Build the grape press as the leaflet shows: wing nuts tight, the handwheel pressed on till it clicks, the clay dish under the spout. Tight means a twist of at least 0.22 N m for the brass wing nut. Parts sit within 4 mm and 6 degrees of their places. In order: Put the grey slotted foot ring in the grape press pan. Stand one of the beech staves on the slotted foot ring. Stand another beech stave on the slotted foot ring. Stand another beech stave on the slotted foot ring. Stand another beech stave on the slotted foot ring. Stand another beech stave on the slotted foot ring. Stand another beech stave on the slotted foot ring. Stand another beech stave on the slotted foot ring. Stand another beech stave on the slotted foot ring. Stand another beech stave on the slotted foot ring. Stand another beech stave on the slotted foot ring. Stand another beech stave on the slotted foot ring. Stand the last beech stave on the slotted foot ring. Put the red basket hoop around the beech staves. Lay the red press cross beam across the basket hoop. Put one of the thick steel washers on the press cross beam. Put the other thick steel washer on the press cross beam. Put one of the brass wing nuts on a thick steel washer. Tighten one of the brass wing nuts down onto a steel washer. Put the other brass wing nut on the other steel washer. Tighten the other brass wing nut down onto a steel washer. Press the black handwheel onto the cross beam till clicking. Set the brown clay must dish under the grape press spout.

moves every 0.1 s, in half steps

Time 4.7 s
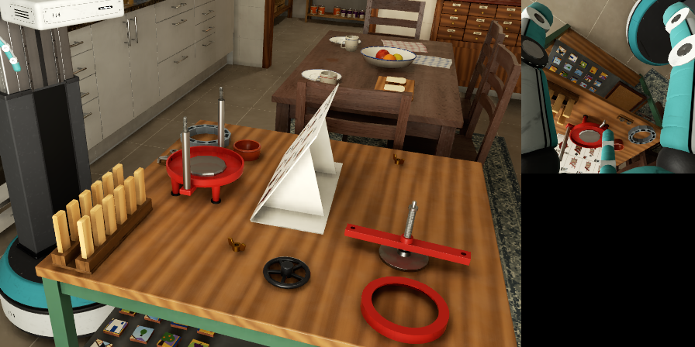C528 R328602554500600500558500581158t500410647i585472647m553573647r447573647l415472647e333470627

R499498502
Rt500498499i502499499m501502499r499502499l498499499
Rt500490495i510497495m506508495r494508495l490497495
Rt500481488i519494489m512516489r488516489l481494489
Rt500478483i523493484m514519484r486519484l477493484
Rt500483485i518494486m511515486r489515486l482494486
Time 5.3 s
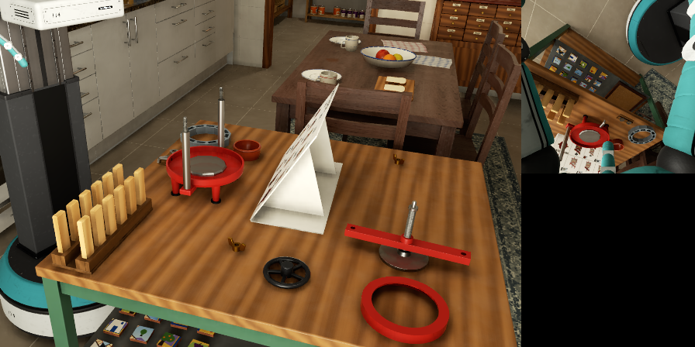C528 R328602554500600500558500581158t500389632i606466635m565590635r435590635l394466635e333470627

hold
Rt500497497
hold
hold
B501497504
B503488515
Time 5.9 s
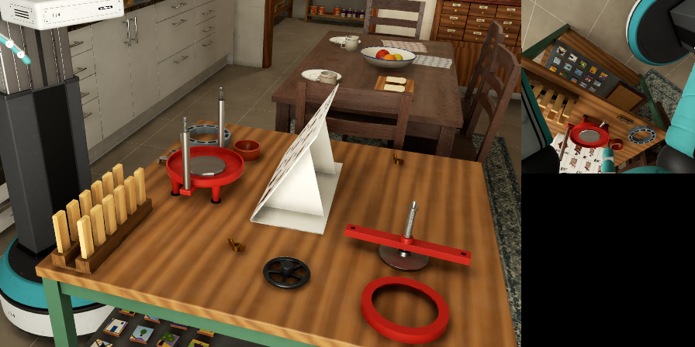C528 R328602554500600500558500581158t500384627i612463629m568593630r432593630l388463629e333470627

B507476530
B511465544
B514456555
B517450564
B519446570
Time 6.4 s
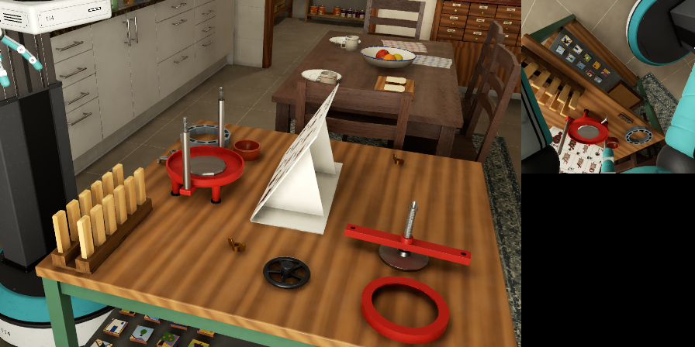C528 R344602537500600500543500590158t500384627i612463629m568593630r432593630l388463629e335470610

B520444572
B519445571
B517448567
B515454559
B512463548
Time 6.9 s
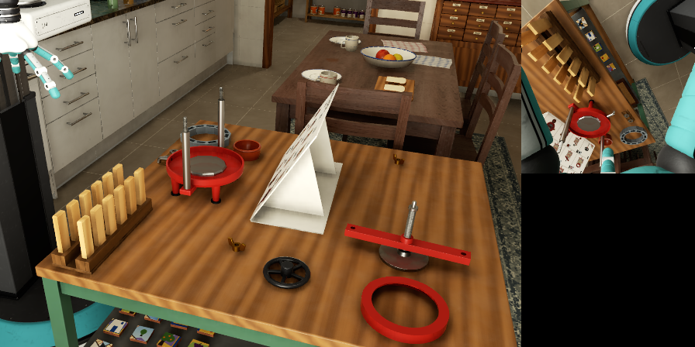C528 R371603516500600500519500598158t500384627i612463629m568593630r432593630l388463629e344470586

B509473535
B505484521
hold
hold
hold
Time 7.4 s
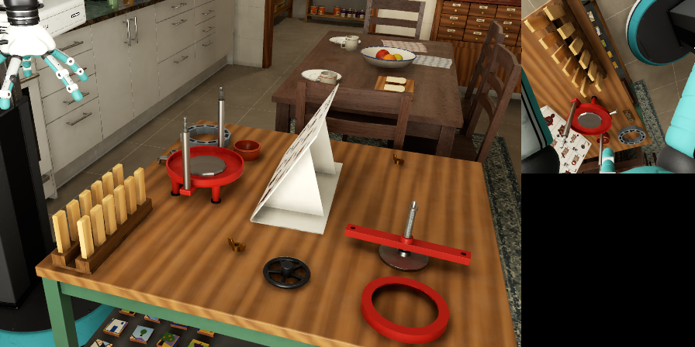C528 R380602513500600500512500599158t500384627i612463629m568593630r432593630l388463629e348469580

hold
hold
R501488503t500504503i497501502m498497502r502497502l503501502
R503480509t500506505i493502504m497495503r503495503l507502504
R514488529t500506505i490503506m497495503r503495503l510503506
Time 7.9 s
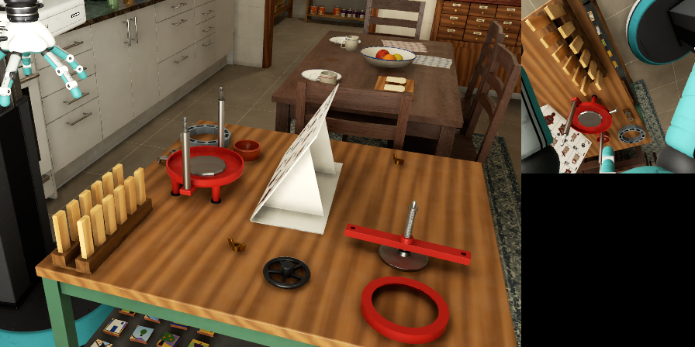C528 R380600514500600500512500599158t500387630i608465631m566590633r434590633l392465631e348469581

R528504553500498500500t500504504i495502503m497496503r503496503l505502503
R541522576500496500500t500504503i496502503m497497503r503497503l504502503
R551538591500496500500t500504503i497501502l503501502
R553546598500496500500t500502501i495502503m497496502r503496502l505502503
R553548598501496498500t500508505i485505508m491488507r509488507l515505508
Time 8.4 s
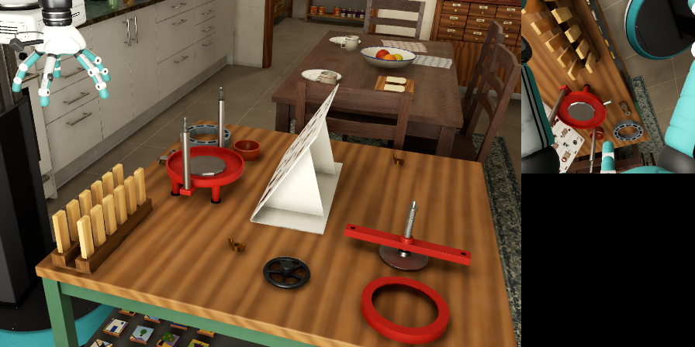C528 R390606531499600500509500600158t500393635i601467636m562586636r438586636l399467636e352468587

R553546598501496498500t500501501i500500501m501500500r499500500l500500501
R553546598501496498500t500502501i496501502m498497502r502497502l504501502
R553546598501496498500t500497499i507498496m504506497r496506497l493498496
R553546598501496498500
R553548598503496499500
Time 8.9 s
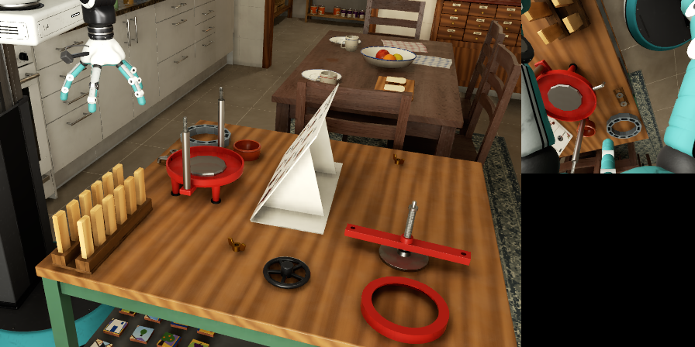C528 R406620561500600499505501600158t500395637i598468638m561584638r439584638l402468638e364470591

R555548599503496499500i502499499l498499499
R556546597501496498500
R554546596501496498500
R553546598503496499500
R553546598503496499500
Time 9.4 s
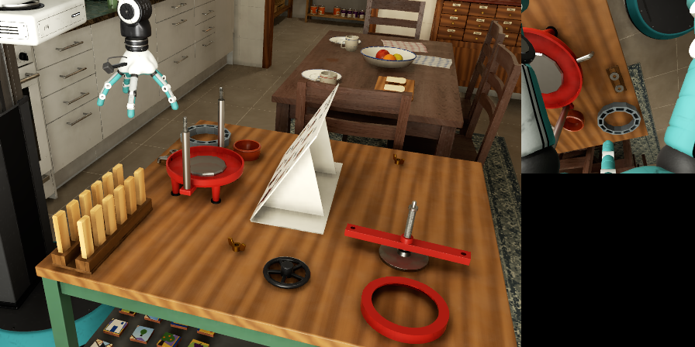C528 R421633587499600499502501600158t500394637i601467637m562585637r438585637l399467637e382478600

R556546597501496498500
R556548597501496498500
R554548596503496499500
R554546596503496499500
R556546597503496499500
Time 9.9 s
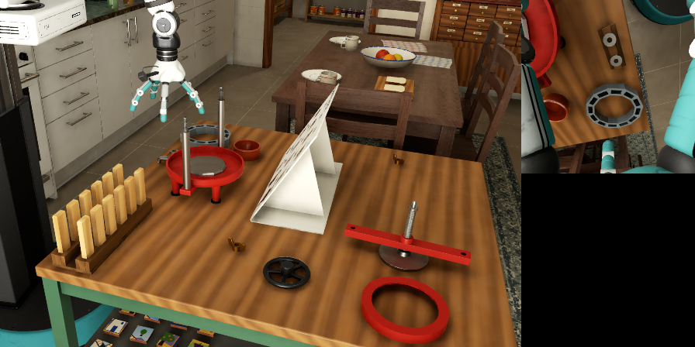C528 R436646614499600499498501600158t500394637i600467637m562585637r438585637l399467637e397490614

R556546597503496499500
R554546596501496498500
R554546596501496498500
R554546596503496499500
R551546591503496499500
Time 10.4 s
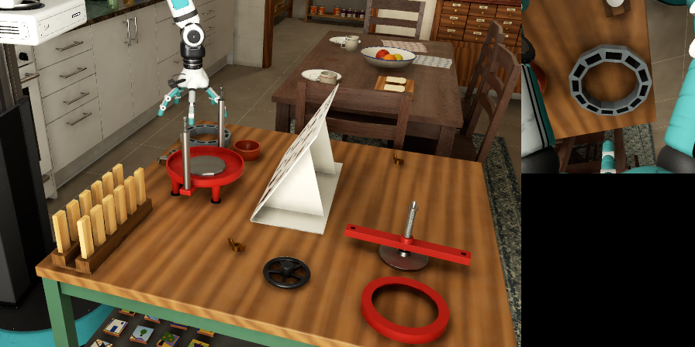C528 R452660641499600499494501600158t500394637i600467637m562585637r438585637l400467637e407506631

R541550571
R529552549
R514544523
R502532507
R498516499
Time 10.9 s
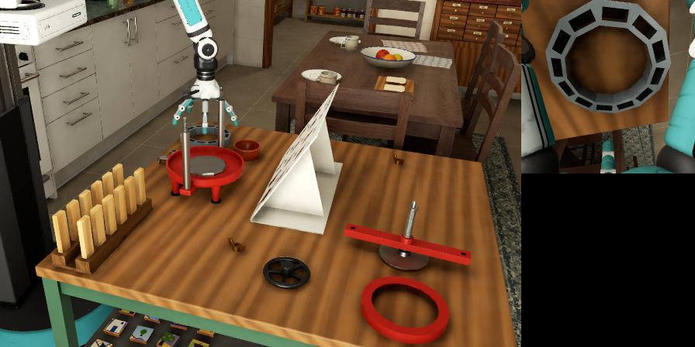C528 R458672653499600500493500600158t500394637i600467637m562585637r438585637l400467637e412520639

R499504497501498498500
hold
hold
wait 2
R496496499
hold
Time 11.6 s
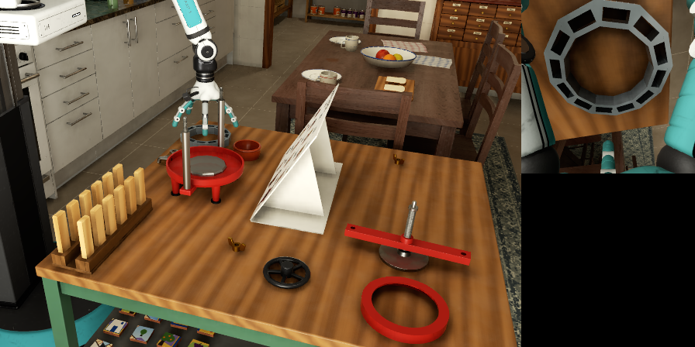C528 R458673653500600500492500600158t500394637i600467637m562585637r438585637l400467637e412520639

hold
hold
R499508497
R498522499
R498536499
R498542499t500503502i497501502m498497502r502497502l503501502
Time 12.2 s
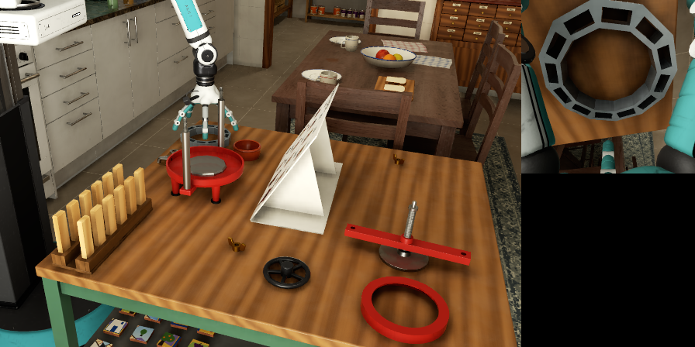C528 R458677653500600500492500600158t500394637i600467637m562585637r438585637l400467637e413524639

R498536499t500506504i494502504m496494504r504494504l506502504
R496526499t500509506i491503506m494492506r506492506l509503506
R498514499t500511507i490503507m494491507r506491507l510503507
Rt500511506i490503506m494492506r506492506l510503506
Rt500509504i489503504m494492504r506492504l511503504
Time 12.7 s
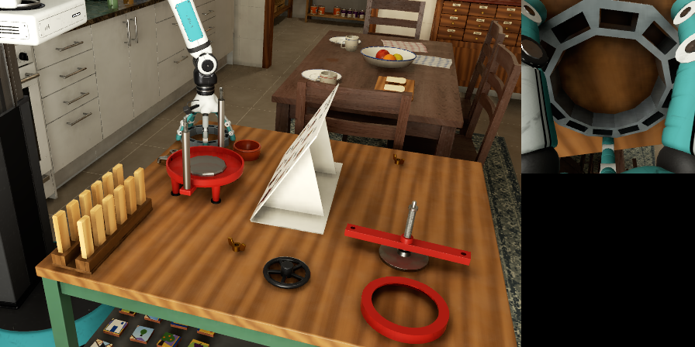C528 R458684653500600500492500600158t500406645i589471644m555576644r445575645l411471644e414530640

Rt500497498i489503502m501501499r506492502l511503502
Rt500505501i488504504m491488505r508489504l512504504
Rt500518505i473509507m481473508r518476507l527509507
R497494497t500528507i458514507m472462507r526465507l541514507
R497484497t500527506
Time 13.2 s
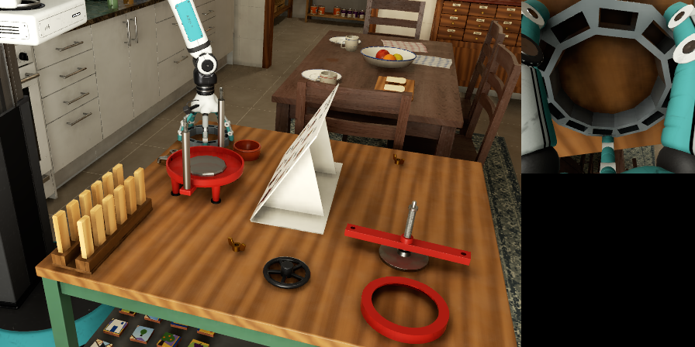C528 R458684653500600500492500600158t500408645i585472646m554573645r447572646l414472645e414530640

R499468497
R500440500m473465506l541513506
R497412497
R490398480500502500500
R480398456
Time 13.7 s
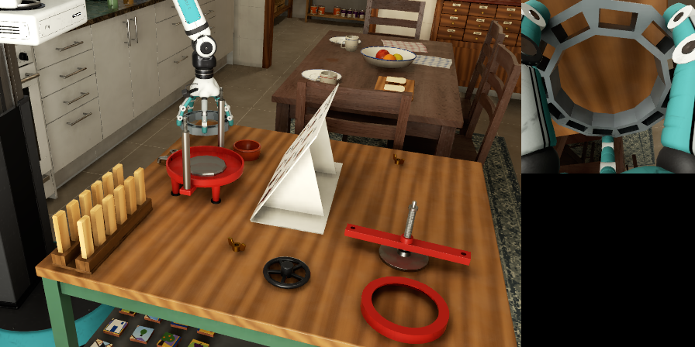C528 R457667651501600500493500600158t500408645i584472646m554573645r447572646l414472645e410515637

R466418429500504500500
R455438408
R452452399499504502500
R453454397499506502500
R451454397500506500500
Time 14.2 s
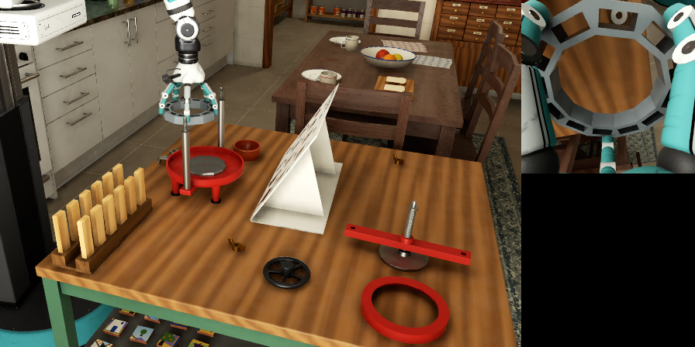C528 R447651628500600500497500600158t500408645i584472646m553573645r447572646l414472645e402496622

R451452397500504500500
R454452398499504502500
R463452396499506502500
R485452395498506499500
R510452394498506499500
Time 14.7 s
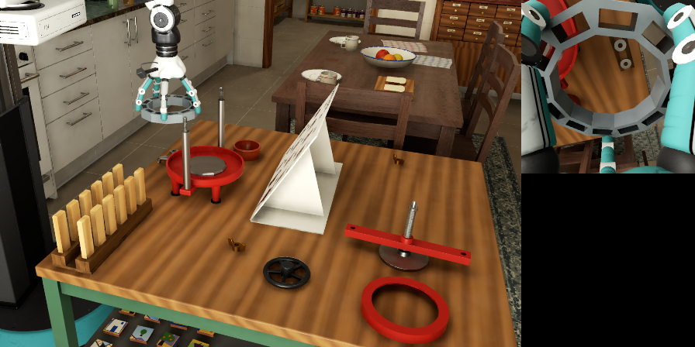C528 R437639600501600501502499600158t500408645i584472646m553573645r447572646l414472645e391485606

R543454402499506502500t500527506i460513506l542512506
R571458413499506502500
R588466427498504499500
R593480437498504499500
R581516448498504499500
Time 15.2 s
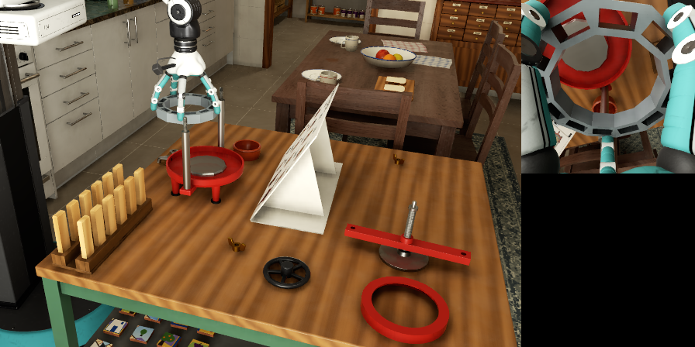C528 R455630578500600500506500600158t500408645i584472646m553573645r447572646l415472645e393488596

R563554459498504499500
R535588475
R513604492
R500602500
R497588501
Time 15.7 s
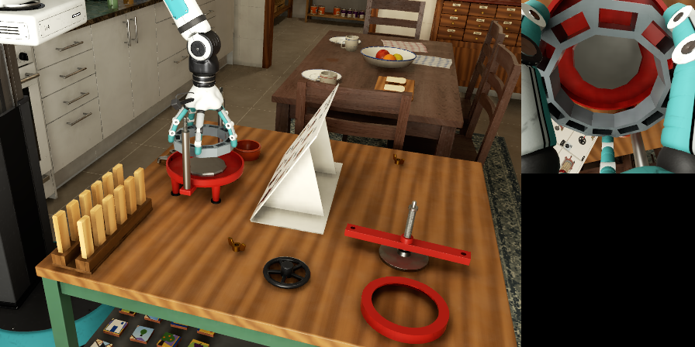C528 R465650572499600500508500600158t500408645i584472646m553573645r447572646l415472645e407508591

R497562501
R497536501
R497512501
hold
Rt500528506m473466506r527467506l542511506
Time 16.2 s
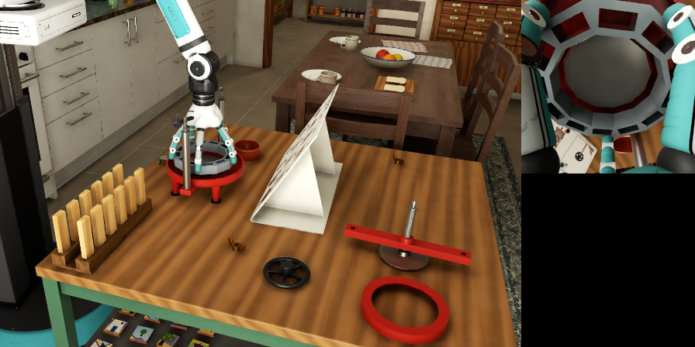C528 R465663572500600500508500600158t500408645i584472646m553573645r447572646l415472645e410516590

R498496499
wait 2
R500496500
R501498503
R501502503
R499504502
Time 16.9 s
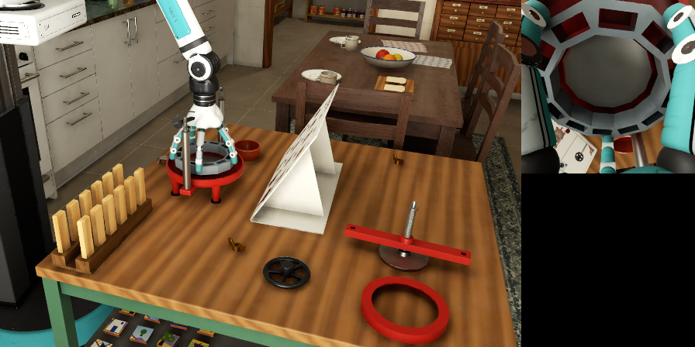C528 R465664573500600500508500600158t500408645i584472646m553573645r447572646l415472645e410517590

R500506500
R498506499
R498508499
R498506499
R498506499
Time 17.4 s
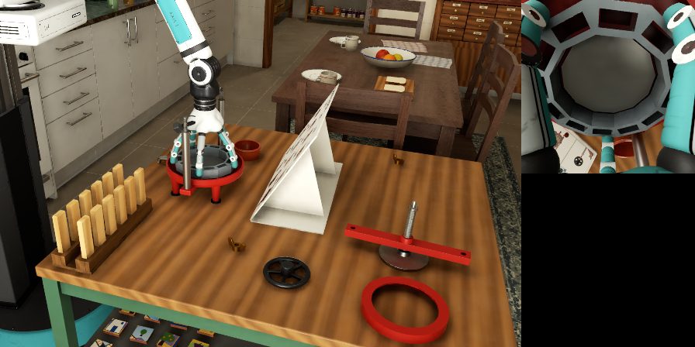C528 R466666573500600500508500600158t500408645i584472646m553573645r447572646l415472645e411519590

R498506499
R498506499
R498502499
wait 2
R497502501t500519505i474508506m483478506r517479506l528507506
Rt500504501i494502502m496495502r504495502l506501502
Rt500499500i500500501m500501500r500501500l499500500
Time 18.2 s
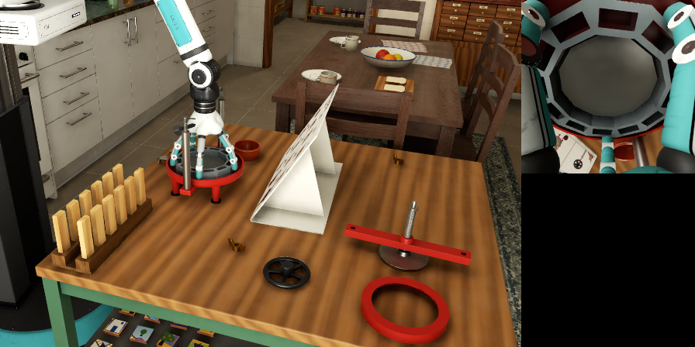C528 R466668573500600500508500600158t500407644i586472645m554574645r446573645l413471645e412521589

R498500499i500500501
R498498499t500500501i500500501m500500501r500500501l500500501
R498494499t500500501m500500501r500500501l500500501
R498488499t500497499i502500499m501502499r499502499l498499499
R498478499t500495497i505499497m503504497r497505497l495498497
R497464501t500495496i508498495m504505496r496506496l494498496
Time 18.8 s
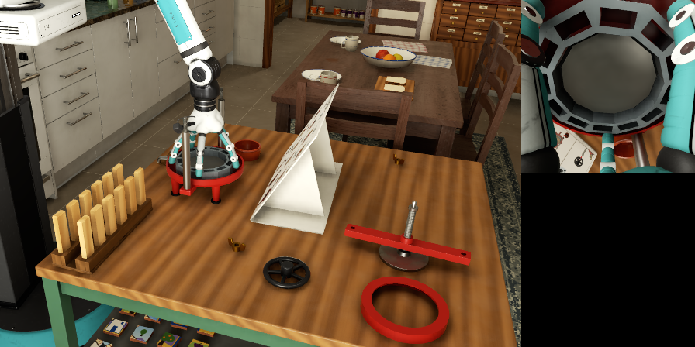C528 R466666573500600500508500600158t500403643i589471645m556577644r444576644l410470644e411519590

R496456501i505498496m502503497r497504497
R498460499t500500499i502499498
R498472499
R498486499t500501501
Rl500501500
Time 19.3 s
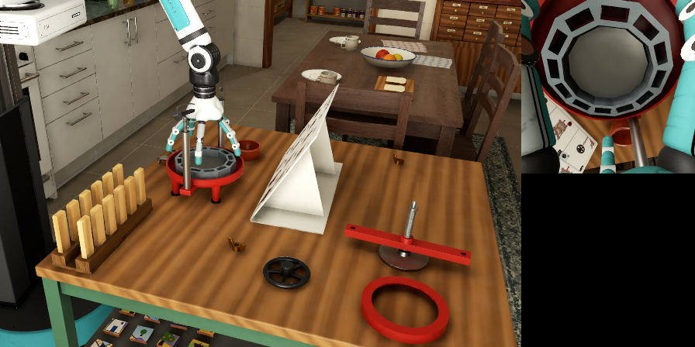C528 R466658573500600500508500600158t500401641i594469641m558580641r441580641l405469641e409512591

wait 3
Rt500501501i503499499m499499501r501499501l497499499
Rt500504503i507498497m497497503r503496503l491497495
Rt500507504i511497494m496494505r505494504l486495491
Rt500507504i512496492m495494505r505494504
Rt500505502i509497493
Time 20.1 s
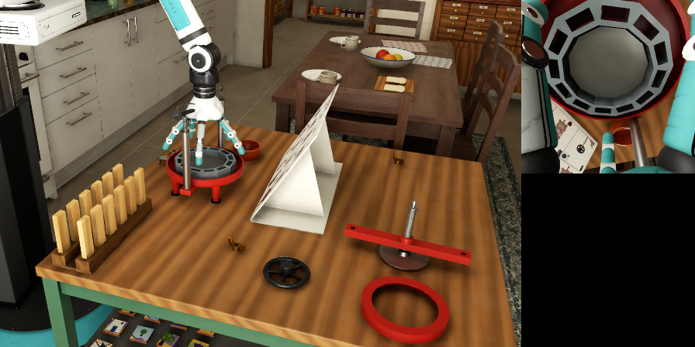C528 R466658573500600500508500600158t500407645i605466636m555576645r446575645l393465634e409512590

Ri507498495l496498497
Ri505499496l496499497
Rl497499497
R498496499t500502500m499498500r501498500
R496488501t500505500i502499498m497495500r503495500
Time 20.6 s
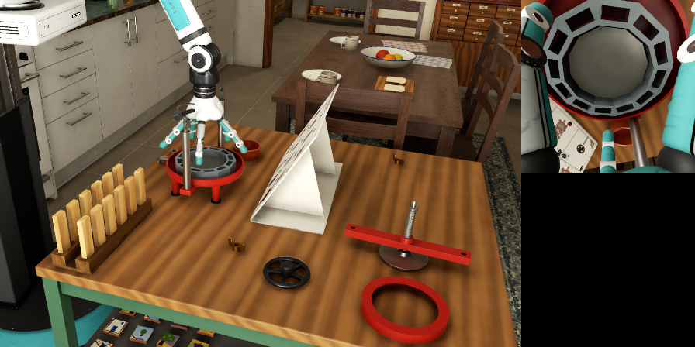C528 R466658573500600500508500600158t500411646i610465632m552573647r448573646l388464629e408512590

R491478501500504500500t500508500m495493499r505493500
R475474507500514500500t500510500m495492499r506492500
R459474510500524500500t500510500i502499498m495492500r506492500
R447482515501530498500t500508500m494492500r506491500
R443490516502534501500t500506500m494492500r506491500
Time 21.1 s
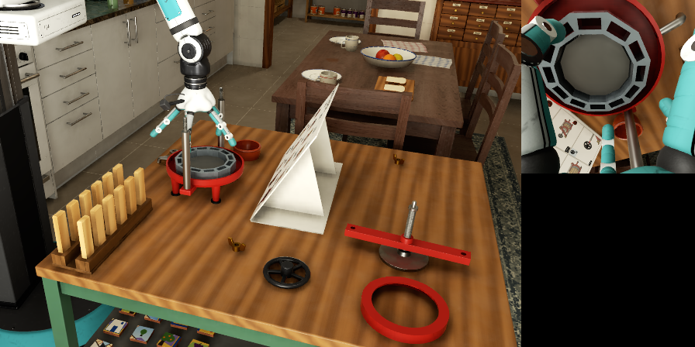C528 R458652575501600500524500597133t500425647i612464630m544560647r456560647l387463629e404504592

R442494518502536501500t500505500m493491500r507491500
R443494516500536500500t500506500m493491500r507491500
R440494513500536500500t500507500m493491500r507491500
R441494509500540500500t500508500m493491500r507491500
R441492500502544501500t500508500m493491500r507491500
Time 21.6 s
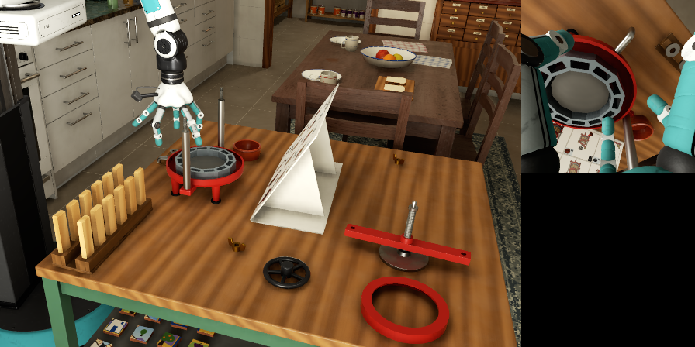C528 R443651579501600500556500583104t500435647i613463629m534547647r467546647l387463629e399497592

R443490488501548503500t500508500m493491500r507491500
R450490472499552502500t500508500m493490500r507490500
R458490460500552500500t500509500m493490500r507490500
R469490451500548500500t500509500m493490500r507490500
R482490444500542500500t500510500m494491500r506491500
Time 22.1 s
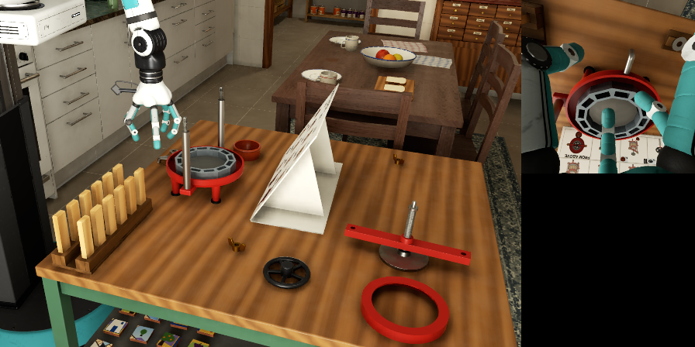C528 R431649571500600500588500548071t500449647i613463629m523533647r477532647l387463629e394492587

R489490442500538500500t500511500m494491500r506491500
R493490441500536500500t500511500m493491500r507491500
R496490440500536500500t500511500m493490500r507491500
R493492441500534500500t500511500m497495500r503495500
R493492441500534500500t500511500m497496500r502496500
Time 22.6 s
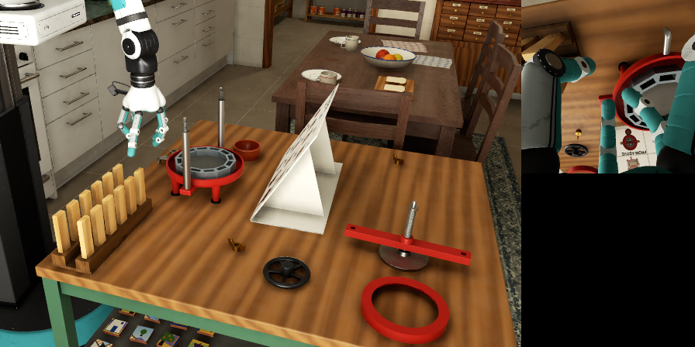C528 R429647556501600500598499519041t500465647i613463629m515521647r486520647l387463629e390493579

R493490441500534500500t500511500
R495490442500536500500t500503498m497496498r503496498
R495492442499536502500t500511494i498501502m493490494r507490494l502500502
R495492442499534502500t500503500i500500499m501500500r500501500l499500500
R495494444500532500500t500504499i499500500m498498499r502498499l500500501
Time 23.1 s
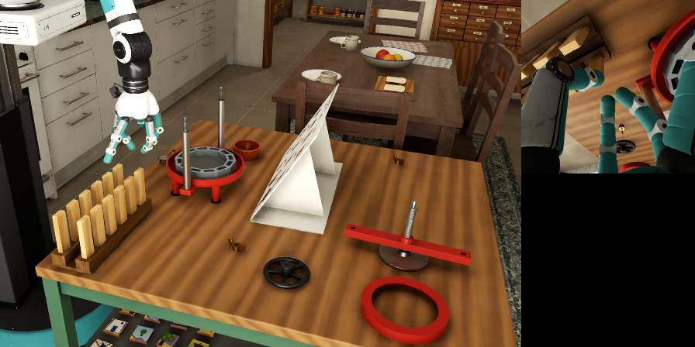C528 R428645539500600501598500482019t500480643i611464631m510513644r490513644l388463629e386495571

R495512461498524499500t500508497i497501503m496494497r504494497l505502504
R496530480498512499500t500513493i494502505m492490494r507490494l506502505
R498532493500504500500t500496504i502500499m504505503r496505503l499500499
R499524497500502500500t500491506
R500512500
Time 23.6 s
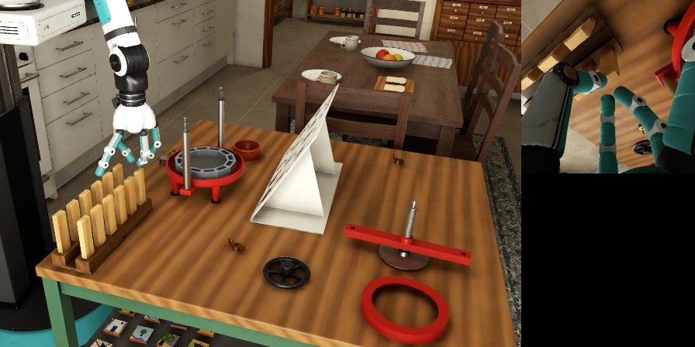C528 R427651533500600501596500471020t500481645i612464630m511514645r489514645l389464631e388500566

Ri501499499
hold
Rt500499500
R497498501
hold
R497498503
hold
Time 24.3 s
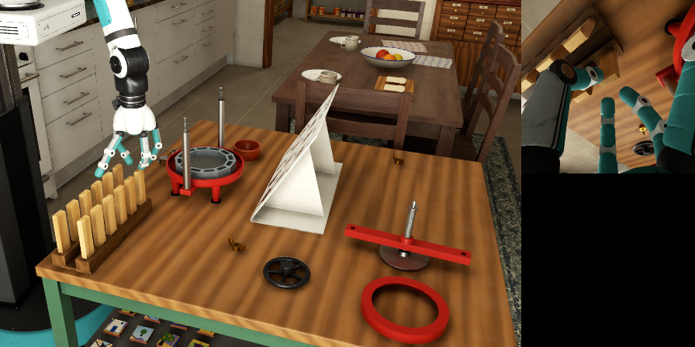C528 R427651533500600500596500471028t500478647i613463629m513517647r487517647l388464630e388501566

hold
R499498502
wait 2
R500504500
R500512500
R500522500
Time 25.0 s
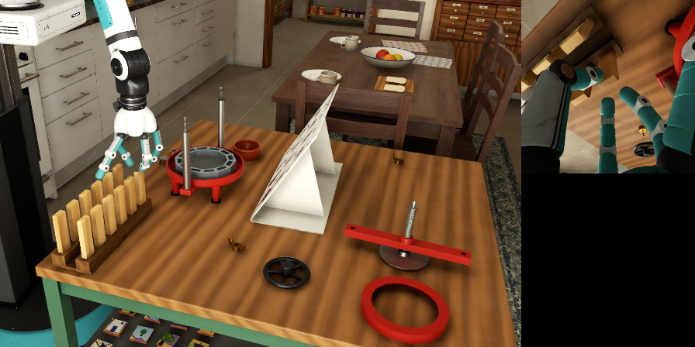C528 R428653533500600500596500471028t500478647i613463629m513517647r487517647l388464630e389502566

R500528500t500502500m498499500r502499500
R499524502t500505500m496496500r504496500
R497516501t500508500m496495500r504495500
R497508501t500505500m497495500r503495500
Rt500505500m497495500r503495500
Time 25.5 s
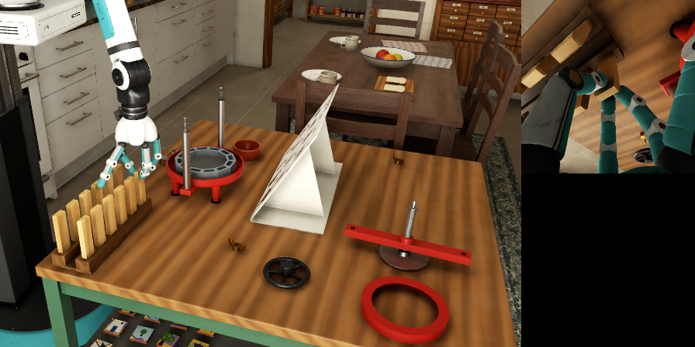C528 R428658533500600500596500471015t500485647i613463629m509513647r491512647l388464630e391506564

Rt500503498m498497498r502497498
Rt500514492i498501502m493490493r507490493l503501503
R497496501t500522485i495502505m488484487r512484487l506502505
R497486501t500522485i493503506m489484487r511484487
R497472501t500522485i493502506m489483487r511483487l506502505
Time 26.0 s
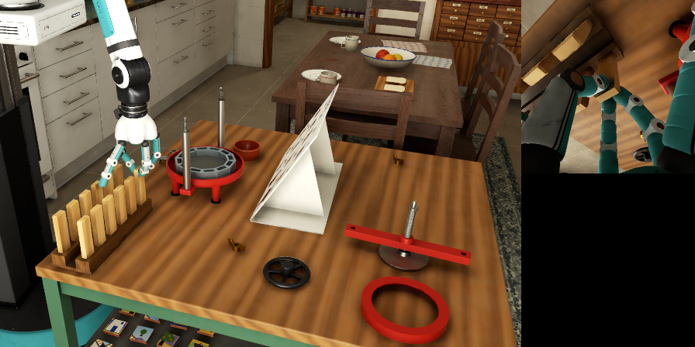C528 R428657533500600500596500471008t500488645i607465635m506510645r493510645l393466634e390505565

R498454499i494502505l506502505
R499440502t500523484i494502505m489482487r511482487l506502504
R500422506500504500500l506502504
R501412517500514500500l507502504
R510426543500536500500t500522484l507502504
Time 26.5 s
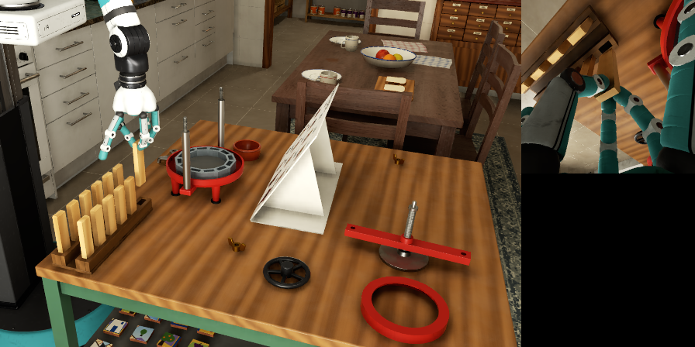C528 R428638535501600500593499463008t500488645i600467640m506510646r494510646l403469641e384493571

R518448571500560500500m490483487r510483487l507502504
R524466583500576500500t500522485l506502503
R530476579500582500500
R539480563503582499500l503501502
R553478544503582499500
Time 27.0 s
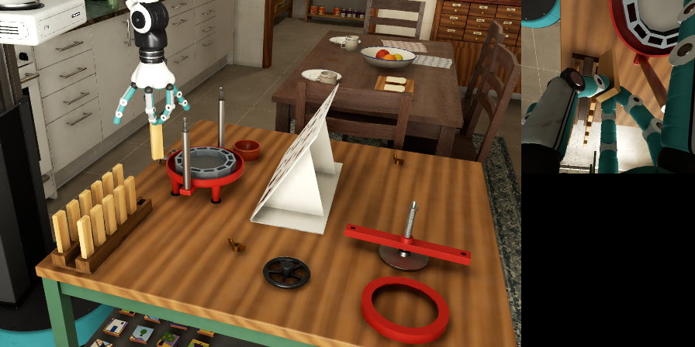C528 R438630555501600500546499411008t500488645i600468640m506510645r494510646l410471645e384485584

R568478523501582498500
R577480507500582500500
R583484495502580501500
R579494489501572498500
R551524491501548498500t500521485m491483488r509483488l499500499
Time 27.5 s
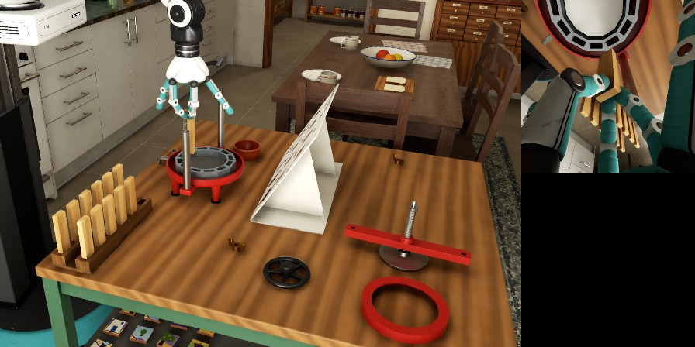C528 R459627555500600499477499403008t500488645i600468640m506510645r494510646l411471645e392491586

R522552496501522498500
R504552499
R498534499l501500500
R497514501
hold
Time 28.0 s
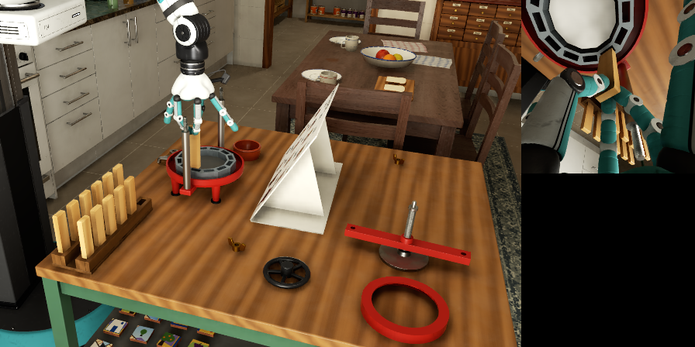C528 R460637555501600500472500404008t500488645i600468640m507510646r493510646l411471645e398499584

R498498499
hold
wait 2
R497500501
R497504501
R498508499
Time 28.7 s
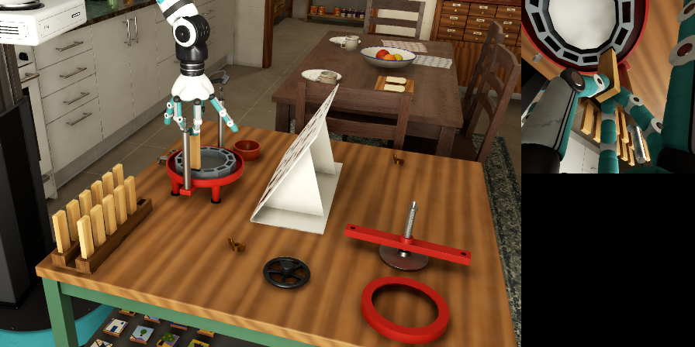C528 R460638555501600500472500404008t500488645i600468640m507510646r493510646l411471645e398499584

R498510499m492482488r508482488
R498510499
R497510501
R498510499
R498510499
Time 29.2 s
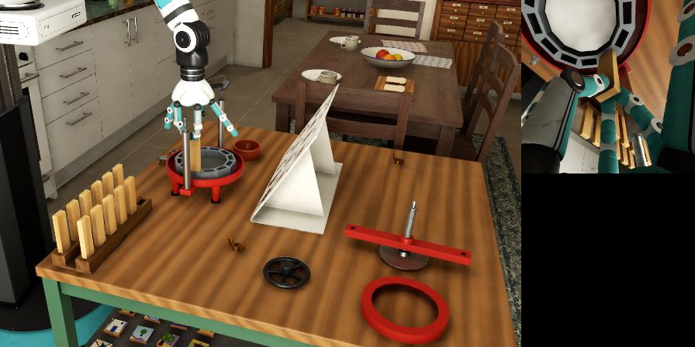C528 R460641555501600500472500404008t500488645i600468640m507510646r493510646l411471645e399501583

R498510499
R497510501
R497508501
R497508501
R498510499
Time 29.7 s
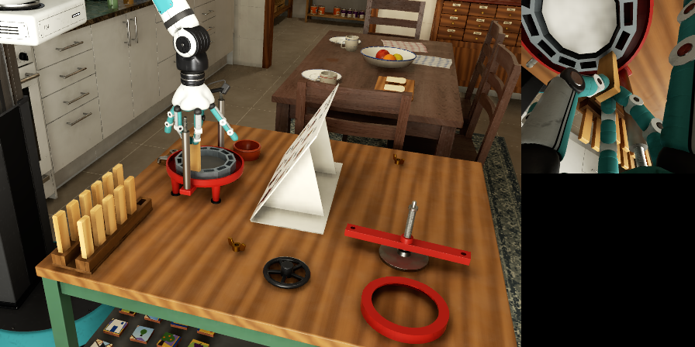C528 R460644555501600500472500404008t500488645i600468640m507510645r493510646l411471645e400503583

R498510499
hold
hold
hold
R498502499t500518488m493486491r507486491
Rt500507496m498494497r502494497
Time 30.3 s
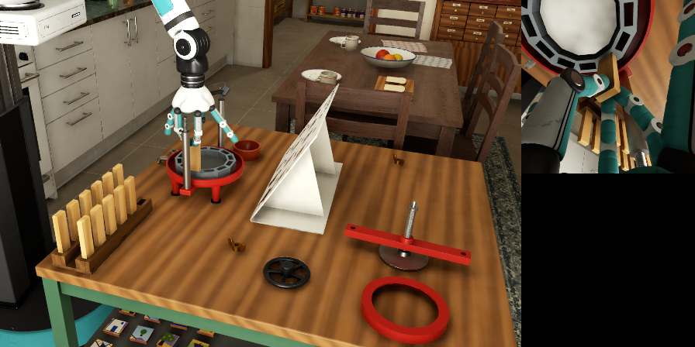C528 R460645555501600500472500404008t500488645i600468640m507510646r493510646l411471645e401504582

Rt500499500m501500500r499500500
R497500501
R497498501m500501500r499501500
R497494501t500500499m501501500
R498482499t500498499m502502499r498502499
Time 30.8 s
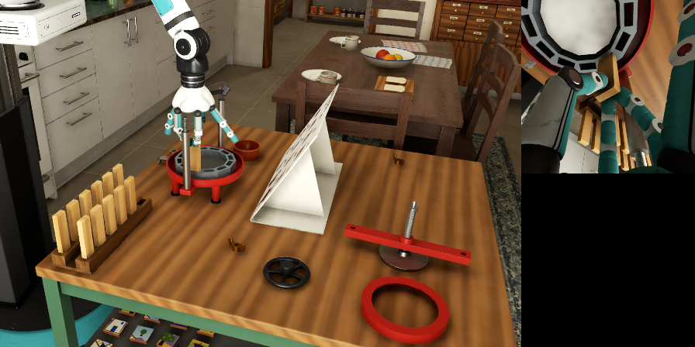C528 R460645555501600500472500404013t500485646i600468640m508512646r492512646l411471645e401504583

R498468499t500493500i503499497m505506500r496506500l493498497
R496448501t500492500i506498495r495506500l485495491
R493432502t500495501i510497492l484495491
R482424503500488500500i509497492r498502501l486495490
R462432509499472502500i506498494l490497492
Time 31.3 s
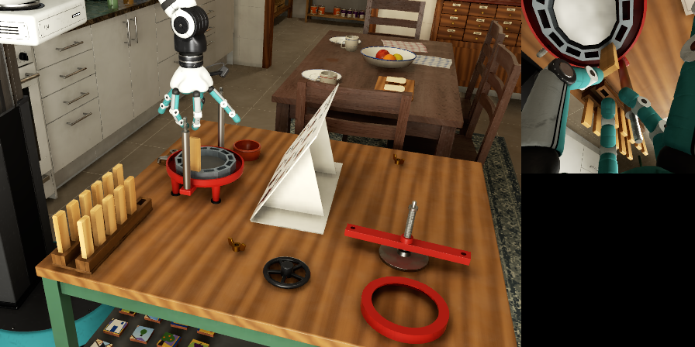C528 R459631555501600499475500403028t500478646i609465633m512518646r487518646l395466636e394494585

R429470518499448502500i504499497l493498494
R401512521500426500500i503499498
R393534513500416500500
R396536497499414502500
R407536475499416502500
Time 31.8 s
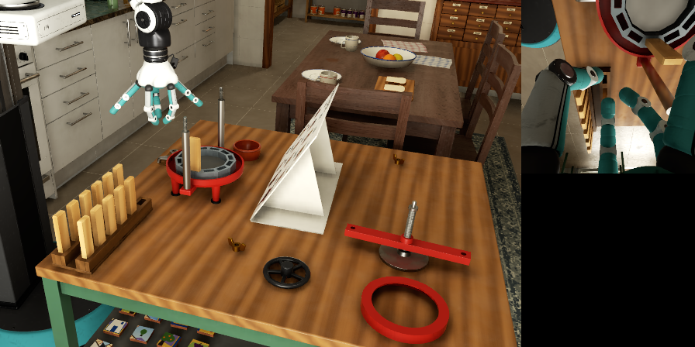C528 R435633559501600499540499408028t500478646i613464629m512518646r487518647l388464630e385485586

R416536453501416503500
R427536433499418502500
R435534421499420502500
R447538429499432502500
R461546444500450500500
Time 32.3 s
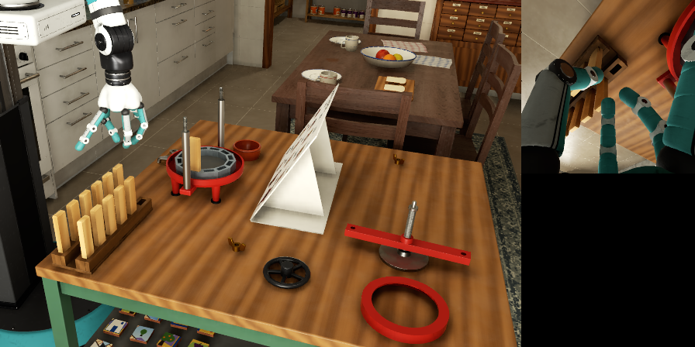C528 R416643542500600500591500458028t500478646i612464630m512518646r487518647l387464630e381489572

R477546468498470499500
R489536488
R496520499
R497506501
hold
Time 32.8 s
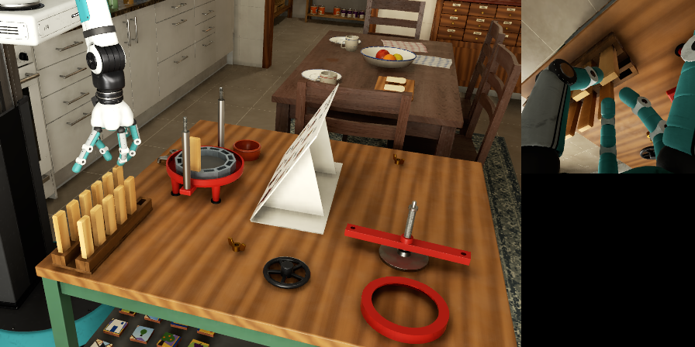C528 R413651537500600500596499471028t500478646i612464630m512518646r487518647l388464630e383495566

hold
R499506502
R501514503
R501522503
R499526502t500501500m500499500r501499500
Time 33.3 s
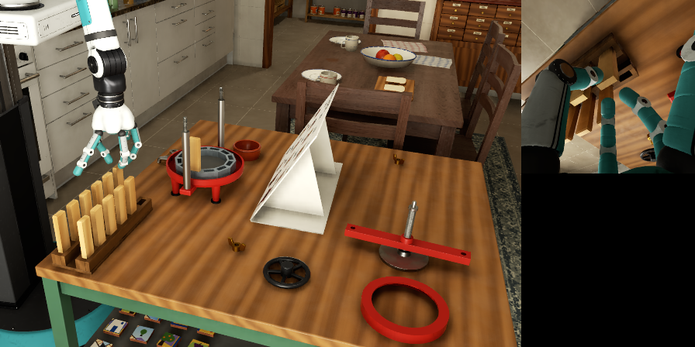C528 R414654537500600500596500470028t500478646i612464630m512518646r487518647l388464630e384498565

R497524501t500505500m498496500r503496500
R498516499t500508500m496494500r505493500
R497508501t500508500m494492500r503496500
Rm497496500r503495500
Rt500504500m497496500r503496500
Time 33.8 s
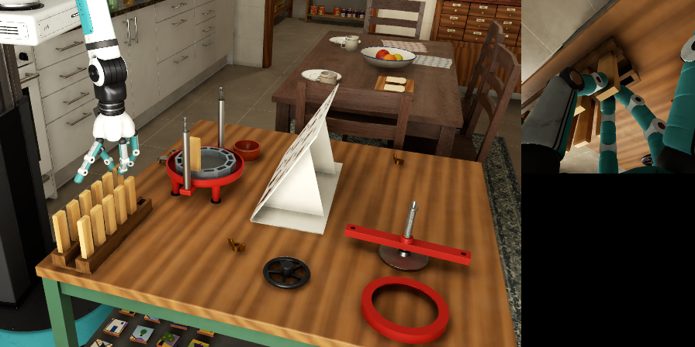C528 R414658537500600500596499470013t500486647i612464630m508512647r491512647l388464630e386501564

Rt500510494i499500501m495493495r506492495l502500502
Rt500519487i496501503m490486489r510486489l505501504
R497488501t500519486i493502506m490486488r510486488l506502505
R497474501t500516489i494502505m492487491r508488491l506502505
R499456502t500517488i494502505m492486490r508487490l506502505
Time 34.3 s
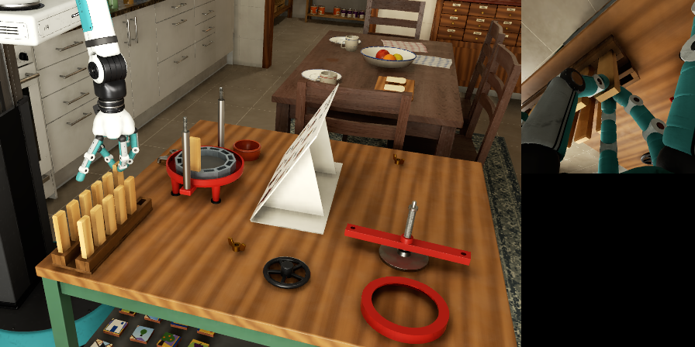C528 R414656537500600499596499470008t500488645i606465635m507510646r493510646l393465634e385499564

R501440503t500520486i494502505m491484488r509485488l506502505
R510424503500504500500t500521485i494502504m490484487r510484487l506502504
R521418507500512500500m490483487l505502504
R550420516500528500500t500522483i497501502m490483486r510483487l504501503
R576428526502540501500t500523483i495502503m490482486r510482487l504501502
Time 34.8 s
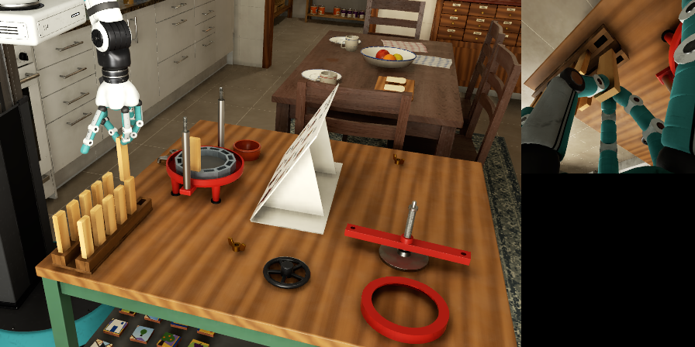C528 R419637539501600499592499460008t500488645i599468640m506510645r494510645l401468640e379487574

R588432527502546501500r510482486l500500499
R588434527500548500500t500524482m489481485r511481485l499500499
R588434527500548500500i497501501l503501502
R588434527500548500500t500525481i497501501m489480484l506502503
R588434527500548500500i497501501l504501502
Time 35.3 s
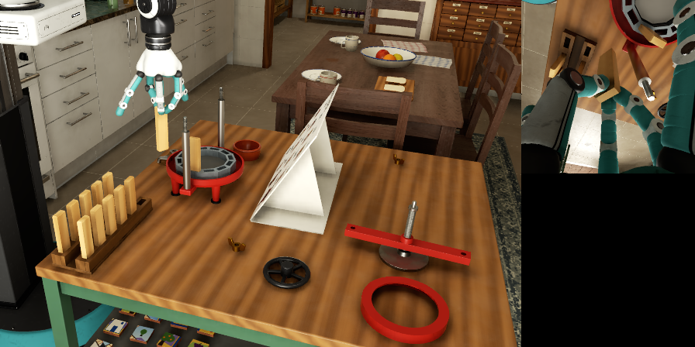C528 R444619547499600499566500425008t500488645i592470644m506510645r494510645l405469643e382484584

R586436527501548498500i496501502l502501501
R586444527501548498500r511480485l503501501
R582460526501546498500
R568502523500536500500
R550546516500526500500
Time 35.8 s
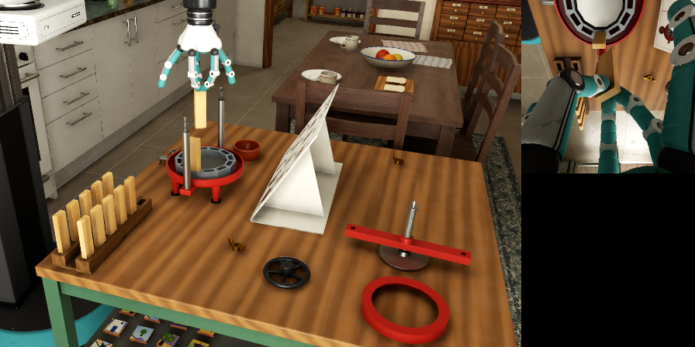C528 R466608554499600499529499404008t500488645i589471645m506510645r494510645l410471645e390488588

R525584508501516498500
R506600502501506498500m490479484r510480485l501500500
R498596499
R496582499
R496558501
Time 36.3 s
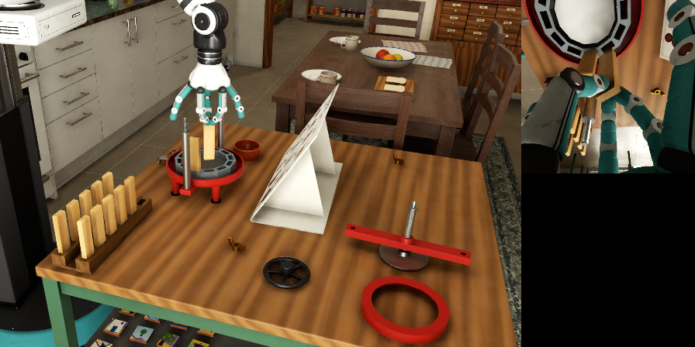C528 R470630555499600499522500403008t500488645i589471646m507510645r494510645l411471645e400502585

R497534501
R497514501
hold
hold
hold
R498498499m491479484r509480485
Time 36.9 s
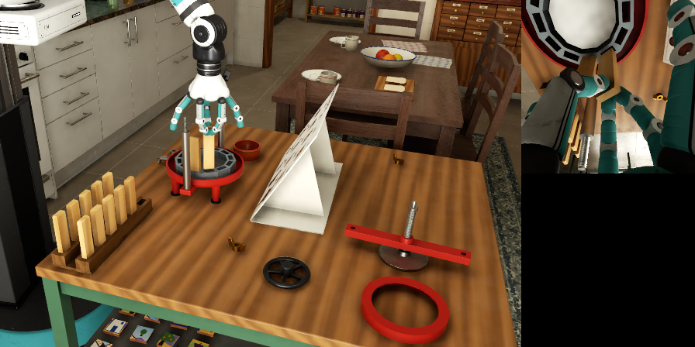C528 R470637555500600499523499403008t500488645i589471646m507510645r494510645l411471645e402504584

R498502499
R500508500
R500510500
R498508499
R498508499
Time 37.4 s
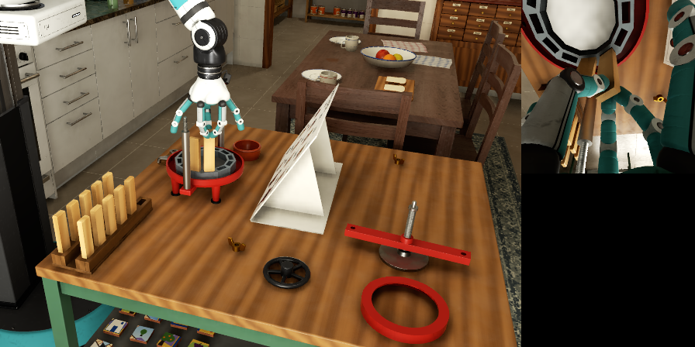C528 R470640555499600499523500403008t500488645i589471646m507510645r494510645l411471645e403506584

R498510499
R498510499
R497510501
R497510501
R498510499m492478484r508479485
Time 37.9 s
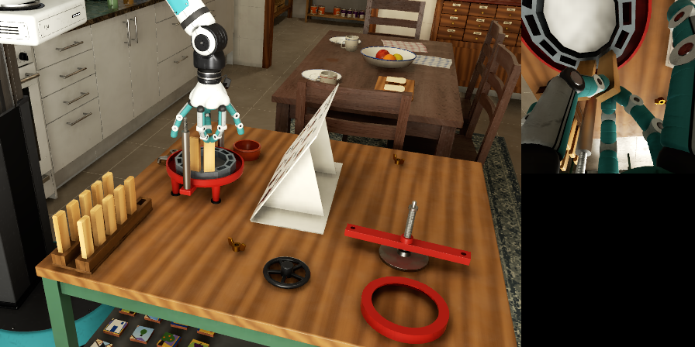C528 R470643555499600499523500403008t500488645i589471646m507510645r494510645l411471645e404508584

R498508499
R498508499
R498508499
R498506499
hold
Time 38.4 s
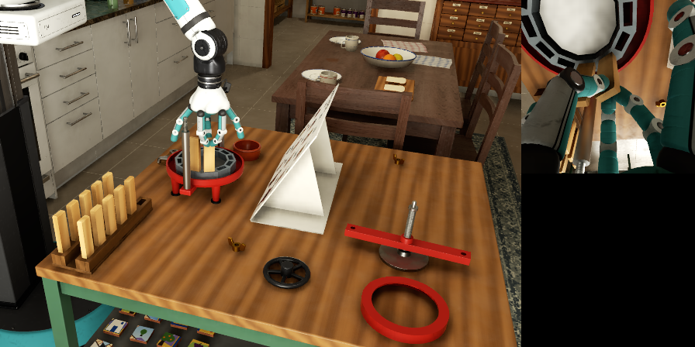C528 R470645555499600499523500403008t500488645i589471646m507510645r493510645l411471645e405510583

hold
R497500501t500522484m493481487r508483488
Rt500510494m497492495r503492495
Rt500499500m500500501r499500500
Rm500501500
R498498499m501500500r500501500
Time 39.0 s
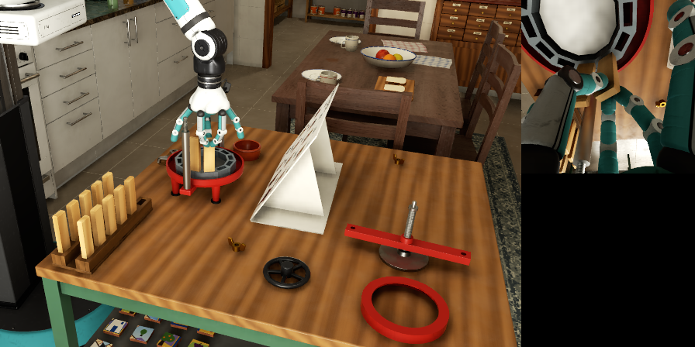C528 R470645555500600499523499403011t500486646i589471646m507511646r492511646l411471645e405510583

R498496499t500500499m501500499r500500499
R498494499t500498500i503499499m502502500r498502500l497499499
Rt500494500i508497496m505505500r495505500l492497496
Rt500492501i513496492m505506501r495506501l487496493
Rt500495501i516495489l487496492
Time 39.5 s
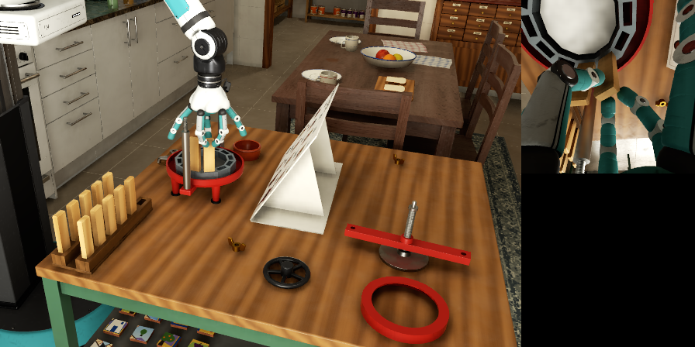C528 R470645555500600499523499403025t500479646i598468640m512516646r488516646l402468640e404509583

R497496501l488496492
R497486501i510497492l490497492
R498472499i507498494l492498493
R498452499i505498496
R498434499l497499497
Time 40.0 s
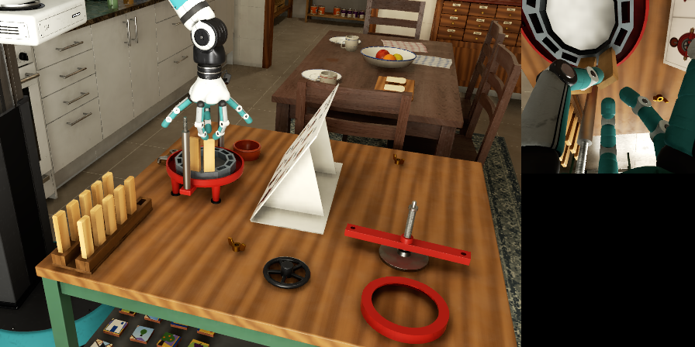C528 R470639555500600499523499403028t500478647i612464630m513518646r487518646l389464630e403506584

R497412501l499499499
R492398498500498500500
R476400484500486500500
R453418469500472500500l499500500
R430456451500456500500
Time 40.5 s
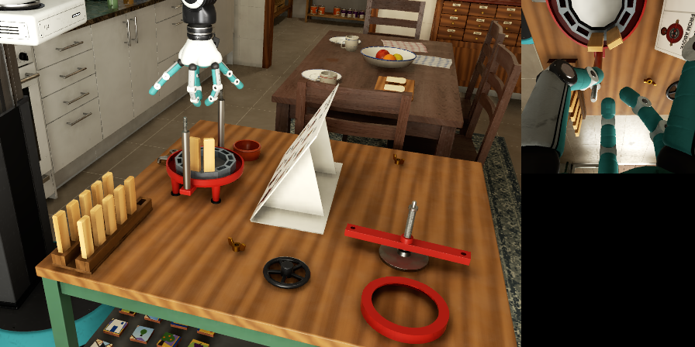C528 R463614550501600499537499407028t500478647i613463629m513518646r487518646l387463629e391490586

R415492438501444503500
R406514431501440503500
R406518431500440500500
R404518432500438500500
R406522433500438500500
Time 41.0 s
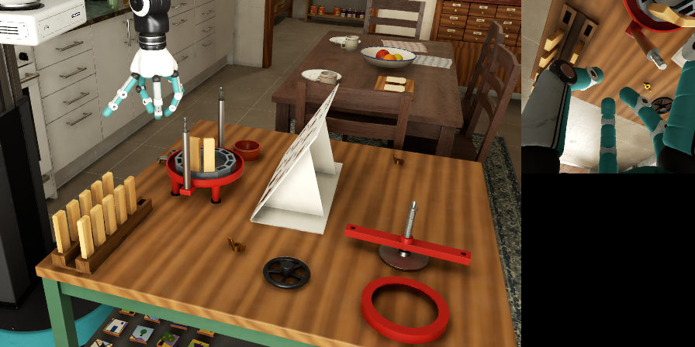C528 R438618532501600500581499442028t500478647i613463629m513518646r487518646l387463629e380485578

R412538439499444502500
R422558446497450501500
R449584463497466501500
R474602481500482500500
R491600495
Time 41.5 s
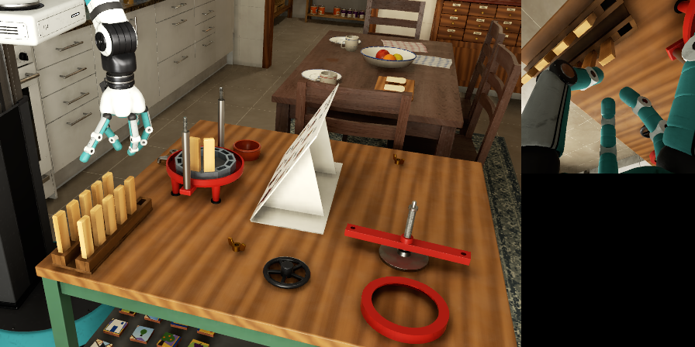C528 R424636521500600501596500470028t500478647i613463629m513518646r487518646l387463629e380493566

R497586501
R497560501
R497534501
R497514501
hold
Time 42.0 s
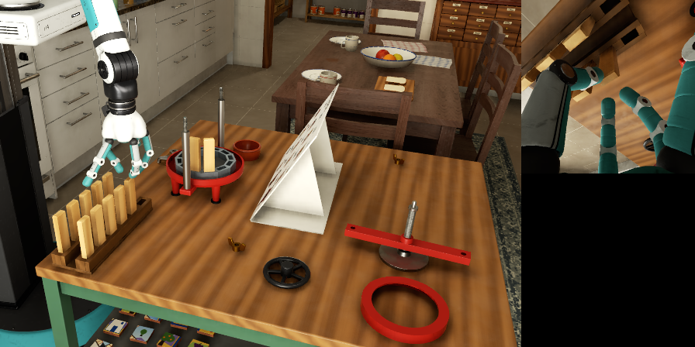C528 R424651521500600500596500471028t500478647i613463629m513518646r487518646l387463629e385503561

R499498502
hold
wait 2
R499504502
R499512502
R499522502
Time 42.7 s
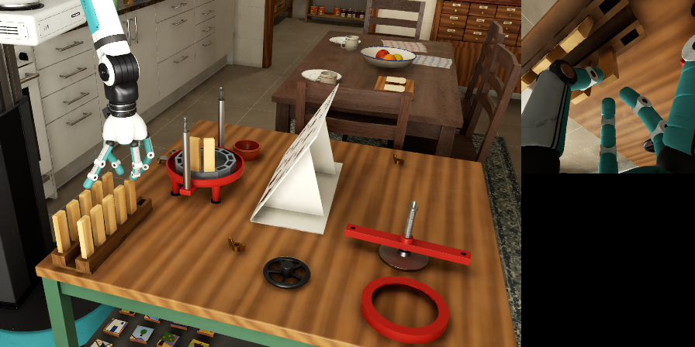C528 R425653521501600500596500471028t500478647i613463629m513518646r487518646l387463629e385504560

R497528501t500502500m499499500r500499500
R497526501t500505500m497496500r503496500
R497516501t500508500m495493500r505494500
Rt500505500r506492500
R499500502t500505500r503496500
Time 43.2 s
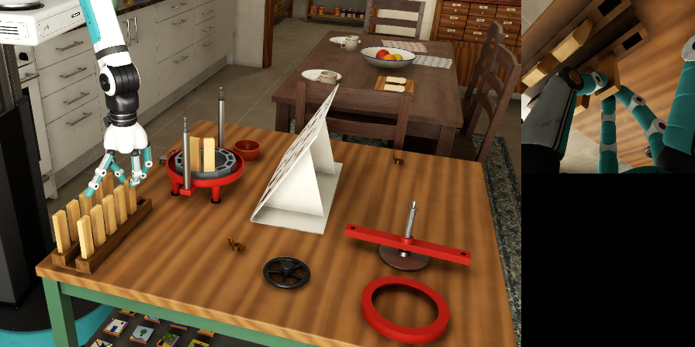C528 R424658521500600500596500471014t500485647i613463629m509512647r492512647l387463629e387508559

Rt500501500m499499500r500499500
Rt500511494i499501501m495493495r505493495l502501501
R497496501t500519487i496502504m490486489r510486489l505501504
R497486501t500522485i493502506m488483487r511484487l506502505
R497472501m489484488l506502505
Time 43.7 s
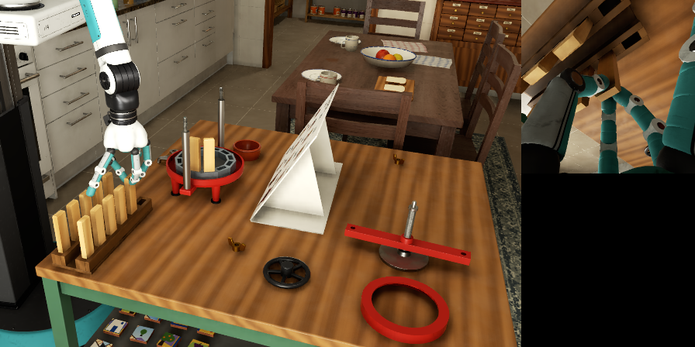C528 R424657521501600500596500471008t500488645i609465633m507510645r493510645l391465633e387507559

R497454501t500523484i494502505m488482487r511482487l506502505
R499438502t500523483i494502505m488482486r511482486l506502505
R506420502i494502505l506502504
R515410505500504500500i496501503m489482486l506502504
R548416509500510500500l506502504
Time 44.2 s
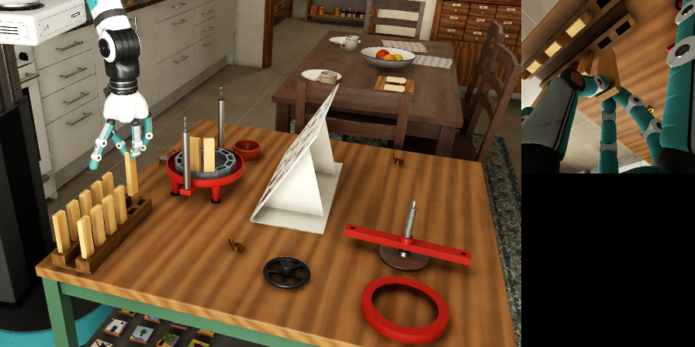C528 R427637522501600500595499469008t500488645i600467640m506510645r493510645l401468640e382495565

R580432512499516502500l507502504
R600448515499520502500
R605454518500522500500
R602454528501524498500l503501502
R594454542501524498500
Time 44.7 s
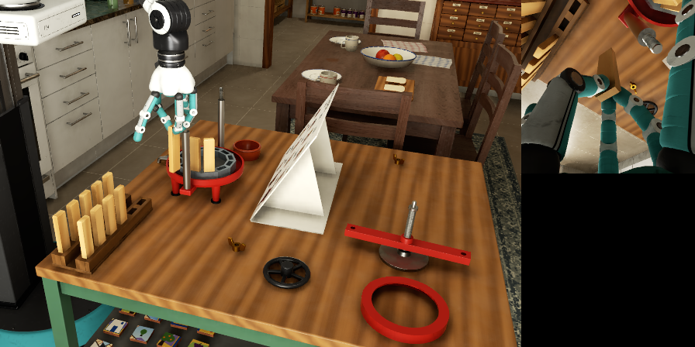C528 R455624527500600499587500450008t500488645i600467640m506510645r493510645l408470644e389496573

R584452560501524498500
R575452574501524498500
R565454585500524500500l499500499
R555460593500522500500
R545478592501520498500
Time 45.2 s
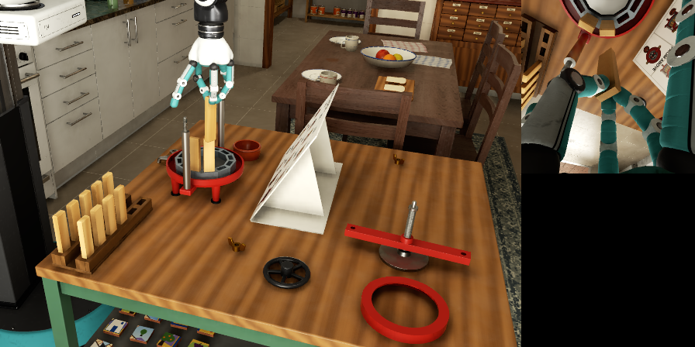C528 R473612549500600499574499433008t500488645i600467640m506510645r493510645l408470644e395495584

R538506581501518498500m490481486l502501501
R525550554500512500500
R513586527502506501500
R502596507
R498584499501500498500
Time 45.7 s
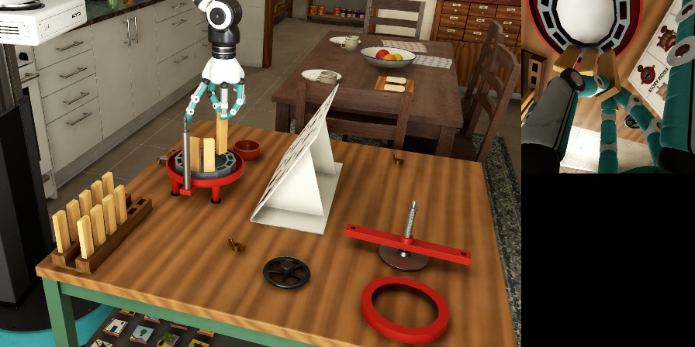C528 R478628560499600500568500427008t500488645i600467640m507510645r494510645l410471645e402503588

R496560499
R496536499
R496514499
R498502499
hold
hold
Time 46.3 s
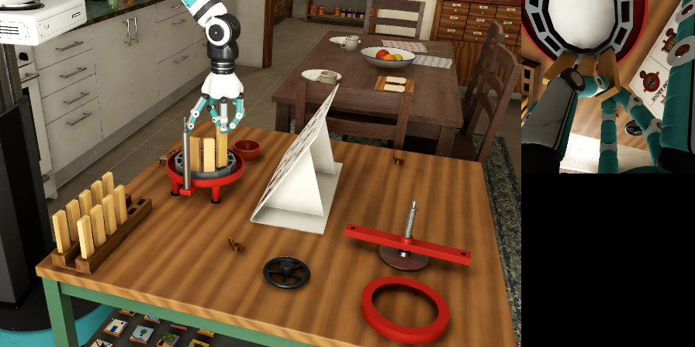C528 R478637559500600499568500427008t500488645i600467640m507510645r494510645l410471645e405508587

hold
R498502499r510482487
R498508499
R500510500
R500510500
R497510501
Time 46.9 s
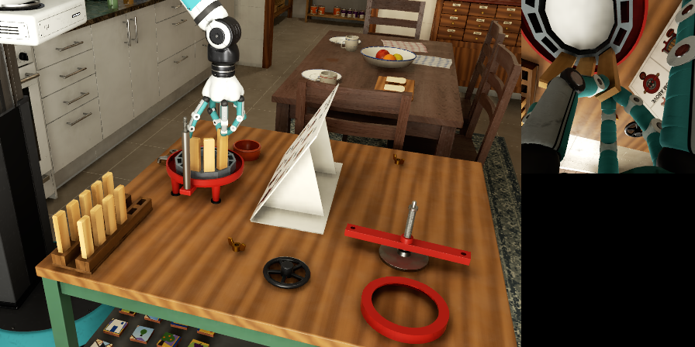C528 R479640559500600500568500427008t500488645i600467640m506510645r494510645l410471645e406510587

R496510501
R498508499
R498508499
R498510499
R498510499
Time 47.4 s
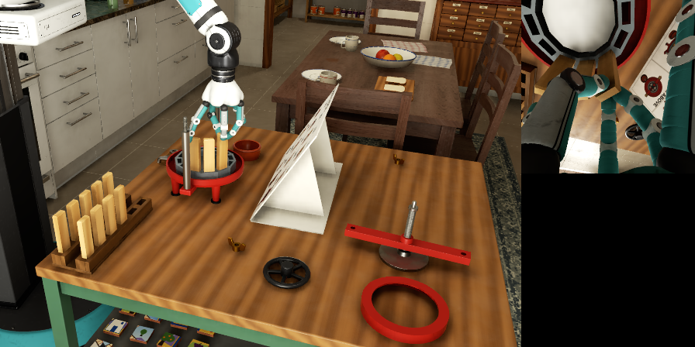C528 R479643559500600500568500427008t500488645i600467640m506510645r494510645l410471645e407512586

R498510499
R498508499
R498508499
hold
hold
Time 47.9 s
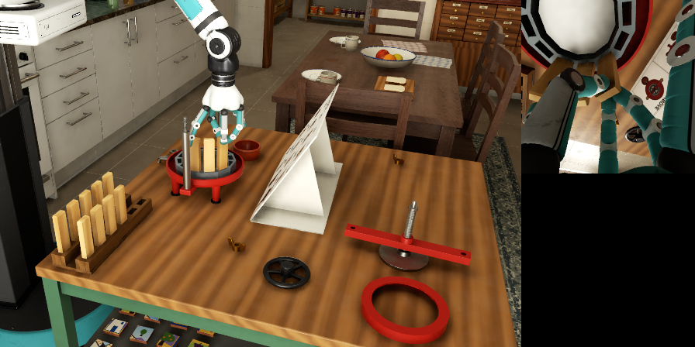C528 R479645559500600499568499427008t500488645i600467640m506510645r494510645l410471645e408514586

Rm491480486r509482487
hold
R497500501t500517489m493486490r507487491
Rt500505498m498496498r502496498
R498502499t500499500m500501500r500501500
R498502499
R498500499t500500499m501500499r500500499
R498494499t500500499m501500499r499500499
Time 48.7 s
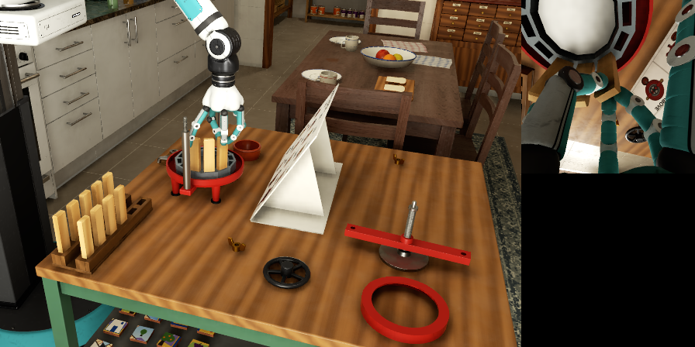C528 R479645559500600500568500427012t500486646i600467640m508512645r493512645l410471645e408514586

R496490501t500497500m502502500r498502500
R496482501t500493500i505499496m505506501r495506501l491497495
R498470499t500493500i506498496l487496492
R498452499t500496501i510497492l486495491
R487444502500498500500l488496491
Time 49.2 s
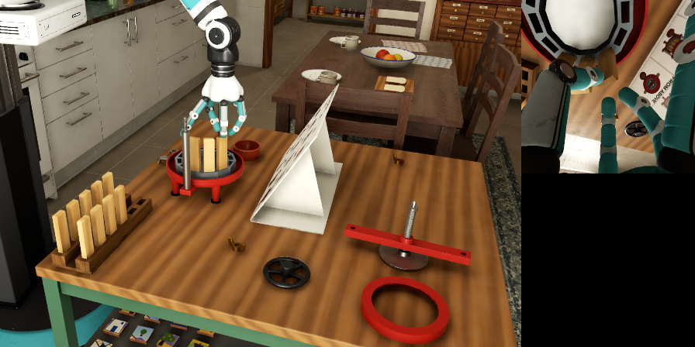C528 R478639559500600499568499427026t500479646i605466636m512517646r488517646l399467639e406509587

R451458510500492500500i507498493l490496492
R415480517500488500500l492497493
R395492522500484500500t500499500i504499497
R388496522500482500500i502499498
R386500517502482501500i504499496
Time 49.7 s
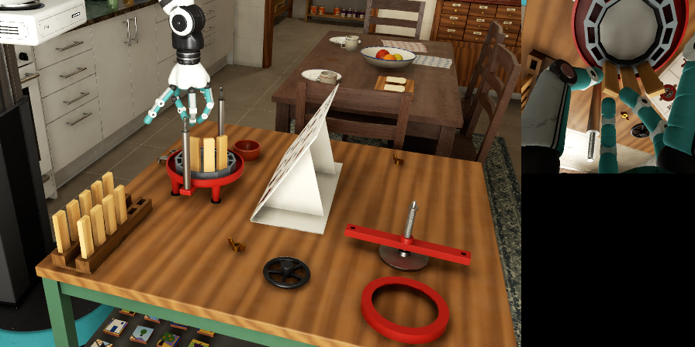C528 R454634564501600499578499437028t500478647i611464631m513518646r488518646l388463629e395493589

R384504508501480503500i502499498
R387508488499480502500l499500500
R394512465500478500500
R405516441500478500500
R418518422499480502500
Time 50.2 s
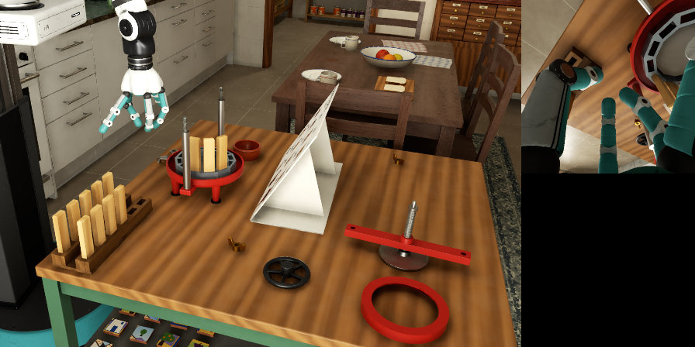C528 R426637556501600500589499454028t500478647i613463629m513518646r488518646l387463629e384485583

R433520408499482502500
R443522400499482502500
R450522398499482502500
R453524403499482502500
R464534428498488499500
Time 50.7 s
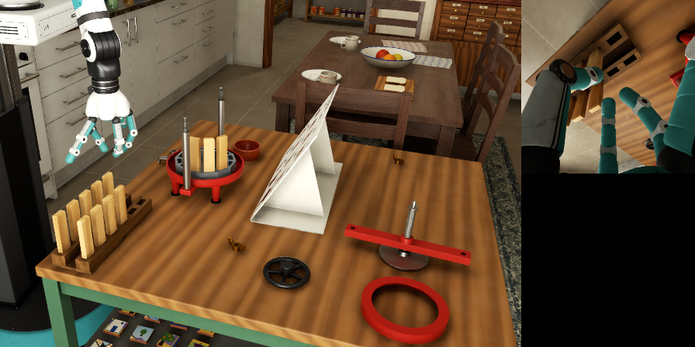C528 R412644530501600501595500469028t500478647i613463629m513518646r488518646l387463629e378491567

R476542455498492499500
R490538480
R497526495
R499512502
hold
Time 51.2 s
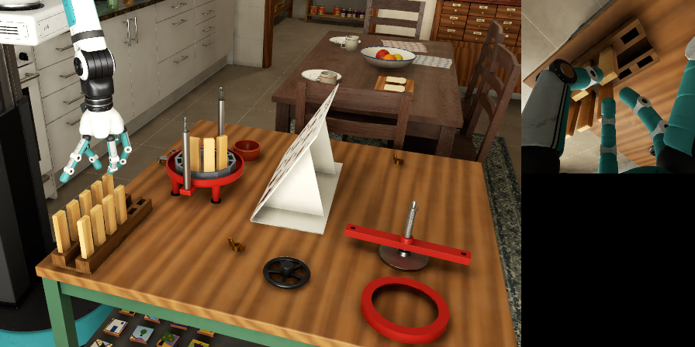C528 R410651525501600500596499471028t500478647i613463629m513518646r488518646l387463629e379498560

hold
R499504504
R499512504
R497522503
R497528501t500502500m500499500r500499500
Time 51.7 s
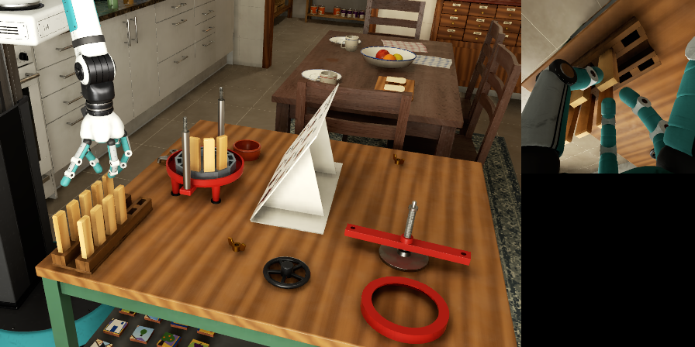C528 R410655526501600500596499471028t500478647i613463629m513518646r488518646l387463629e380500559

R497524501t500505500m497496500r502496500
R497516501t500508500m495493500r504493500
Rt500505500m494492500r506492500
R499500502t500505500m497496500r503496500
Rt500502499m499499499r501499499
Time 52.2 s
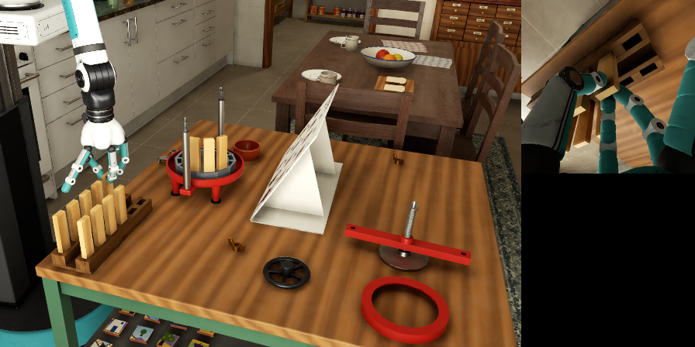C528 R410658526501600500596499471012t500485647i613463629m508511647r492511647l387463629e381503558

Rt500511494i498501502m495493495r505493495l502501502
R497496501t500519487i495502505m490486489r510486489l505502505
R497486501t500522485i494502505m488483487r512483487l506502505
R497470501t500522485i494502505m489483487r511483487l506502505
R499450502t500523484i494502505m488482486r512482486l506502505
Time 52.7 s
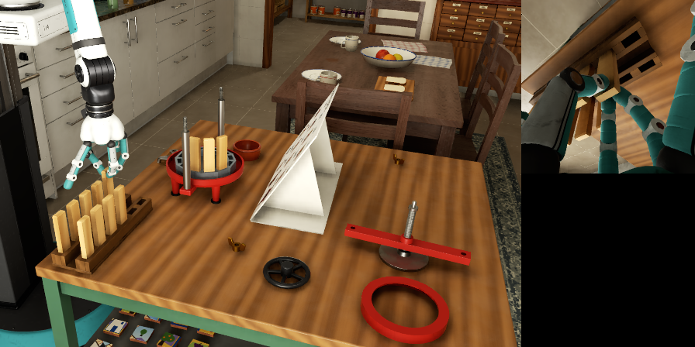C528 R410654526501600500596499471008t500488645i606466635m506510645r493510645l394466635e381501559

R501436509i494502505l506502505
R514434536i494502505l506502505
R529436568
R541440590
R544442600
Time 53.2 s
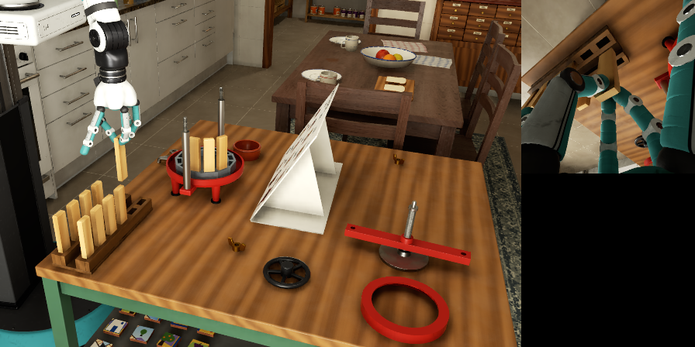C528 R417637541501600499596499471008t500488645i600468640m506510645r493510645l400468640e378487572

R546442602
R549444599
R560446590
R573452582
R591460564
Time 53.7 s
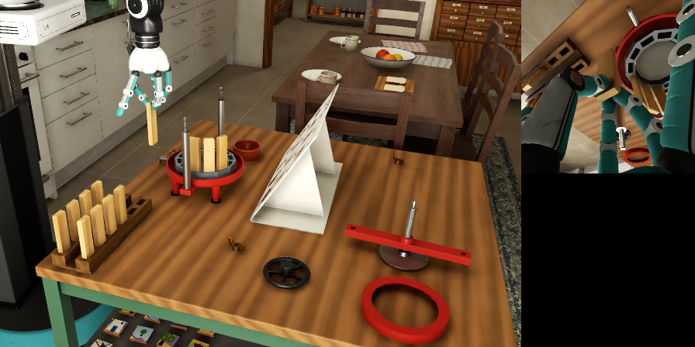C528 R434623566500600499596499471008t500488645i600468640m506510645r493510645l400468640e379478591

R605468546
R616480524
R620490506
R621494494
R619498489
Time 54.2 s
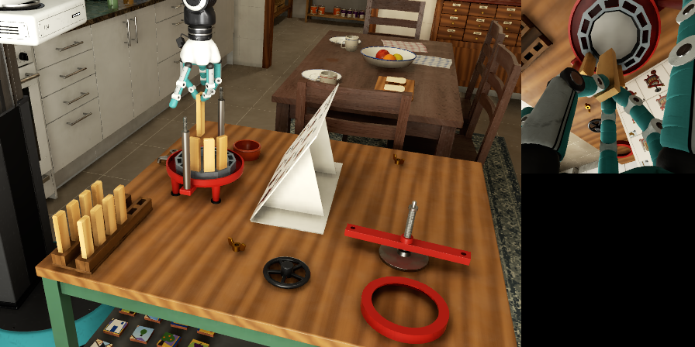C528 R467620569500600500596500471008t500488645i600468640m506510645r493510645l400468640e392488594

R609514488
R592532489m490482486r511482486
R554558494
R518576497
R499564497
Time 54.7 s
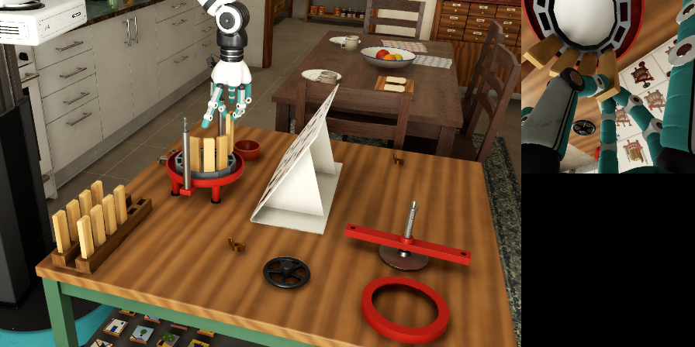C528 R483634568500600500596500471008t500488645i600468640m506510645r493510645l400468640e406506592

R499538497
R498516499
hold
hold
hold
R496500499
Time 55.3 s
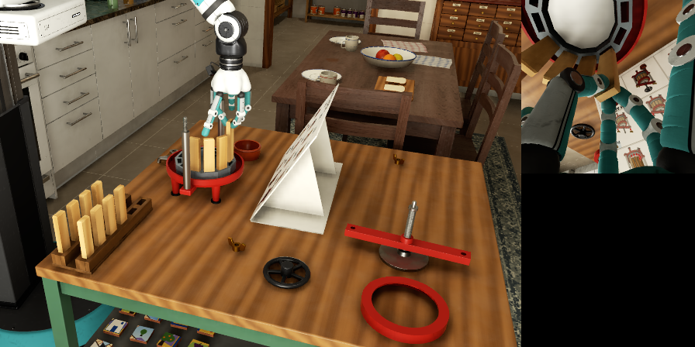C528 R483637568501600500596499471008t500488645i600468640m506510645r493510645l400468640e407509591

R496504499
R497508497
R497508497
R498508499
R497508501
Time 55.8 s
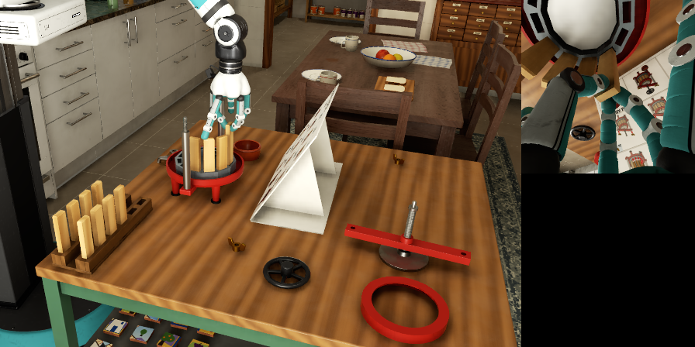C528 R483639567500600500596499471008t500488645i600468640m506510645r493510645l400468640e408511591

R498510499
R498510499
R498510499
R498510499
R498508499
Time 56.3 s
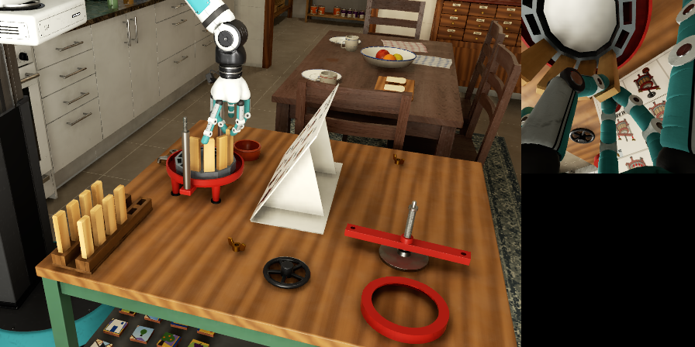C528 R483643567500600500596499471008t500488645i600468640m506510645r493510645l400468640e409513590

R498508499
R498508499
R496510499
R496508499
hold
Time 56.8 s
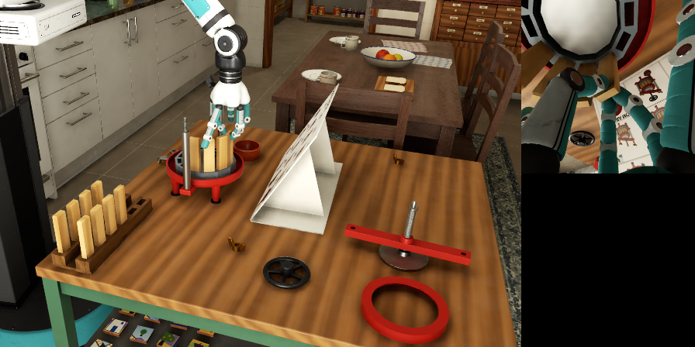C528 R483645567501600500596499471008t500488645i600468640m506510645r494510645l400468640e410515590

hold
R498502499t500520486m491484488r509484488
Rt500509495m496493496r504493496
Rt500499500m500501500r500500501
R497500501r500501500
R497498501m500500499r500500499
R498492499t500500499m500500499r499500499
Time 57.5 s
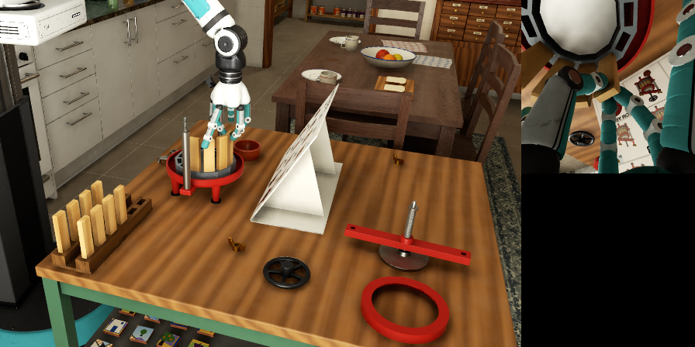C528 R483646567501600500596499471012t500486646i600468640m507512646r493512646l400468640e410515590

R498480499t500498499m501501499r499501499
R496468499t500494500i503499498m504505500r496505500l497499498
R496450499t500492501i507498495m506507501r494507501l494498495
R498430499t500495501i506498495m505505501r496505501
R498406499i504498496
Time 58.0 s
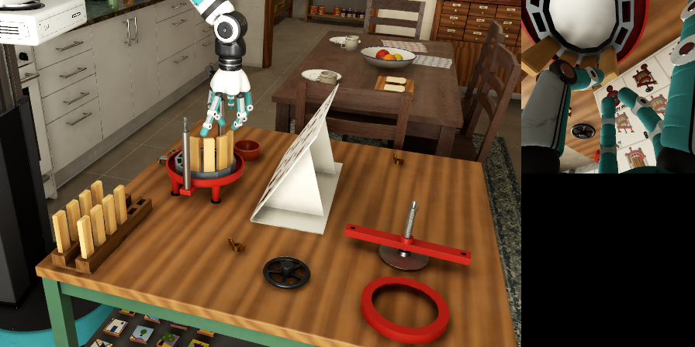C528 R483637567501600500596499471025t500479646i603467637m511517646r488517646l398467638e406508591

R491392495i504499497m501500501l490496491
R472396476i505498496
R451414455
R430448436i504499496
R415480423i504499496
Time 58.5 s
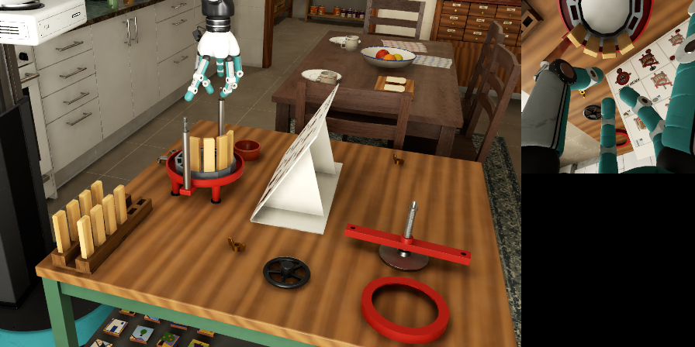C528 R473612559501600500596499471028t500478646i608465634m513518647r487518646l392464633e394492590

R411500418l498500498
R411510418i503499498l498500498
R412524418499498502500
R414534421i504499497l497499498
R416548426i504499496
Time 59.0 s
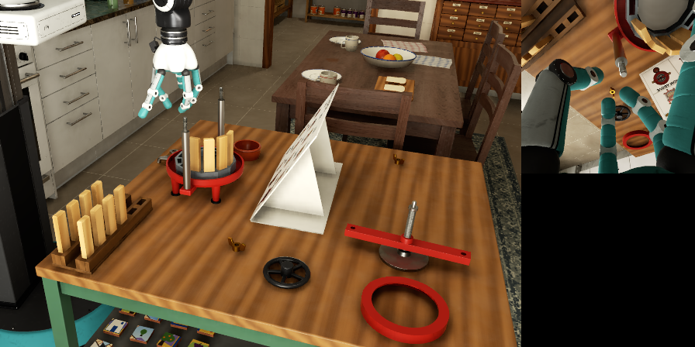C528 R450616537501600500596500472028t500478646i610464632m513518647r487518646l393465634e385488579

R422558429i503499497l496499497
R425566432i503499497l496499496
R426570435l497499497
R428572436l497499497
R432572437
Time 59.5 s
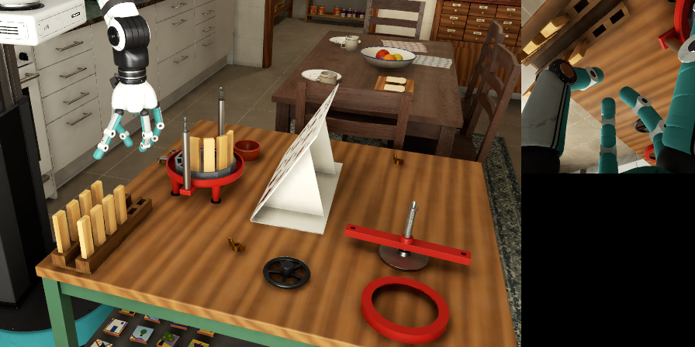C528 R430635518500600500596500472028t500478646i611464631m513517647r487518646l390464632e382495565

R444570451
R460566467
R479552485
R492534498
R499514502
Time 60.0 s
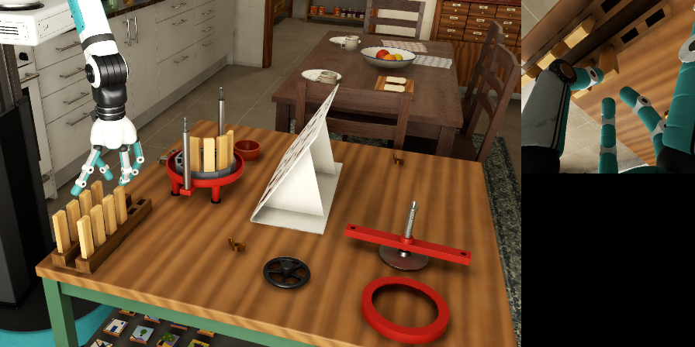C528 R421651510500600500596500472028t500478646i611464631m513517647r487518646l389464631e382506556

R499502502
hold
hold
R499504504
R499512504
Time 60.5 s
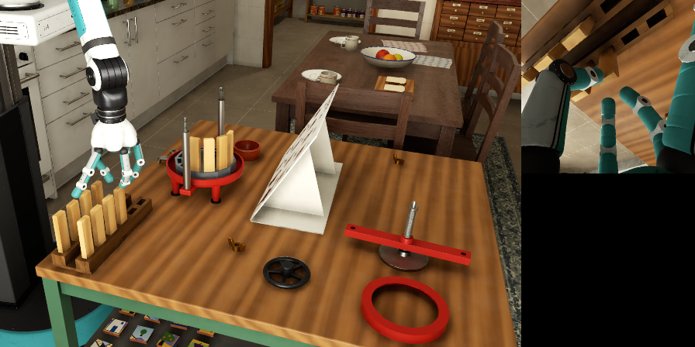C528 R421652510500600500596500472028t500478646i611464631m513517647r487518646l389464631e382506555

R497522503
R497528503i502499498m499499500r500499501l498499498
R497524501t500504501m497496500r502496501
R499516502t500508500m495493500r504494500
Rt500510500i501500499m496496500
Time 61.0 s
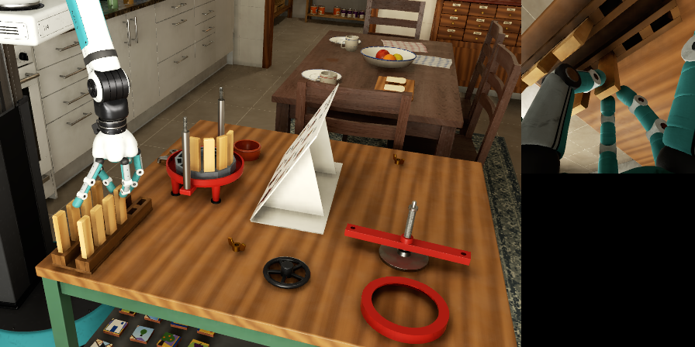C528 R421658510500600500596500472017t500484647i613463629m510513647r490514647l388463630e384511554

Rt500505500m496495500r504495500
Rt500501499m499499499r501499499
Rt500509494i499500500m494491494r505493495l501500501
R497496501t500518488i497501503m491486489r509487490l504501504
R497486501t500521485i494502505m489484487r511485488l507503507
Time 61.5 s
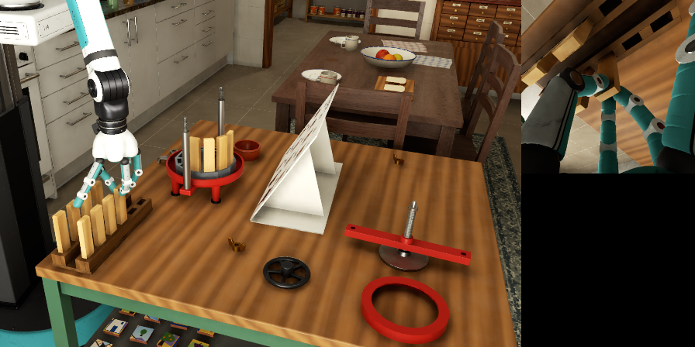C528 R421658510500600500596500472009t500488645i608465634m507510645r493511645l390464631e384511554

R497472501t500523483i494502505m488482486r511483486l507503506
R497454501t500524482i494502504m488481485r512482486l507503506
R500444508500498500500t500525481i495502504m487480484r512480485l505501504
R508444534500494500500t500526480i495501503m487479483r512480484
R517454566500492500500i495501503l502500501
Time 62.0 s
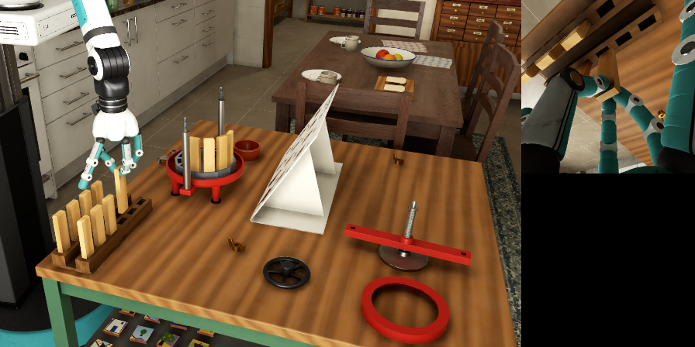C528 R422646515500600500597500475008t500489645i599468640m506510645r494510645l399467639e381502558

R526464592500488500500i497501502
R529472608500486500500i496501502m488479483l501501501
R530474612500484500500l503501502
R528474611502484501500
R529474610502486501500i497501502r511479484l501500500
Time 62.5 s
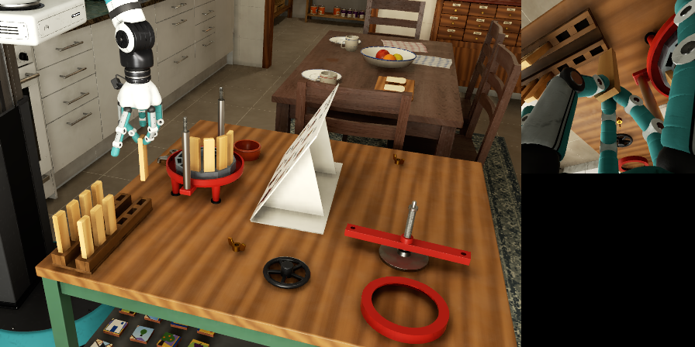C528 R430638543500600499599500488008t500489645i594469643m506510645r494510645l403468642e385491574

R531476608500486500500i497501502l501500500
R533476609501484498500l502501501
R538474606503484499500i499501500m489478483l504501502
R552472596502482501500
R570472583502482501500l504501502
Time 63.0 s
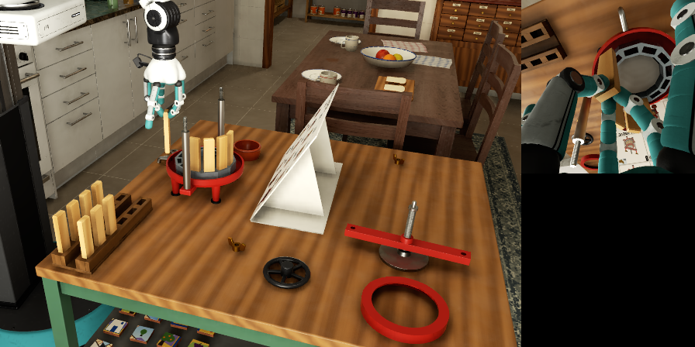C528 R440632569500600499600500501008t500488645i591470644m507510645r494510645l406469643e388485591

R590474560503482499500i498501501r510479484l503501502
R602478536503482499500
R609478513500484500500
R611480499500484500500
R609486494501484498500l499500499
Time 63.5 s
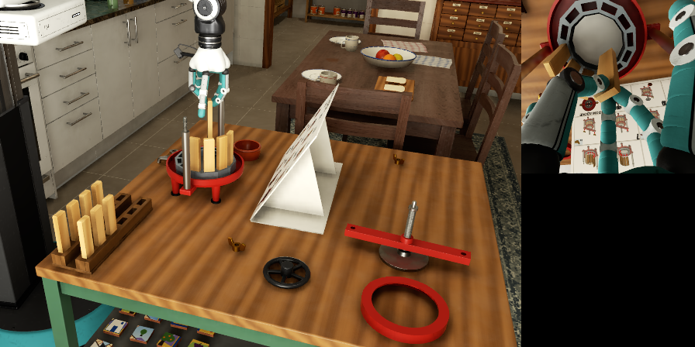C528 R472626578500600499598500519008t500488645i590471645m506510645r493510645l409470645e398493597

R596498494501488498500
R562528496501492498500
R526552498m490478483l502501501
R505550497
R498534499
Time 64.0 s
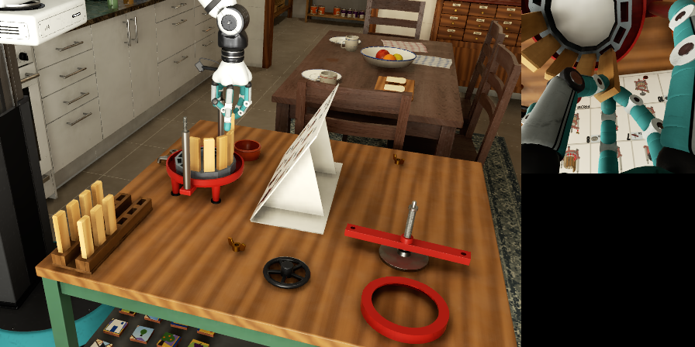C528 R484636577500600500597500524008t500488645i590471645m507510645r493510645l410471645e407507596

R496516499
hold
Rr509478484l501500500
hold
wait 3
Rm491477484r509478484
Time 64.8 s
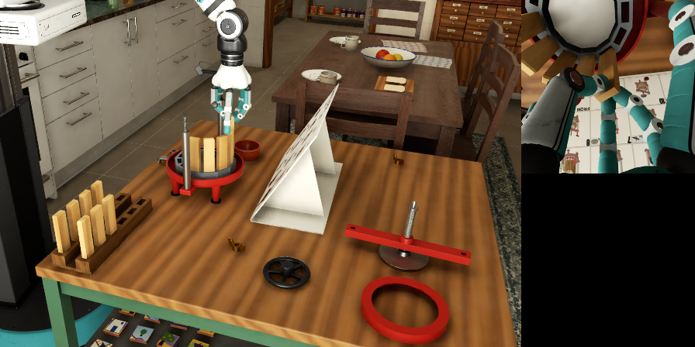C528 R483637577501600500597500524008t500488645i590471645m507510645r493510645l411471645e408508596

R499498497
hold
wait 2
R498500499r508478485
R496504501
R496508501
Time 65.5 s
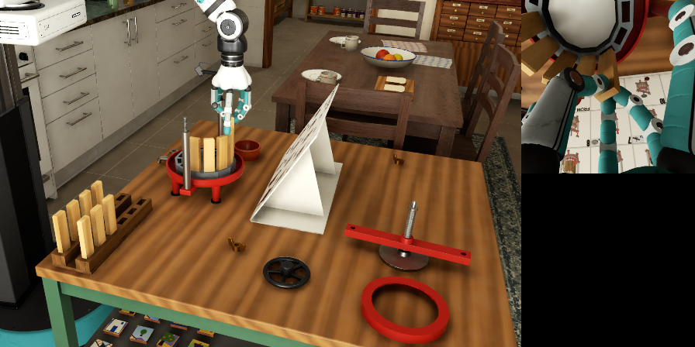C528 R483638577501600500597500524008t500488645i590471645m507509645r493510645l411471645e408508596

R498510499t500526481m492478484
R498510499
R496510499
R496508499t500525481m493478485r507479485
R498508499
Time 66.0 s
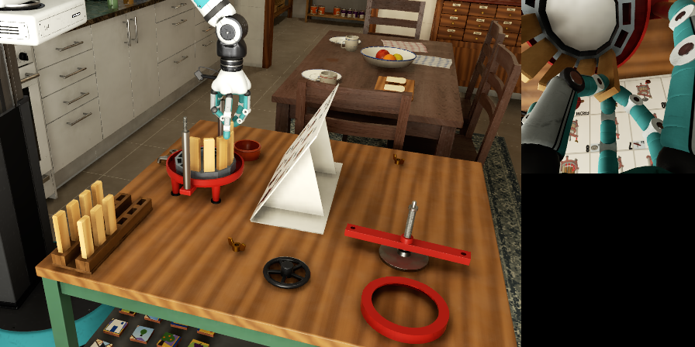C528 R483641577500600500597500524008t500488645i590471645m507509645r493509645l411471645e409510595

R498510499
R498510499
R498508499r506479486
R498508499
R498510499
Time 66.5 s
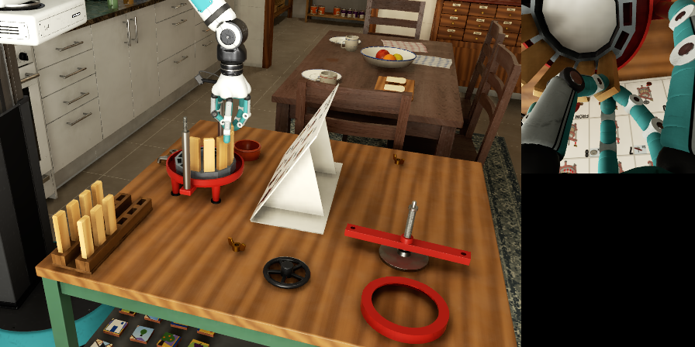C528 R483644577501600500597500524008t500488645i590471645m507509645r493509645l411471645e410512595

R498510499
R498506499
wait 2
R496500499t500516489m495487492r505488492
Rt500503499m499498499r501498499
Rt500499500m501500500r499500500
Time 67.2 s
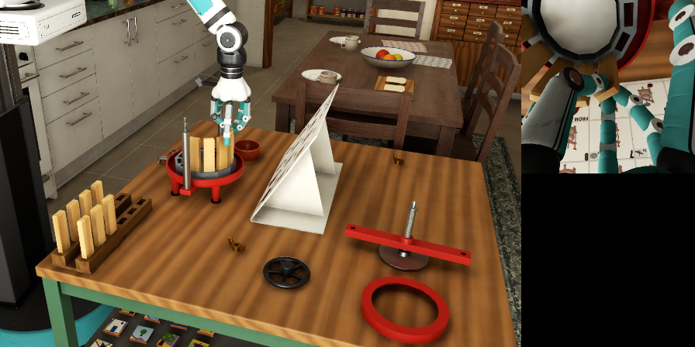C528 R483645577501600500597500524009t500487645i590471645m507510645r493510645l411471645e410513595

Rm501500500r499500500
R498498499t500500499m501500499r499500499
R498492499t500500499m501501499r499501499
R498482499t500497500m503503500r497503500
R497470501t500493500i510496494m505507501r495506501l489497494
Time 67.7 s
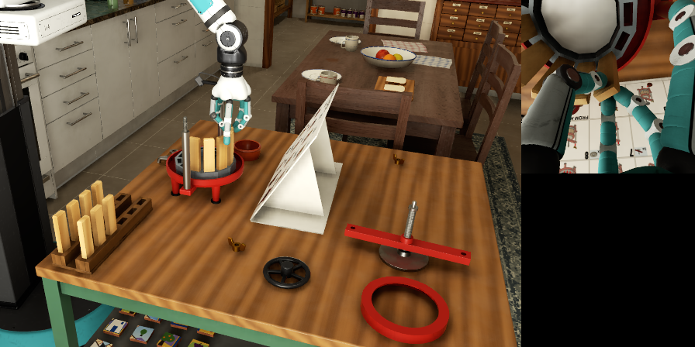C528 R483644577501600500597500524014t500484646i590471645m509512645r491512645l411471645e410512595

R496454501i514495491l487496492
R489446501t500496501i518494488m503504501r498504501l487496492
R457460503500504500500t500499501i514496490r499502501l488496492
R419482510500510500500i509497493l491497494
R395498513500514500500i505498496l492497493
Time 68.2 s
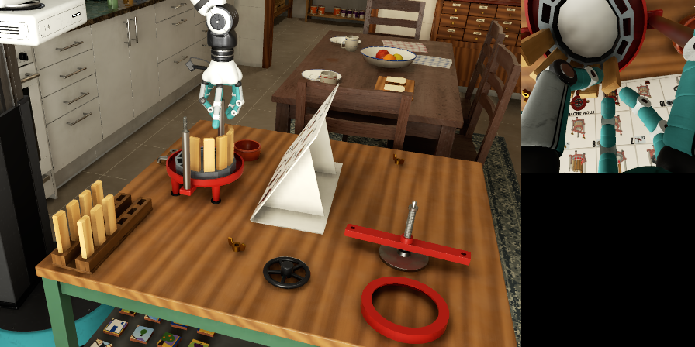C528 R474634578501600500598499521028t500478647i610464632m513518646r487517646l392465634e403500596

R387504513502514501500
R385508506502514501500l497499497
R387508494499516502500l498499498
R392508470499518502500i501500499
R398510449502518501500l496499496
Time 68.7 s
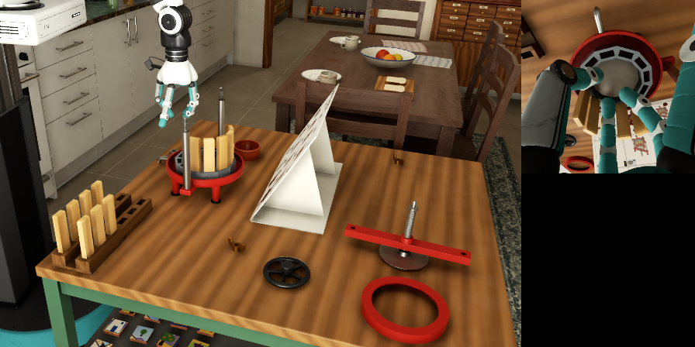C528 R445637578501600500600499506028t500478647i611464631m513518646r487518646l391464632e392488595

R414510427502516501500
R427510410499516502500i502499498
R441510402499516502500i503499497
R446510397499516502500i502499498l497499497
R449508396499514502500
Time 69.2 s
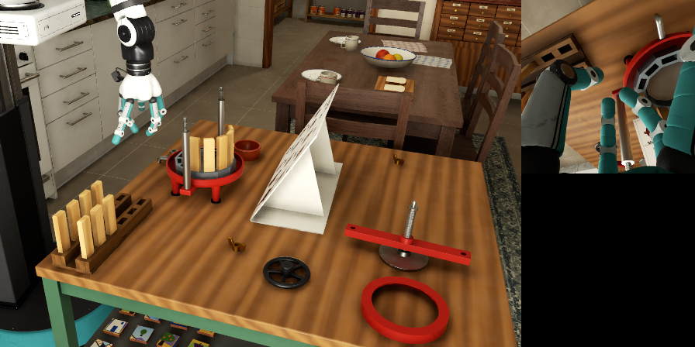C528 R426640554500600501600500490028t500478647i612464630m513518646r487518646l390464632e385487580

R449508396498514499500l496499496
R449508396498514499500
R451510397497514501500
R450510398499514502500
R451512403500514500500
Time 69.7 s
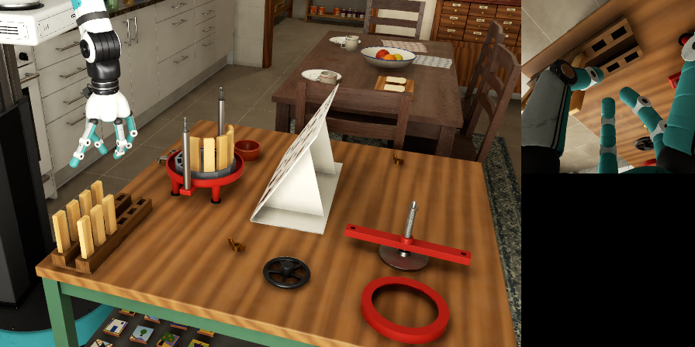C528 R412643526500600501597500477028t500478647i613463629m513518646r487518646l389464631e377492564

R463522425498512499500
R477534453
R490536480497502501500
R495528496
R499514502
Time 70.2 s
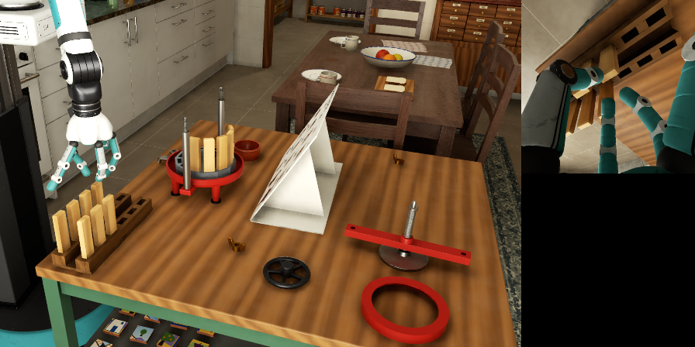C528 R407651514500600500596500472028t500478647i613463629m513518646r487518646l389464631e375500555

hold
hold
hold
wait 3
R499498504
hold
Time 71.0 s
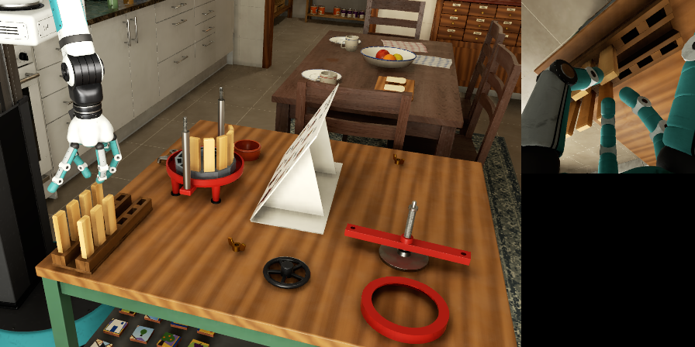C528 R407651514500600500596500472028t500478647i613463629m513518646r487518646l389464631e376501555

hold
hold
R497504503
R497510503
R497520503
R497528501t500502500m499499500r501499500l498499498
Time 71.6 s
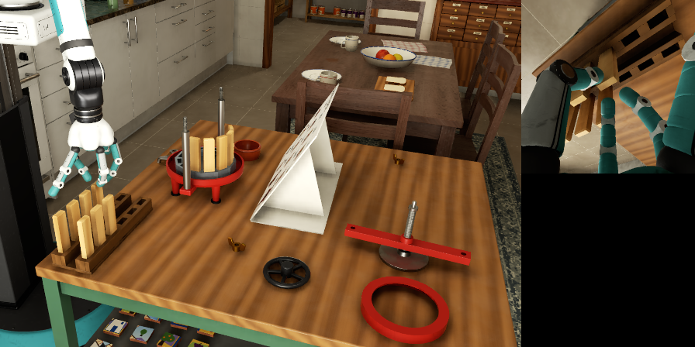C528 R407655514500600500596500472028t500478647i613463629m513518646r487518646l389464631e377502554

R497526503t500505500m497496500r503496500
R497516501t500508500m495494500r505493500
R497506501t500505500m496494500r503496500
Rt500505500m497496500r503496500
Rt500501500m500499500r501499500
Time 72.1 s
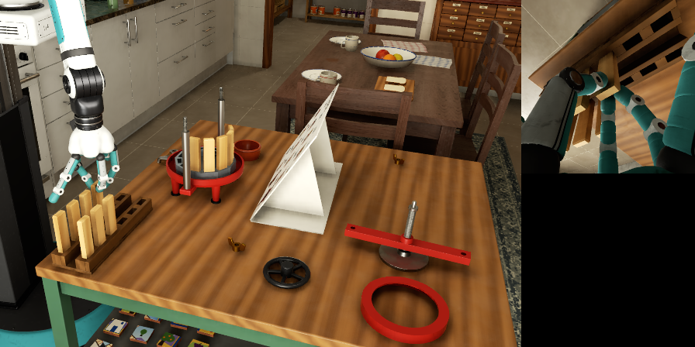C528 R406658514500600500596500472013t500486647i613463629m509512647r491512647l388464630e378505553

Rt500511493i499501501m494492494r506492494l501500500
R499496502t500520486i496502504m489485488r511485488l503501503
R497486501t500522484i493503506m488483486r512483486l506502505
R497472501t500523484i492502506m488482486r511482486l506502505
R497454501t500524482i493502505m487481485r512480485l506502505
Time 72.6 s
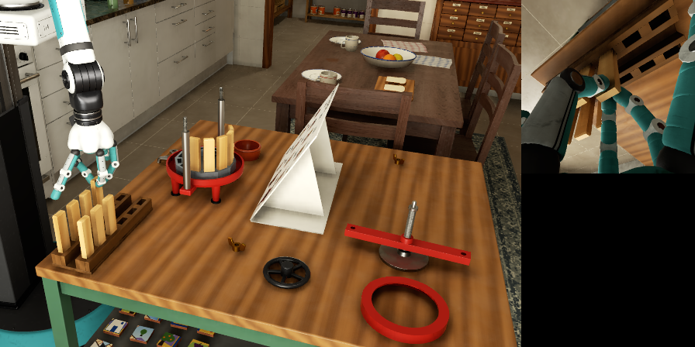C528 R407654514500600500596500472008t500489645i604466637m506511645r494511645l395466636e377503554

R500442508t500525481i494502504m487480484r513480484l506502504
R511446537500492500500i494502504l504501503
R525460568500482500500i494502504
R536472593502476501500i493502504m488480484r512480484
R540478607502472501500
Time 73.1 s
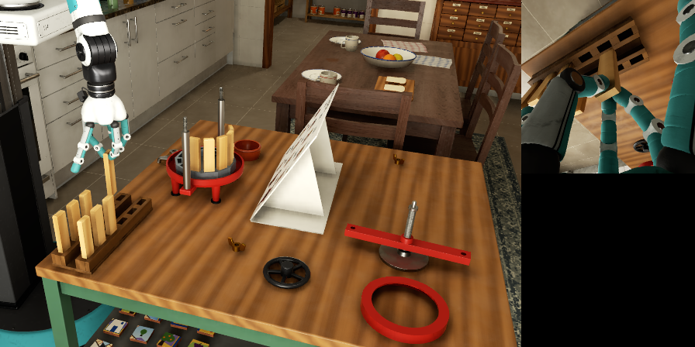C528 R413643530500600500599500485008t500489645i595469642m506510645r494510645l400467640e377492564

R541480611500472500500i495502503
R539480611501472498500i496501502
R539480611501470498500
R541482609502470501500
R541482609502472501500i498501501
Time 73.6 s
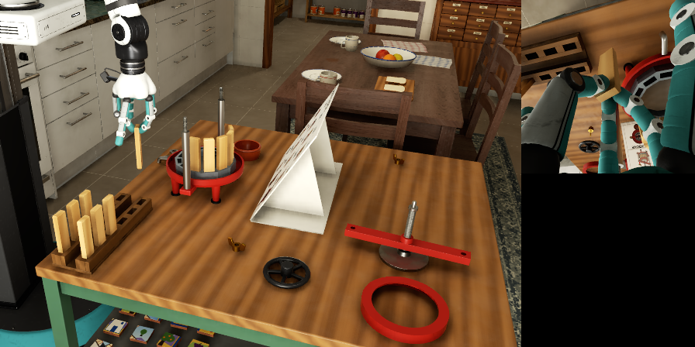C528 R424638560500600500599500513008t500489645i590470645m506510645r494510645l400467640e384486582

R544480608503470499500
R554480601501468498500
R569480589500468500500
R587480569502466501500
R600482550503466499500
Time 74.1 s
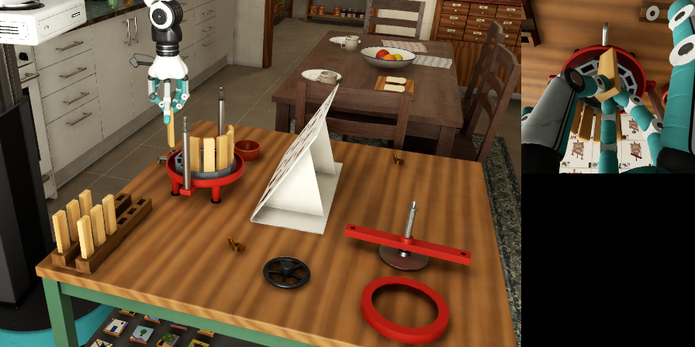C528 R443633583500600499591500542008t500489645i589471645m506510645r494510645l400467640e389484597

R609482526503468499500
R613484508503470499500
R616484498501470498500
R611488495501472498500m489479484r511479484
R586506493500478500500
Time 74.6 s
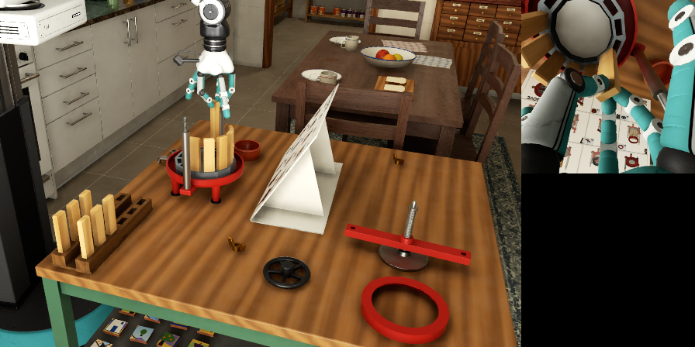C528 R471630586500600500577500564008t500489645i589471645m507510645r494510645l400467640e400495600

R556524495501486498500
R526530498501494498500
R505526497
R496514499
hold
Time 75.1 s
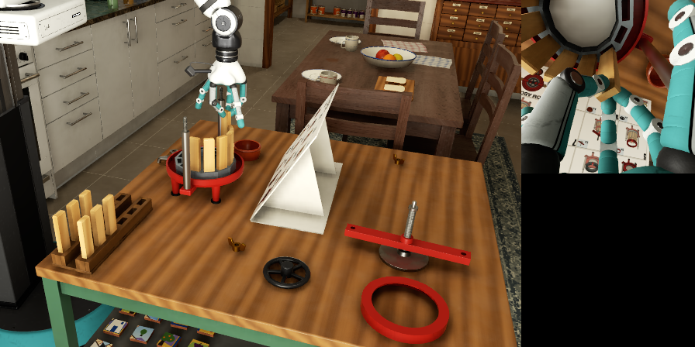C528 R479637585500600500573500568008t500489645i589471645m507510645r494510645l400467640e406504599

hold
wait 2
R497500497
hold
R497498497
hold
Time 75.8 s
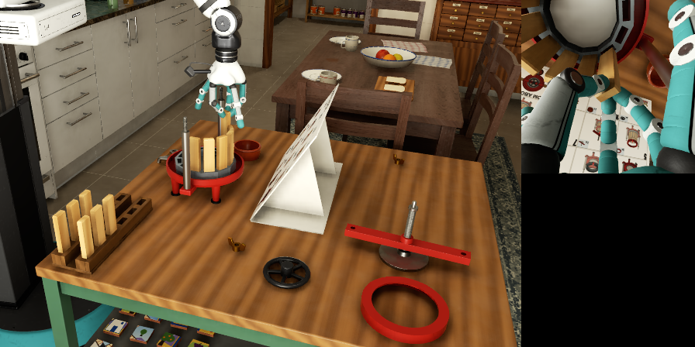C528 R479637585500600500573499568008t500489645i589471645m507510645r494510645l400467640e406504599

hold
hold
R496502499
R496508499m490479484r510479484
R496510501
R496510499
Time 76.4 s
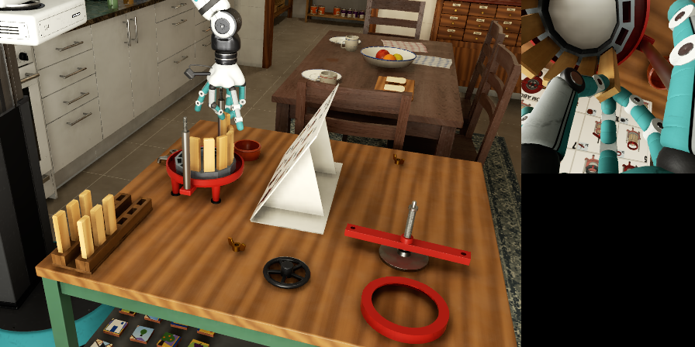C528 R479639585500600500573500568008t500488645i589471645m507510645r494510645l400467640e407505599

R496510499
R498510499
R498508499
R498508499
R498510499
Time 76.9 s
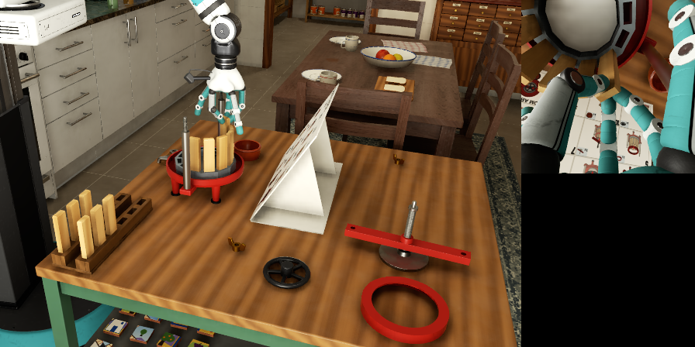C528 R479642585500600500573500568008t500488645i589471645m507510645r494510645l400467640e408506599

R498510499
R498510499
R498508499
R498508499
R499508497
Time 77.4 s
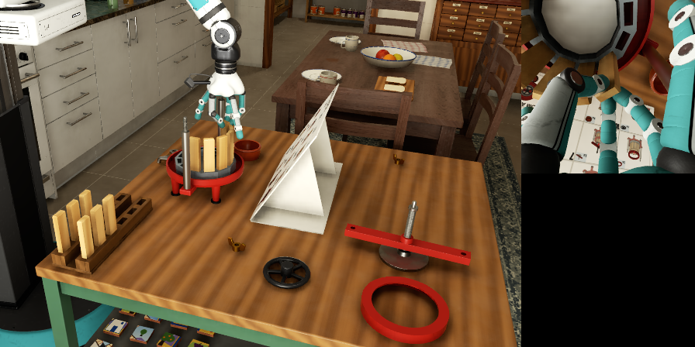C528 R479645585500600500573500568008t500488645i589471645m507510645r494510645l400467640e409509599

hold
R496500499
hold
Rm491478484r509478484
R498500499t500519488m492485490r507485490
Rt500506497m498495498r502495498
R498502499t500499500m500501500r500501500
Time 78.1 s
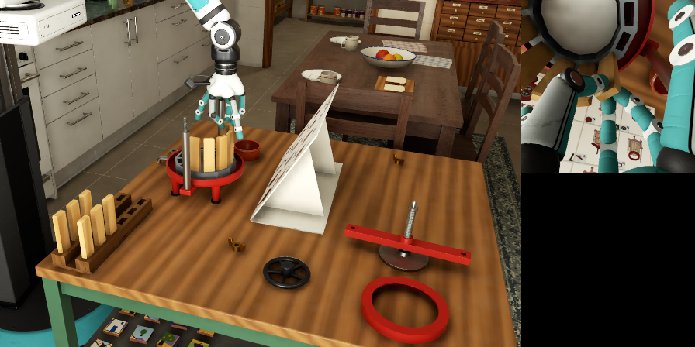C528 R479645585501600500573499568009t500487646i589471645m507511646r493511645l400467640e409509599

R498502499
R496500499t500500499m500500499r499500499
R498494499t500500499m501500499r499500499
R498490499t500497499m502502499r498502499
R498480499t500494500i509497495m505505500r496505500l495499496
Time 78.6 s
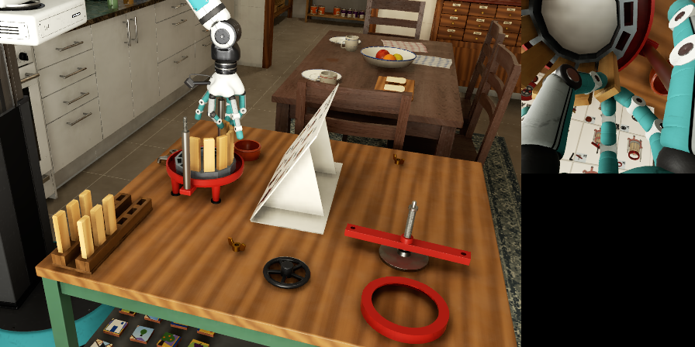C528 R479644585500600500573500568015t500484645i589471645m509513644r492513644l400467640e409509599

R497466497t500493500i513496492m505506501r495506501l494498496
R499444497t500495501i513496492m503504502r496504502l490497492
R490434497t500498501i513496491
R462442494500508500500i510497492
R428462488500516500500i508497493l496499496
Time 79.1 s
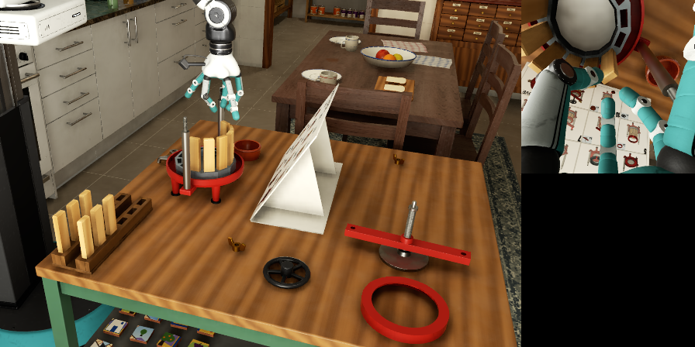C528 R474631584501600500576499565028t500478646i608465633m513518646r487518646l390464632e403499599

R400484483500522500500i505498495l497499497
R385502479500528500500l497499497
R381512471500530500500i502499499
R384514462501530503500l496499496
R395514442501532503500
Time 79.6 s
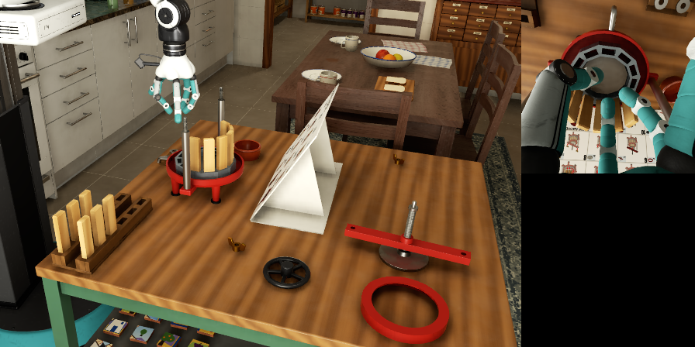C528 R444633576501600500590499543028t500478646i613463629m513518646r487518646l389464631e390486595

R409516421499534502500l497499497
R427516404500534500500
R446516393500532500500
R462514386499530502500
R472514380499530502500
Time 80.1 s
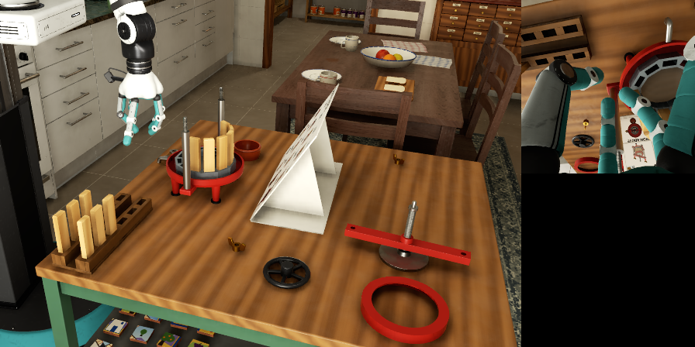C528 R429637552501600501599499517028t500478646i613463629m513518646r487518646l389464631e384487580

R475514379497528501500
R474514381498528499500
R474514381498528499500
R474514381497528501500
R476514382497530501500
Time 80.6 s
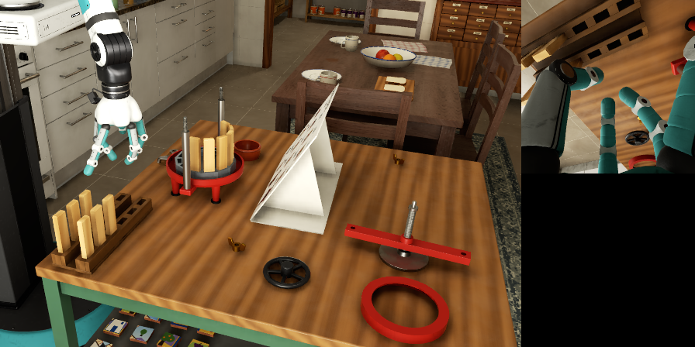C528 R422641519500600500599500490028t500478646i613463629m513518646r487518646l389464630e380496563

R476516388498528499500
R479526412500522500500
R485536441500514500500
R494536473498506499500
R497528495
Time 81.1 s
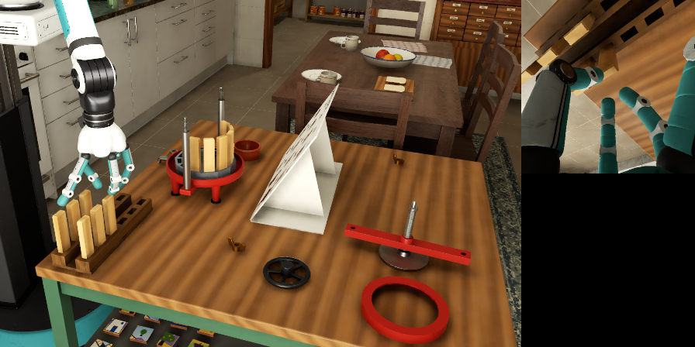C528 R418650498500600501596500473028t500478646i613463629m513518646r487518646l388464630e378509551

R499514504
hold
hold
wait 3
R501496504
hold
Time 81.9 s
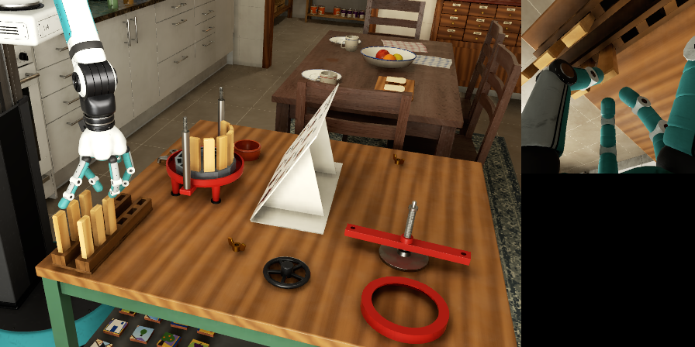C528 R418651498501600500596499473028t500478646i613463629m513518646r487518646l388464630e379510551

hold
hold
R495504503
R494512505
R494522505
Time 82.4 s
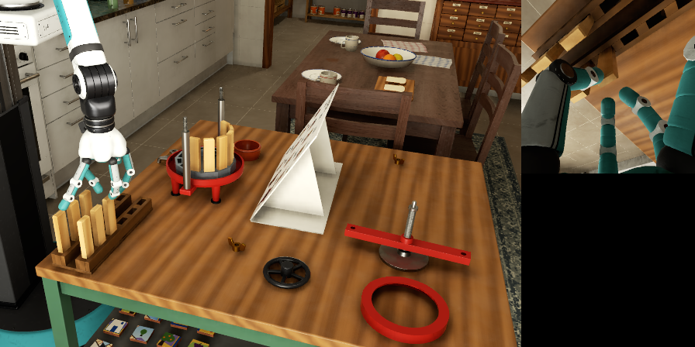C528 R418653498500600500596500473028t500478646i613463629m513518646r487518646l388464630e379511550

R495528503t500501500m499499500r501499500l499499499
R497526503t500504500m497496500r503496500
R497518503t500508500m495493500r505493500
R499508502t500509500m497496500r503496500l499500499
Rt500504500m497495500r503496500
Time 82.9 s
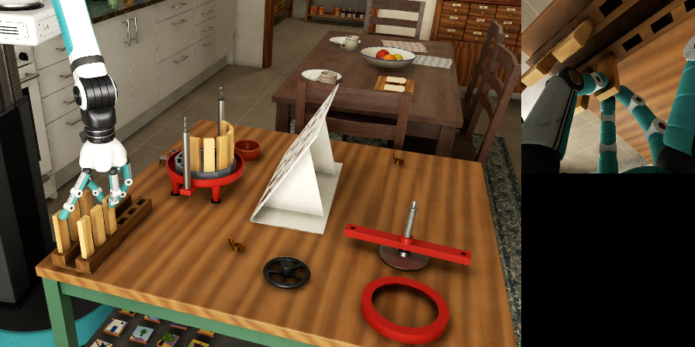C528 R418659499501600500596500473014t500486647i613463629m509513647r491513647l388463630e380515549

Rm499499499r501499499
Rt500509494i499501501m494491494r506492494l501500500
R497494503t500519487i496502504m490485489r510486489l503501503
R497484501t500523483i494502505m488483486r512483487l505502505
R497470501t500524482i494502505m487481485r512482486l506502504
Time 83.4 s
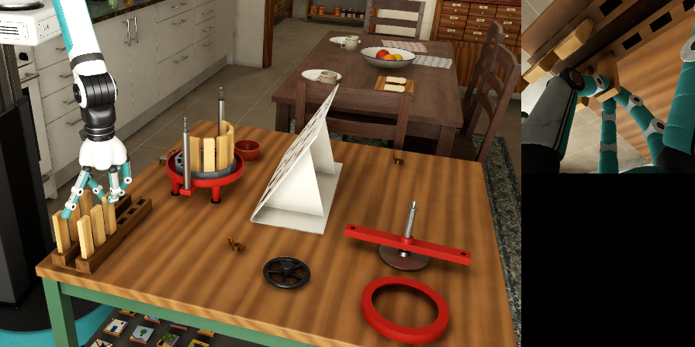C528 R417657498501600500596499473008t500488645i608465634m506510645r494510645l394466635e380514549

R499452502t500525481i494502505m487480484r512481485l506502504
R499438510500498500500t500525480i494502505m487480483r512480484l503501503
R503446543500486500500i494502505
R508462580500472500500i495501504m487479483l499500499
R511474606500464500500i498501502m488479483l501501501
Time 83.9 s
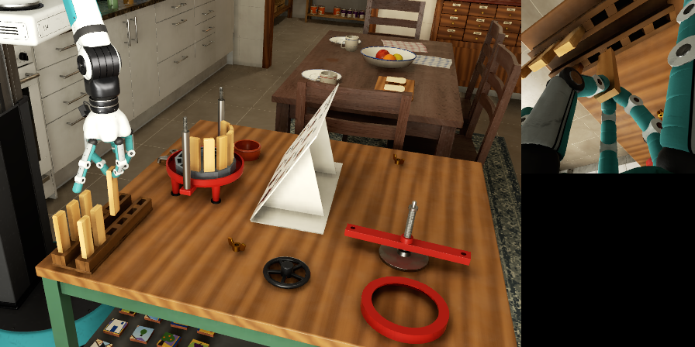C528 R419644510501600500599499487008t500489644i600468640m506510645r494510645l400468640e379502556

R512478617500460500500t500525481l504501502
R512482621500458500500
R512482621502456501500l501500501
R512482621502456501500i499500501l503501502
R513482619500456500500
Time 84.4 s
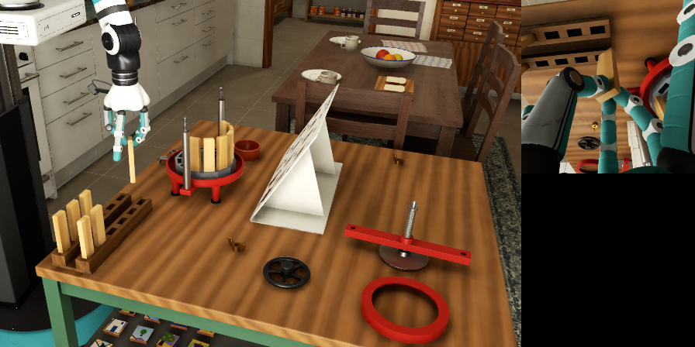C528 R423640543500600500596500527008t500489644i600468640m506510645r494510645l404469643e382490573

R513482619500458500500i499500500r511480485l500500499
R515482620502458501500l499500499
R527482615502454501500m488478483l501500500
R544480608502452501500l504501502
R564480596502450501500
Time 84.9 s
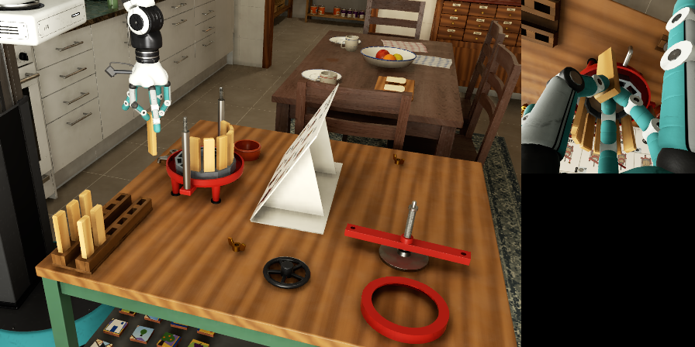C528 R431635573500600499576501565008t500489644i594470644m506510645r494510645l407470644e385483591

R584482581503450499500m489478483r511479485l504501502
R600484561503452499500
R608484542502454501500
R613484533502456501500
R611488528503458499500
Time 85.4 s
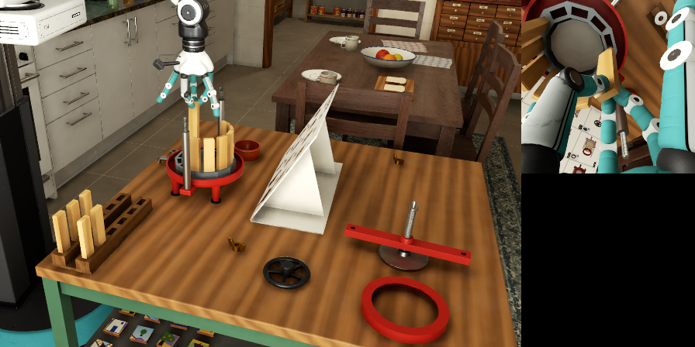C528 R460631588499600500541500591007t500488645i594470644m506510645r494510645l410470645e395489600

R588504521501466498500
R558522514501478498500
R529530507501490498500
R508528500
R499516497r510479484l501501500
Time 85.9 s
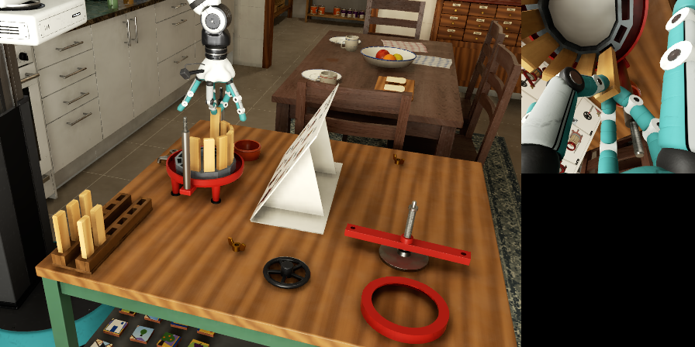C528 R471637591499600500528500596007t500488645i594470644m506510645r494510645l410470645e403499602

hold
hold
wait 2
R497498497m490477483r509479484
R495498494
hold
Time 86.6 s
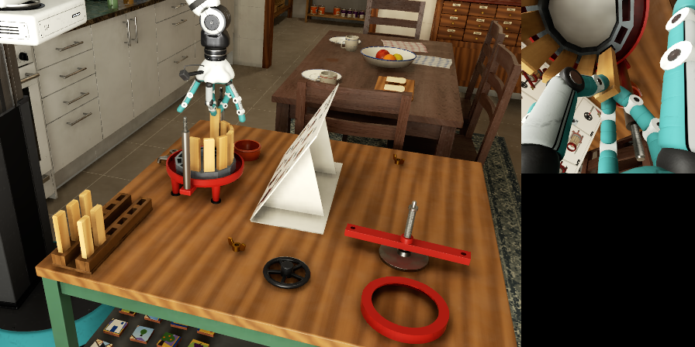C528 R471638590500600500528500596007t500488645i594470644m507510645r494510645l411471645e404499602

hold
hold
R497500501
R497504503
R497508501
R498510499
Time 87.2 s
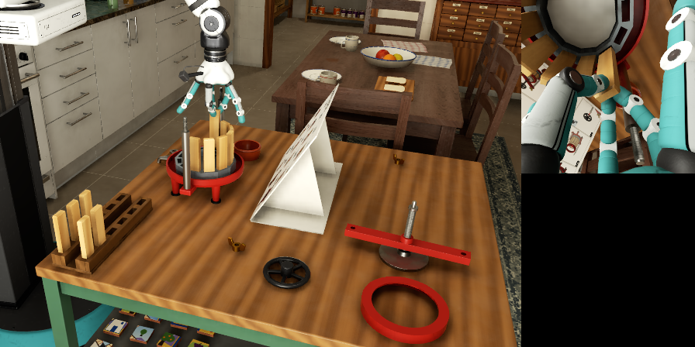C528 R471638590500600500528500596007t500488645i594470644m507510645r494510645l411471645e404500602

R498510499
R496510499r508478485
R496510499
R498510499
R498508499
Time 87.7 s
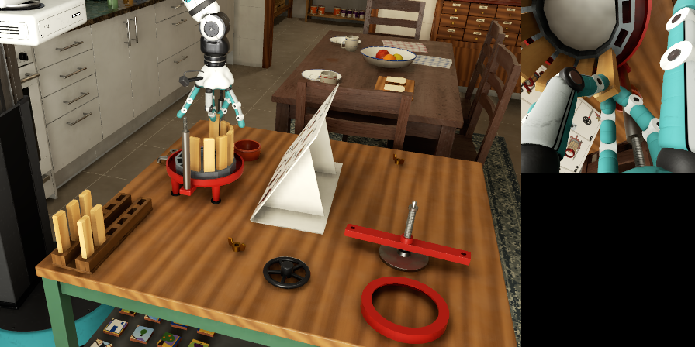C528 R471642591500600500528500596007t500488645i594470644m506509645r493509645l411471645e405502602

R498508499
R498510499
R498510499
R499510497
R499508497
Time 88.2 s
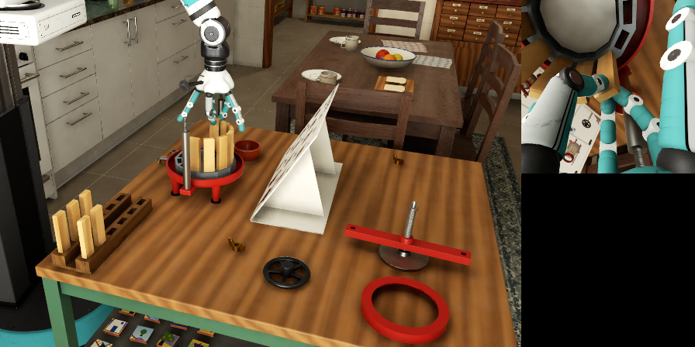C528 R471645591500600500528500596007t500488645i594470644m506509645r493509645l411471645e407504601

Rm491477483r508478485
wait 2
R498502499t500514491i503499498m495488492r504489493
Rt500501500i501500500m499500500r500499500
Rt500499500m500501500r500501500
Rm501500500r499501500
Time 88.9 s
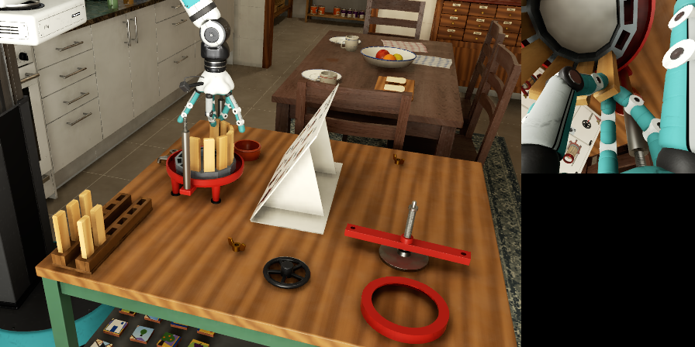C528 R471646590500600500528500596011t500486646i594470644m507511646r493511645l411471645e407504601

R496498499t500500499m501500499
R496490499t500500499m501501499r499501499l498499499
R498480499t500495500i505498497m504505500r496505500l493498497
R498470499t500492501i510496493m506507501r494507501l485495492
R498450499i512496491m504505501r496505501l484495490
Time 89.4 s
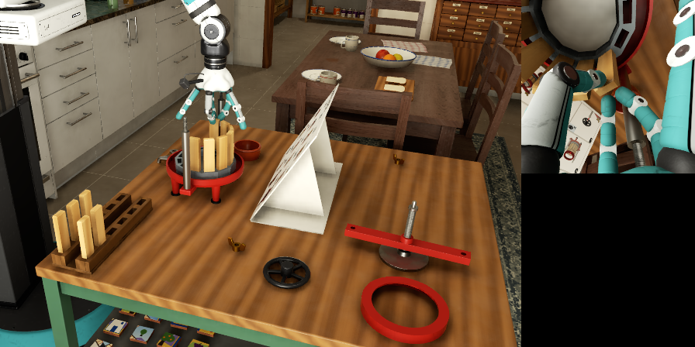C528 R471643591500600500528500596018t500482645i597469642m510514645r490514645l407470643e405502602

R495434496t500497501i507498495m502503501r498503501l486495490
R488420486500504500500i504499496
R478418470500514500500i504499497l494498494
R455446444500528500500i506498495
R435478419502540501500i506498494l497499497
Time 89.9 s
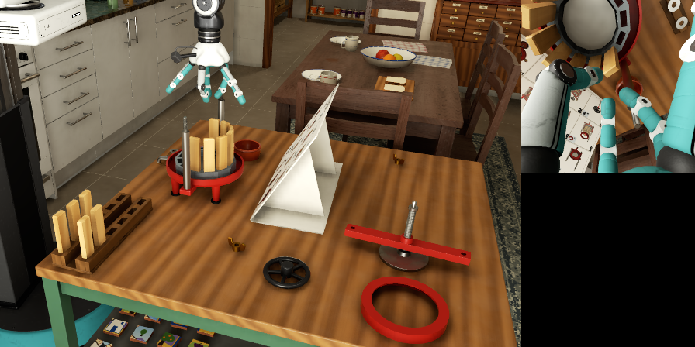C528 R466624584501600500538500592028t500478647i609465633m513518646r487518646l389464631e395489600

R427496404502546501500
R426498401499548502500
R425502403499548502500i502499498
R425504405500548500500i502499498
R425508405498546499500
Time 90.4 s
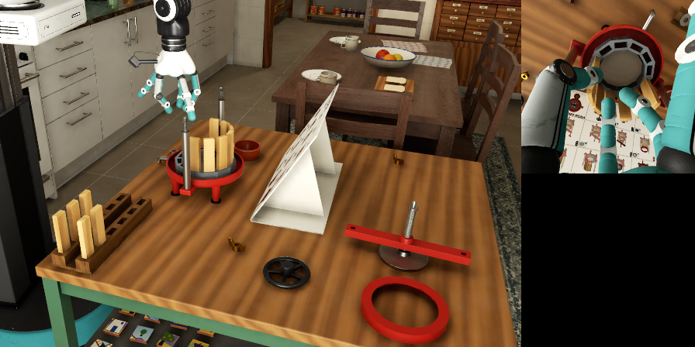C528 R446625558501600501575499567028t500478647i609465633m513518646r487518646l387463629e386485587

R425514405497546501500i504499496
R426520408499548502500
R428524408499548502500
R428528408500548500500i502499498
R430532409498548499500
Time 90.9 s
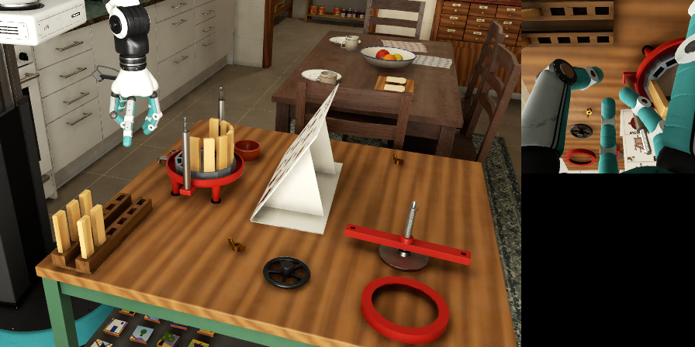C528 R427631533501600501596499527028t500478647i609465633m513518646r487518646l387463629e379487573

R429536411497548501500
R429538411499548502500i504499496
R429538411500546500500
R432540416498544499500
R447544435497536501500i502499498
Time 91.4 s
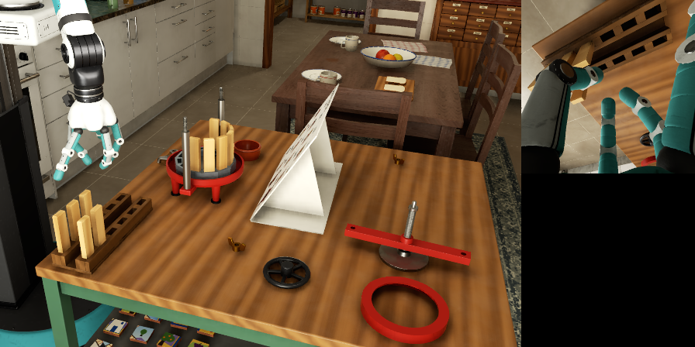C528 R408642508501600501599499483028t500478647i609465633m513518646r487518646l387463629e373496557

R463548457497524501500
R481542479497512501500
R493532496i504499496
R499516504
hold
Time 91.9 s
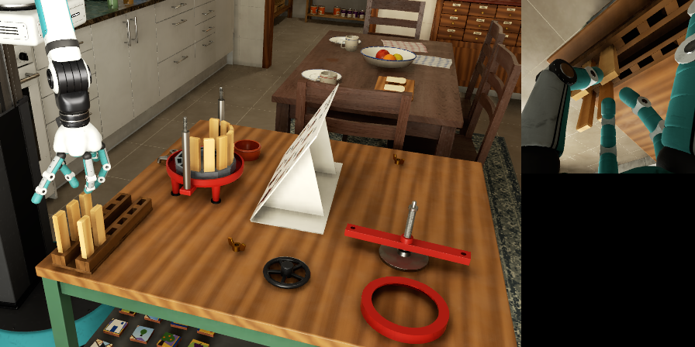C528 R403652502500600500596500472028t500478647i609465633m513518646r487518646l387463629e373504550

Ri502499498
hold
R499498502
Ri504499496
R499500504
R496506505
R496516505
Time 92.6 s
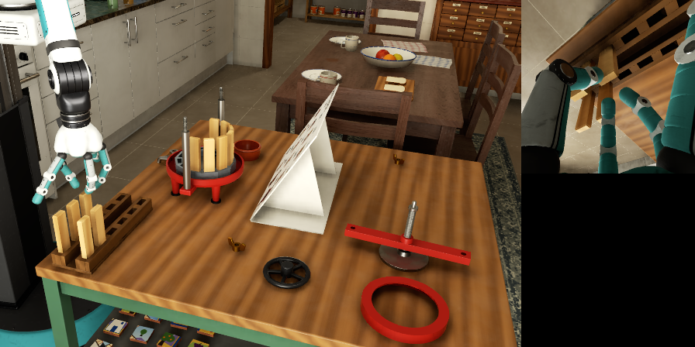C528 R404652502500600500596500472028t500478647i608465633m513518646r487518646l387463629e373505550

R496524505
R497524503t500503500m499498500r501498500
R499520502t500507500m497495500r503495500
R499512502t500510500m495492500r505493500
Rt500505500m497496500
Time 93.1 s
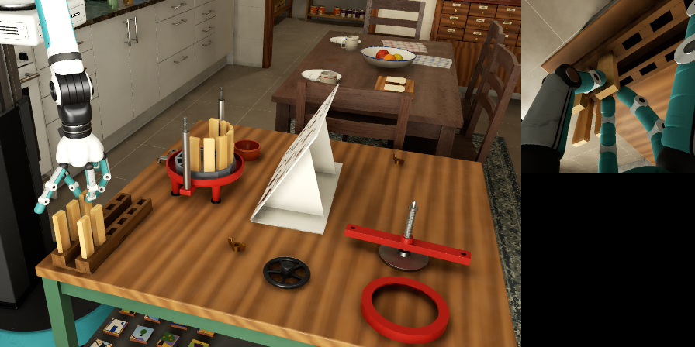C528 R403658503500600500596500472018t500484647i608465633m510514647r490514646l387463629e374509548

Rt500505500m497496500r503496500
Rt500502499m499499499r500500499
Rt500511494i503499497m495492495r505493495l503501503
Rt500519487i500499500m490486489r509486490l506502505
Rt500521485i497501503m489484488r511484488l506502505
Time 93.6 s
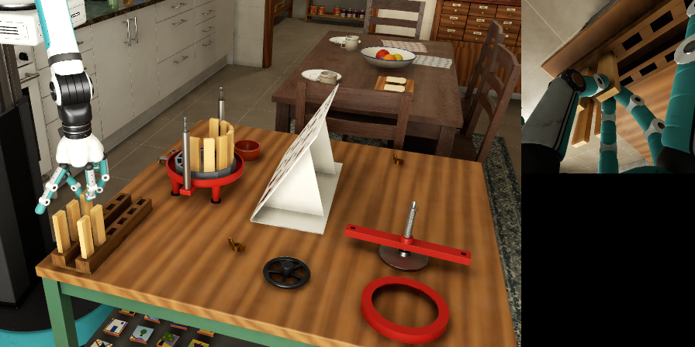C528 R403658503500600500596500472010t500488646i608465634m507511646r493511645l390464631e374509548

R498498506t500521485i495502504m489484488l506502505
Rt500522484i495502504m489483487r510483487l506502505
Ri495502504m489482487r510482487l506502505
R497496501t500523484i495501503l506502504
Rt500523483i497501502m490481486l506502504
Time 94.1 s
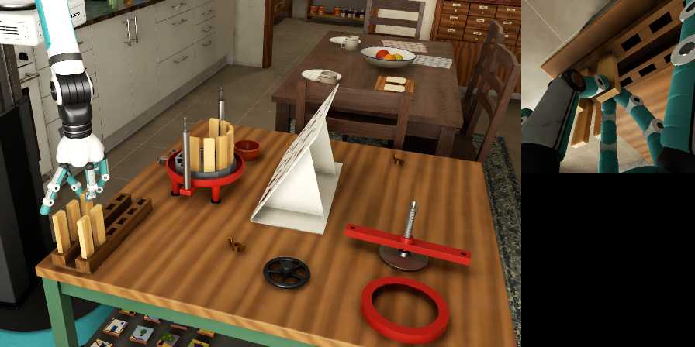C528 R403658503500600500596500472008t500489645i601467639m506511645r493511645l399467639e374509548

R497494501l506502504
R499484502i497501502l507502504
R499470502
R497450501
R500436508500496500500l503501502
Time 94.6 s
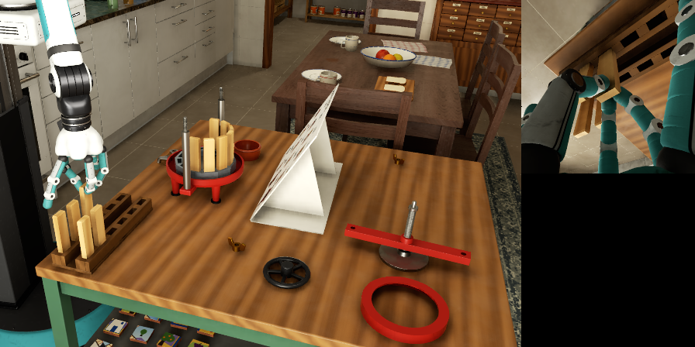C528 R403652503500600500596500472008t500489645i597469642m507511645r493511645l407470643e373504550

R517430533500478500500
R538432560500458500500
R551434579500444500500
R555434586500436500500i499500500m491481486r509482487l500500499
R556434589502434501500
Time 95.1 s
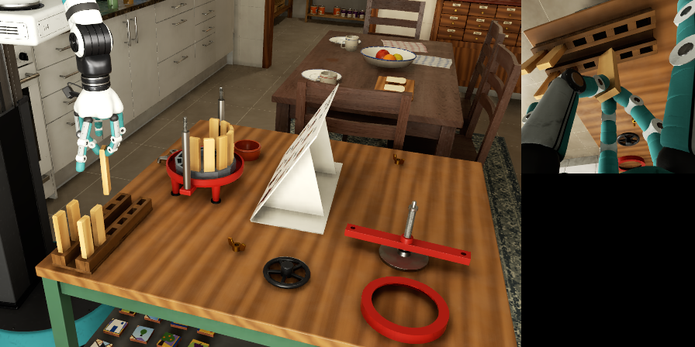C528 R414635519500600499599500512008t500489645i596469642m507511645r493511645l410470645e374490565

R555436591502434501500i499500501
R557440591501434498500i497501502l501501501
R559444594501434498500i498501501
R561452594502434501500i502500499
R562460597502432501500i501500499r509481487
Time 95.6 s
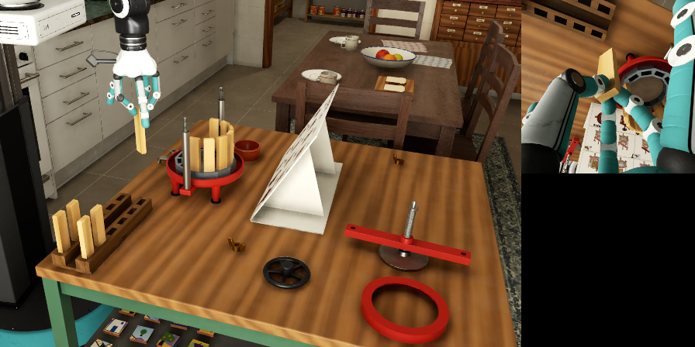C528 R428620541501600499578500563008t500489645i593470644m507511645r493511645l410471645e376479583

R563470599503432499500
R563478601503434499500i501500499
R565486600500434500500i499500500
R567492601500434500500i497501501m492480486
R566498603503434499500
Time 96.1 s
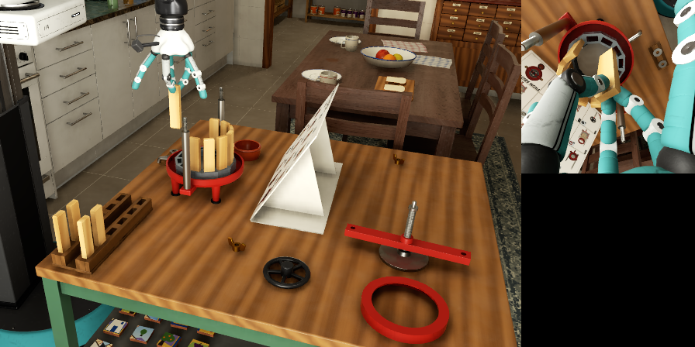C528 R448614571500600499519501598008t500489645i593470643m507510645r493510645l411471645e381478596

R563506599503438499500i496501502r508481487
R550532581501448498500
R538562560501462498500
R520582531503480499500
R506586508
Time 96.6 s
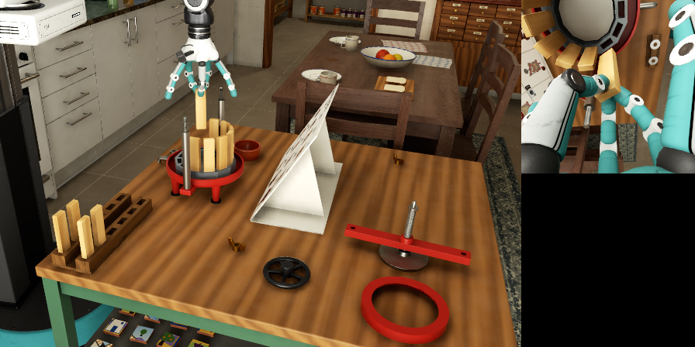C528 R461626591500600500476500597008t500489645i589471645m507510645r493510645l411471645e394487603

R497566497501500498500
R497540497
R497516497
hold
hold
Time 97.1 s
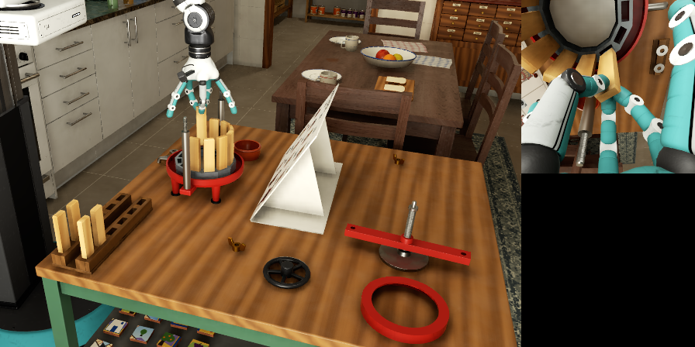C528 R461636591501600500476500597008t500489645i589471645m507510645r493510645l411471645e399493602

R498498499
hold
hold
R497500497
hold
hold
Rm493480487r507481487
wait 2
R499500497
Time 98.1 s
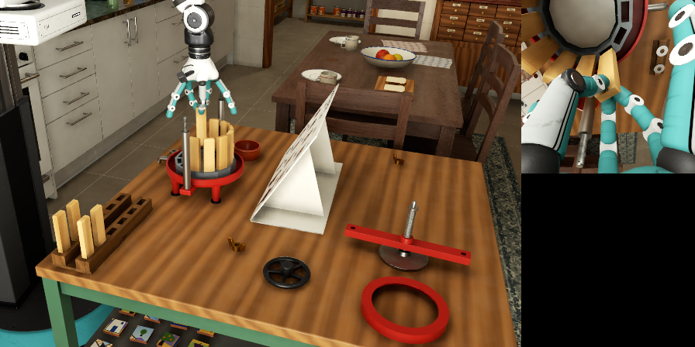C528 R461637590501600500476500597008t500489645i589471645m507510645r493510645l411471645e399493602

R499504497
R501508496
R501510498
R498510499
R496508499
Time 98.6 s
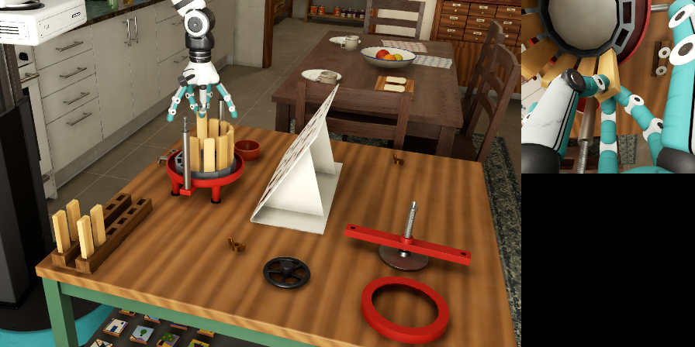C528 R461640590501600500476500597008t500489645i589471645m507510645r493510645l411471645e400495601

R496508499
R498510499r506481488
R498510499
R498510499
R499510497
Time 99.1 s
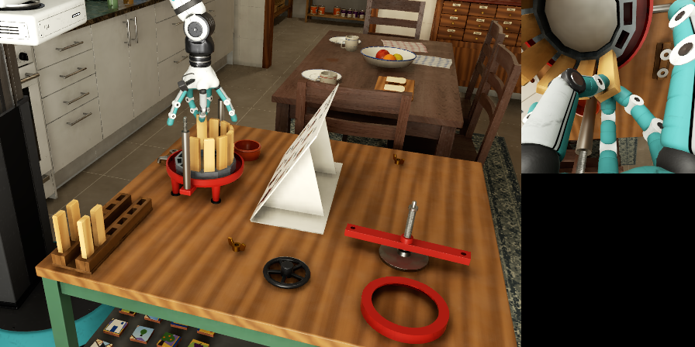C528 R461643590501600500476500597008t500488646i589471645m507510645r493510645l411471645e402497601

R499510497
R498508499
R498508499
R498508499
hold
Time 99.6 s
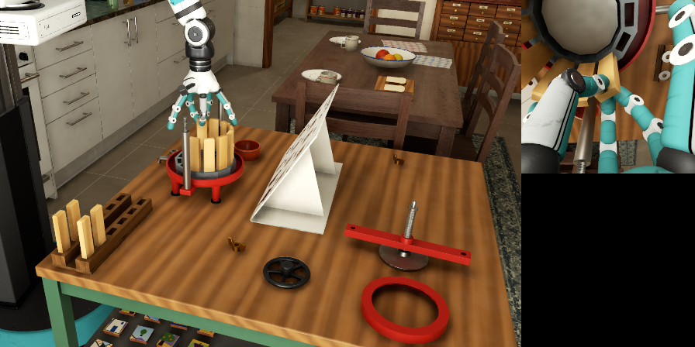C528 R461645590501600500476500597008t500489646i589471645m507510645r493510645l411471645e403499601

R496500499
R496500499m494480487
hold
Rt500519488m495484491r506487492
R498502499t500507496m498494497r501495497
Rt500499500m500501500r499500500
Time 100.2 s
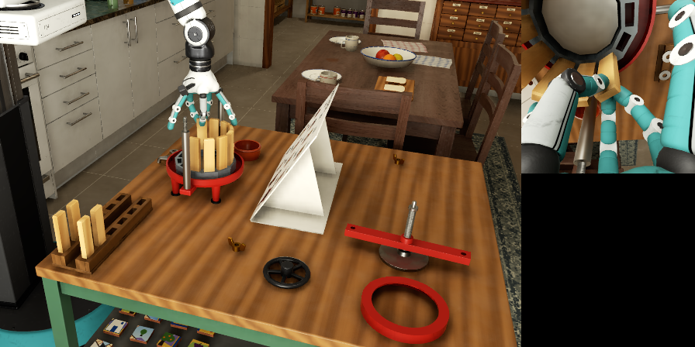C528 R461645590501600500476500597009t500488646i589471645m507511645r493511645l411471645e403499601

Rr499500500
R496500499m501500500r499500500
R498496499t500500499m501500499r499501499
R498490499t500498499m502502499r498502499
R498482499t500493499i508497496m505506500r496506500l492497496
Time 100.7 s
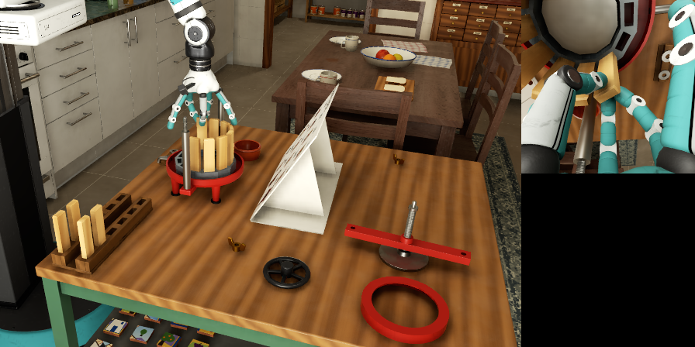C528 R461645590501600500476500597015t500485646i590471645m509513645r491513645l410471645e403499601

R499468497t500492500i513496492m505506501r496506501l487496492
R499448497t500495501i513496492m503504502r497504502l484495489
R495432496i513496491l486495489
R490420484500508500500i511496491l489496492
R482420465500520500500i508497493
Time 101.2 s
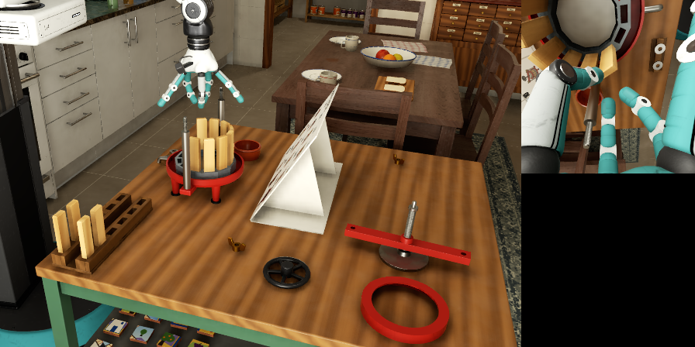C528 R460628588501600500480500598028t500478646i609464633m513518647r487518647l390464631e396489602

R467448431500538500500l496499497
R455480402501554503500i503499498
R449496388501562503500i504499496
R447500387500562500500i503499497
R447502389500562500500
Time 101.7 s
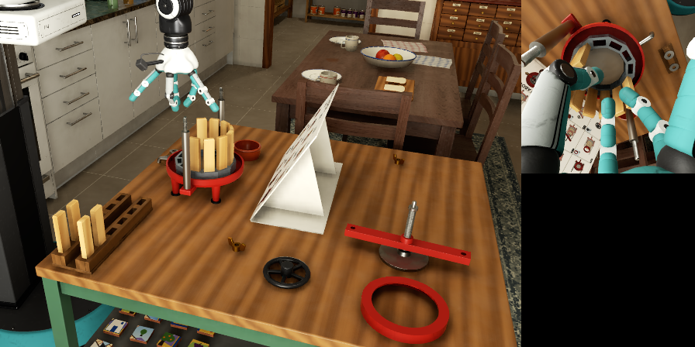C528 R448624561501600501532499595028t500478646i612463629m513518647r487518647l387464629e387484590

R449504390500564500500
R449508390497564501500
R448514392497562501500
R448520392499562502500
R450522392500564500500
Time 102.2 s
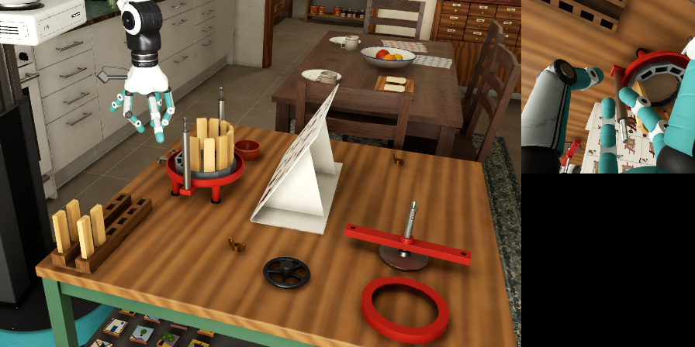C528 R434628531500600501580499560028t500478646i613463629m513518647r487518647l387464629e382488575

R449528394498564499500
R449532396497562501500
R451536397499562502500
R453538397498562499500
R451538397498562499500
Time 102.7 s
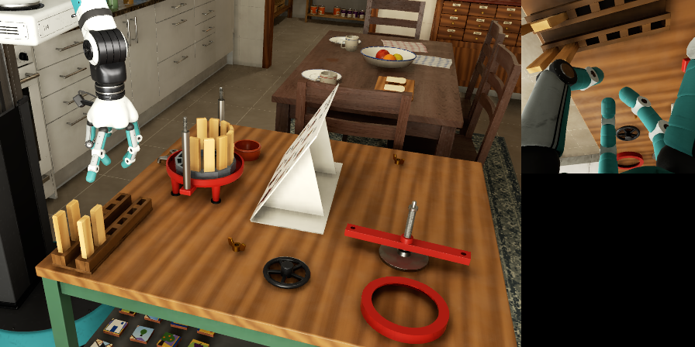C528 R422638502500600500600500505028t500478646i613463629m513518647r487518647l387464629e378499558

R451538401498560499500
R462544421498548499500
R474550448498532499500
R489542476498516499500
R495530494
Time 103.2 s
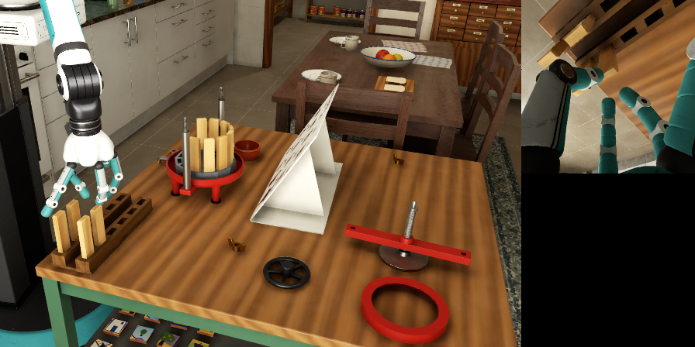C528 R414650486500600500596500472028t500478646i613463629m513518647r487518647l387464629e375513546

R499514502
R499504504
hold
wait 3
R499498504
R498496506
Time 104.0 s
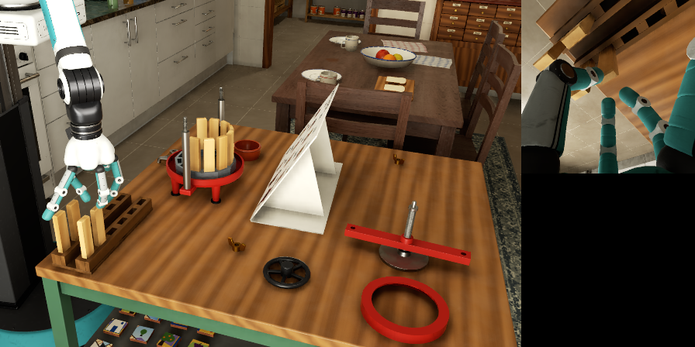C528 R414651487501600500596499472028t500478646i613463629m513518647r487518647l387464629e376515546

hold
hold
hold
R497504501
R497512503
R497522503
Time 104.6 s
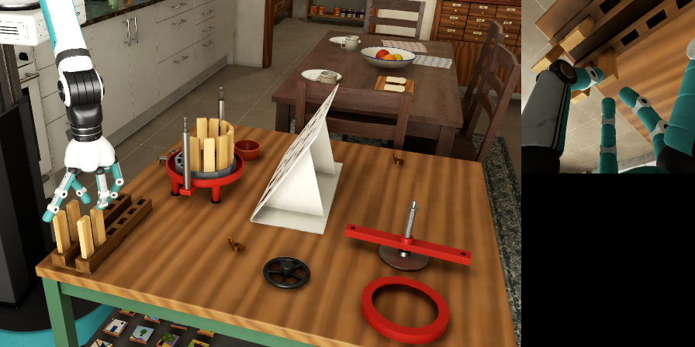C528 R414653487500600500596499472028t500478646i613463629m513518647r487518647l387464629e376515546

R497528501t500501500m499498500r501498500
R497526501500500500500t500505500m497495500r503496500
R497516501t500508500r505493500
R499506502t500506500m497495500r503496500
Rt500505500m497495500r503495500
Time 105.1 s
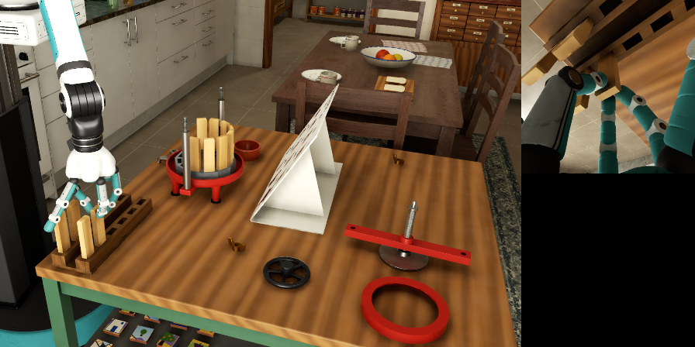C528 R414659487500600500596500472015t500485647i613463629m509513647r491513647l387464629e377520544

Rt500501499m499499499r501499499
Rt500511494i497501503m494491494r506491494l502500501
R497496501t500520486i494502505m489485488r511484488l504501504
R497484501t500524483i494502505m488482486r512482486l506502505
R497470501i494502505m488482486r512482486l506502505
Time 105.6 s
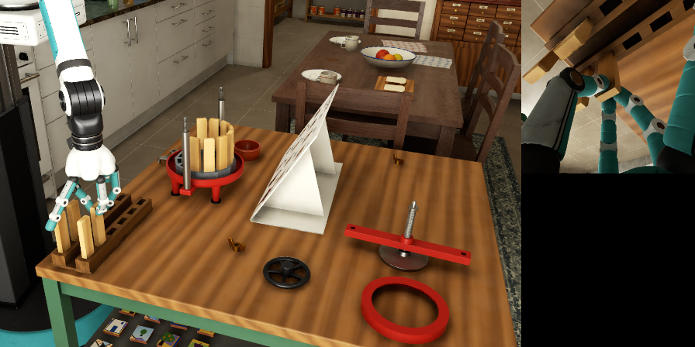C528 R414657487500600500596500472008t500488645i607465634m507510645r494510645l392465634e377519544

R499450502t500524483i494502505m488482486r512481486l506502505
R501438509t500524482i494502505m488482485r512481485l506502505
R513440538500506500500i494502504l506502504
R526448571500512500500i494502504l506502504
R535456595500514500500t500524483i495502503m489482486
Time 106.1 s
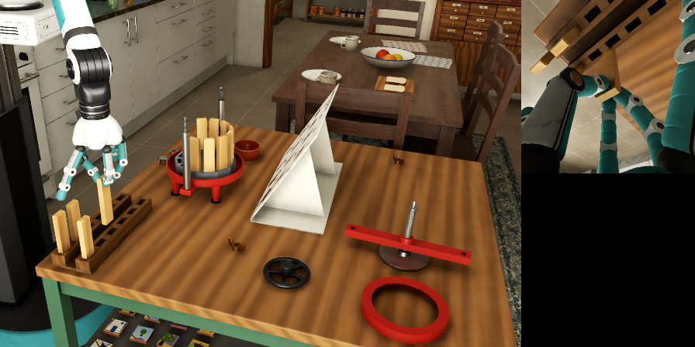C528 R418643497501600499594499467008t500488645i598468640m507510645r494510645l401468640e377506551

R541462605502516501500i494502503m489481486l505502503
R541464609502516501500
R541464609500516500500i495502503l504501502
R541466609500516500500i495502502r511480485l503501502
R541472609502516501500
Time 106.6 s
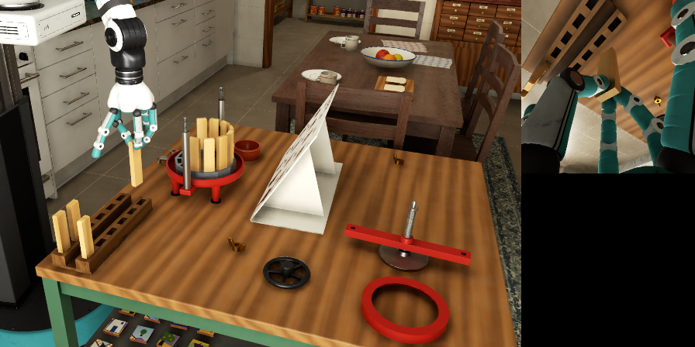C528 R430634526500600499588500453008t500488645i590471645m507510645r494510645l406470643e381493568

R541476609502518501500
R543480612503518499500
R543484612501516498500
R543490612500516500500t500523483m490482486r510481485l499500499
R543494612502516501500
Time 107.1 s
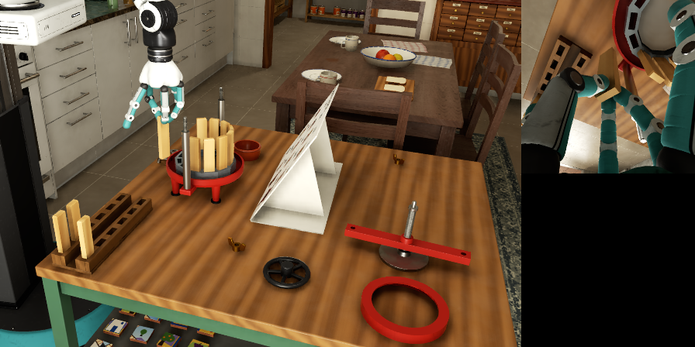C528 R442630557500600499580499439008t500488645i589471645m507510645r494510645l407470644e386486584

R543496612503516499500
R543498612503516499500l502500501
R542500607501516498500
R532514585500512500500t500524482m490481486r510480485
R522528557502508501500
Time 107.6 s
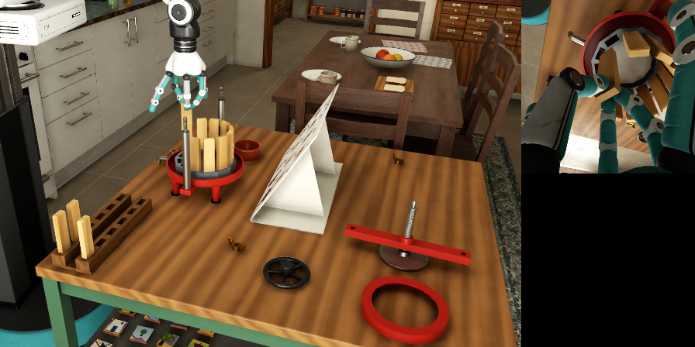C528 R453632584499600499571499429008t500488645i589471645m507510645r494510645l409470645e392487598

R511534526
R502528507
R496516499501500498500
hold
hold
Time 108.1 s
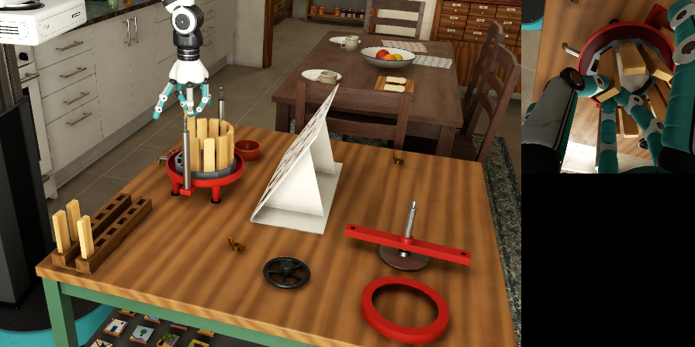C528 R454637586500600499570500428008t500488645i589471645m507510645r494510645l409470645e396491599

hold
hold
hold
R497500497m491481486r509480485
R495500494
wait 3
R498500499
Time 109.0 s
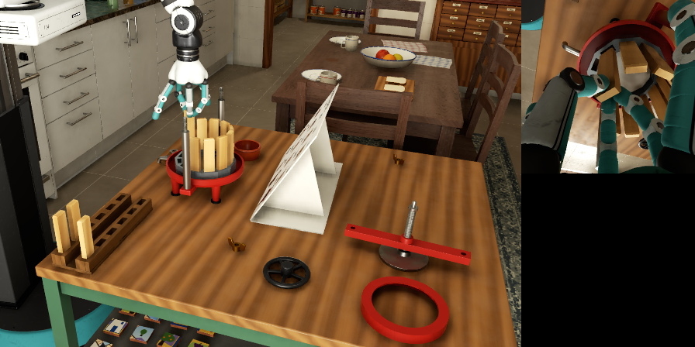C528 R453637585500600500570500428008t500488645i589471645m507510645r494510645l409470645e396491599

R498506499
R498510499
R498510499
R498508499m492480486r509479485
R498508499
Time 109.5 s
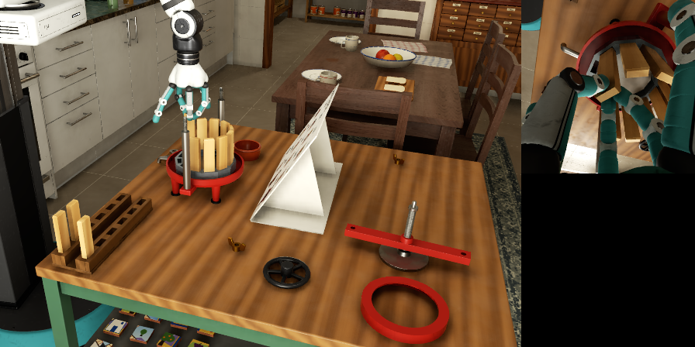C528 R454640585500600500570500428008t500488645i589471645m507510645r494510645l409470645e398493599

R498510499
R498510499
R498510499
R498508499
R498508499
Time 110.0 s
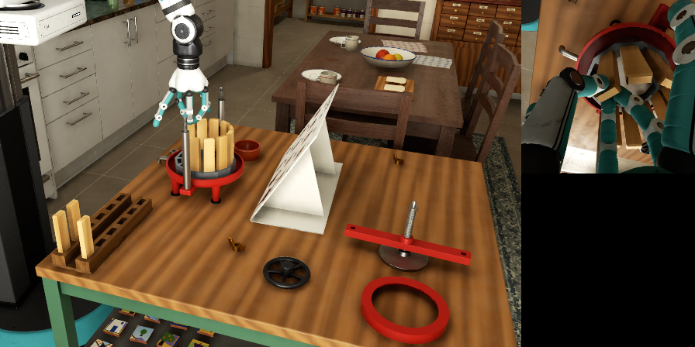C528 R453643585500600500570500428008t500488645i589471645m507510645r494510645l409470645e399495598

R498510499
R498510499
R498508499
R498504499
Rt500525481m493480486r508479485
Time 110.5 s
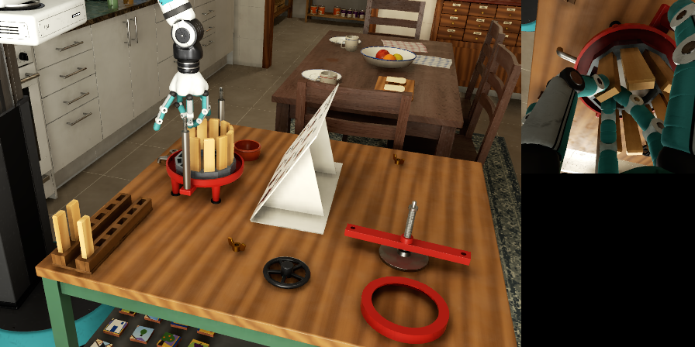C528 R454646585500600499570500428008t500488645i589471645m507510645r494510645l409470645e401496598

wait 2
R498502499t500513492m496490494r504489494
Rt500499500m499500500r501500500
Rm500501500r500501500
R498500499m501500500r500501500
R498498499t500500499m501500499r499500499
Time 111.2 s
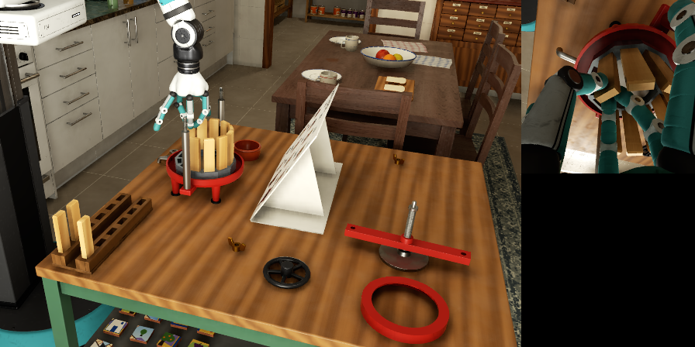C528 R454646586500600499570500428012t500486646i589471645m508511646r493512646l409470645e401497598

R496492499t500499499i502499499m501501499r499501499l499500499
R496482499t500495500i504499498m504504500r496504500l496499498
R499468497t500492501i514496493m505507501r494507501l487496492
R497452497t500494501i516495491m504505501r495505501l487496492
R493444489i513496491m502503501l488496491
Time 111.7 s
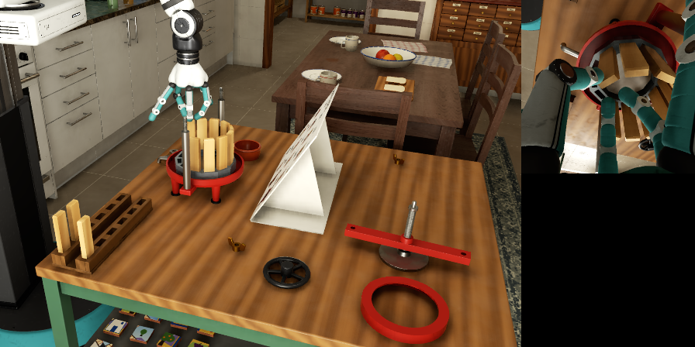C528 R453638585500600499570499429027t500478646i603467637m512517646r487517646l397467638e397492599

R473462458500494500500i510496492l490497492
R455488423500488500500i508497493l492497493
R443506400502486501500
R441510395502484501500
R438510397500484500500i502499498
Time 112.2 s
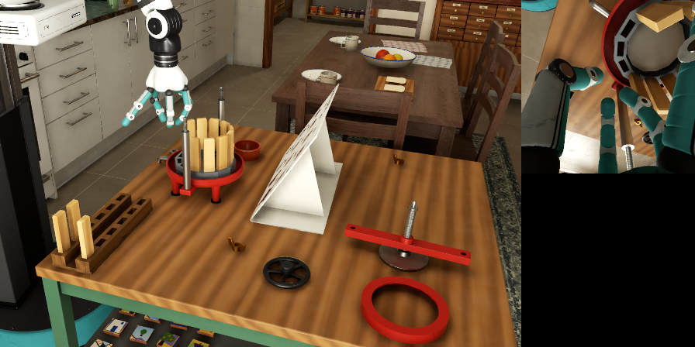C528 R441636563501600501578500437028t500478646i610464631m513518646r487518646l388463630e390488588

R438510397498484499500i503499497l499500499
R438510397497484501500
R440510397497484501500
R440510397500484500500
R440508397500484500500
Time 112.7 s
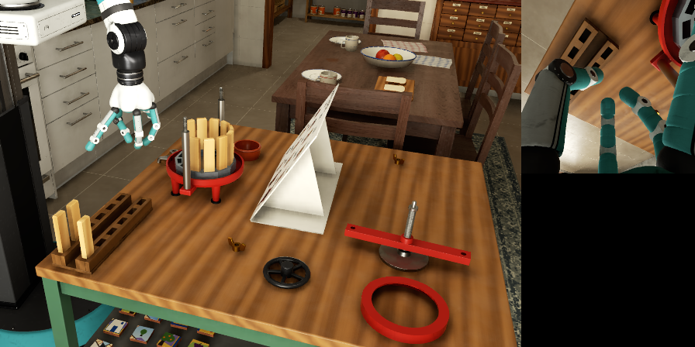C528 R426639537501600501586500449028t500478646i611464630m513518646r487518646l387463629e383491572

R438508397497484501500
R440510397497484501500
R440510397498484499500
R440510397498486499500
R439508399497486501500
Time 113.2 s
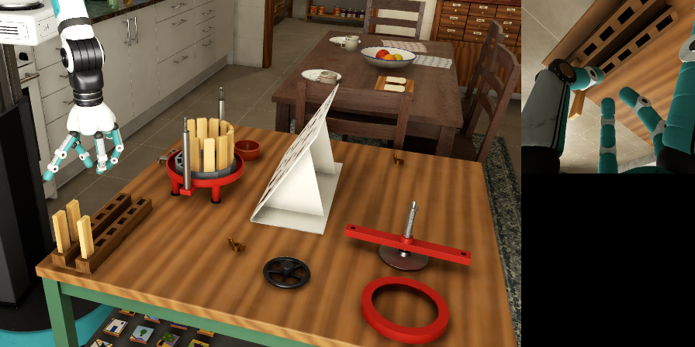C528 R408642506501600500593499463028t500478646i611464630m513518646r487518646l387463629e374497557

R442510404499484502500
R455522423500488500500
R468534448498492499500
R484536478
R495528496
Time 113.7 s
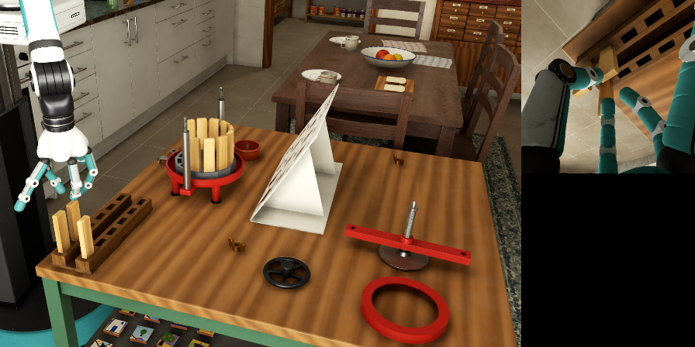C528 R400650491501600501596500471028t500478646i611464631m513518646r487518646l387463629e369507546

R499514502
hold
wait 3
R499498504
R500496506
hold
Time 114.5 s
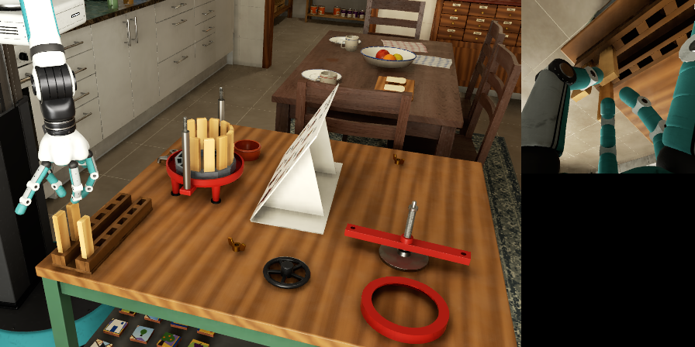C528 R400651491500600500596500471028t500478646i611464631m513518646r487518646l387463629e369508546

hold
hold
R497504503
R497512503
R497522501
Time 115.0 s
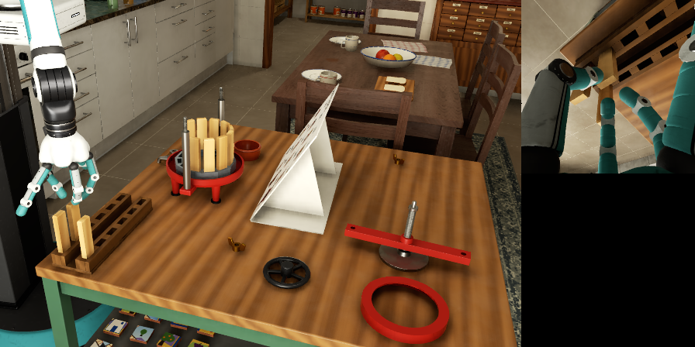C528 R400653491500600500596500471028t500478646i611464631m513518646r487518646l387463629e370509545

R497528501t500501500i501500499m499499500r501500500
R497524503t500504500m497496500r503497500
R497514501t500508500m495493500r505494500
R497506501t500510500i502499498m497496500r506492500
Rt500504500m497496500r503496500
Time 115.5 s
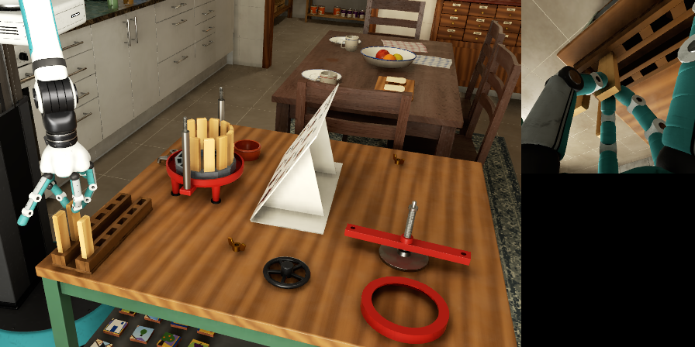C528 R400658491500600500596500471014t500486647i611464631m509513647r492512647l387463629e370513544

R499498504t500504500m497496500r503496500
R499498504t500509495i500500499m494492495r505493495l502501502
R499496502t500519487i497501502m490486489r509486489l506502505
R499486502t500520485i494502505m490485487r510485487
R497472501t500517488i495502504m492487490r508487490l506502505
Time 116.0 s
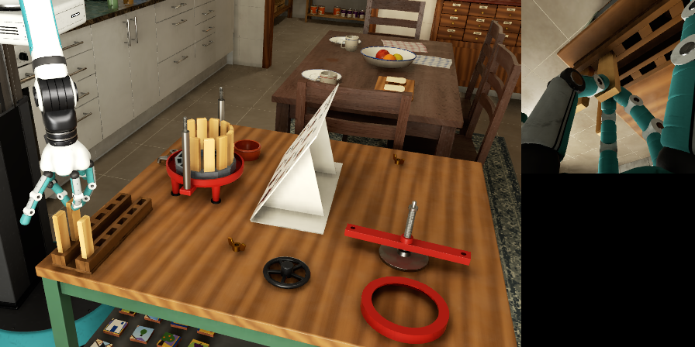C528 R400658491500600500596500471008t500488645i605466636m506511646r493510645l392465633e370512544

R497456503t500518487i496501503m491485489r509485489l506502505
R500444506t500522484i498501501m490483487r510483487l506502505
R514446529t500523483m489481486r511482486l506502504
R530456558t500524482i501500499m489481485r511481485l506502504
R544468581l507502504
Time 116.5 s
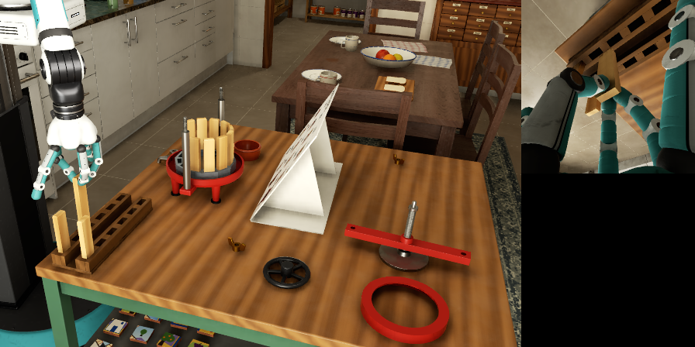C528 R404645500501600500596499471008t500489645i596469643m506510645r494510645l401468640e370502551

R552476594i503499498l507502504
R554480601l507502504
R554480601m489480485r511480485l506502503
R554478601
R552480600
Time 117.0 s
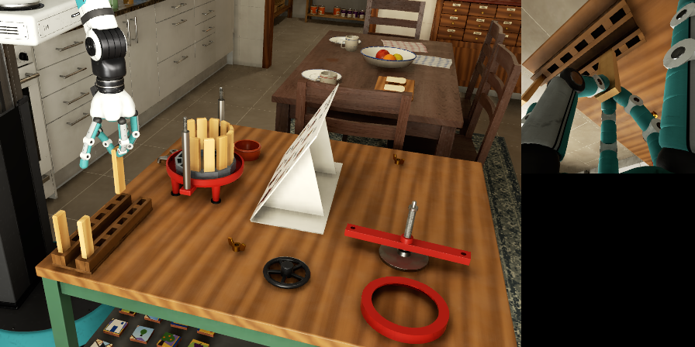C528 R419639526500600499596500471008t500489645i597469642m506510645r494510645l410471645e378492565

R553480598
R555480599
R555480599
R553480598
R553480598
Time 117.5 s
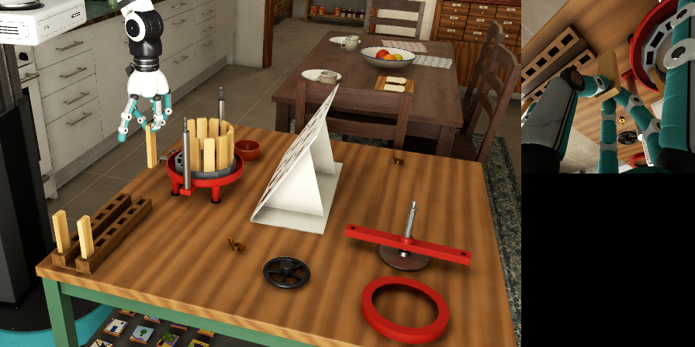C528 R435634553500600499596500471008t500489645i597469642m506510645r494510645l410471645e385487581

R555478599
R553480598m490480485r510480485
R550484593
R539502571
R526522546
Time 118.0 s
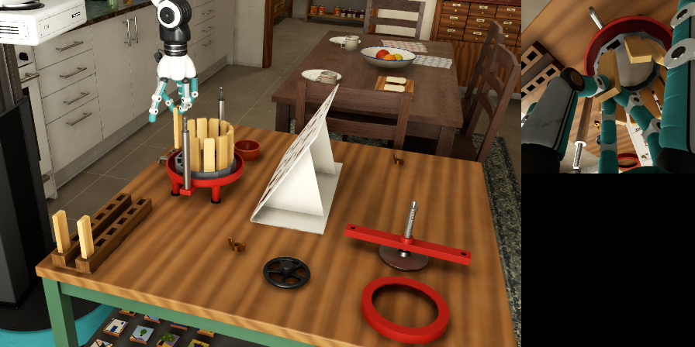C528 R448632576500600499596500471008t500489645i597469642m506510645r494510645l410471645e390486595

R510530520
R501526504
R496514499
Rr509479485
hold
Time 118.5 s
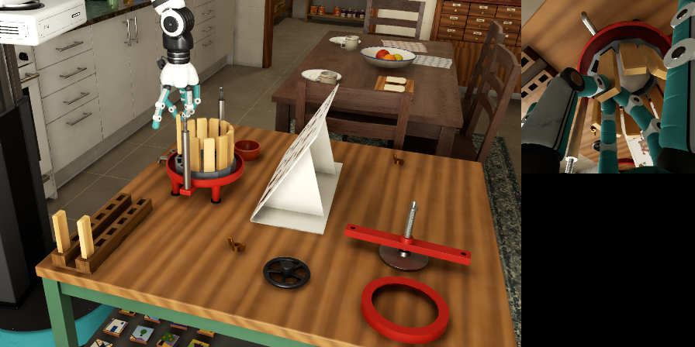C528 R448637578500600500596500471008t500488645i597468642m506510645r493510645l410471645e394490595

hold
hold
hold
R499498497m491479485r509479485
R499498496
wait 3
R496500501
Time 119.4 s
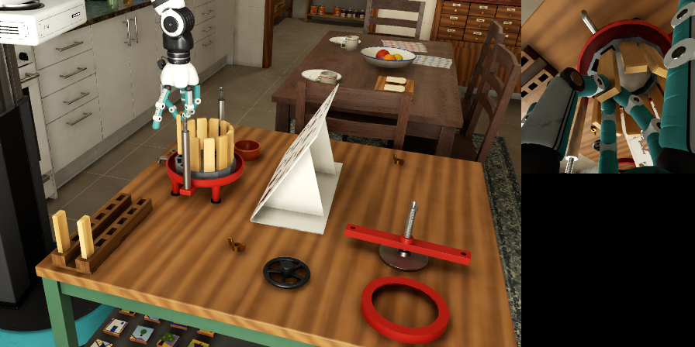C528 R449637578500600500596500471008t500488645i597468642m507510645r493510645l410471645e394490595

R496506501
R497510501
R497510501r508479486
R497510501
R498510499
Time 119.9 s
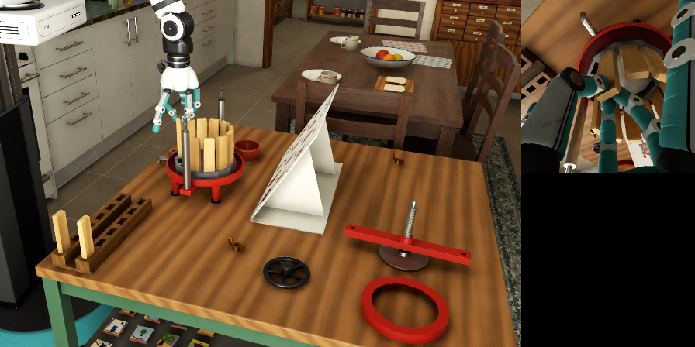C528 R448640578500600500596500471008t500488645i597468642m506510645r493510645l410471645e395491594

R498510499
R496508499
R498508499m492479485r507479485
R498510499
R498510499
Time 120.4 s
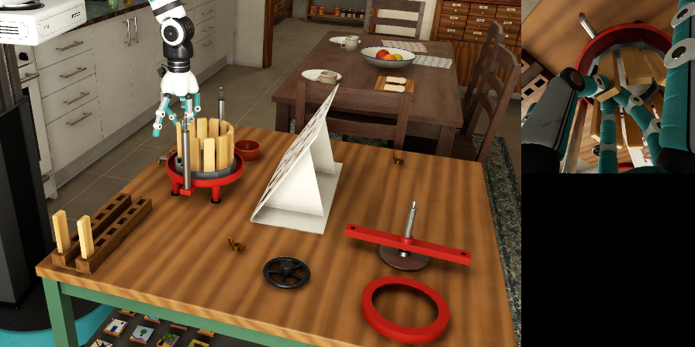C528 R448643578500600500596500471008t500488645i597468642m507510645r493510645l410471645e397493594

R498510499
R498510499
R498508499
R498504499
hold
hold
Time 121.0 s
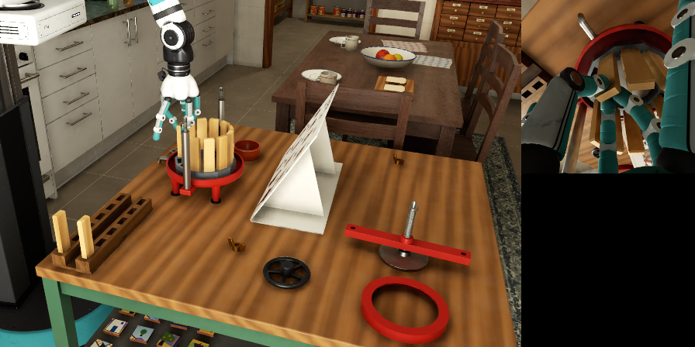C528 R448646578500600500596500471008t500488645i597468642m507510645r493510645l410471645e398495593

R498502499t500516490i501500499m495487492r505488492
Rt500503499i501500500m499498499r501498499
Rt500499500m501500500r499500500
Ri501499499m501500500
R496498499t500500499m501500499r499500499
R498492499t500500499i499500501m501501499r500501499
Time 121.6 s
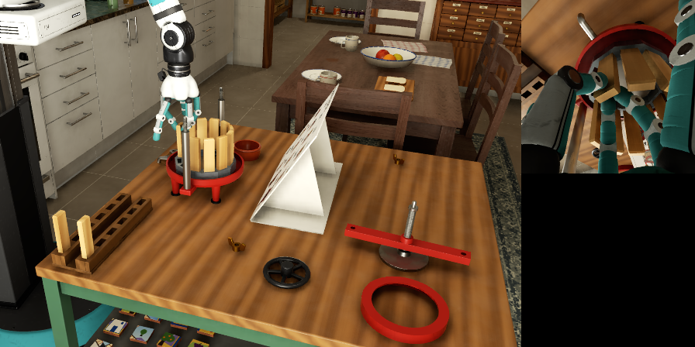C528 R448645578500600500596500471012t500485646i597468642m508512645r492511645l410471645e398495593

R498482499t500497500i501500500m503504500r497503500l498500499
R498470499t500493500i508498495m505506501r495506501l489496494
R497452497i511497492l487496492
R493444489t500496501i508497494l487496492
R481462454l488496491
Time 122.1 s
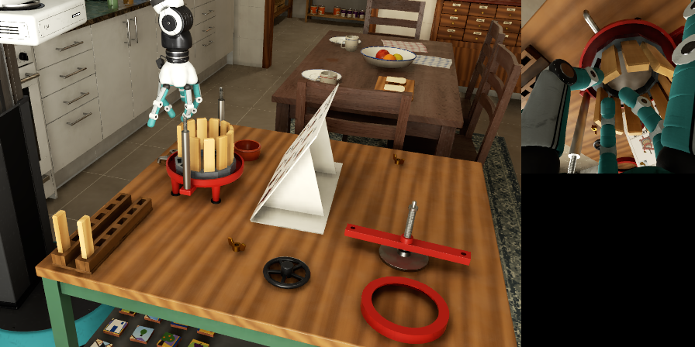C528 R448635576501600500596499471027t500478646i606466636m513517646r487517646l396466637e393489594

R467488416i504499496l491497493
R460504393i504499496l493498494
R458508386
R456510386
R456510388l499499499
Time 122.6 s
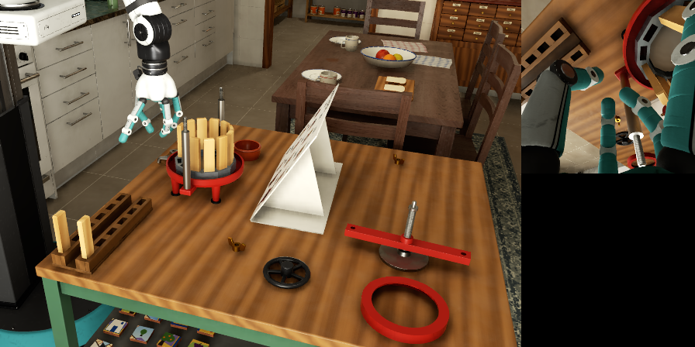C528 R437637547501600501596500471028t500478647i606466636m513518646r487518646l388464630e388490580

R457510388
R457510388
R457510388498498499500
R457510390
R457508390
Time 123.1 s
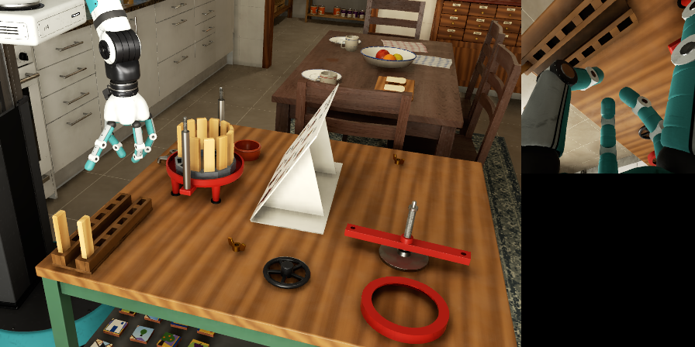C528 R427640519501600501596499472028t500478647i606466636m513518646r487518646l387463629e382497564

R457508388
R457510388
R457510390
R457508390
R459510395
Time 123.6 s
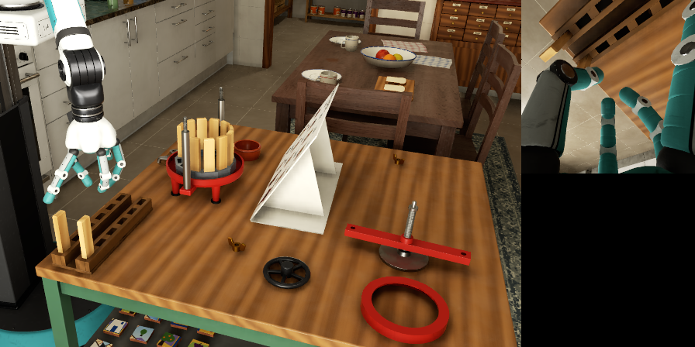C528 R415643486501600501596499472028t500478647i606466636m513518646r487518646l387463629e375508549

R467522416
R477534445
R489536476
R495528494
R499514502
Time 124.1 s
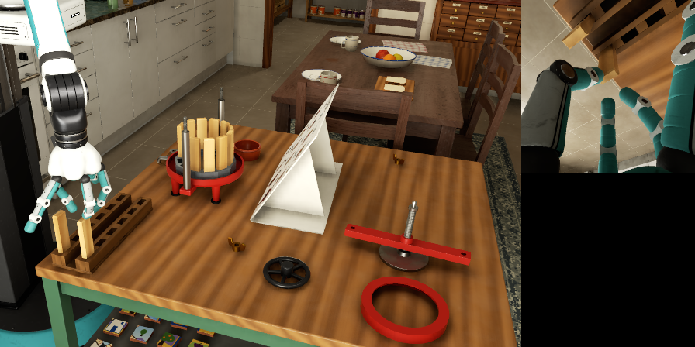C528 R411651475501600500596499472028t500478647i606466636m513518646r487518646l387463629e373520541

hold
hold
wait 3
R498496506
hold
hold
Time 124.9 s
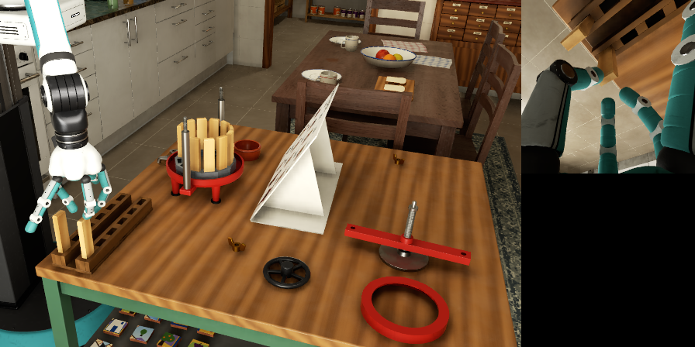C528 R411651476501600500596499472028t500478647i606466636m513518646r487518646l387463629e373520542

R499498502
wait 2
R497504501
R497510501
R497520501
R497528503t500502500i507498493m500499500
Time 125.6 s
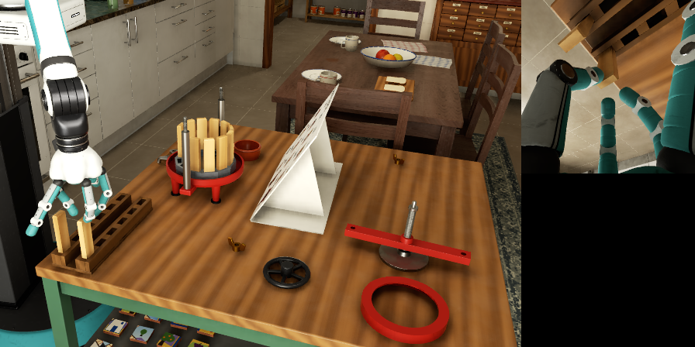C528 R411653475501600500596499472028t500478647i606466636m513518646r487518646l387463629e373522541

R497526503t500505500m498496500r502497500
R499516502t500508500m495494500r504494500
Rt500505500m494492500r506492500
R497500503t500505500m497496500r503496500
Rt500504500m497496500r503496500
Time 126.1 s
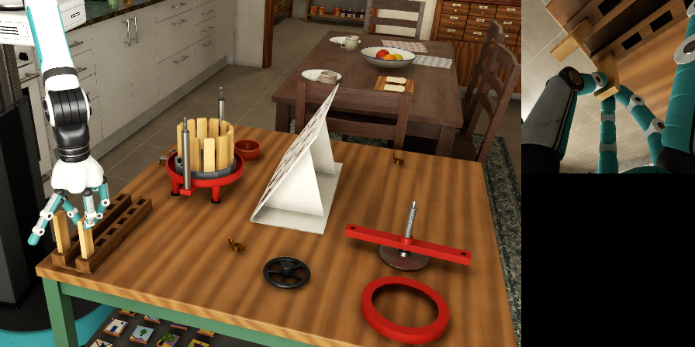C528 R411658476501600500596499472013t500485647i608465633m508511647r492512647l387463629e374525540

Rt500506496i504498496m497496497r502497497
R499496502t500515490i501499499m492489491r507489492l505502504
R499486502t500520486i498500502m490485488r510486489l506502505
R499470502i495502504l506502505
R499450502t500521485i494502504m490484488r510485488l506502505
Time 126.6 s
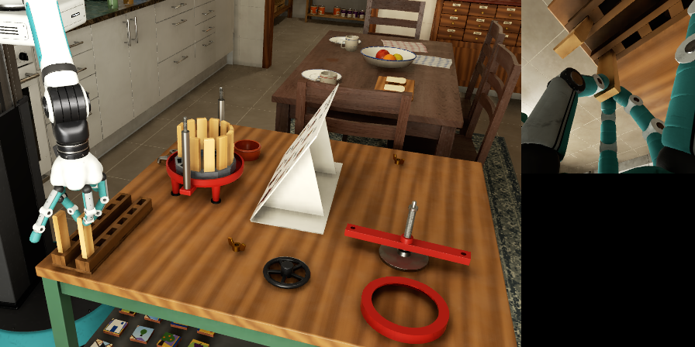C528 R411656475501600500596499472008t500488646i606465635m506510646r493510645l393465634e373523541

R501438509500498500500t500522485i495502504m489483487r511484488l506502505
R511444537502494501500t500522484i494502504m489482486r511483487l506502504
R526456571502488501500t500523484i494502504l506502504
R537466595500484500500i497501502l506502504
R540470607500482500500i496501502l507502504
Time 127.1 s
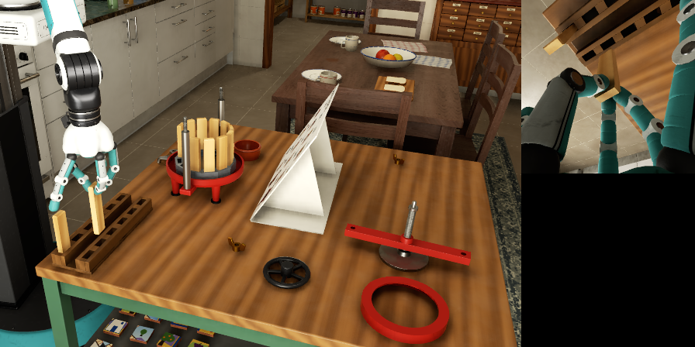C528 R416643488501600500598499480008t500488645i598468641m506510645r493510645l402468640e375509549

R541472611500482500500l507502504
R541472611500484500500
R543472612502484501500i497501502r510483487l505502502
R543474612502482501500
R543474610502482501500
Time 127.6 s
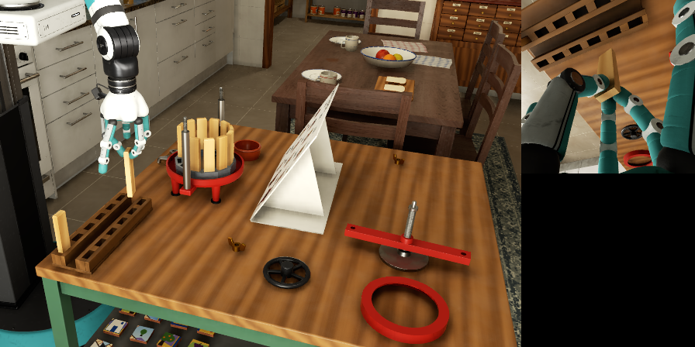C528 R428636518500600500600500496008t500488645i593470644m506510645r493510645l411471645e381495565

R541472609502482501500
R541472609501482498500
R541474611501482498500i501500499m490481486
R541474611502482501500
R541474609502482501500
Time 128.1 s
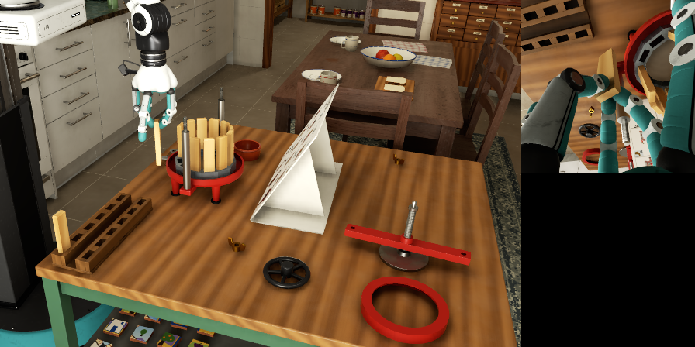C528 R440629548500600500599500513008t500488645i593470644m506510645r493510645l411471645e385487582

R542478605503482499500i498501501
R537488597503484499500
R524520564502490501500
R510550528500496500500
R502554507
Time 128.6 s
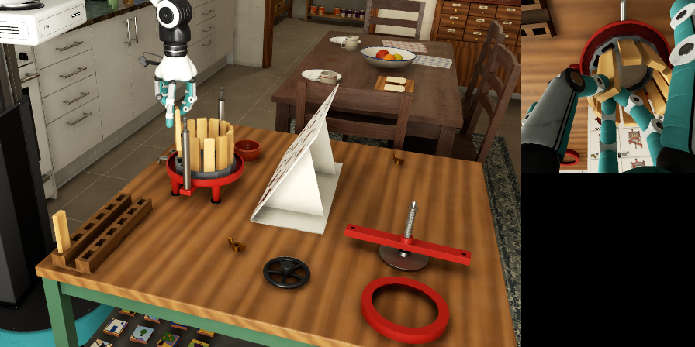C528 R448632569500600500597500524008t500488645i591471645m506510645r493510645l411471645e391488591

R498536499
R496516499i499500500r509482488
hold
hold
hold
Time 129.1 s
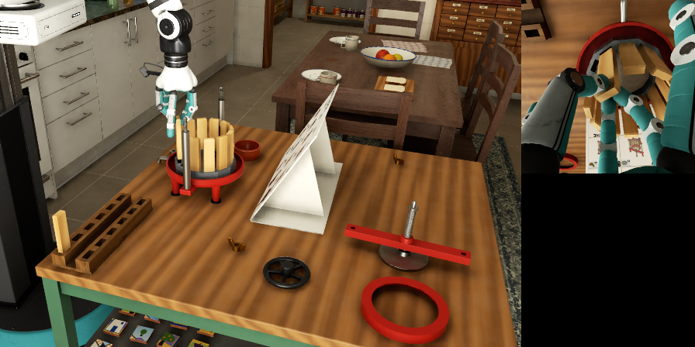C528 R448637569500600500597500524008t500488645i590471645m506510645r493510645l411471645e393491590

hold
hold
hold
R497500497t500522484i499500500m491482487r508483488
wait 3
R498500499
R500504500
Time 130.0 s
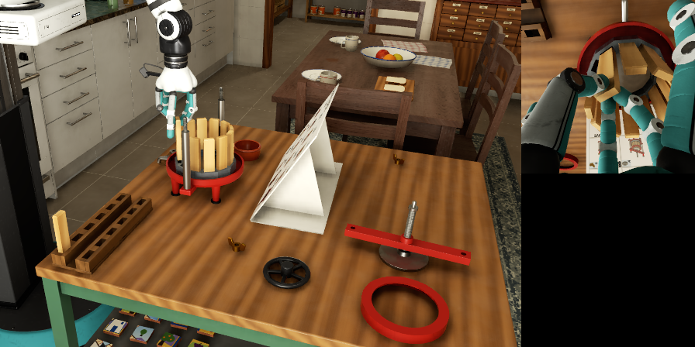C528 R448637569500600500597500524008t500488645i589471645m506510645r493510645l411471645e394491590

R502508501
R500510500
R498510499
R498508499
R498508499
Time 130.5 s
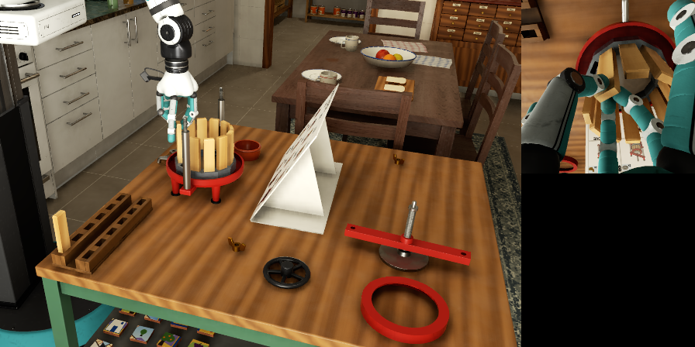C528 R448641569500600500597500524008t500488645i589471645m506510645r493510645l411471645e395493589

R498510499m492481487
R498510499
R498510499
R498510499
R498510499
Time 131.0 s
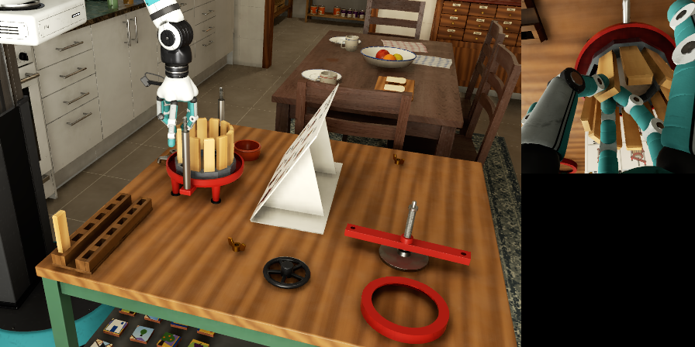C528 R449644569500600500597500524008t500488645i589471645m507510645r493510645l411471645e397495589

R498510499
R498508499
R497504501
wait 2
R498500499
Rt500519488m493485490r507486491
Rt500507496m497494497r502494497
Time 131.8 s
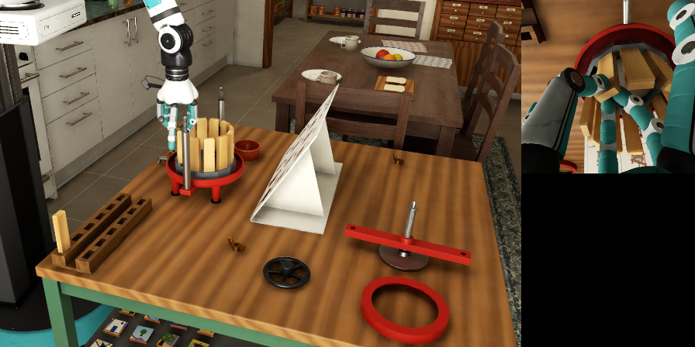C528 R449645569500600500597500524008t500488646i589471645m507510645r493510645l411471645e398496588

R498502499t500499500m501500500r499500500
hold
R498500499m501501500r500501500
R498496499t500500499r500501499
R498492499t500498499i502500499m502502499r498502499l498499499
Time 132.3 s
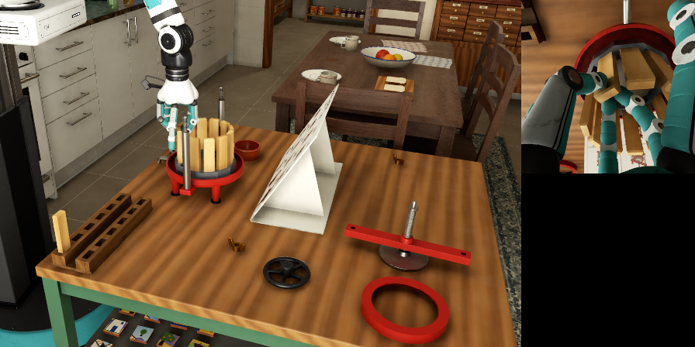C528 R449646569500600500597500524013t500485646i589471645m508512646r492512645l411471645e398497588

R498482499t500493500i508497496m505506500r495506500l492497496
R498470499t500492500i515495491r495506501l485495491
R496450501t500495501i514495492l484495490
R495434496i512496492l486496490
R483440474500504500500i509497493l490497493
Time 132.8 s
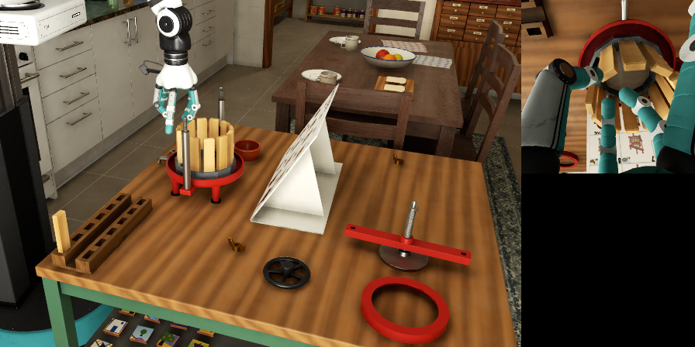C528 R448634568501600500597499524028t500478646i606465635m513517646r487518646l392465633e392490590

R467458446502510501500i507498494l494498495
R452482418502514501500
R441500400500516500500r500500501
R437510394500518500500l499500499
R437512394500518500500i501500499
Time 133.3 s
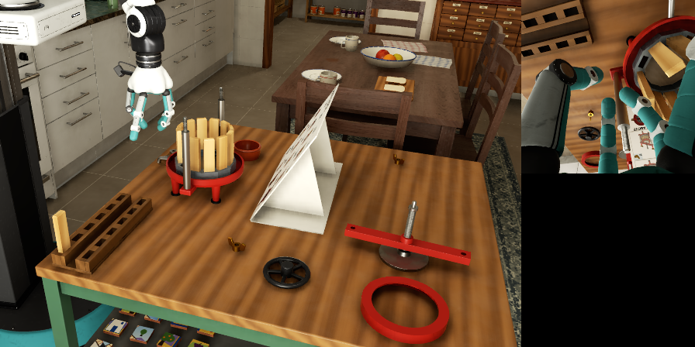C528 R434632544501600501600499510028t500478647i612464630m513518646r487518647l388464630e384487580

R437512394497518501500
R437510394497518501500
R436510396500518500500
R436510396500518500500
R438510397497520501500
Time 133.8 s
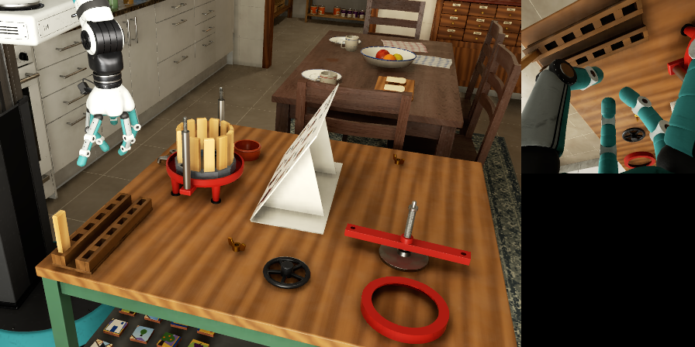C528 R419635518501600501600499495028t500478647i613464629m513518646r487518647l387464629e376492564

R439510395497518501500
R438510397498518499500
R436510396498518499500
R437512399497518501500
R442518404499518502500
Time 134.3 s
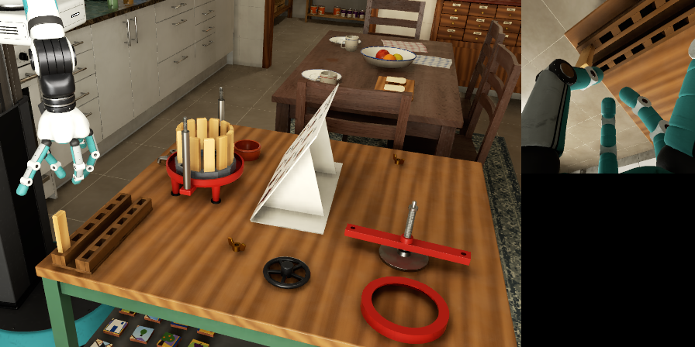C528 R401639486500600501597500476028t500478647i613464629m513518646r487518647l387464629e368501550

R460540435500512500500
R479560468498506499500
R492556491
R499538502
R501518503
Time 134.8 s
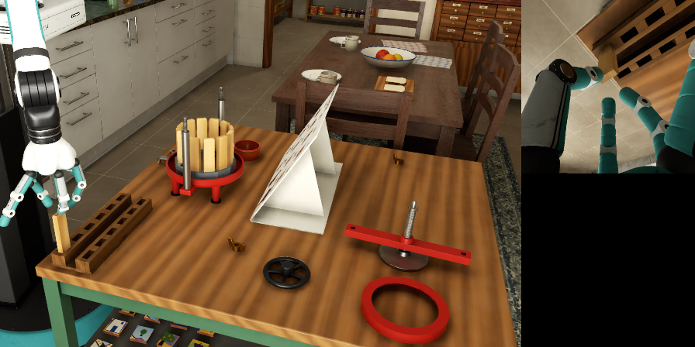C528 R397651479501600501596500471028t500478647i613464629m513518646r487518647l387464629e366513541

R499504504
hold
hold
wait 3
R499498504
hold
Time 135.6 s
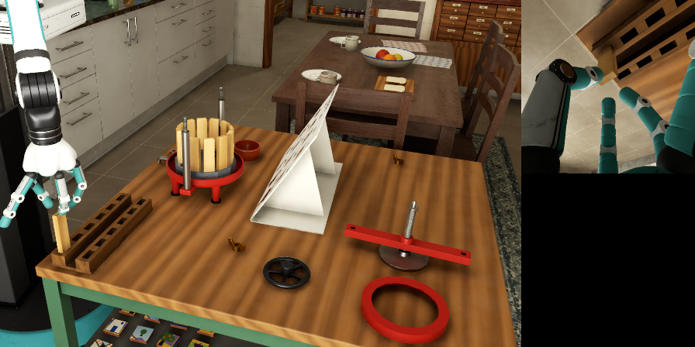C528 R397652480501600500596500472028t500478647i613464629m513518646r487518647l387464629e367513541

hold
R499496502
hold
R499504504
R497516503
R495526503t500503500m499498501r502497500
R495530503t500507500m497496501r504494500
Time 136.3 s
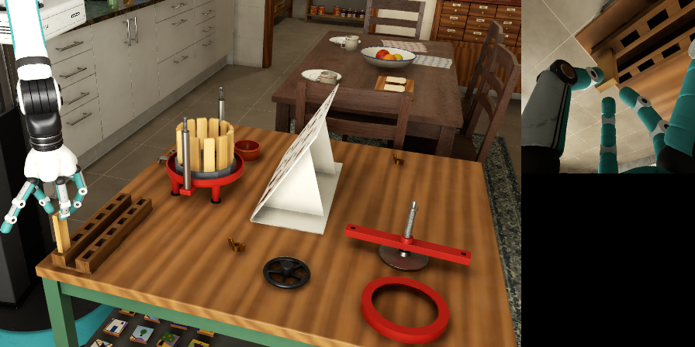C528 R397655480501600500596500472027t500478647i613464629m513517646r488518647l387464629e367516540

R497522503t500509500m495493500
R499510504t500505500m496495499r504495499
R499500502t500505500m496495499r503495499
Rt500506497i499500501m496495497r504494497l501500501
Rt500516490i495501504m492489492r508488492l505501504
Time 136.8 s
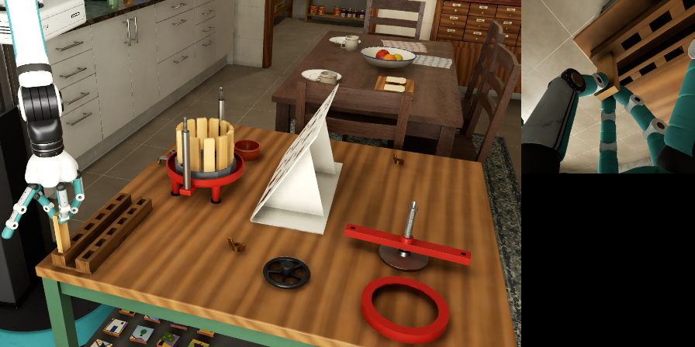C528 R396658480501600500596500472011t500487647i612464630m508511646r492511647l388464630e367518540

R497492501t500521485i494502505m490485488r511484488l506502505
R497480501t500518487i494502505m491486490r510486489l506502505
R499464502t500519488i494502505m491485490r510485489l506502505
R499448504t500520487i494502505m491485489r510484488l506502505
R506436514500510500500t500521486i494502504m490484489r510483488l506502504
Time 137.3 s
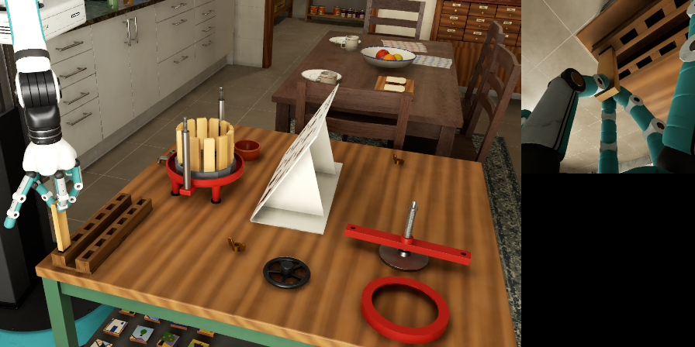C528 R396652480501600500596499472008t500488646i604466637m507510646r494510646l396466637e366513542

R522430536500528500500i494502504l506502504
R540430561500546500500t500520486i494502504m491484489l506502504
R550432574500558500500i493502504r510484488l507502504
R554434582502566501500t500520487i493502504l507502504
R556436582502568501500
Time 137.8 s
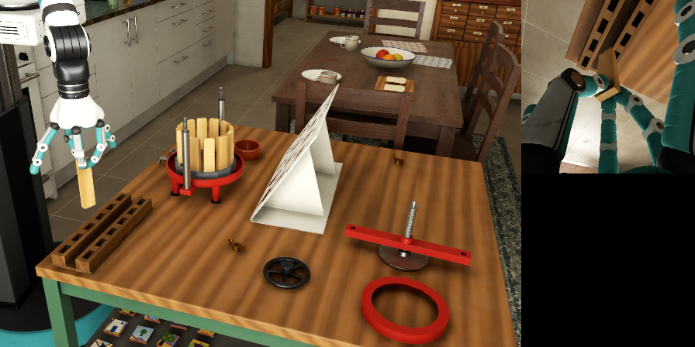C528 R409632498500600500570499429008t500488646i593469643m507510646r494510646l407470643e370496555

R555438584500568500500i495502502m492485490r509484489l505502502
R557440587500568500500
R558446589503568499500
R561454592503568499500
R563462593501570498500t500519487r508485489
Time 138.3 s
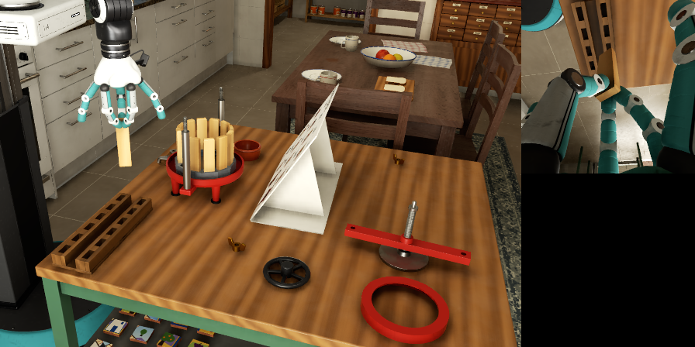C528 R426618521500600499514499401008t500488646i589471645m507510646r493510646l411471645e373484571

R564472596500570500500m493485490
R562482597502570501500
R564488596501568498500
R564494596501568498500
R564500596501566498500
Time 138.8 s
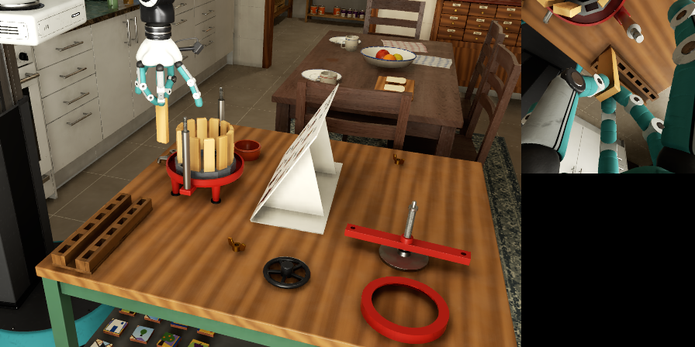C528 R444615547500600499451499413008t500488646i589471645m507510646r494510646l411471645e379481585

R559520587501560498500
R544552566501546498500
R527576540502530501500
R510584516
R499574502501504498500
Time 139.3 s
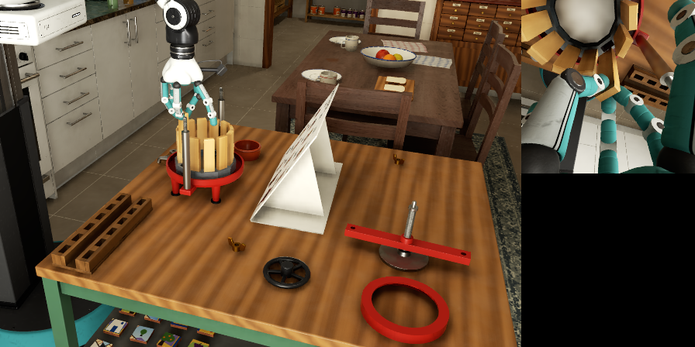C528 R453632560498600499428498431008t500488646i589471645m507510646r494510646l411471645e392490588

R496552499t500520487r507484489
R496526499
R496510499
R498500499
hold
hold
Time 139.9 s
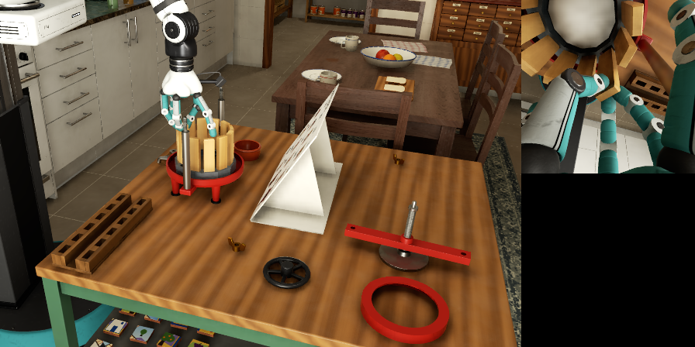C528 R452637560499600499427499431008t500488646i589471645m507510646r493510646l411471645e395494586

hold
hold
R496498499m494485491r507484490
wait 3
R498502499
R498506499
R500508500t500519488m495485491r506484490
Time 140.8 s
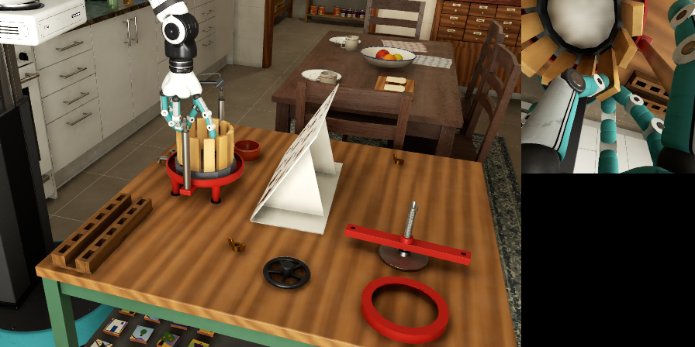C528 R452638560499600499427499431008t500488646i589471645m507510646r493510646l411471645e395495586

R500510500
R497510501
R497510501
R498508499
R498508499
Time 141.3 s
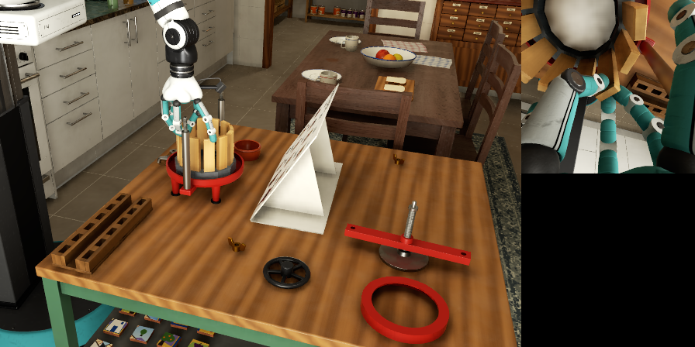C528 R452641560499600499427499431008t500488646i589471645m507510646r493510646l411471645e397497585

R498510499
R498510499
R498510499t500518488m496486492
R498510499
R497510501
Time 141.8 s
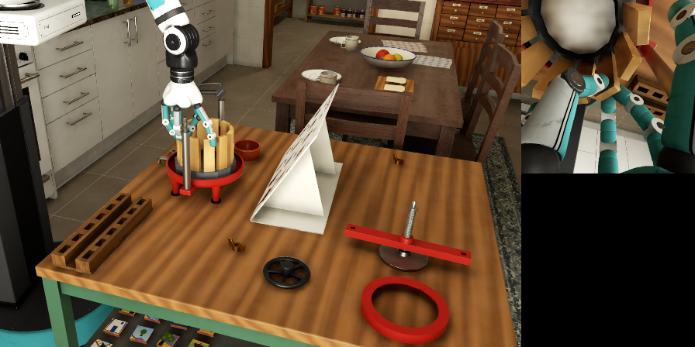C528 R453644560499600499427499431008t500488646i589471645m507510646r493510646l411471645e398499585

R497508501
hold
R498500499
hold
Rt500519487r505484490
Rt500515491m496489494r505488493
R496502499t500505497m499496498r501496498
Rt500499500m501500500r500501500
Rm501501500
R498500499t500499500r499501500
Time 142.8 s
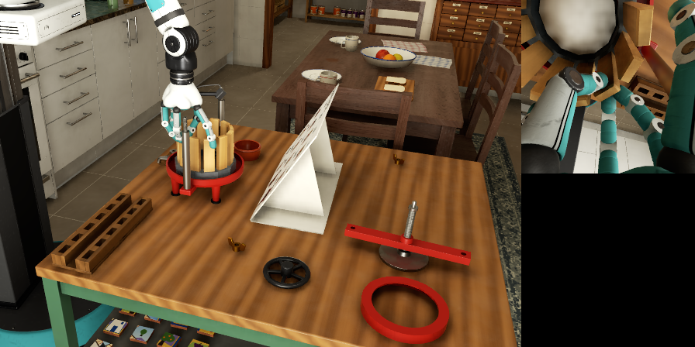C528 R452645560500600499427499431012t500485647i589471645m508511646r493511646l411471645e399500584

R500496500m501501500
R497494501t500498500i502499499m502502500r497502500l498499499
R497494501t500493499i509497495m504506500r495505500l491497496
Rt500493500i513496493r496506500l484495491
R498498499t500496500i517495489r497504500l485495490
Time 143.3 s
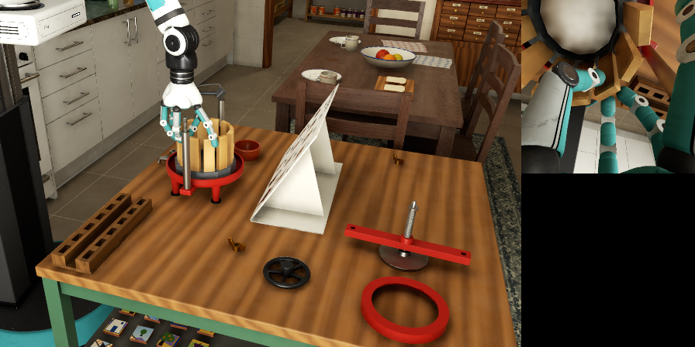C528 R452645560500600499427499431021t500481646i594469642m511515646r490514646l405469642e398499585

Ri513496491l488496491
R498496499i510497492l491497493
R498486499l494498495
R498476499i504498497l496499497
R497470501
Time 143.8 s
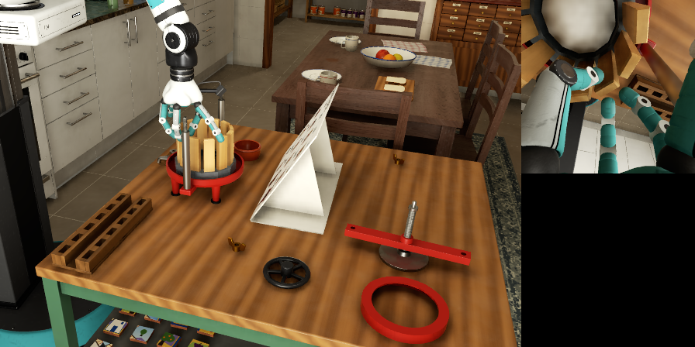C528 R453642560500600499427499431027t500478646i612464630m513517646r488517646l388464630e397498585

R497472501
R498482499
hold
R498498499
hold
Rt500499501m501501501r499501501
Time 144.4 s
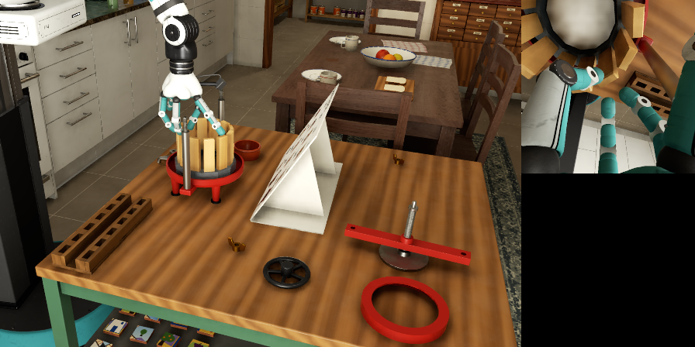C528 R452639560499600499427499431027t500478646i613463629m513517646r488517646l387464629e396495586

Rt500485505m509512505r491512505
Rt500451505i500500499m528538505r472539505
Rt500429493m543559495r457559495l500500499
Rt500429480m545563479r455563479
Rt500453477m532544476r468544476
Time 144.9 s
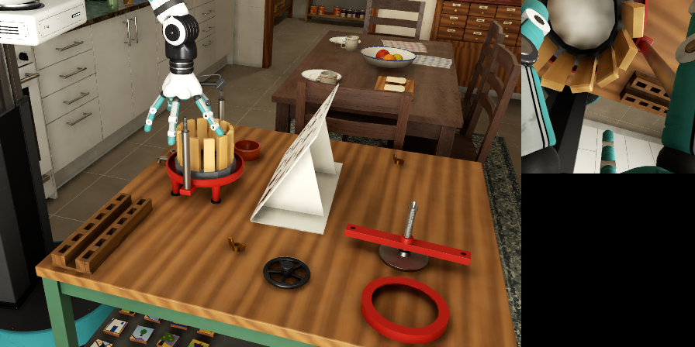C528 R452639560499600499427499431158t500398639i609464633m559582641r441582641l388464629e396495586

Rt500476484
Rt500491492
hold
hold
hold
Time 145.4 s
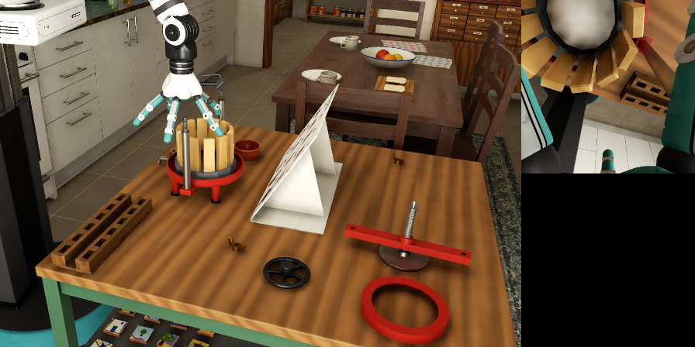C528 R452639560499600499427499431158t500383627i609464633m569596629r431596629l387464628e396495586

R498484499
R498468499t500502501i502500497m499499501r501498501l502500501
R498448499t500506504i498501499m497495503r504495503l506502504
R497436501t500509507i495502501m494492505r506492505
R497442501t500505504i494502502m497497502r503496503l506502503
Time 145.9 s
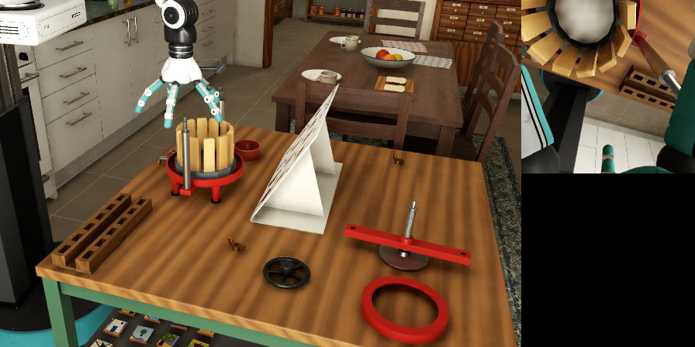C528 R452627560500600499427499431158t500390632i604466635m565589633r436589634l393465632e391489588

R498460499t500504503i501500498m497497502r502497502l505502503
R498480499t500503503i499500501m498498502l504501503
Rt500502501i497501502m497496503r503496503l503501502
Rt500508504i485505508m491487508r509487508l513504507
Rt500500501i499500500m500499500r500500501l501500500
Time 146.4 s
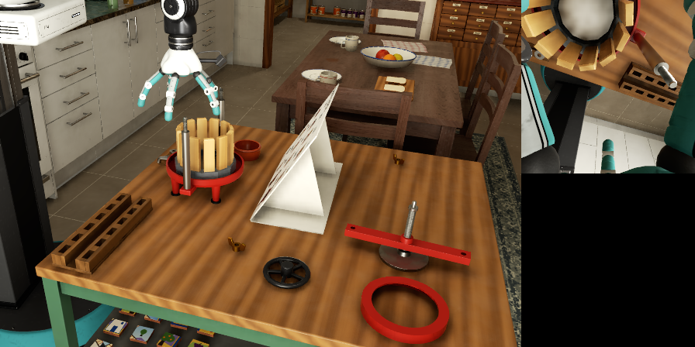C528 R452624560500600499427499431158t500396636i596469639m559581639r441581639l404469639e389487589

R498498499i503499498r498503498l497499498
B499498502
Rt500499499m502503498 B498495504
Rr499501499 B496491506
B495487507
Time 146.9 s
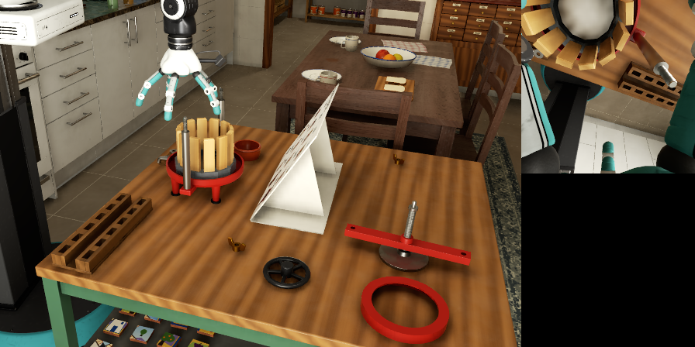C528 R452624559499600499428499430158t500393635i601467636m563586635r437586636l398467635e388487588

B494482510
B492479513
B490475515
B489472517
B488468519
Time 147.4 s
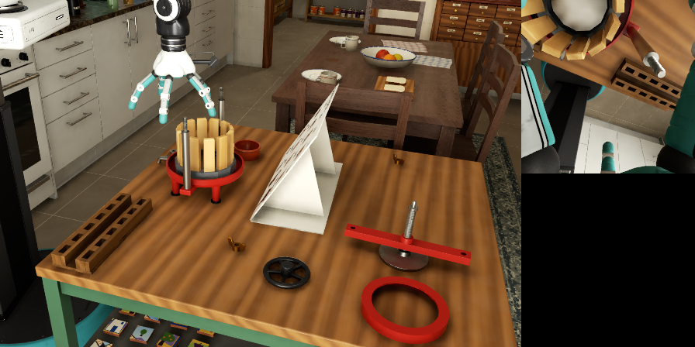C528 R448623554500600499432499427158t500393635i601467636m563586635r437586636l398467635e383487580

B487465521
B486462523
B485459525
B484455527
B483453528
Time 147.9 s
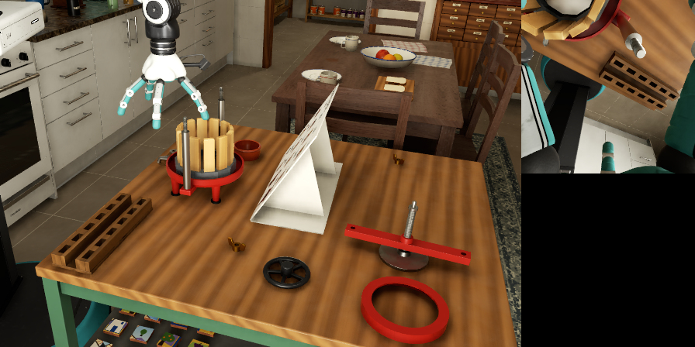C528 R443624545500600499439499421158t500393635i601467636m563586635r437586636l398467635e377487565

B482450530
B482448531
B481446532
B480445533
B479443535
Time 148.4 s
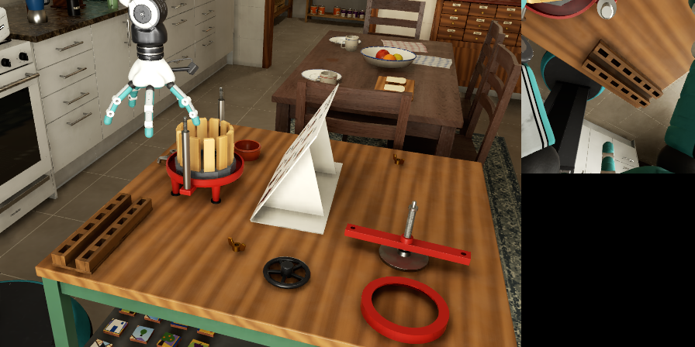C528 R438624533500600499449499414158t500393635i601467636m563586635r437586636l398467635e370487545

B479441535
B479440536
B479439537
B478438537
B478438537
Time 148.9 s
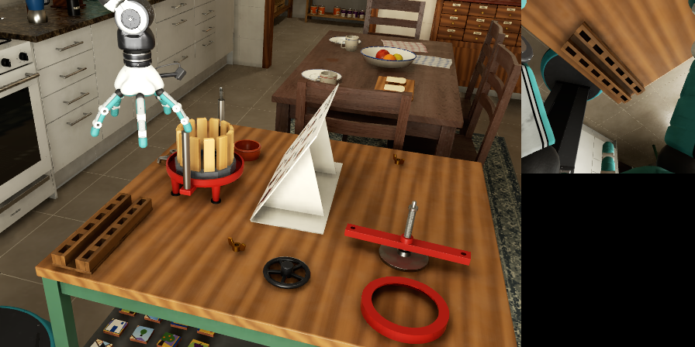C528 R434624519500600499462499408158t500393635i601467636m563586635r437586636l398467635e365487522

B478438537
B478438537
B478439536
B479440536
B479440536
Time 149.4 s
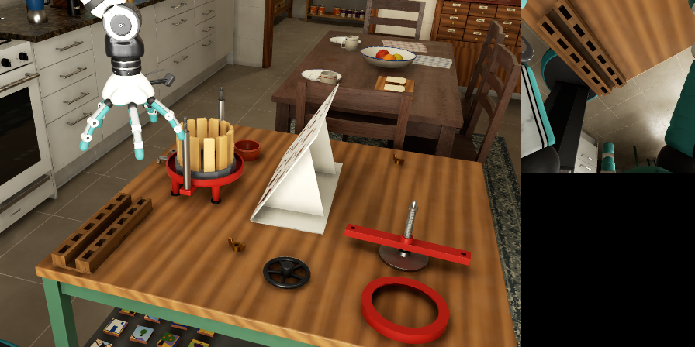C528 R432624504500600499475499403158t500393635i601467636m563586635r437586636l398467635e363487497

B479441535
B480443534
B480445534
B481447533
B482448531
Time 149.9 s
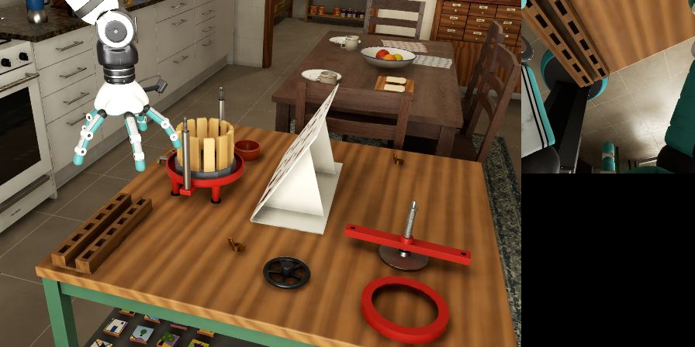C528 R432624490500600499487499401158t500393635i601467636m563586635r437586636l398467635e364487474

B482451529
B483454528
B484456526
B485459524
B486462523
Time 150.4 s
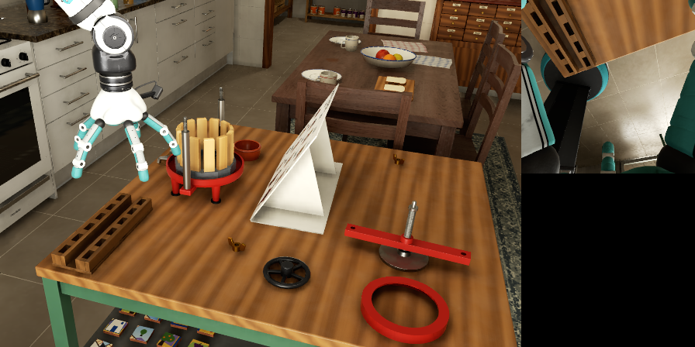C528 R433624479500600499497499400158t500393635i601467636m563586635r437586636l398467635e367487456

B487465521
B488469519
B490473517
B491476514
B492480512
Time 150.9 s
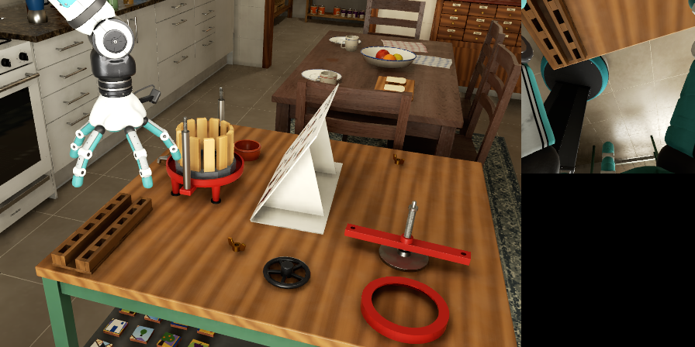C528 R435624473500600499503499400158t500393635i601467636m563586635r437586636l398467635e371487444

B494484510
B496487508
B497491505
B498495503
B500497501
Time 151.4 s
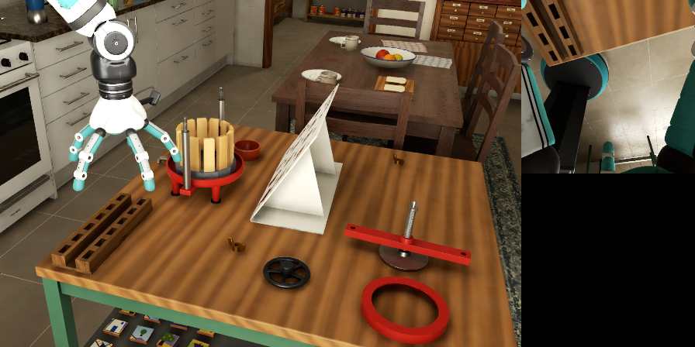C528 R435624470500600499506499400158t500393635i601467636m563586635r437586636l398467635e372487440

B504494498
B510488496
B516480494
B521473493
B525466491
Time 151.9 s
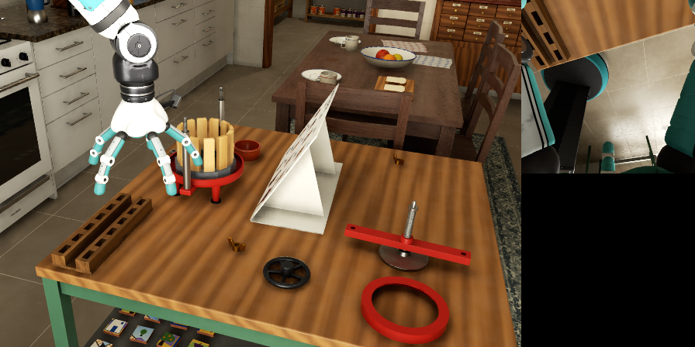C528 R449624466501600499504499400158t500393635i601467636m563586635r437586636l398467635e383487437

B529461489
B533456488
B537452487
B539448486
B541446485
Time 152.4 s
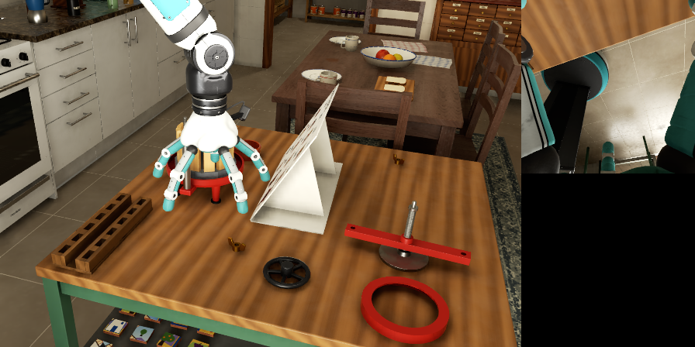C528 R483624453500600499499499400158t500393635i601467636m563586635r437586636l398467635e415487428

B542445484
B542444484
B541445485
B540447486
B539449486
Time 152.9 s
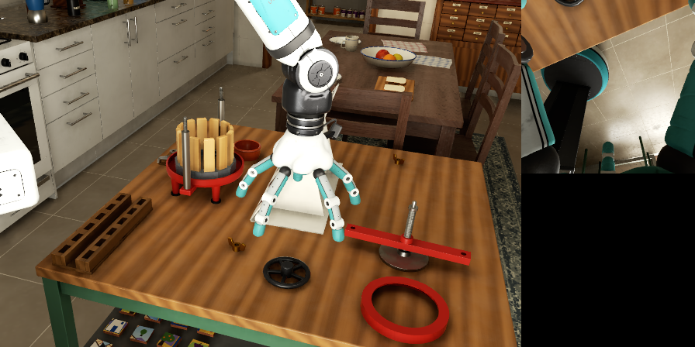C528 R519624437500600499494499400158t500393635i601467636m563586635r437586636l398467635e452487415

B536452486
B533456488
B529461489
B525467491
B520474493
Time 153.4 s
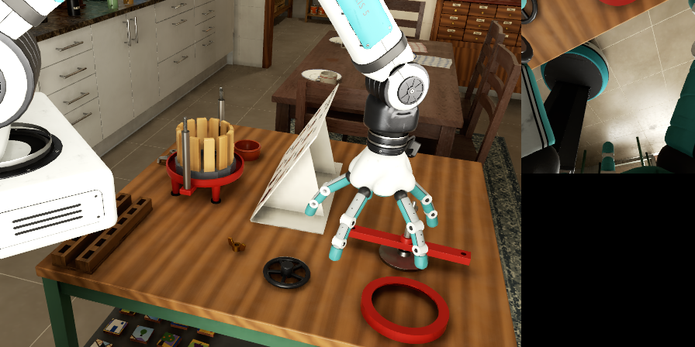C528 R550624421500600499489499401158t500393635i601467636m563586635r437586636l398467635e481486403

B515481495
B510488496
hold
hold
hold
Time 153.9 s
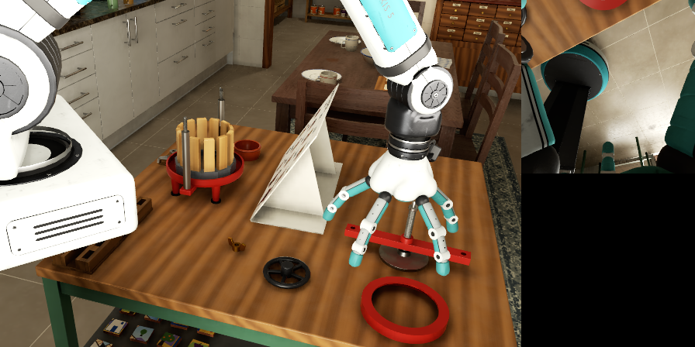C528 R556624418500600499488499401158t500393635i601467636m563586635r437586636l398467635e488486400

hold
hold
R501490498
R501484503
R509496511
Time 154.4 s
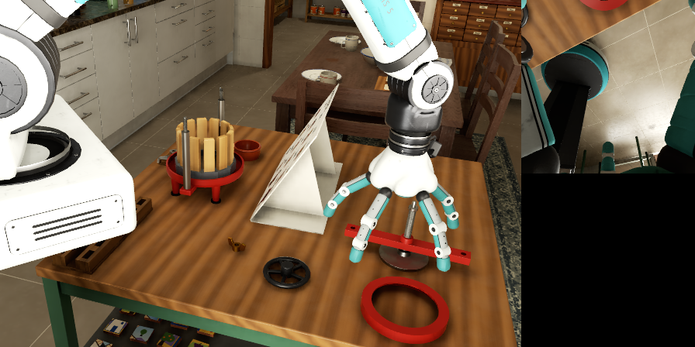C528 R556622419500600499488499401158t500393635i601467636m563586635r437586636l398467635e487486400

R518518522
R530550537
R539576548500498500500
R543590551
R541590550503498499500
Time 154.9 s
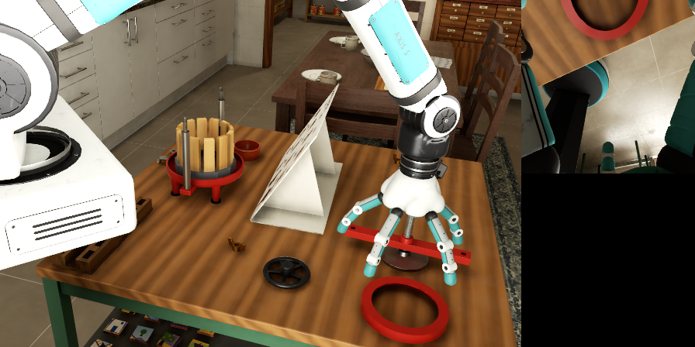C528 R566640431499600499489498401158t500393635i601467636m563586635r437586636l398467635e498501407

R541588550
R543588549
R543590551
R541588549
R530582537503498499500
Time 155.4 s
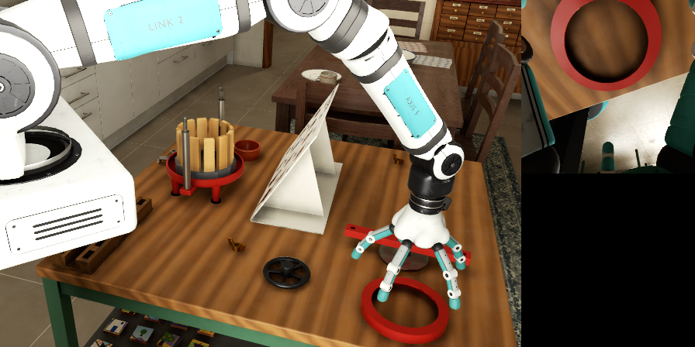C528 R577664444499600499490499401158t500393635i601467636m563586635r437586636l398467635e508529415

R518572522
R508550509
R501530503
R498514499
R499504497501500498500
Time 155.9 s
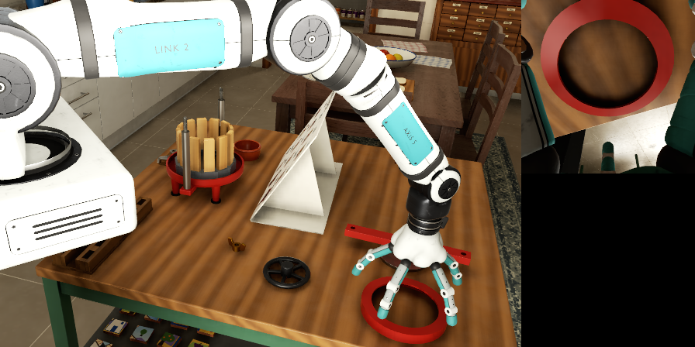C528 R579675447500600500491500400158t500393635i601467636m563586635r437586636l398467635e509543417

hold
hold
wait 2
R498508499
R497522501
R496536501
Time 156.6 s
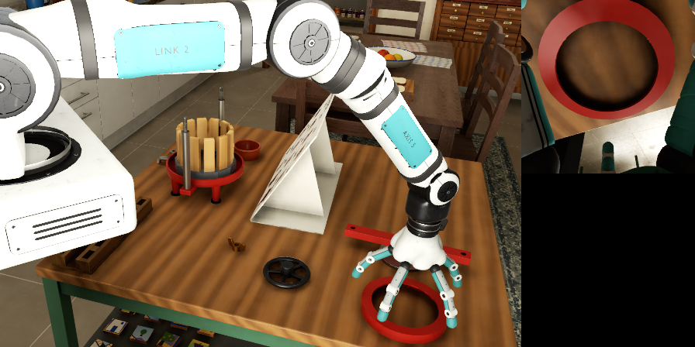C528 R579676447500600500491500400158t500393635i601467636m563586635r437586636l398467635e510545417

R496542499t500502502i498501502m500500501r501499502l501500501
R498536499t500505504i495502504m498497503r503496504l504501504
R498526499t500509506i492503506m495494506r505493506l508502506
R499512497t500510507i490503507m494491507r506491507l510503507
Rt500511507i489503507m493491507r507491507l511504507
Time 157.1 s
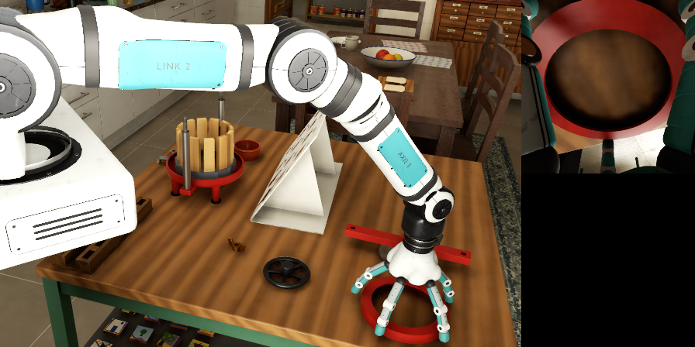C528 R579685447500600500491500400158t500401642i594470641m559581640r442580641l405469641e510553417

Rt500510505i489504505m493490506r507491505l511504506
R498498499t500509503i488504503m493491504r507490503l511504504
Rt500497498i498501501m501500500r502498501l501500501
Rt500506502i485504506m492489505r510487506l514504505
Rt500517505i470509509m483476508r519474509l529509508
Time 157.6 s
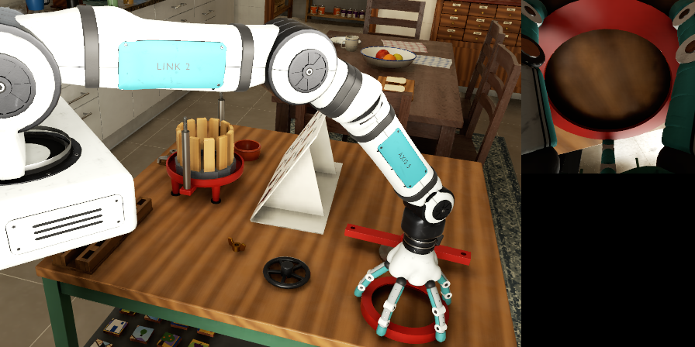C528 R579685447500600500490500400158t500406644i589472644m555575644r445576644l410471644e510553417

Rt500526506i458513508m476467507r525465508l540513508
Ri459512507m477469507
hold
Rr525466507
Ri460511507
hold
R498498499
R498490499
R496478499
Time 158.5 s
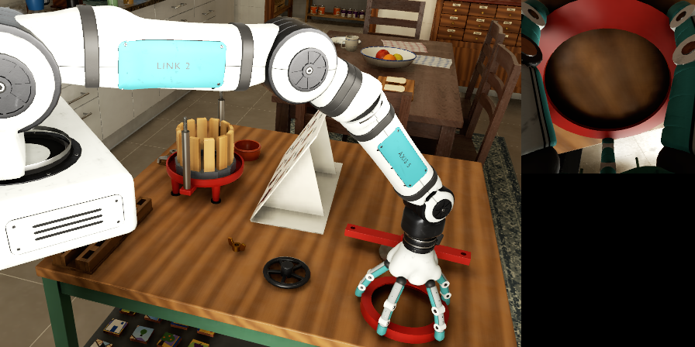C528 R579685447500600500491500400158t500408645i587472645m554574645r446575645l412471645e510552418

R493460496t500525506i460510507
R482444490
R458440481
R434442471
R423444465
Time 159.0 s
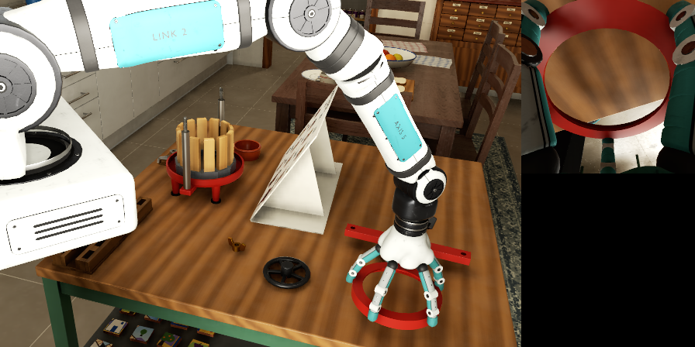C528 R570672443501600500491500400158t500408645i587472645m554574645r446575645l412471645e508532417

R423448465
R437468472i459509507m477471507r524465507
R455490482
R476506490
R491512495
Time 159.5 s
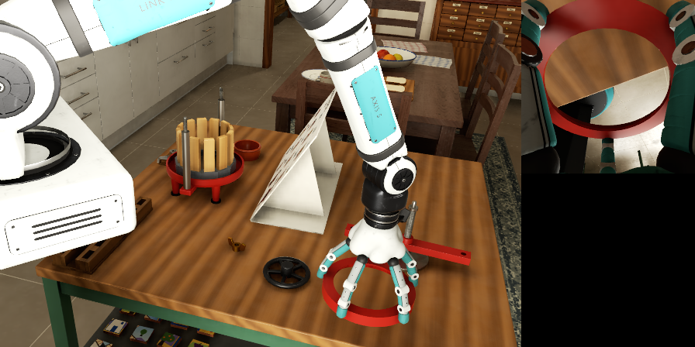C528 R556666437500600500491500400158t500408645i587472645m554574645r446574645l412471645e504518415

R497508497
hold
hold
hold
R501498498t500526506i459508506 B498503504
B493509510
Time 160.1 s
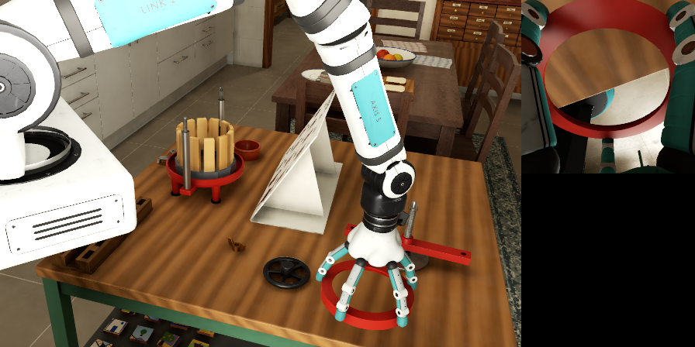C528 R555668438500600500491500400158t500408645i587472645m554574645r446574645l412471645e504519416

B487516518
B482523526
R493494502t500527506i460507507m478472506 B477528533
B473533539
B469537545
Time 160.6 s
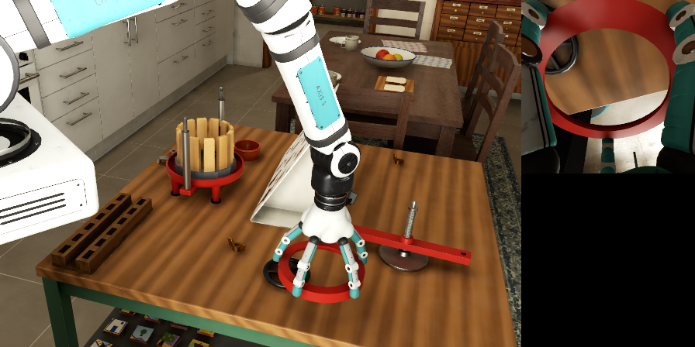C528 R532668457500600500501500400158t500408645i587472645m554574645r445574645l412471645e483519430

B466540549
B463543552
B462544553
B462545554
B463544553
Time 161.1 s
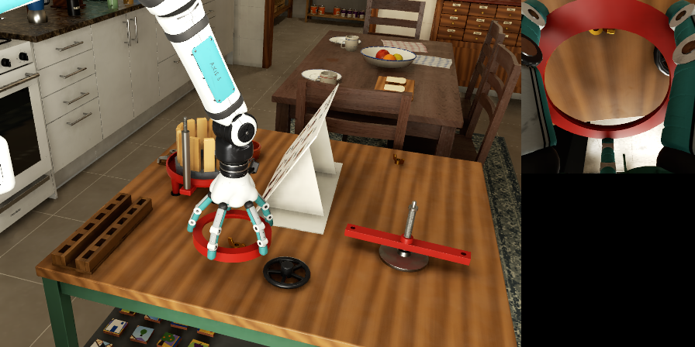C528 R484668485500600500521500402158t500408645i587472645m553574645r445574645l412471645e442519449

B465542551
B467539548
B470536544
B474532538
Rt499528506i459506506m479473506r524465507 B478526531
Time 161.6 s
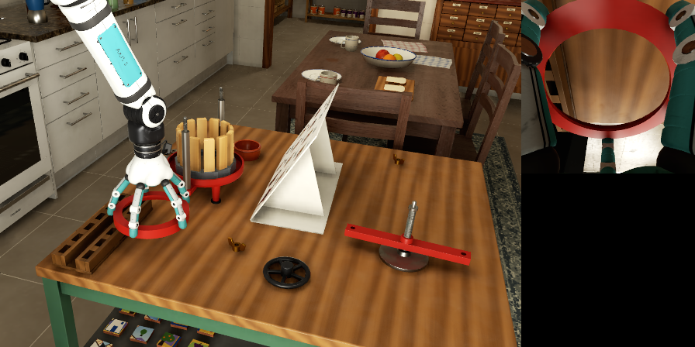C528 R438668502500600500537500407158t500408645i587472645m553574645r445574645l412471645e403519459

B483520524
B489514517
B495507509
B500505499
B504511487
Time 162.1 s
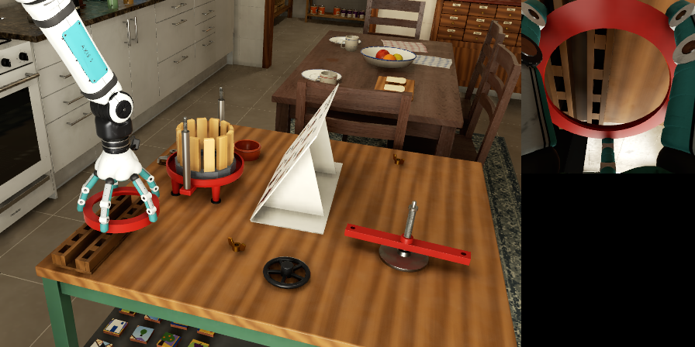C528 R423668506500600500542500409158t500408645i587471645m554574645r445574645l412471645e390519461

B507521474
B511532463
Rt499528506i460506507m479474507l540513507 B514542452
B517549443
B520555436
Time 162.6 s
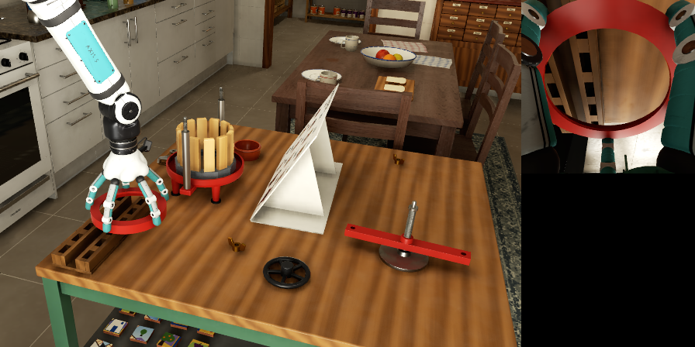C528 R428668505500600500528500404158t500408645i587472645m554574645r446574645l412471645e388519466

B523559431
B524561427
B523561427
B522560429
B521557433
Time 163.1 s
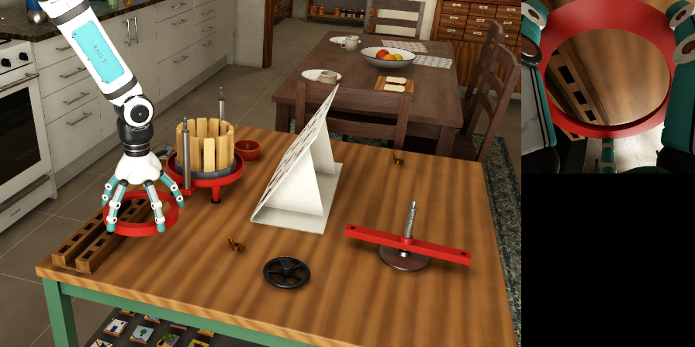C528 R435668503500600500501500400158t500408645i587471645m554574645r446574645l412471645e387519475

Rt499529506m479475506r523465507 B519552439
B517545447
B513537456
B509527468
B505517480
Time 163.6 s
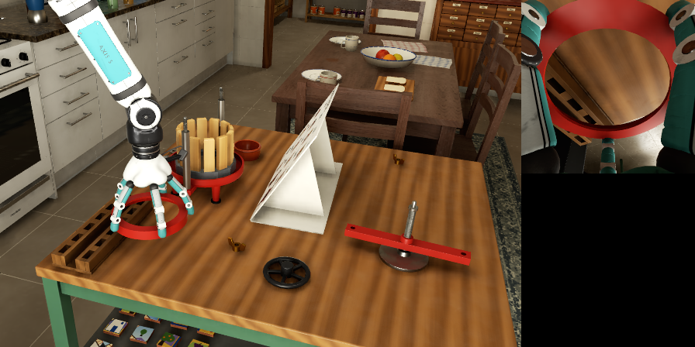C528 R441668500500600500483500401158t500408645i587472645m554574645r446574645l412471645e388519482

hold
hold
B500500500
B502505494
Rt499529507i460505507m480476507 B506517480
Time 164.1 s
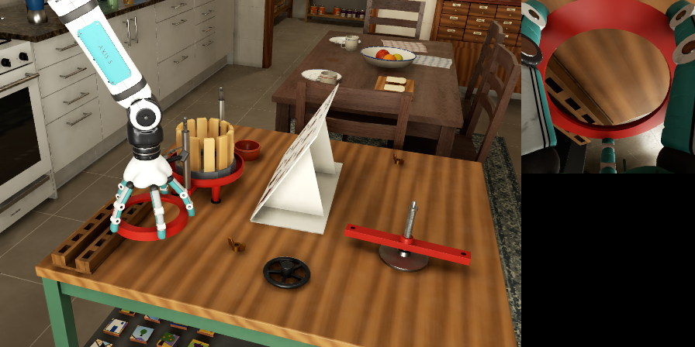C528 R441668499500600500481500402158t500408645i587472645m554574645r446574645l412471645e388519483

B511532463
B516544450
B518549443
Rt499530506 B518548443
B516541450
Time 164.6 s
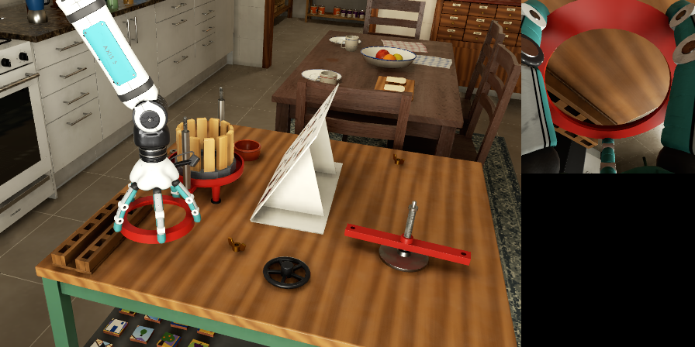C528 R445668496500600500464500407158t500408645i587471645m554574645r446575645l412471645e390519489

B511530464
B505514482
hold
hold
hold
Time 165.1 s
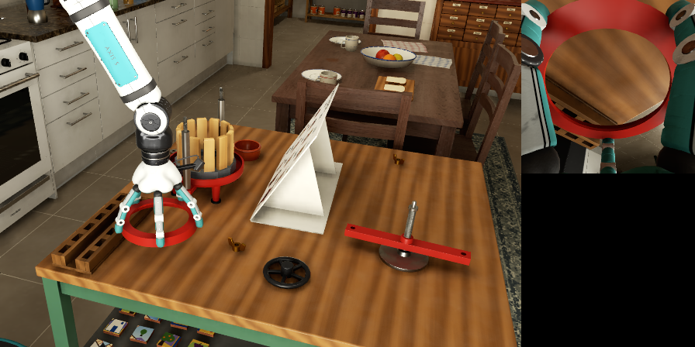C528 R447668493500600500457500410158t500408645i587472645m554574645r446575645l412471645e392519490

hold
hold
hold
hold
hold
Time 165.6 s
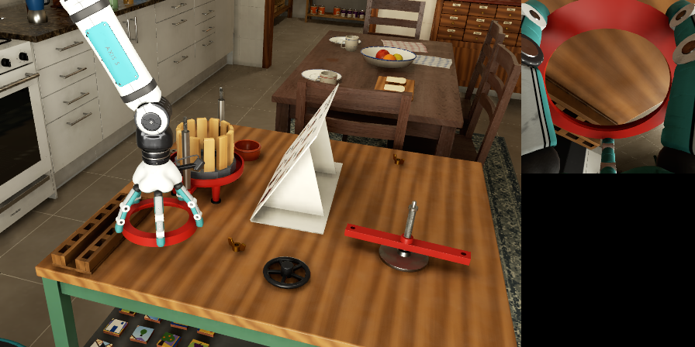C528 R447668494500600500458500409158t500408645i587472645m554574645r446575645l412471645e392519491

R498484499
R498468499
R498442499t499530506i461505507m480477507r523464507l540512507
R498418499
R500396500
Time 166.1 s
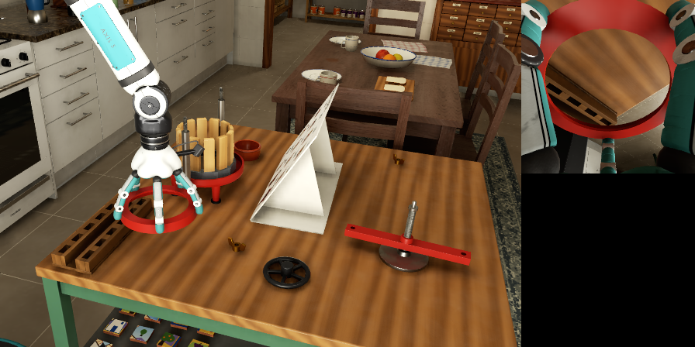C528 R447657494500600500458500409158t500408645i587472645m554574645r446575645l412471645e388510491

R499384502
R501380511
R503384524499502502500
R509392545
R513404565500504500500
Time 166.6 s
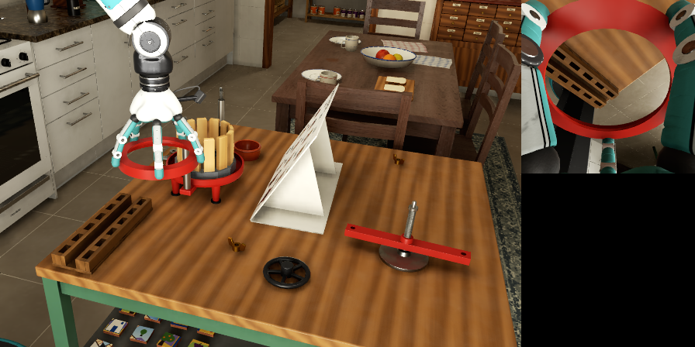C528 R448626500500600500457500410158t500408645i587472645m554574645r446575645l412471645e376492493

R519424586500506500500
R523446600500506500500
R525468608500506500500
R524484610502506501500
R525494613502506501500
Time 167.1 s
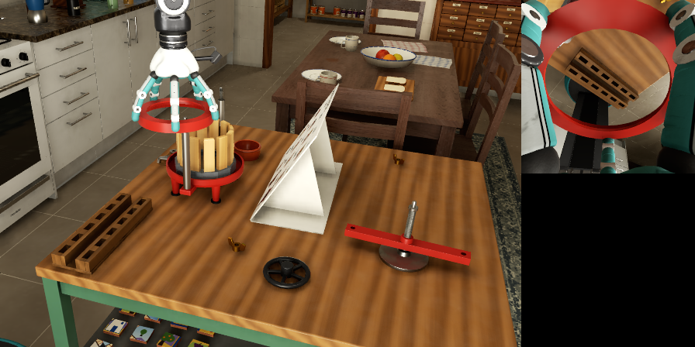C528 R455614527500600499452500413158t500408645i587472645m554574645r446575645l412471645e374492504

R525498613501508498500
R525498613501508498500t499530506m481478506r522464507l541511507
R524498612501506498500
R524502610503506499500
R523510606502506501500
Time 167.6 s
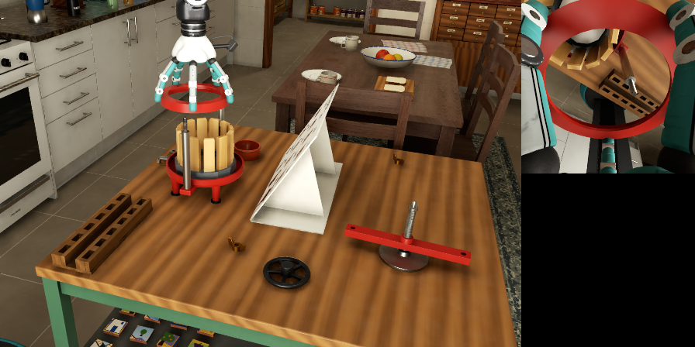C528 R462615558501600499446500416158t500408645i587472645m554574645r446575645l412471645e379506519

R519536586500506500500t499531506m481478507l539511507
R513568560501504498500
R506584527
R503580505t499531506l541512507
R499558496
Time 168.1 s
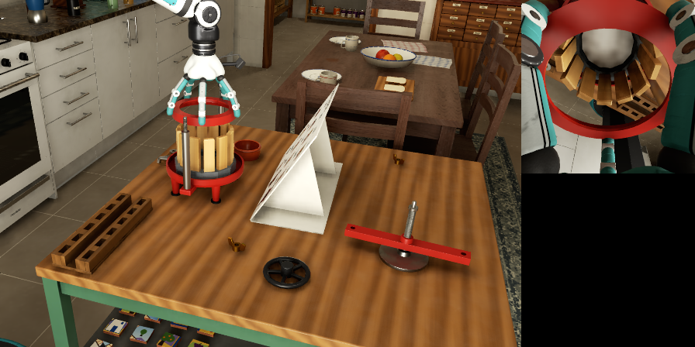C528 R466632573500600499443499418158t500408645i587472645m554574645r446575645l412471645e384527528

R497536495
R499514496
hold
hold
hold
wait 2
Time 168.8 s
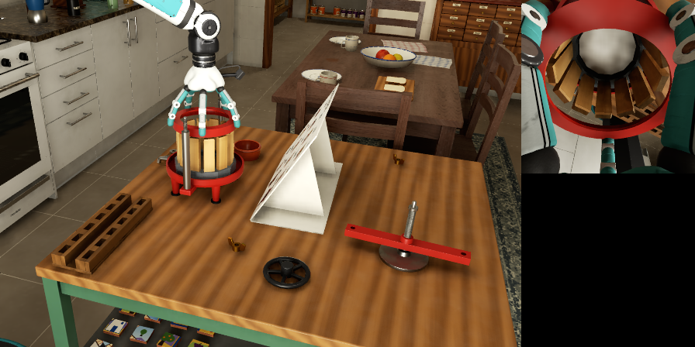C528 R466637573501600499443500418158t500408645i587472645m554574645r446575645l412471645e384530528

R497494495t499531506l540511507
hold
hold
hold
R499500497
R499504497
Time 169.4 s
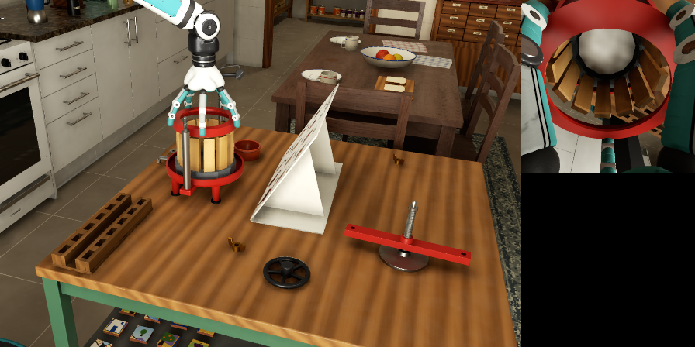C528 R466637572501600499443500418158t500408645i587472645m554574645r446575645l412471645e384530528

R499506497t499531506m482479506r522463507
R498506499t499531506
R498506499t499531506
R497506497t499531506
R497508497t499531506
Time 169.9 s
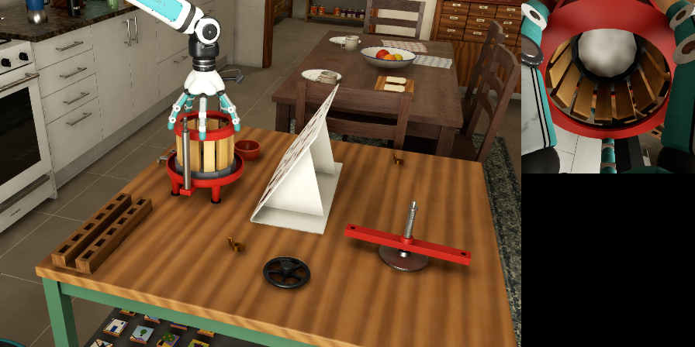C528 R466640573501600499443500418158t500408645i587472645m554574645r445575645l412471645e385532528

R497508497t499531506
R499508497t499531506
R499508497t499531506
R499508497t499531506i462505507
R499504497t499531506
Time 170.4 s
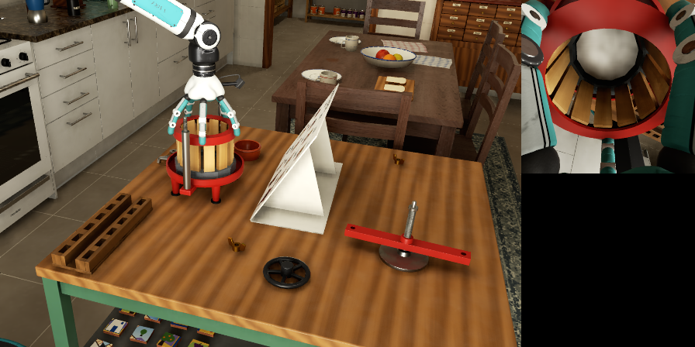C528 R466644572501600499443500418158t500408645i587472645m554574645r445575645l412471645e385535528

Rt499531506
R497500495t499531506
Rt499532506
Rt499532506
R497500497t499522505i474505506m488485505r516474507l528508507
R497502497t500506502i492501503m497496502r504493503l508502503
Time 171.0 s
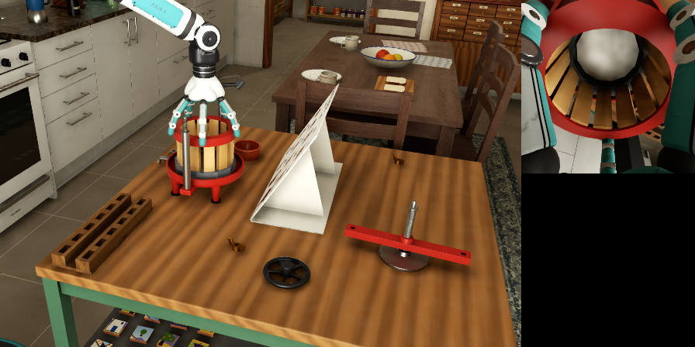C528 R466644572500600500443500418158t500408645i588472645m554575645r445575645l412471645e385535528

Rt500499500i500499500m500501500r500501500l499500500
Ri500500501
Rt500500501i500500501m500500501r500500499l500500499
Ri500500501m500500501
Rt500498499i501499499m502502499r498502498l498499498
R499496497t500494495i505498495m504506495r495506495l493498495
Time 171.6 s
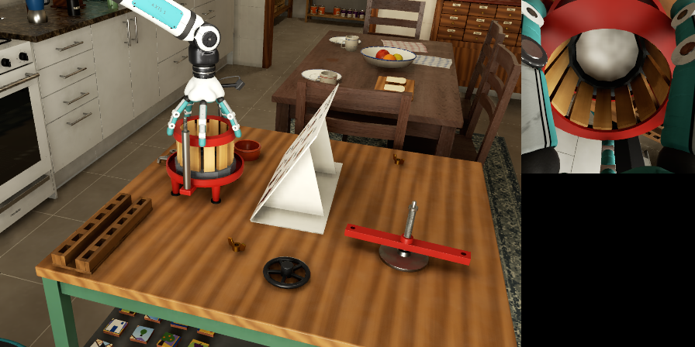C528 R466644572501600499443500418158t500404644i591471644m556577644r444577643l409470642e385535528

R499492497t500491493i508497493m505507494r493510492l489497492
Rt500494496i507497495m504505496r495507495l492498495
Rt500498499i503499498m502502498r498503498l496499498
Rt500501501r501499501l500500501
Rr502498502l502501502
R499494497r502498502l503501502
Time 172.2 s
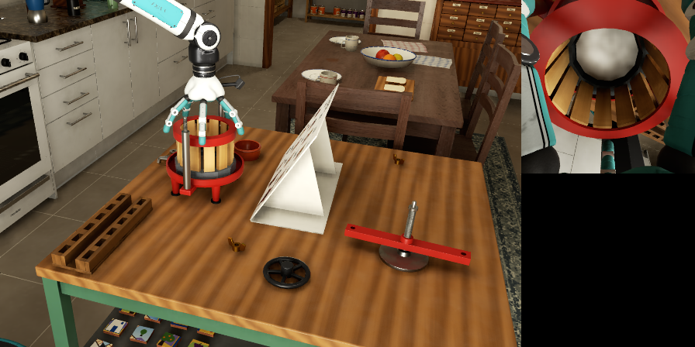C528 R466644572501600499443500418158t500398639i597468639m560583639r439584638l400468637e385535528

R497488497l503501502
R497480497r501499501
R499466497
R499460497
R499466497
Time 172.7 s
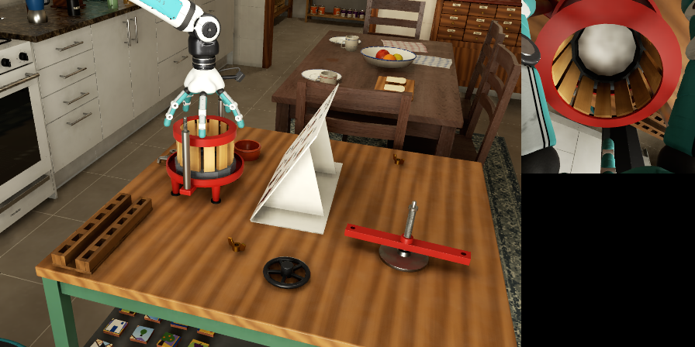C528 R466638572501600499443500418158t500398639i597468639m560583639r440583639l403469639e384530528

R499476497
R497488497
hold
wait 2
Rt500501501i499500501m499499501r501499501l501500501
Rt500504503i496501503m497496503r502497503l504501503
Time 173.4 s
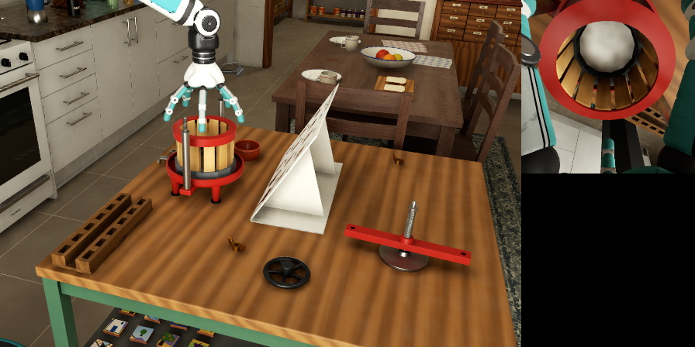C528 R466635572501600499443500418158t500398640i597468639m560583639r440583639l403469639e384529528

Rt500508505i492503505m495493505r505493505l508502505
Rt500510505i490503506m494492506r506492506l510503506
Rt500508504i492503505m495493505r505493505l508503505
hold
hold
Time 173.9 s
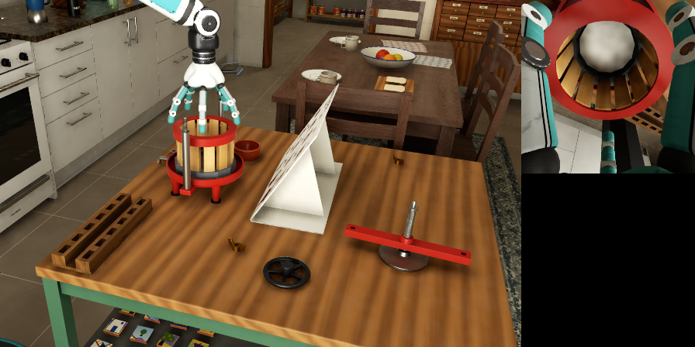C528 R466635572501600499443500418158t500410646i586472646m553573646r447573646l414472646e384529528

hold
R499494497
R499484497
R499470497t500502500i498501500m499498500r501498500l502500500
R497446497t500505500i494502500m497495500r503496500l505501500
R497426497t500508500i492502500m495493500r505493500l508502500
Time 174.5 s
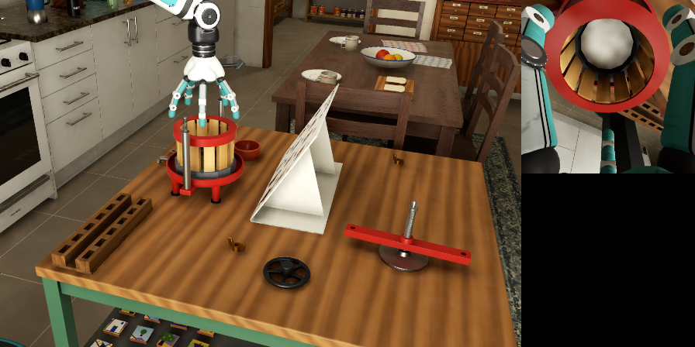C528 R466629572501600499443500418158t500413647i583473647m551570647r449571647l417473647e383525527

R499412497t500510500i491503500m494492500r506492500l509503500
R497416497t500510500i490503500m494492500r506492500l510503500
R499434497t500507500i490503500m494492500r506492500l510503500
R499458497t500506500i490503500m494492500r506492500l510503500
R499480497t500505500i490503500m493491500r506491500l510504500
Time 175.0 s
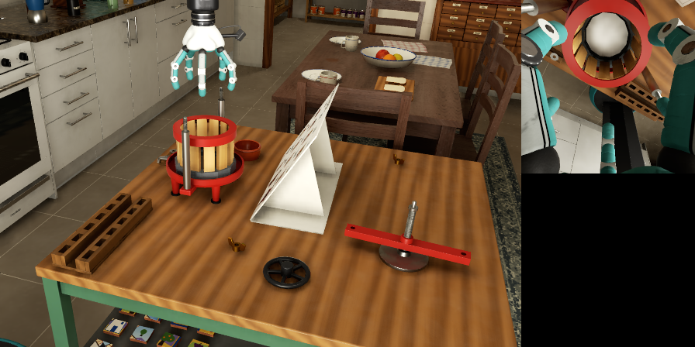C528 R465611572501600499443500418128t500427647i568478647m542557647r458558647l432478647e380515526

Rt500506500i489503500m493491500r506491500l510504500
Rt500507500i489504500m493491500r506491500l510504500
Rt500508500i489504500m493491500r507491500l511503500
Rt500508500i489504500m493491500r507491500l511503500
Rt500509500i489503500m493490500r507491500l511503500
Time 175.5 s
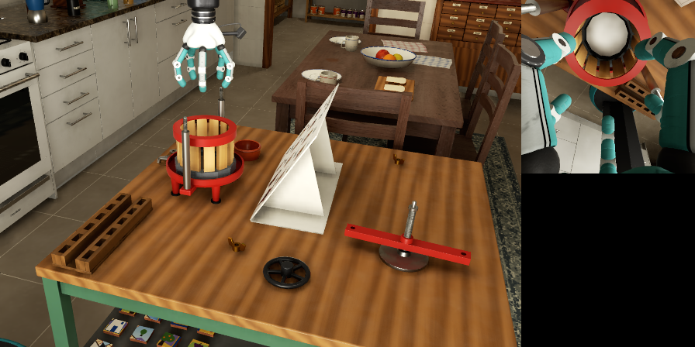C528 R466610572501600499443500418101t500436647i553483647m532545647r467546647l446483647e380515525

Rt500509500i489503500m493490500r507491500l511504500
Rt500509500i489504500m493490500r507490500l511504500
Rt500509500i489504500m493491500r507490500l511504500
Rt500510500i489504500m494491500r507490500l511504500
Rt500511500i489504500m493491500r507491500l511504500 B499495503
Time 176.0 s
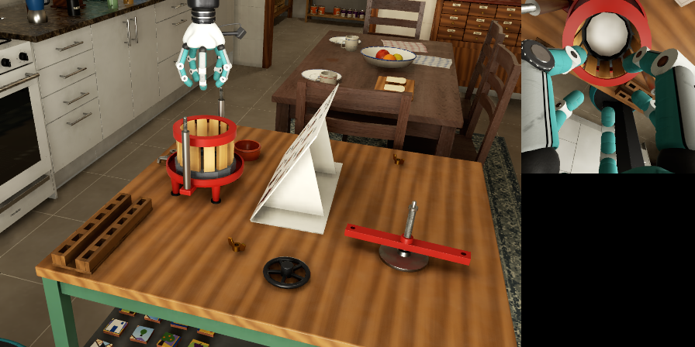C528 R466610572501600499443500418065t500452647i535489647m521530647r478530647l464489647e380515525

Rt500511500i489504500m493491500r507491500l511504500 B497486509
Rt500511500i495502500m497495500r504495500l506502500 B496475516
Rt500511499i495501499m497496499r503495499l506501499 B495466523
Rt500511499l503501499 B493457528
Rt500505500i498500500m499498500 B492450533
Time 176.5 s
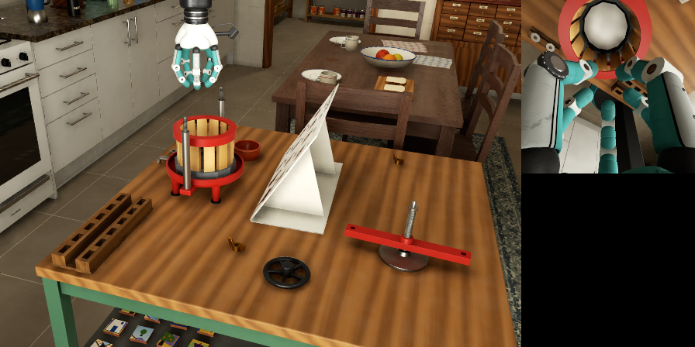C528 R460610569501600499449500414038t500470646i525492646m515521646r485521647l475492647e378515516

Rt500504500 B491444537
Ri496501499m498497499r503497499l504501499 B491439541
Rt500507497i489504495m493491495r507491495l511503495 B490435543
Rt500499500i499500500m500500499r500501500l500499500 B490432545
Rt500500501i504499502m502503502l497499502 B490432545
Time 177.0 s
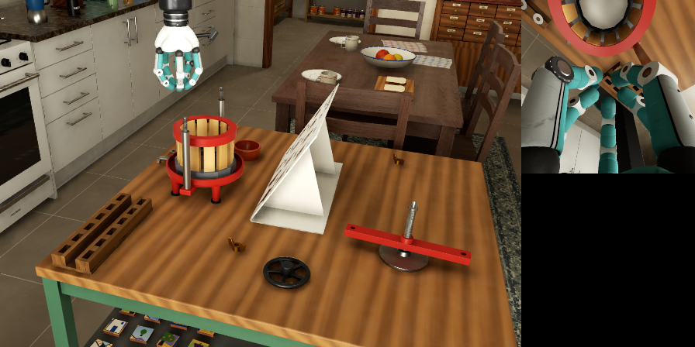C528 R449610560501600499463500407025t500477645i518494644m511515644r489515644l482494644e376515495

Rm504505503 B490434544
Ri503499501 B490437542
Rl499500500 B491441539
B492446536
B493453531
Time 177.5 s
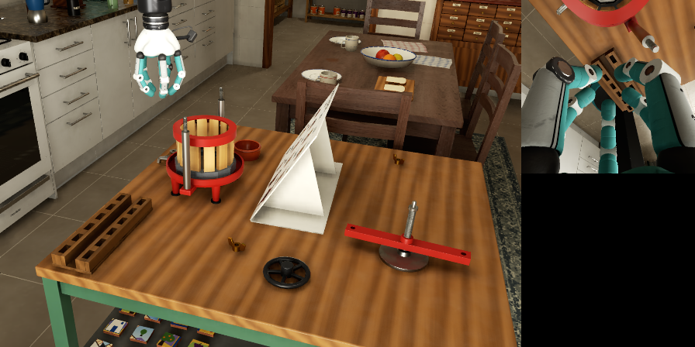C528 R440610549501600500477500403034t500475647i524492647m515520647r486520646l477492647e377515475

B494462525
B495471519
B496480513
B498490507
B501496502
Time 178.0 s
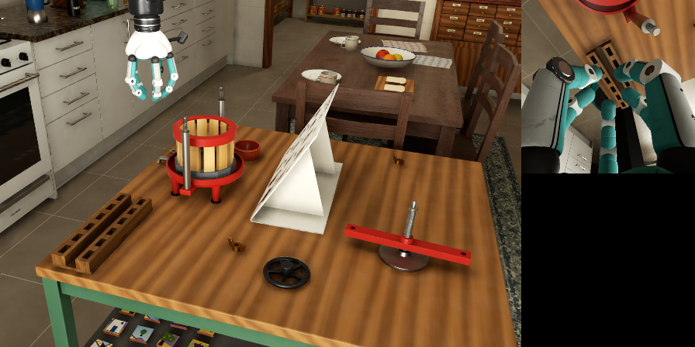C528 R436610544501600500484500401034t500475647i524492647m515520647r486520646l477492647e379515466

B506495499
B511489498
B517482498
B522476497
B527471496
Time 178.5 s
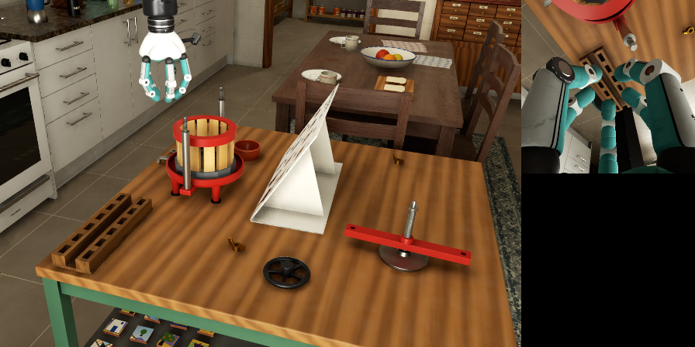C528 R447610542501600500483500401034t500475647i524492647m515520647r486520646l477492647e390515464

B531466496
B534462495
B538458495
R499496496 B541455494
B544452494
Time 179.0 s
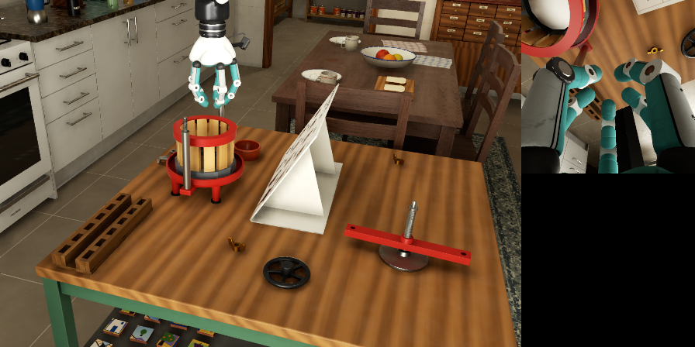C528 R474610536501600500482500402034t500475647i524492647m515520647r486520646l477492647e419515458

B546450494
B547449494
B547448493
B547448493
B547449494
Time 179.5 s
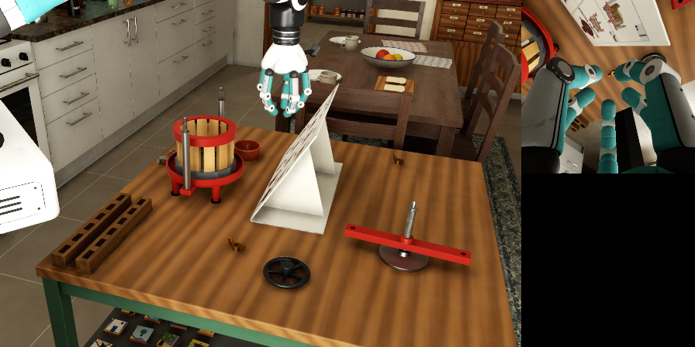C528 R519610525501600500479500402034t500475647i524492647m515520647r486520646l477492647e458515449

B546450494
B545451494
B542454494
B539457494
B536461495
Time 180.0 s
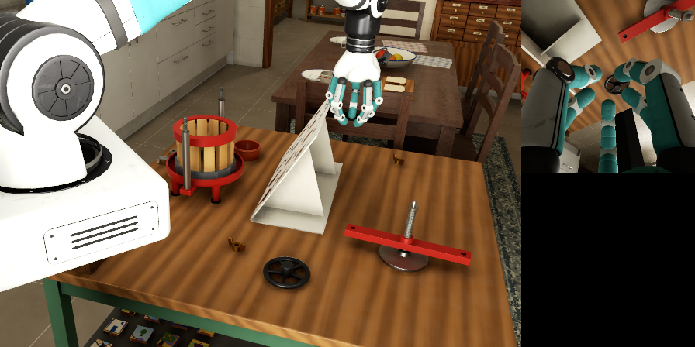C528 R556610515501600500477500403034t500475647i524492647m515520647r486520646l477492647e493515441

B532465496
B528470496
B523475497
B518481498
B513486498
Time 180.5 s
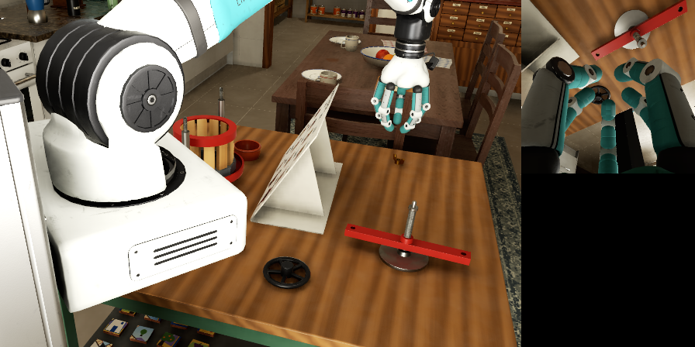C528 R577610509501600500476500403034t500475647i524492647m515520647r486520646l477492647e514515435

B508492499
hold
hold
hold
hold
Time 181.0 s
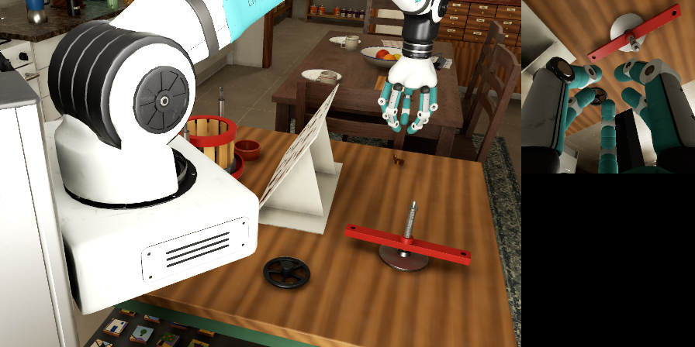C528 R581610508501600500475500403034t500475647i524492647m515520647r486520646l477492647e517515435

hold
hold
hold
hold
R499488496500498500500
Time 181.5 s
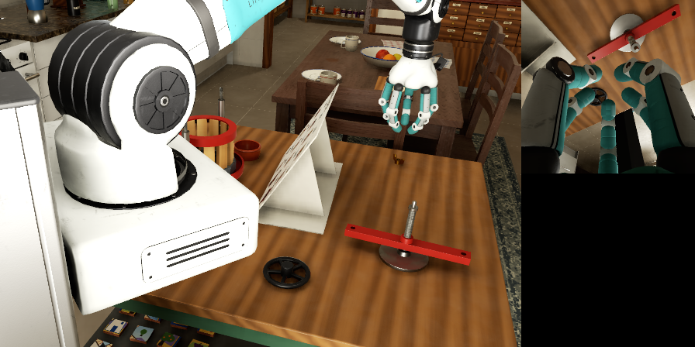C528 R581610508501600499476500403034t500475647i524492647m515520647r486520646l477492647e518515435

R502482492500492500500
R511498478500472500500
R518526464500450500500
R526554451500430500500
R529572446502418501500
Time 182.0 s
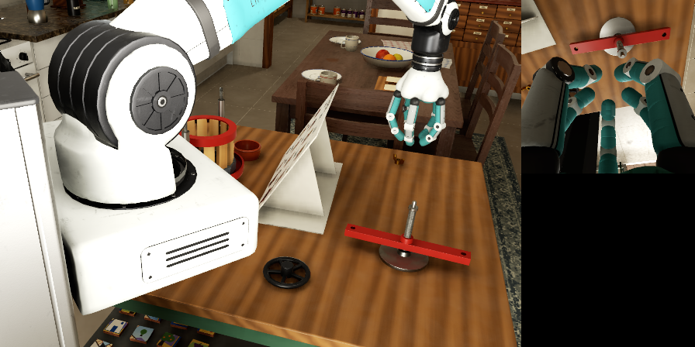C528 R586617501501600500518500402034t500475647i524492647m515520647r486520646l477492647e520514432

R529588448499420502500
R524594455500430500500
R515596471500456500500
R504588487
R499566496500496500500
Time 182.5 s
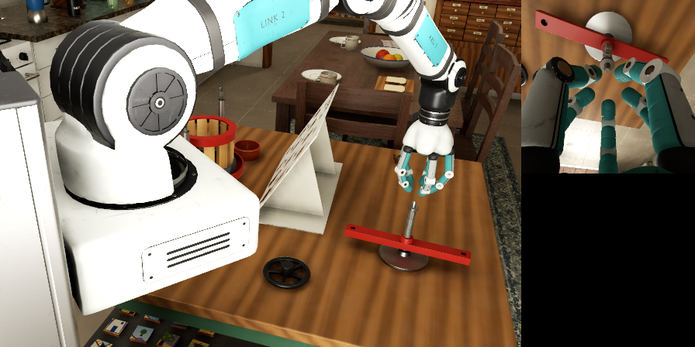C528 R591642493500600499557500418034t500475647i524492647m515520647r486520646l477492647e526526432

R499538497
R501516498
hold
hold
hold
R497508497503502499500
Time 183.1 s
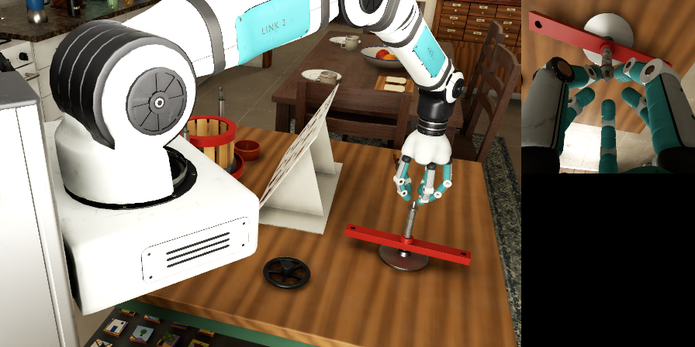C528 R591645493500600500557500418034t500475647i524492647m515520647r486520646l477492647e527531432

R496522499
R498536499500504500500
R497542501t500502500i498501500m499498500r500499501l502501500
R498538499t500505500i495502500m497496500r502497501l505502500
R499526497t500505500m496496500r502496500
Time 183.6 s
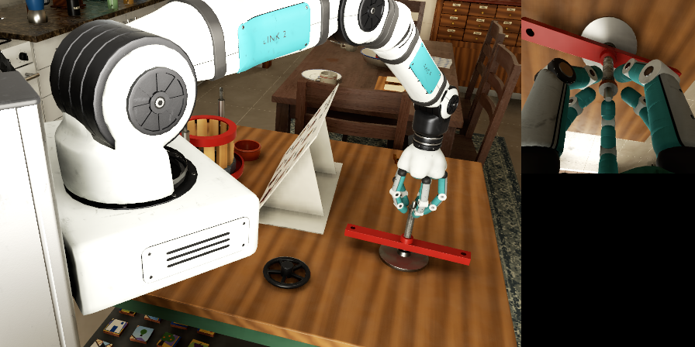C528 R590654494500600500556500417032t500476647i523493647m514519647r486520647l478493647e528538434

R499512497t500505500i495502500m496495500r503495500l505501500
Rt500505500i495502500m496495500r503495500l505501500
Rt500505500i495502500m497495500r503496500l505502500
Rt500505500i494502500m496495500r504495500l505502500
Rt500505500i494502500m496495500r504495500l506502500
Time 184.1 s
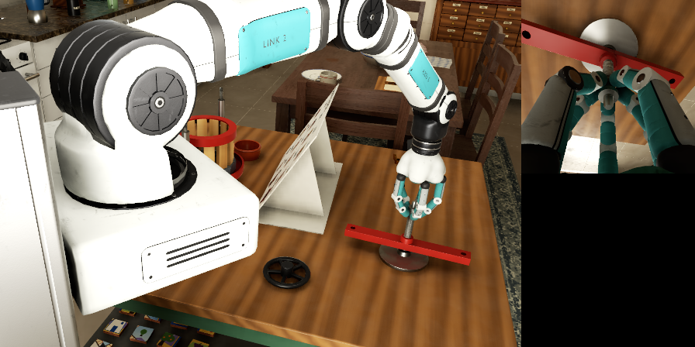C528 R590656494500600500556500417015t500485647i515496647m509512648r490513647l485495647e528539434

Rt500500499m499499499r504495500l506502500
Rt500504498i494501497m496494496r503496497l505501497
Rt500510495i487504492m491487491r508490492l512504492
Rt500513493i482505488m489484489r510487489l516505489
Ri483505489
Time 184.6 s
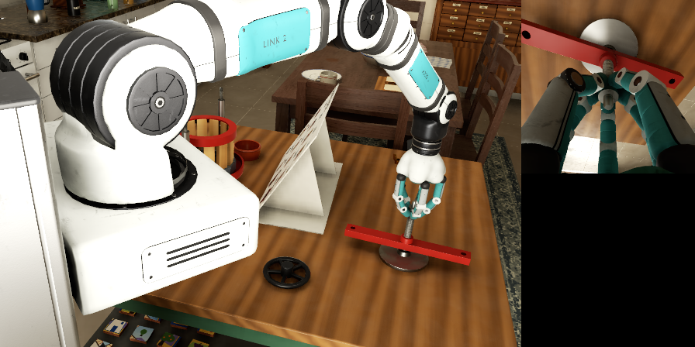C528 R590657494500600500556500417011t500487647i513496647m508511647r492511647l487496647e528539434

R499490496
R499478496t500511494
R501454498i483506489m489484489r510487490l516505489
R501426498t500513492i481506487m488483487r511485488l518506487
R499402497t500515492i479507486m487481486r512483487l520506487
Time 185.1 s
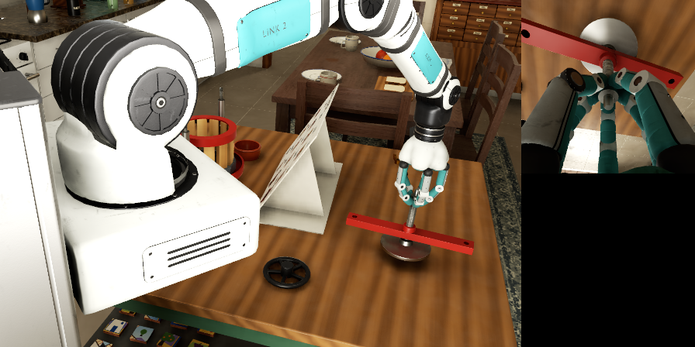C528 R590649494500600500556500417011t500487647i513496647m508511647r492511647l487496647e527532433

R499390497t500515491i478507485m487480485r513483486l521507486
R499386497
R499386497500500500500
R501386496
R499386496
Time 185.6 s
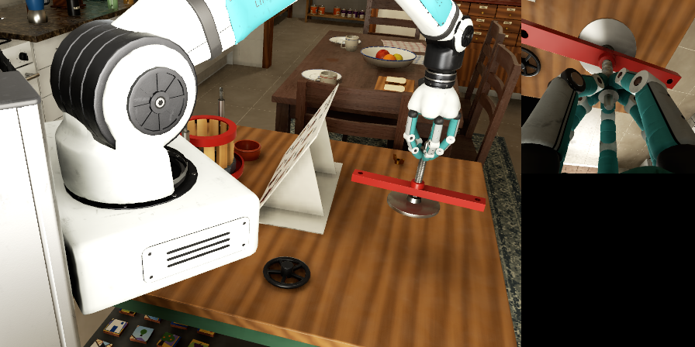C528 R590617494501600500556500417010t500487646i513496647m507511647r492511647l488496647e523514429

R499386496
R499386497
R499390497
R499396496
R499416496
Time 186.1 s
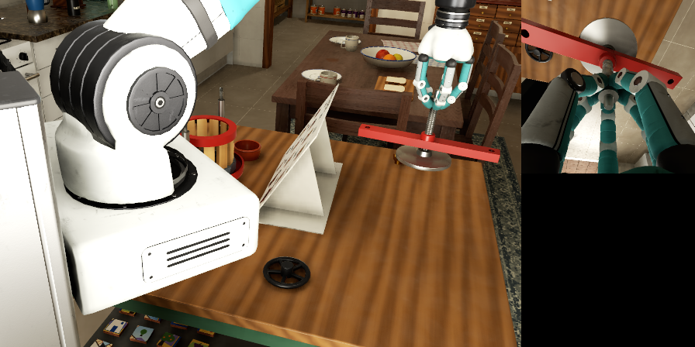C528 R590589494501600500556500417010t500487646i513496647m507511647r492511647l488496647e518502425

R499442496
R499468497
R499484497
hold
R499494496
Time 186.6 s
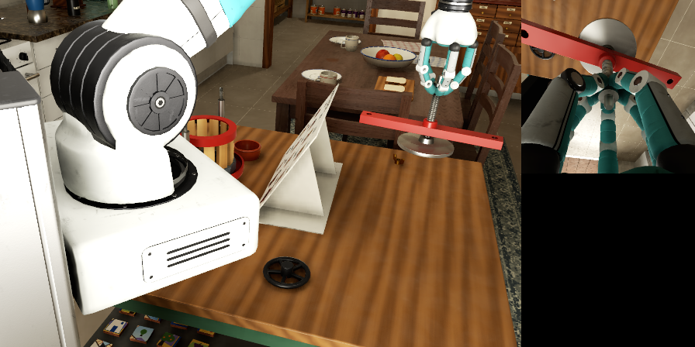C528 R590584494501600500556500417010t500487646i513496647m507511647r492511647l488496647e517500424

hold
B499501499
B496503498
B492506496
B488509494
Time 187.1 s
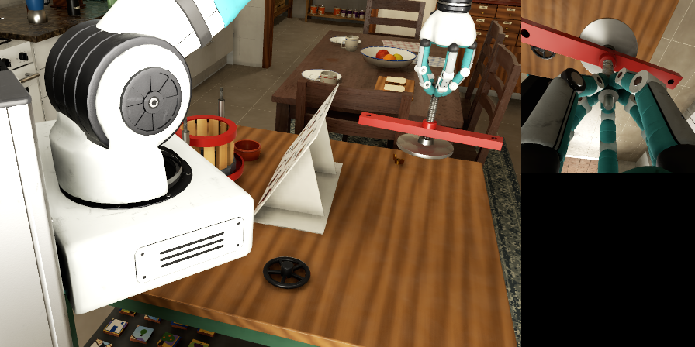C528 R589584493501600500555500416010t500487646i513496647m507511647r492511647l488496647e516500423

B485513492
B481516491
B477519489
B473522486
B470525484
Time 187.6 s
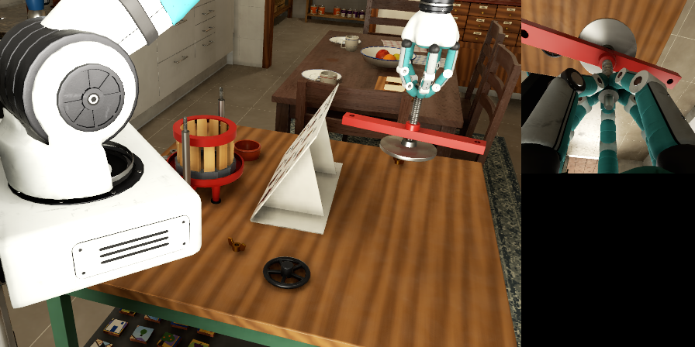C528 R578584488501600500551500414010t500487646i513496647m507511647r492511647l488496647e504500423

B467527483
B464529482
B462532480
B459534479
B457536478
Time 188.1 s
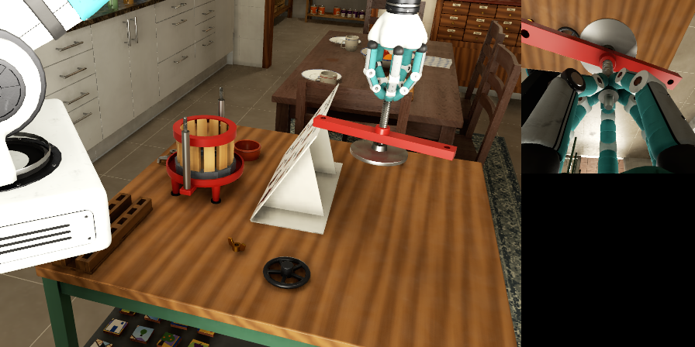C528 R561584482501600500545500411010t500487646i513496647m507511647r492511647l488496647e482500422

B455537477
B454538476
B453539476
B452541475
B452541475
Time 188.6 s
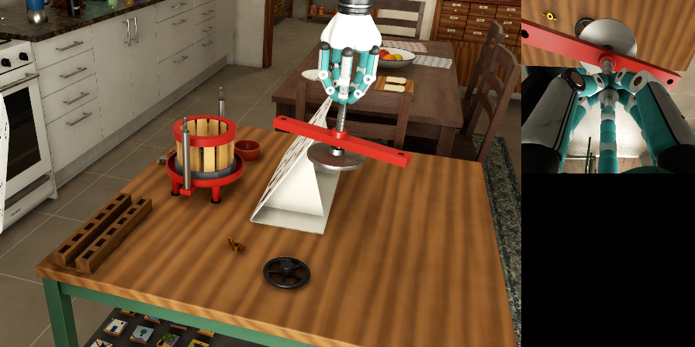C528 R538584476501600500536500407010t500487646i513496647m507511647r492511647l488496647e455500423

B452541475
B452540475
B452540475
B453540476
B454539476
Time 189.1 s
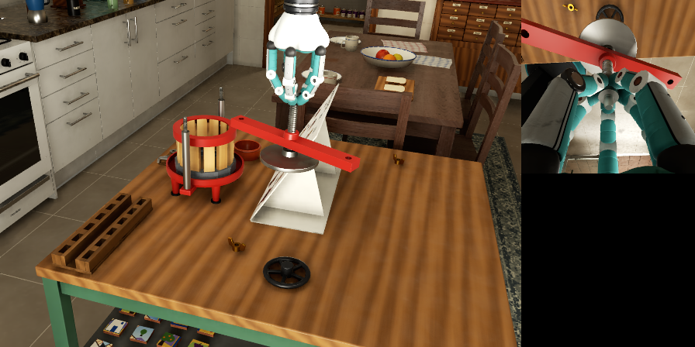C528 R514584472501600500528500404010t500487646i513496647m507511647r492511647l488496647e427500427

B455537477
Ri477507484l521506486 B457535478
B460534479
B462532480
B464530481
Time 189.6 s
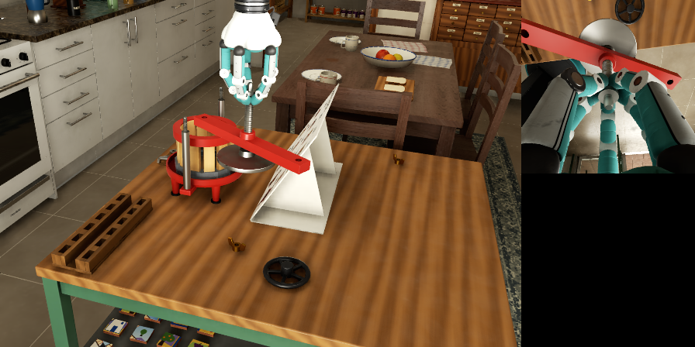C528 R494584470501600500520500402010t500487646i513496647m507511647r492511647l488496647e403501433

B467527483
B470525485
B473522486
B477519488
B481516490
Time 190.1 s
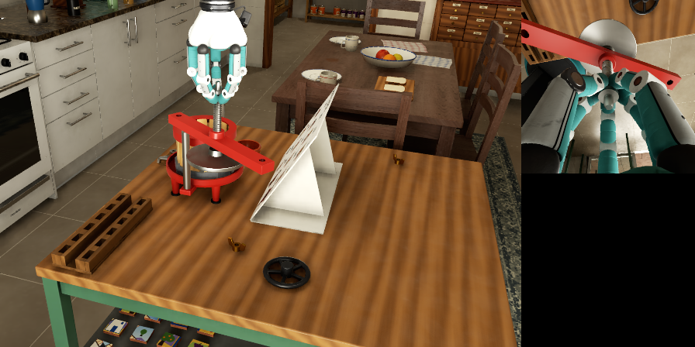C528 R481584470501600500515500401010t500487647i513496647m507511647r492511647l488496647e386501438

B484513492
B488509494
B492506496
hold
B500504498
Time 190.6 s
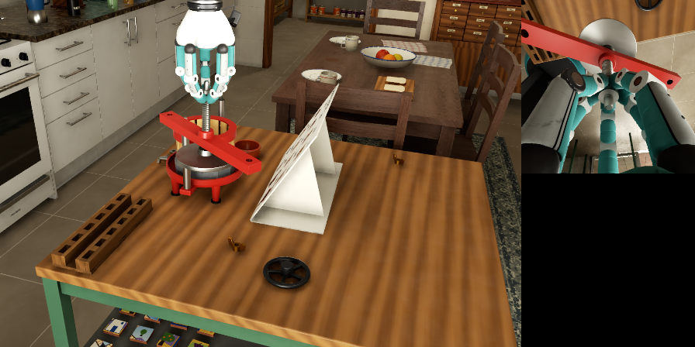C528 R476584470501600500513500401010t500487647i513496647m507511647r492511647l488496647e380501440

B501509496
B502518493
B503527490
B504536487
B505543483
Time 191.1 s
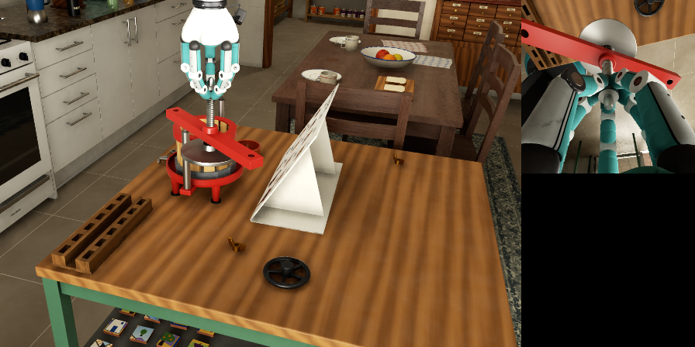C528 R478584477501600500509500400010t500487647i513496647m507511647r492511647l488496647e381500449

Rm488479485 B507550480
B507555478
B508560477
B508564475
B509567474
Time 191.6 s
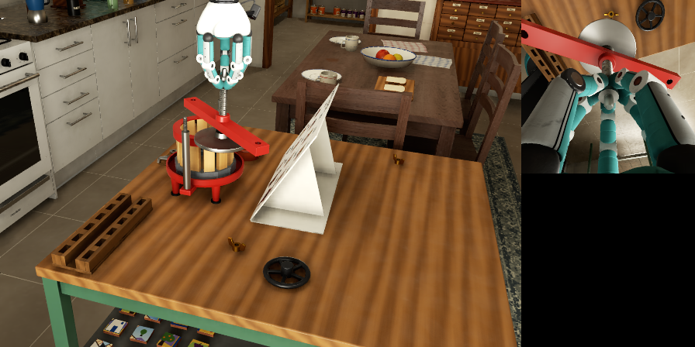C528 R484584493501600500500500400010t500487647i513496647m508511647r492511647l488496647e384500472

B509568473
B509569473
B509568474
B509566474
B508563475
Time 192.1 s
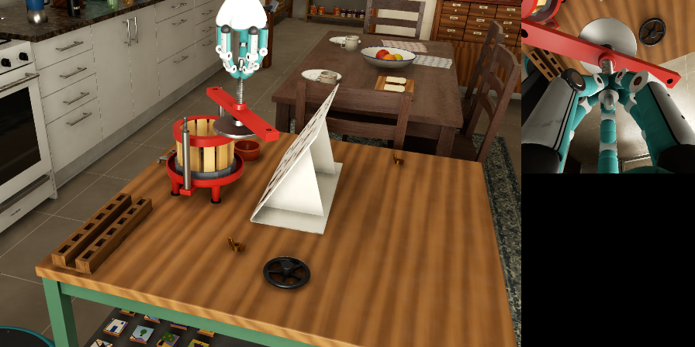C528 R492584511501600500490500400010t500487646i513496647m508511647r492511647l488496647e390500500

B507559477
B507554479
B506549481
B505542484
B504534487
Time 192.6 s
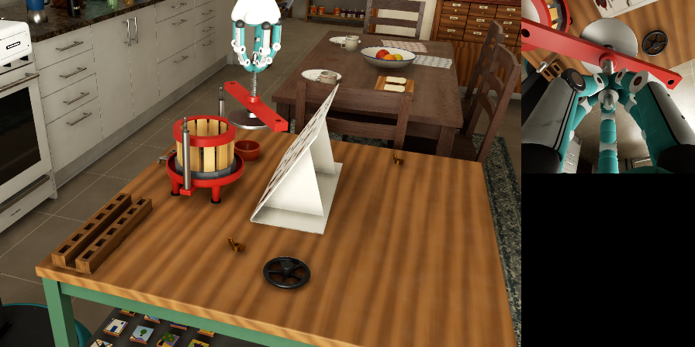C528 R498584523500600500483500401010t500487647i513496647m508511647r492511647l488496647e397500521

B503525490
B502517493
B501508497
hold
hold
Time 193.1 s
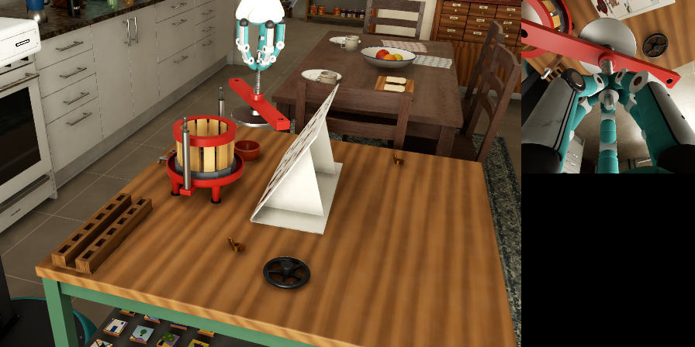C528 R500584525501600500482500402010t500487647i513496647m508511647r492511647l488496647e399500526

hold
hold
R497494501
B500505498
B501516494
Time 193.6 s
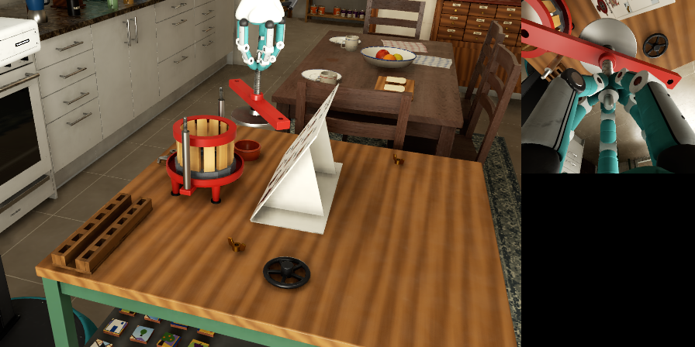C528 R500584526500600500482500402010t500487647i513496647m508511647r492511647l488496647e399500527

B502531488
B503543484
B504552481
B504555480
B504553479
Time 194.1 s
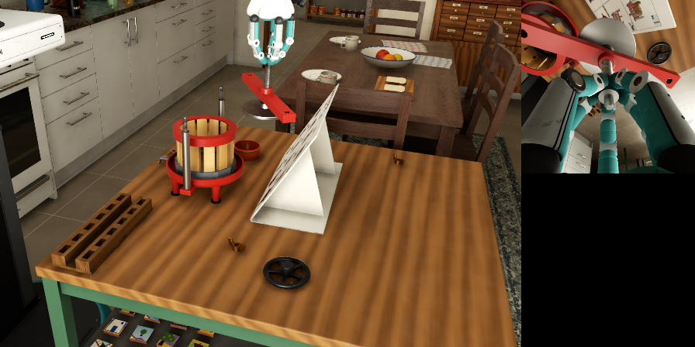C528 R507584539500600500475500403010t500487647i513496647m508511647r492510647l488496647e405500544

B503547482
B502538486
B501525490
hold
hold
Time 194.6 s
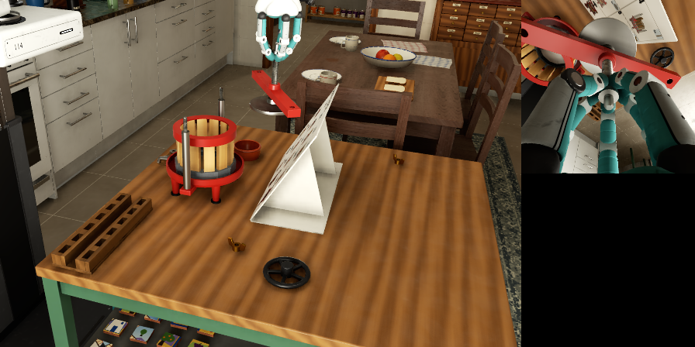C528 R510584545500600500471500404010t500487647i513496647m508511647r492510647l488496647e410500556

hold
hold
hold
hold
R496494499
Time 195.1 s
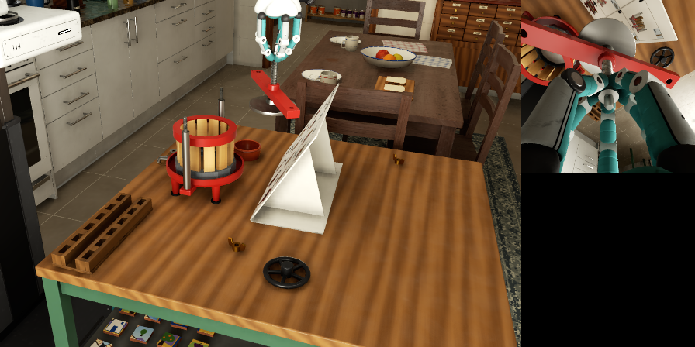C528 R510584545500600500471500404010t500487647i513496647m508511647r492510647l488496647e410500556

hold
hold
Rt501514491i476506483r512484487
R496492499
R496484501
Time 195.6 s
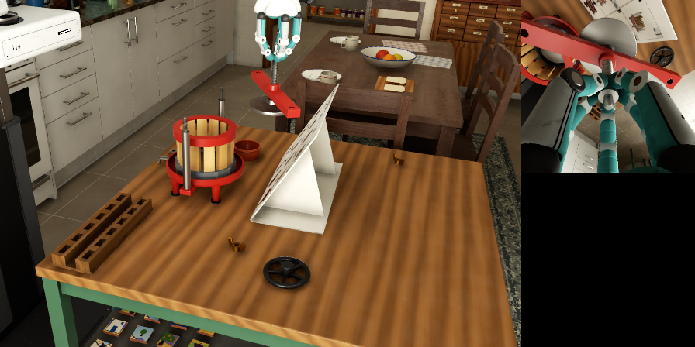C528 R510584544500600500471500404010t500487646i512496647m508510647r492510647l488496647e410500556

R491476503500502500500
R473474513500510500500
R452480525500518500500
R434490538500524500500
R421502546500528500500
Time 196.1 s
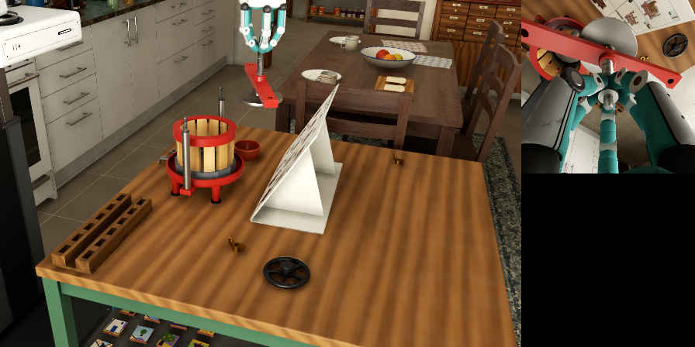C528 R499581551501600499457500410010t500487646i512496647m508510647r492510646l488496647e402490559

R417508550500530500500
R417508550502530501500
R418508548502532501500
R418508548500532500500
R418508548500530500500
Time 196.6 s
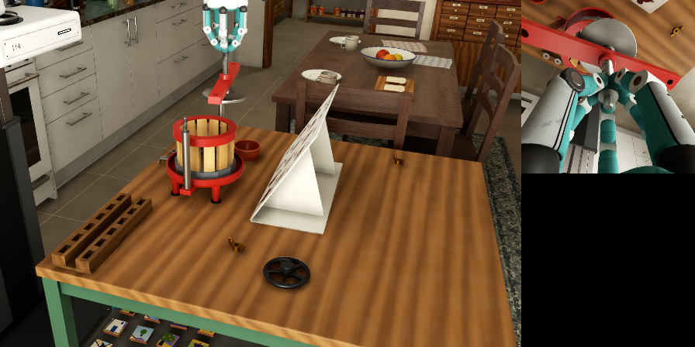C528 R478585565501600499433500426010t500487646i512496647m508510647r492510646l488496647e387477564

R421510546502530501500
R436518537502524501500
R454524526500518500500
R475524513
R491522503
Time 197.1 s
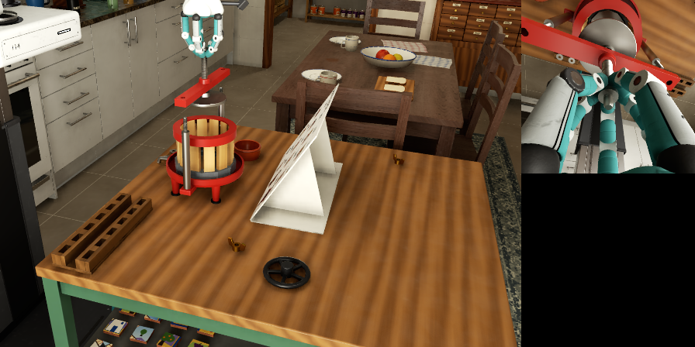C528 R465592573501600499422500438010t500487646i512496647m508510647r492510646l488496647e379472567

R497516497
R497510497
R496508499
R496508499
R496508499
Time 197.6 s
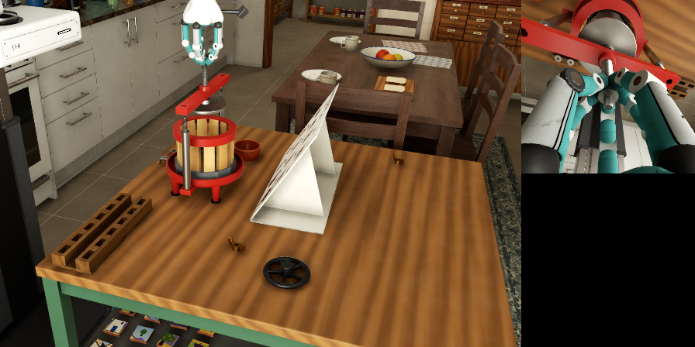C528 R465596572501600499422500438010t500487646i512496647m508510647r492510646l488496647e382473568

R496508499
hold
hold
hold
R497494497t501515492i477508483m487481485r512485488
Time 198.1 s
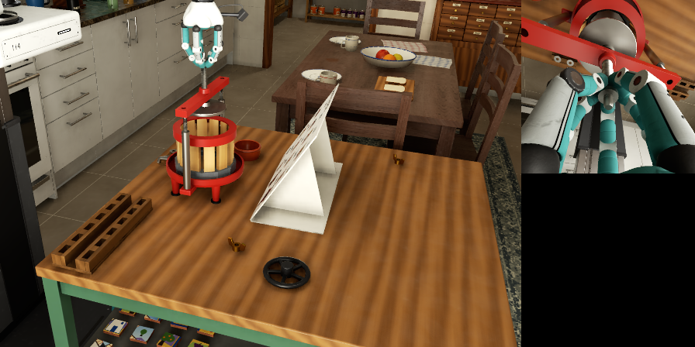C528 R465597573501600499422500438010t500487646i512496647m508510647r492510646l488496647e383474568

hold
hold
R499494497500498500500
hold
R497494497500498500500
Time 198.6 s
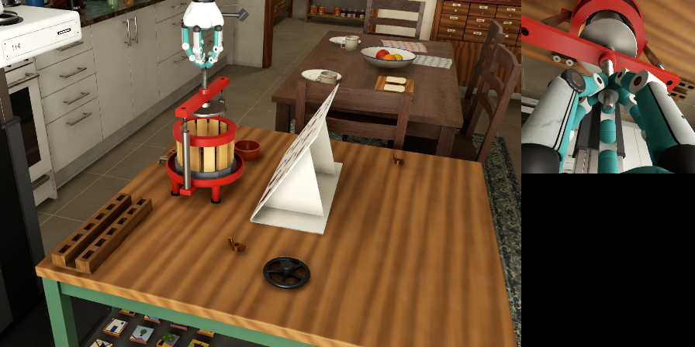C528 R465598572501600499422500437010t500487647i513496647m507511647r492510647l488496647e383474568

R497498497
R497502497
R497506497
R496506499
R496506499
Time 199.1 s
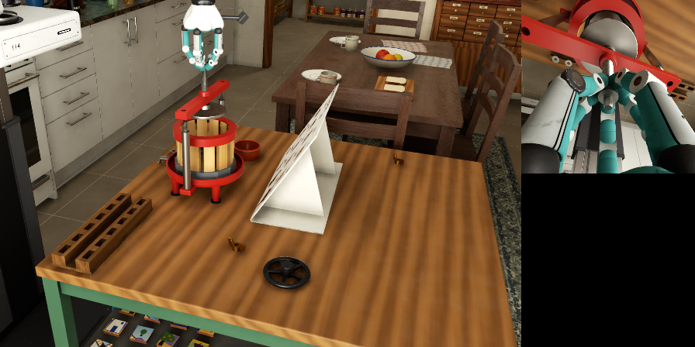C528 R465599572501600499423500437010t500487647i512496647m507511647r492510646l488496647e384474568

R496510499
R498494499
R496494499
hold
hold
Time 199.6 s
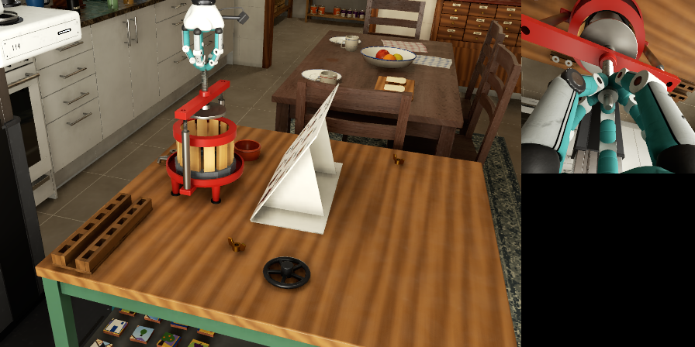C528 R466599572500600499423500437010t500487647i512496647m507511647r492510647l488496647e384475568

Rt501515491i476506483m488480485r513485488
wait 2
R496492499
R496486499
hold
R498488499
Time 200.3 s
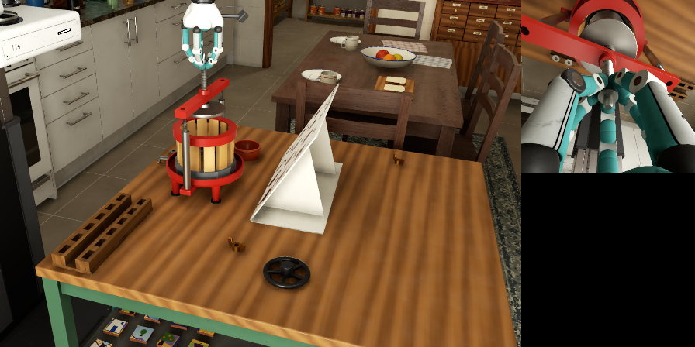C528 R465598572500600499423500437010t500487647i512496647m507511647r492510647l488496647e383474568

hold
hold
hold
R496494499500498500500
hold
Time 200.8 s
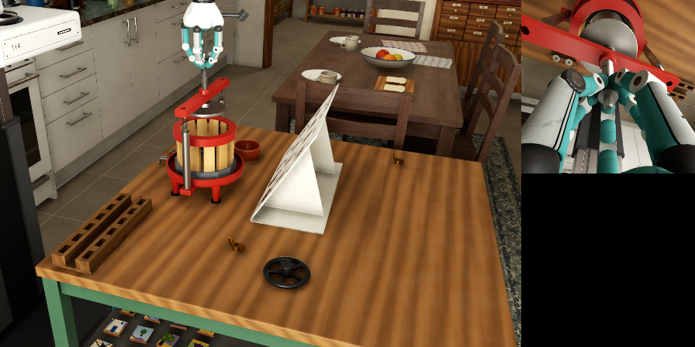C528 R465598572500600499423500436010t500487647i512496647m507511647r492510647l488496647e383474568

R498494499500498500500
R498494499500496500500
hold
hold
hold
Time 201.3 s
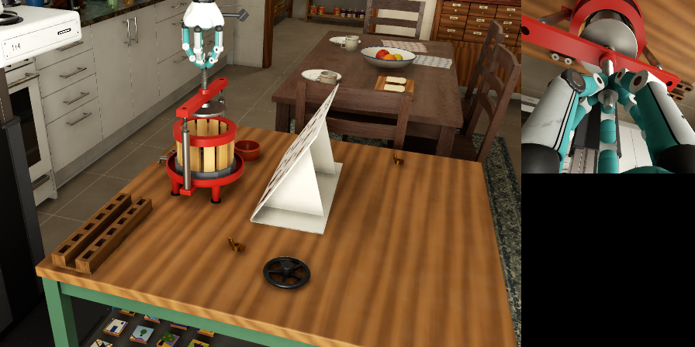C528 R465598572500600499424499435010t500487647i512496647m507511647r492510647l488496647e383474568

hold
R496496499
hold
hold
R496494499501498498500t501515491i477507484m489479485l521507486
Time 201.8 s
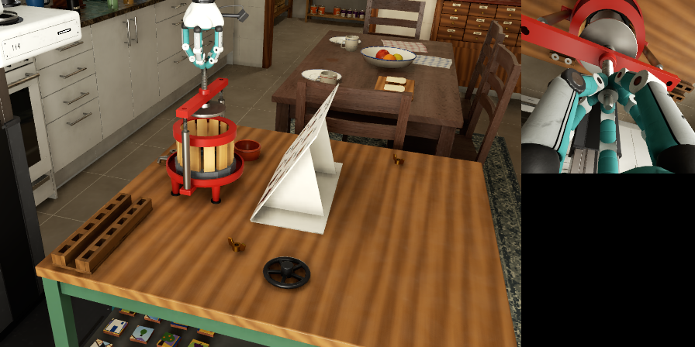C528 R465598572500600499424499435010t500487647i512496647m507511647r492510647l488496647e383474568

R496496499
R496498499
R498502499
R498504499
R496506499
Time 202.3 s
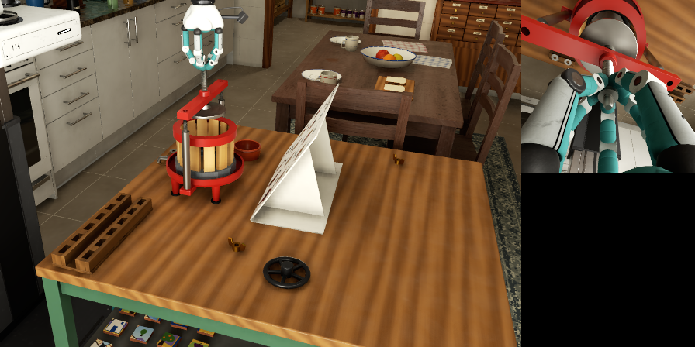C528 R465599573501600499425500434010t500487647i512496647m508510647r492510647l488496647e384475568

R496506499
R497506497
R499506497
R498506499
R496504499
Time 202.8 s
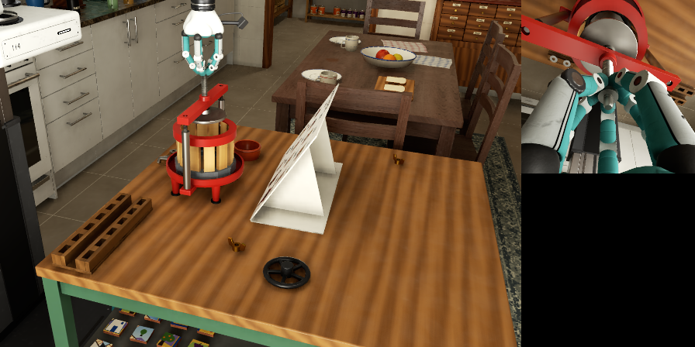C528 R465603573501600499425500434010t500487647i512496647m508510647r492510647l488496647e386476568

R496504499
R496506499
R498506499
R496506499
R497506497
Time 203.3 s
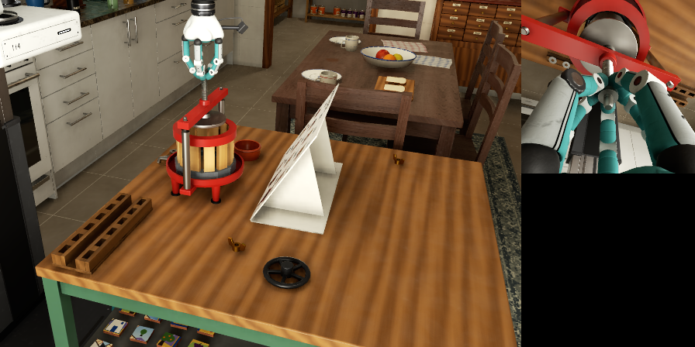C528 R465606573501600499425500434010t500487647i512496647m508510647r492510647l488496647e387477568

R497506497
R498504499
R498504499
R496504499
hold
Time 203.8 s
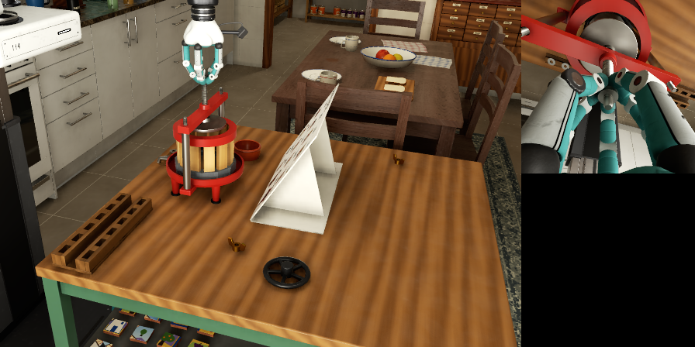C528 R465609573501600499425500434010t500487647i512496647m508510647r492510647l488496647e389478568

hold
hold
R497502497t501512493i482505488m491485489r509488491l516506490
Rt500504498i494502497m497495497r503496498l506502497
R496500499t500499500i501500500m501500500r500501500l499500500
hold
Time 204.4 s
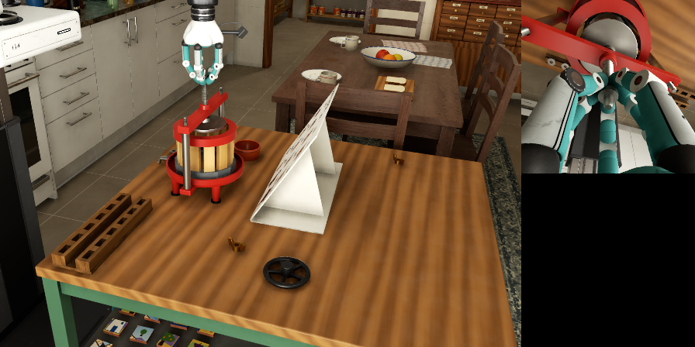C528 R465609573501600499425500434013t500485647i514496647m508512648r491512647l486495647e389478568

Rt500499500m500500499r500501500
Ri500500499m500500499r500501499l499500499
R496498499t500497499i502499499m501502499r498502499l497499499
R496494499t500493499i506498499m505507499r496506499l493498499
Rt500490499i511496499m507509499r494507500l491497500
Rt500493500i508497500m505507500r495506501
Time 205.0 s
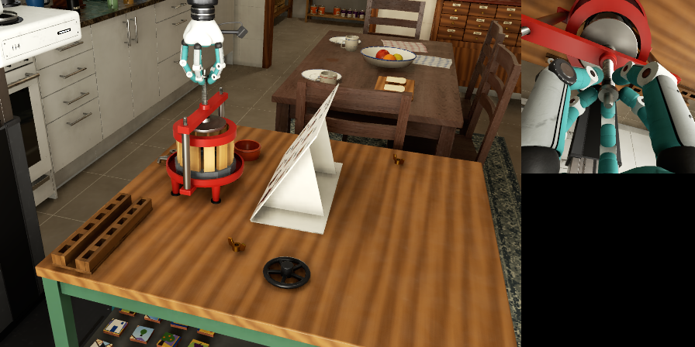C528 R465608573501600499425500434030t500476646i522493646m514518646r487518646l479493646e388478568

Rr497504501
Ri501500501
R499496497r500501500
R497488497
R496478499
R496464499
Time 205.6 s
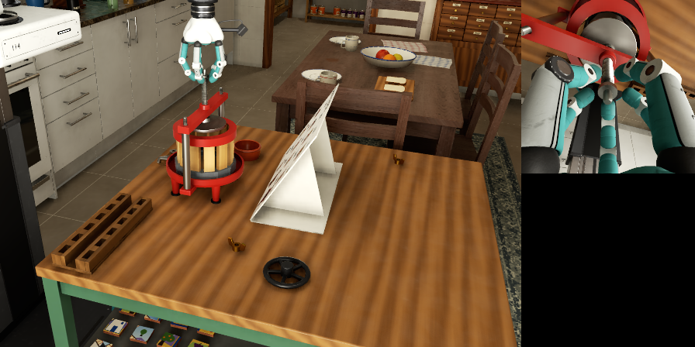C528 R465606572501600499425500434035t500475646i524492647m515520646r485520647l476492646e387477568

R498454499
R499460497
R499474497
R496488499
R496494499
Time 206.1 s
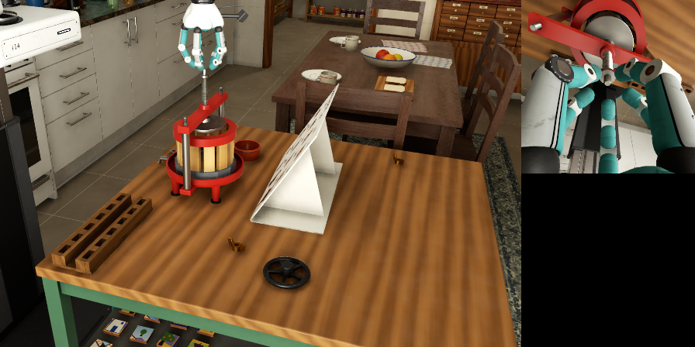C528 R465598572501600499425500434035t500475646i524493647m515521646r485520647l476492646e383474568

hold
hold
hold
Rt500491503i513495504m505507503r494508503l488496504
Rt500471506i540487506m518524506r482525506l461487506
Rt500450503i563479497m529540503r472538503l428477493
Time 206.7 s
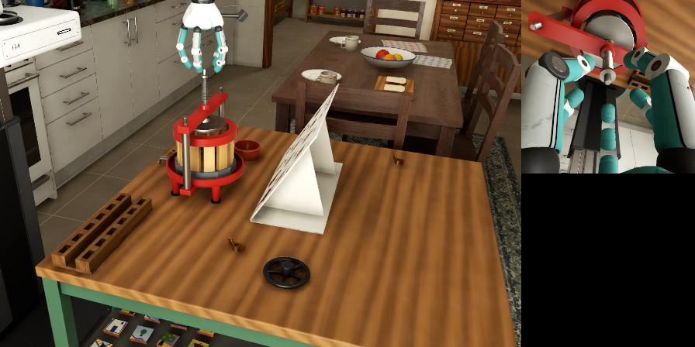C528 R465598572501600499425500434072t500455652i549484653m526535652r474535652l452484653e383474568

Rt500451498i572477480m529540498r469542497l430477482
Rt500467495m522530494r478531494l455485481
Rt500482495r488517495
Ri511496491l489497491
Rm502503499l492498494
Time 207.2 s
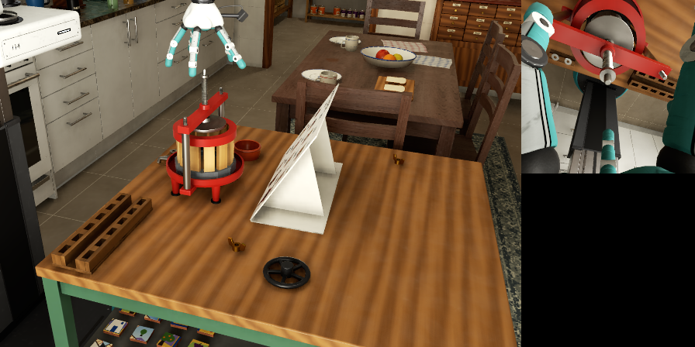C528 R465598572501600499425500434158t500409647i611464631m552572647r448572647l391465632e383474568

Rt500500499
Rt500506500m499499500r501499500
R496488499t500509500m496495500r503496500
R492482500500494500500t500510500m495493500r505493500
R476496503500476500500t500510500m494492500r505492500
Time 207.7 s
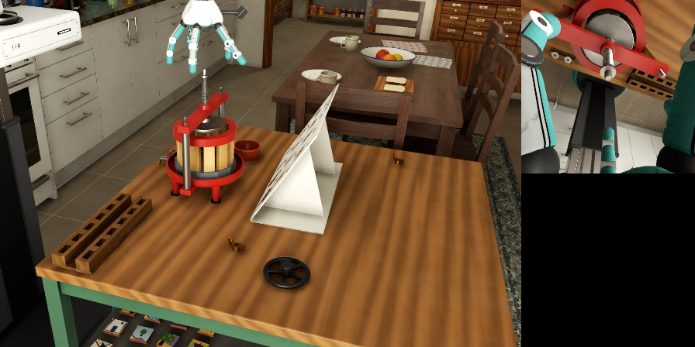C528 R464596573501600499428500431147t500420647i612464630m548566647r452567647l387464629e382473568

R456518507502458501500t500508500m494492499r506492499
R440540511502442501500t500506500m494492499r506492499
R429556513500430500500t500505500m494492500r506492500
R426566517500426500500t500505500m494492500r506492500
R428568522500424500500t500506500m493491500r506491500
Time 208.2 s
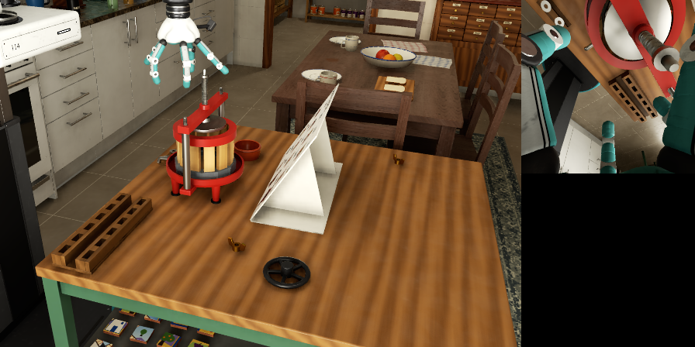C528 R448610577501600500480500402119t500430647i612464630m539553646r461554647l387464629e379472569

R435570528502422501500t500507500m493491500r507491500
R442572536502418501500t500508500m493490500r507491500
R454572546500418500500t500508500m493490500r507491500
R462572555500420500500t500508500m493490500r507490500
R472570563500422500500t500508500m493491498r507490499
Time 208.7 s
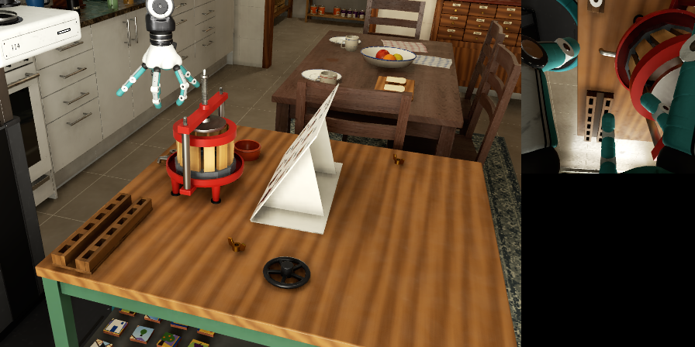C528 R435630589500600500553500415087t500443647i612464630m528539646r471540647l387464629e386477576

R481568567502424501500t500508500m493491494r507490494
R485568569502426501500t500509500m494491491r507491491
R486570565502432501500t500510499m494491488r506491488
R490576553501444498500t500511495m494492492r506492491
R493584542501456498500t500511491m498497495r502497495
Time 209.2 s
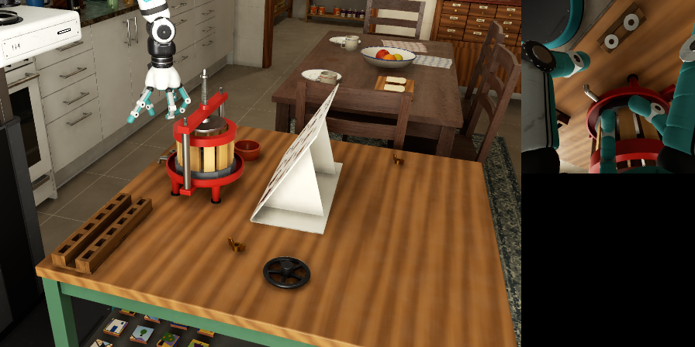C528 R432651606500600499592500462053t500459643i612464630m518525633r482525633l387464629e398491591

R494592525503472499500t500511489m498497499r502497499
R496596511502488501500t500510491m498498500r502497500
R497592501t500507496m500499500r500499500
R496582499501500498500t500503500i500501500m497496497r503495497l501500501
R496560499t500496502i501500499m499499500r501499500l500499500
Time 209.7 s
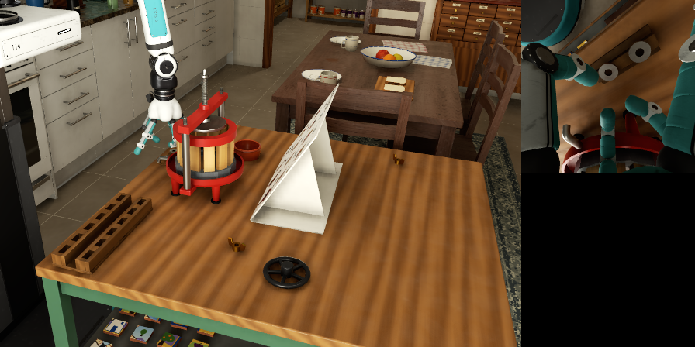C528 R432675609499600500596501471040t500470634i610464631m516522631r484521632l387464630e410512598

R496536499t500499499
R498514499t500503498
Rt500502497m499499499r501499499
R498498499t500503499i503499497m501500500r499500500l499500499
hold
R499500497m501501501
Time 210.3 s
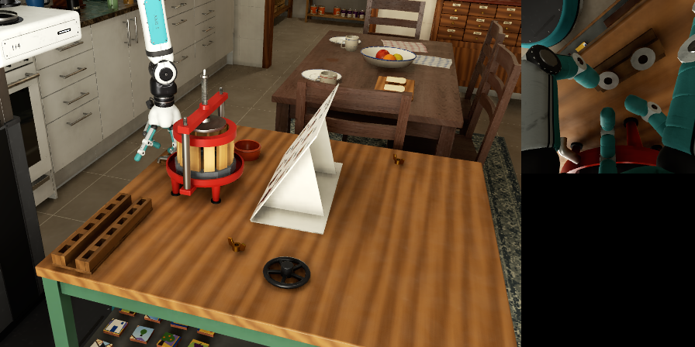C528 R432679609500600500596500470039t500472632i611464631m516522632r484521632l388463630e411517599

R499506497r500501500
R499512497i503499497
R499522497
R499530497t500502500i502499498m499499500r501499500l499500499
R499528497t500505500m497496500r503496500
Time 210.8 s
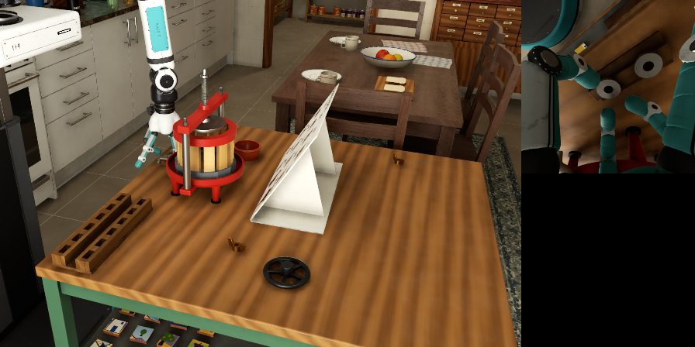C528 R432685609499600500596500470038t500474632i612464630m516522633r484522632l389464631e413521600

R498516499
R496506499t500504500m497496500r503496500
R498500499t500504500m497496500r503496500
Rt500504500m497496500r503496500
Rt500504500m497496500r503496500
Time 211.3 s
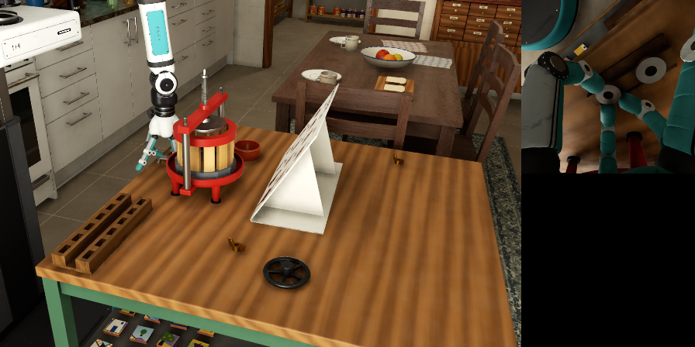C528 R432686609500600500596500470024t500480633i612464630m512516633r488516633l390464631e414524600

Rt500499500m497496500r501498500
Rt500501499m499498498r501499499
Rt500503497i498501501m498497496r502498497l500501500
R496490499i496501503l502501502
R498478499t500504498i496501504m498498498r502497498l503501502
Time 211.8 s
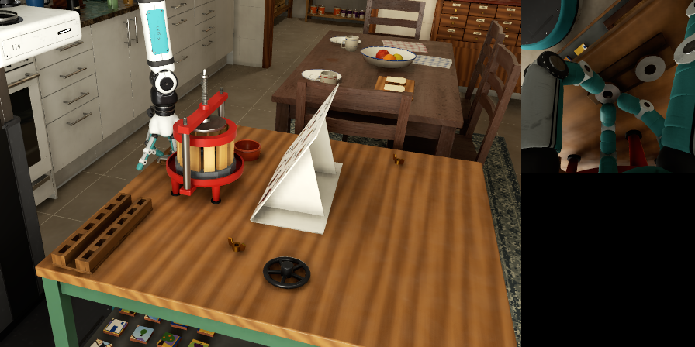C528 R432685609500600500596500470022t500480632i607465635m511515632r489515632l392465634e414523600

R498462499i498501502m498497499l503500502
R497448497t500505497i499501501m498497498r502496498l503501502
R499424497t500505497i497501502m498496498l506502505
R497406495t500506497i496501503r503495497l506502504
R497394482i496501503m498496497l506502504
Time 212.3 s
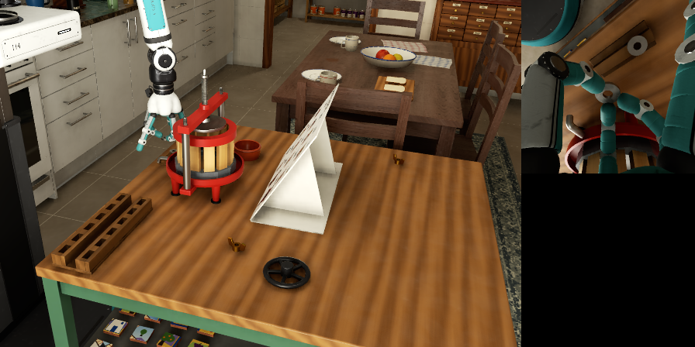C528 R432666608500600500596500470022t500481633i603467638m511515633r489515633l399467639e408508597

R495394463i495501504l504501503
R491408434t500506496i497501502l506502504
R490424413l504501503
R489436400l501500500
R493444395
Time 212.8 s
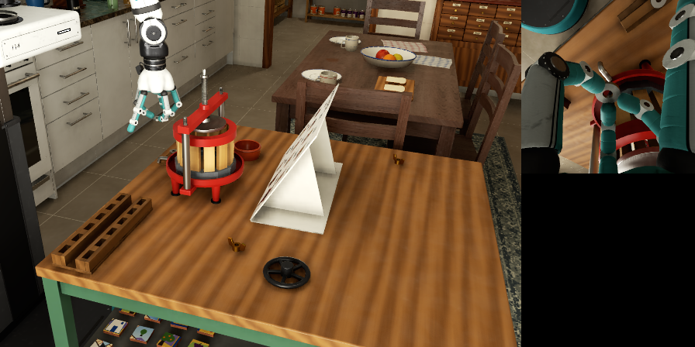C528 R430644587500600501596500470022t500481633i596469642m511515633r489515633l404469643e397487581

R502446394r502495496l497499498
R513444397499498502500
R529442402
R544442405
R557444411498500499500
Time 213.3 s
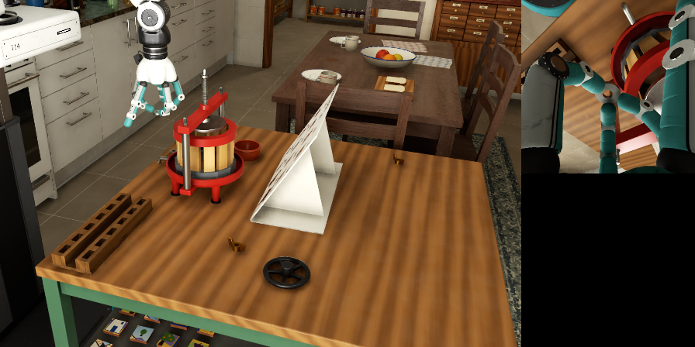C528 R438629561499600501596501471022t500481633i596469643m511515633r489515632l401467640e389478564

R567446418
R574446425
R573450428
R556476442
R535504461
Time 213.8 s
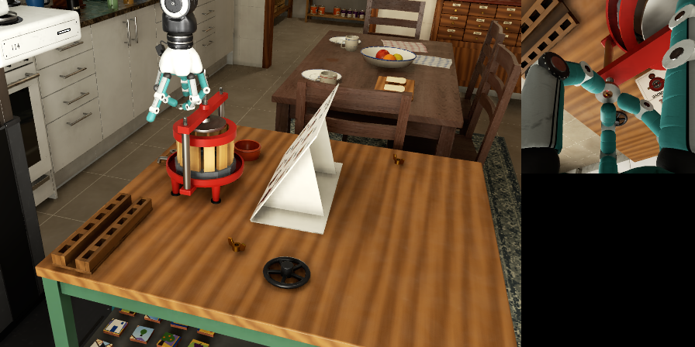C528 R454619544499600501596501471022t500481633i596469643m511515633r489515632l400467640e389479555

R516520482
R504522495t500506495m498496498r501495497
R496514499
hold
hold
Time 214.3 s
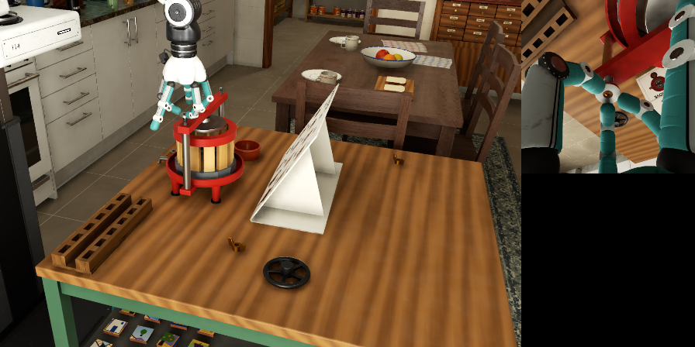C528 R457623542500600500596501471022t500481632i596469643m511515633r488515633l400467640e393482554

R498498499
hold
hold
hold
R498500499
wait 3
R496500499
R494502498
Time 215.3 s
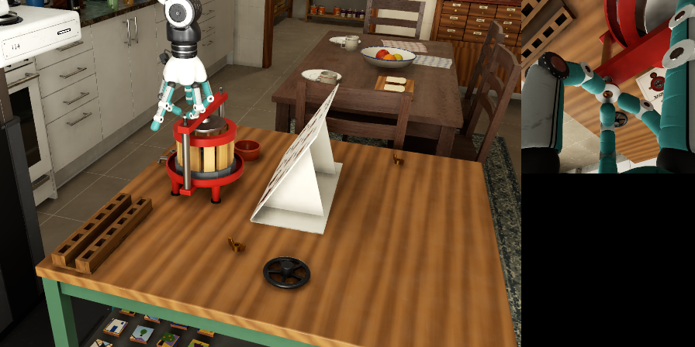C528 R457624542500600500596500471022t500481632i596469643m511515633r488515633l400467640e393482554

R494506498
R496508499
R498510499
R498510499
R496510499
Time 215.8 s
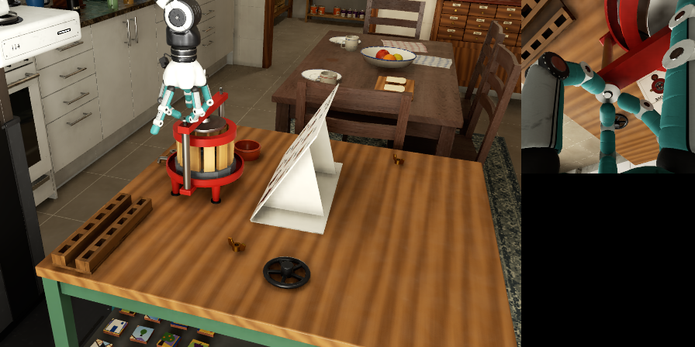C528 R457626542500600500596501471022t500481632i596469643m511515633r488515633l400467640e395483554

R496508499
R498508499
R498510499
R496508499
R497504497
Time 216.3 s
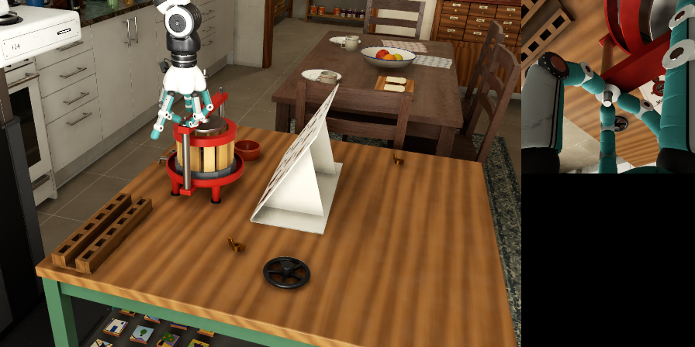C528 R456629542500600500596500471022t500481632i596469642m511515633r488515633l400467640e396485553

hold
hold
R498500499t500505496
Rt500502498i501500499m499498499r501498499
Rt500499500i501500500m500500501r500501500
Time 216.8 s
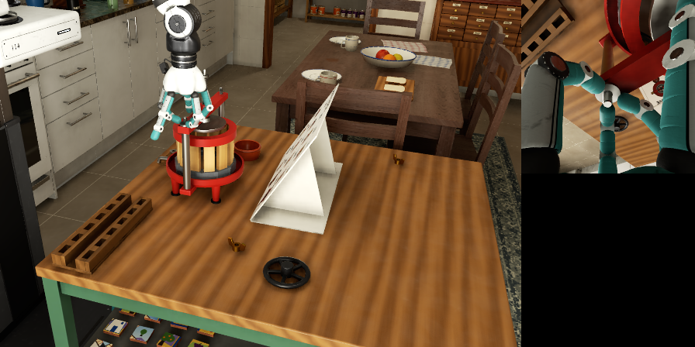C528 R457629542500600500596500471022t500481632i596469643m511515633r488515632l400467640e396485553

Ri501500500m501501500
Rt500499500r499501500
Rt500499500m501502500r499501500
Rt500498500i503499498m502503500r498502500l498499499
Rt500494500i507497495m504505500r497505500l495498496
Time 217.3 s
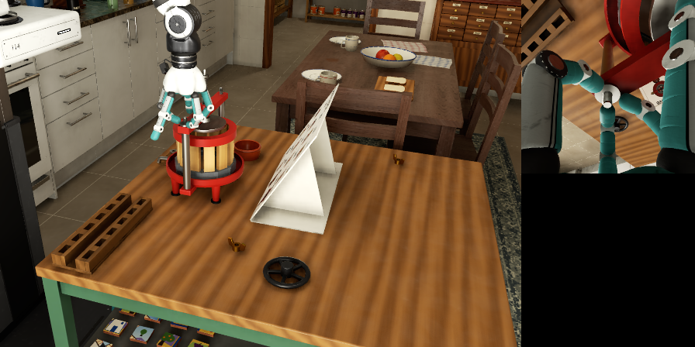C528 R457630542500600500596500471027t500478632i596469643m513517633r487517632l400467640e396485553

R496494499t500495500i508497495l491497493
R496490499i512496491l493498495
R498482499i508497494
R498470499t500499500i506498495m501501500r499501500l495499496
R496452501t500498500i505498495m501502499r499502500l494498495
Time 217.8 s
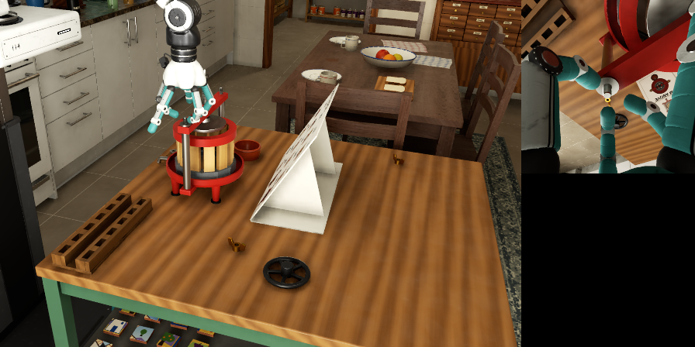C528 R457625542500600500596500471037t500474632i607465634m516521633r484521632l391465633e394483554

R489446507i506498495
R468474536m500501500l497499497
R446512565
R432534583
R428538589l497499497
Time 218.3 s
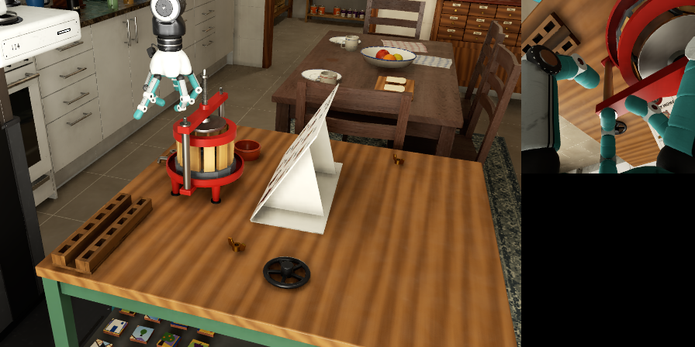C528 R445624557500600500596500471039t500472632i612463629m516522633r484522633l389464631e388477560

R433540592
R441540595
R452540600
R465542604
R479542609
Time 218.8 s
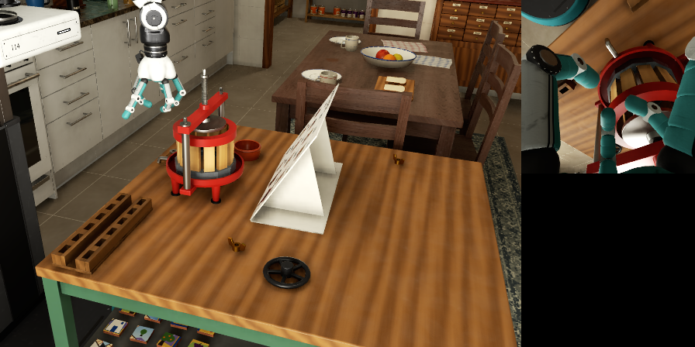C528 R432636585500600499596500471039t500472632i612463629m516522633r484522633l388464630e390480574

R493542611
R505540613
R512542610501500498500
R514552603
R512568590
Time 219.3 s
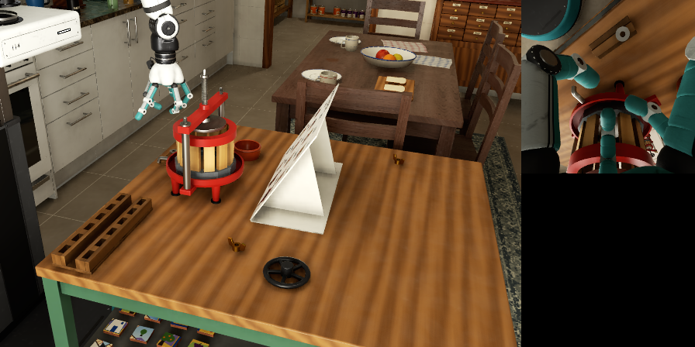C528 R434647612500600499596499471039t500472632i612463629m516522633r484522633l388463630e397491594

R508590561
R505606531
R503606511
R501592503
R499566497
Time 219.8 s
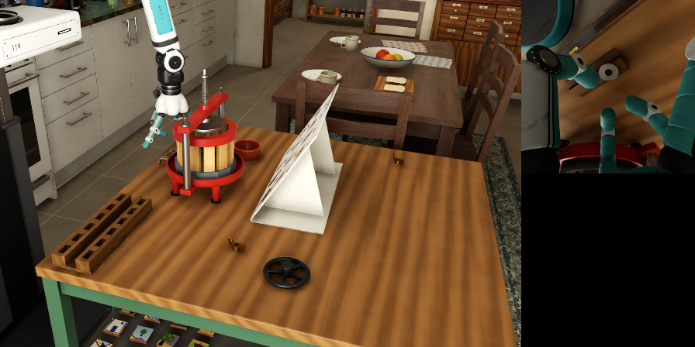C528 R435676621500600499596500471039t500472632i612463629m516522633r484522633l388463630e407514605

R499538497
R499516497
hold
hold
hold
R498504499
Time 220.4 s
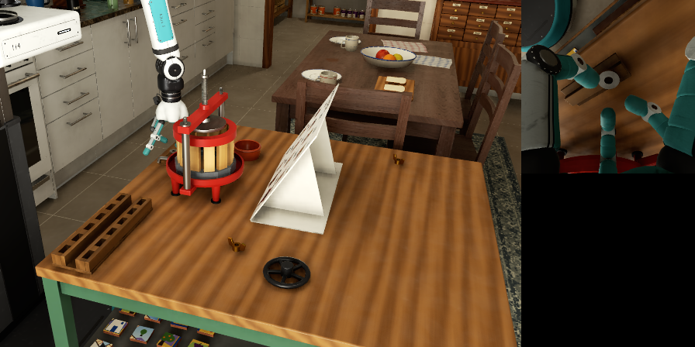C528 R436679621500600500596500471039t500472632i612463629m516522633r484522633l388463630e409519606

R498512499
R498522499
R498528499t500502500m499498500r501499500l499500499
R498524499t500505500m497496500r503496500
R498516499m497496500
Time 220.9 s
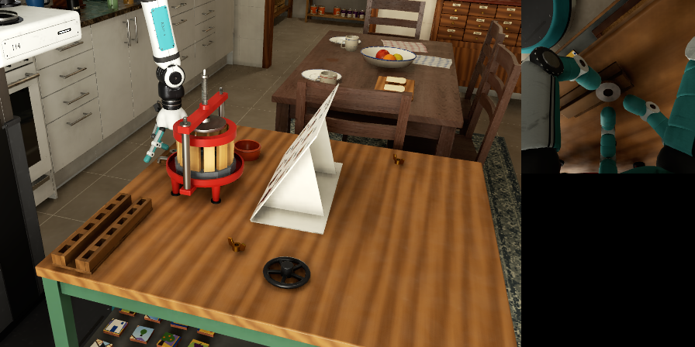C528 R436686621500600499596500471034t500476632i612463629m514520633r485520633l389464631e411524607

R498506499t500504500m497496500r503496500
Rt500504500m497496500r503496500
Rt500504500m497496500r503496500
Rt500504501m497496500r503496500
Rt500504501m497496500r503496500
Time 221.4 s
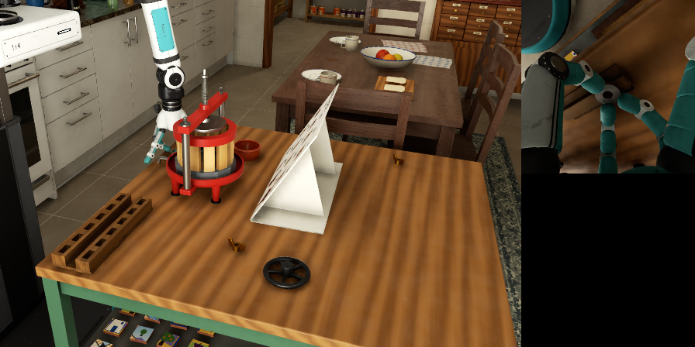C528 R436686621500600500596500471022t500481633i612463629m511515634r489516633l389464631e411525607

Rt500501499m499499499r501499499
Rt500503497i497501503m498497497r502497497l500500499
R498492499i495502505l502501502
R498478499i495502505r502497497l503501503
R498462499t500504497i495502504l503501503
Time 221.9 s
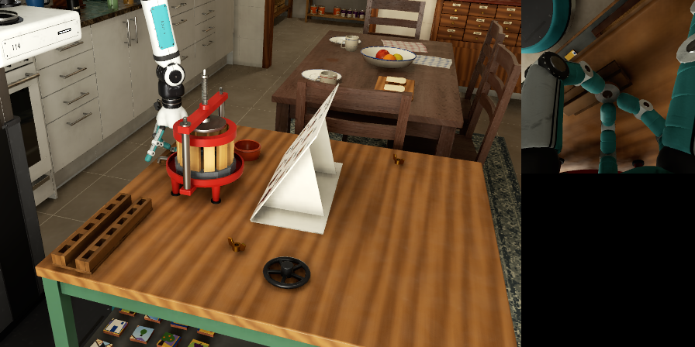C528 R436683621500600500596500471022t500481633i608465634m511515633r489515633l392465634e410523607

R497446497i495502504m498497497r502496497l504501503
R497424497t500505496i496501503m498496497r503496497l505501504
R499402497i498501501l504501503
R505388497
R513384493i500500499l502501501
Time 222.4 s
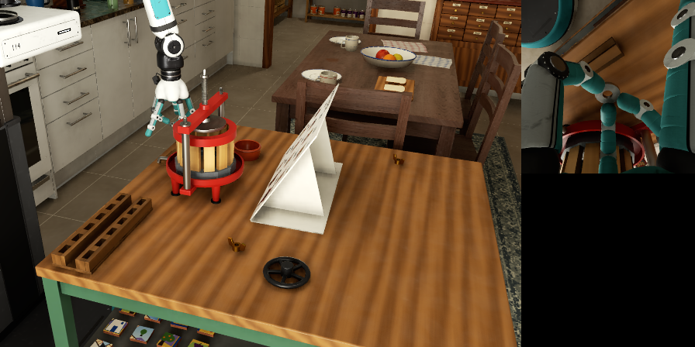C528 R437659620501600500596499471022t500481632i598469642m511515633r489516633l399467639e403504602

R528388484
R545396476
R564408470i504499498r502495497l504501502
R578418464l505502503
R584424459l506502503
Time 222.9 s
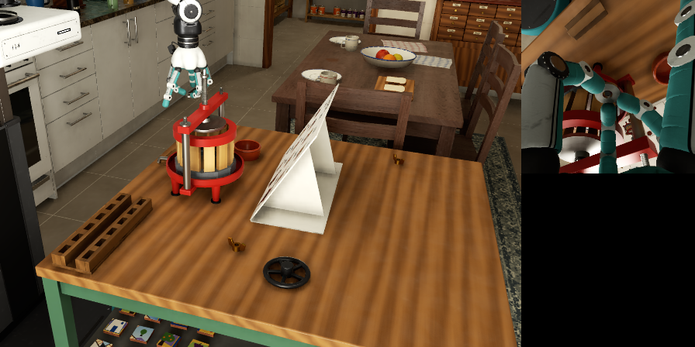C528 R450636614500600500596500471022t500481632i598468641m511515633r489516633l403469641e396489591

R584426459i501499499l505502503
R584428459i499500500l504501502
R582432461i498500501l504501502
R562460469i497501502
R540494479i496501502
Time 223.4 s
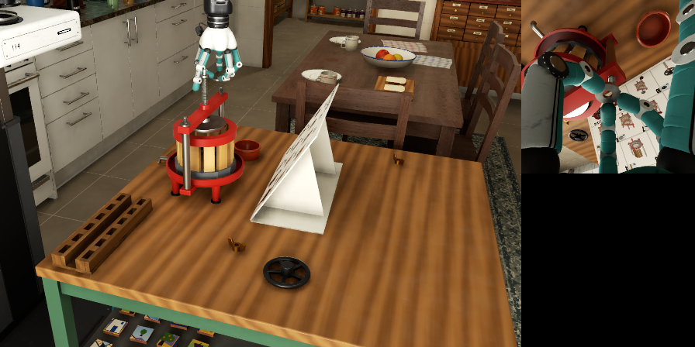C528 R473619603500600500596500471022t500481632i597468642m511515633r489516633l410471645e398489583

R520516490
R505522497
R498514499i497501501
hold
R496498499i497501502
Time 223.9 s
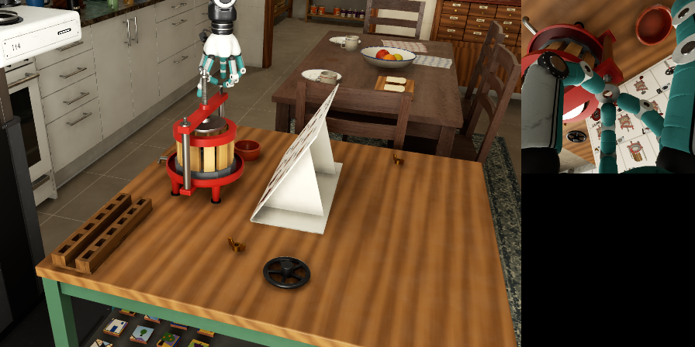C528 R475623603500600500596500471022t500481632i591470644m511515633r489516633l410471645e402492583

hold
hold
R496502499
R496506499i501500499
R496508499
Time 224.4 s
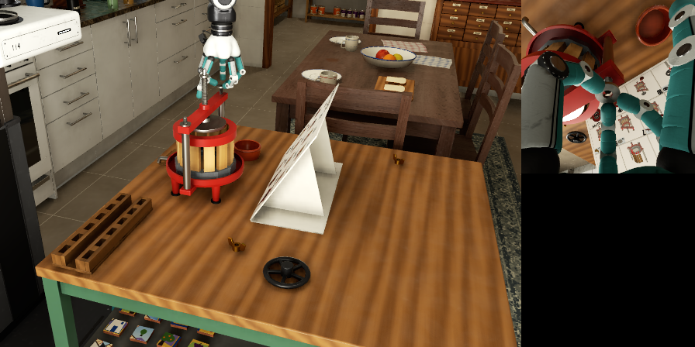C528 R475624603500600500596500471022t500481632i590471645m511515633r489516633l410471645e402492583

R498508499
R496508499i498501500r501495497
R496510499
R496510499
R498510499
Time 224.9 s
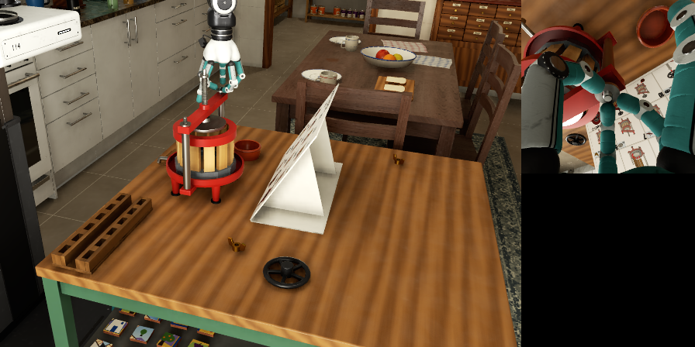C528 R475627603500600500596500471022t500480632i589471645m511515633r488515633l410471645e403494583

R498508499
R496508499
R496506499
hold
hold
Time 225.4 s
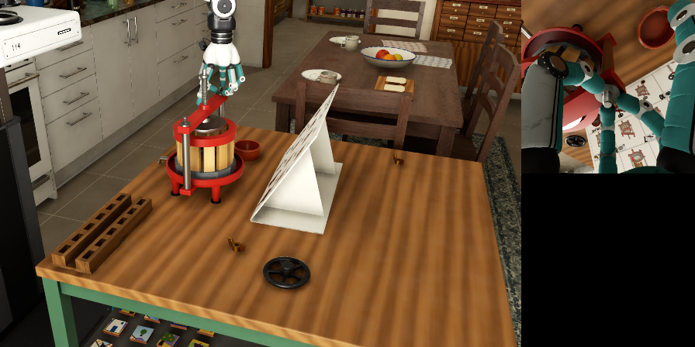C528 R475629603500600500596500471022t500480632i589471645m510515633r488515633l410471645e404495584

R499500497t500504497m499498498r502497498
Rt500501499m500499499r501499499
Rt500499500m500501500r500501500
R496498499m500501500r499501500
R496498499t500499500m501501500
R496500499t500498500m501501500r499501500
R496498499t500496500i508497496m503504500r498503500l492498496
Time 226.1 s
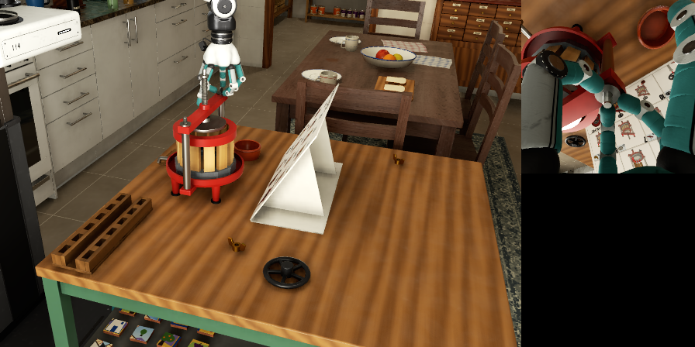C528 R475630603500600500596500471025t500479632i589471645m511516632r488516633l410471645e404495584

Rt500495500i515495492m504505500r497505500l487496492
R499494497i518494489l487496492
R499492497i514495490l487496491
Ri509497493l489496491
Ri506498495l492497493
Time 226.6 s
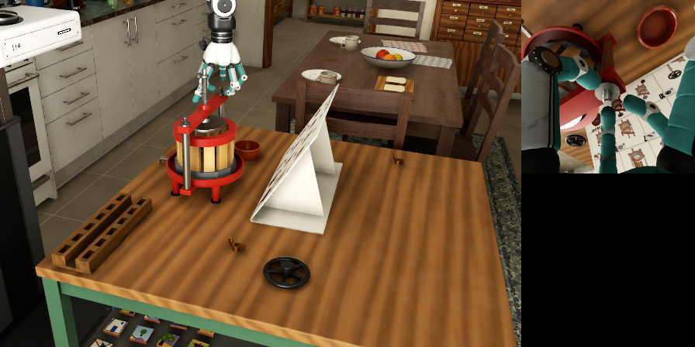C528 R475629603500600500596500471035t500474632i609465633m515521632r485521633l392465634e404495583

hold
hold
R496486499
R496474499i501500499
R498466499
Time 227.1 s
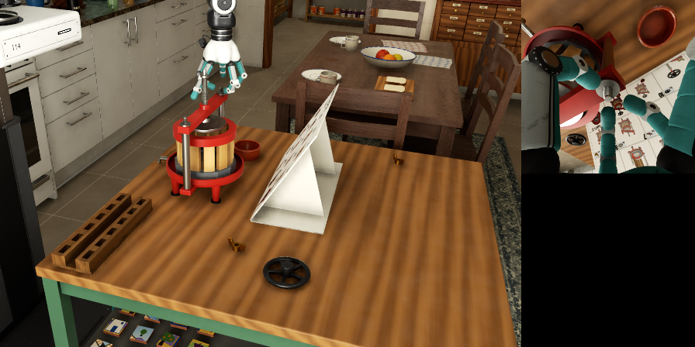C528 R475626603500600500596500471036t500474632i612464630m515521632r485521633l388463630e403493583

R498470499
R498482499
R498492499
hold
hold
Rt500498503m502502502r498502502
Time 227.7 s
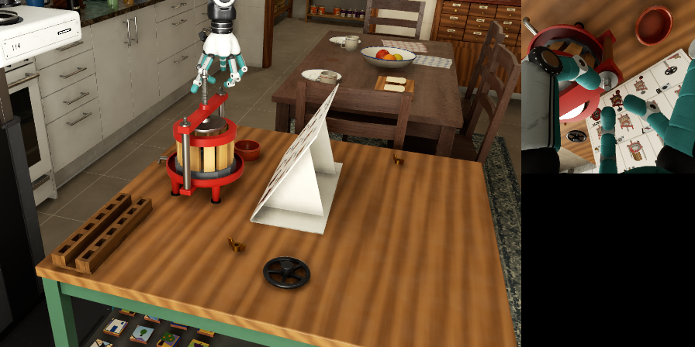C528 R475623603500600500596500471036t500474632i613464629m515521632r485521633l388463630e401491583

Rt500484512m510513511r491513511
Rt500462517m523532517r477532517
Rt500447511m532544511r468544511
Rt500458502m528538502r472538502
Rt500474497
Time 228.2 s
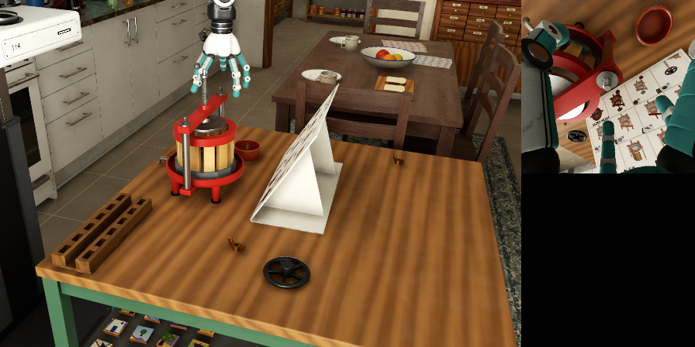C528 R475623603500600500596500471142t500421649i613464629m546564649r454564649l388463630e401491583

hold
Rt500495499m502503499
hold
R497492497t500508500m498497500r502498500
R497480497t500512500m495494500r504495500
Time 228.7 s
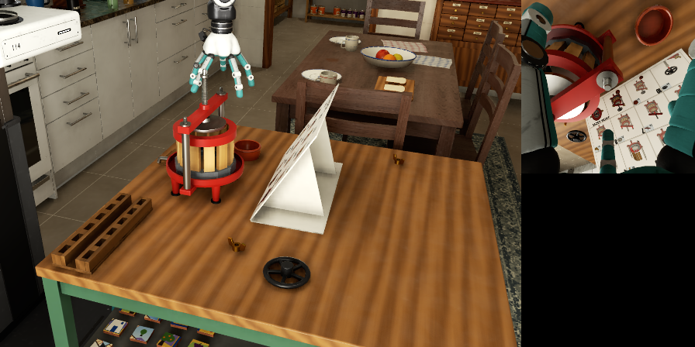C528 R475622603500600500596500471158t500410647i613464629m553572647r447572647l388463630e401491583

R496458499t500511500m494492500r506492500
R496432499t500508499m494492499r506492499
R500410494500498500500t500506499m494492499r506492499
R505398485500496500500t500504500m494492500r506492500
R515410467500492500500t500505500m494492500r506492500
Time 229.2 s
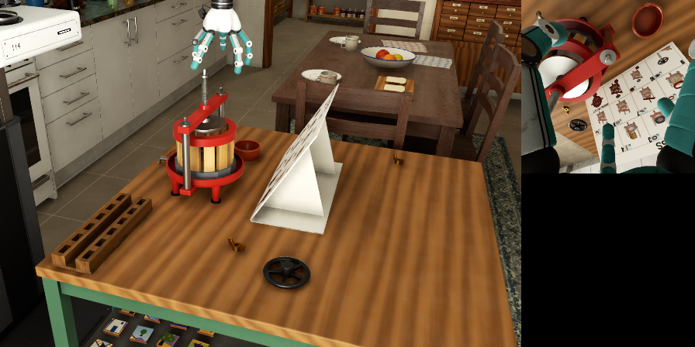C528 R475603602501600500596499473129t500427647i613464629m543558646r457559647l388463630e393483580

R526440443500486500500t500506500m494491500r506491500
R537480422499480502500t500507500m493491500r506491500
R543518409499476502500t500507500m493491500r507491500
R544542405500474500500t500507500m493491500r507491500
R543552404501474498500t500508500m493491500r507490500
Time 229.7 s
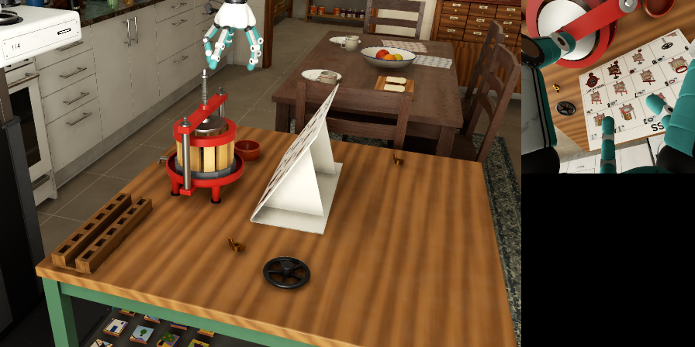C528 R486601581500600500600500492101t500437647i613464629m533545646r467546647l388463630e398486572

R538554405500476500500t500508500m493491500r507490500
R534554404500476500500t500508500m493490500r507490500
R530554403499474497500t500509500m493490500r507491500
R523554400499474497500t500510500m493490500r507491500
R515556398499474497500t500510500m493491500r507491500
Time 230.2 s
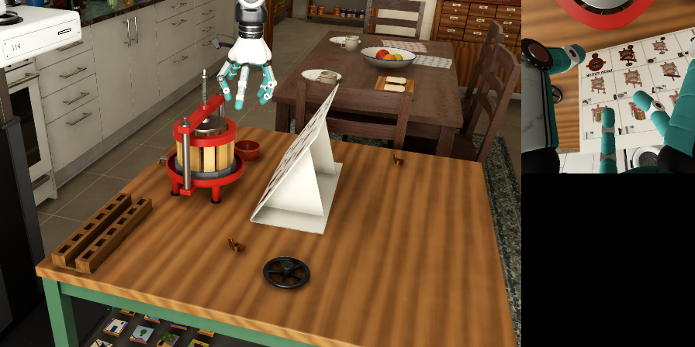C528 R495616555500600500599500516068t500451647i613464629m522531647r477532647l388463630e409499560

R509556398500474500500t500511500m493491500r507490500
R501554398500476500500t500511500m494491500r506491500
R495554396499476497500t500511500m497496500r503495500
R489554396499474497500t500511500m498496500r503496500
R484554397498474499500t500511500m499498500
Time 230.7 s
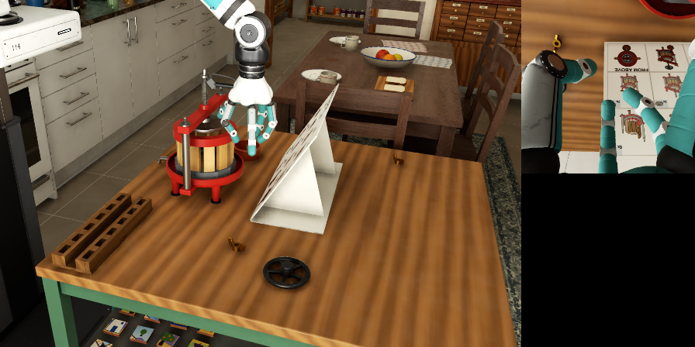C528 R496632527500600501592500539039t500468647i613464629m515521647r485521647l388463630e414511546

R482554398500476500500t500503498i499500501m497496498r503495498
R480554397501476498500t500511495i495501504m493490495r507490495l504501504
R480562404499478497500t500502500i500499500m500501500r500501500l499500499
R485574416498480499500t500505499i499500501m498498499r502498499l501501501
R487592440498486499500t500508497i495502504m496495497r504495497l503501502
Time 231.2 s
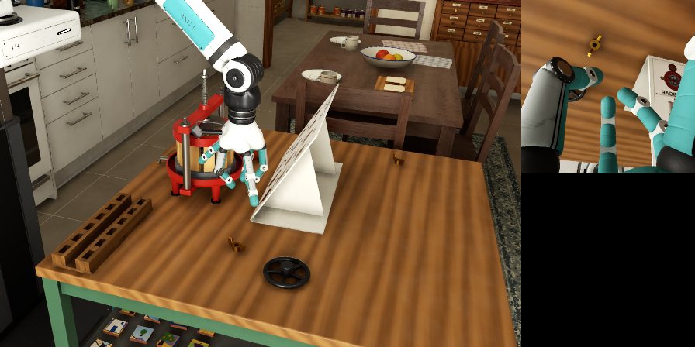C528 R492649501500600501581500558025t500478645i612463630m512516645r489516645l390464632e416526532

R492606466498492499500t500498502i501500499m502503502r497503502l497499497
R494606486r496505502l496499496
R497594497l493498493
R497572501r498503501l496499496
R499548502m501501500
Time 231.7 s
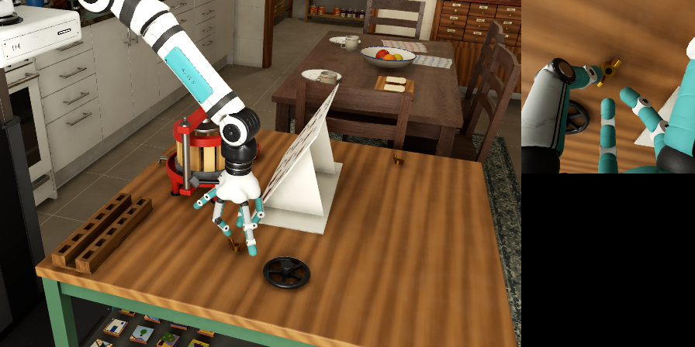C528 R491675496499600500579500561031t500476647i612463630m513519647r486519646l391465633e418549529

R499524502
R497508501
hold
hold
hold
R498504499
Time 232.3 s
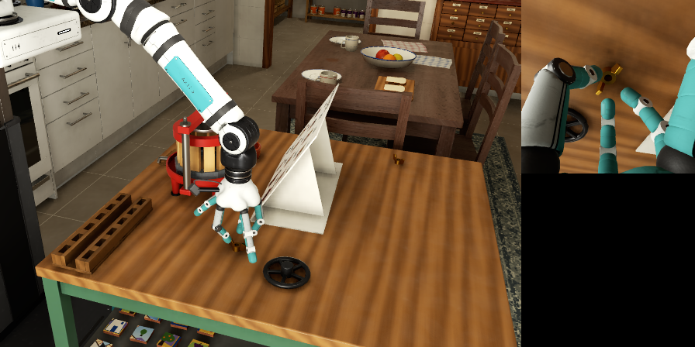C528 R491678496500600500579500561032t500476647i612463629m514519646r486519647l391465633e418552529

R497512501
R497522501
R500528500t500502500m499499500r501499500
R498526499t500506500m497496500r503496500
R498516499t500507500m495493500r505493500
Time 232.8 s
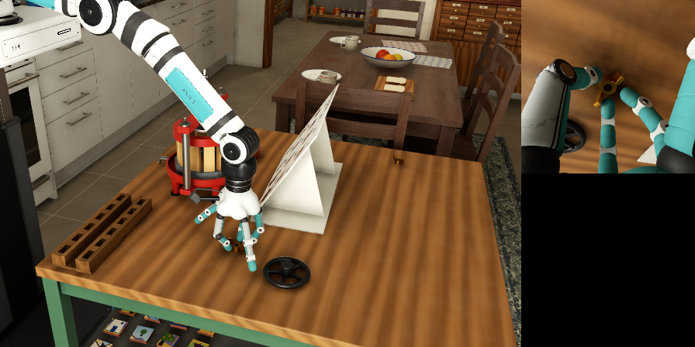C528 R491685496500600500579500561028t500478647i612463629m513518647r487518647l391465633e417559529

Rt500506500m497496500r503496500
R497500501t500506500m497496500r503495500
Rt500503499m499498499r501498499
Rt500506496i497501503m497495497r504495497l498499498
Rt500510493i494502505m494492495r506492494l501500501
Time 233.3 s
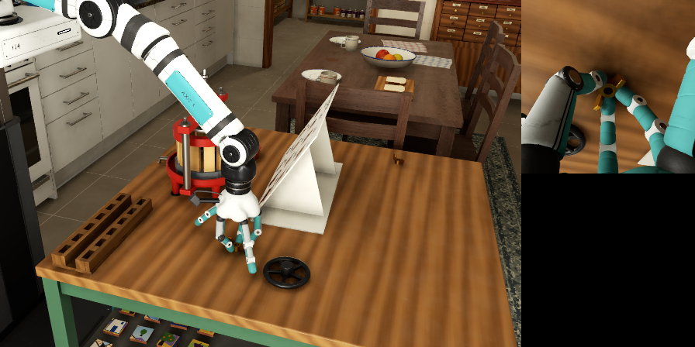C528 R491686496500600500579500561017t500484647i612463630m510513647r490513647l391465633e417560529

Rt500511493i494502505m494492495r507491494l504501503
R496494499t500511494i494502505m494492495l505502504
R496484499i494502505l506502504
R498468499i494502505l506502504
R498440499i494502504l506502504
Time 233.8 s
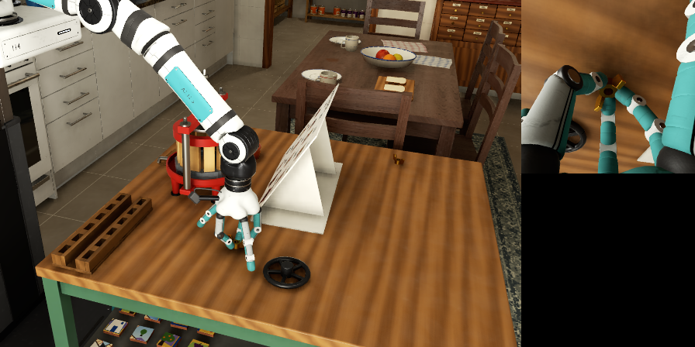C528 R491684496500600500579500561015t500485646i604466637m509513646r491513646l398467638e417557529

R498414499i494502504l507502504
R499392502
R498382508i495502503m493492495l505502503
R501382523502506501500l505502503
R505388545502512501500
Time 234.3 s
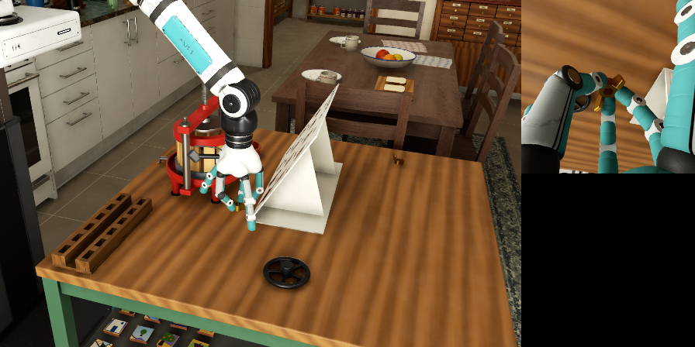C528 R491655499501600500580499560015t500485646i595469643m509513646r491513646l407470644e416530531

R510404570501518503500i497501501
R512420588499522502500
R513434598500524500500i497501501l501500500
R513438605502526501500i497501501
R513440607502528501500
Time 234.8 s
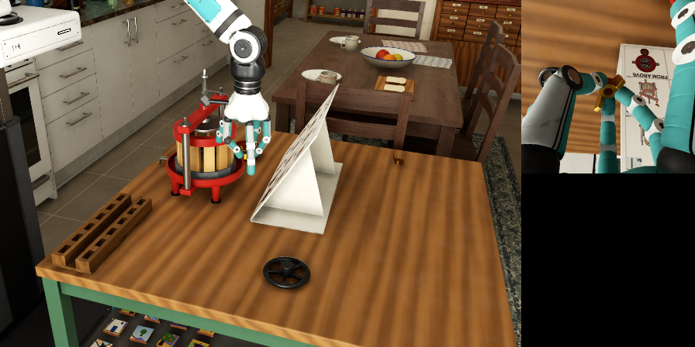C528 R495634522500600500591500542015t500485646i590471644m509513646r491513646l410471645e414512544

R509440605500528500500
R503440604500528500500
R494440605502528501500
R486440605502528501500
R480440603502528501500
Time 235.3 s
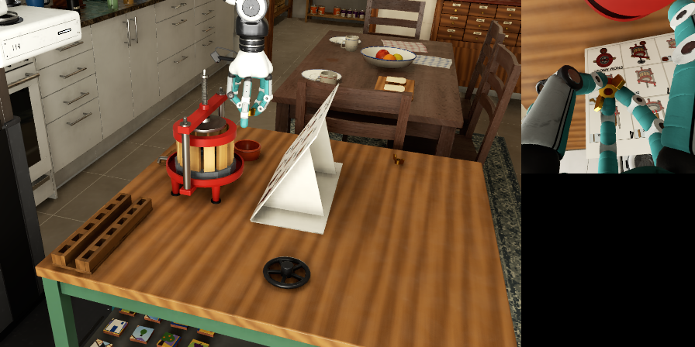C528 R496620549500600500598500519015t500485646i589471645m509513646r491513646l410471645e410500559

R473440600502528501500
R465440598502528501500
R457440596502528501500
R454440594500526500500
R450442593500526500500
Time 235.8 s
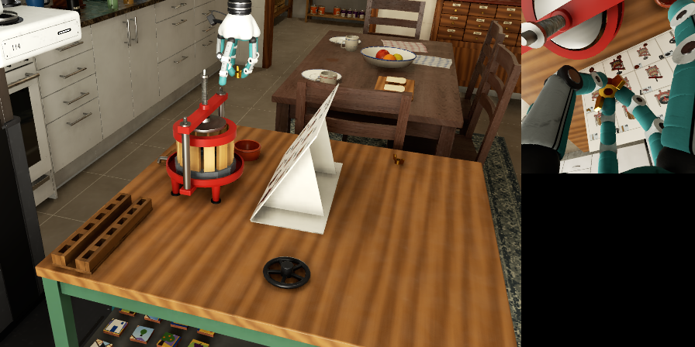C528 R486603579501600500599499490015t500485646i589471645m509513646r491513646l410471645e399487571

R450444593502528501500
R451460589502526501500
R455484582501524503500
R468534557501516503500
R482578530502508501500
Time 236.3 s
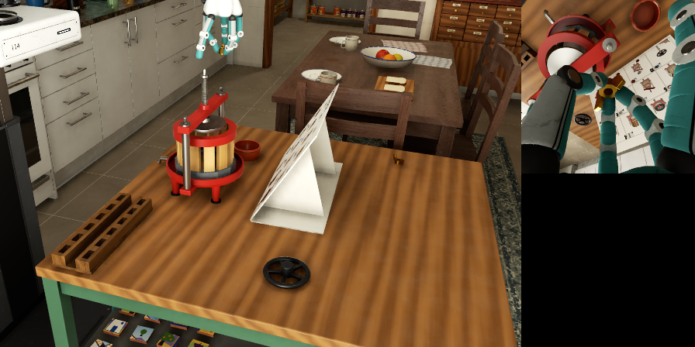C528 R475598601500600500595500468015t500485646i589471645m509513646r491513646l410471645e391481579

R491596510500504500500
R496588501
R496564499
R496538499t500510495m493492494r507491494l501500500
R496514499
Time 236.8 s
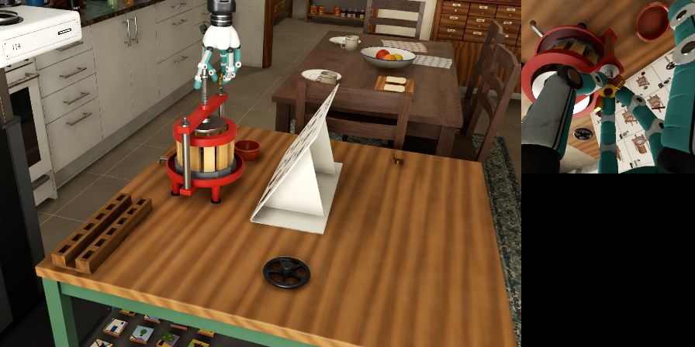C528 R474618603500600500594500467015t500485646i589471645m509513646r491513646l410471645e399489582

hold
hold
hold
hold
R499498497
R501500498
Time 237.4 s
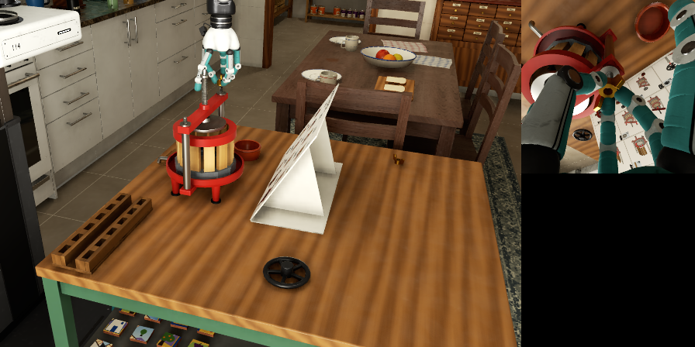C528 R474619603500600500594500467015t500485646i589471645m509512646r491512646l411471645e399489582

R502504501
R500506500
R498508499
R497510497
R497510497
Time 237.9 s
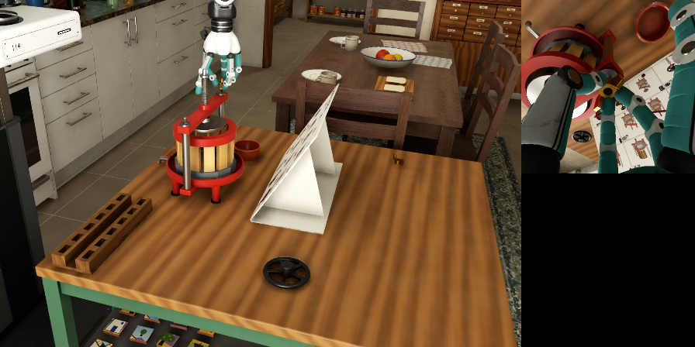C528 R475622603500600500594500467015t500485646i589471645m509512646r491512646l411471645e401491582

R496508499
R498508499
R498508499
hold
R496498499
hold
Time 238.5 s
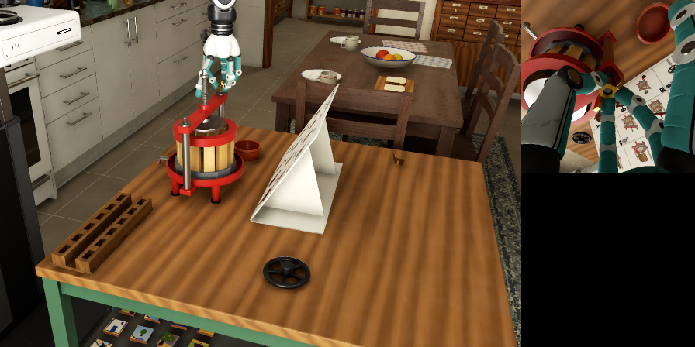C528 R475623603500600500594500467015t500485646i589471645m509512646r491512646l411471645e402492583

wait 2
R499498497
hold
R497498497500504500500t500514492i501500500m492491494r508489493l499500500
R497498497500518500500t500520487m488486489r512485488
R499498497502532501500t500521486m487485488r512484487
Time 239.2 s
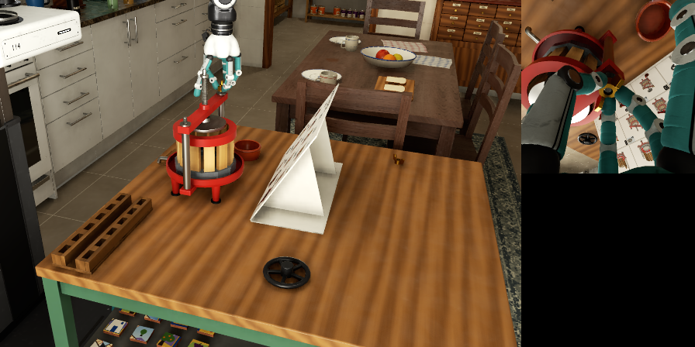C528 R475624603500600500591500458014t500485646i590471645m509512646r492512646l410471645e402492583

R498498499501538498500
R498498499501538498500i499500500l501500500
R498498499500538500500
R499498497500536500500t500515491m490490492r508488492
R499498497500522500500t500505498i501500500m497497498r502496498l499500500
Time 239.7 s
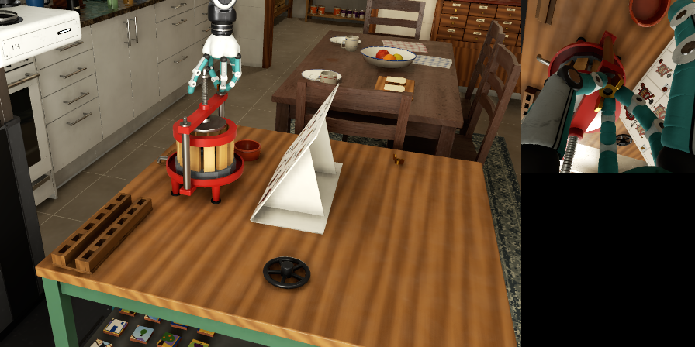C528 R475624603500600500572500430014t500485646i589471645m509512646r491512646l411471645e402492583

Rt500499500m500501500r500501500
Rm500501500
Rt500500499m500501500r500501500
Rt500500499m501501499
Rt500498499m502503499r498503499
R496498499t500493500i508497495m504506501r495507500l492497495
Rt500488500i513496492m506509501r493509500l487496492
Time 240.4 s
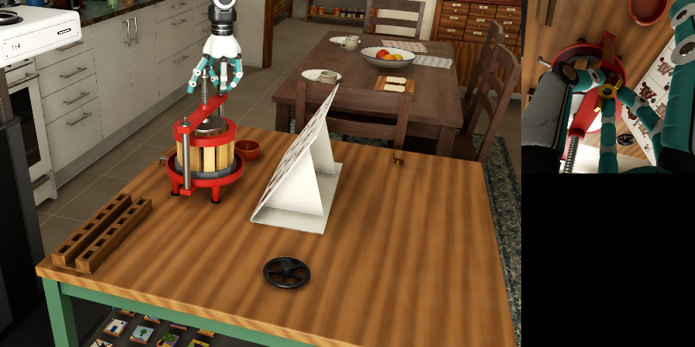C528 R475624603500600500571500430021t500481646i590471645m511514645r490515645l410471645e402492582

Rt500489500i515495490m506509501r493509501l485495490
Ri514495490l486495490
Rt500498501i510497492l490497492
R504496499t500498500i506498495m502503500r498502500l494498495
R528484498t500496500i503499497m503504500r497504500l496499497
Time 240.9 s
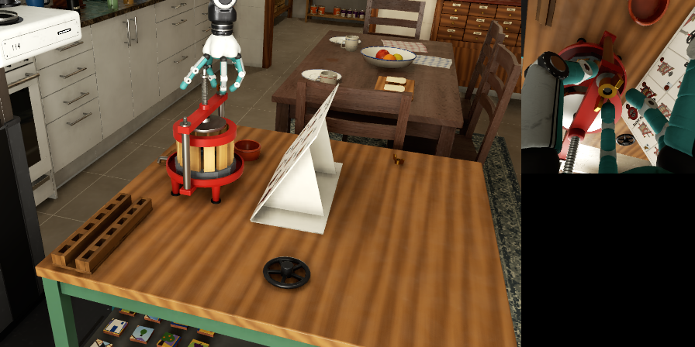C528 R475623603500600500571500430046t500469646i611464631m518524646r482525646l390464631e402492583

R550476493501500498500i502499498
R552484481
R537494468
R518496457t500502500
R498498453
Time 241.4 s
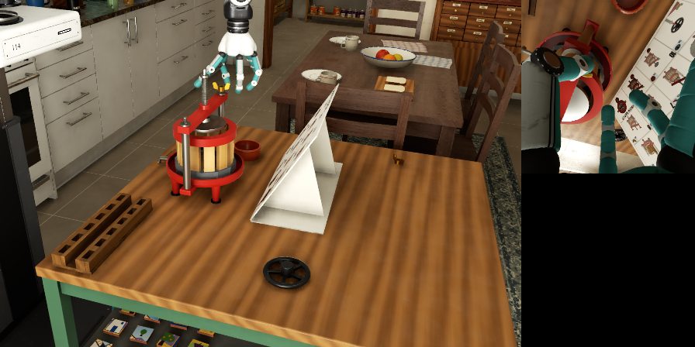C528 R486621597500600501571500430056t500462647i612463629m520528646r479528646l387464629e406496579

R475498459t500504499
R456498472t500504499
R447498494t500503499
R450500518
R469500539t500498501
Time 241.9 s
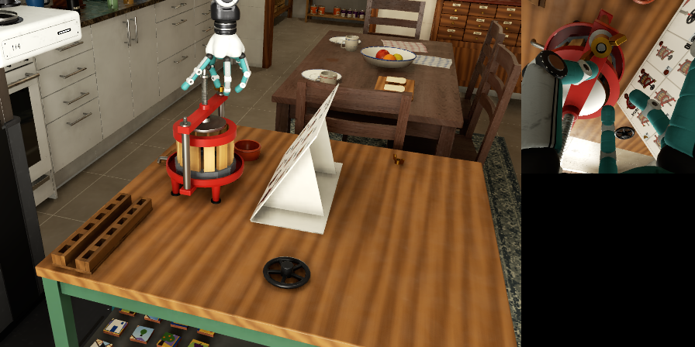C528 R477620593501600501571500430051t500470645i612463629m520528646r479528646l387464629e401490578

R490500545t500496501
R513498544t500495502
R532498531t500495502
R543498511t500496501
R543498488
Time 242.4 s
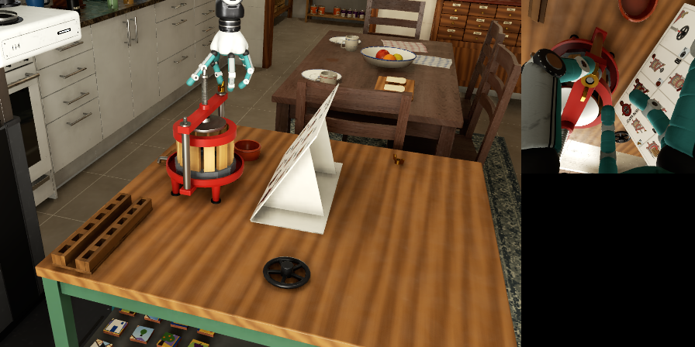C528 R481621602500600500571500430055t500463647i612463629m520528646r479528646l387464629e404494582

R534498466
R517498453
R492496451t500504499
R471498459t500505499
R453498477t500505499
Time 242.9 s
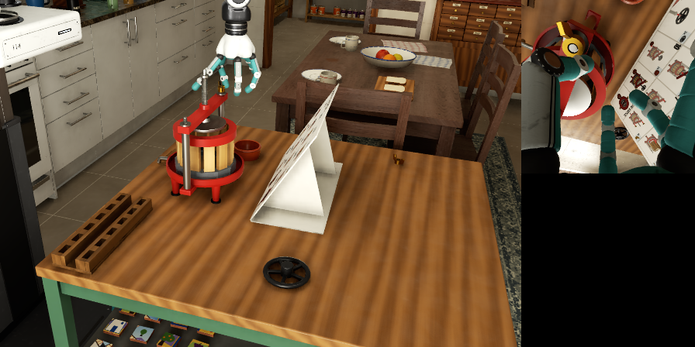C528 R484621592501600501571500430055t500463647i612463629m520528646r479528646l387464629e405494577

R446498498t500503499
R455498524
R471500539t500498501
R496500547
R516500543t500495502
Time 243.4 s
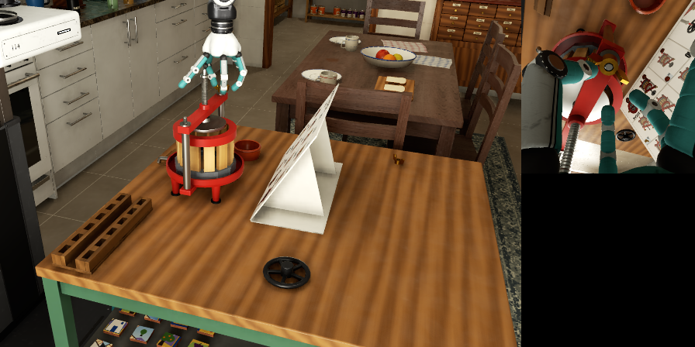C528 R476621598501600500571500430052t500468646i612463629m520528646r479528646l387464629e401491580

R535498528
R544498507t500496501
R543498482t500499500
R531498461
R509498452t500503499
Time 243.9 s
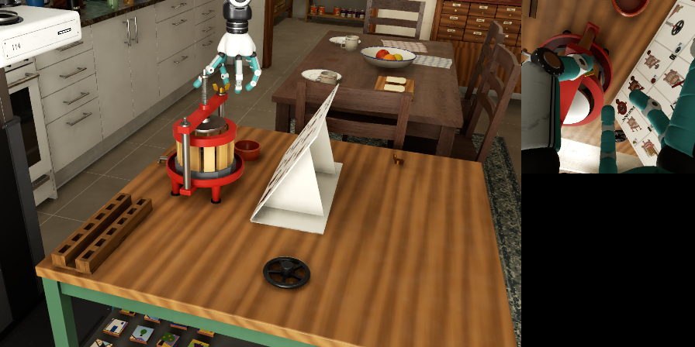C528 R486621599500600500571500430057t500461648i612463629m520528646r479528646l387464629e406497580

R488498452t500504499
R465498464t500505498
R452498481t500505499
R448498505
R458498527
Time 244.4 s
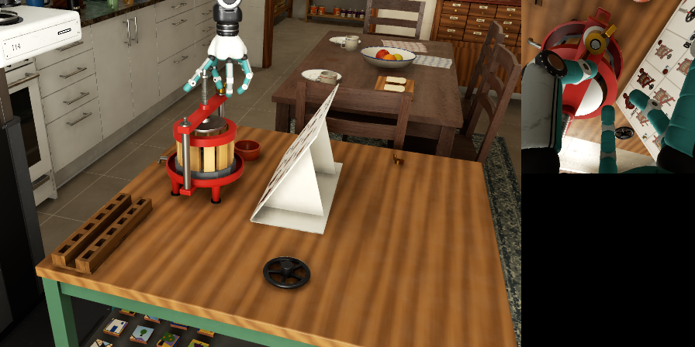C528 R478621592501600501571500430051t500469646i612463629m520528646r479528646l387464629e402491577

R477500541t500497501
R498500547t500496501
R521500540t500495501
R538498525t500495501
R546498500t500496501
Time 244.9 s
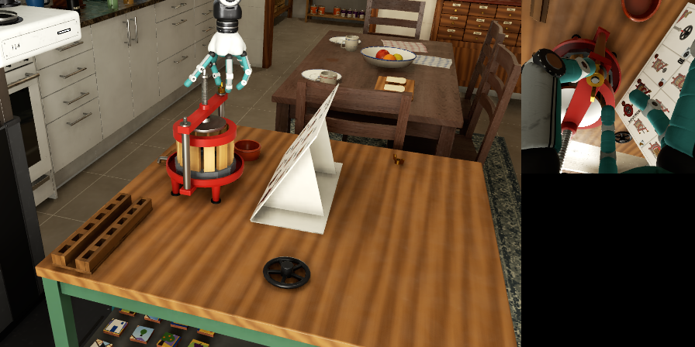C528 R480621602500600500571500430054t500464647i612463629m520528646r479528646l387464629e403494582

R543498478
R525498460t500501500
R505496451
R481496454t500505499
R463498465
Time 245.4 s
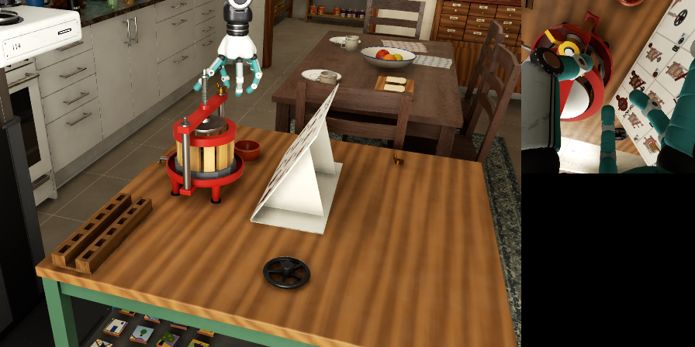C528 R485621593500600501571500430056t500461648i612463629m520528646r479528646l387464629e406495578

R450500486t500505499
R449500509
R461500532
R480498544
R505498544t500496501
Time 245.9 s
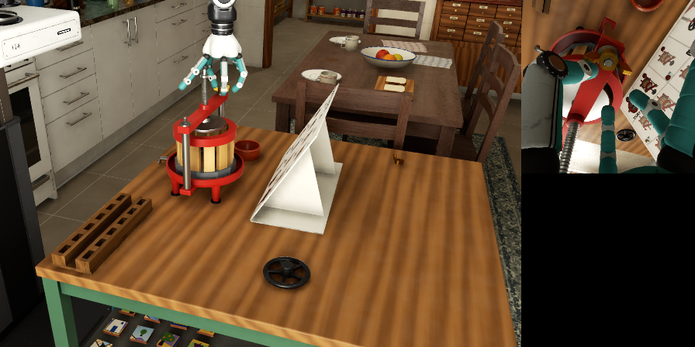C528 R476622597501600500571500430051t500469646i612463629m520528646r479528646l387464629e401490580

R523498534
R517498518t500495501
R505498506500494500500
R489504501500468500500
R478510504500446500500
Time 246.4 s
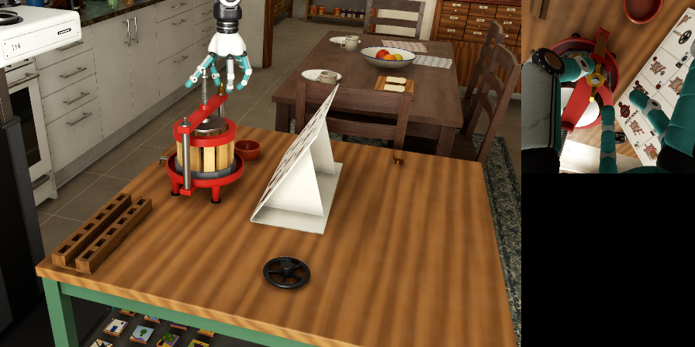C528 R478622602500600500578500438055t500464647i612463629m520528646r479528646l387464629e403493582

R476512503501444498500t500501500
R482510503501454498500
R489506501500474500500
Rt500502500m499499500r501499500
R498500499t500506500m497496500r503496500
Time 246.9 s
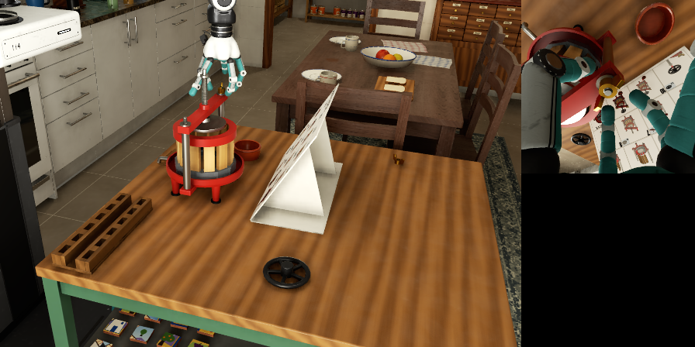C528 R475625603500600500594500467054t500465647i612463629m520528646r479528646l387464629e402493583

Rt500509500m495493500r505493500
R496498499t500510500m494491500r506492500
Rt500511500m493491500r507491500
Rt500511500m493491500r507491500
Rt500506500m493491500r507490500
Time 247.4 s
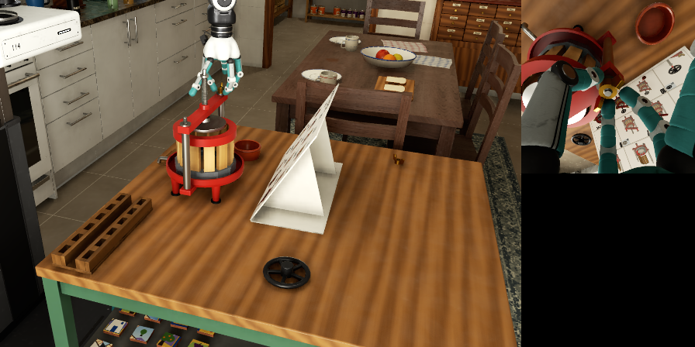C528 R475625603500600500594500466025t500480647i612463629m512517647r487517647l387464629e402493583

Rt500506500m497495500r503495500
Rt500503499r502497499
Rt500510494i498501502m495494495r505494495l502500501
Rt500517489i496502504m491488491r509488491l505501504
Rt500518489i494502505m490487490r509487491l506502505
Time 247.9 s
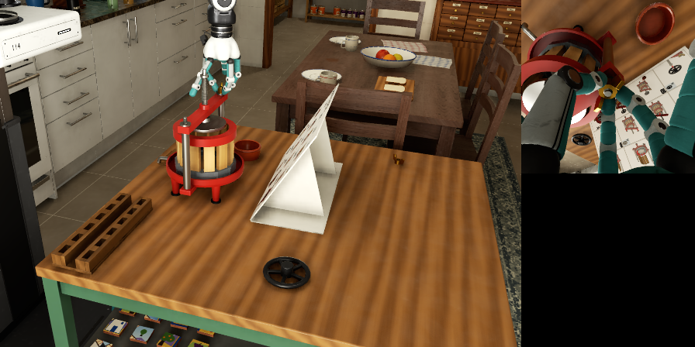C528 R475625603500600500594500466015t500485646i611464631m509512647r491513646l390464631e402493583

Rt500518488i494502505m490486489r510487490l506502505
Rt500520486i494502505m489485488r511485488l506502505
Rt500521486i494502505l506502505
Ri494502504m488484488r512485488l506502504
Ri494502504l506502504
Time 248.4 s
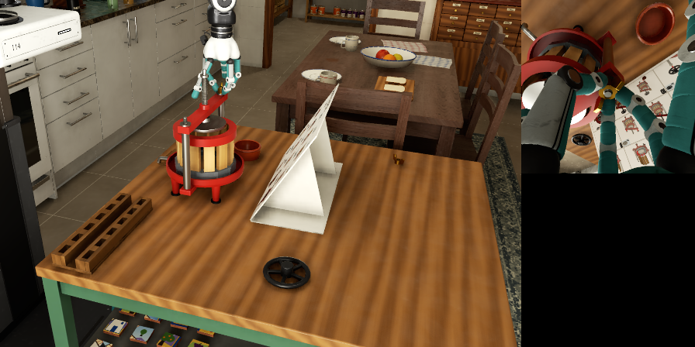C528 R475625603500600500594500466014t500485646i602467638m509512646r491512646l399467639e402493583

R499494497i493502504l506502504
R499492497i493502504l506502504
Ri493502504
Ri494502503
hold
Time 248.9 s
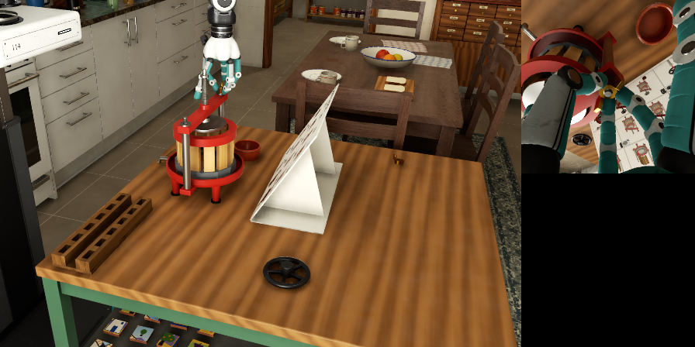C528 R475625603500600500594500466014t500485646i592470644m509512646r491512646l406469643e402493583

hold
R497494497500512500500
R499494497500534500500
R499492497500548500500
R499492497501550498500
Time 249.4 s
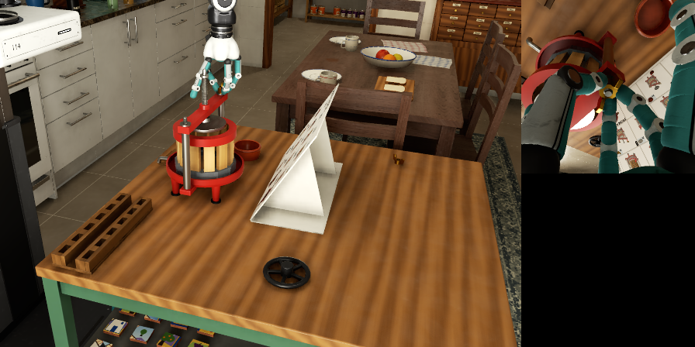C528 R475625603500600500585500447014t500485646i590471645m510511646r492513646l407469644e402493583

R499494497501550498500m485485487
R499492497500552500500
R499492497500552500500
R499494497500552500500m485486487r509484489
R499492497501552498500
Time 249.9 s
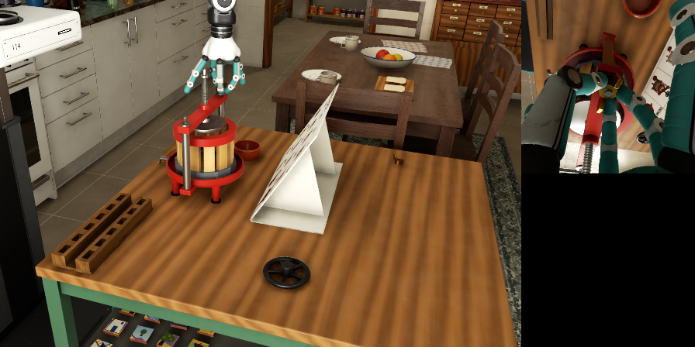C528 R475625603500600500551500414014t500485646i590471645m510511646r493513646l407469644e402493583

R499492497501552498500
R499494497500552500500
R499494497500552500500m484487487r507482489
R499494497500552500500
R499492497501552498500
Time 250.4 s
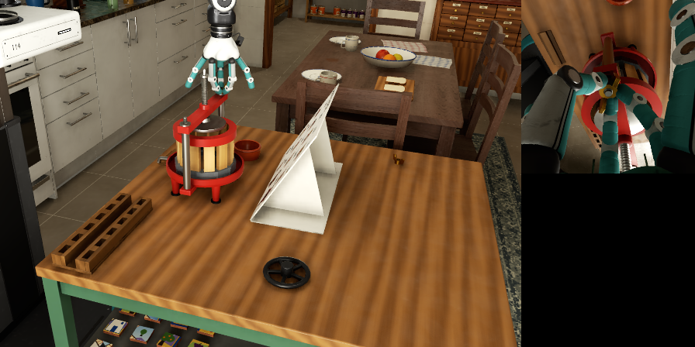C528 R474625603500600500506500400014t500485646i590471645m511510646r494514646l407469644e402493583

R499492497501554498500
R499494497500554500500t501521486m482488487r505481489
R499494497502544501500
R499494497500530500500t501521486m480489487r502479489
R497494497500522500500
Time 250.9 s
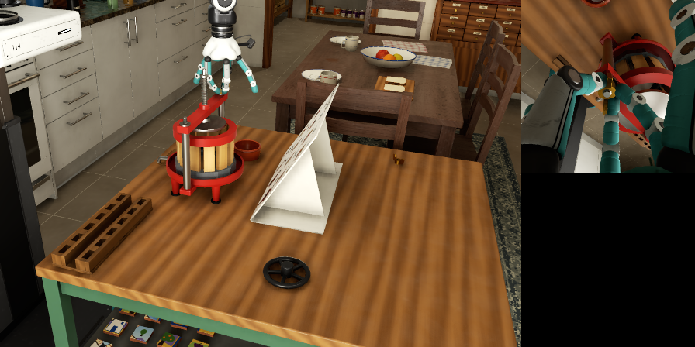C528 R475625603500600500467500406014t500485646i590471645m510509645r494515646l407469644e402493583

R494494498500518500500t501521486m483490488r504478487
R494494498500518500500t501521486m483491488r503477487
R494494498500520500500t502521486m482491488r501476487
R494494498500520500500t502521486r501477488
R494494500500518500500t502521486
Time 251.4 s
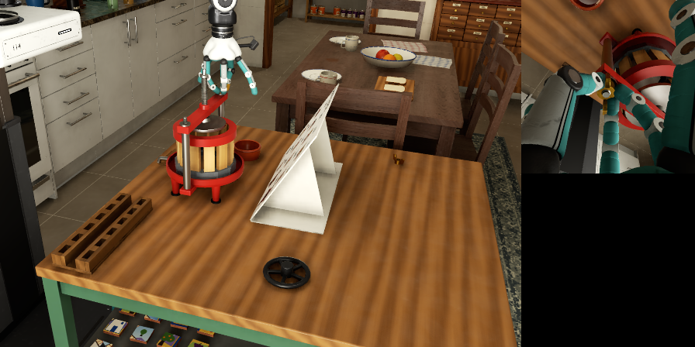C528 R475625603500600501452501412014t500485646i590471645m510509646r495515646l407469644e402493582

R494494500500518500500t502521486r500476487
R494494500500520500500t502521486m482491488
R494494500500520500500t502521486
R494494500500520500500t502521486r499475487
R494494500500520500500t502521486
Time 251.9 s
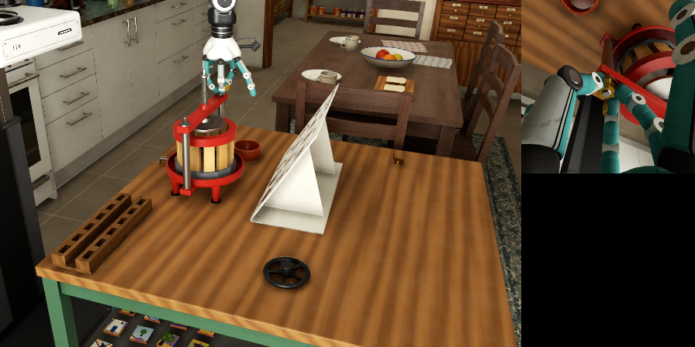C528 R475625603501600501439501421014t500485646i590471645m510510646r495515646l407469644e402492582

R494494500500518500500t502521486r498475487
R496494501499518502500t503521486m482492488r498474487
R496494501499520502500t503521486m482492489r497474487
R496498499501496498500t503521486
Rt503521486
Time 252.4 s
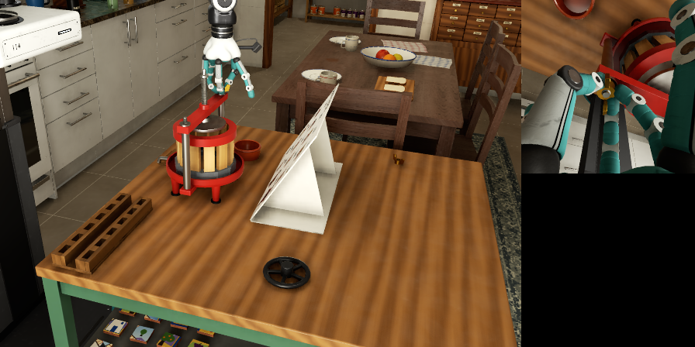C528 R475625602501600501432501427013t500485646i590471645m509510646r494515646l407469644e402492582

Rt503521486r497474487
Rt503521486m483492489
Rt503521486r497474487
R496498501500506500500t503521486
R493498502500520500500t503521486
R492498504500534500500t503521486m483492490r496473487
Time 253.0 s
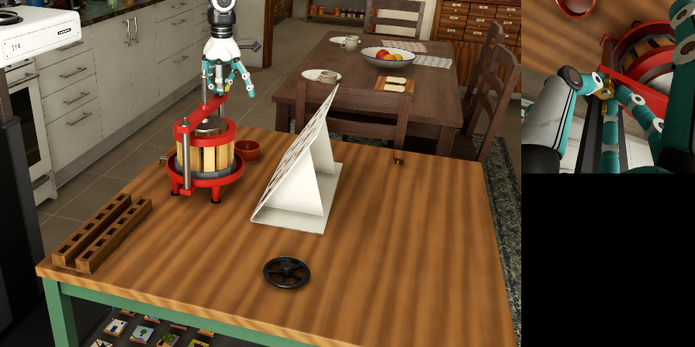C528 R475625602501600501430502429013t500485646i590471645m509510646r494515646l407469644e402492582

R493498502499540502500t503521486
R493496502499538502500t504521486m484492490r494472487
R495498503500524500500t504521486
Rt504521486m485491490r493472487
Rt504521486
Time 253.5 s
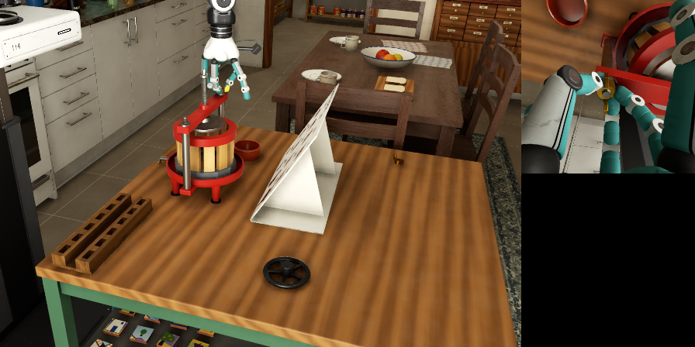C528 R475625602501600501416501446014t500485646i590471645m508511646r496515645l407469644e402492582

Rt504522486
R498498499500500500500t504522486
Rt504522486
Rt504522486
Rt504522486m486490490
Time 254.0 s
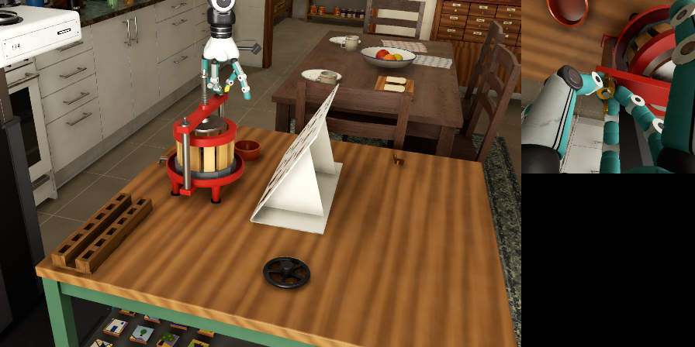C528 R475625602501600501417502444014t500485646i590471645m508511646r495515645l407469644e402492582

R498498499500500500500t504522486
Rt504522486
Rt504522485
Rt504522485
Rt503520487m489490491r497475488
R496498501500498500500t502509495m494496496r498488496
R495498503500486500500t500499500m499500500r499500500
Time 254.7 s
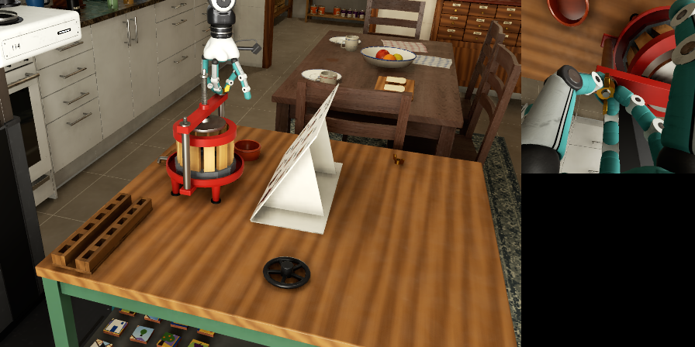C528 R475625602501600501419502442014t500485646i590471645m508511646r495515646l407469644e402492582

R495498503500474500500m500501500r499500500
R495498503500466500500r499500500
R495498503498464499500t500500499m500500499r499500499
R496498501498464499500t500499499m500501499r499501499
R496498499500474500500t500494500i504499498m503504499r496504500l496499498
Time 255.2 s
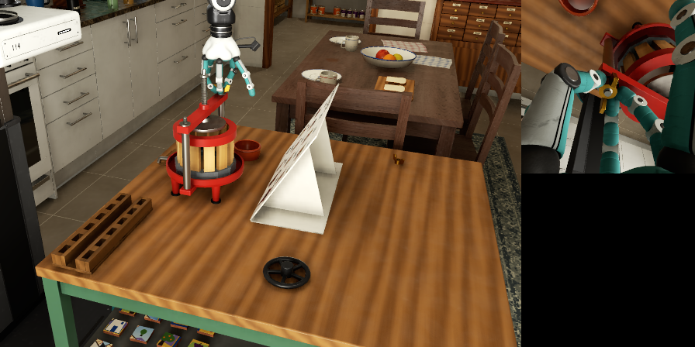C528 R475625603501600501440501420019t500482646i590471645m510514646r494517646l407469644e402492583

Rt500492500i512496493m505507499r493505500l490497493
Rt500494501i513496492m505506500r493503501l490497493
Ri513496492m503503501l491497493
Ri510497492l490497492
Ri509497493l491497493
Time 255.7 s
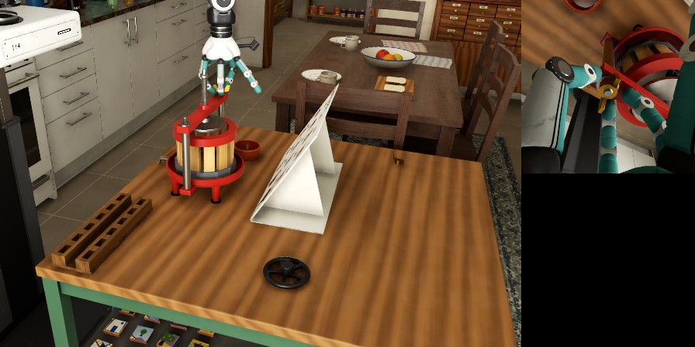C528 R475625603501600501443501418034t500475647i606466635m515521646r486520646l394465635e402492583

hold
R496500499i504499497r499500500
Rl499500499
hold
Rl498499498
hold
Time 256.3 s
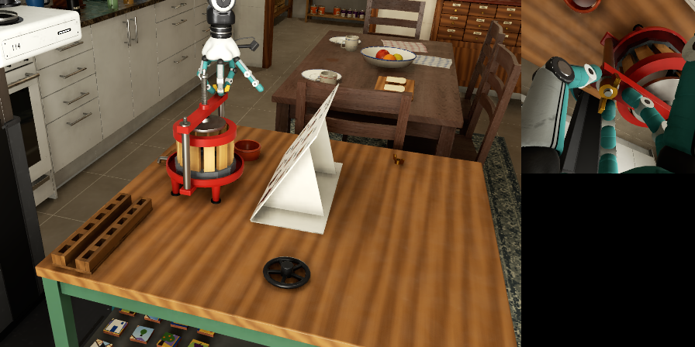C528 R474625603501600501443501418034t500475647i613464630m515520646r486520646l388464630e402492583

R496494499
R496482499l499500499
R499470497t500501500
R499464497t500504498m498498499r501498499l501500500
R496470499t500508497i497501503m496495498r503495498l502501502
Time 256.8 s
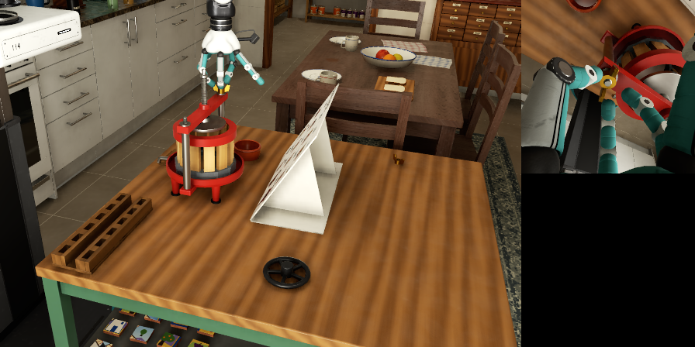C528 R475620603501600501443501418031t500477646i613464630m514519646r486520646l390464632e400490582

R496482499t500509496i493502506m495493497r505493497l505502504
Rt500497502i501499499m501501501r499501501l497499497
Rt500494503r498503502l496499496
Rl492497493
hold
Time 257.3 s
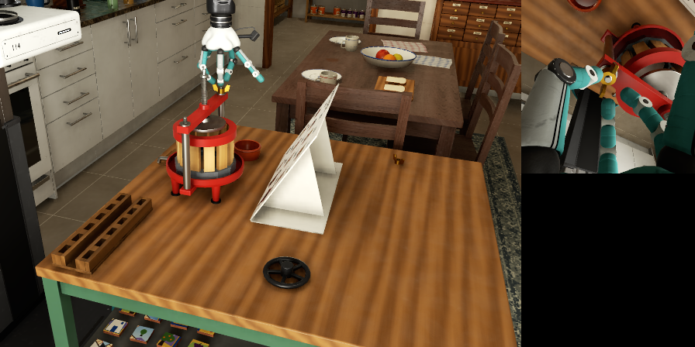C528 R474618603501600501443501418031t500477647i612463630m514519646r486519646l390464632e399489582

Rl496499496 B498496503
Rl497499497 B496489508
B494481513
B493475518
B490469522
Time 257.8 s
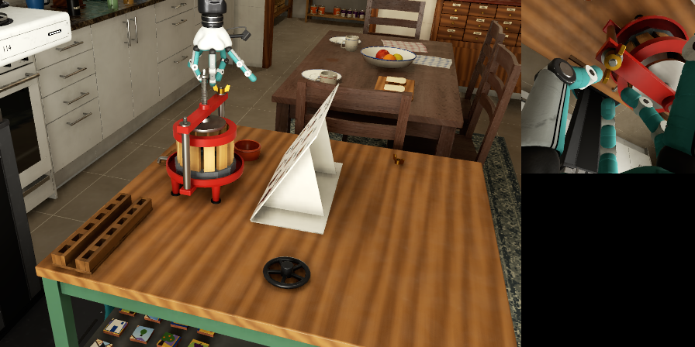C528 R467618602501600501447501415031t500476647i613463629m514519646r486519646l388464630e394489578

B488463527
B487457531
B486452535
R499498497 B484447538
B483443541
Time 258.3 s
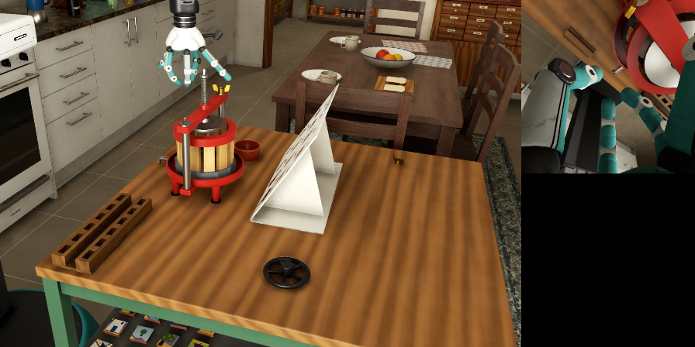C528 R451618598501600501457501410031t500476647i613463629m514519646r486519646l388464630e379489565

B483439543
B482437545
B481435547
B481433548
B481432548
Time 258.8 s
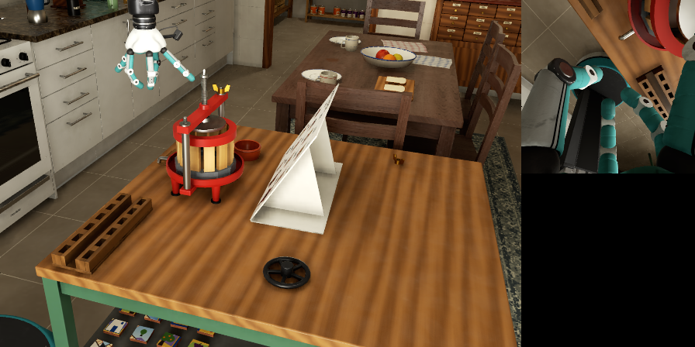C528 R423618588500600501475501403031t500476647i613463629m514519646r486519646l388464630e361489544

B481433548
B481434547
B482436546
B482438545
B483441542
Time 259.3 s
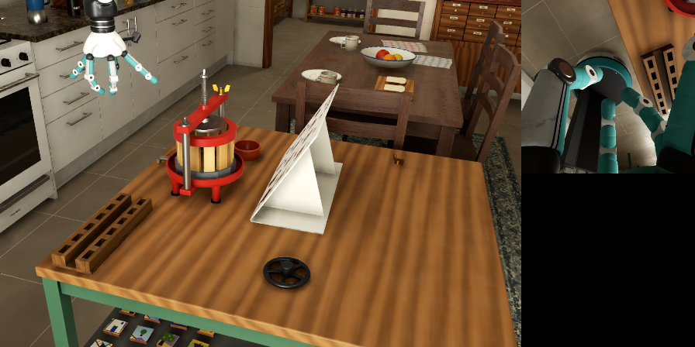C528 R400618574500600501492501400031t500476647i613463629m514519646r486519646l388464630e346489520

B483444539
B485449537
B486454534
B488459529
B489465525
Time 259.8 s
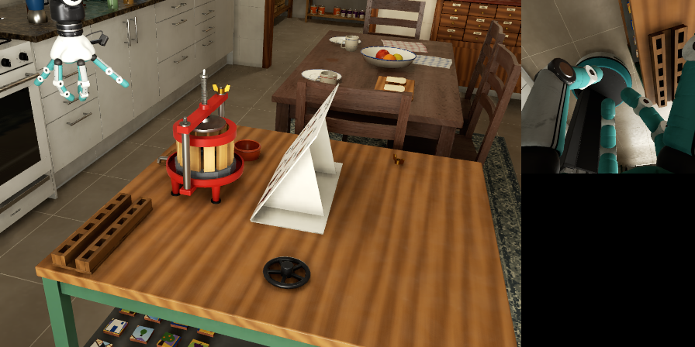C528 R385618561500600501505501400032t500476647i613463629m514519646r486519646l388464630e338489500

B491472521
B493478516
B495485511
B497492506
B499497502
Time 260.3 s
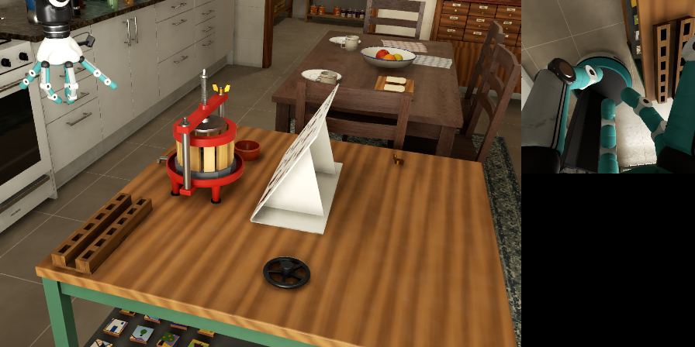C528 R380618556500600501509501400032t500476647i613463629m514519646r486519646l388464630e336489492

B501497501
B502494502
B504490504
B505486505
B506483506
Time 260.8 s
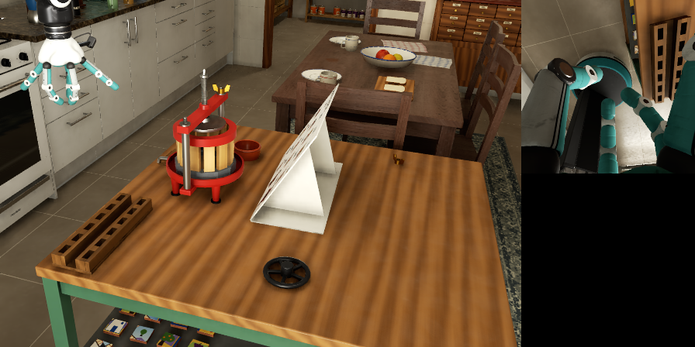C528 R382618553500600501510501401032t500476647i613463629m514519646r486519646l388464630e338489489

B507480508
B508477509
B509473510
B510470512
B512466513
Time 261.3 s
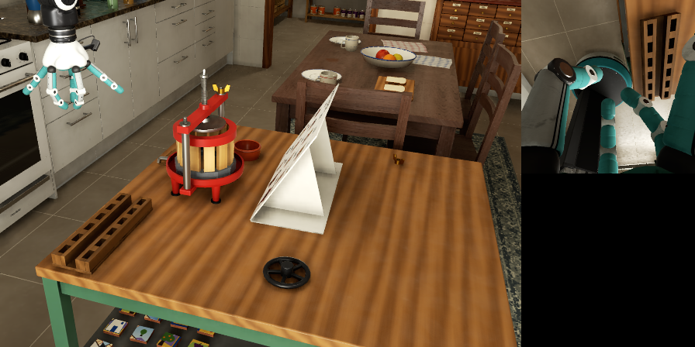C528 R387618546500600501514501401032t500476647i613463629m514519646r486519646l388464630e345489480

B513463514
B514461515
B515458516
B516455518
B517452519
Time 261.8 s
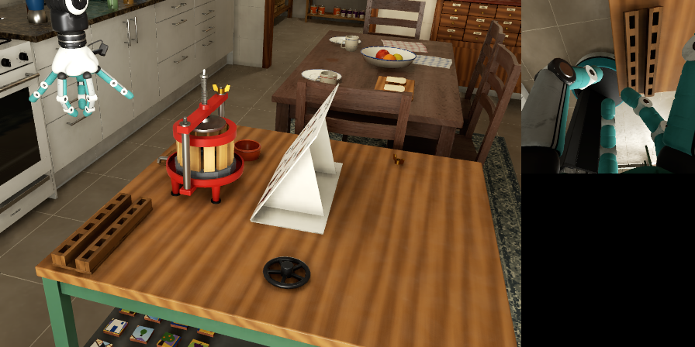C528 R397618534500600501520501402032t500476647i613463629m514519646r486519646l388464630e358489467

B518450519
B519447520
B520445522
B521443523
B521441523
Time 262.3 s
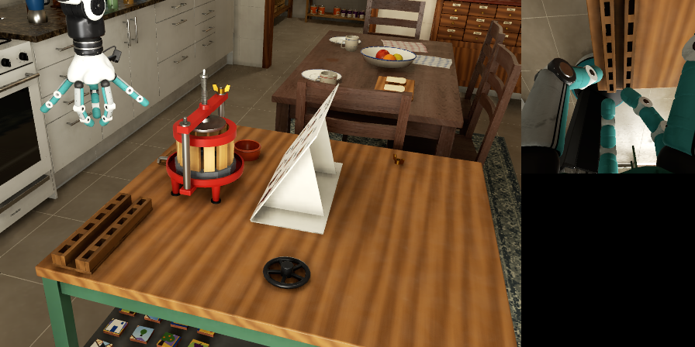C528 R410618520500600501528501404032t500476647i613463629m514519646r486519646l388464630e377489450

B522439523
B523437524
B524435525
B524434526
B524433527
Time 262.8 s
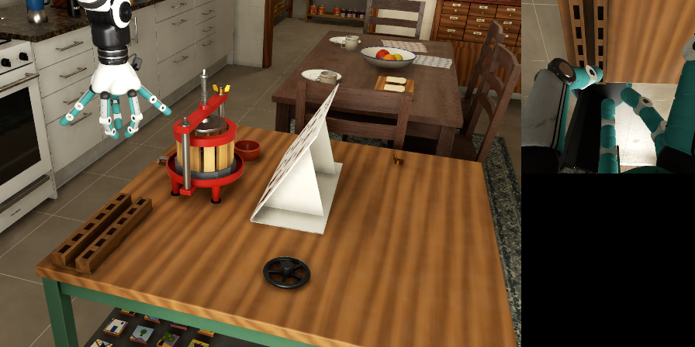C528 R427618505500600501537501407032t500476647i613463629m514519646r486519646l388464630e401489433

B525432527
B526430527
B526429527
B526429527
B526429528
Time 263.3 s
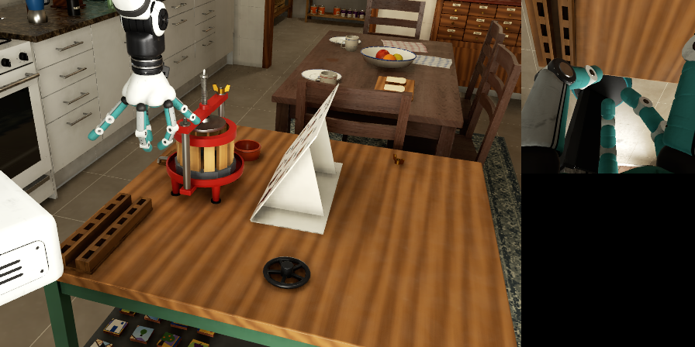C528 R448618491500600501546501411032t500476647i613463629m514519646r486519646l388464630e428489416

B526428528
B526428528
B526428528
B527428528
B527429528
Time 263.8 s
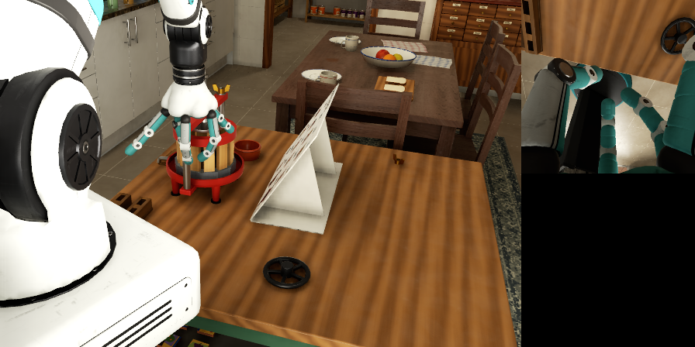C528 R470618478499600501556501417032t500476647i613463629m514519646r486519646l388464630e458489402

B526430528
B525430527
B525430527
B525431527
B525433526
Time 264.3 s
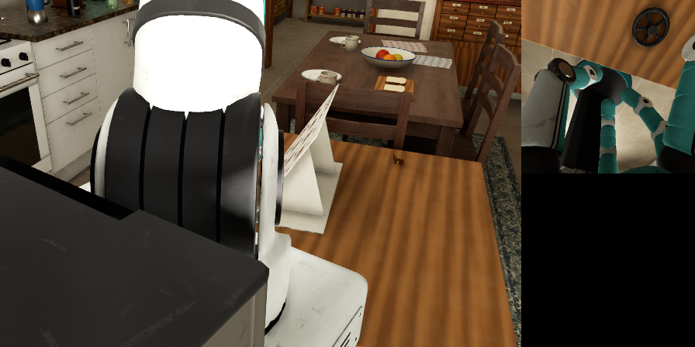C528 R492618468499600501564501423032t500476647i613463629m514519646r486519646l388464630e489489391

B524435525
B523436525
B522437524
B522439524
B522441523
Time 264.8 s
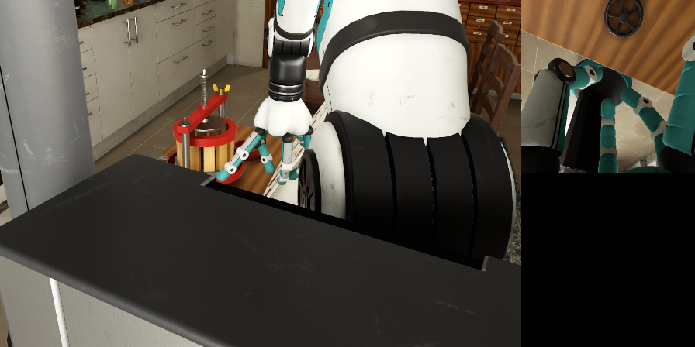C528 R513618461499600501571501429032t500476647i613463629m514519646r486519646l388464630e518489384

B521443522
B519446521
B518448520
B518450519
B517453519
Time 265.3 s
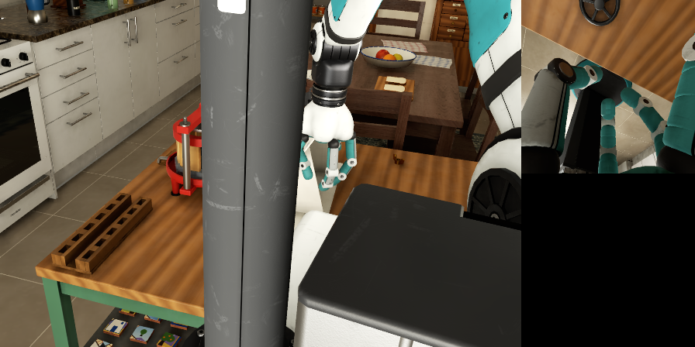C528 R532618457499600501576501435032t500476647i613463629m514519646r486519646l388464630e543489380

B516456518
B515458516
B514461515
B512464514
B511467512
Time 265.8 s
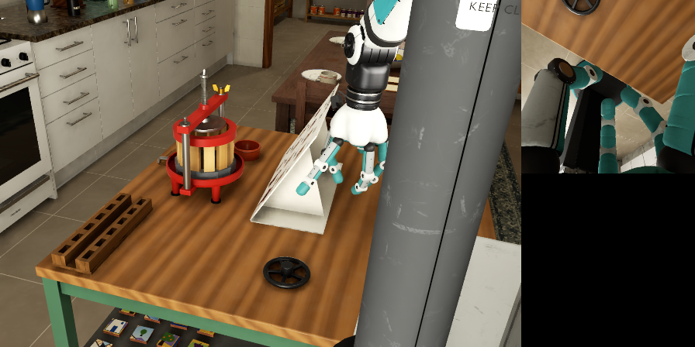C528 R545618455499600501580501440032t500476647i613463629m514519646r486519646l388464630e561489379

B510471511
B509474510
B508477509
B507480508
B506484507
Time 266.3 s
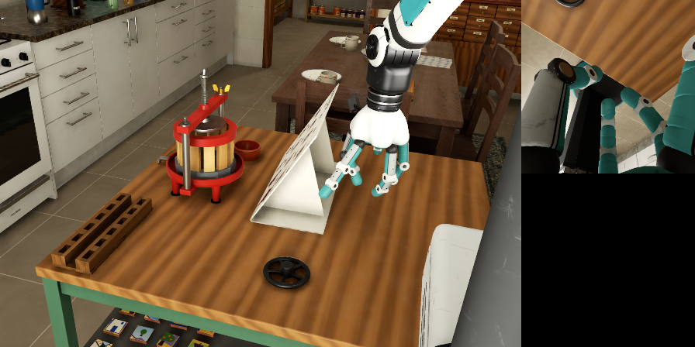C528 R554618454499600501582501442032t500476647i613463629m514519646r486519646l388464630e573489378

B505487505
B503491503
B502495502
B501498501
B501496503
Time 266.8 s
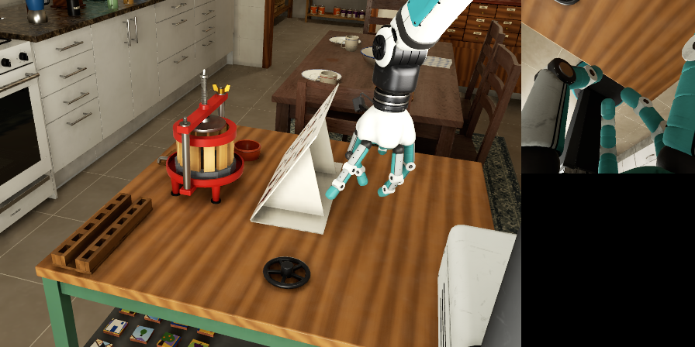C528 R556618454499600501582501443032t500476647i613463629m514519646r486519646l388464630e577489378

B502491509
B504485515
B507479521
B509473527
B511467533
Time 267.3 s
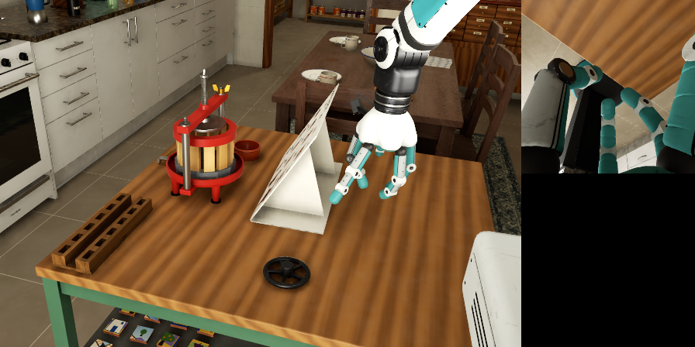C528 R556618451499600501586501450032t500476647i613463629m514519646r486519646l388464630e582489378

B513461539
B515456544
B517452549
B518448553
B520444557
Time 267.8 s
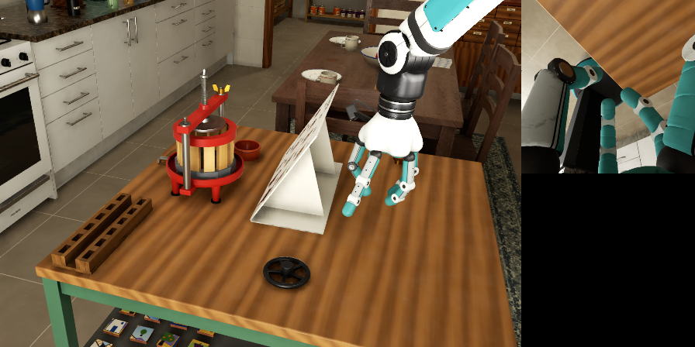C528 R556618445499600500594501466032t500476647i613463629m514519646r486519646l388464630e594489377

B521441560
B523438564
B524435566
B525433568
B525432569
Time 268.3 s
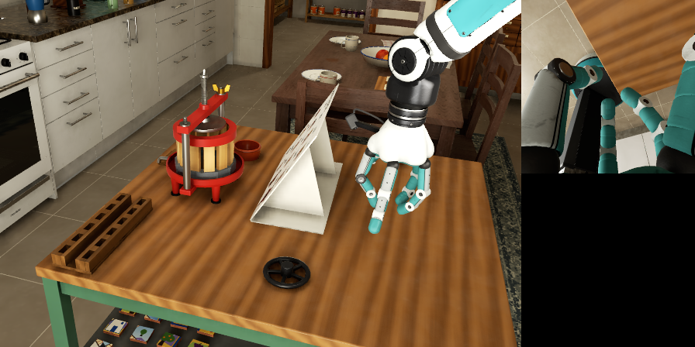C528 R559618437499600500599501490032t500476647i613463629m514519646r486519646l388464630e612489380

B525432570
B525432571
B526432571
B525432569
B524434567
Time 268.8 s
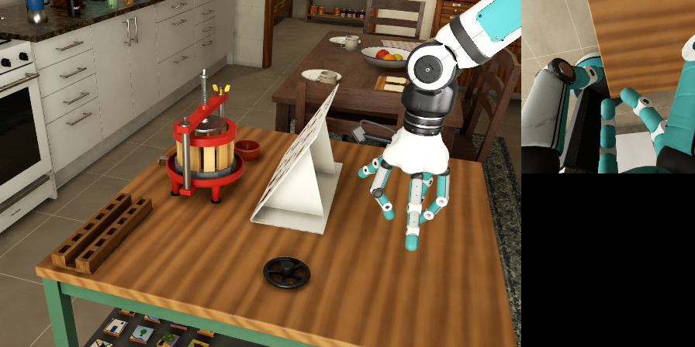C528 R563618429499600500599501516032t500476647i613463629m514519646r486519646l388464630e629489389

B523436565
B523438563
B521441560
B519445556
B518449552
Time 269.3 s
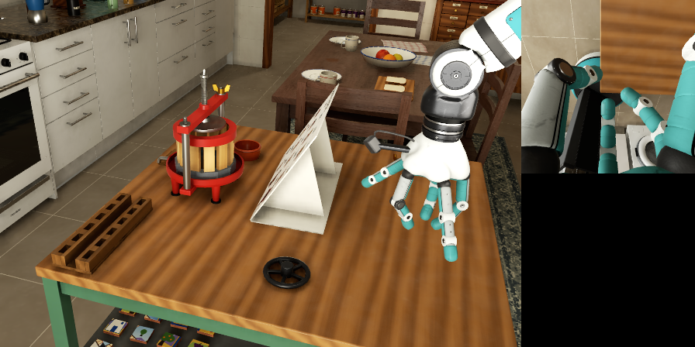C528 R569618424499600500592501538032t500476647i613463629m514519646r486519646l388464630e643489399

B517454548
B514459543
B512464537
B510468531
B508474526
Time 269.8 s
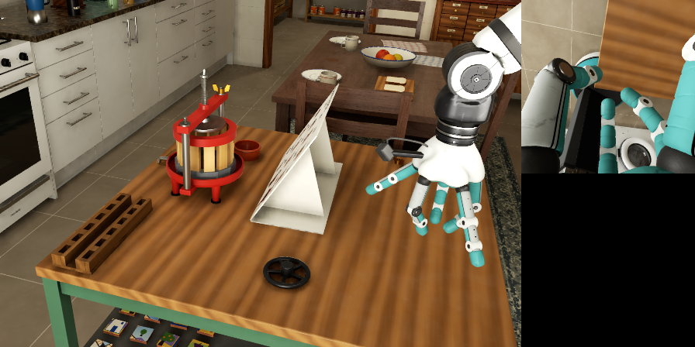C528 R573618421499600500586501550032t500476647i613463629m514519646r486519646l388464630e650489408

B506481520
B504487513
B502493507
B503496500
B509492490
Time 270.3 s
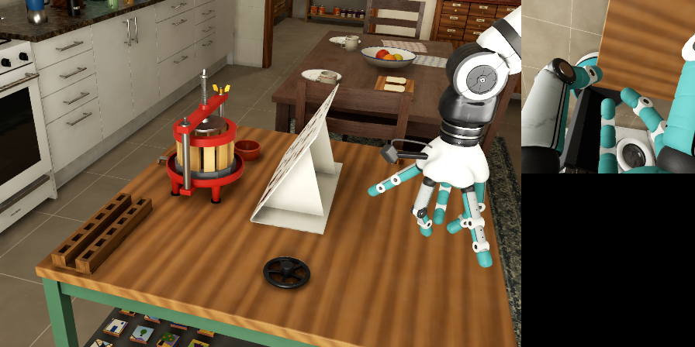C528 R574618421499600500584501554032t500476647i613463629m514519646r486519646l388464630e652489411

B519483480
B528475471
B535468464
B540462458
B543459455
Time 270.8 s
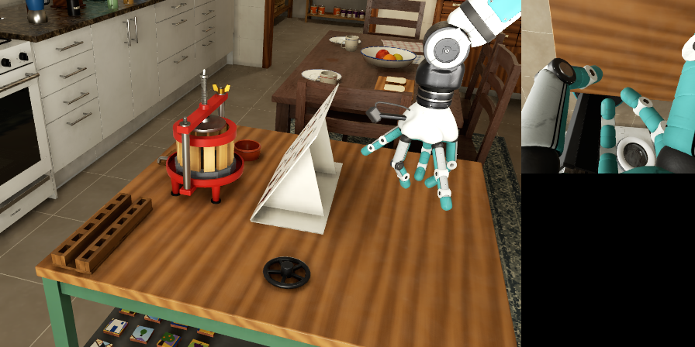C528 R577618465499600500591501542032t500476647i613463629m514519646r486519646l388464630e652489441

B543460455
B540462457
B536466460
B531471467
B523479476
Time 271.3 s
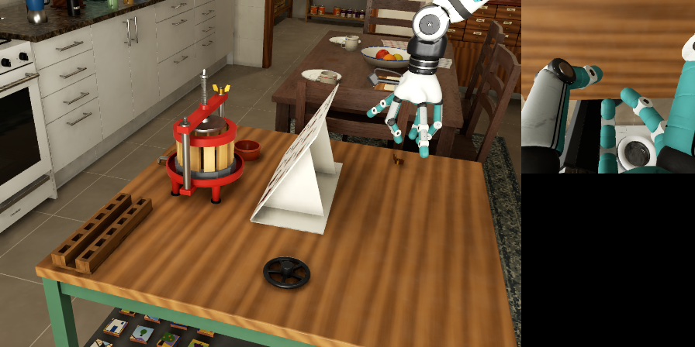C528 R586618513499600499596501529032t500476647i613463629m514519646r486519646l388464630e658489480

B513488486
hold
hold
hold
hold
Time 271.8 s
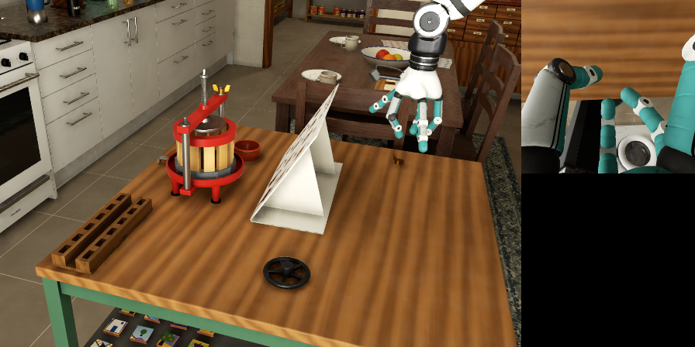C528 R587618517499600500596501528032t500476647i613463629m514519646r486519646l388464630e659489486

hold
hold
hold
hold
B502499499
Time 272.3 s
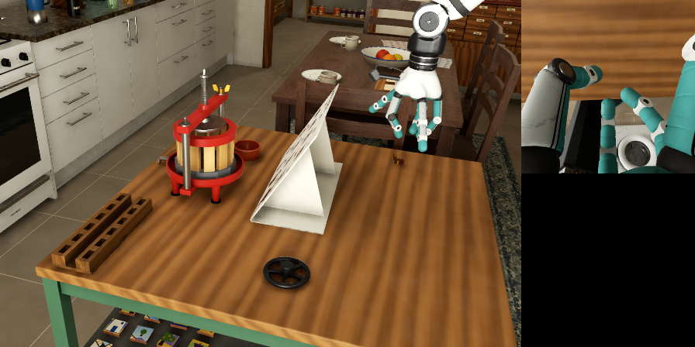C528 R588618518499600500596501527032t500476647i613463629m514519646r486519646l388464630e659489486

B509493493
B519484484
B529475475
B536469469
B540465466
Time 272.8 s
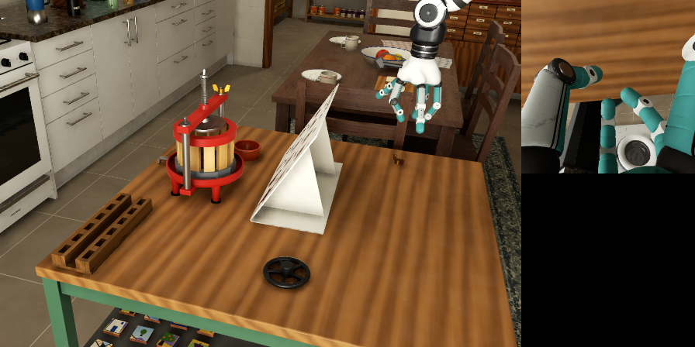C528 R597618547499600500598501519032t500476647i613463629m514519646r486519646l388464630e664489506

B540465466
B537468468
B530474473
B521483482
B510492491
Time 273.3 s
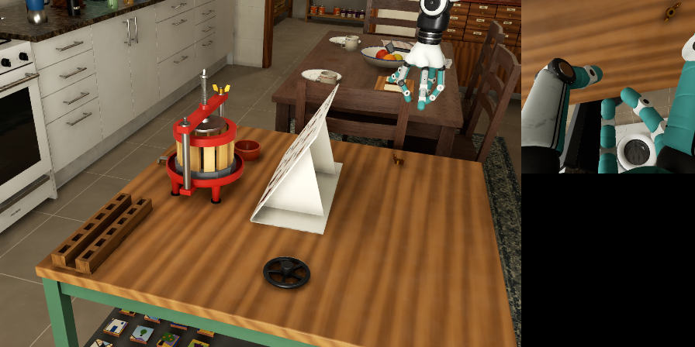C528 R610618580499600500599501510032t500476647i613463629m514519646r486519646l388464630e674489535

hold
hold
hold
hold
hold
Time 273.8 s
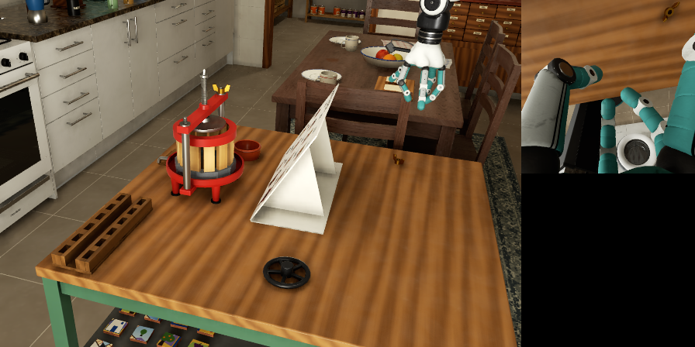C528 R610618580499600500600501510032t500476647i613463629m514519646r486519646l388464630e674489536

hold
hold
hold
R503490499
R503484503500498500500
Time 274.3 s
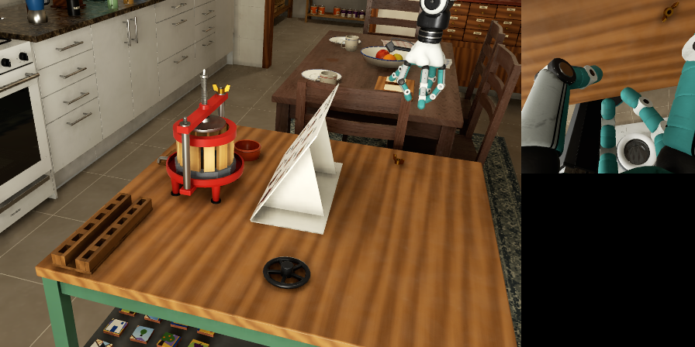C528 R610617580499600500599501510032t500476647i613463629m514519646r486519646l388464630e675489536

R507494517500494500500
R509514532500488500500
R512548550500480500500
R514574563500474500500
R515584567500472500500
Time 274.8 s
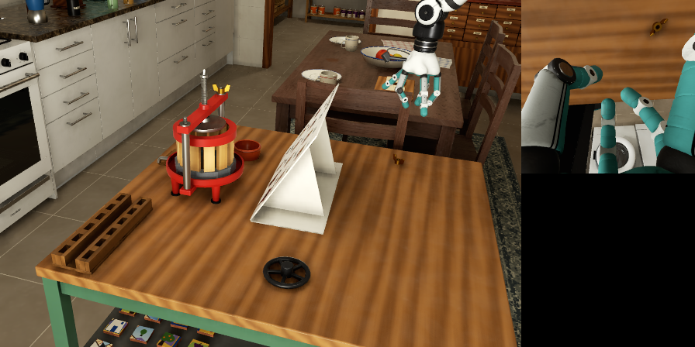C528 R612629592500600499596501527032t500476647i613463629m514519646r486519646l388464630e672496543

R515584567502470501500
R516584568502470501500
R516586568502472501500
R515586567502472501500
R515586567502472501500
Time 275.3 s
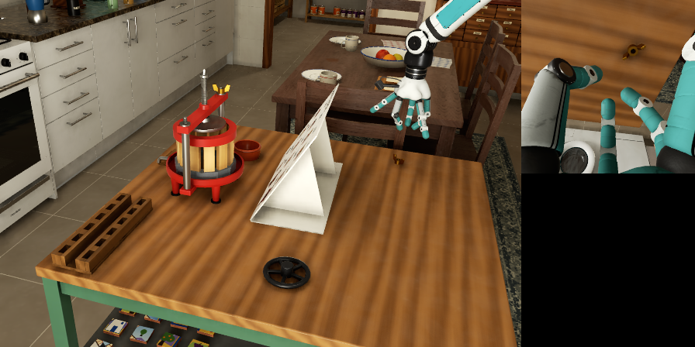C528 R615653611500600499585500552032t500476647i613463629m514519646r486519646l388464630e669518557

R515586566502474501500
R514586557502476501500
R510582535502484501500
R505574512
R501554503
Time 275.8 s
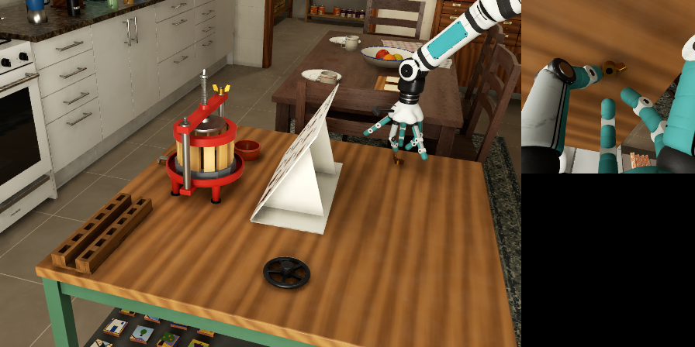C528 R617675621501600499577500564032t500476647i613463629m514519646r486519646l388464630e668543565

R503532499
R503512499
R503502499
hold
hold
R503488499
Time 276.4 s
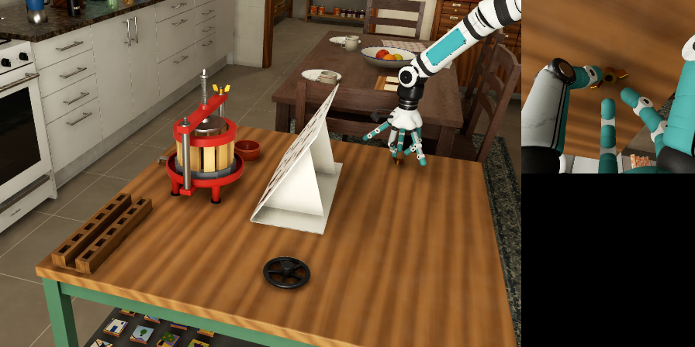C528 R617678621501600500577500564032t500476647i613463629m514519646r486519646l388464630e668547565

R503478499500502500500
R502468501499516502500
R504466501499530502500
R504490501500528500500
R504520499500520500500
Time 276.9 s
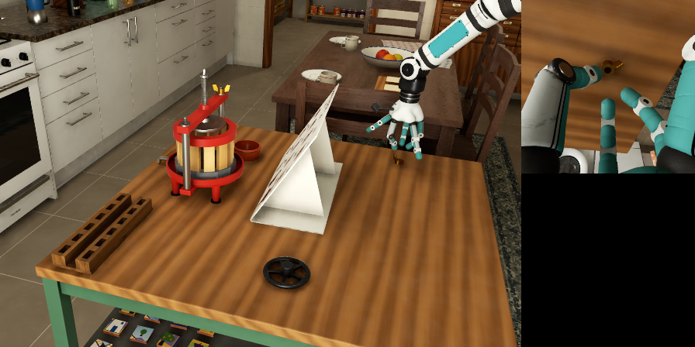C528 R617674622500600500587500549032t500476647i613463629m514519646r486519646l388464630e669542565

R503530497
R503522499
R503510499500500500500
R503502499
hold
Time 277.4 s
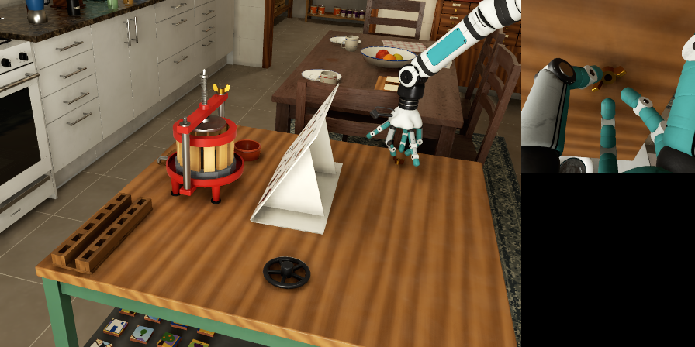C528 R617678622500600500588500547032t500476647i613463629m514519646r486519646l388464630e669547565

hold
R503504499
R503512499
R503522499
R502528501t500502500m499499500r501499500l499500499
R504526499t500506500m497496500r503496500
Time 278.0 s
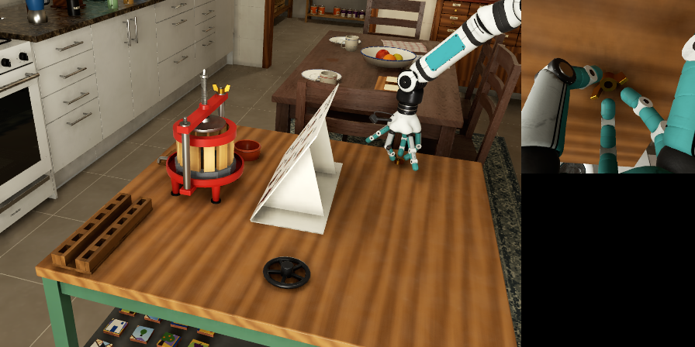C528 R617683622500600500588500547031t500477647i613463629m514519647r486519647l388464630e669552565

R504516499m495493500r505493500
R503506499t500506500m497496500r503496500
Rt500506500m497495500r503495500l498499498
Rt500502499m499498499r501498499
Rt500506496i498501502m497495497r504495497l500499500
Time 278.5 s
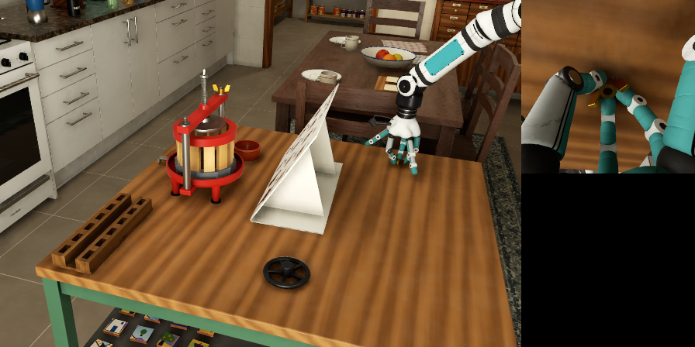C528 R617686622500600500588500547018t500483648i613463629m510514647r490514647l388464631e669555565

Rt500510493i495502505m494492494r506491494l504501503
Rt500511493i493503506r506491494l507502506
R503494499t500511494i493502506m494492495l506502505
R503486499i494502505r506491494l506502505
R501474496i494502505l506502505
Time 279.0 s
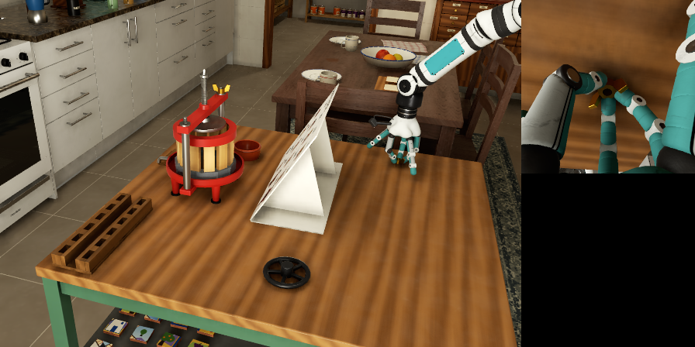C528 R618685622500600500588500547015t500484646i605466636m509512646r491513646l396466636e669554565

R499458483500498500500t500508496m497495497r504493496l506502504
R497448463500494500500l503501502
R492450432500490500500
R488458404500484500500r503493497
R486462391500482500500
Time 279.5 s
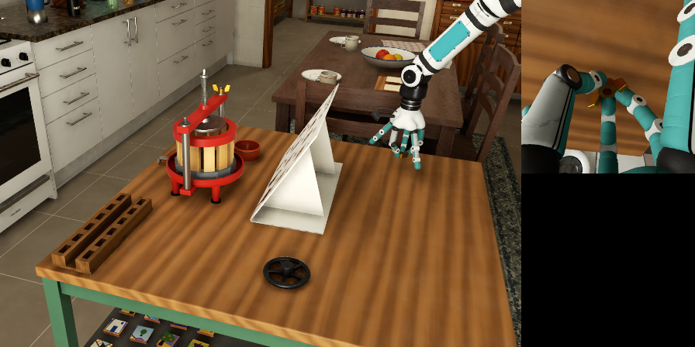C528 R615674608500600500585500553016t500484646i601467640m509512646r491513646l403468642e665535560

R486462391500482500500m496495497r504493496
R488462391498482499500t500510495m495494497r505492495
R489464396498484499500t500509495i499500501m496495497r504493495
R490478413498486499500t500510495m495494496r504492495
R493496435498490499500r505491495
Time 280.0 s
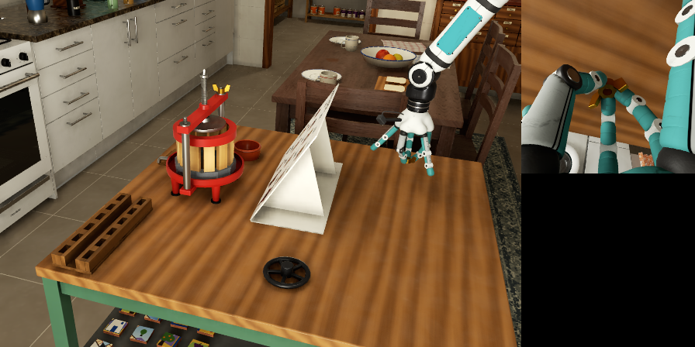C528 R611665580500600500575500566016t500484646i599468641m509512646r491513646l403468642e660519547

R496510465t500511494m495493496
R500516487500498500500
Rt500509495m496495497r504492496
R503502499t500508496m497496497r504493496
R503498499499500502500
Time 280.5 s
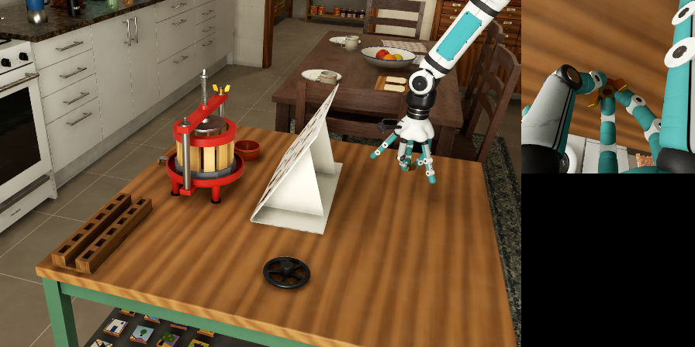C528 R611668576500600500573500568016t500484646i598468641m509513646r490513646l403468642e658520545

R503498499
hold
hold
hold
B499501500
B496502499
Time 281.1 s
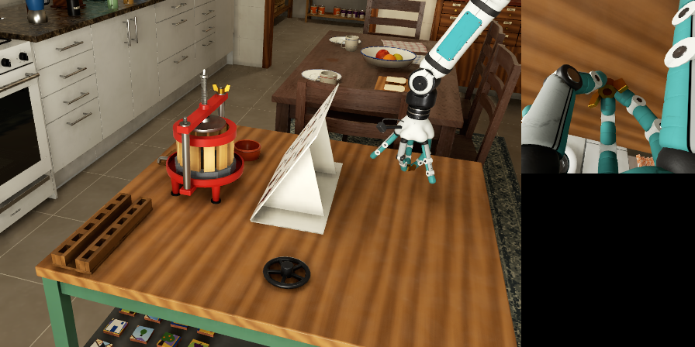C528 R610668576500600500573500568016t500484646i598468641m509513646r490513646l403468642e658520545

B492505498
B487508497
B483511496
B479513494
B475515493
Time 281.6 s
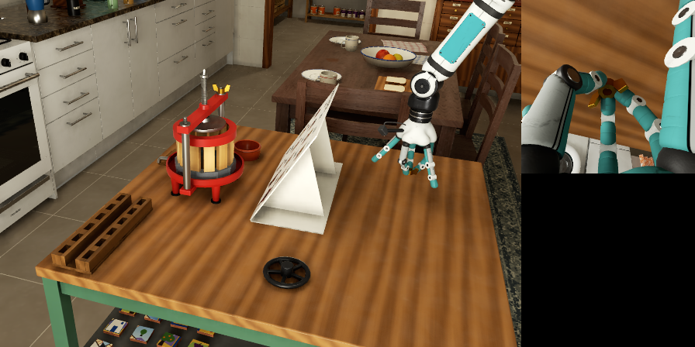C528 R610668568500600500574500567016t500484646i598468641m509513646r490513646l403468642e657520537

B470518493
B467520493
B464522491
B461524490
B458526490
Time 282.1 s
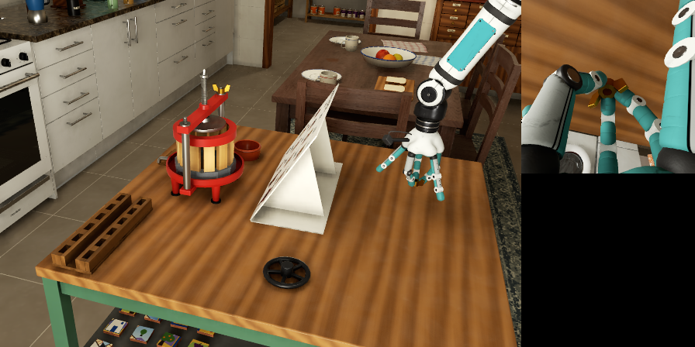C528 R610668551500600500576500565016t500484646i598468641m509513646r490513646l403468642e656520518

B455528489
B453530488
B451531488
B449531488
B448532488
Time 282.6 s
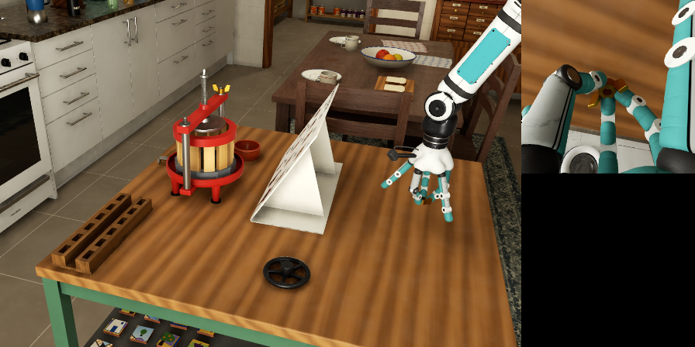C528 R608668526500600500579500561016t500484646i598468641m509513646r490513646l403468642e652520492

B447533487
B447533487
B447533487
B447533487
B447533487
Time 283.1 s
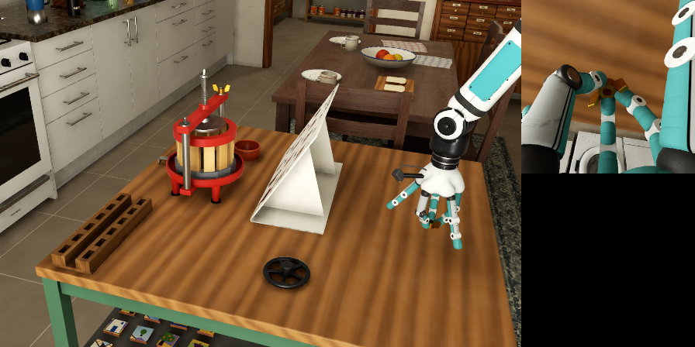C528 R605668499500600500582500557016t500484646i598468641m509513646r490513646l403468642e647520462

B448532487
B450531488
Rm498495498r504492496 B451530488
B453529489
B456528489
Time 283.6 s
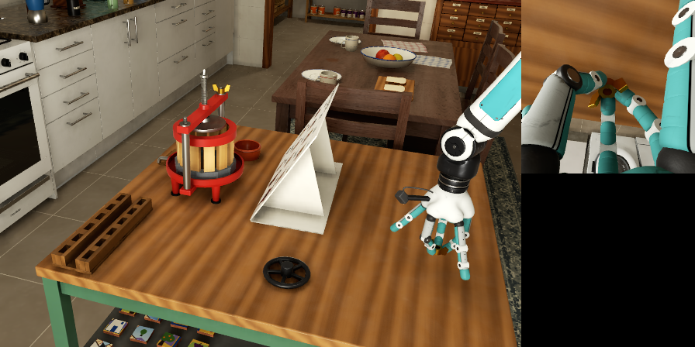C528 R601668476500600500584500554016t500484646i598468641m509513646r491513646l403468642e642520435

B458526490
B461524490
B464522491
Rt499509495m496495497r504491495 B468520492
Rt499509495 B471518493
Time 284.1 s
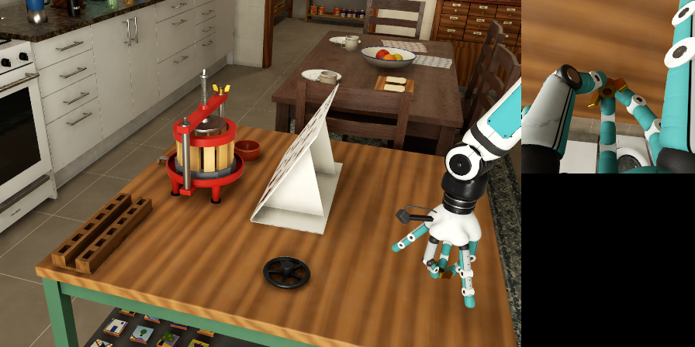C528 R597668454500600500586500550016t500484646i598468641m509513646r491513646l403468642e636520414

B475515494
Rt499510495r505491494 B479512495
Rt499510495m497494497 B483510496
Rt499510495 B488508497
Rt499510494 B492505498
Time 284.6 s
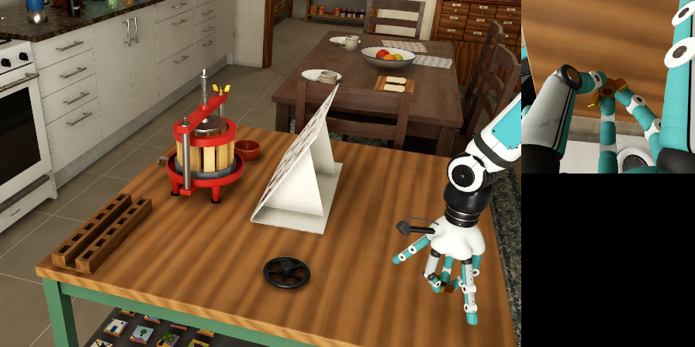C528 R595668445500600500587500549016t500484646i598468641m509512646r491513646l403468642e633520403

Rt499511494m496494496
Rt499511494r505490494 B499502499
Rt499511494 B500504499
Rt499511494 B500507497
Rt499511494 B500511496
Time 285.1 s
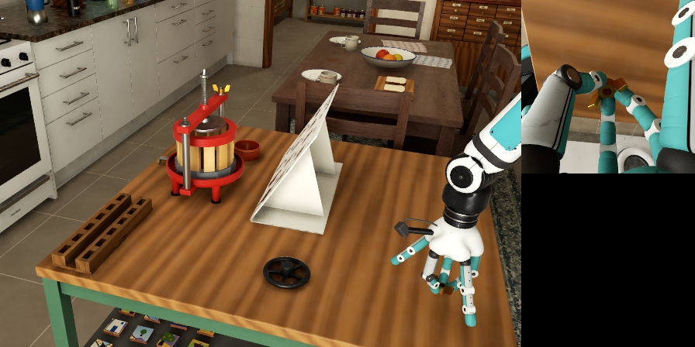C528 R593668444500600500588500548015t500484646i598468641m509512646r491513646l403468642e632520402

B499515495
B499518493
B499520491
B499524491
B498527490
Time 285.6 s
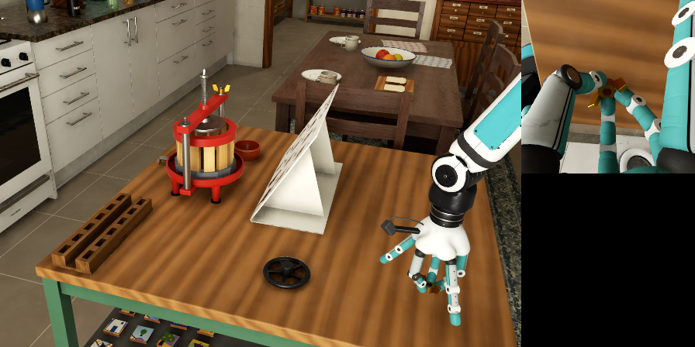C528 R586668444500600500589500546015t500484646i598468641m509512646r491513646l403468642e624520402

B498530488
B499533487
B499536486
B498539485
B498541484
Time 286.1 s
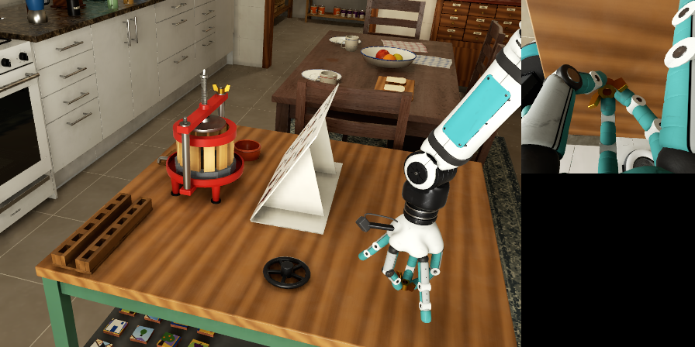C528 R574668446500600500591500541015t500484646i598468641m509512646r491513646l403468642e609520401

B498544483
B498546482
B498548481
B498551480
B498553479
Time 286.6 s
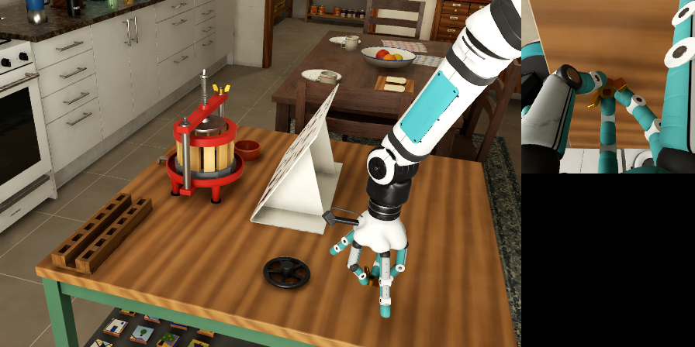C528 R558668448500600500594500535015t500484646i598468641m509512646r491513646l403468642e590520402

B498554478
B498556478
B498558478
B498559477
B497560476
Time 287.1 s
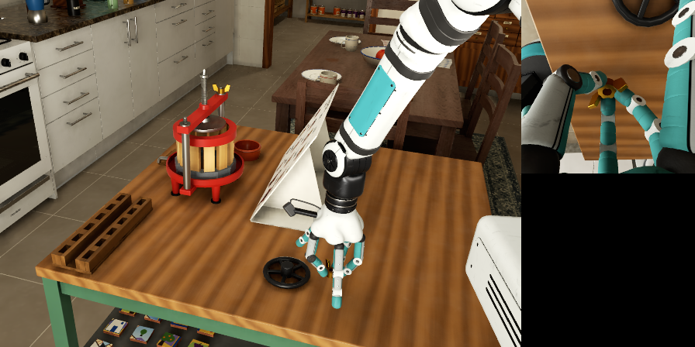C528 R538668454500600500596500527015t500484646i598468641m509512646r491513646l402468642e566520405

B497561476
B498562476
B498563475
B498563475
B498563475
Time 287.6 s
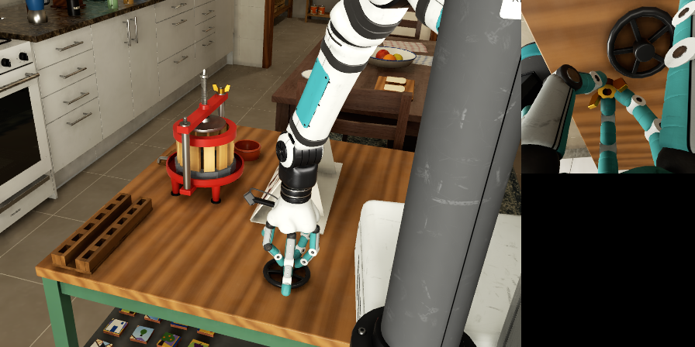C528 R520668460500600500598500519015t500484646i598468641m509512646r491513646l402468641e541520410

B498563475
B497564475
B497564476
B498563476
B498562476
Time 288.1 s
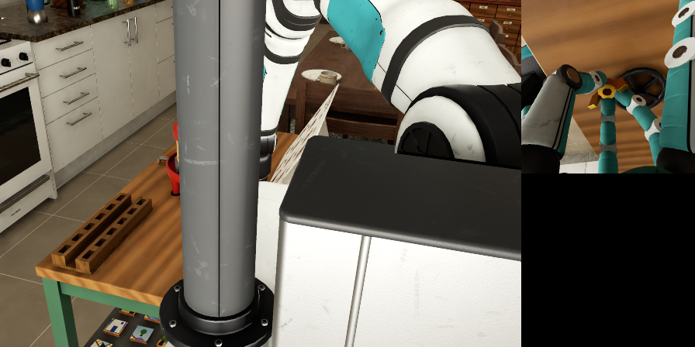C528 R497668471500600500600500509015t500484646i598468641m509512646r491513646l402468641e515520418

B498561476
B498560476
B498559476
B497558477
B497556478
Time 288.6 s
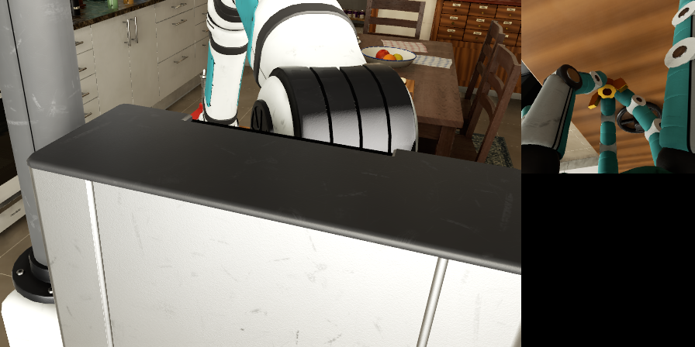C528 R479668482500600500600500500015t500484646i598468641m509512646r491513646l402468641e492520427

Rt499511494m496495497l498500499 B498554479
B498553479
B498551480
B498549481
B498546482
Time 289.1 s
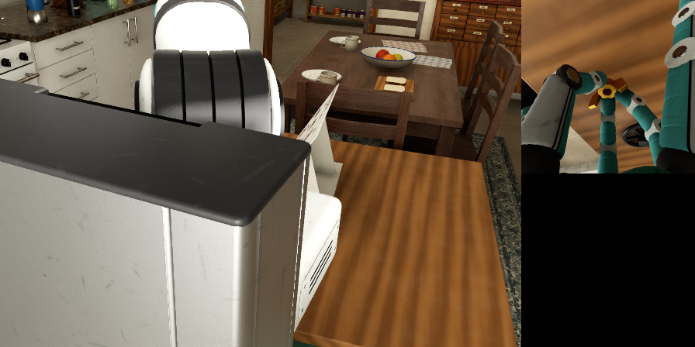C528 R463668492500600500600500492015t500484646i598468641m509512646r491513646l401468640e473520437

B498544483
B498542484
B498539485
B499536486
B499533487
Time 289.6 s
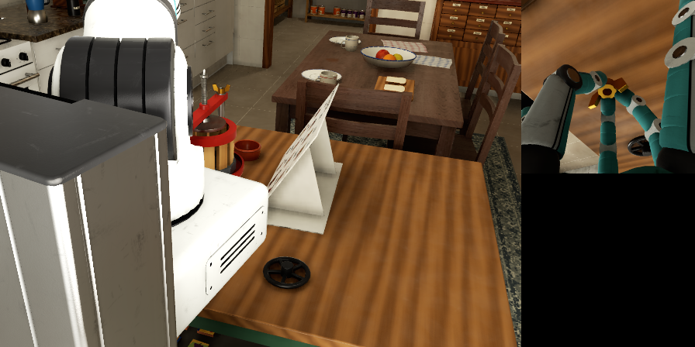C528 R452668501500600500599500486015t500484646i598468641m509512646r491513646l400468640e458520445

B498531488
B498528489
B499524490
B499521492
B499518493
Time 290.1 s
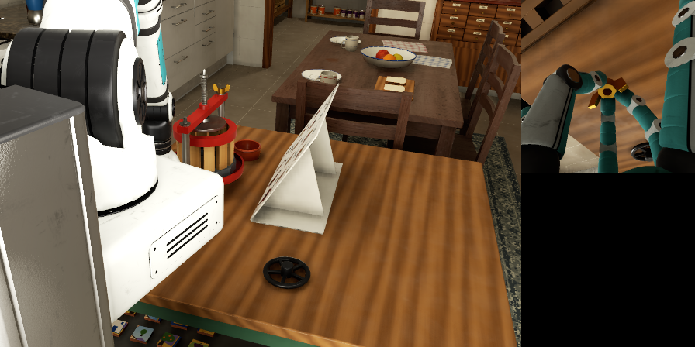C528 R445668508500600500598500482015t500484646i598468641m509512646r491513646l400468640e449520451

B499514494
B500511495
B500508497
B500505498
hold
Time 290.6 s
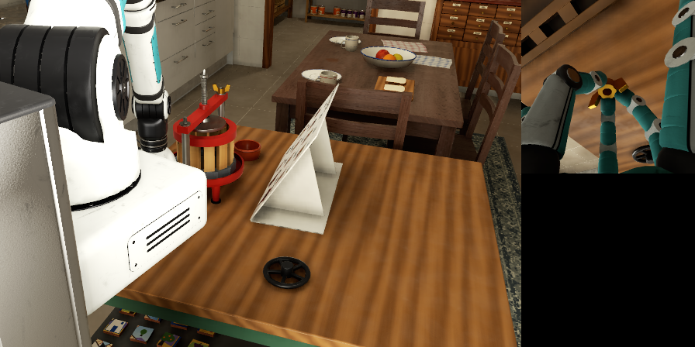C528 R443668510500600500598500480015t500484646i598468641m509512646r491513646l400468640e446520454

hold
hold
B500502499
B499509497
B498520493
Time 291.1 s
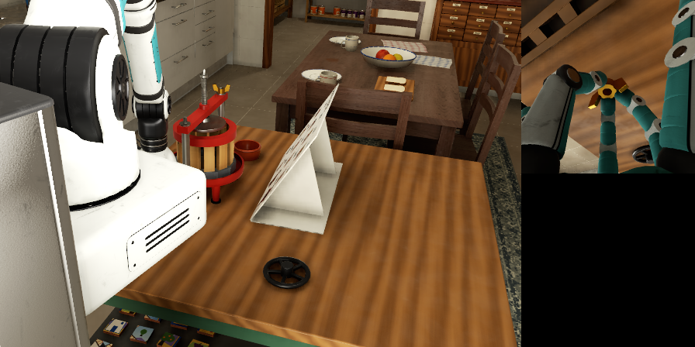C528 R442668511500600500598500480015t500484646i598468641m509512646r491513646l400468640e445520455

B498531489
Rt499512494m497495497 B498541486
B497547483
B496550482
B497549483
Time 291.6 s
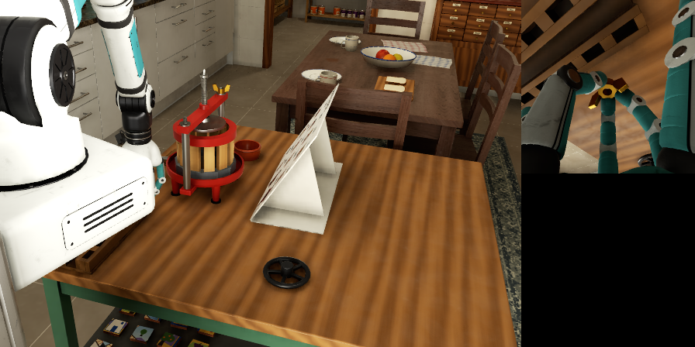C528 R431668521500600500597500475015t500484646i598468641m509513646r491513646l400468640e430520465

B497546484
Rt499512493m496494497r505489494 B497539485
B498530488
B499520493
hold
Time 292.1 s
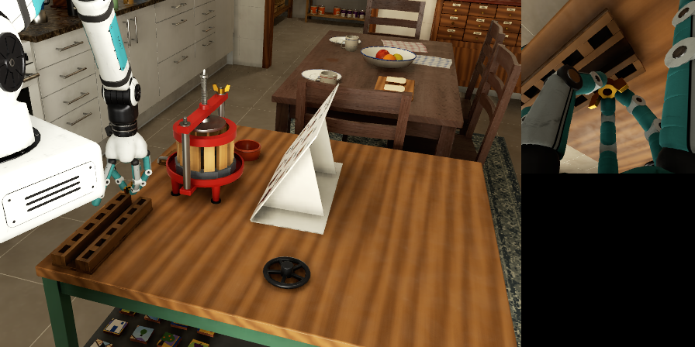C528 R422668530500600500595500470015t500484646i598468641m509513646r491513646l400468640e419520474

hold
hold
hold
hold
hold
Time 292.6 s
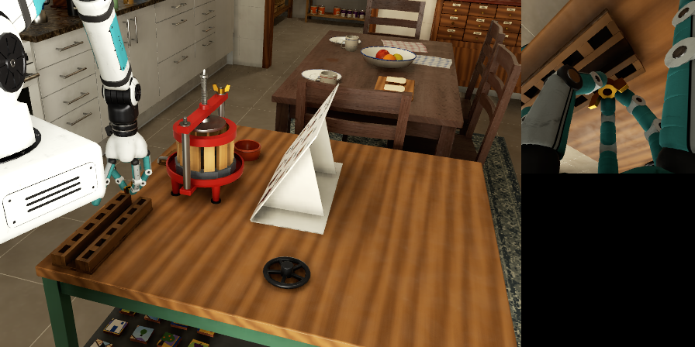C528 R422668530500600500595500470015t500484646i598468641m509513646r490513646l400468640e419520474

hold
hold
R501484498
R501468498
R501440498
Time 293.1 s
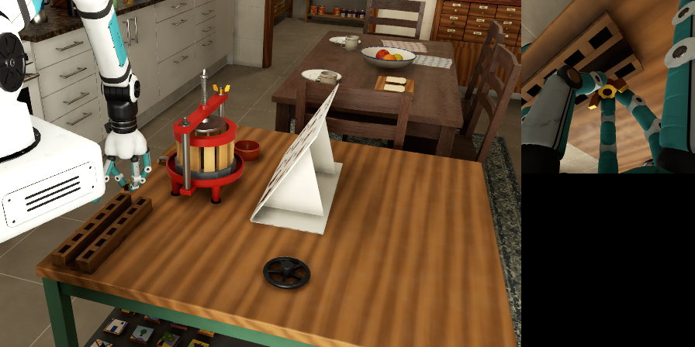C528 R422665530500600500595500470015t500484646i598468641m509513646r490513646l400468640e418518473

R503416499t499511493
R515396500500498500500t499511493
R529388507t499511494
R548390515498496499500t499511494
R561400519498494499500t499511494
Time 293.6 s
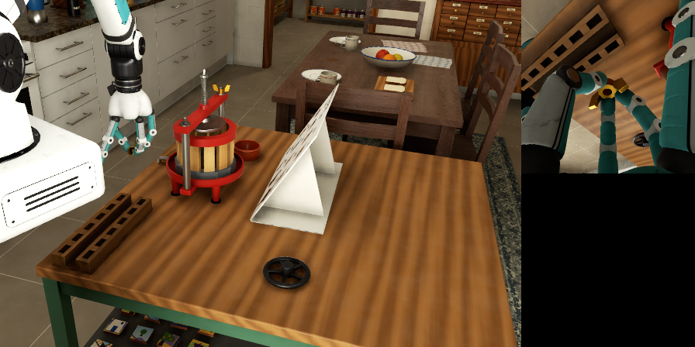C528 R427639532500600500596500472015t500484646i598468641m509513646r490513646l400468640e421500464

R576410524500492500500t499512494
R585418529500492500500t499512494
R590422528498492499500t499512494
R586428527498492499500t499511493
R569456522500492500500t499511493
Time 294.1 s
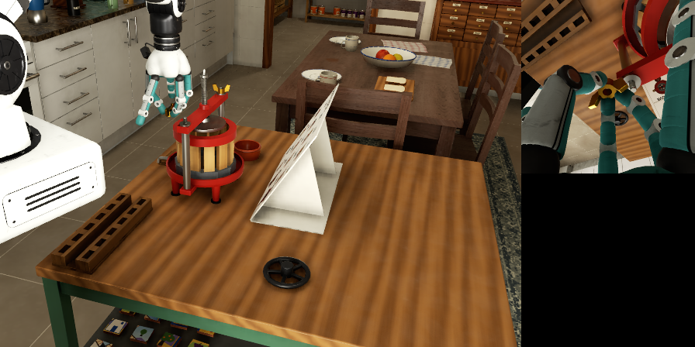C528 R450617540500600500598500479015t500484646i598468641m509513646r490513646l400468640e430496459

R548490513t499511493
R524514505t499511494r506489493
R506522500t499511494
R501516498t499511494m497493496
Rt499511494
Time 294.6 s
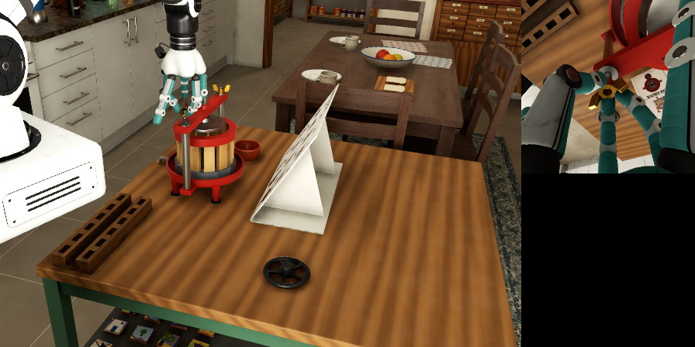C528 R456619542500600500598500481015t500484646i598468641m509512646r491513646l400468640e433499461

Rt499511494r506489494
Rt499511494m496494496
Rt499510495m497496497r505490494
R499502496t499508496m498497498r504492495
R499506496t499508496
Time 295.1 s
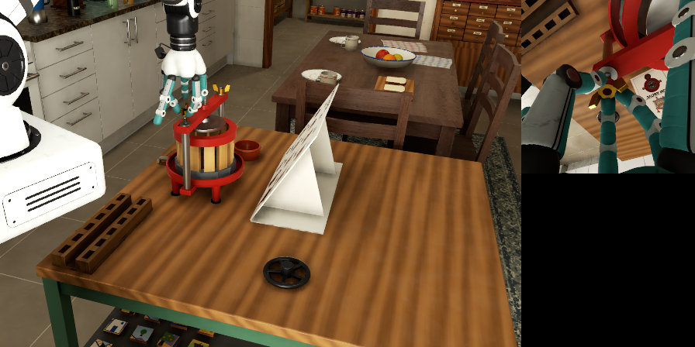C528 R456620542500600500598500481016t500484646i598468641m509512646r491513646l400468640e433499461

R501510498t499509496
R501510498t499509495
R501508496
R499508496
R499508496t499509495r504491495
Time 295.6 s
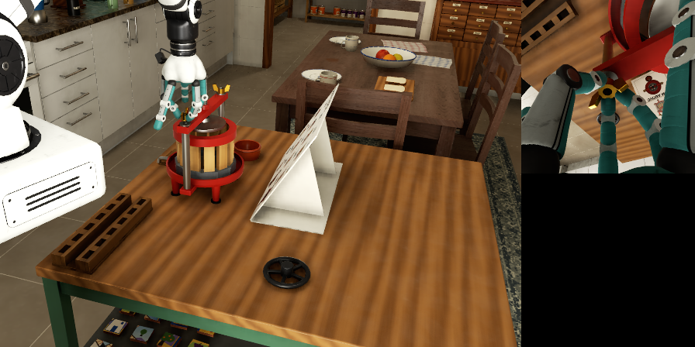C528 R456623542500600500598500481016t500484646i598468641m509513646r491513646l400468640e434501462

R501508498t499510495m497495497
R501504498t499510495m496494497r505489495
R499496496t499511494m496493496r505489494
Rt499511494
Rt499511494
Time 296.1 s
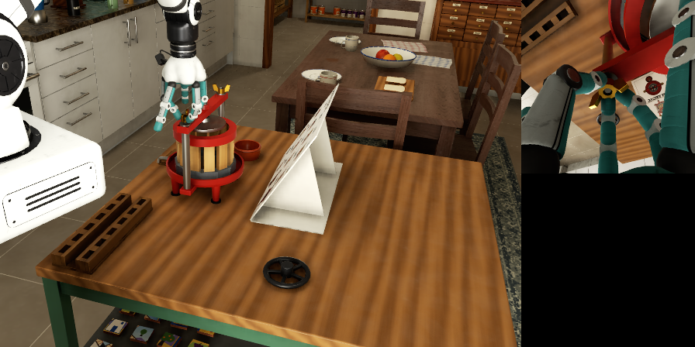C528 R456624542500600500598500481016t500484646i598468641m509513646r491513646l400468640e434501462

R499498497t499511494m496494496
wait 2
Rt499509495m497495497r504491495
Rt500503498i501500500m499498499r502496498
Rt500499500m501500500r499500500
hold
Rt500499500m500501500r499500500
Rt500499500i499500501m500501500r499500500
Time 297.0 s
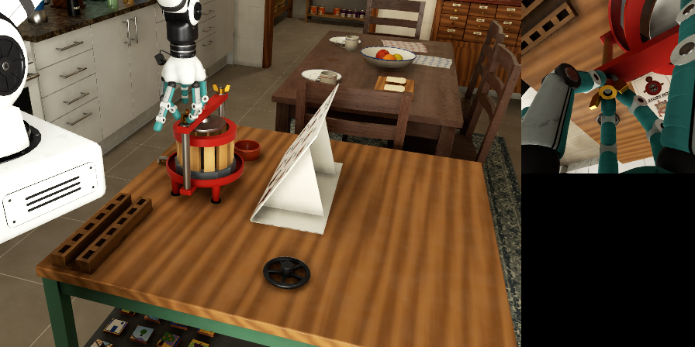C528 R456623542500600500598500481019t500483646i598468641m510514646r490515647l400468640e434501462

Rt500497500m502502500r498502500
Rt500494500i504499497m505505499r496505499l496499497
Rt500491500i508498494m506508500r493509499l494498495
Rt500489500i510497492m507509500r493509500l494498495
Rt500488501i509497493m507510501r493509501l492497493
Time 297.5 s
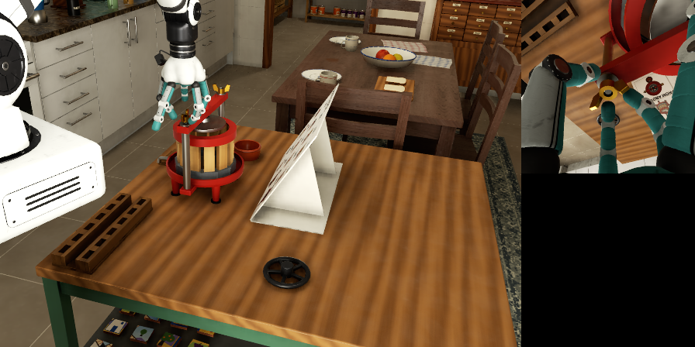C528 R456624542500600500598500481038t500473646i604466637m516522646r484523646l396466637e434502462

Ri508497493r495507501l492497493
Rt500495500r497504500
Rm502502500l496499497
R501498496500494500500i502499498
R501498496500462500500
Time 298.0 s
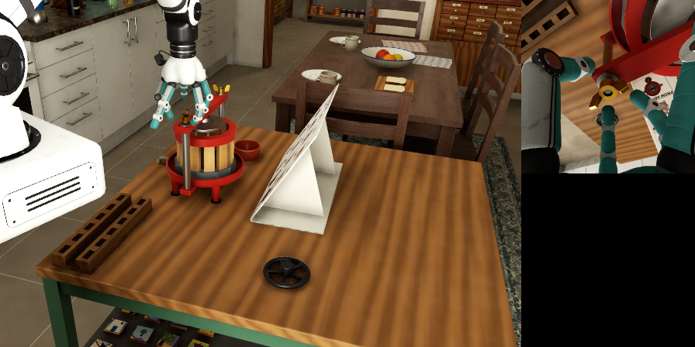C528 R456624542500600500599500486056t500464646i612464630m521529647r479529646l387463629e434502462

R501498498500426500500
R501496498500408500500i501500499
R499496497500404500500
R499496496500404500500
R499498496500404500500
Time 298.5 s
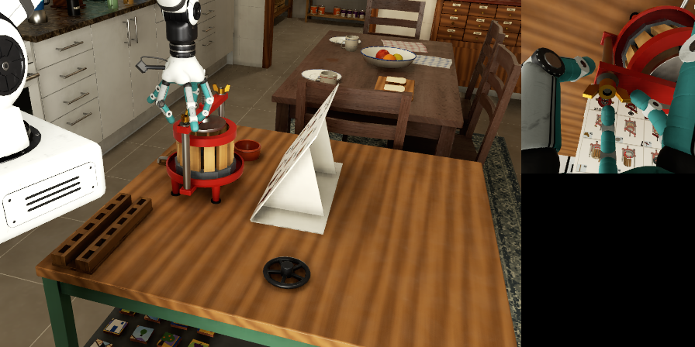C528 R456623542500600499580500559056t500464646i611464631m521529647r479529646l387464629e433501462

R501496498500404500500i502499498
R501496498500402500500
R499496497500402500500
R499498496500404500500
R501496496500404500500
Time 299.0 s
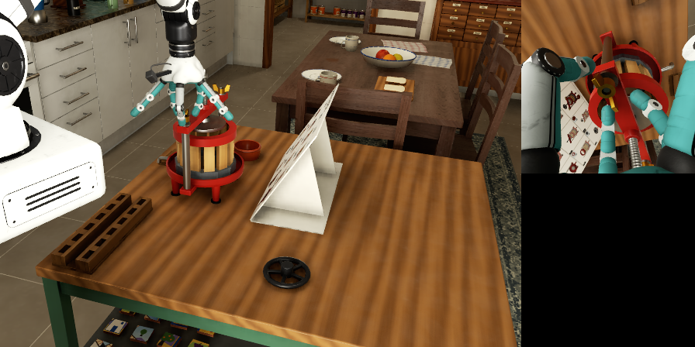C528 R456623542501600500493500600056t500464646i613463629m521529647r479529646l387464629e433501462

R501496496500404500500
R499496496500404500500
R497496497500408500500t500501500m499499500r500499500
R475488499500440500500t500503499i499500501m498498499r501498499
R449482501500478500500t500501500m499500500r501500500
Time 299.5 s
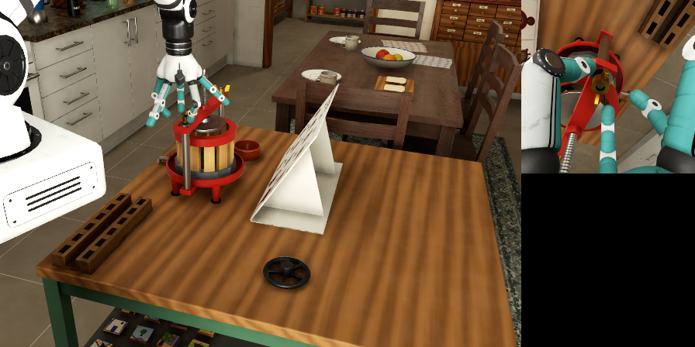C528 R452622543500600500429500570053t500466646i613463629m520528646r479528646l387464629e432500462

R445486510500496500500
R454494521
R476498536
R496498545
R521498540t500503499
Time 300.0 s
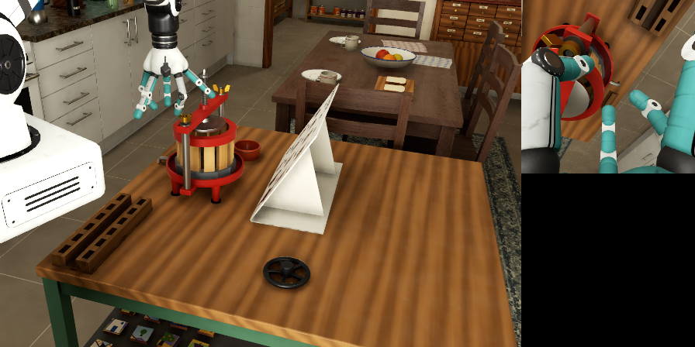C528 R445621551501600499429501570055t500463647i612463629m520528646r480529646l387464629e428504465

R538498527t500504499
R547498502
R548498481
R533498462t500498501
R514500450t500496501
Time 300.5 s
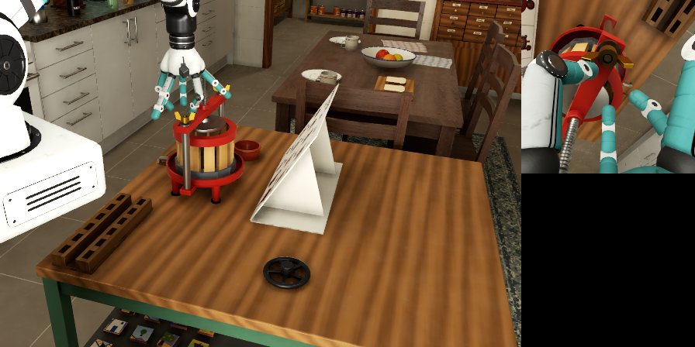C528 R455621549500600500429500570051t500469645i612463629m520528646r480529646l387464629e433505465

R488500450
R468498461t500495501
R455498482t500496501
R453498502t500498501
R461500523
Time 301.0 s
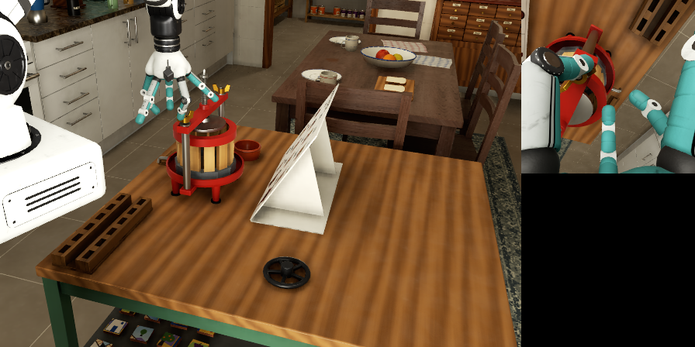C528 R447621544501600500429500570056t500462647i612463629m520528646r480529646l387464629e429499462

R477498539t500502500
R503498545t500504499
R525498541t500505499
R542498521t500505499
R550498501t500503499
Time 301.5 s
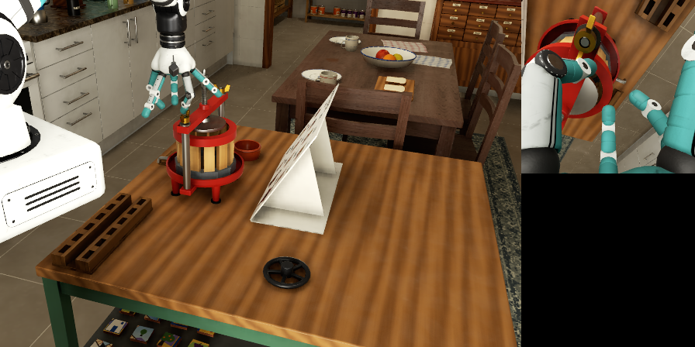C528 R449621554500600499429501570053t500466647i612463629m520528646r480529646l387464629e430508467

R543498476
R530498457
R507498450t500497501
R486498450t500496501
R465498466t500495501
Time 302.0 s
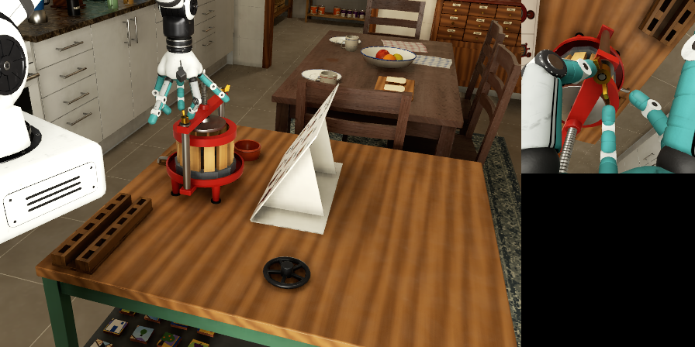C528 R453621544500600500429500570053t500466646i612463629m520528646r480529646l387464629e432501462

R453498483t500496501
R453498508t500498501
R464500529
R485500541t500502500
R507498546t500504499
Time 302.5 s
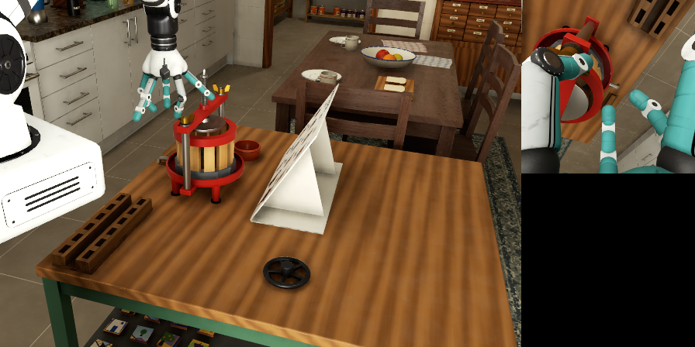C528 R445621550501600499429501570057t500461648i612463629m520528646r480529646l387464629e428503464

R529498536t500505499
R545498518
R548498494t500502499
R542498473
R524496455
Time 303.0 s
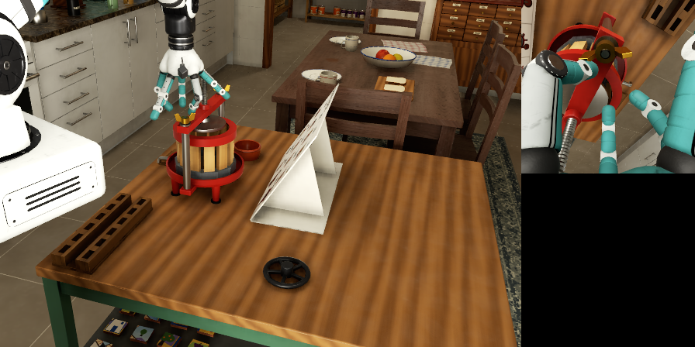C528 R455621551500600500429500570051t500469645i612463629m520528646r480529646l387464629e432507466

R504498447t500497501
R481498454t500495501
R462498467
R453498489t500496501
R454498513
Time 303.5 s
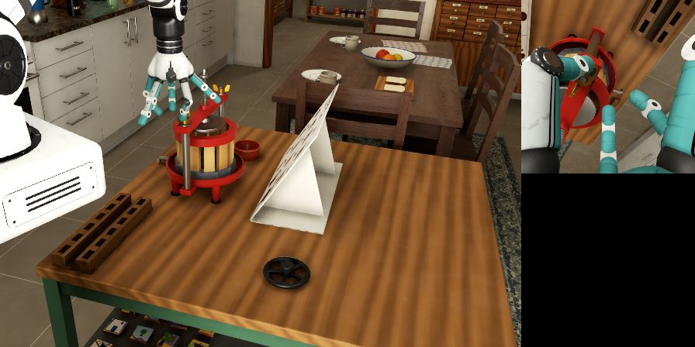C528 R449621543501600500429500570056t500463647i612463629m520528646r480529646l387464629e430499462

R469500532t500501500
R486500544t500503500
R512498543t500504499
R534498534t500505499
R546498512t500505499
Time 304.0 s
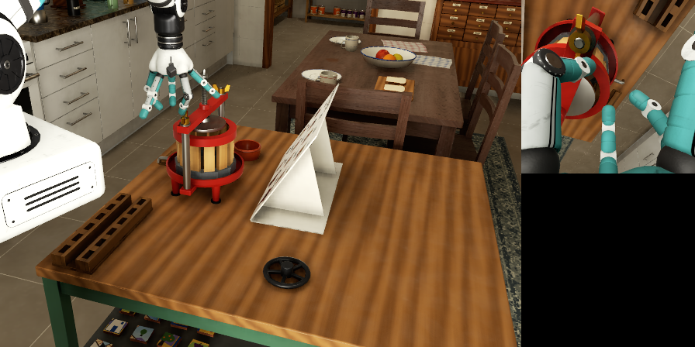C528 R447622553501600499429501570054t500465647i612463629m520528646r480529646l387464629e429507467

R549498490
R539496468
R521498452t500497501
R497498451t500496501
R477498459t500495501
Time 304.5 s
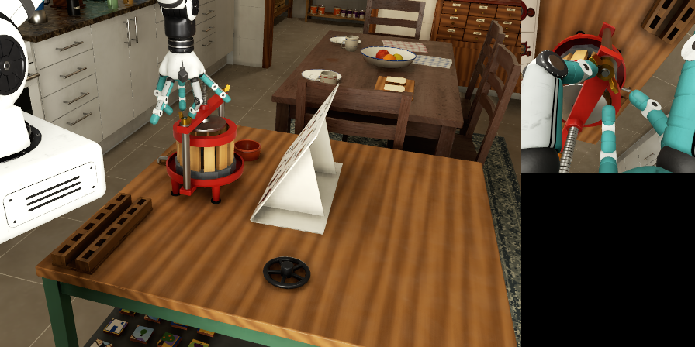C528 R454622545500600500429500570052t500468646i612463629m520528646r480529646l387464629e433503463

R477498474t500495501
R490500486500498500500
R508504494500474500500
R519508493497448501500
R521510492500442500500t500501500
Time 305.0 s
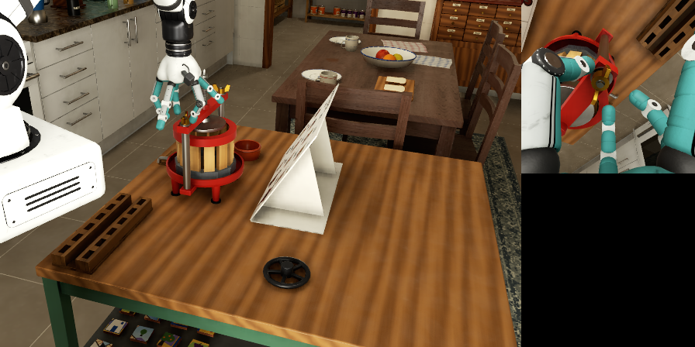C528 R454623543500600499413501550055t500464647i612463629m520528646r480529646l387464629e432501462

R517512493500450500500
R508508494500470500500t500501500
R503502497t500502500m500499500r500499500
Rt500505500m498496500r502496500
Rt500508500m496493500r504493500
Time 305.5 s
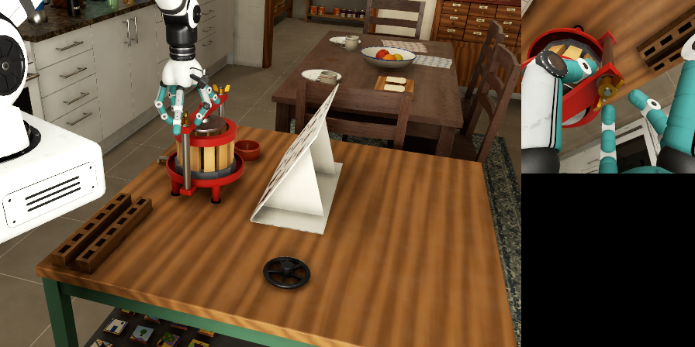C528 R456625542500600500406500533049t500468647i612463629m519526646r481527646l387464629e434502463

Rt500510500m494492500r506492500
Rt500511500m493491500r507491500
Rt500511500m493491500r507491500
Rt500511500m493490500r507490500
Rt500506500m497495500r503495500
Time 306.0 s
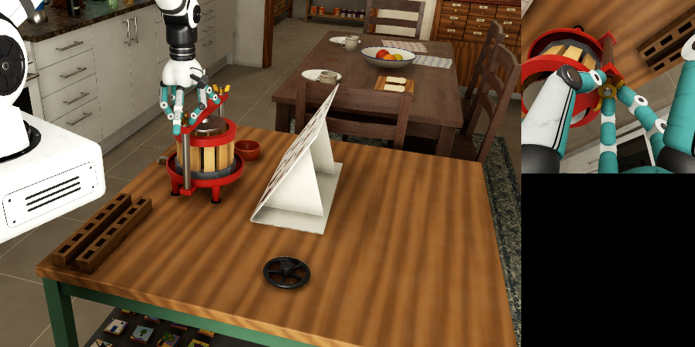C528 R456625542500600500406501534018t500483648i612463629m510514647r490514647l387464629e434502463

Rt500500499m497496499r503495499
Rt500508495m497495496r503495496l501500501
Rt500514492i497502503m493491494r507491494l504501503
Rt500515492i493503506m494492494r507491494l506502506
Rt500516491m493490493r508490493l506502505
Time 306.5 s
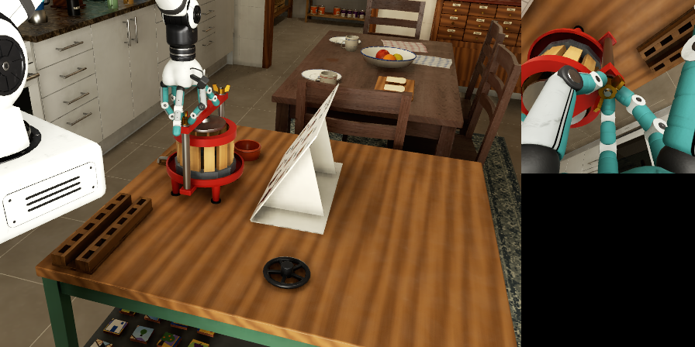C528 R456625542500600500406501534015t500485646i608465634m509512646r491513646l392465633e434502463

Ri494502505l506502505
Ri494502505l506502505
Ri494502504l506502505
Ri494502504l506502504
R499498497500502500500t500519489i496501503m491488491r510487491l503501502
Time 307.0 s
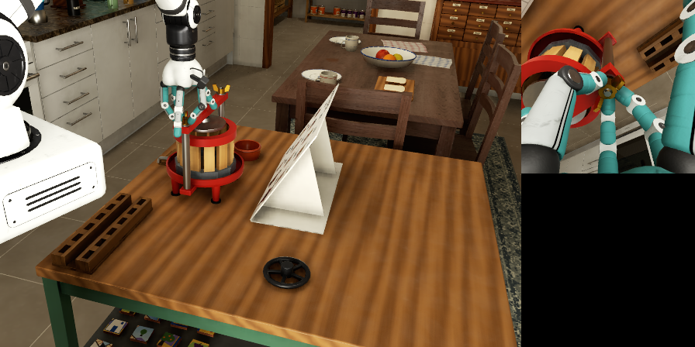C528 R456625542500600500406501534014t500485646i599468640m509512646r491512646l401468640e434502463

R499498497500520500500t500521487i494502503m490486490r511486489
R499496497500540500500i496501502r511485489l503501501
R499496497502550501500i499500501r510486489
R499496496502554501500i497501502m489487490l504501502
R499496496500554500500i498501501m488487490l505502503
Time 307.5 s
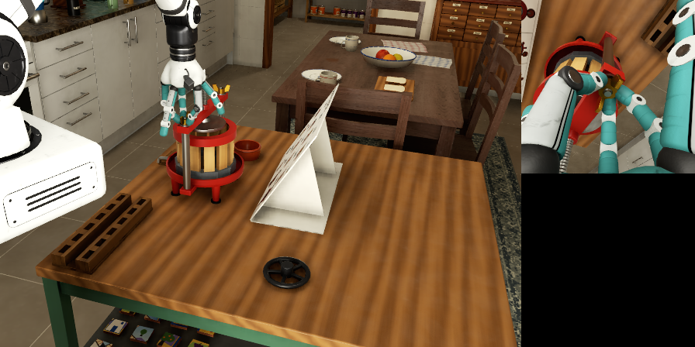C528 R456625542500600500426500567014t500485646i594469643m509511646r492513646l405469642e434502462

R499496497500554500500i501500499r509485490l506502503
R499496497500554500500i501500499m488487489r509485489l504501502
R499496497500554500500i499500500l503501501
R499496497500554500500
R499496497502554501500i497501501r509484489
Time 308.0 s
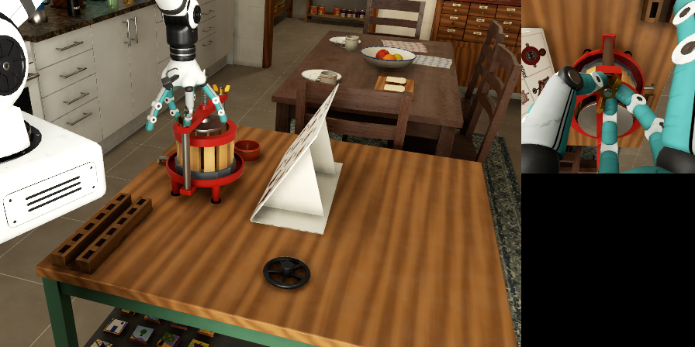C528 R456625542501600499467501594014t500485646i593470643m510511646r494514646l411471645e434502463

R499496496502556501500t500521486i497501502m487488489r507483489
R499496497500556500500
R499496497500554500500
R497496497500554500500t500522486i499500500m485488488r506481488
R499496497502556501500i500500499m484488488
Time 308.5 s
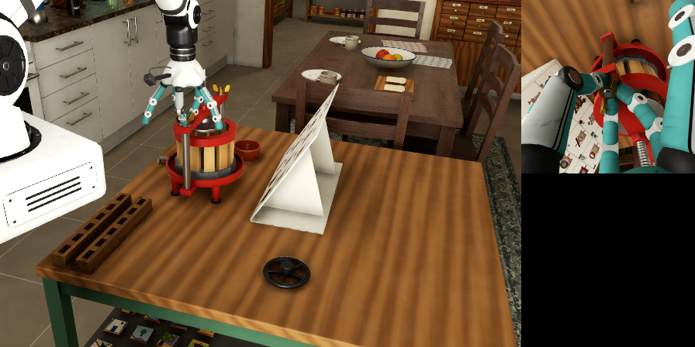C528 R456625542501600499516500599015t500485646i590471645m512510646r495515646l411471645e434502463

R499496497502556501500t501522486m483488488r505479488
R499496497500556500500t501522485i499500500m481489488r503478488
R501496498500556500500t501522486m482490489
R501496496500554500500t501521486m484491490r502476487
R501496496500554500500t501521486m484492490r501475487
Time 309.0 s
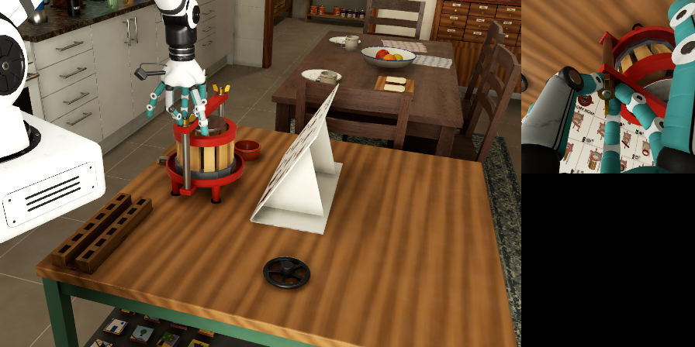C528 R456625542501600500561500579015t500486646i589471645m511509646r497517646l411471645e433502463

R501496496500556500500t501520487m483492490r499474487
R501496496502556501500t502520487r497474488
R501496496502556501500t502520487m482493490r495473488
R501496496500554500500t502520487r493473488
R501496496500544500500t502520487r492474489
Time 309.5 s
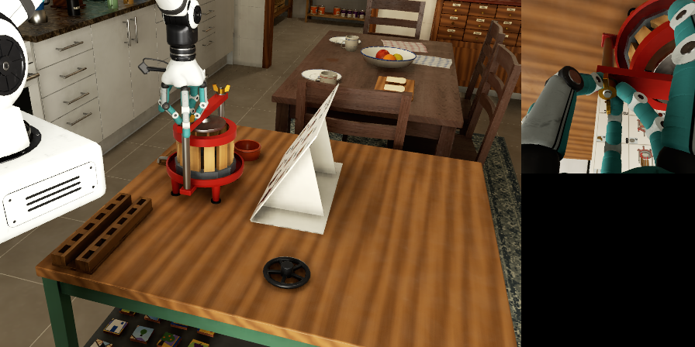C528 R456625542500600499590500543015t500485646i589471645m513509646r500517644l411471645e434502463

R499498496502484501500t503520487m480494490r491473489
Rt503520487
Rt503520487m481494490r493474489
Rt503520487r494474489
Rt503520487
R501498496500500500500t504521486r494473488
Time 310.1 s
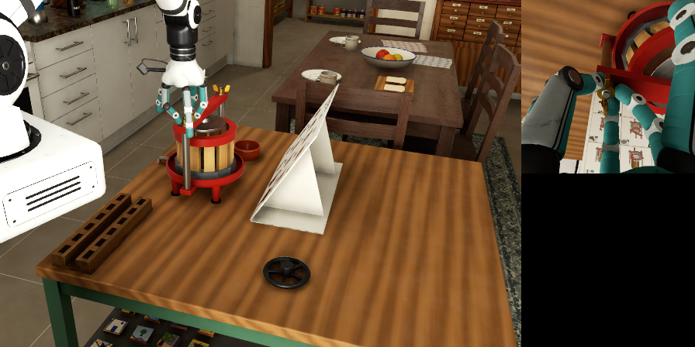C528 R456625543500600500584500554014t500485646i589471645m510510646r496515645l411471645e434502462

Rt504521486r493473488
Rt504521486
Rt504521486
R501498496500500500500t504521486
Rt504521486
Rt504521486
Rt504521486
R499498496500502500500t502517490m491492493r498480491
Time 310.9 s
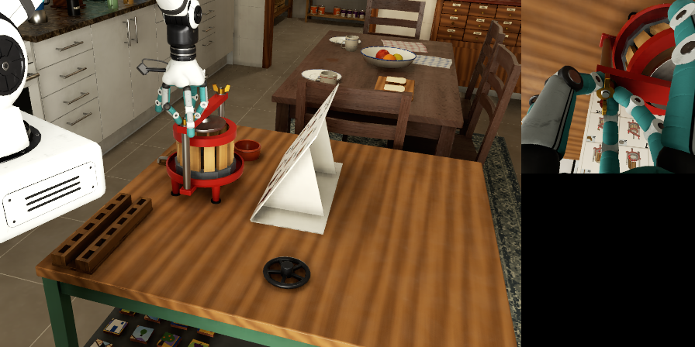C528 R456625543499600500583500556013t500485646i589471645m507511645r495514645l411471645e434503463

R500498494501492498500t501506497m496498498r500494498
R500498492501478498500t500499500m500501500r499500500
R500498492500468500500r499500500
R502498494500464500500t500499500m500500499r499500500
R502498494500464500500m500500499
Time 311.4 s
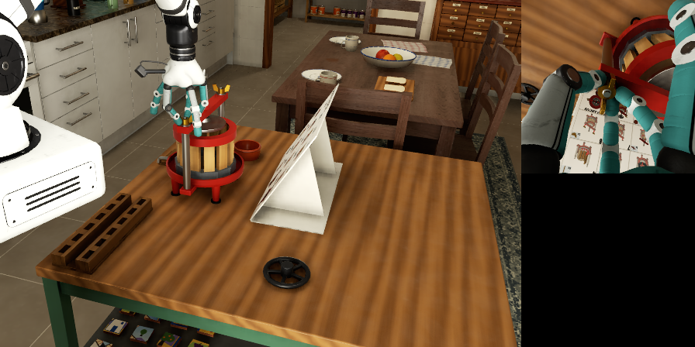C528 R456625542500600500572500570018t500483647i589471645m509514646r494517646l411471645e434502462

R501498496500466500500t500498499m501501499r498501499
R499498497500478500500t500493499i508498496m504505499r494505499l492497496
R499498497t500493500i513496492m505507500r492505500l487496492
Ri513496492m504505501r494503501l487496492
Ri512496492l487496491
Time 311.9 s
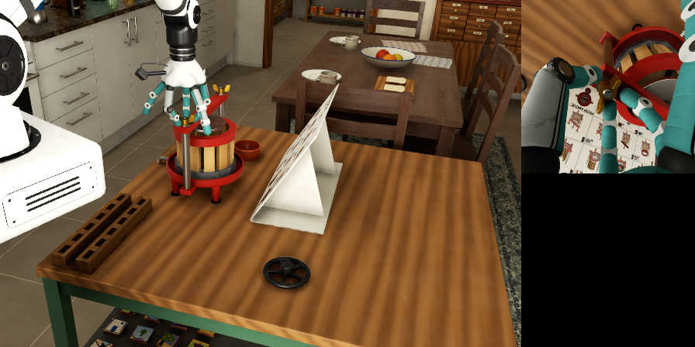C528 R456625542500600500556500583032t500476646i600468639m514520646r487521646l400468639e434502462

R501496496i509497494
R501486496i507498494l493497494
R501472498i506498495l494498495
R501454498
R502442494t500498500m502502501r498501501
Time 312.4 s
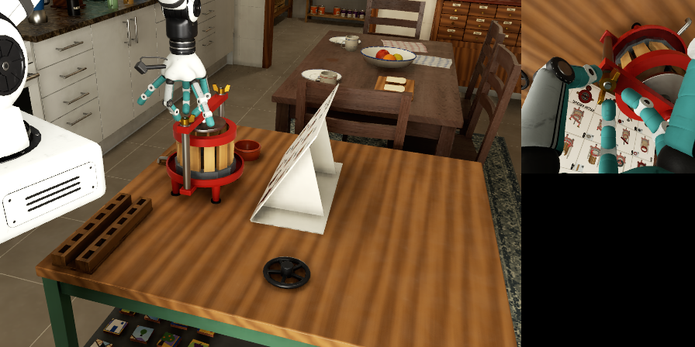C528 R456620542500600500557500582034t500475647i612464630m514520646r486521646l388464630e433499461

R511444485
R524460472t500498500
R544502453
R560540435
R567560427
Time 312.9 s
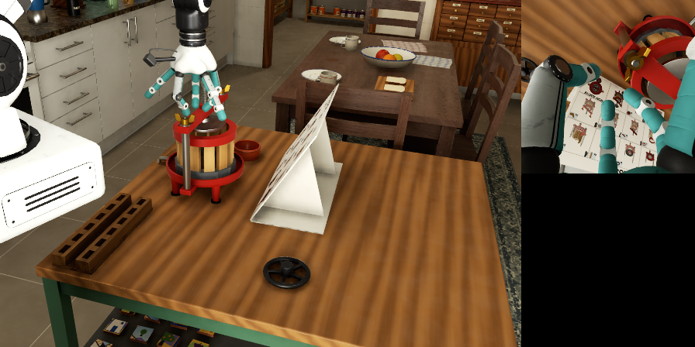C528 R465616533500600500557500582038t500473647i613463629m516522647r484521647l387463629e437494455

R568560425500502500500
R566560424
R567560427
R567560427
R568560425
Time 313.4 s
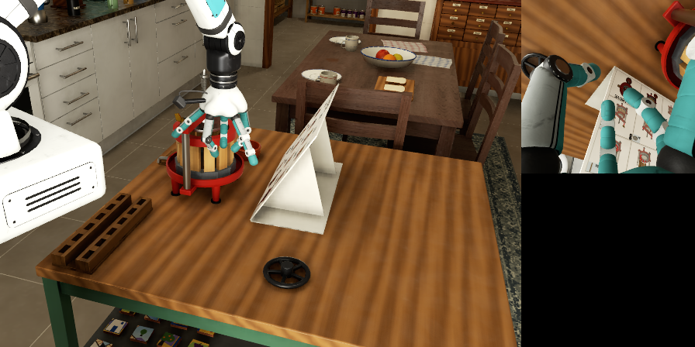C528 R483634514500600500557500582038t500473647i613463629m516522647r484521647l387464629e449497452

R567560427
R565562426
R567560427
R567560427501502498500
R567560427
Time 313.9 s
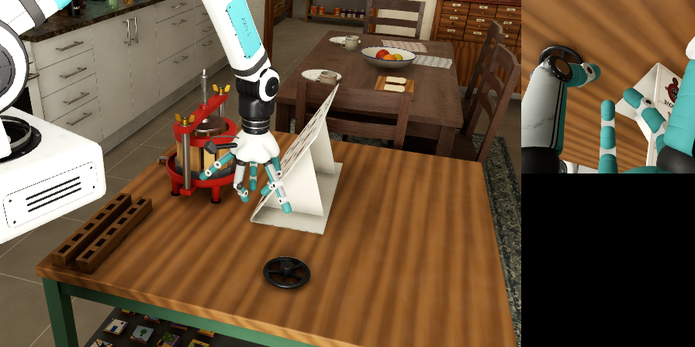C528 R501651494500600500558500582038t500473647i612463629m516522647r484521647l387464629e463505449

R565560426
R567560427
R564560430500502500500
R548560446
R530560463
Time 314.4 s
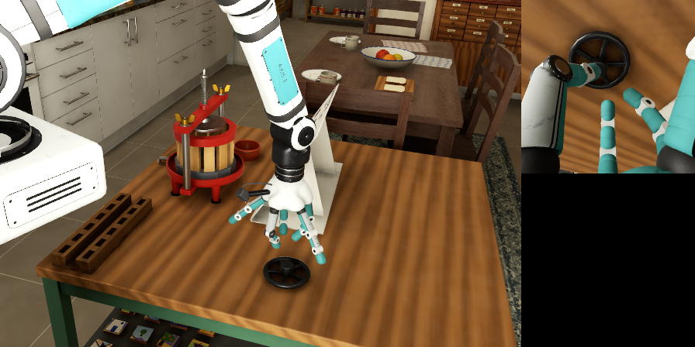C528 R518668476499600500559500581038t500473647i612463629m516522647r484521647l387464629e478518443

R514548483
R502530494
R499514497
hold
hold
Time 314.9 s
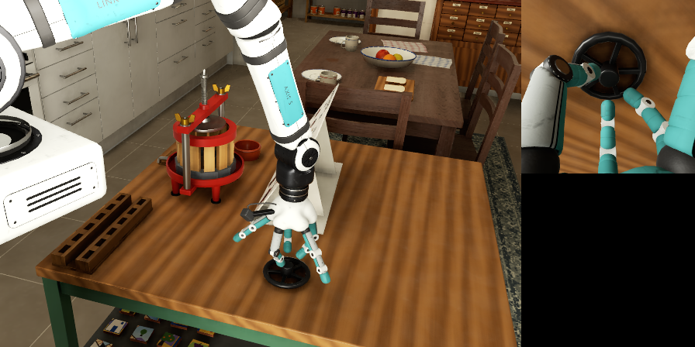C528 R520676474500600500559500581038t500473647i612463629m516522647r484521647l387464629e480524443

hold
hold
R498498499
R497498501
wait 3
R500504500
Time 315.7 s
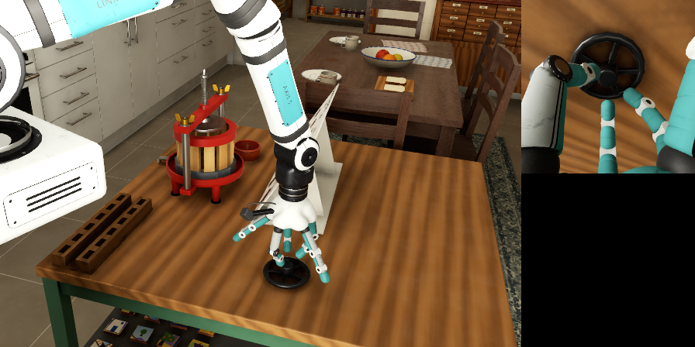C528 R520676474500600500559500581038t500473647i612463629m516522647r484521647l387464629e480524443

R500512500
R501524498
R499530497t500502500m499498500r502498500
R501526498t500505500m496495500r504495500
R499518497t500509500m495492500r506493500
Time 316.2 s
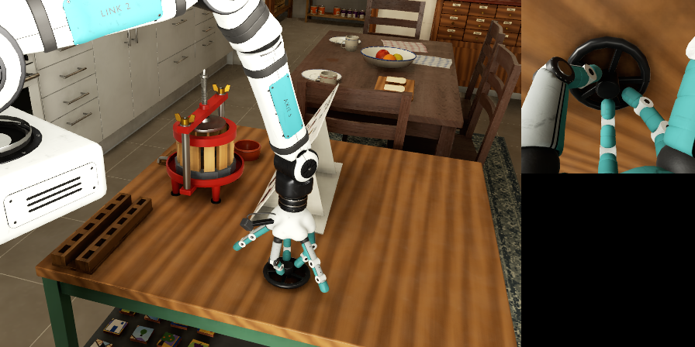C528 R520682475500600500559500581031t500476647i612463629m514519647r486519647l387464629e481530444

Rt500510500m496495500r504495500
Rt500505500m496494499r504495499
Rt500506497m496494497r504494497
Rt500516489i496501504m490486490r510485490l505501504
Rt500525482i494502505m485480484r515479484l506502505
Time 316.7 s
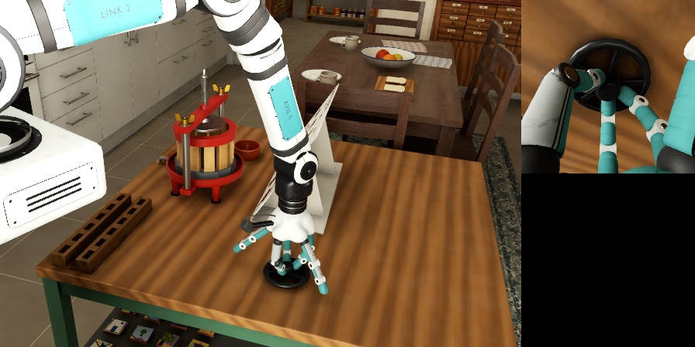C528 R520683474500600500559500581022t500481647i612464630m511515647r489516647l388464630e482531444

Rt500524484i494502505m486481486r514480485l506502505
R500492500t500527481i494502505m485479483r516478482l506502505
R498480499t500528480i494502505m484478482r516477481l506502505
R498460499i494502505l506502504
R499440497i494502504l506502504
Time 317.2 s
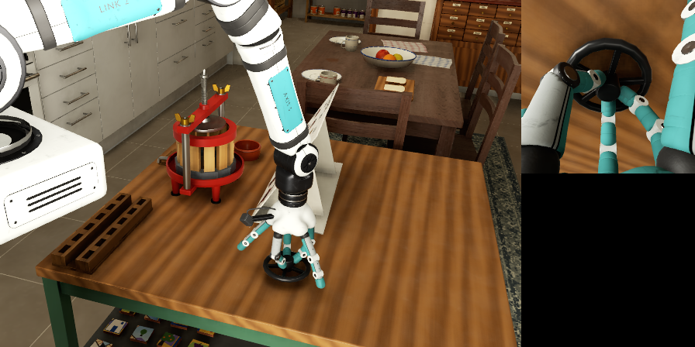C528 R520679475500600500559500581021t500482646i602467638m511515647r490515647l398467638e481527443

R501420498i497501502l506502504
R501404498i498501501l507502504
R498396499i497501502l507502504
R498394499l506502503
R498394499i496501502l505502503
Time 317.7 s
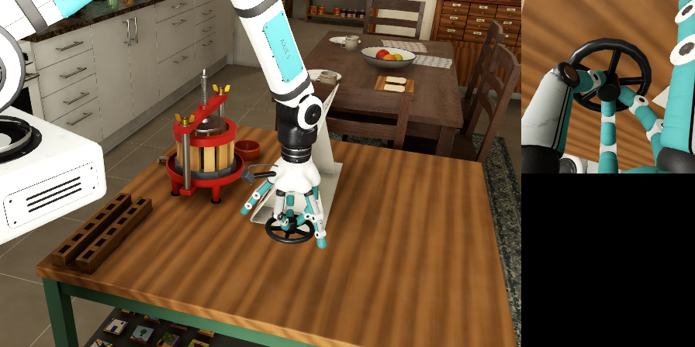C528 R520651475500600501559499581020t500482646i597469642m511515647r490515647l408470644e474507438

R501394498
R499400497
R499408497i498501501m483478482
R498426499i497501501
R500448500
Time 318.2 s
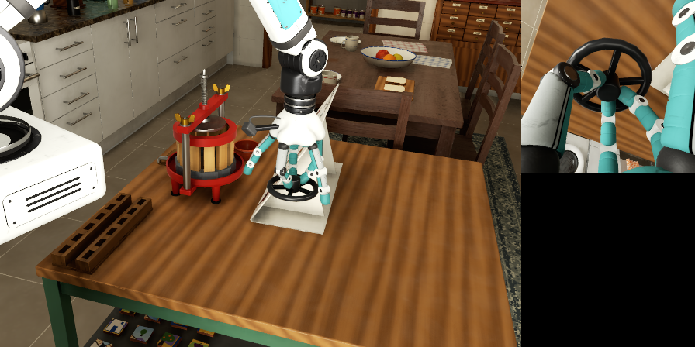C528 R520629475500600500559500581020t500482646i593470644m511515647r490515647l411471645e465491431

R501472498i497501501
hold
hold
hold
hold
hold
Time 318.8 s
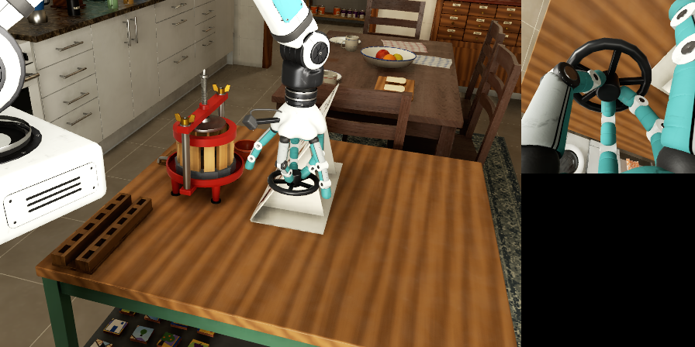C528 R520626475500600500559500581020t500482646i590471645m511515647r490515647l411471645e464489431

B498504500
B495510500
B491517500
B487524500
B483531501
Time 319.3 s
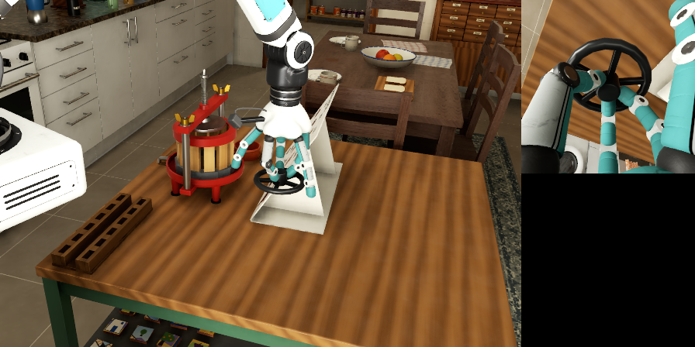C528 R511626476500600500559500581020t500482646i590471645m511515647r490515647l411471645e457489432

B480537501
B477541500
B475545500
B474548501
B473550501
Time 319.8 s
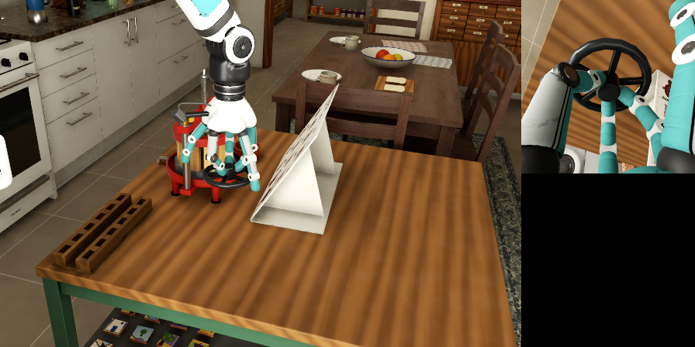C528 R483626480500600500558500581020t500482646i590471645m511515647r490515647l411471645e431489435

B473550501
B473550501
B473549500
B474547500
B476544501
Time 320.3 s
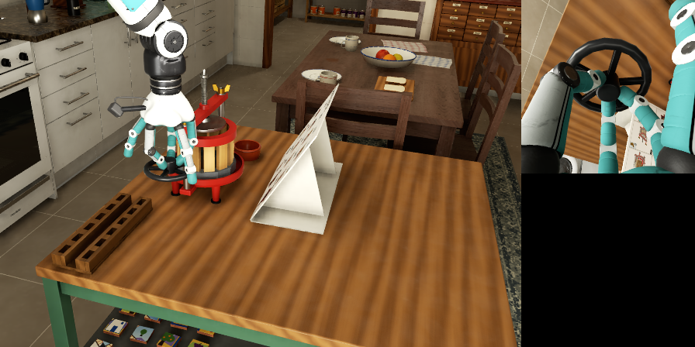C528 R453625485500600500558500581020t500482646i590471645m511515647r490515647l411471645e401489440

B479540501
B481535500
B484529500
B488522500
Rt500527481m482479482r515476481 B492515500
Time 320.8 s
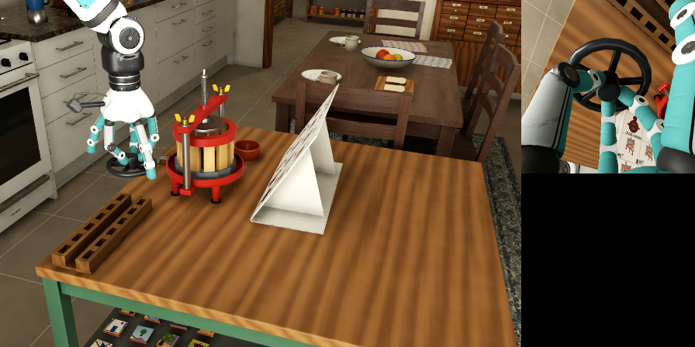C528 R435625487500600500558500581020t500482646i590471645m511515647r490515647l411471645e381489443

B496508500
B499503500
B502503498
B504507496
B505512494
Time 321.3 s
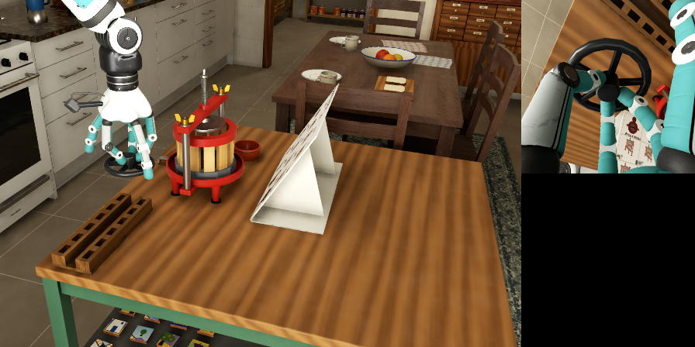C528 R434626488500600500559500581020t500482646i590471645m510515646r489515647l411471645e378489444

B507517492
B509521490
B511524488
B512527486
B514531483
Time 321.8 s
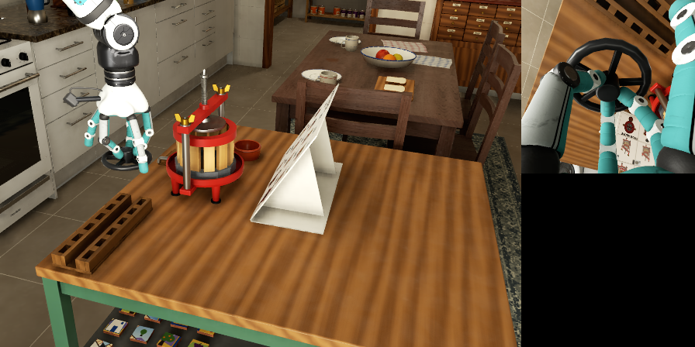C528 R431626495500600500562500578020t500482646i590471645m510515646r489515647l411471645e374489453

B516535481
B517538480
B519541479
B521545477
Rm484478482r517477481 B522548475
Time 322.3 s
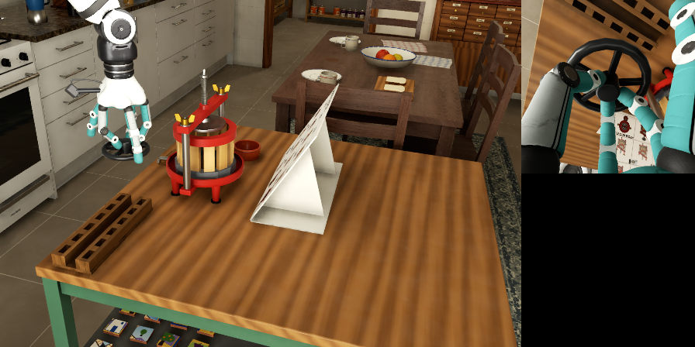C528 R428626508500600500568500573020t500482646i590471645m510515646r489515647l411471645e368489469

B523551473
B525553472
B526556471
B527558470
B528560469
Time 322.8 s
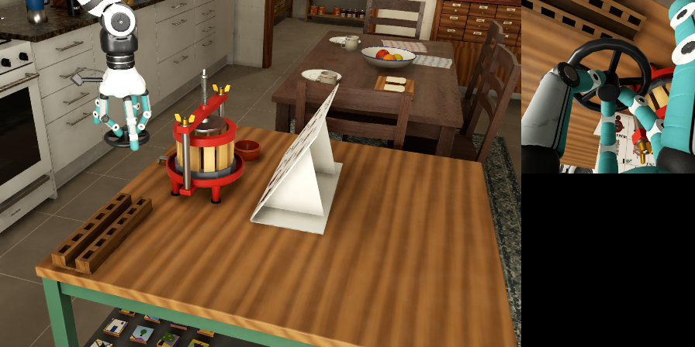C528 R425626524500600500576500565020t500482646i590471645m511515646r489515647l411471645e361489492

B529562468
B530563466
B531565466
B531566466
B532567465
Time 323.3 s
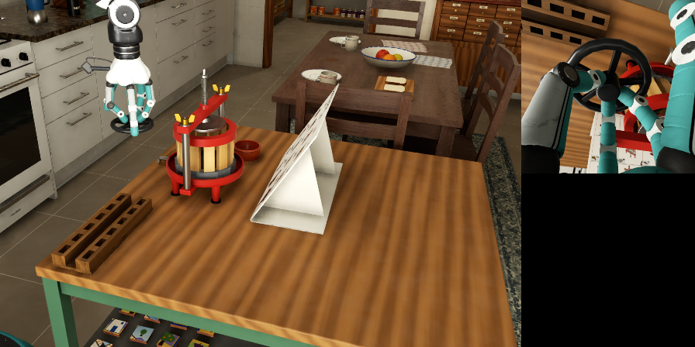C528 R424626545500600500584500555020t500482646i590471645m511515646r489515647l411471645e356489520

B532567464
B532568464
B532569464
B533569464
B533568464
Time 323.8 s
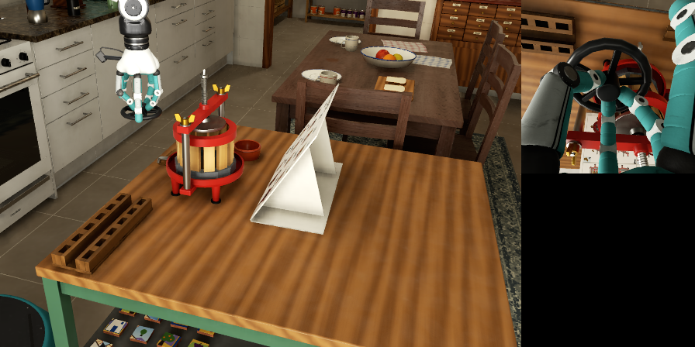C528 R425625566500600500590500543020t500482646i590471645m511515646r489515647l411471645e356489551

B532567465
B531567465
B531566465
B531565466
B530563467
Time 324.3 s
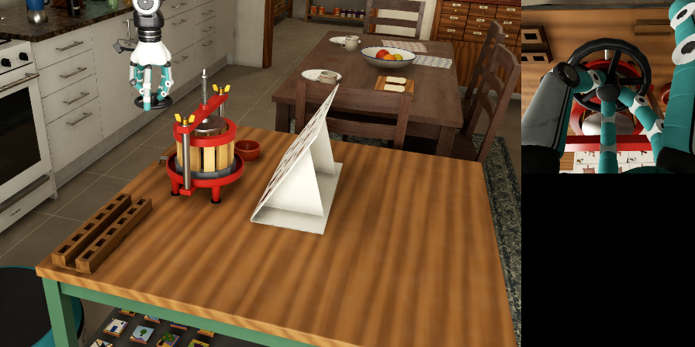C528 R430625586500600500595500531020t500482646i590471645m511515646r489515647l411471645e359489580

B529562467
B528560468
B527558470
B526556471
B525553472
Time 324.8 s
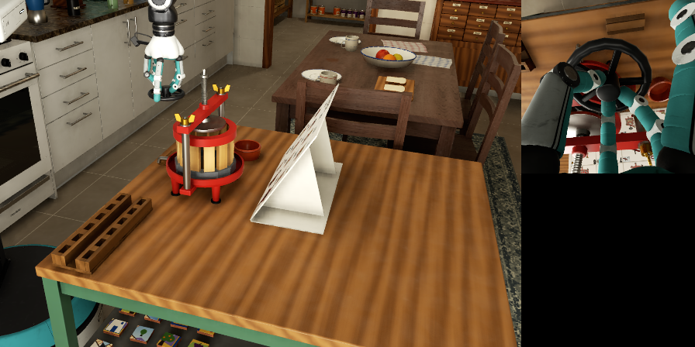C528 R435626601500600500598500520020t500482646i590471645m511515646r489515647l411471645e365489606

B524550474
B522548475
B520545476
B519542478
B518538480
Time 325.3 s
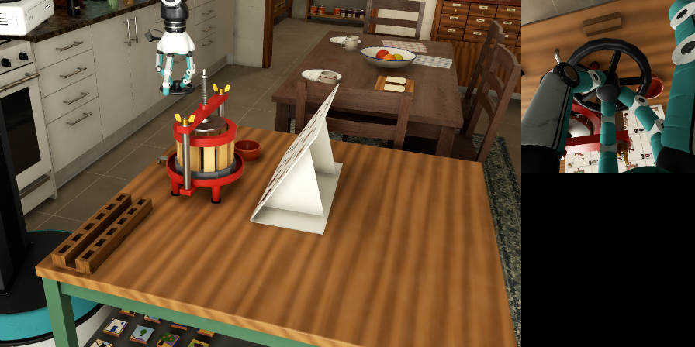C528 R442625616500600500599500510020t500482646i590471645m511515646r489515647l411471645e371489626

B516535482
R499498497 B514531484
B512528486
Rm482479481r516476480 B511524488
B509520490
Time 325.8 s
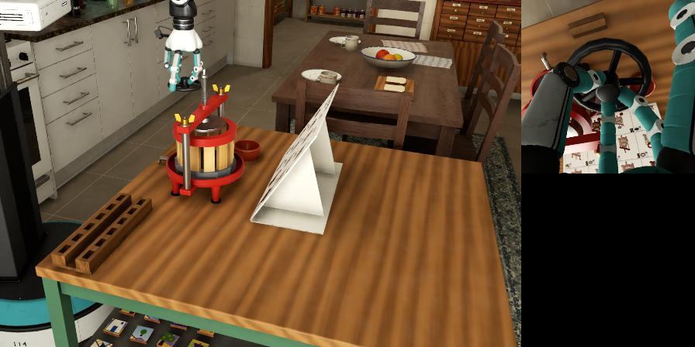C528 R446625624500600500600500505020t500482646i590471645m510515646r489515647l411471645e377489638

B507516491
B505512493
Rm484478482 B503507496
B502503498
hold
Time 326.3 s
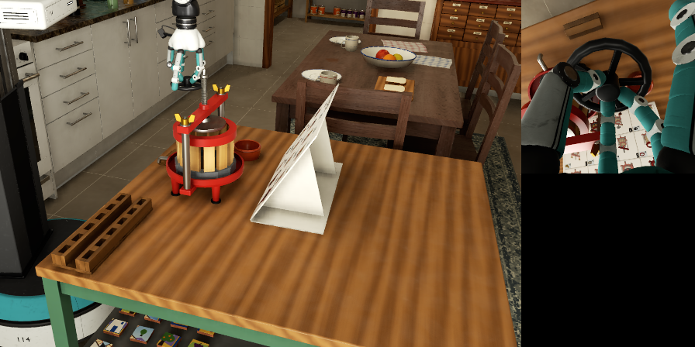C528 R448625625500600500600500503020t500482646i590471645m510515646r489515646l411471645e379489642

hold
hold
hold
B501502499
B504510495
B509523488
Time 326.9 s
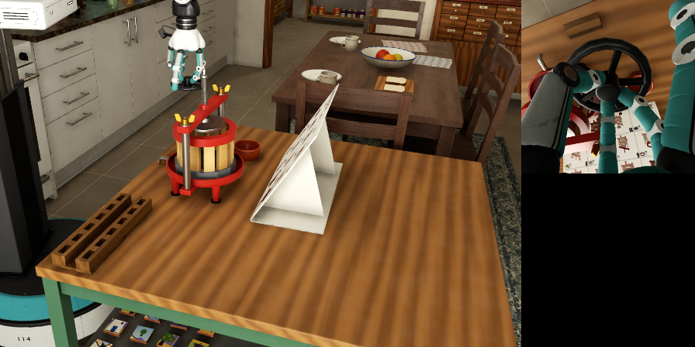C528 R448625625500600501600500503020t500482646i590471645m510515646r489515646l411471645e380489643

B515536481
B520546476
B522552474
B522552473
B520546475
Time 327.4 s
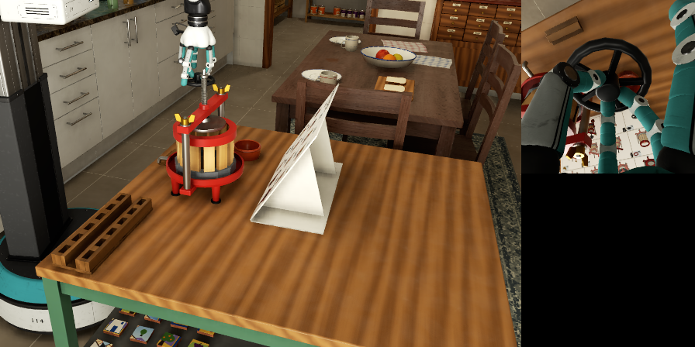C528 R456626638500600500600500494020t500482646i590471645m510515646r489515646l411471645e389489661

B516537480
B511525487
B505512494
hold
hold
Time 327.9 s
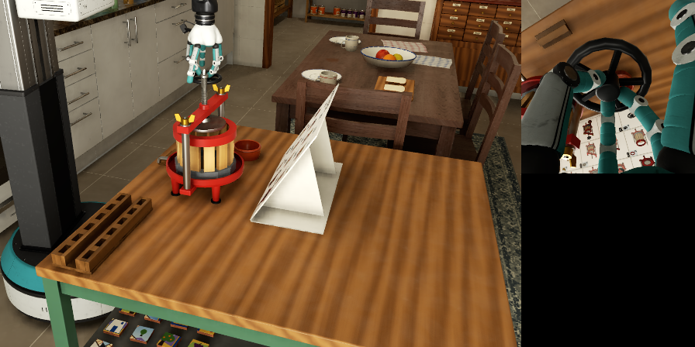C528 R459625642500600500599500490020t500482646i590471645m510515646r489515646l411471645e393489668

hold
hold
hold
hold
hold
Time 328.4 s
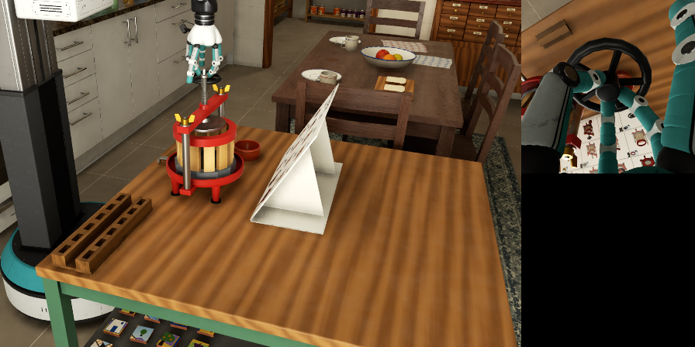C528 R459626642500600500599500490020t500482646i590471645m510515646r489515646l411471645e393489668

hold
R499488497
R498476493
R499460477
R501452456
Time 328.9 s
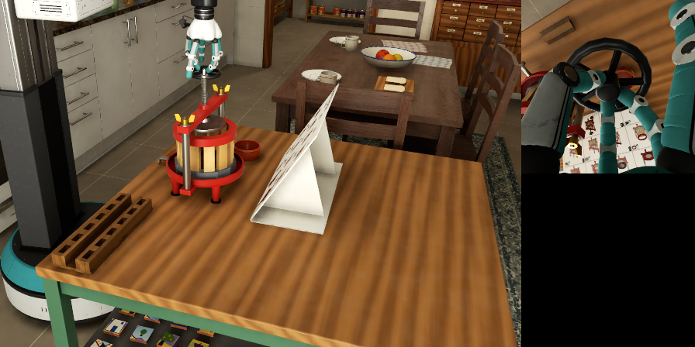C528 R459620639500600500599500490020t500482646i590471645m510515646r489515646l411471645e391487668

R506446428
R507446410
R506444401500498500500
R506444401
R506444401
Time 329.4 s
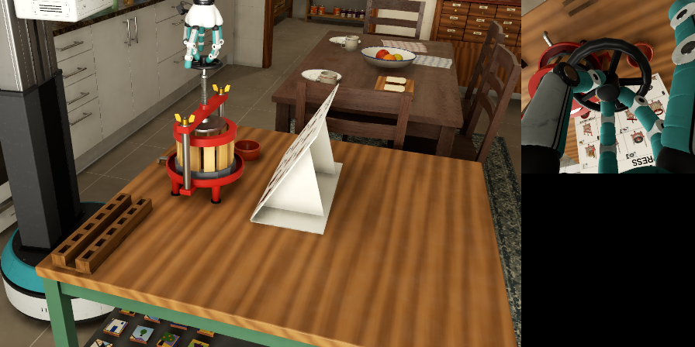C528 R462605614500600501600500490020t500482646i590471645m510515646r489515646l411471645e388488660

R508444402
R508444402
R508444402
R506444401498498499500
R507446404
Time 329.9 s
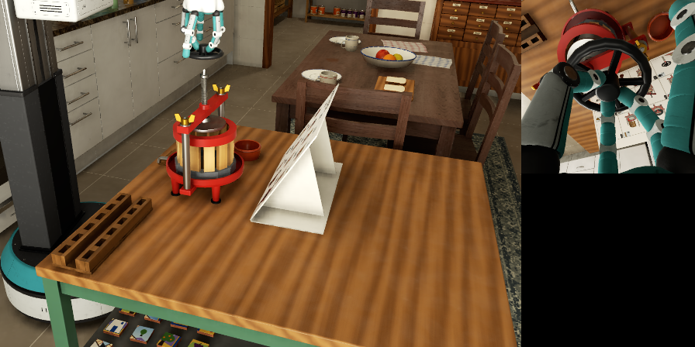C528 R464590587500600500600500491020t500482646i590471645m510515646r489515646l411471645e388495649

R505454409
R505468418
R503508449
R502544482
R498548499
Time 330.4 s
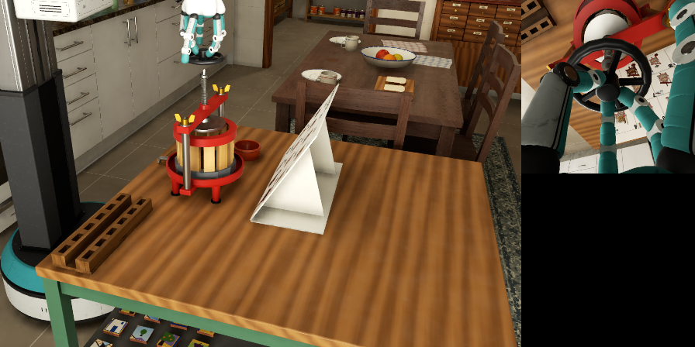C528 R465592572500600501600500491020t500482646i590471645m510515646r489515646l411471645e391508640

R497530501t499527481m484479483r517476480
R497512503
Rt499527481
Rt499527481
Rt499527481
Rt499527481
Rt499527481
Rt499527481
R497498503t499527481
Rt499527481
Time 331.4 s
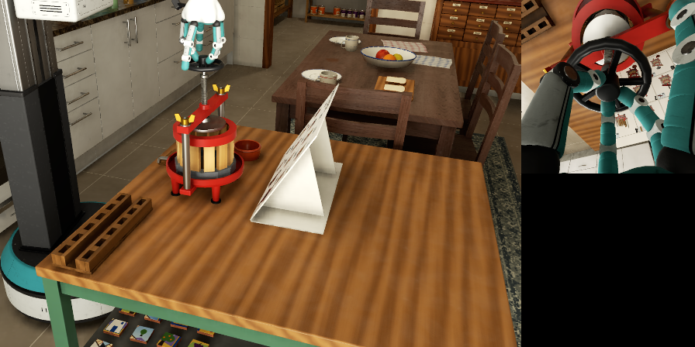C528 R465595572500600500600500491020t500482646i590471645m510515646r489515646l411471645e391509640

Rt499527481
R499496504t499527481
Rt499527481
R497498503t499527481
R497502503t499527481
R497506503t499527481
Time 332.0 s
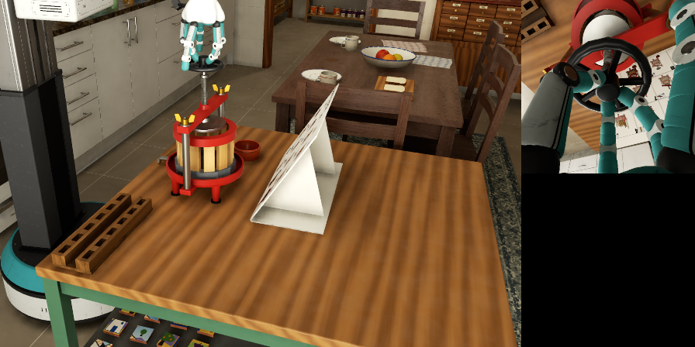C528 R465595573500600500600500491020t500482646i590471645m510515646r489515646l411471645e391509640

R499510504t499527481
R499510502t499527481
R497508501t499527481
R497508501t499527481
R497508503t499527481
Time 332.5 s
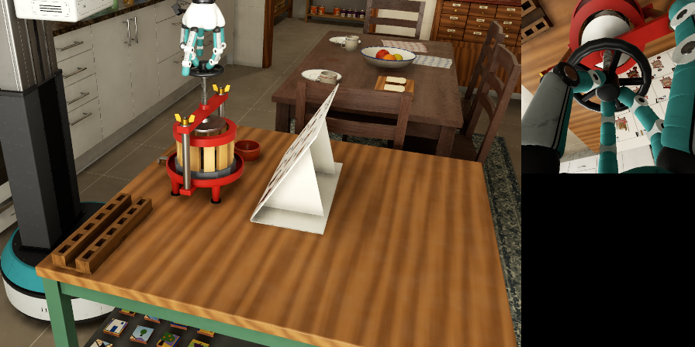C528 R465599573500600500600500491020t500482646i590471645m510515646r489515646l411471645e392510639

R497508503t499527481
R497508503t498527481
R497508501t498527481r518476479
R497510501t498527481
R497516501t498527481
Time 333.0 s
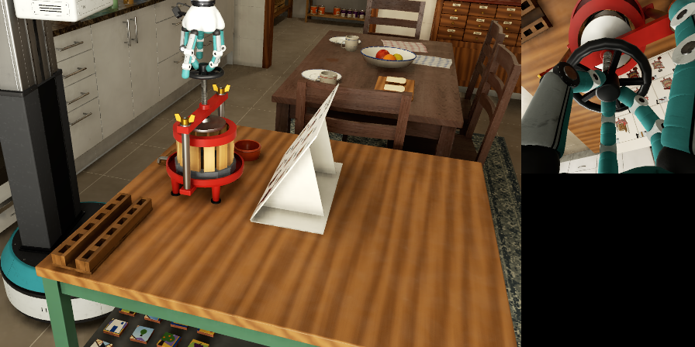C528 R465600573501600500600499491020t500482646i590471645m511515646r490515646l411471645e392511639

R499520502t498527481r517476480
R497524501t499527481
R497528503t500529480m484478482r516478482
R497528503
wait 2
R497518501
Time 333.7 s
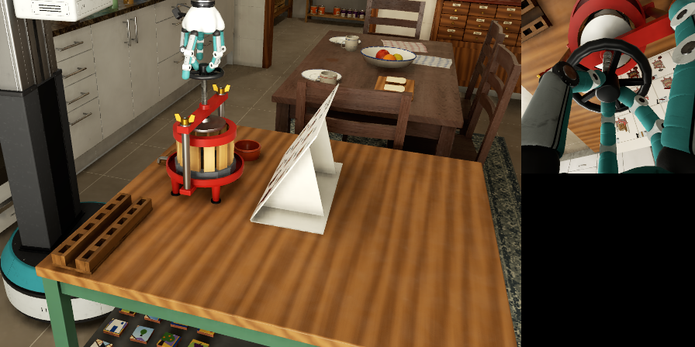C528 R465601573501600499600499491020t500482645i590471645m511514646r489515646l411471645e392511639

R497508501
R497502501
R497496503
hold
hold
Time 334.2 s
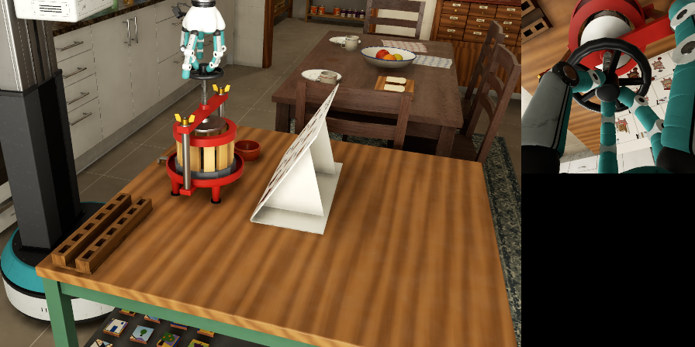C528 R465600573500600500600500491020t500482645i590471645m511514646r489515646l411471645e392511639

R497500501t500515491m491488492r509488492
R497502501t500499500m500499500r500499500
Rm500501500r500501500
hold
Rt500500499m500500499r500500499
Rm500501500r499501500
R497498503t500496500i501500499m503504500r497504500l498499499
R497496503t500493501i511496494m505506500r495506500l488496493
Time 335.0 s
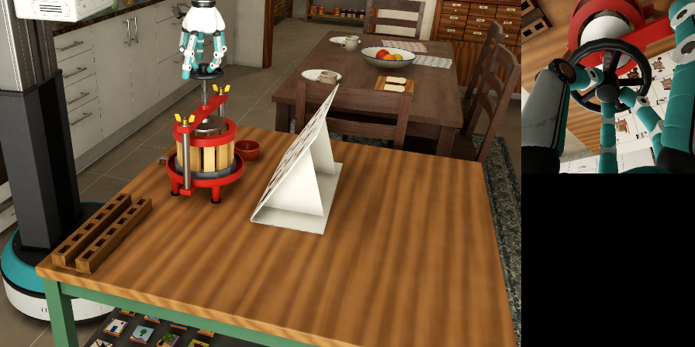C528 R465600573500600500600500491027t500478645i590471644m512517646r487517646l411471645e392511639

R497494501i516495490r496506500l484495490
Rt500498500i514496491m502503500r498503500l484495489
Ri511497492l488496491
Ri507498495l492497493
R499496504i505498496l495498496
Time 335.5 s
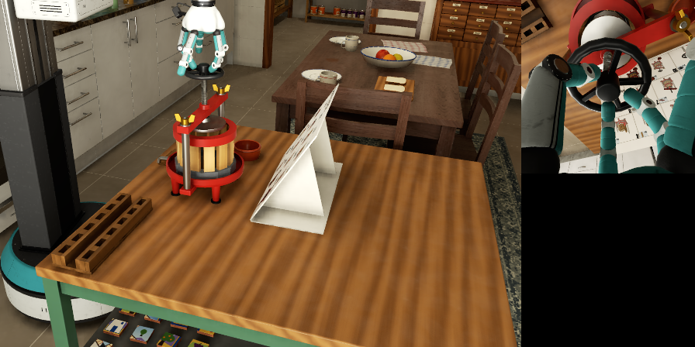C528 R465600573500600500600500491038t500473646i609465633m516522646r484522646l390464632e392511639

R499486504t500500501i504498497
R497472503r500499501l498500498
R498454506501500498500t500504500m498497500r502497500l499500499
R502446515501502498500t500505500r503496500
R514462550499508496500m498497501r503496500
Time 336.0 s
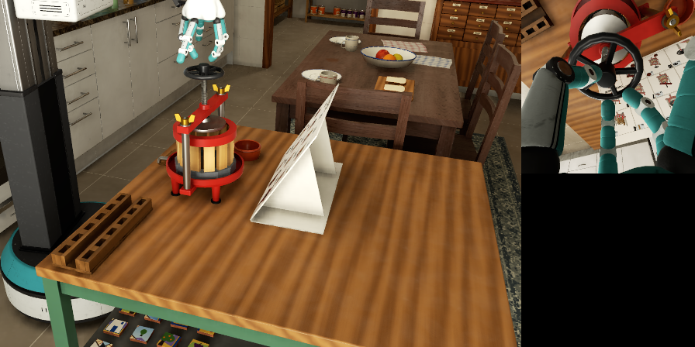C528 R466592574501600500600499491033t500476647i613463629m515520646r485520647l387464629e391507641

R527484588500516494500t500502499m499499499r501498499
R535500609498520493500t500509495i498501502m495493496r505493496l504501503
R534508611499520491500t500501500i500500499m499500500r501500500l500500501
R532522606499520491500t500504499i499501501m497497499r503497499l502500502
R531538602499520491500t500508497i495502504m495494497r505494497l504501503
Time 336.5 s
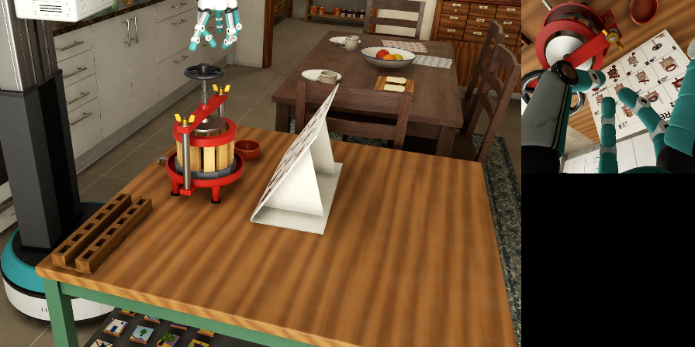C528 R475593600508600498596492474023t500482645i611464630m512517645r489516645l388464630e390494654

R529554595499520491500t500511494i494502505m494491495r506491495l506502505
R528566586499520491500t500494503i502499498m503503502r497503502l497499498
R524576579497520491500m505506504r495507504
R522584572496518492500r495507504
R517592560498514493500
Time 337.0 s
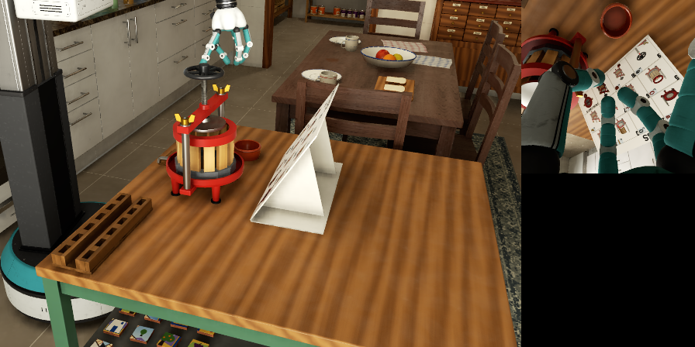C528 R483612623514599493589484457025t500480646i612464630m512516646r488516646l388463630e396494664

R513600546499510496500
R508606530499506496500
R505610518499504496500
R500612508
R497612503
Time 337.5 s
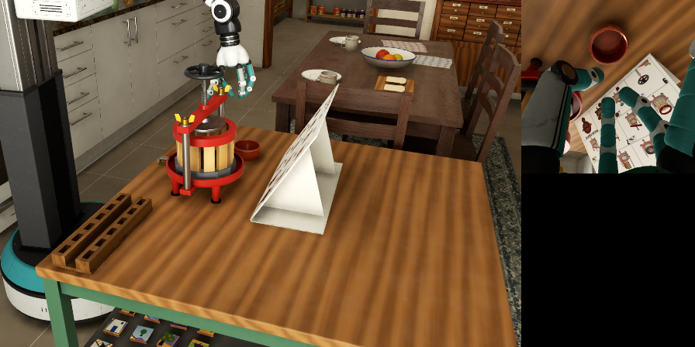C528 R486641631517598491585481452027t500479647i612463629m513517646r487517646l388463629e406509664

R497612501
R498608499
R498598499
R498582499
R497558501
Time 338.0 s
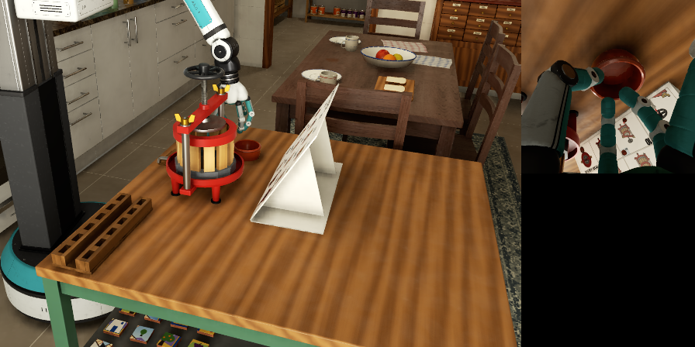C528 R486667631517598491585481452027t500479647i612463629m513517646r487517646l388463629e413530661

R498534499
R498512499
R496502499500500500500
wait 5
R498498499
hold
hold
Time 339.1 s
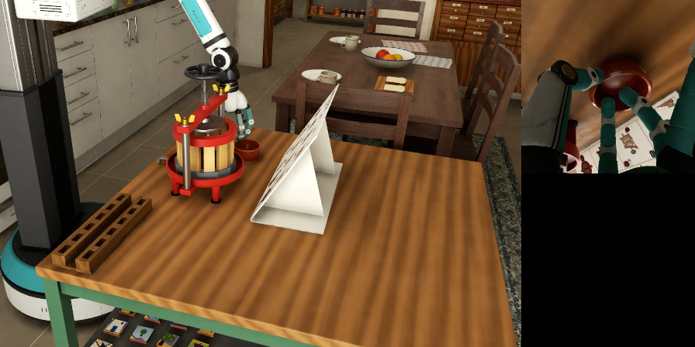C528 R485674631517598491585481452027t500479647i612463629m513517646r487517646l388463629e414534660

R499506497
R499514496
R499526497
R499532497t500502500m499499500r501499500
R498530499t500505500m497497500r503496500
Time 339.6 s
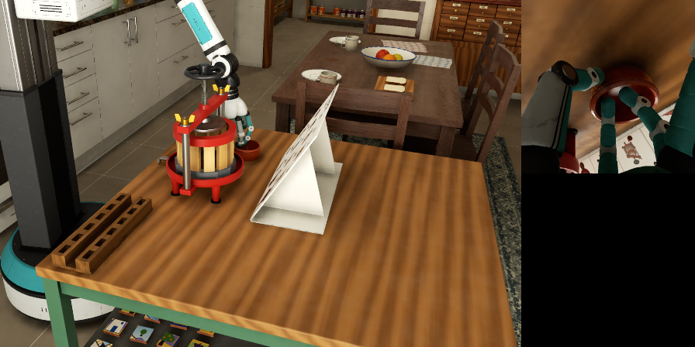C528 R486680630517598491585481452025t500480647i612463629m512517646r488517647l388463629e415539660

R498518499t500505500
R497508501t500505500m497496500r503496500
Rt500505500m498496500r503496500
Rt500505500m498496500r503496500
Rt500505500m497496500r503496500
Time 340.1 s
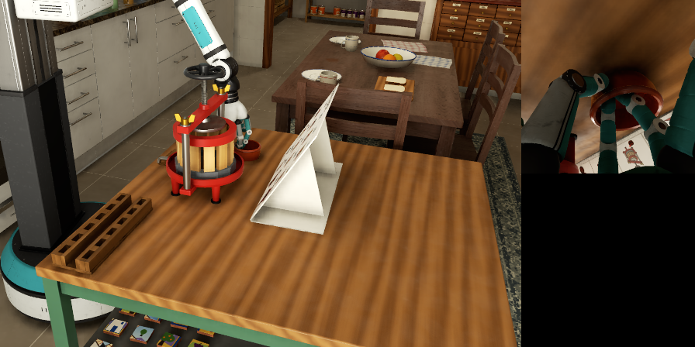C528 R486682630517598491585481452010t500488647i612463629m509511647r492511647l388463629e415542660

Rt500505500m497496500r503495500
Rm497496500r503495500
Rt500500499m499499499r504494501
Rt500507496m496495497r507492499
Rt500519488i497501503m490487490r510487488l504502504
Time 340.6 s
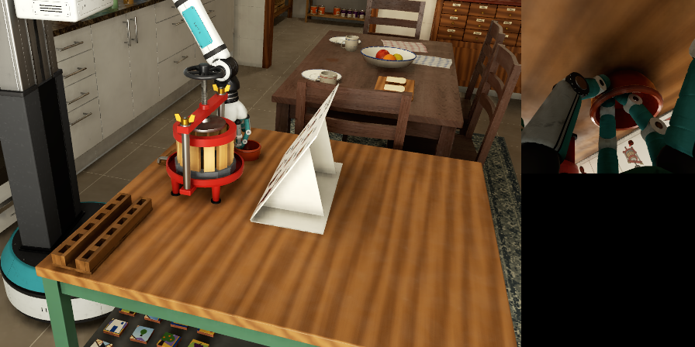C528 R486682630517598491585481452003t500491647i612463629m507509647r495506650l388463629e415542660

R498498499t500529479i494502505m484479482r516480478l506502505
Rt500530475i494502505m483477479r517478474l506502505
Rt500528478i494502505r517476476l506502505
R498496499i494502505l506502505
R498484499i494502504m485476480l506502505
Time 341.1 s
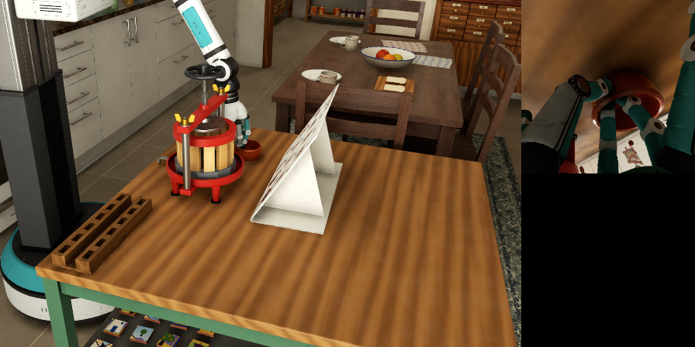C528 R486682630517598491586481452001t500494645i603466637m505509646r494507647l397466637e415542660

R494472500i494502504l506502504
R476460497500498500500i494502504l505502503
R451456495500494500500i493502504
R419464489500490500500i493502504m485476479l505501503
R393478487500486500500t500526479i493502504r518475476l505501503
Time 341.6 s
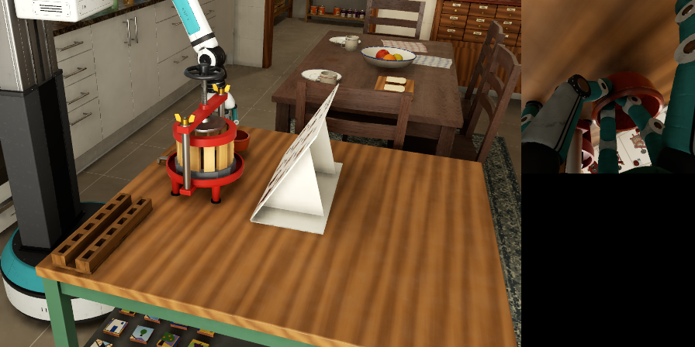C528 R476674629517598492587481455001t500494645i594469642m505509646r494507647l403469641e412528658

R379484485500484500500
R382484482500484500500
R398486478500486500500
R412488474500488500500
R419488470499488502500
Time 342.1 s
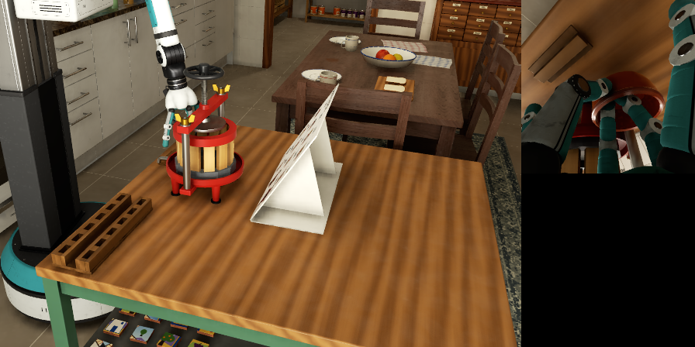C528 R445670623519598494593480468001t500494645i590470645m505509646r494507647l407470644e402515649

R422488463499488502500
R421488458500488500500
R420486448500486500500
R416486434500484500500
R414484421500484500500
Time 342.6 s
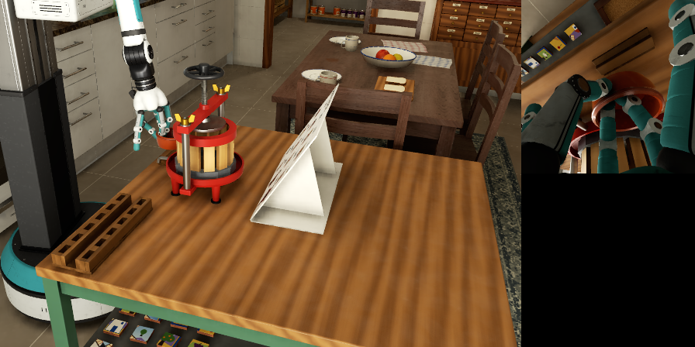C528 R424666608519598497596481480001t500494645i590470645m505509646r494507647l407470644e389510637

R416484413500484500500t499526480i499501500m485475479
R422494415500486500500
R431512426499488502500
R450536447499490502500
R475562473
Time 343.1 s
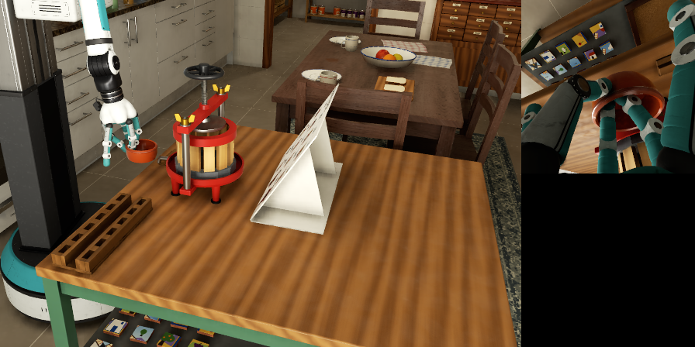C528 R406671588519598500598481492001t500494645i589471645m505509646r494507647l407470644e375513623

R492570493
R499552502498500499500
R499526502
R499508502
Rt499526480r517475475
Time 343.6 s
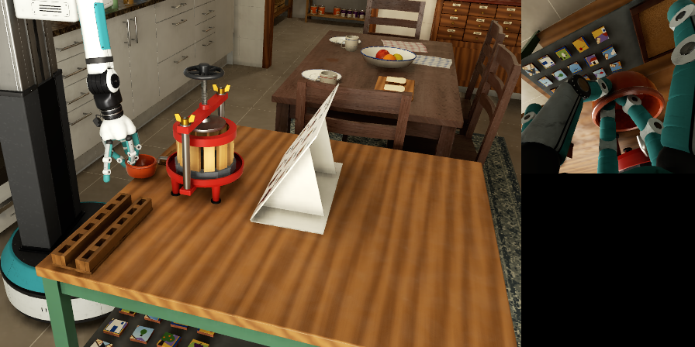C528 R406681588519598499598481492001t500494645i589471645m505509646r494507647l407470644e376524619

Rt499525480
Rt499525480
Rt499525480
Rt499525481
R499496504t499525481
Rt499525480m484475478
Rt499525481
Rt499525481
Rt499525481
Rt499525481
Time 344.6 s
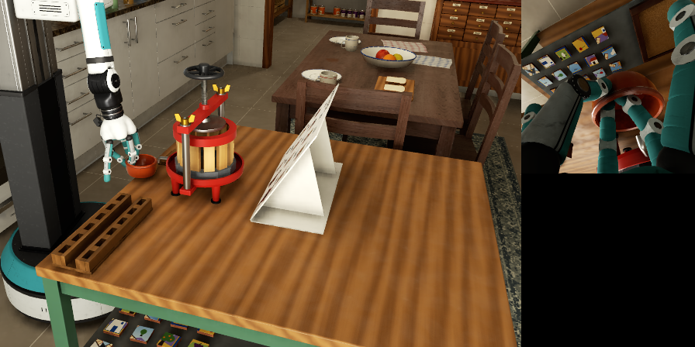C528 R406681588519598499598481492001t500494645i589471645m505509646r494507647l407470644e376524620

R506500500t499525481
R515502498t498525481
R525500495t498525481
R530498492t498525481
R533496489t498525481
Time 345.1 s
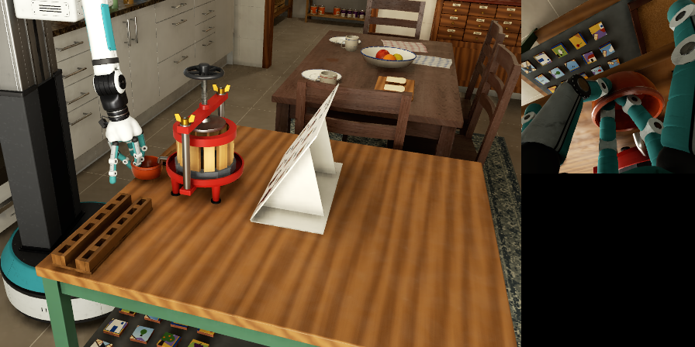C528 R411682587519598499598481492001t500494645i589471645m505509646r494507647l407470644e379526620

R534496492t498525481
R532496491t498525481
R528498492t498525481
R518504497t498525481
R506506500t498525481r517475475
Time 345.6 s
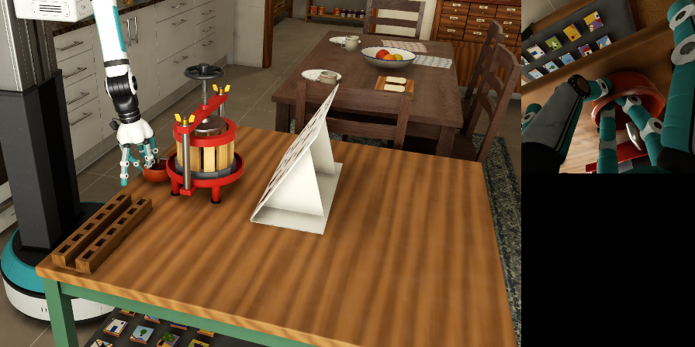C528 R419682585519598499598481492001t500494645i589471645m505509646r494507647l407470644e382529622

R500502500t498525481
Rt498525481
R499498502t498525481
Rt498525481
Rt498520486m487479483r515479481
Rt499508496m495491495r506491494
R497500501t500499500m500501500r500501500
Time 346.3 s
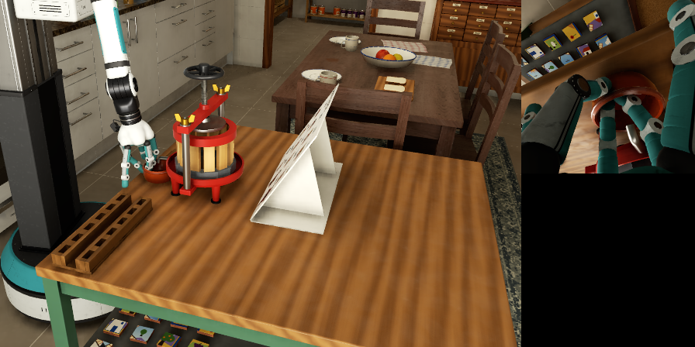C528 R420683584519598499598481492002t500493646i589471645m506509646r494507648l407470644e382530622

hold
R499498504m500500499r500500499
R499496504t500499499m500500499r500500499
R497492501t500498499m501501499r499501499
R496484501t500493500i507498497m504504500r497505499l494498497
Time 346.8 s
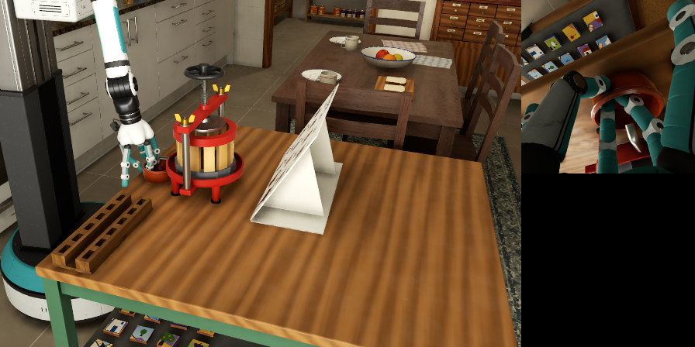C528 R419682584519598499598481492008t500490645i589471645m507512646r492510647l407469644e382529622

R495474503t500489500i515495491m506506500r495507499l489496493
R491464503t500490501i516495491m506506500r495508499l490497493
R486456504499500502500t500498501i514495490m501501500r499502500l494498495
R480444504501500504500t500498501i510497492m501501501r499502501l489497491
R474436509500500506500t500496500i507498494m503504500r498503500
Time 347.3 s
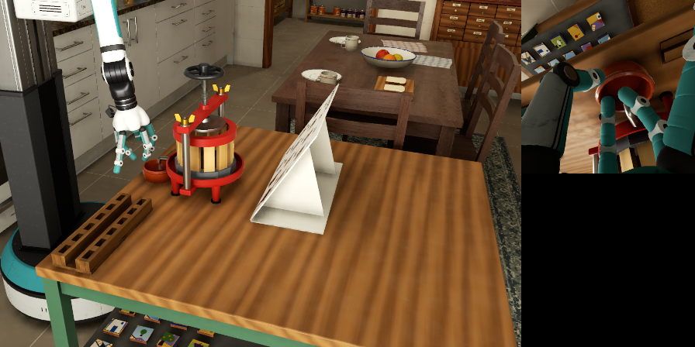C528 R416671585517599499598483492025t500480647i609465632m512517647r488516647l394466636e380520624

R464426514500500508500t500491500m505507500r495506500
R455418515500500513500t500490500i502499498m506509500r494508500
R451412516502500515500t500489500m507509500r493510500l498499498
R451412516502500515500t500489500m507509500r493510500
R455420515502500513500t500489500m507509500r493510500
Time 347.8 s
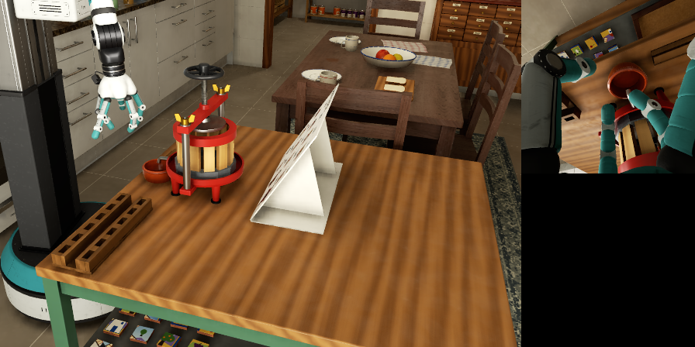C528 R404649589506600499599494492056t500464647i612464630m521529646r479529647l387463629e373500631

R460430513501500511500t500489500m507510500r493510500
R470448509501500509500t500490500m506509500r494509500
R481466507500500506500m504505500
R492484504
R497494501
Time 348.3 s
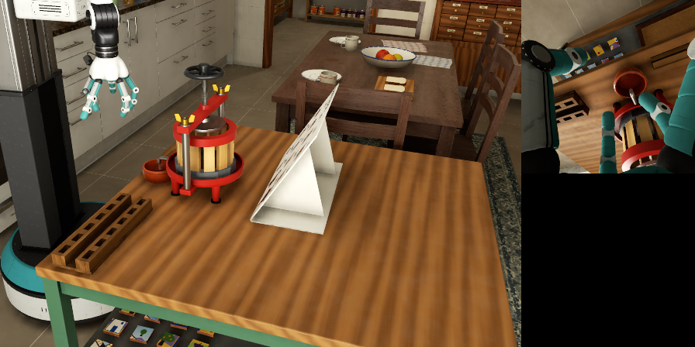C528 R399639591501600499600499492079t500452647i612464629m528538646r472539647l387463629e369490637

hold
hold
hold
hold
hold
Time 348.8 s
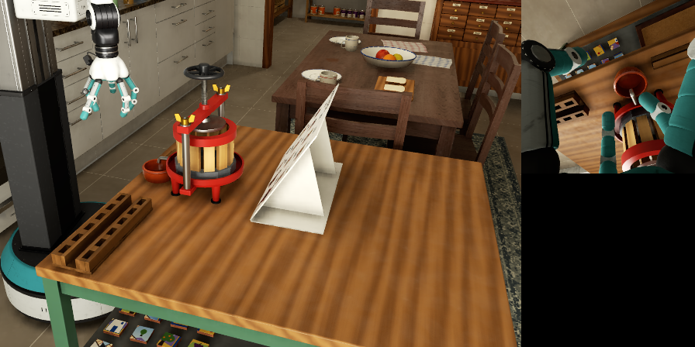C528 R399639590500600499600499491079t500452647i612464629m528538646r472539647l387463629e369490637

hold
hold
hold
hold
hold
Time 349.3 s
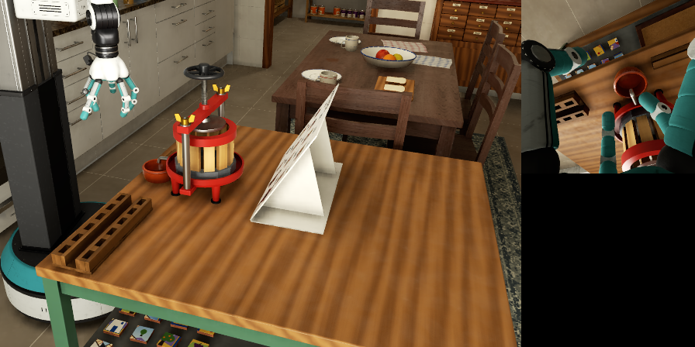C528 R399639590500600499600499491079t500452647i612464629m528538646r472539647l387463629e369490637

done
